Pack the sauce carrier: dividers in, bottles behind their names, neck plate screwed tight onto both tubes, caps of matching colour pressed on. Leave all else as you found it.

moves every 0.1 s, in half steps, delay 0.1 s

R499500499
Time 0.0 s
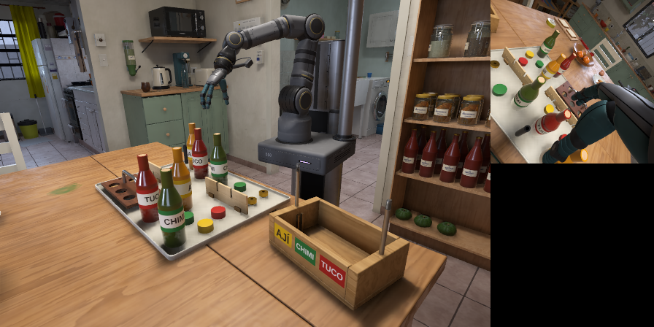C520 R477532490500600500437500422080t513490603i520589604m505590605e562473543

hold
Ri501500500
Rm501500500
Ri502500500m502500500
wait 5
R497494500
R497480500e500482500
R499466499e500464500
R499456499e500452500
R499462499e500456500
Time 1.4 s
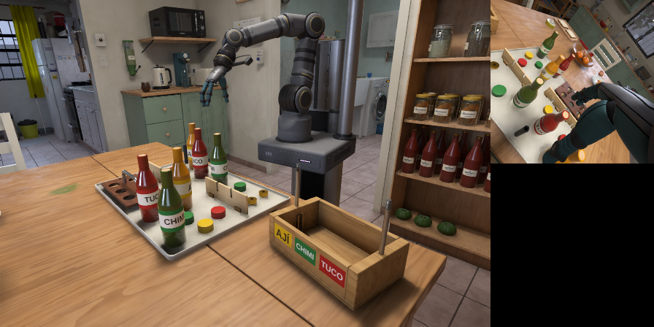C520 R477529490500600500437500422080t513490603i520589604m505590605e562471543

R499476499
hold
hold
hold
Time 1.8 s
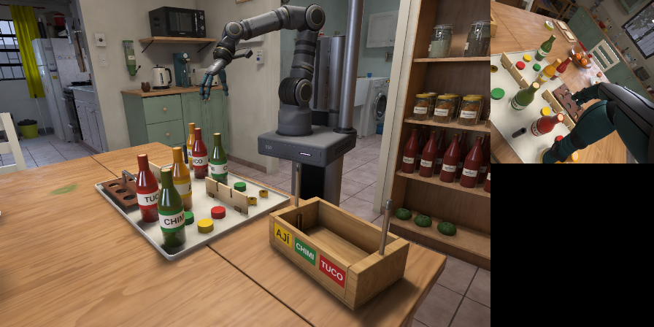C520 R477525490500600500437500422080t513490603i520589604m505590605e562465543

R501508484500508500500t500502501i500495501m500497500
R503518467500518500500t500508501i500489501m500492500
R507534442500530500500t500512501i500486501m500488500
R509548419500538500500t500511501i500489500m500488500
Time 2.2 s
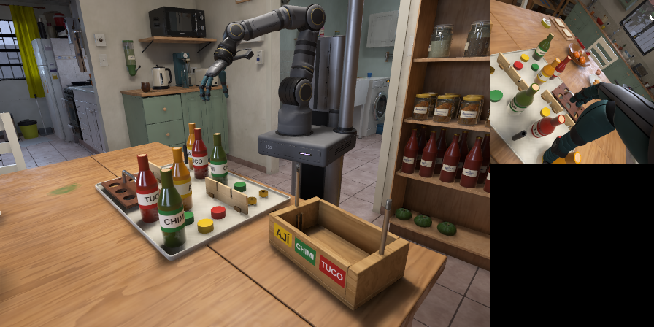C520 R477526487500600500433500426076t513493604i520580606m505584605e562465542

R512560398500542500500t500509500i500489500m500488500
R513570385500540500500t500505499i500490500m500488500
R516576379500532500500t500503498i500489500m500488500
R517580378497522500500t500508500i500488500m500488500
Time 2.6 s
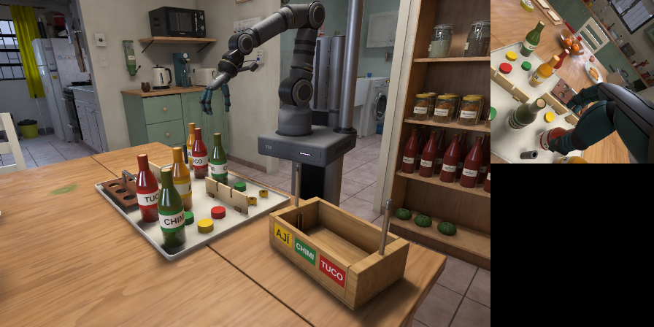C520 R479536471500600502418501443050t513505605i520566606m505569605e559463533

R517586380t500511500i500494500m500489500
R518590383496502499500t500511500i500495500m500495500
R516594385496492499500t500511500m500496500
R515596389496484499500t500504499i500495499m500496499
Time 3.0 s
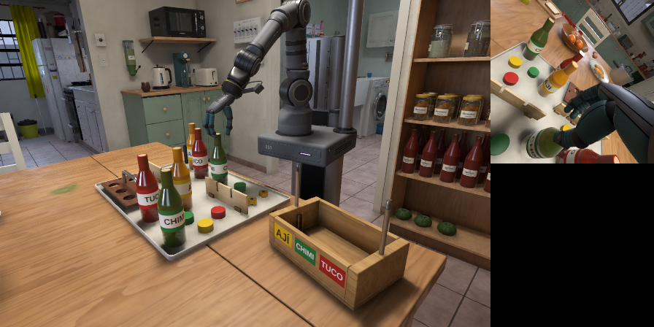C520 R482550452500600502414501449029t513516605i520557606m505558605e545462523

R514594393497478500500t501518495i499489497m500489496
R511590405499474501500t500503500i500500499m501500500
R508578426499476501500t501511498i499497499m500497499
R505562450499480501500t499495502i501505502m500505502
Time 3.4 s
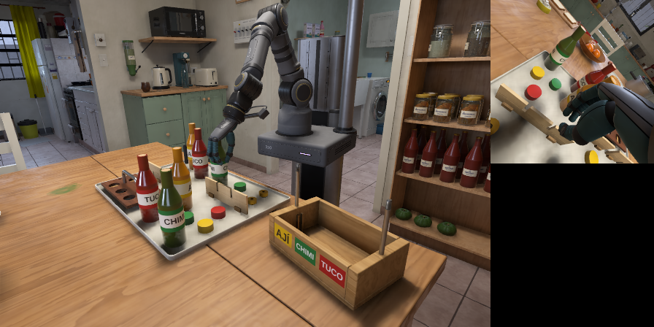C520 R484565435501600500421501439012t513527603i520552604m506552604e525469513

R503538473
Ri501504501
R498506496
Rt500499500
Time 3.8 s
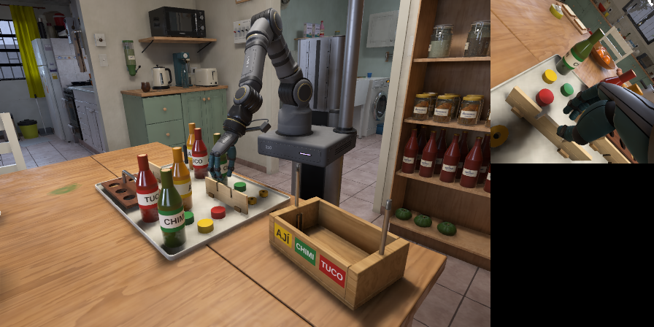C520 R485572430500600500425500434019t512523605i520555606m505555605e519473507

hold
R499500501
R499510501
R497528503
R497546503
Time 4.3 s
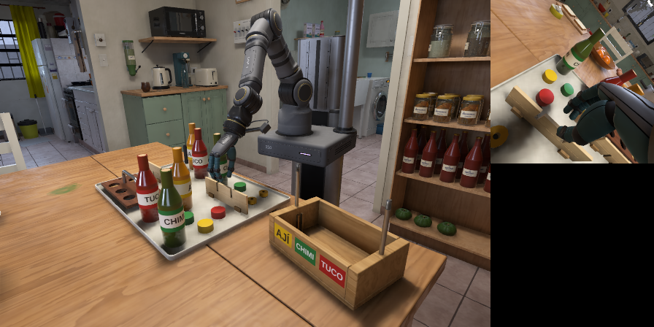C520 R485573430500600500425500434020t512523604i520556605m505555605e519473506

R497554500
R499544499
R500528500
R499512501
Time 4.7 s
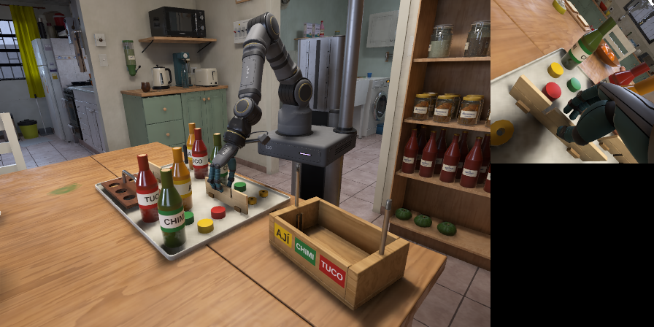C520 R485581430500600500425500434020t512523604i520556605m505555605e516477503

hold
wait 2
Rt500505500i500494500m500495500
hold
Rt500505500i500494500m500495500
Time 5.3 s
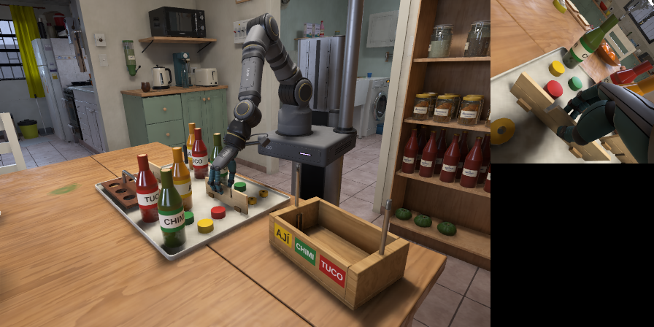C520 R484582430500600500425500434018t512524605i520555606m505554605e516477502

Rt500505500i500494500m500495500
Rt500505500i500494500m500495500
Rt500505500i499493500m500494500
Rt500502500i499496500m500494500
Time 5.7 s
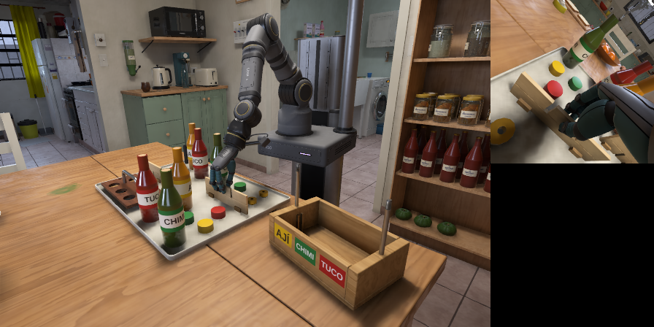C520 R484582430500600500425500434005t513530605i521547606m505548606e516477502

Rt501510497i498494498m500496498
Rt504528486i496486493m499489492
Rt507542472i494479488m498482487
R500490500t508543467i495476485m497480485
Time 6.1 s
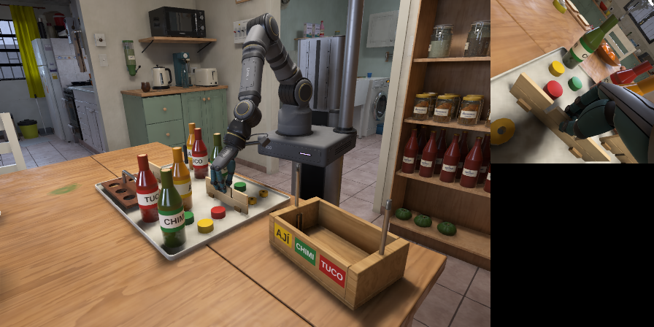C520 R484581430500600500425500434001t513531605i519545606m507545605e516477502

R500472500t508543468i494475485m496479485
R500446500t508542469m497478485
R499418501
R499396501i493476486
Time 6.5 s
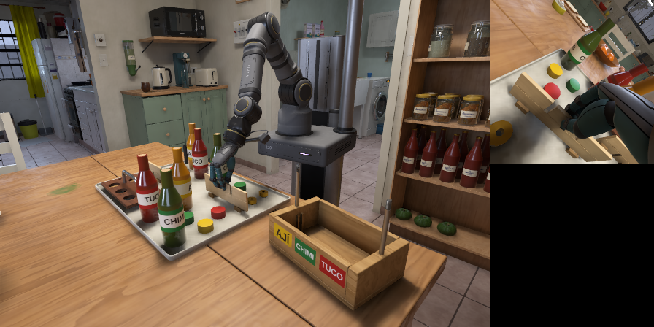C520 R485578430500600500425500434000t513533604i520544606m505545605e517476503

R499380501
R500382500
R500392500
R501420499
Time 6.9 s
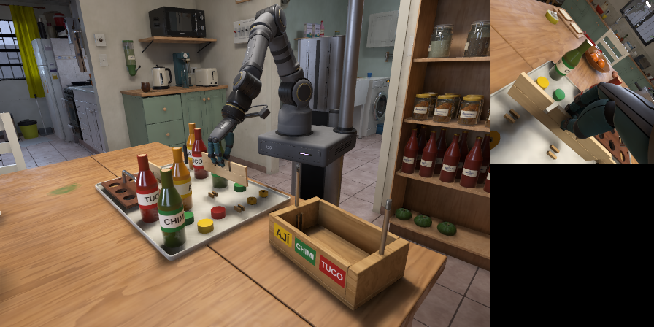C520 R484560430500600500425500434000t512533604i520544606m506545605e524469511

R500452500501498499500
hold
hold
hold
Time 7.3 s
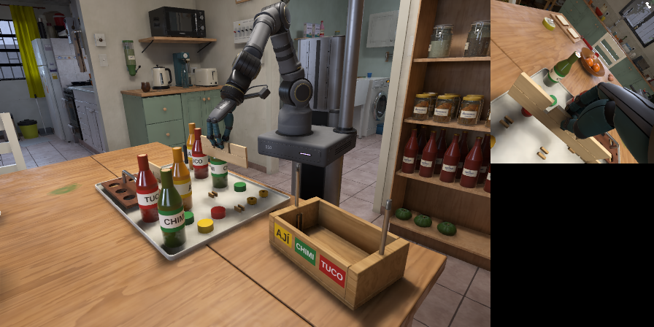C520 R484550430500600500426500433000t512533604i520544606m506545605e527467515

R500500500
B500501500
B503507496
B509519489
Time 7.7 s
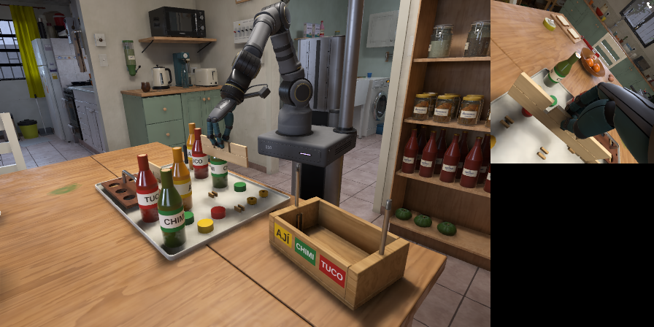C520 R485550430500600500426501433000t512533604i520544606m506545605e527467515

B515532482
B520543477
B523550473
B524554471
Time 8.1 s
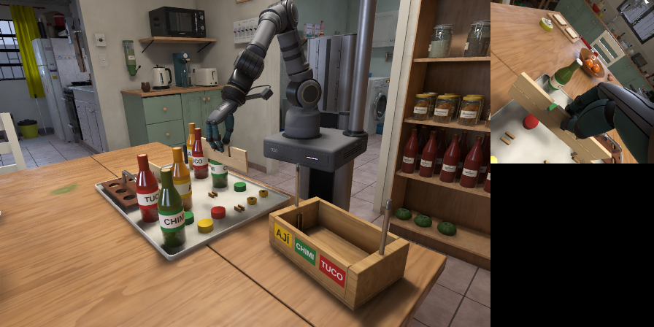C520 R486550420500600500422500438000t512533604i520544606m506545605e532467504

B524553472
B522547474
B518539478
B513528484
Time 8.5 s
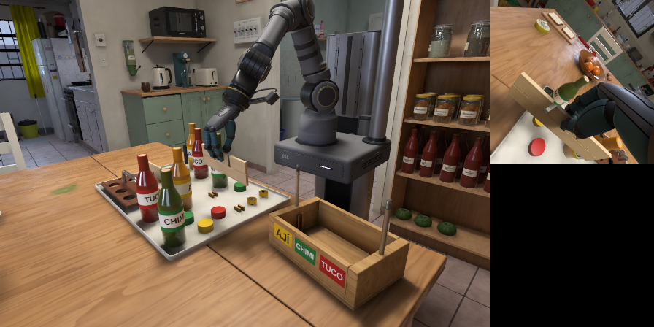C520 R486550404500600501417501444000t512533604i520544606m506545605e539467484

B507515492
hold
hold
hold
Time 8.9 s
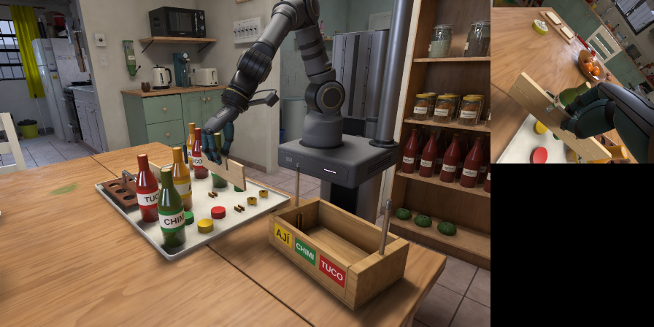C520 R486550400501600500416501446000t512533604i520544606m506545605e542467477

hold
hold
hold
R512494492
R529490483
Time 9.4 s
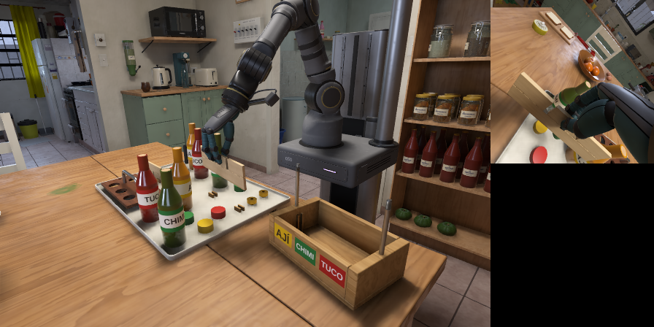C520 R486550400500600500416501446000t512533604i520544606m506545605e541467477

R555480469499502501500
R577474457
R595468446497502503500
R606464440
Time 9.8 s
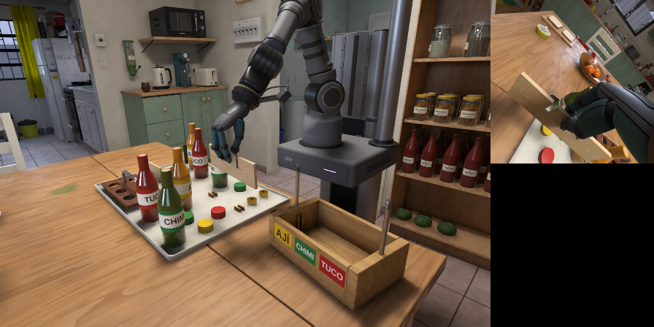C520 R493547396500600500415500447000t512533604i520544606m506545605e545466476

R612462437497502503500
R613460436
R613462436497502503500
R613464436
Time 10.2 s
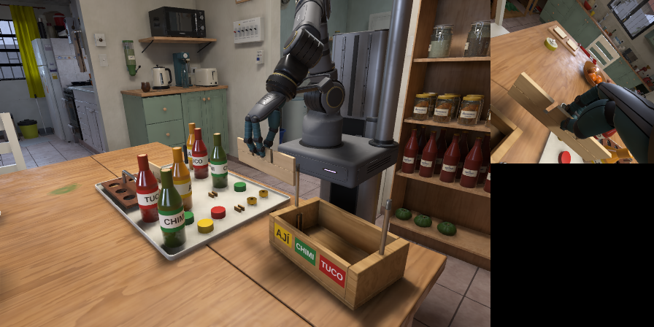C520 R511541386498600499415498447000t512533604i520544606m506545605e550465474

R612470437496502502500
R606476440496502502500e490516455
R591486448
R573496459499502501500
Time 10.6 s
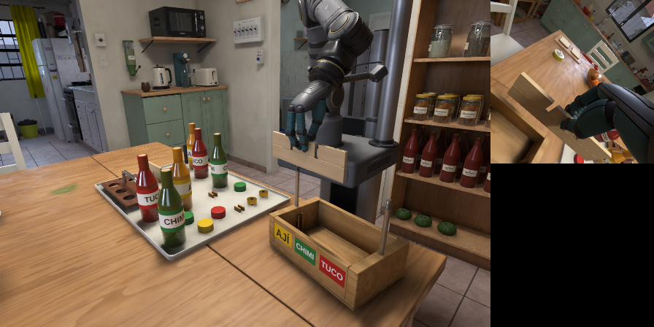C520 R530536375497600497414496448000t512533604i520544606m506545605e550467468

R550518472499502501500
R530544485
R515574492
R506592497
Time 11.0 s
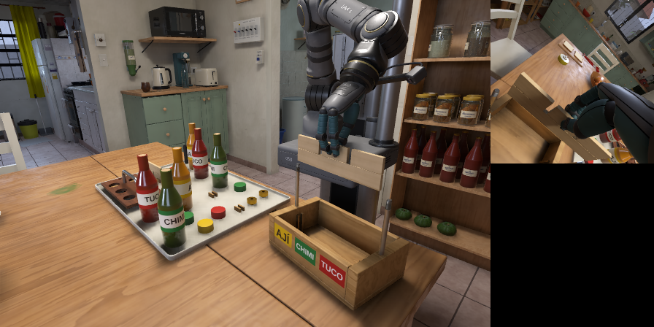C520 R540538370496600496414494449000t512533604i520544606m506545605e549470461

R500592500
R499584501
R499570501
R499558501
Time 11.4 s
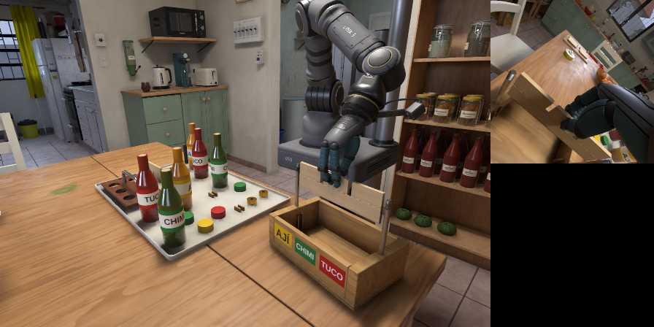C520 R541553369496600496414494449000t512533604i520544606m506545605e547473455

R499536501
R499518501
hold
hold
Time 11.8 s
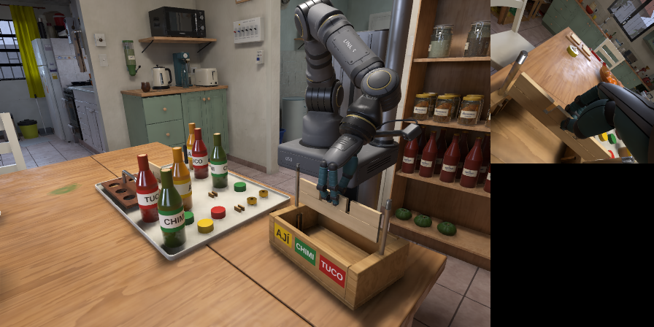C520 R541560369496600496414494449000t512533604i520544606m506545605e546475452

hold
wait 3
R496496502
hold
hold
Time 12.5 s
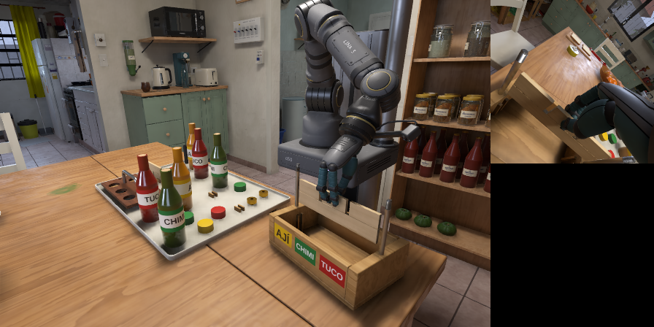C520 R541560369496600496414494449000t512533604i520544606m506545605e546476452

hold
R500510503
R500520503
R500524503
R499522501
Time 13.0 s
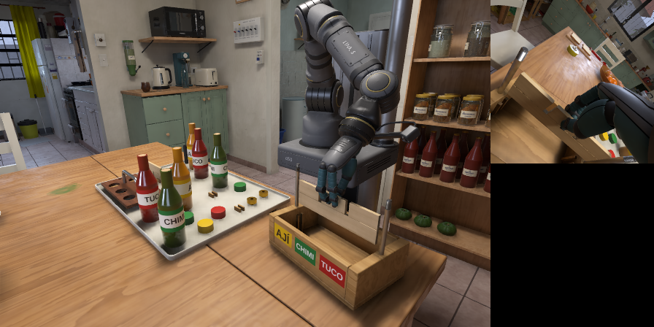C520 R541562370496600496414494449000t512533604i520544606m506545605e546476452

R499518501e491510492
R499518501
R499516501
R499516501
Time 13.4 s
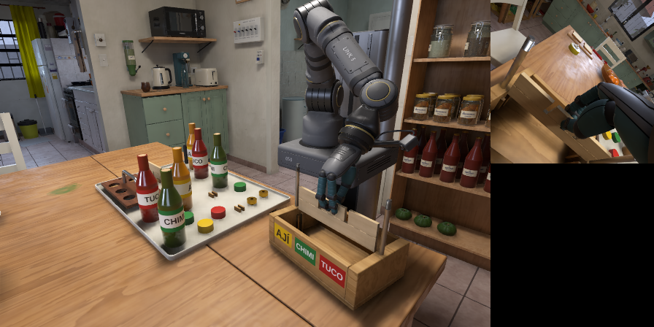C520 R541565370496600496414494449000t512533604i520544606m506545605e545477450

R499516501
R499516501
hold
hold
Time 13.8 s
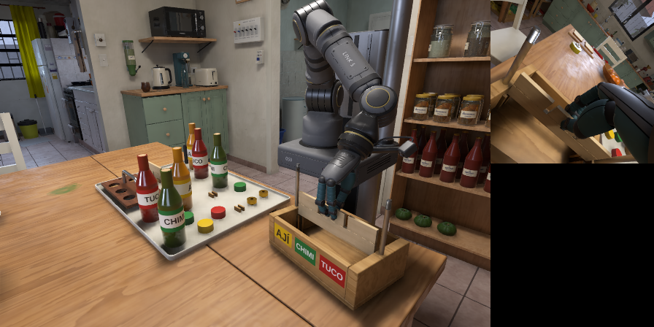C520 R541568370496600496414494449000t512533604i520544606m506545605e544479449

hold
R497500500
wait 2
R499512501
R499526501
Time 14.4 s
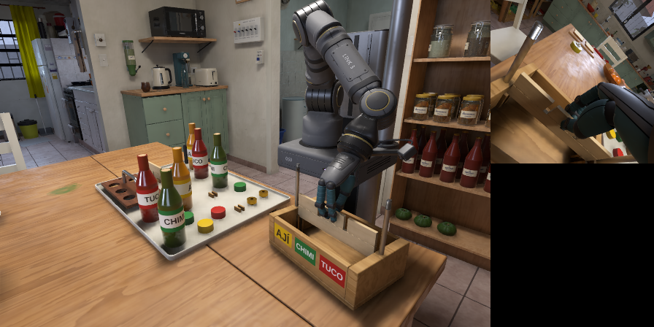C520 R541569370496600496414494449000t512533604i520544606m506545605e544479449

R499540501
R500546503
R500544503499500501500
R499538501
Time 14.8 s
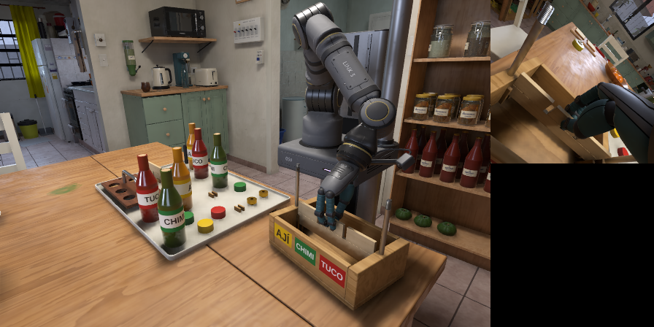C520 R541574370496600496414494449000t512533604i520544606m506545605e544481446

R499526501
hold
R499504501
hold
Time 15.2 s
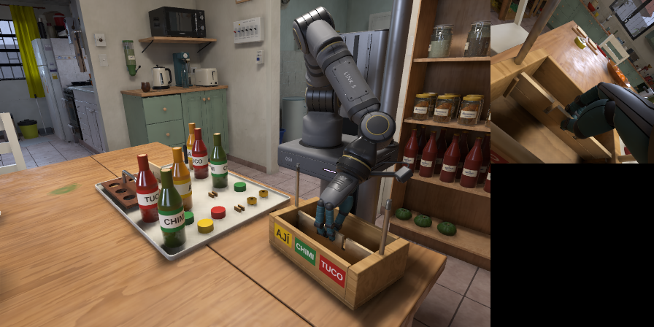C520 R541580370495600496414494449000t512533604i520544606m506545605e544484444

hold
Rt505534480i495482491m498482489
R499500501t501513495i498493497m499494497
Rt500499500i500501500m500501500
R499498501t500499500i500501500
R499494501t500499500i500502500m500501500
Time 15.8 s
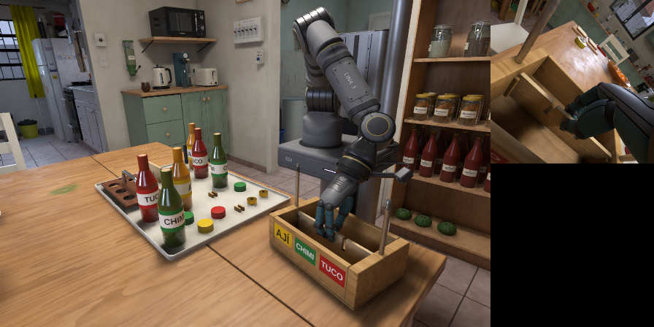C520 R541580370495600496414493449002t512532604i520546606m506546605e544484444

R497490500t500499500i500502500m500502500
R497474500t500496499i500506499m500505499
R496454502t501491499i500509499m500509499
R488424510500498500500t501493500i500507500m500507500
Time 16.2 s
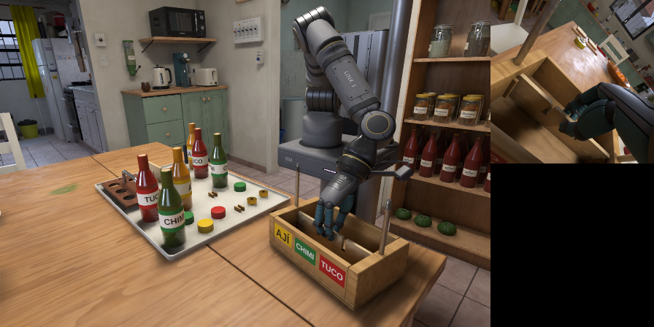C520 R541578370495600496414494449007t512529604i520549606m506549605e544483444

R478402521
R462388536500496497500t500499500e508438586
R447386546500494497500
R436390555500494497500t500501500
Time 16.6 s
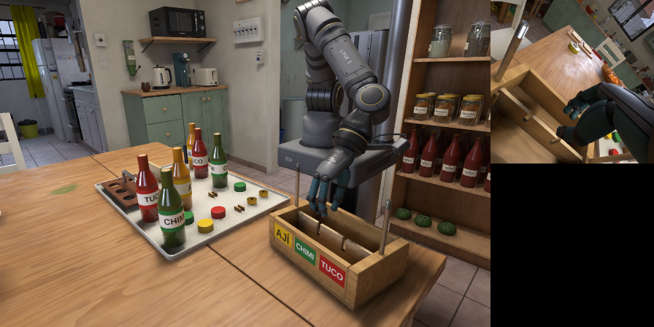C520 R538564372495600495415494449021t513522604i520556606m506556605e545475454

R435400557
R441420552499496499500
R445442548
R440466551499496499500
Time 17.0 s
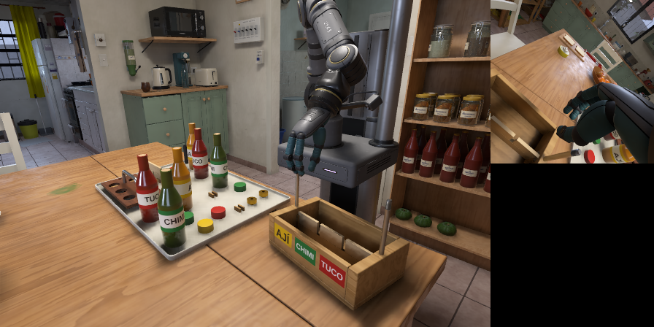C520 R528548381497600495416495446020t513523604i520556606m506556605e551466470

R430486561500496497500
R413498575
R402502584500498497500
R395504591498498496500
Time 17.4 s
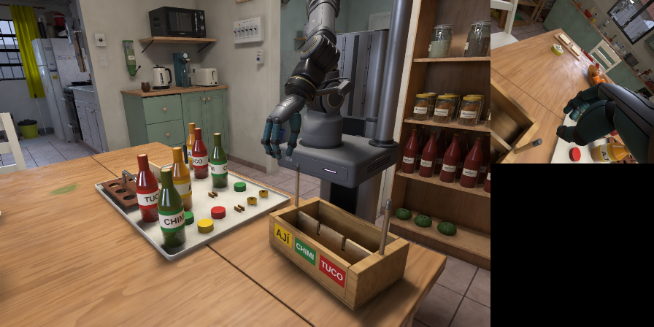C520 R517544390498600494417495444020t513523604i520556606m506556605e558463478

R391504595
R390506597497498497500
R390506597499498499500
R389504594499498499500
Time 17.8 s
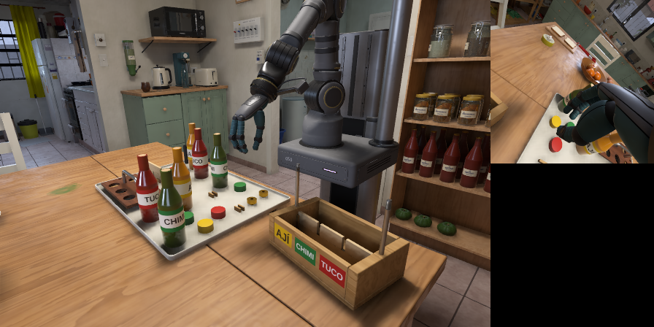C520 R500545406501600493418497443020t513523604i520556606m506556605e561463481

R391506595499498499500
R390506597500496497500
R390506597500496497500
R392506594498494496500
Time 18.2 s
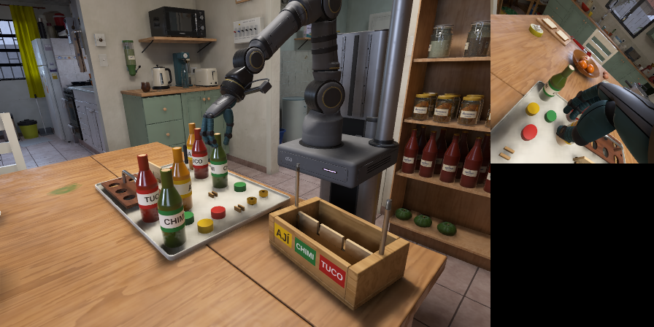C520 R482546421502600492418498443020t513523604i520556606m506556605e557463483

R398508588
R409512579499494499500
R421522569499494499500
R425540564499494499500e426526527
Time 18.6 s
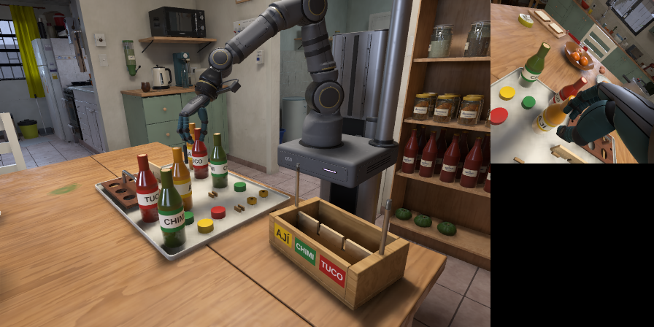C520 R465547436505600492420499441020t513523604i520556606m506556605e547465484

R424558566499494499500
R420572570499492499500
R417580573499492499500
R418580572499492499500
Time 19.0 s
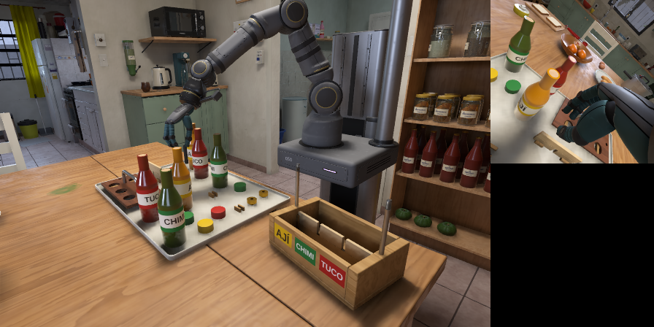C520 R453555447506599491422499437020t513523604i520556606m506556605e533470489

R426576566499492499500
R443564551500492500500
R460552534
R477532519500498500500
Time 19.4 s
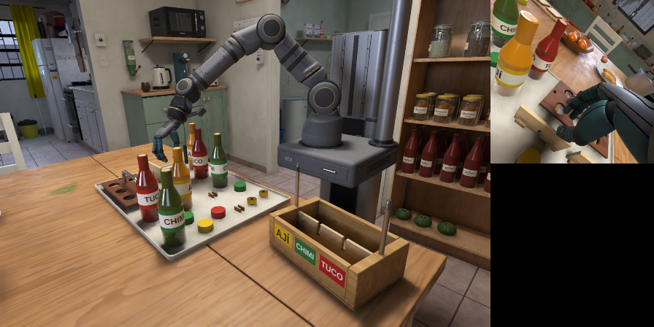C520 R441568457508599491425500434020t513523604i520556606m506556605e520480495

hold
hold
hold
hold
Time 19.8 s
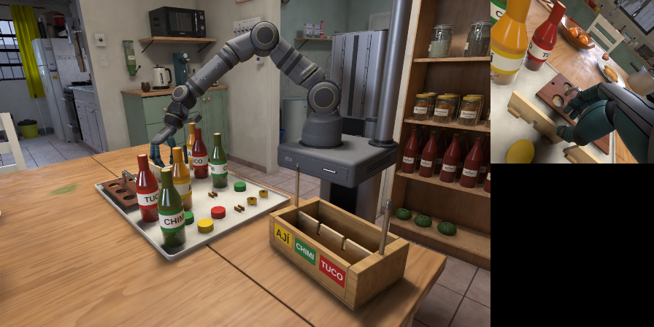C520 R438572460508599491426500433020t513523604i520556606m506556605e516484497

hold
R501500499
R503500497
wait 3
R501520499
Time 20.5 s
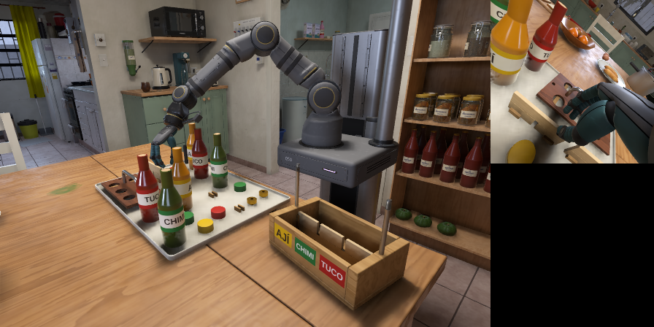C520 R438572460508599491426500433020t513523604i520556606m506556605e516484497

R501538499
R501552499
R501552499
R500538500
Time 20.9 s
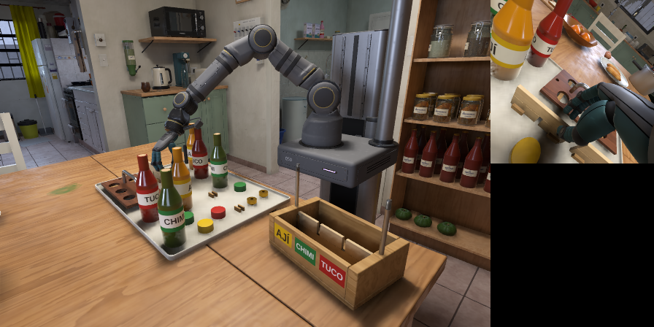C520 R438578460508599491426500433020t513523604i520556606m506556605e515486497

hold
hold
hold
hold
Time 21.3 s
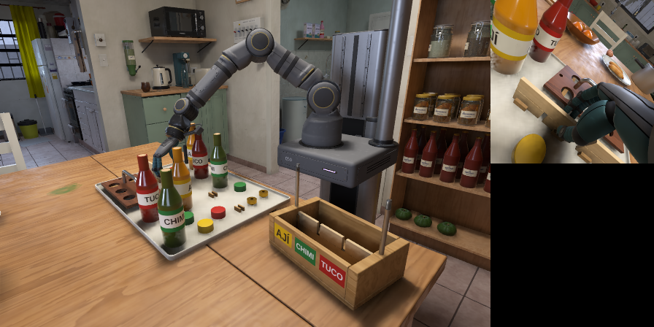C520 R438582460508599491426500433020t513523604i520556606m506556605e513488498

Rt500502500i500496499m500497500
Rt500504500i500494499m500495500
Ri500494500m500495500
Rt500503500m500495500
Rt500503500i500496500m500495500
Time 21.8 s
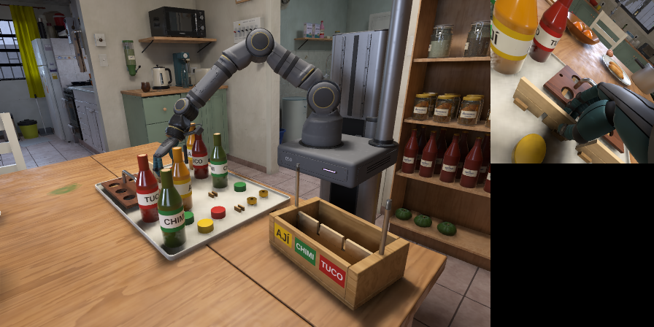C520 R438582460508599491426500433011t513527604i520550605m506551605e513488498

Rt500503500i500494500m500495500
Rt500503500m500495500
Rt499503500i499495500m500495500
Rt500508498i498495498m499496498
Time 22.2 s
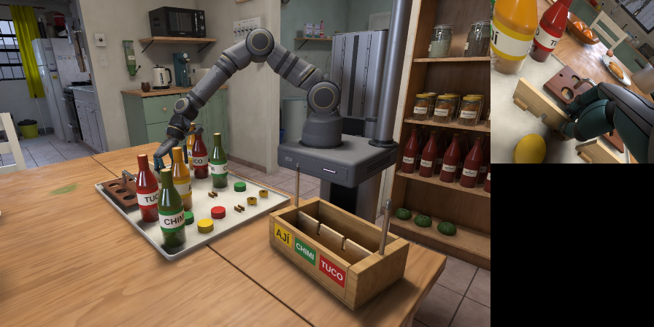C520 R438581460508599491426500433004t513529604i521545606m506546606e513488498

Rt503526488i496487494m498489493
Rt506539474i495480488m498482487
Rt508541470i495478486m499480486
R500496500t508541471i495476486m501479486
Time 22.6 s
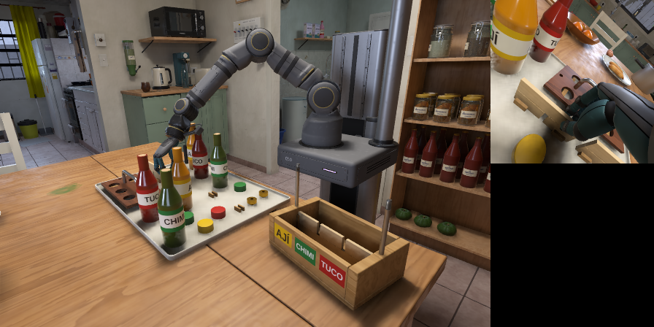C520 R438582460508599491426500433000t512532604i519544605m503544605e513488498

R500480500t507540471
R500458500
R500426500m498479485
R500398500
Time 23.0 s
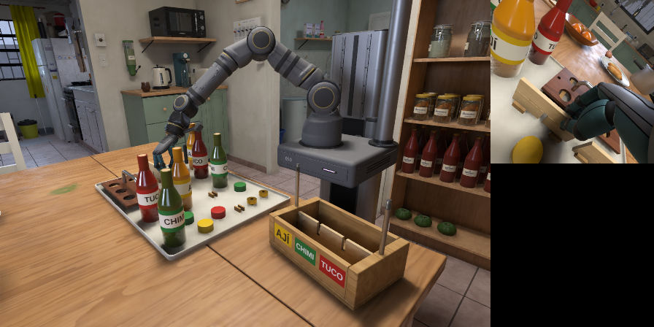C520 R438578460508599491426500433000t513532603i520544606m505544605e514487498

R500376497
R501364496
R505358486500504500500
R511362470500510500500
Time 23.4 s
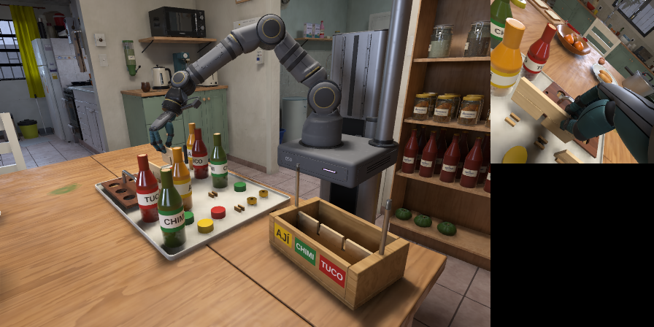C520 R438558459508599491426500433000t513533603i520544606m505544605e521479495

R519376450500516500500
R525396434500522500500
R529426429499524501500
R532454426499526501500
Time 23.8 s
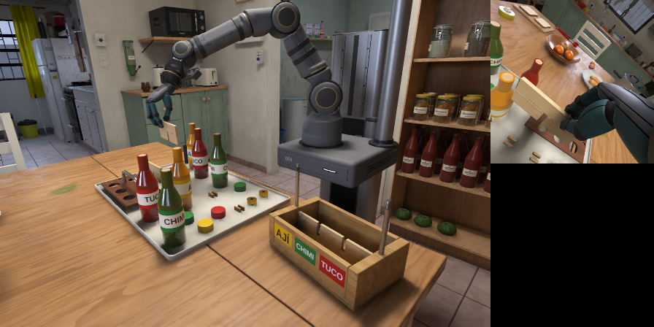C520 R441538451507599490420500440000t513533603i520544606m505544605e530472489

R539478416499530501500
R548490403499536501500
R559496391497544503500
R569498387497548503500
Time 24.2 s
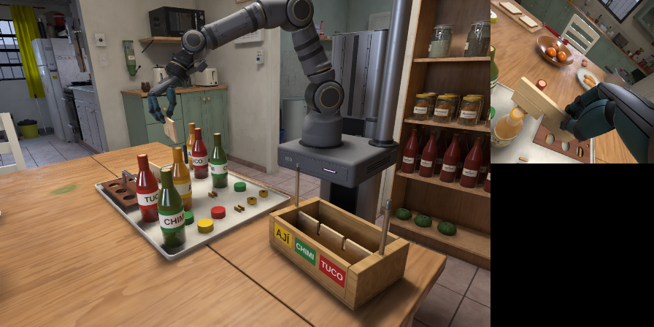C520 R448534437504599489410499456000t513533603i520544606m505544605e538468483

R574500386499550504500
R579500390499550504500
R582498396499550504500
R585498401497552506500
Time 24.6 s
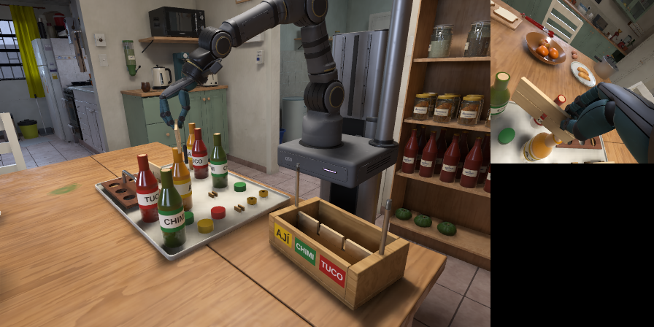C520 R460535419499599488402497482000t513533603i520544606m505544605e546466476

R588498410497552506500
R592498414499552507500
R597498421500552506500
R601500425500552506500
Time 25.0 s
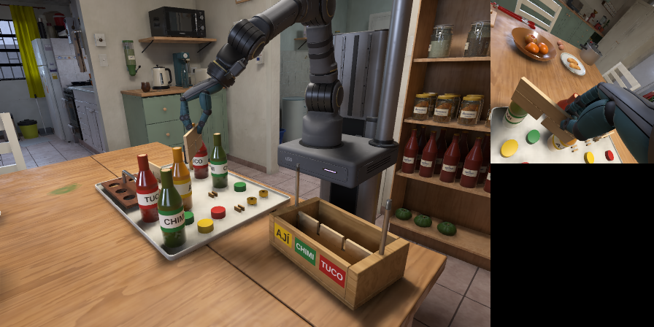C520 R475534404493599489401494510000t513533603i520544606m505544605e550466469

R607500430500552503500
R613502436500552503500
R619502441500552503500
R624502448502550504500t506539472
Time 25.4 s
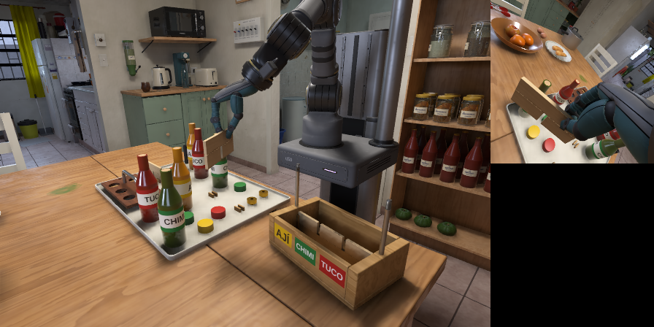C520 R493534392488599492408492539000t513533603i520544606m505544605e553470460

R628502452503550503500
R633508459503550503500
R634522466503548503500
R632542472503544503500
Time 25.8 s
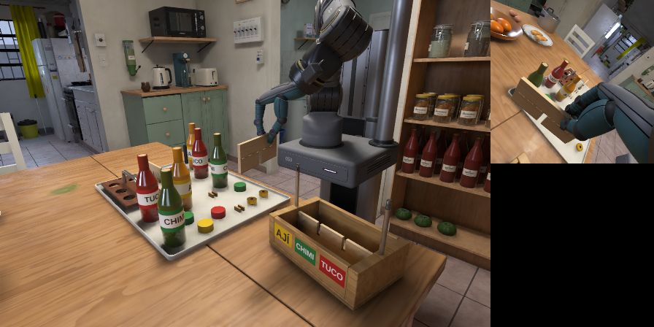C520 R514535384484599497423490563000t513533603i520544606m505544605e556476449

R622564479501540501500
R611582485503534500500
R596590490503530500500
R582588494503524500500
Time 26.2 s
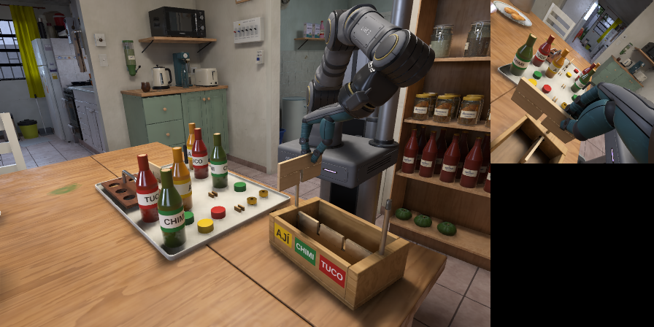C520 R534546381483598502439488578000t513533603i520544606m505544605e562484439

R555576496
R530562500500508500500
R511540500
R501520501
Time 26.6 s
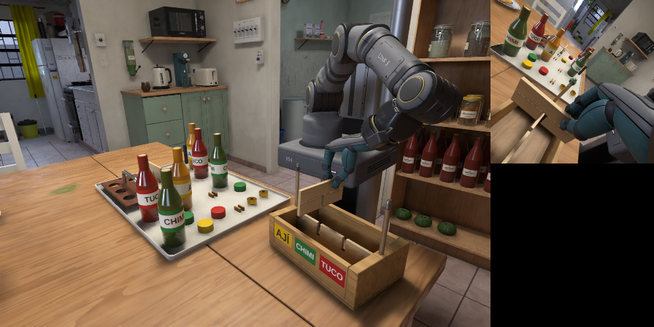C520 R543558380483598504446487583000t513533603i520544606m505544605e565492433

hold
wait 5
R497500503
hold
hold
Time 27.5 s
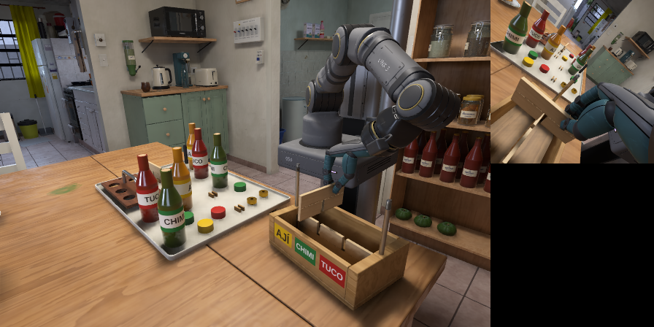C520 R543560380483598504446487583000t513533603i520544606m505544605e565493432

hold
hold
R497506503496500499500
R496516504493500499500
R496520504491500498500e490492505
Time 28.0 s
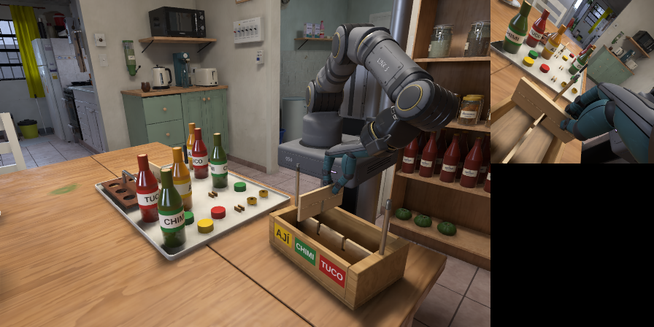C520 R543561380483598503446488584000t513533603i520544606m505544605e565492432

R497518503
R497514503
R499512501t505539472i493476485
R499512501
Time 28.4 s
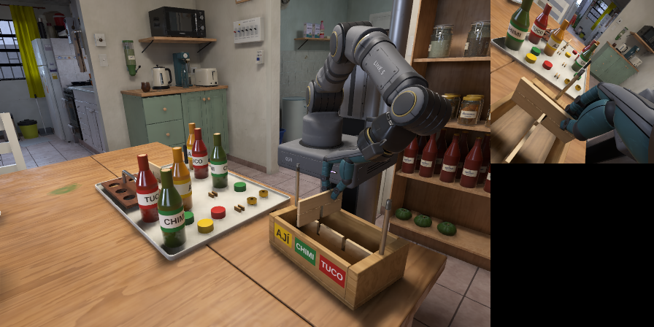C520 R543564381484599500446491584000t513533603i520544606m505544605e564491433

R499512501
R499514501
R499514501
hold
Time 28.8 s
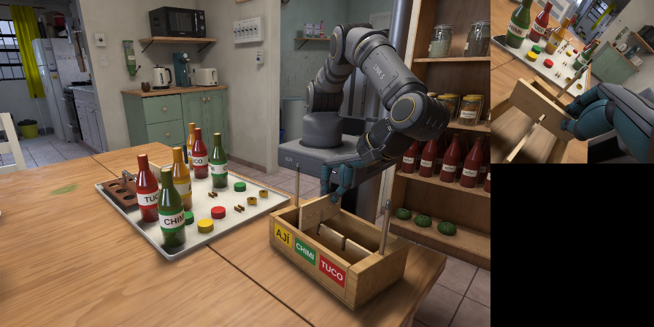C520 R543566381484599500446491584000t512532603i520544605m505544605e564492433

hold
hold
R497500500
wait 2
R499506501501504499500
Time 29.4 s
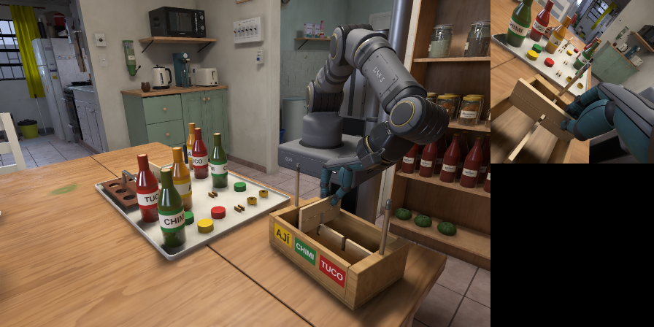C520 R543567381484599500446491584000t512532603i520544605m505544605e564493432

R499516501501508499500
R497522500501510499500
R497524500501510499500
R497522500501508499500
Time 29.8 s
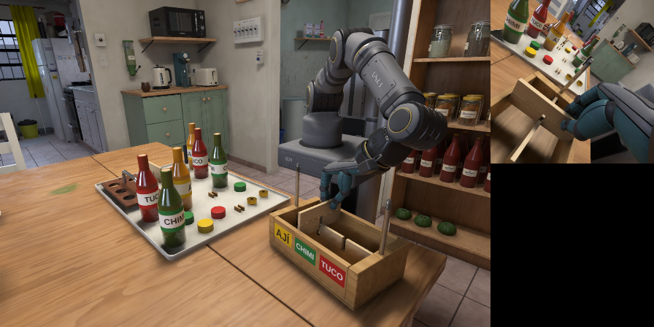C520 R542570381484599502450491586000t512532603i520543605m505544605e564495431

R499522501
R499524501
R499528501
R499534501
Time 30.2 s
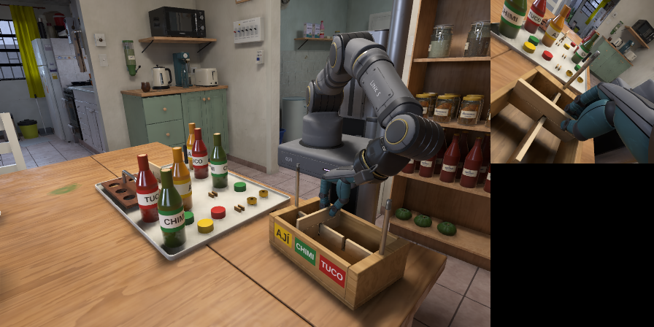C520 R542574381485599503452490587000t512532603i520543605m505544605e563498429

R499536501
R499528501
hold
hold
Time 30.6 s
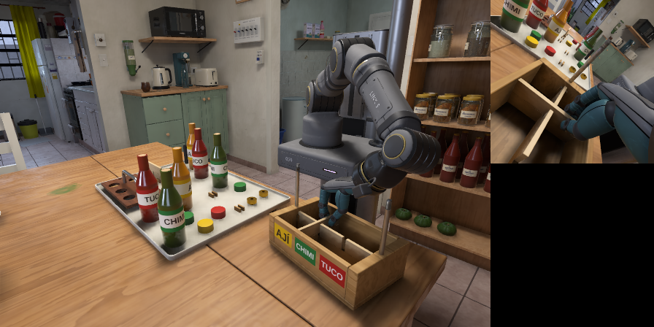C520 R542579381485599503452490587000t512532603i520543605m505544605e563500428

hold
hold
R499500501t503522489i496488494m499488493
Rt501500500i500499500m500499500
Rt500499500i501501500m501501500
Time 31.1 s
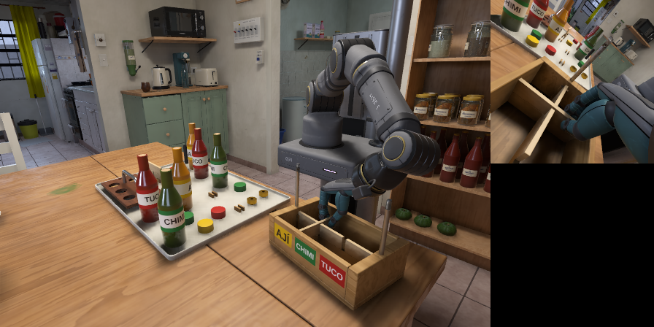C520 R542580381485599502452491587000t512532603i519544605m504544605e563501428

R499498501t500499500i502501500m502502500
R499496501t500499499i501502499m501502499
R500490500t500499499i500503499m500502499
R500472500t500493500i500510500m500509500
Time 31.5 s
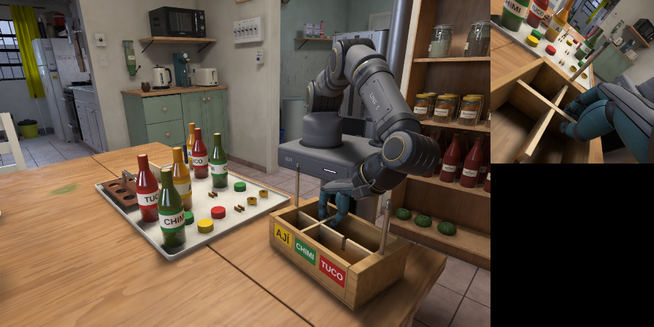C520 R542580381485599503452490587005t512529604i521546605m506547605e563501428

R500450500t500493501
R499420501t500496501
R497394503m500502500
R490374505499496499500
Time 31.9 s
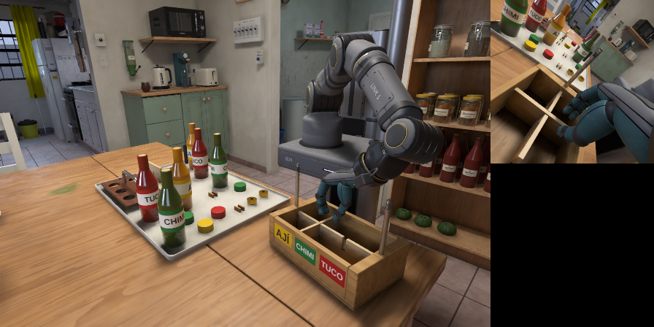C520 R543573381485599503452491587019t512523604i521555605m506555605e564497430

R482366508499490499500
R464378519500480500500
R446400526500470500500
R434434534500464500500
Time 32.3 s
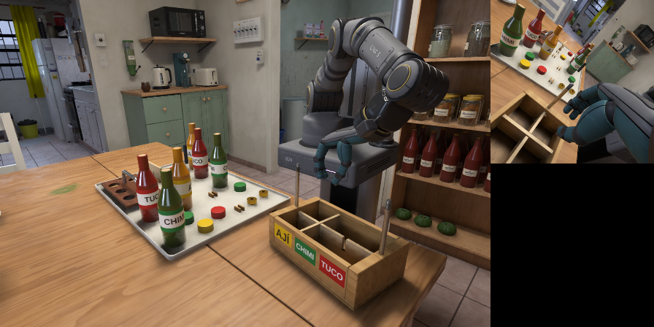C520 R540552382485599501448492585020t512523604i521556605m506556605e563487436

R425462537500460500500
R418482542500456500500i499500500
R413492548500452500500
R406496552499450499500
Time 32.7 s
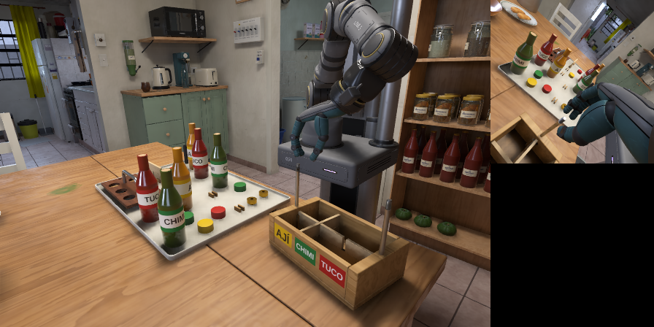C520 R529544387486599498431492571020t512523604i520556605m506556605e561477446

R402498557499450499500
R399498560499450499500
R397498563500450497500
R394498566500450497500
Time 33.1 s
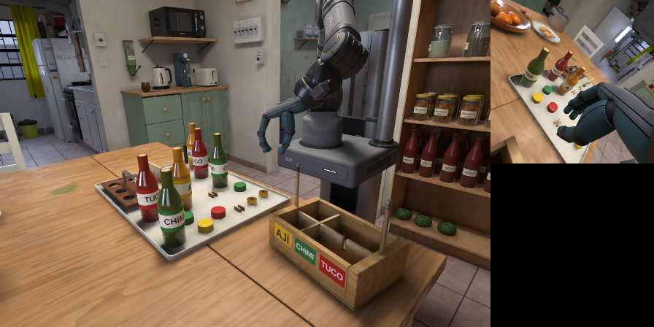C520 R513543396488599493413493549020t512523604i520556605m506556605e559469459

R393498570499450499500
R389498574499450499500
R387498579499450499500
R383498583499450499500
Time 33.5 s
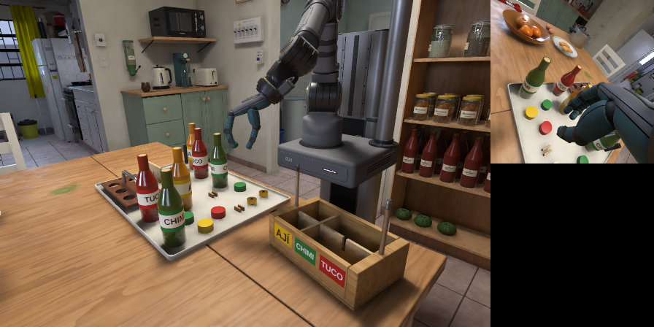C520 R496543406492599490403494522020t512523604i520556605m506556605e557465471

R383500586500450497500
R385500590500452497500
R384498591500454500500
R385498593500456500500
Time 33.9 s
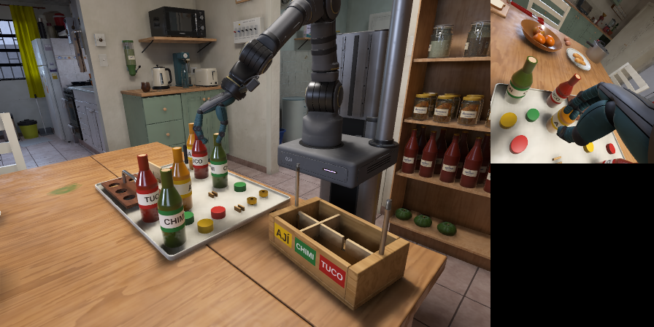C520 R478544420498599488400497494020t512523604i520556605m506556605e556463478

R387500594500458503500
R392514594500462503500e429514516
R395528594499464501500e413522526
R398542596500466500500
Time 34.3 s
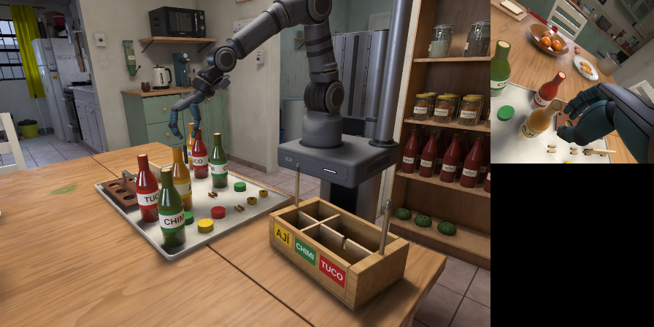C520 R460544435501599488404498471020t512523604i520556605m506556605e548465479

R401550599499468499500
R404554599500470500500
R407554602500472500500
R408556603500472500500
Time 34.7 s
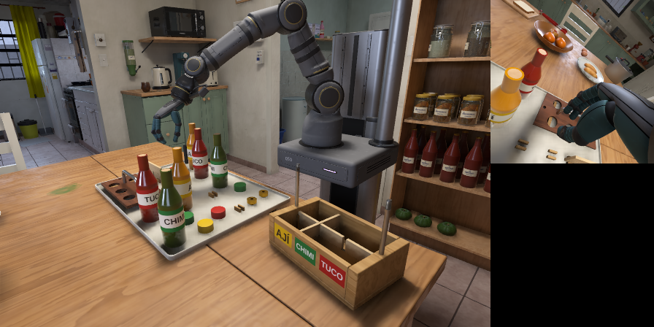C520 R443552451504599489411499454020t512523604i520556605m506556605e532471485

R410556604500474500500
R413556604500476500500
R415554604501480499500
R422552600501484499500
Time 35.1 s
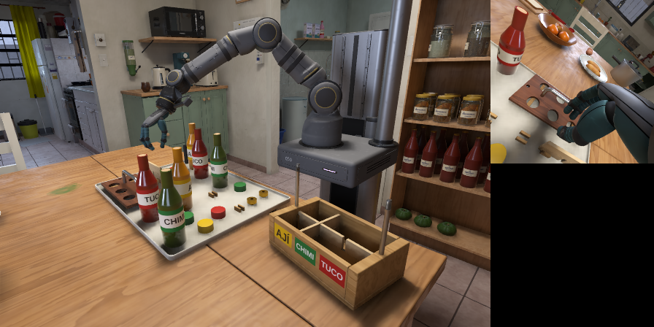C520 R428561468507599489419499441020t512523604i520556605m506556605e516483494

R433548591503486500500
R449542570501490501500
R467534548501494501500
R481522526
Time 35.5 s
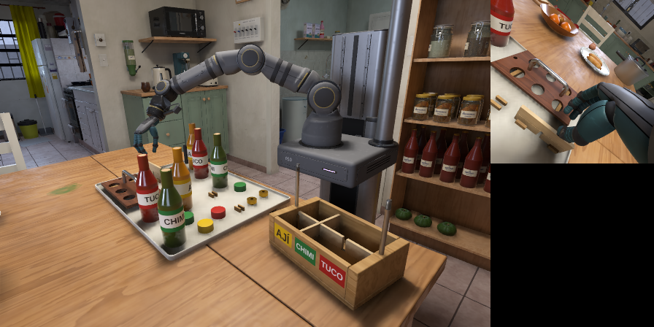C520 R417569483508599491425500434020t512523604i520556605m506556605e506501500

hold
hold
hold
hold
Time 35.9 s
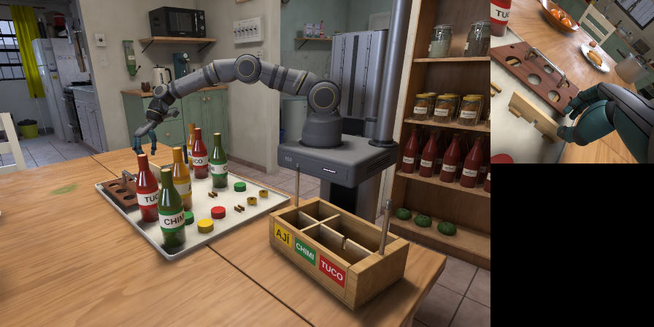C520 R415572486508599491425500434020t512523604i520556605m506556605e504506501

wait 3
R500498497
hold
hold
R501520499
R501540499
R501554499
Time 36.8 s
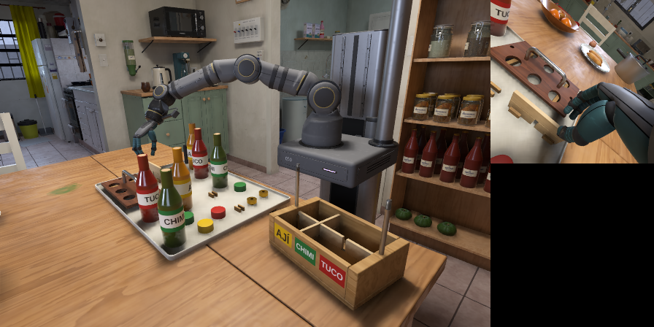C520 R415573486508599491425500433020t512523604i520556605m506556605e504506501

R500552497
R500536497
hold
hold
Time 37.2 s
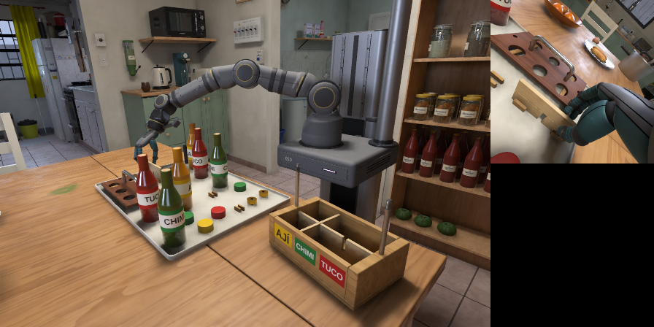C520 R415581486508599491425500434020t512523604i520556605m506556605e503510501

hold
hold
Rt500504500i500495500m500495500
hold
Rt500504500i500494500m500495500
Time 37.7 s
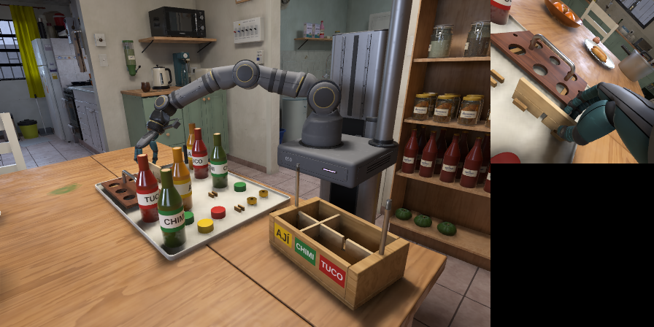C520 R415581486508599491425500434016t512525604i520553606m506553605e502510501

R500500500t500504500i500494500m500495500
Ri500494500m500495500
Rt500504500i500494500m500495500
Rt500504500i500494499m500495500
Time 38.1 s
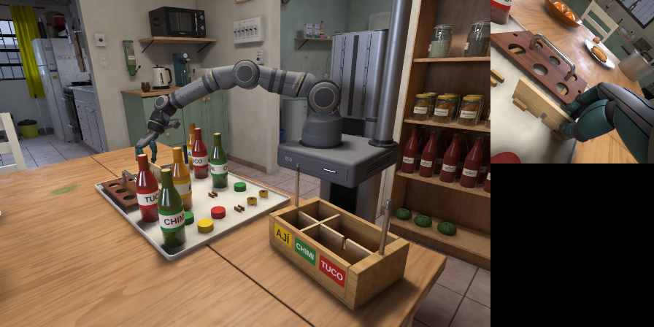C520 R415581486508599491425500434005t512529604i520547606m506547605e502510501

Rt501507498i499495498m500496498
Rt503525488i497487494m499489493
Rt506539475i495481489m498482488
R501488499t507541469i494478486m497480486
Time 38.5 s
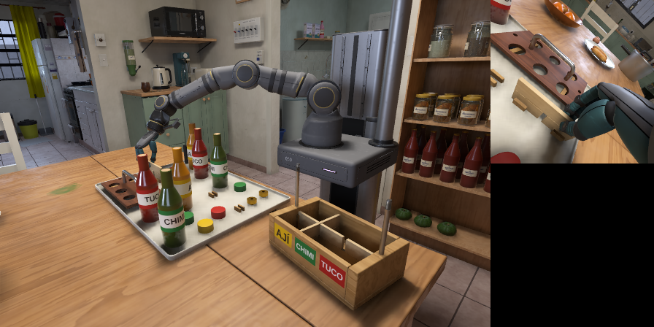C520 R415582486508599491425500434000t513531604i521544605m507544605e502510501

R501470499t507542470i493477487m496479486
R509452490500496500500t508541470i493476486
R526438475500494500500
R549432453499488501500
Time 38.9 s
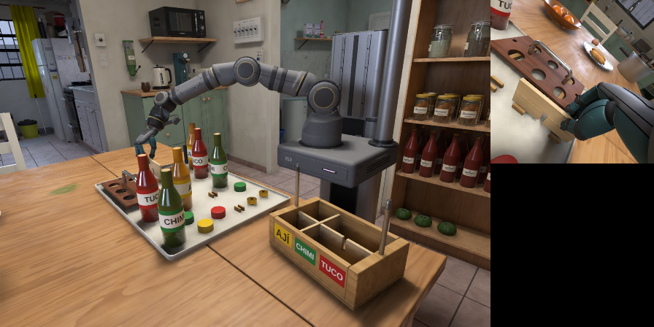C520 R416577485508599491426500433000t512533603i520544605m506545605e503508501

R569434430499484501500
R584438414497480500500
R592442405497478500500
R595444402497476500500
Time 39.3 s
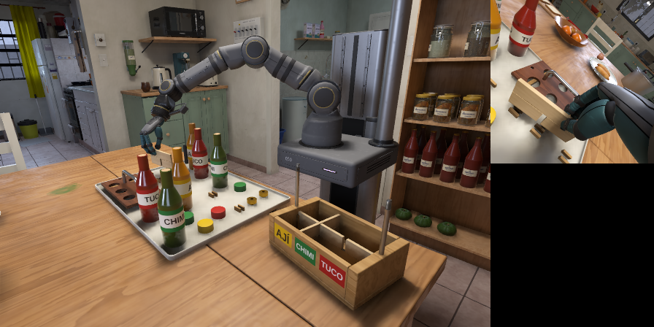C520 R426566474508599491432499427000t512533603i520544605m506545605e510493500

R596444401497474500500
R596446401499474501500
R596446401497472500500
R595446402497470500500
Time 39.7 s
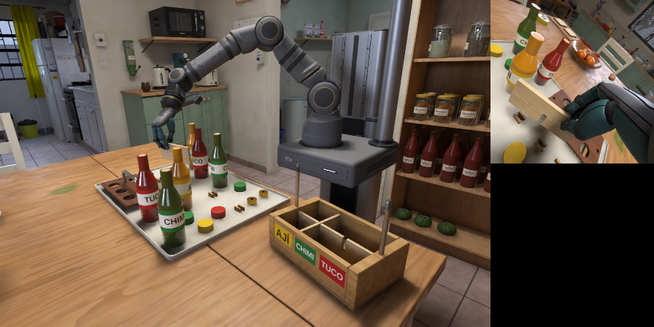C520 R442557458508599491443497418000t512533603i520544605m506545605e520480496

R595444402497470500500
R595446402497468500500
R596448404497468500500
R598454402497466500500
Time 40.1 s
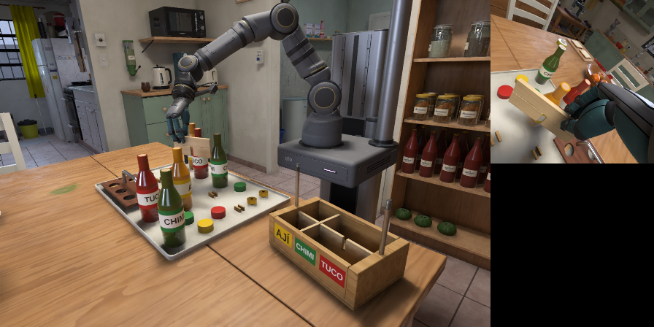C520 R458548442509599491458496409000t512533603i520544605m506545605e529472492

R598462399497464500500
R599468398497462500500
R599472398497462500500
R599474398496462499500
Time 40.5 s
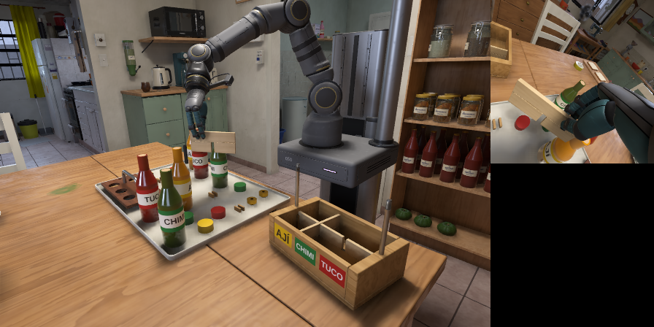C520 R474542425510599492477494403000t512533603i520544605m506545605e537468487

R599476398496462499500
R600476397496462499500
R600476397497462500500
R599476398499462499500
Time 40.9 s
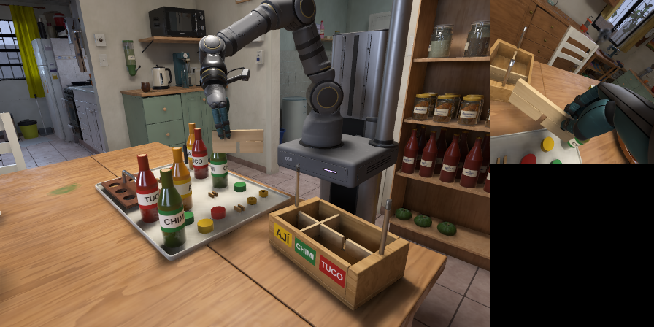C520 R490538408512599492499492400000t512533603i520544605m506545605e540467484

R598478399499462499500
R595482402497464497500
R592490405496466499500
R583498416496470499500
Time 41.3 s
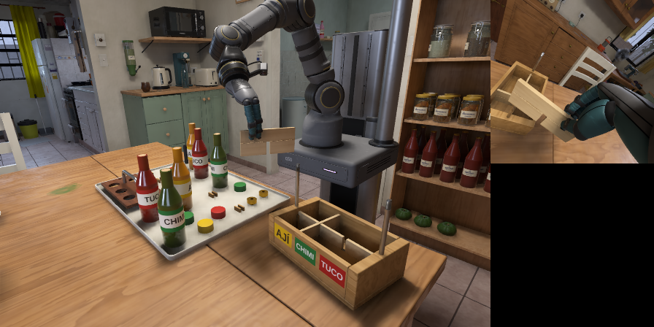C520 R507535392514599494520492402000t512533603i520544605m506545605e539468479

R572508427496476499500
R564524434497478500500
R566546433497478500500
R569564428497476500500
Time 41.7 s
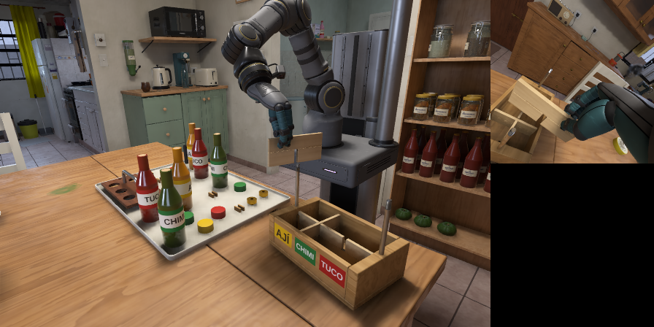C520 R519537379515599495534490406000t512533603i520544605m506545605e535471473

R576578423497476497500i493475485m497478484
R577582422497478497500
R575580425497480497500
R562572438497482500500
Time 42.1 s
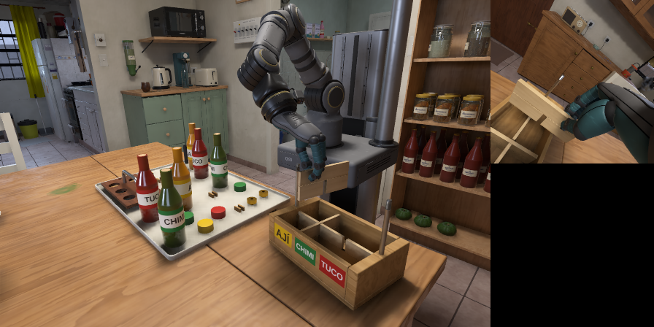C520 R531549366516599496546489412000t512533603i520544605m506545605e529478463

R545560454497488500500
R527544473
R514524488500496500500
R504510496500498500500
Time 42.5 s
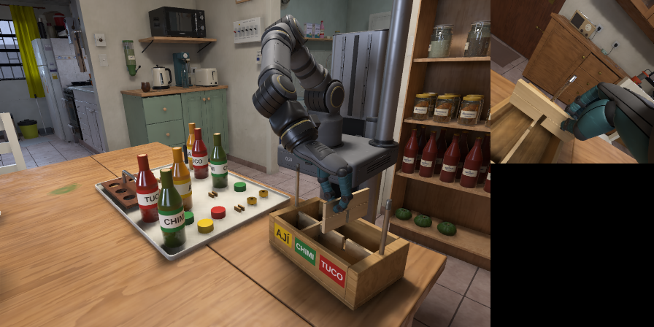C520 R539559359517598496552488415000t512533603i520544605m506545605e527486453

hold
hold
R499498501
hold
hold
R499498504
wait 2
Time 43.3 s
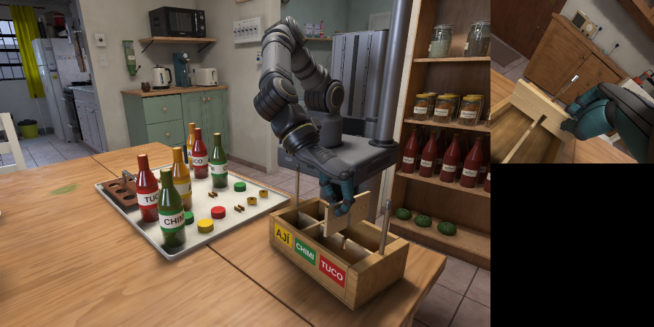C520 R539560359517599496552488416000t512533603i520544605m506545605e527487452

hold
R499506501503502500500
R496514502507504498500
R496520502510506498500
R497520503
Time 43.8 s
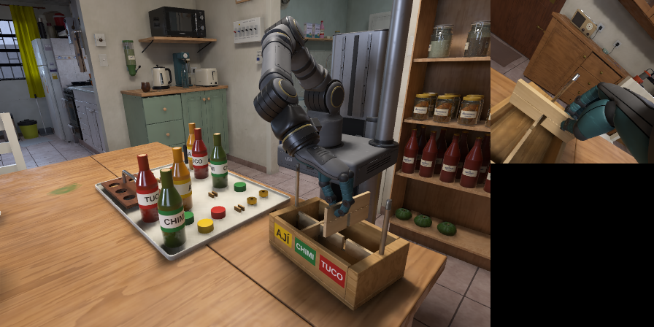C520 R539560359517599497552489415000t512533603i520544605m506545605e527487452

R499518501
R499516501503502500500
R499514501
R500514503
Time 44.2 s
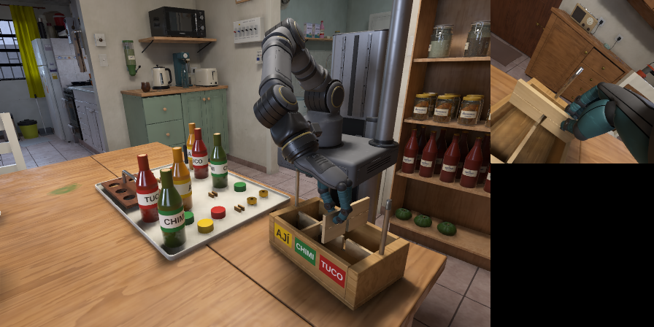C520 R539564359518598500550492414000t512533603i520544605m506545605e527488451

R500514503
R501514501
R500510500
hold
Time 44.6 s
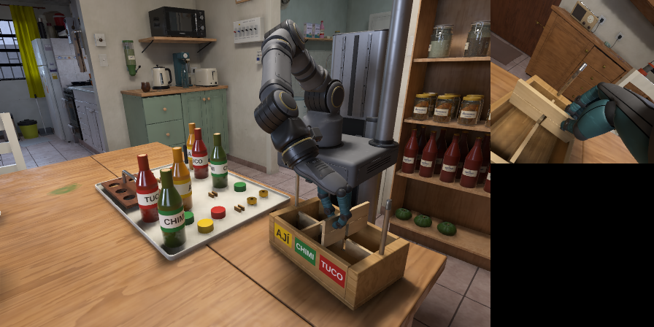C520 R539566359518598501549492413000t512533603i520544605m506545605e527489450

R499502501
hold
hold
hold
R499510501500498500500
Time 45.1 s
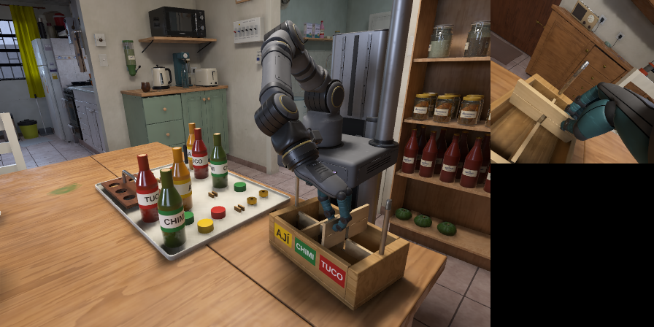C520 R539567359517598501549492413000t512533603i520544605m506545605e526490450

R499520501
R500526500t509540471i493475485m497478485
R500524500
R500520500
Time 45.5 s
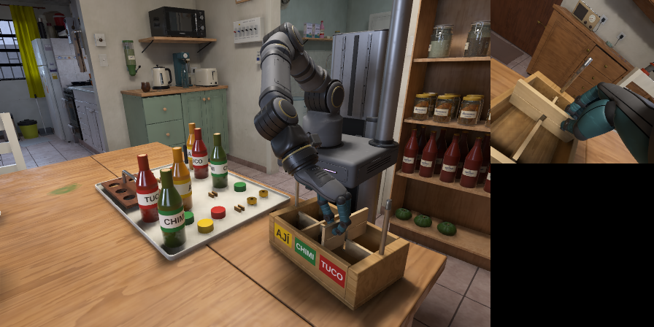C520 R539570359517598501550492414000t512533603i520544605m506544605e526491449

R499518501
R499522501
R499528501
R499534501
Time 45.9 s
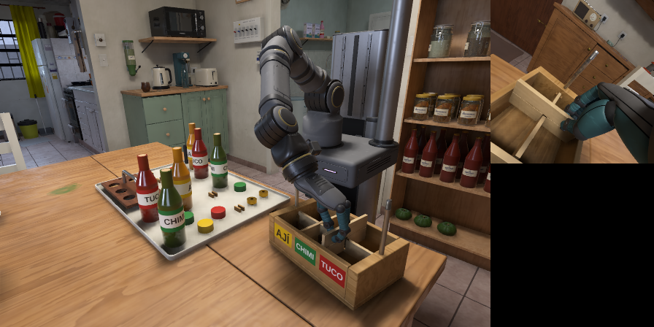C520 R539573359517598501550492414000t512532604i520544605m506544605e525493448

R503542503
R503542503t508541470i493476486
hold
hold
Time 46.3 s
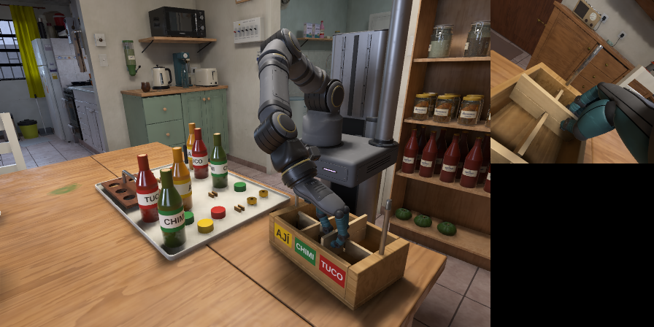C520 R538576359517598500550492414000t513533603i520544605m506544605e524495447

hold
R500516503
R500508503
R501500501
R501494501
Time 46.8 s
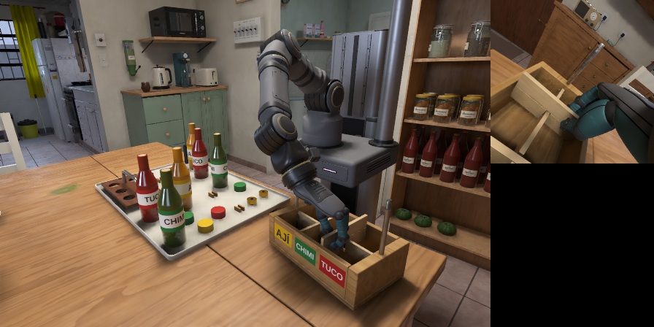C520 R538576359517598501550492414000t513533603i520544606m506544605e524495448

R501492501
hold
hold
hold
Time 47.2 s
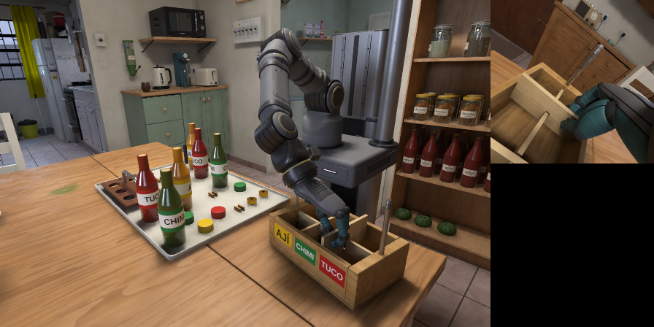C520 R539575359517598501550492414000t513532604i520544606m506544605e524494448

hold
R500492503
R500486503
R499486501
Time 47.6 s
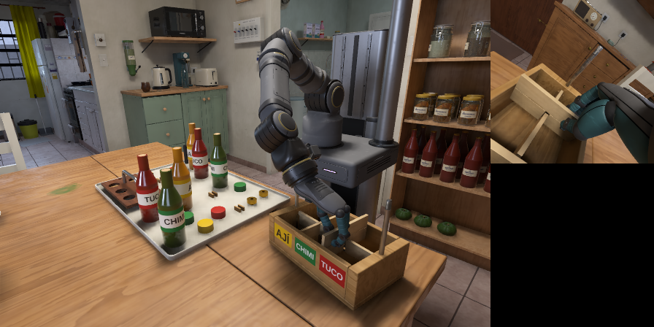C520 R539575359517598501550492414000t513532604i520544606m506544605e524494448

R499490501
hold
hold
hold
R500498500499500499500
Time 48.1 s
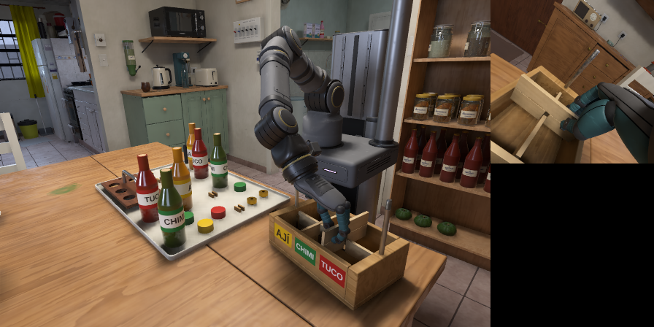C520 R539573359517598501550492414000t513532604i520544606m506544605e525493448

R500498500496498499500
R499498501494498497500
hold
R500498503496500499500
hold
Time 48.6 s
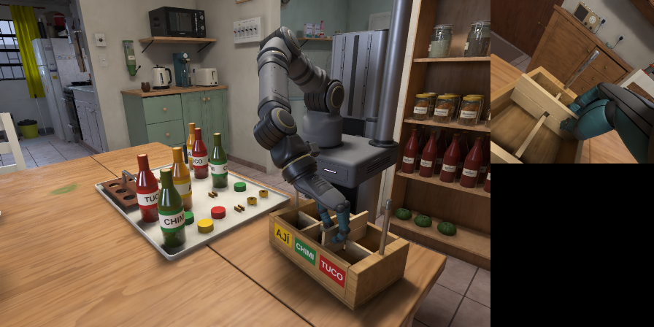C520 R539573359518598499551490414000t513532604i520544606m506544605e524493449

hold
hold
hold
R500504500499500501500
R500508500
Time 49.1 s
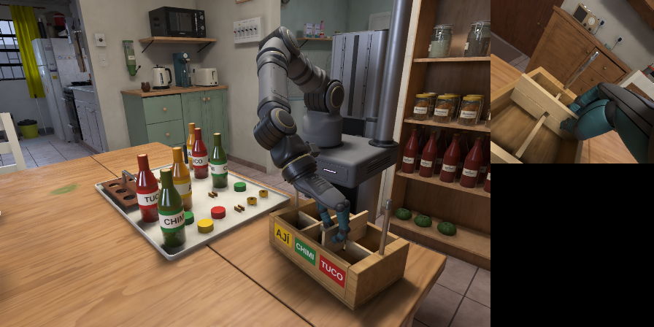C520 R539573359518598498551489414000t513532604i520544606m506544605e523493450

R501512501
R501514501
R501514501
R500514503
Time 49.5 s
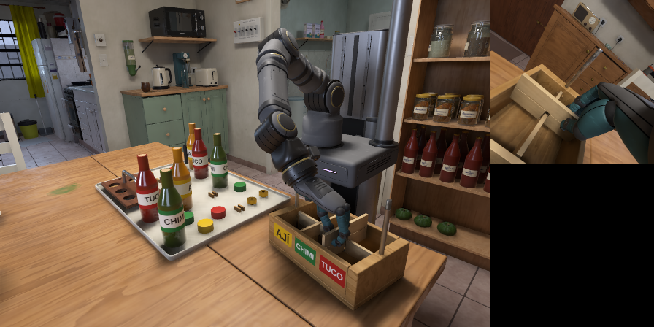C520 R539575359517598497551489415000t513532604i520544606m506544605e523494449

hold
hold
hold
hold
R499510501
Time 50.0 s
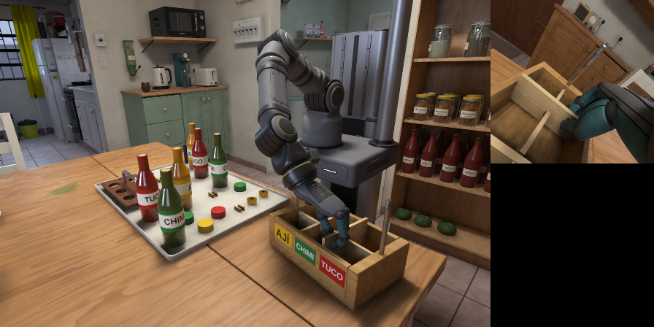C520 R539577359517598497551489415000t513532604i520544606m506544605e523495449

R499520501
R499526501499500501500
R500526503
R500518503
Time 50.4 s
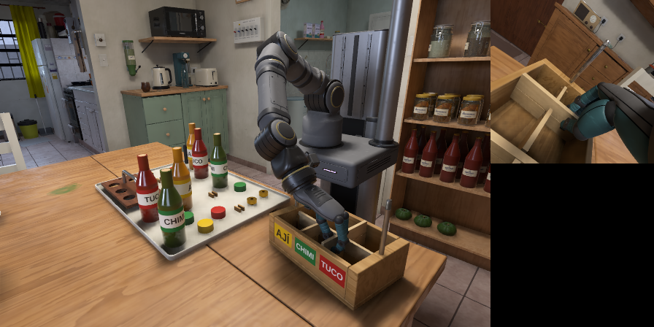C520 R539579359517598497551489415000t513532603i520544606m506544605e522496449

hold
hold
hold
R501500501
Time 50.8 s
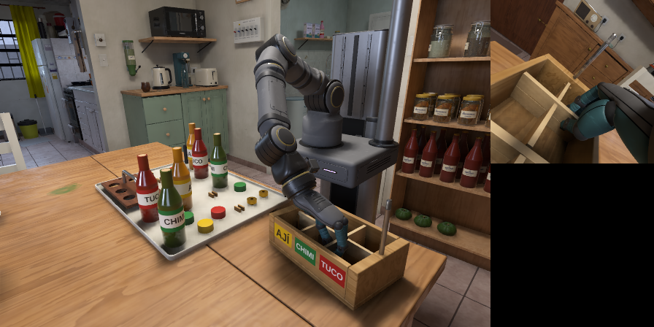C520 R539582359517599497551488415000t513533603i520544606m506544605e521498448

hold
Rt503524488i497487494m499488493
R501502501t500501500i500499500m500499500
Rt500499500i499501500m501501500
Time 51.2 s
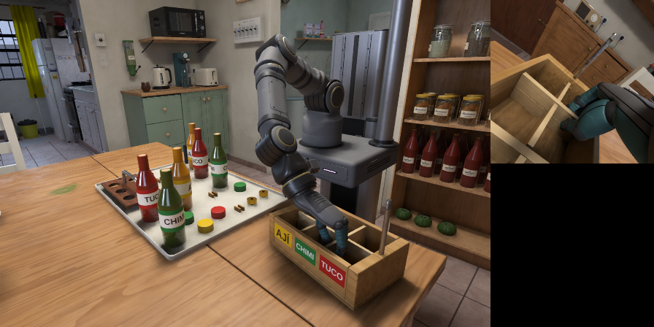C520 R539582359517599497551488415000t513531604i523544606m503544605e521498448

R499500501t501500500i497502500m503502500
R497496500t501499499i499502499m501502499
R497492500t500499499i500503499m500502499
R499482501t500493500i499510499m500508500
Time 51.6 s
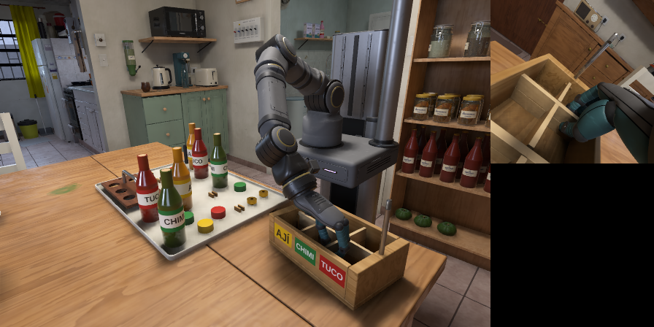C520 R539582359517599497551489415005t513529604i521547605m506547605e521498448

R499466501i499509500
R489444506500502500500t500496501i499505501
R474424514500508500500i500501500
R449418529500516503500
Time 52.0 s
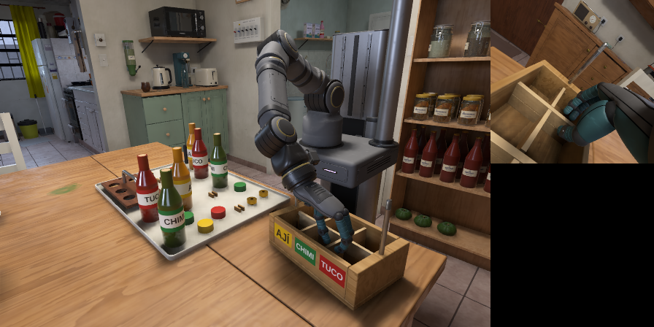C520 R538576360517599497550489414019t513523604i520555606m506554605e522495449

R423428543502526504500
R402440554502532504500
R391452560502538504500
R385456563503540506500
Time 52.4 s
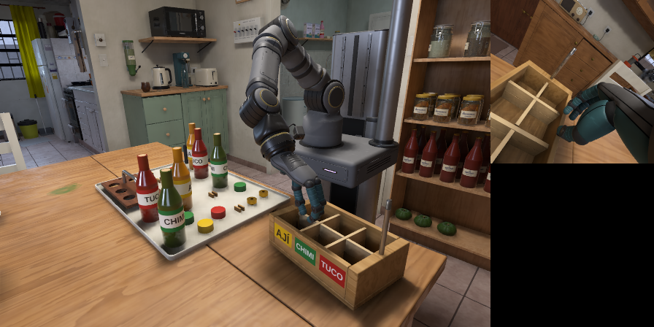C520 R526564366514599495538490408018t513523605i520554605m506555605e524486458

R385458563503540506500
R384458562504540504500
R384460562504540504500
R382460563504542504500
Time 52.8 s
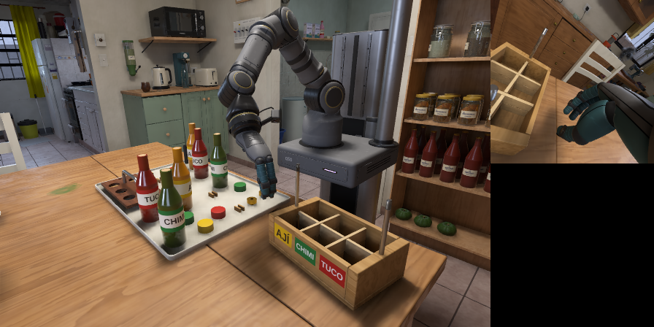C520 R507557376510599494516492402018t513523605i520555605m506555605e525479467

R384460565504542504500
R385458563504540504500
R384458562504540504500
R384460562504540504500
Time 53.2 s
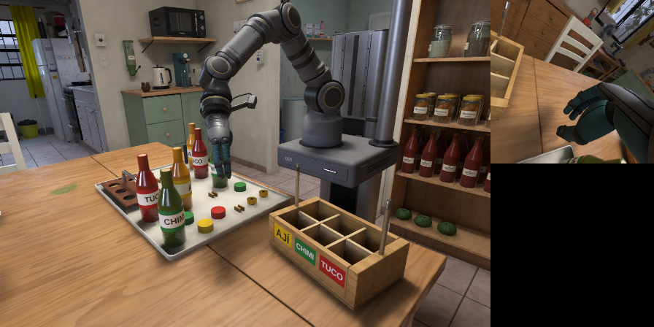C520 R488551387506600494493495400018t513523605i520555605m506555605e528476472

R382464563504540504500
R382470563504540504500
R380476563504538504500
R380482563507538504500
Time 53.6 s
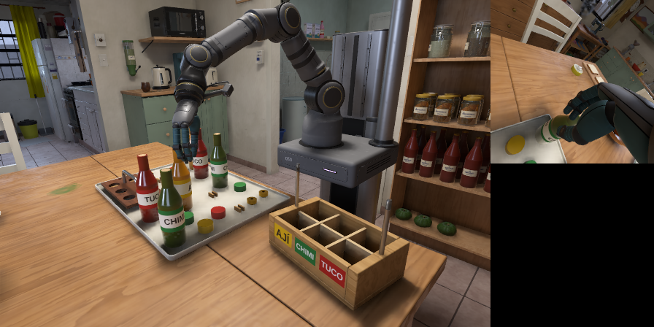C520 R468545397503600495470497405018t513523605i520555605m506555605e528475474

R380488563507538504500
R385492560506536503500
R395494556506532503500
R414500546503526503500
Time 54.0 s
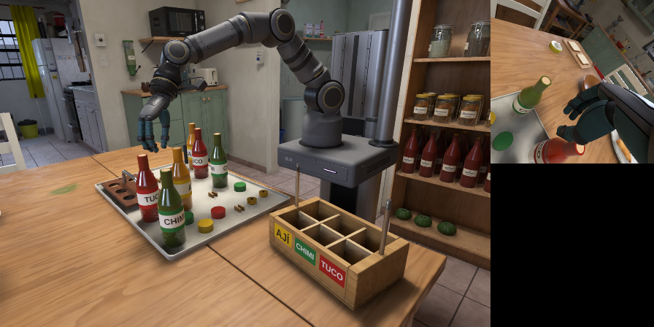C520 R449543407501600498451499413018t513523605i520555605m506555605e523478473

R441506532503518503500
R464510519
hold
R492504503500502500500
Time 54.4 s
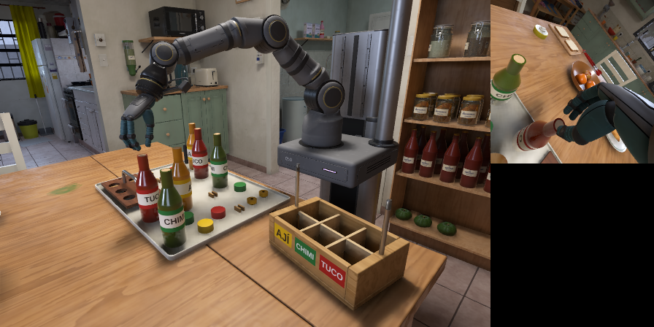C520 R439544412500600500443500418018t513523605i520555605m506555605e519483472

hold
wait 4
R501500499
hold
R501500499
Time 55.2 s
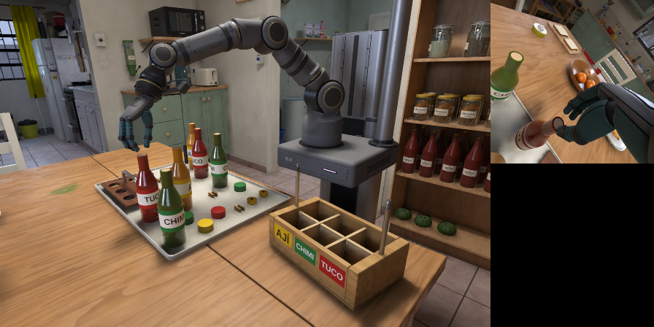C520 R438544413500600500442500418018t513523605i520555605m506555605e519483472

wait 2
R500506500t500495500i500506500m500506500
R500512500t500492500i500509500m500509500
R500518500
R500522500
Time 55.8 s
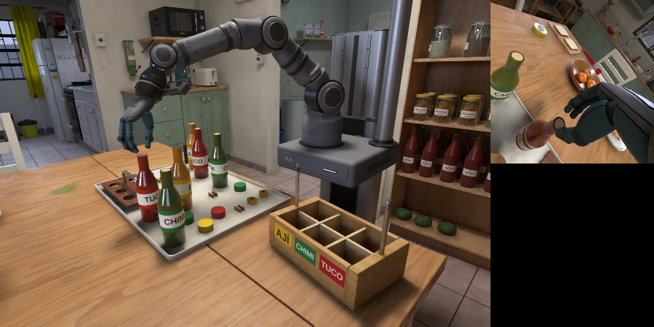C520 R438545412500600500442500418027t513520605i520559605m506560605e519483472

R501530501t500498500
R501540501
R499542501
R499538501
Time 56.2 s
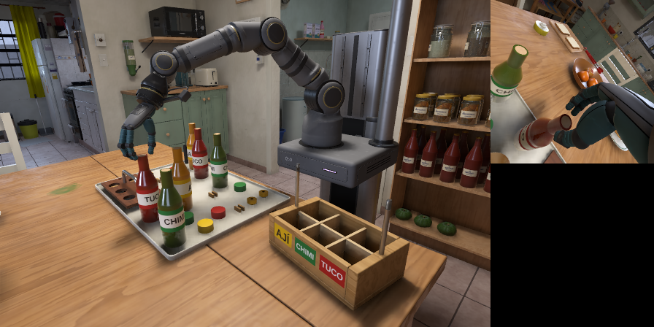C520 R439550412500600500442500418035t513516605i520563605m506564605e518484472

R499524501
hold
hold
hold
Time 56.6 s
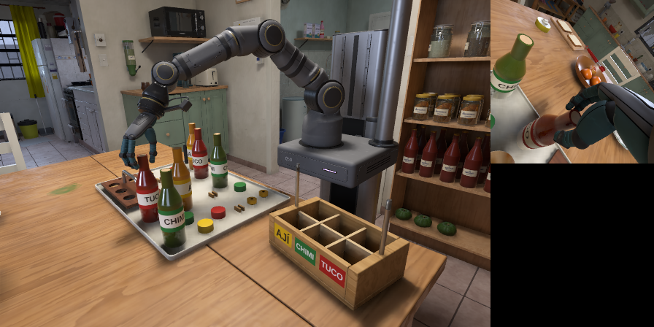C520 R438555412500600500442500418035t512515605i520563605m506564605e517485472

R500500500
hold
Rt500506500i500496500m500495500
hold
Ri500496500m500495500
Rt500505500i500496500m500495500
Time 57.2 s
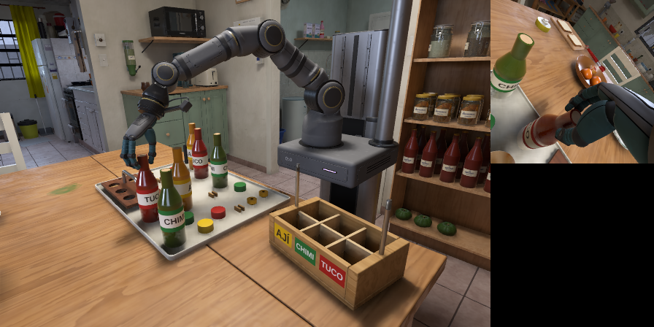C520 R439555412500600500442500418027t513520605i520560605m506559605e516485472

Rt500504500i500496500m500495500
Rt500504500i500496500m500495500
Rt500499500i500496500m500497500
Ri500496501m500501500
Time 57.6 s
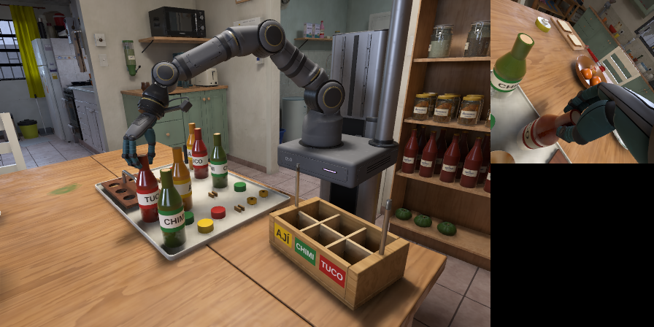C520 R439555412500600500442500418020t513522605i520555605m506555606e516485472

Ri500496500
Rt500502500i500499500m500499500
Rt501509498i499497499m499495499
Rt501513497i499495498m499493498
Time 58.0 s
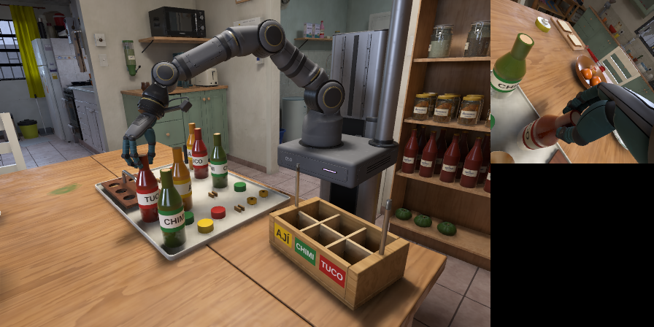C520 R438555412500600500442500418020t512522605i520553606m506555606e516485472

R500490500t501514496i499494498m500493497
R500470500t501514496i499493498m500493497
R513444495500502500500t501514496m500492497
R532416486500508500500t501516495i499492497
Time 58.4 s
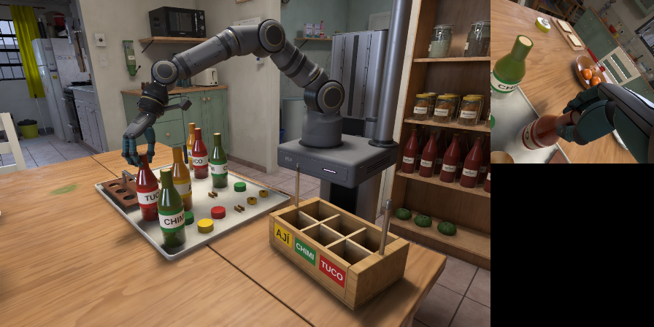C520 R439553412501600500442500418017t513524604i520553605m505554605e517485472

R557398476500512500500t501518494i499491497m499491496
R578390465500516500500t502519494m499490496
R589390462500518500500
R594394459500520500500m500490496
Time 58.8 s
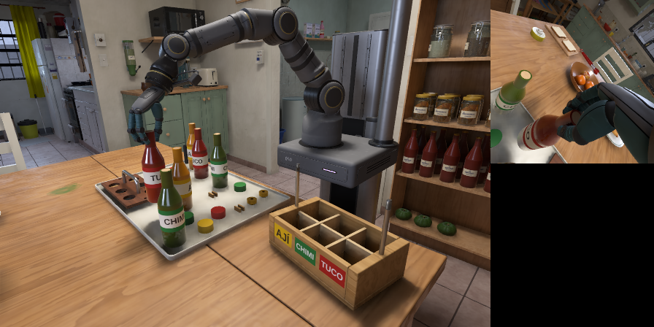C520 R448538408500600500437500422016t512524604i520552605m505554605e525477471

R593408461500520500500
R593430461500518500500
R600458459500518500500
R613484451500520500500
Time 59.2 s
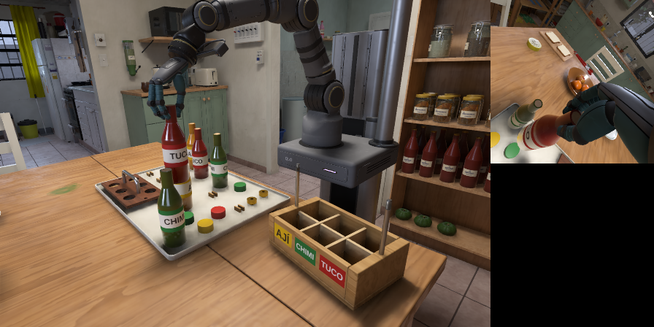C520 R463524401500600500429500430016t513524604i520552605m505554605e539470471

R625500446500522500500
R632508442500522500500
R635510442500522500500
R635512442500522500500
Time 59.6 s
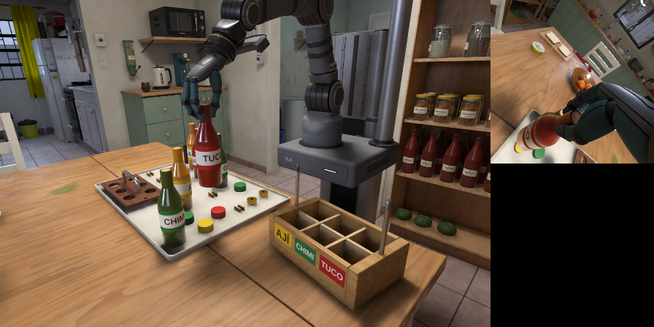C520 R483524393500600500421500439016t513524604i520552605m505554605e550466472

R635512442500522500500
R635512442499520499500
R635510442499520499500
R635512442499520499500
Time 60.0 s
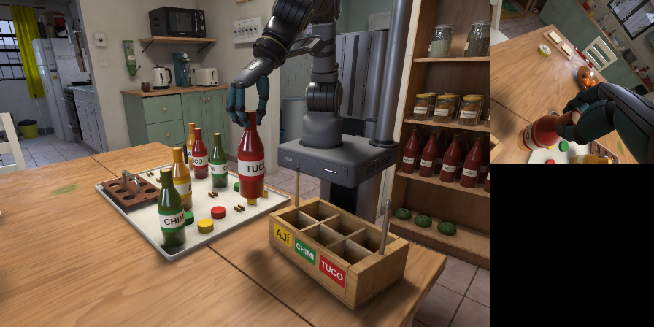C520 R506526383500600500414500448016t513524604i520552605m505554605e556465470

R635512442500520500500
R635512442500520500500
R635512442500520500500
R635512442500520500500
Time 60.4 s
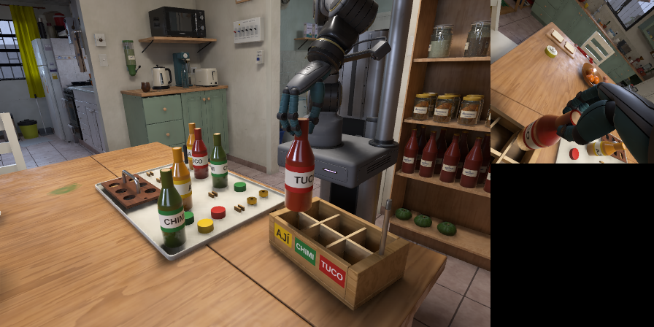C520 R528529373500600500409500458016t513524604i520552605m505554605e559467464

R628510446499518499500
R618510451499518499500
R595510462500514500500
R565516473500510500500
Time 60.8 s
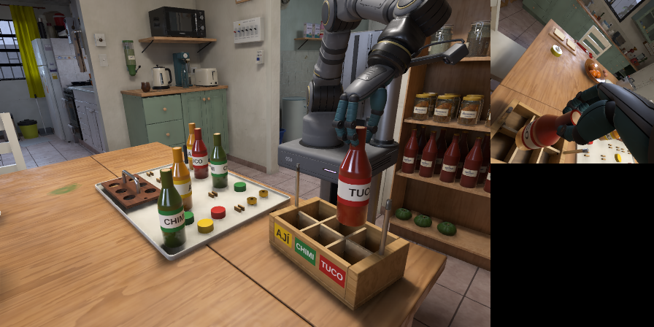C520 R549531364500600500405500468016t513524604i520552605m505554605e563472453

R536516484
hold
Rt501519494
hold
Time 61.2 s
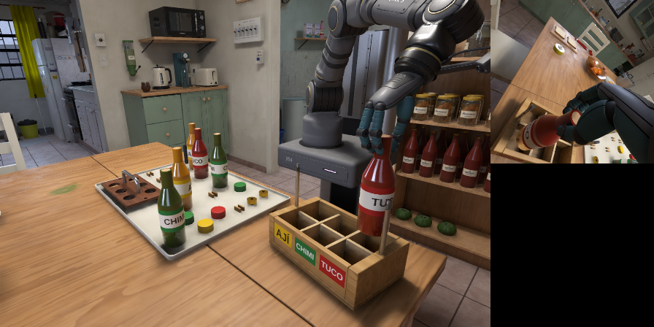C520 R556534361500600500404500471016t513524604i520552605m505554605e566476448

hold
R499496501500502500500
R499498501
R500508500500500500500
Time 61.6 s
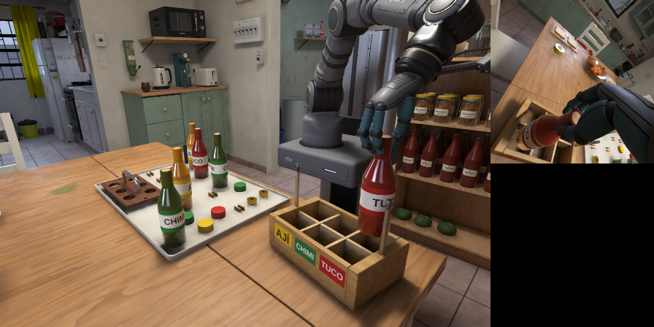C520 R556534361500600500404500472016t512524605i520552605m505554605e566476448

R500520497
R499528499
R499532499
R499534501
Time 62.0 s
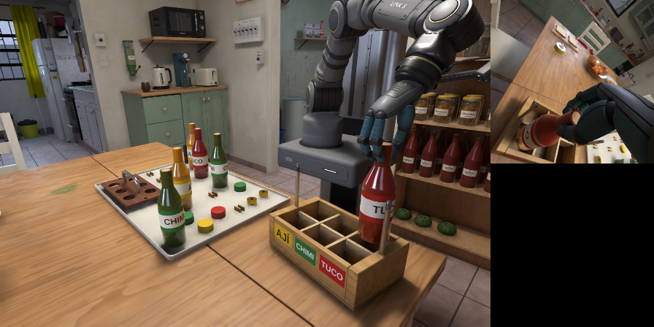C520 R556538360500600500404500472016t512524605i520552605m505554605e566477447

R499538501
R499546501499500499500
R499554501
R499556501
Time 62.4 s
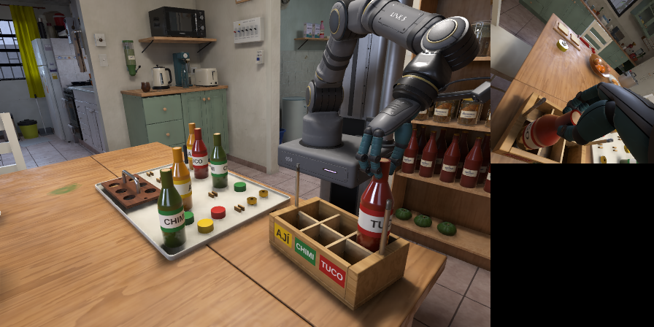C520 R556545360500600500404500472016t512524605i520552605m505554605e566478445

R499548501
R499530501
hold
hold
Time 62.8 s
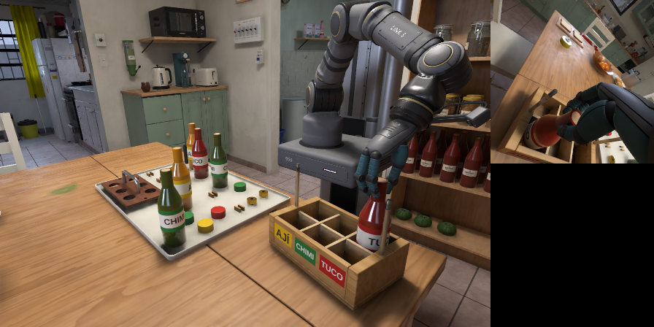C520 R556553360500600500404500472016t512524605i520552605m505554605e567479444

hold
hold
hold
hold
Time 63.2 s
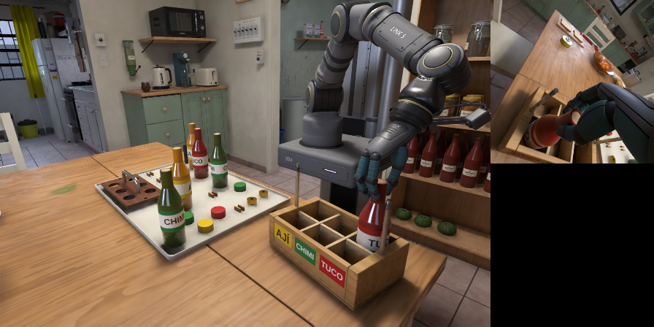C520 R556553360500600500404500472016t512524605i520552605m505554605e567479443

R497496503
hold
hold
hold
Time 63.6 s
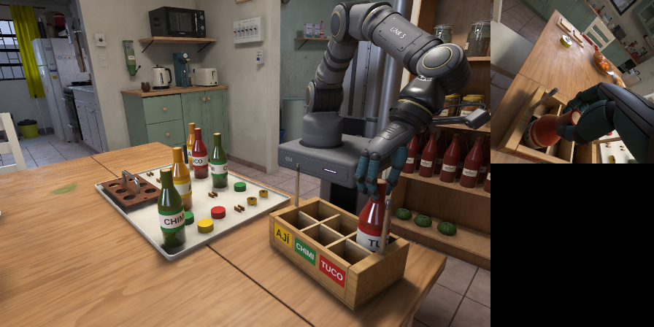C520 R556553360500600500404500472016t512524605i520552605m505554605e567479443

hold
R499498501t500510498i499496499m500495498
Rt499500500i500499500m500499500
R499500501t500499500i500501500m500501500
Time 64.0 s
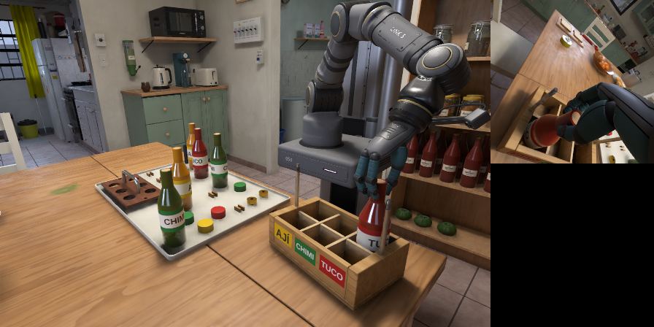C520 R556553360500600500404500472017t512523605i520553605m505554606e567479444

Rt500499500i500502500m500502500
Rt500499500i500503500m500502500
Rt500498500i500503500m500503500
Rt500492499i500509499m500508499
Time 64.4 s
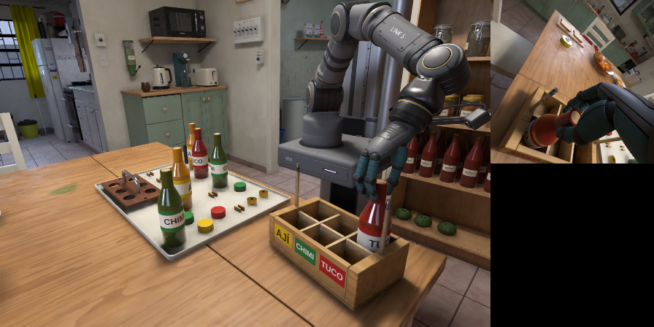C520 R556553360500600499404500472022t512521605i521555605m505557606e567479443

Ri500508500
Rt501496500
hold
hold
R499496501
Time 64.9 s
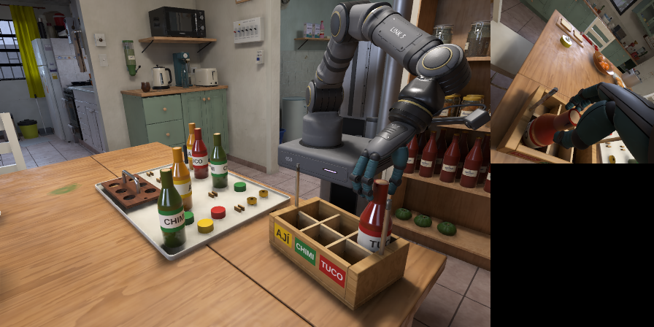C520 R556553360500600500404500472036t513515605i521564605m505564605e567479443

R497484503
R497464503
R494446503
R493434507
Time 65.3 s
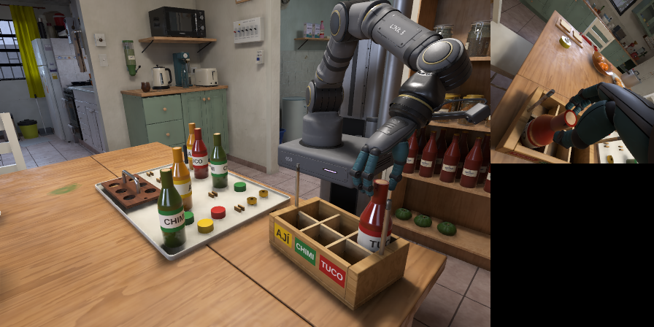C520 R556550361500600500404500472036t513515605i521564605m505564605e567479444

R482442519
R469462537500502500500
R450482560500506500500
R434494584500508500500
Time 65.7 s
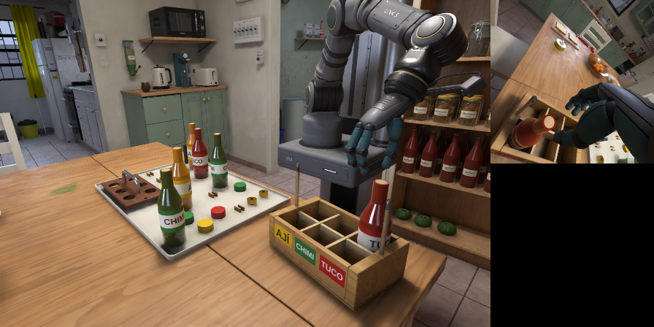C520 R553542364500600499404500472036t513515605i521564605m505564605e566475449

R420498603501510499500
R410500613501512499500
R407500616503516500500
R406502617501518501500
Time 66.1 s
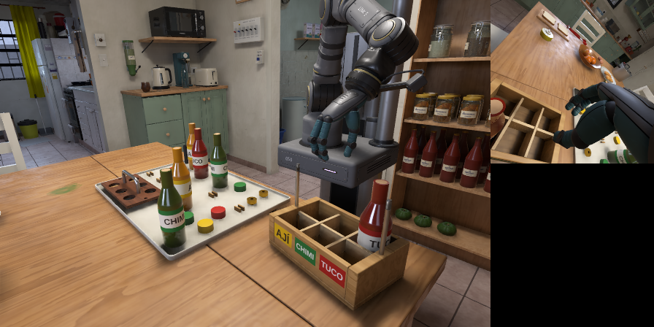C520 R540541380501600499403500478036t513515605i521564605m505564605e563468461

R408502619501520501500
R408502619500522500500
R408500619501524499500
R406500617501526499500
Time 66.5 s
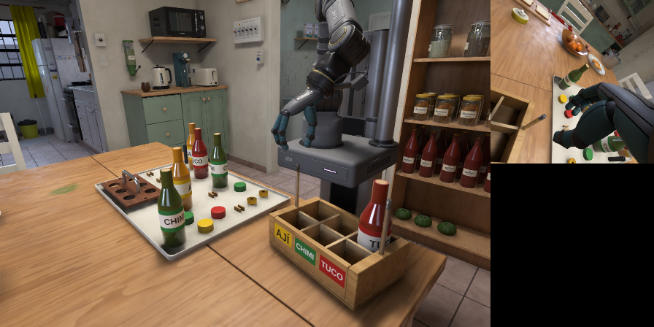C520 R525542399500600499401500489036t513515605i521564605m505564605e562463475

R406500617501528501500
R406502617501532501500
R406502617501532501500
R406502617500534500500
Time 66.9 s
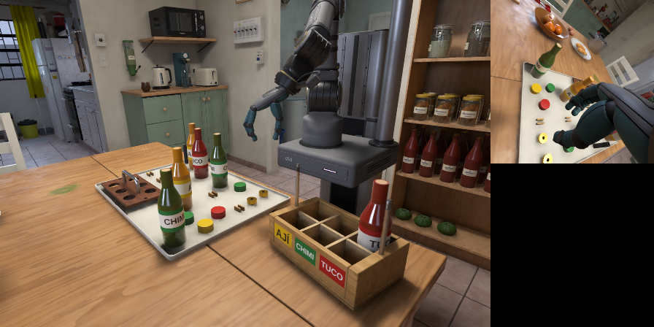C520 R510542419500600499400500505036t513515605i521564605m505564605e563462486

R406502617501534499500
R407502616500536500500
R407502616501534501500
R409500617501534501500
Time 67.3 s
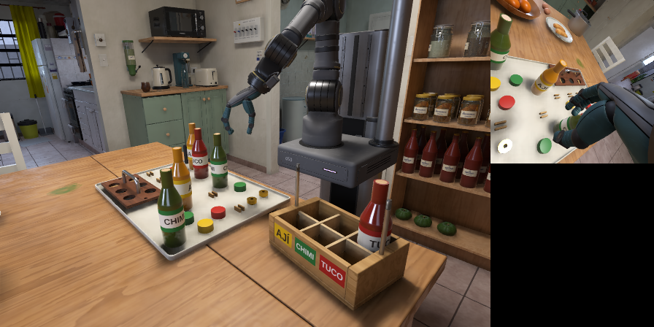C520 R495542438501600499403501524036t513515605i521564605m505564605e564462491

R408500619501534501500
R406500617501532501500
R406502617501530501500
R406502617501528501500
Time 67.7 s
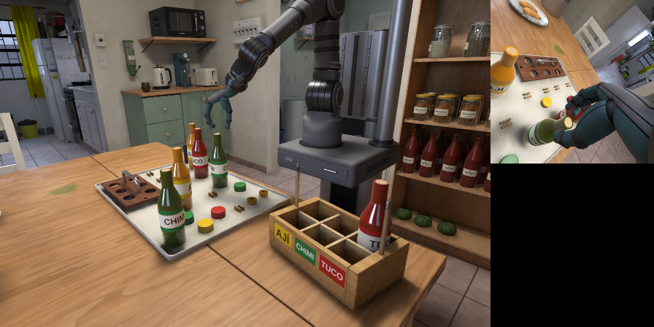C520 R480542457500600499409500542036t513515605i521564605m505564605e563462490

R410502613500526500500
R418500604500522500500
R432504587501516501500
R450508563501510501500
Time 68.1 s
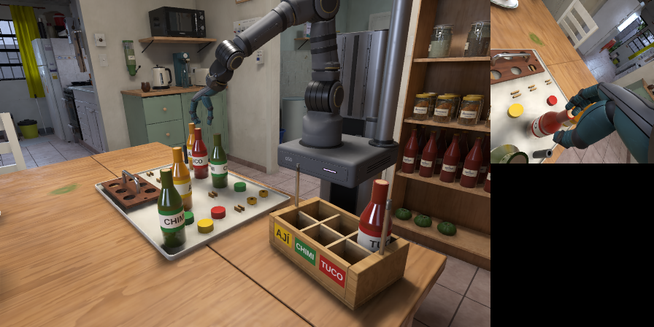C520 R465543475501600499416501555036t513515605i521564605m505564605e557463486

R469510540501506501500
R484508518
R493504507
hold
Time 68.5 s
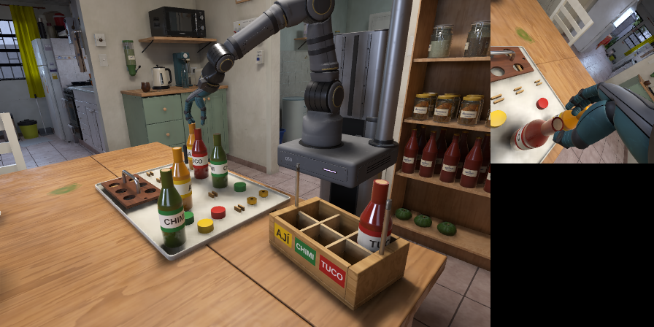C520 R460544482500600500418500557036t513515605i521564605m505564605e553463483

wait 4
R500500497
R500502497
hold
hold
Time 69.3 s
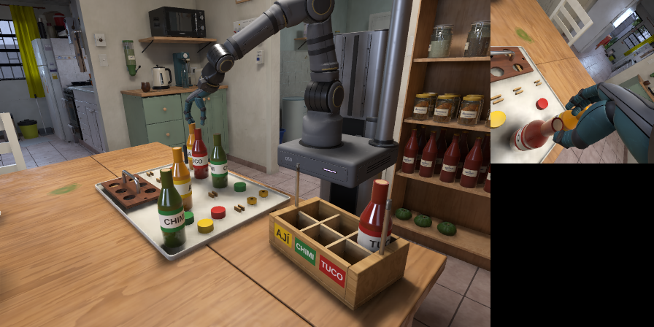C520 R460544482500600500418500557036t513515605i521564605m505564605e553463483

hold
R500512497
R500526497
R500540497
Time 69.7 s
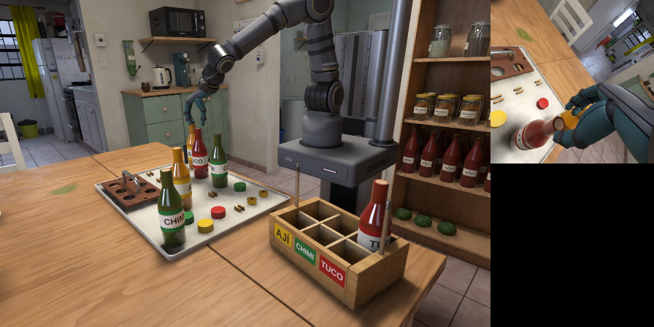C520 R460545482500600500418500557036t513515605i521564605m505564605e552463483

R500546500
R500544500
R500538500
R500526500
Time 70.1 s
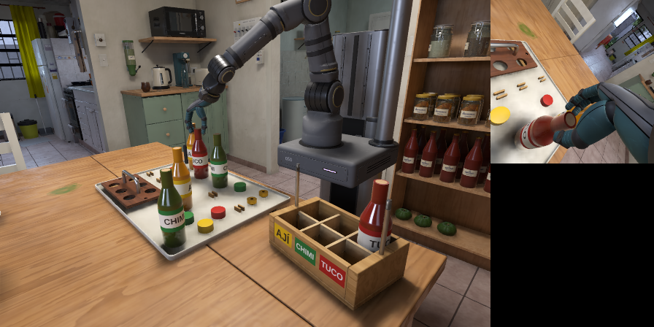C520 R460552481500600500418500557036t513515605i521564605m505564605e550464480

hold
hold
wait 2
Rt500507500i499495500m500496501
hold
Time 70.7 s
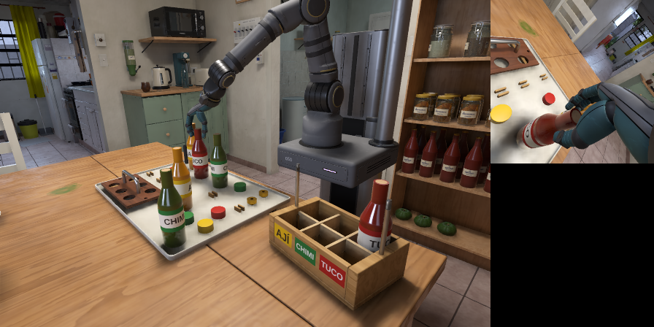C520 R461555481500600500418500557036t513515605i521564605m505564605e548465479

Rt500507500i500495500m500495500
Rt500506500i500495500m500494500
Rt500505500i500495500m500494500
Rt499500500i500494500m500495500
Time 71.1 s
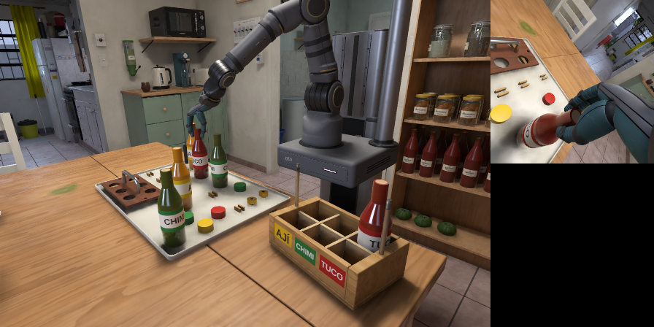C520 R461555481500600500418500557023t513523605i520558605m505558605e548465479

Ri500499500m500494500
Rt500507498i500498499m500498499
Rt501516495i499495498m500496497
Rt502517495i499494498m500495497
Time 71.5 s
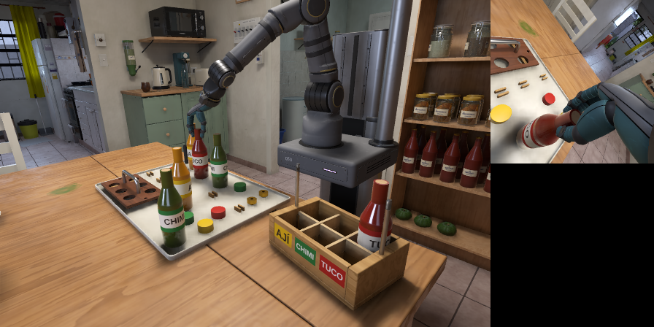C520 R460555481500600500418500557019t513523605i520555605m505555606e548465479

R499488499i499493498m500493497
R499470499t501514496
R498440493t501515496
R498410485500498500500t501517495i498492498m499492497
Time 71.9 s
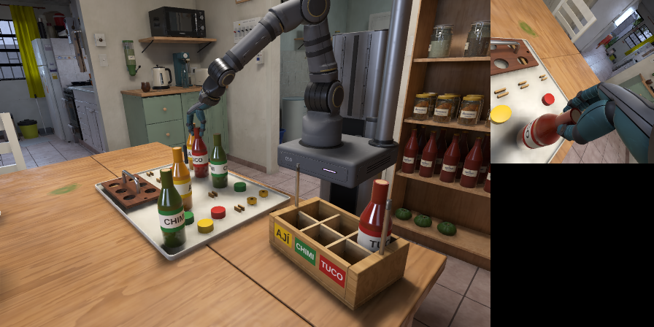C520 R460553481500600500418500557017t513525604i520555605m506555605e549465479

R501388466500494500500t502518493i498491497m499491496
R503378440500488500500t502519493i498490497
R506384422500484500500m500490496
R509398413500482500500t502518494
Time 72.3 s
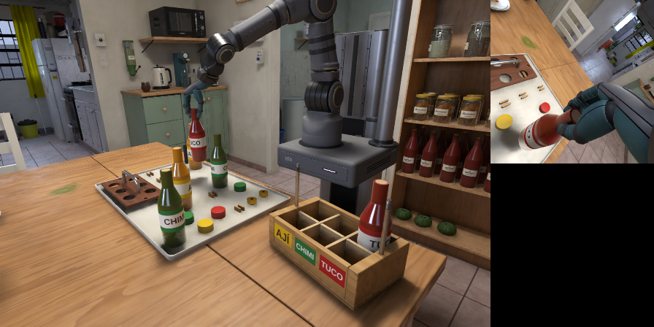C520 R461535475500600500416500554016t513526604i520555605m505555605e555463484

R510418406500480500500
R514440396499480499500
R519460382499478499500
R525472369500476500500
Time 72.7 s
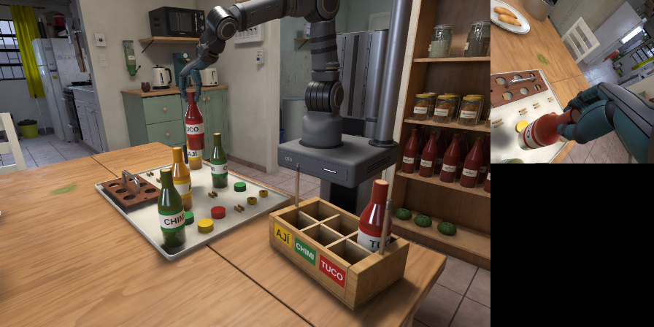C520 R462523459500600500410500545017t513526604i520555605m505555605e557463484

R532478361500474500500
R538482361500472500500
R543486361500474500500
R551490362500474500500
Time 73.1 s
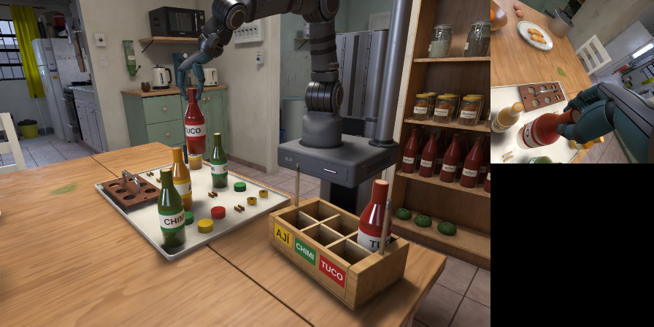C520 R468519437500600500405500531017t513525604i520555605m505555605e555463480

R558494363499474499500
R563496366499474499500
R568498370499476499500
R574500372500476500500
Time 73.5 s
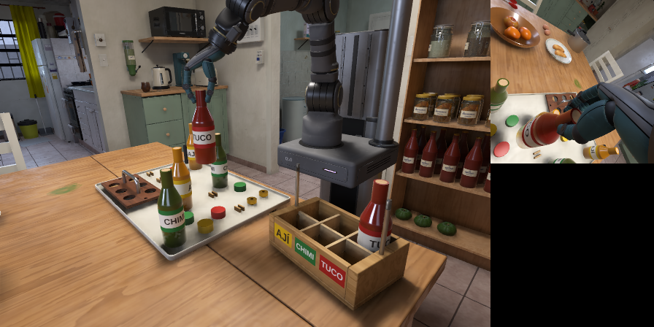C520 R477519414500600500401500517017t513525604i520555605m505555605e554465473

R580500378500478500500e508514450
R587500382500478500500
R591500386497478500500
R596500390497478500500
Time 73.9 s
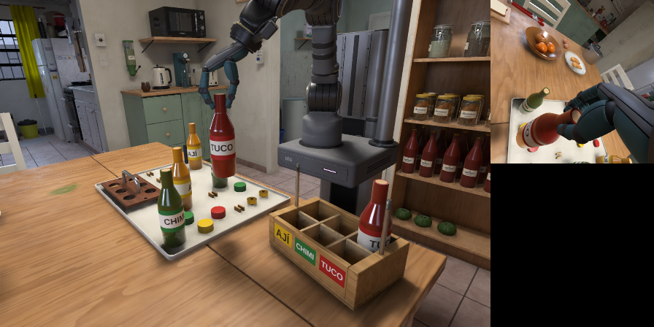C520 R490519394500600501400500504017t513525604i520555605m505555605e554467465

R600498394499478499500
R606498399500478500500
R610500403500478500500
R613500409500480500500t500518494
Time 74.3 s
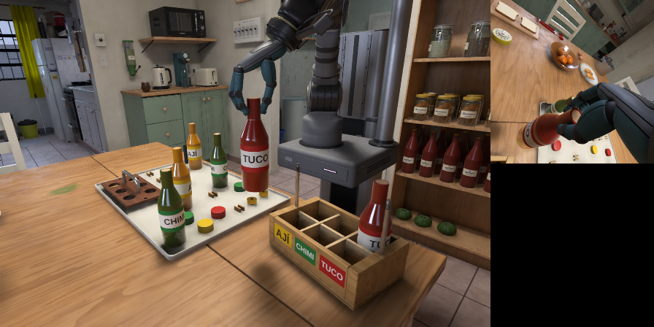C520 R507520376500600500400500492017t513525604i520555605m505555605e556470457

R618500413499480499500
R620498417499480499500
R621504424499480499500
R616514433500482500500
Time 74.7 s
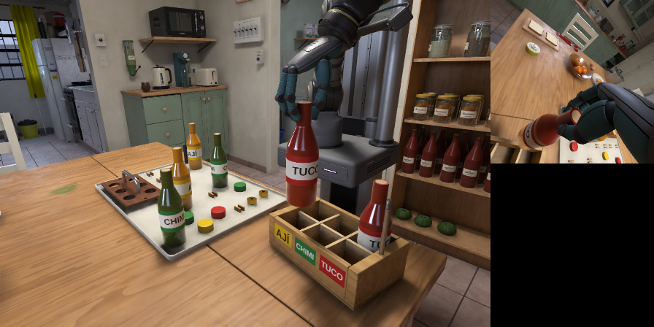C520 R527520361500600500402500480017t512525604i520554605m505555605e560475448

R595532446500486500500
R565550465500490500500
R535560483
R514560494
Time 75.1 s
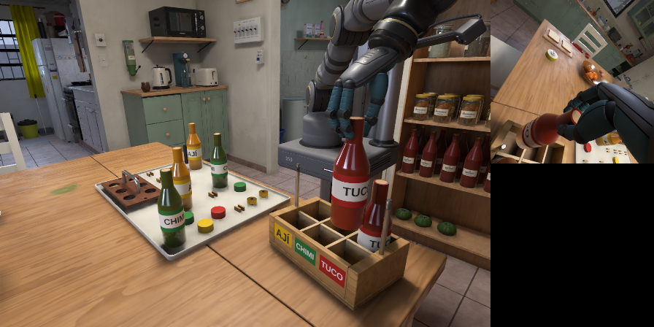C520 R542526352500600501404500473017t512525604i520554605m505555605e565482441

R504548501
hold
R499510501
hold
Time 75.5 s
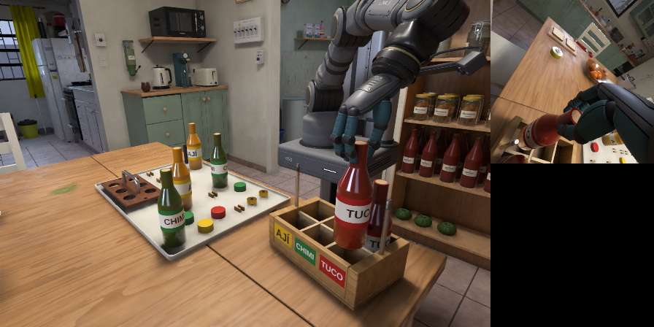C520 R543534352500600501404500472017t512525604i520554605m505555605e566482440

hold
hold
hold
Rt502518494
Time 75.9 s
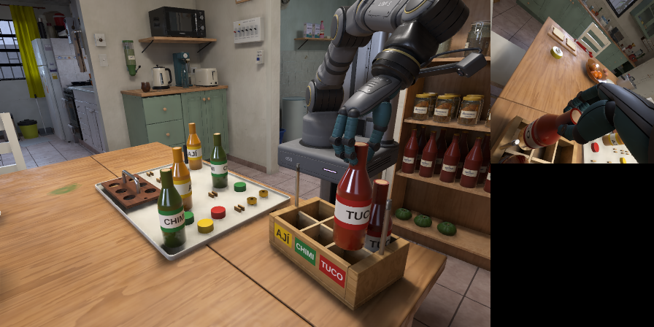C520 R543534352500600501404500472017t512525604i520554605m505555605e566482440

R497494503
hold
R497494506
hold
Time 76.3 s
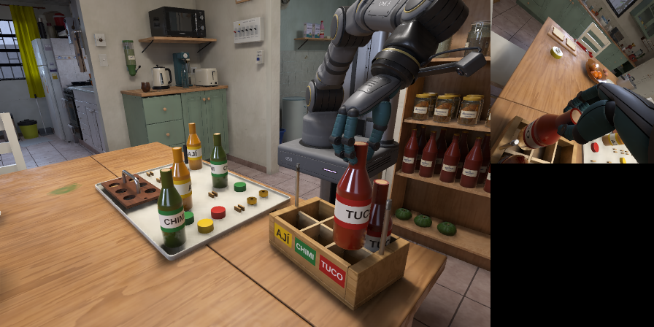C520 R543534352500600501404500472017t513525604i520554605m505555605e566482440

hold
R499496501
hold
R499498501
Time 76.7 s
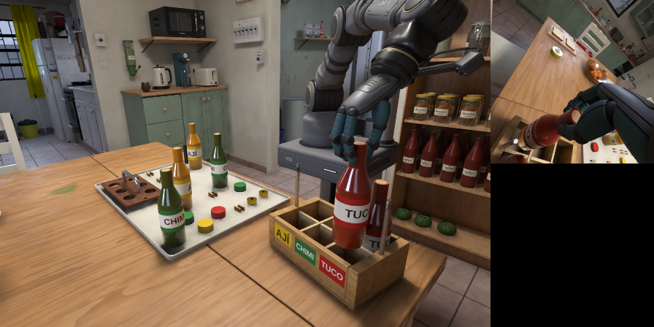C520 R543534352500600501404500472017t513525604i520554605m505555605e566482441

R500508503
R500520503497500500500
R500528503
R499530501
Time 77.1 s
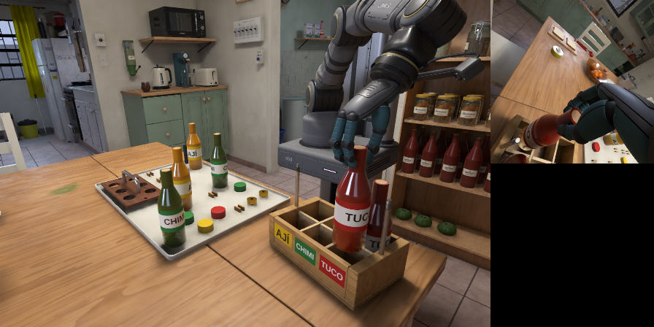C520 R543536352500600500404500472017t513525604i520554605m505555605e566482441

R499532501500500500500
R499538501
R499548501
R499556501
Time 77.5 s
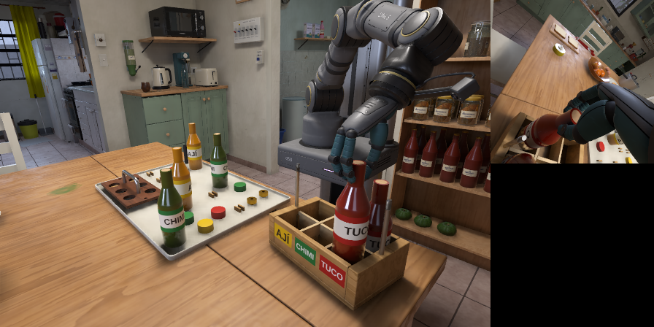C520 R543543352500600500404500472017t513525604i520554605m505555605e566482440

R497554503
R499546501
R499530501
hold
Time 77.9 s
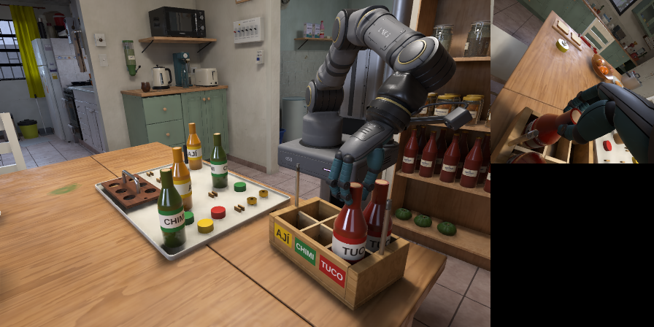C520 R543552352500600500404500472017t513525604i520554605m505555605e567484439

hold
hold
hold
R500498503t501510497i500495498m500495498
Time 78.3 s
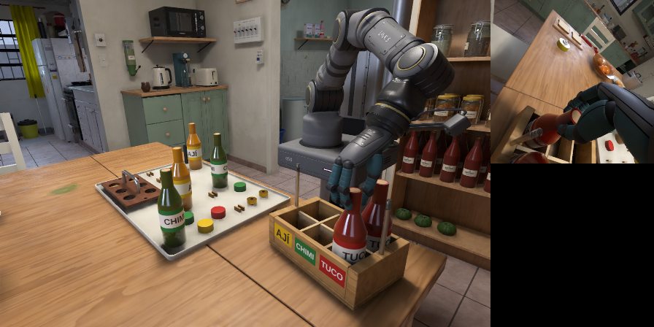C520 R543553352500600500404500472017t513525604i520554605m505555605e567485438

Rt501500500i500499500m500499500
R499498501t500499500i500501500m500501500
Rt500499500i499502500m500502500
R499500501t500499500i500502500m500502500
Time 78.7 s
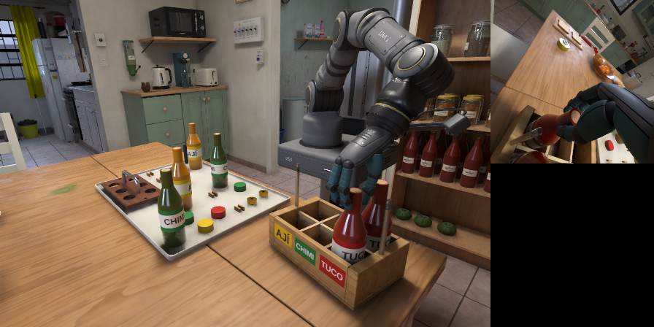C520 R543553352500600500404500472020t513523605i520556605m505556606e567485438

Rt500498500i500503500m500503500
Rt500492500i500507500m500508500
Rm500509499
Rm500504500
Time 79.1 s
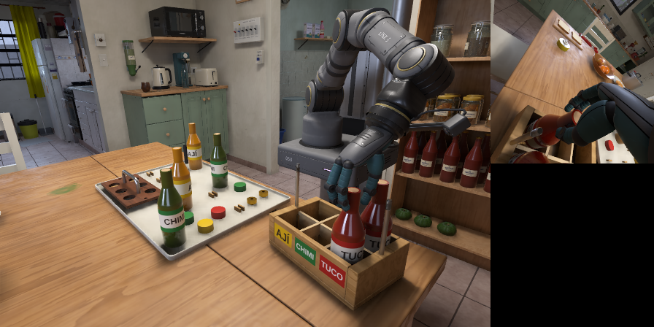C520 R543553352500600500404500472030t513519605i520561605m505562606e567485438

hold
Rm500498500
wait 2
R499496501
R499484501
R497466500
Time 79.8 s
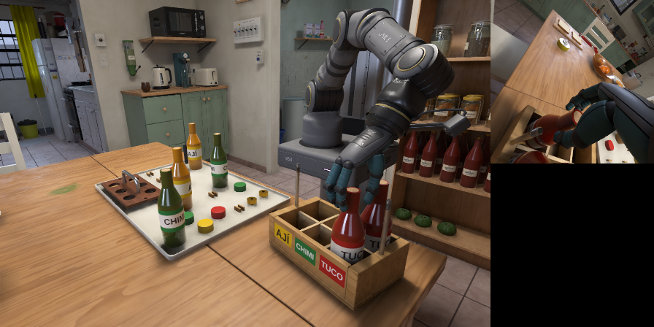C520 R543553352500600500404500472036t513515605i520564605m505564605e567485438

R496446502
R490434505
R478440509500498500500
R458460519
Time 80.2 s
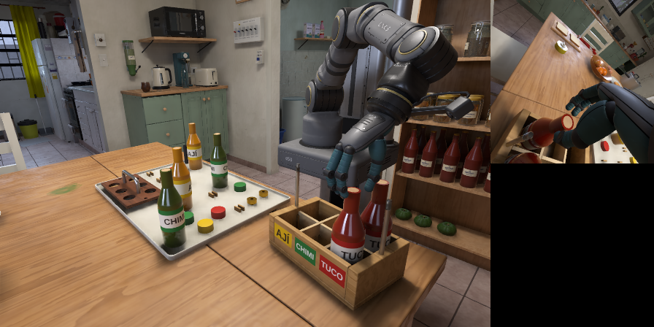C520 R543546352500600500404500472036t513515605i520564605m505564605e566483440

R432482527500496500500
R405494538500494500500
R385500546500492500500
R373502552500490500500
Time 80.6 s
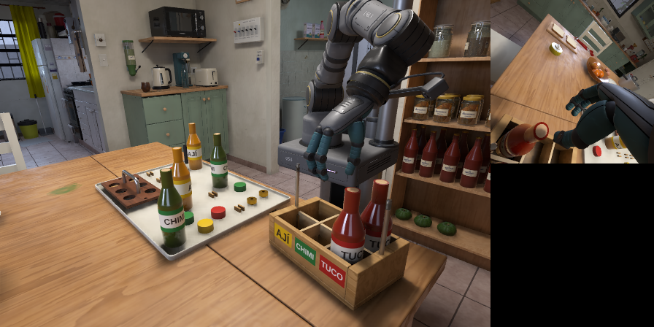C520 R533541356500600500405500470036t513515605i520564605m505564605e563479444

R368502555500490500500
R364502557500490500500
R364502557500492500500
R364502557500492500500
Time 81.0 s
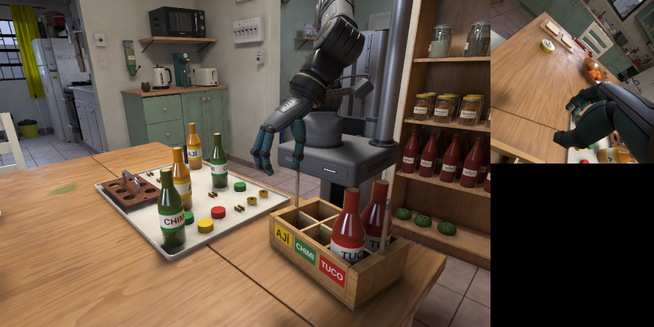C520 R513542364500600500406500465036t513515605i520564605m505564605e556475450

R364502557500490500500
R362502556500490500500
R362500556500490500500
R364502557500490500500
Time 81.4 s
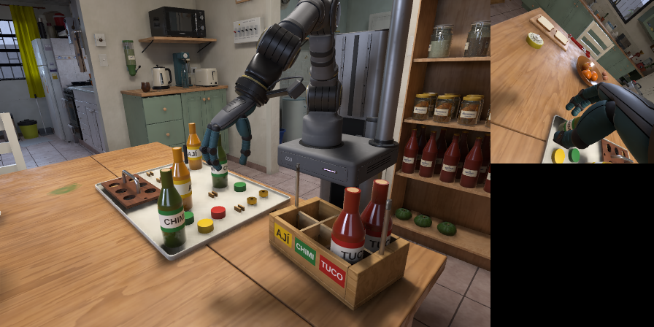C520 R490542374500600500408500460036t513515605i520564605m505564605e549474453

R369502554500488500500
R380502551499488501500
R401504540499490501500
R429508530
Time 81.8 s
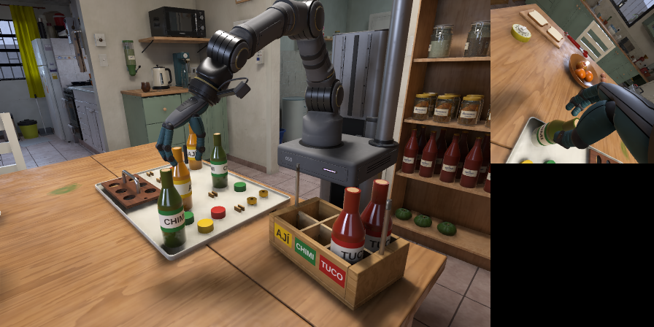C520 R469543382501600500411501454036t513515605i520564605m505564605e539476456

R456510519500496500500
hold
hold
hold
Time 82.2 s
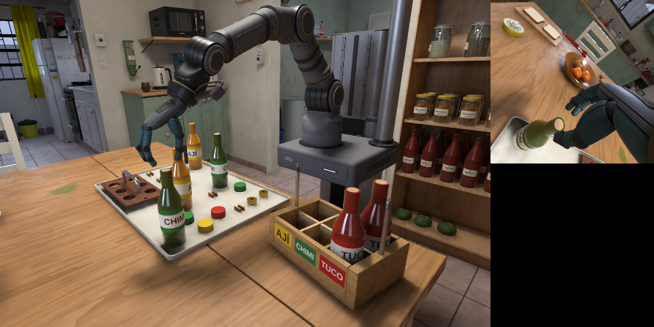C520 R460544386500600500413500451036t513515605i520564605m505564605e533479457

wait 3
R500500500
hold
hold
R500514500
R500526500
R500540500
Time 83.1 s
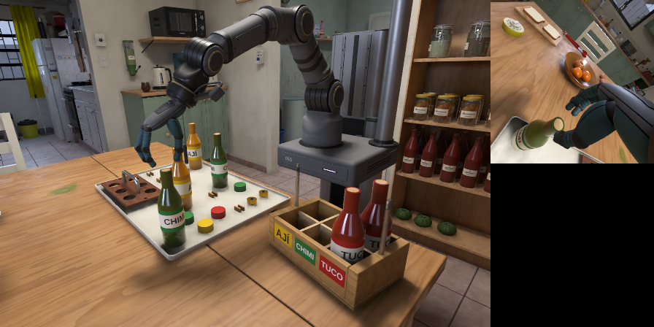C520 R459545386500600500413500451036t513515605i520564605m505564605e533479457

R499546501
R500544503
R501538501
R501524501
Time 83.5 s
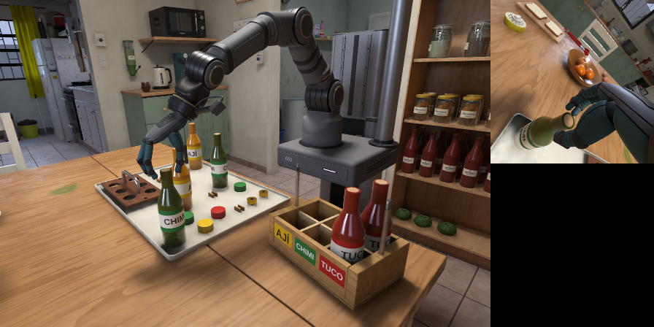C520 R459552386500600500413500451036t513515605i520564605m505564605e532480455

hold
R499504501
hold
hold
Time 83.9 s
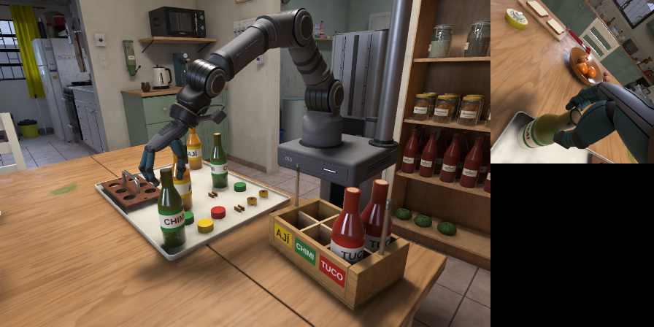C520 R460555386500600500413500451036t513515605i520564605m505564605e532481454

hold
Rt500506500i500495500m500495500
hold
Ri500495500m500495500
Rt500505500i500495500m500495500
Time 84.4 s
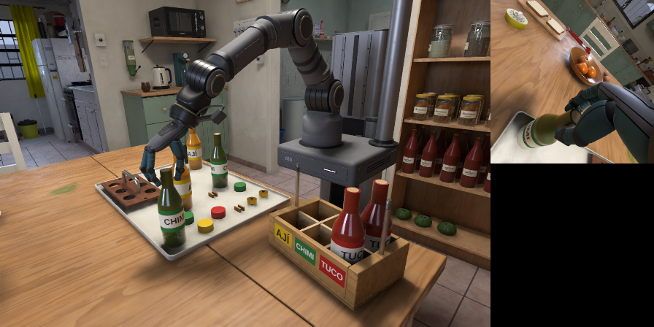C520 R460555386500600500413500451027t513520605i520559605m505560605e532481454

Rt500505500i500495500m500495500
Rt500505500i500495500m500495500
Rt500502500i500499500m501500500
Rt500507498i500497499m500497499
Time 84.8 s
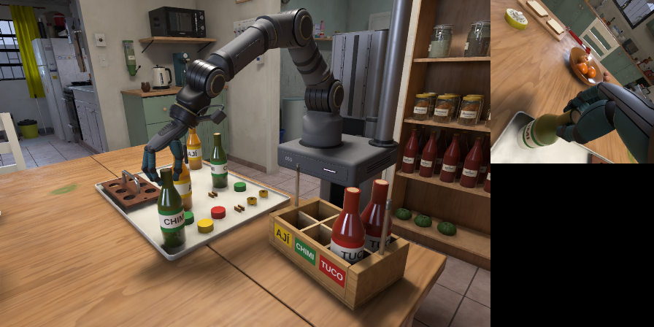C520 R460555386500600500413500451019t513523605i520555606m505555606e532481454

Rt501514495i499493498m500494497
Rt502519493i499490497m499490496
R499490501t502517494
R499472501t502518494i498490497m499490496
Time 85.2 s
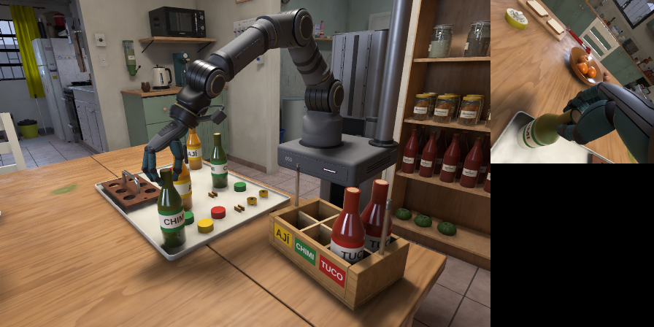C520 R460555386500600500413500451017t513525604i520554605m505555605e532481454

R510456498500502500500
R531442496500504500500
R559438492499508501500
R589442489500510500500
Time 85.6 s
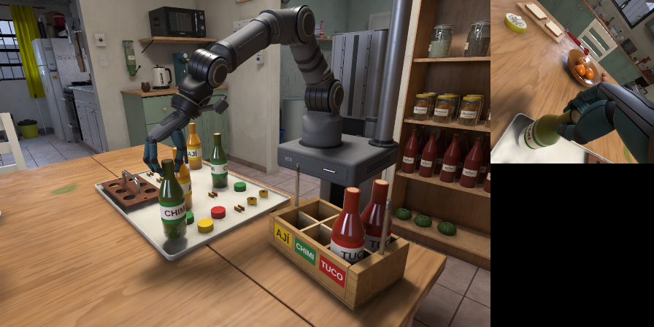C520 R462549386500600500412500452017t513525604i520554605m504554605e534479455

R611446485500512500500
R622450485500514500500
R628452484500514500500
R628452484500512500500
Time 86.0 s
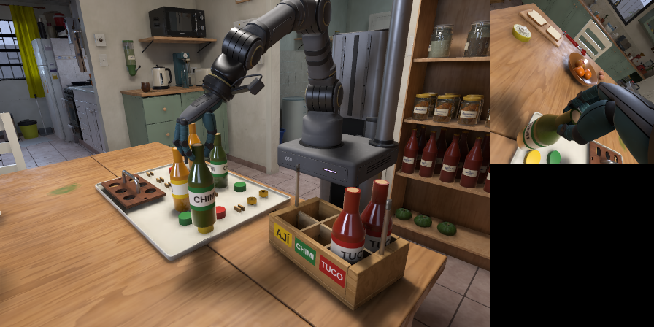C520 R480540383500600500409500459017t513525604i520554605m504554605e545472458

R628452484501512499500
R629454483501510499500
R631456484501510499500
R631458484500508500500
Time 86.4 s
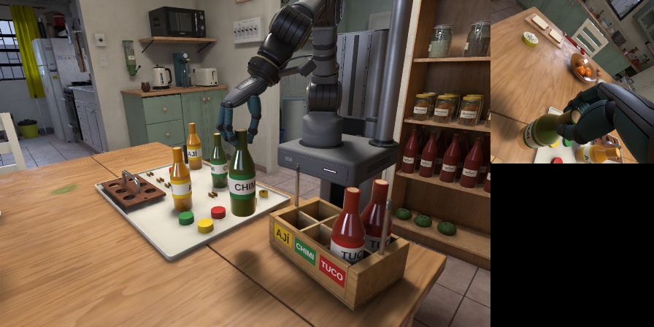C520 R501533380500600500406500465017t513525604i520554605m504554605e554468462

R631458484500508500500t500518494m501491497
R631460484500506500500
R629460483500506500500
R629460483500506500500
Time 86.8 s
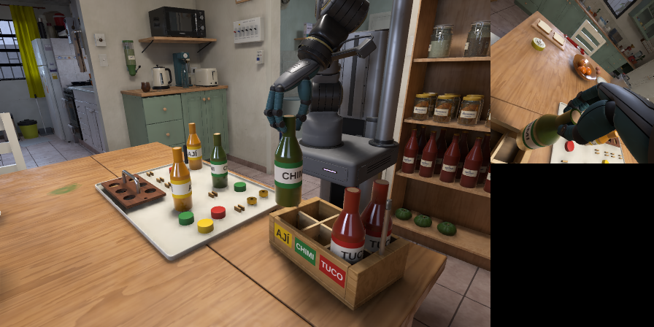C520 R523527377500600500405500469017t512525604i520554605m506555605e560466464

R621470483
R607488487501504499500
R580512492
R551536495
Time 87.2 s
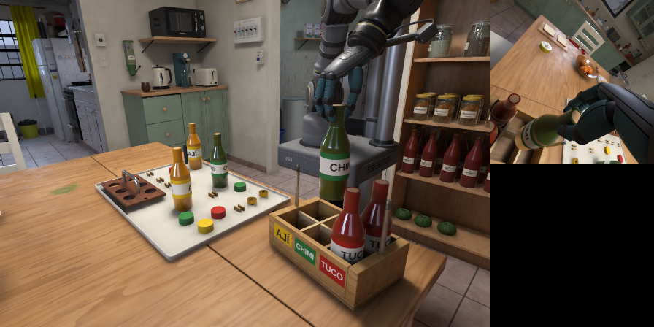C520 R543523374500600500404500471017t512525604i520554605m506555606e564467463

R524552498
R508556500
R501542501
R499524501
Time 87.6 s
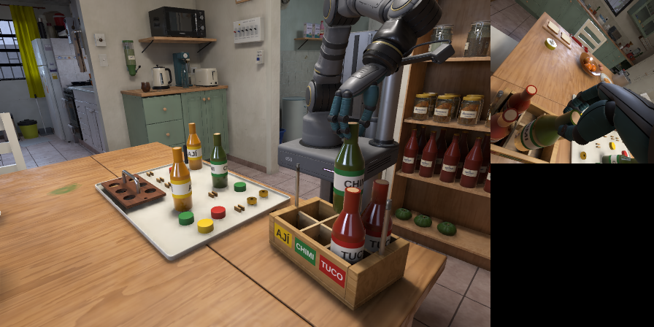C520 R548532374500600500404500472017t512525604i520553605m506555606e566468461

hold
Rt503518494m499490495
hold
hold
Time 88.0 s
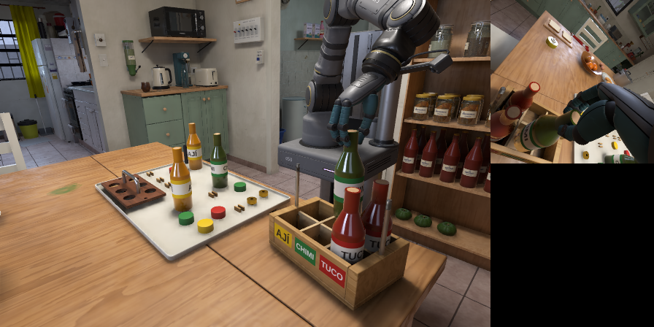C520 R548534374500600500404500472016t512525604i520553605m505555605e566468460

R497496503
R497498503
R499508501500500503500
R497520500500500506500
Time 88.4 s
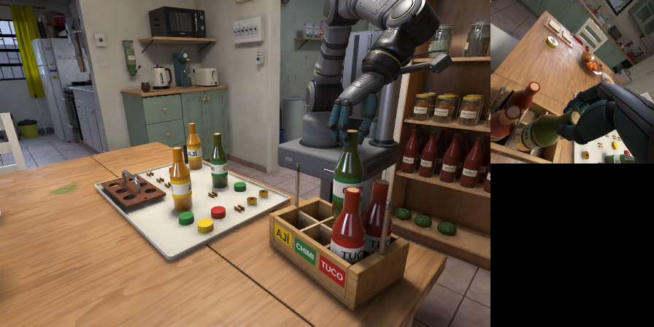C520 R548534374500600500404500472016t513525604i520553605m505555605e566468460

R499528499
R497532500
R499534501
R499538501
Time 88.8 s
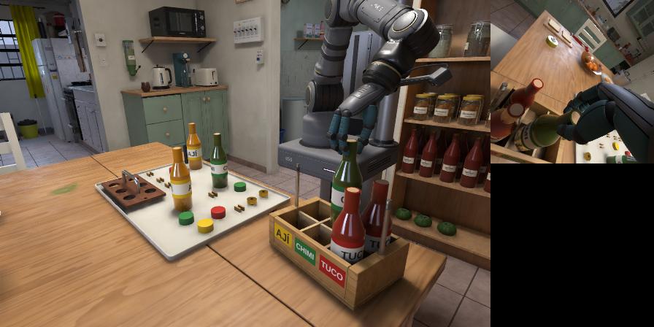C520 R548539374498600501404498472016t513525604i520553605m505555605e566469458

R499546501
R497554503
R497554503
R499546501
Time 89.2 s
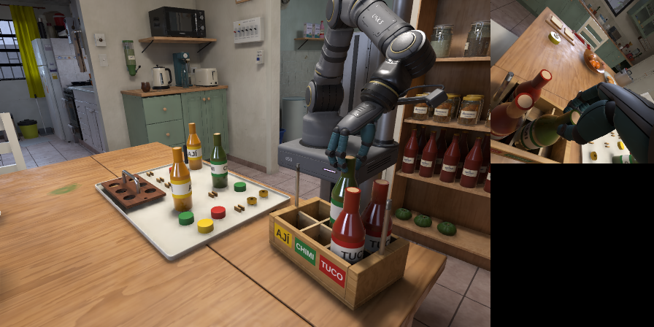C520 R548547374498600501404498472016t513525604i520553605m505555605e567470456

R499530501
hold
hold
hold
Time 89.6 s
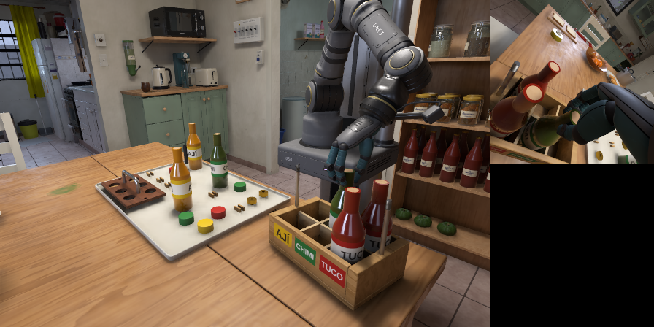C520 R548553374498600501404498472016t513525604i520553605m505554605e567471454

R499500501t500514496i499493498m500493497
Rt500505499i500498499m500498499
R499502501t500499500i500501500m500501500
Ri500502500m500501500
Rt501498500i500502500m500501500
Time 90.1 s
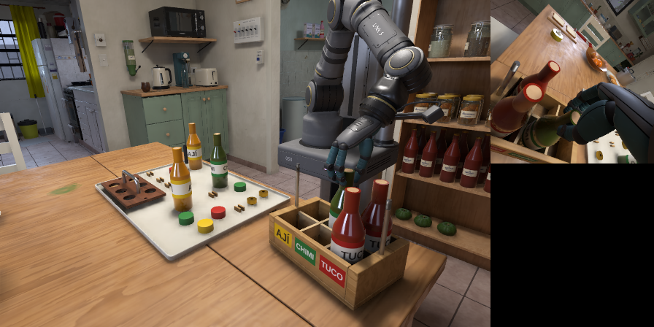C520 R548553374498600501404498472019t513524605i520554605m505556605e567471454

Rt501498500i500502500m500502500
R497500500t500494500i500505500m500506500
Rt500493500i500507500m500509500
Ri500506500m500507500
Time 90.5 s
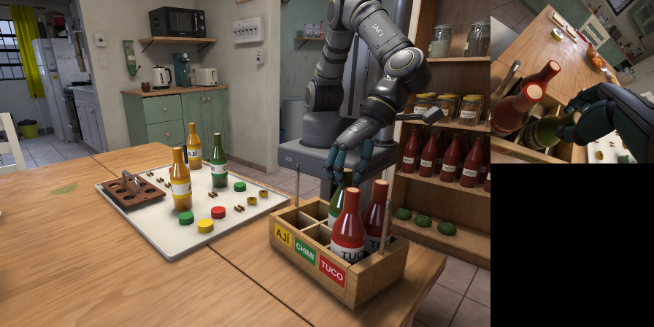C520 R548553374498600501404498472025t513521605i520557605m505559605e567472454

Rt500497500m500502500
hold
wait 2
R499498501
R499492501
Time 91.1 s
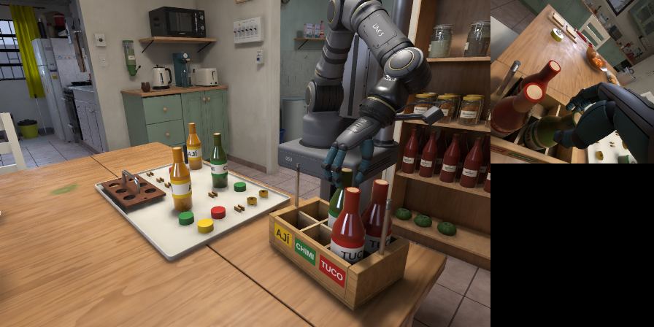C520 R548553374498600501404498472036t513515605i520563605m505564605e567472454

R499476501
R496456502
R490438505500502500500
R483434509500504500500
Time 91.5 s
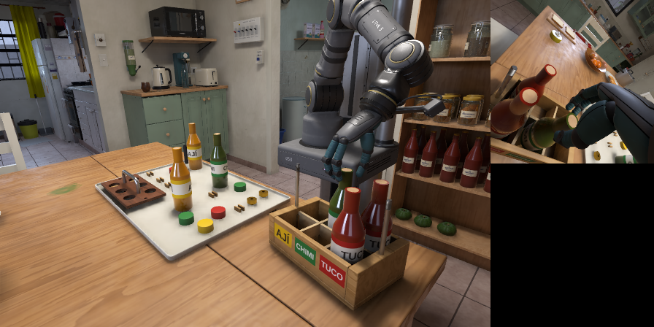C520 R547549374497600501404498472036t513515605i520563605m505564605e567471455

R467450521500510500500
R448474533500518500500
R422490550500528500500
R401498567500536497500
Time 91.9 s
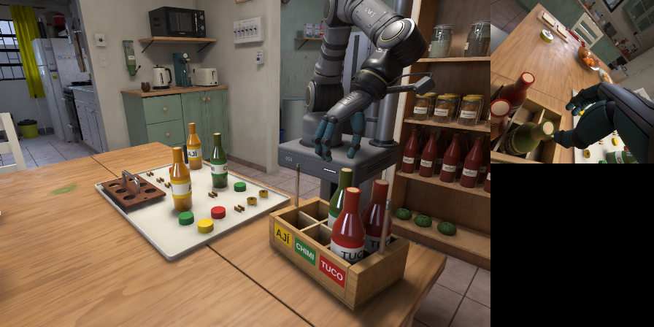C520 R542541377497600501402498478036t513515605i520563605m505564605e565469459

R389500580500542497500
R384502589499544499500
R385502596500546500500
R390502600500548500500
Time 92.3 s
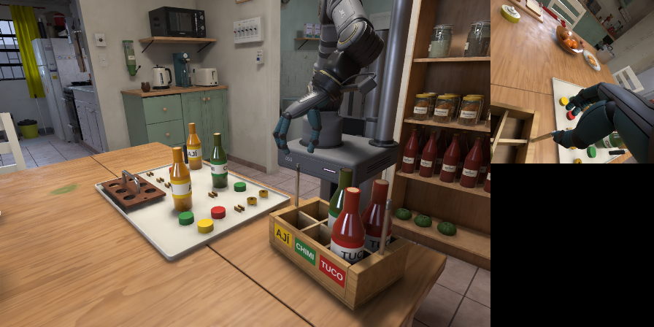C520 R524542390499600500400499501036t513515605i520563605m505564605e562466464

R394502604500548500500
R397502609501550499500
R403502615500550500500
R409502617500550500500
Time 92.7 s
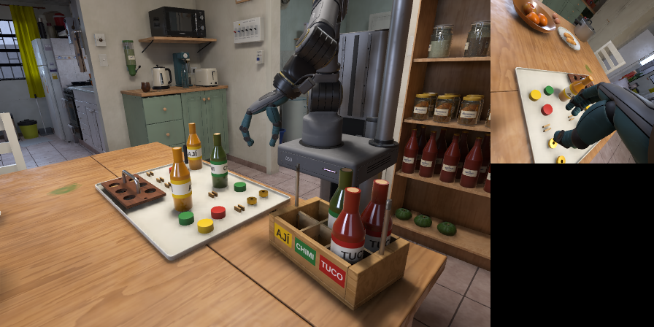C520 R507542407499600500404499528036t513515605i520563605m505564605e560465469

R415502620500550500500
R420502622500552500500
R426500622500552500500
R432502625500552500500
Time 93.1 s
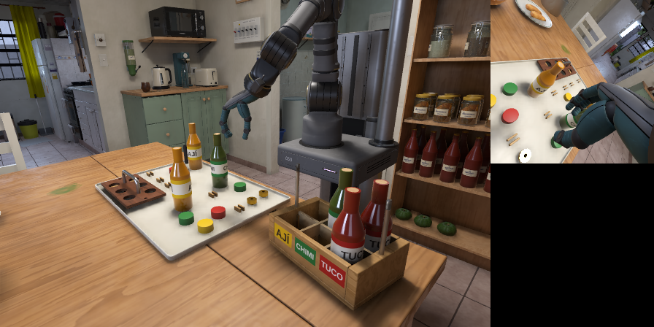C520 R493542427500600500416500555036t513515605i520563605m505564605e558464473

R439502626500550500500
R445502626500550500500
R453502620500548500500
R458502608500542500500
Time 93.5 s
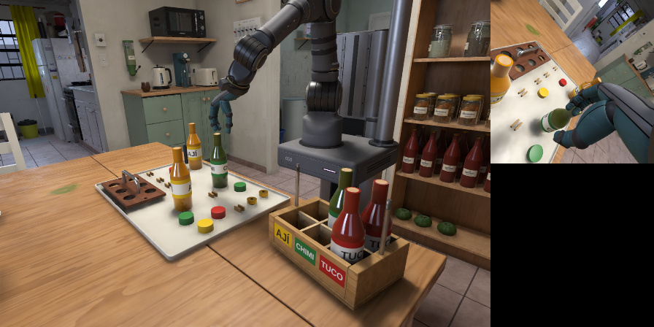C520 R483543447500600500435500576036t513515605i520563605m505564605e556464476

R470506583500532500500
R480510558500522500500
R489510530
hold
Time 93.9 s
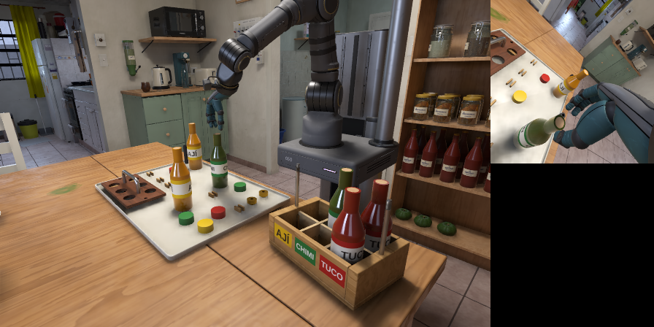C520 R479544460500600499450501587036t513515605i520563605m505564605e554464477

hold
R499500501
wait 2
R500512500
R500526500
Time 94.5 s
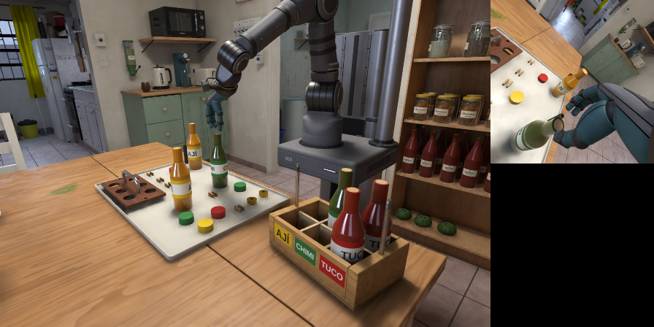C520 R478544461500600500451500587036t513515605i520563605m505564605e554464477

R500540500
R499546499
R500544500
R500538500
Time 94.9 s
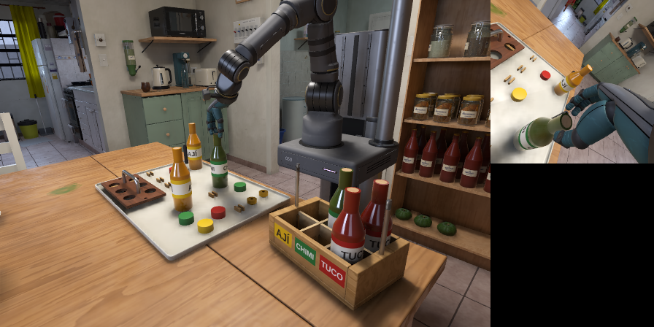C520 R478551461500600500451500587036t513515605i520563605m505564605e552464475

R499526501
hold
hold
hold
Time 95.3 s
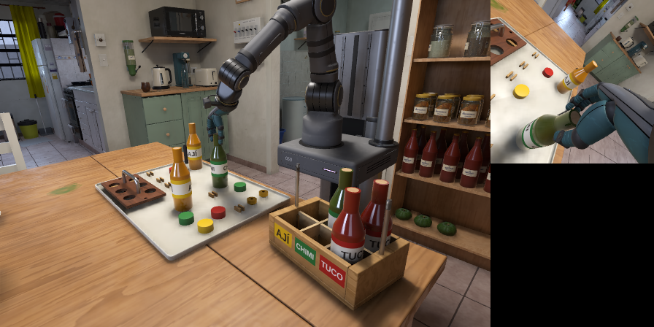C520 R478555461500600500451500587036t513515605i520563605m505564605e551465473

hold
Rt500506500i500495500m500495500
hold
Rt500506500i500495500m500495500
Rt500505500i500495500m500495500
Rt500505500i500495500m500495500
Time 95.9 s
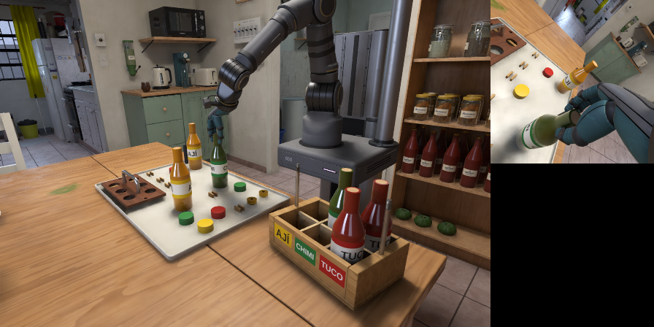C520 R478555461500600500451500587026t513521605i520559605m505559605e551465472

Rt500499500i500495500m500495500
Ri500497500m500495500
Ri500501500m500495500
Rm500495500
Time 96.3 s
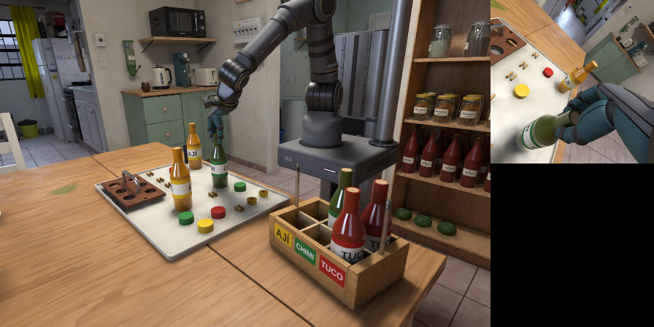C520 R478555461500600500451500587021t513520605i520554605m505554606e551465473

Rt500509498i500496499m500498498
Rt501514496i499493498m500496497
Rt501514497
R499490499i499494499m500494498
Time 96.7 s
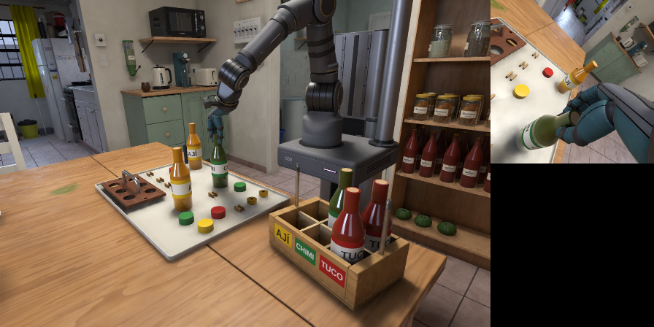C520 R478555462500600500451500587018t513522604i520553605m505553605e551465473

R499472499t501514496i499493498
R501458487500496500500m500493497
R506448467500488500500t501515496m500492497
R512448440500478500500t501517495i499491497m500491496
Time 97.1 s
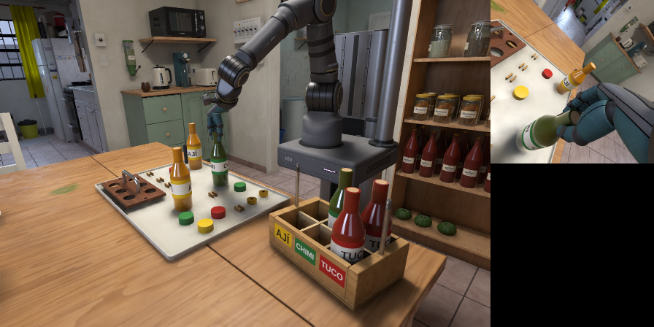C520 R478552461500600500451500587017t513523604i520553605m505553605e552465474

R516454412500466500500t502519494m499490496
R522460393500458500500
R527464381500454500500i498491497
R534466377500452500500t502518494
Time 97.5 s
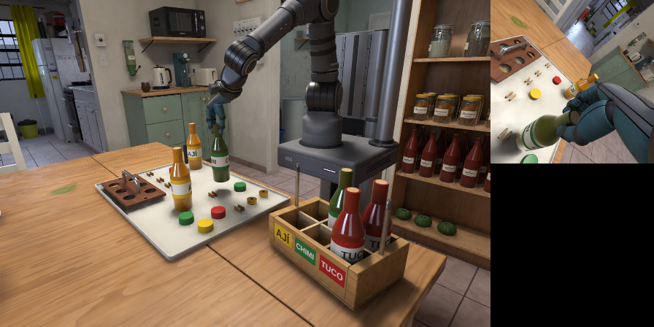C520 R481544449500600500437500578016t513523604i521553605m505552605e554464475

R540466374500450500500
R544466375500450500500
R551466376500452500500
R555464377500452500500
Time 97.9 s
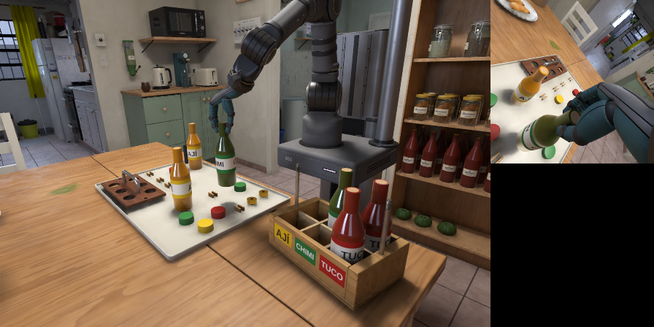C520 R487539428500600500418500558016t513523604i520553605m504552605e556464472

R561464380499452499500
R566464381499452499500
R570464385499454499500
R576464388500454500500
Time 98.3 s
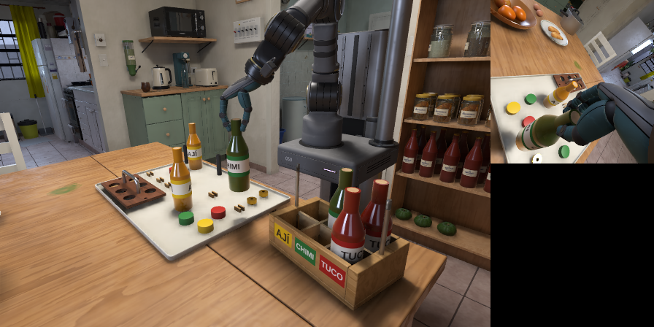C520 R496534408500600500406500533016t513523604i520553605m504552605e557465469

R579464390500456500500
R584464393499456499500
R589464397499456499500
R592464403499458499500
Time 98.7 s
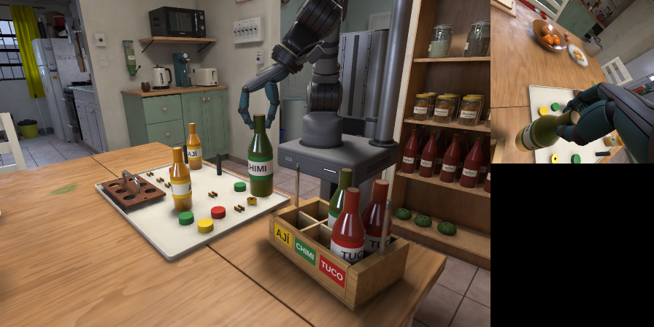C520 R509528389500600501400500508016t513523604i520553605m504552605e559467463

R595464405500458500500
R592472414500460500500
R586488424499464499500t500518494i498490496
R568512443499474499500
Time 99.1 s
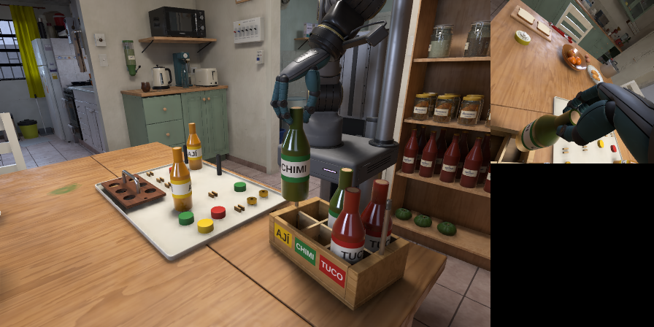C520 R525523373500600501401500485016t513523604i520553605m504552605e561469457

R544538464499484499500
R522552482
R507556495
R500544500
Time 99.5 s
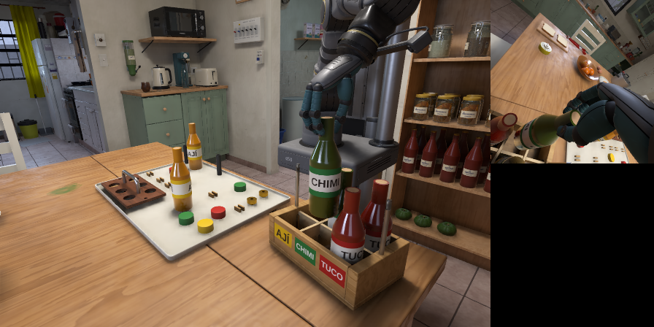C520 R534528365500600501404500473016t512523604i520552605m504552606e562472453

R499526501
hold
hold
hold
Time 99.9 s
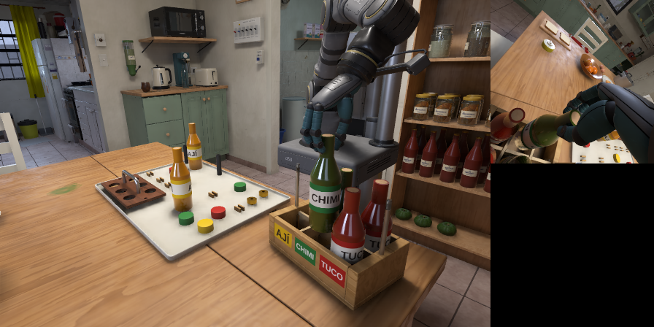C520 R534534365500600500404500473016t512523604i520552605m504552606e562472452

hold
hold
hold
R497494503
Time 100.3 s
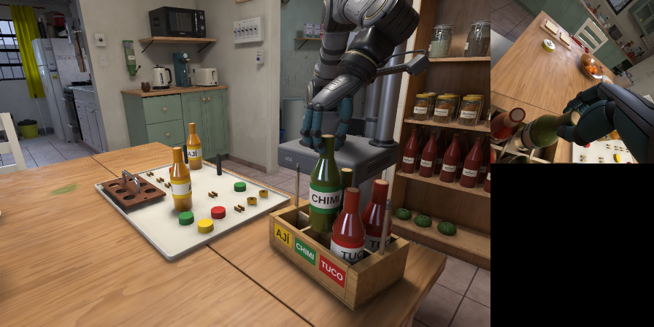C520 R534534365500600500404500473016t512523604i520552605m504552606e562472452

hold
hold
hold
R497508503499500501500
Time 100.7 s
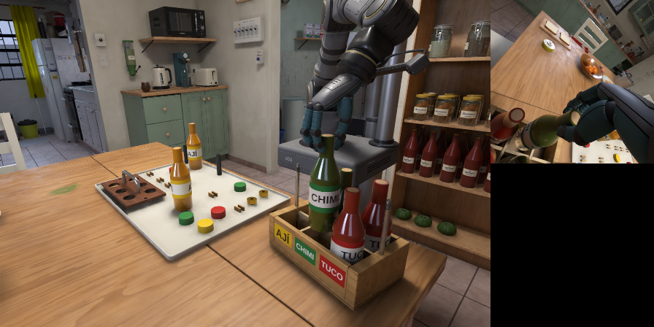C520 R534534365500600500404500473016t512523604i520552605m504552606e562472452

R494520503
R494530503
R497532503
R499532501
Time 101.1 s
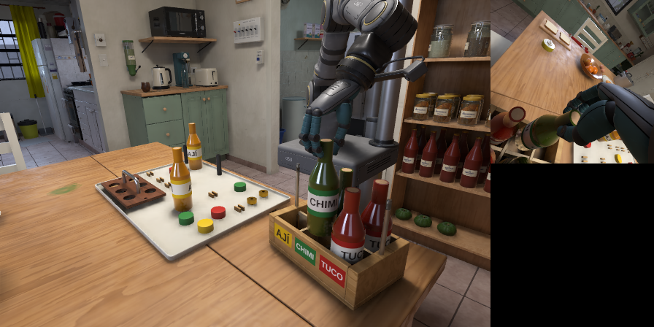C520 R534537365500600500404500473016t512523604i520552605m504552606e562472452

R499536501
R497546503
R497556503
R499556501
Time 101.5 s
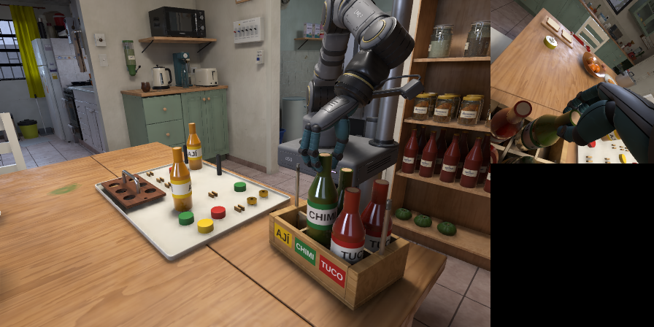C520 R534543365500600500404500473016t512523604i520552605m504552606e562474451

R499548501
R499530501
Rt501517495i499490497m501490495
hold
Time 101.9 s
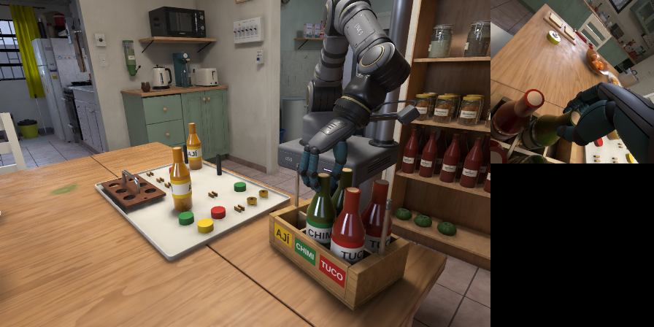C520 R534552365500600500404500473016t512523604i520552605m504552606e562475448

hold
hold
R499498501t501510498i499496499m499495498
Rt500501500i500501500m499500500
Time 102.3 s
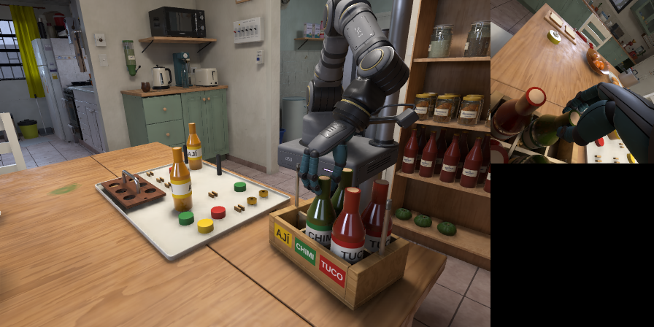C520 R534553365500600500404500473017t512522605i521552605m506552605e562475448

Rt500499500i500501500m500501500
R499500501t500499500i500502500m500502500
Rt500498500i500502500m500502500
Rt500498500i500503500m500502500
Rt500493500i500509500m500510500
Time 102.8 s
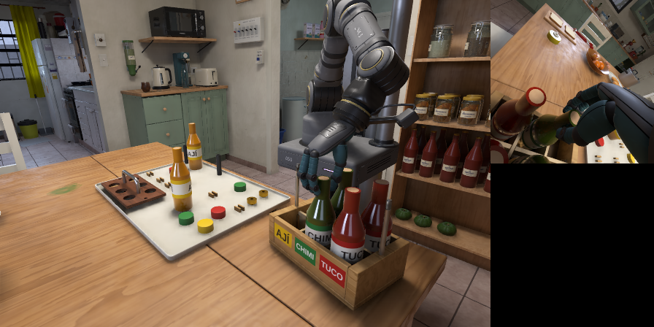C520 R534553365500600500404500473022t512520605i521555605m505555606e562475448

Rt501495500i499509500m500511499
R499498501i499506500m500508499
Rm500501500
hold
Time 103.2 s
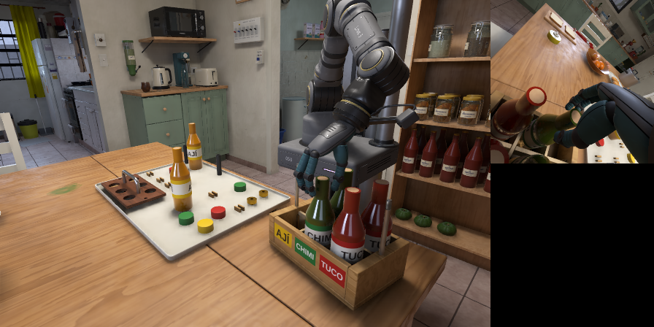C520 R534553365500600500404500473036t512515605i520564605m505565605e562475448

hold
Rm500499500
R499498501
R499486501
R499468501
R494448503
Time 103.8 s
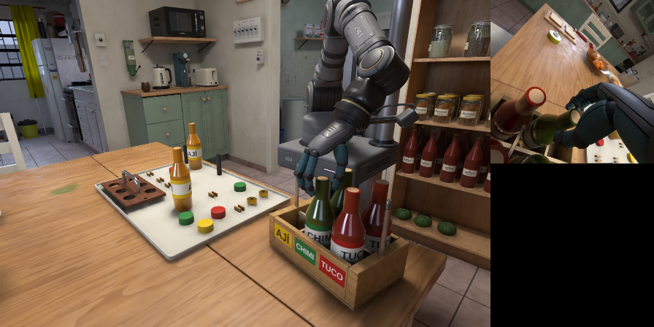C520 R534552366500600500404500473036t513515605i520564605m505564605e562475448

R492434506
R481440515
R469460525500502500500
R447480541
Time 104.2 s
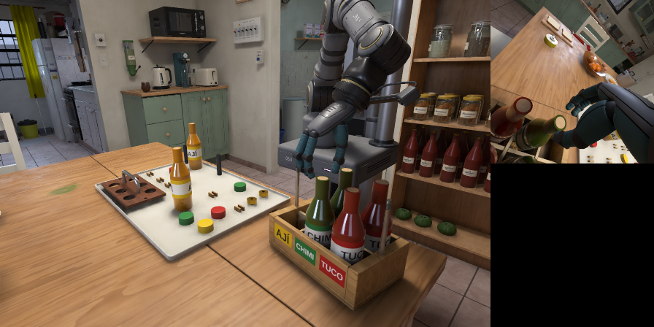C520 R533544366500600500404500473036t513515605i520564605m505564605e562473451

R423494557500506500500
R404500572500506500500
R396500581500508500500
R391502587500508500500
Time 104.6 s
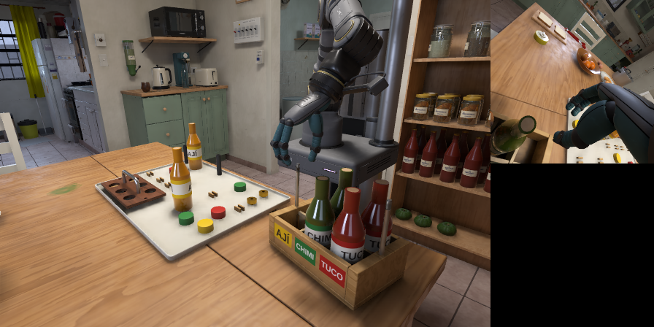C520 R522541374500600500403499475036t513515605i520564605m505564605e560470457

R388502587501510499500
R386502589501510499500
R386502589500512500500
R386502589500512500500
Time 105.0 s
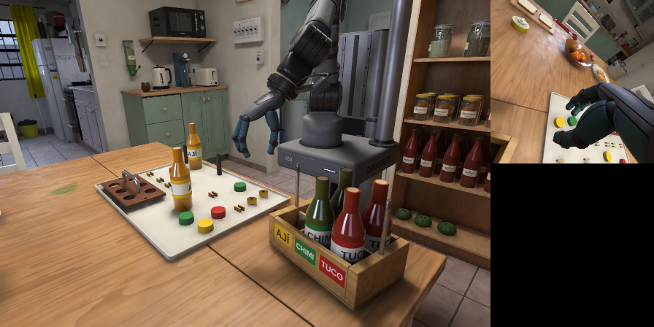C520 R504542388500600500402500480036t513515605i520564605m505564605e557467464

R388502587500512500500
R388502587500510500500
R386500589501510501500
R386502589501510501500
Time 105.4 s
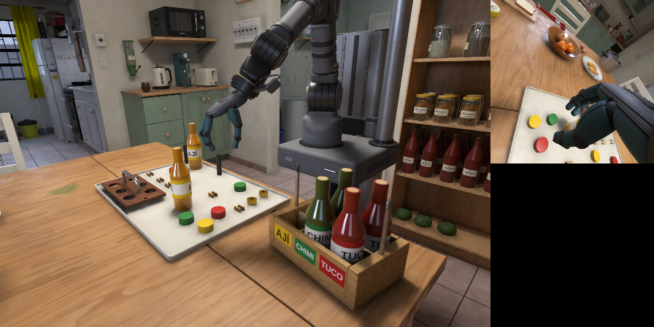C520 R486542402500600500401500486036t513515605i520564605m505564605e554466468

R386502586500510500500
R392502583500508500500
R400502577500508500500
R421504563
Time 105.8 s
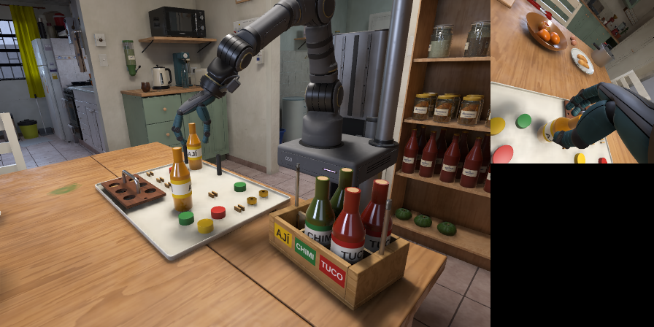C520 R468543417500600500400500491036t513515605i520564605m505564605e549467469

R443508545
R464510527
hold
R492504506
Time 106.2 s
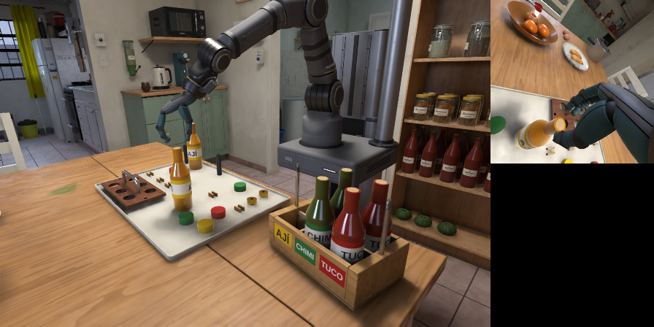C520 R457544425500600500400500494036t513515605i520564605m505564605e544468469

hold
hold
hold
hold
hold
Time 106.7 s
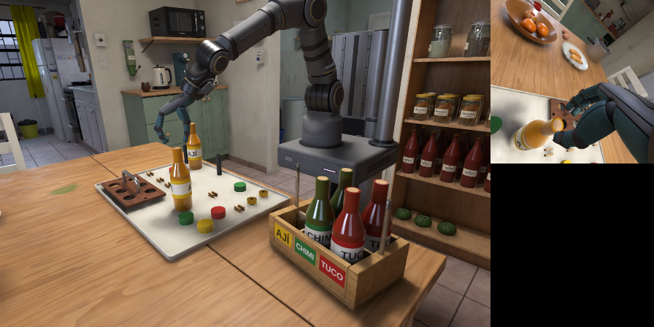C520 R456544426500600500400500494036t513515605i520564605m505564605e544468469

R501500499
hold
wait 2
R500514500
R500528500
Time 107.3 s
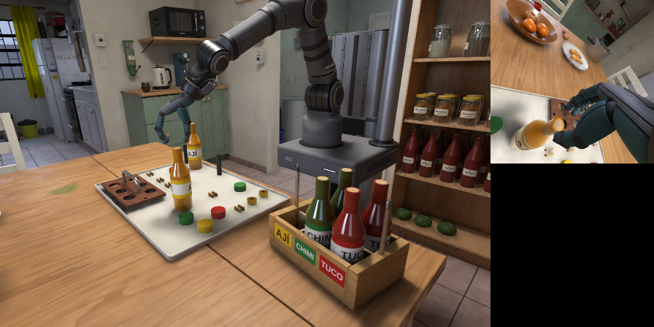C520 R456544426500600500400500494036t513515605i520564605m505564605e544468468

R500540500
R500546500
R500544500
R500538500
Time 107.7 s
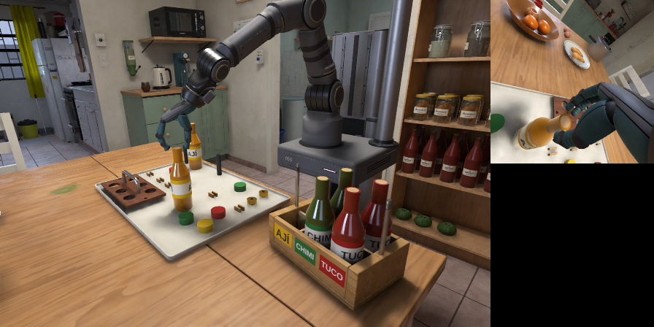C520 R456550426500600500400500494036t513515605i520564605m505564605e543469467

R500526500
hold
hold
hold
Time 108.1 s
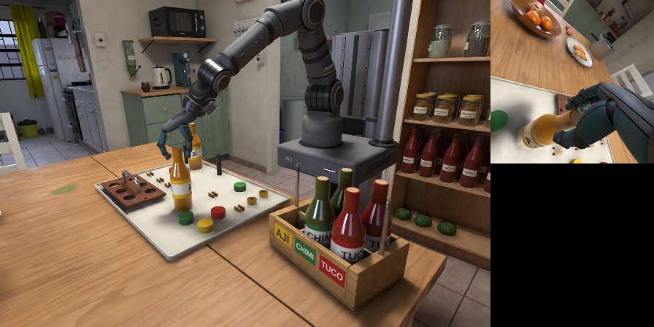C520 R456555426500600500400500494036t513515605i520564605m505564605e542470465

hold
Rt500506500i500495500m500494500
hold
Rt500506500i500495500m500494500
Rt500506500i500495500m500494500
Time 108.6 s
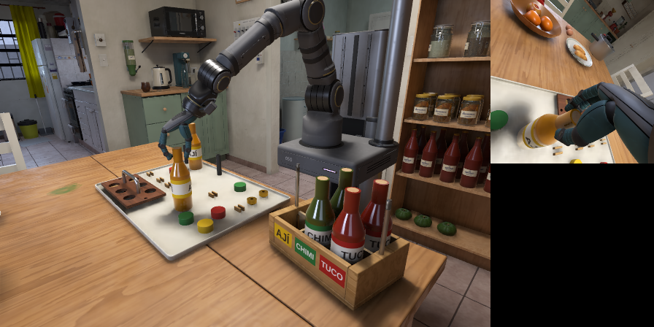C520 R456555425500600500400500494027t513519605i520560605m505559606e542470465

Rt500505500i500495500m500494500
Rt500505500i500495500m500499500
Rt500500499i500495500m500500499
Rt500505499i500498500m500496499
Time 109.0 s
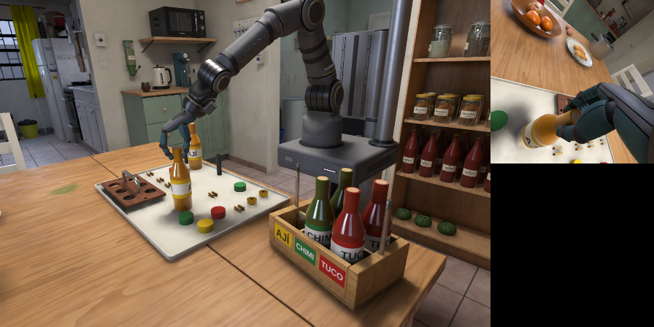C520 R456555426500600500400500494019t513523605i520555606m505556606e542470465

Rt501511497i499496499m500492498
Rt501516496i499494498m500491497
R499490501
R500472500i499494498
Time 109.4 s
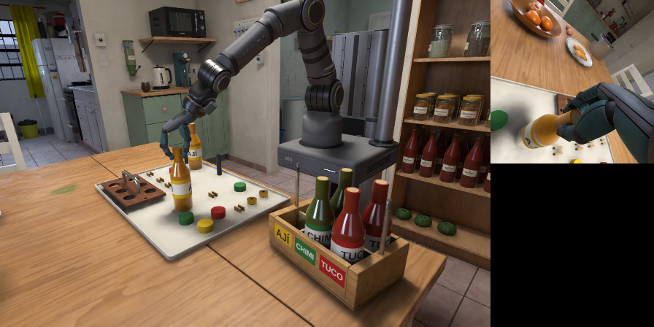C520 R456555426500600500400500494017t513524605i520553606m506554606e542470465

R510452495t501515495
R532436486500498500500t501517494i499493497m499491496
R557426473500494500500t502519494i499492497m499490496
R583424462500492500500t502520493i499491497m499489495
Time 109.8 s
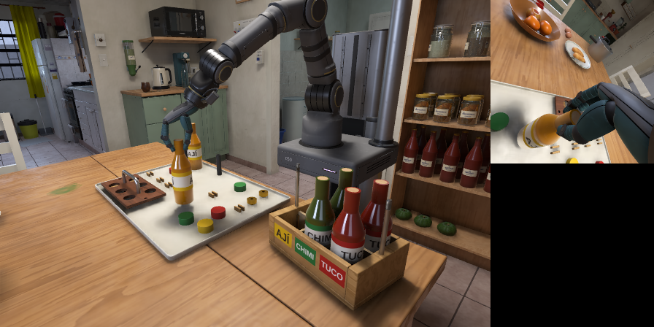C520 R459548424500600500400500493017t513525605i520553605m505554606e544469467

R600424453500490500500
R610426451500488500500
R611426450500486500500
R611424450500484500500
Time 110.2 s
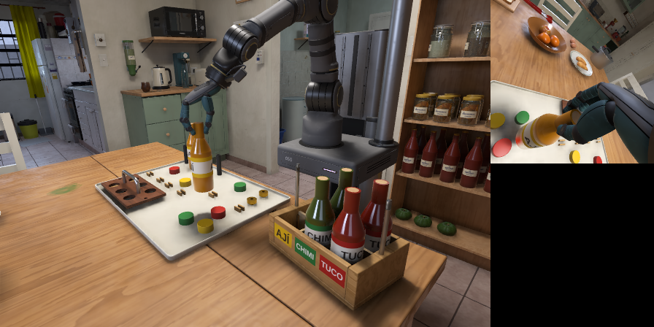C520 R475536417500600500401500487016t513525605i521553605m505554606e553464474

R612426448501484499500
R612426448501484499500
R612426448500482497500
R611426450499480499500
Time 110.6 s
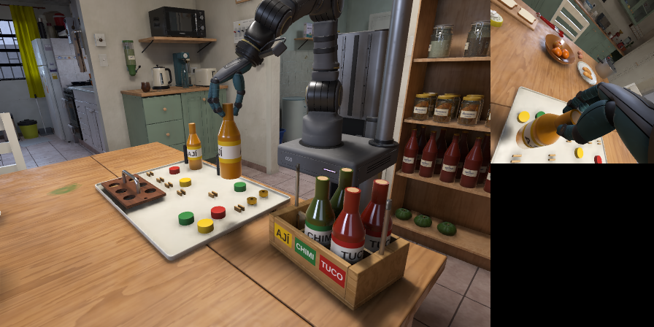C520 R493524408500600500402500478016t513525605i521553605m505554606e560463481

R611426450499480499500
R612430448500480500500
R617440447501478499500
R621456445501478499500
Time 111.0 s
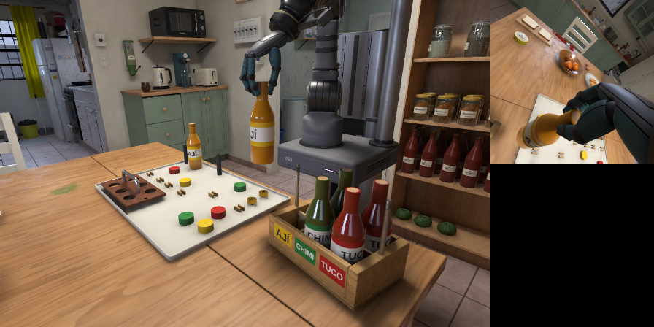C520 R512513400500600500405500467016t513525605i521553605m505554606e563462485

R617470447501478499500
R607484451500480500500
R587502461500482500500
R568526470499488499500
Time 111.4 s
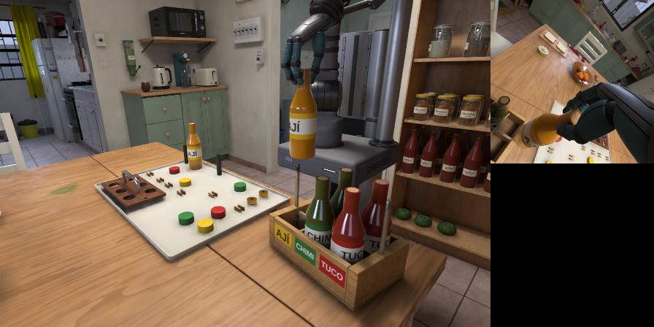C520 R531508391500600500410500456016t513525605i521553605m505554606e564462483

R546554480499492499500
R526582489
R513594495
R503592500500498500500
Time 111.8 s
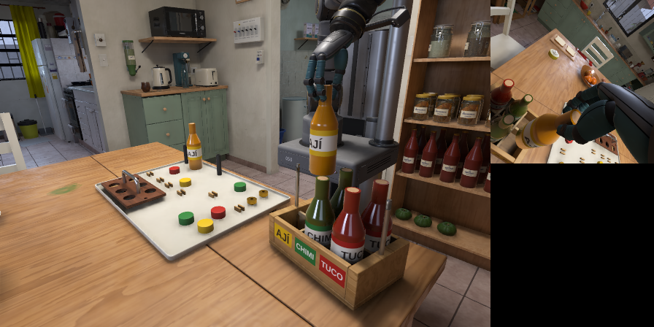C520 R539518387500600500412500452016t513525605i521553605m505554606e564462481

R500580500
R499566501
R499548501
hold
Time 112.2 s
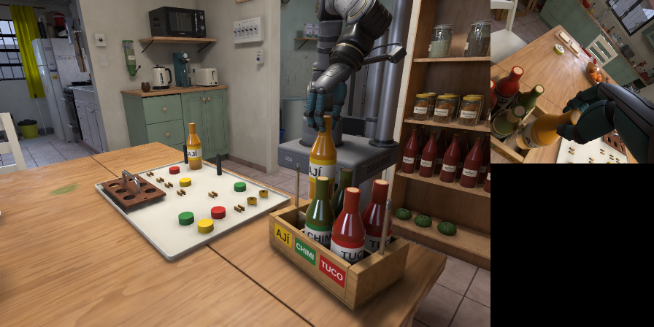C520 R539531387500600500413500451016t513525605i521553605m505554606e564463478

hold
hold
hold
hold
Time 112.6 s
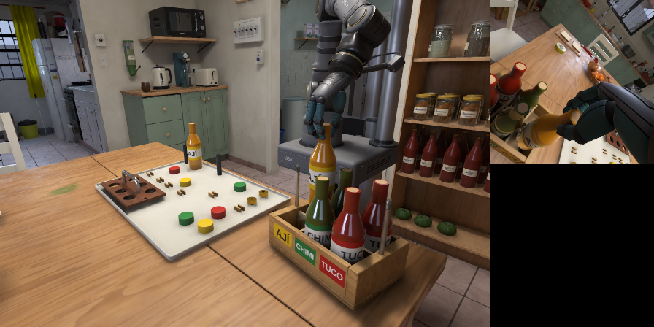C520 R539534387500600500413500451016t513525605i521553605m505554606e564463477

hold
R496496502
hold
hold
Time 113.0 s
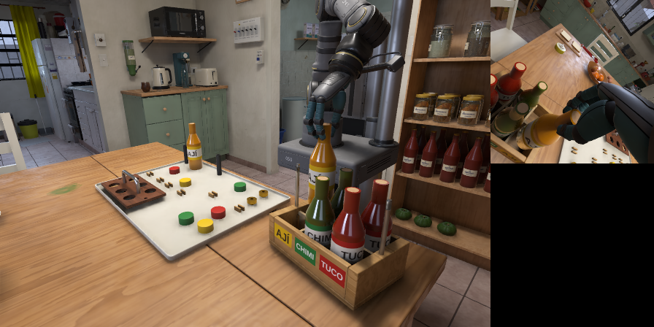C520 R539534387500600500413500451016t513525605i521553605m505554606e564463477

hold
R497508503
R497520503501500501500
R499530501
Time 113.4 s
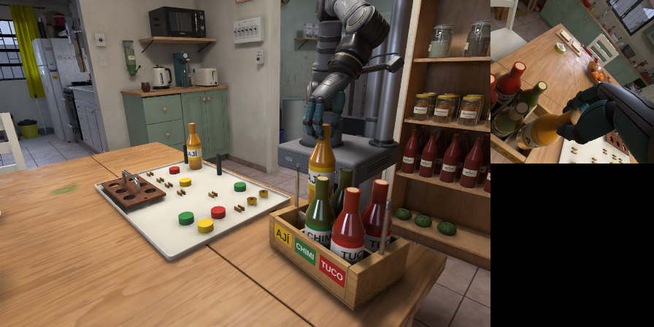C520 R539535387500600500413500451016t513525605i521553605m505554606e563463477

R499532501
R499534501
R499538501
R499546501
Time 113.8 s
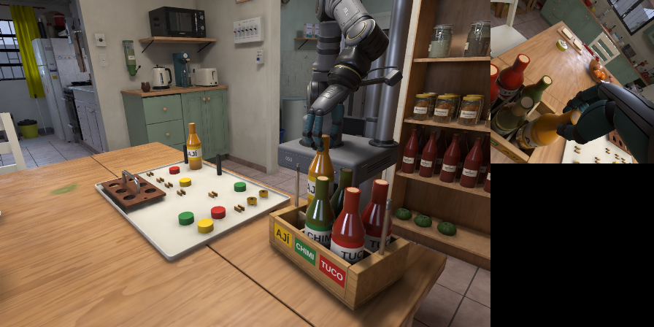C520 R539541387499600501413500451016t513525605i521553605m505554606e563463475

R499556501
R499556501t501520493i498490497m500489496
R499548501
R499530501
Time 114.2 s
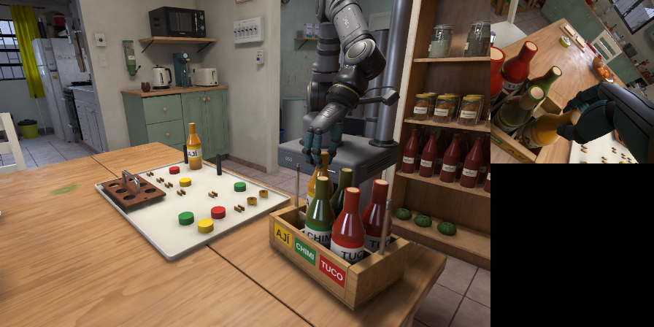C520 R539550387499600501413500451016t513525605i521553605m505554606e562464471

hold
hold
hold
hold
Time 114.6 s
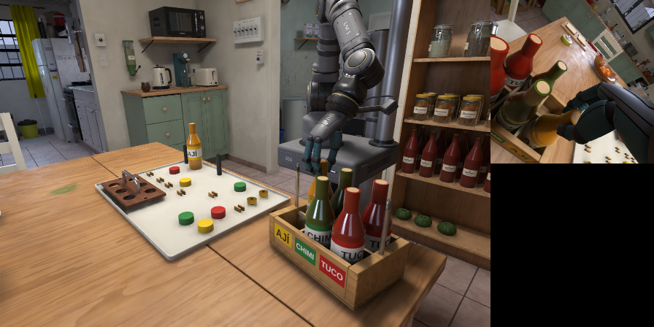C520 R539553387499600501413500451016t513525605i521553605m506554606e562465469

R499500501t500510497i499495498m500494498
Rt500501500i500499500m500499500
Rt500499500i500501500m500501500
Rt500499500i500502500m500502500
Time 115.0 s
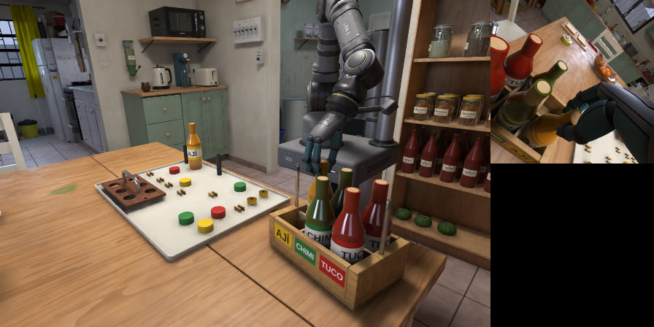C520 R539553387499600501413500451019t513523605i521554605m506555606e562465469

Rt500499500i500502500m500502500
Rt500498500i500503500m500503500
Rt500492499i499509499m500507499
Ri499509500
Rt500495500i499506500
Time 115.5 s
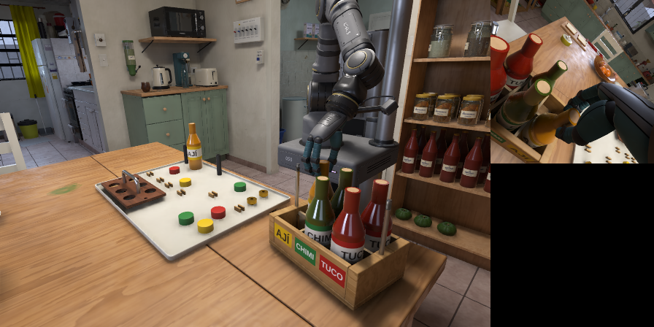C520 R539553387499600501413500451027t513520605i521559605m506559606e562465469

Ri500501500
Rm499501500
R497498500
R497486500
R497466500
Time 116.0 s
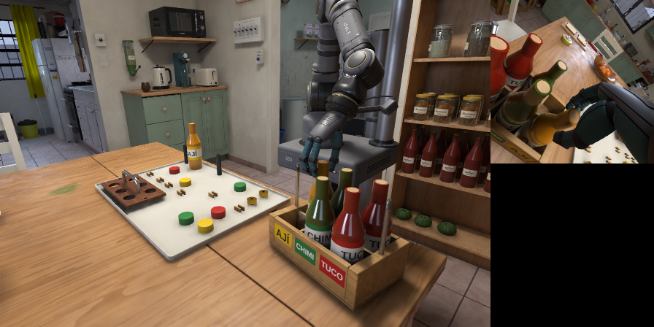C520 R539553387499600501413500451037t513515605i520564605m505564605e562465469

R496446502
R489434506501502499500
R474442511501506499500
R451462521500512500500
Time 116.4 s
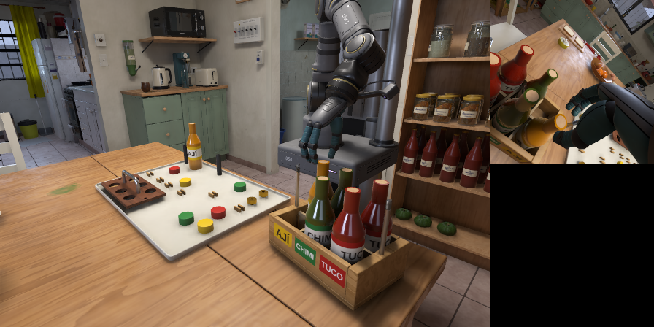C520 R538544388499600501412500452037t513515605i520564605m505564605e563464473

R426482530500518500500
R401494545500524500500
R382500558500528500500
R373502568500530500500
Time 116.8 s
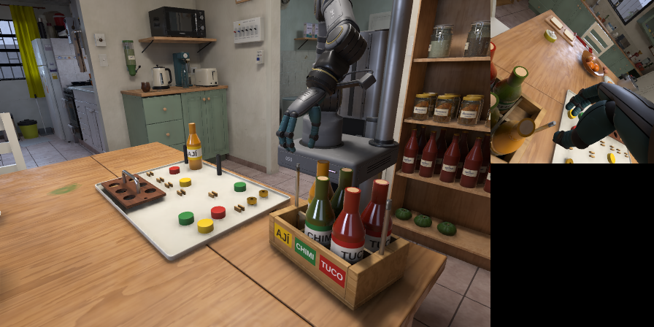C520 R526541393500600501408500461037t513515605i520564605m505564605e562463476

R372502575500532500500
R375500581500532500500
R378500586500532500500
R381502592500532500500
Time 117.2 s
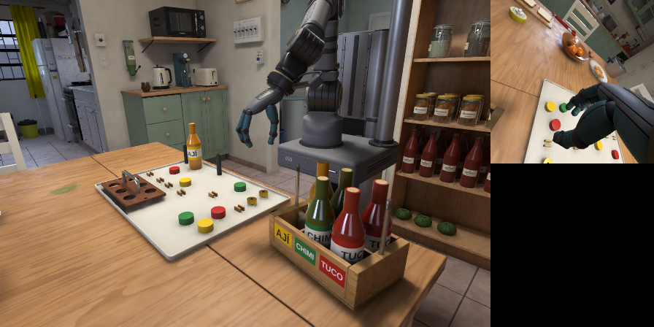C520 R506541405500600501402500478037t513515605i520564605m505564605e560463478

R387502597501532501500
R391502601501532501500
R396502608501532501500
R400502612500532500500
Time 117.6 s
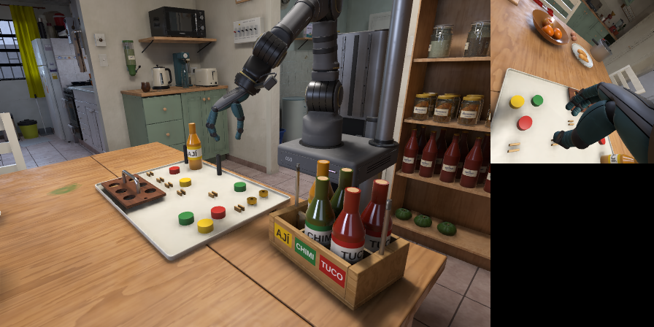C520 R487542421500600501400500496037t513515605i520564605m505564605e558463480

R407500616499532501500
R413500621499532501500
R421500625499532501500
R425502629500530500500
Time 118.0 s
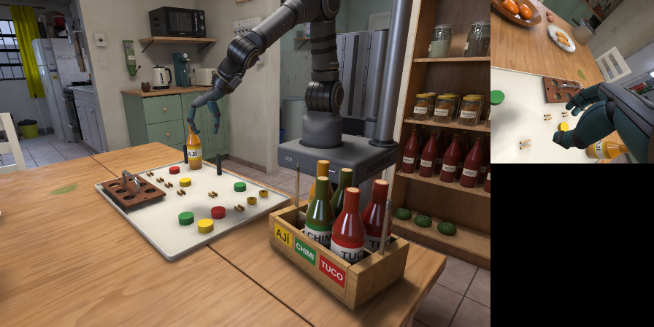C520 R472542440500600500401500514037t513515605i520564605m505564605e556463481

R432502633500530500500
R438502636501530501500
R445500640501530501500
R451500639501530501500
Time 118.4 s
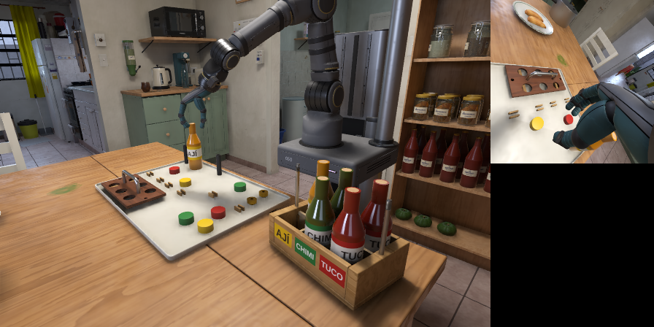C520 R461542462500600500405500531037t513515605i520564605m505564605e554463482

R458500643500530500500
R464502643500530500500
R471502639500528500500
R476502630500526500500
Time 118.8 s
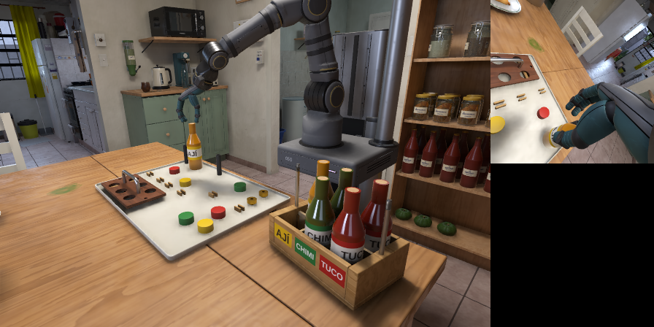C520 R454543485501600500412501547037t513515605i520564605m505564605e550464483

R482504608501522501500
R489508580501516501500
R494510548
hold
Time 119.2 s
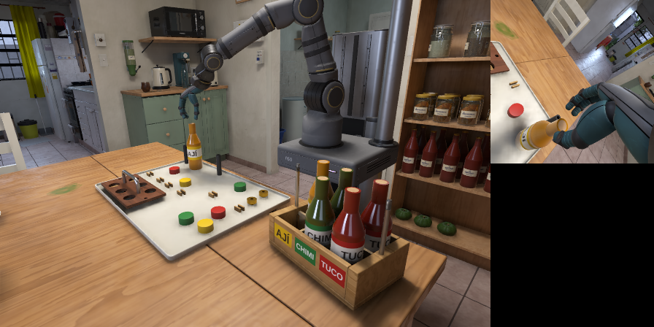C520 R452543502500600500418500557037t513515605i520564605m505564605e546465483

hold
hold
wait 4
R500502497
hold
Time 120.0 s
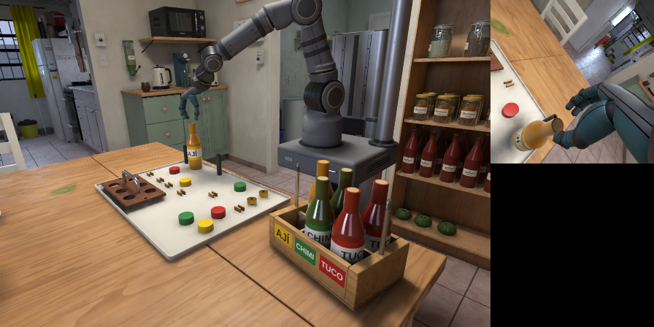C520 R451544504500600500418500557037t513515605i520564605m505564605e545465483

hold
hold
R500512500
R501526499
R501540499
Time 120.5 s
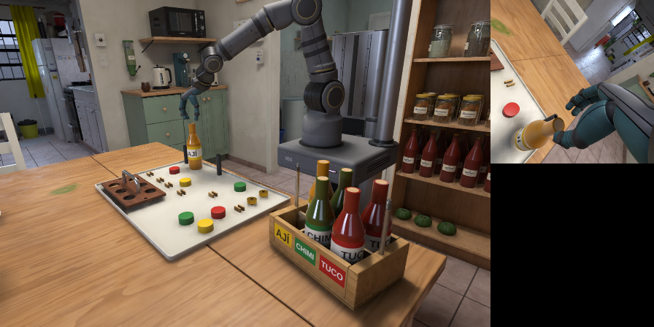C520 R451545504500600500418500557037t513515605i520564605m505564605e545465483

R500546497
R499544499
R500538500
R500526500
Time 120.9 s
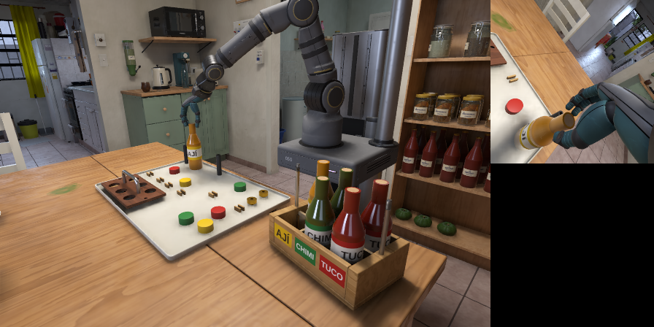C520 R452552504500600500418500557037t513515605i520564605m505564605e542466481

hold
hold
hold
hold
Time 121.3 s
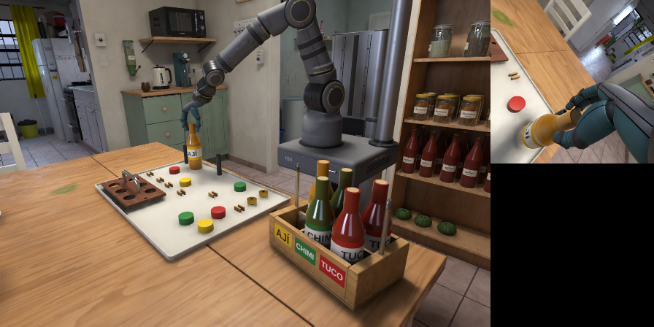C520 R452555504500600500418500557037t513515605i520564605m505564605e541467481

Rt500504500i500498501m500497500
Rt500506500i500496501m500495500
Rt500506500i500495500m500495500
Rt500505500i500493500m500495500
Rt500505500i500493500m500495500
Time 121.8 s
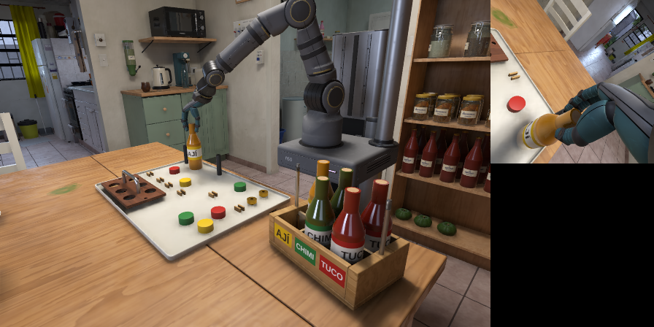C520 R452555504500600500418500557026t513520605i520559606m505559605e541467481

Rt500505500i500494500m500495500
Rt500505500i500493500m500495500
Rt500503499i499496499m500498499
Rt500511497i499494498m500495498
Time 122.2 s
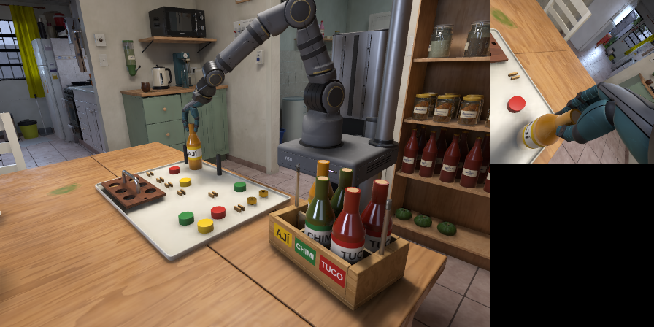C520 R452555504500600500418500557019t513523605i521554606m505555606e541467481

Rt501518494i498491497m500493497
R500496500t502520493i498490496m500492496
R500480500t502520493i498488496m500490496
R500462494
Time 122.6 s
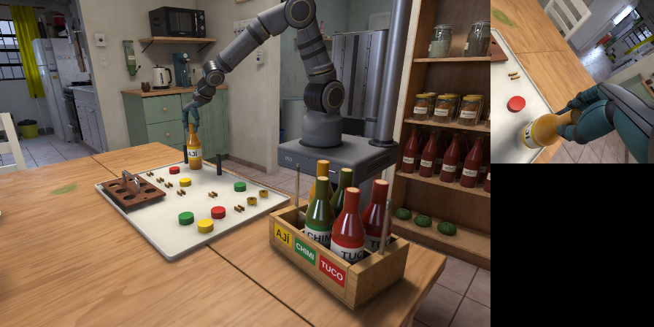C520 R452555504500600500418500557016t513525604i520553606m505554605e541467481

R505448474500498500500
R512444449500494500500
R522444417500490500500
R529448391500488500500
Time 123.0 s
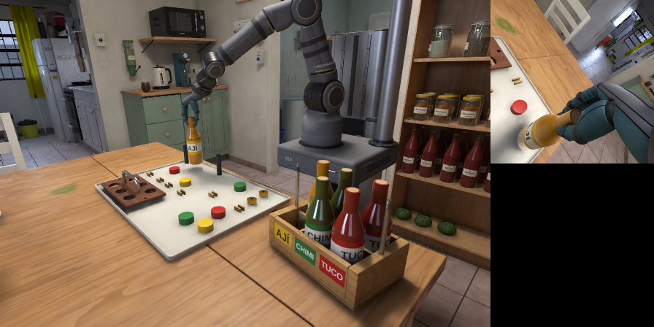C520 R453548499500600500417500556016t513524605i521553606m506554605e545465482

R537452374500486500500
R542456368500484500500
R545456368500482500500
R549456369499480499500
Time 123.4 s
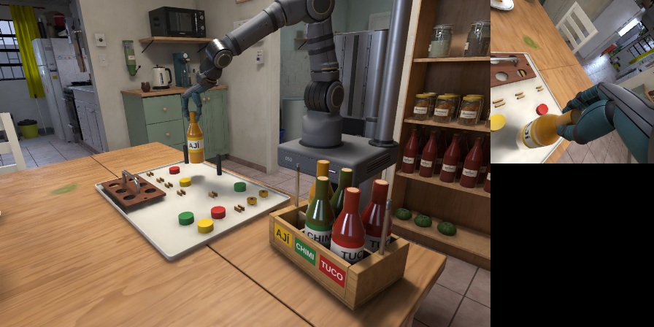C520 R459540479500600500413499549016t513524605i521553606m506554605e553463484

R552458372499480499500
R555458372499480499500
R558456374500480500500
R561456374500480500500
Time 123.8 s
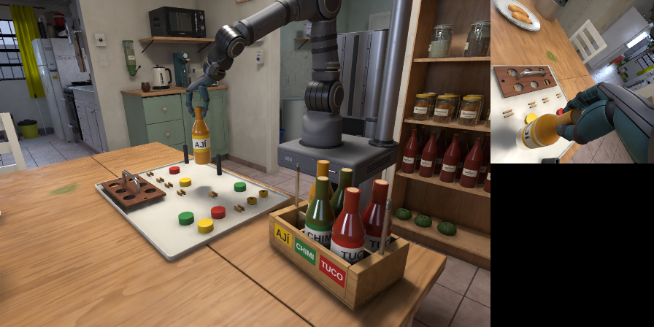C520 R467534458500600500408500539016t513524605i521553606m506554605e558462485

R564456377500480500500
R567456377500480497500
R570456379499480499500t503520493
R571456381499480499500
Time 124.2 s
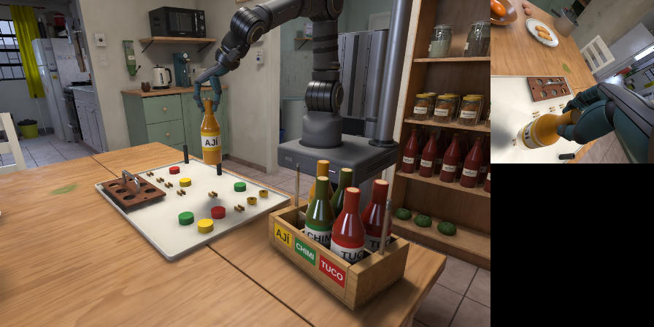C520 R478527437500600500404500528016t513524605i521553606m506554605e560462485

R574456383500478500500
R578456385500478500500
R581456387500480500500
R584458390499480499500
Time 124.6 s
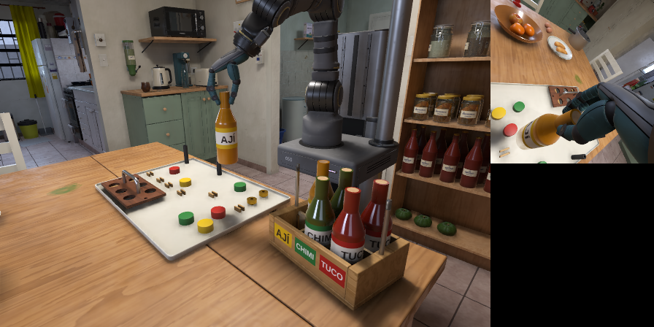C520 R490520418499600500401499516016t513524605i521553606m506554605e560462482

R586456391499482499500
R589458394499482499500
R589458397500482500500
R591460401500482500500
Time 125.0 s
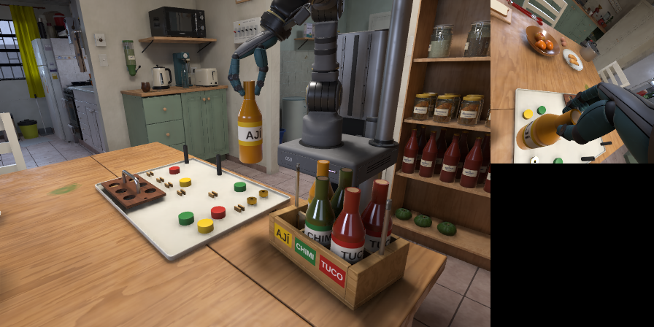C520 R505513400500600500400500506016t513524605i521553606m506554605e559463475

R587470408500484500500
R581482417499486499500
R571508432499490499500
R557532447499492499500
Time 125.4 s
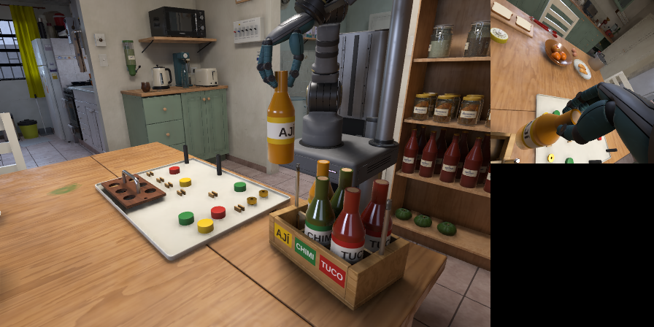C520 R519509384500600500400500497016t513524605i521553606m506554605e559466466

R537566466
R520588481500496500500
R508594494
R503588500
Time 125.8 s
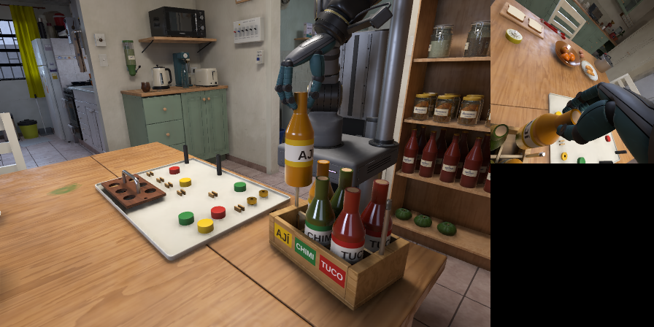C520 R526520378500600500400500494016t513524605i521553606m506554605e559468461

R499574501
R497560503
R497538503
hold
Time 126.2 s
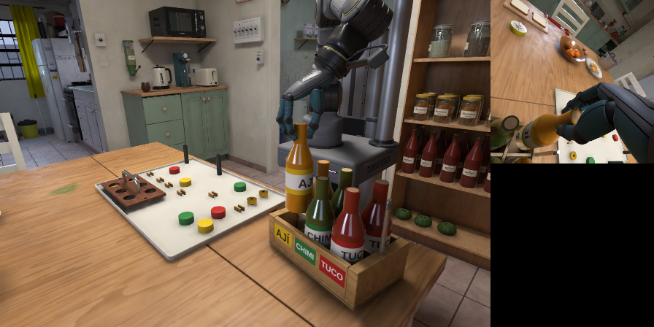C520 R526533378500600500400500494016t513524605i521553606m506554605e559469459

hold
hold
hold
hold
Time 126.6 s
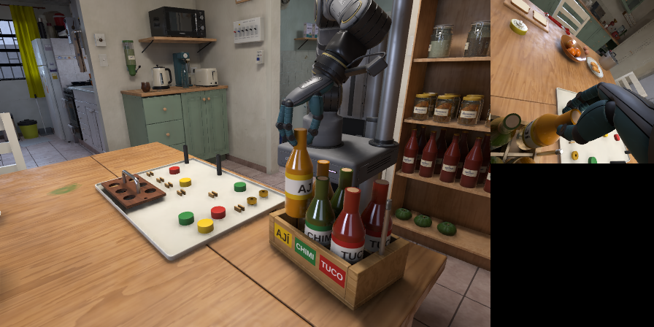C520 R526534378500600500400500494016t513524605i521553606m506554605e559469459

hold
hold
R497494503
hold
hold
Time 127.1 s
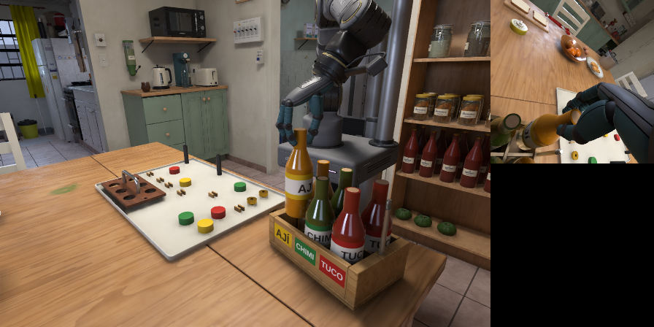C520 R526534378500600500400500494016t513524605i521553606m506554605e559469459

hold
hold
R500508503
R499520504501500501500
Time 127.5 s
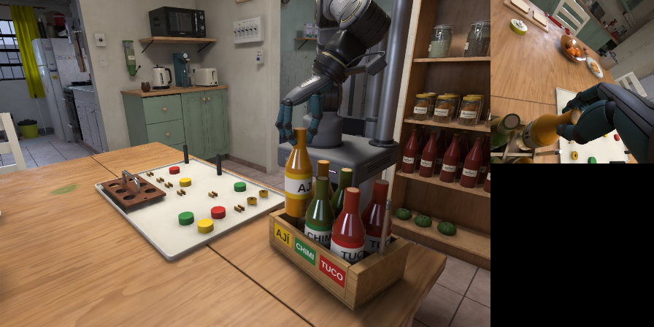C520 R526534379500600500400500494016t513524605i521553606m506554605e559469459

R499530504
R499532504
R499534501e507506490
R499536501
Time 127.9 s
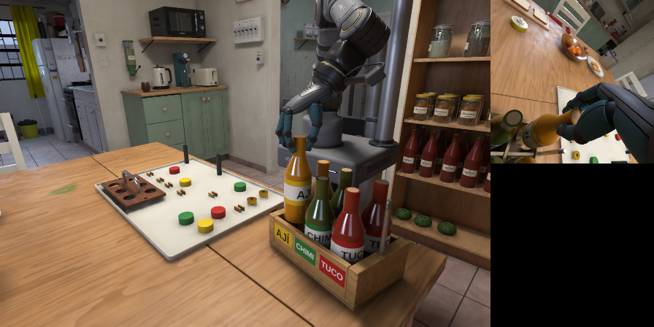C520 R526538379499600501400499494016t513524605i521553606m506554605e559469458

R499546501
R499554501
R499554501
R499546501
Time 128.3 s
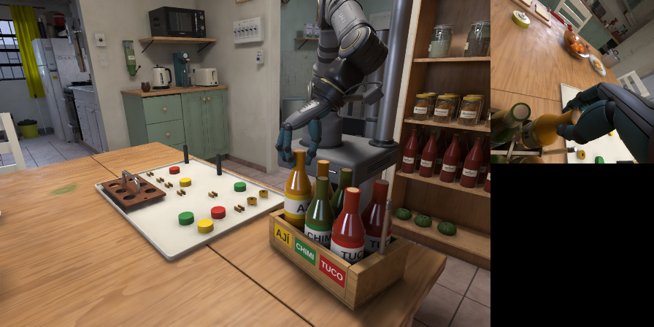C520 R526546379499600501400499494016t513524605i521553606m506554605e559471456

R497530503
hold
hold
R499498501
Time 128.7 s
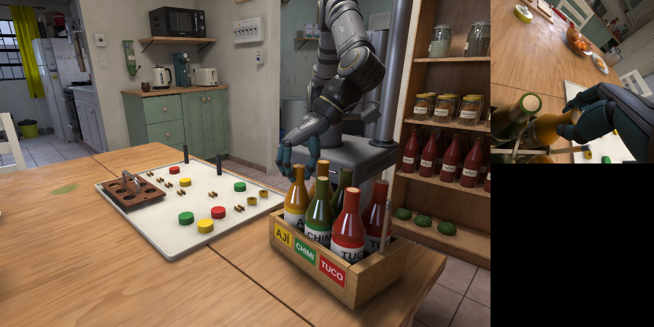C520 R526553379499600501400499494016t513524605i521553606m506554605e559472454

hold
hold
R499498501t502510497i499494498m499495498
Rt499500500i500499500m500499500
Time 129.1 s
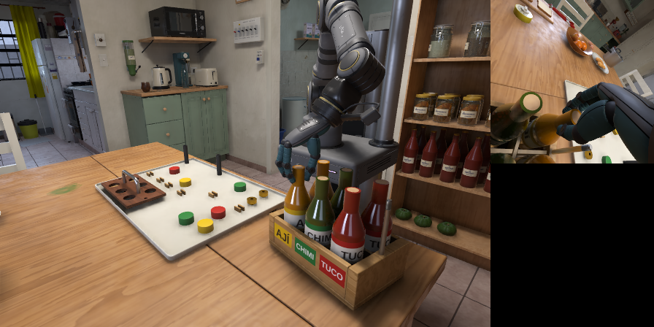C520 R526553379499600501400499494016t513524605i521553606m506554605e559472454

R499500501t500499500i500501500m500501500
Rt500499500i500502500m500502500
Rt500499500i500502500m500503500
Rt500498500i500503500m500503500
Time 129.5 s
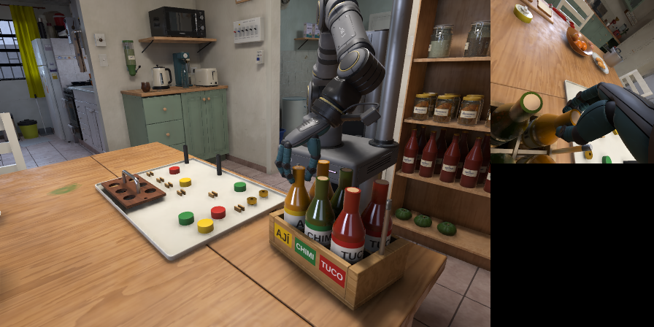C520 R526553379499600501400499494020t513522605i521555606m505556606e559472454

Rt500493499i499509499m500507499
Rt500494500i499509499m500505500
Ri499505499
Rt499499500i500501500m500501500
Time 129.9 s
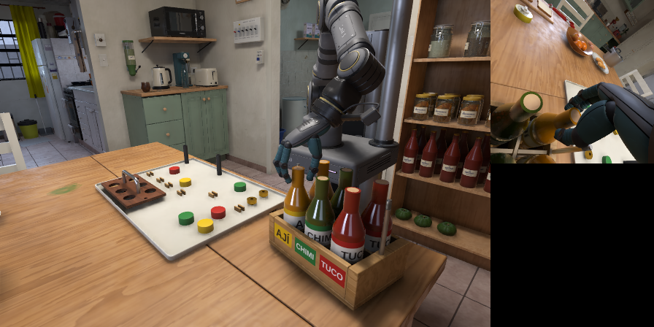C520 R526553379499600501400499494032t513517604i520562605m505562605e559472454

R499498501i500499500
R499496501
R499484501
R499466501
R496448504
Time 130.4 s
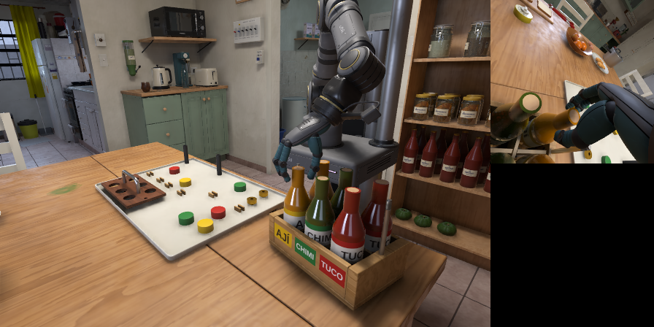C520 R526552379499600501400499494034t513516605i520563605m505563605e559472454

R493434510
R485442522500502500500
R473460541500506500500
R458486564500508500500
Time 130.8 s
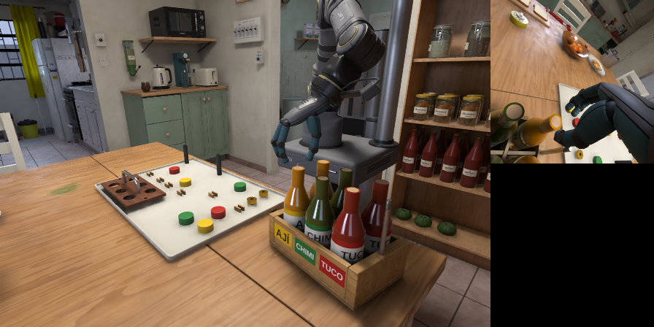C520 R525542381499600501400499494034t513516604i520563605m505563605e559470458

R443504589500512500500
R432514606500516500500
R427518618501520499500
R425520624501522499500
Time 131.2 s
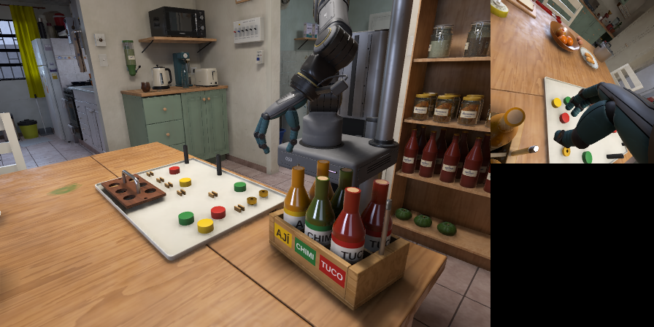C520 R515543395499600500400499502034t513516604i520563605m505563605e559466466

R423522625501524499500
R423522625500526500500
R422524627500528500500
R423524625500530500500
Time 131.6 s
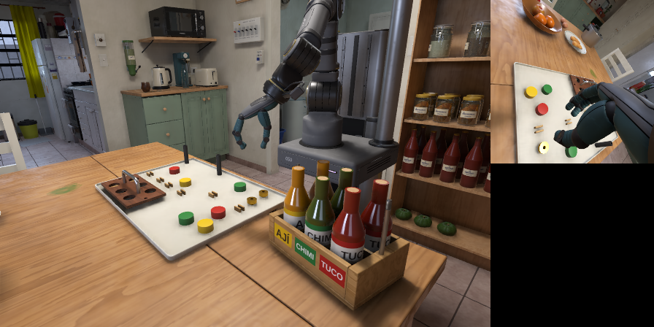C520 R503546416500600500401500515034t513516604i520563605m505563605e559463476

R423524625500530500500
R423522625500530500500
R423522625500532500500
R423522625500532500500
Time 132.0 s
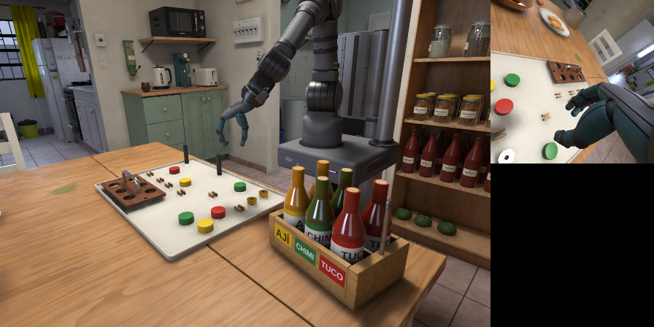C520 R491550436500600500405500532034t513516604i520563605m505563605e559463482

R423524625501532501500
R423524625501530501500
R423524625501530501500
R422522624500528500500
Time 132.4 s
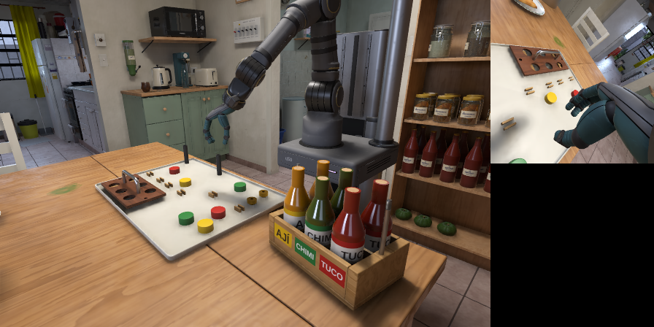C520 R478554457500600500412500548034t513516604i520563605m505563605e557463482

R422522624500528500500
R422522624500526500500
R423522625501524501500
R423522625501520501500
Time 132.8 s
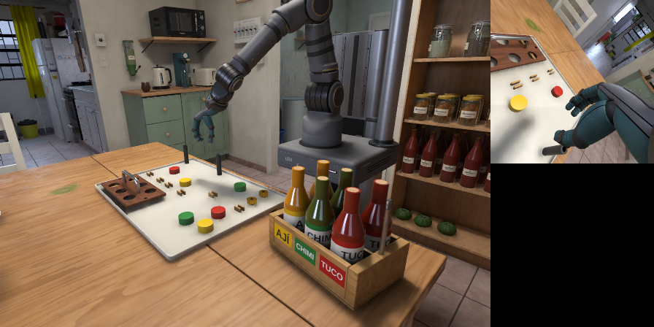C520 R465558477501600500421501561034t513516604i520563605m505563605e550464479

R423522625501518501500
R423522625500518500500
R423522625501516501500
R426522619501514501500
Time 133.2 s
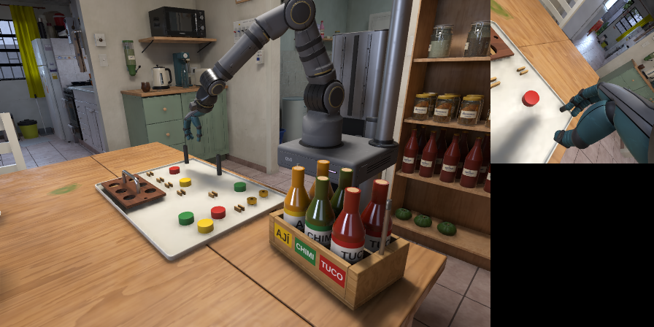C520 R453562497501600500428501569034t513516604i520563605m505563605e539468477

R431520611500510503500
R443520592499508501500
R459522566
R475518539
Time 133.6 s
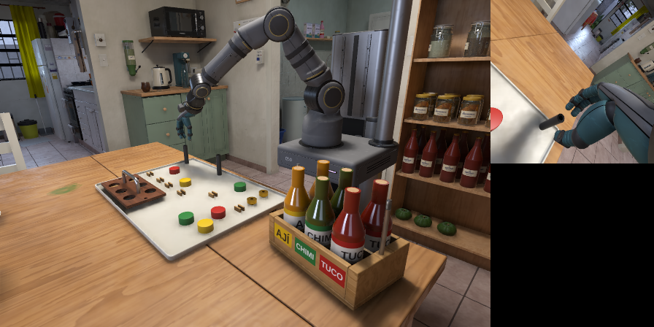C520 R442565515501600500432501574034t513516604i520563605m505563605e526475480

R488512519501502501500
hold
R499500501
hold
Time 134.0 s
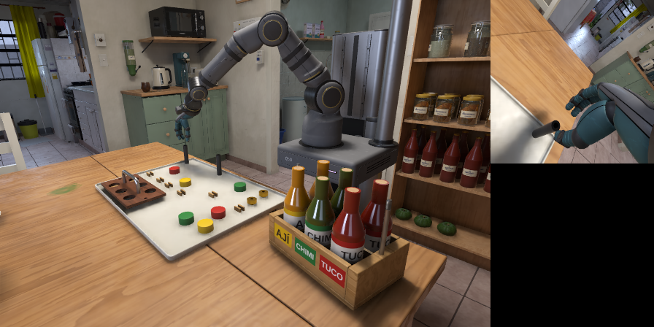C520 R440567519500600500433500575034t513516604i520563605m505563605e523477482

hold
hold
hold
R500500497
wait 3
R501520499t500502500i500498500m500498500
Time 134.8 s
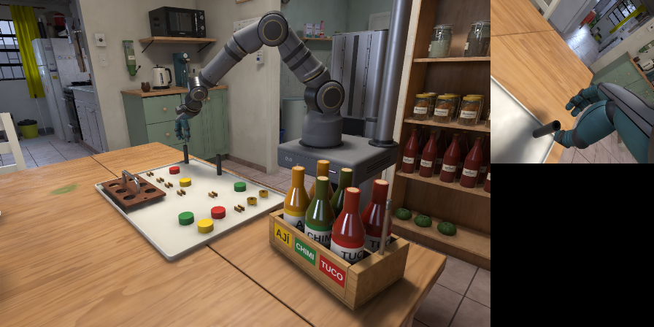C520 R440567518500600500433500575034t513516604i520563605m505563605e523477482

R501540496t500504500i500499500m500499500
R501552496t501510498i499496499m500496499
R501552499t500501500i500500501m500499500
R500536500t500506499i500497500m500496499
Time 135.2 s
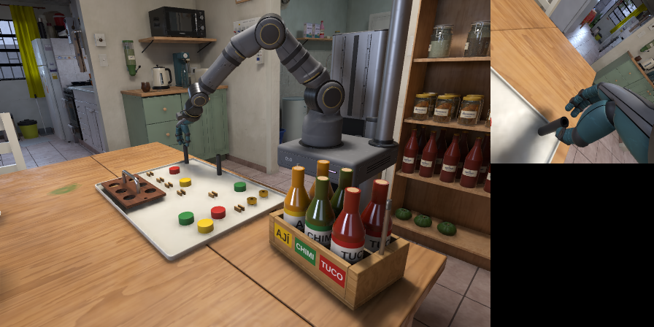C520 R440573518500600500433500575025t513522604i520561605m505560605e520480480

R500520500t500496501i500500501m500500501
Ri500499500
hold
Rt500498500m500501500
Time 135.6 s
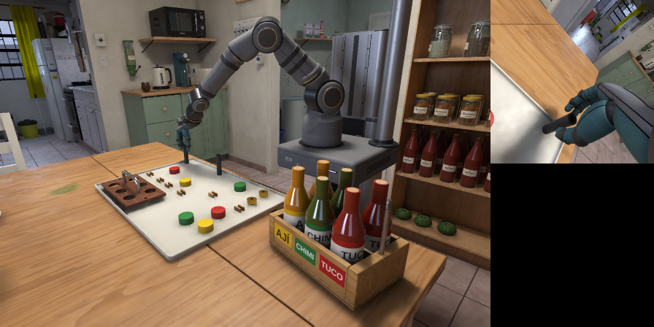C520 R440577518500600500433500575027t513520604i520560606m505560605e518482479

hold
Rt500505500i500494500m500494500
Rm500495500
Rt500505500i500494500m500494500
Rt500504500i500494500m500494500
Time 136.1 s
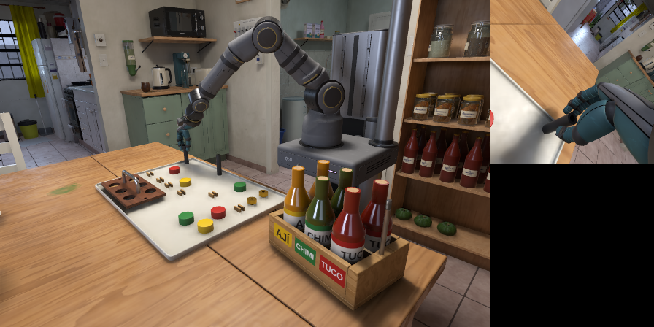C520 R440577518500600500433500575020t513523605i520555606m505555606e518482479

Rt500504500i500494500m500494500
Rt500504500i500494500m500494500
Rt499500500i500494500
Rt500503499i500498499m500498499
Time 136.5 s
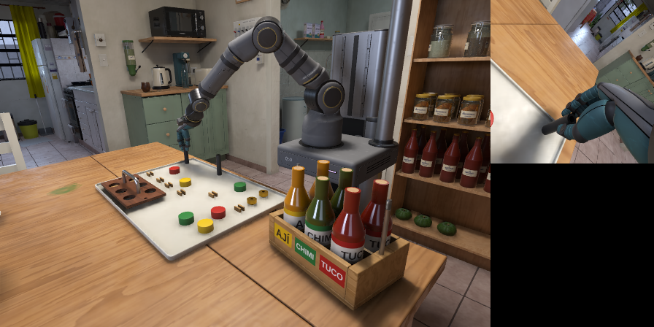C520 R440577518500600500433500575011t513525605i520549606m505550606e518482479

Rt500509497i499497498m500497498
Rt502515495i499496498m500495497
R500490500t502515495i499494498m499494497
R501472499m499493497
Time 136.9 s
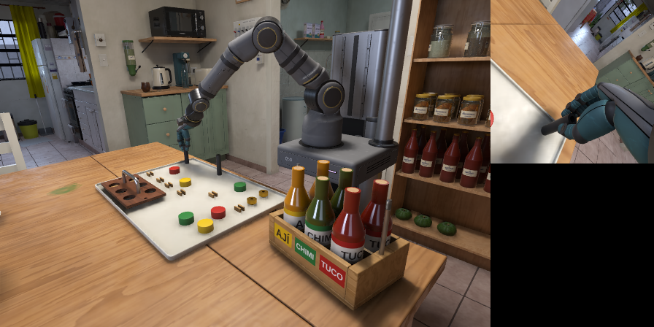C520 R440577518500600500433500575009t513527604i520548605m506550606e518482479

R505456486500498500500t501513496
R511448464500492500500i498493497
R521450433500486500500
R534454404500480500500
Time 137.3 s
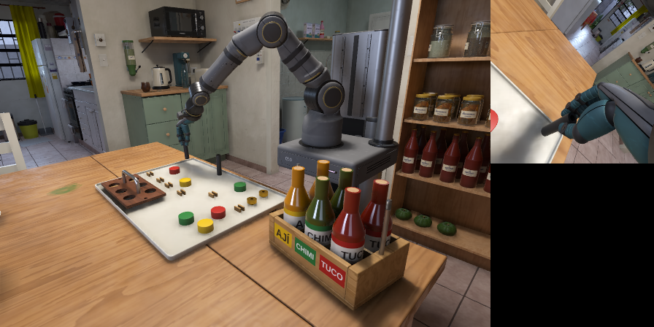C520 R441570515500600500432500573008t513528604i521548605m505549605e522479479

R544460383499478499500
R550462375499474499500
R555464372499472499500
R558464371500470500500
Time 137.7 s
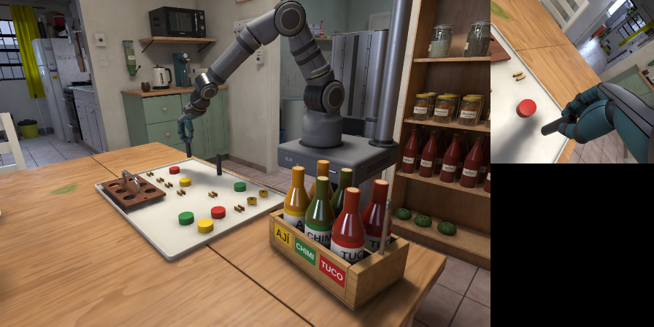C520 R448563496500600500423500564008t513528604i520548605m505549605e532472475

R561462371500470500500
R562462373501468499500
R565462375500468497500
R567464377499466499500
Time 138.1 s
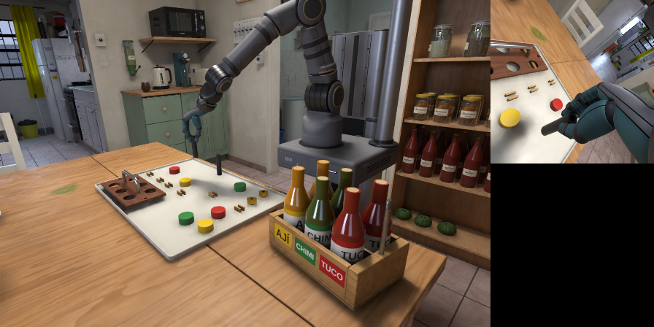C520 R458557475500600500413499549008t513528604i520548605m505549605e545466476

R570464379499466499500
R574462381500464500500
R576462382500464500500
R577462383501462499500
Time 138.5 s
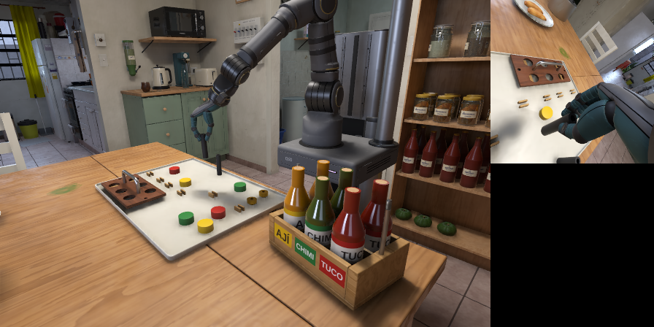C520 R470551455500600500405499531008t513528604i520548605m505549605e554463480

R581462385500462497500
R583462386500460497500
R586462389499460499500
R587462390499460499500
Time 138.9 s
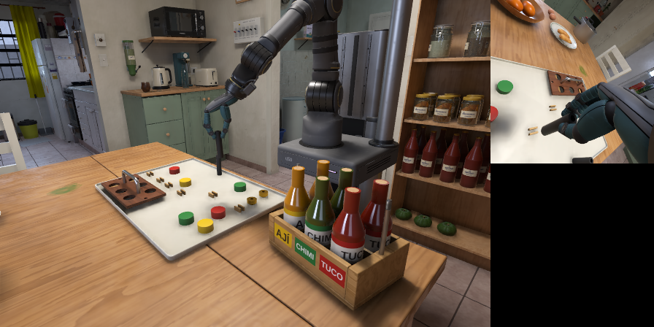C520 R483545436500600501400500509008t513528604i520548605m505549605e559462485

R590462393499460499500
R593462395499460499500
R595462397500460500500
R598462399500460500500
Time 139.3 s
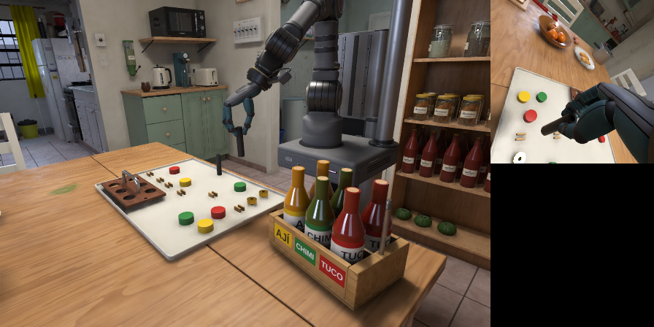C520 R498539418500600500401500487008t513528604i520548605m505549605e562462486

R598464402500462500500
R599464404499462499500
R597466409499464499500
R590468420499468499500
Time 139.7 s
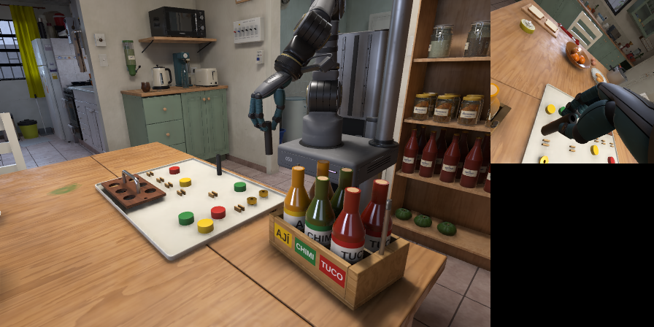C520 R515533402499600500406500465008t513528604i520548605m505549605e563462485

R571478437499474499500
R550494457499482499500
R529504475
R512506490
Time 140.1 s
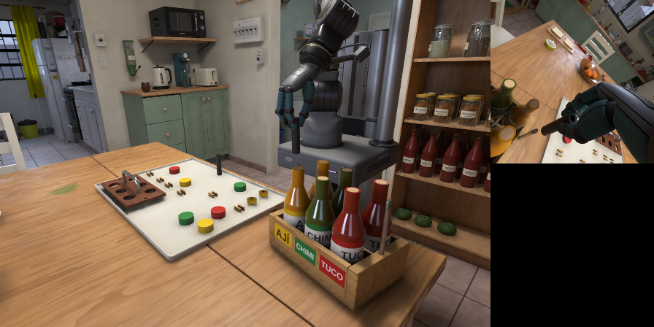C520 R526530392500600500412500452008t513528604i520548605m505549605e563462482

hold
Rt503512496i498492497m500493496
hold
hold
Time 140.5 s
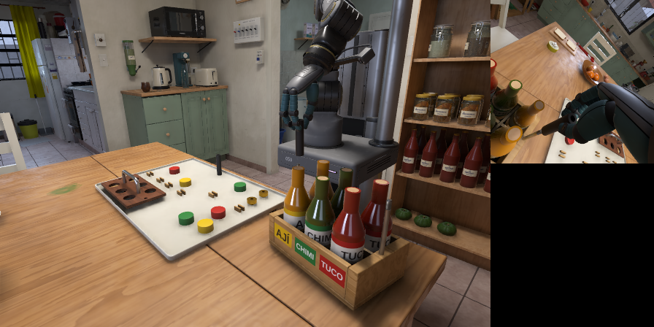C520 R528530391500600500412500452008t513527604i520548605m505549605e563463481

hold
hold
R496500502
hold
hold
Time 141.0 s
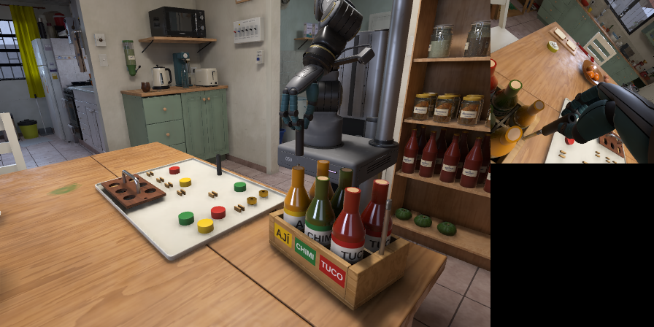C520 R527530391500600500412500452008t514527604i520548605m505548605e563463481

Rt500513496m500494497
hold
hold
R500512500497500503500
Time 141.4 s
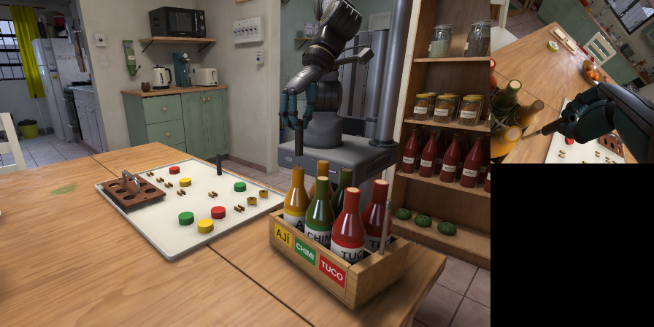C520 R527530391500600500412500452008t513527604i520548605m505549605e563463481

R501522501496500504500
R501528501495500506500
R500524500
R499520501
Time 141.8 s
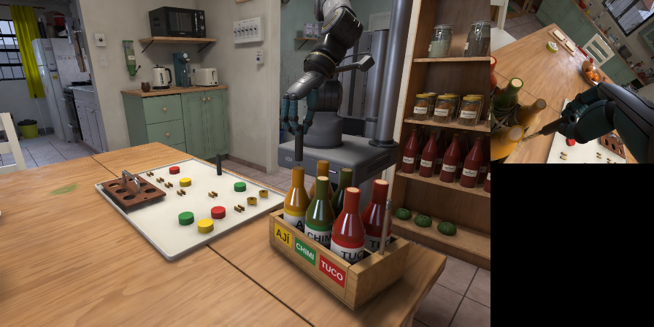C520 R527534391498600498412497452008t513527604i520548605m505549605e563463481

R499514501
R499510501
hold
hold
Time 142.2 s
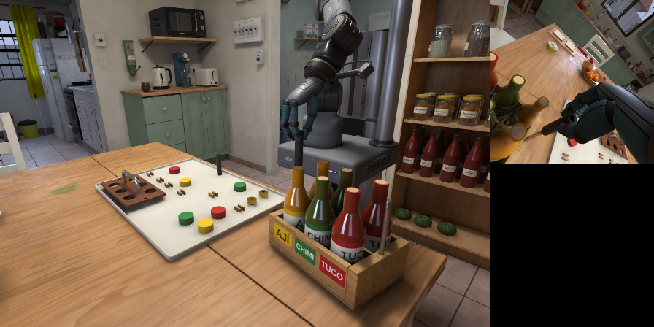C520 R528536391497600497413496452008t513527604i520548605m505549605e563463480

hold
R497518500
R497540500
R497562500
R500574500
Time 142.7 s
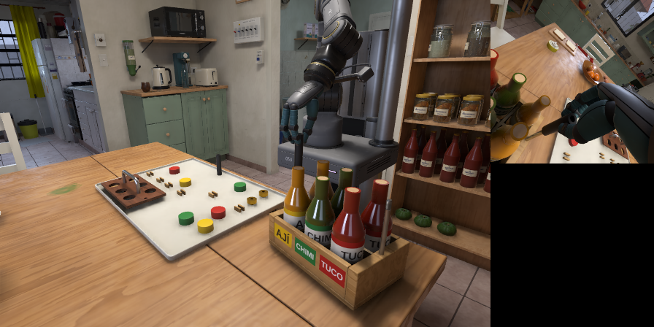C520 R527539391497600497413496452008t513527604i520548605m505549605e563463479

R500582500
R499582501
R499572501
R499558501t503513496m500494498
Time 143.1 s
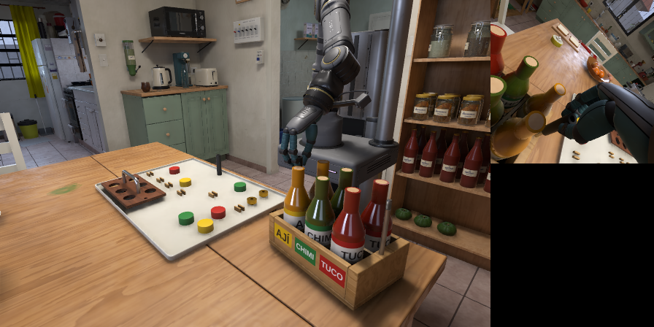C520 R527551391497600497412496452008t513527604i520548605m505549605e561464473

R499538501
hold
R499506501
hold
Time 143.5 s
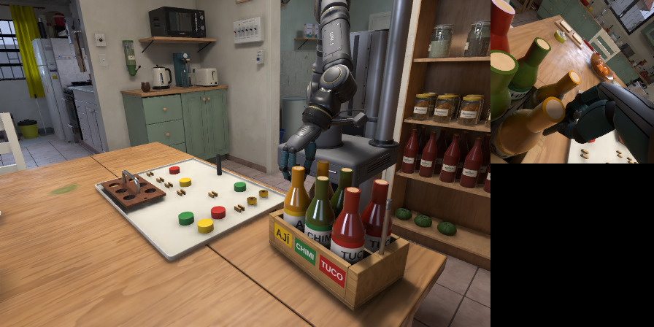C520 R527559391497600497413496452008t513527604i520548605m505549605e561465469

hold
Rt501507499i499496499m500497499
R500500500t500499500i500499500m500499500
Ri500501500m500501500
R500496500t500498500i500501500m500501500
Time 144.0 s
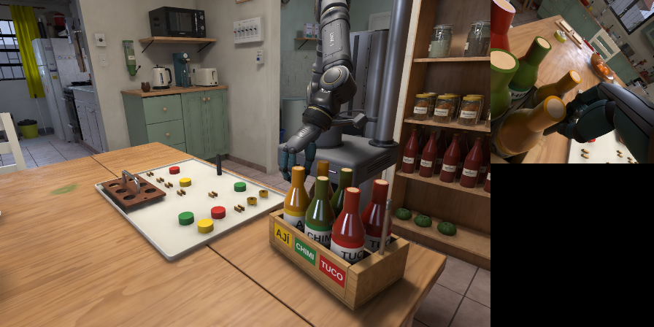C520 R527559391497600497412496452010t513526605i521549606m505550606e561465469

R499478501i500502499m500502499
R497456503t500497500i500503500m500502500
R493430505500502500500t500492500i500511499m500510499
R485416511500506500500t500494500i499510500
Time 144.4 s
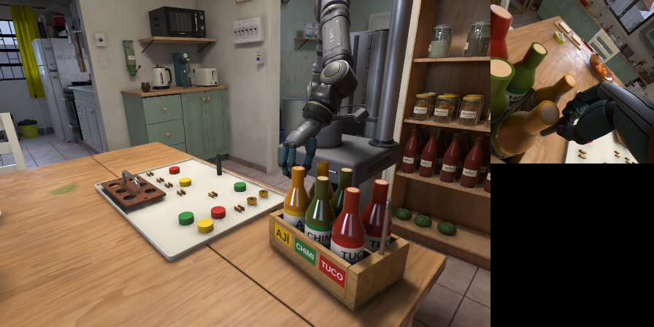C520 R527555391497600497412496452016t513524604i521552605m505553606e561465470

R463428529500514500500i499506500m500506500
R441452549501524499500
R421484571501532499500
R409508585501540499500
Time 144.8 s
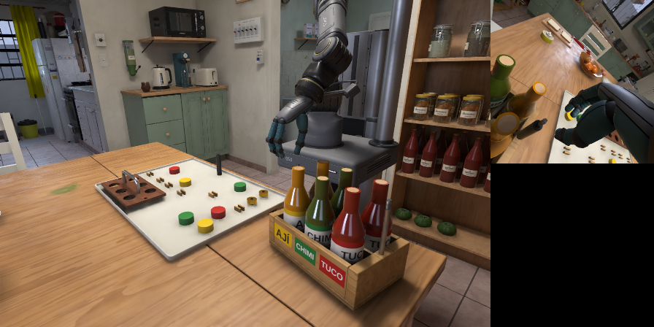C520 R521545396497600497409496460029t513519604i520560605m505560605e562463478

R405522595501544499500
R405528600501546499500
R410530604501546499500
R413530610501548499500
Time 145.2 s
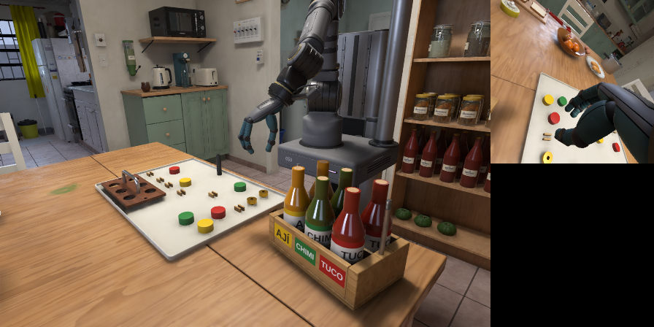C520 R506548412498600498402497483029t513519604i520560605m505560605e561463481

R420532614501548499500
R423530617501548499500
R430530618501548499500
R436530620501548499500
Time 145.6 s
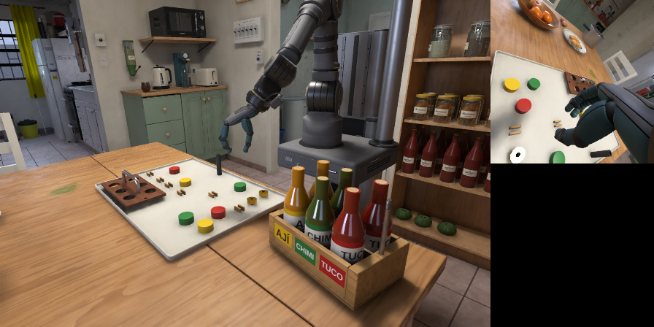C520 R493553430498600499401499510029t513519604i520560605m505560605e560463482

R442530623500550500500
R446530624500550500500
R453530625501550499500
R457530626501548499500
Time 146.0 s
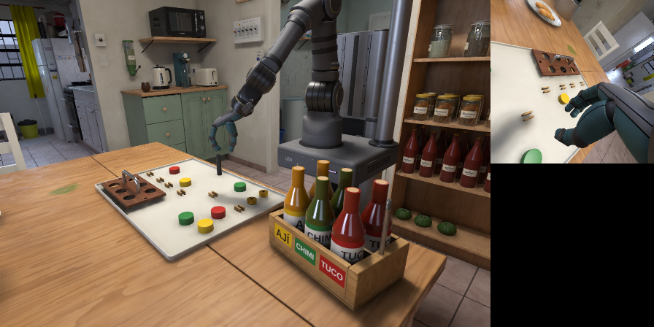C520 R484558450499600499407499537029t513519604i520560605m505560605e558463482

R463528626501548499500
R469528626501548499500
R475526619501546499500
R479524606500540500500
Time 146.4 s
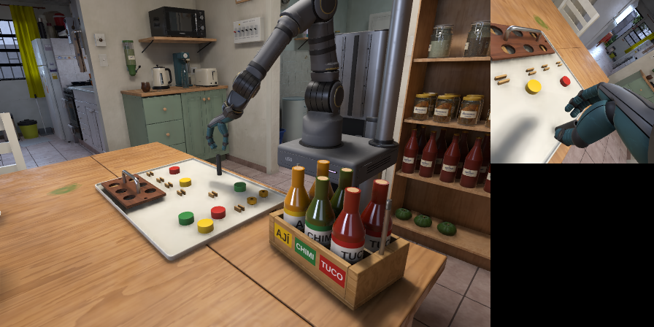C520 R478563471500600500421500561029t513519604i520560605m505560605e554463481

R487522580500530500500
R491520554500520500500
R494516530
R496508513
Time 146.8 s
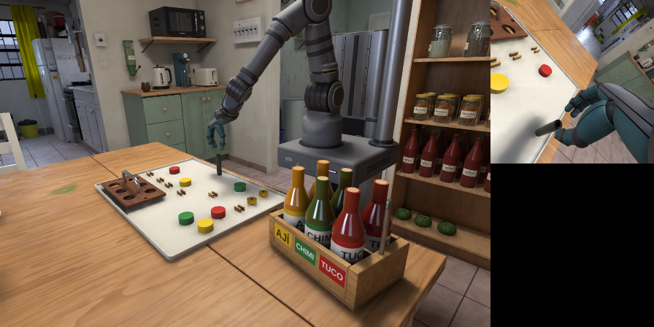C520 R476567484500600500432501574029t513519604i520560605m505560605e550464480

hold
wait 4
R501500499
hold
hold
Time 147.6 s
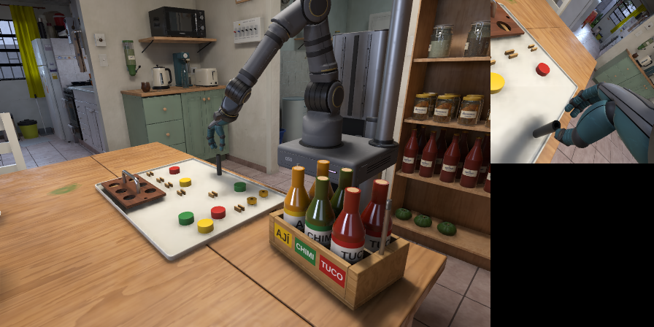C520 R476567485500600500433500574029t513519604i520560605m505560605e549465479

hold
R499520499
R500538497
R500552497
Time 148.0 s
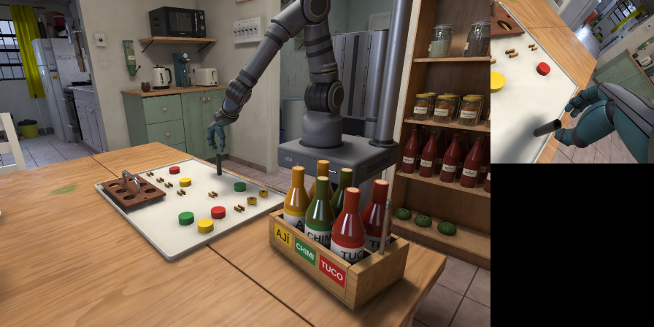C520 R476569485500600500433500574029t513519604i520560605m505560605e549465479

R500552500
R500538500
hold
hold
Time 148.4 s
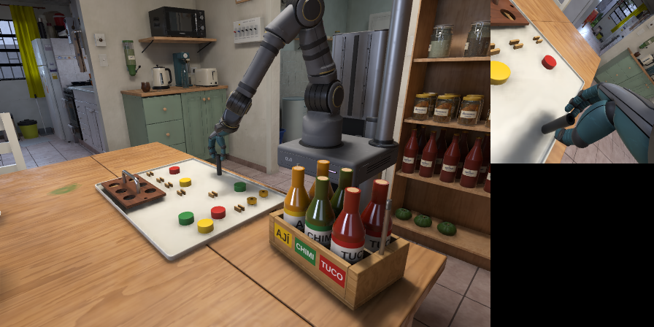C520 R476576485501600500433500574029t513519604i520560605m505560605e543467473

hold
hold
Rt500505500i500495500m500494500
hold
Rt500505500i500495500m500494500
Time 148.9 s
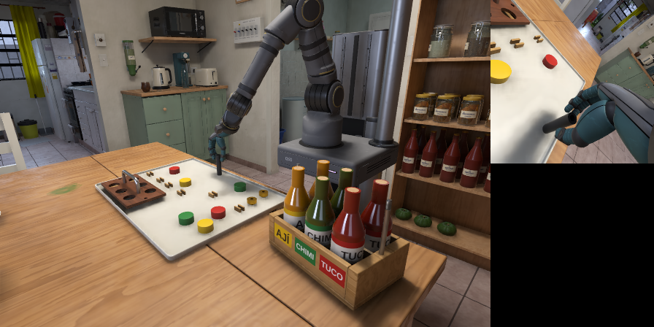C520 R476577485500600500433500574024t513521604i520557605m505557606e543468473

Rt500504500i500495500m500494500
Rt500504500i500495500m500494500
Rt500504500i500495500m500494500
Rt499504500i500495500m500494500
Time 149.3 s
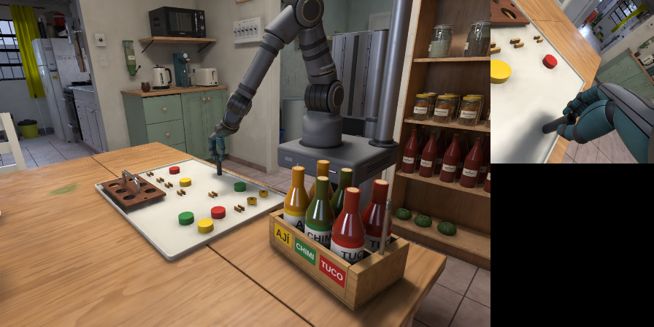C520 R476577485500600500433500574013t513526605i520552605m505550606e543468473

Rt500501500i500499500m500498499
Rt500506498i500498499m500497498
Rt501512496i499496498m499496497
Rt501515495i499494498m499494497
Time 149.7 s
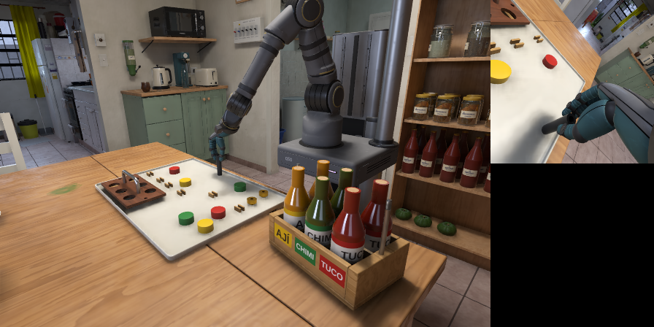C520 R476577485500600500433500574010t513526605i520550605m506548606e543468473

Rt501513496i499494498
R500490500t501513496i499493498m500493497
R500472500
R499456486500496500500
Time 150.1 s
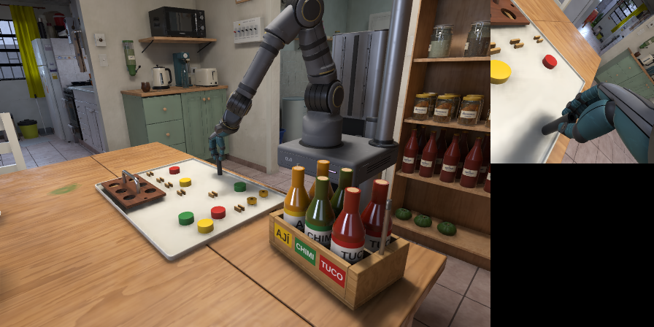C520 R476576485500600500433500574008t513528604i520550605m505548605e543468473

R500446462500488500500
R501444428500476500500
R504448398500466500500
R507452379500458500500
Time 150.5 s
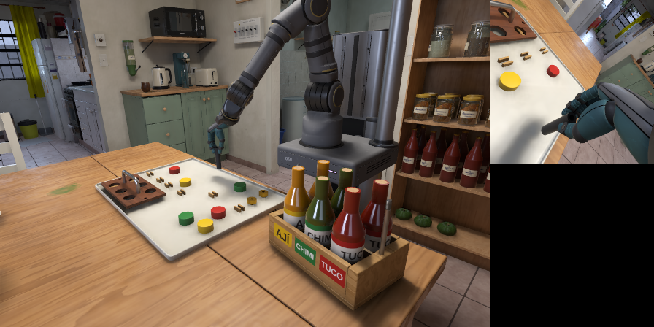C520 R476568478500600500427500569008t513528604i520549605m505548605e549465477

R513454368500456500500
R517454363500454500500
R521454365500456500500
R525452366500456500500
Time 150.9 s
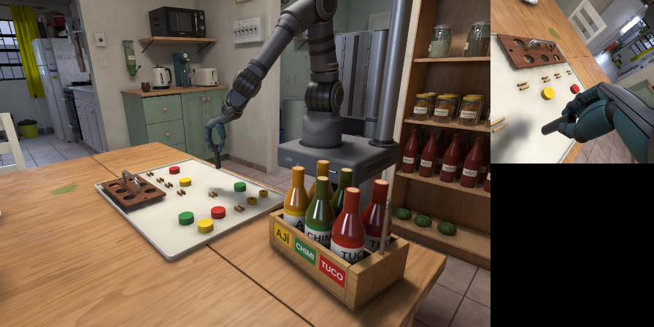C520 R478560456500600500413500548008t514528604i520549605m505548605e553464478

R530452367500458500500
R534452368499458499500
R540452368499458499500
R545452371499458499500
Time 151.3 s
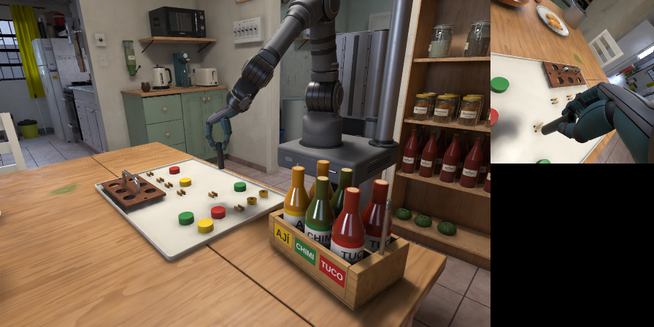C520 R483552434500600500403500526008t514528604i520549605m505548605e555464478

R551450373500460500500
R555450377500462500500
R560450378500462500500
R563450381499462499500
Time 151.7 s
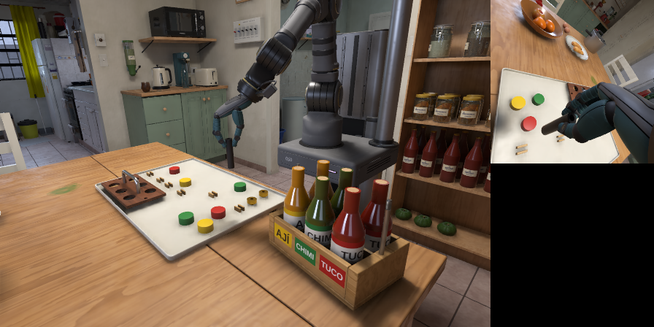C520 R492544413500600501400500504008t514528604i520549605m505548605e556464475

R569450384499462499500
R573450388499464499500
R579450390499464499500
R582452393499466499500
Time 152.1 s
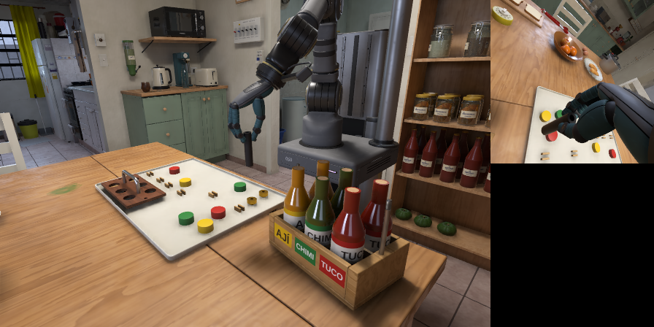C520 R503536394500600501402500483008t514528604i520549605m505548605e557465471

R587456396500466500500
R592464397500466500500
R598476399499466501500
R602486404499466499500
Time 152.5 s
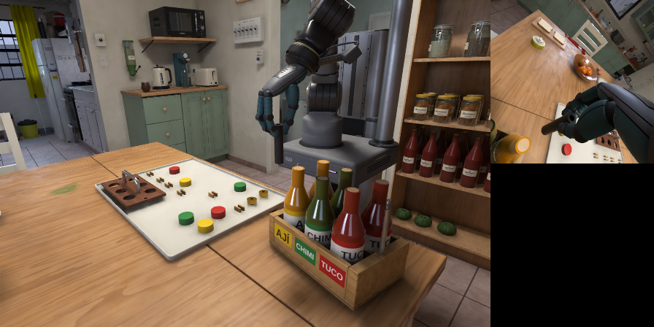C520 R518529377500600501407500464008t514528604i520549605m505548605e557467465

R606494408499466499500
R609498410499468499500
R612500413499468499500
R611500420499470499500
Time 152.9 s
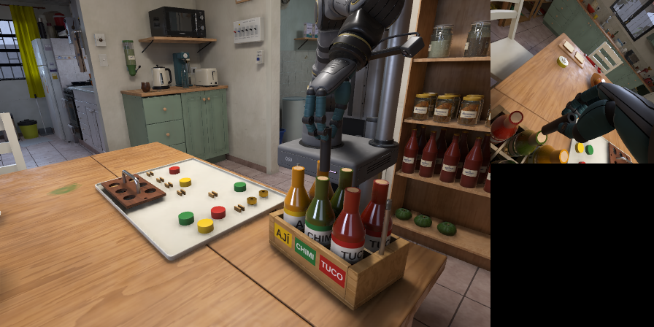C520 R535528361500600501415500447008t514528604i520549605m505548605e558470456

R603500432499474499500
R584506447499478499500
R556514465t500512496i498492497
R532516480499490501500
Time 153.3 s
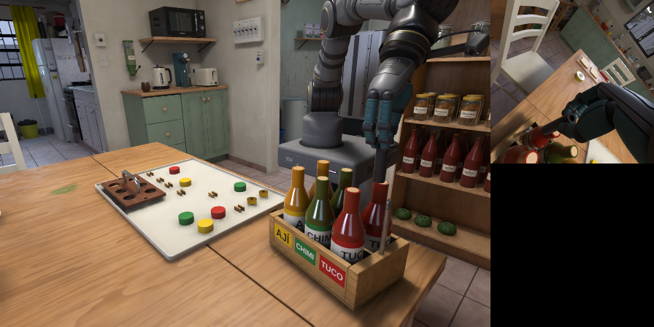C520 R552529350500600501424501435008t513528604i520549605m505548605e562476448

R514510491
R506504497
R500500500499500499500
R499500501
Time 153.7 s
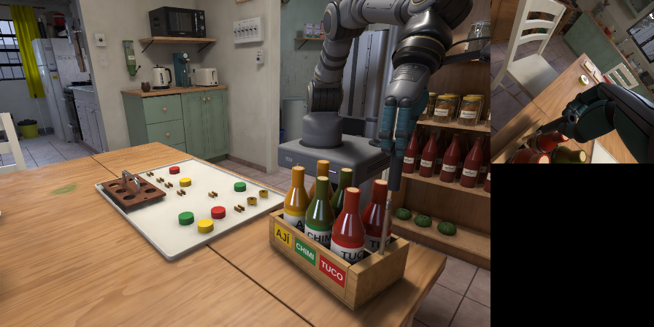C520 R555531348500600500426500433008t513528604i520549605m505548605e563478445

hold
hold
R499504501499500501500
R499510501499500504500
R499512501497500506500
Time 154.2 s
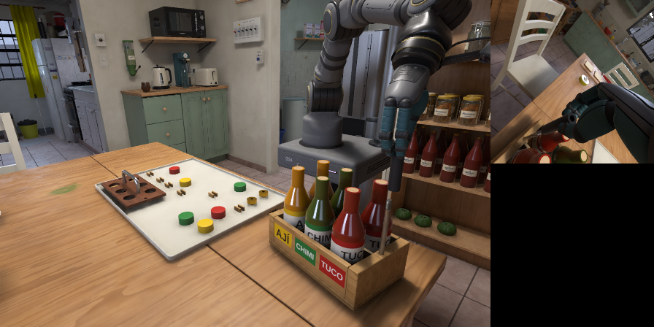C520 R555531348500600500426500433008t513528604i520549605m505548605e563477446

R497512503
R497510503497500503500
hold
hold
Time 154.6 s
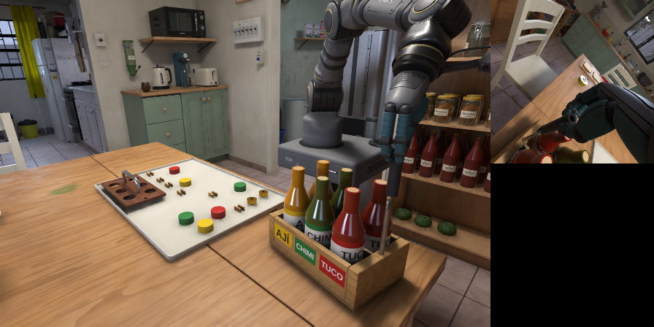C520 R555533348497600498426497433008t513528604i520549605m505548605e563477446

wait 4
R497498503
hold
hold
hold
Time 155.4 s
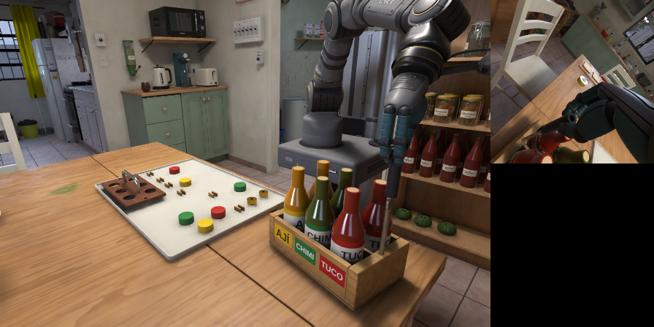C520 R555533348497600498426496433008t513528604i520549605m505548605e563477446

hold
R499504501
R499512501501500501500
R499516501
R499514501
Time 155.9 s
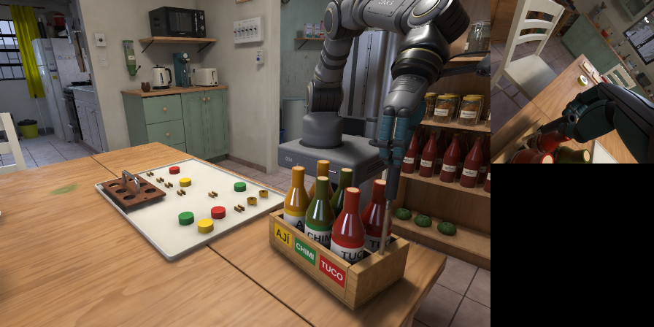C520 R555534348497600499426496433008t513528604i520549605m505548605e563477446

R499508501
hold
hold
R499500501
hold
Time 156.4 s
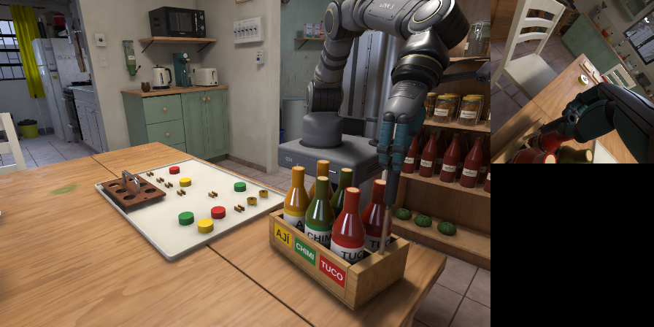C520 R555536348496600499426496433008t513528604i520549605m505548605e564477446

hold
R499518501
R499538501
R499562501
R499574501
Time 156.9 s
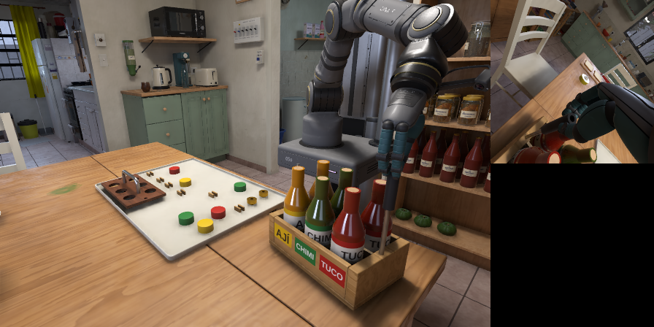C520 R555540348496600499426496433008t513528604i520549605m505548605e564478445

R497582503
R499582501
R499572501
R499558501
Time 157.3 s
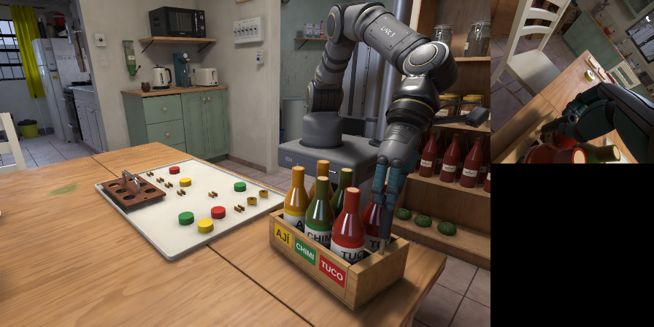C520 R555553348496600499426496433008t513528604i520549605m505548605e564480443

R499536501
hold
hold
hold
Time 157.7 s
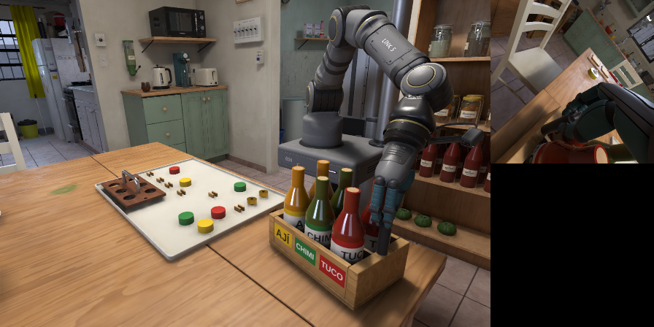C520 R555559348496600499426496433008t513528604i520549605m505548605e565482441

hold
R499500501t500506499i499496499m500497499
Rt499500500i500499500m500499500
Rt500499500i500501500m500501500
R499496501t500499500i500501500m500502500
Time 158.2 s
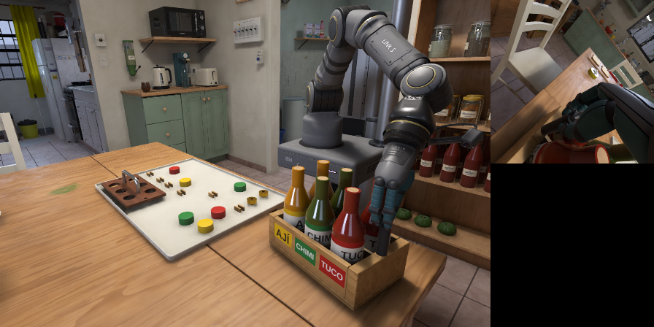C520 R555559348496600499426496433010t513526605i520550606m505549606e565482441

R499478501t500498499i500502499m500502499
R499454501t500497500i500503500m500503500
R499426501t500493500i500509499m500510499
R496408504t500495500i500507500m500508500
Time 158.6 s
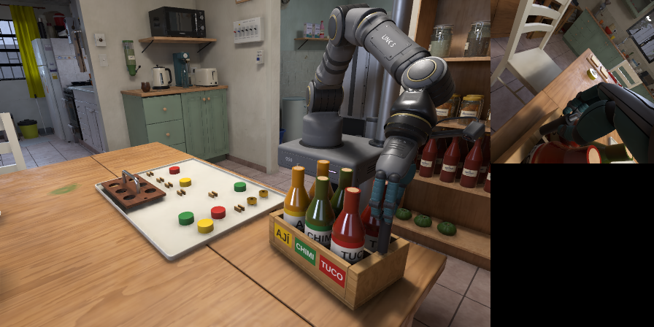C520 R555555348496600499426496433016t513524604i520553605m505552606e565481441

R489416509t500497500
R478434515
R457460529
R435480544500502500500
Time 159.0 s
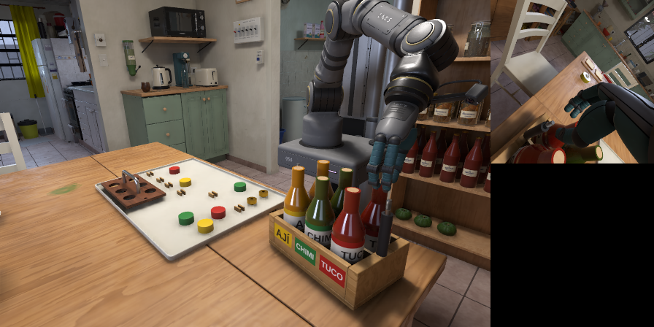C520 R553543350496600499426496433027t513520604i520559605m505559605e564477446

R412494563
R396498575501504499500
R383500583500506497500
R379500585500506497500
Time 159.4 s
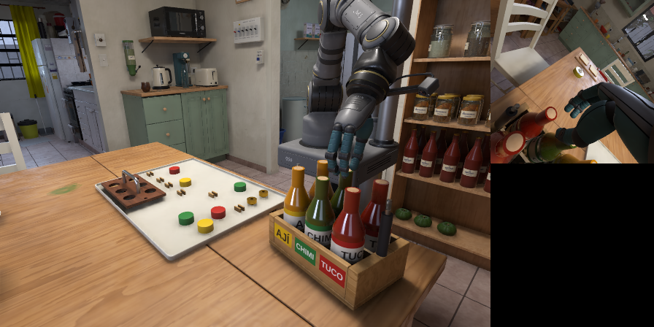C520 R539541360497600499425497434027t513520604i520559605m505559605e560472453

R381500586500508500500
R381500586501508499500
R385504582501510499500
R389512580501510499500
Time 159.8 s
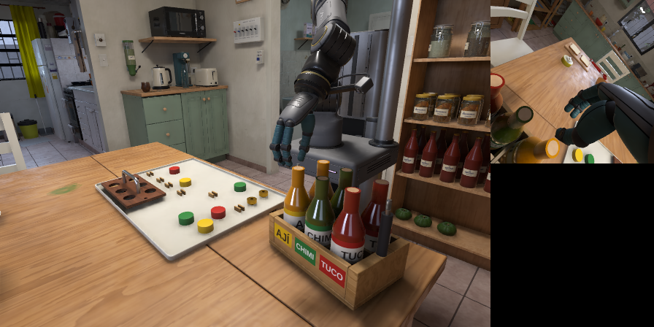C520 R519541374497600499422497437027t513520604i520559605m505559605e557467463

R389520580500510500500
R385526582500510500500
R383528583500510500500
R382530584501510499500
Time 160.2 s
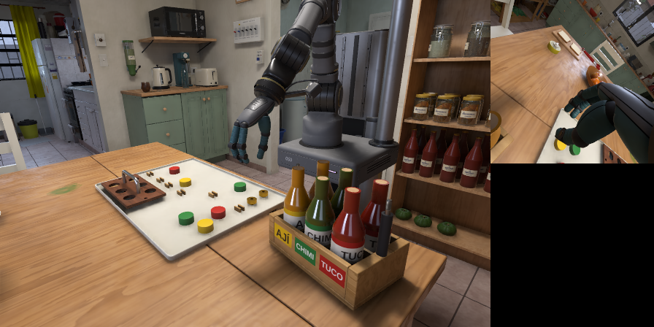C520 R501545387498600499419498442027t513520604i520559605m505559605e554466468

R382530584501512499500
R382530584501512499500
R382530584500510500500
R382530584500510500500
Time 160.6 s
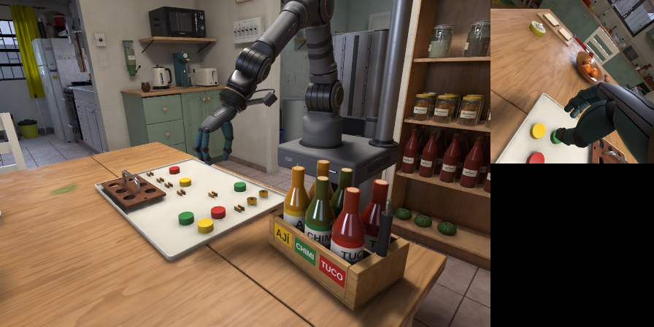C520 R482550400499600500415499447027t513520604i520559605m505559605e549467469

R382530584500510500500
R382530584500508500500
R382530584500508500500
R382530584500506500500
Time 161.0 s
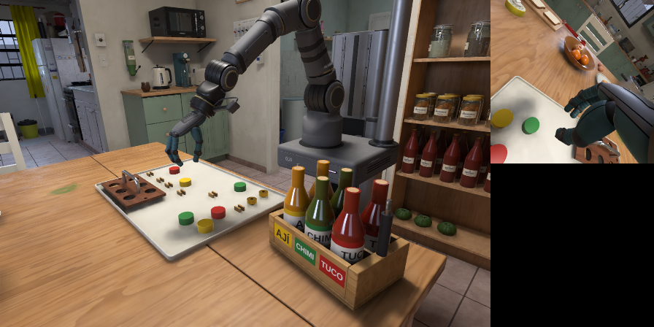C520 R463555414499600500413499451027t513520604i520559605m505559605e541469470

R382530584500506500500
R382532584
R382530584500504500500
R382530584
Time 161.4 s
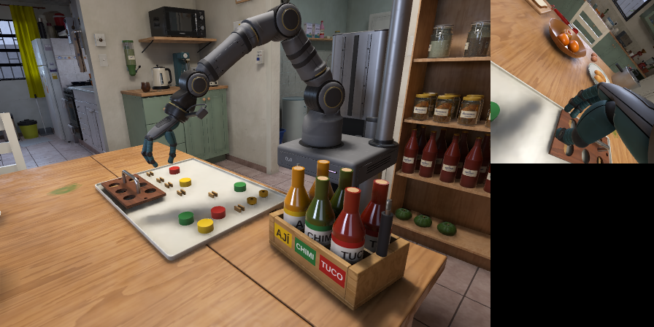C520 R443560428500600500411500454027t513520604i520559605m505559605e528475474

R382530584
R385530584500500500500
R392528577
R404526569500498500500
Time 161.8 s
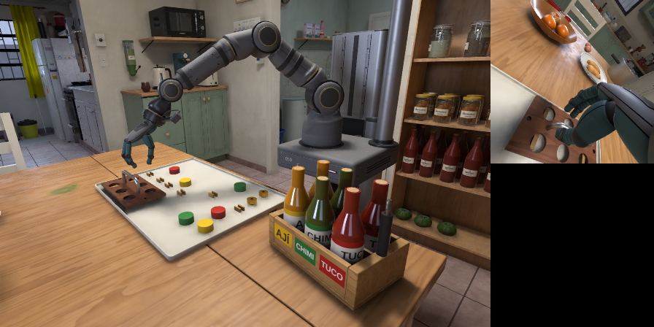C520 R424565441500600500411500454027t513520604i520559605m505559605e515485481

R427526553
R451524536
R474516520
R489508509
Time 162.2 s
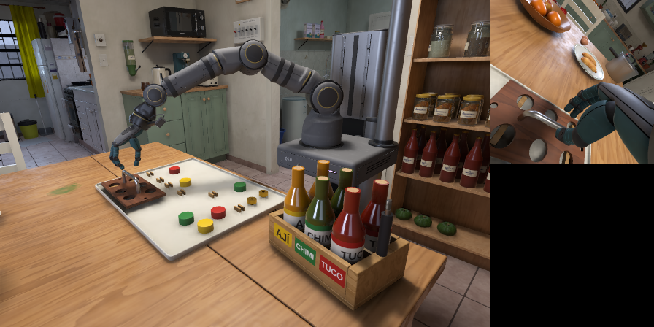C520 R412569450501600500411501454027t513520604i520559605m505559605e506497485

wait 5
R501500499
hold
hold
hold
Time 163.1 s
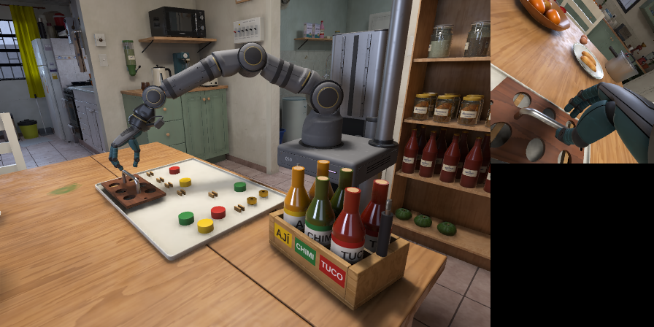C520 R412570450500600500411500454027t513520604i520559605m505559605e505499486

R501512499t500502500i500498500m500498500
R501524499t500504500i500499500
R501538499t500501500i500498500
R500542500t500504499i500498500m500497499
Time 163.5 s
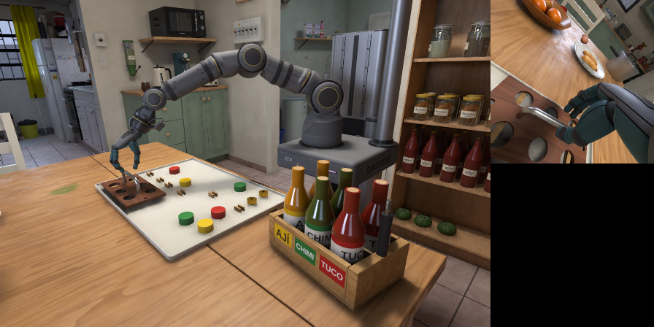C520 R412572450500600500411500454023t513522604i520558605m505558605e505500485

R500542500t500499500i500499500m500499500
R500536500
R500522500m500501500
R500512500
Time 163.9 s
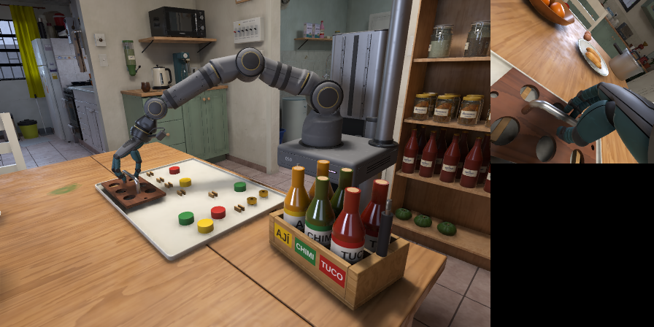C520 R412579450500600500411500454022t513522604i520557605m505556605e504503485

hold
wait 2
Rt500502500i500498500m500498500
Rt500505500i500495500m500495500
hold
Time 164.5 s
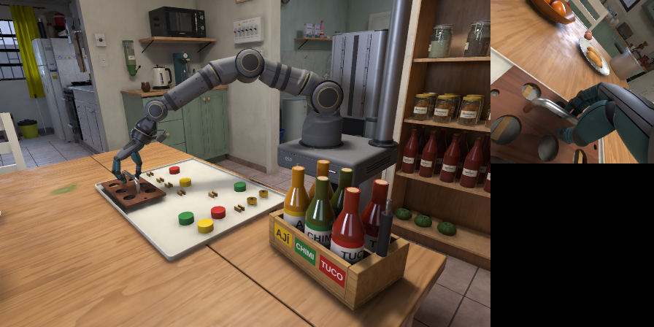C520 R412580450500600500411500454022t513522604i520556605m505557605e503503485

Rt500504500i500495500m500495500
Rt500504500i500495500m500495500
Rt500504500i500495500m500495500
Rt500504500i500495500m500495500
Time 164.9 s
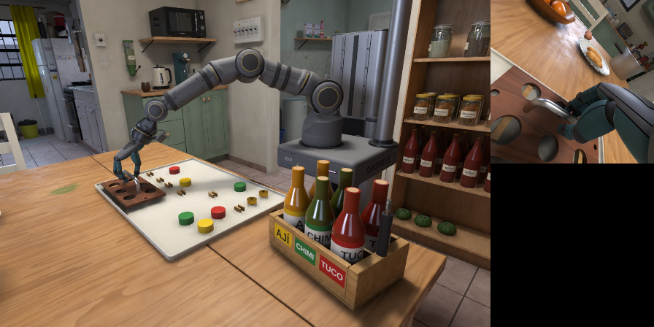C520 R412580450500600500411500454010t513527604i520550605m505550605e503503485

Rt500504500i500495500m500495500
Rt500504500i500495500m500495500
Rt500504500i500496500m500496500
R500496500t500504500
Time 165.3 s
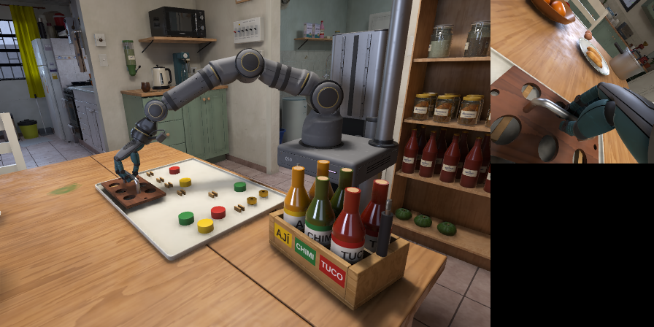C520 R412580450500600500411500454000t513532604i520544606m505544605e503503485

R500480500t500501499i499497499
R504460498t500505498i498495498m500498499
R527442492500504500500t501508497i498495498m500497498e524448506
R553432484499508499500e543420501
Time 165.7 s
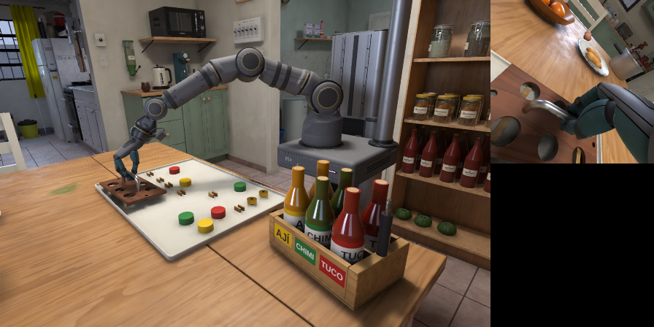C520 R412577450500600500411500454000t513532604i520542606m505542605e504502485

R587432474499512499500m499497498
R610436465500514500500
R626442461500516500500i499496499
R630442456499516499500
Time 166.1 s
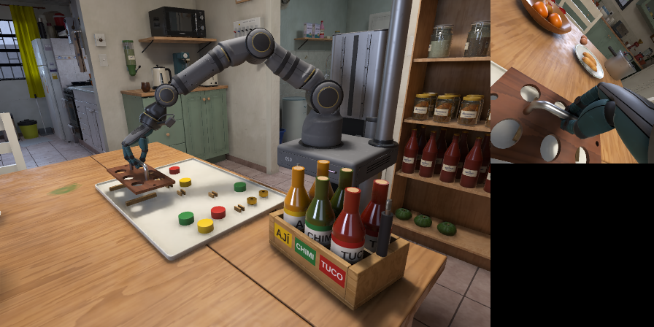C520 R423567446500600500409500459000t512534604i520542605m505541604e513487484

R630442453499514499500
R627442451500514497500
R627442448500512497500
R626440445500510497500
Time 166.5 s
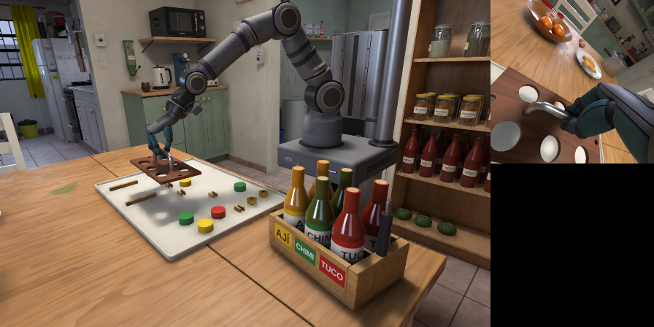C520 R444558439500600499406500466000t512533604i520543606m505541604e531472478

R625440441
R625442438499506499500
R622442435
R619442432
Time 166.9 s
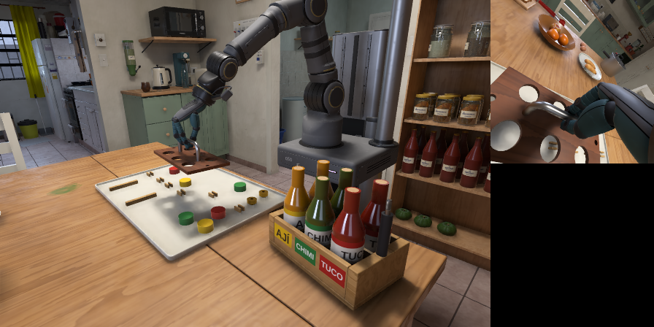C520 R465548429501600499404500471000t512533604i520543606m505541604e548465477

R617440431
R616442427501498499500
R614442426
R613448424500496497500
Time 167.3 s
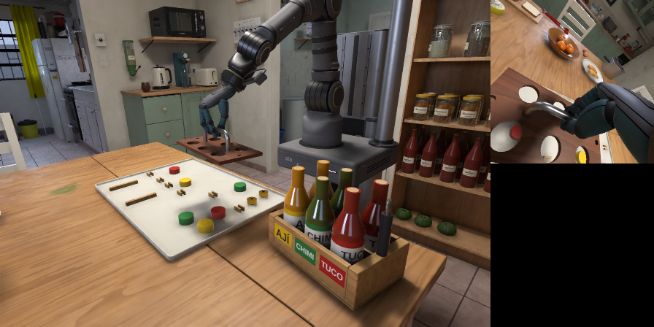C520 R485539418501600498404500472000t512533604i520543606m505541604e559463482

R608460423499496499500
R604474422499496499500
R605488418499496499500
R608494412499496499500
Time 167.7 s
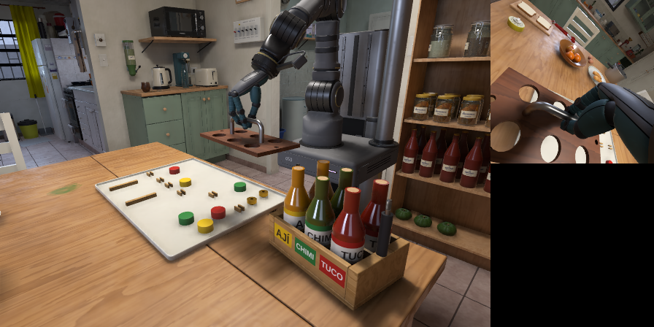C520 R503532405501600498405500470000t512533604i520543606m505541604e562462483

R609498407499496499500
R609498402
R607500400
R603500399
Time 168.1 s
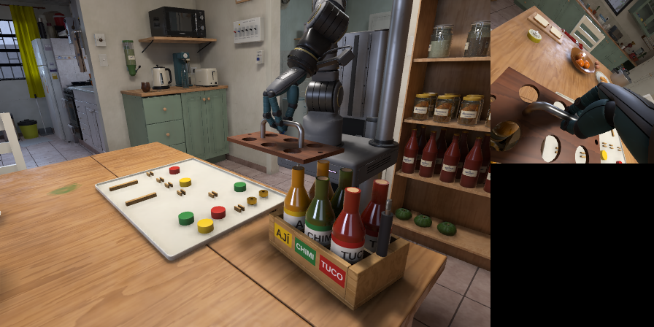C520 R521531390501600498405501468000t512533604i520543606m505541604e561463476

R594500407499500499500
R580502419499502499500
R557510441
R534518463
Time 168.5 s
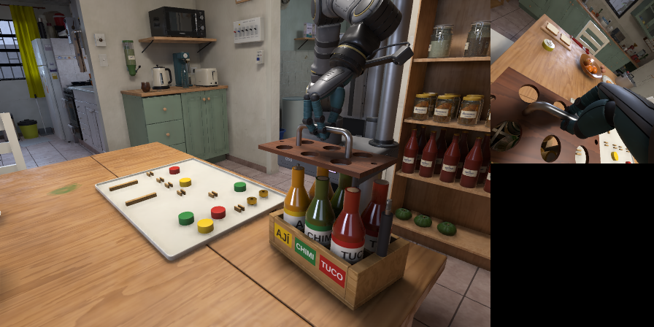C520 R537531375502600498405501468000t512533604i520543606m505541604e558467463

R515516481
Rt503507498i498495498
hold
R499500501
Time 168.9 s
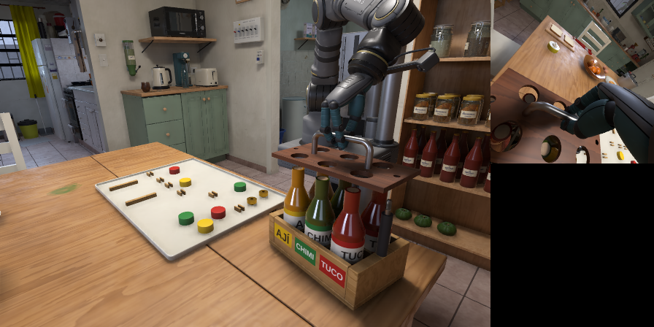C520 R542534369502600497405501469000t512533604i520543606m505541604e558470458

hold
hold
hold
hold
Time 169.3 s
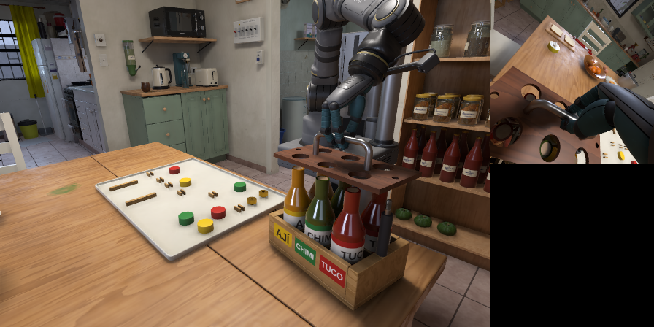C520 R542534369502600497405501469000t513534604i519542606m505541604e558470458

R494498503
hold
hold
hold
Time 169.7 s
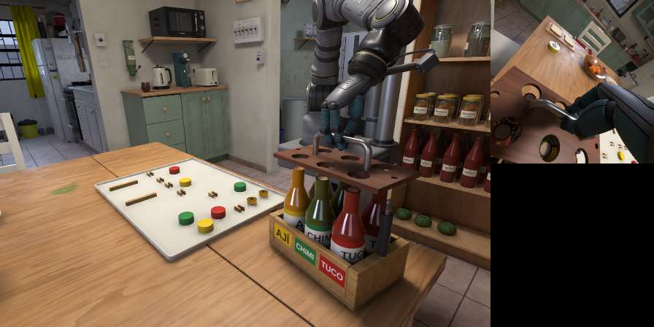C520 R541534370502600497405501469000t513534604i519542606m505541604e558469458

hold
R497502503
R497506503500502500500
R496510502500504500500
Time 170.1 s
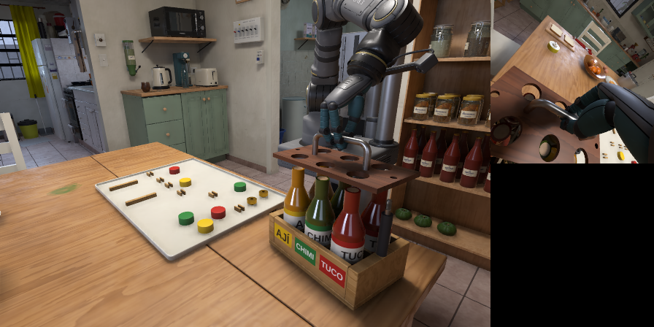C520 R541535370502600497405501469000t513534604i519542606m505541604e558469458

R497510500
R497508500
hold
hold
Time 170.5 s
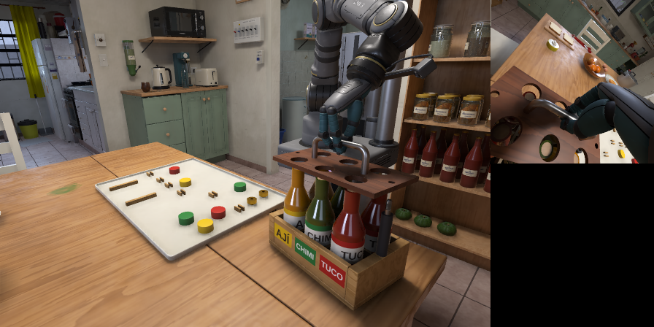C520 R541536370502600497404501470000t513534604i519542606m505541604e558470457

hold
R499504501
R500510500500502500500
R500514500t501506498i500496499
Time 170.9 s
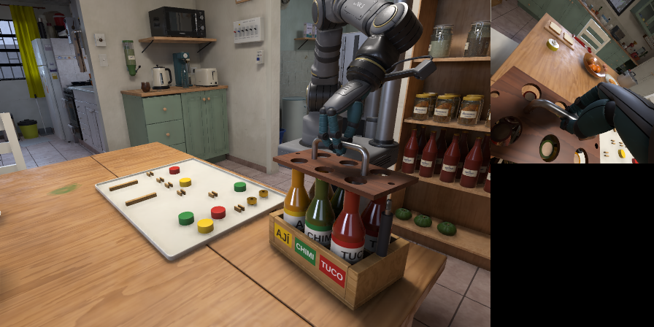C520 R541537370502600497404501470000t513534604i519542606m505541604e558470457

R500514500
R501510499
R501508499
R501506501
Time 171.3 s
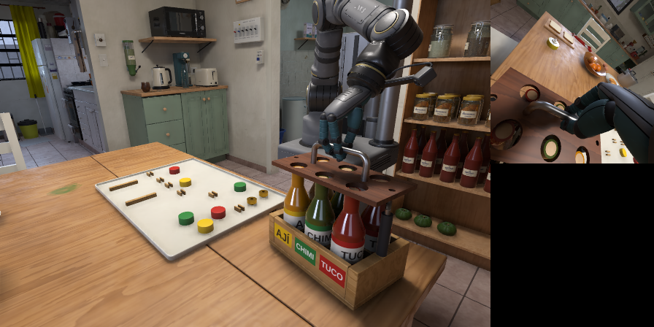C520 R541539369502600497404501471000t512533604i521543606m505541604e558470456

R500504503
R499502504
R496502504
R494502503
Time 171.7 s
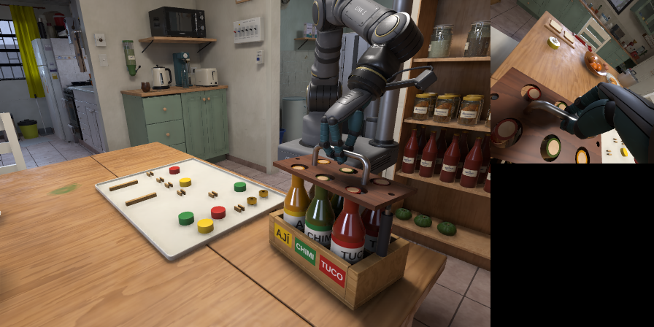C520 R542540370502600497404501471000t512533604i521543606m505541604e558471456

R493502502
R496502499
R497504497
hold
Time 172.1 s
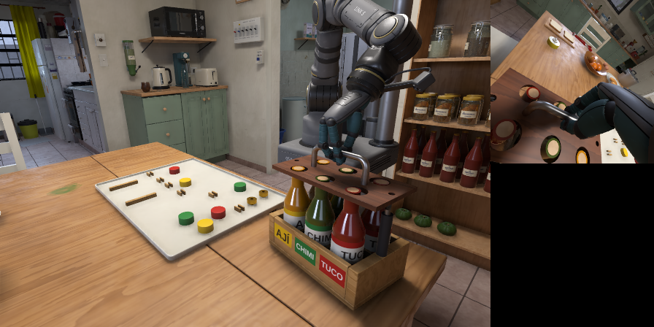C520 R541541370502600497404501471000t512533604i521543606m505541604e557471456

R501504499
R500504500
R500504503
hold
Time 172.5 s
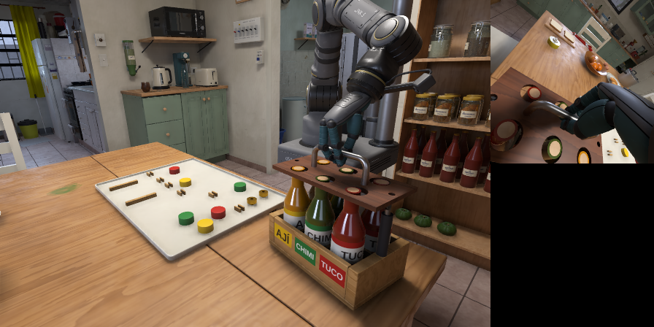C520 R541542369502600497404501471000t513534604i520542605m505541604e557471455

hold
hold
R497488500
R497478500
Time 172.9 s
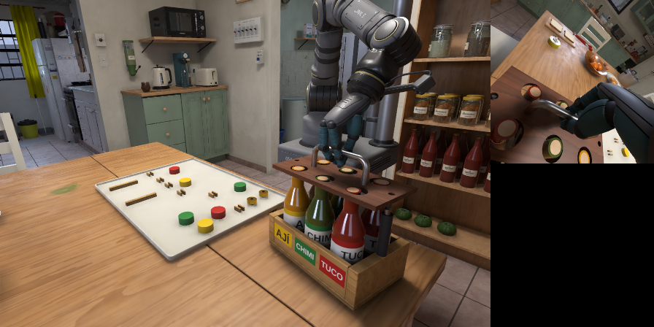C520 R541542370502600497404501471000t513534604i520542605m505541604e557471456

R497476500
hold
hold
hold
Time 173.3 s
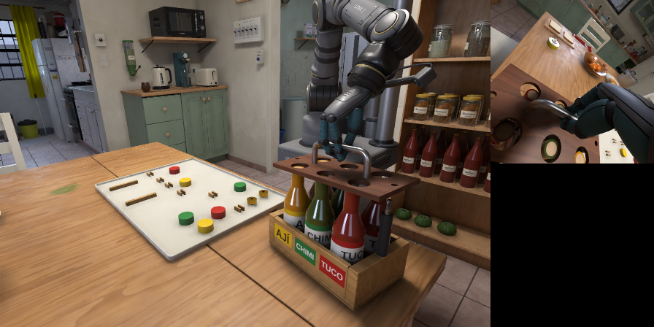C520 R541539369502600497404501471000t513534604i520542605m505541604e558471456

hold
hold
R499498501500502500500
R497498503501504499500
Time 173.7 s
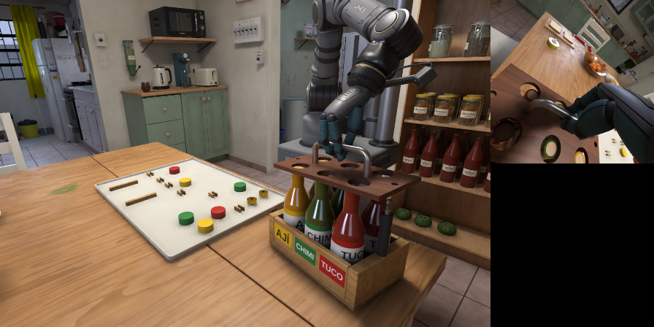C520 R541539369502600497404501471000t513534604i520542605m505541604e558470456

R497498503503504500500
R496498502503504500500
R496498502501504501500
R496498502500506500500
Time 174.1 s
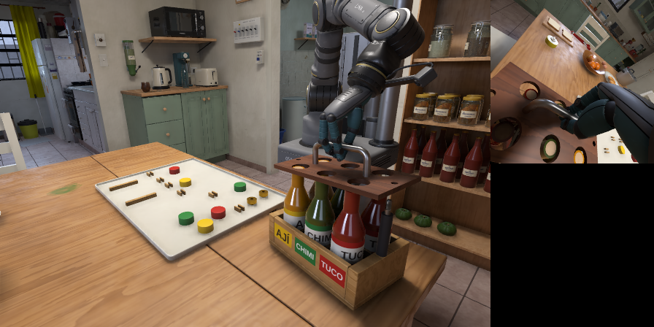C520 R541539370502600499404501473000t513534604i520542605m505541604e558471456

hold
hold
hold
R497498500503500500500
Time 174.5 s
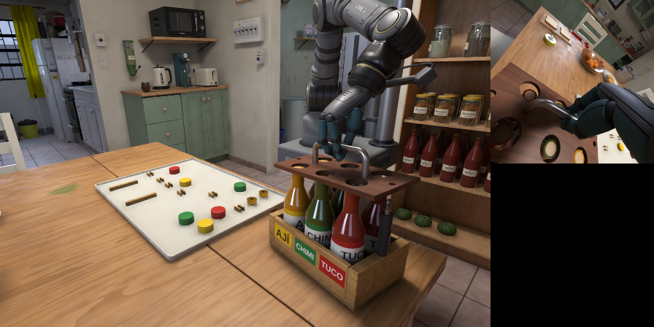C520 R541539370502600499403501476000t513534604i520542605m505541604e558471455

R497500500504500501500
R497502500506500503500
R500502500
R501504499
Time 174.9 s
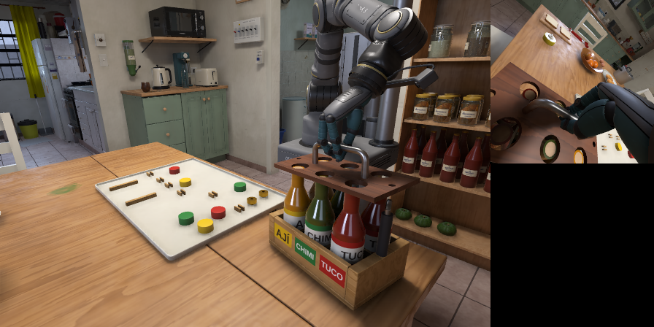C520 R541539370501600501403501476000t513534604i520542605m505541604e557472454

R501504499
R500504500
R500502503
R500504503
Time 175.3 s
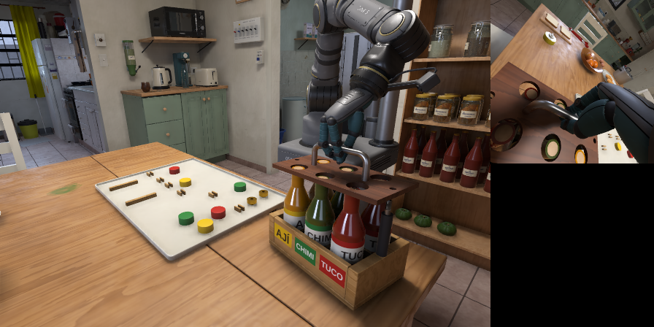C520 R541540369500600501403501476000t513534604i520542605m505541604e558472453

R499504504
hold
R496504504
R494504503
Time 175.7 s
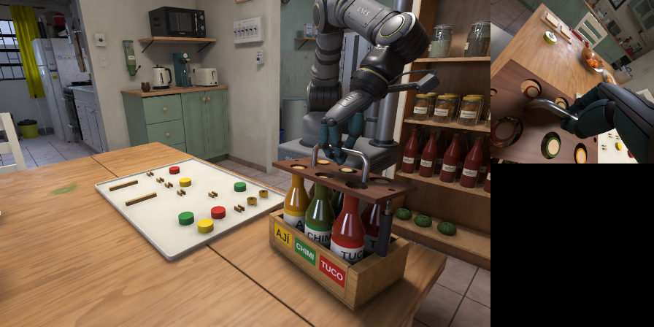C520 R541541370500600501403501476000t513534604i520541605m505541604e558472453

R493504502t502506498
R494502500
R494502500
R496502499t501505499
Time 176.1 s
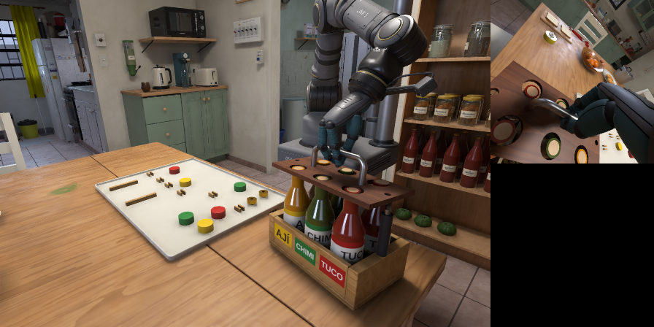C520 R541542370501600501403501476000t513534604i520542605m505541604e557472453

R496504499
R499504499
R500504497t501506498i499496498
R501504499
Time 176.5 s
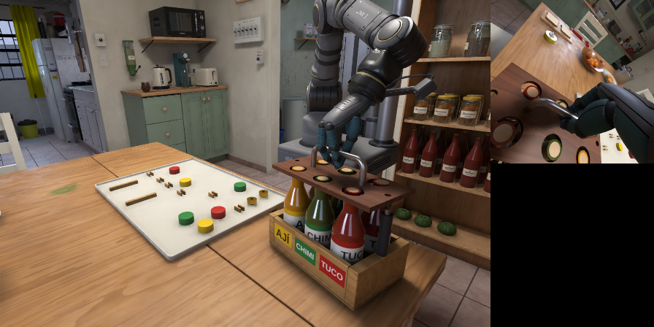C520 R540543369501600502403501476000t513534604i520542605m505541604e557473453

R501504499
R500504503
hold
R499500504
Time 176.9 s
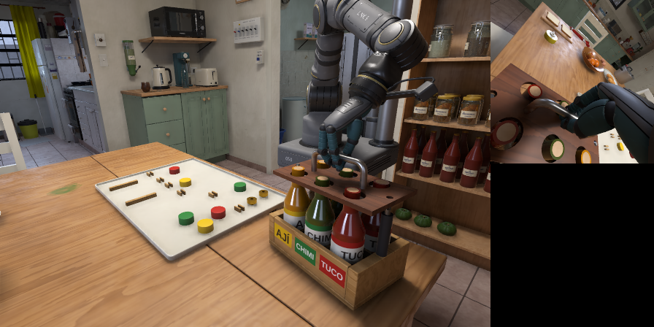C520 R541544369500600501403501476000t513535604i521541605m505541604e557473452

hold
hold
hold
R499502501501500501500
R500504503
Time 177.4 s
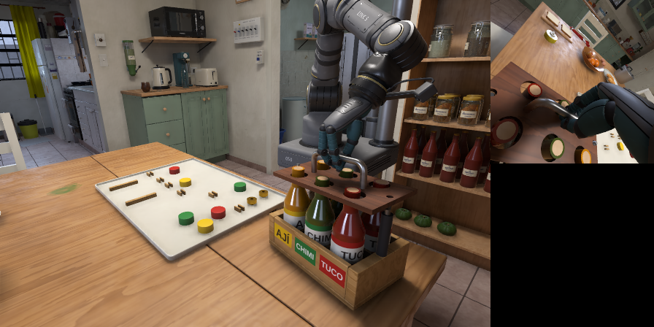C520 R541544369500600501403501476000t513535604i521541605m505541604e557473452

R501506501
R500506500
R499506501
R497504503
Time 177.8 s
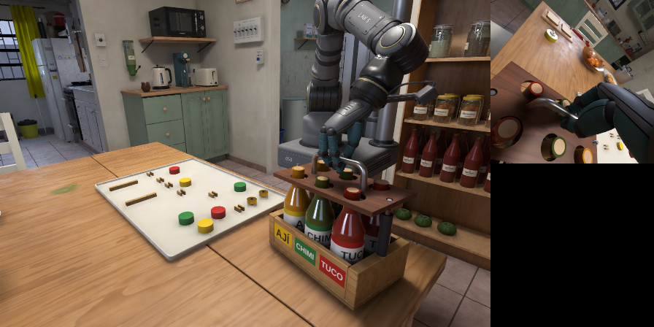C520 R541545370500600502403500476000t513535604i521541605m505541604e558473452

R497504503
R497502500
R497502500
R499502501
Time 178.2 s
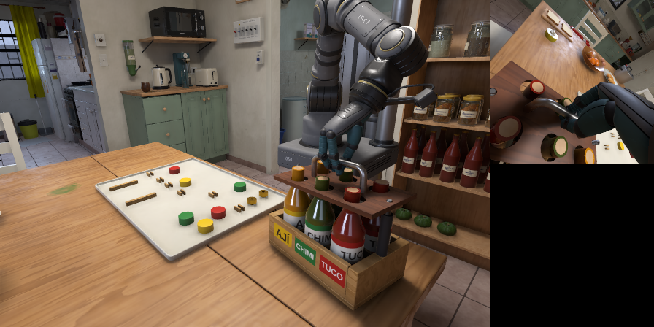C520 R541546370500600502403500476000t513535604i521541605m505541604e557473452

R499506501
R499508501
hold
hold
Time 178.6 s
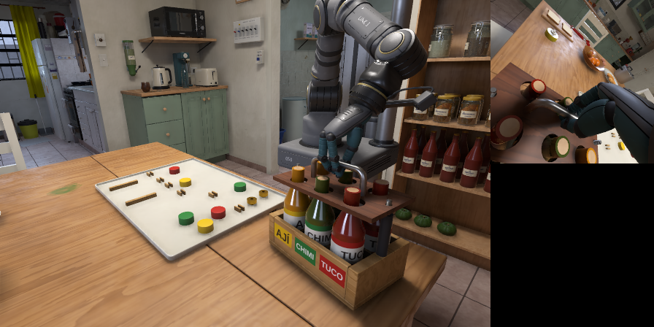C520 R541547370500600502403500476000t513535604i521541605m505541604e557474451

hold
Ri498497499
R499498501
hold
Rt501504499i499497499
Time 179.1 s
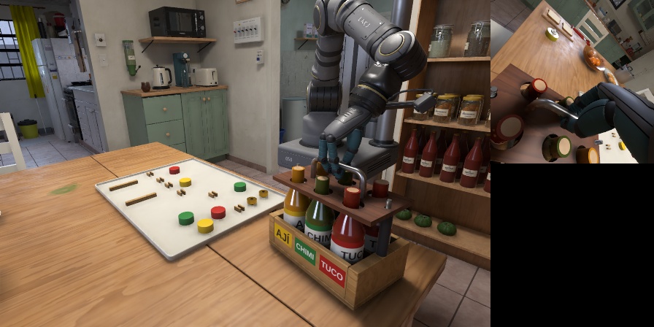C520 R541548370500600502403500476000t513535604i520542605m505541604e557474451

R499500501t500501500i500499500m500499500
Rt500499500i501500500m500501500
Rt500499500i500501500m500502500
R499496501t500498500i500504501m500503500
R499492501t500498500i500504500m500503500
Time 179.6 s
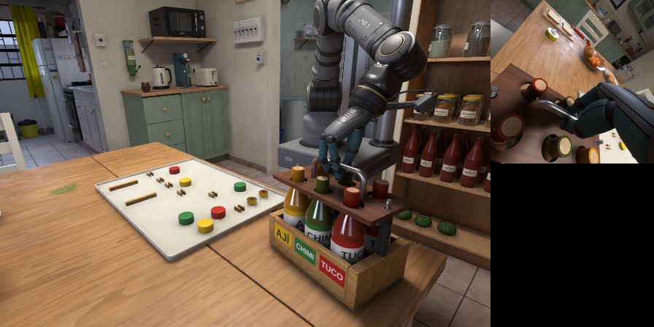C520 R541548370500600502403500476000t513532604i521542606m505542604e557474451

R499488501t500494499i501510500m500508500
R499484501t500491500i501513498m500510501
R497478500t500493500i500512498
R497464500t500497501i499505500
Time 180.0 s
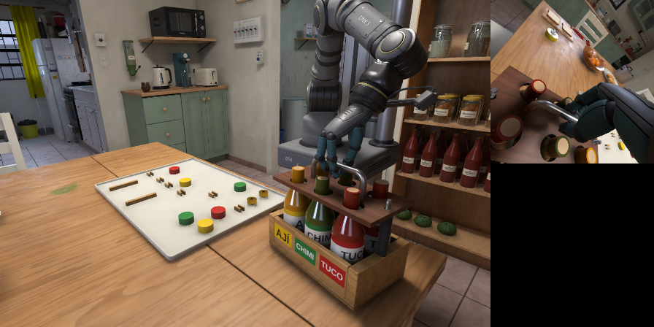C520 R541546370500600502403500476010t513527604i521550606m505549604e558473451

R497452503500498500500
R495444506500494500500t500501500i500498500
R492444512500490500500m501501500
R487460518500480500500i500499500
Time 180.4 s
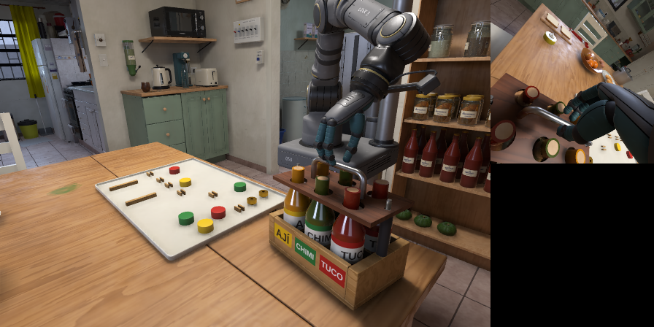C520 R541540370500600502403500475017t513524605i520555605m505554605e558472454

R483478525500472500500
R477492534500462500500
R475498539499456499500
R473498541499452499500
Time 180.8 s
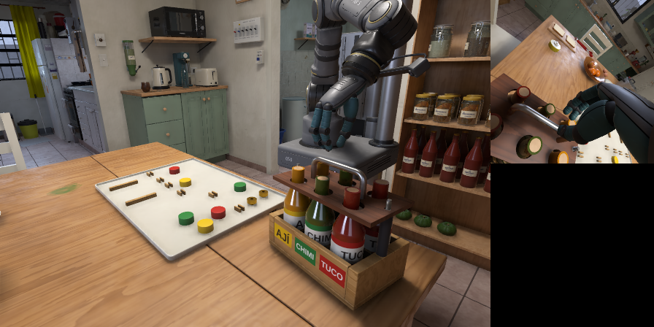C520 R539535373499600502408500461017t513525604i520554605m506554605e558468461

R472498542500452500500
R472498542500450500500
R471500544500450500500
R471500544499450499500
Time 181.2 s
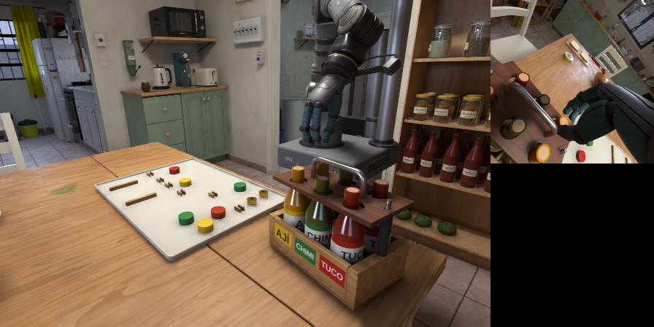C520 R535535380499600502422500438017t513525604i520554605m506554605e560464472

R471504544500450500500
R471510544500450500500
R469518542500450500500
R468524544500450500500
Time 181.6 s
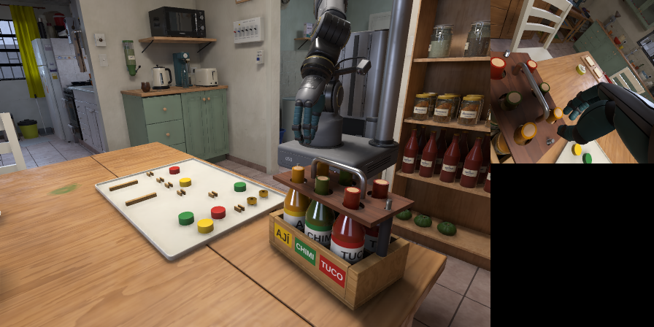C520 R530536387499600501443501418017t513525604i520554605m506554605e563462481

R468528544500450500500
R468530544500450500500
R468530544499450499500
R469532545499450499500
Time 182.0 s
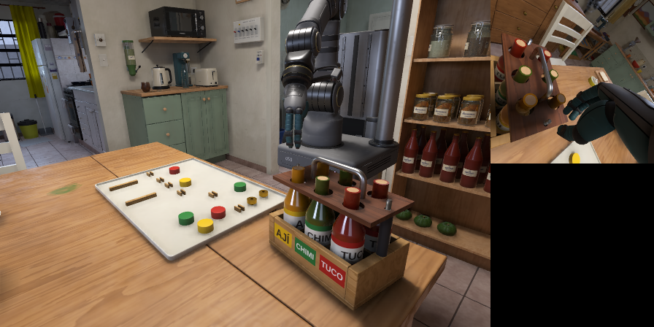C520 R526540394499600501467501405017t513525604i520554605m506554605e563462484

R471536544499450499500
R471540544497450500500
R469544542499448501500
R469550545499448501500
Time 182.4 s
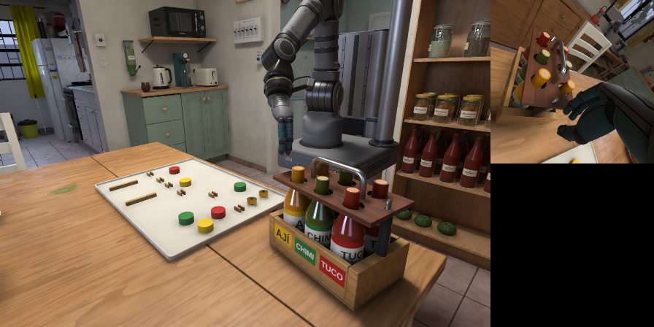C520 R521546402500600501495501400017t513525604i520554605m506554605e561462483

R468552544500448500500
R468554547500450500500
R468554547500450500500
R468556547500450500500
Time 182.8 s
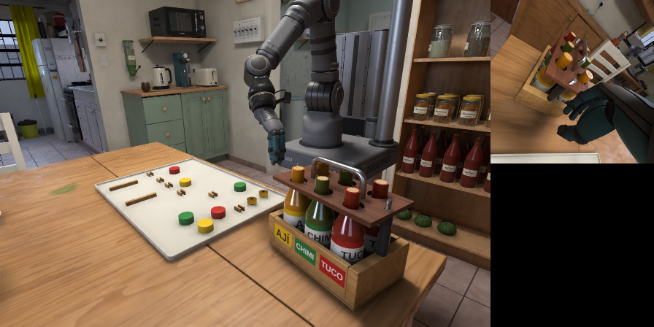C520 R516554409500600500524500403017t513525604i520554605m506554605e555464478

R468556547500450500500
R468556547500450500500
R470556548500450500500
R468558550500450500500
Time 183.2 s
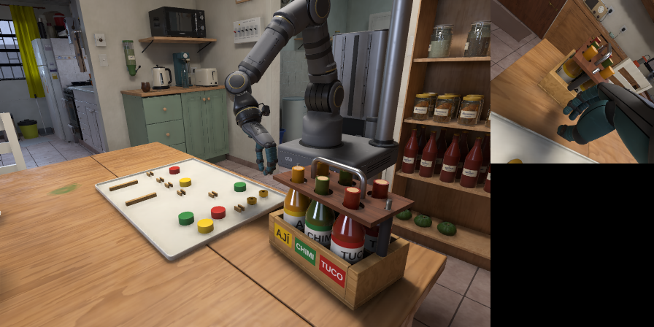C520 R511564417499600500550500413017t513525604i520554605m506554605e546467471

R468556550501450499500
R469554545501454499500
R475548539501460499500
R480542531500470500500
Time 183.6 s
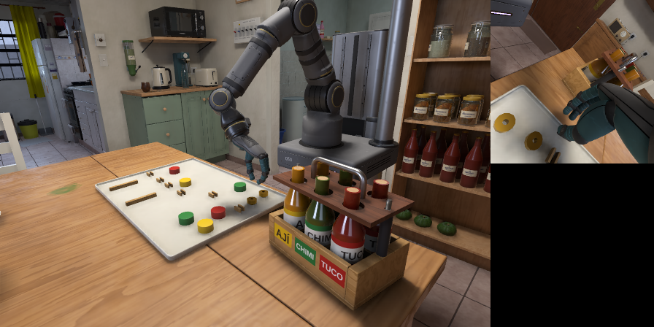C520 R506573424500600500572500431017t513525604i520554605m506554605e536473466

R487534520500480500500
R492522512500488500500
R496512504
hold
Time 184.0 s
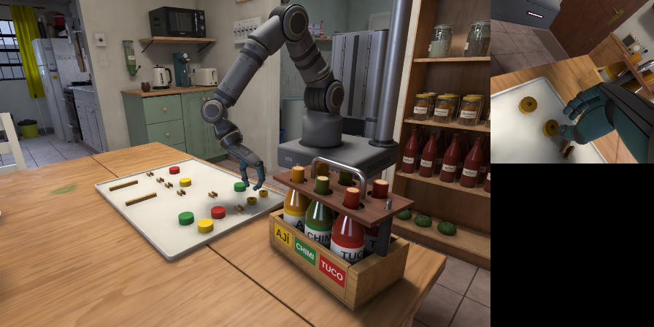C520 R503579429500600500581500442017t513525604i520554605m506554605e530477464

hold
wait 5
R500506500t500497500i500503500m500503500
R500512500t500491500i500509500m500509500
R500518500t500490500i500510500m500510500
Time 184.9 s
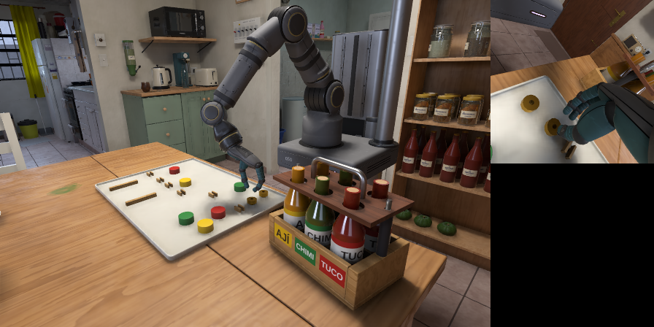C520 R503580429500600500582500442018t512524604i520555605m506555605e530477463

R500520500
R499520499
R499522499
R499530499
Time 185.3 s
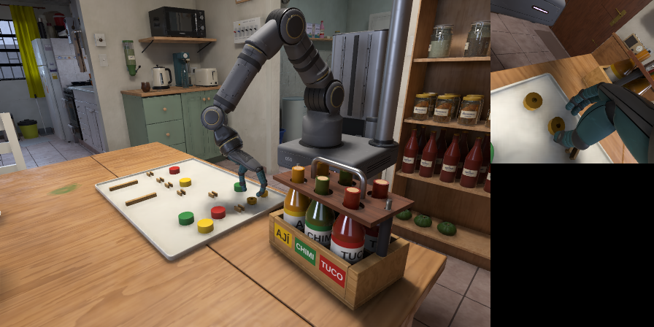C520 R503583429500600500582500442037t512515604i520564606m506565605e528479462

R500538500
R499530501
R499518501
hold
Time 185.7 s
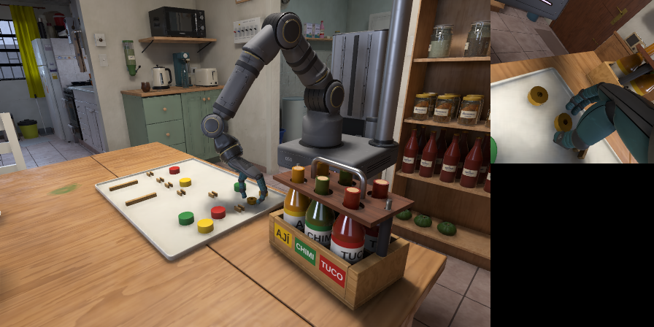C520 R503588428500600500582500442038t512514604i520564606m506565605e526482461

hold
hold
Rt500504500i500497500m500497500
Rt500506500i500495500m500495500
Ri500494500m500495500
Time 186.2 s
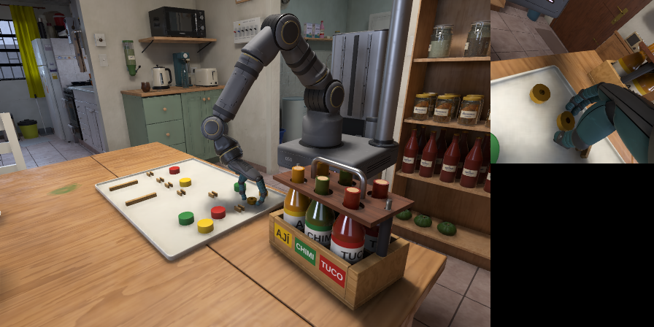C520 R503589429500600500582500442034t512516604i520563606m506564605e525482461

Rt500505500i500494500m500495500
Rt500504500i500494500m500495500
Rt500504500i500494500m500495500
Rt500499500i500499500m500495500
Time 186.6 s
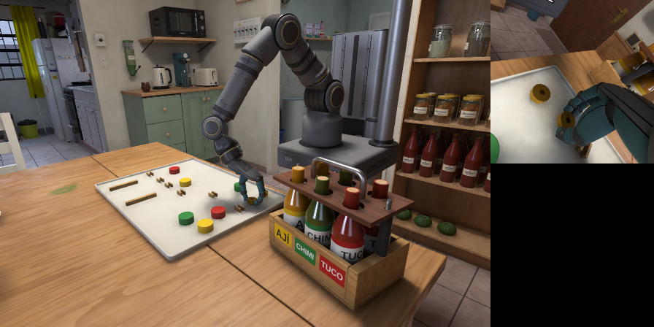C520 R503589429500600500582500442023t512521605i520556606m506557605e525482461

Rt501505499i499497499m499498499
R500500500t502514497i499494498m499495498
Rt502521494i499491497m499493497
R500496500i499491497
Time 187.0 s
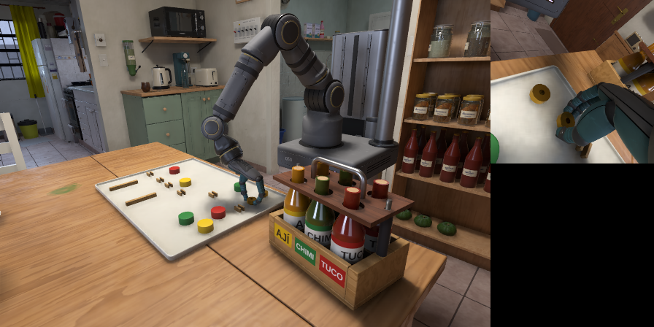C520 R503589429500600500582500442021t513522605i520555605m505556605e525482461

R500480500t502520494i498489497m500491497
R500456500m500490496
R500424500t501515496i499491498m500492497
R499396501
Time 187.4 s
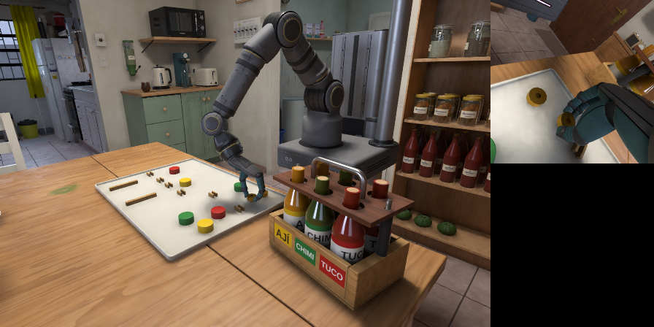C520 R503585428500600500582500442019t513523605i520554606m505556605e527481462

R499374501t501518494
R499364501t502520493i498490496m500491496
R499358501t502522492i498489496m500490496
R500360500
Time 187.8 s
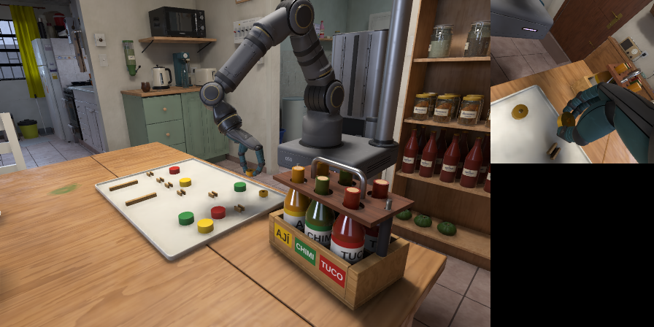C520 R503565428500600500582500442019t512523604i520554605m505556605e535473467

R500372500m499489496
R500394500t503521493
R499430501
hold
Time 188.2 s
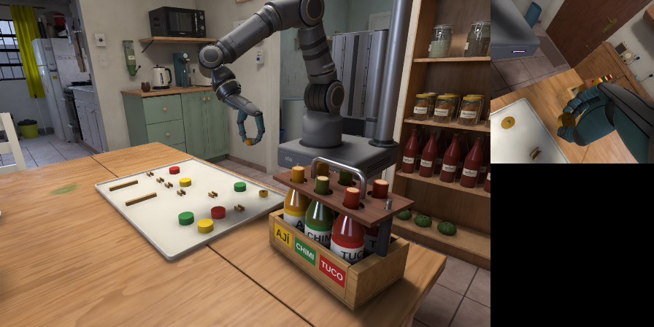C520 R503545428500600500582500442019t512523604i520554605m505556605e543467473

hold
hold
hold
B500501500
B500509500
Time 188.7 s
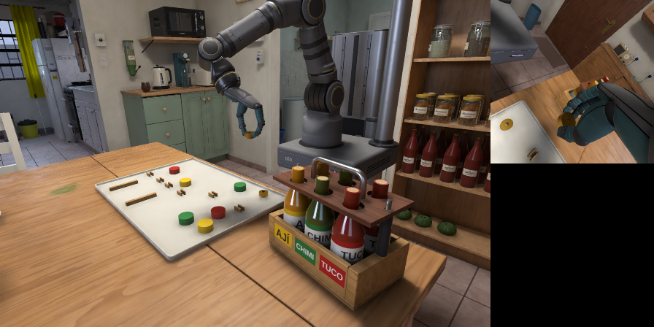C520 R503542429500600500582500442019t512523604i520554605m505556605e544467474

B500524500
B500539501
B500548501
B500551501
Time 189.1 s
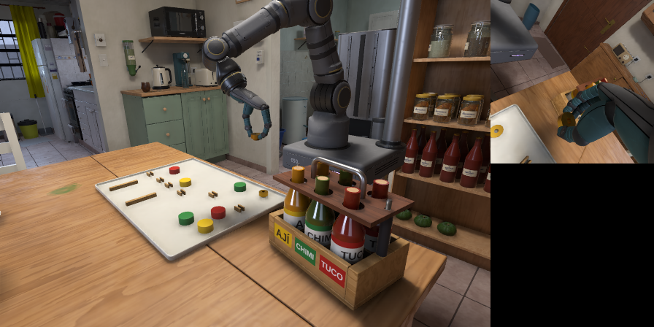C520 R509542422501600500582500442019t512523604i520554605m505556605e550467467

Rt503515496i498492498m500492497 B500546501
B500535501
B500519500
hold
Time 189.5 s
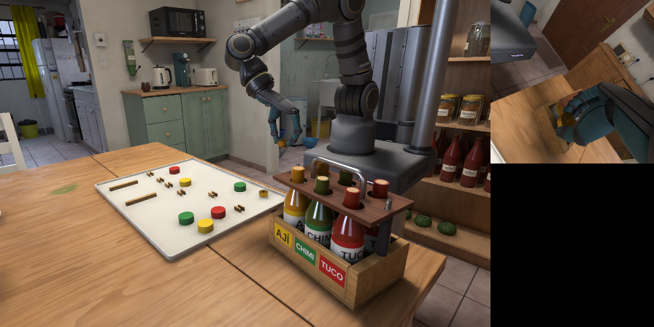C520 R523542406500600500582500443020t512523605i520554606m505556605e563467453

hold
hold
hold
hold
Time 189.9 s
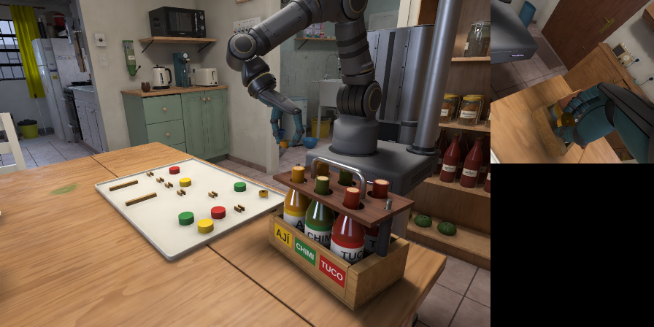C520 R523542406500600500582500443020t513522605i520554606m505555605e564467452

hold
R500498497
R507492487500498500500
R516484471500494500500
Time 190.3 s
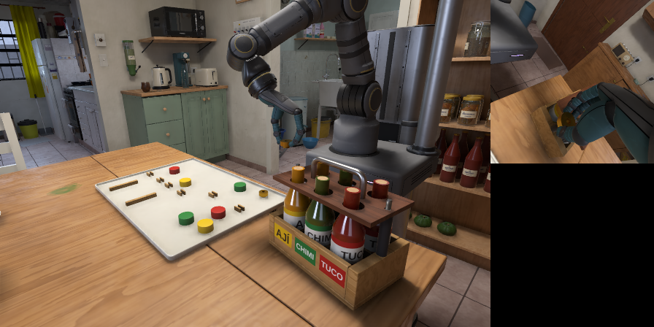C520 R523542406500600500582500443020t513522605i520554606m505555605e564467452

R527472446500490500500
R539462425500486500500t501516495m500493497
R550460407500484500500
R558462396500482500500
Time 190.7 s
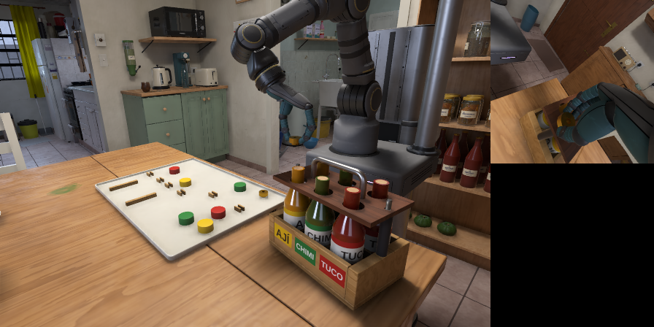C520 R528538397500600500585500448020t512523604i520554606m505556605e565467450

R563474387499482499500t501517495i499491497m500492497
R564486383499484499500t502519494i499490497m500491497
R564496380499488499500t502521493i498489496m500490496
R565498378499490499500t503522493m500489496
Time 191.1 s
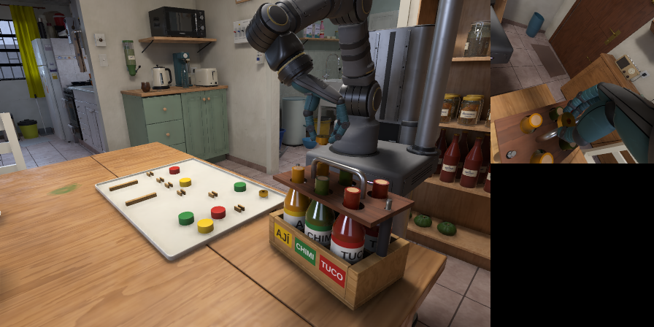C520 R538534378500600501590500456019t512523604i520554605m505556605e565469444

R565498378499490499500
R564500383497492500500
R558510396
R547522413
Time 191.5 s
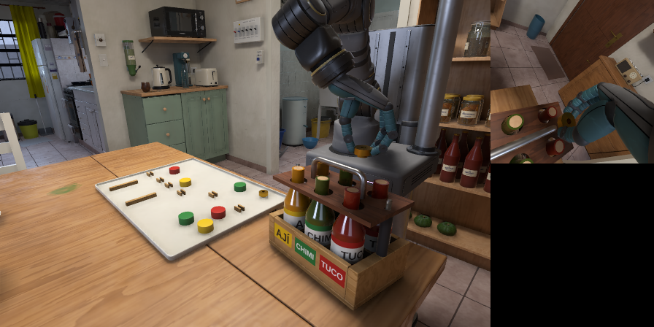C520 R549534358500600501592500461019t511523604i519554605m506556605e563475433

R533534441500498500500
R518540465
R506530484t503519494i499491498m499491497
R501516496t503516495i499493498m500493497
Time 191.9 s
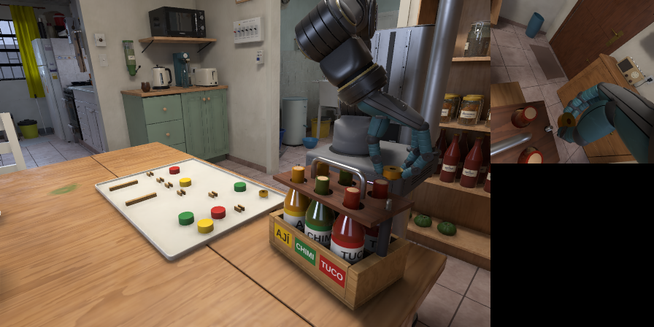C520 R554539349500600501593500462019t511523604i519554605m506556605e562481426

Ri499492498
Rm500492497
hold
hold
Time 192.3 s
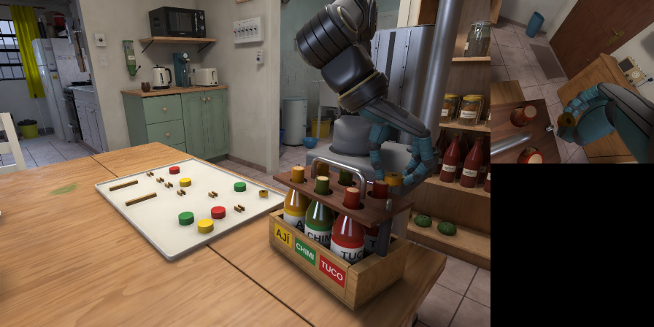C520 R555541348500600501593500462020t512523604i520554606m506556605e562481425

hold
R497514503
R497528503503500497500
R497536506
R499534504503500497500
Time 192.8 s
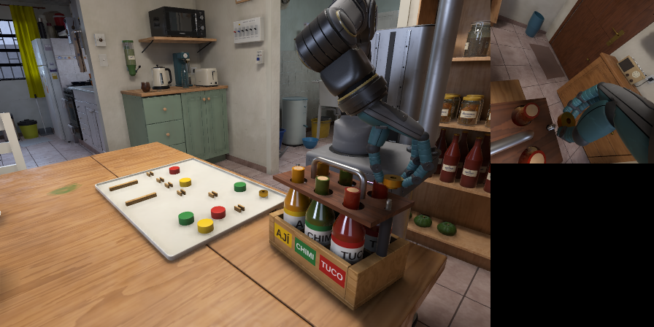C520 R554543348501600501592500462020t512523604i520554606m506556605e561482425

R499526504
R499520501
hold
hold
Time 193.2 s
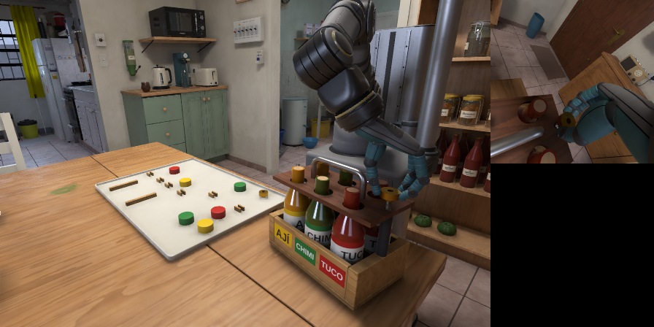C520 R554548349502600502592499462020t512523604i520554606m506556605e561483424

hold
hold
R499504501
R499508501
R499510501
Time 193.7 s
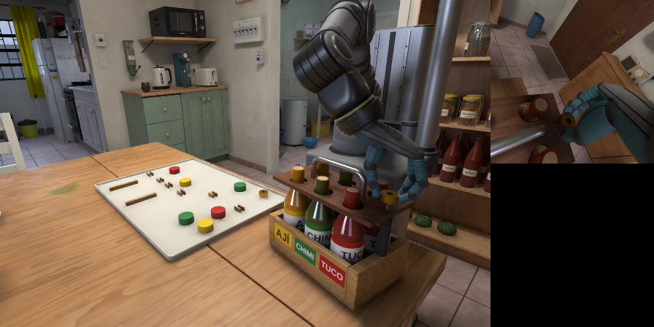C520 R554548349502600502592499462020t512523604i520554606m506556605e560483424

R499508501
R499506501
R499504501500502500500
R497502500499512501500
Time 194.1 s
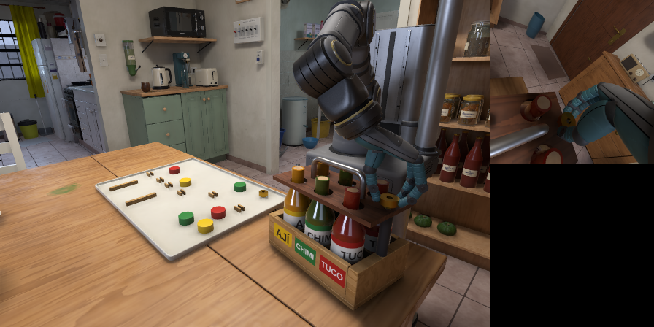C520 R554550349502600502593499462019t512523604i520554606m506556605e560483423

R497498500496526504500t503515496e519474518
R497498500496558504500
R499498499497592503500t503517495i498490497m499491497
R497498500499616501500t502520493i498489496m499490496
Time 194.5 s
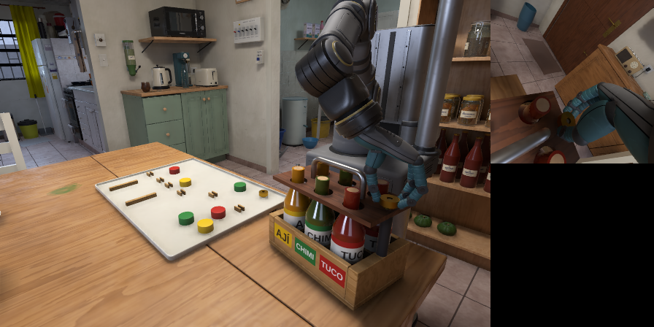C520 R555550349500600501587500450019t513523604i520554606m506556605e563480426

R497498500500618500500t502518495i498490497m499491497
R496498502499588499500t501520493m500491496
Rt502522492i498489496m500490496
Rt501515495i499492497m500493497
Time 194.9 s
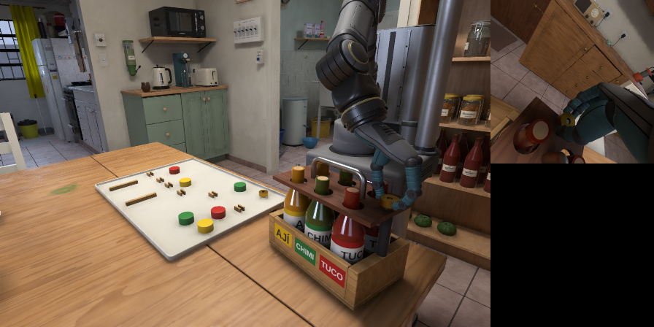C520 R555550348500600500542500409019t514523604i520554606m505555605e571471435

Rt501517495i499490497m499491497
Rt501519494i499489497m499490496
Rt501521493i498488497m499489496
Rt500511497i499494498m500494498
Rt500499500i499500500m501500500
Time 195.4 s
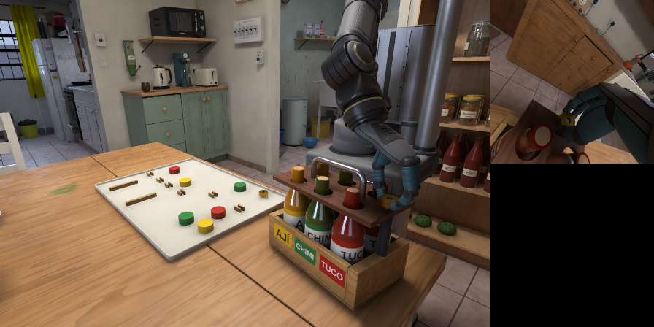C520 R555550349501600500534499406019t513523604i520554606m505556605e572470437

Rt500499500i500501500m500501500
Rt500499500i500502500m500502500
Rt500498500i500502500m500502500
Rt500497500i500502500m500502500
Rt500493500i499507499m500505500
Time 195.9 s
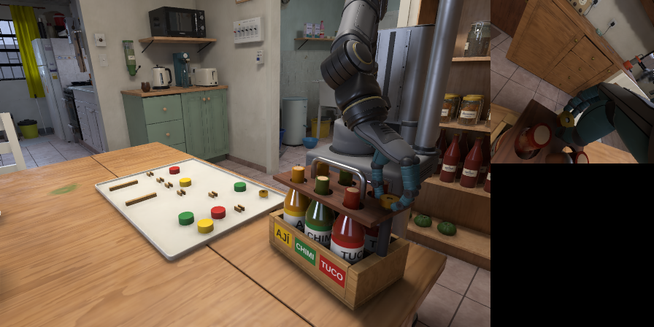C520 R554550349500600499534499406025t513521605i521558606m506559606e572470437

Rt500495500
Rt499497500i500504500
Ri500501500
R500500500
R500502500
R508502494
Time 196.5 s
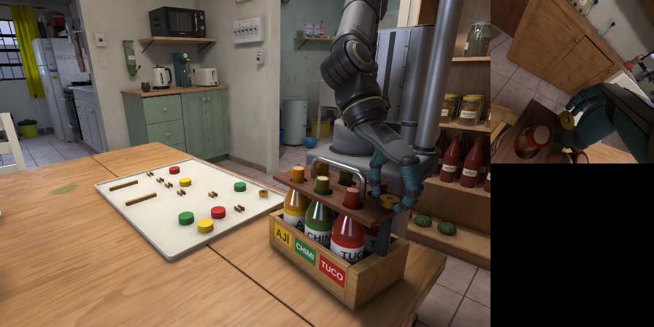C520 R554550348500600500535499406035t513515605i520564605m506563606e572470437

R523502483
R533502473
R534500466
R524500462500500500500
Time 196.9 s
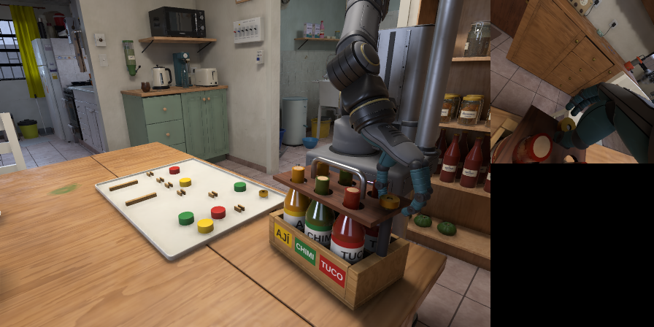C520 R557551346500600500535500406038t512513605i520563605m506563606e572470435

R511500458
R490500461t499510499
R472500469t496510499
R461500483t493508499
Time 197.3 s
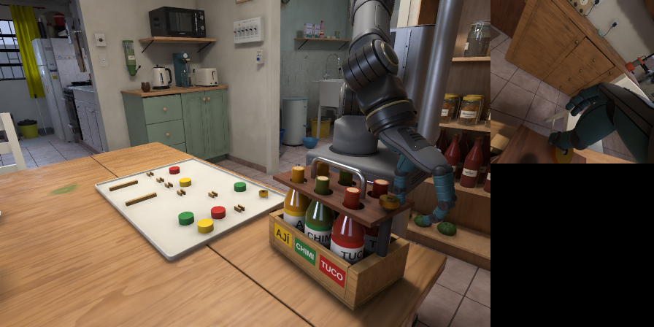C520 R561551340500600500535500406039t518511605i520563605m506563606e572473431

R455500502
R461502519t493500500
R472502534t495497500
R489500539t497495500
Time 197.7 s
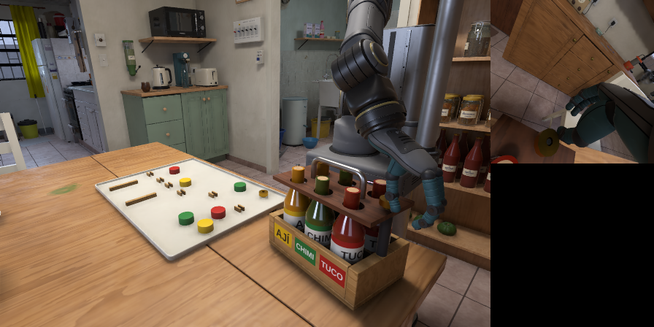C520 R555551339500600500535500406029t512522603i520563605m506563606e570474430

R507500539t500493501
R521500530t502492501
R535500518t505493501
R540500501t508495501
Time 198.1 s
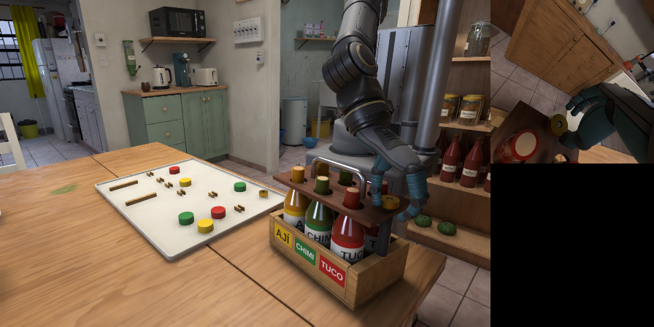C520 R554551345500600500535500406034t505517603i520563605m506563606e571472434

R536498484t510499501
R526498469t510504501
R510500460t507509500
R493500461t503511500
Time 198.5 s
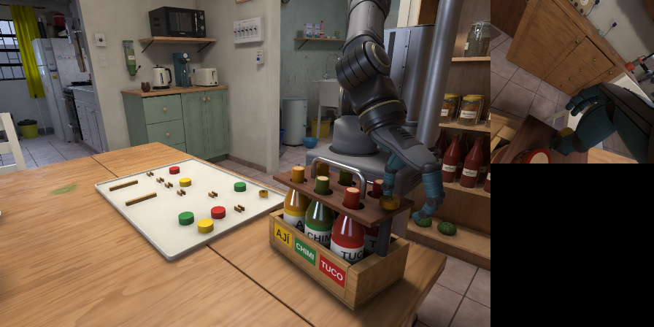C520 R560551344500600500535500406045t514505605i520563605m506563606e572471434

R475500469t498512500
R463498485t495509500
R456500501t494506500
R460500517t492501500
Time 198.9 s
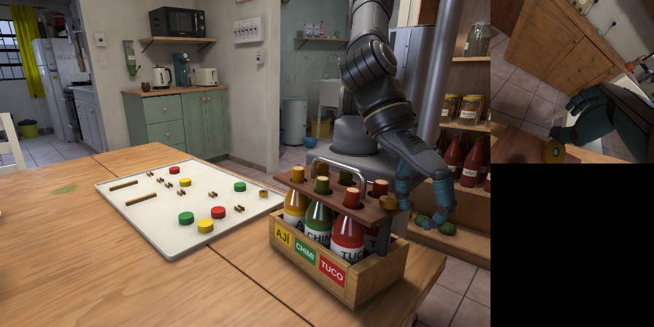C520 R558551338500600500535500406032t520519604i520563605m506563606e571474430

R470502532t492497500
R488502540t493492500
R505502542t496489501
R521500533t500487501
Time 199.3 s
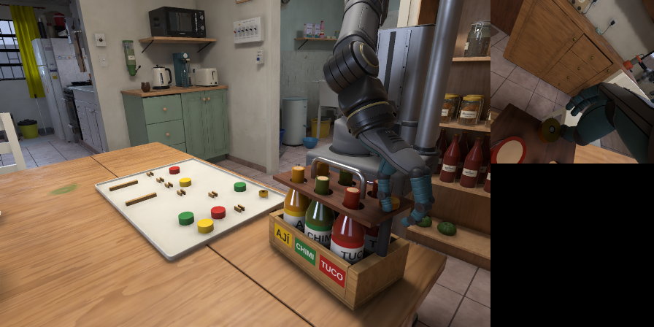C520 R553551342500600500535500406025t510525603i520563605m506563606e570473432

R535500518t503489501
R540500501t507493501e521494503
R537500483t509497501
R527500471t509503501
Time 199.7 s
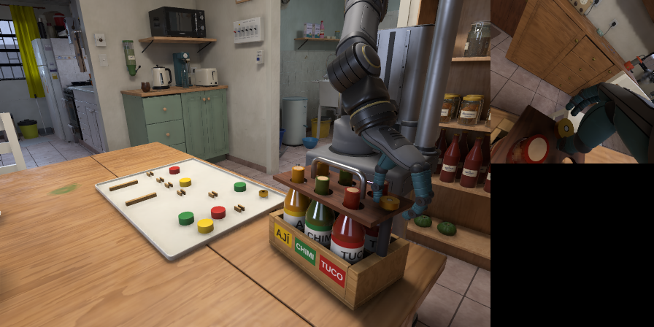C520 R557551346500600500535500406042t506509604i520563605m506563606e571471435

R512498460t507507501
R492498458t504511500
R473500464t500512500
R461500480t496511499
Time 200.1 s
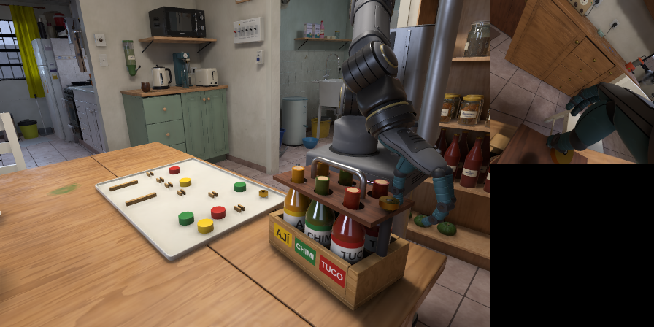C520 R560551340500600500535500406043t519508605i520563605m506563606e573473431

R452500499t494507499
R457500520t492503500
R468500535t492498500
R486500544t493494501
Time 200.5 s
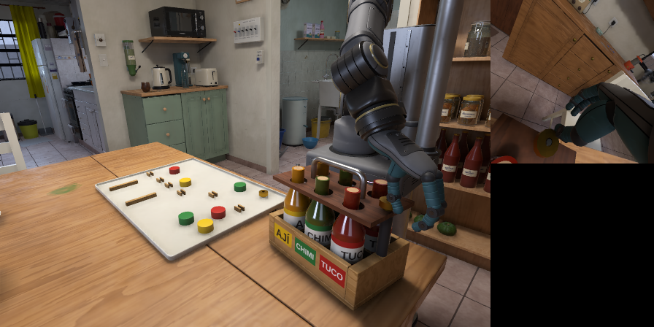C520 R555551339500600500535500406027t516523603i520563605m506563606e570475429

R505500545t496491501
R524500536t499490501
R538500521t503490501
R543500501t506493501
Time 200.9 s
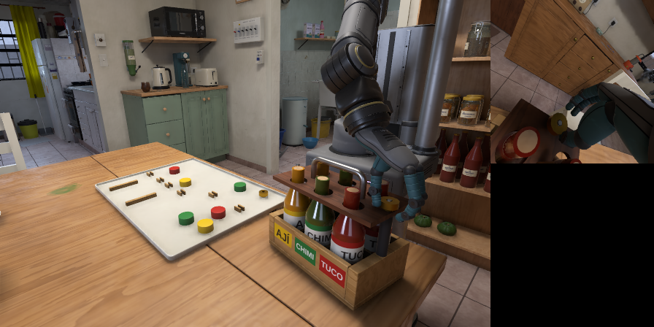C520 R554552345500600500535500406033t506518604i520563605m506563606e571472434

R540498480t508498501
R528498466t508502501
R511500456t506506500
R491498457t503510500
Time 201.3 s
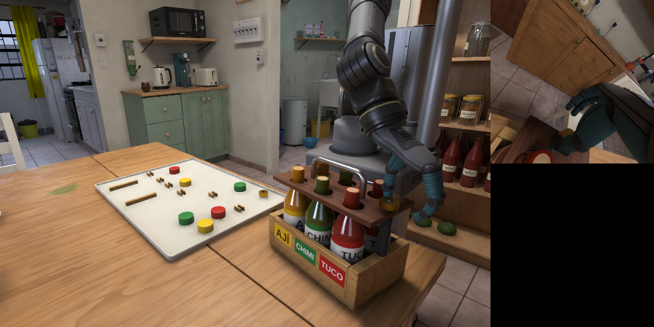C520 R560552344500600500535500406046t513505605i520563605m506563606e573471434

R472500466t499510500
R458498481t496509499
R450500501t493506499
R457500520t492502500
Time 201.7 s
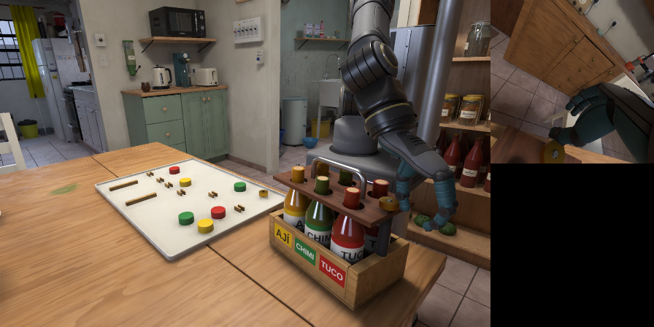C520 R558551338500600500534500406033t519517604i520563605m506563606e571474429

R469500537t493498500
R489500547t496495501
R504502555t498493501
R512502549t500494501
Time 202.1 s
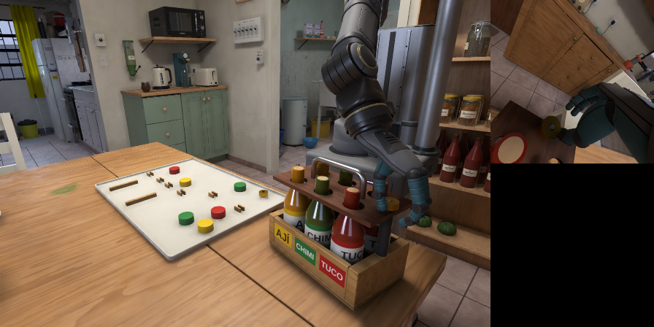C520 R553552342500600500535500406030t510521604i520563605m506563606e569473432

Rt503495500
R505500515t503497500
Rt503499500
Rt502501500
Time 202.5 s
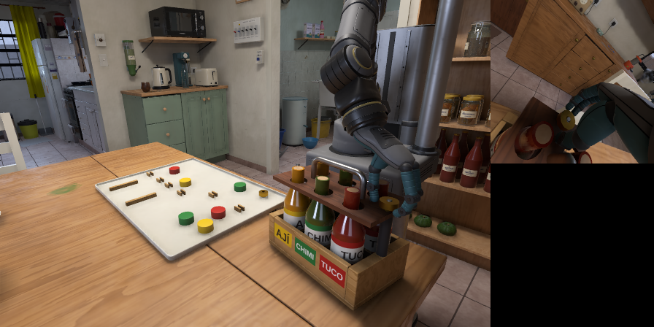C520 R554552348500600500535500406036t511514604i520563605m506563606e571471436

Rt501501500
R499500501500498500500t500503500i500497500m500496499
R499500499500486500500t500505500i500495500m500494499
R499500499500474500500
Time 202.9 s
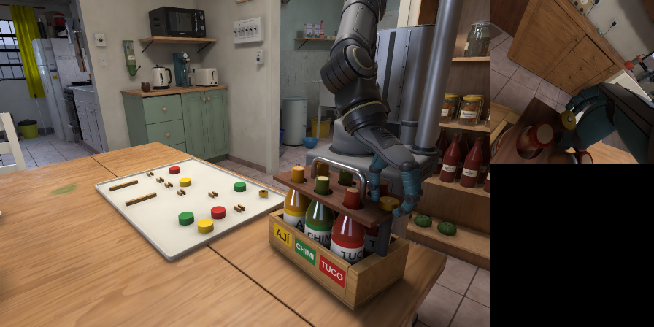C520 R554552348500600500535500406033t512516604i520562605m506561605e571470436

R497500500500476500500t500504500i500495500m500495500
R499500501500484500500t500504500i500495500m500496500
Rt500504500i500495500m500501500
Rt500504500i500501500m500501500
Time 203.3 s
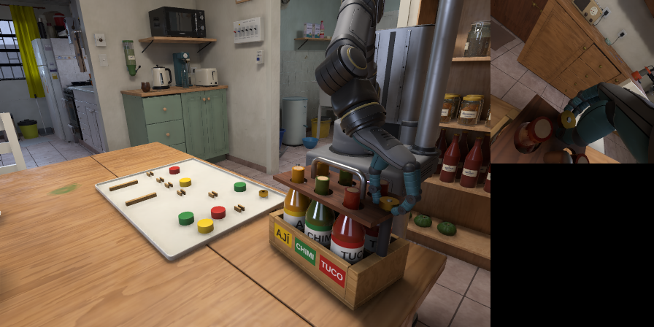C520 R554552348500600500546500411023t512521604i520557606m506557605e569472435

Rt501508498i499495499m499495499
Rt502522493i498488496m499488496
R499500501t503527489i498484495m499485494
R499500501500504500500t504530486i498483494m499485493
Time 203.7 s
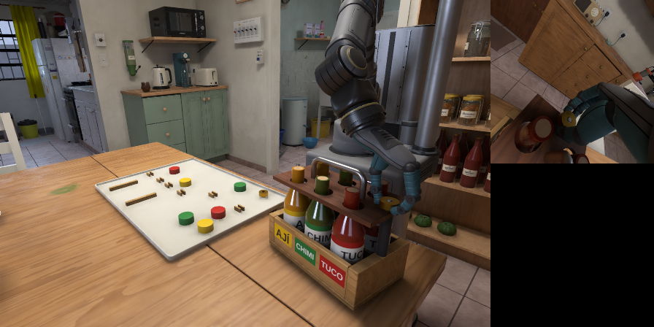C520 R554552348500600500547500412020t512523604i520556605m505556605e569472435

R497498500500528500500t504531486m500485493
R497496500500554500500t504532485i497481493m500483493
R499496499500576500500i496481493
R497496500500586500500t506535482i495480492m499482491
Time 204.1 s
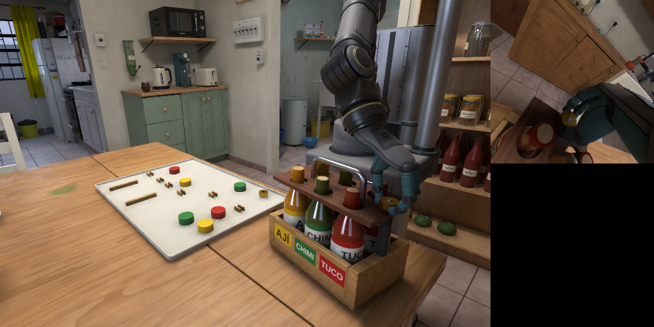C520 R554552348500600500530500405017t511524604i522554605m505555605e571471436

R497496500500588500500t507537480i495480492m500481491
R496494502500584500500t508540476i496477490m501480489
R496494502497560500500t509541476i497476489m501479489
R499494501497534500500m498479489
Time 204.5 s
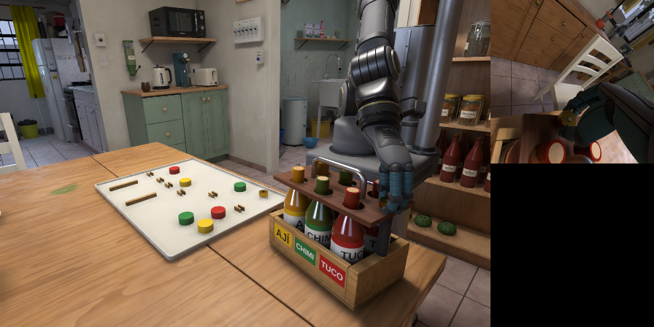C520 R554552348500600501483501401017t509525604i522555605m505554605e579468439

hold
hold
hold
hold
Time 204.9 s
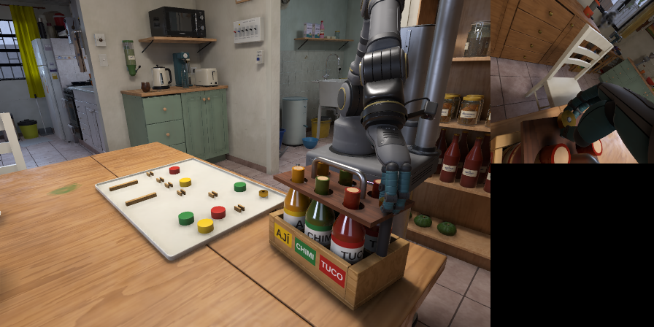C520 R554552348500600500474500403016t508525604i520554605m505554605e582468439

R499496501501528499500t513540475
R499496501501552499500e562508486
R499494501500550500500
hold
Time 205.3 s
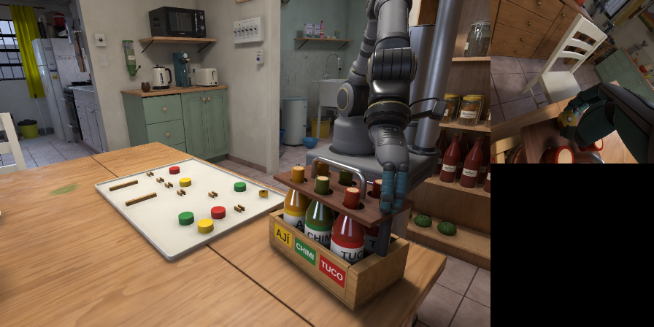C520 R554552348501600500459501409016t508525603i520554605m505554605e585468438

R497494500
hold
hold
Rt515540475i497476489
R499496501500514500500
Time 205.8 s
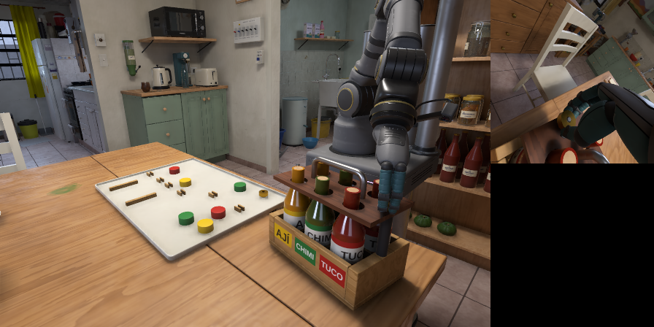C520 R554552348500600500451500413016t507525603i520554605m506554605e590469437

R499496501500536500500
R500496500500544500500
R500494500500534500500
Rt515541474
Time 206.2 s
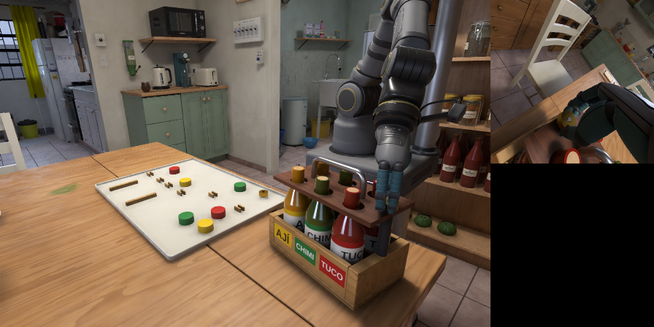C520 R554552348500600500440500420016t508525604i520554605m506554605e595470436

hold
hold
hold
R497496500500530500500t517541474
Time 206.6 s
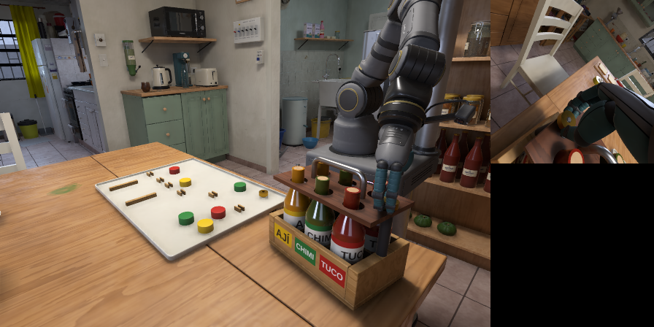C520 R554552348500600500434500425016t507525603i520554605m506554605e598471435

R499496501500552500500
R500494500500550500500
R500494500500532500500
hold
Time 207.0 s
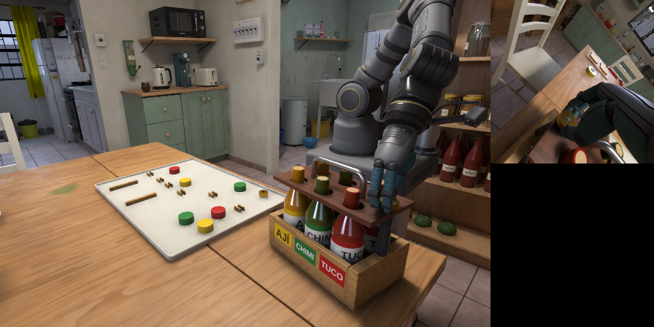C520 R554552348500600500421500439016t509525604i519554605m506553605e604474432

Rt517542473
hold
hold
R499496499500526500500
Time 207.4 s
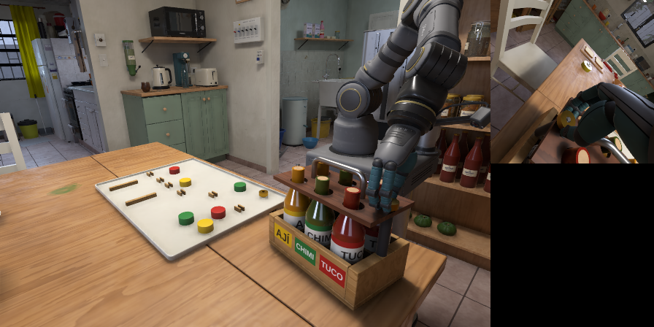C520 R554552348500600500418500443016t508525604i519554605m506554605e605475432

R500496500500546500500
R500496500500544500500t519542472m498479488
R501496499500528500500
hold
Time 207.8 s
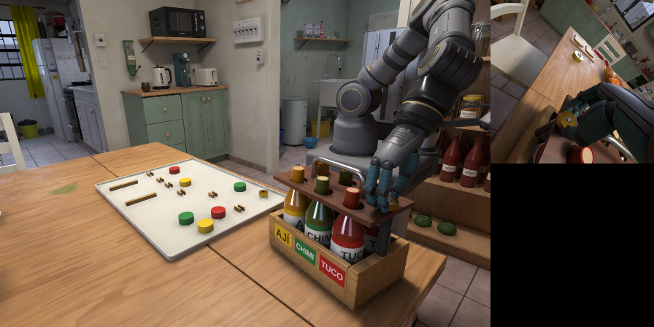C520 R554552348500600499409500459016t507525604i520554605m506554605e609479429

hold
hold
hold
R499496499501522499500
R499496499501538499500
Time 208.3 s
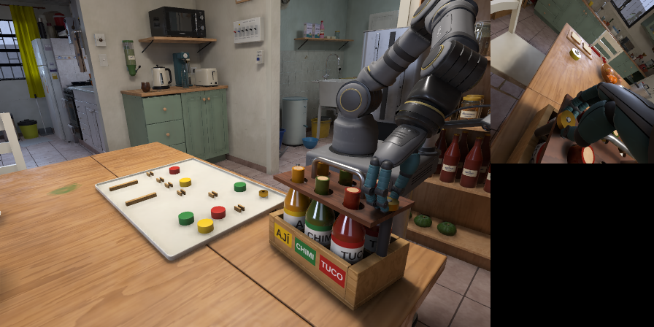C520 R554552348500600499408500461016t507525604i520554605m506554605e610480428

R499496499500538500500
hold
hold
hold
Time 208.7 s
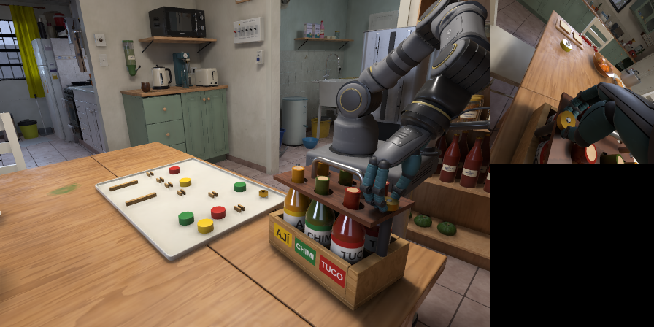C520 R554552348500600499403500477016t506525603i520553605m506554605e612483426

hold
R500496500501518499500
R500496500501530499500
R500496500501530499500i497476489m498478487
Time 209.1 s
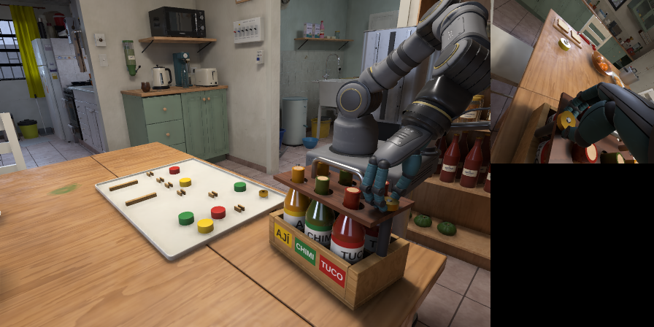C520 R554552348500600499402500479016t505525603i520553605m506554605e612484425

hold
hold
Rt522541473i497476488m500480489
Rt510538477i499477490m500487493
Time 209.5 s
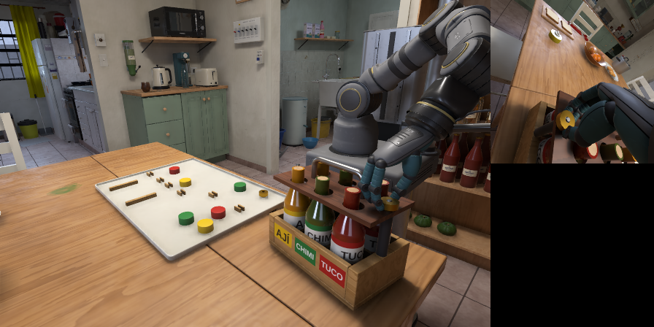C520 R554552349500600500400500491012t508526603i518554605m504547602e613486423

Ri498474488m500498499
Rt507538476i498468486m500499503
Rt508536478m500494498
Rt507527487i496476491m500493497
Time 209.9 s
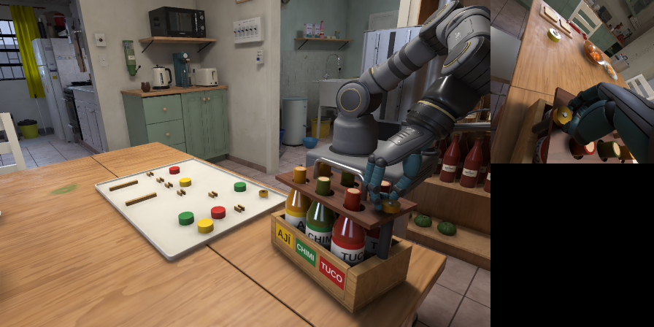C520 R554552349500600500400500492003t508533601i520556606m504540599e613487423

Rt503502499i499495498m500494495
R508500494t501491503i501506501m500495496
R507502493t501490502i504507501m500496496
Rt502491502i502505500m501498497
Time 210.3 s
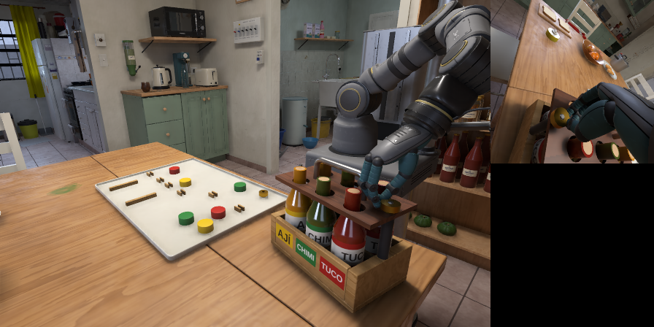C520 R553551349500600500400500493000t507537600i517554605m504544601e613487423

Rt504487503i502506500m500504500
R507500495t507479504i501508500m501512503
R507494495t509476505i501504500m501513504
R506488497t512475505i500500499m501512504
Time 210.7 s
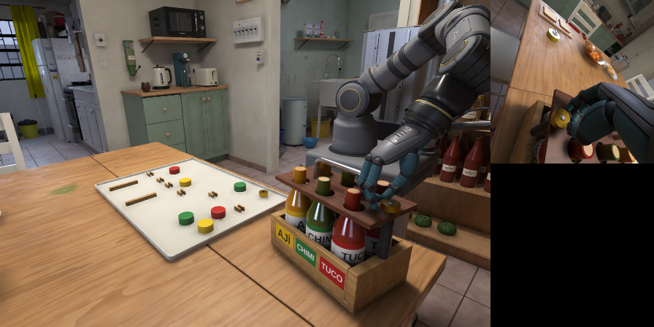C520 R553551349500600500400500492010t505533600i520562606m504549601e612487423

R496470502t505491502i500497500
R490452505t500502500i500498500
R475434507500494500500t498506500
R454424512500488500500
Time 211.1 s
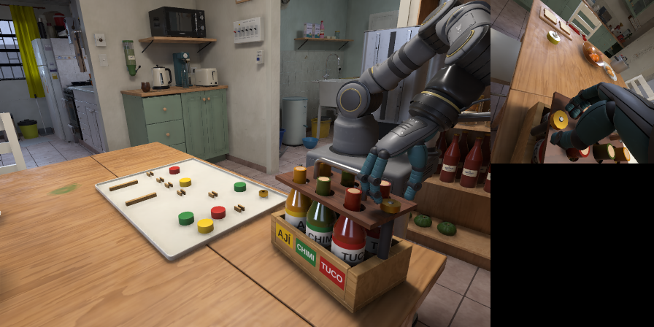C520 R554547348500600500400500492036t515512605i520561606m505561605e612485423

R429432516500482500500t499503500
R410452524500478500500
R398482529500472500500
R391506536500466500500
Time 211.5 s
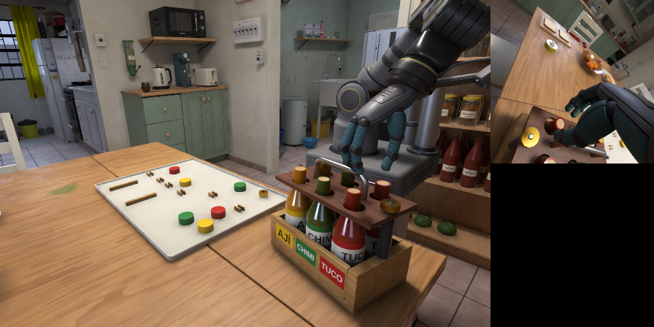C520 R545537350500600500401500484031t513517605i520561606m505561605e606479427

R384526543500460500500
R380538551500456500500
R385546557500452500500
R394548563500450500500
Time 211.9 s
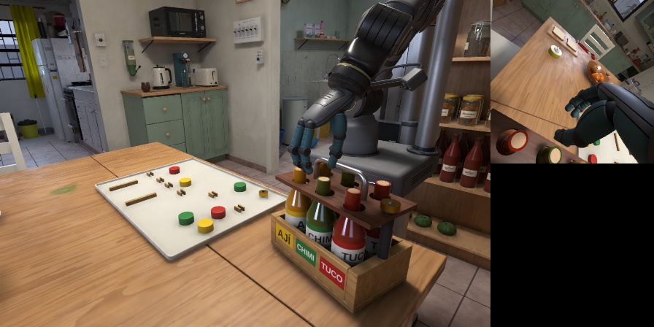C520 R527539357501600500407501463031t513517605i520561606m505561605e595474430

R407546566497450500500
R417544570497450500500
R428542573499450501500
R435540576499448501500
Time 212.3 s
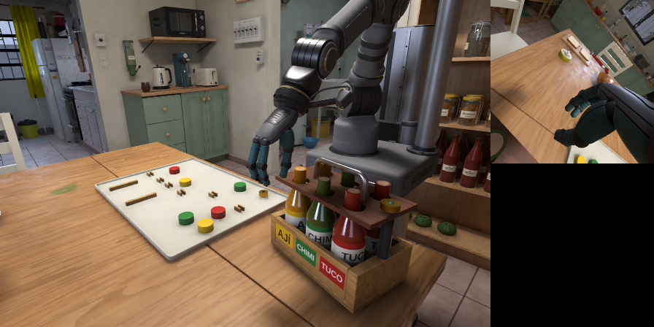C520 R511548367501600500421501439031t513517605i520561606m505561605e580469436

R445540580499448501500
R454540583499448501500
R464540587499448501500
R473540589499448501500e453506533
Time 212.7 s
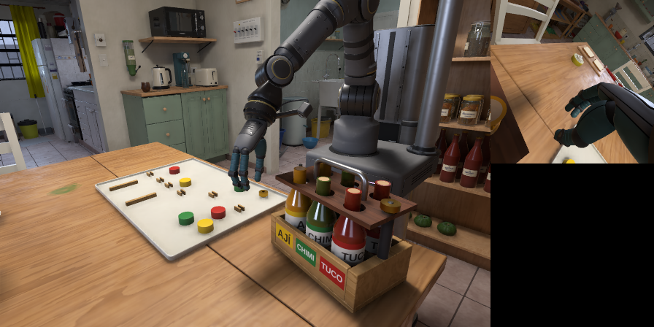C520 R502555380501600500442501419031t513517605i520561606m505561605e567468444

R480540593499448501500
R489540595499448501500
R497542601499448501500
R506544606500448500500
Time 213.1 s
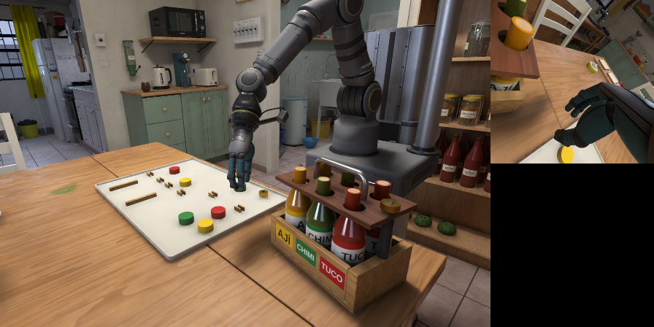C520 R498562394500600500468500405031t513517605i520561606m505561605e560469450

R516544613500448500500
R525544618500450500500
R537546623500450500500
R545544625500452500500
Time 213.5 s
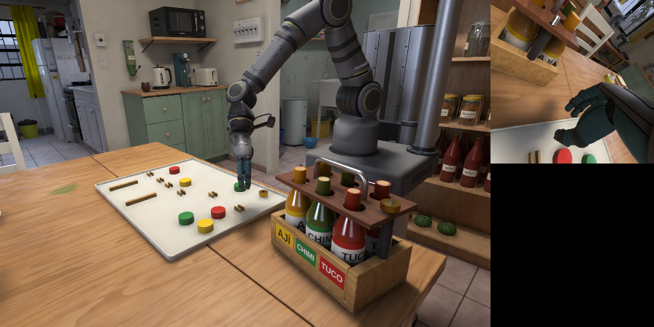C520 R500569412500600500496500400031t513517605i520561606m505561605e555470454

R551542620500458500500
R549538607501466499500
R539534582501474499500
R528530555501484499500
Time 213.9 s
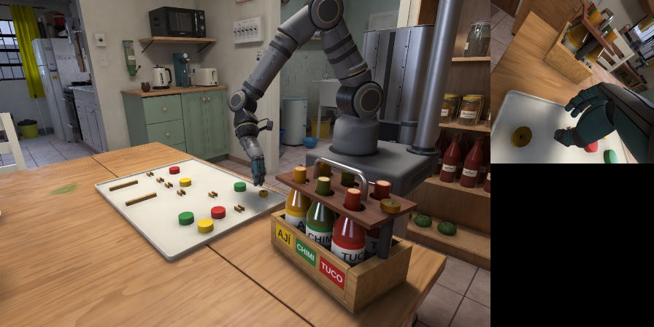C520 R508576432500600499520499402031t513517605i520561606m505561605e552471459

R515520530
R508510515500496500500
hold
hold
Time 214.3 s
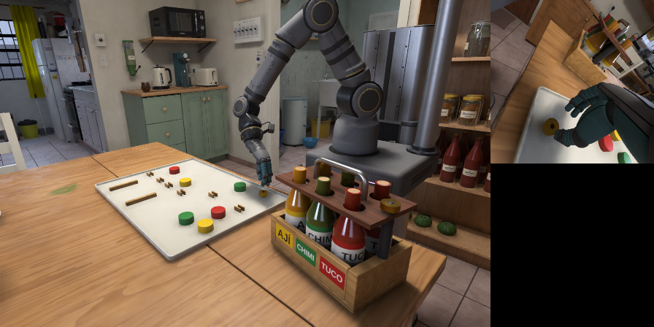C520 R512580439500600499527499404031t513517605i520561606m505561605e550472461

hold
R499500499
hold
hold
R499500499
hold
R499500499
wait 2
R500518500t500497500i500503500m500504500
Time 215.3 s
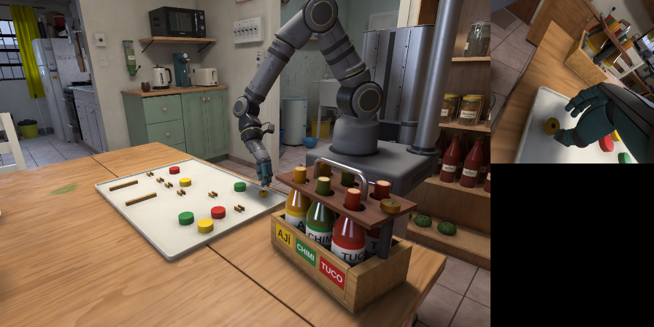C520 R511580439500600499528499404031t513517605i520561606m505561605e550472461

R501538501
R501552501t500497500i500503500
R501552501501500499500
R500536500
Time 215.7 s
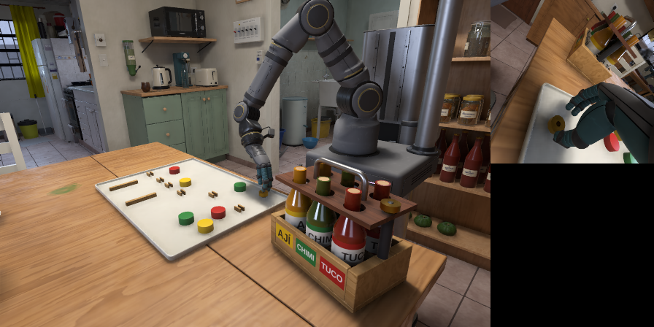C520 R512585439500600499528499404036t513515605i520564606m505564605e546474460

hold
R501506499
hold
hold
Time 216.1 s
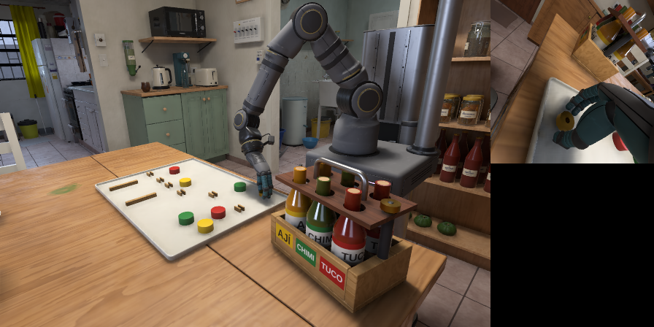C520 R512589439501600500528500404038t513514605i520565606m505565605e543477460

hold
Rt500506500i500495500m500495500
hold
Rt500506500i500494500m500495500
Rt500505500i500494500m500495500
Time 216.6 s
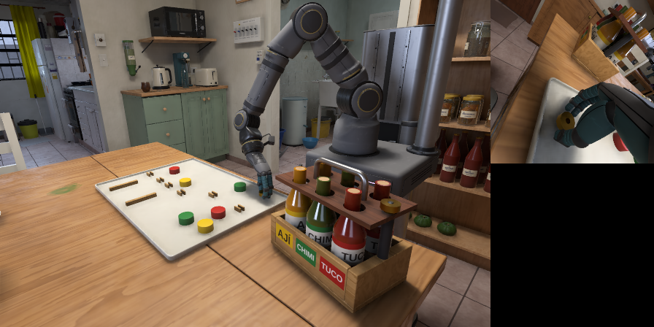C520 R512589439501600500528500404030t513518605i520561606m505561605e543477460

Rt500505500i500494500m500495500
Rt500505500i500494500m500495500
Rt500502499i500498499m500499499
Rt501510497i499495498m500496498
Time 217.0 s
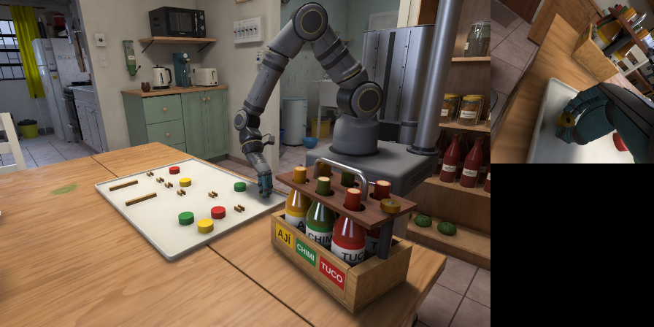C520 R512589439501600500528500404022t513521605i520556606m505556606e543477460

Rt502519494i499492497m500493497
Rt502523492i498489496m500490496
R499490501t502518494i499490497m500492497
R497474500t501514496i499491498m500494498
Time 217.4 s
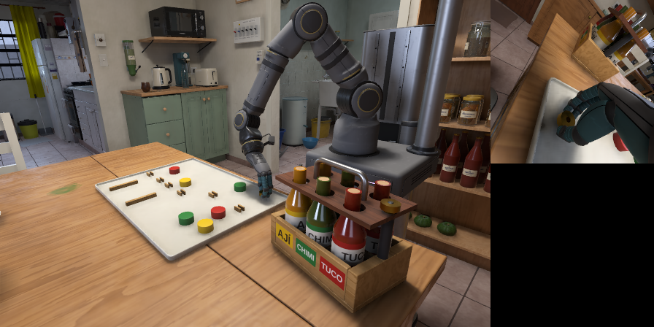C520 R512589439501600500528500404019t513523604i520556605m505556605e543477460

R490454488500504500500
R475440469500512500500
R456434444500524500500
R444434422500536500500
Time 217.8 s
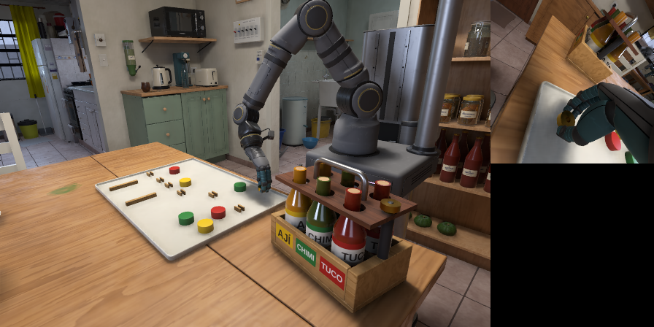C520 R510583438501600500526500403020t513523604i521556606m505556605e547474460

R442436409500544500500t502517495i498490497m500493497
R449438407500548500500t502519494i498489497m500492497
R461438413499548501500t502521493i498488496m499491496
R474438416499548501500
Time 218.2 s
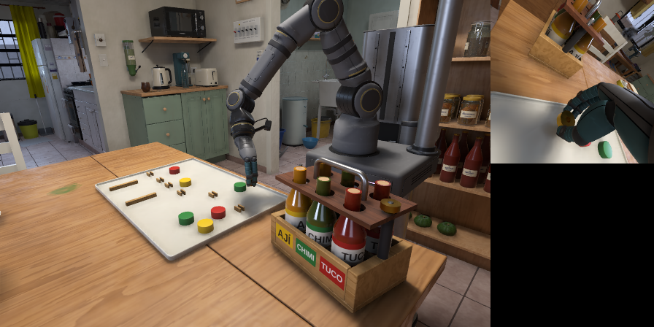C520 R502573424501600501504500400020t513523604i520556606m506556605e552471457

R488440421499548501500
R501440425500550500500m500492497
R514440429500550500500
R528438434500550500500
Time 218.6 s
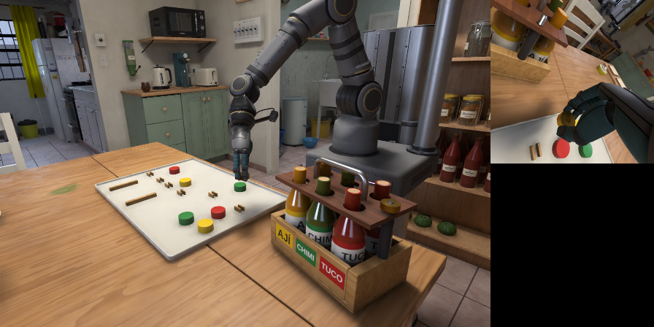C520 R499563411500600500477501403019t513523604i520555605m505555604e560468455

R544438437499550501500
R560436441499550501500
R575434444497548500500
R587434449499544499500
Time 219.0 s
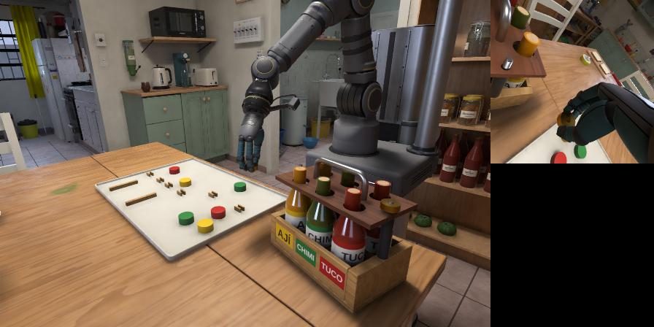C520 R505553401500600501450501413019t513523604i520555605m505555604e572464458

R594438456499540499500
R592444465500534500500
R581458474499528501500
R560478485499520501500
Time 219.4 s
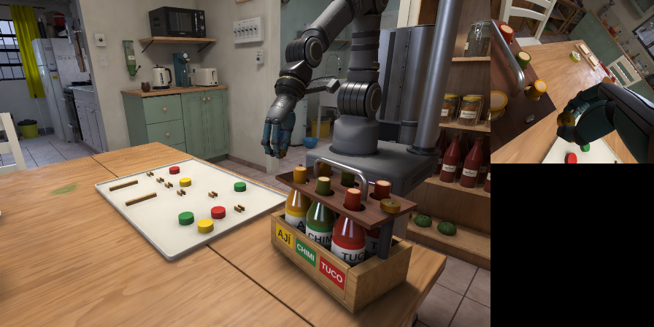C520 R520543393501600500432501427019t513523604i520555605m505555604e584462465

R538494491
hold
R507502498t503516495i498491497m500494498
R500502500501502499500t503515496m500495499
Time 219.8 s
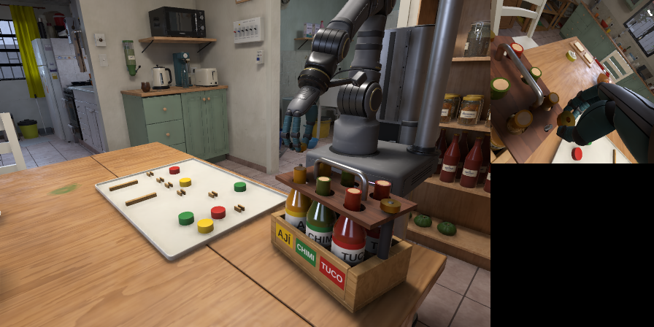C520 R528541391499600500426499433019t513523604i520555605m505555604e590462467

hold
hold
hold
R500514500499500499500
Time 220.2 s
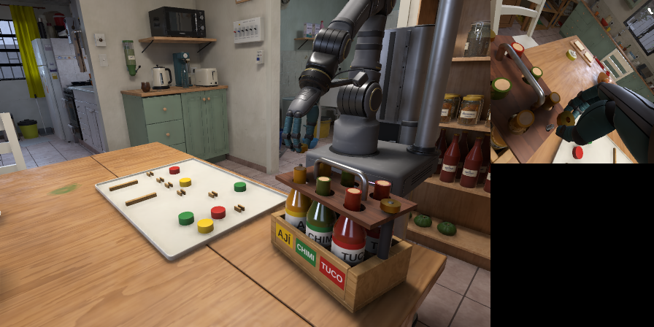C520 R529541391500600500426500433020t514523605i519556605m505555605e590462467

R500528500
R499536501497500500500
R499536501497500500500t501515496
R499528501
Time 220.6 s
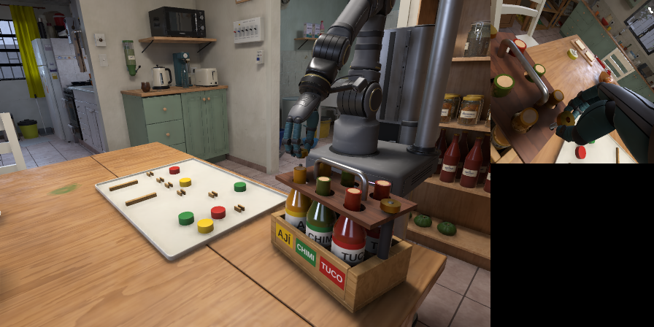C520 R529544391500600500426500433020t514523605i519556605m505555605e589462466

R500522500
hold
hold
R497502500
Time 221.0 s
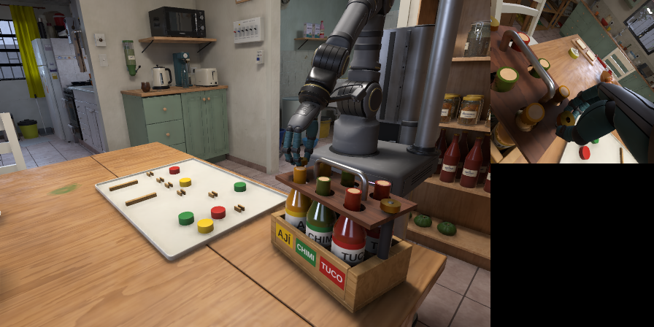C520 R529548391500600499426499433020t514523605i519556605m505555605e588462465

hold
Rt500515495i499491498
hold
hold
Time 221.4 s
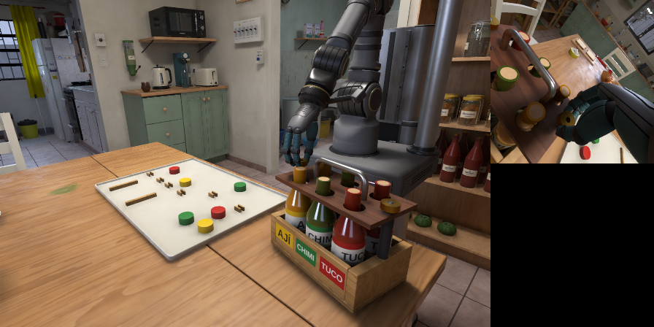C520 R529549391500600499426499433020t513523605i520556605m505555605e587462464

R499504501
R499508501
R500510500
R499508499
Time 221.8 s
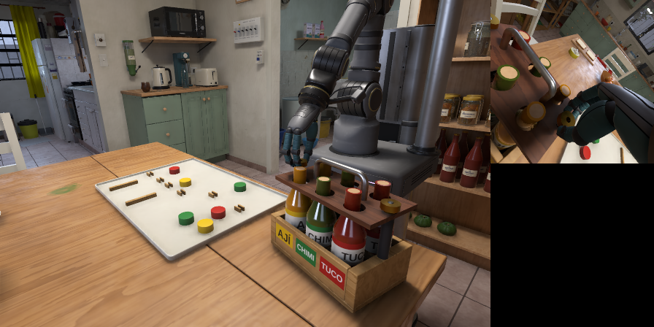C520 R529549391500600499426499433020t513523604i520556606m505556605e587462464

R499508499
R497506500500502500500
R497502500501510499500
R497502500503526500500
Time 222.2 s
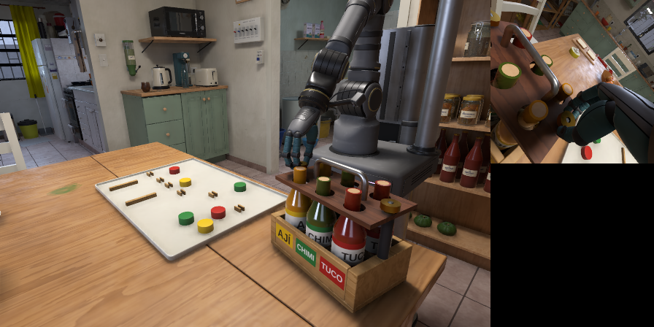C520 R529551391500600499425499433020t512523604i520556606m505555605e587462463

R499502501504552498500t502517495i499490497m500494497
R497500500503578500500t502519494i499489497m500492497
R496500502501602501500t503521493i498488496
R496498502500616503500t503520493i498488496m500491497
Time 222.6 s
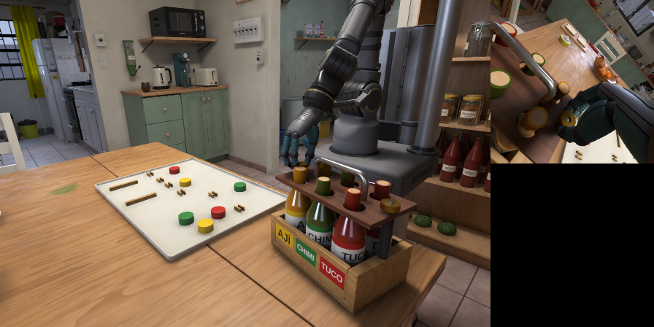C520 R529551391501600500412501453019t512524604i520556606m505556605e586462461

R496498502500600503500
R496498502500564503500
hold
hold
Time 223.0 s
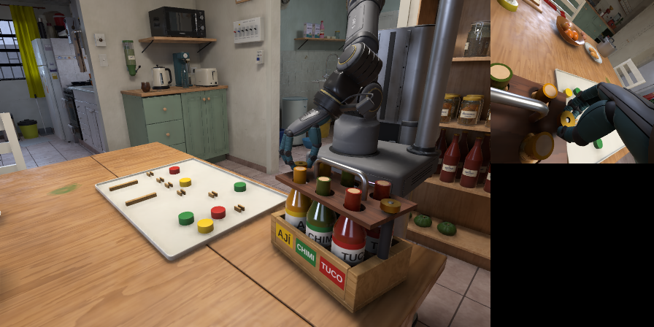C520 R529551390501600500400501506019t512523604i520555605m505555605e577463455

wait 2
Rt502516496i499492498m500495498
Rt501505499i500498499m500498499
R497500500t500499500i500501500m500501500
Rt500499500i500502500m500501500
Rt500499500i500502500m500502500
Rt500499500i500503500m500503500
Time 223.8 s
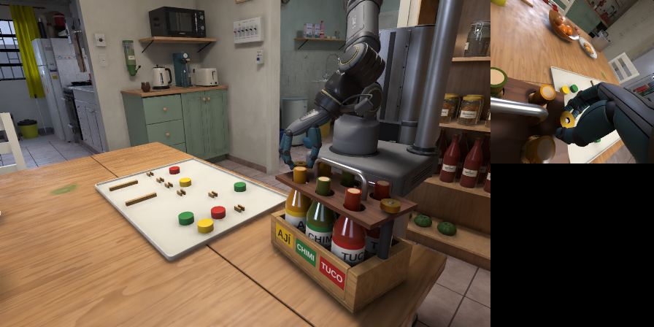C520 R528551391500600500400500510024t512520605i521557605m506556605e576464455

Rt500495499i500506500m500506500
Rt500494499i499506500m500506500
Rt500496500
hold
R499500501
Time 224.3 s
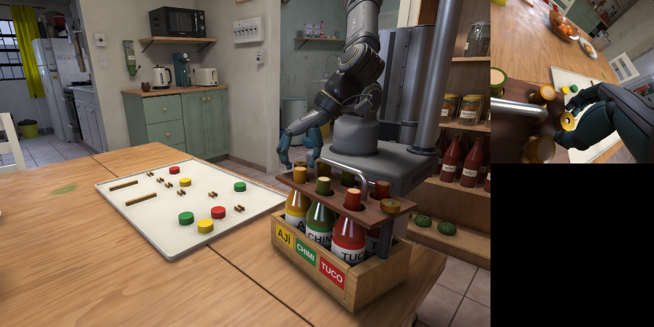C520 R528551390500600500400500510036t512514604i520563605m506563605e576464455

Rt501501500m500501500
R496502499
R481502488
R465502479
R454502479
R451500488t500501500
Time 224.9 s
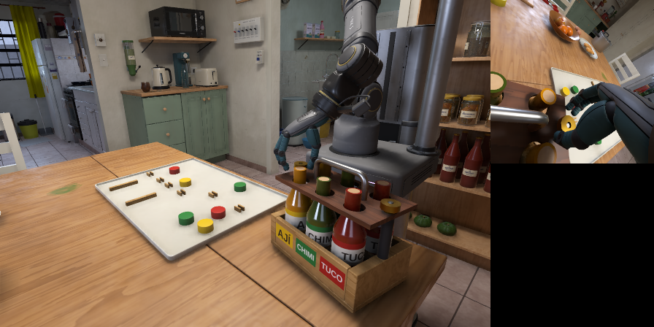C520 R526551389500600500400500510037t513514604i520563605m506564605e574464453

R455500505t500504500
R461500522t499506500
R475500534t497507499
R489500542t494507499
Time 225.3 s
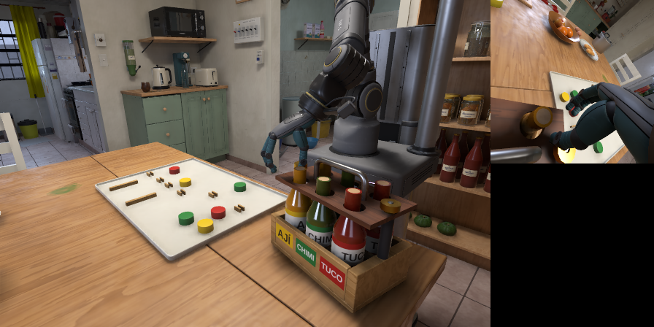C520 R520551388500600500400500510039t517511605i520563605m506564605e570465452

R509500541
R525502531t492500500
R536502517t494496500
R540502501t495494501
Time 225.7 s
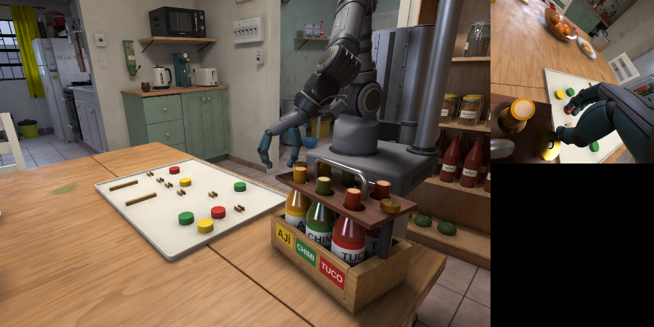C520 R519551394500600500400500510029t513522603i520563605m506564605e574464455

R535502483t498492501
R524502471t501491501
R507502463t504491501
R491500462t507493501
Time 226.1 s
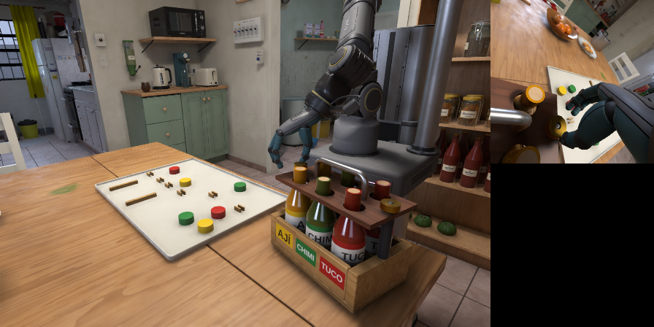C520 R525551393500600500400500510033t505517604i520563605m506564605e576464455

R473500470t510498501
R463500485t510503501
R458500502t508507500
R464500519t504510500
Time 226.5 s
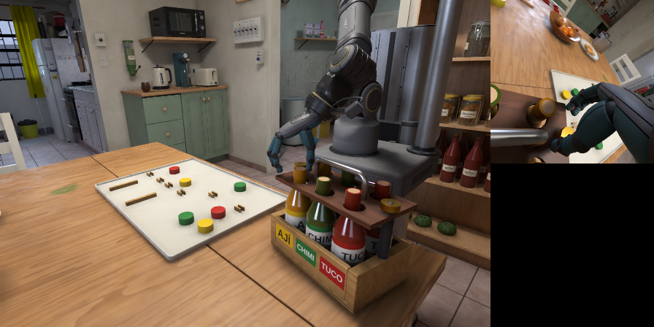C520 R523551388500600501400500509046t512505605i520563605m506564605e571465452

R474500531t501512500
R490500540t497511500
R507500539t494508500
R524502533t493503500
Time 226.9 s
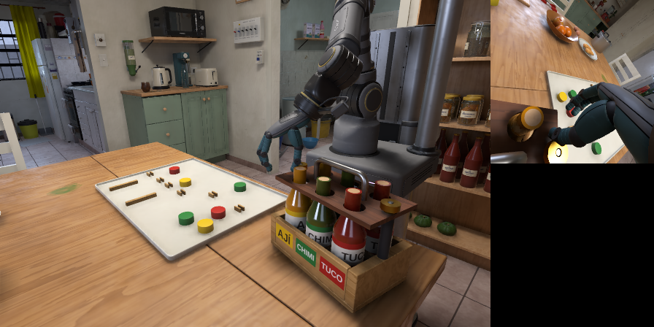C520 R518551391500600500400500510034t521517605i520563605m506564605e571465453

R536502517t491499500
R540502501t492494500
R535502483t494490501
R526502469t498487501
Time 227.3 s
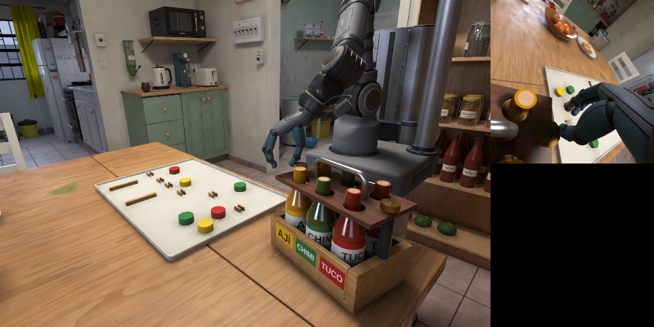C520 R522551394500600500401500510024t511526603i520563605m506564605e576463456

R508502461t502487501
R493500461t507489501e460510482
R476500467t511495501
R462500482t512501501
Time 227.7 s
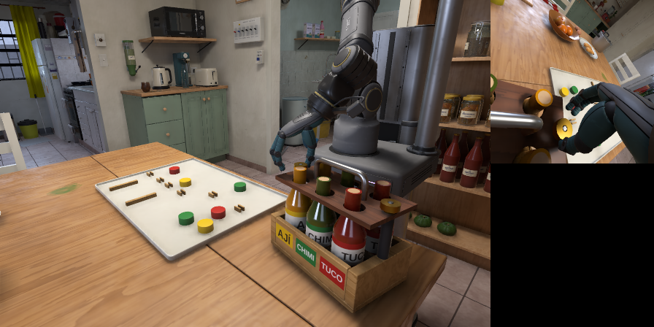C520 R525552390500600501400500509042t504509603i520563605m506564605e573464453

R458500502t510506501
R460500520t506509500
R472500534t502511500
R489500542t498511500
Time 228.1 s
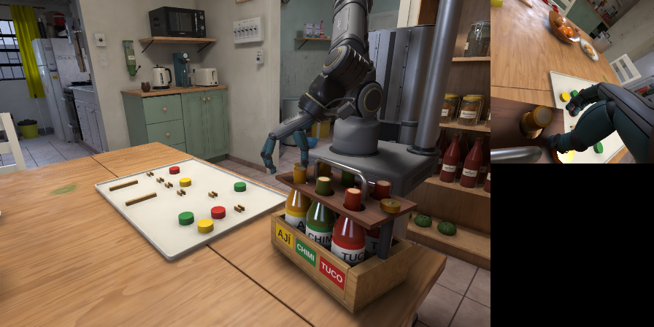C520 R520552388500600500400500510044t519507605i520563605m506564605e569465452

R508500542t495509500
R527502536t493504500
R539502520500500500500t492500500
R545502501t492496500
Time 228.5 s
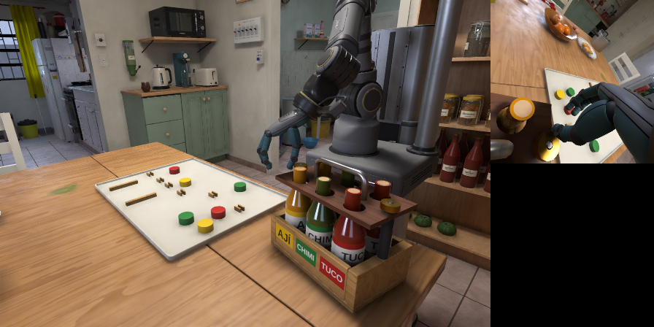C520 R519551394500600500400500510029t519522604i520563605m506564605e574464455

R540502480t494492501
R528502466t497489501
R508502456t501488501
R488500457t506491501
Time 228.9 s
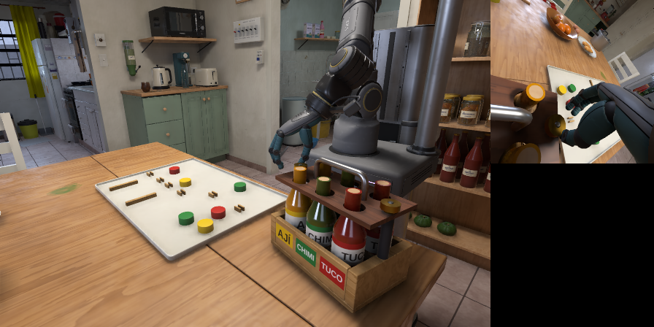C520 R525552393500600500400500510031t505520603i520563605m506564605e576464455

R470500467t509496501
R458500483t509501501
R453500503t508506501
R460500520t504507500
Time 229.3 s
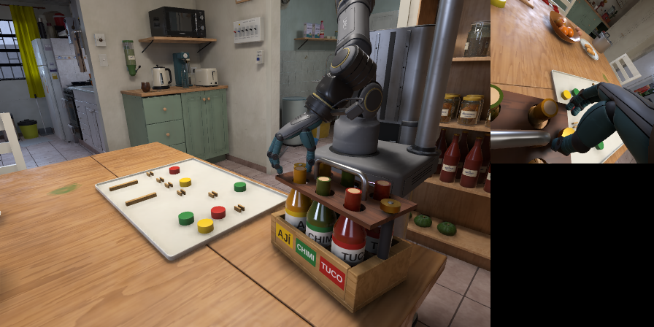C520 R523552387500600500400500510044t512507604i520563605m506564605e569465452

R473500535t500508500
R491500543t498507500
R513500542t495505500
R530500535t493502500
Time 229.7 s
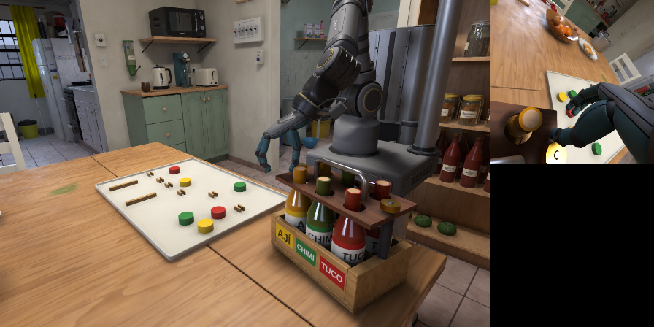C520 R517552391500600500401500510035t519516605i520563605m506564605e570465453

R542500517t494499500
R547502499t494494500
R547502478t497493500
R542500466t500491501
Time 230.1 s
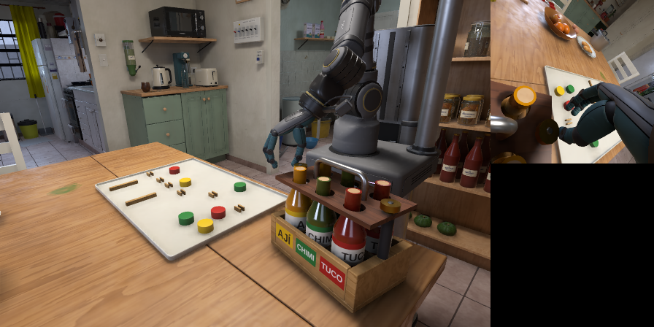C520 R523552395500600500401500510029t510522604i520563605m506564605e576463456

R527500471t502493501
R513500482t504496500
Rt503500500
Rt502502500
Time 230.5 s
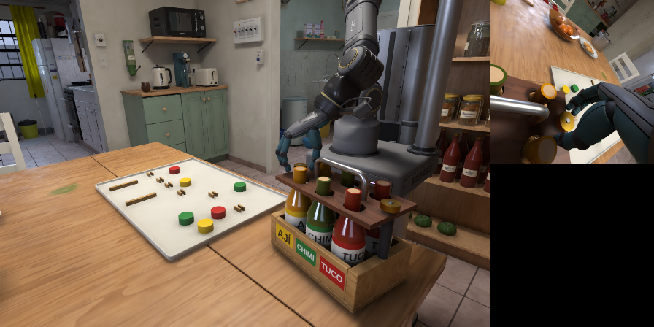C520 R528552391500600500400500510038t511513605i520563605m506564605e575464454

hold
hold
R500500500500478500500
R500500500500444500500
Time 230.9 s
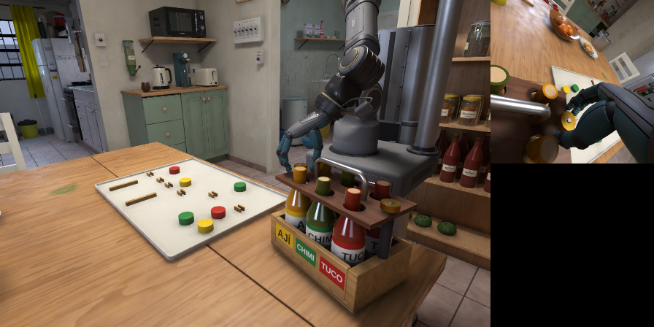C520 R529552390500600500400500509036t513515605i520563605m506564605e575464454

R499500501500414500500
R499502501499398499500
R499500501500414500500
R497500500499446501500
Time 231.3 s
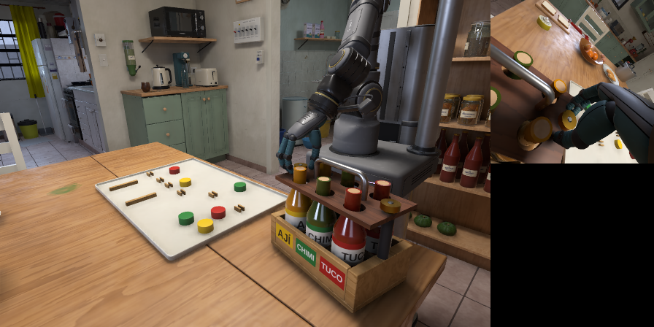C520 R529552391501600500407501465036t513515605i519564605m506564605e583463459

Ri501500500
hold
hold
hold
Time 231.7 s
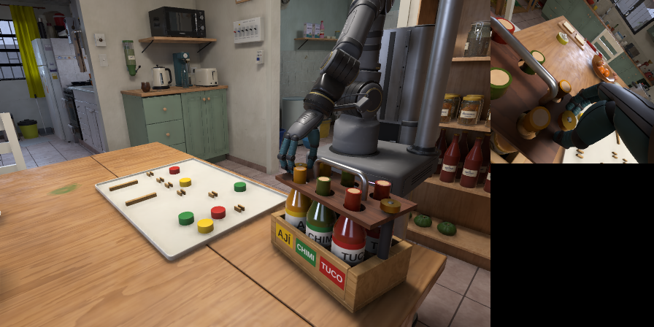C520 R529552390500600500414500450036t513515605i520564605m506564605e586462461

R497500500500518500500t500504500i500497500m500497500
R497502500500534500500t500505500i500495500m500495500
R497500500500534500500t500505500
Rt501505500i500495500m500495500
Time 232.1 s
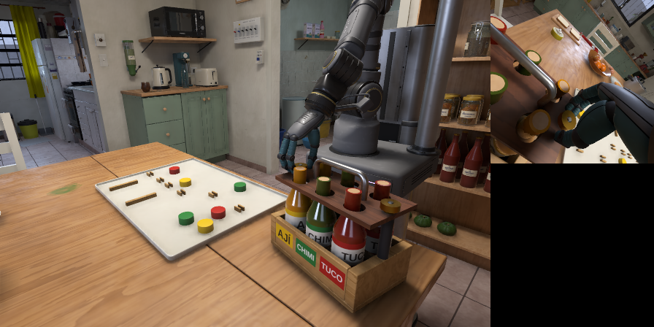C520 R529552390500600500409500459031t511516605i520560605m506560605e585462460

Rt502506500i500495500m500495500
Rt502506500i500495500
Rt502507500i499500500m500495500
R499502499t502507500m500501500
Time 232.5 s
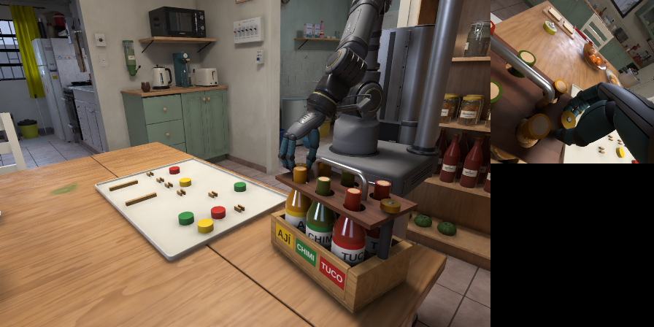C520 R528552391500600500406500465023t511520605i521556605m506556605e585462459

Rt502503500i500499500m500499500
R499502499500506500500t503519494i499490497m499491496
R497502500500528500500t506534484i498481494m499482492
R497500500500554500500t508544474i497476490m499478488
R499498499499574501500
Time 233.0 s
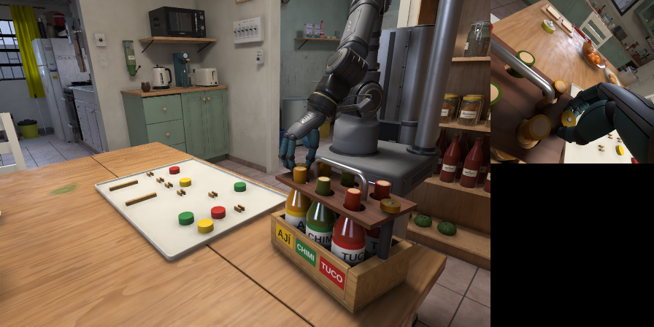C520 R529552391500600500405501469018t511523605i520555605m506554605e584462459

R497498500499586501500i498476489m499478488
R497496503500588500500t510543474i502475489m502480489
R497496503501584501500e425522458
R497496500501560501500i496477490m500479489
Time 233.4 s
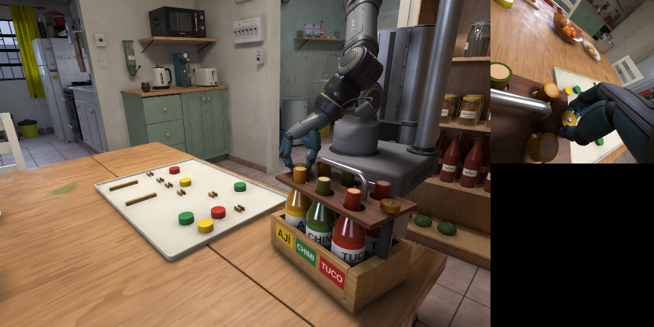C520 R529552390500600500401501512016t509524604i520554605m504553604e574464454

R497496497501534501500
hold
hold
hold
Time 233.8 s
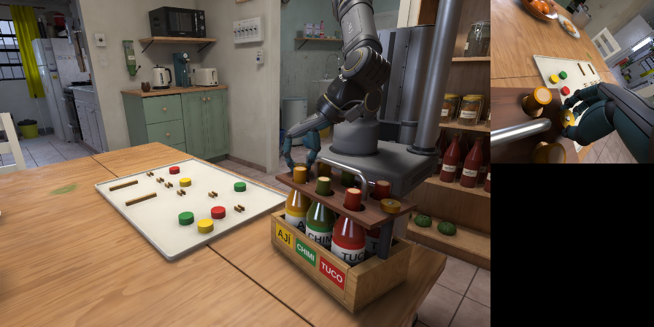C520 R529552391500600501408500538012t506527603i526552605m506551604e567466450

Rt515540475i490478490
Rt509523491i493488495m499490495
Rt501500500i501500500m500499500
R497498494t500499500i501500500m500501500
Rt501499500i501501500
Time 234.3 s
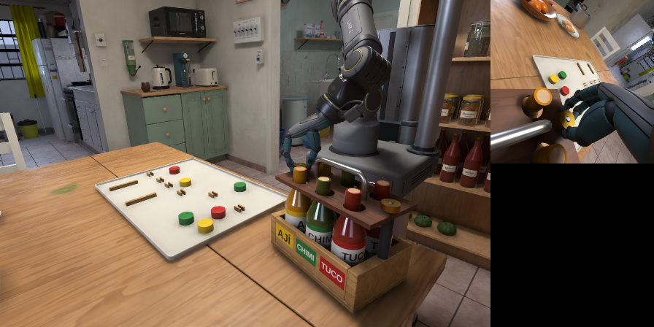C520 R529552391500600501408499539015t505525604i526552605m505553605e567466450

Rt501500499i500502499m501501499
R498498496499498499500t502499500i500503500m501502500
Rt505492500i499508500m500508500
Rt508489501i498509501m500512500
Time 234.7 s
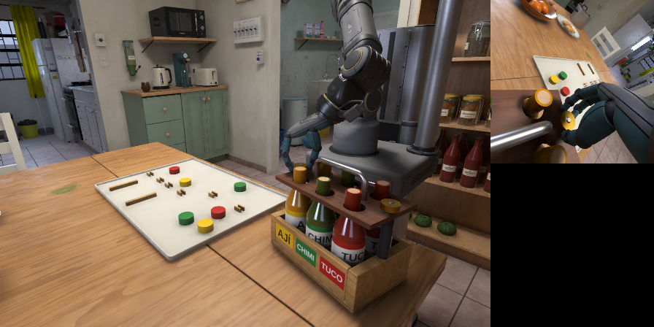C520 R528552391500600500408500538021t505522603i526555605m506556605e567466450

Rt509490501i496507501m499510500
Rt504497500i496504500m500503500
Rt502500500i497501500m500498500
Ri498500500
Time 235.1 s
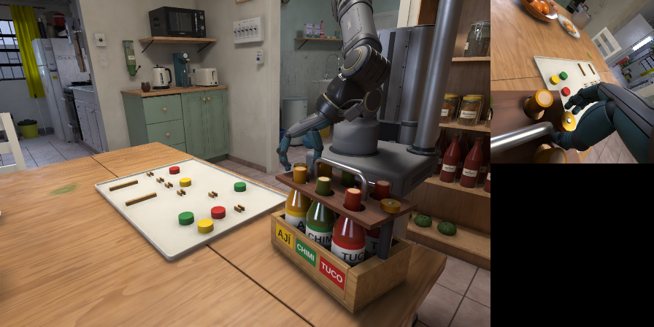C520 R528552390500600500408500538038t513514604i522563605m506566605e567466450

Ri499500500
Rt500500501
hold
Rt500500501
R499490501500492500500
R499470501500478500500t499500500
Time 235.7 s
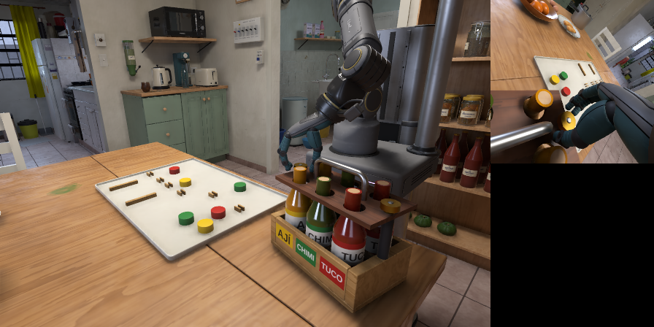C520 R528552390500600500407500538036t513515605i520563605m506564605e567466450

R499462501500452500500
R499470501500420500500
R499492501500410500500
R499514501499420501500
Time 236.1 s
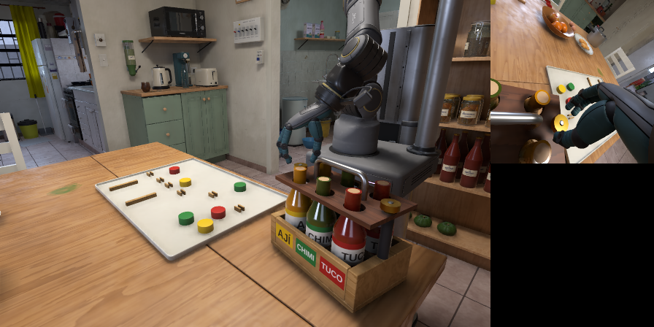C520 R529547390501600500400501509036t513515605i520563605m506564605e576464455

R497526500499444501500
R497530500500468500500
R499526499
hold
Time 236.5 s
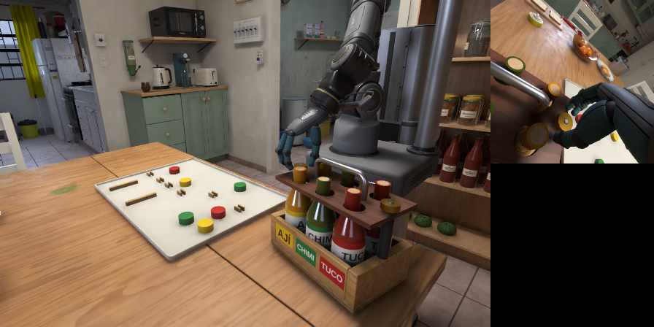C520 R528551390500600500402500478036t513515605i520563605m506564605e584463459

hold
hold
hold
R499502501500526500500t500504499i500497500m500498500
R499502501500546500500t500506500i500495500m500496501
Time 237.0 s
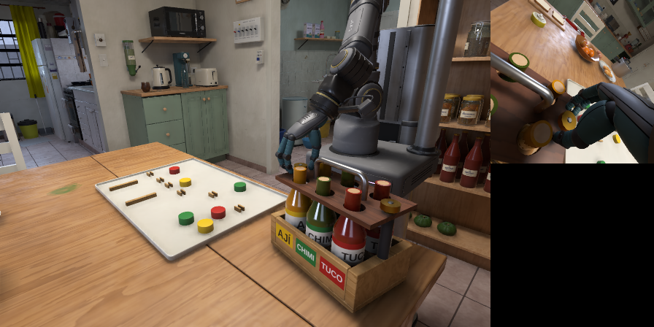C520 R529552390500600500403500477036t512515605i520563605m506564605e582463458

R497500500500546500500i500495500m500496501
Rt501505500i499495500m500495500
Rt501506500i499495500m500494500
Rt501506500i500495500m500494500
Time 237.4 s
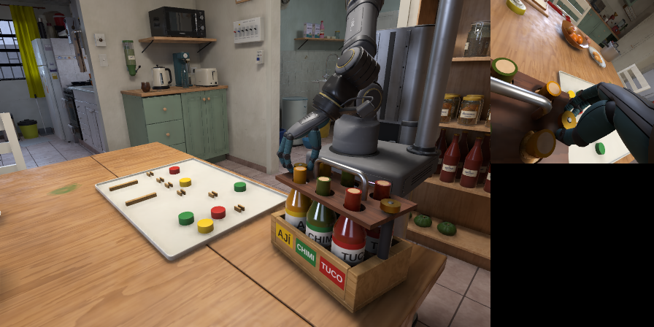C520 R528552390501600500400501498026t512520605i520558605m506559606e577463456

Rt501500500i500495500m500494500
Rt501510497i500496499m499496498
R500502500t503528489i498488495m499488494
R500502500500506500500t506542478i497481492m499482490
R500498500500528500500t507543474i497478490m499480489
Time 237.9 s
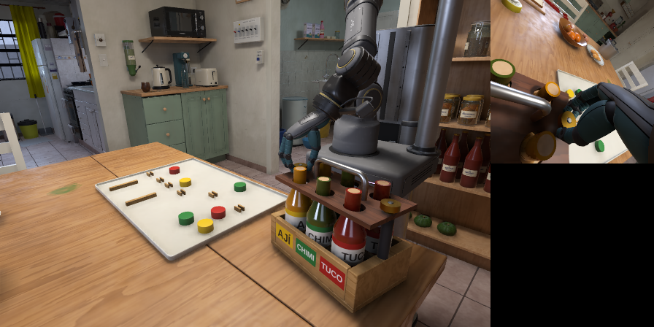C520 R528552390500600500400500499019t512522604i520554605m505554605e577463456

R499496499500550500500t508543475i496477490m498479489
R499496499500548500500t508542475
hold
Rt511542475
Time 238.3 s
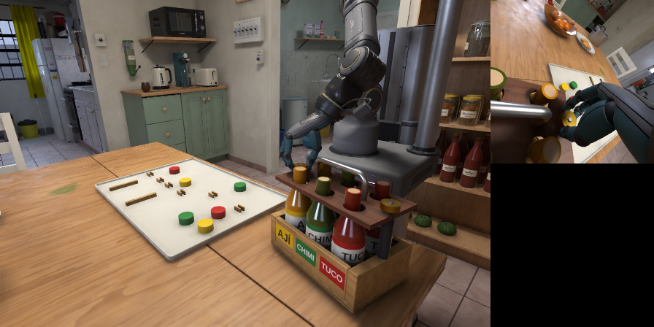C520 R529552390500600500402500519016t508525604i524552605m504554605e572465453

hold
Rt513542474m500479488
hold
R499496499500514500500
R499494499500538500500t514542474i491478489
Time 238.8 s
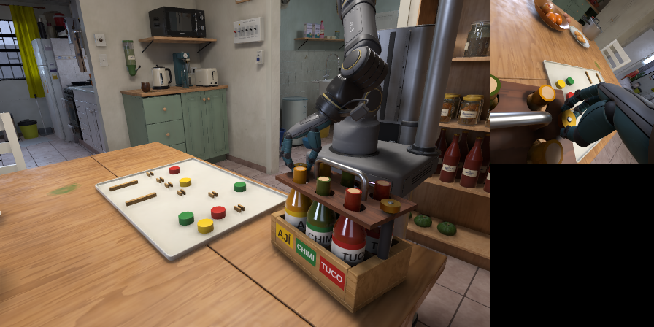C520 R529552391500600500403500524015t508525604i525552605m505554605e571465452

R497496497500548500500
R499496499500536500500
hold
hold
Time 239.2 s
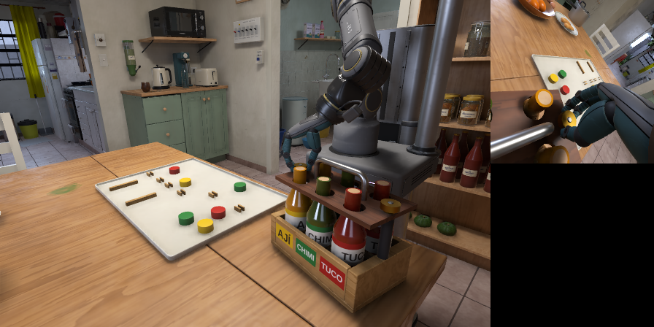C520 R529552390500600500410500543016t507525604i522552605m505554605e566467449

hold
Rt516542473
R497496500500506500500
R497496500500528500500
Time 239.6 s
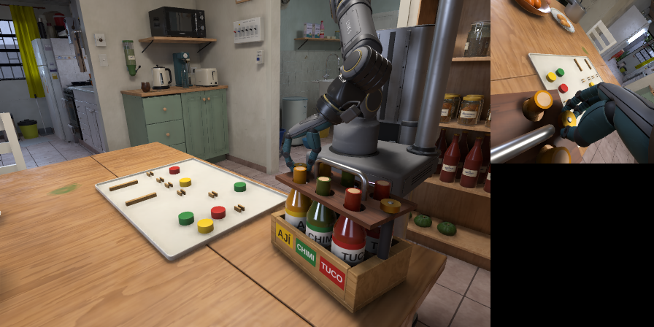C520 R529552390500600500411500545016t507525604i522552605m505554605e566467448

R497496500500550500500t516543473i494476488
R497496500500548500500
hold
hold
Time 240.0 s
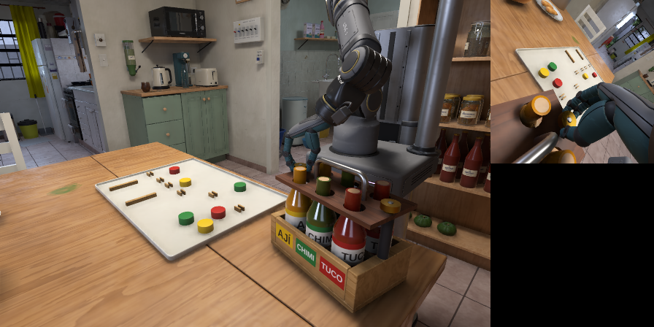C520 R529552390500600500421500561016t508524604i520553605m505554605e563469445

hold
hold
R497496500500530500500t517543472e477514487
R499496501500554500500
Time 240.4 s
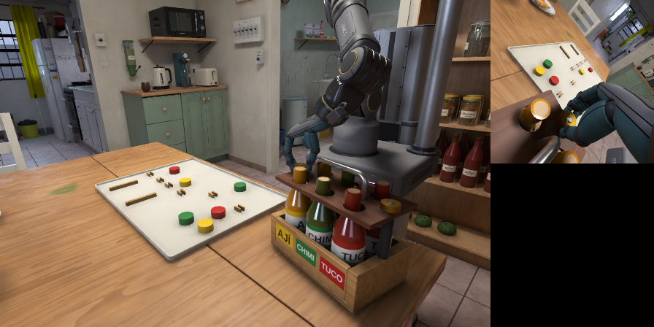C520 R529552390500600500424500565017t508524604i520553605m505554605e562470444

R497496500500552500500
hold
hold
hold
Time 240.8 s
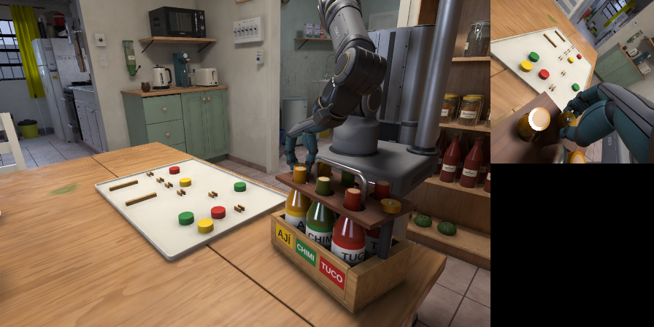C520 R529552390500600500441500581017t508524604i520553605m505554605e558473441

hold
R499496501499526499500
R499496501499544499500t519544472
R497496500500542500500
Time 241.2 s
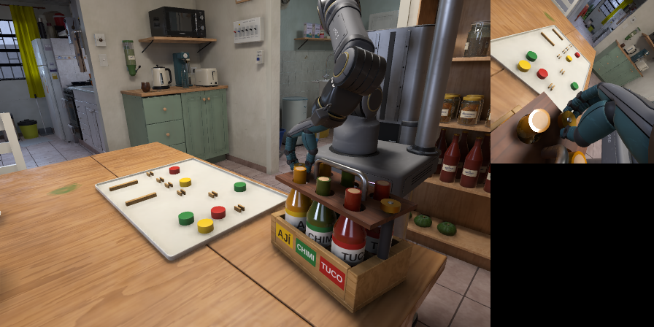C520 R529552390500600500444500583017t508524604i520553605m505554605e557473441

R497496500500528500500
hold
hold
hold
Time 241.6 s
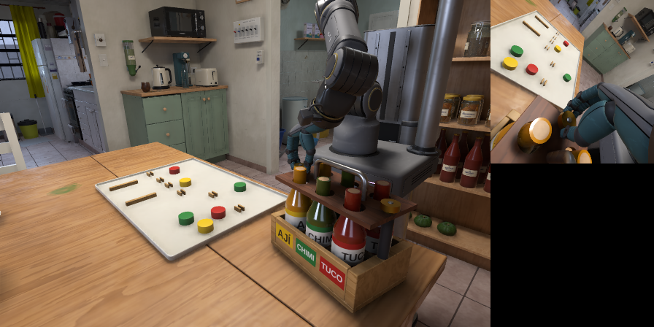C520 R529552390500600500459500591017t507524604i520553605m505554605e556475438

R500496500500524500500
R500496500500544500500
R499496499500542500500
hold
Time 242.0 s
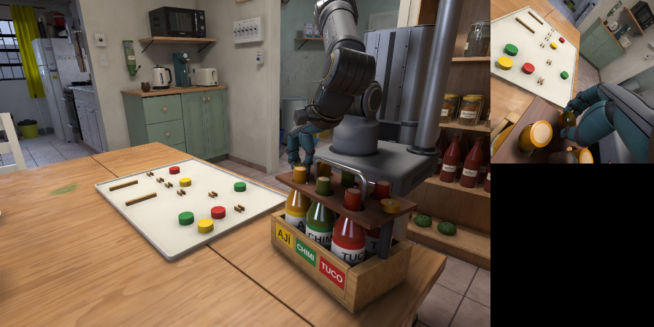C520 R529552390500600500468500595017t507524604i520553605m505554605e555476437

hold
R500496500
R500496500499506499500
hold
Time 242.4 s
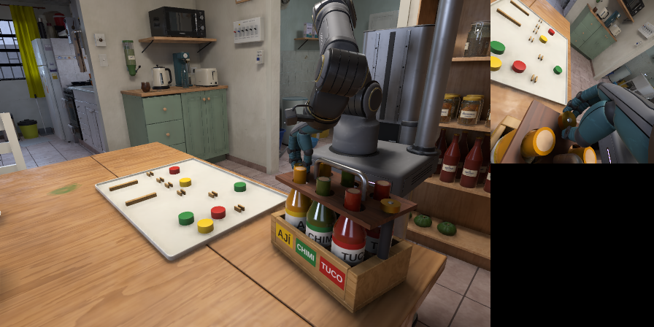C520 R528552390499600500478500598016t505525603i520553605m505555605e554477436

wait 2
Rt513525491i497487495m500488495
R500498500t500499500i500499500m500499500
Ri500501500m500501500
Rt501499500i500502500m499501500
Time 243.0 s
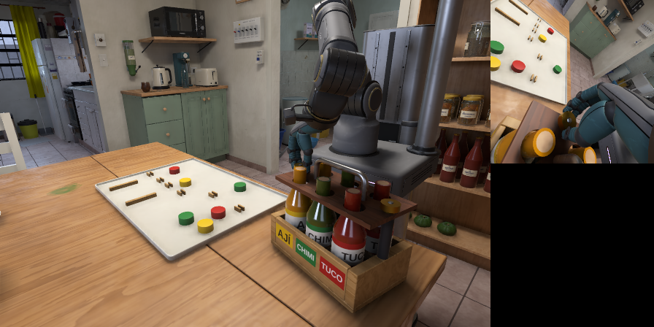C520 R528552390500600500479500598018t504524603i521553605m506556605e554477436

R500498500t502499500i500502500m500501500
R500496500t502498500i499502500m500502500
R499492501t505491500i499508500m500508499
R499484501t507490500i499511499m500510499
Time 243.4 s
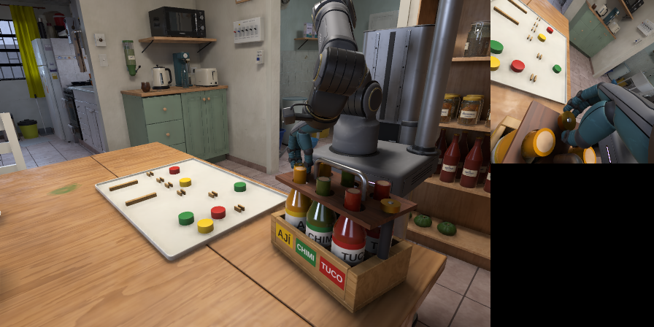C520 R528552390500600500480500598023t504522603i521556605m505558606e554477436

R499468501t506494501i499508500m500506500
R497452503t504499501i500502500m500500501
R488438513i500498500m500497500
R476434527500498500500
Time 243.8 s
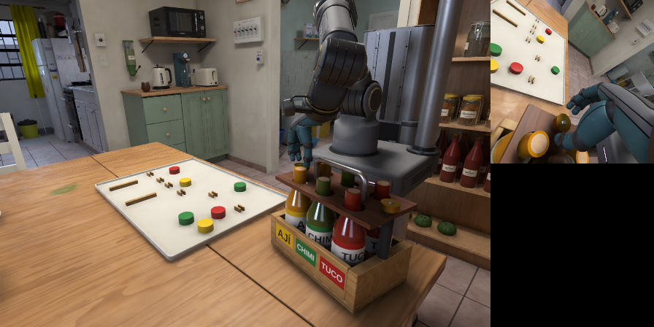C520 R528548390500600500480500598040t511513604i520566605m505566605e555476437

R454456550t501501500
R434486572501496499500
R419514588
R411530597500496500500
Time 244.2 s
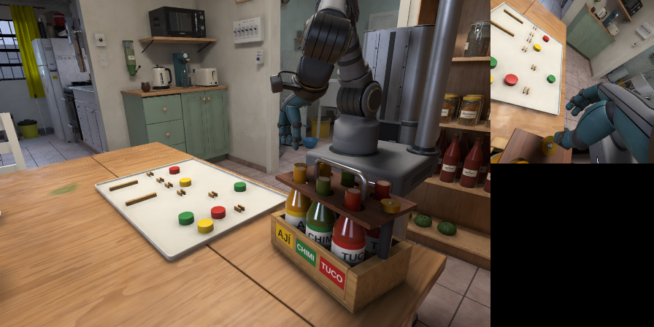C520 R522540397500600500479500598036t512515604i520564605m505564605e557472443

R407538602
R405540603500496500500
R405540603500494500500
R405542603501494501500
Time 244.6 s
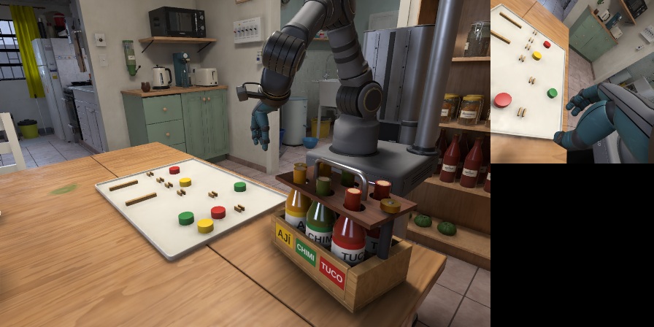C520 R507545413500600500477500597036t512515604i520564605m505564605e557471449

R405542603501492501500
R405540603501492501500
R405540603500490500500
R405540603499488501500
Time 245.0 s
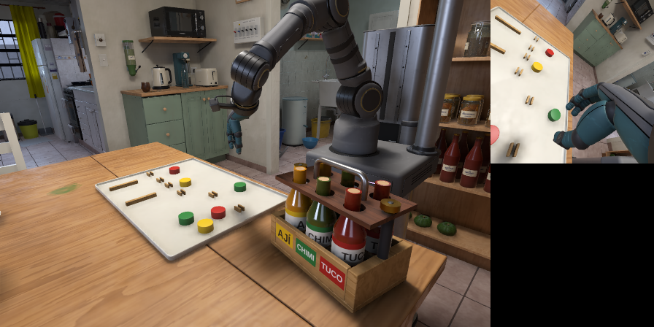C520 R492552430501600500473500596036t512515604i520564605m505564605e553471453

R405540603499486501500e460520531
R405540603500484503500
R405540603501482501500
R407542602501480501500
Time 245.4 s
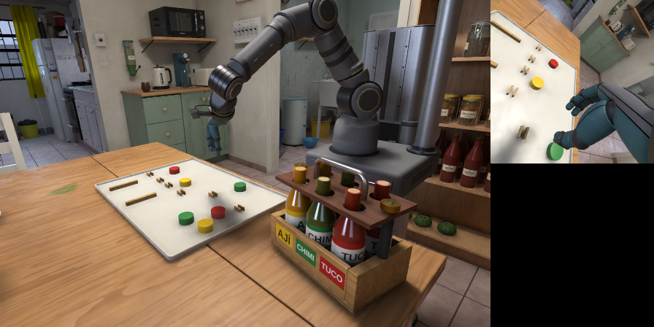C520 R476559447501600500467500594036t512515604i520564605m505564605e547474458

R407540602500480500500
R404540602499478501500
R404540602499476501500e451546545
R405542603500474503500e451552547
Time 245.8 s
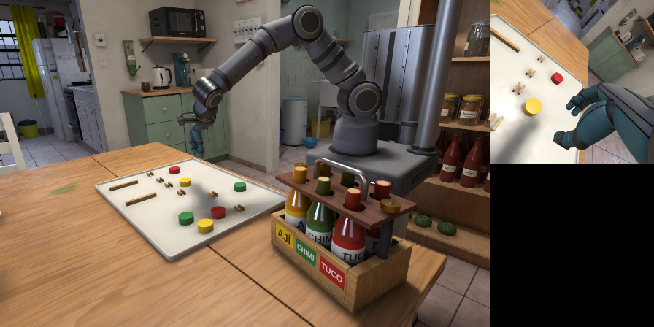C520 R461566464501600500456501590036t512515604i520564605m505564605e539480463

R405542603500474503500e451560550
R405540600500472503500
R412536593500474503500
R422534583500476503500
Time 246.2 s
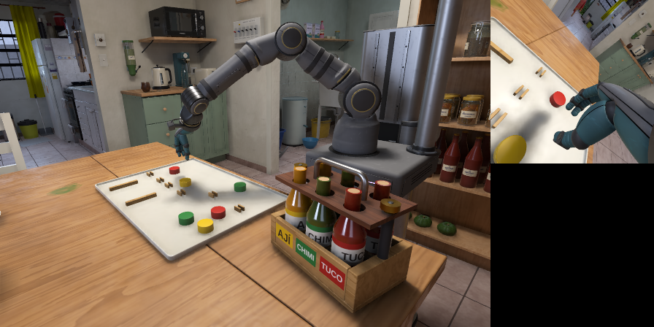C520 R446573480501600500443501582036t512515604i520564605m505564605e531489471

R440530562500482500500
R459528541500488500500
R478518521
R491510510500496503500
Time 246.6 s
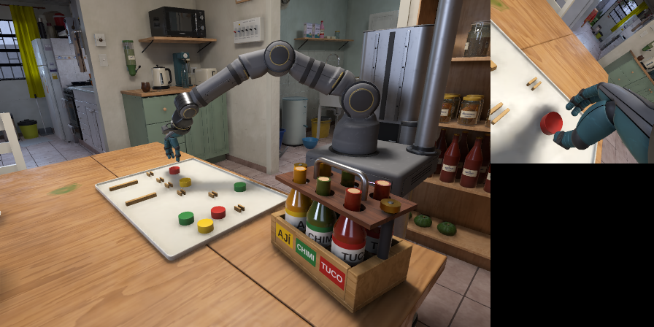C520 R435578492501600500434501576036t512515604i520564605m505564605e526500476

hold
hold
hold
hold
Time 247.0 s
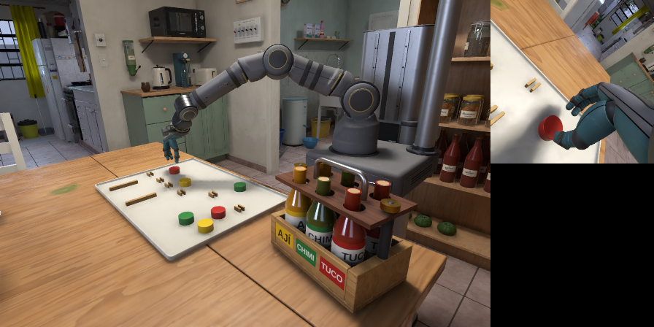C520 R434580494500600500433500574036t512515604i520564605m505564605e525501477

hold
hold
R501498499
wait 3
R501520499t500497500i500503500m500503500
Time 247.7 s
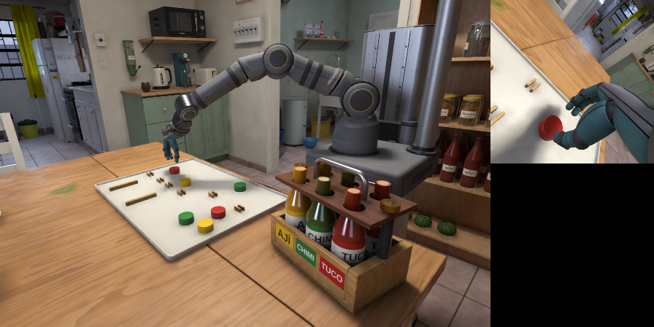C520 R434579493500600500433500574036t512515604i520564605m505564605e525501477

R503538497t500494500i500506500m500506500
R504552498
R501550499
R501538499
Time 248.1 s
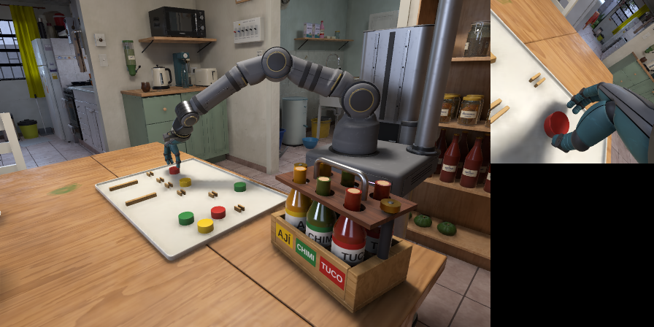C520 R434585493500600500433500574046t512510604i520569605m505569605e525503477

hold
hold
hold
hold
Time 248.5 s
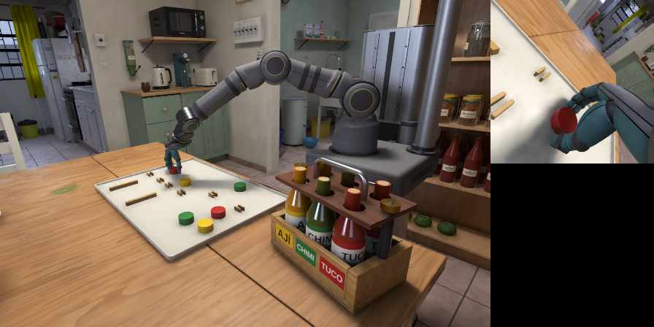C520 R434589493500600500433500574048t512509604i520569605m505569605e523505476

Rt500506500i500495500m500495500
hold
Ri500495500m500495500
Rt500504500i500495500m500495500
Rt500504500m500495500
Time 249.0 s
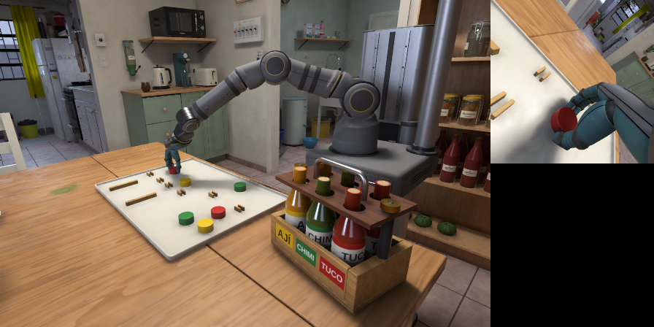C520 R434589493500600500433500574037t512514604i520564605m505564605e523505476

Rt500504500i500496500m500495500
Rt500499500i500501500m500495500
Rt501507499i500498500m500498499
Rt501515497i499494499m500495498
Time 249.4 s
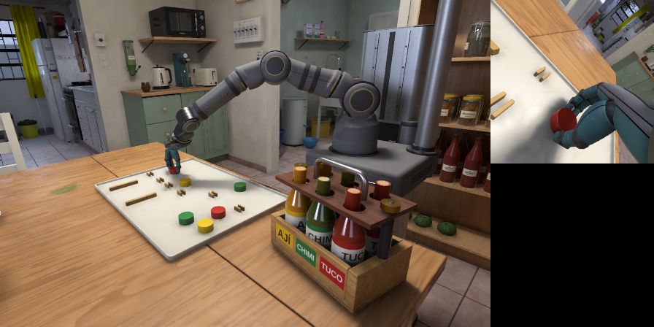C520 R434589493500600500433500574034t512515605i520562605m505560606e523505476

Rt502522494i499490498m500492497
R500488500t501519495
R501470499t501520495i499489498m500489497
R511454488500498500500t501519495
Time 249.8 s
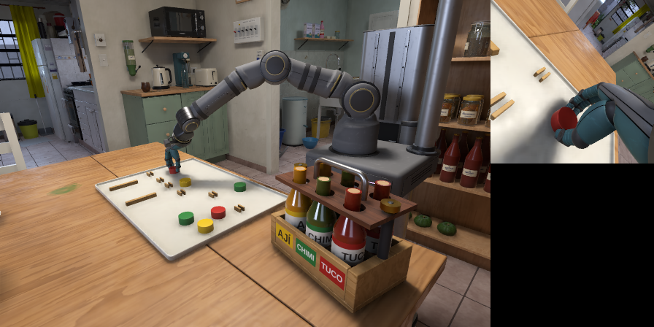C520 R434588493500600500433500574030t513518604i520562605m505560605e524505476

R527448471500494500500e526444502
R547446446500488500500
R570448423501482499500
R584450406501478499500
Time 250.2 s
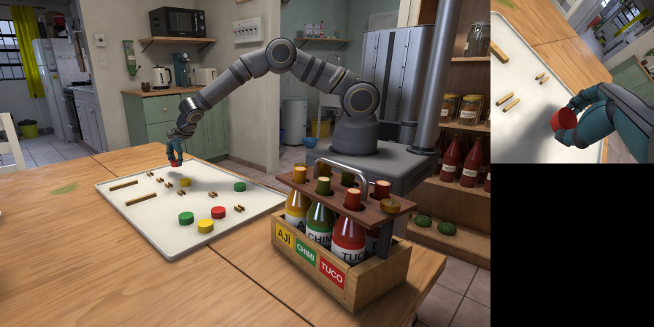C520 R439580488499600500430500572030t513518604i520561605m506560605e527497476

R593452398500474497500
R596454395499472499500
R597454394499472499500
R596454395499470499500
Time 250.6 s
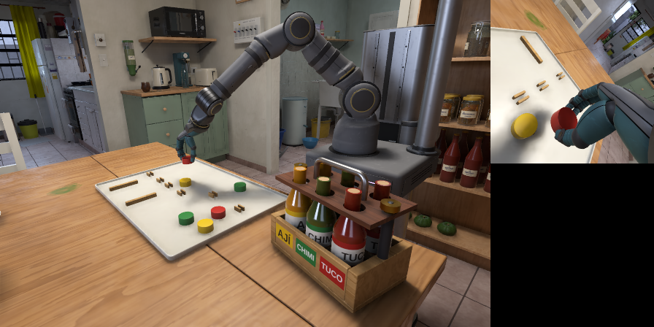C520 R454572471500600500420500561030t513518604i520561605m506560605e538482470

R596454395500468497500e581440479
R596454395500466497500e584448482
R596454395501466499500e587454482
R597454394500464500500e588460481
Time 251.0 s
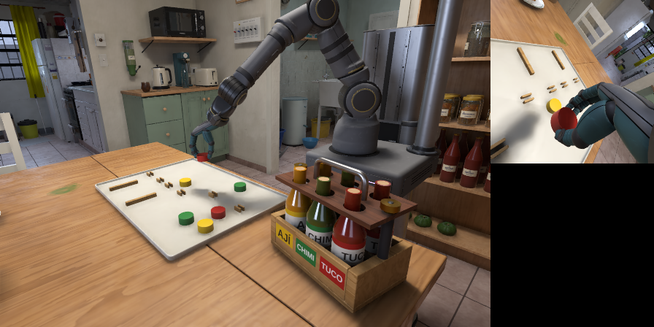C520 R469564454500600500411500545030t513518604i520561605m506560605e551471466

R596454392499462499500
R594454394500458497500
R594454394500458497500
R594452394501456499500
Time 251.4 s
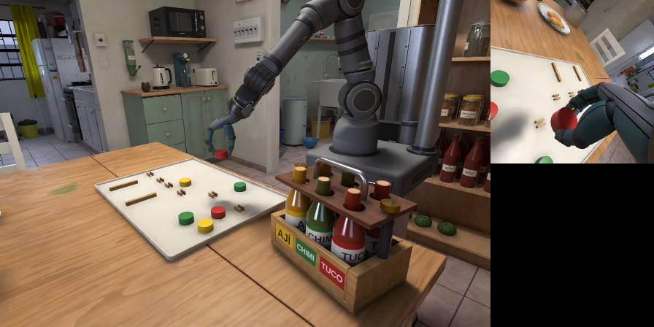C520 R485557437500600500403500525030t513518604i520561605m506560605e566465463

R594452394499454499500
R594452391499452499500
R594454391499450499500
R594454391499450499500
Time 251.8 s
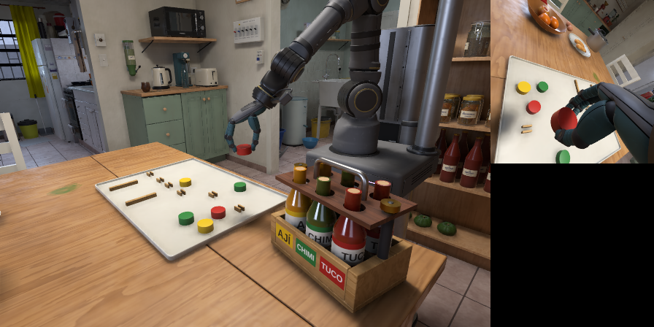C520 R501549420500600500400500500030t513518604i520561605m506560605e581462460

R593452393499450499500
R594452394499450499500
R594452394499448499500
R596454392500448497500
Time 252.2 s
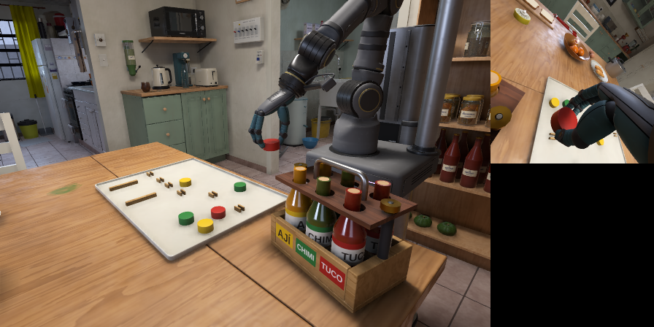C520 R516542403500600500404500472030t513518604i520561605m506560605e592463462

R596458390500448497500
R596466390499450499500
R597476391499450499500
R598484390499452499500
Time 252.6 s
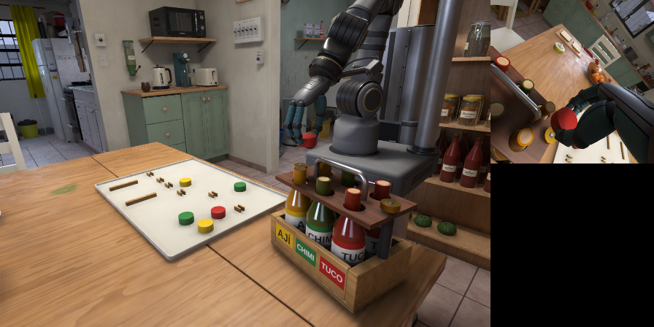C520 R532535385500600500416500446030t513518604i520561605m506560605e593463464

R598488390500452500500
R593492395499456499500
R584494406499462499500
R567500423499470499500
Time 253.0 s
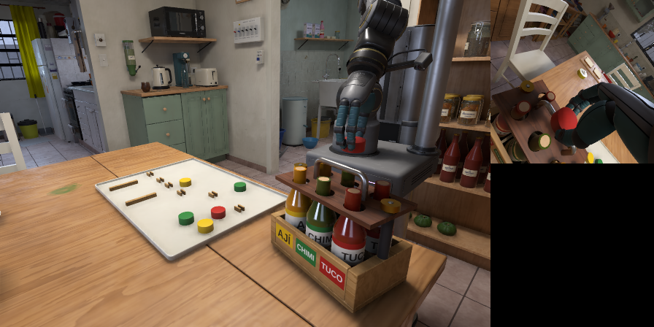C520 R548533367500600501433500426030t513518604i520561605m506560605e587462460

R547508446499480499500
R528512469
R514510485
hold
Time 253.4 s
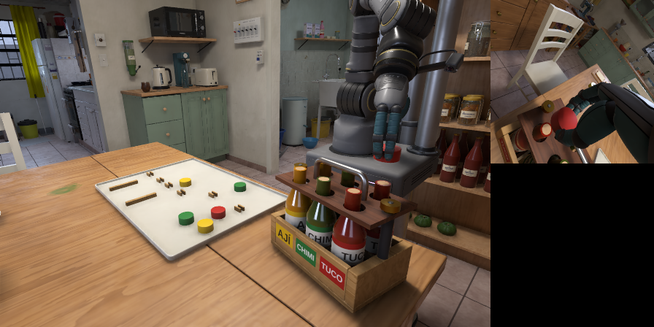C520 R556534358500600500442500419030t513518604i520561605m506560605e580463455

hold
hold
R499500501500498500500
hold
hold
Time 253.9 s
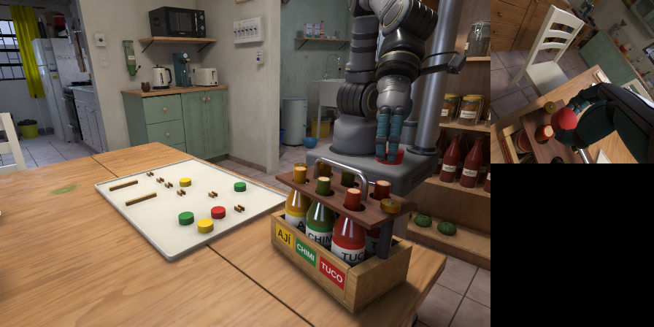C520 R557535358500600500442500418030t513518604i520561605m506560605e580463455

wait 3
R496498502
R494500503t503519495m499489496
hold
R496500502
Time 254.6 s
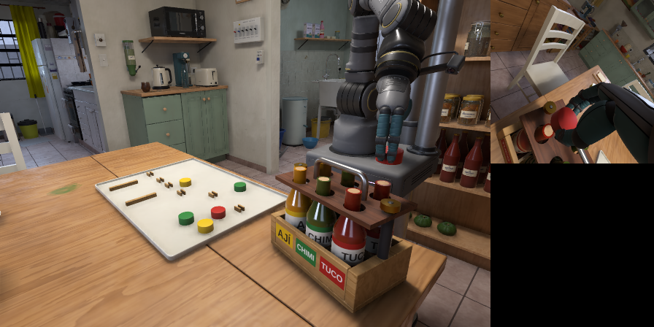C520 R557535358500600500443500418030t513518604i520561605m506560605e580463455

hold
hold
R499510501503500506500
R500524500505500510500t500519495
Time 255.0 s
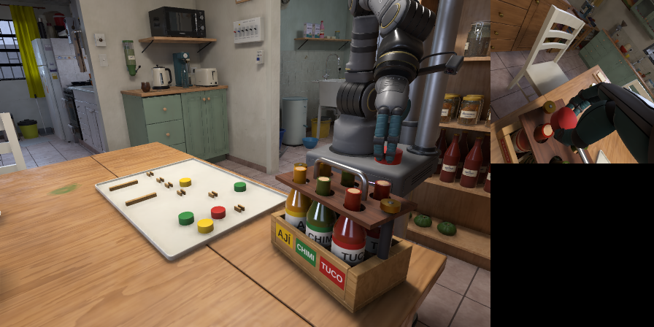C520 R556535358500600500443500418030t514518604i520561605m505560605e580463455

R501538501508500515500
R503544500509500517500
R503542500508500515500
R501536501
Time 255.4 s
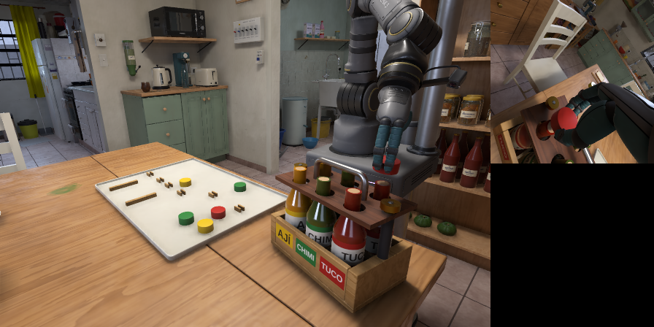C520 R556540358493600504443499418030t513518604i520561605m505560605e577464452

R497524503503500506500
R495514506500500500500
R493508505495500493500
R492508506491500486500
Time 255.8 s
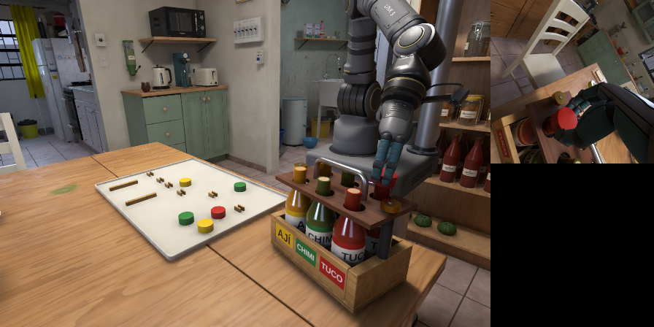C520 R556545359489599506443499418030t513518604i520561605m505560605e575465450

R493506505491500486500
R494506503494500492500
hold
hold
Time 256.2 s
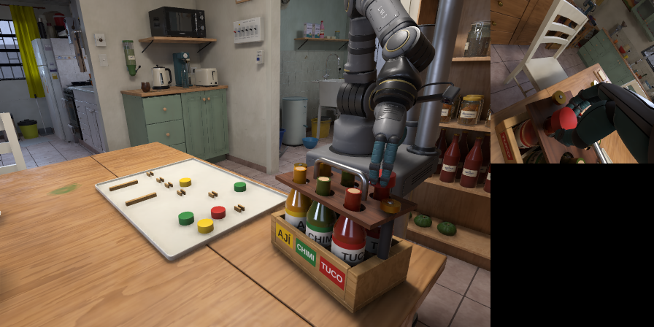C520 R556545359495600502443499418030t513518604i520561605m505560605e576464452

hold
R499490501499500499500
R499476501497500494500
R497462500495500493500
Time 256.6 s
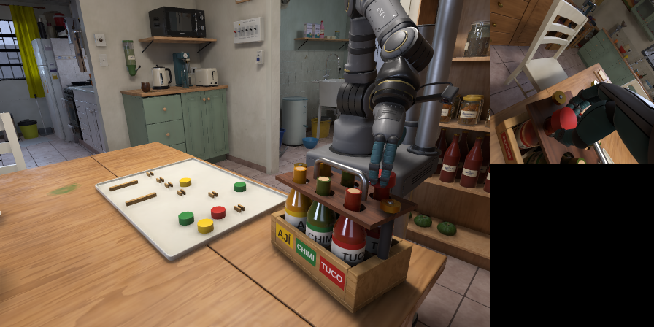C520 R556545359496600501443499418030t513518604i520561605m505560605e576464452

R496454502494500492500
R497454500494500492500
R497458500494500492500
R499470501
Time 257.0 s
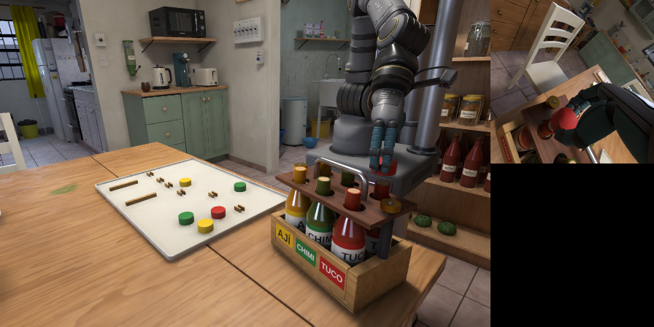C520 R556539359500600498443499418030t513518604i520561605m505560605e580463455

hold
hold
hold
hold
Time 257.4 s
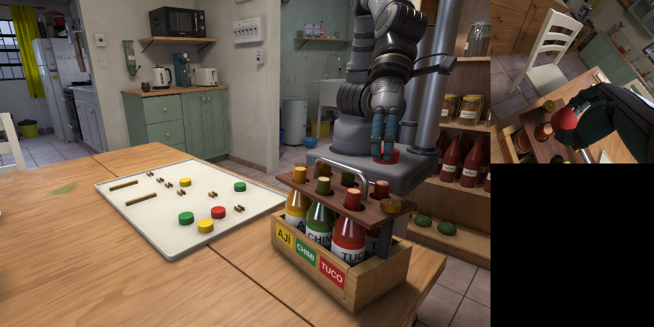C520 R556535359502600497443499418030t513518604i520561605m505560605e582463457

R500512500504500504500
R501524499507500510500
R504536496512500516500
R504540493514500518500
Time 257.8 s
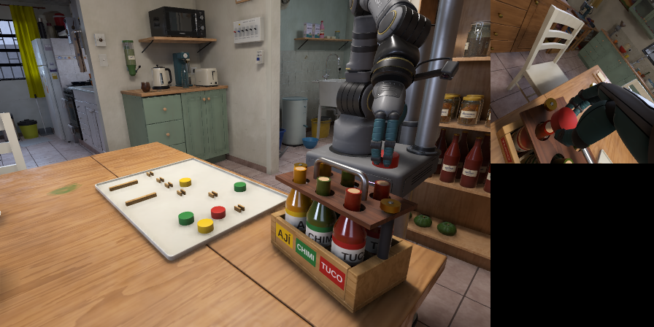C520 R556538359499600499443499418030t513518604i520561605m505560605e581463456

R503538494512500516500
R501534496508500512500t500519495
R497522500
R494514503
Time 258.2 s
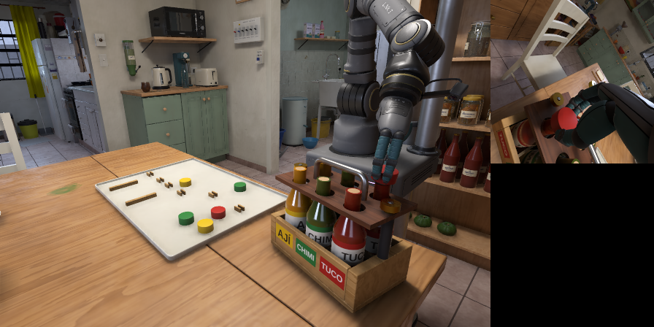C520 R556544358491599506443499418030t512518604i520561605m505560605e576464451

R493508505495500493500
R493508505489500485500
R493508505
R494506503494500492500
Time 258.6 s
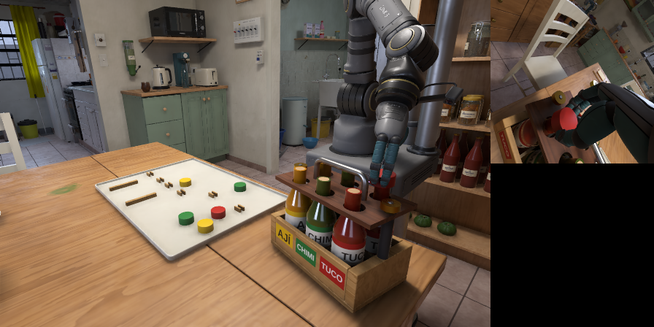C520 R556545359494600503443499418030t512518604i520561605m505560605e575464451

hold
R499504501
hold
hold
R499492501498500496500
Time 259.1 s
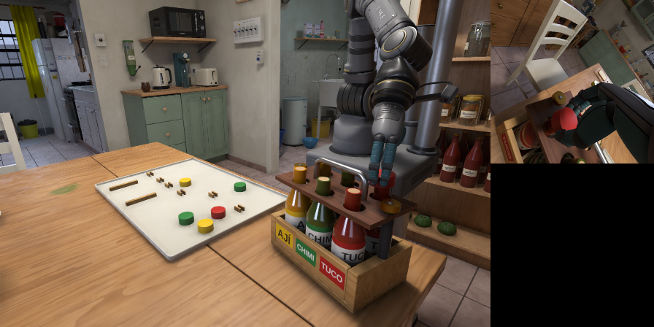C520 R556545359497600501443499418030t512518604i520561605m505560605e576464452

R497478503497500494500
R496464502495500493500
R496454502494500492500
R497454500494500492500
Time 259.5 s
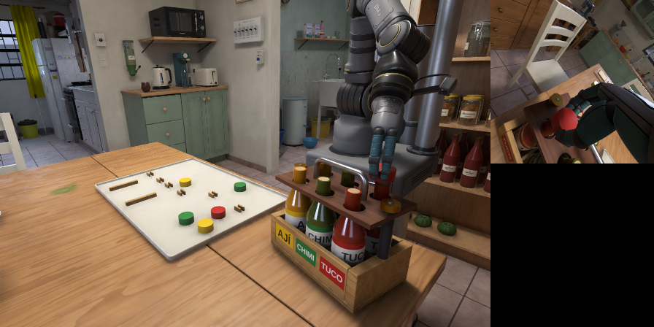C520 R556542359500600499443499418030t512518604i520561605m505560605e578464453

R497458500494500492500
R499470501
hold
hold
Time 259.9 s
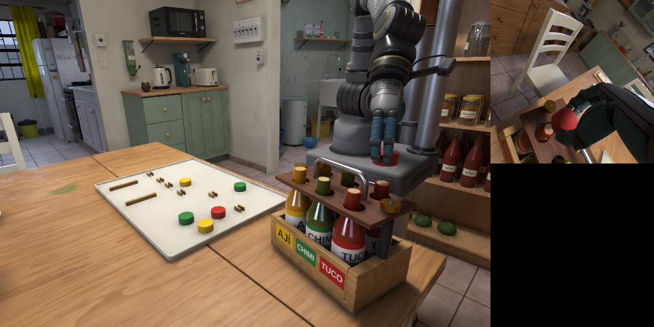C520 R556536359503600496443499418030t512518604i520561605m505560605e581463456

hold
hold
R500512500504500504500t502519495
R504524498509500511500
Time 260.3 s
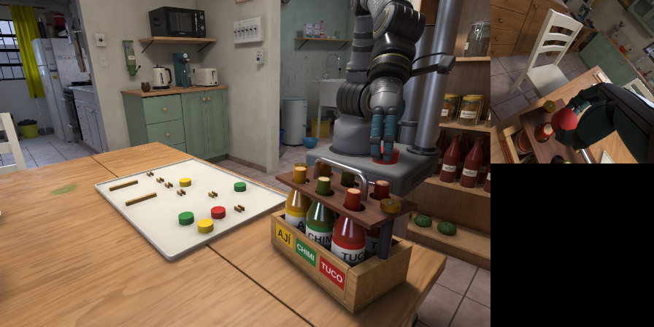C520 R556535359504600496442499418030t512518604i520561605m505560605e582463457

R507534495512500516500
R508538494512500519500e459510471
R507538495511500518500e462510471
R503534497508500512500
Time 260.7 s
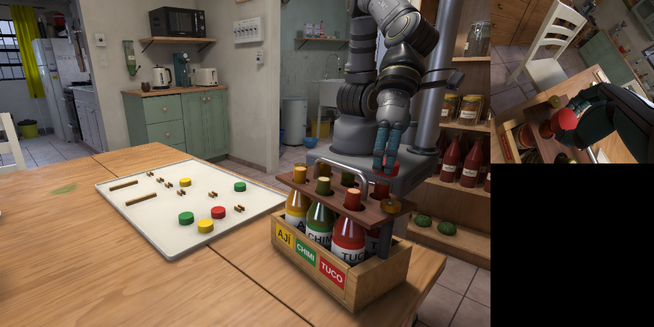C520 R557541359495600503443500418030t512518604i520561605m505560605e578464453

R500522500
R494514503
R493508505495500493500
R493508505491500486500
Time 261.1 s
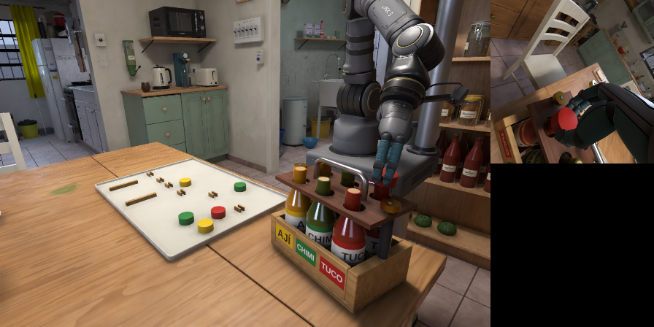C520 R557545359491599505443499418030t512518604i520561605m505560605e574465450

R493506505490500488500
R494504503494500492500
hold
hold
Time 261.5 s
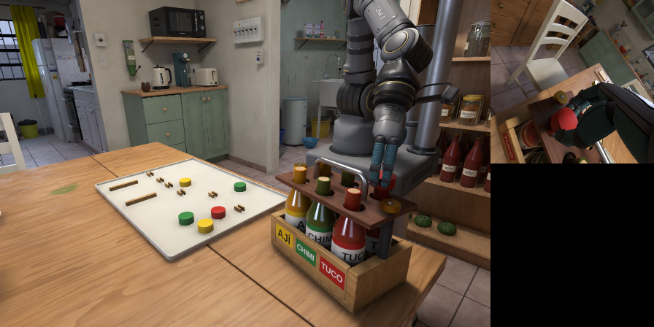C520 R556546359497600501443499418030t512518604i520561605m505560605e575464452

hold
R497500500497500497500t503523494i499488497m499487495
R497502500495500493500t505533487i498482494m499482492
R496502502494500492500t505535486
R497504503493500490500t504536485i498481494m500482492
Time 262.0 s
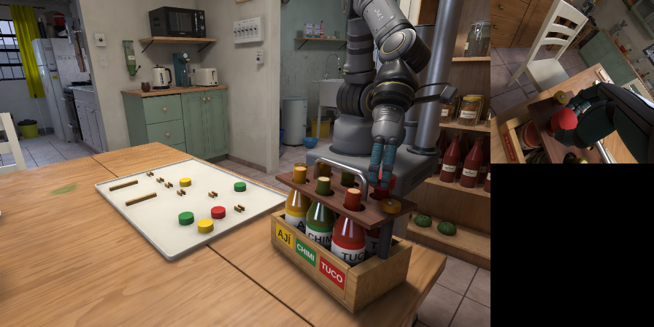C520 R556546359499600500443499418029t513518604i520560605m504559605e575464452

R497506503494500492500t502533487i498483495m500483493
R499512501495500493500t501526492i498487497m500487495
R499514501i498487497
R497516500
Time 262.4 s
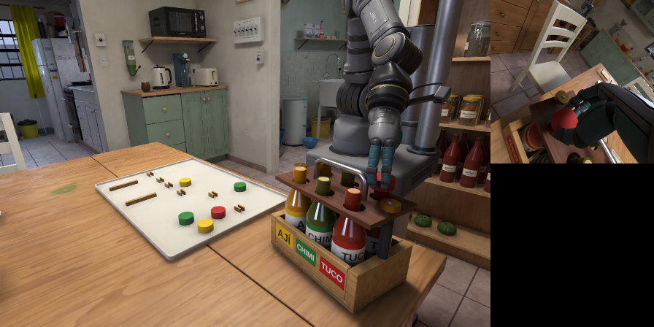C520 R556547359503600496443499418028t514518604i520560605m504559605e575464453

R499518501
R499522501t501528491i498486496m501486495
R499526501t501532489i498484496m501485495
R499530501t502535487i498482495m501483494
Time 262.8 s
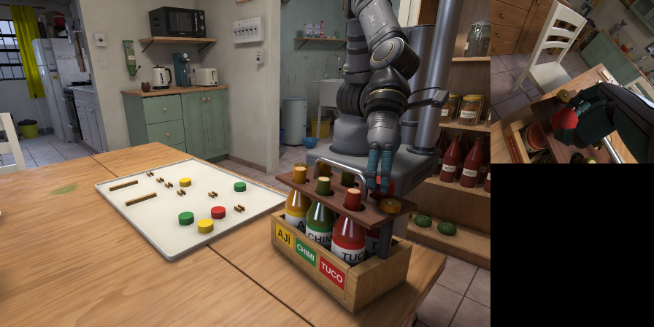C520 R556549359504600495443498418028t514518604i520560605m504558604e574464452

Rt503537485
R499526501t503537484
R499514501
R499502501
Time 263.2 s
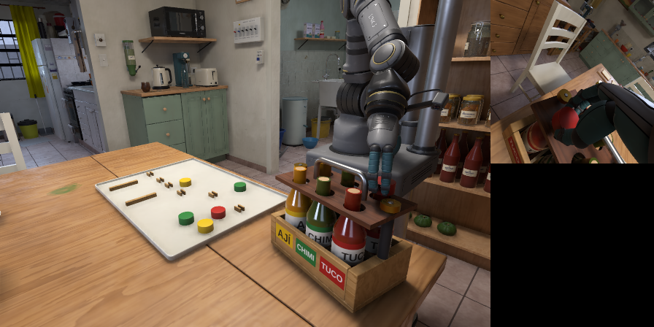C520 R556549359503600495443498418028t514518604i521559605m505558604e573464451

R499494501
R499488501
R499488501
Rt503534487i497483495m499483494
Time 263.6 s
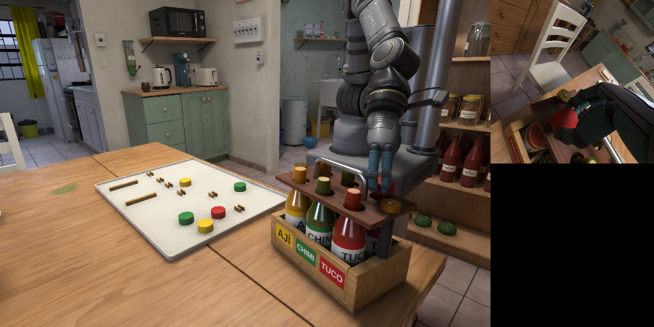C520 R556549359504600496442499418028t514518604i521559605m506559605e574464452

Rt503535486m499482493
Rt503536484i496482494
hold
hold
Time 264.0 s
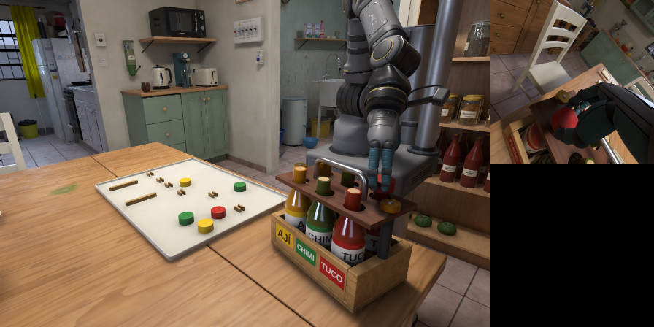C520 R556548359504600496443499418028t514518604i521560605m505559605e575464453

Rt503535486
R499502501t501518495i499491498m500491497
R499506501t500499500i501500500m500499500
Ri500501500m500501500
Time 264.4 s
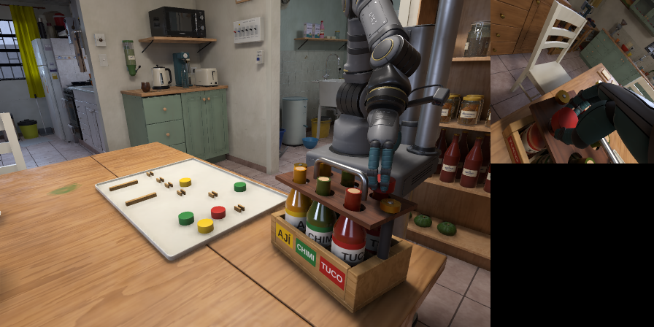C520 R556548359504600496443499418029t514518604i520560605m505559605e575464453

Rt500499500i500502500m500502500
R499496501t500500499i499502500m500502500
R497490500t500498500i500503500m500503500
R497472500t500492499i500508500m500509500
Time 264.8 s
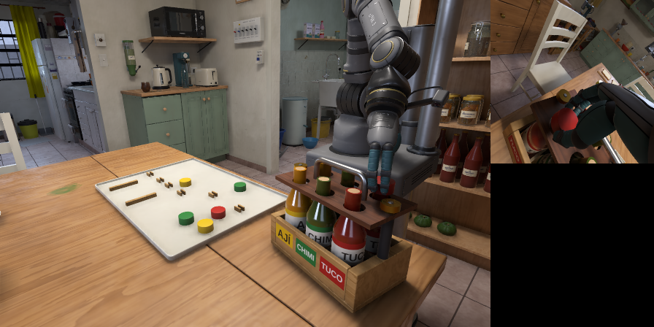C520 R556548359504600496443499418034t514515604i521562605m505561605e574464453

R493454502500502500500t499491500m500509500
R479436511500508500500i500504500m500505500
R460428523500514500500t499499500
R430444541501524499500t500502500
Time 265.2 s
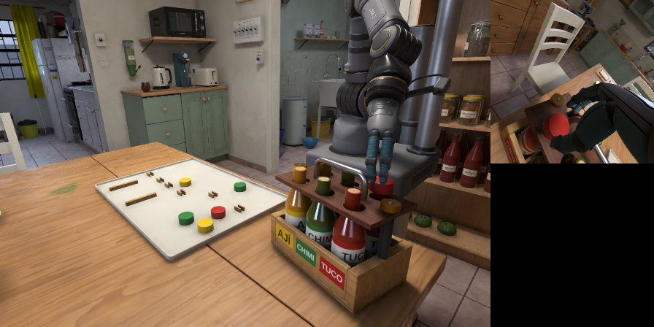C520 R555542359504600496441499419050t513507604i521569605m505570605e578463455

R402466557501534499500
R384486570503542500500
R377494578501546501500
R384500576501544501500
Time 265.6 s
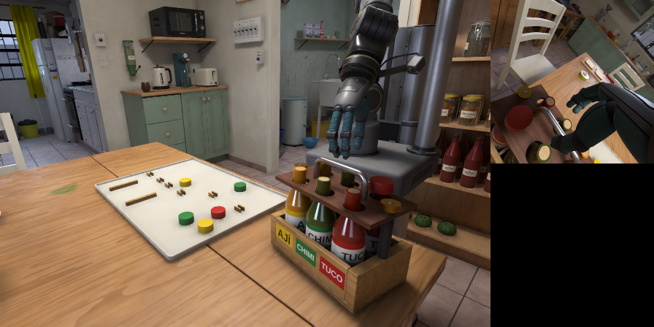C520 R542535367504600496429499430048t513508604i521569605m505570605e584462458

R396504573501540501500
R403516571501538501500
R403530574501540501500
R397540580501542501500
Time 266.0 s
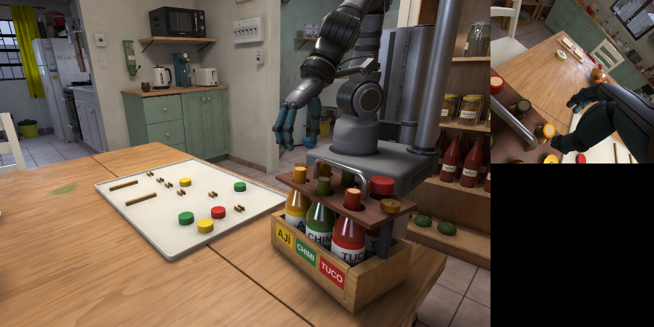C520 R524536379502600496414500449048t513508604i521569605m505570605e584462459

R395548585501544501500
R394550590503544500500
R396552592503544500500
R397552595503544500500
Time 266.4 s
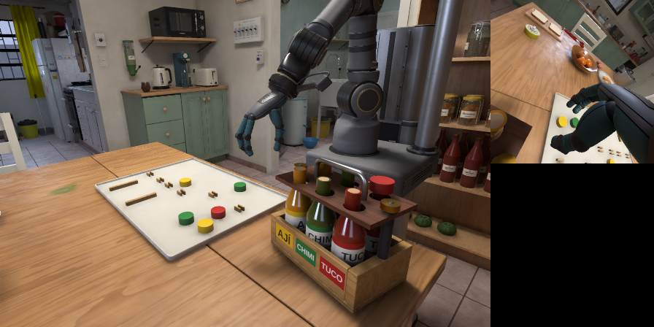C520 R507543393501600496404500471048t513508604i521569605m505570605e577463459

R400554598501544501500e431514507
R401554599501542501500
R404552602501542501500
R407552605503542500500
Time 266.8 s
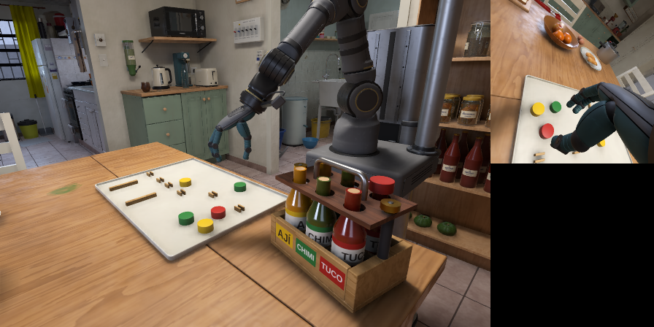C520 R490552409500600497400500495048t513509604i521569605m505570605e566465460

R408552606503542500500
R411552609503540500500
R414552609501538501500
R417552611501538501500e436538517
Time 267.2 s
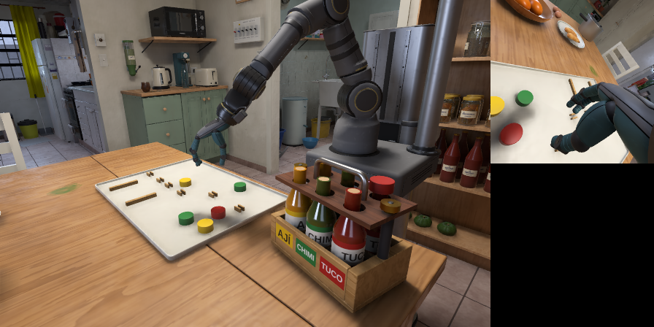C520 R475560426500600498402501519048t513509604i521569605m505570605e555469461

R420552614503538500500e436542520
R423552617503538500500e436546523
R424552615503536500500e439550523
R431548611501532501500
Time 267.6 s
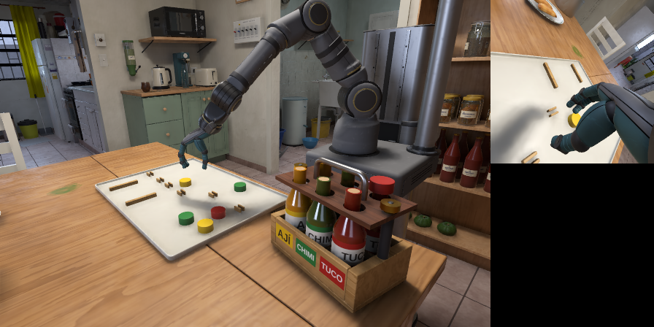C520 R462569444500600499408501540048t513509604i521569605m505570605e544476464

R438544600501528501500
R455538578501522501500
R470532554501514501500
R484520529501508501500
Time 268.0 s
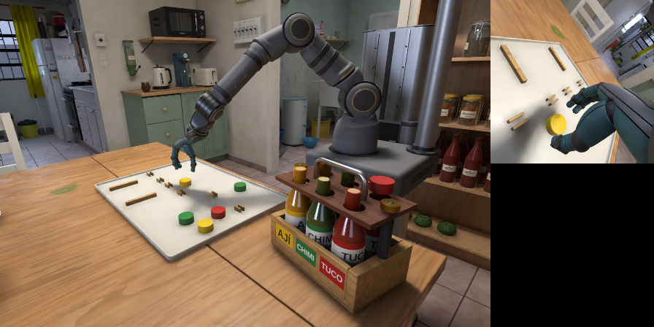C520 R451577461500600500416500555048t513509604i521569605m505570605e536484467

R492510512
hold
R500500500500500500500
hold
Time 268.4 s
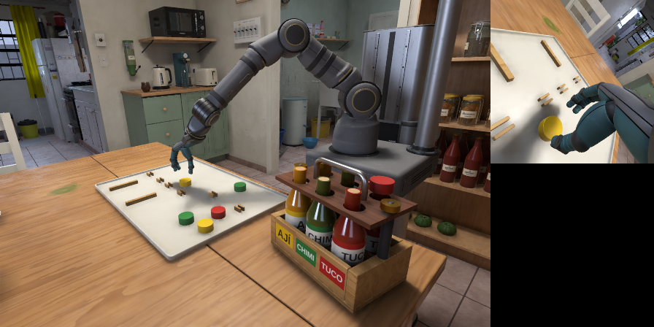C520 R449579465500600500418500558048t513509604i521569605m505570605e534486468

hold
R501518499
R501538499
R501552499
R501552499
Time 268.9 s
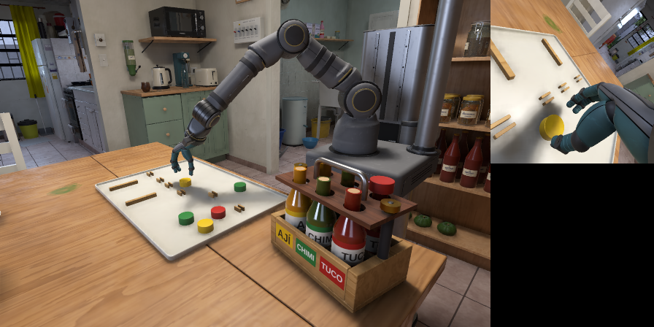C520 R449582465500600500418500558048t513509604i521569605m505570605e533487467

R501536501
R501520499
hold
hold
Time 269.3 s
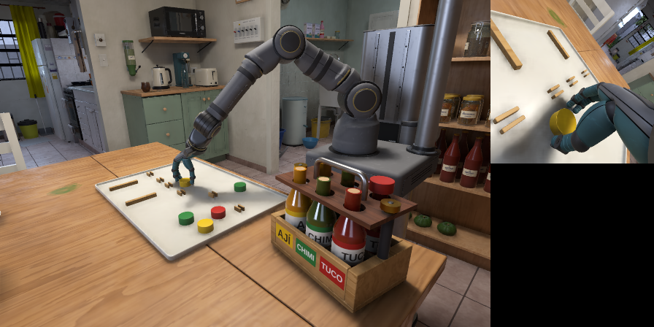C520 R450589465500600500418500557048t513509604i521569605m505570605e530490466

hold
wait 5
R503500500t500505500i499495500m500495500
hold
Rt500505500i500495500m500495500
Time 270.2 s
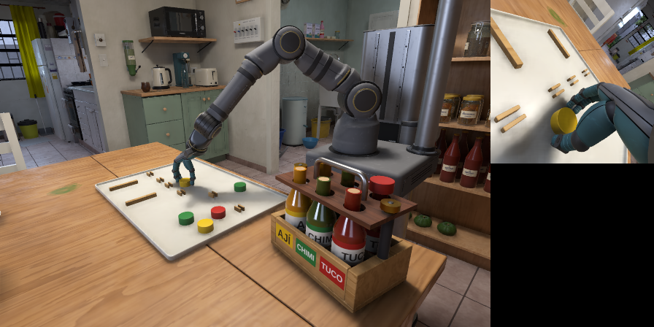C520 R450589465500600500418500557043t513511604i520567606m505567605e530490466

Rt500504500i500495500m500495500
Rt500504500i500495500m500495500
Rt500504500i500494500m500495500
Rt500499500i500497500m500495500
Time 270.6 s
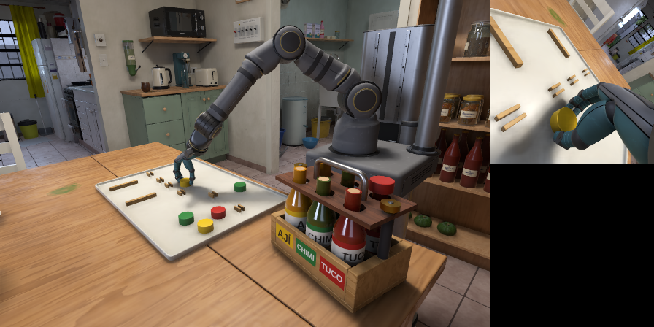C520 R450589465500600500418500557033t513515604i520561606m505561605e530490466

Rt499500500m501500500
Rt500509499i499496499m500498499
Rt501518497i499493498m500495498
Rt502522495i499490497m499491497
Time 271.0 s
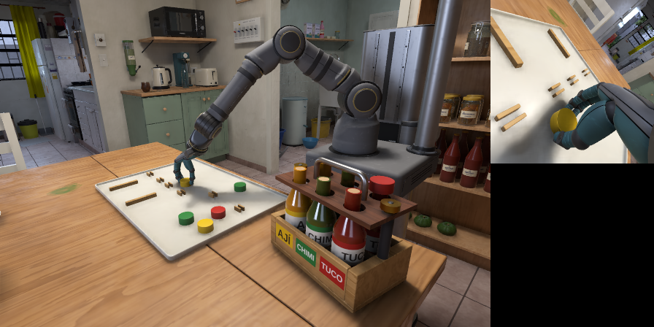C520 R450589465500600500418500557031t512516604i520559606m505559605e530490466

hold
R499490499t502520495i499488497m500490497
R499472499
R507456493500502500500
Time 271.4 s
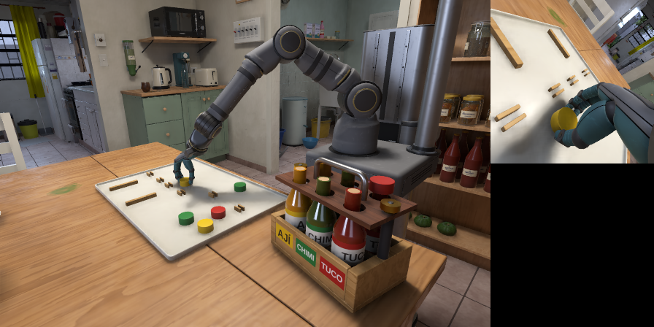C520 R450588465500600500418500557029t512517604i520559605m505559605e530490466

R523446481500506500500e528464502
R546444461500510500500e538454491
R568444440500514500500e547448481
R584446426500516500500
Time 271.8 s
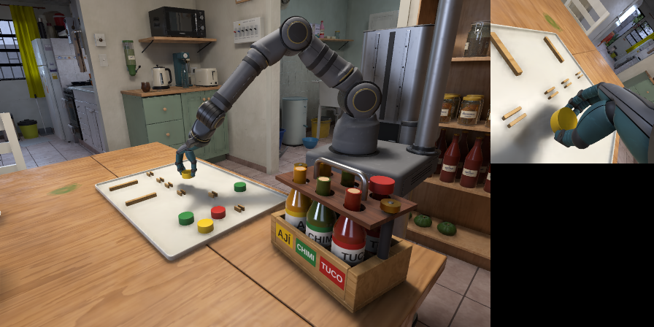C520 R454580461500600500420500560029t512517604i521559605m505558605e535485466

R593446419501518499500
R595446417501516499500
R598446416500516497500
R598448416500514497500
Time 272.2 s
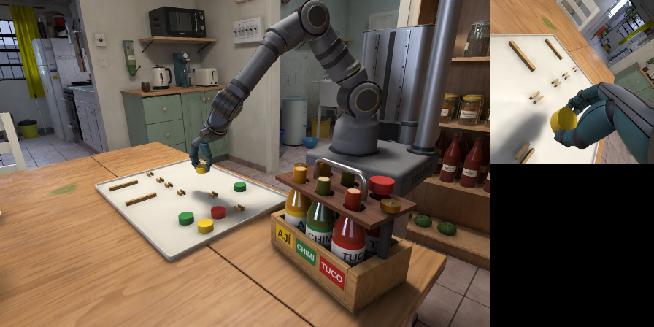C520 R469571448499600500426499567029t512517604i521559605m505558605e544476461

R598448416500512497500t503521494
R598448414500512500500
R598446414500510500500
R598446414501508499500
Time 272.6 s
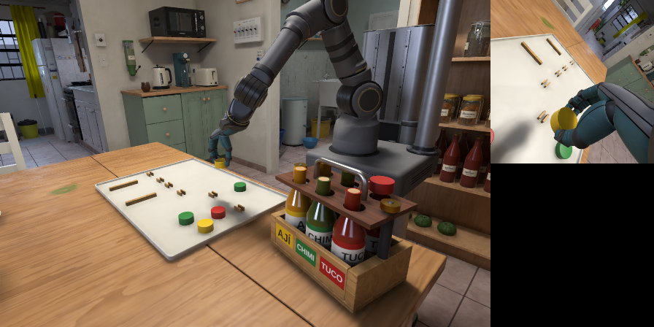C520 R485562434499600500431500573029t513517604i521559605m505558605e554470457

R597446415500506497500
R598446416
R597446415499504499500
R598446416
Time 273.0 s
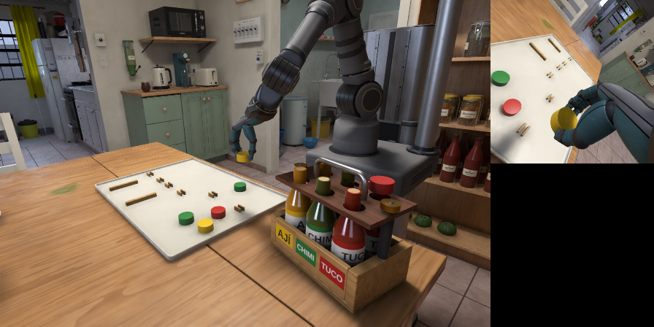C520 R501554420500600500434500575029t513517604i521559605m505558605e563467454

R597446415
R595446417501500499500e515498489
R595448417
R595448417500498497500
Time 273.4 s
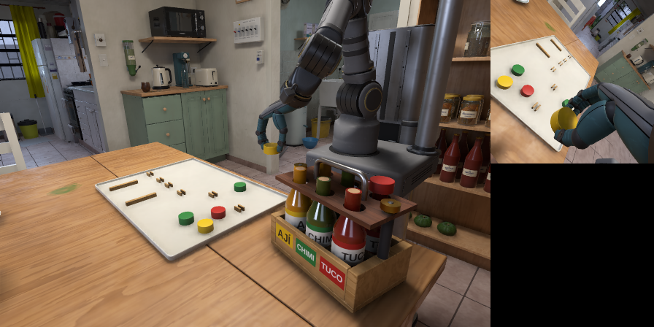C520 R517545406500600500434500575029t513517604i521559605m505558605e568465452

R595448417
R590450422499498499500
R580458430500498500500
R564472445
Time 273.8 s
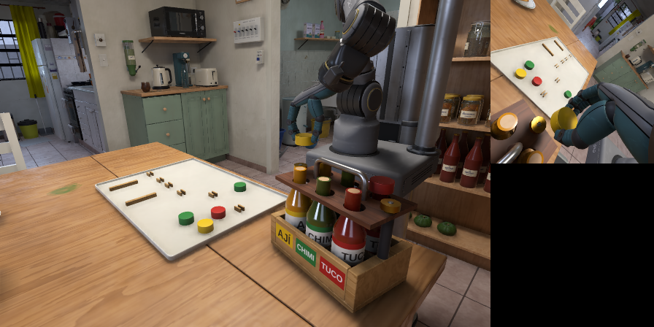C520 R533536393500600500434500575028t513517604i521559605m505558605e569466449

R545490463
R526502478
hold
hold
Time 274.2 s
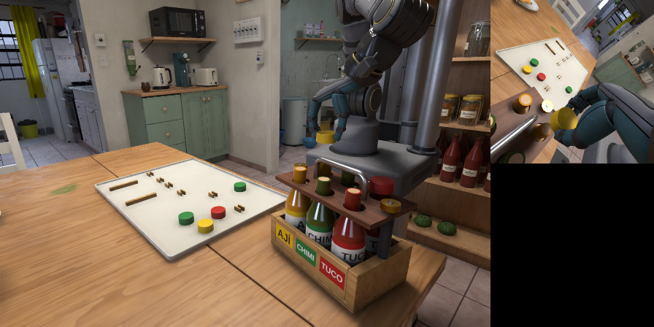C520 R540534387500600500433500574028t513517604i521559605m505558605e568468444

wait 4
R496500502
hold
hold
Rt503520495i498488497
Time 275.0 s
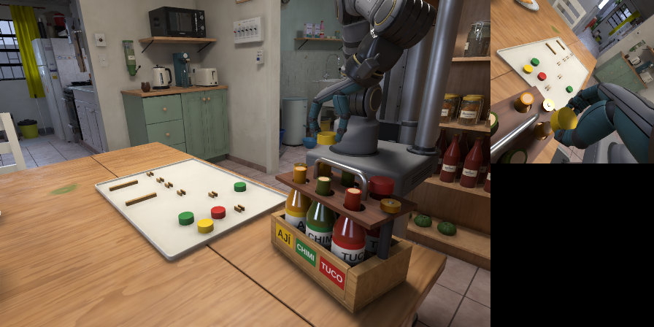C520 R540535386500600500433500574028t513517604i521559605m505558605e568468444

hold
hold
R499512504494500500500
R499524504489500500500
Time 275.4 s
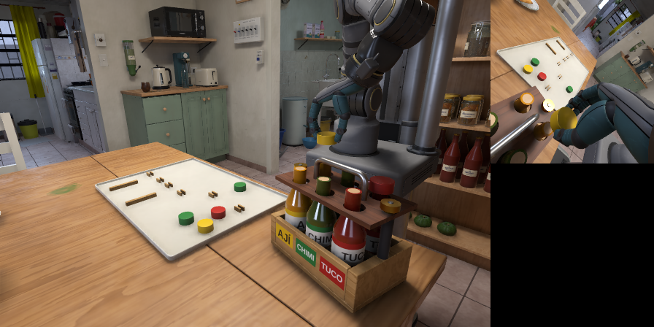C520 R540535386500600500433500574029t514517604i520559605m505558605e568468444

R499538507482500502500
R500544508479500502500
R500542508480500501500
R500536506486500501500
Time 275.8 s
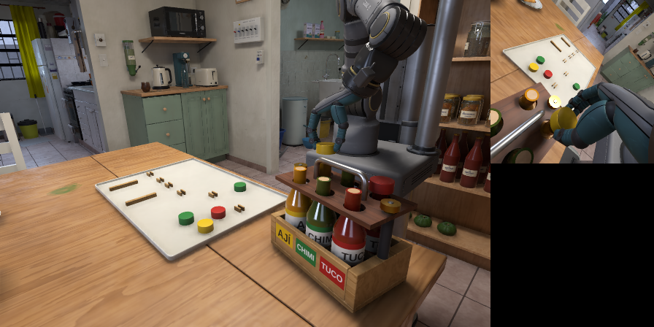C520 R540541387499600490433506574029t514517604i520559605m505558605e569466447

R499524501
R498514496
R497508494508500500500
R497508494517500499500
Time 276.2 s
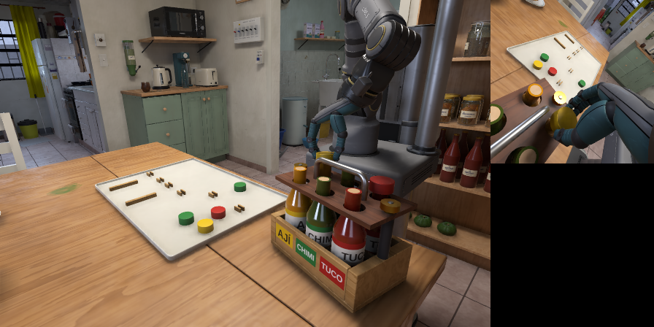C520 R541545387499599486433509574029t514517604i520559605m505558605e570466448

hold
R498504496
R500502500503500500500
hold
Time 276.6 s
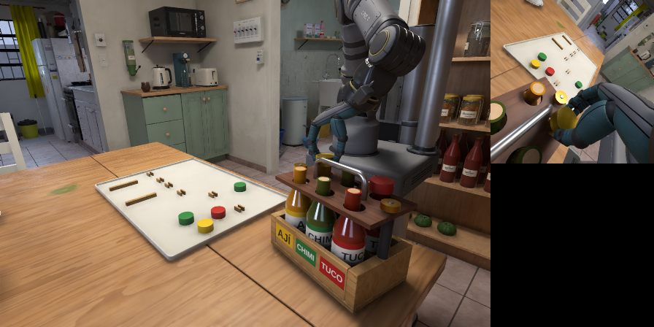C520 R540546386499600493433504574029t514517604i520559605m505558605e567468444

hold
R499500499504500498500t501524492i498486496m499489496
R499502499508500500500t502534486i497481494m499484493
R499502499511500500500t503536485i497480493
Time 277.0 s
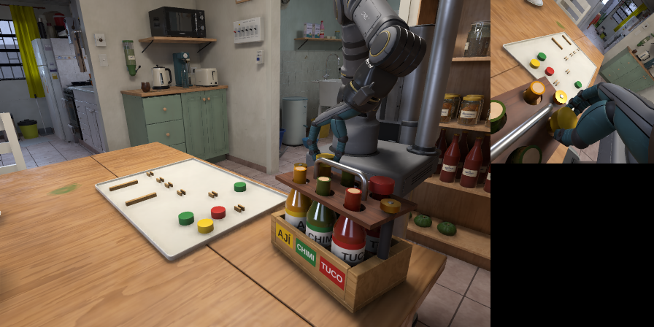C520 R540546386499600495433503574028t514518604i520559605m505558605e567468444

R499504499511500500500i497479493m500482493
R499506499510500498500t502529490i498482495m500486495e479514484
R499510499508500500500t502526492i499484496m500487496
R497514500m500487495
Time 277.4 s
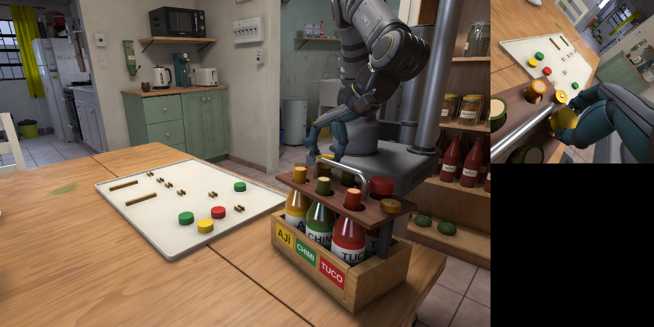C520 R541547386500600501433499574028t513518604i519559605m505558605e565470441

R497516500
R499518501
R499522501t502528490i498483495
R500526500t503532488i497482494m500485494
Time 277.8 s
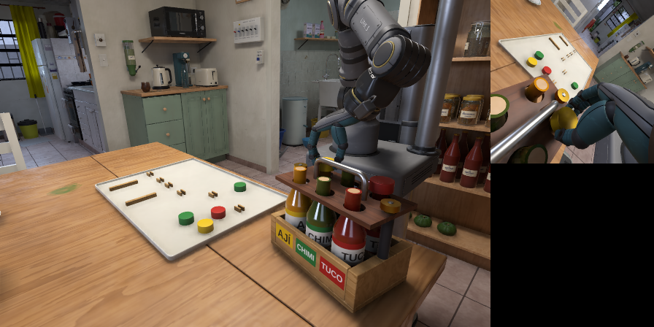C520 R540549386499600502433497574028t513518604i521559606m505558605e563471439

R500530500t503535486i497480493m500484493
R499528499t504536485m499483493
R499526499i497480493
R499514499
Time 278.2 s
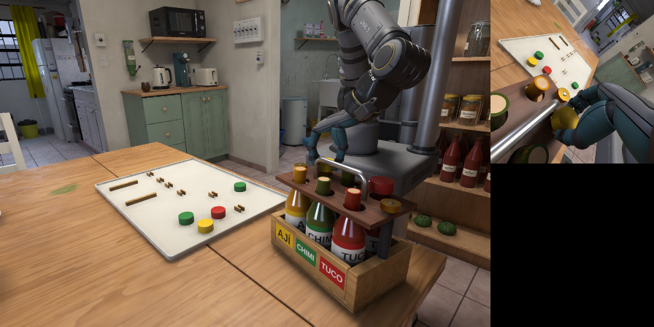C520 R540549386498600502433497574027t513518604i521559605m504557604e563471439

R497502500
R497494500
R499488501
R499488501
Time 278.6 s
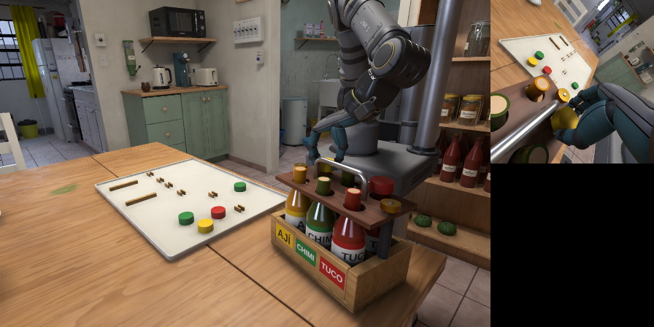C520 R540549386499600503433497574027t512518604i520559605m503557605e563471439

Rt504533487i498481494m501485493
Rt504534486i498480494m501484493
Rt504536485i497479494m501483493
hold
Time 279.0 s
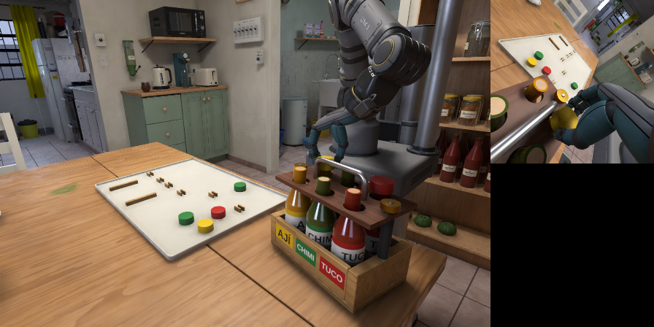C520 R540548386499600503433497574027t513518604i521559605m505557605e563471440

Ri497479493m500483492
R500500500t502519495i499489497m500491497
R500506500t500500499i501500500m499500500
Rt500499500i500501500m499501500
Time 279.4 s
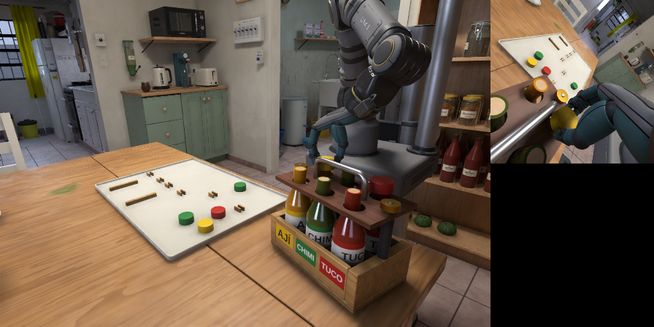C520 R540548386499600503433497574028t513518604i521559606m505558605e563471440

Rt500499500i500502500m500501500
R499498501t500499500i499502500m500502500
R497496500t500499500i499503500m500502500
R497484500t500493500i499507500m500509500
R499466501t500492500i500508499m501512499
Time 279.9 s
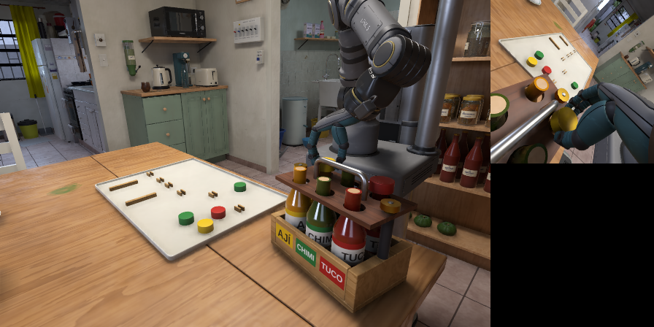C520 R541548386499600503433497574034t512515604i520562606m505561606e563471439

R495456506t500495500m501508499
R489456515m501502499
R476468532m500499500
R463482553499498499500
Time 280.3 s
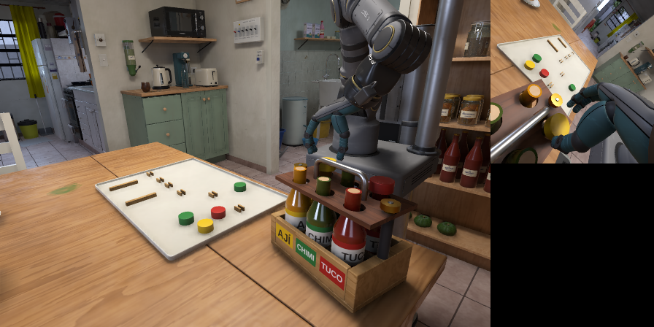C520 R540543387499600502433498574049t512508604i520570605m505571605e565469442

R451496572
R443508583t501501500i500499500
R436526591
R432546595t500501500
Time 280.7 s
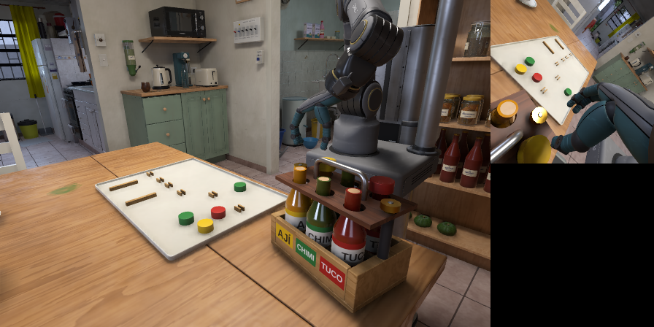C520 R533541397500600502432499574049t512508604i520570605m505570605e570466450

R429560598500502500500
R429566601
R431570602
R431570602500502500500
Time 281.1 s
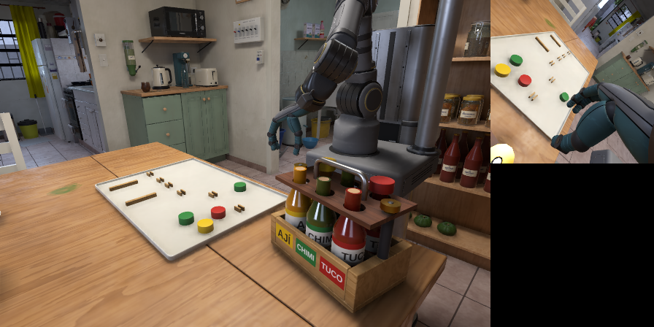C520 R522550413500600502433499574048t513509604i520569605m505570605e573464455

R431570602
R429570601497502500500
R429570601497502500500
R431572599e444514514
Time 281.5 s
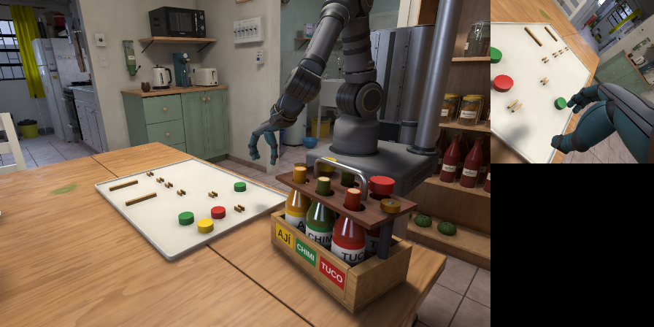C520 R510561429500600501434499575048t513509604i520569605m505570605e570464456

R433570596
R437564589500498500500
R448556574
R461546554
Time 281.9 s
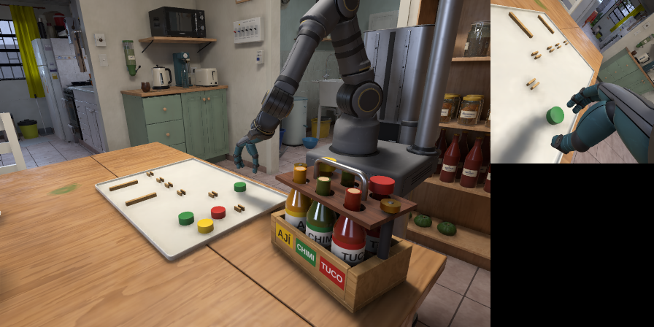C520 R499573445501600500434500575048t512509604i520569605m505570605e560467458

R476534535
hold
hold
R499502501
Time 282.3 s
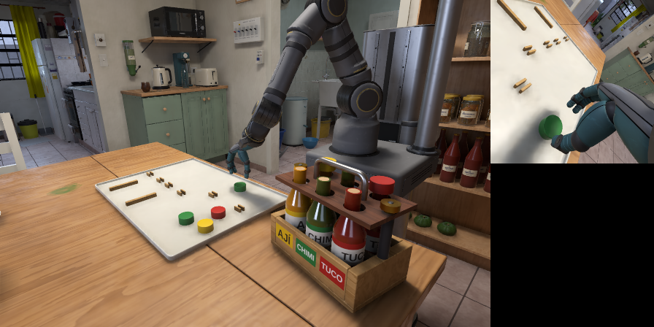C520 R494579452501600500433500575048t512509604i520569605m505570605e554470459

hold
hold
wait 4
R501518499
R504538498
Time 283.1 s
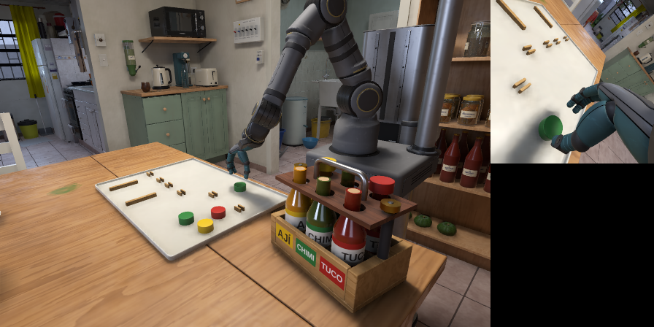C520 R494579453500600500433500575048t512509604i520569605m505570605e554470459

R503552500
R503552500
R500538500
hold
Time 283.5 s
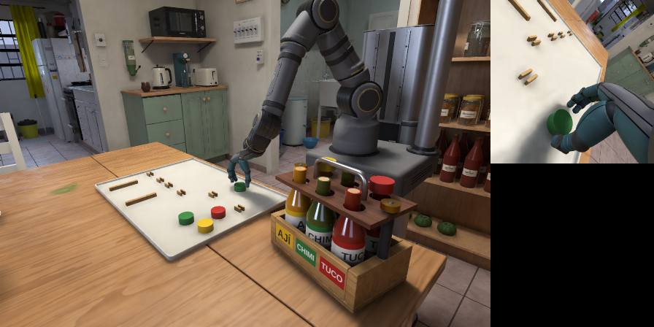C520 R495587453501600501433500575048t512509604i520569605m505570605e549473458

hold
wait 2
Rt500503500i500497500m500497500
Rt500505500i500495500m500495500
Rt500505500i500495500
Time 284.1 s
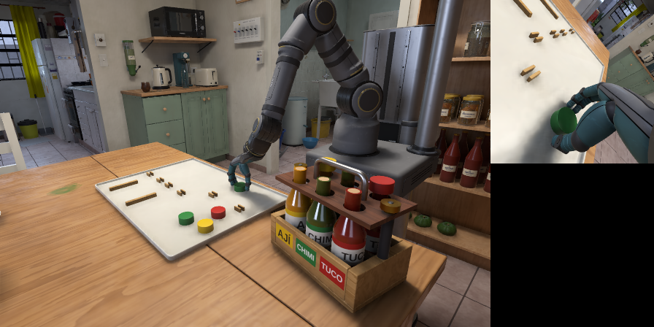C520 R495589453500600500433500575046t513510604i520569605m505569605e547474457

Rt500505500i500495500m500495500
Rt500504500i500495500m500495500
Rt500504500i500496500m500495500
Rt500499500i499501500m500495500
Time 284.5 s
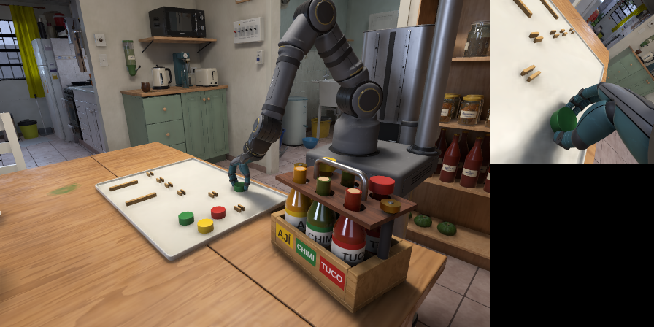C520 R495589453500600500433500575035t513515604i521562605m505563605e547474457

Rm500498500
Rt501508499i499496500m500498499
Rt501516497i499492499m500495498
R500496500t501512498i500494499m500496499
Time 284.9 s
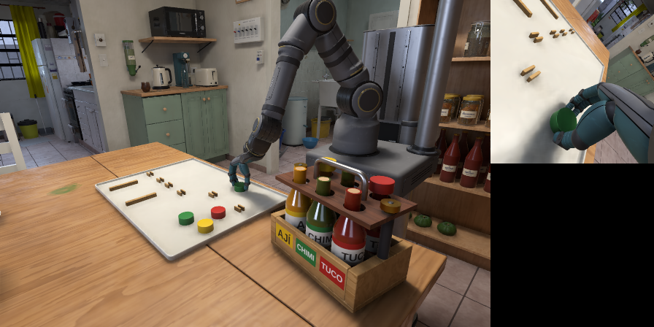C520 R495589453500600500433500575033t513515604i520562605m505560605e547474457

R500482500t500512498i500494499m500495499
R503464497t501513498i500493499
R512446481t501514497i499492498m500493498
R525434461500504500500i499491498
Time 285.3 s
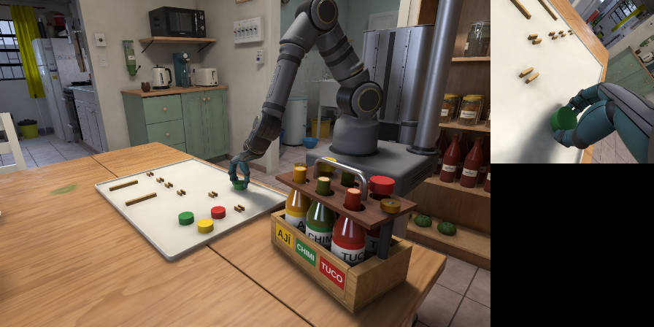C520 R495587452500600500433500575030t513517604i520561605m505560605e549473457

R541426437500506500500
R553424418500508500500t501515497m500493498
R561424410500508500500t501517496i499490498m500492497
R564424404t501519495m499491497
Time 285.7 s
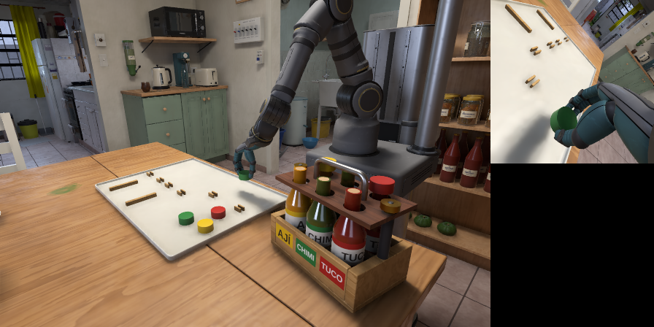C520 R500575444500600500435500576030t513517604i520561605m505559605e559468457

R565424402499506499500t502520495i498489498
R565424402
R565424402500504497500
R565422402500504497500
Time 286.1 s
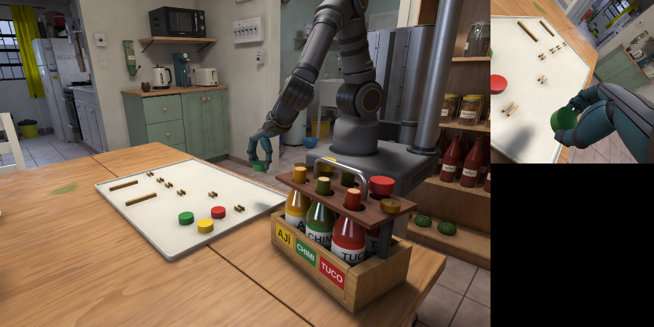C520 R511563428499600500438500579029t513518604i520560605m505559605e568465455

R566424401500504497500
R565424402500504500500
R565424402500506500500
R565426402500506500500e480510474
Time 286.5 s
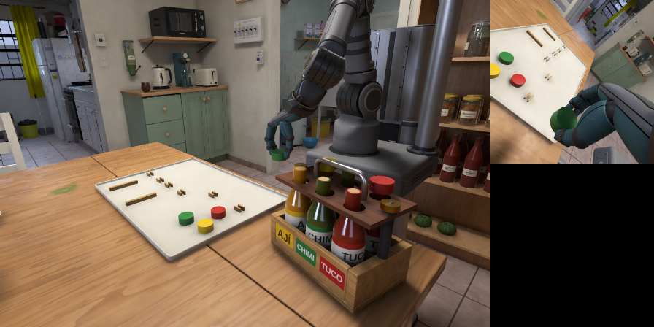C520 R522550412500600500440500580029t513517604i520560605m505559605e571465453

R568430399500508500500
R569436398499508499500
R572448395499510499500
R572462395500512497500
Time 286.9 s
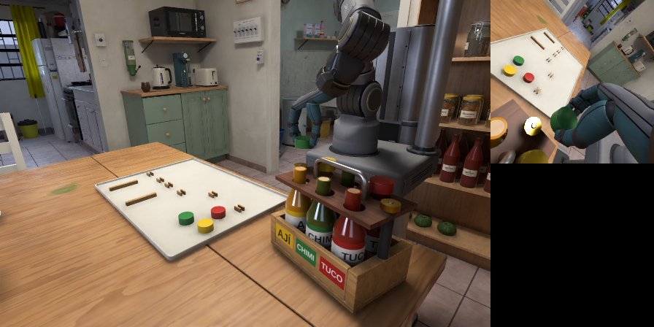C520 R533538395499600500443500582029t513517604i520560605m505559605e567467448

R565478402501514499500
R557490414500512500500e492544420
R541504437500510500500e506534437
R527512459t501520494e511522458
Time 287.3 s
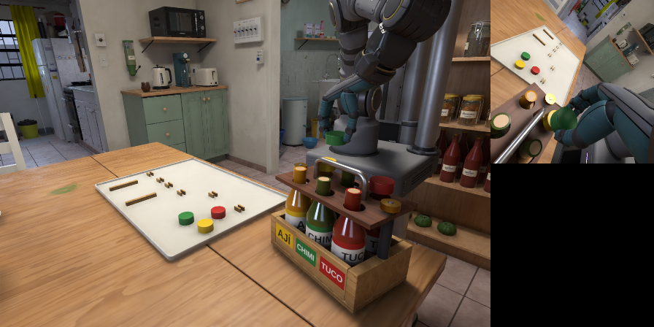C520 R544533379500600500449500586029t513517604i520560605m505559605e563474435

R513512480
hold
hold
hold
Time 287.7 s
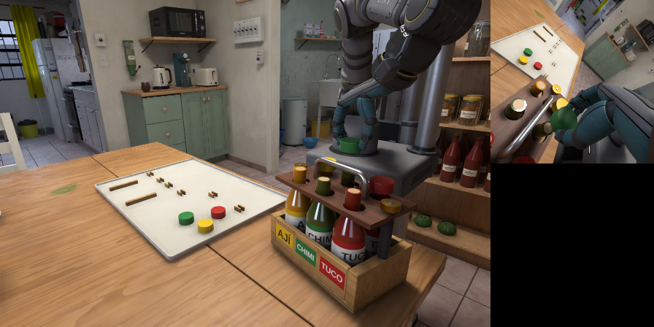C520 R548535374500600500451500587029t513518604i520561605m504559605e565476429

hold
R497512503494500497500
R496524504488500495500
R495536509483500489500
R496542510481500488500
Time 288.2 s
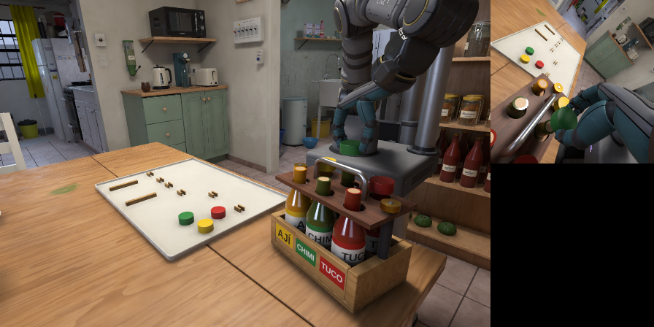C520 R548537373501600498451503587029t513518604i520561605m504559605e564476430

R496540507484500491500
R497536506488500492500
R499524501
R500514497499500499500t500520495i499488497
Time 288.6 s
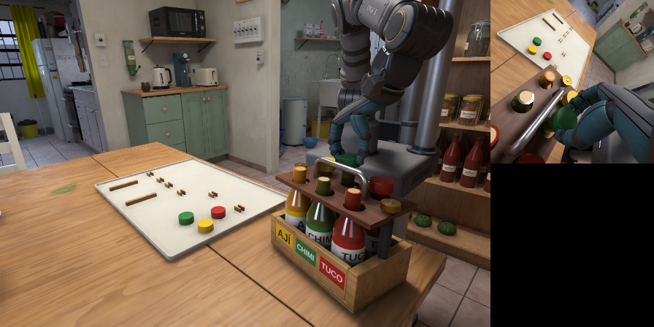C520 R548543374507599489452513586029t513518604i520561605m504559605e564474434

R501508496507500504500
R503508494513500509500
R501506496513500509500
R500504497509500505500
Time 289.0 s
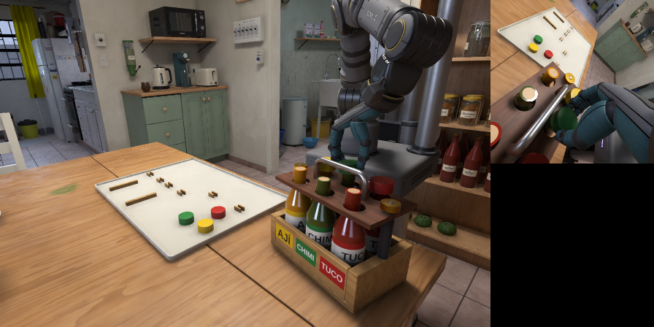C520 R548545374506599491451511587029t511518604i520560605m504559605e563475432

hold
hold
hold
R500500500503500503500t503524493i499487496m501490496
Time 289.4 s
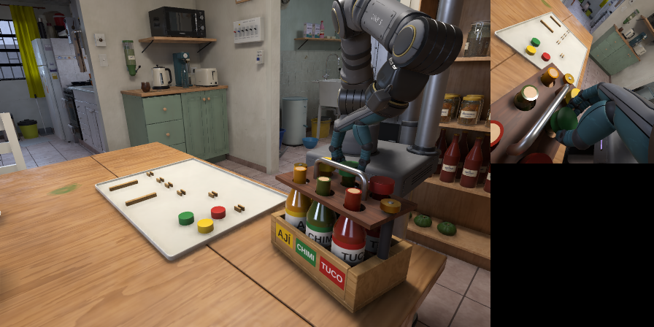C520 R548546374503600495451506587029t511518604i520560605m504559605e563476430

R500502500506500503500t505534487i498481494m500485494
R500502500509500505500t505535486m500484494
R499504499510500507500t505536485i497480494m499483494
R499508499509500505500
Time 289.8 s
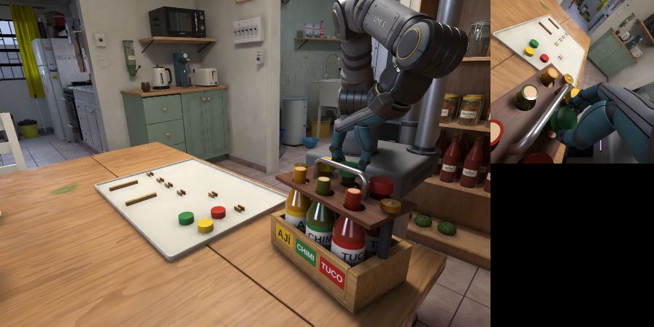C520 R548546374501600498451502587028t511518604i520560605m505558605e563477429

R500510500506500503500
R499514501504500501500
R499516501
R499518501
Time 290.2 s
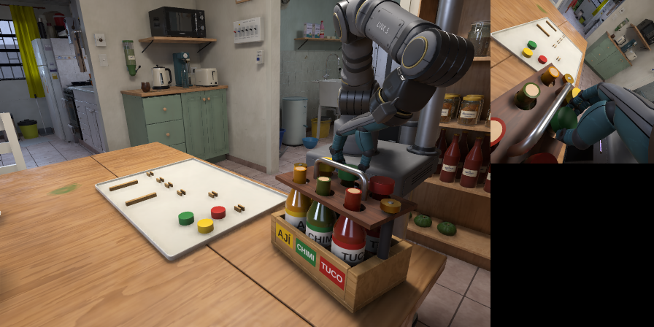C520 R548548374499600502451498587028t512519604i520560605m504558605e563479426

R500522500
R499528499
R499530499i498478493m500482493
Rt505535485i498480493
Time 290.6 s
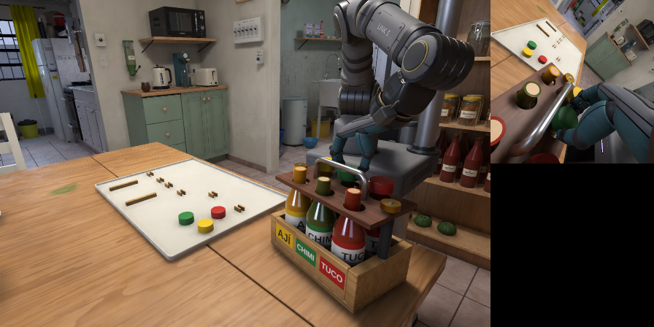C520 R548549374499600502451498587027t511519604i520560605m504558605e563480426

R499526499
R499514499
R499502499
R499494499
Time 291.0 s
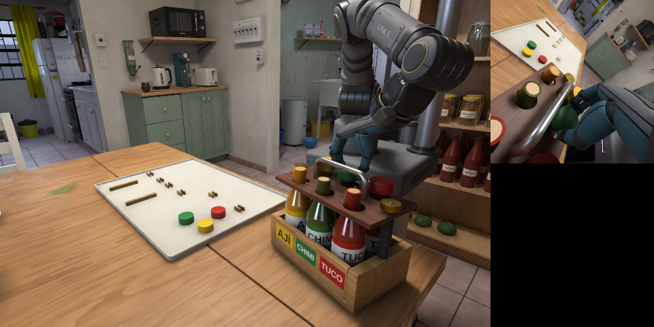C520 R548549374499600502451498587027t511519604i520560605m504558605e563480426

R499488499
hold
hold
R499492501
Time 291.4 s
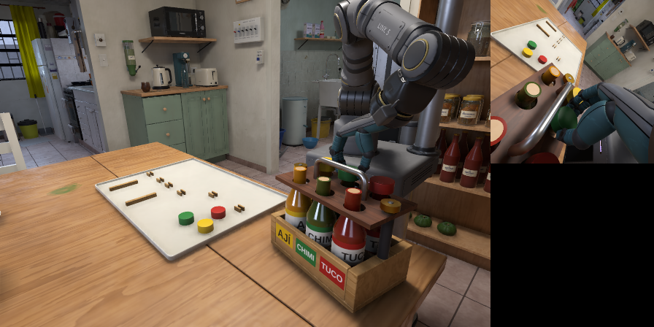C520 R548548373499600502451498587027t511519604i520560605m504558605e564480426

hold
hold
hold
hold
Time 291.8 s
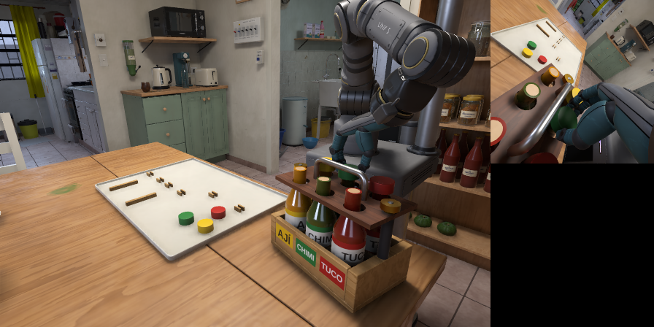C520 R548548373499600502451498587027t511519604i520560605m504558605e564479426

hold
R499502501t503528490i498485496m500487494
R499506501t501510498i500495499m500495498
Rt500499500i500501500m500501500
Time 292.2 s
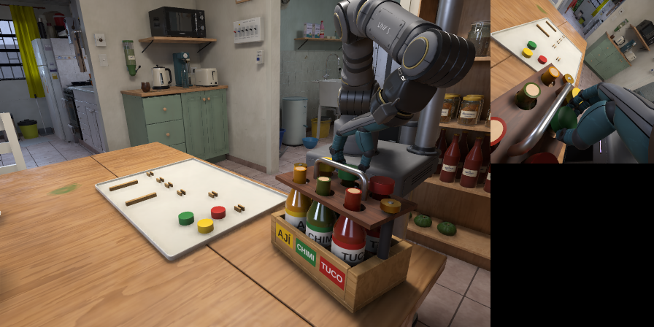C520 R548548373499600502451498587028t511519604i520560605m504558605e564479426

R499500501t500499500i500501500m500501500
R499496501t500499500i500502500m500502500
R499490501t500499500i500502500m500502500
R499474501t500495499i500506500m500505500
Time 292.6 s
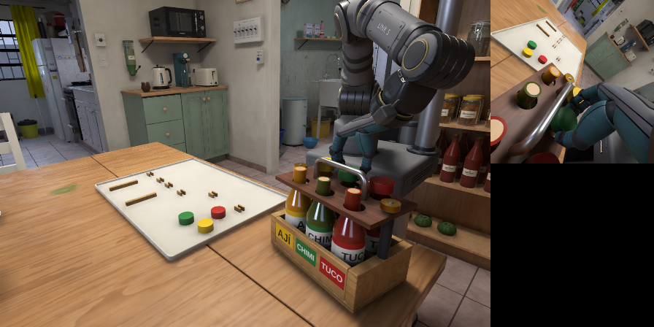C520 R548548373499600502451498587033t511516604i520562605m504560605e564479426

R497454503t501490500i500510500m501511500
R494436503t501492500i500508500m501509500
R489428506500498500500t501497500i500503500m501505500
R474442511500492500500t501501500i500499500
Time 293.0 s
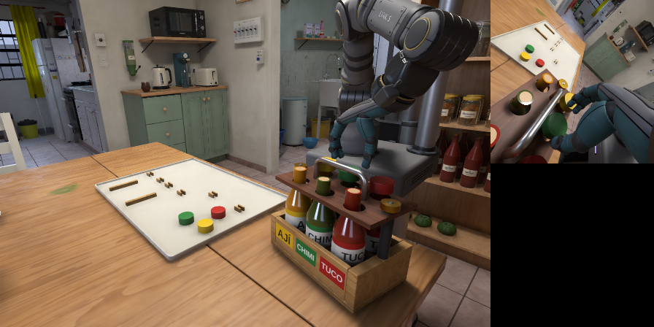C520 R548541374499600502451498587051t512507604i520571605m505570605e565478427

R456464519500486500500i500498500m500499500
R428484529500478500500
R404496537499470499500
R396498540499468499500
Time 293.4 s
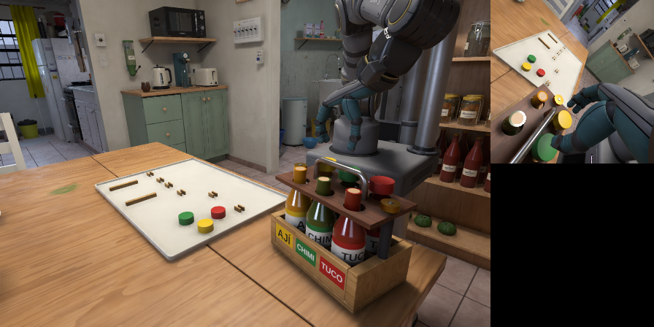C520 R540535377499600502444498583048t513509604i520570605m505570605e565475431

R397502541500468500500
R403512538500468500500
R407528537500468500500
R401546540500466500500
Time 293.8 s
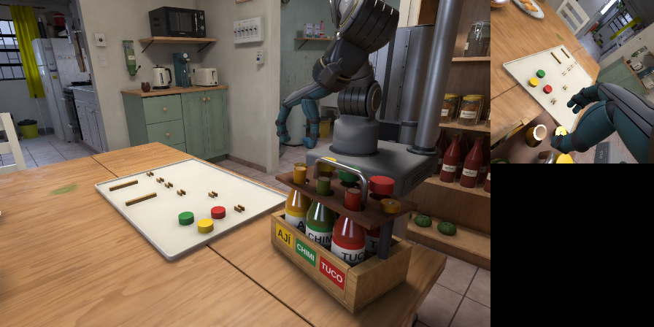C520 R523536383500600501429499571048t513509604i520570605m505570605e564471439

R393560543499464501500
R389572545497462500500
R389576545499460499500
R389578545499458499500
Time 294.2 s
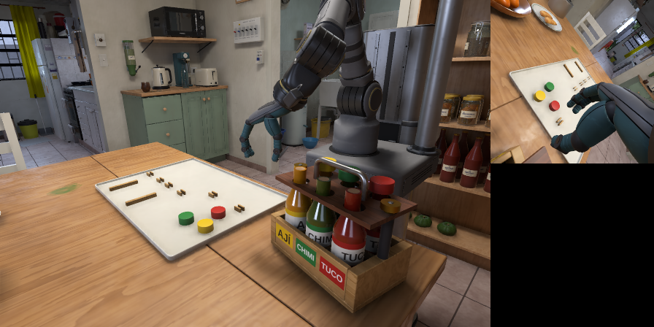C520 R506546390500600501417499555048t513509604i520570605m505570605e561470443

R387580543500456500500
R387580543499456501500
R389580545499454501500
R387580546497454500500
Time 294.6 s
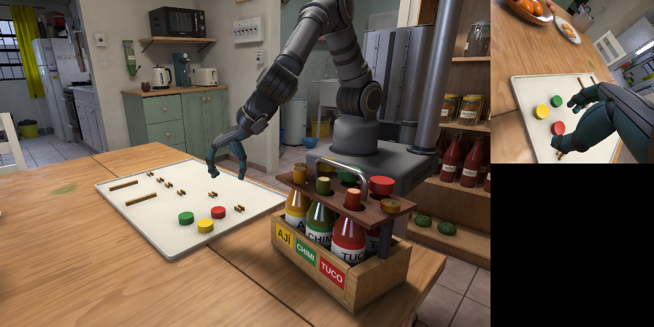C520 R488559397500600501406500533048t513509604i520570605m505570605e555473445

R389580545499454499500e432540521
R394576541499454499500
R404570537499458501500
R425558529499466501500
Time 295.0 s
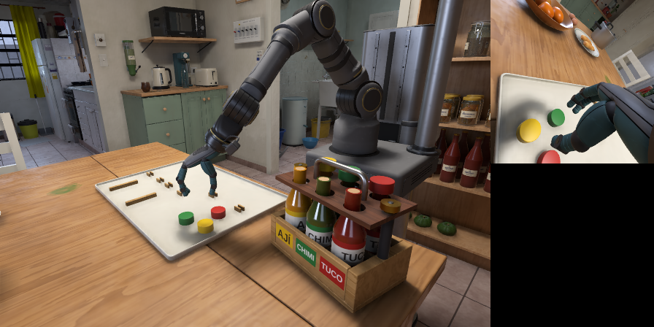C520 R470572404501600501400501507048t513509604i520570605m505569605e544479448

R447546519499478501500
R471530511499488501500
hold
hold
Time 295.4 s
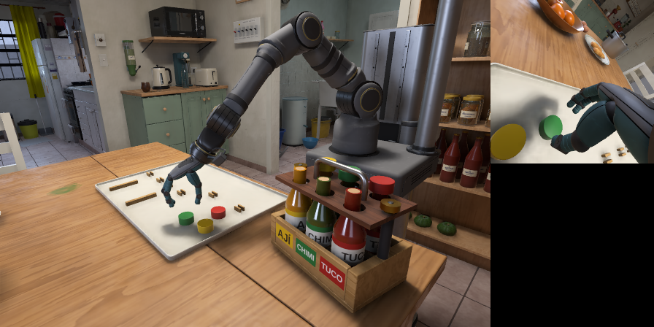C520 R462579407500600500400500495048t513509604i520570605m505569605e537485450

hold
hold
R500518500
R503538500
R501552501
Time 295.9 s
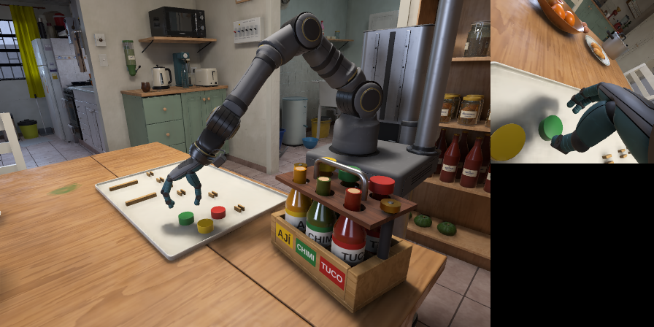C520 R462580407500600500400500494048t513509604i520570605m505569605e537485450

R503552500
R501536501
R500518500
R500506500
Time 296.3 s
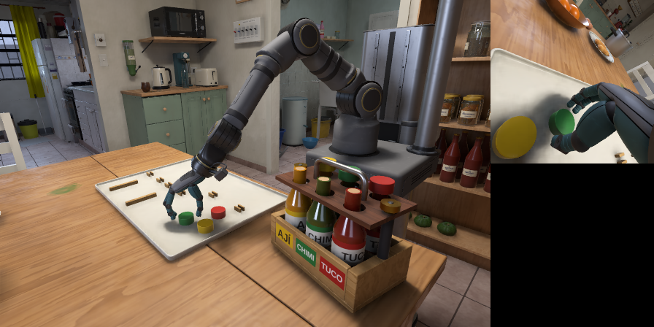C520 R462588407500600500400500494048t513509604i520570605m505569605e535489446

hold
hold
hold
Rt500505500i500495500m500495500
hold
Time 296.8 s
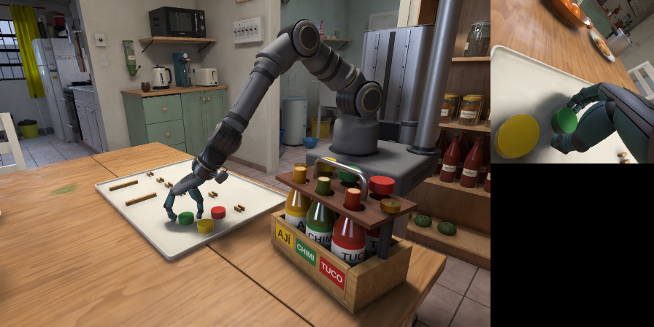C520 R462589407500600500400500494048t513509604i520569605m505569605e535489446

Rt500505500i500495500m500495500
Rt500504500i500495500m500495500
Rt500504500i500495500m500495500
Rt500504500i500495500m500495500
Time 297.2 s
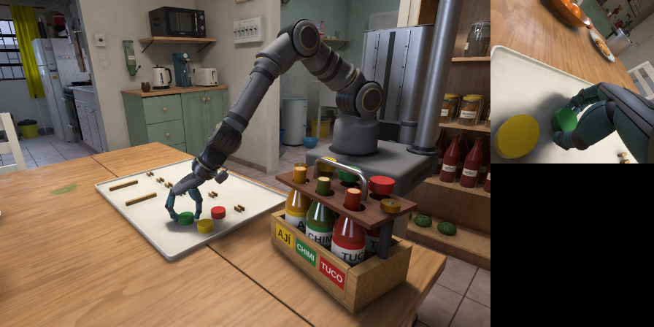C520 R462589407500600500400500494035t513515604i520563605m505562605e535489446

Rt500499500i500495500m500495500
Rt500504500i500499500m500498499
Rt501513498i499496499m500496498
Rt501521495i499493498m500493497
R500490500t501521495i499491498m500491497
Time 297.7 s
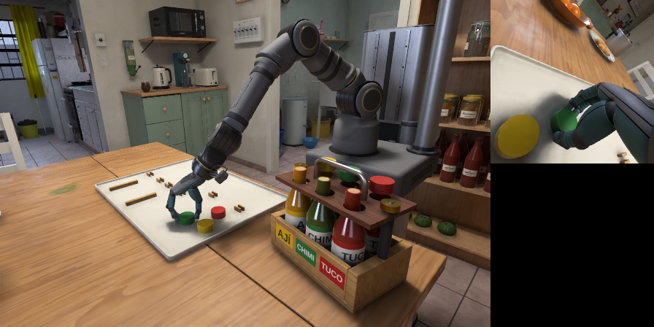C520 R462589407500600500400500494032t513515604i520560605m505560605e535489446

R500474500t501517496
R510454495500504500500t501513497i499492498m500492498
R528438485501512499500
R552428469501520499500t501514497
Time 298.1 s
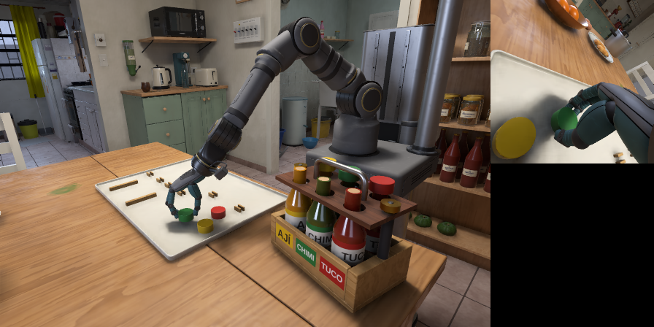C520 R462586407500600500400500495030t513517604i520560605m505559605e536487447

R574422454500530500500i499493499m500493498e549454494
R590420447500534500500e556456489
R597420442500538500500t501517497i499492499m500492498
R599420442500538497500t502519496i499491498m500491497
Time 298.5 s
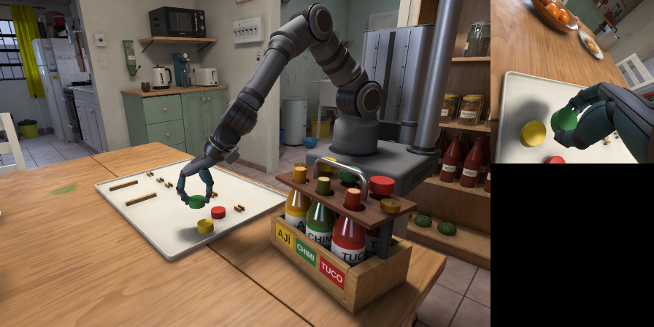C520 R472573401500600500400500509030t513517604i520560605m505559605e543480446

R601420443501538499500t502521495i499490498m500490497
R601420443501538499500
R601420440501536499500
R601420440500536500500
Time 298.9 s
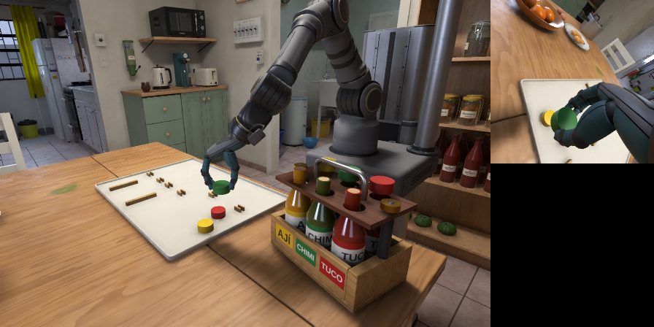C520 R489560391500600500405500530029t513517604i521560605m506559605e552475443

R601420440500536500500
R602422442500536500500
R604426440501534499500
R606434437500534497500
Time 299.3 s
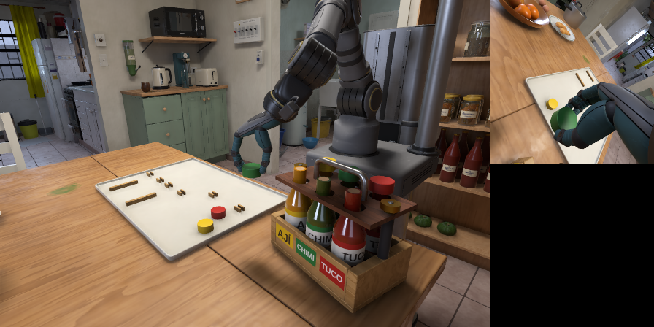C520 R505547381499600500413500549029t513517604i521560606m506559605e559474439

R608442436500536497500
R605452439501534499500e510530444
R595460446501532499500
R575474457500524500500
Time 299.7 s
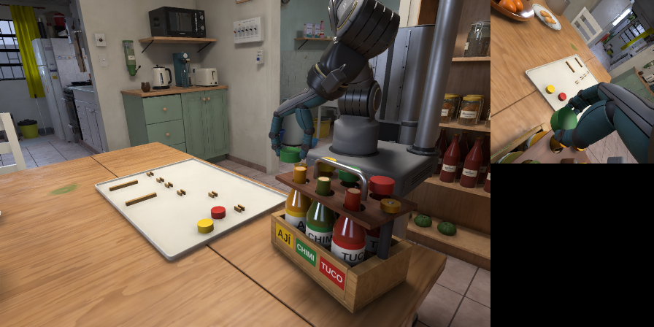C520 R523537371500600500424500565029t513517604i521560606m506559605e562476431

R551490471500518500500
R530502482t502517496i498491498m499492498
Rt502514497i498493498m499493498
R504504498
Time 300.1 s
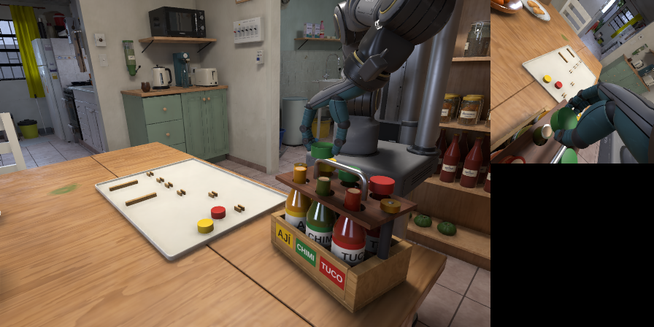C520 R533534365500600500432500574030t513517604i521560606m505559605e563480425

Rt501514497
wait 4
R497498503
Rt499514497
hold
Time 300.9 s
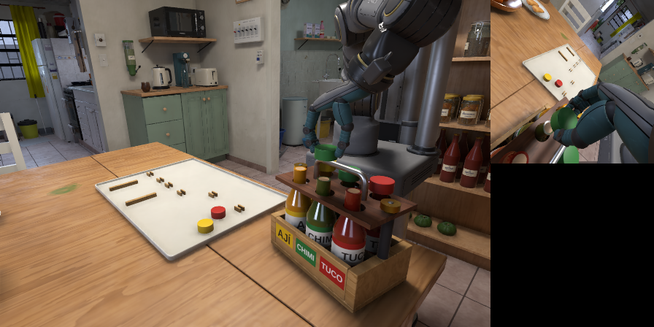C520 R534535364500600500433500574030t514517604i520560605m505559605e563481424

hold
R499510504494500500500
R499524507489500500500
R499536510480500501500
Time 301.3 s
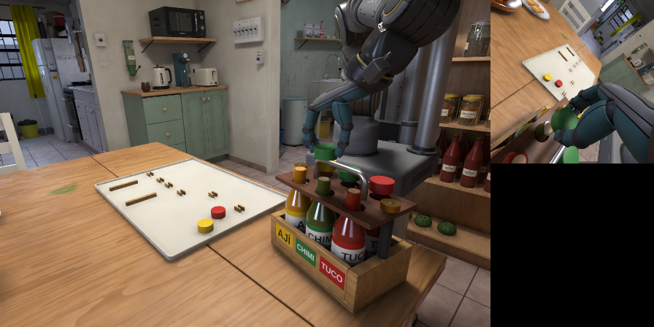C520 R534535365500600499433500574030t513517604i520560605m505559605e563480425

R498544511477500501500
R499542510480500501500
R499536507t500515497
R499524501493500502500
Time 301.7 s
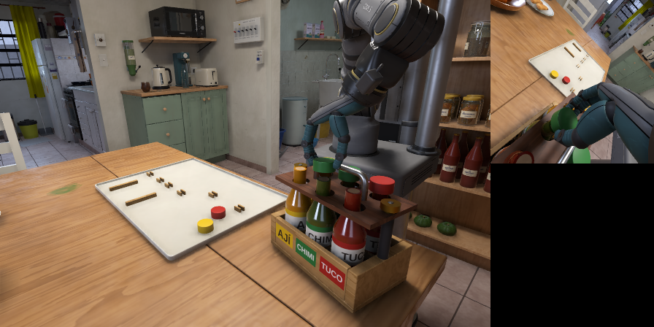C520 R534542366499599489433508574030t513517604i520560605m505559605e563477430

R498514496497500500500
R497508494508500500500
R498508496517500499500
R498506496517500499500
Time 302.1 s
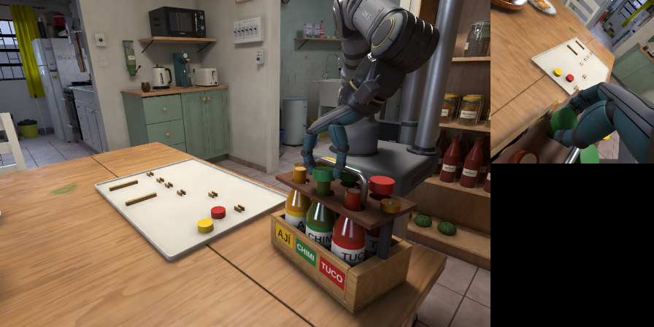C520 R534545365499599487433509573030t513517604i520560605m505559605e563477430

hold
hold
hold
hold
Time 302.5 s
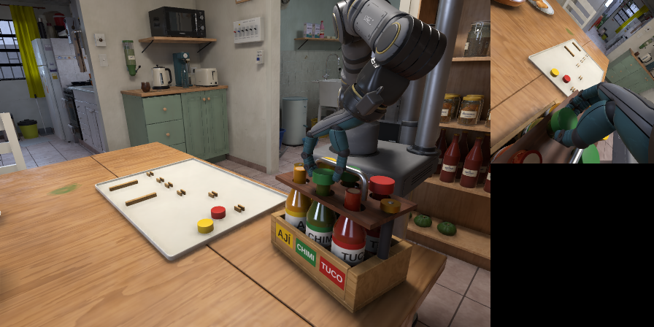C520 R534546365499600494433504574030t512517604i520560605m505559605e563480426

R499500501503500500500t501518496i499491498m500492497
R500502500507500498500t502525492i499487497m500488496
R499504499510500498500t502526492
R499504499511500500500t502527491i499486496m500487495
R497506500510500501500
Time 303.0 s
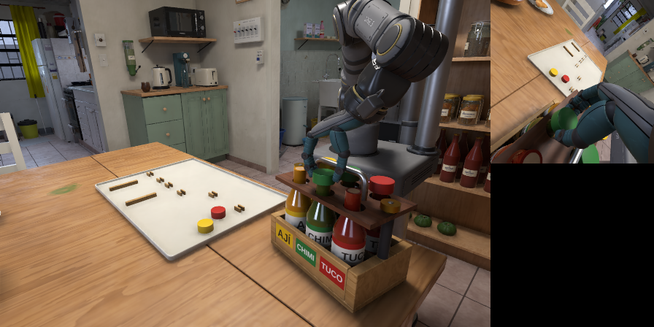C520 R534546365500600497433502574029t513518604i520560605m505559605e562481425

R497510500508500500500
R497514500
R499516501
R499518501
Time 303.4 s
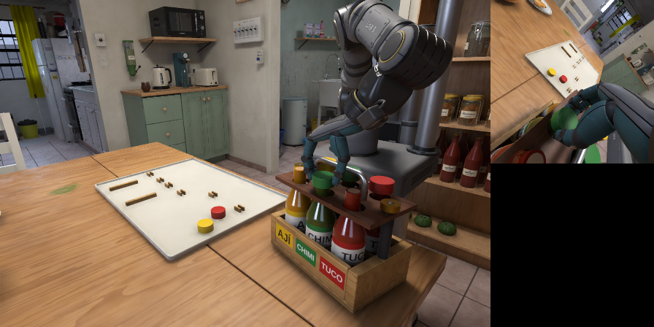C520 R534548365500600502433498574028t512518604i521559605m505559605e562483422

R499522501t503528491i497485496m500486495
R499526501t504532488i497483495m500484494
R499530501t505535486i497482495m499482493
Rt505536485i497481494
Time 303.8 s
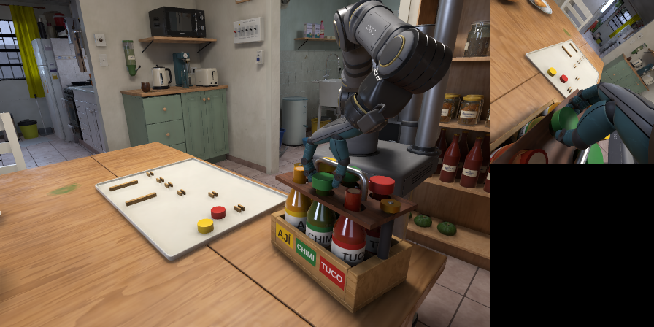C520 R534549365500600502433498574028t512518604i521559605m505558605e562484422

hold
R499514501
R499502501
R499492501
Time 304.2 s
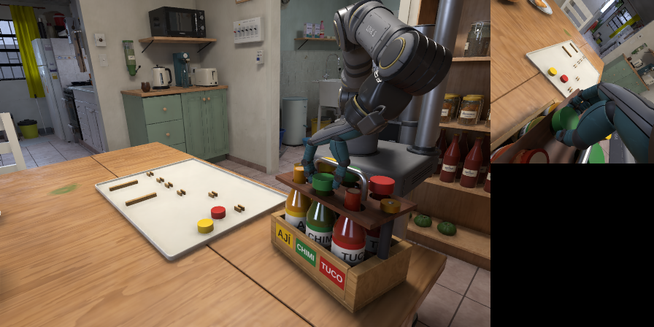C520 R534549365499600502433498574027t511518604i520559605m504558604e562484422

R499488501
R499488501
Rt504533487i498483495m501484493
Rt504534486i498482494m501483493
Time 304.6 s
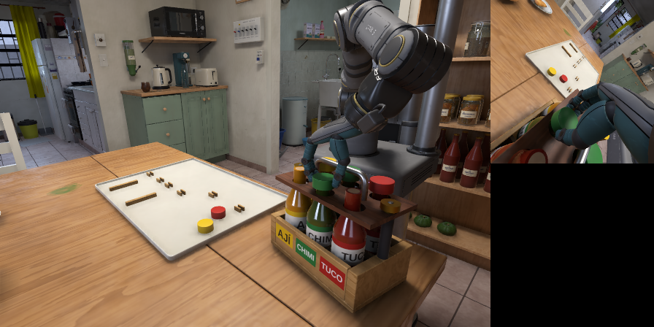C520 R534548365500600503433498574027t512518604i520559605m504557605e562484422

Rt504536485i498481494m500483492
hold
Rm500482492
R499496501
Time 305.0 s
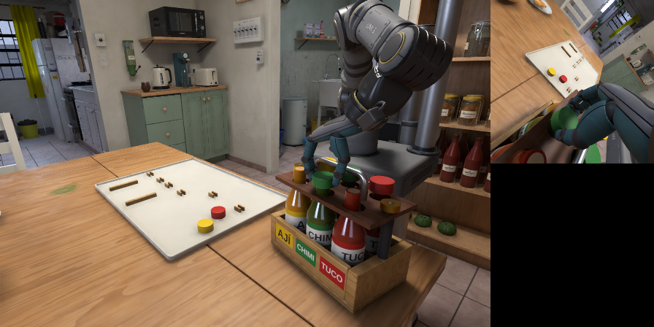C520 R534548365500600503433498574027t512518604i520559605m504558605e562483422

hold
hold
R499502501t503532488i497484495m498484493
R499508501t501514497i499493499m499493498
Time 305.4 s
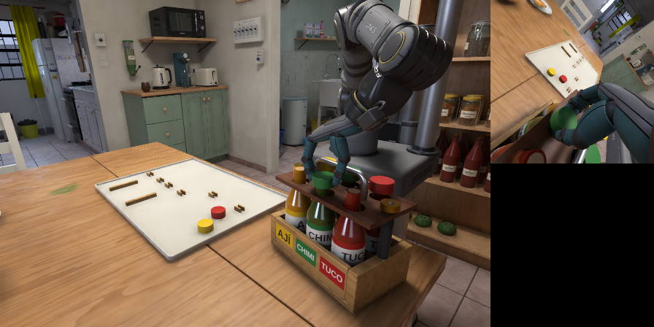C520 R534548365500600503433498574027t512518604i521559605m506558605e562483422

Rt500499500i500501500m501500500
Rt500499500m501501500
R499496501t500499500i500502500m501502500
R499490501t500499500i500502500m500502500
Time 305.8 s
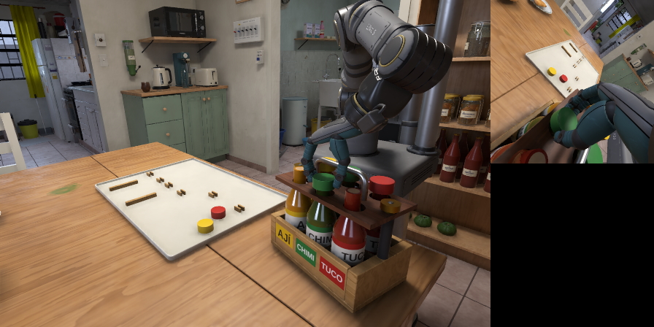C520 R534549365500600503433498574032t512515604i521560605m506559605e562484422

R499474501t500497500i500505500m500504500
R496454502t501492499i500509500m500510499
R482440505500498500500t501492499i499508500m500510499
R464440507500496500500t500496500i499504500m500506500e491490516
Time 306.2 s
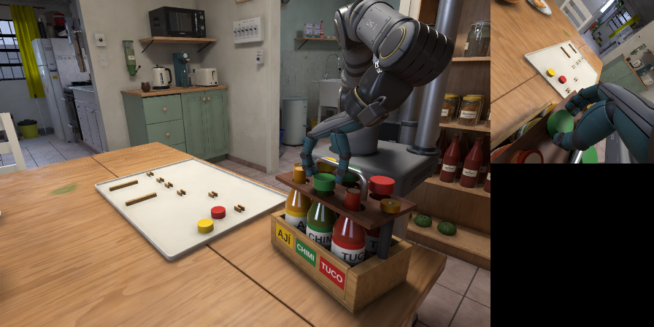C520 R534545365500600503433498574041t512511604i521565605m506564605e563483422

R436466517500492500500t500500501m499501500e480492522
R412498528499486499500
R394532539499482499500t500502500
R387552549497480500500
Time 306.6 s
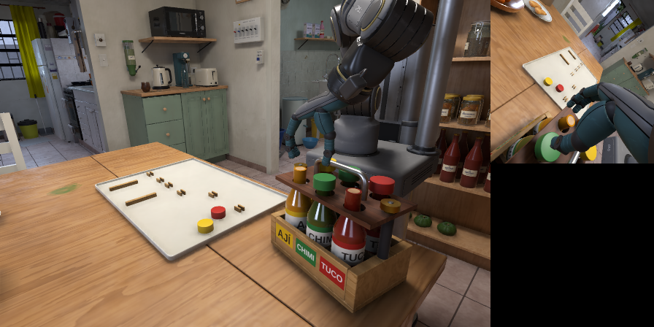C520 R525539367500600502430498571049t512508605i520570605m505570605e560481425

R389566556499478501500
R392574564499478501500
R400578574500476500500
R406578582499476499500
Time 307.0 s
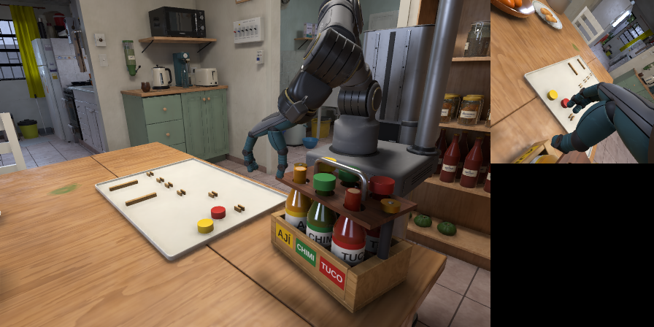C520 R507549375500600502422499562048t513509604i520570605m505570605e555480431

R415578590497476500500e474490546
R422578597497478500500e474490546
R432578603497478500500e478492545
R440574607499480499500e481492542
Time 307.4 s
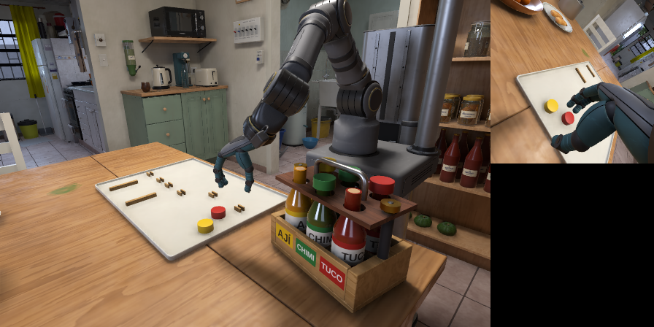C520 R493562389500600501414499551048t513509604i520570605m505570605e551478438

R449570606499480499500e485494537
R459564601500484500500e484496532
R471554579500488500500
R481542556500492500500
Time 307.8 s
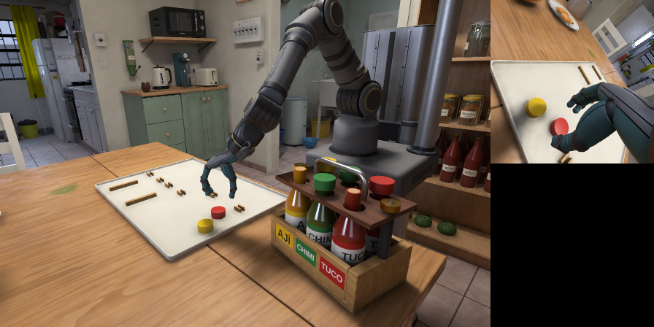C520 R483574406500600500409500541048t513509604i520570605m505570605e548477445

R491528530
R496514513
hold
R499500501
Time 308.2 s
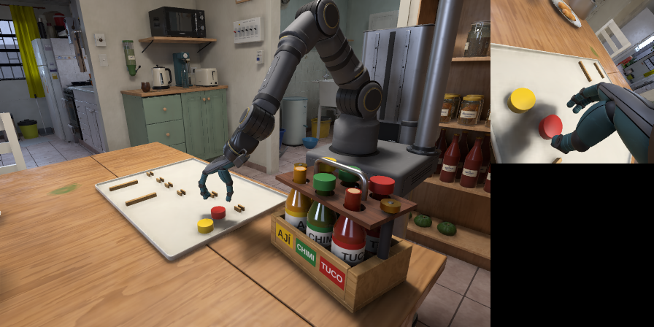C520 R481579413500600500408500538048t513509604i520570605m505570605e546478446

hold
hold
R500518500
R500538500
R500552500
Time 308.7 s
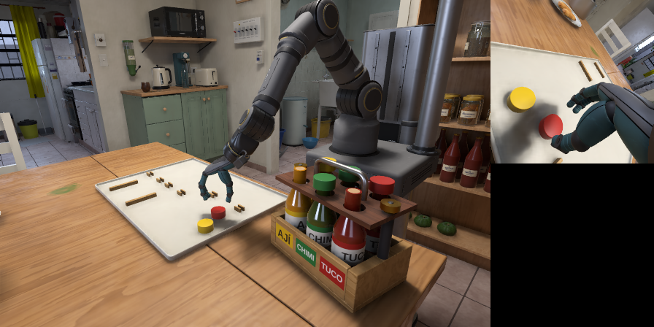C520 R481581414500600500408500538048t513509604i520570605m505570605e546478446

R500552500
R499536501
R500520500
hold
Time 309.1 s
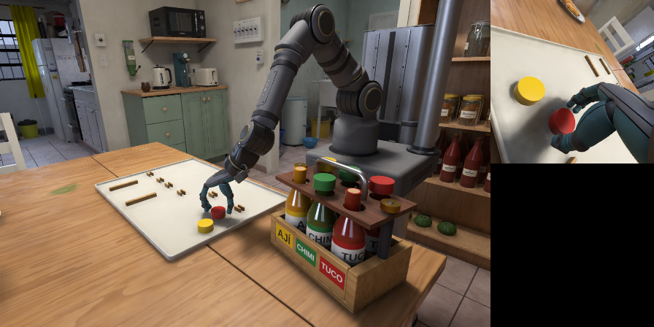C520 R481588414500600500408500538048t513509604i520570605m505570605e543482443

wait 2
Rt500503500i500497500m500497500
Rt500505500i500495500m500495500
Rt500505500i500495500
Rt500505500i500495500m500495500
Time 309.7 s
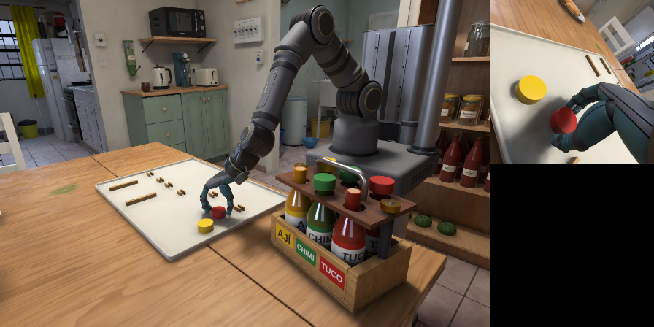C520 R481589414500600500408500538043t513511604i520567605m505567605e542482443

Rt500504500i500495500m500495500
Rt500504500i500495500m500496500
Rt500499500i500497500m500496500
Ri499500500m500495500
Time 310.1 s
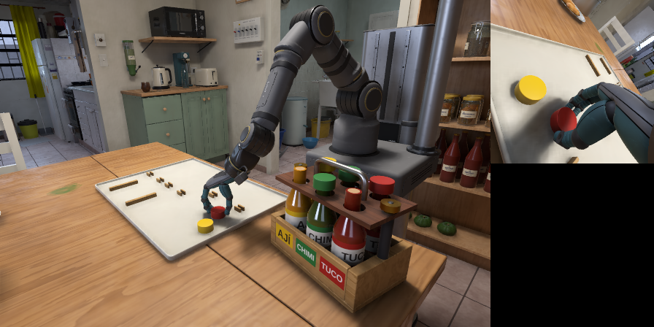C520 R481589414500600500408500538034t513515604i520562606m505562605e542482443

Rt500501500i500499500m501500500
Rt501510499i499495499m500499499
Rt501517497i499492498m500496498
Rt501513498i499493499
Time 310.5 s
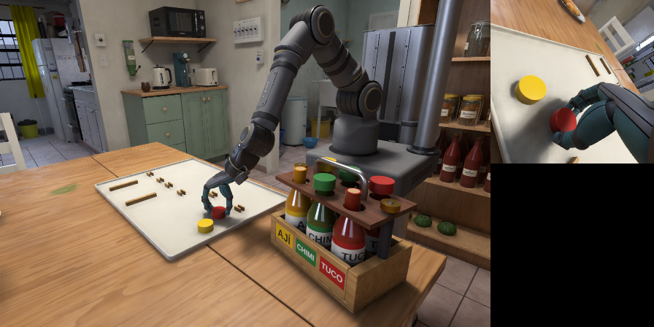C520 R481589414500600500408500538033t513515604i520561605m505560605e542482443

R500496500t501513497i499492498m500494498
R500480500
R503460497t501515497i499490498m500493499
R515434484500498500500
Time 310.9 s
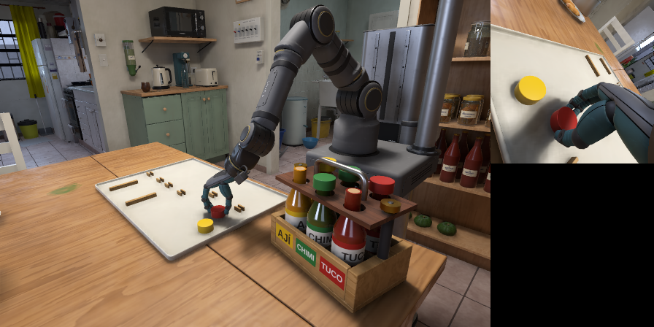C520 R481588414500600500408500538029t513517604i520560605m505559604e543482443

R533416467500496500500
R549402450500494500500t502516497m500493498
R561396439500494500500
R566394433500494500500t502519495i499489497m499492497
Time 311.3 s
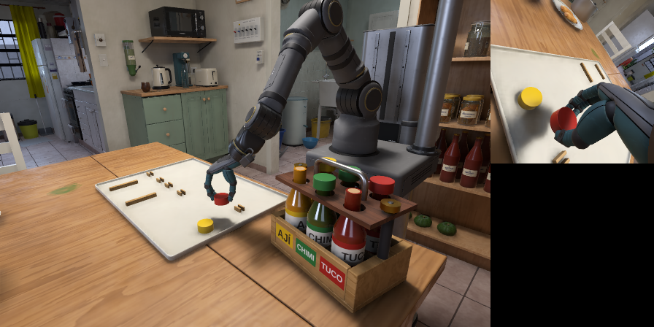C520 R485576409500600500407500537029t512517604i520560605m505559605e549476445

R569392430499492499500t502520495
R570392429499492499500
R572394427500492497500m500492497
R577400424501490499500
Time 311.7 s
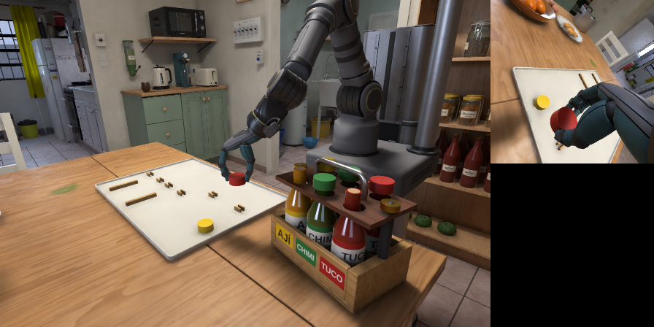C520 R496558398500600500406500533028t513518604i520560605m505558605e559470447

R580410419501490499500
R587426414500488500500
R592440408500488500500e508506480
R598454402500488500500
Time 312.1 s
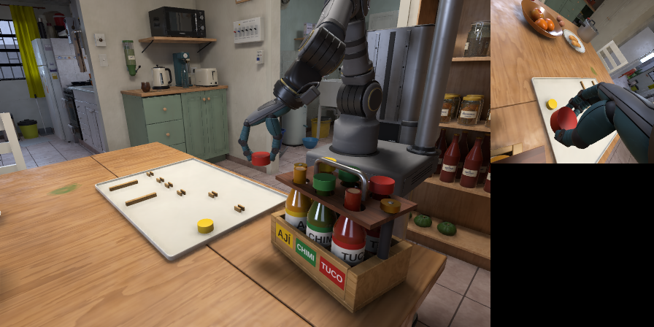C520 R510543385500600500404500527028t513518604i520559605m505558605e566467447

R599462401500490500500
R600468399499490499500
R599472401499490499500
R591478410500492500500
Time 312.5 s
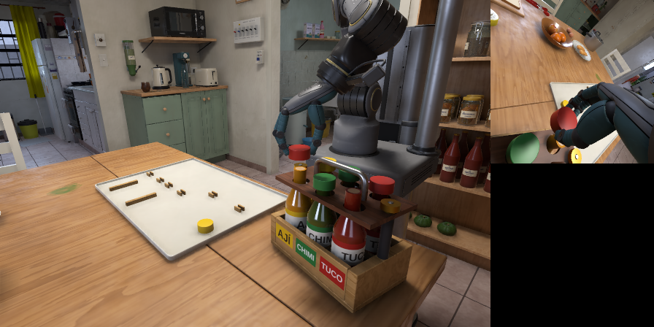C520 R526536369500600500402500521028t513518604i520559605m505558605e566470441

R577486422500494500500
R558498442
R537508463499496499500
R519510482
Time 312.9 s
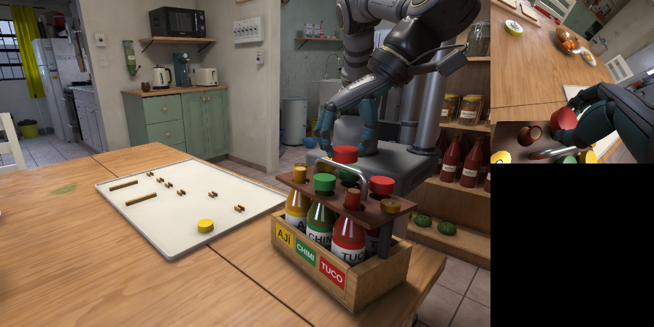C520 R540533355500600500402500517028t513518604i520559605m505558605e566475431

R507506493
hold
R497500500500500500500
hold
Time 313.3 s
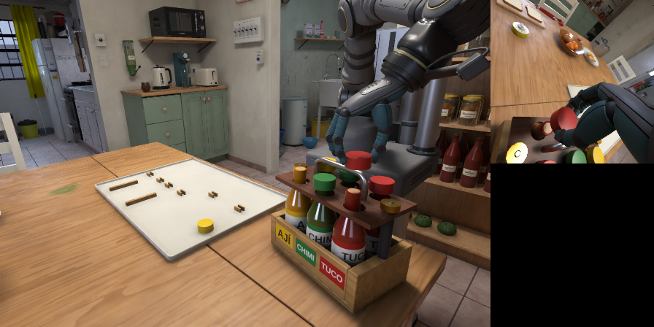C520 R542535352500600500401500516028t513518604i520559605m505558605e567476429

hold
R496512502500500494500
R494524503498500487500
R492538503498500482500
R492542503496500480500
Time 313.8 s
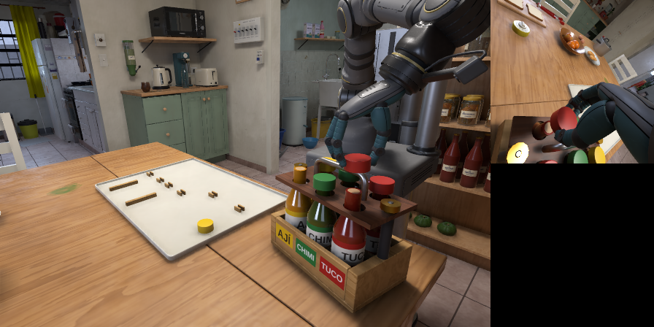C520 R542536352503600500401503516028t513518604i520559605m505558605e566477429

R492542503496500483500
R494536503498500487500
R499524501
R503514500
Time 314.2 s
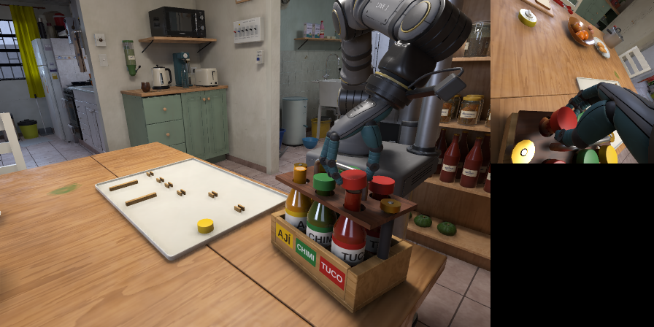C520 R541543353512599498402513516028t513518604i520559605m505558605e563477429

R506508500500500508500
R506506500501500517500
R506504500502500515500
R503502500502500510500
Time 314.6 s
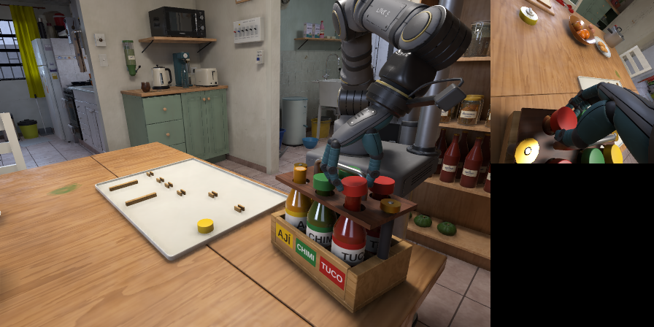C520 R542545353510599498402510516028t513518604i520559605m505558605e564478428

hold
hold
hold
R499500501500500503500t503529490i498484496m500488496
R500502500500500508500t504535486i497481494m500485494
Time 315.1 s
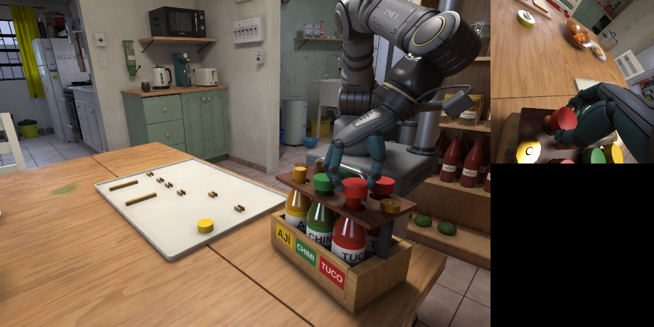C520 R542546352506600499402506516028t513518604i520559605m505558605e565478427

R500504500500500511500t505536485i497479494m500484494
R500506500502500513500i497478493m499483493
R499508501502500510500
R499510501502500507500
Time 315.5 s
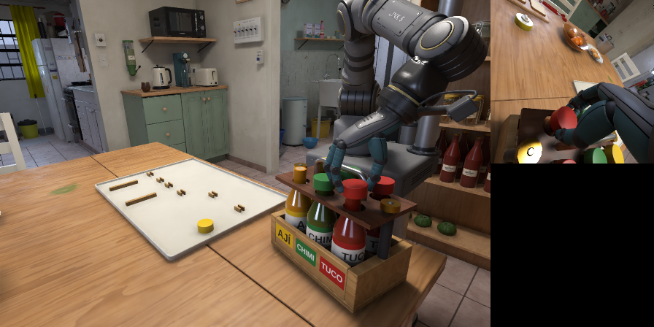C520 R542546352500600500401500516027t512519604i520560606m505558605e566478427

R499514501
R499516501e491506495
R499518501
R499520501
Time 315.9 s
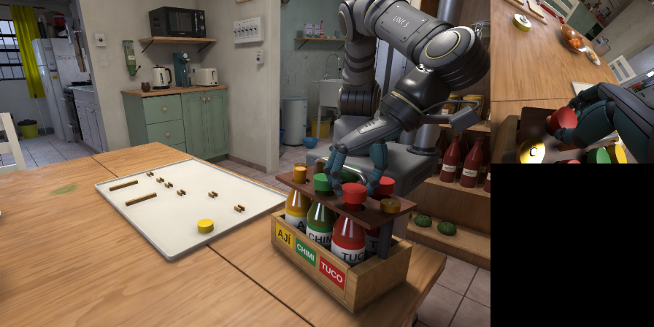C520 R542548352497600500401497516027t513519604i519560606m504558605e566479426

R500526500
R500530500
hold
R499526499i499479493
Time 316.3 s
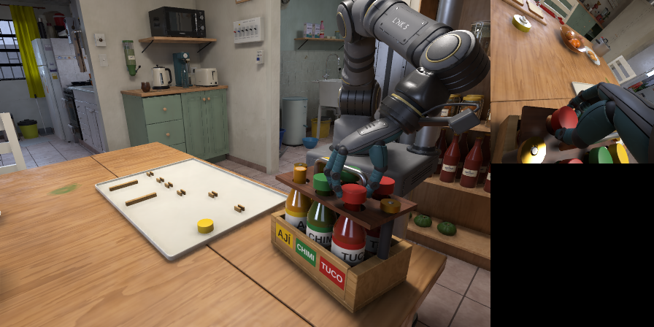C520 R542549353496600500401496516027t513519604i519560606m504557604e565479425

R499514499
R499502499
R499494499
R499488499
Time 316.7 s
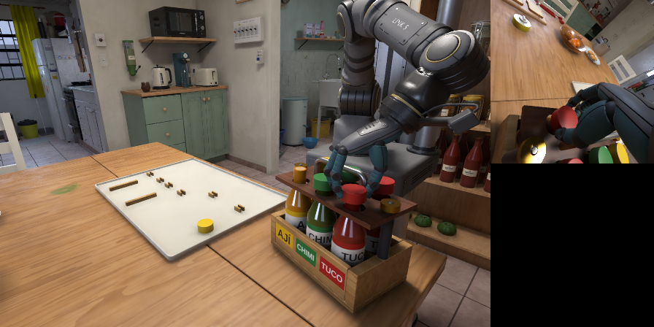C520 R542549353497600500401497517026t513519604i522559605m504557604e565479425

hold
hold
R499490501
hold
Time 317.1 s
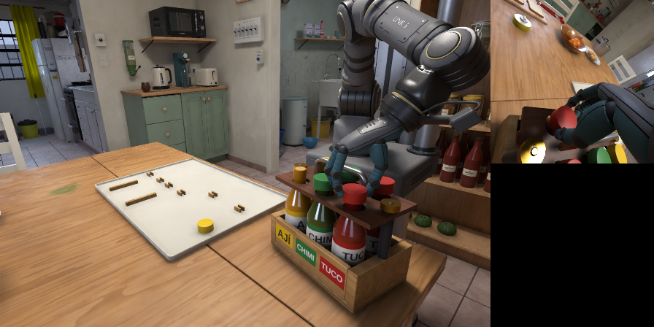C520 R542548352497600501401497516026t513519604i522559605m504557605e565479426

hold
hold
R499502501t503526491i497485496m501489496
R499506501t501508498i499496499m500497499
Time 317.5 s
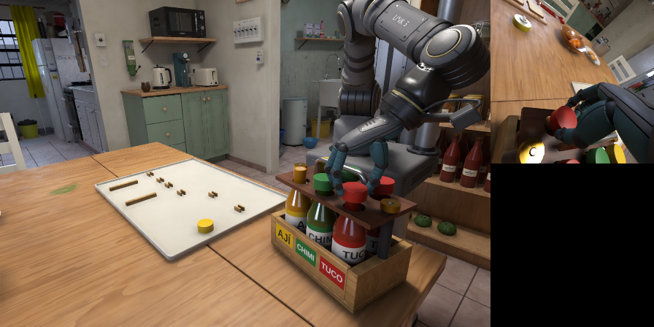C520 R542548352497600501401497516026t513519604i522559605m504557605e565479426

Rt500499500i500501500m500501500
R499500501t500499500i500501500
R499496501t500499500i500501500m500501500
R499490501t500499500i500502500m500502500
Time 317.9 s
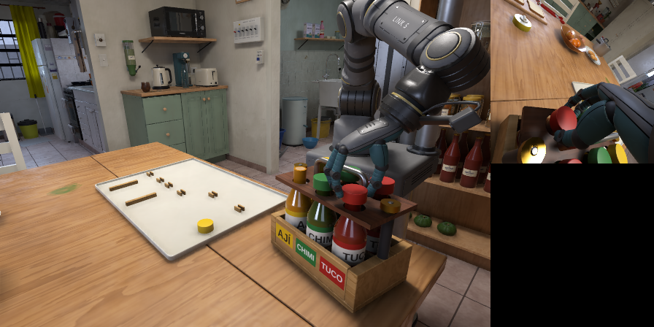C520 R542548352497600500401497516031t513516604i522561606m504559605e565479426

R497472500t500494500i500506500m500506500
R492454500t500490499i499511499m500513499
R473444497t500492500i498507500m501511500
R447448492500498500500t500497500i498502500m501505500
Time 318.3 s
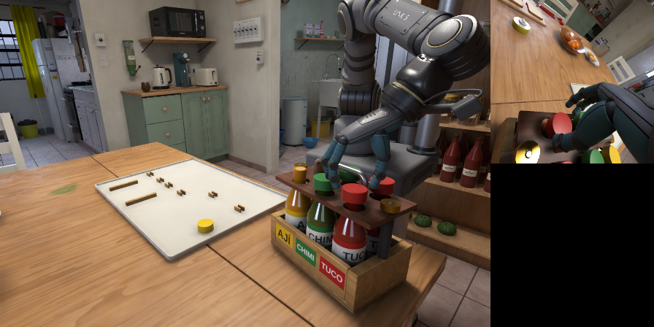C520 R542544352497600500401497516047t513509604i522570605m504568605e566478426

R414472487m501500500
R386502485500496500500t500502500
R369532492501494499500
R364548500500490497500
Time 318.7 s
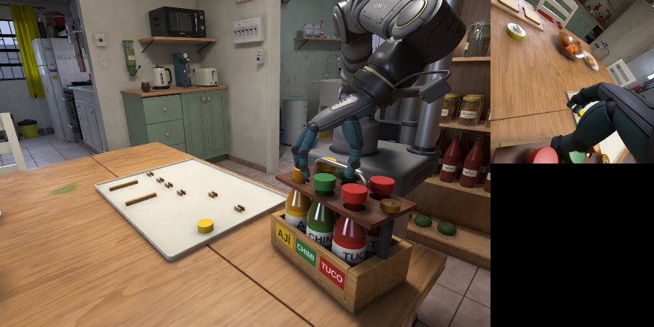C520 R528540350497600501401497515049t513508604i520570606m505570605e563479426

R365558514499488499500e444530505
R368564526499488499500e443526515
R374568542499488499500e446518524
R382568555499486499500e450512530
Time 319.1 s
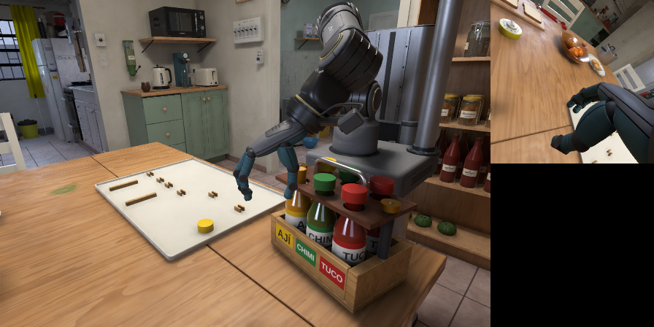C520 R506550352499600501400499509048t513509604i520570606m505570605e554485426

R393568573500486500500e455502540
R402570586500486500500
R415568599499488499500
R427566609499490499500
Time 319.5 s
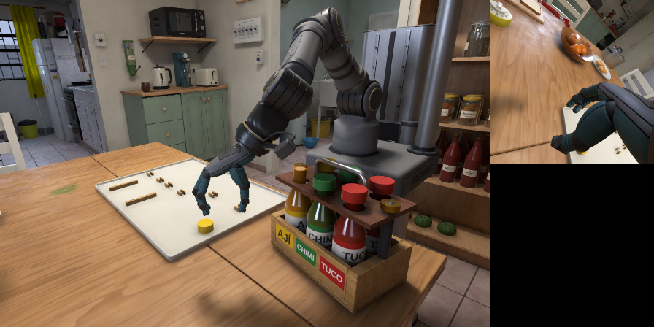C520 R488561364499600501400499501048t513509604i520570606m505570605e546486432

R437562619499490499500
R449560624
R459556622500494500500
R470550613e492486544
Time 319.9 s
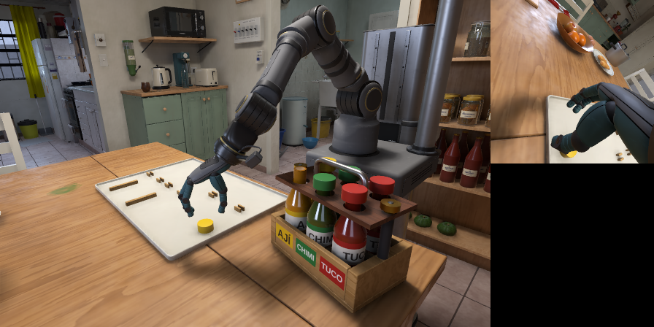C520 R478572383500600500400500496048t513509604i520570606m505570605e543483440

R481542589
R489534563
R496522534
R498512517501500499500
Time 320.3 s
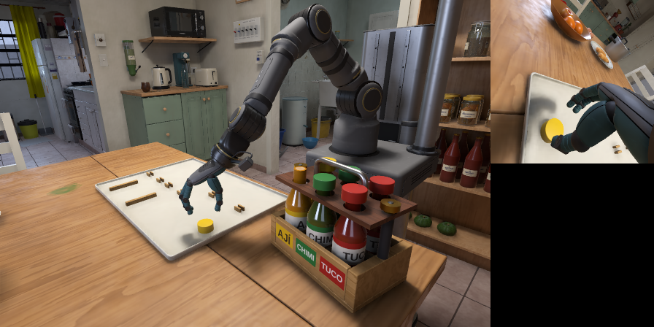C520 R475578397500600500400500494048t513509604i520570606m505570605e542482446

hold
hold
hold
hold
hold
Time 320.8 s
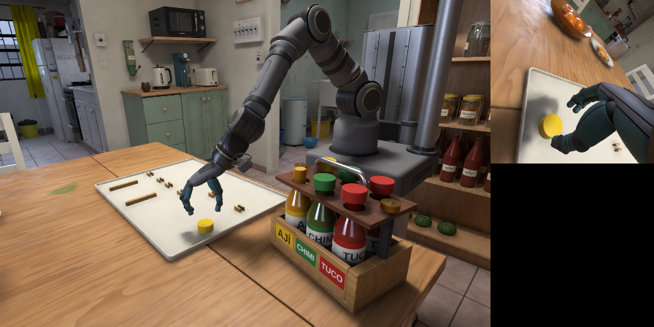C520 R475580398500600500400500494048t513509604i520570606m505570605e541482446

hold
R500500497
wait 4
R500518500
R500538500
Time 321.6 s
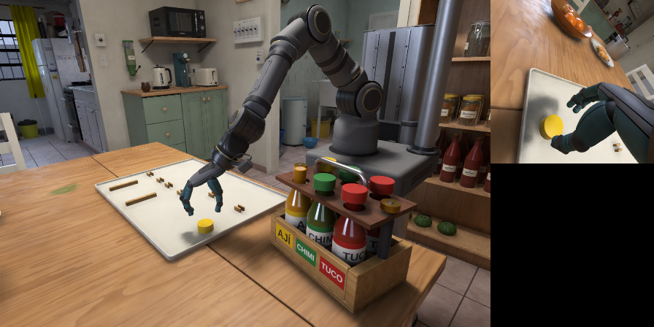C520 R475580398500600500400500494048t513509604i520570606m505570605e541482446

R500552500
R499552501
R500536500
hold
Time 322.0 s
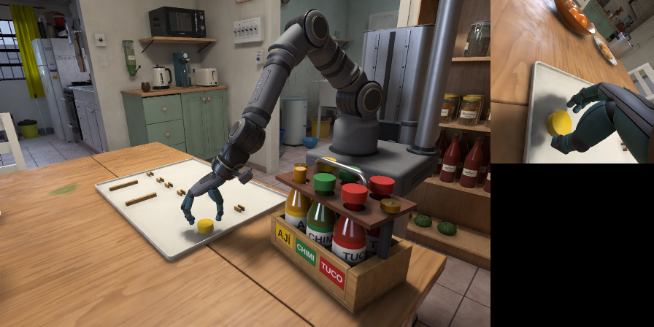C520 R475586398500600501400500494048t513509604i520570606m505570605e539485444

hold
hold
hold
Rt500505500i500495499m500495500
Ri500495499
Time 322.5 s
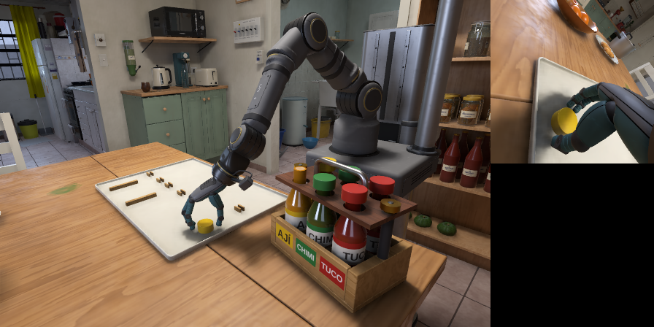C520 R475589398500600500400500494048t513509604i520570606m505570605e539486443

Rt500505500i500495500m500495500
Rt500504500i500495500m500495500
Rt500504500m500495500
Rt500504500i500496500m500496500
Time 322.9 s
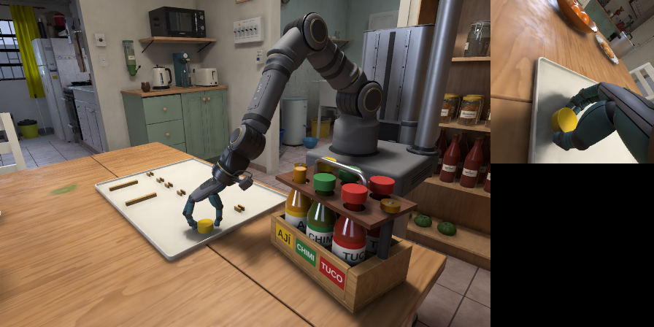C520 R475589398500600500400500494037t513514604i520563605m505564605e539486443

Rt500499500i500496500m500496500
Rt500503500i499500500m500499500
Rt501511498i499497499m500496499
Rt502520496i499494499m500493498
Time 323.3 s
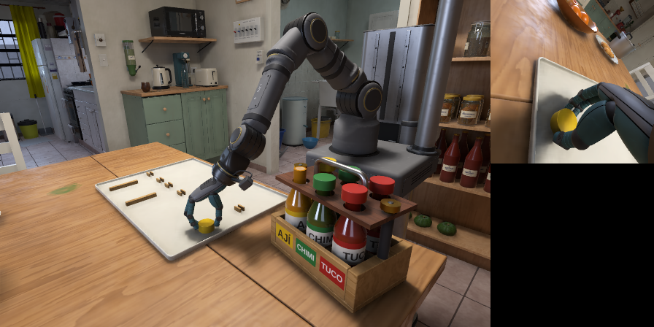C520 R475589398500600500400500494034t513514604i520560605m505561605e539486443

R500490500t501520495i499491498m500491497
R500474500t501519495i499489498m500489497
R510452498500496500500
R527428492499490499500
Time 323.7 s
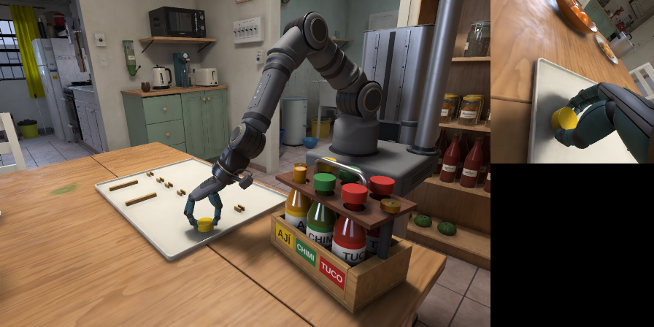C520 R475588398500600501400500494029t513519604i520561605m505561605e539486443

R547412484499484499500t501519495
R565402476500478500500
R578400471500474500500
R584398468500470500500
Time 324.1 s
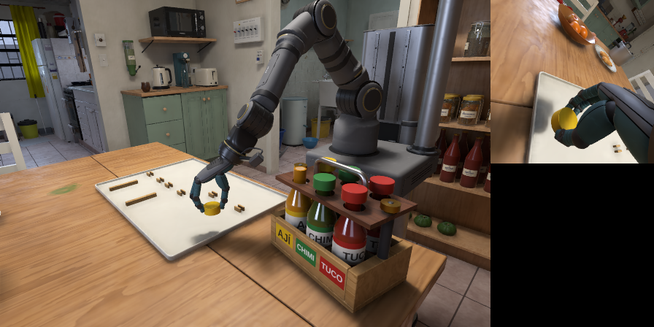C520 R482575395500600500401500487029t513518604i520560605m505560605e546477447

R586398468500468500500
R588398466500468500500
R589400465501466499500
R592406465501464499500
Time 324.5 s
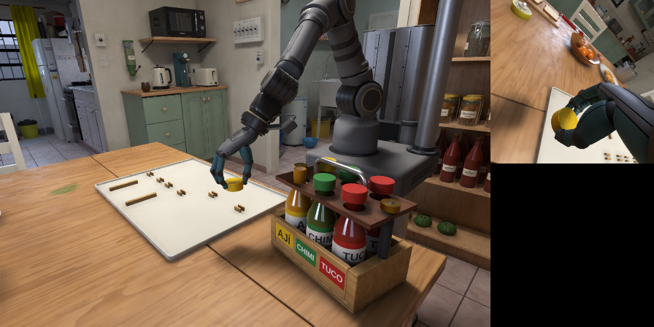C520 R495558390500600500405499470029t513518604i520560605m505560605e559468453

R596414463501462499500
R602420460500460500500
R599428460499460499500
R592438465500462497500
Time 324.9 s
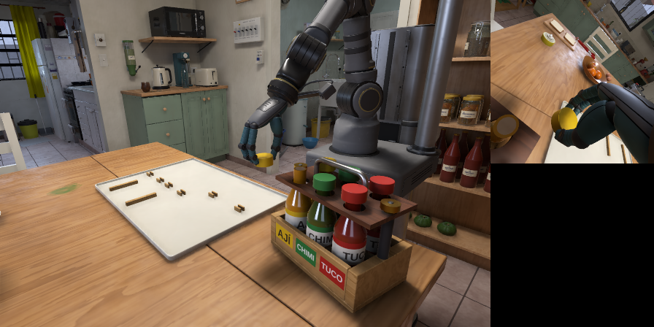C520 R511543384499600500413500451029t513518604i520560605m505560605e574463457

R572454471500468497500
R549476479500476500500
R528492487500486500500
hold
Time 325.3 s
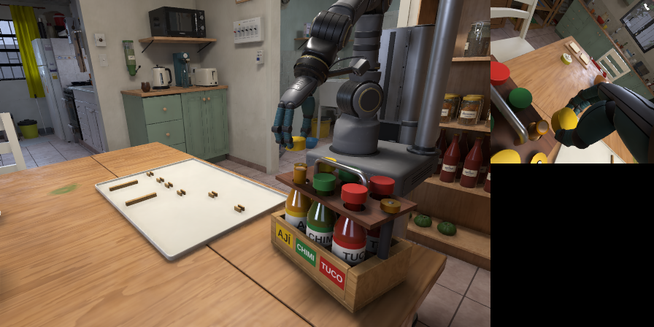C520 R524535379500600500424500435029t513518604i520560605m505560605e584462459

R504502498
hold
hold
hold
R496512499505500494500
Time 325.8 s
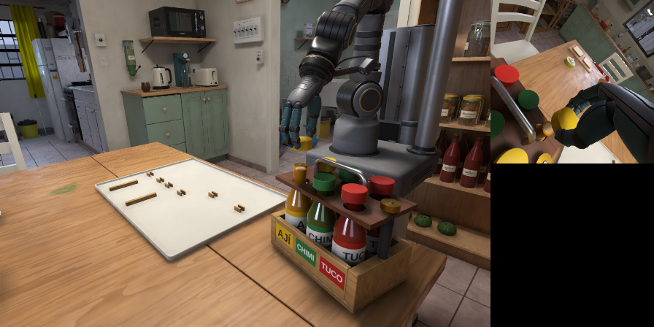C520 R526535378500600500426500433029t513518604i520560605m505560605e585462459

R494524497509500490500
R493538496514500485500
R494544495515500484500
R496542496512500487500
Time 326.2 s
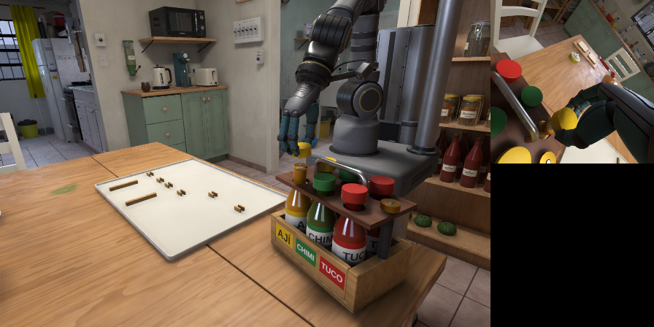C520 R526539378505600505426508433029t513518604i520560605m505560605e580463458

R496536496509500490500
R499524499
R502514504501500499500
R505508507495500506500
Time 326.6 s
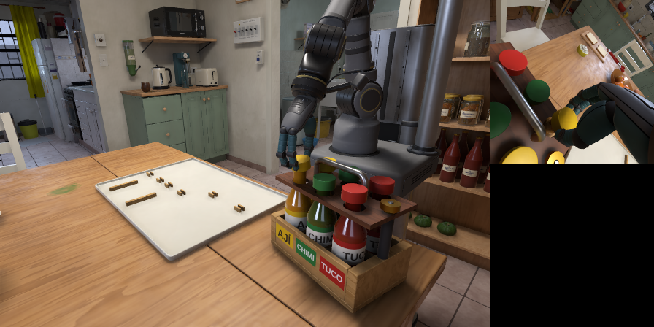C520 R526544377511599511426515434029t513518604i520560605m505560605e572464456

R505508507489500512500
R503508503489500512500
R501504501
hold
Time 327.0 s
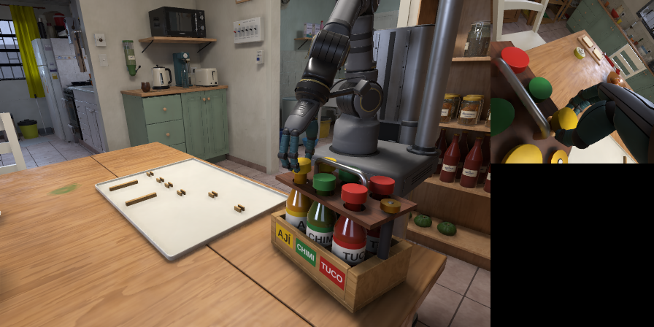C520 R526546378506600506426508433029t512518604i520560605m505560605e575463457

hold
hold
R499500501497500503500t502523493i499488497m499488495
R499502501495500506500t504533487i498483495m499483493
R500504503492500509500t504534486i498482494m499482492
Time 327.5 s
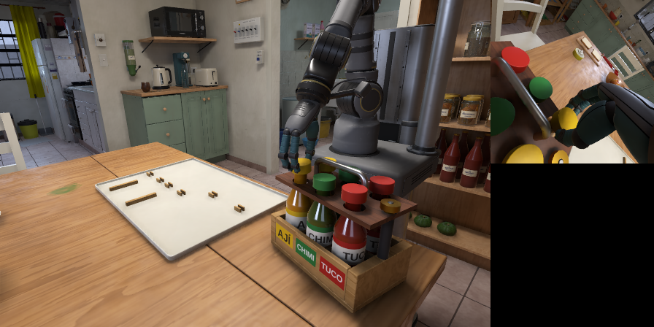C520 R526546378505600505426507433029t512518604i520560605m505560605e576463457

R501504501492500509500t504535485i497481494m500481492
R501508501493500507500t504535486
R500510500
R500514500497500503500
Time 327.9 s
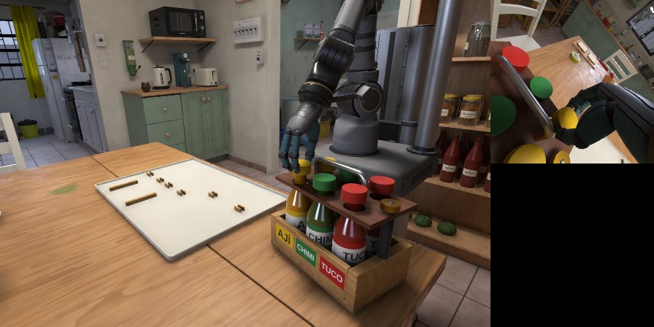C520 R526547378500600501426500433028t513519604i520560605m505560605e578463458

R500516500
R499518501
R499522501
R500528500
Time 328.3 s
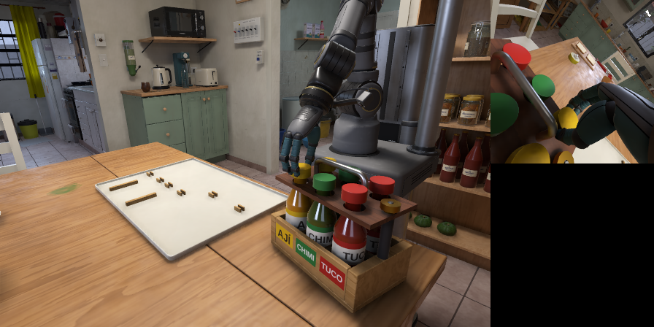C520 R526548378498600499426498433028t512519604i520559605m505559605e578463457

R500530500
hold
hold
R500514503
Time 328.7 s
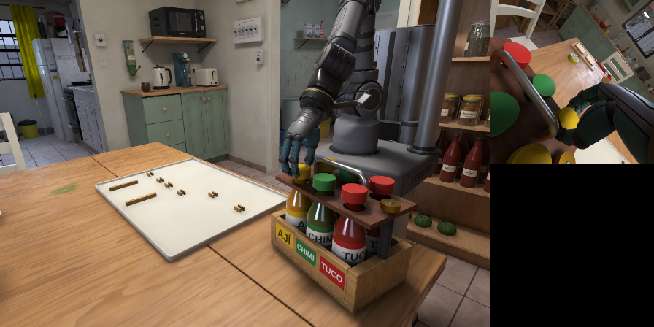C520 R526549378497600498426497433028t511518604i520559605m505559604e576463457

R500502503
R500494503
R500488500
R500488500
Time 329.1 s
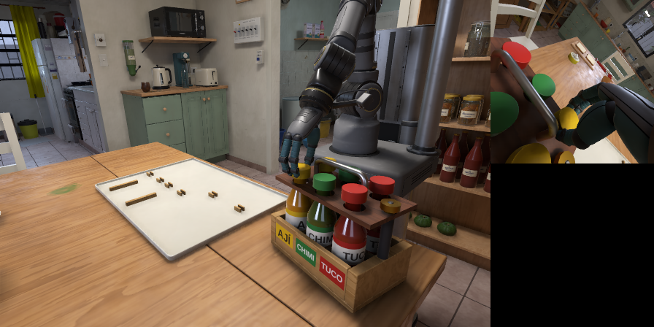C520 R526549378498600499425498433028t511519604i520559605m505559605e578463457

hold
hold
hold
hold
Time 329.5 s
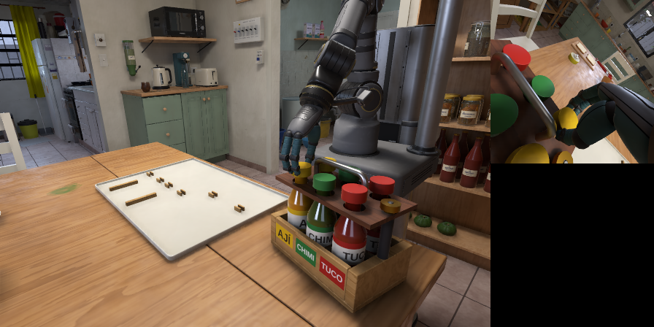C520 R526548378498600500426498433028t512519604i520559605m505559605e578463458

Rt504534486i498482495m499483493
R499502501t502518495i499491498m500491497
R499506501t500499500i499500500m501500500
Ri500501500m500501500
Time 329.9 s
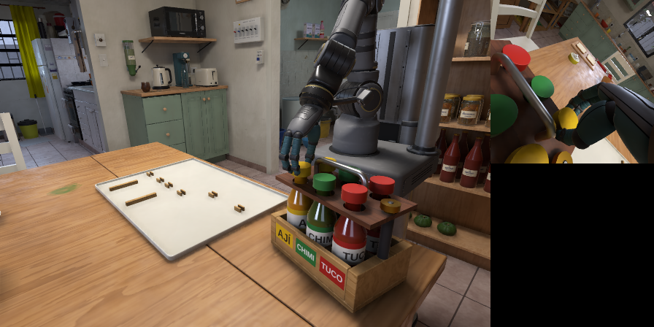C520 R526548378498600500426498433028t512518604i520559605m505559605e578463457

R500500500t500499500i500502500m500502500
R500494500t500499500i500502500m500502500
R497490500t500498500i500503500m500503500
R497472500t501492500i500508500m500508500
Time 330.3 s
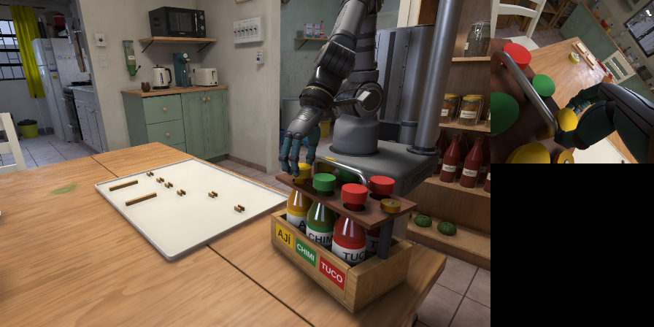C520 R526548378498600500426498433034t511515604i520562605m505562605e578463457

R497452503m500507500
R502422507501494499500i500504500m500503500
R505402510501484499500t501500500i501500500
R512398516500472497500t500502500i500499500
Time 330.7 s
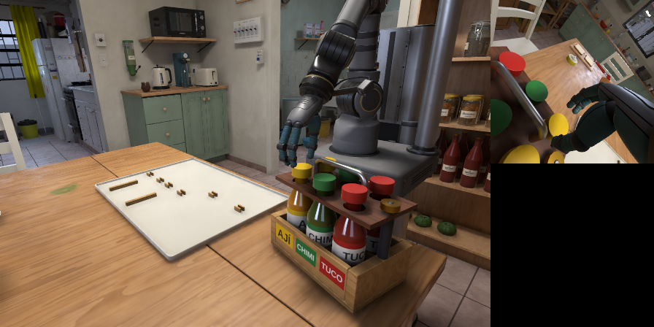C520 R526542379498600500426499433048t512508605i520569605m505568605e583462459

R516408521500464497500
R515430522500466497500t500502500e538504521
R512450516500470497500e525502514
R506470511
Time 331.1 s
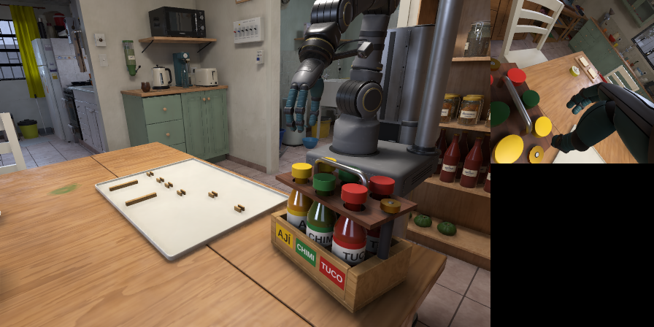C520 R529526382499600500438500422045t513510605i520568605m505568605e591462463

hold
hold
hold
hold
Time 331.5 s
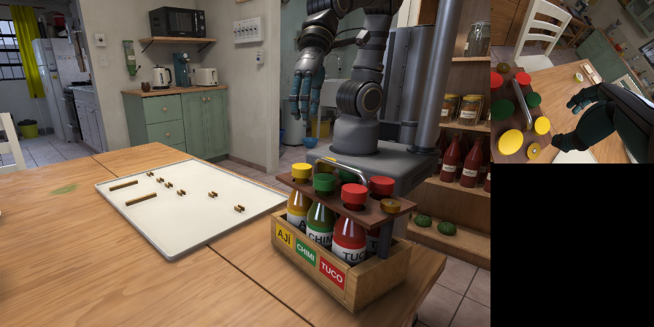C520 R530523383500600500444500417045t513510605i520568605m505568605e593463464

hold
hold
R497502500
hold
hold
R497500500
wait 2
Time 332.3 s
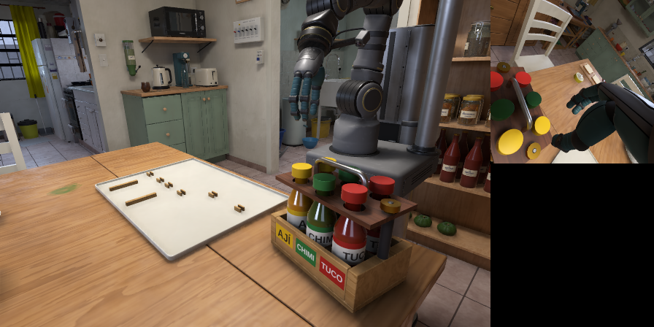C520 R529523383500600500444500417045t513510605i520568605m505568605e593463464

hold
hold
hold
hold
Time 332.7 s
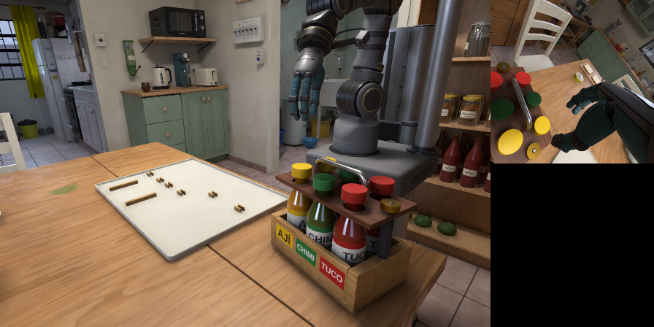C520 R529523383500600500444500417045t513510605i520568605m505568605e593463464

done
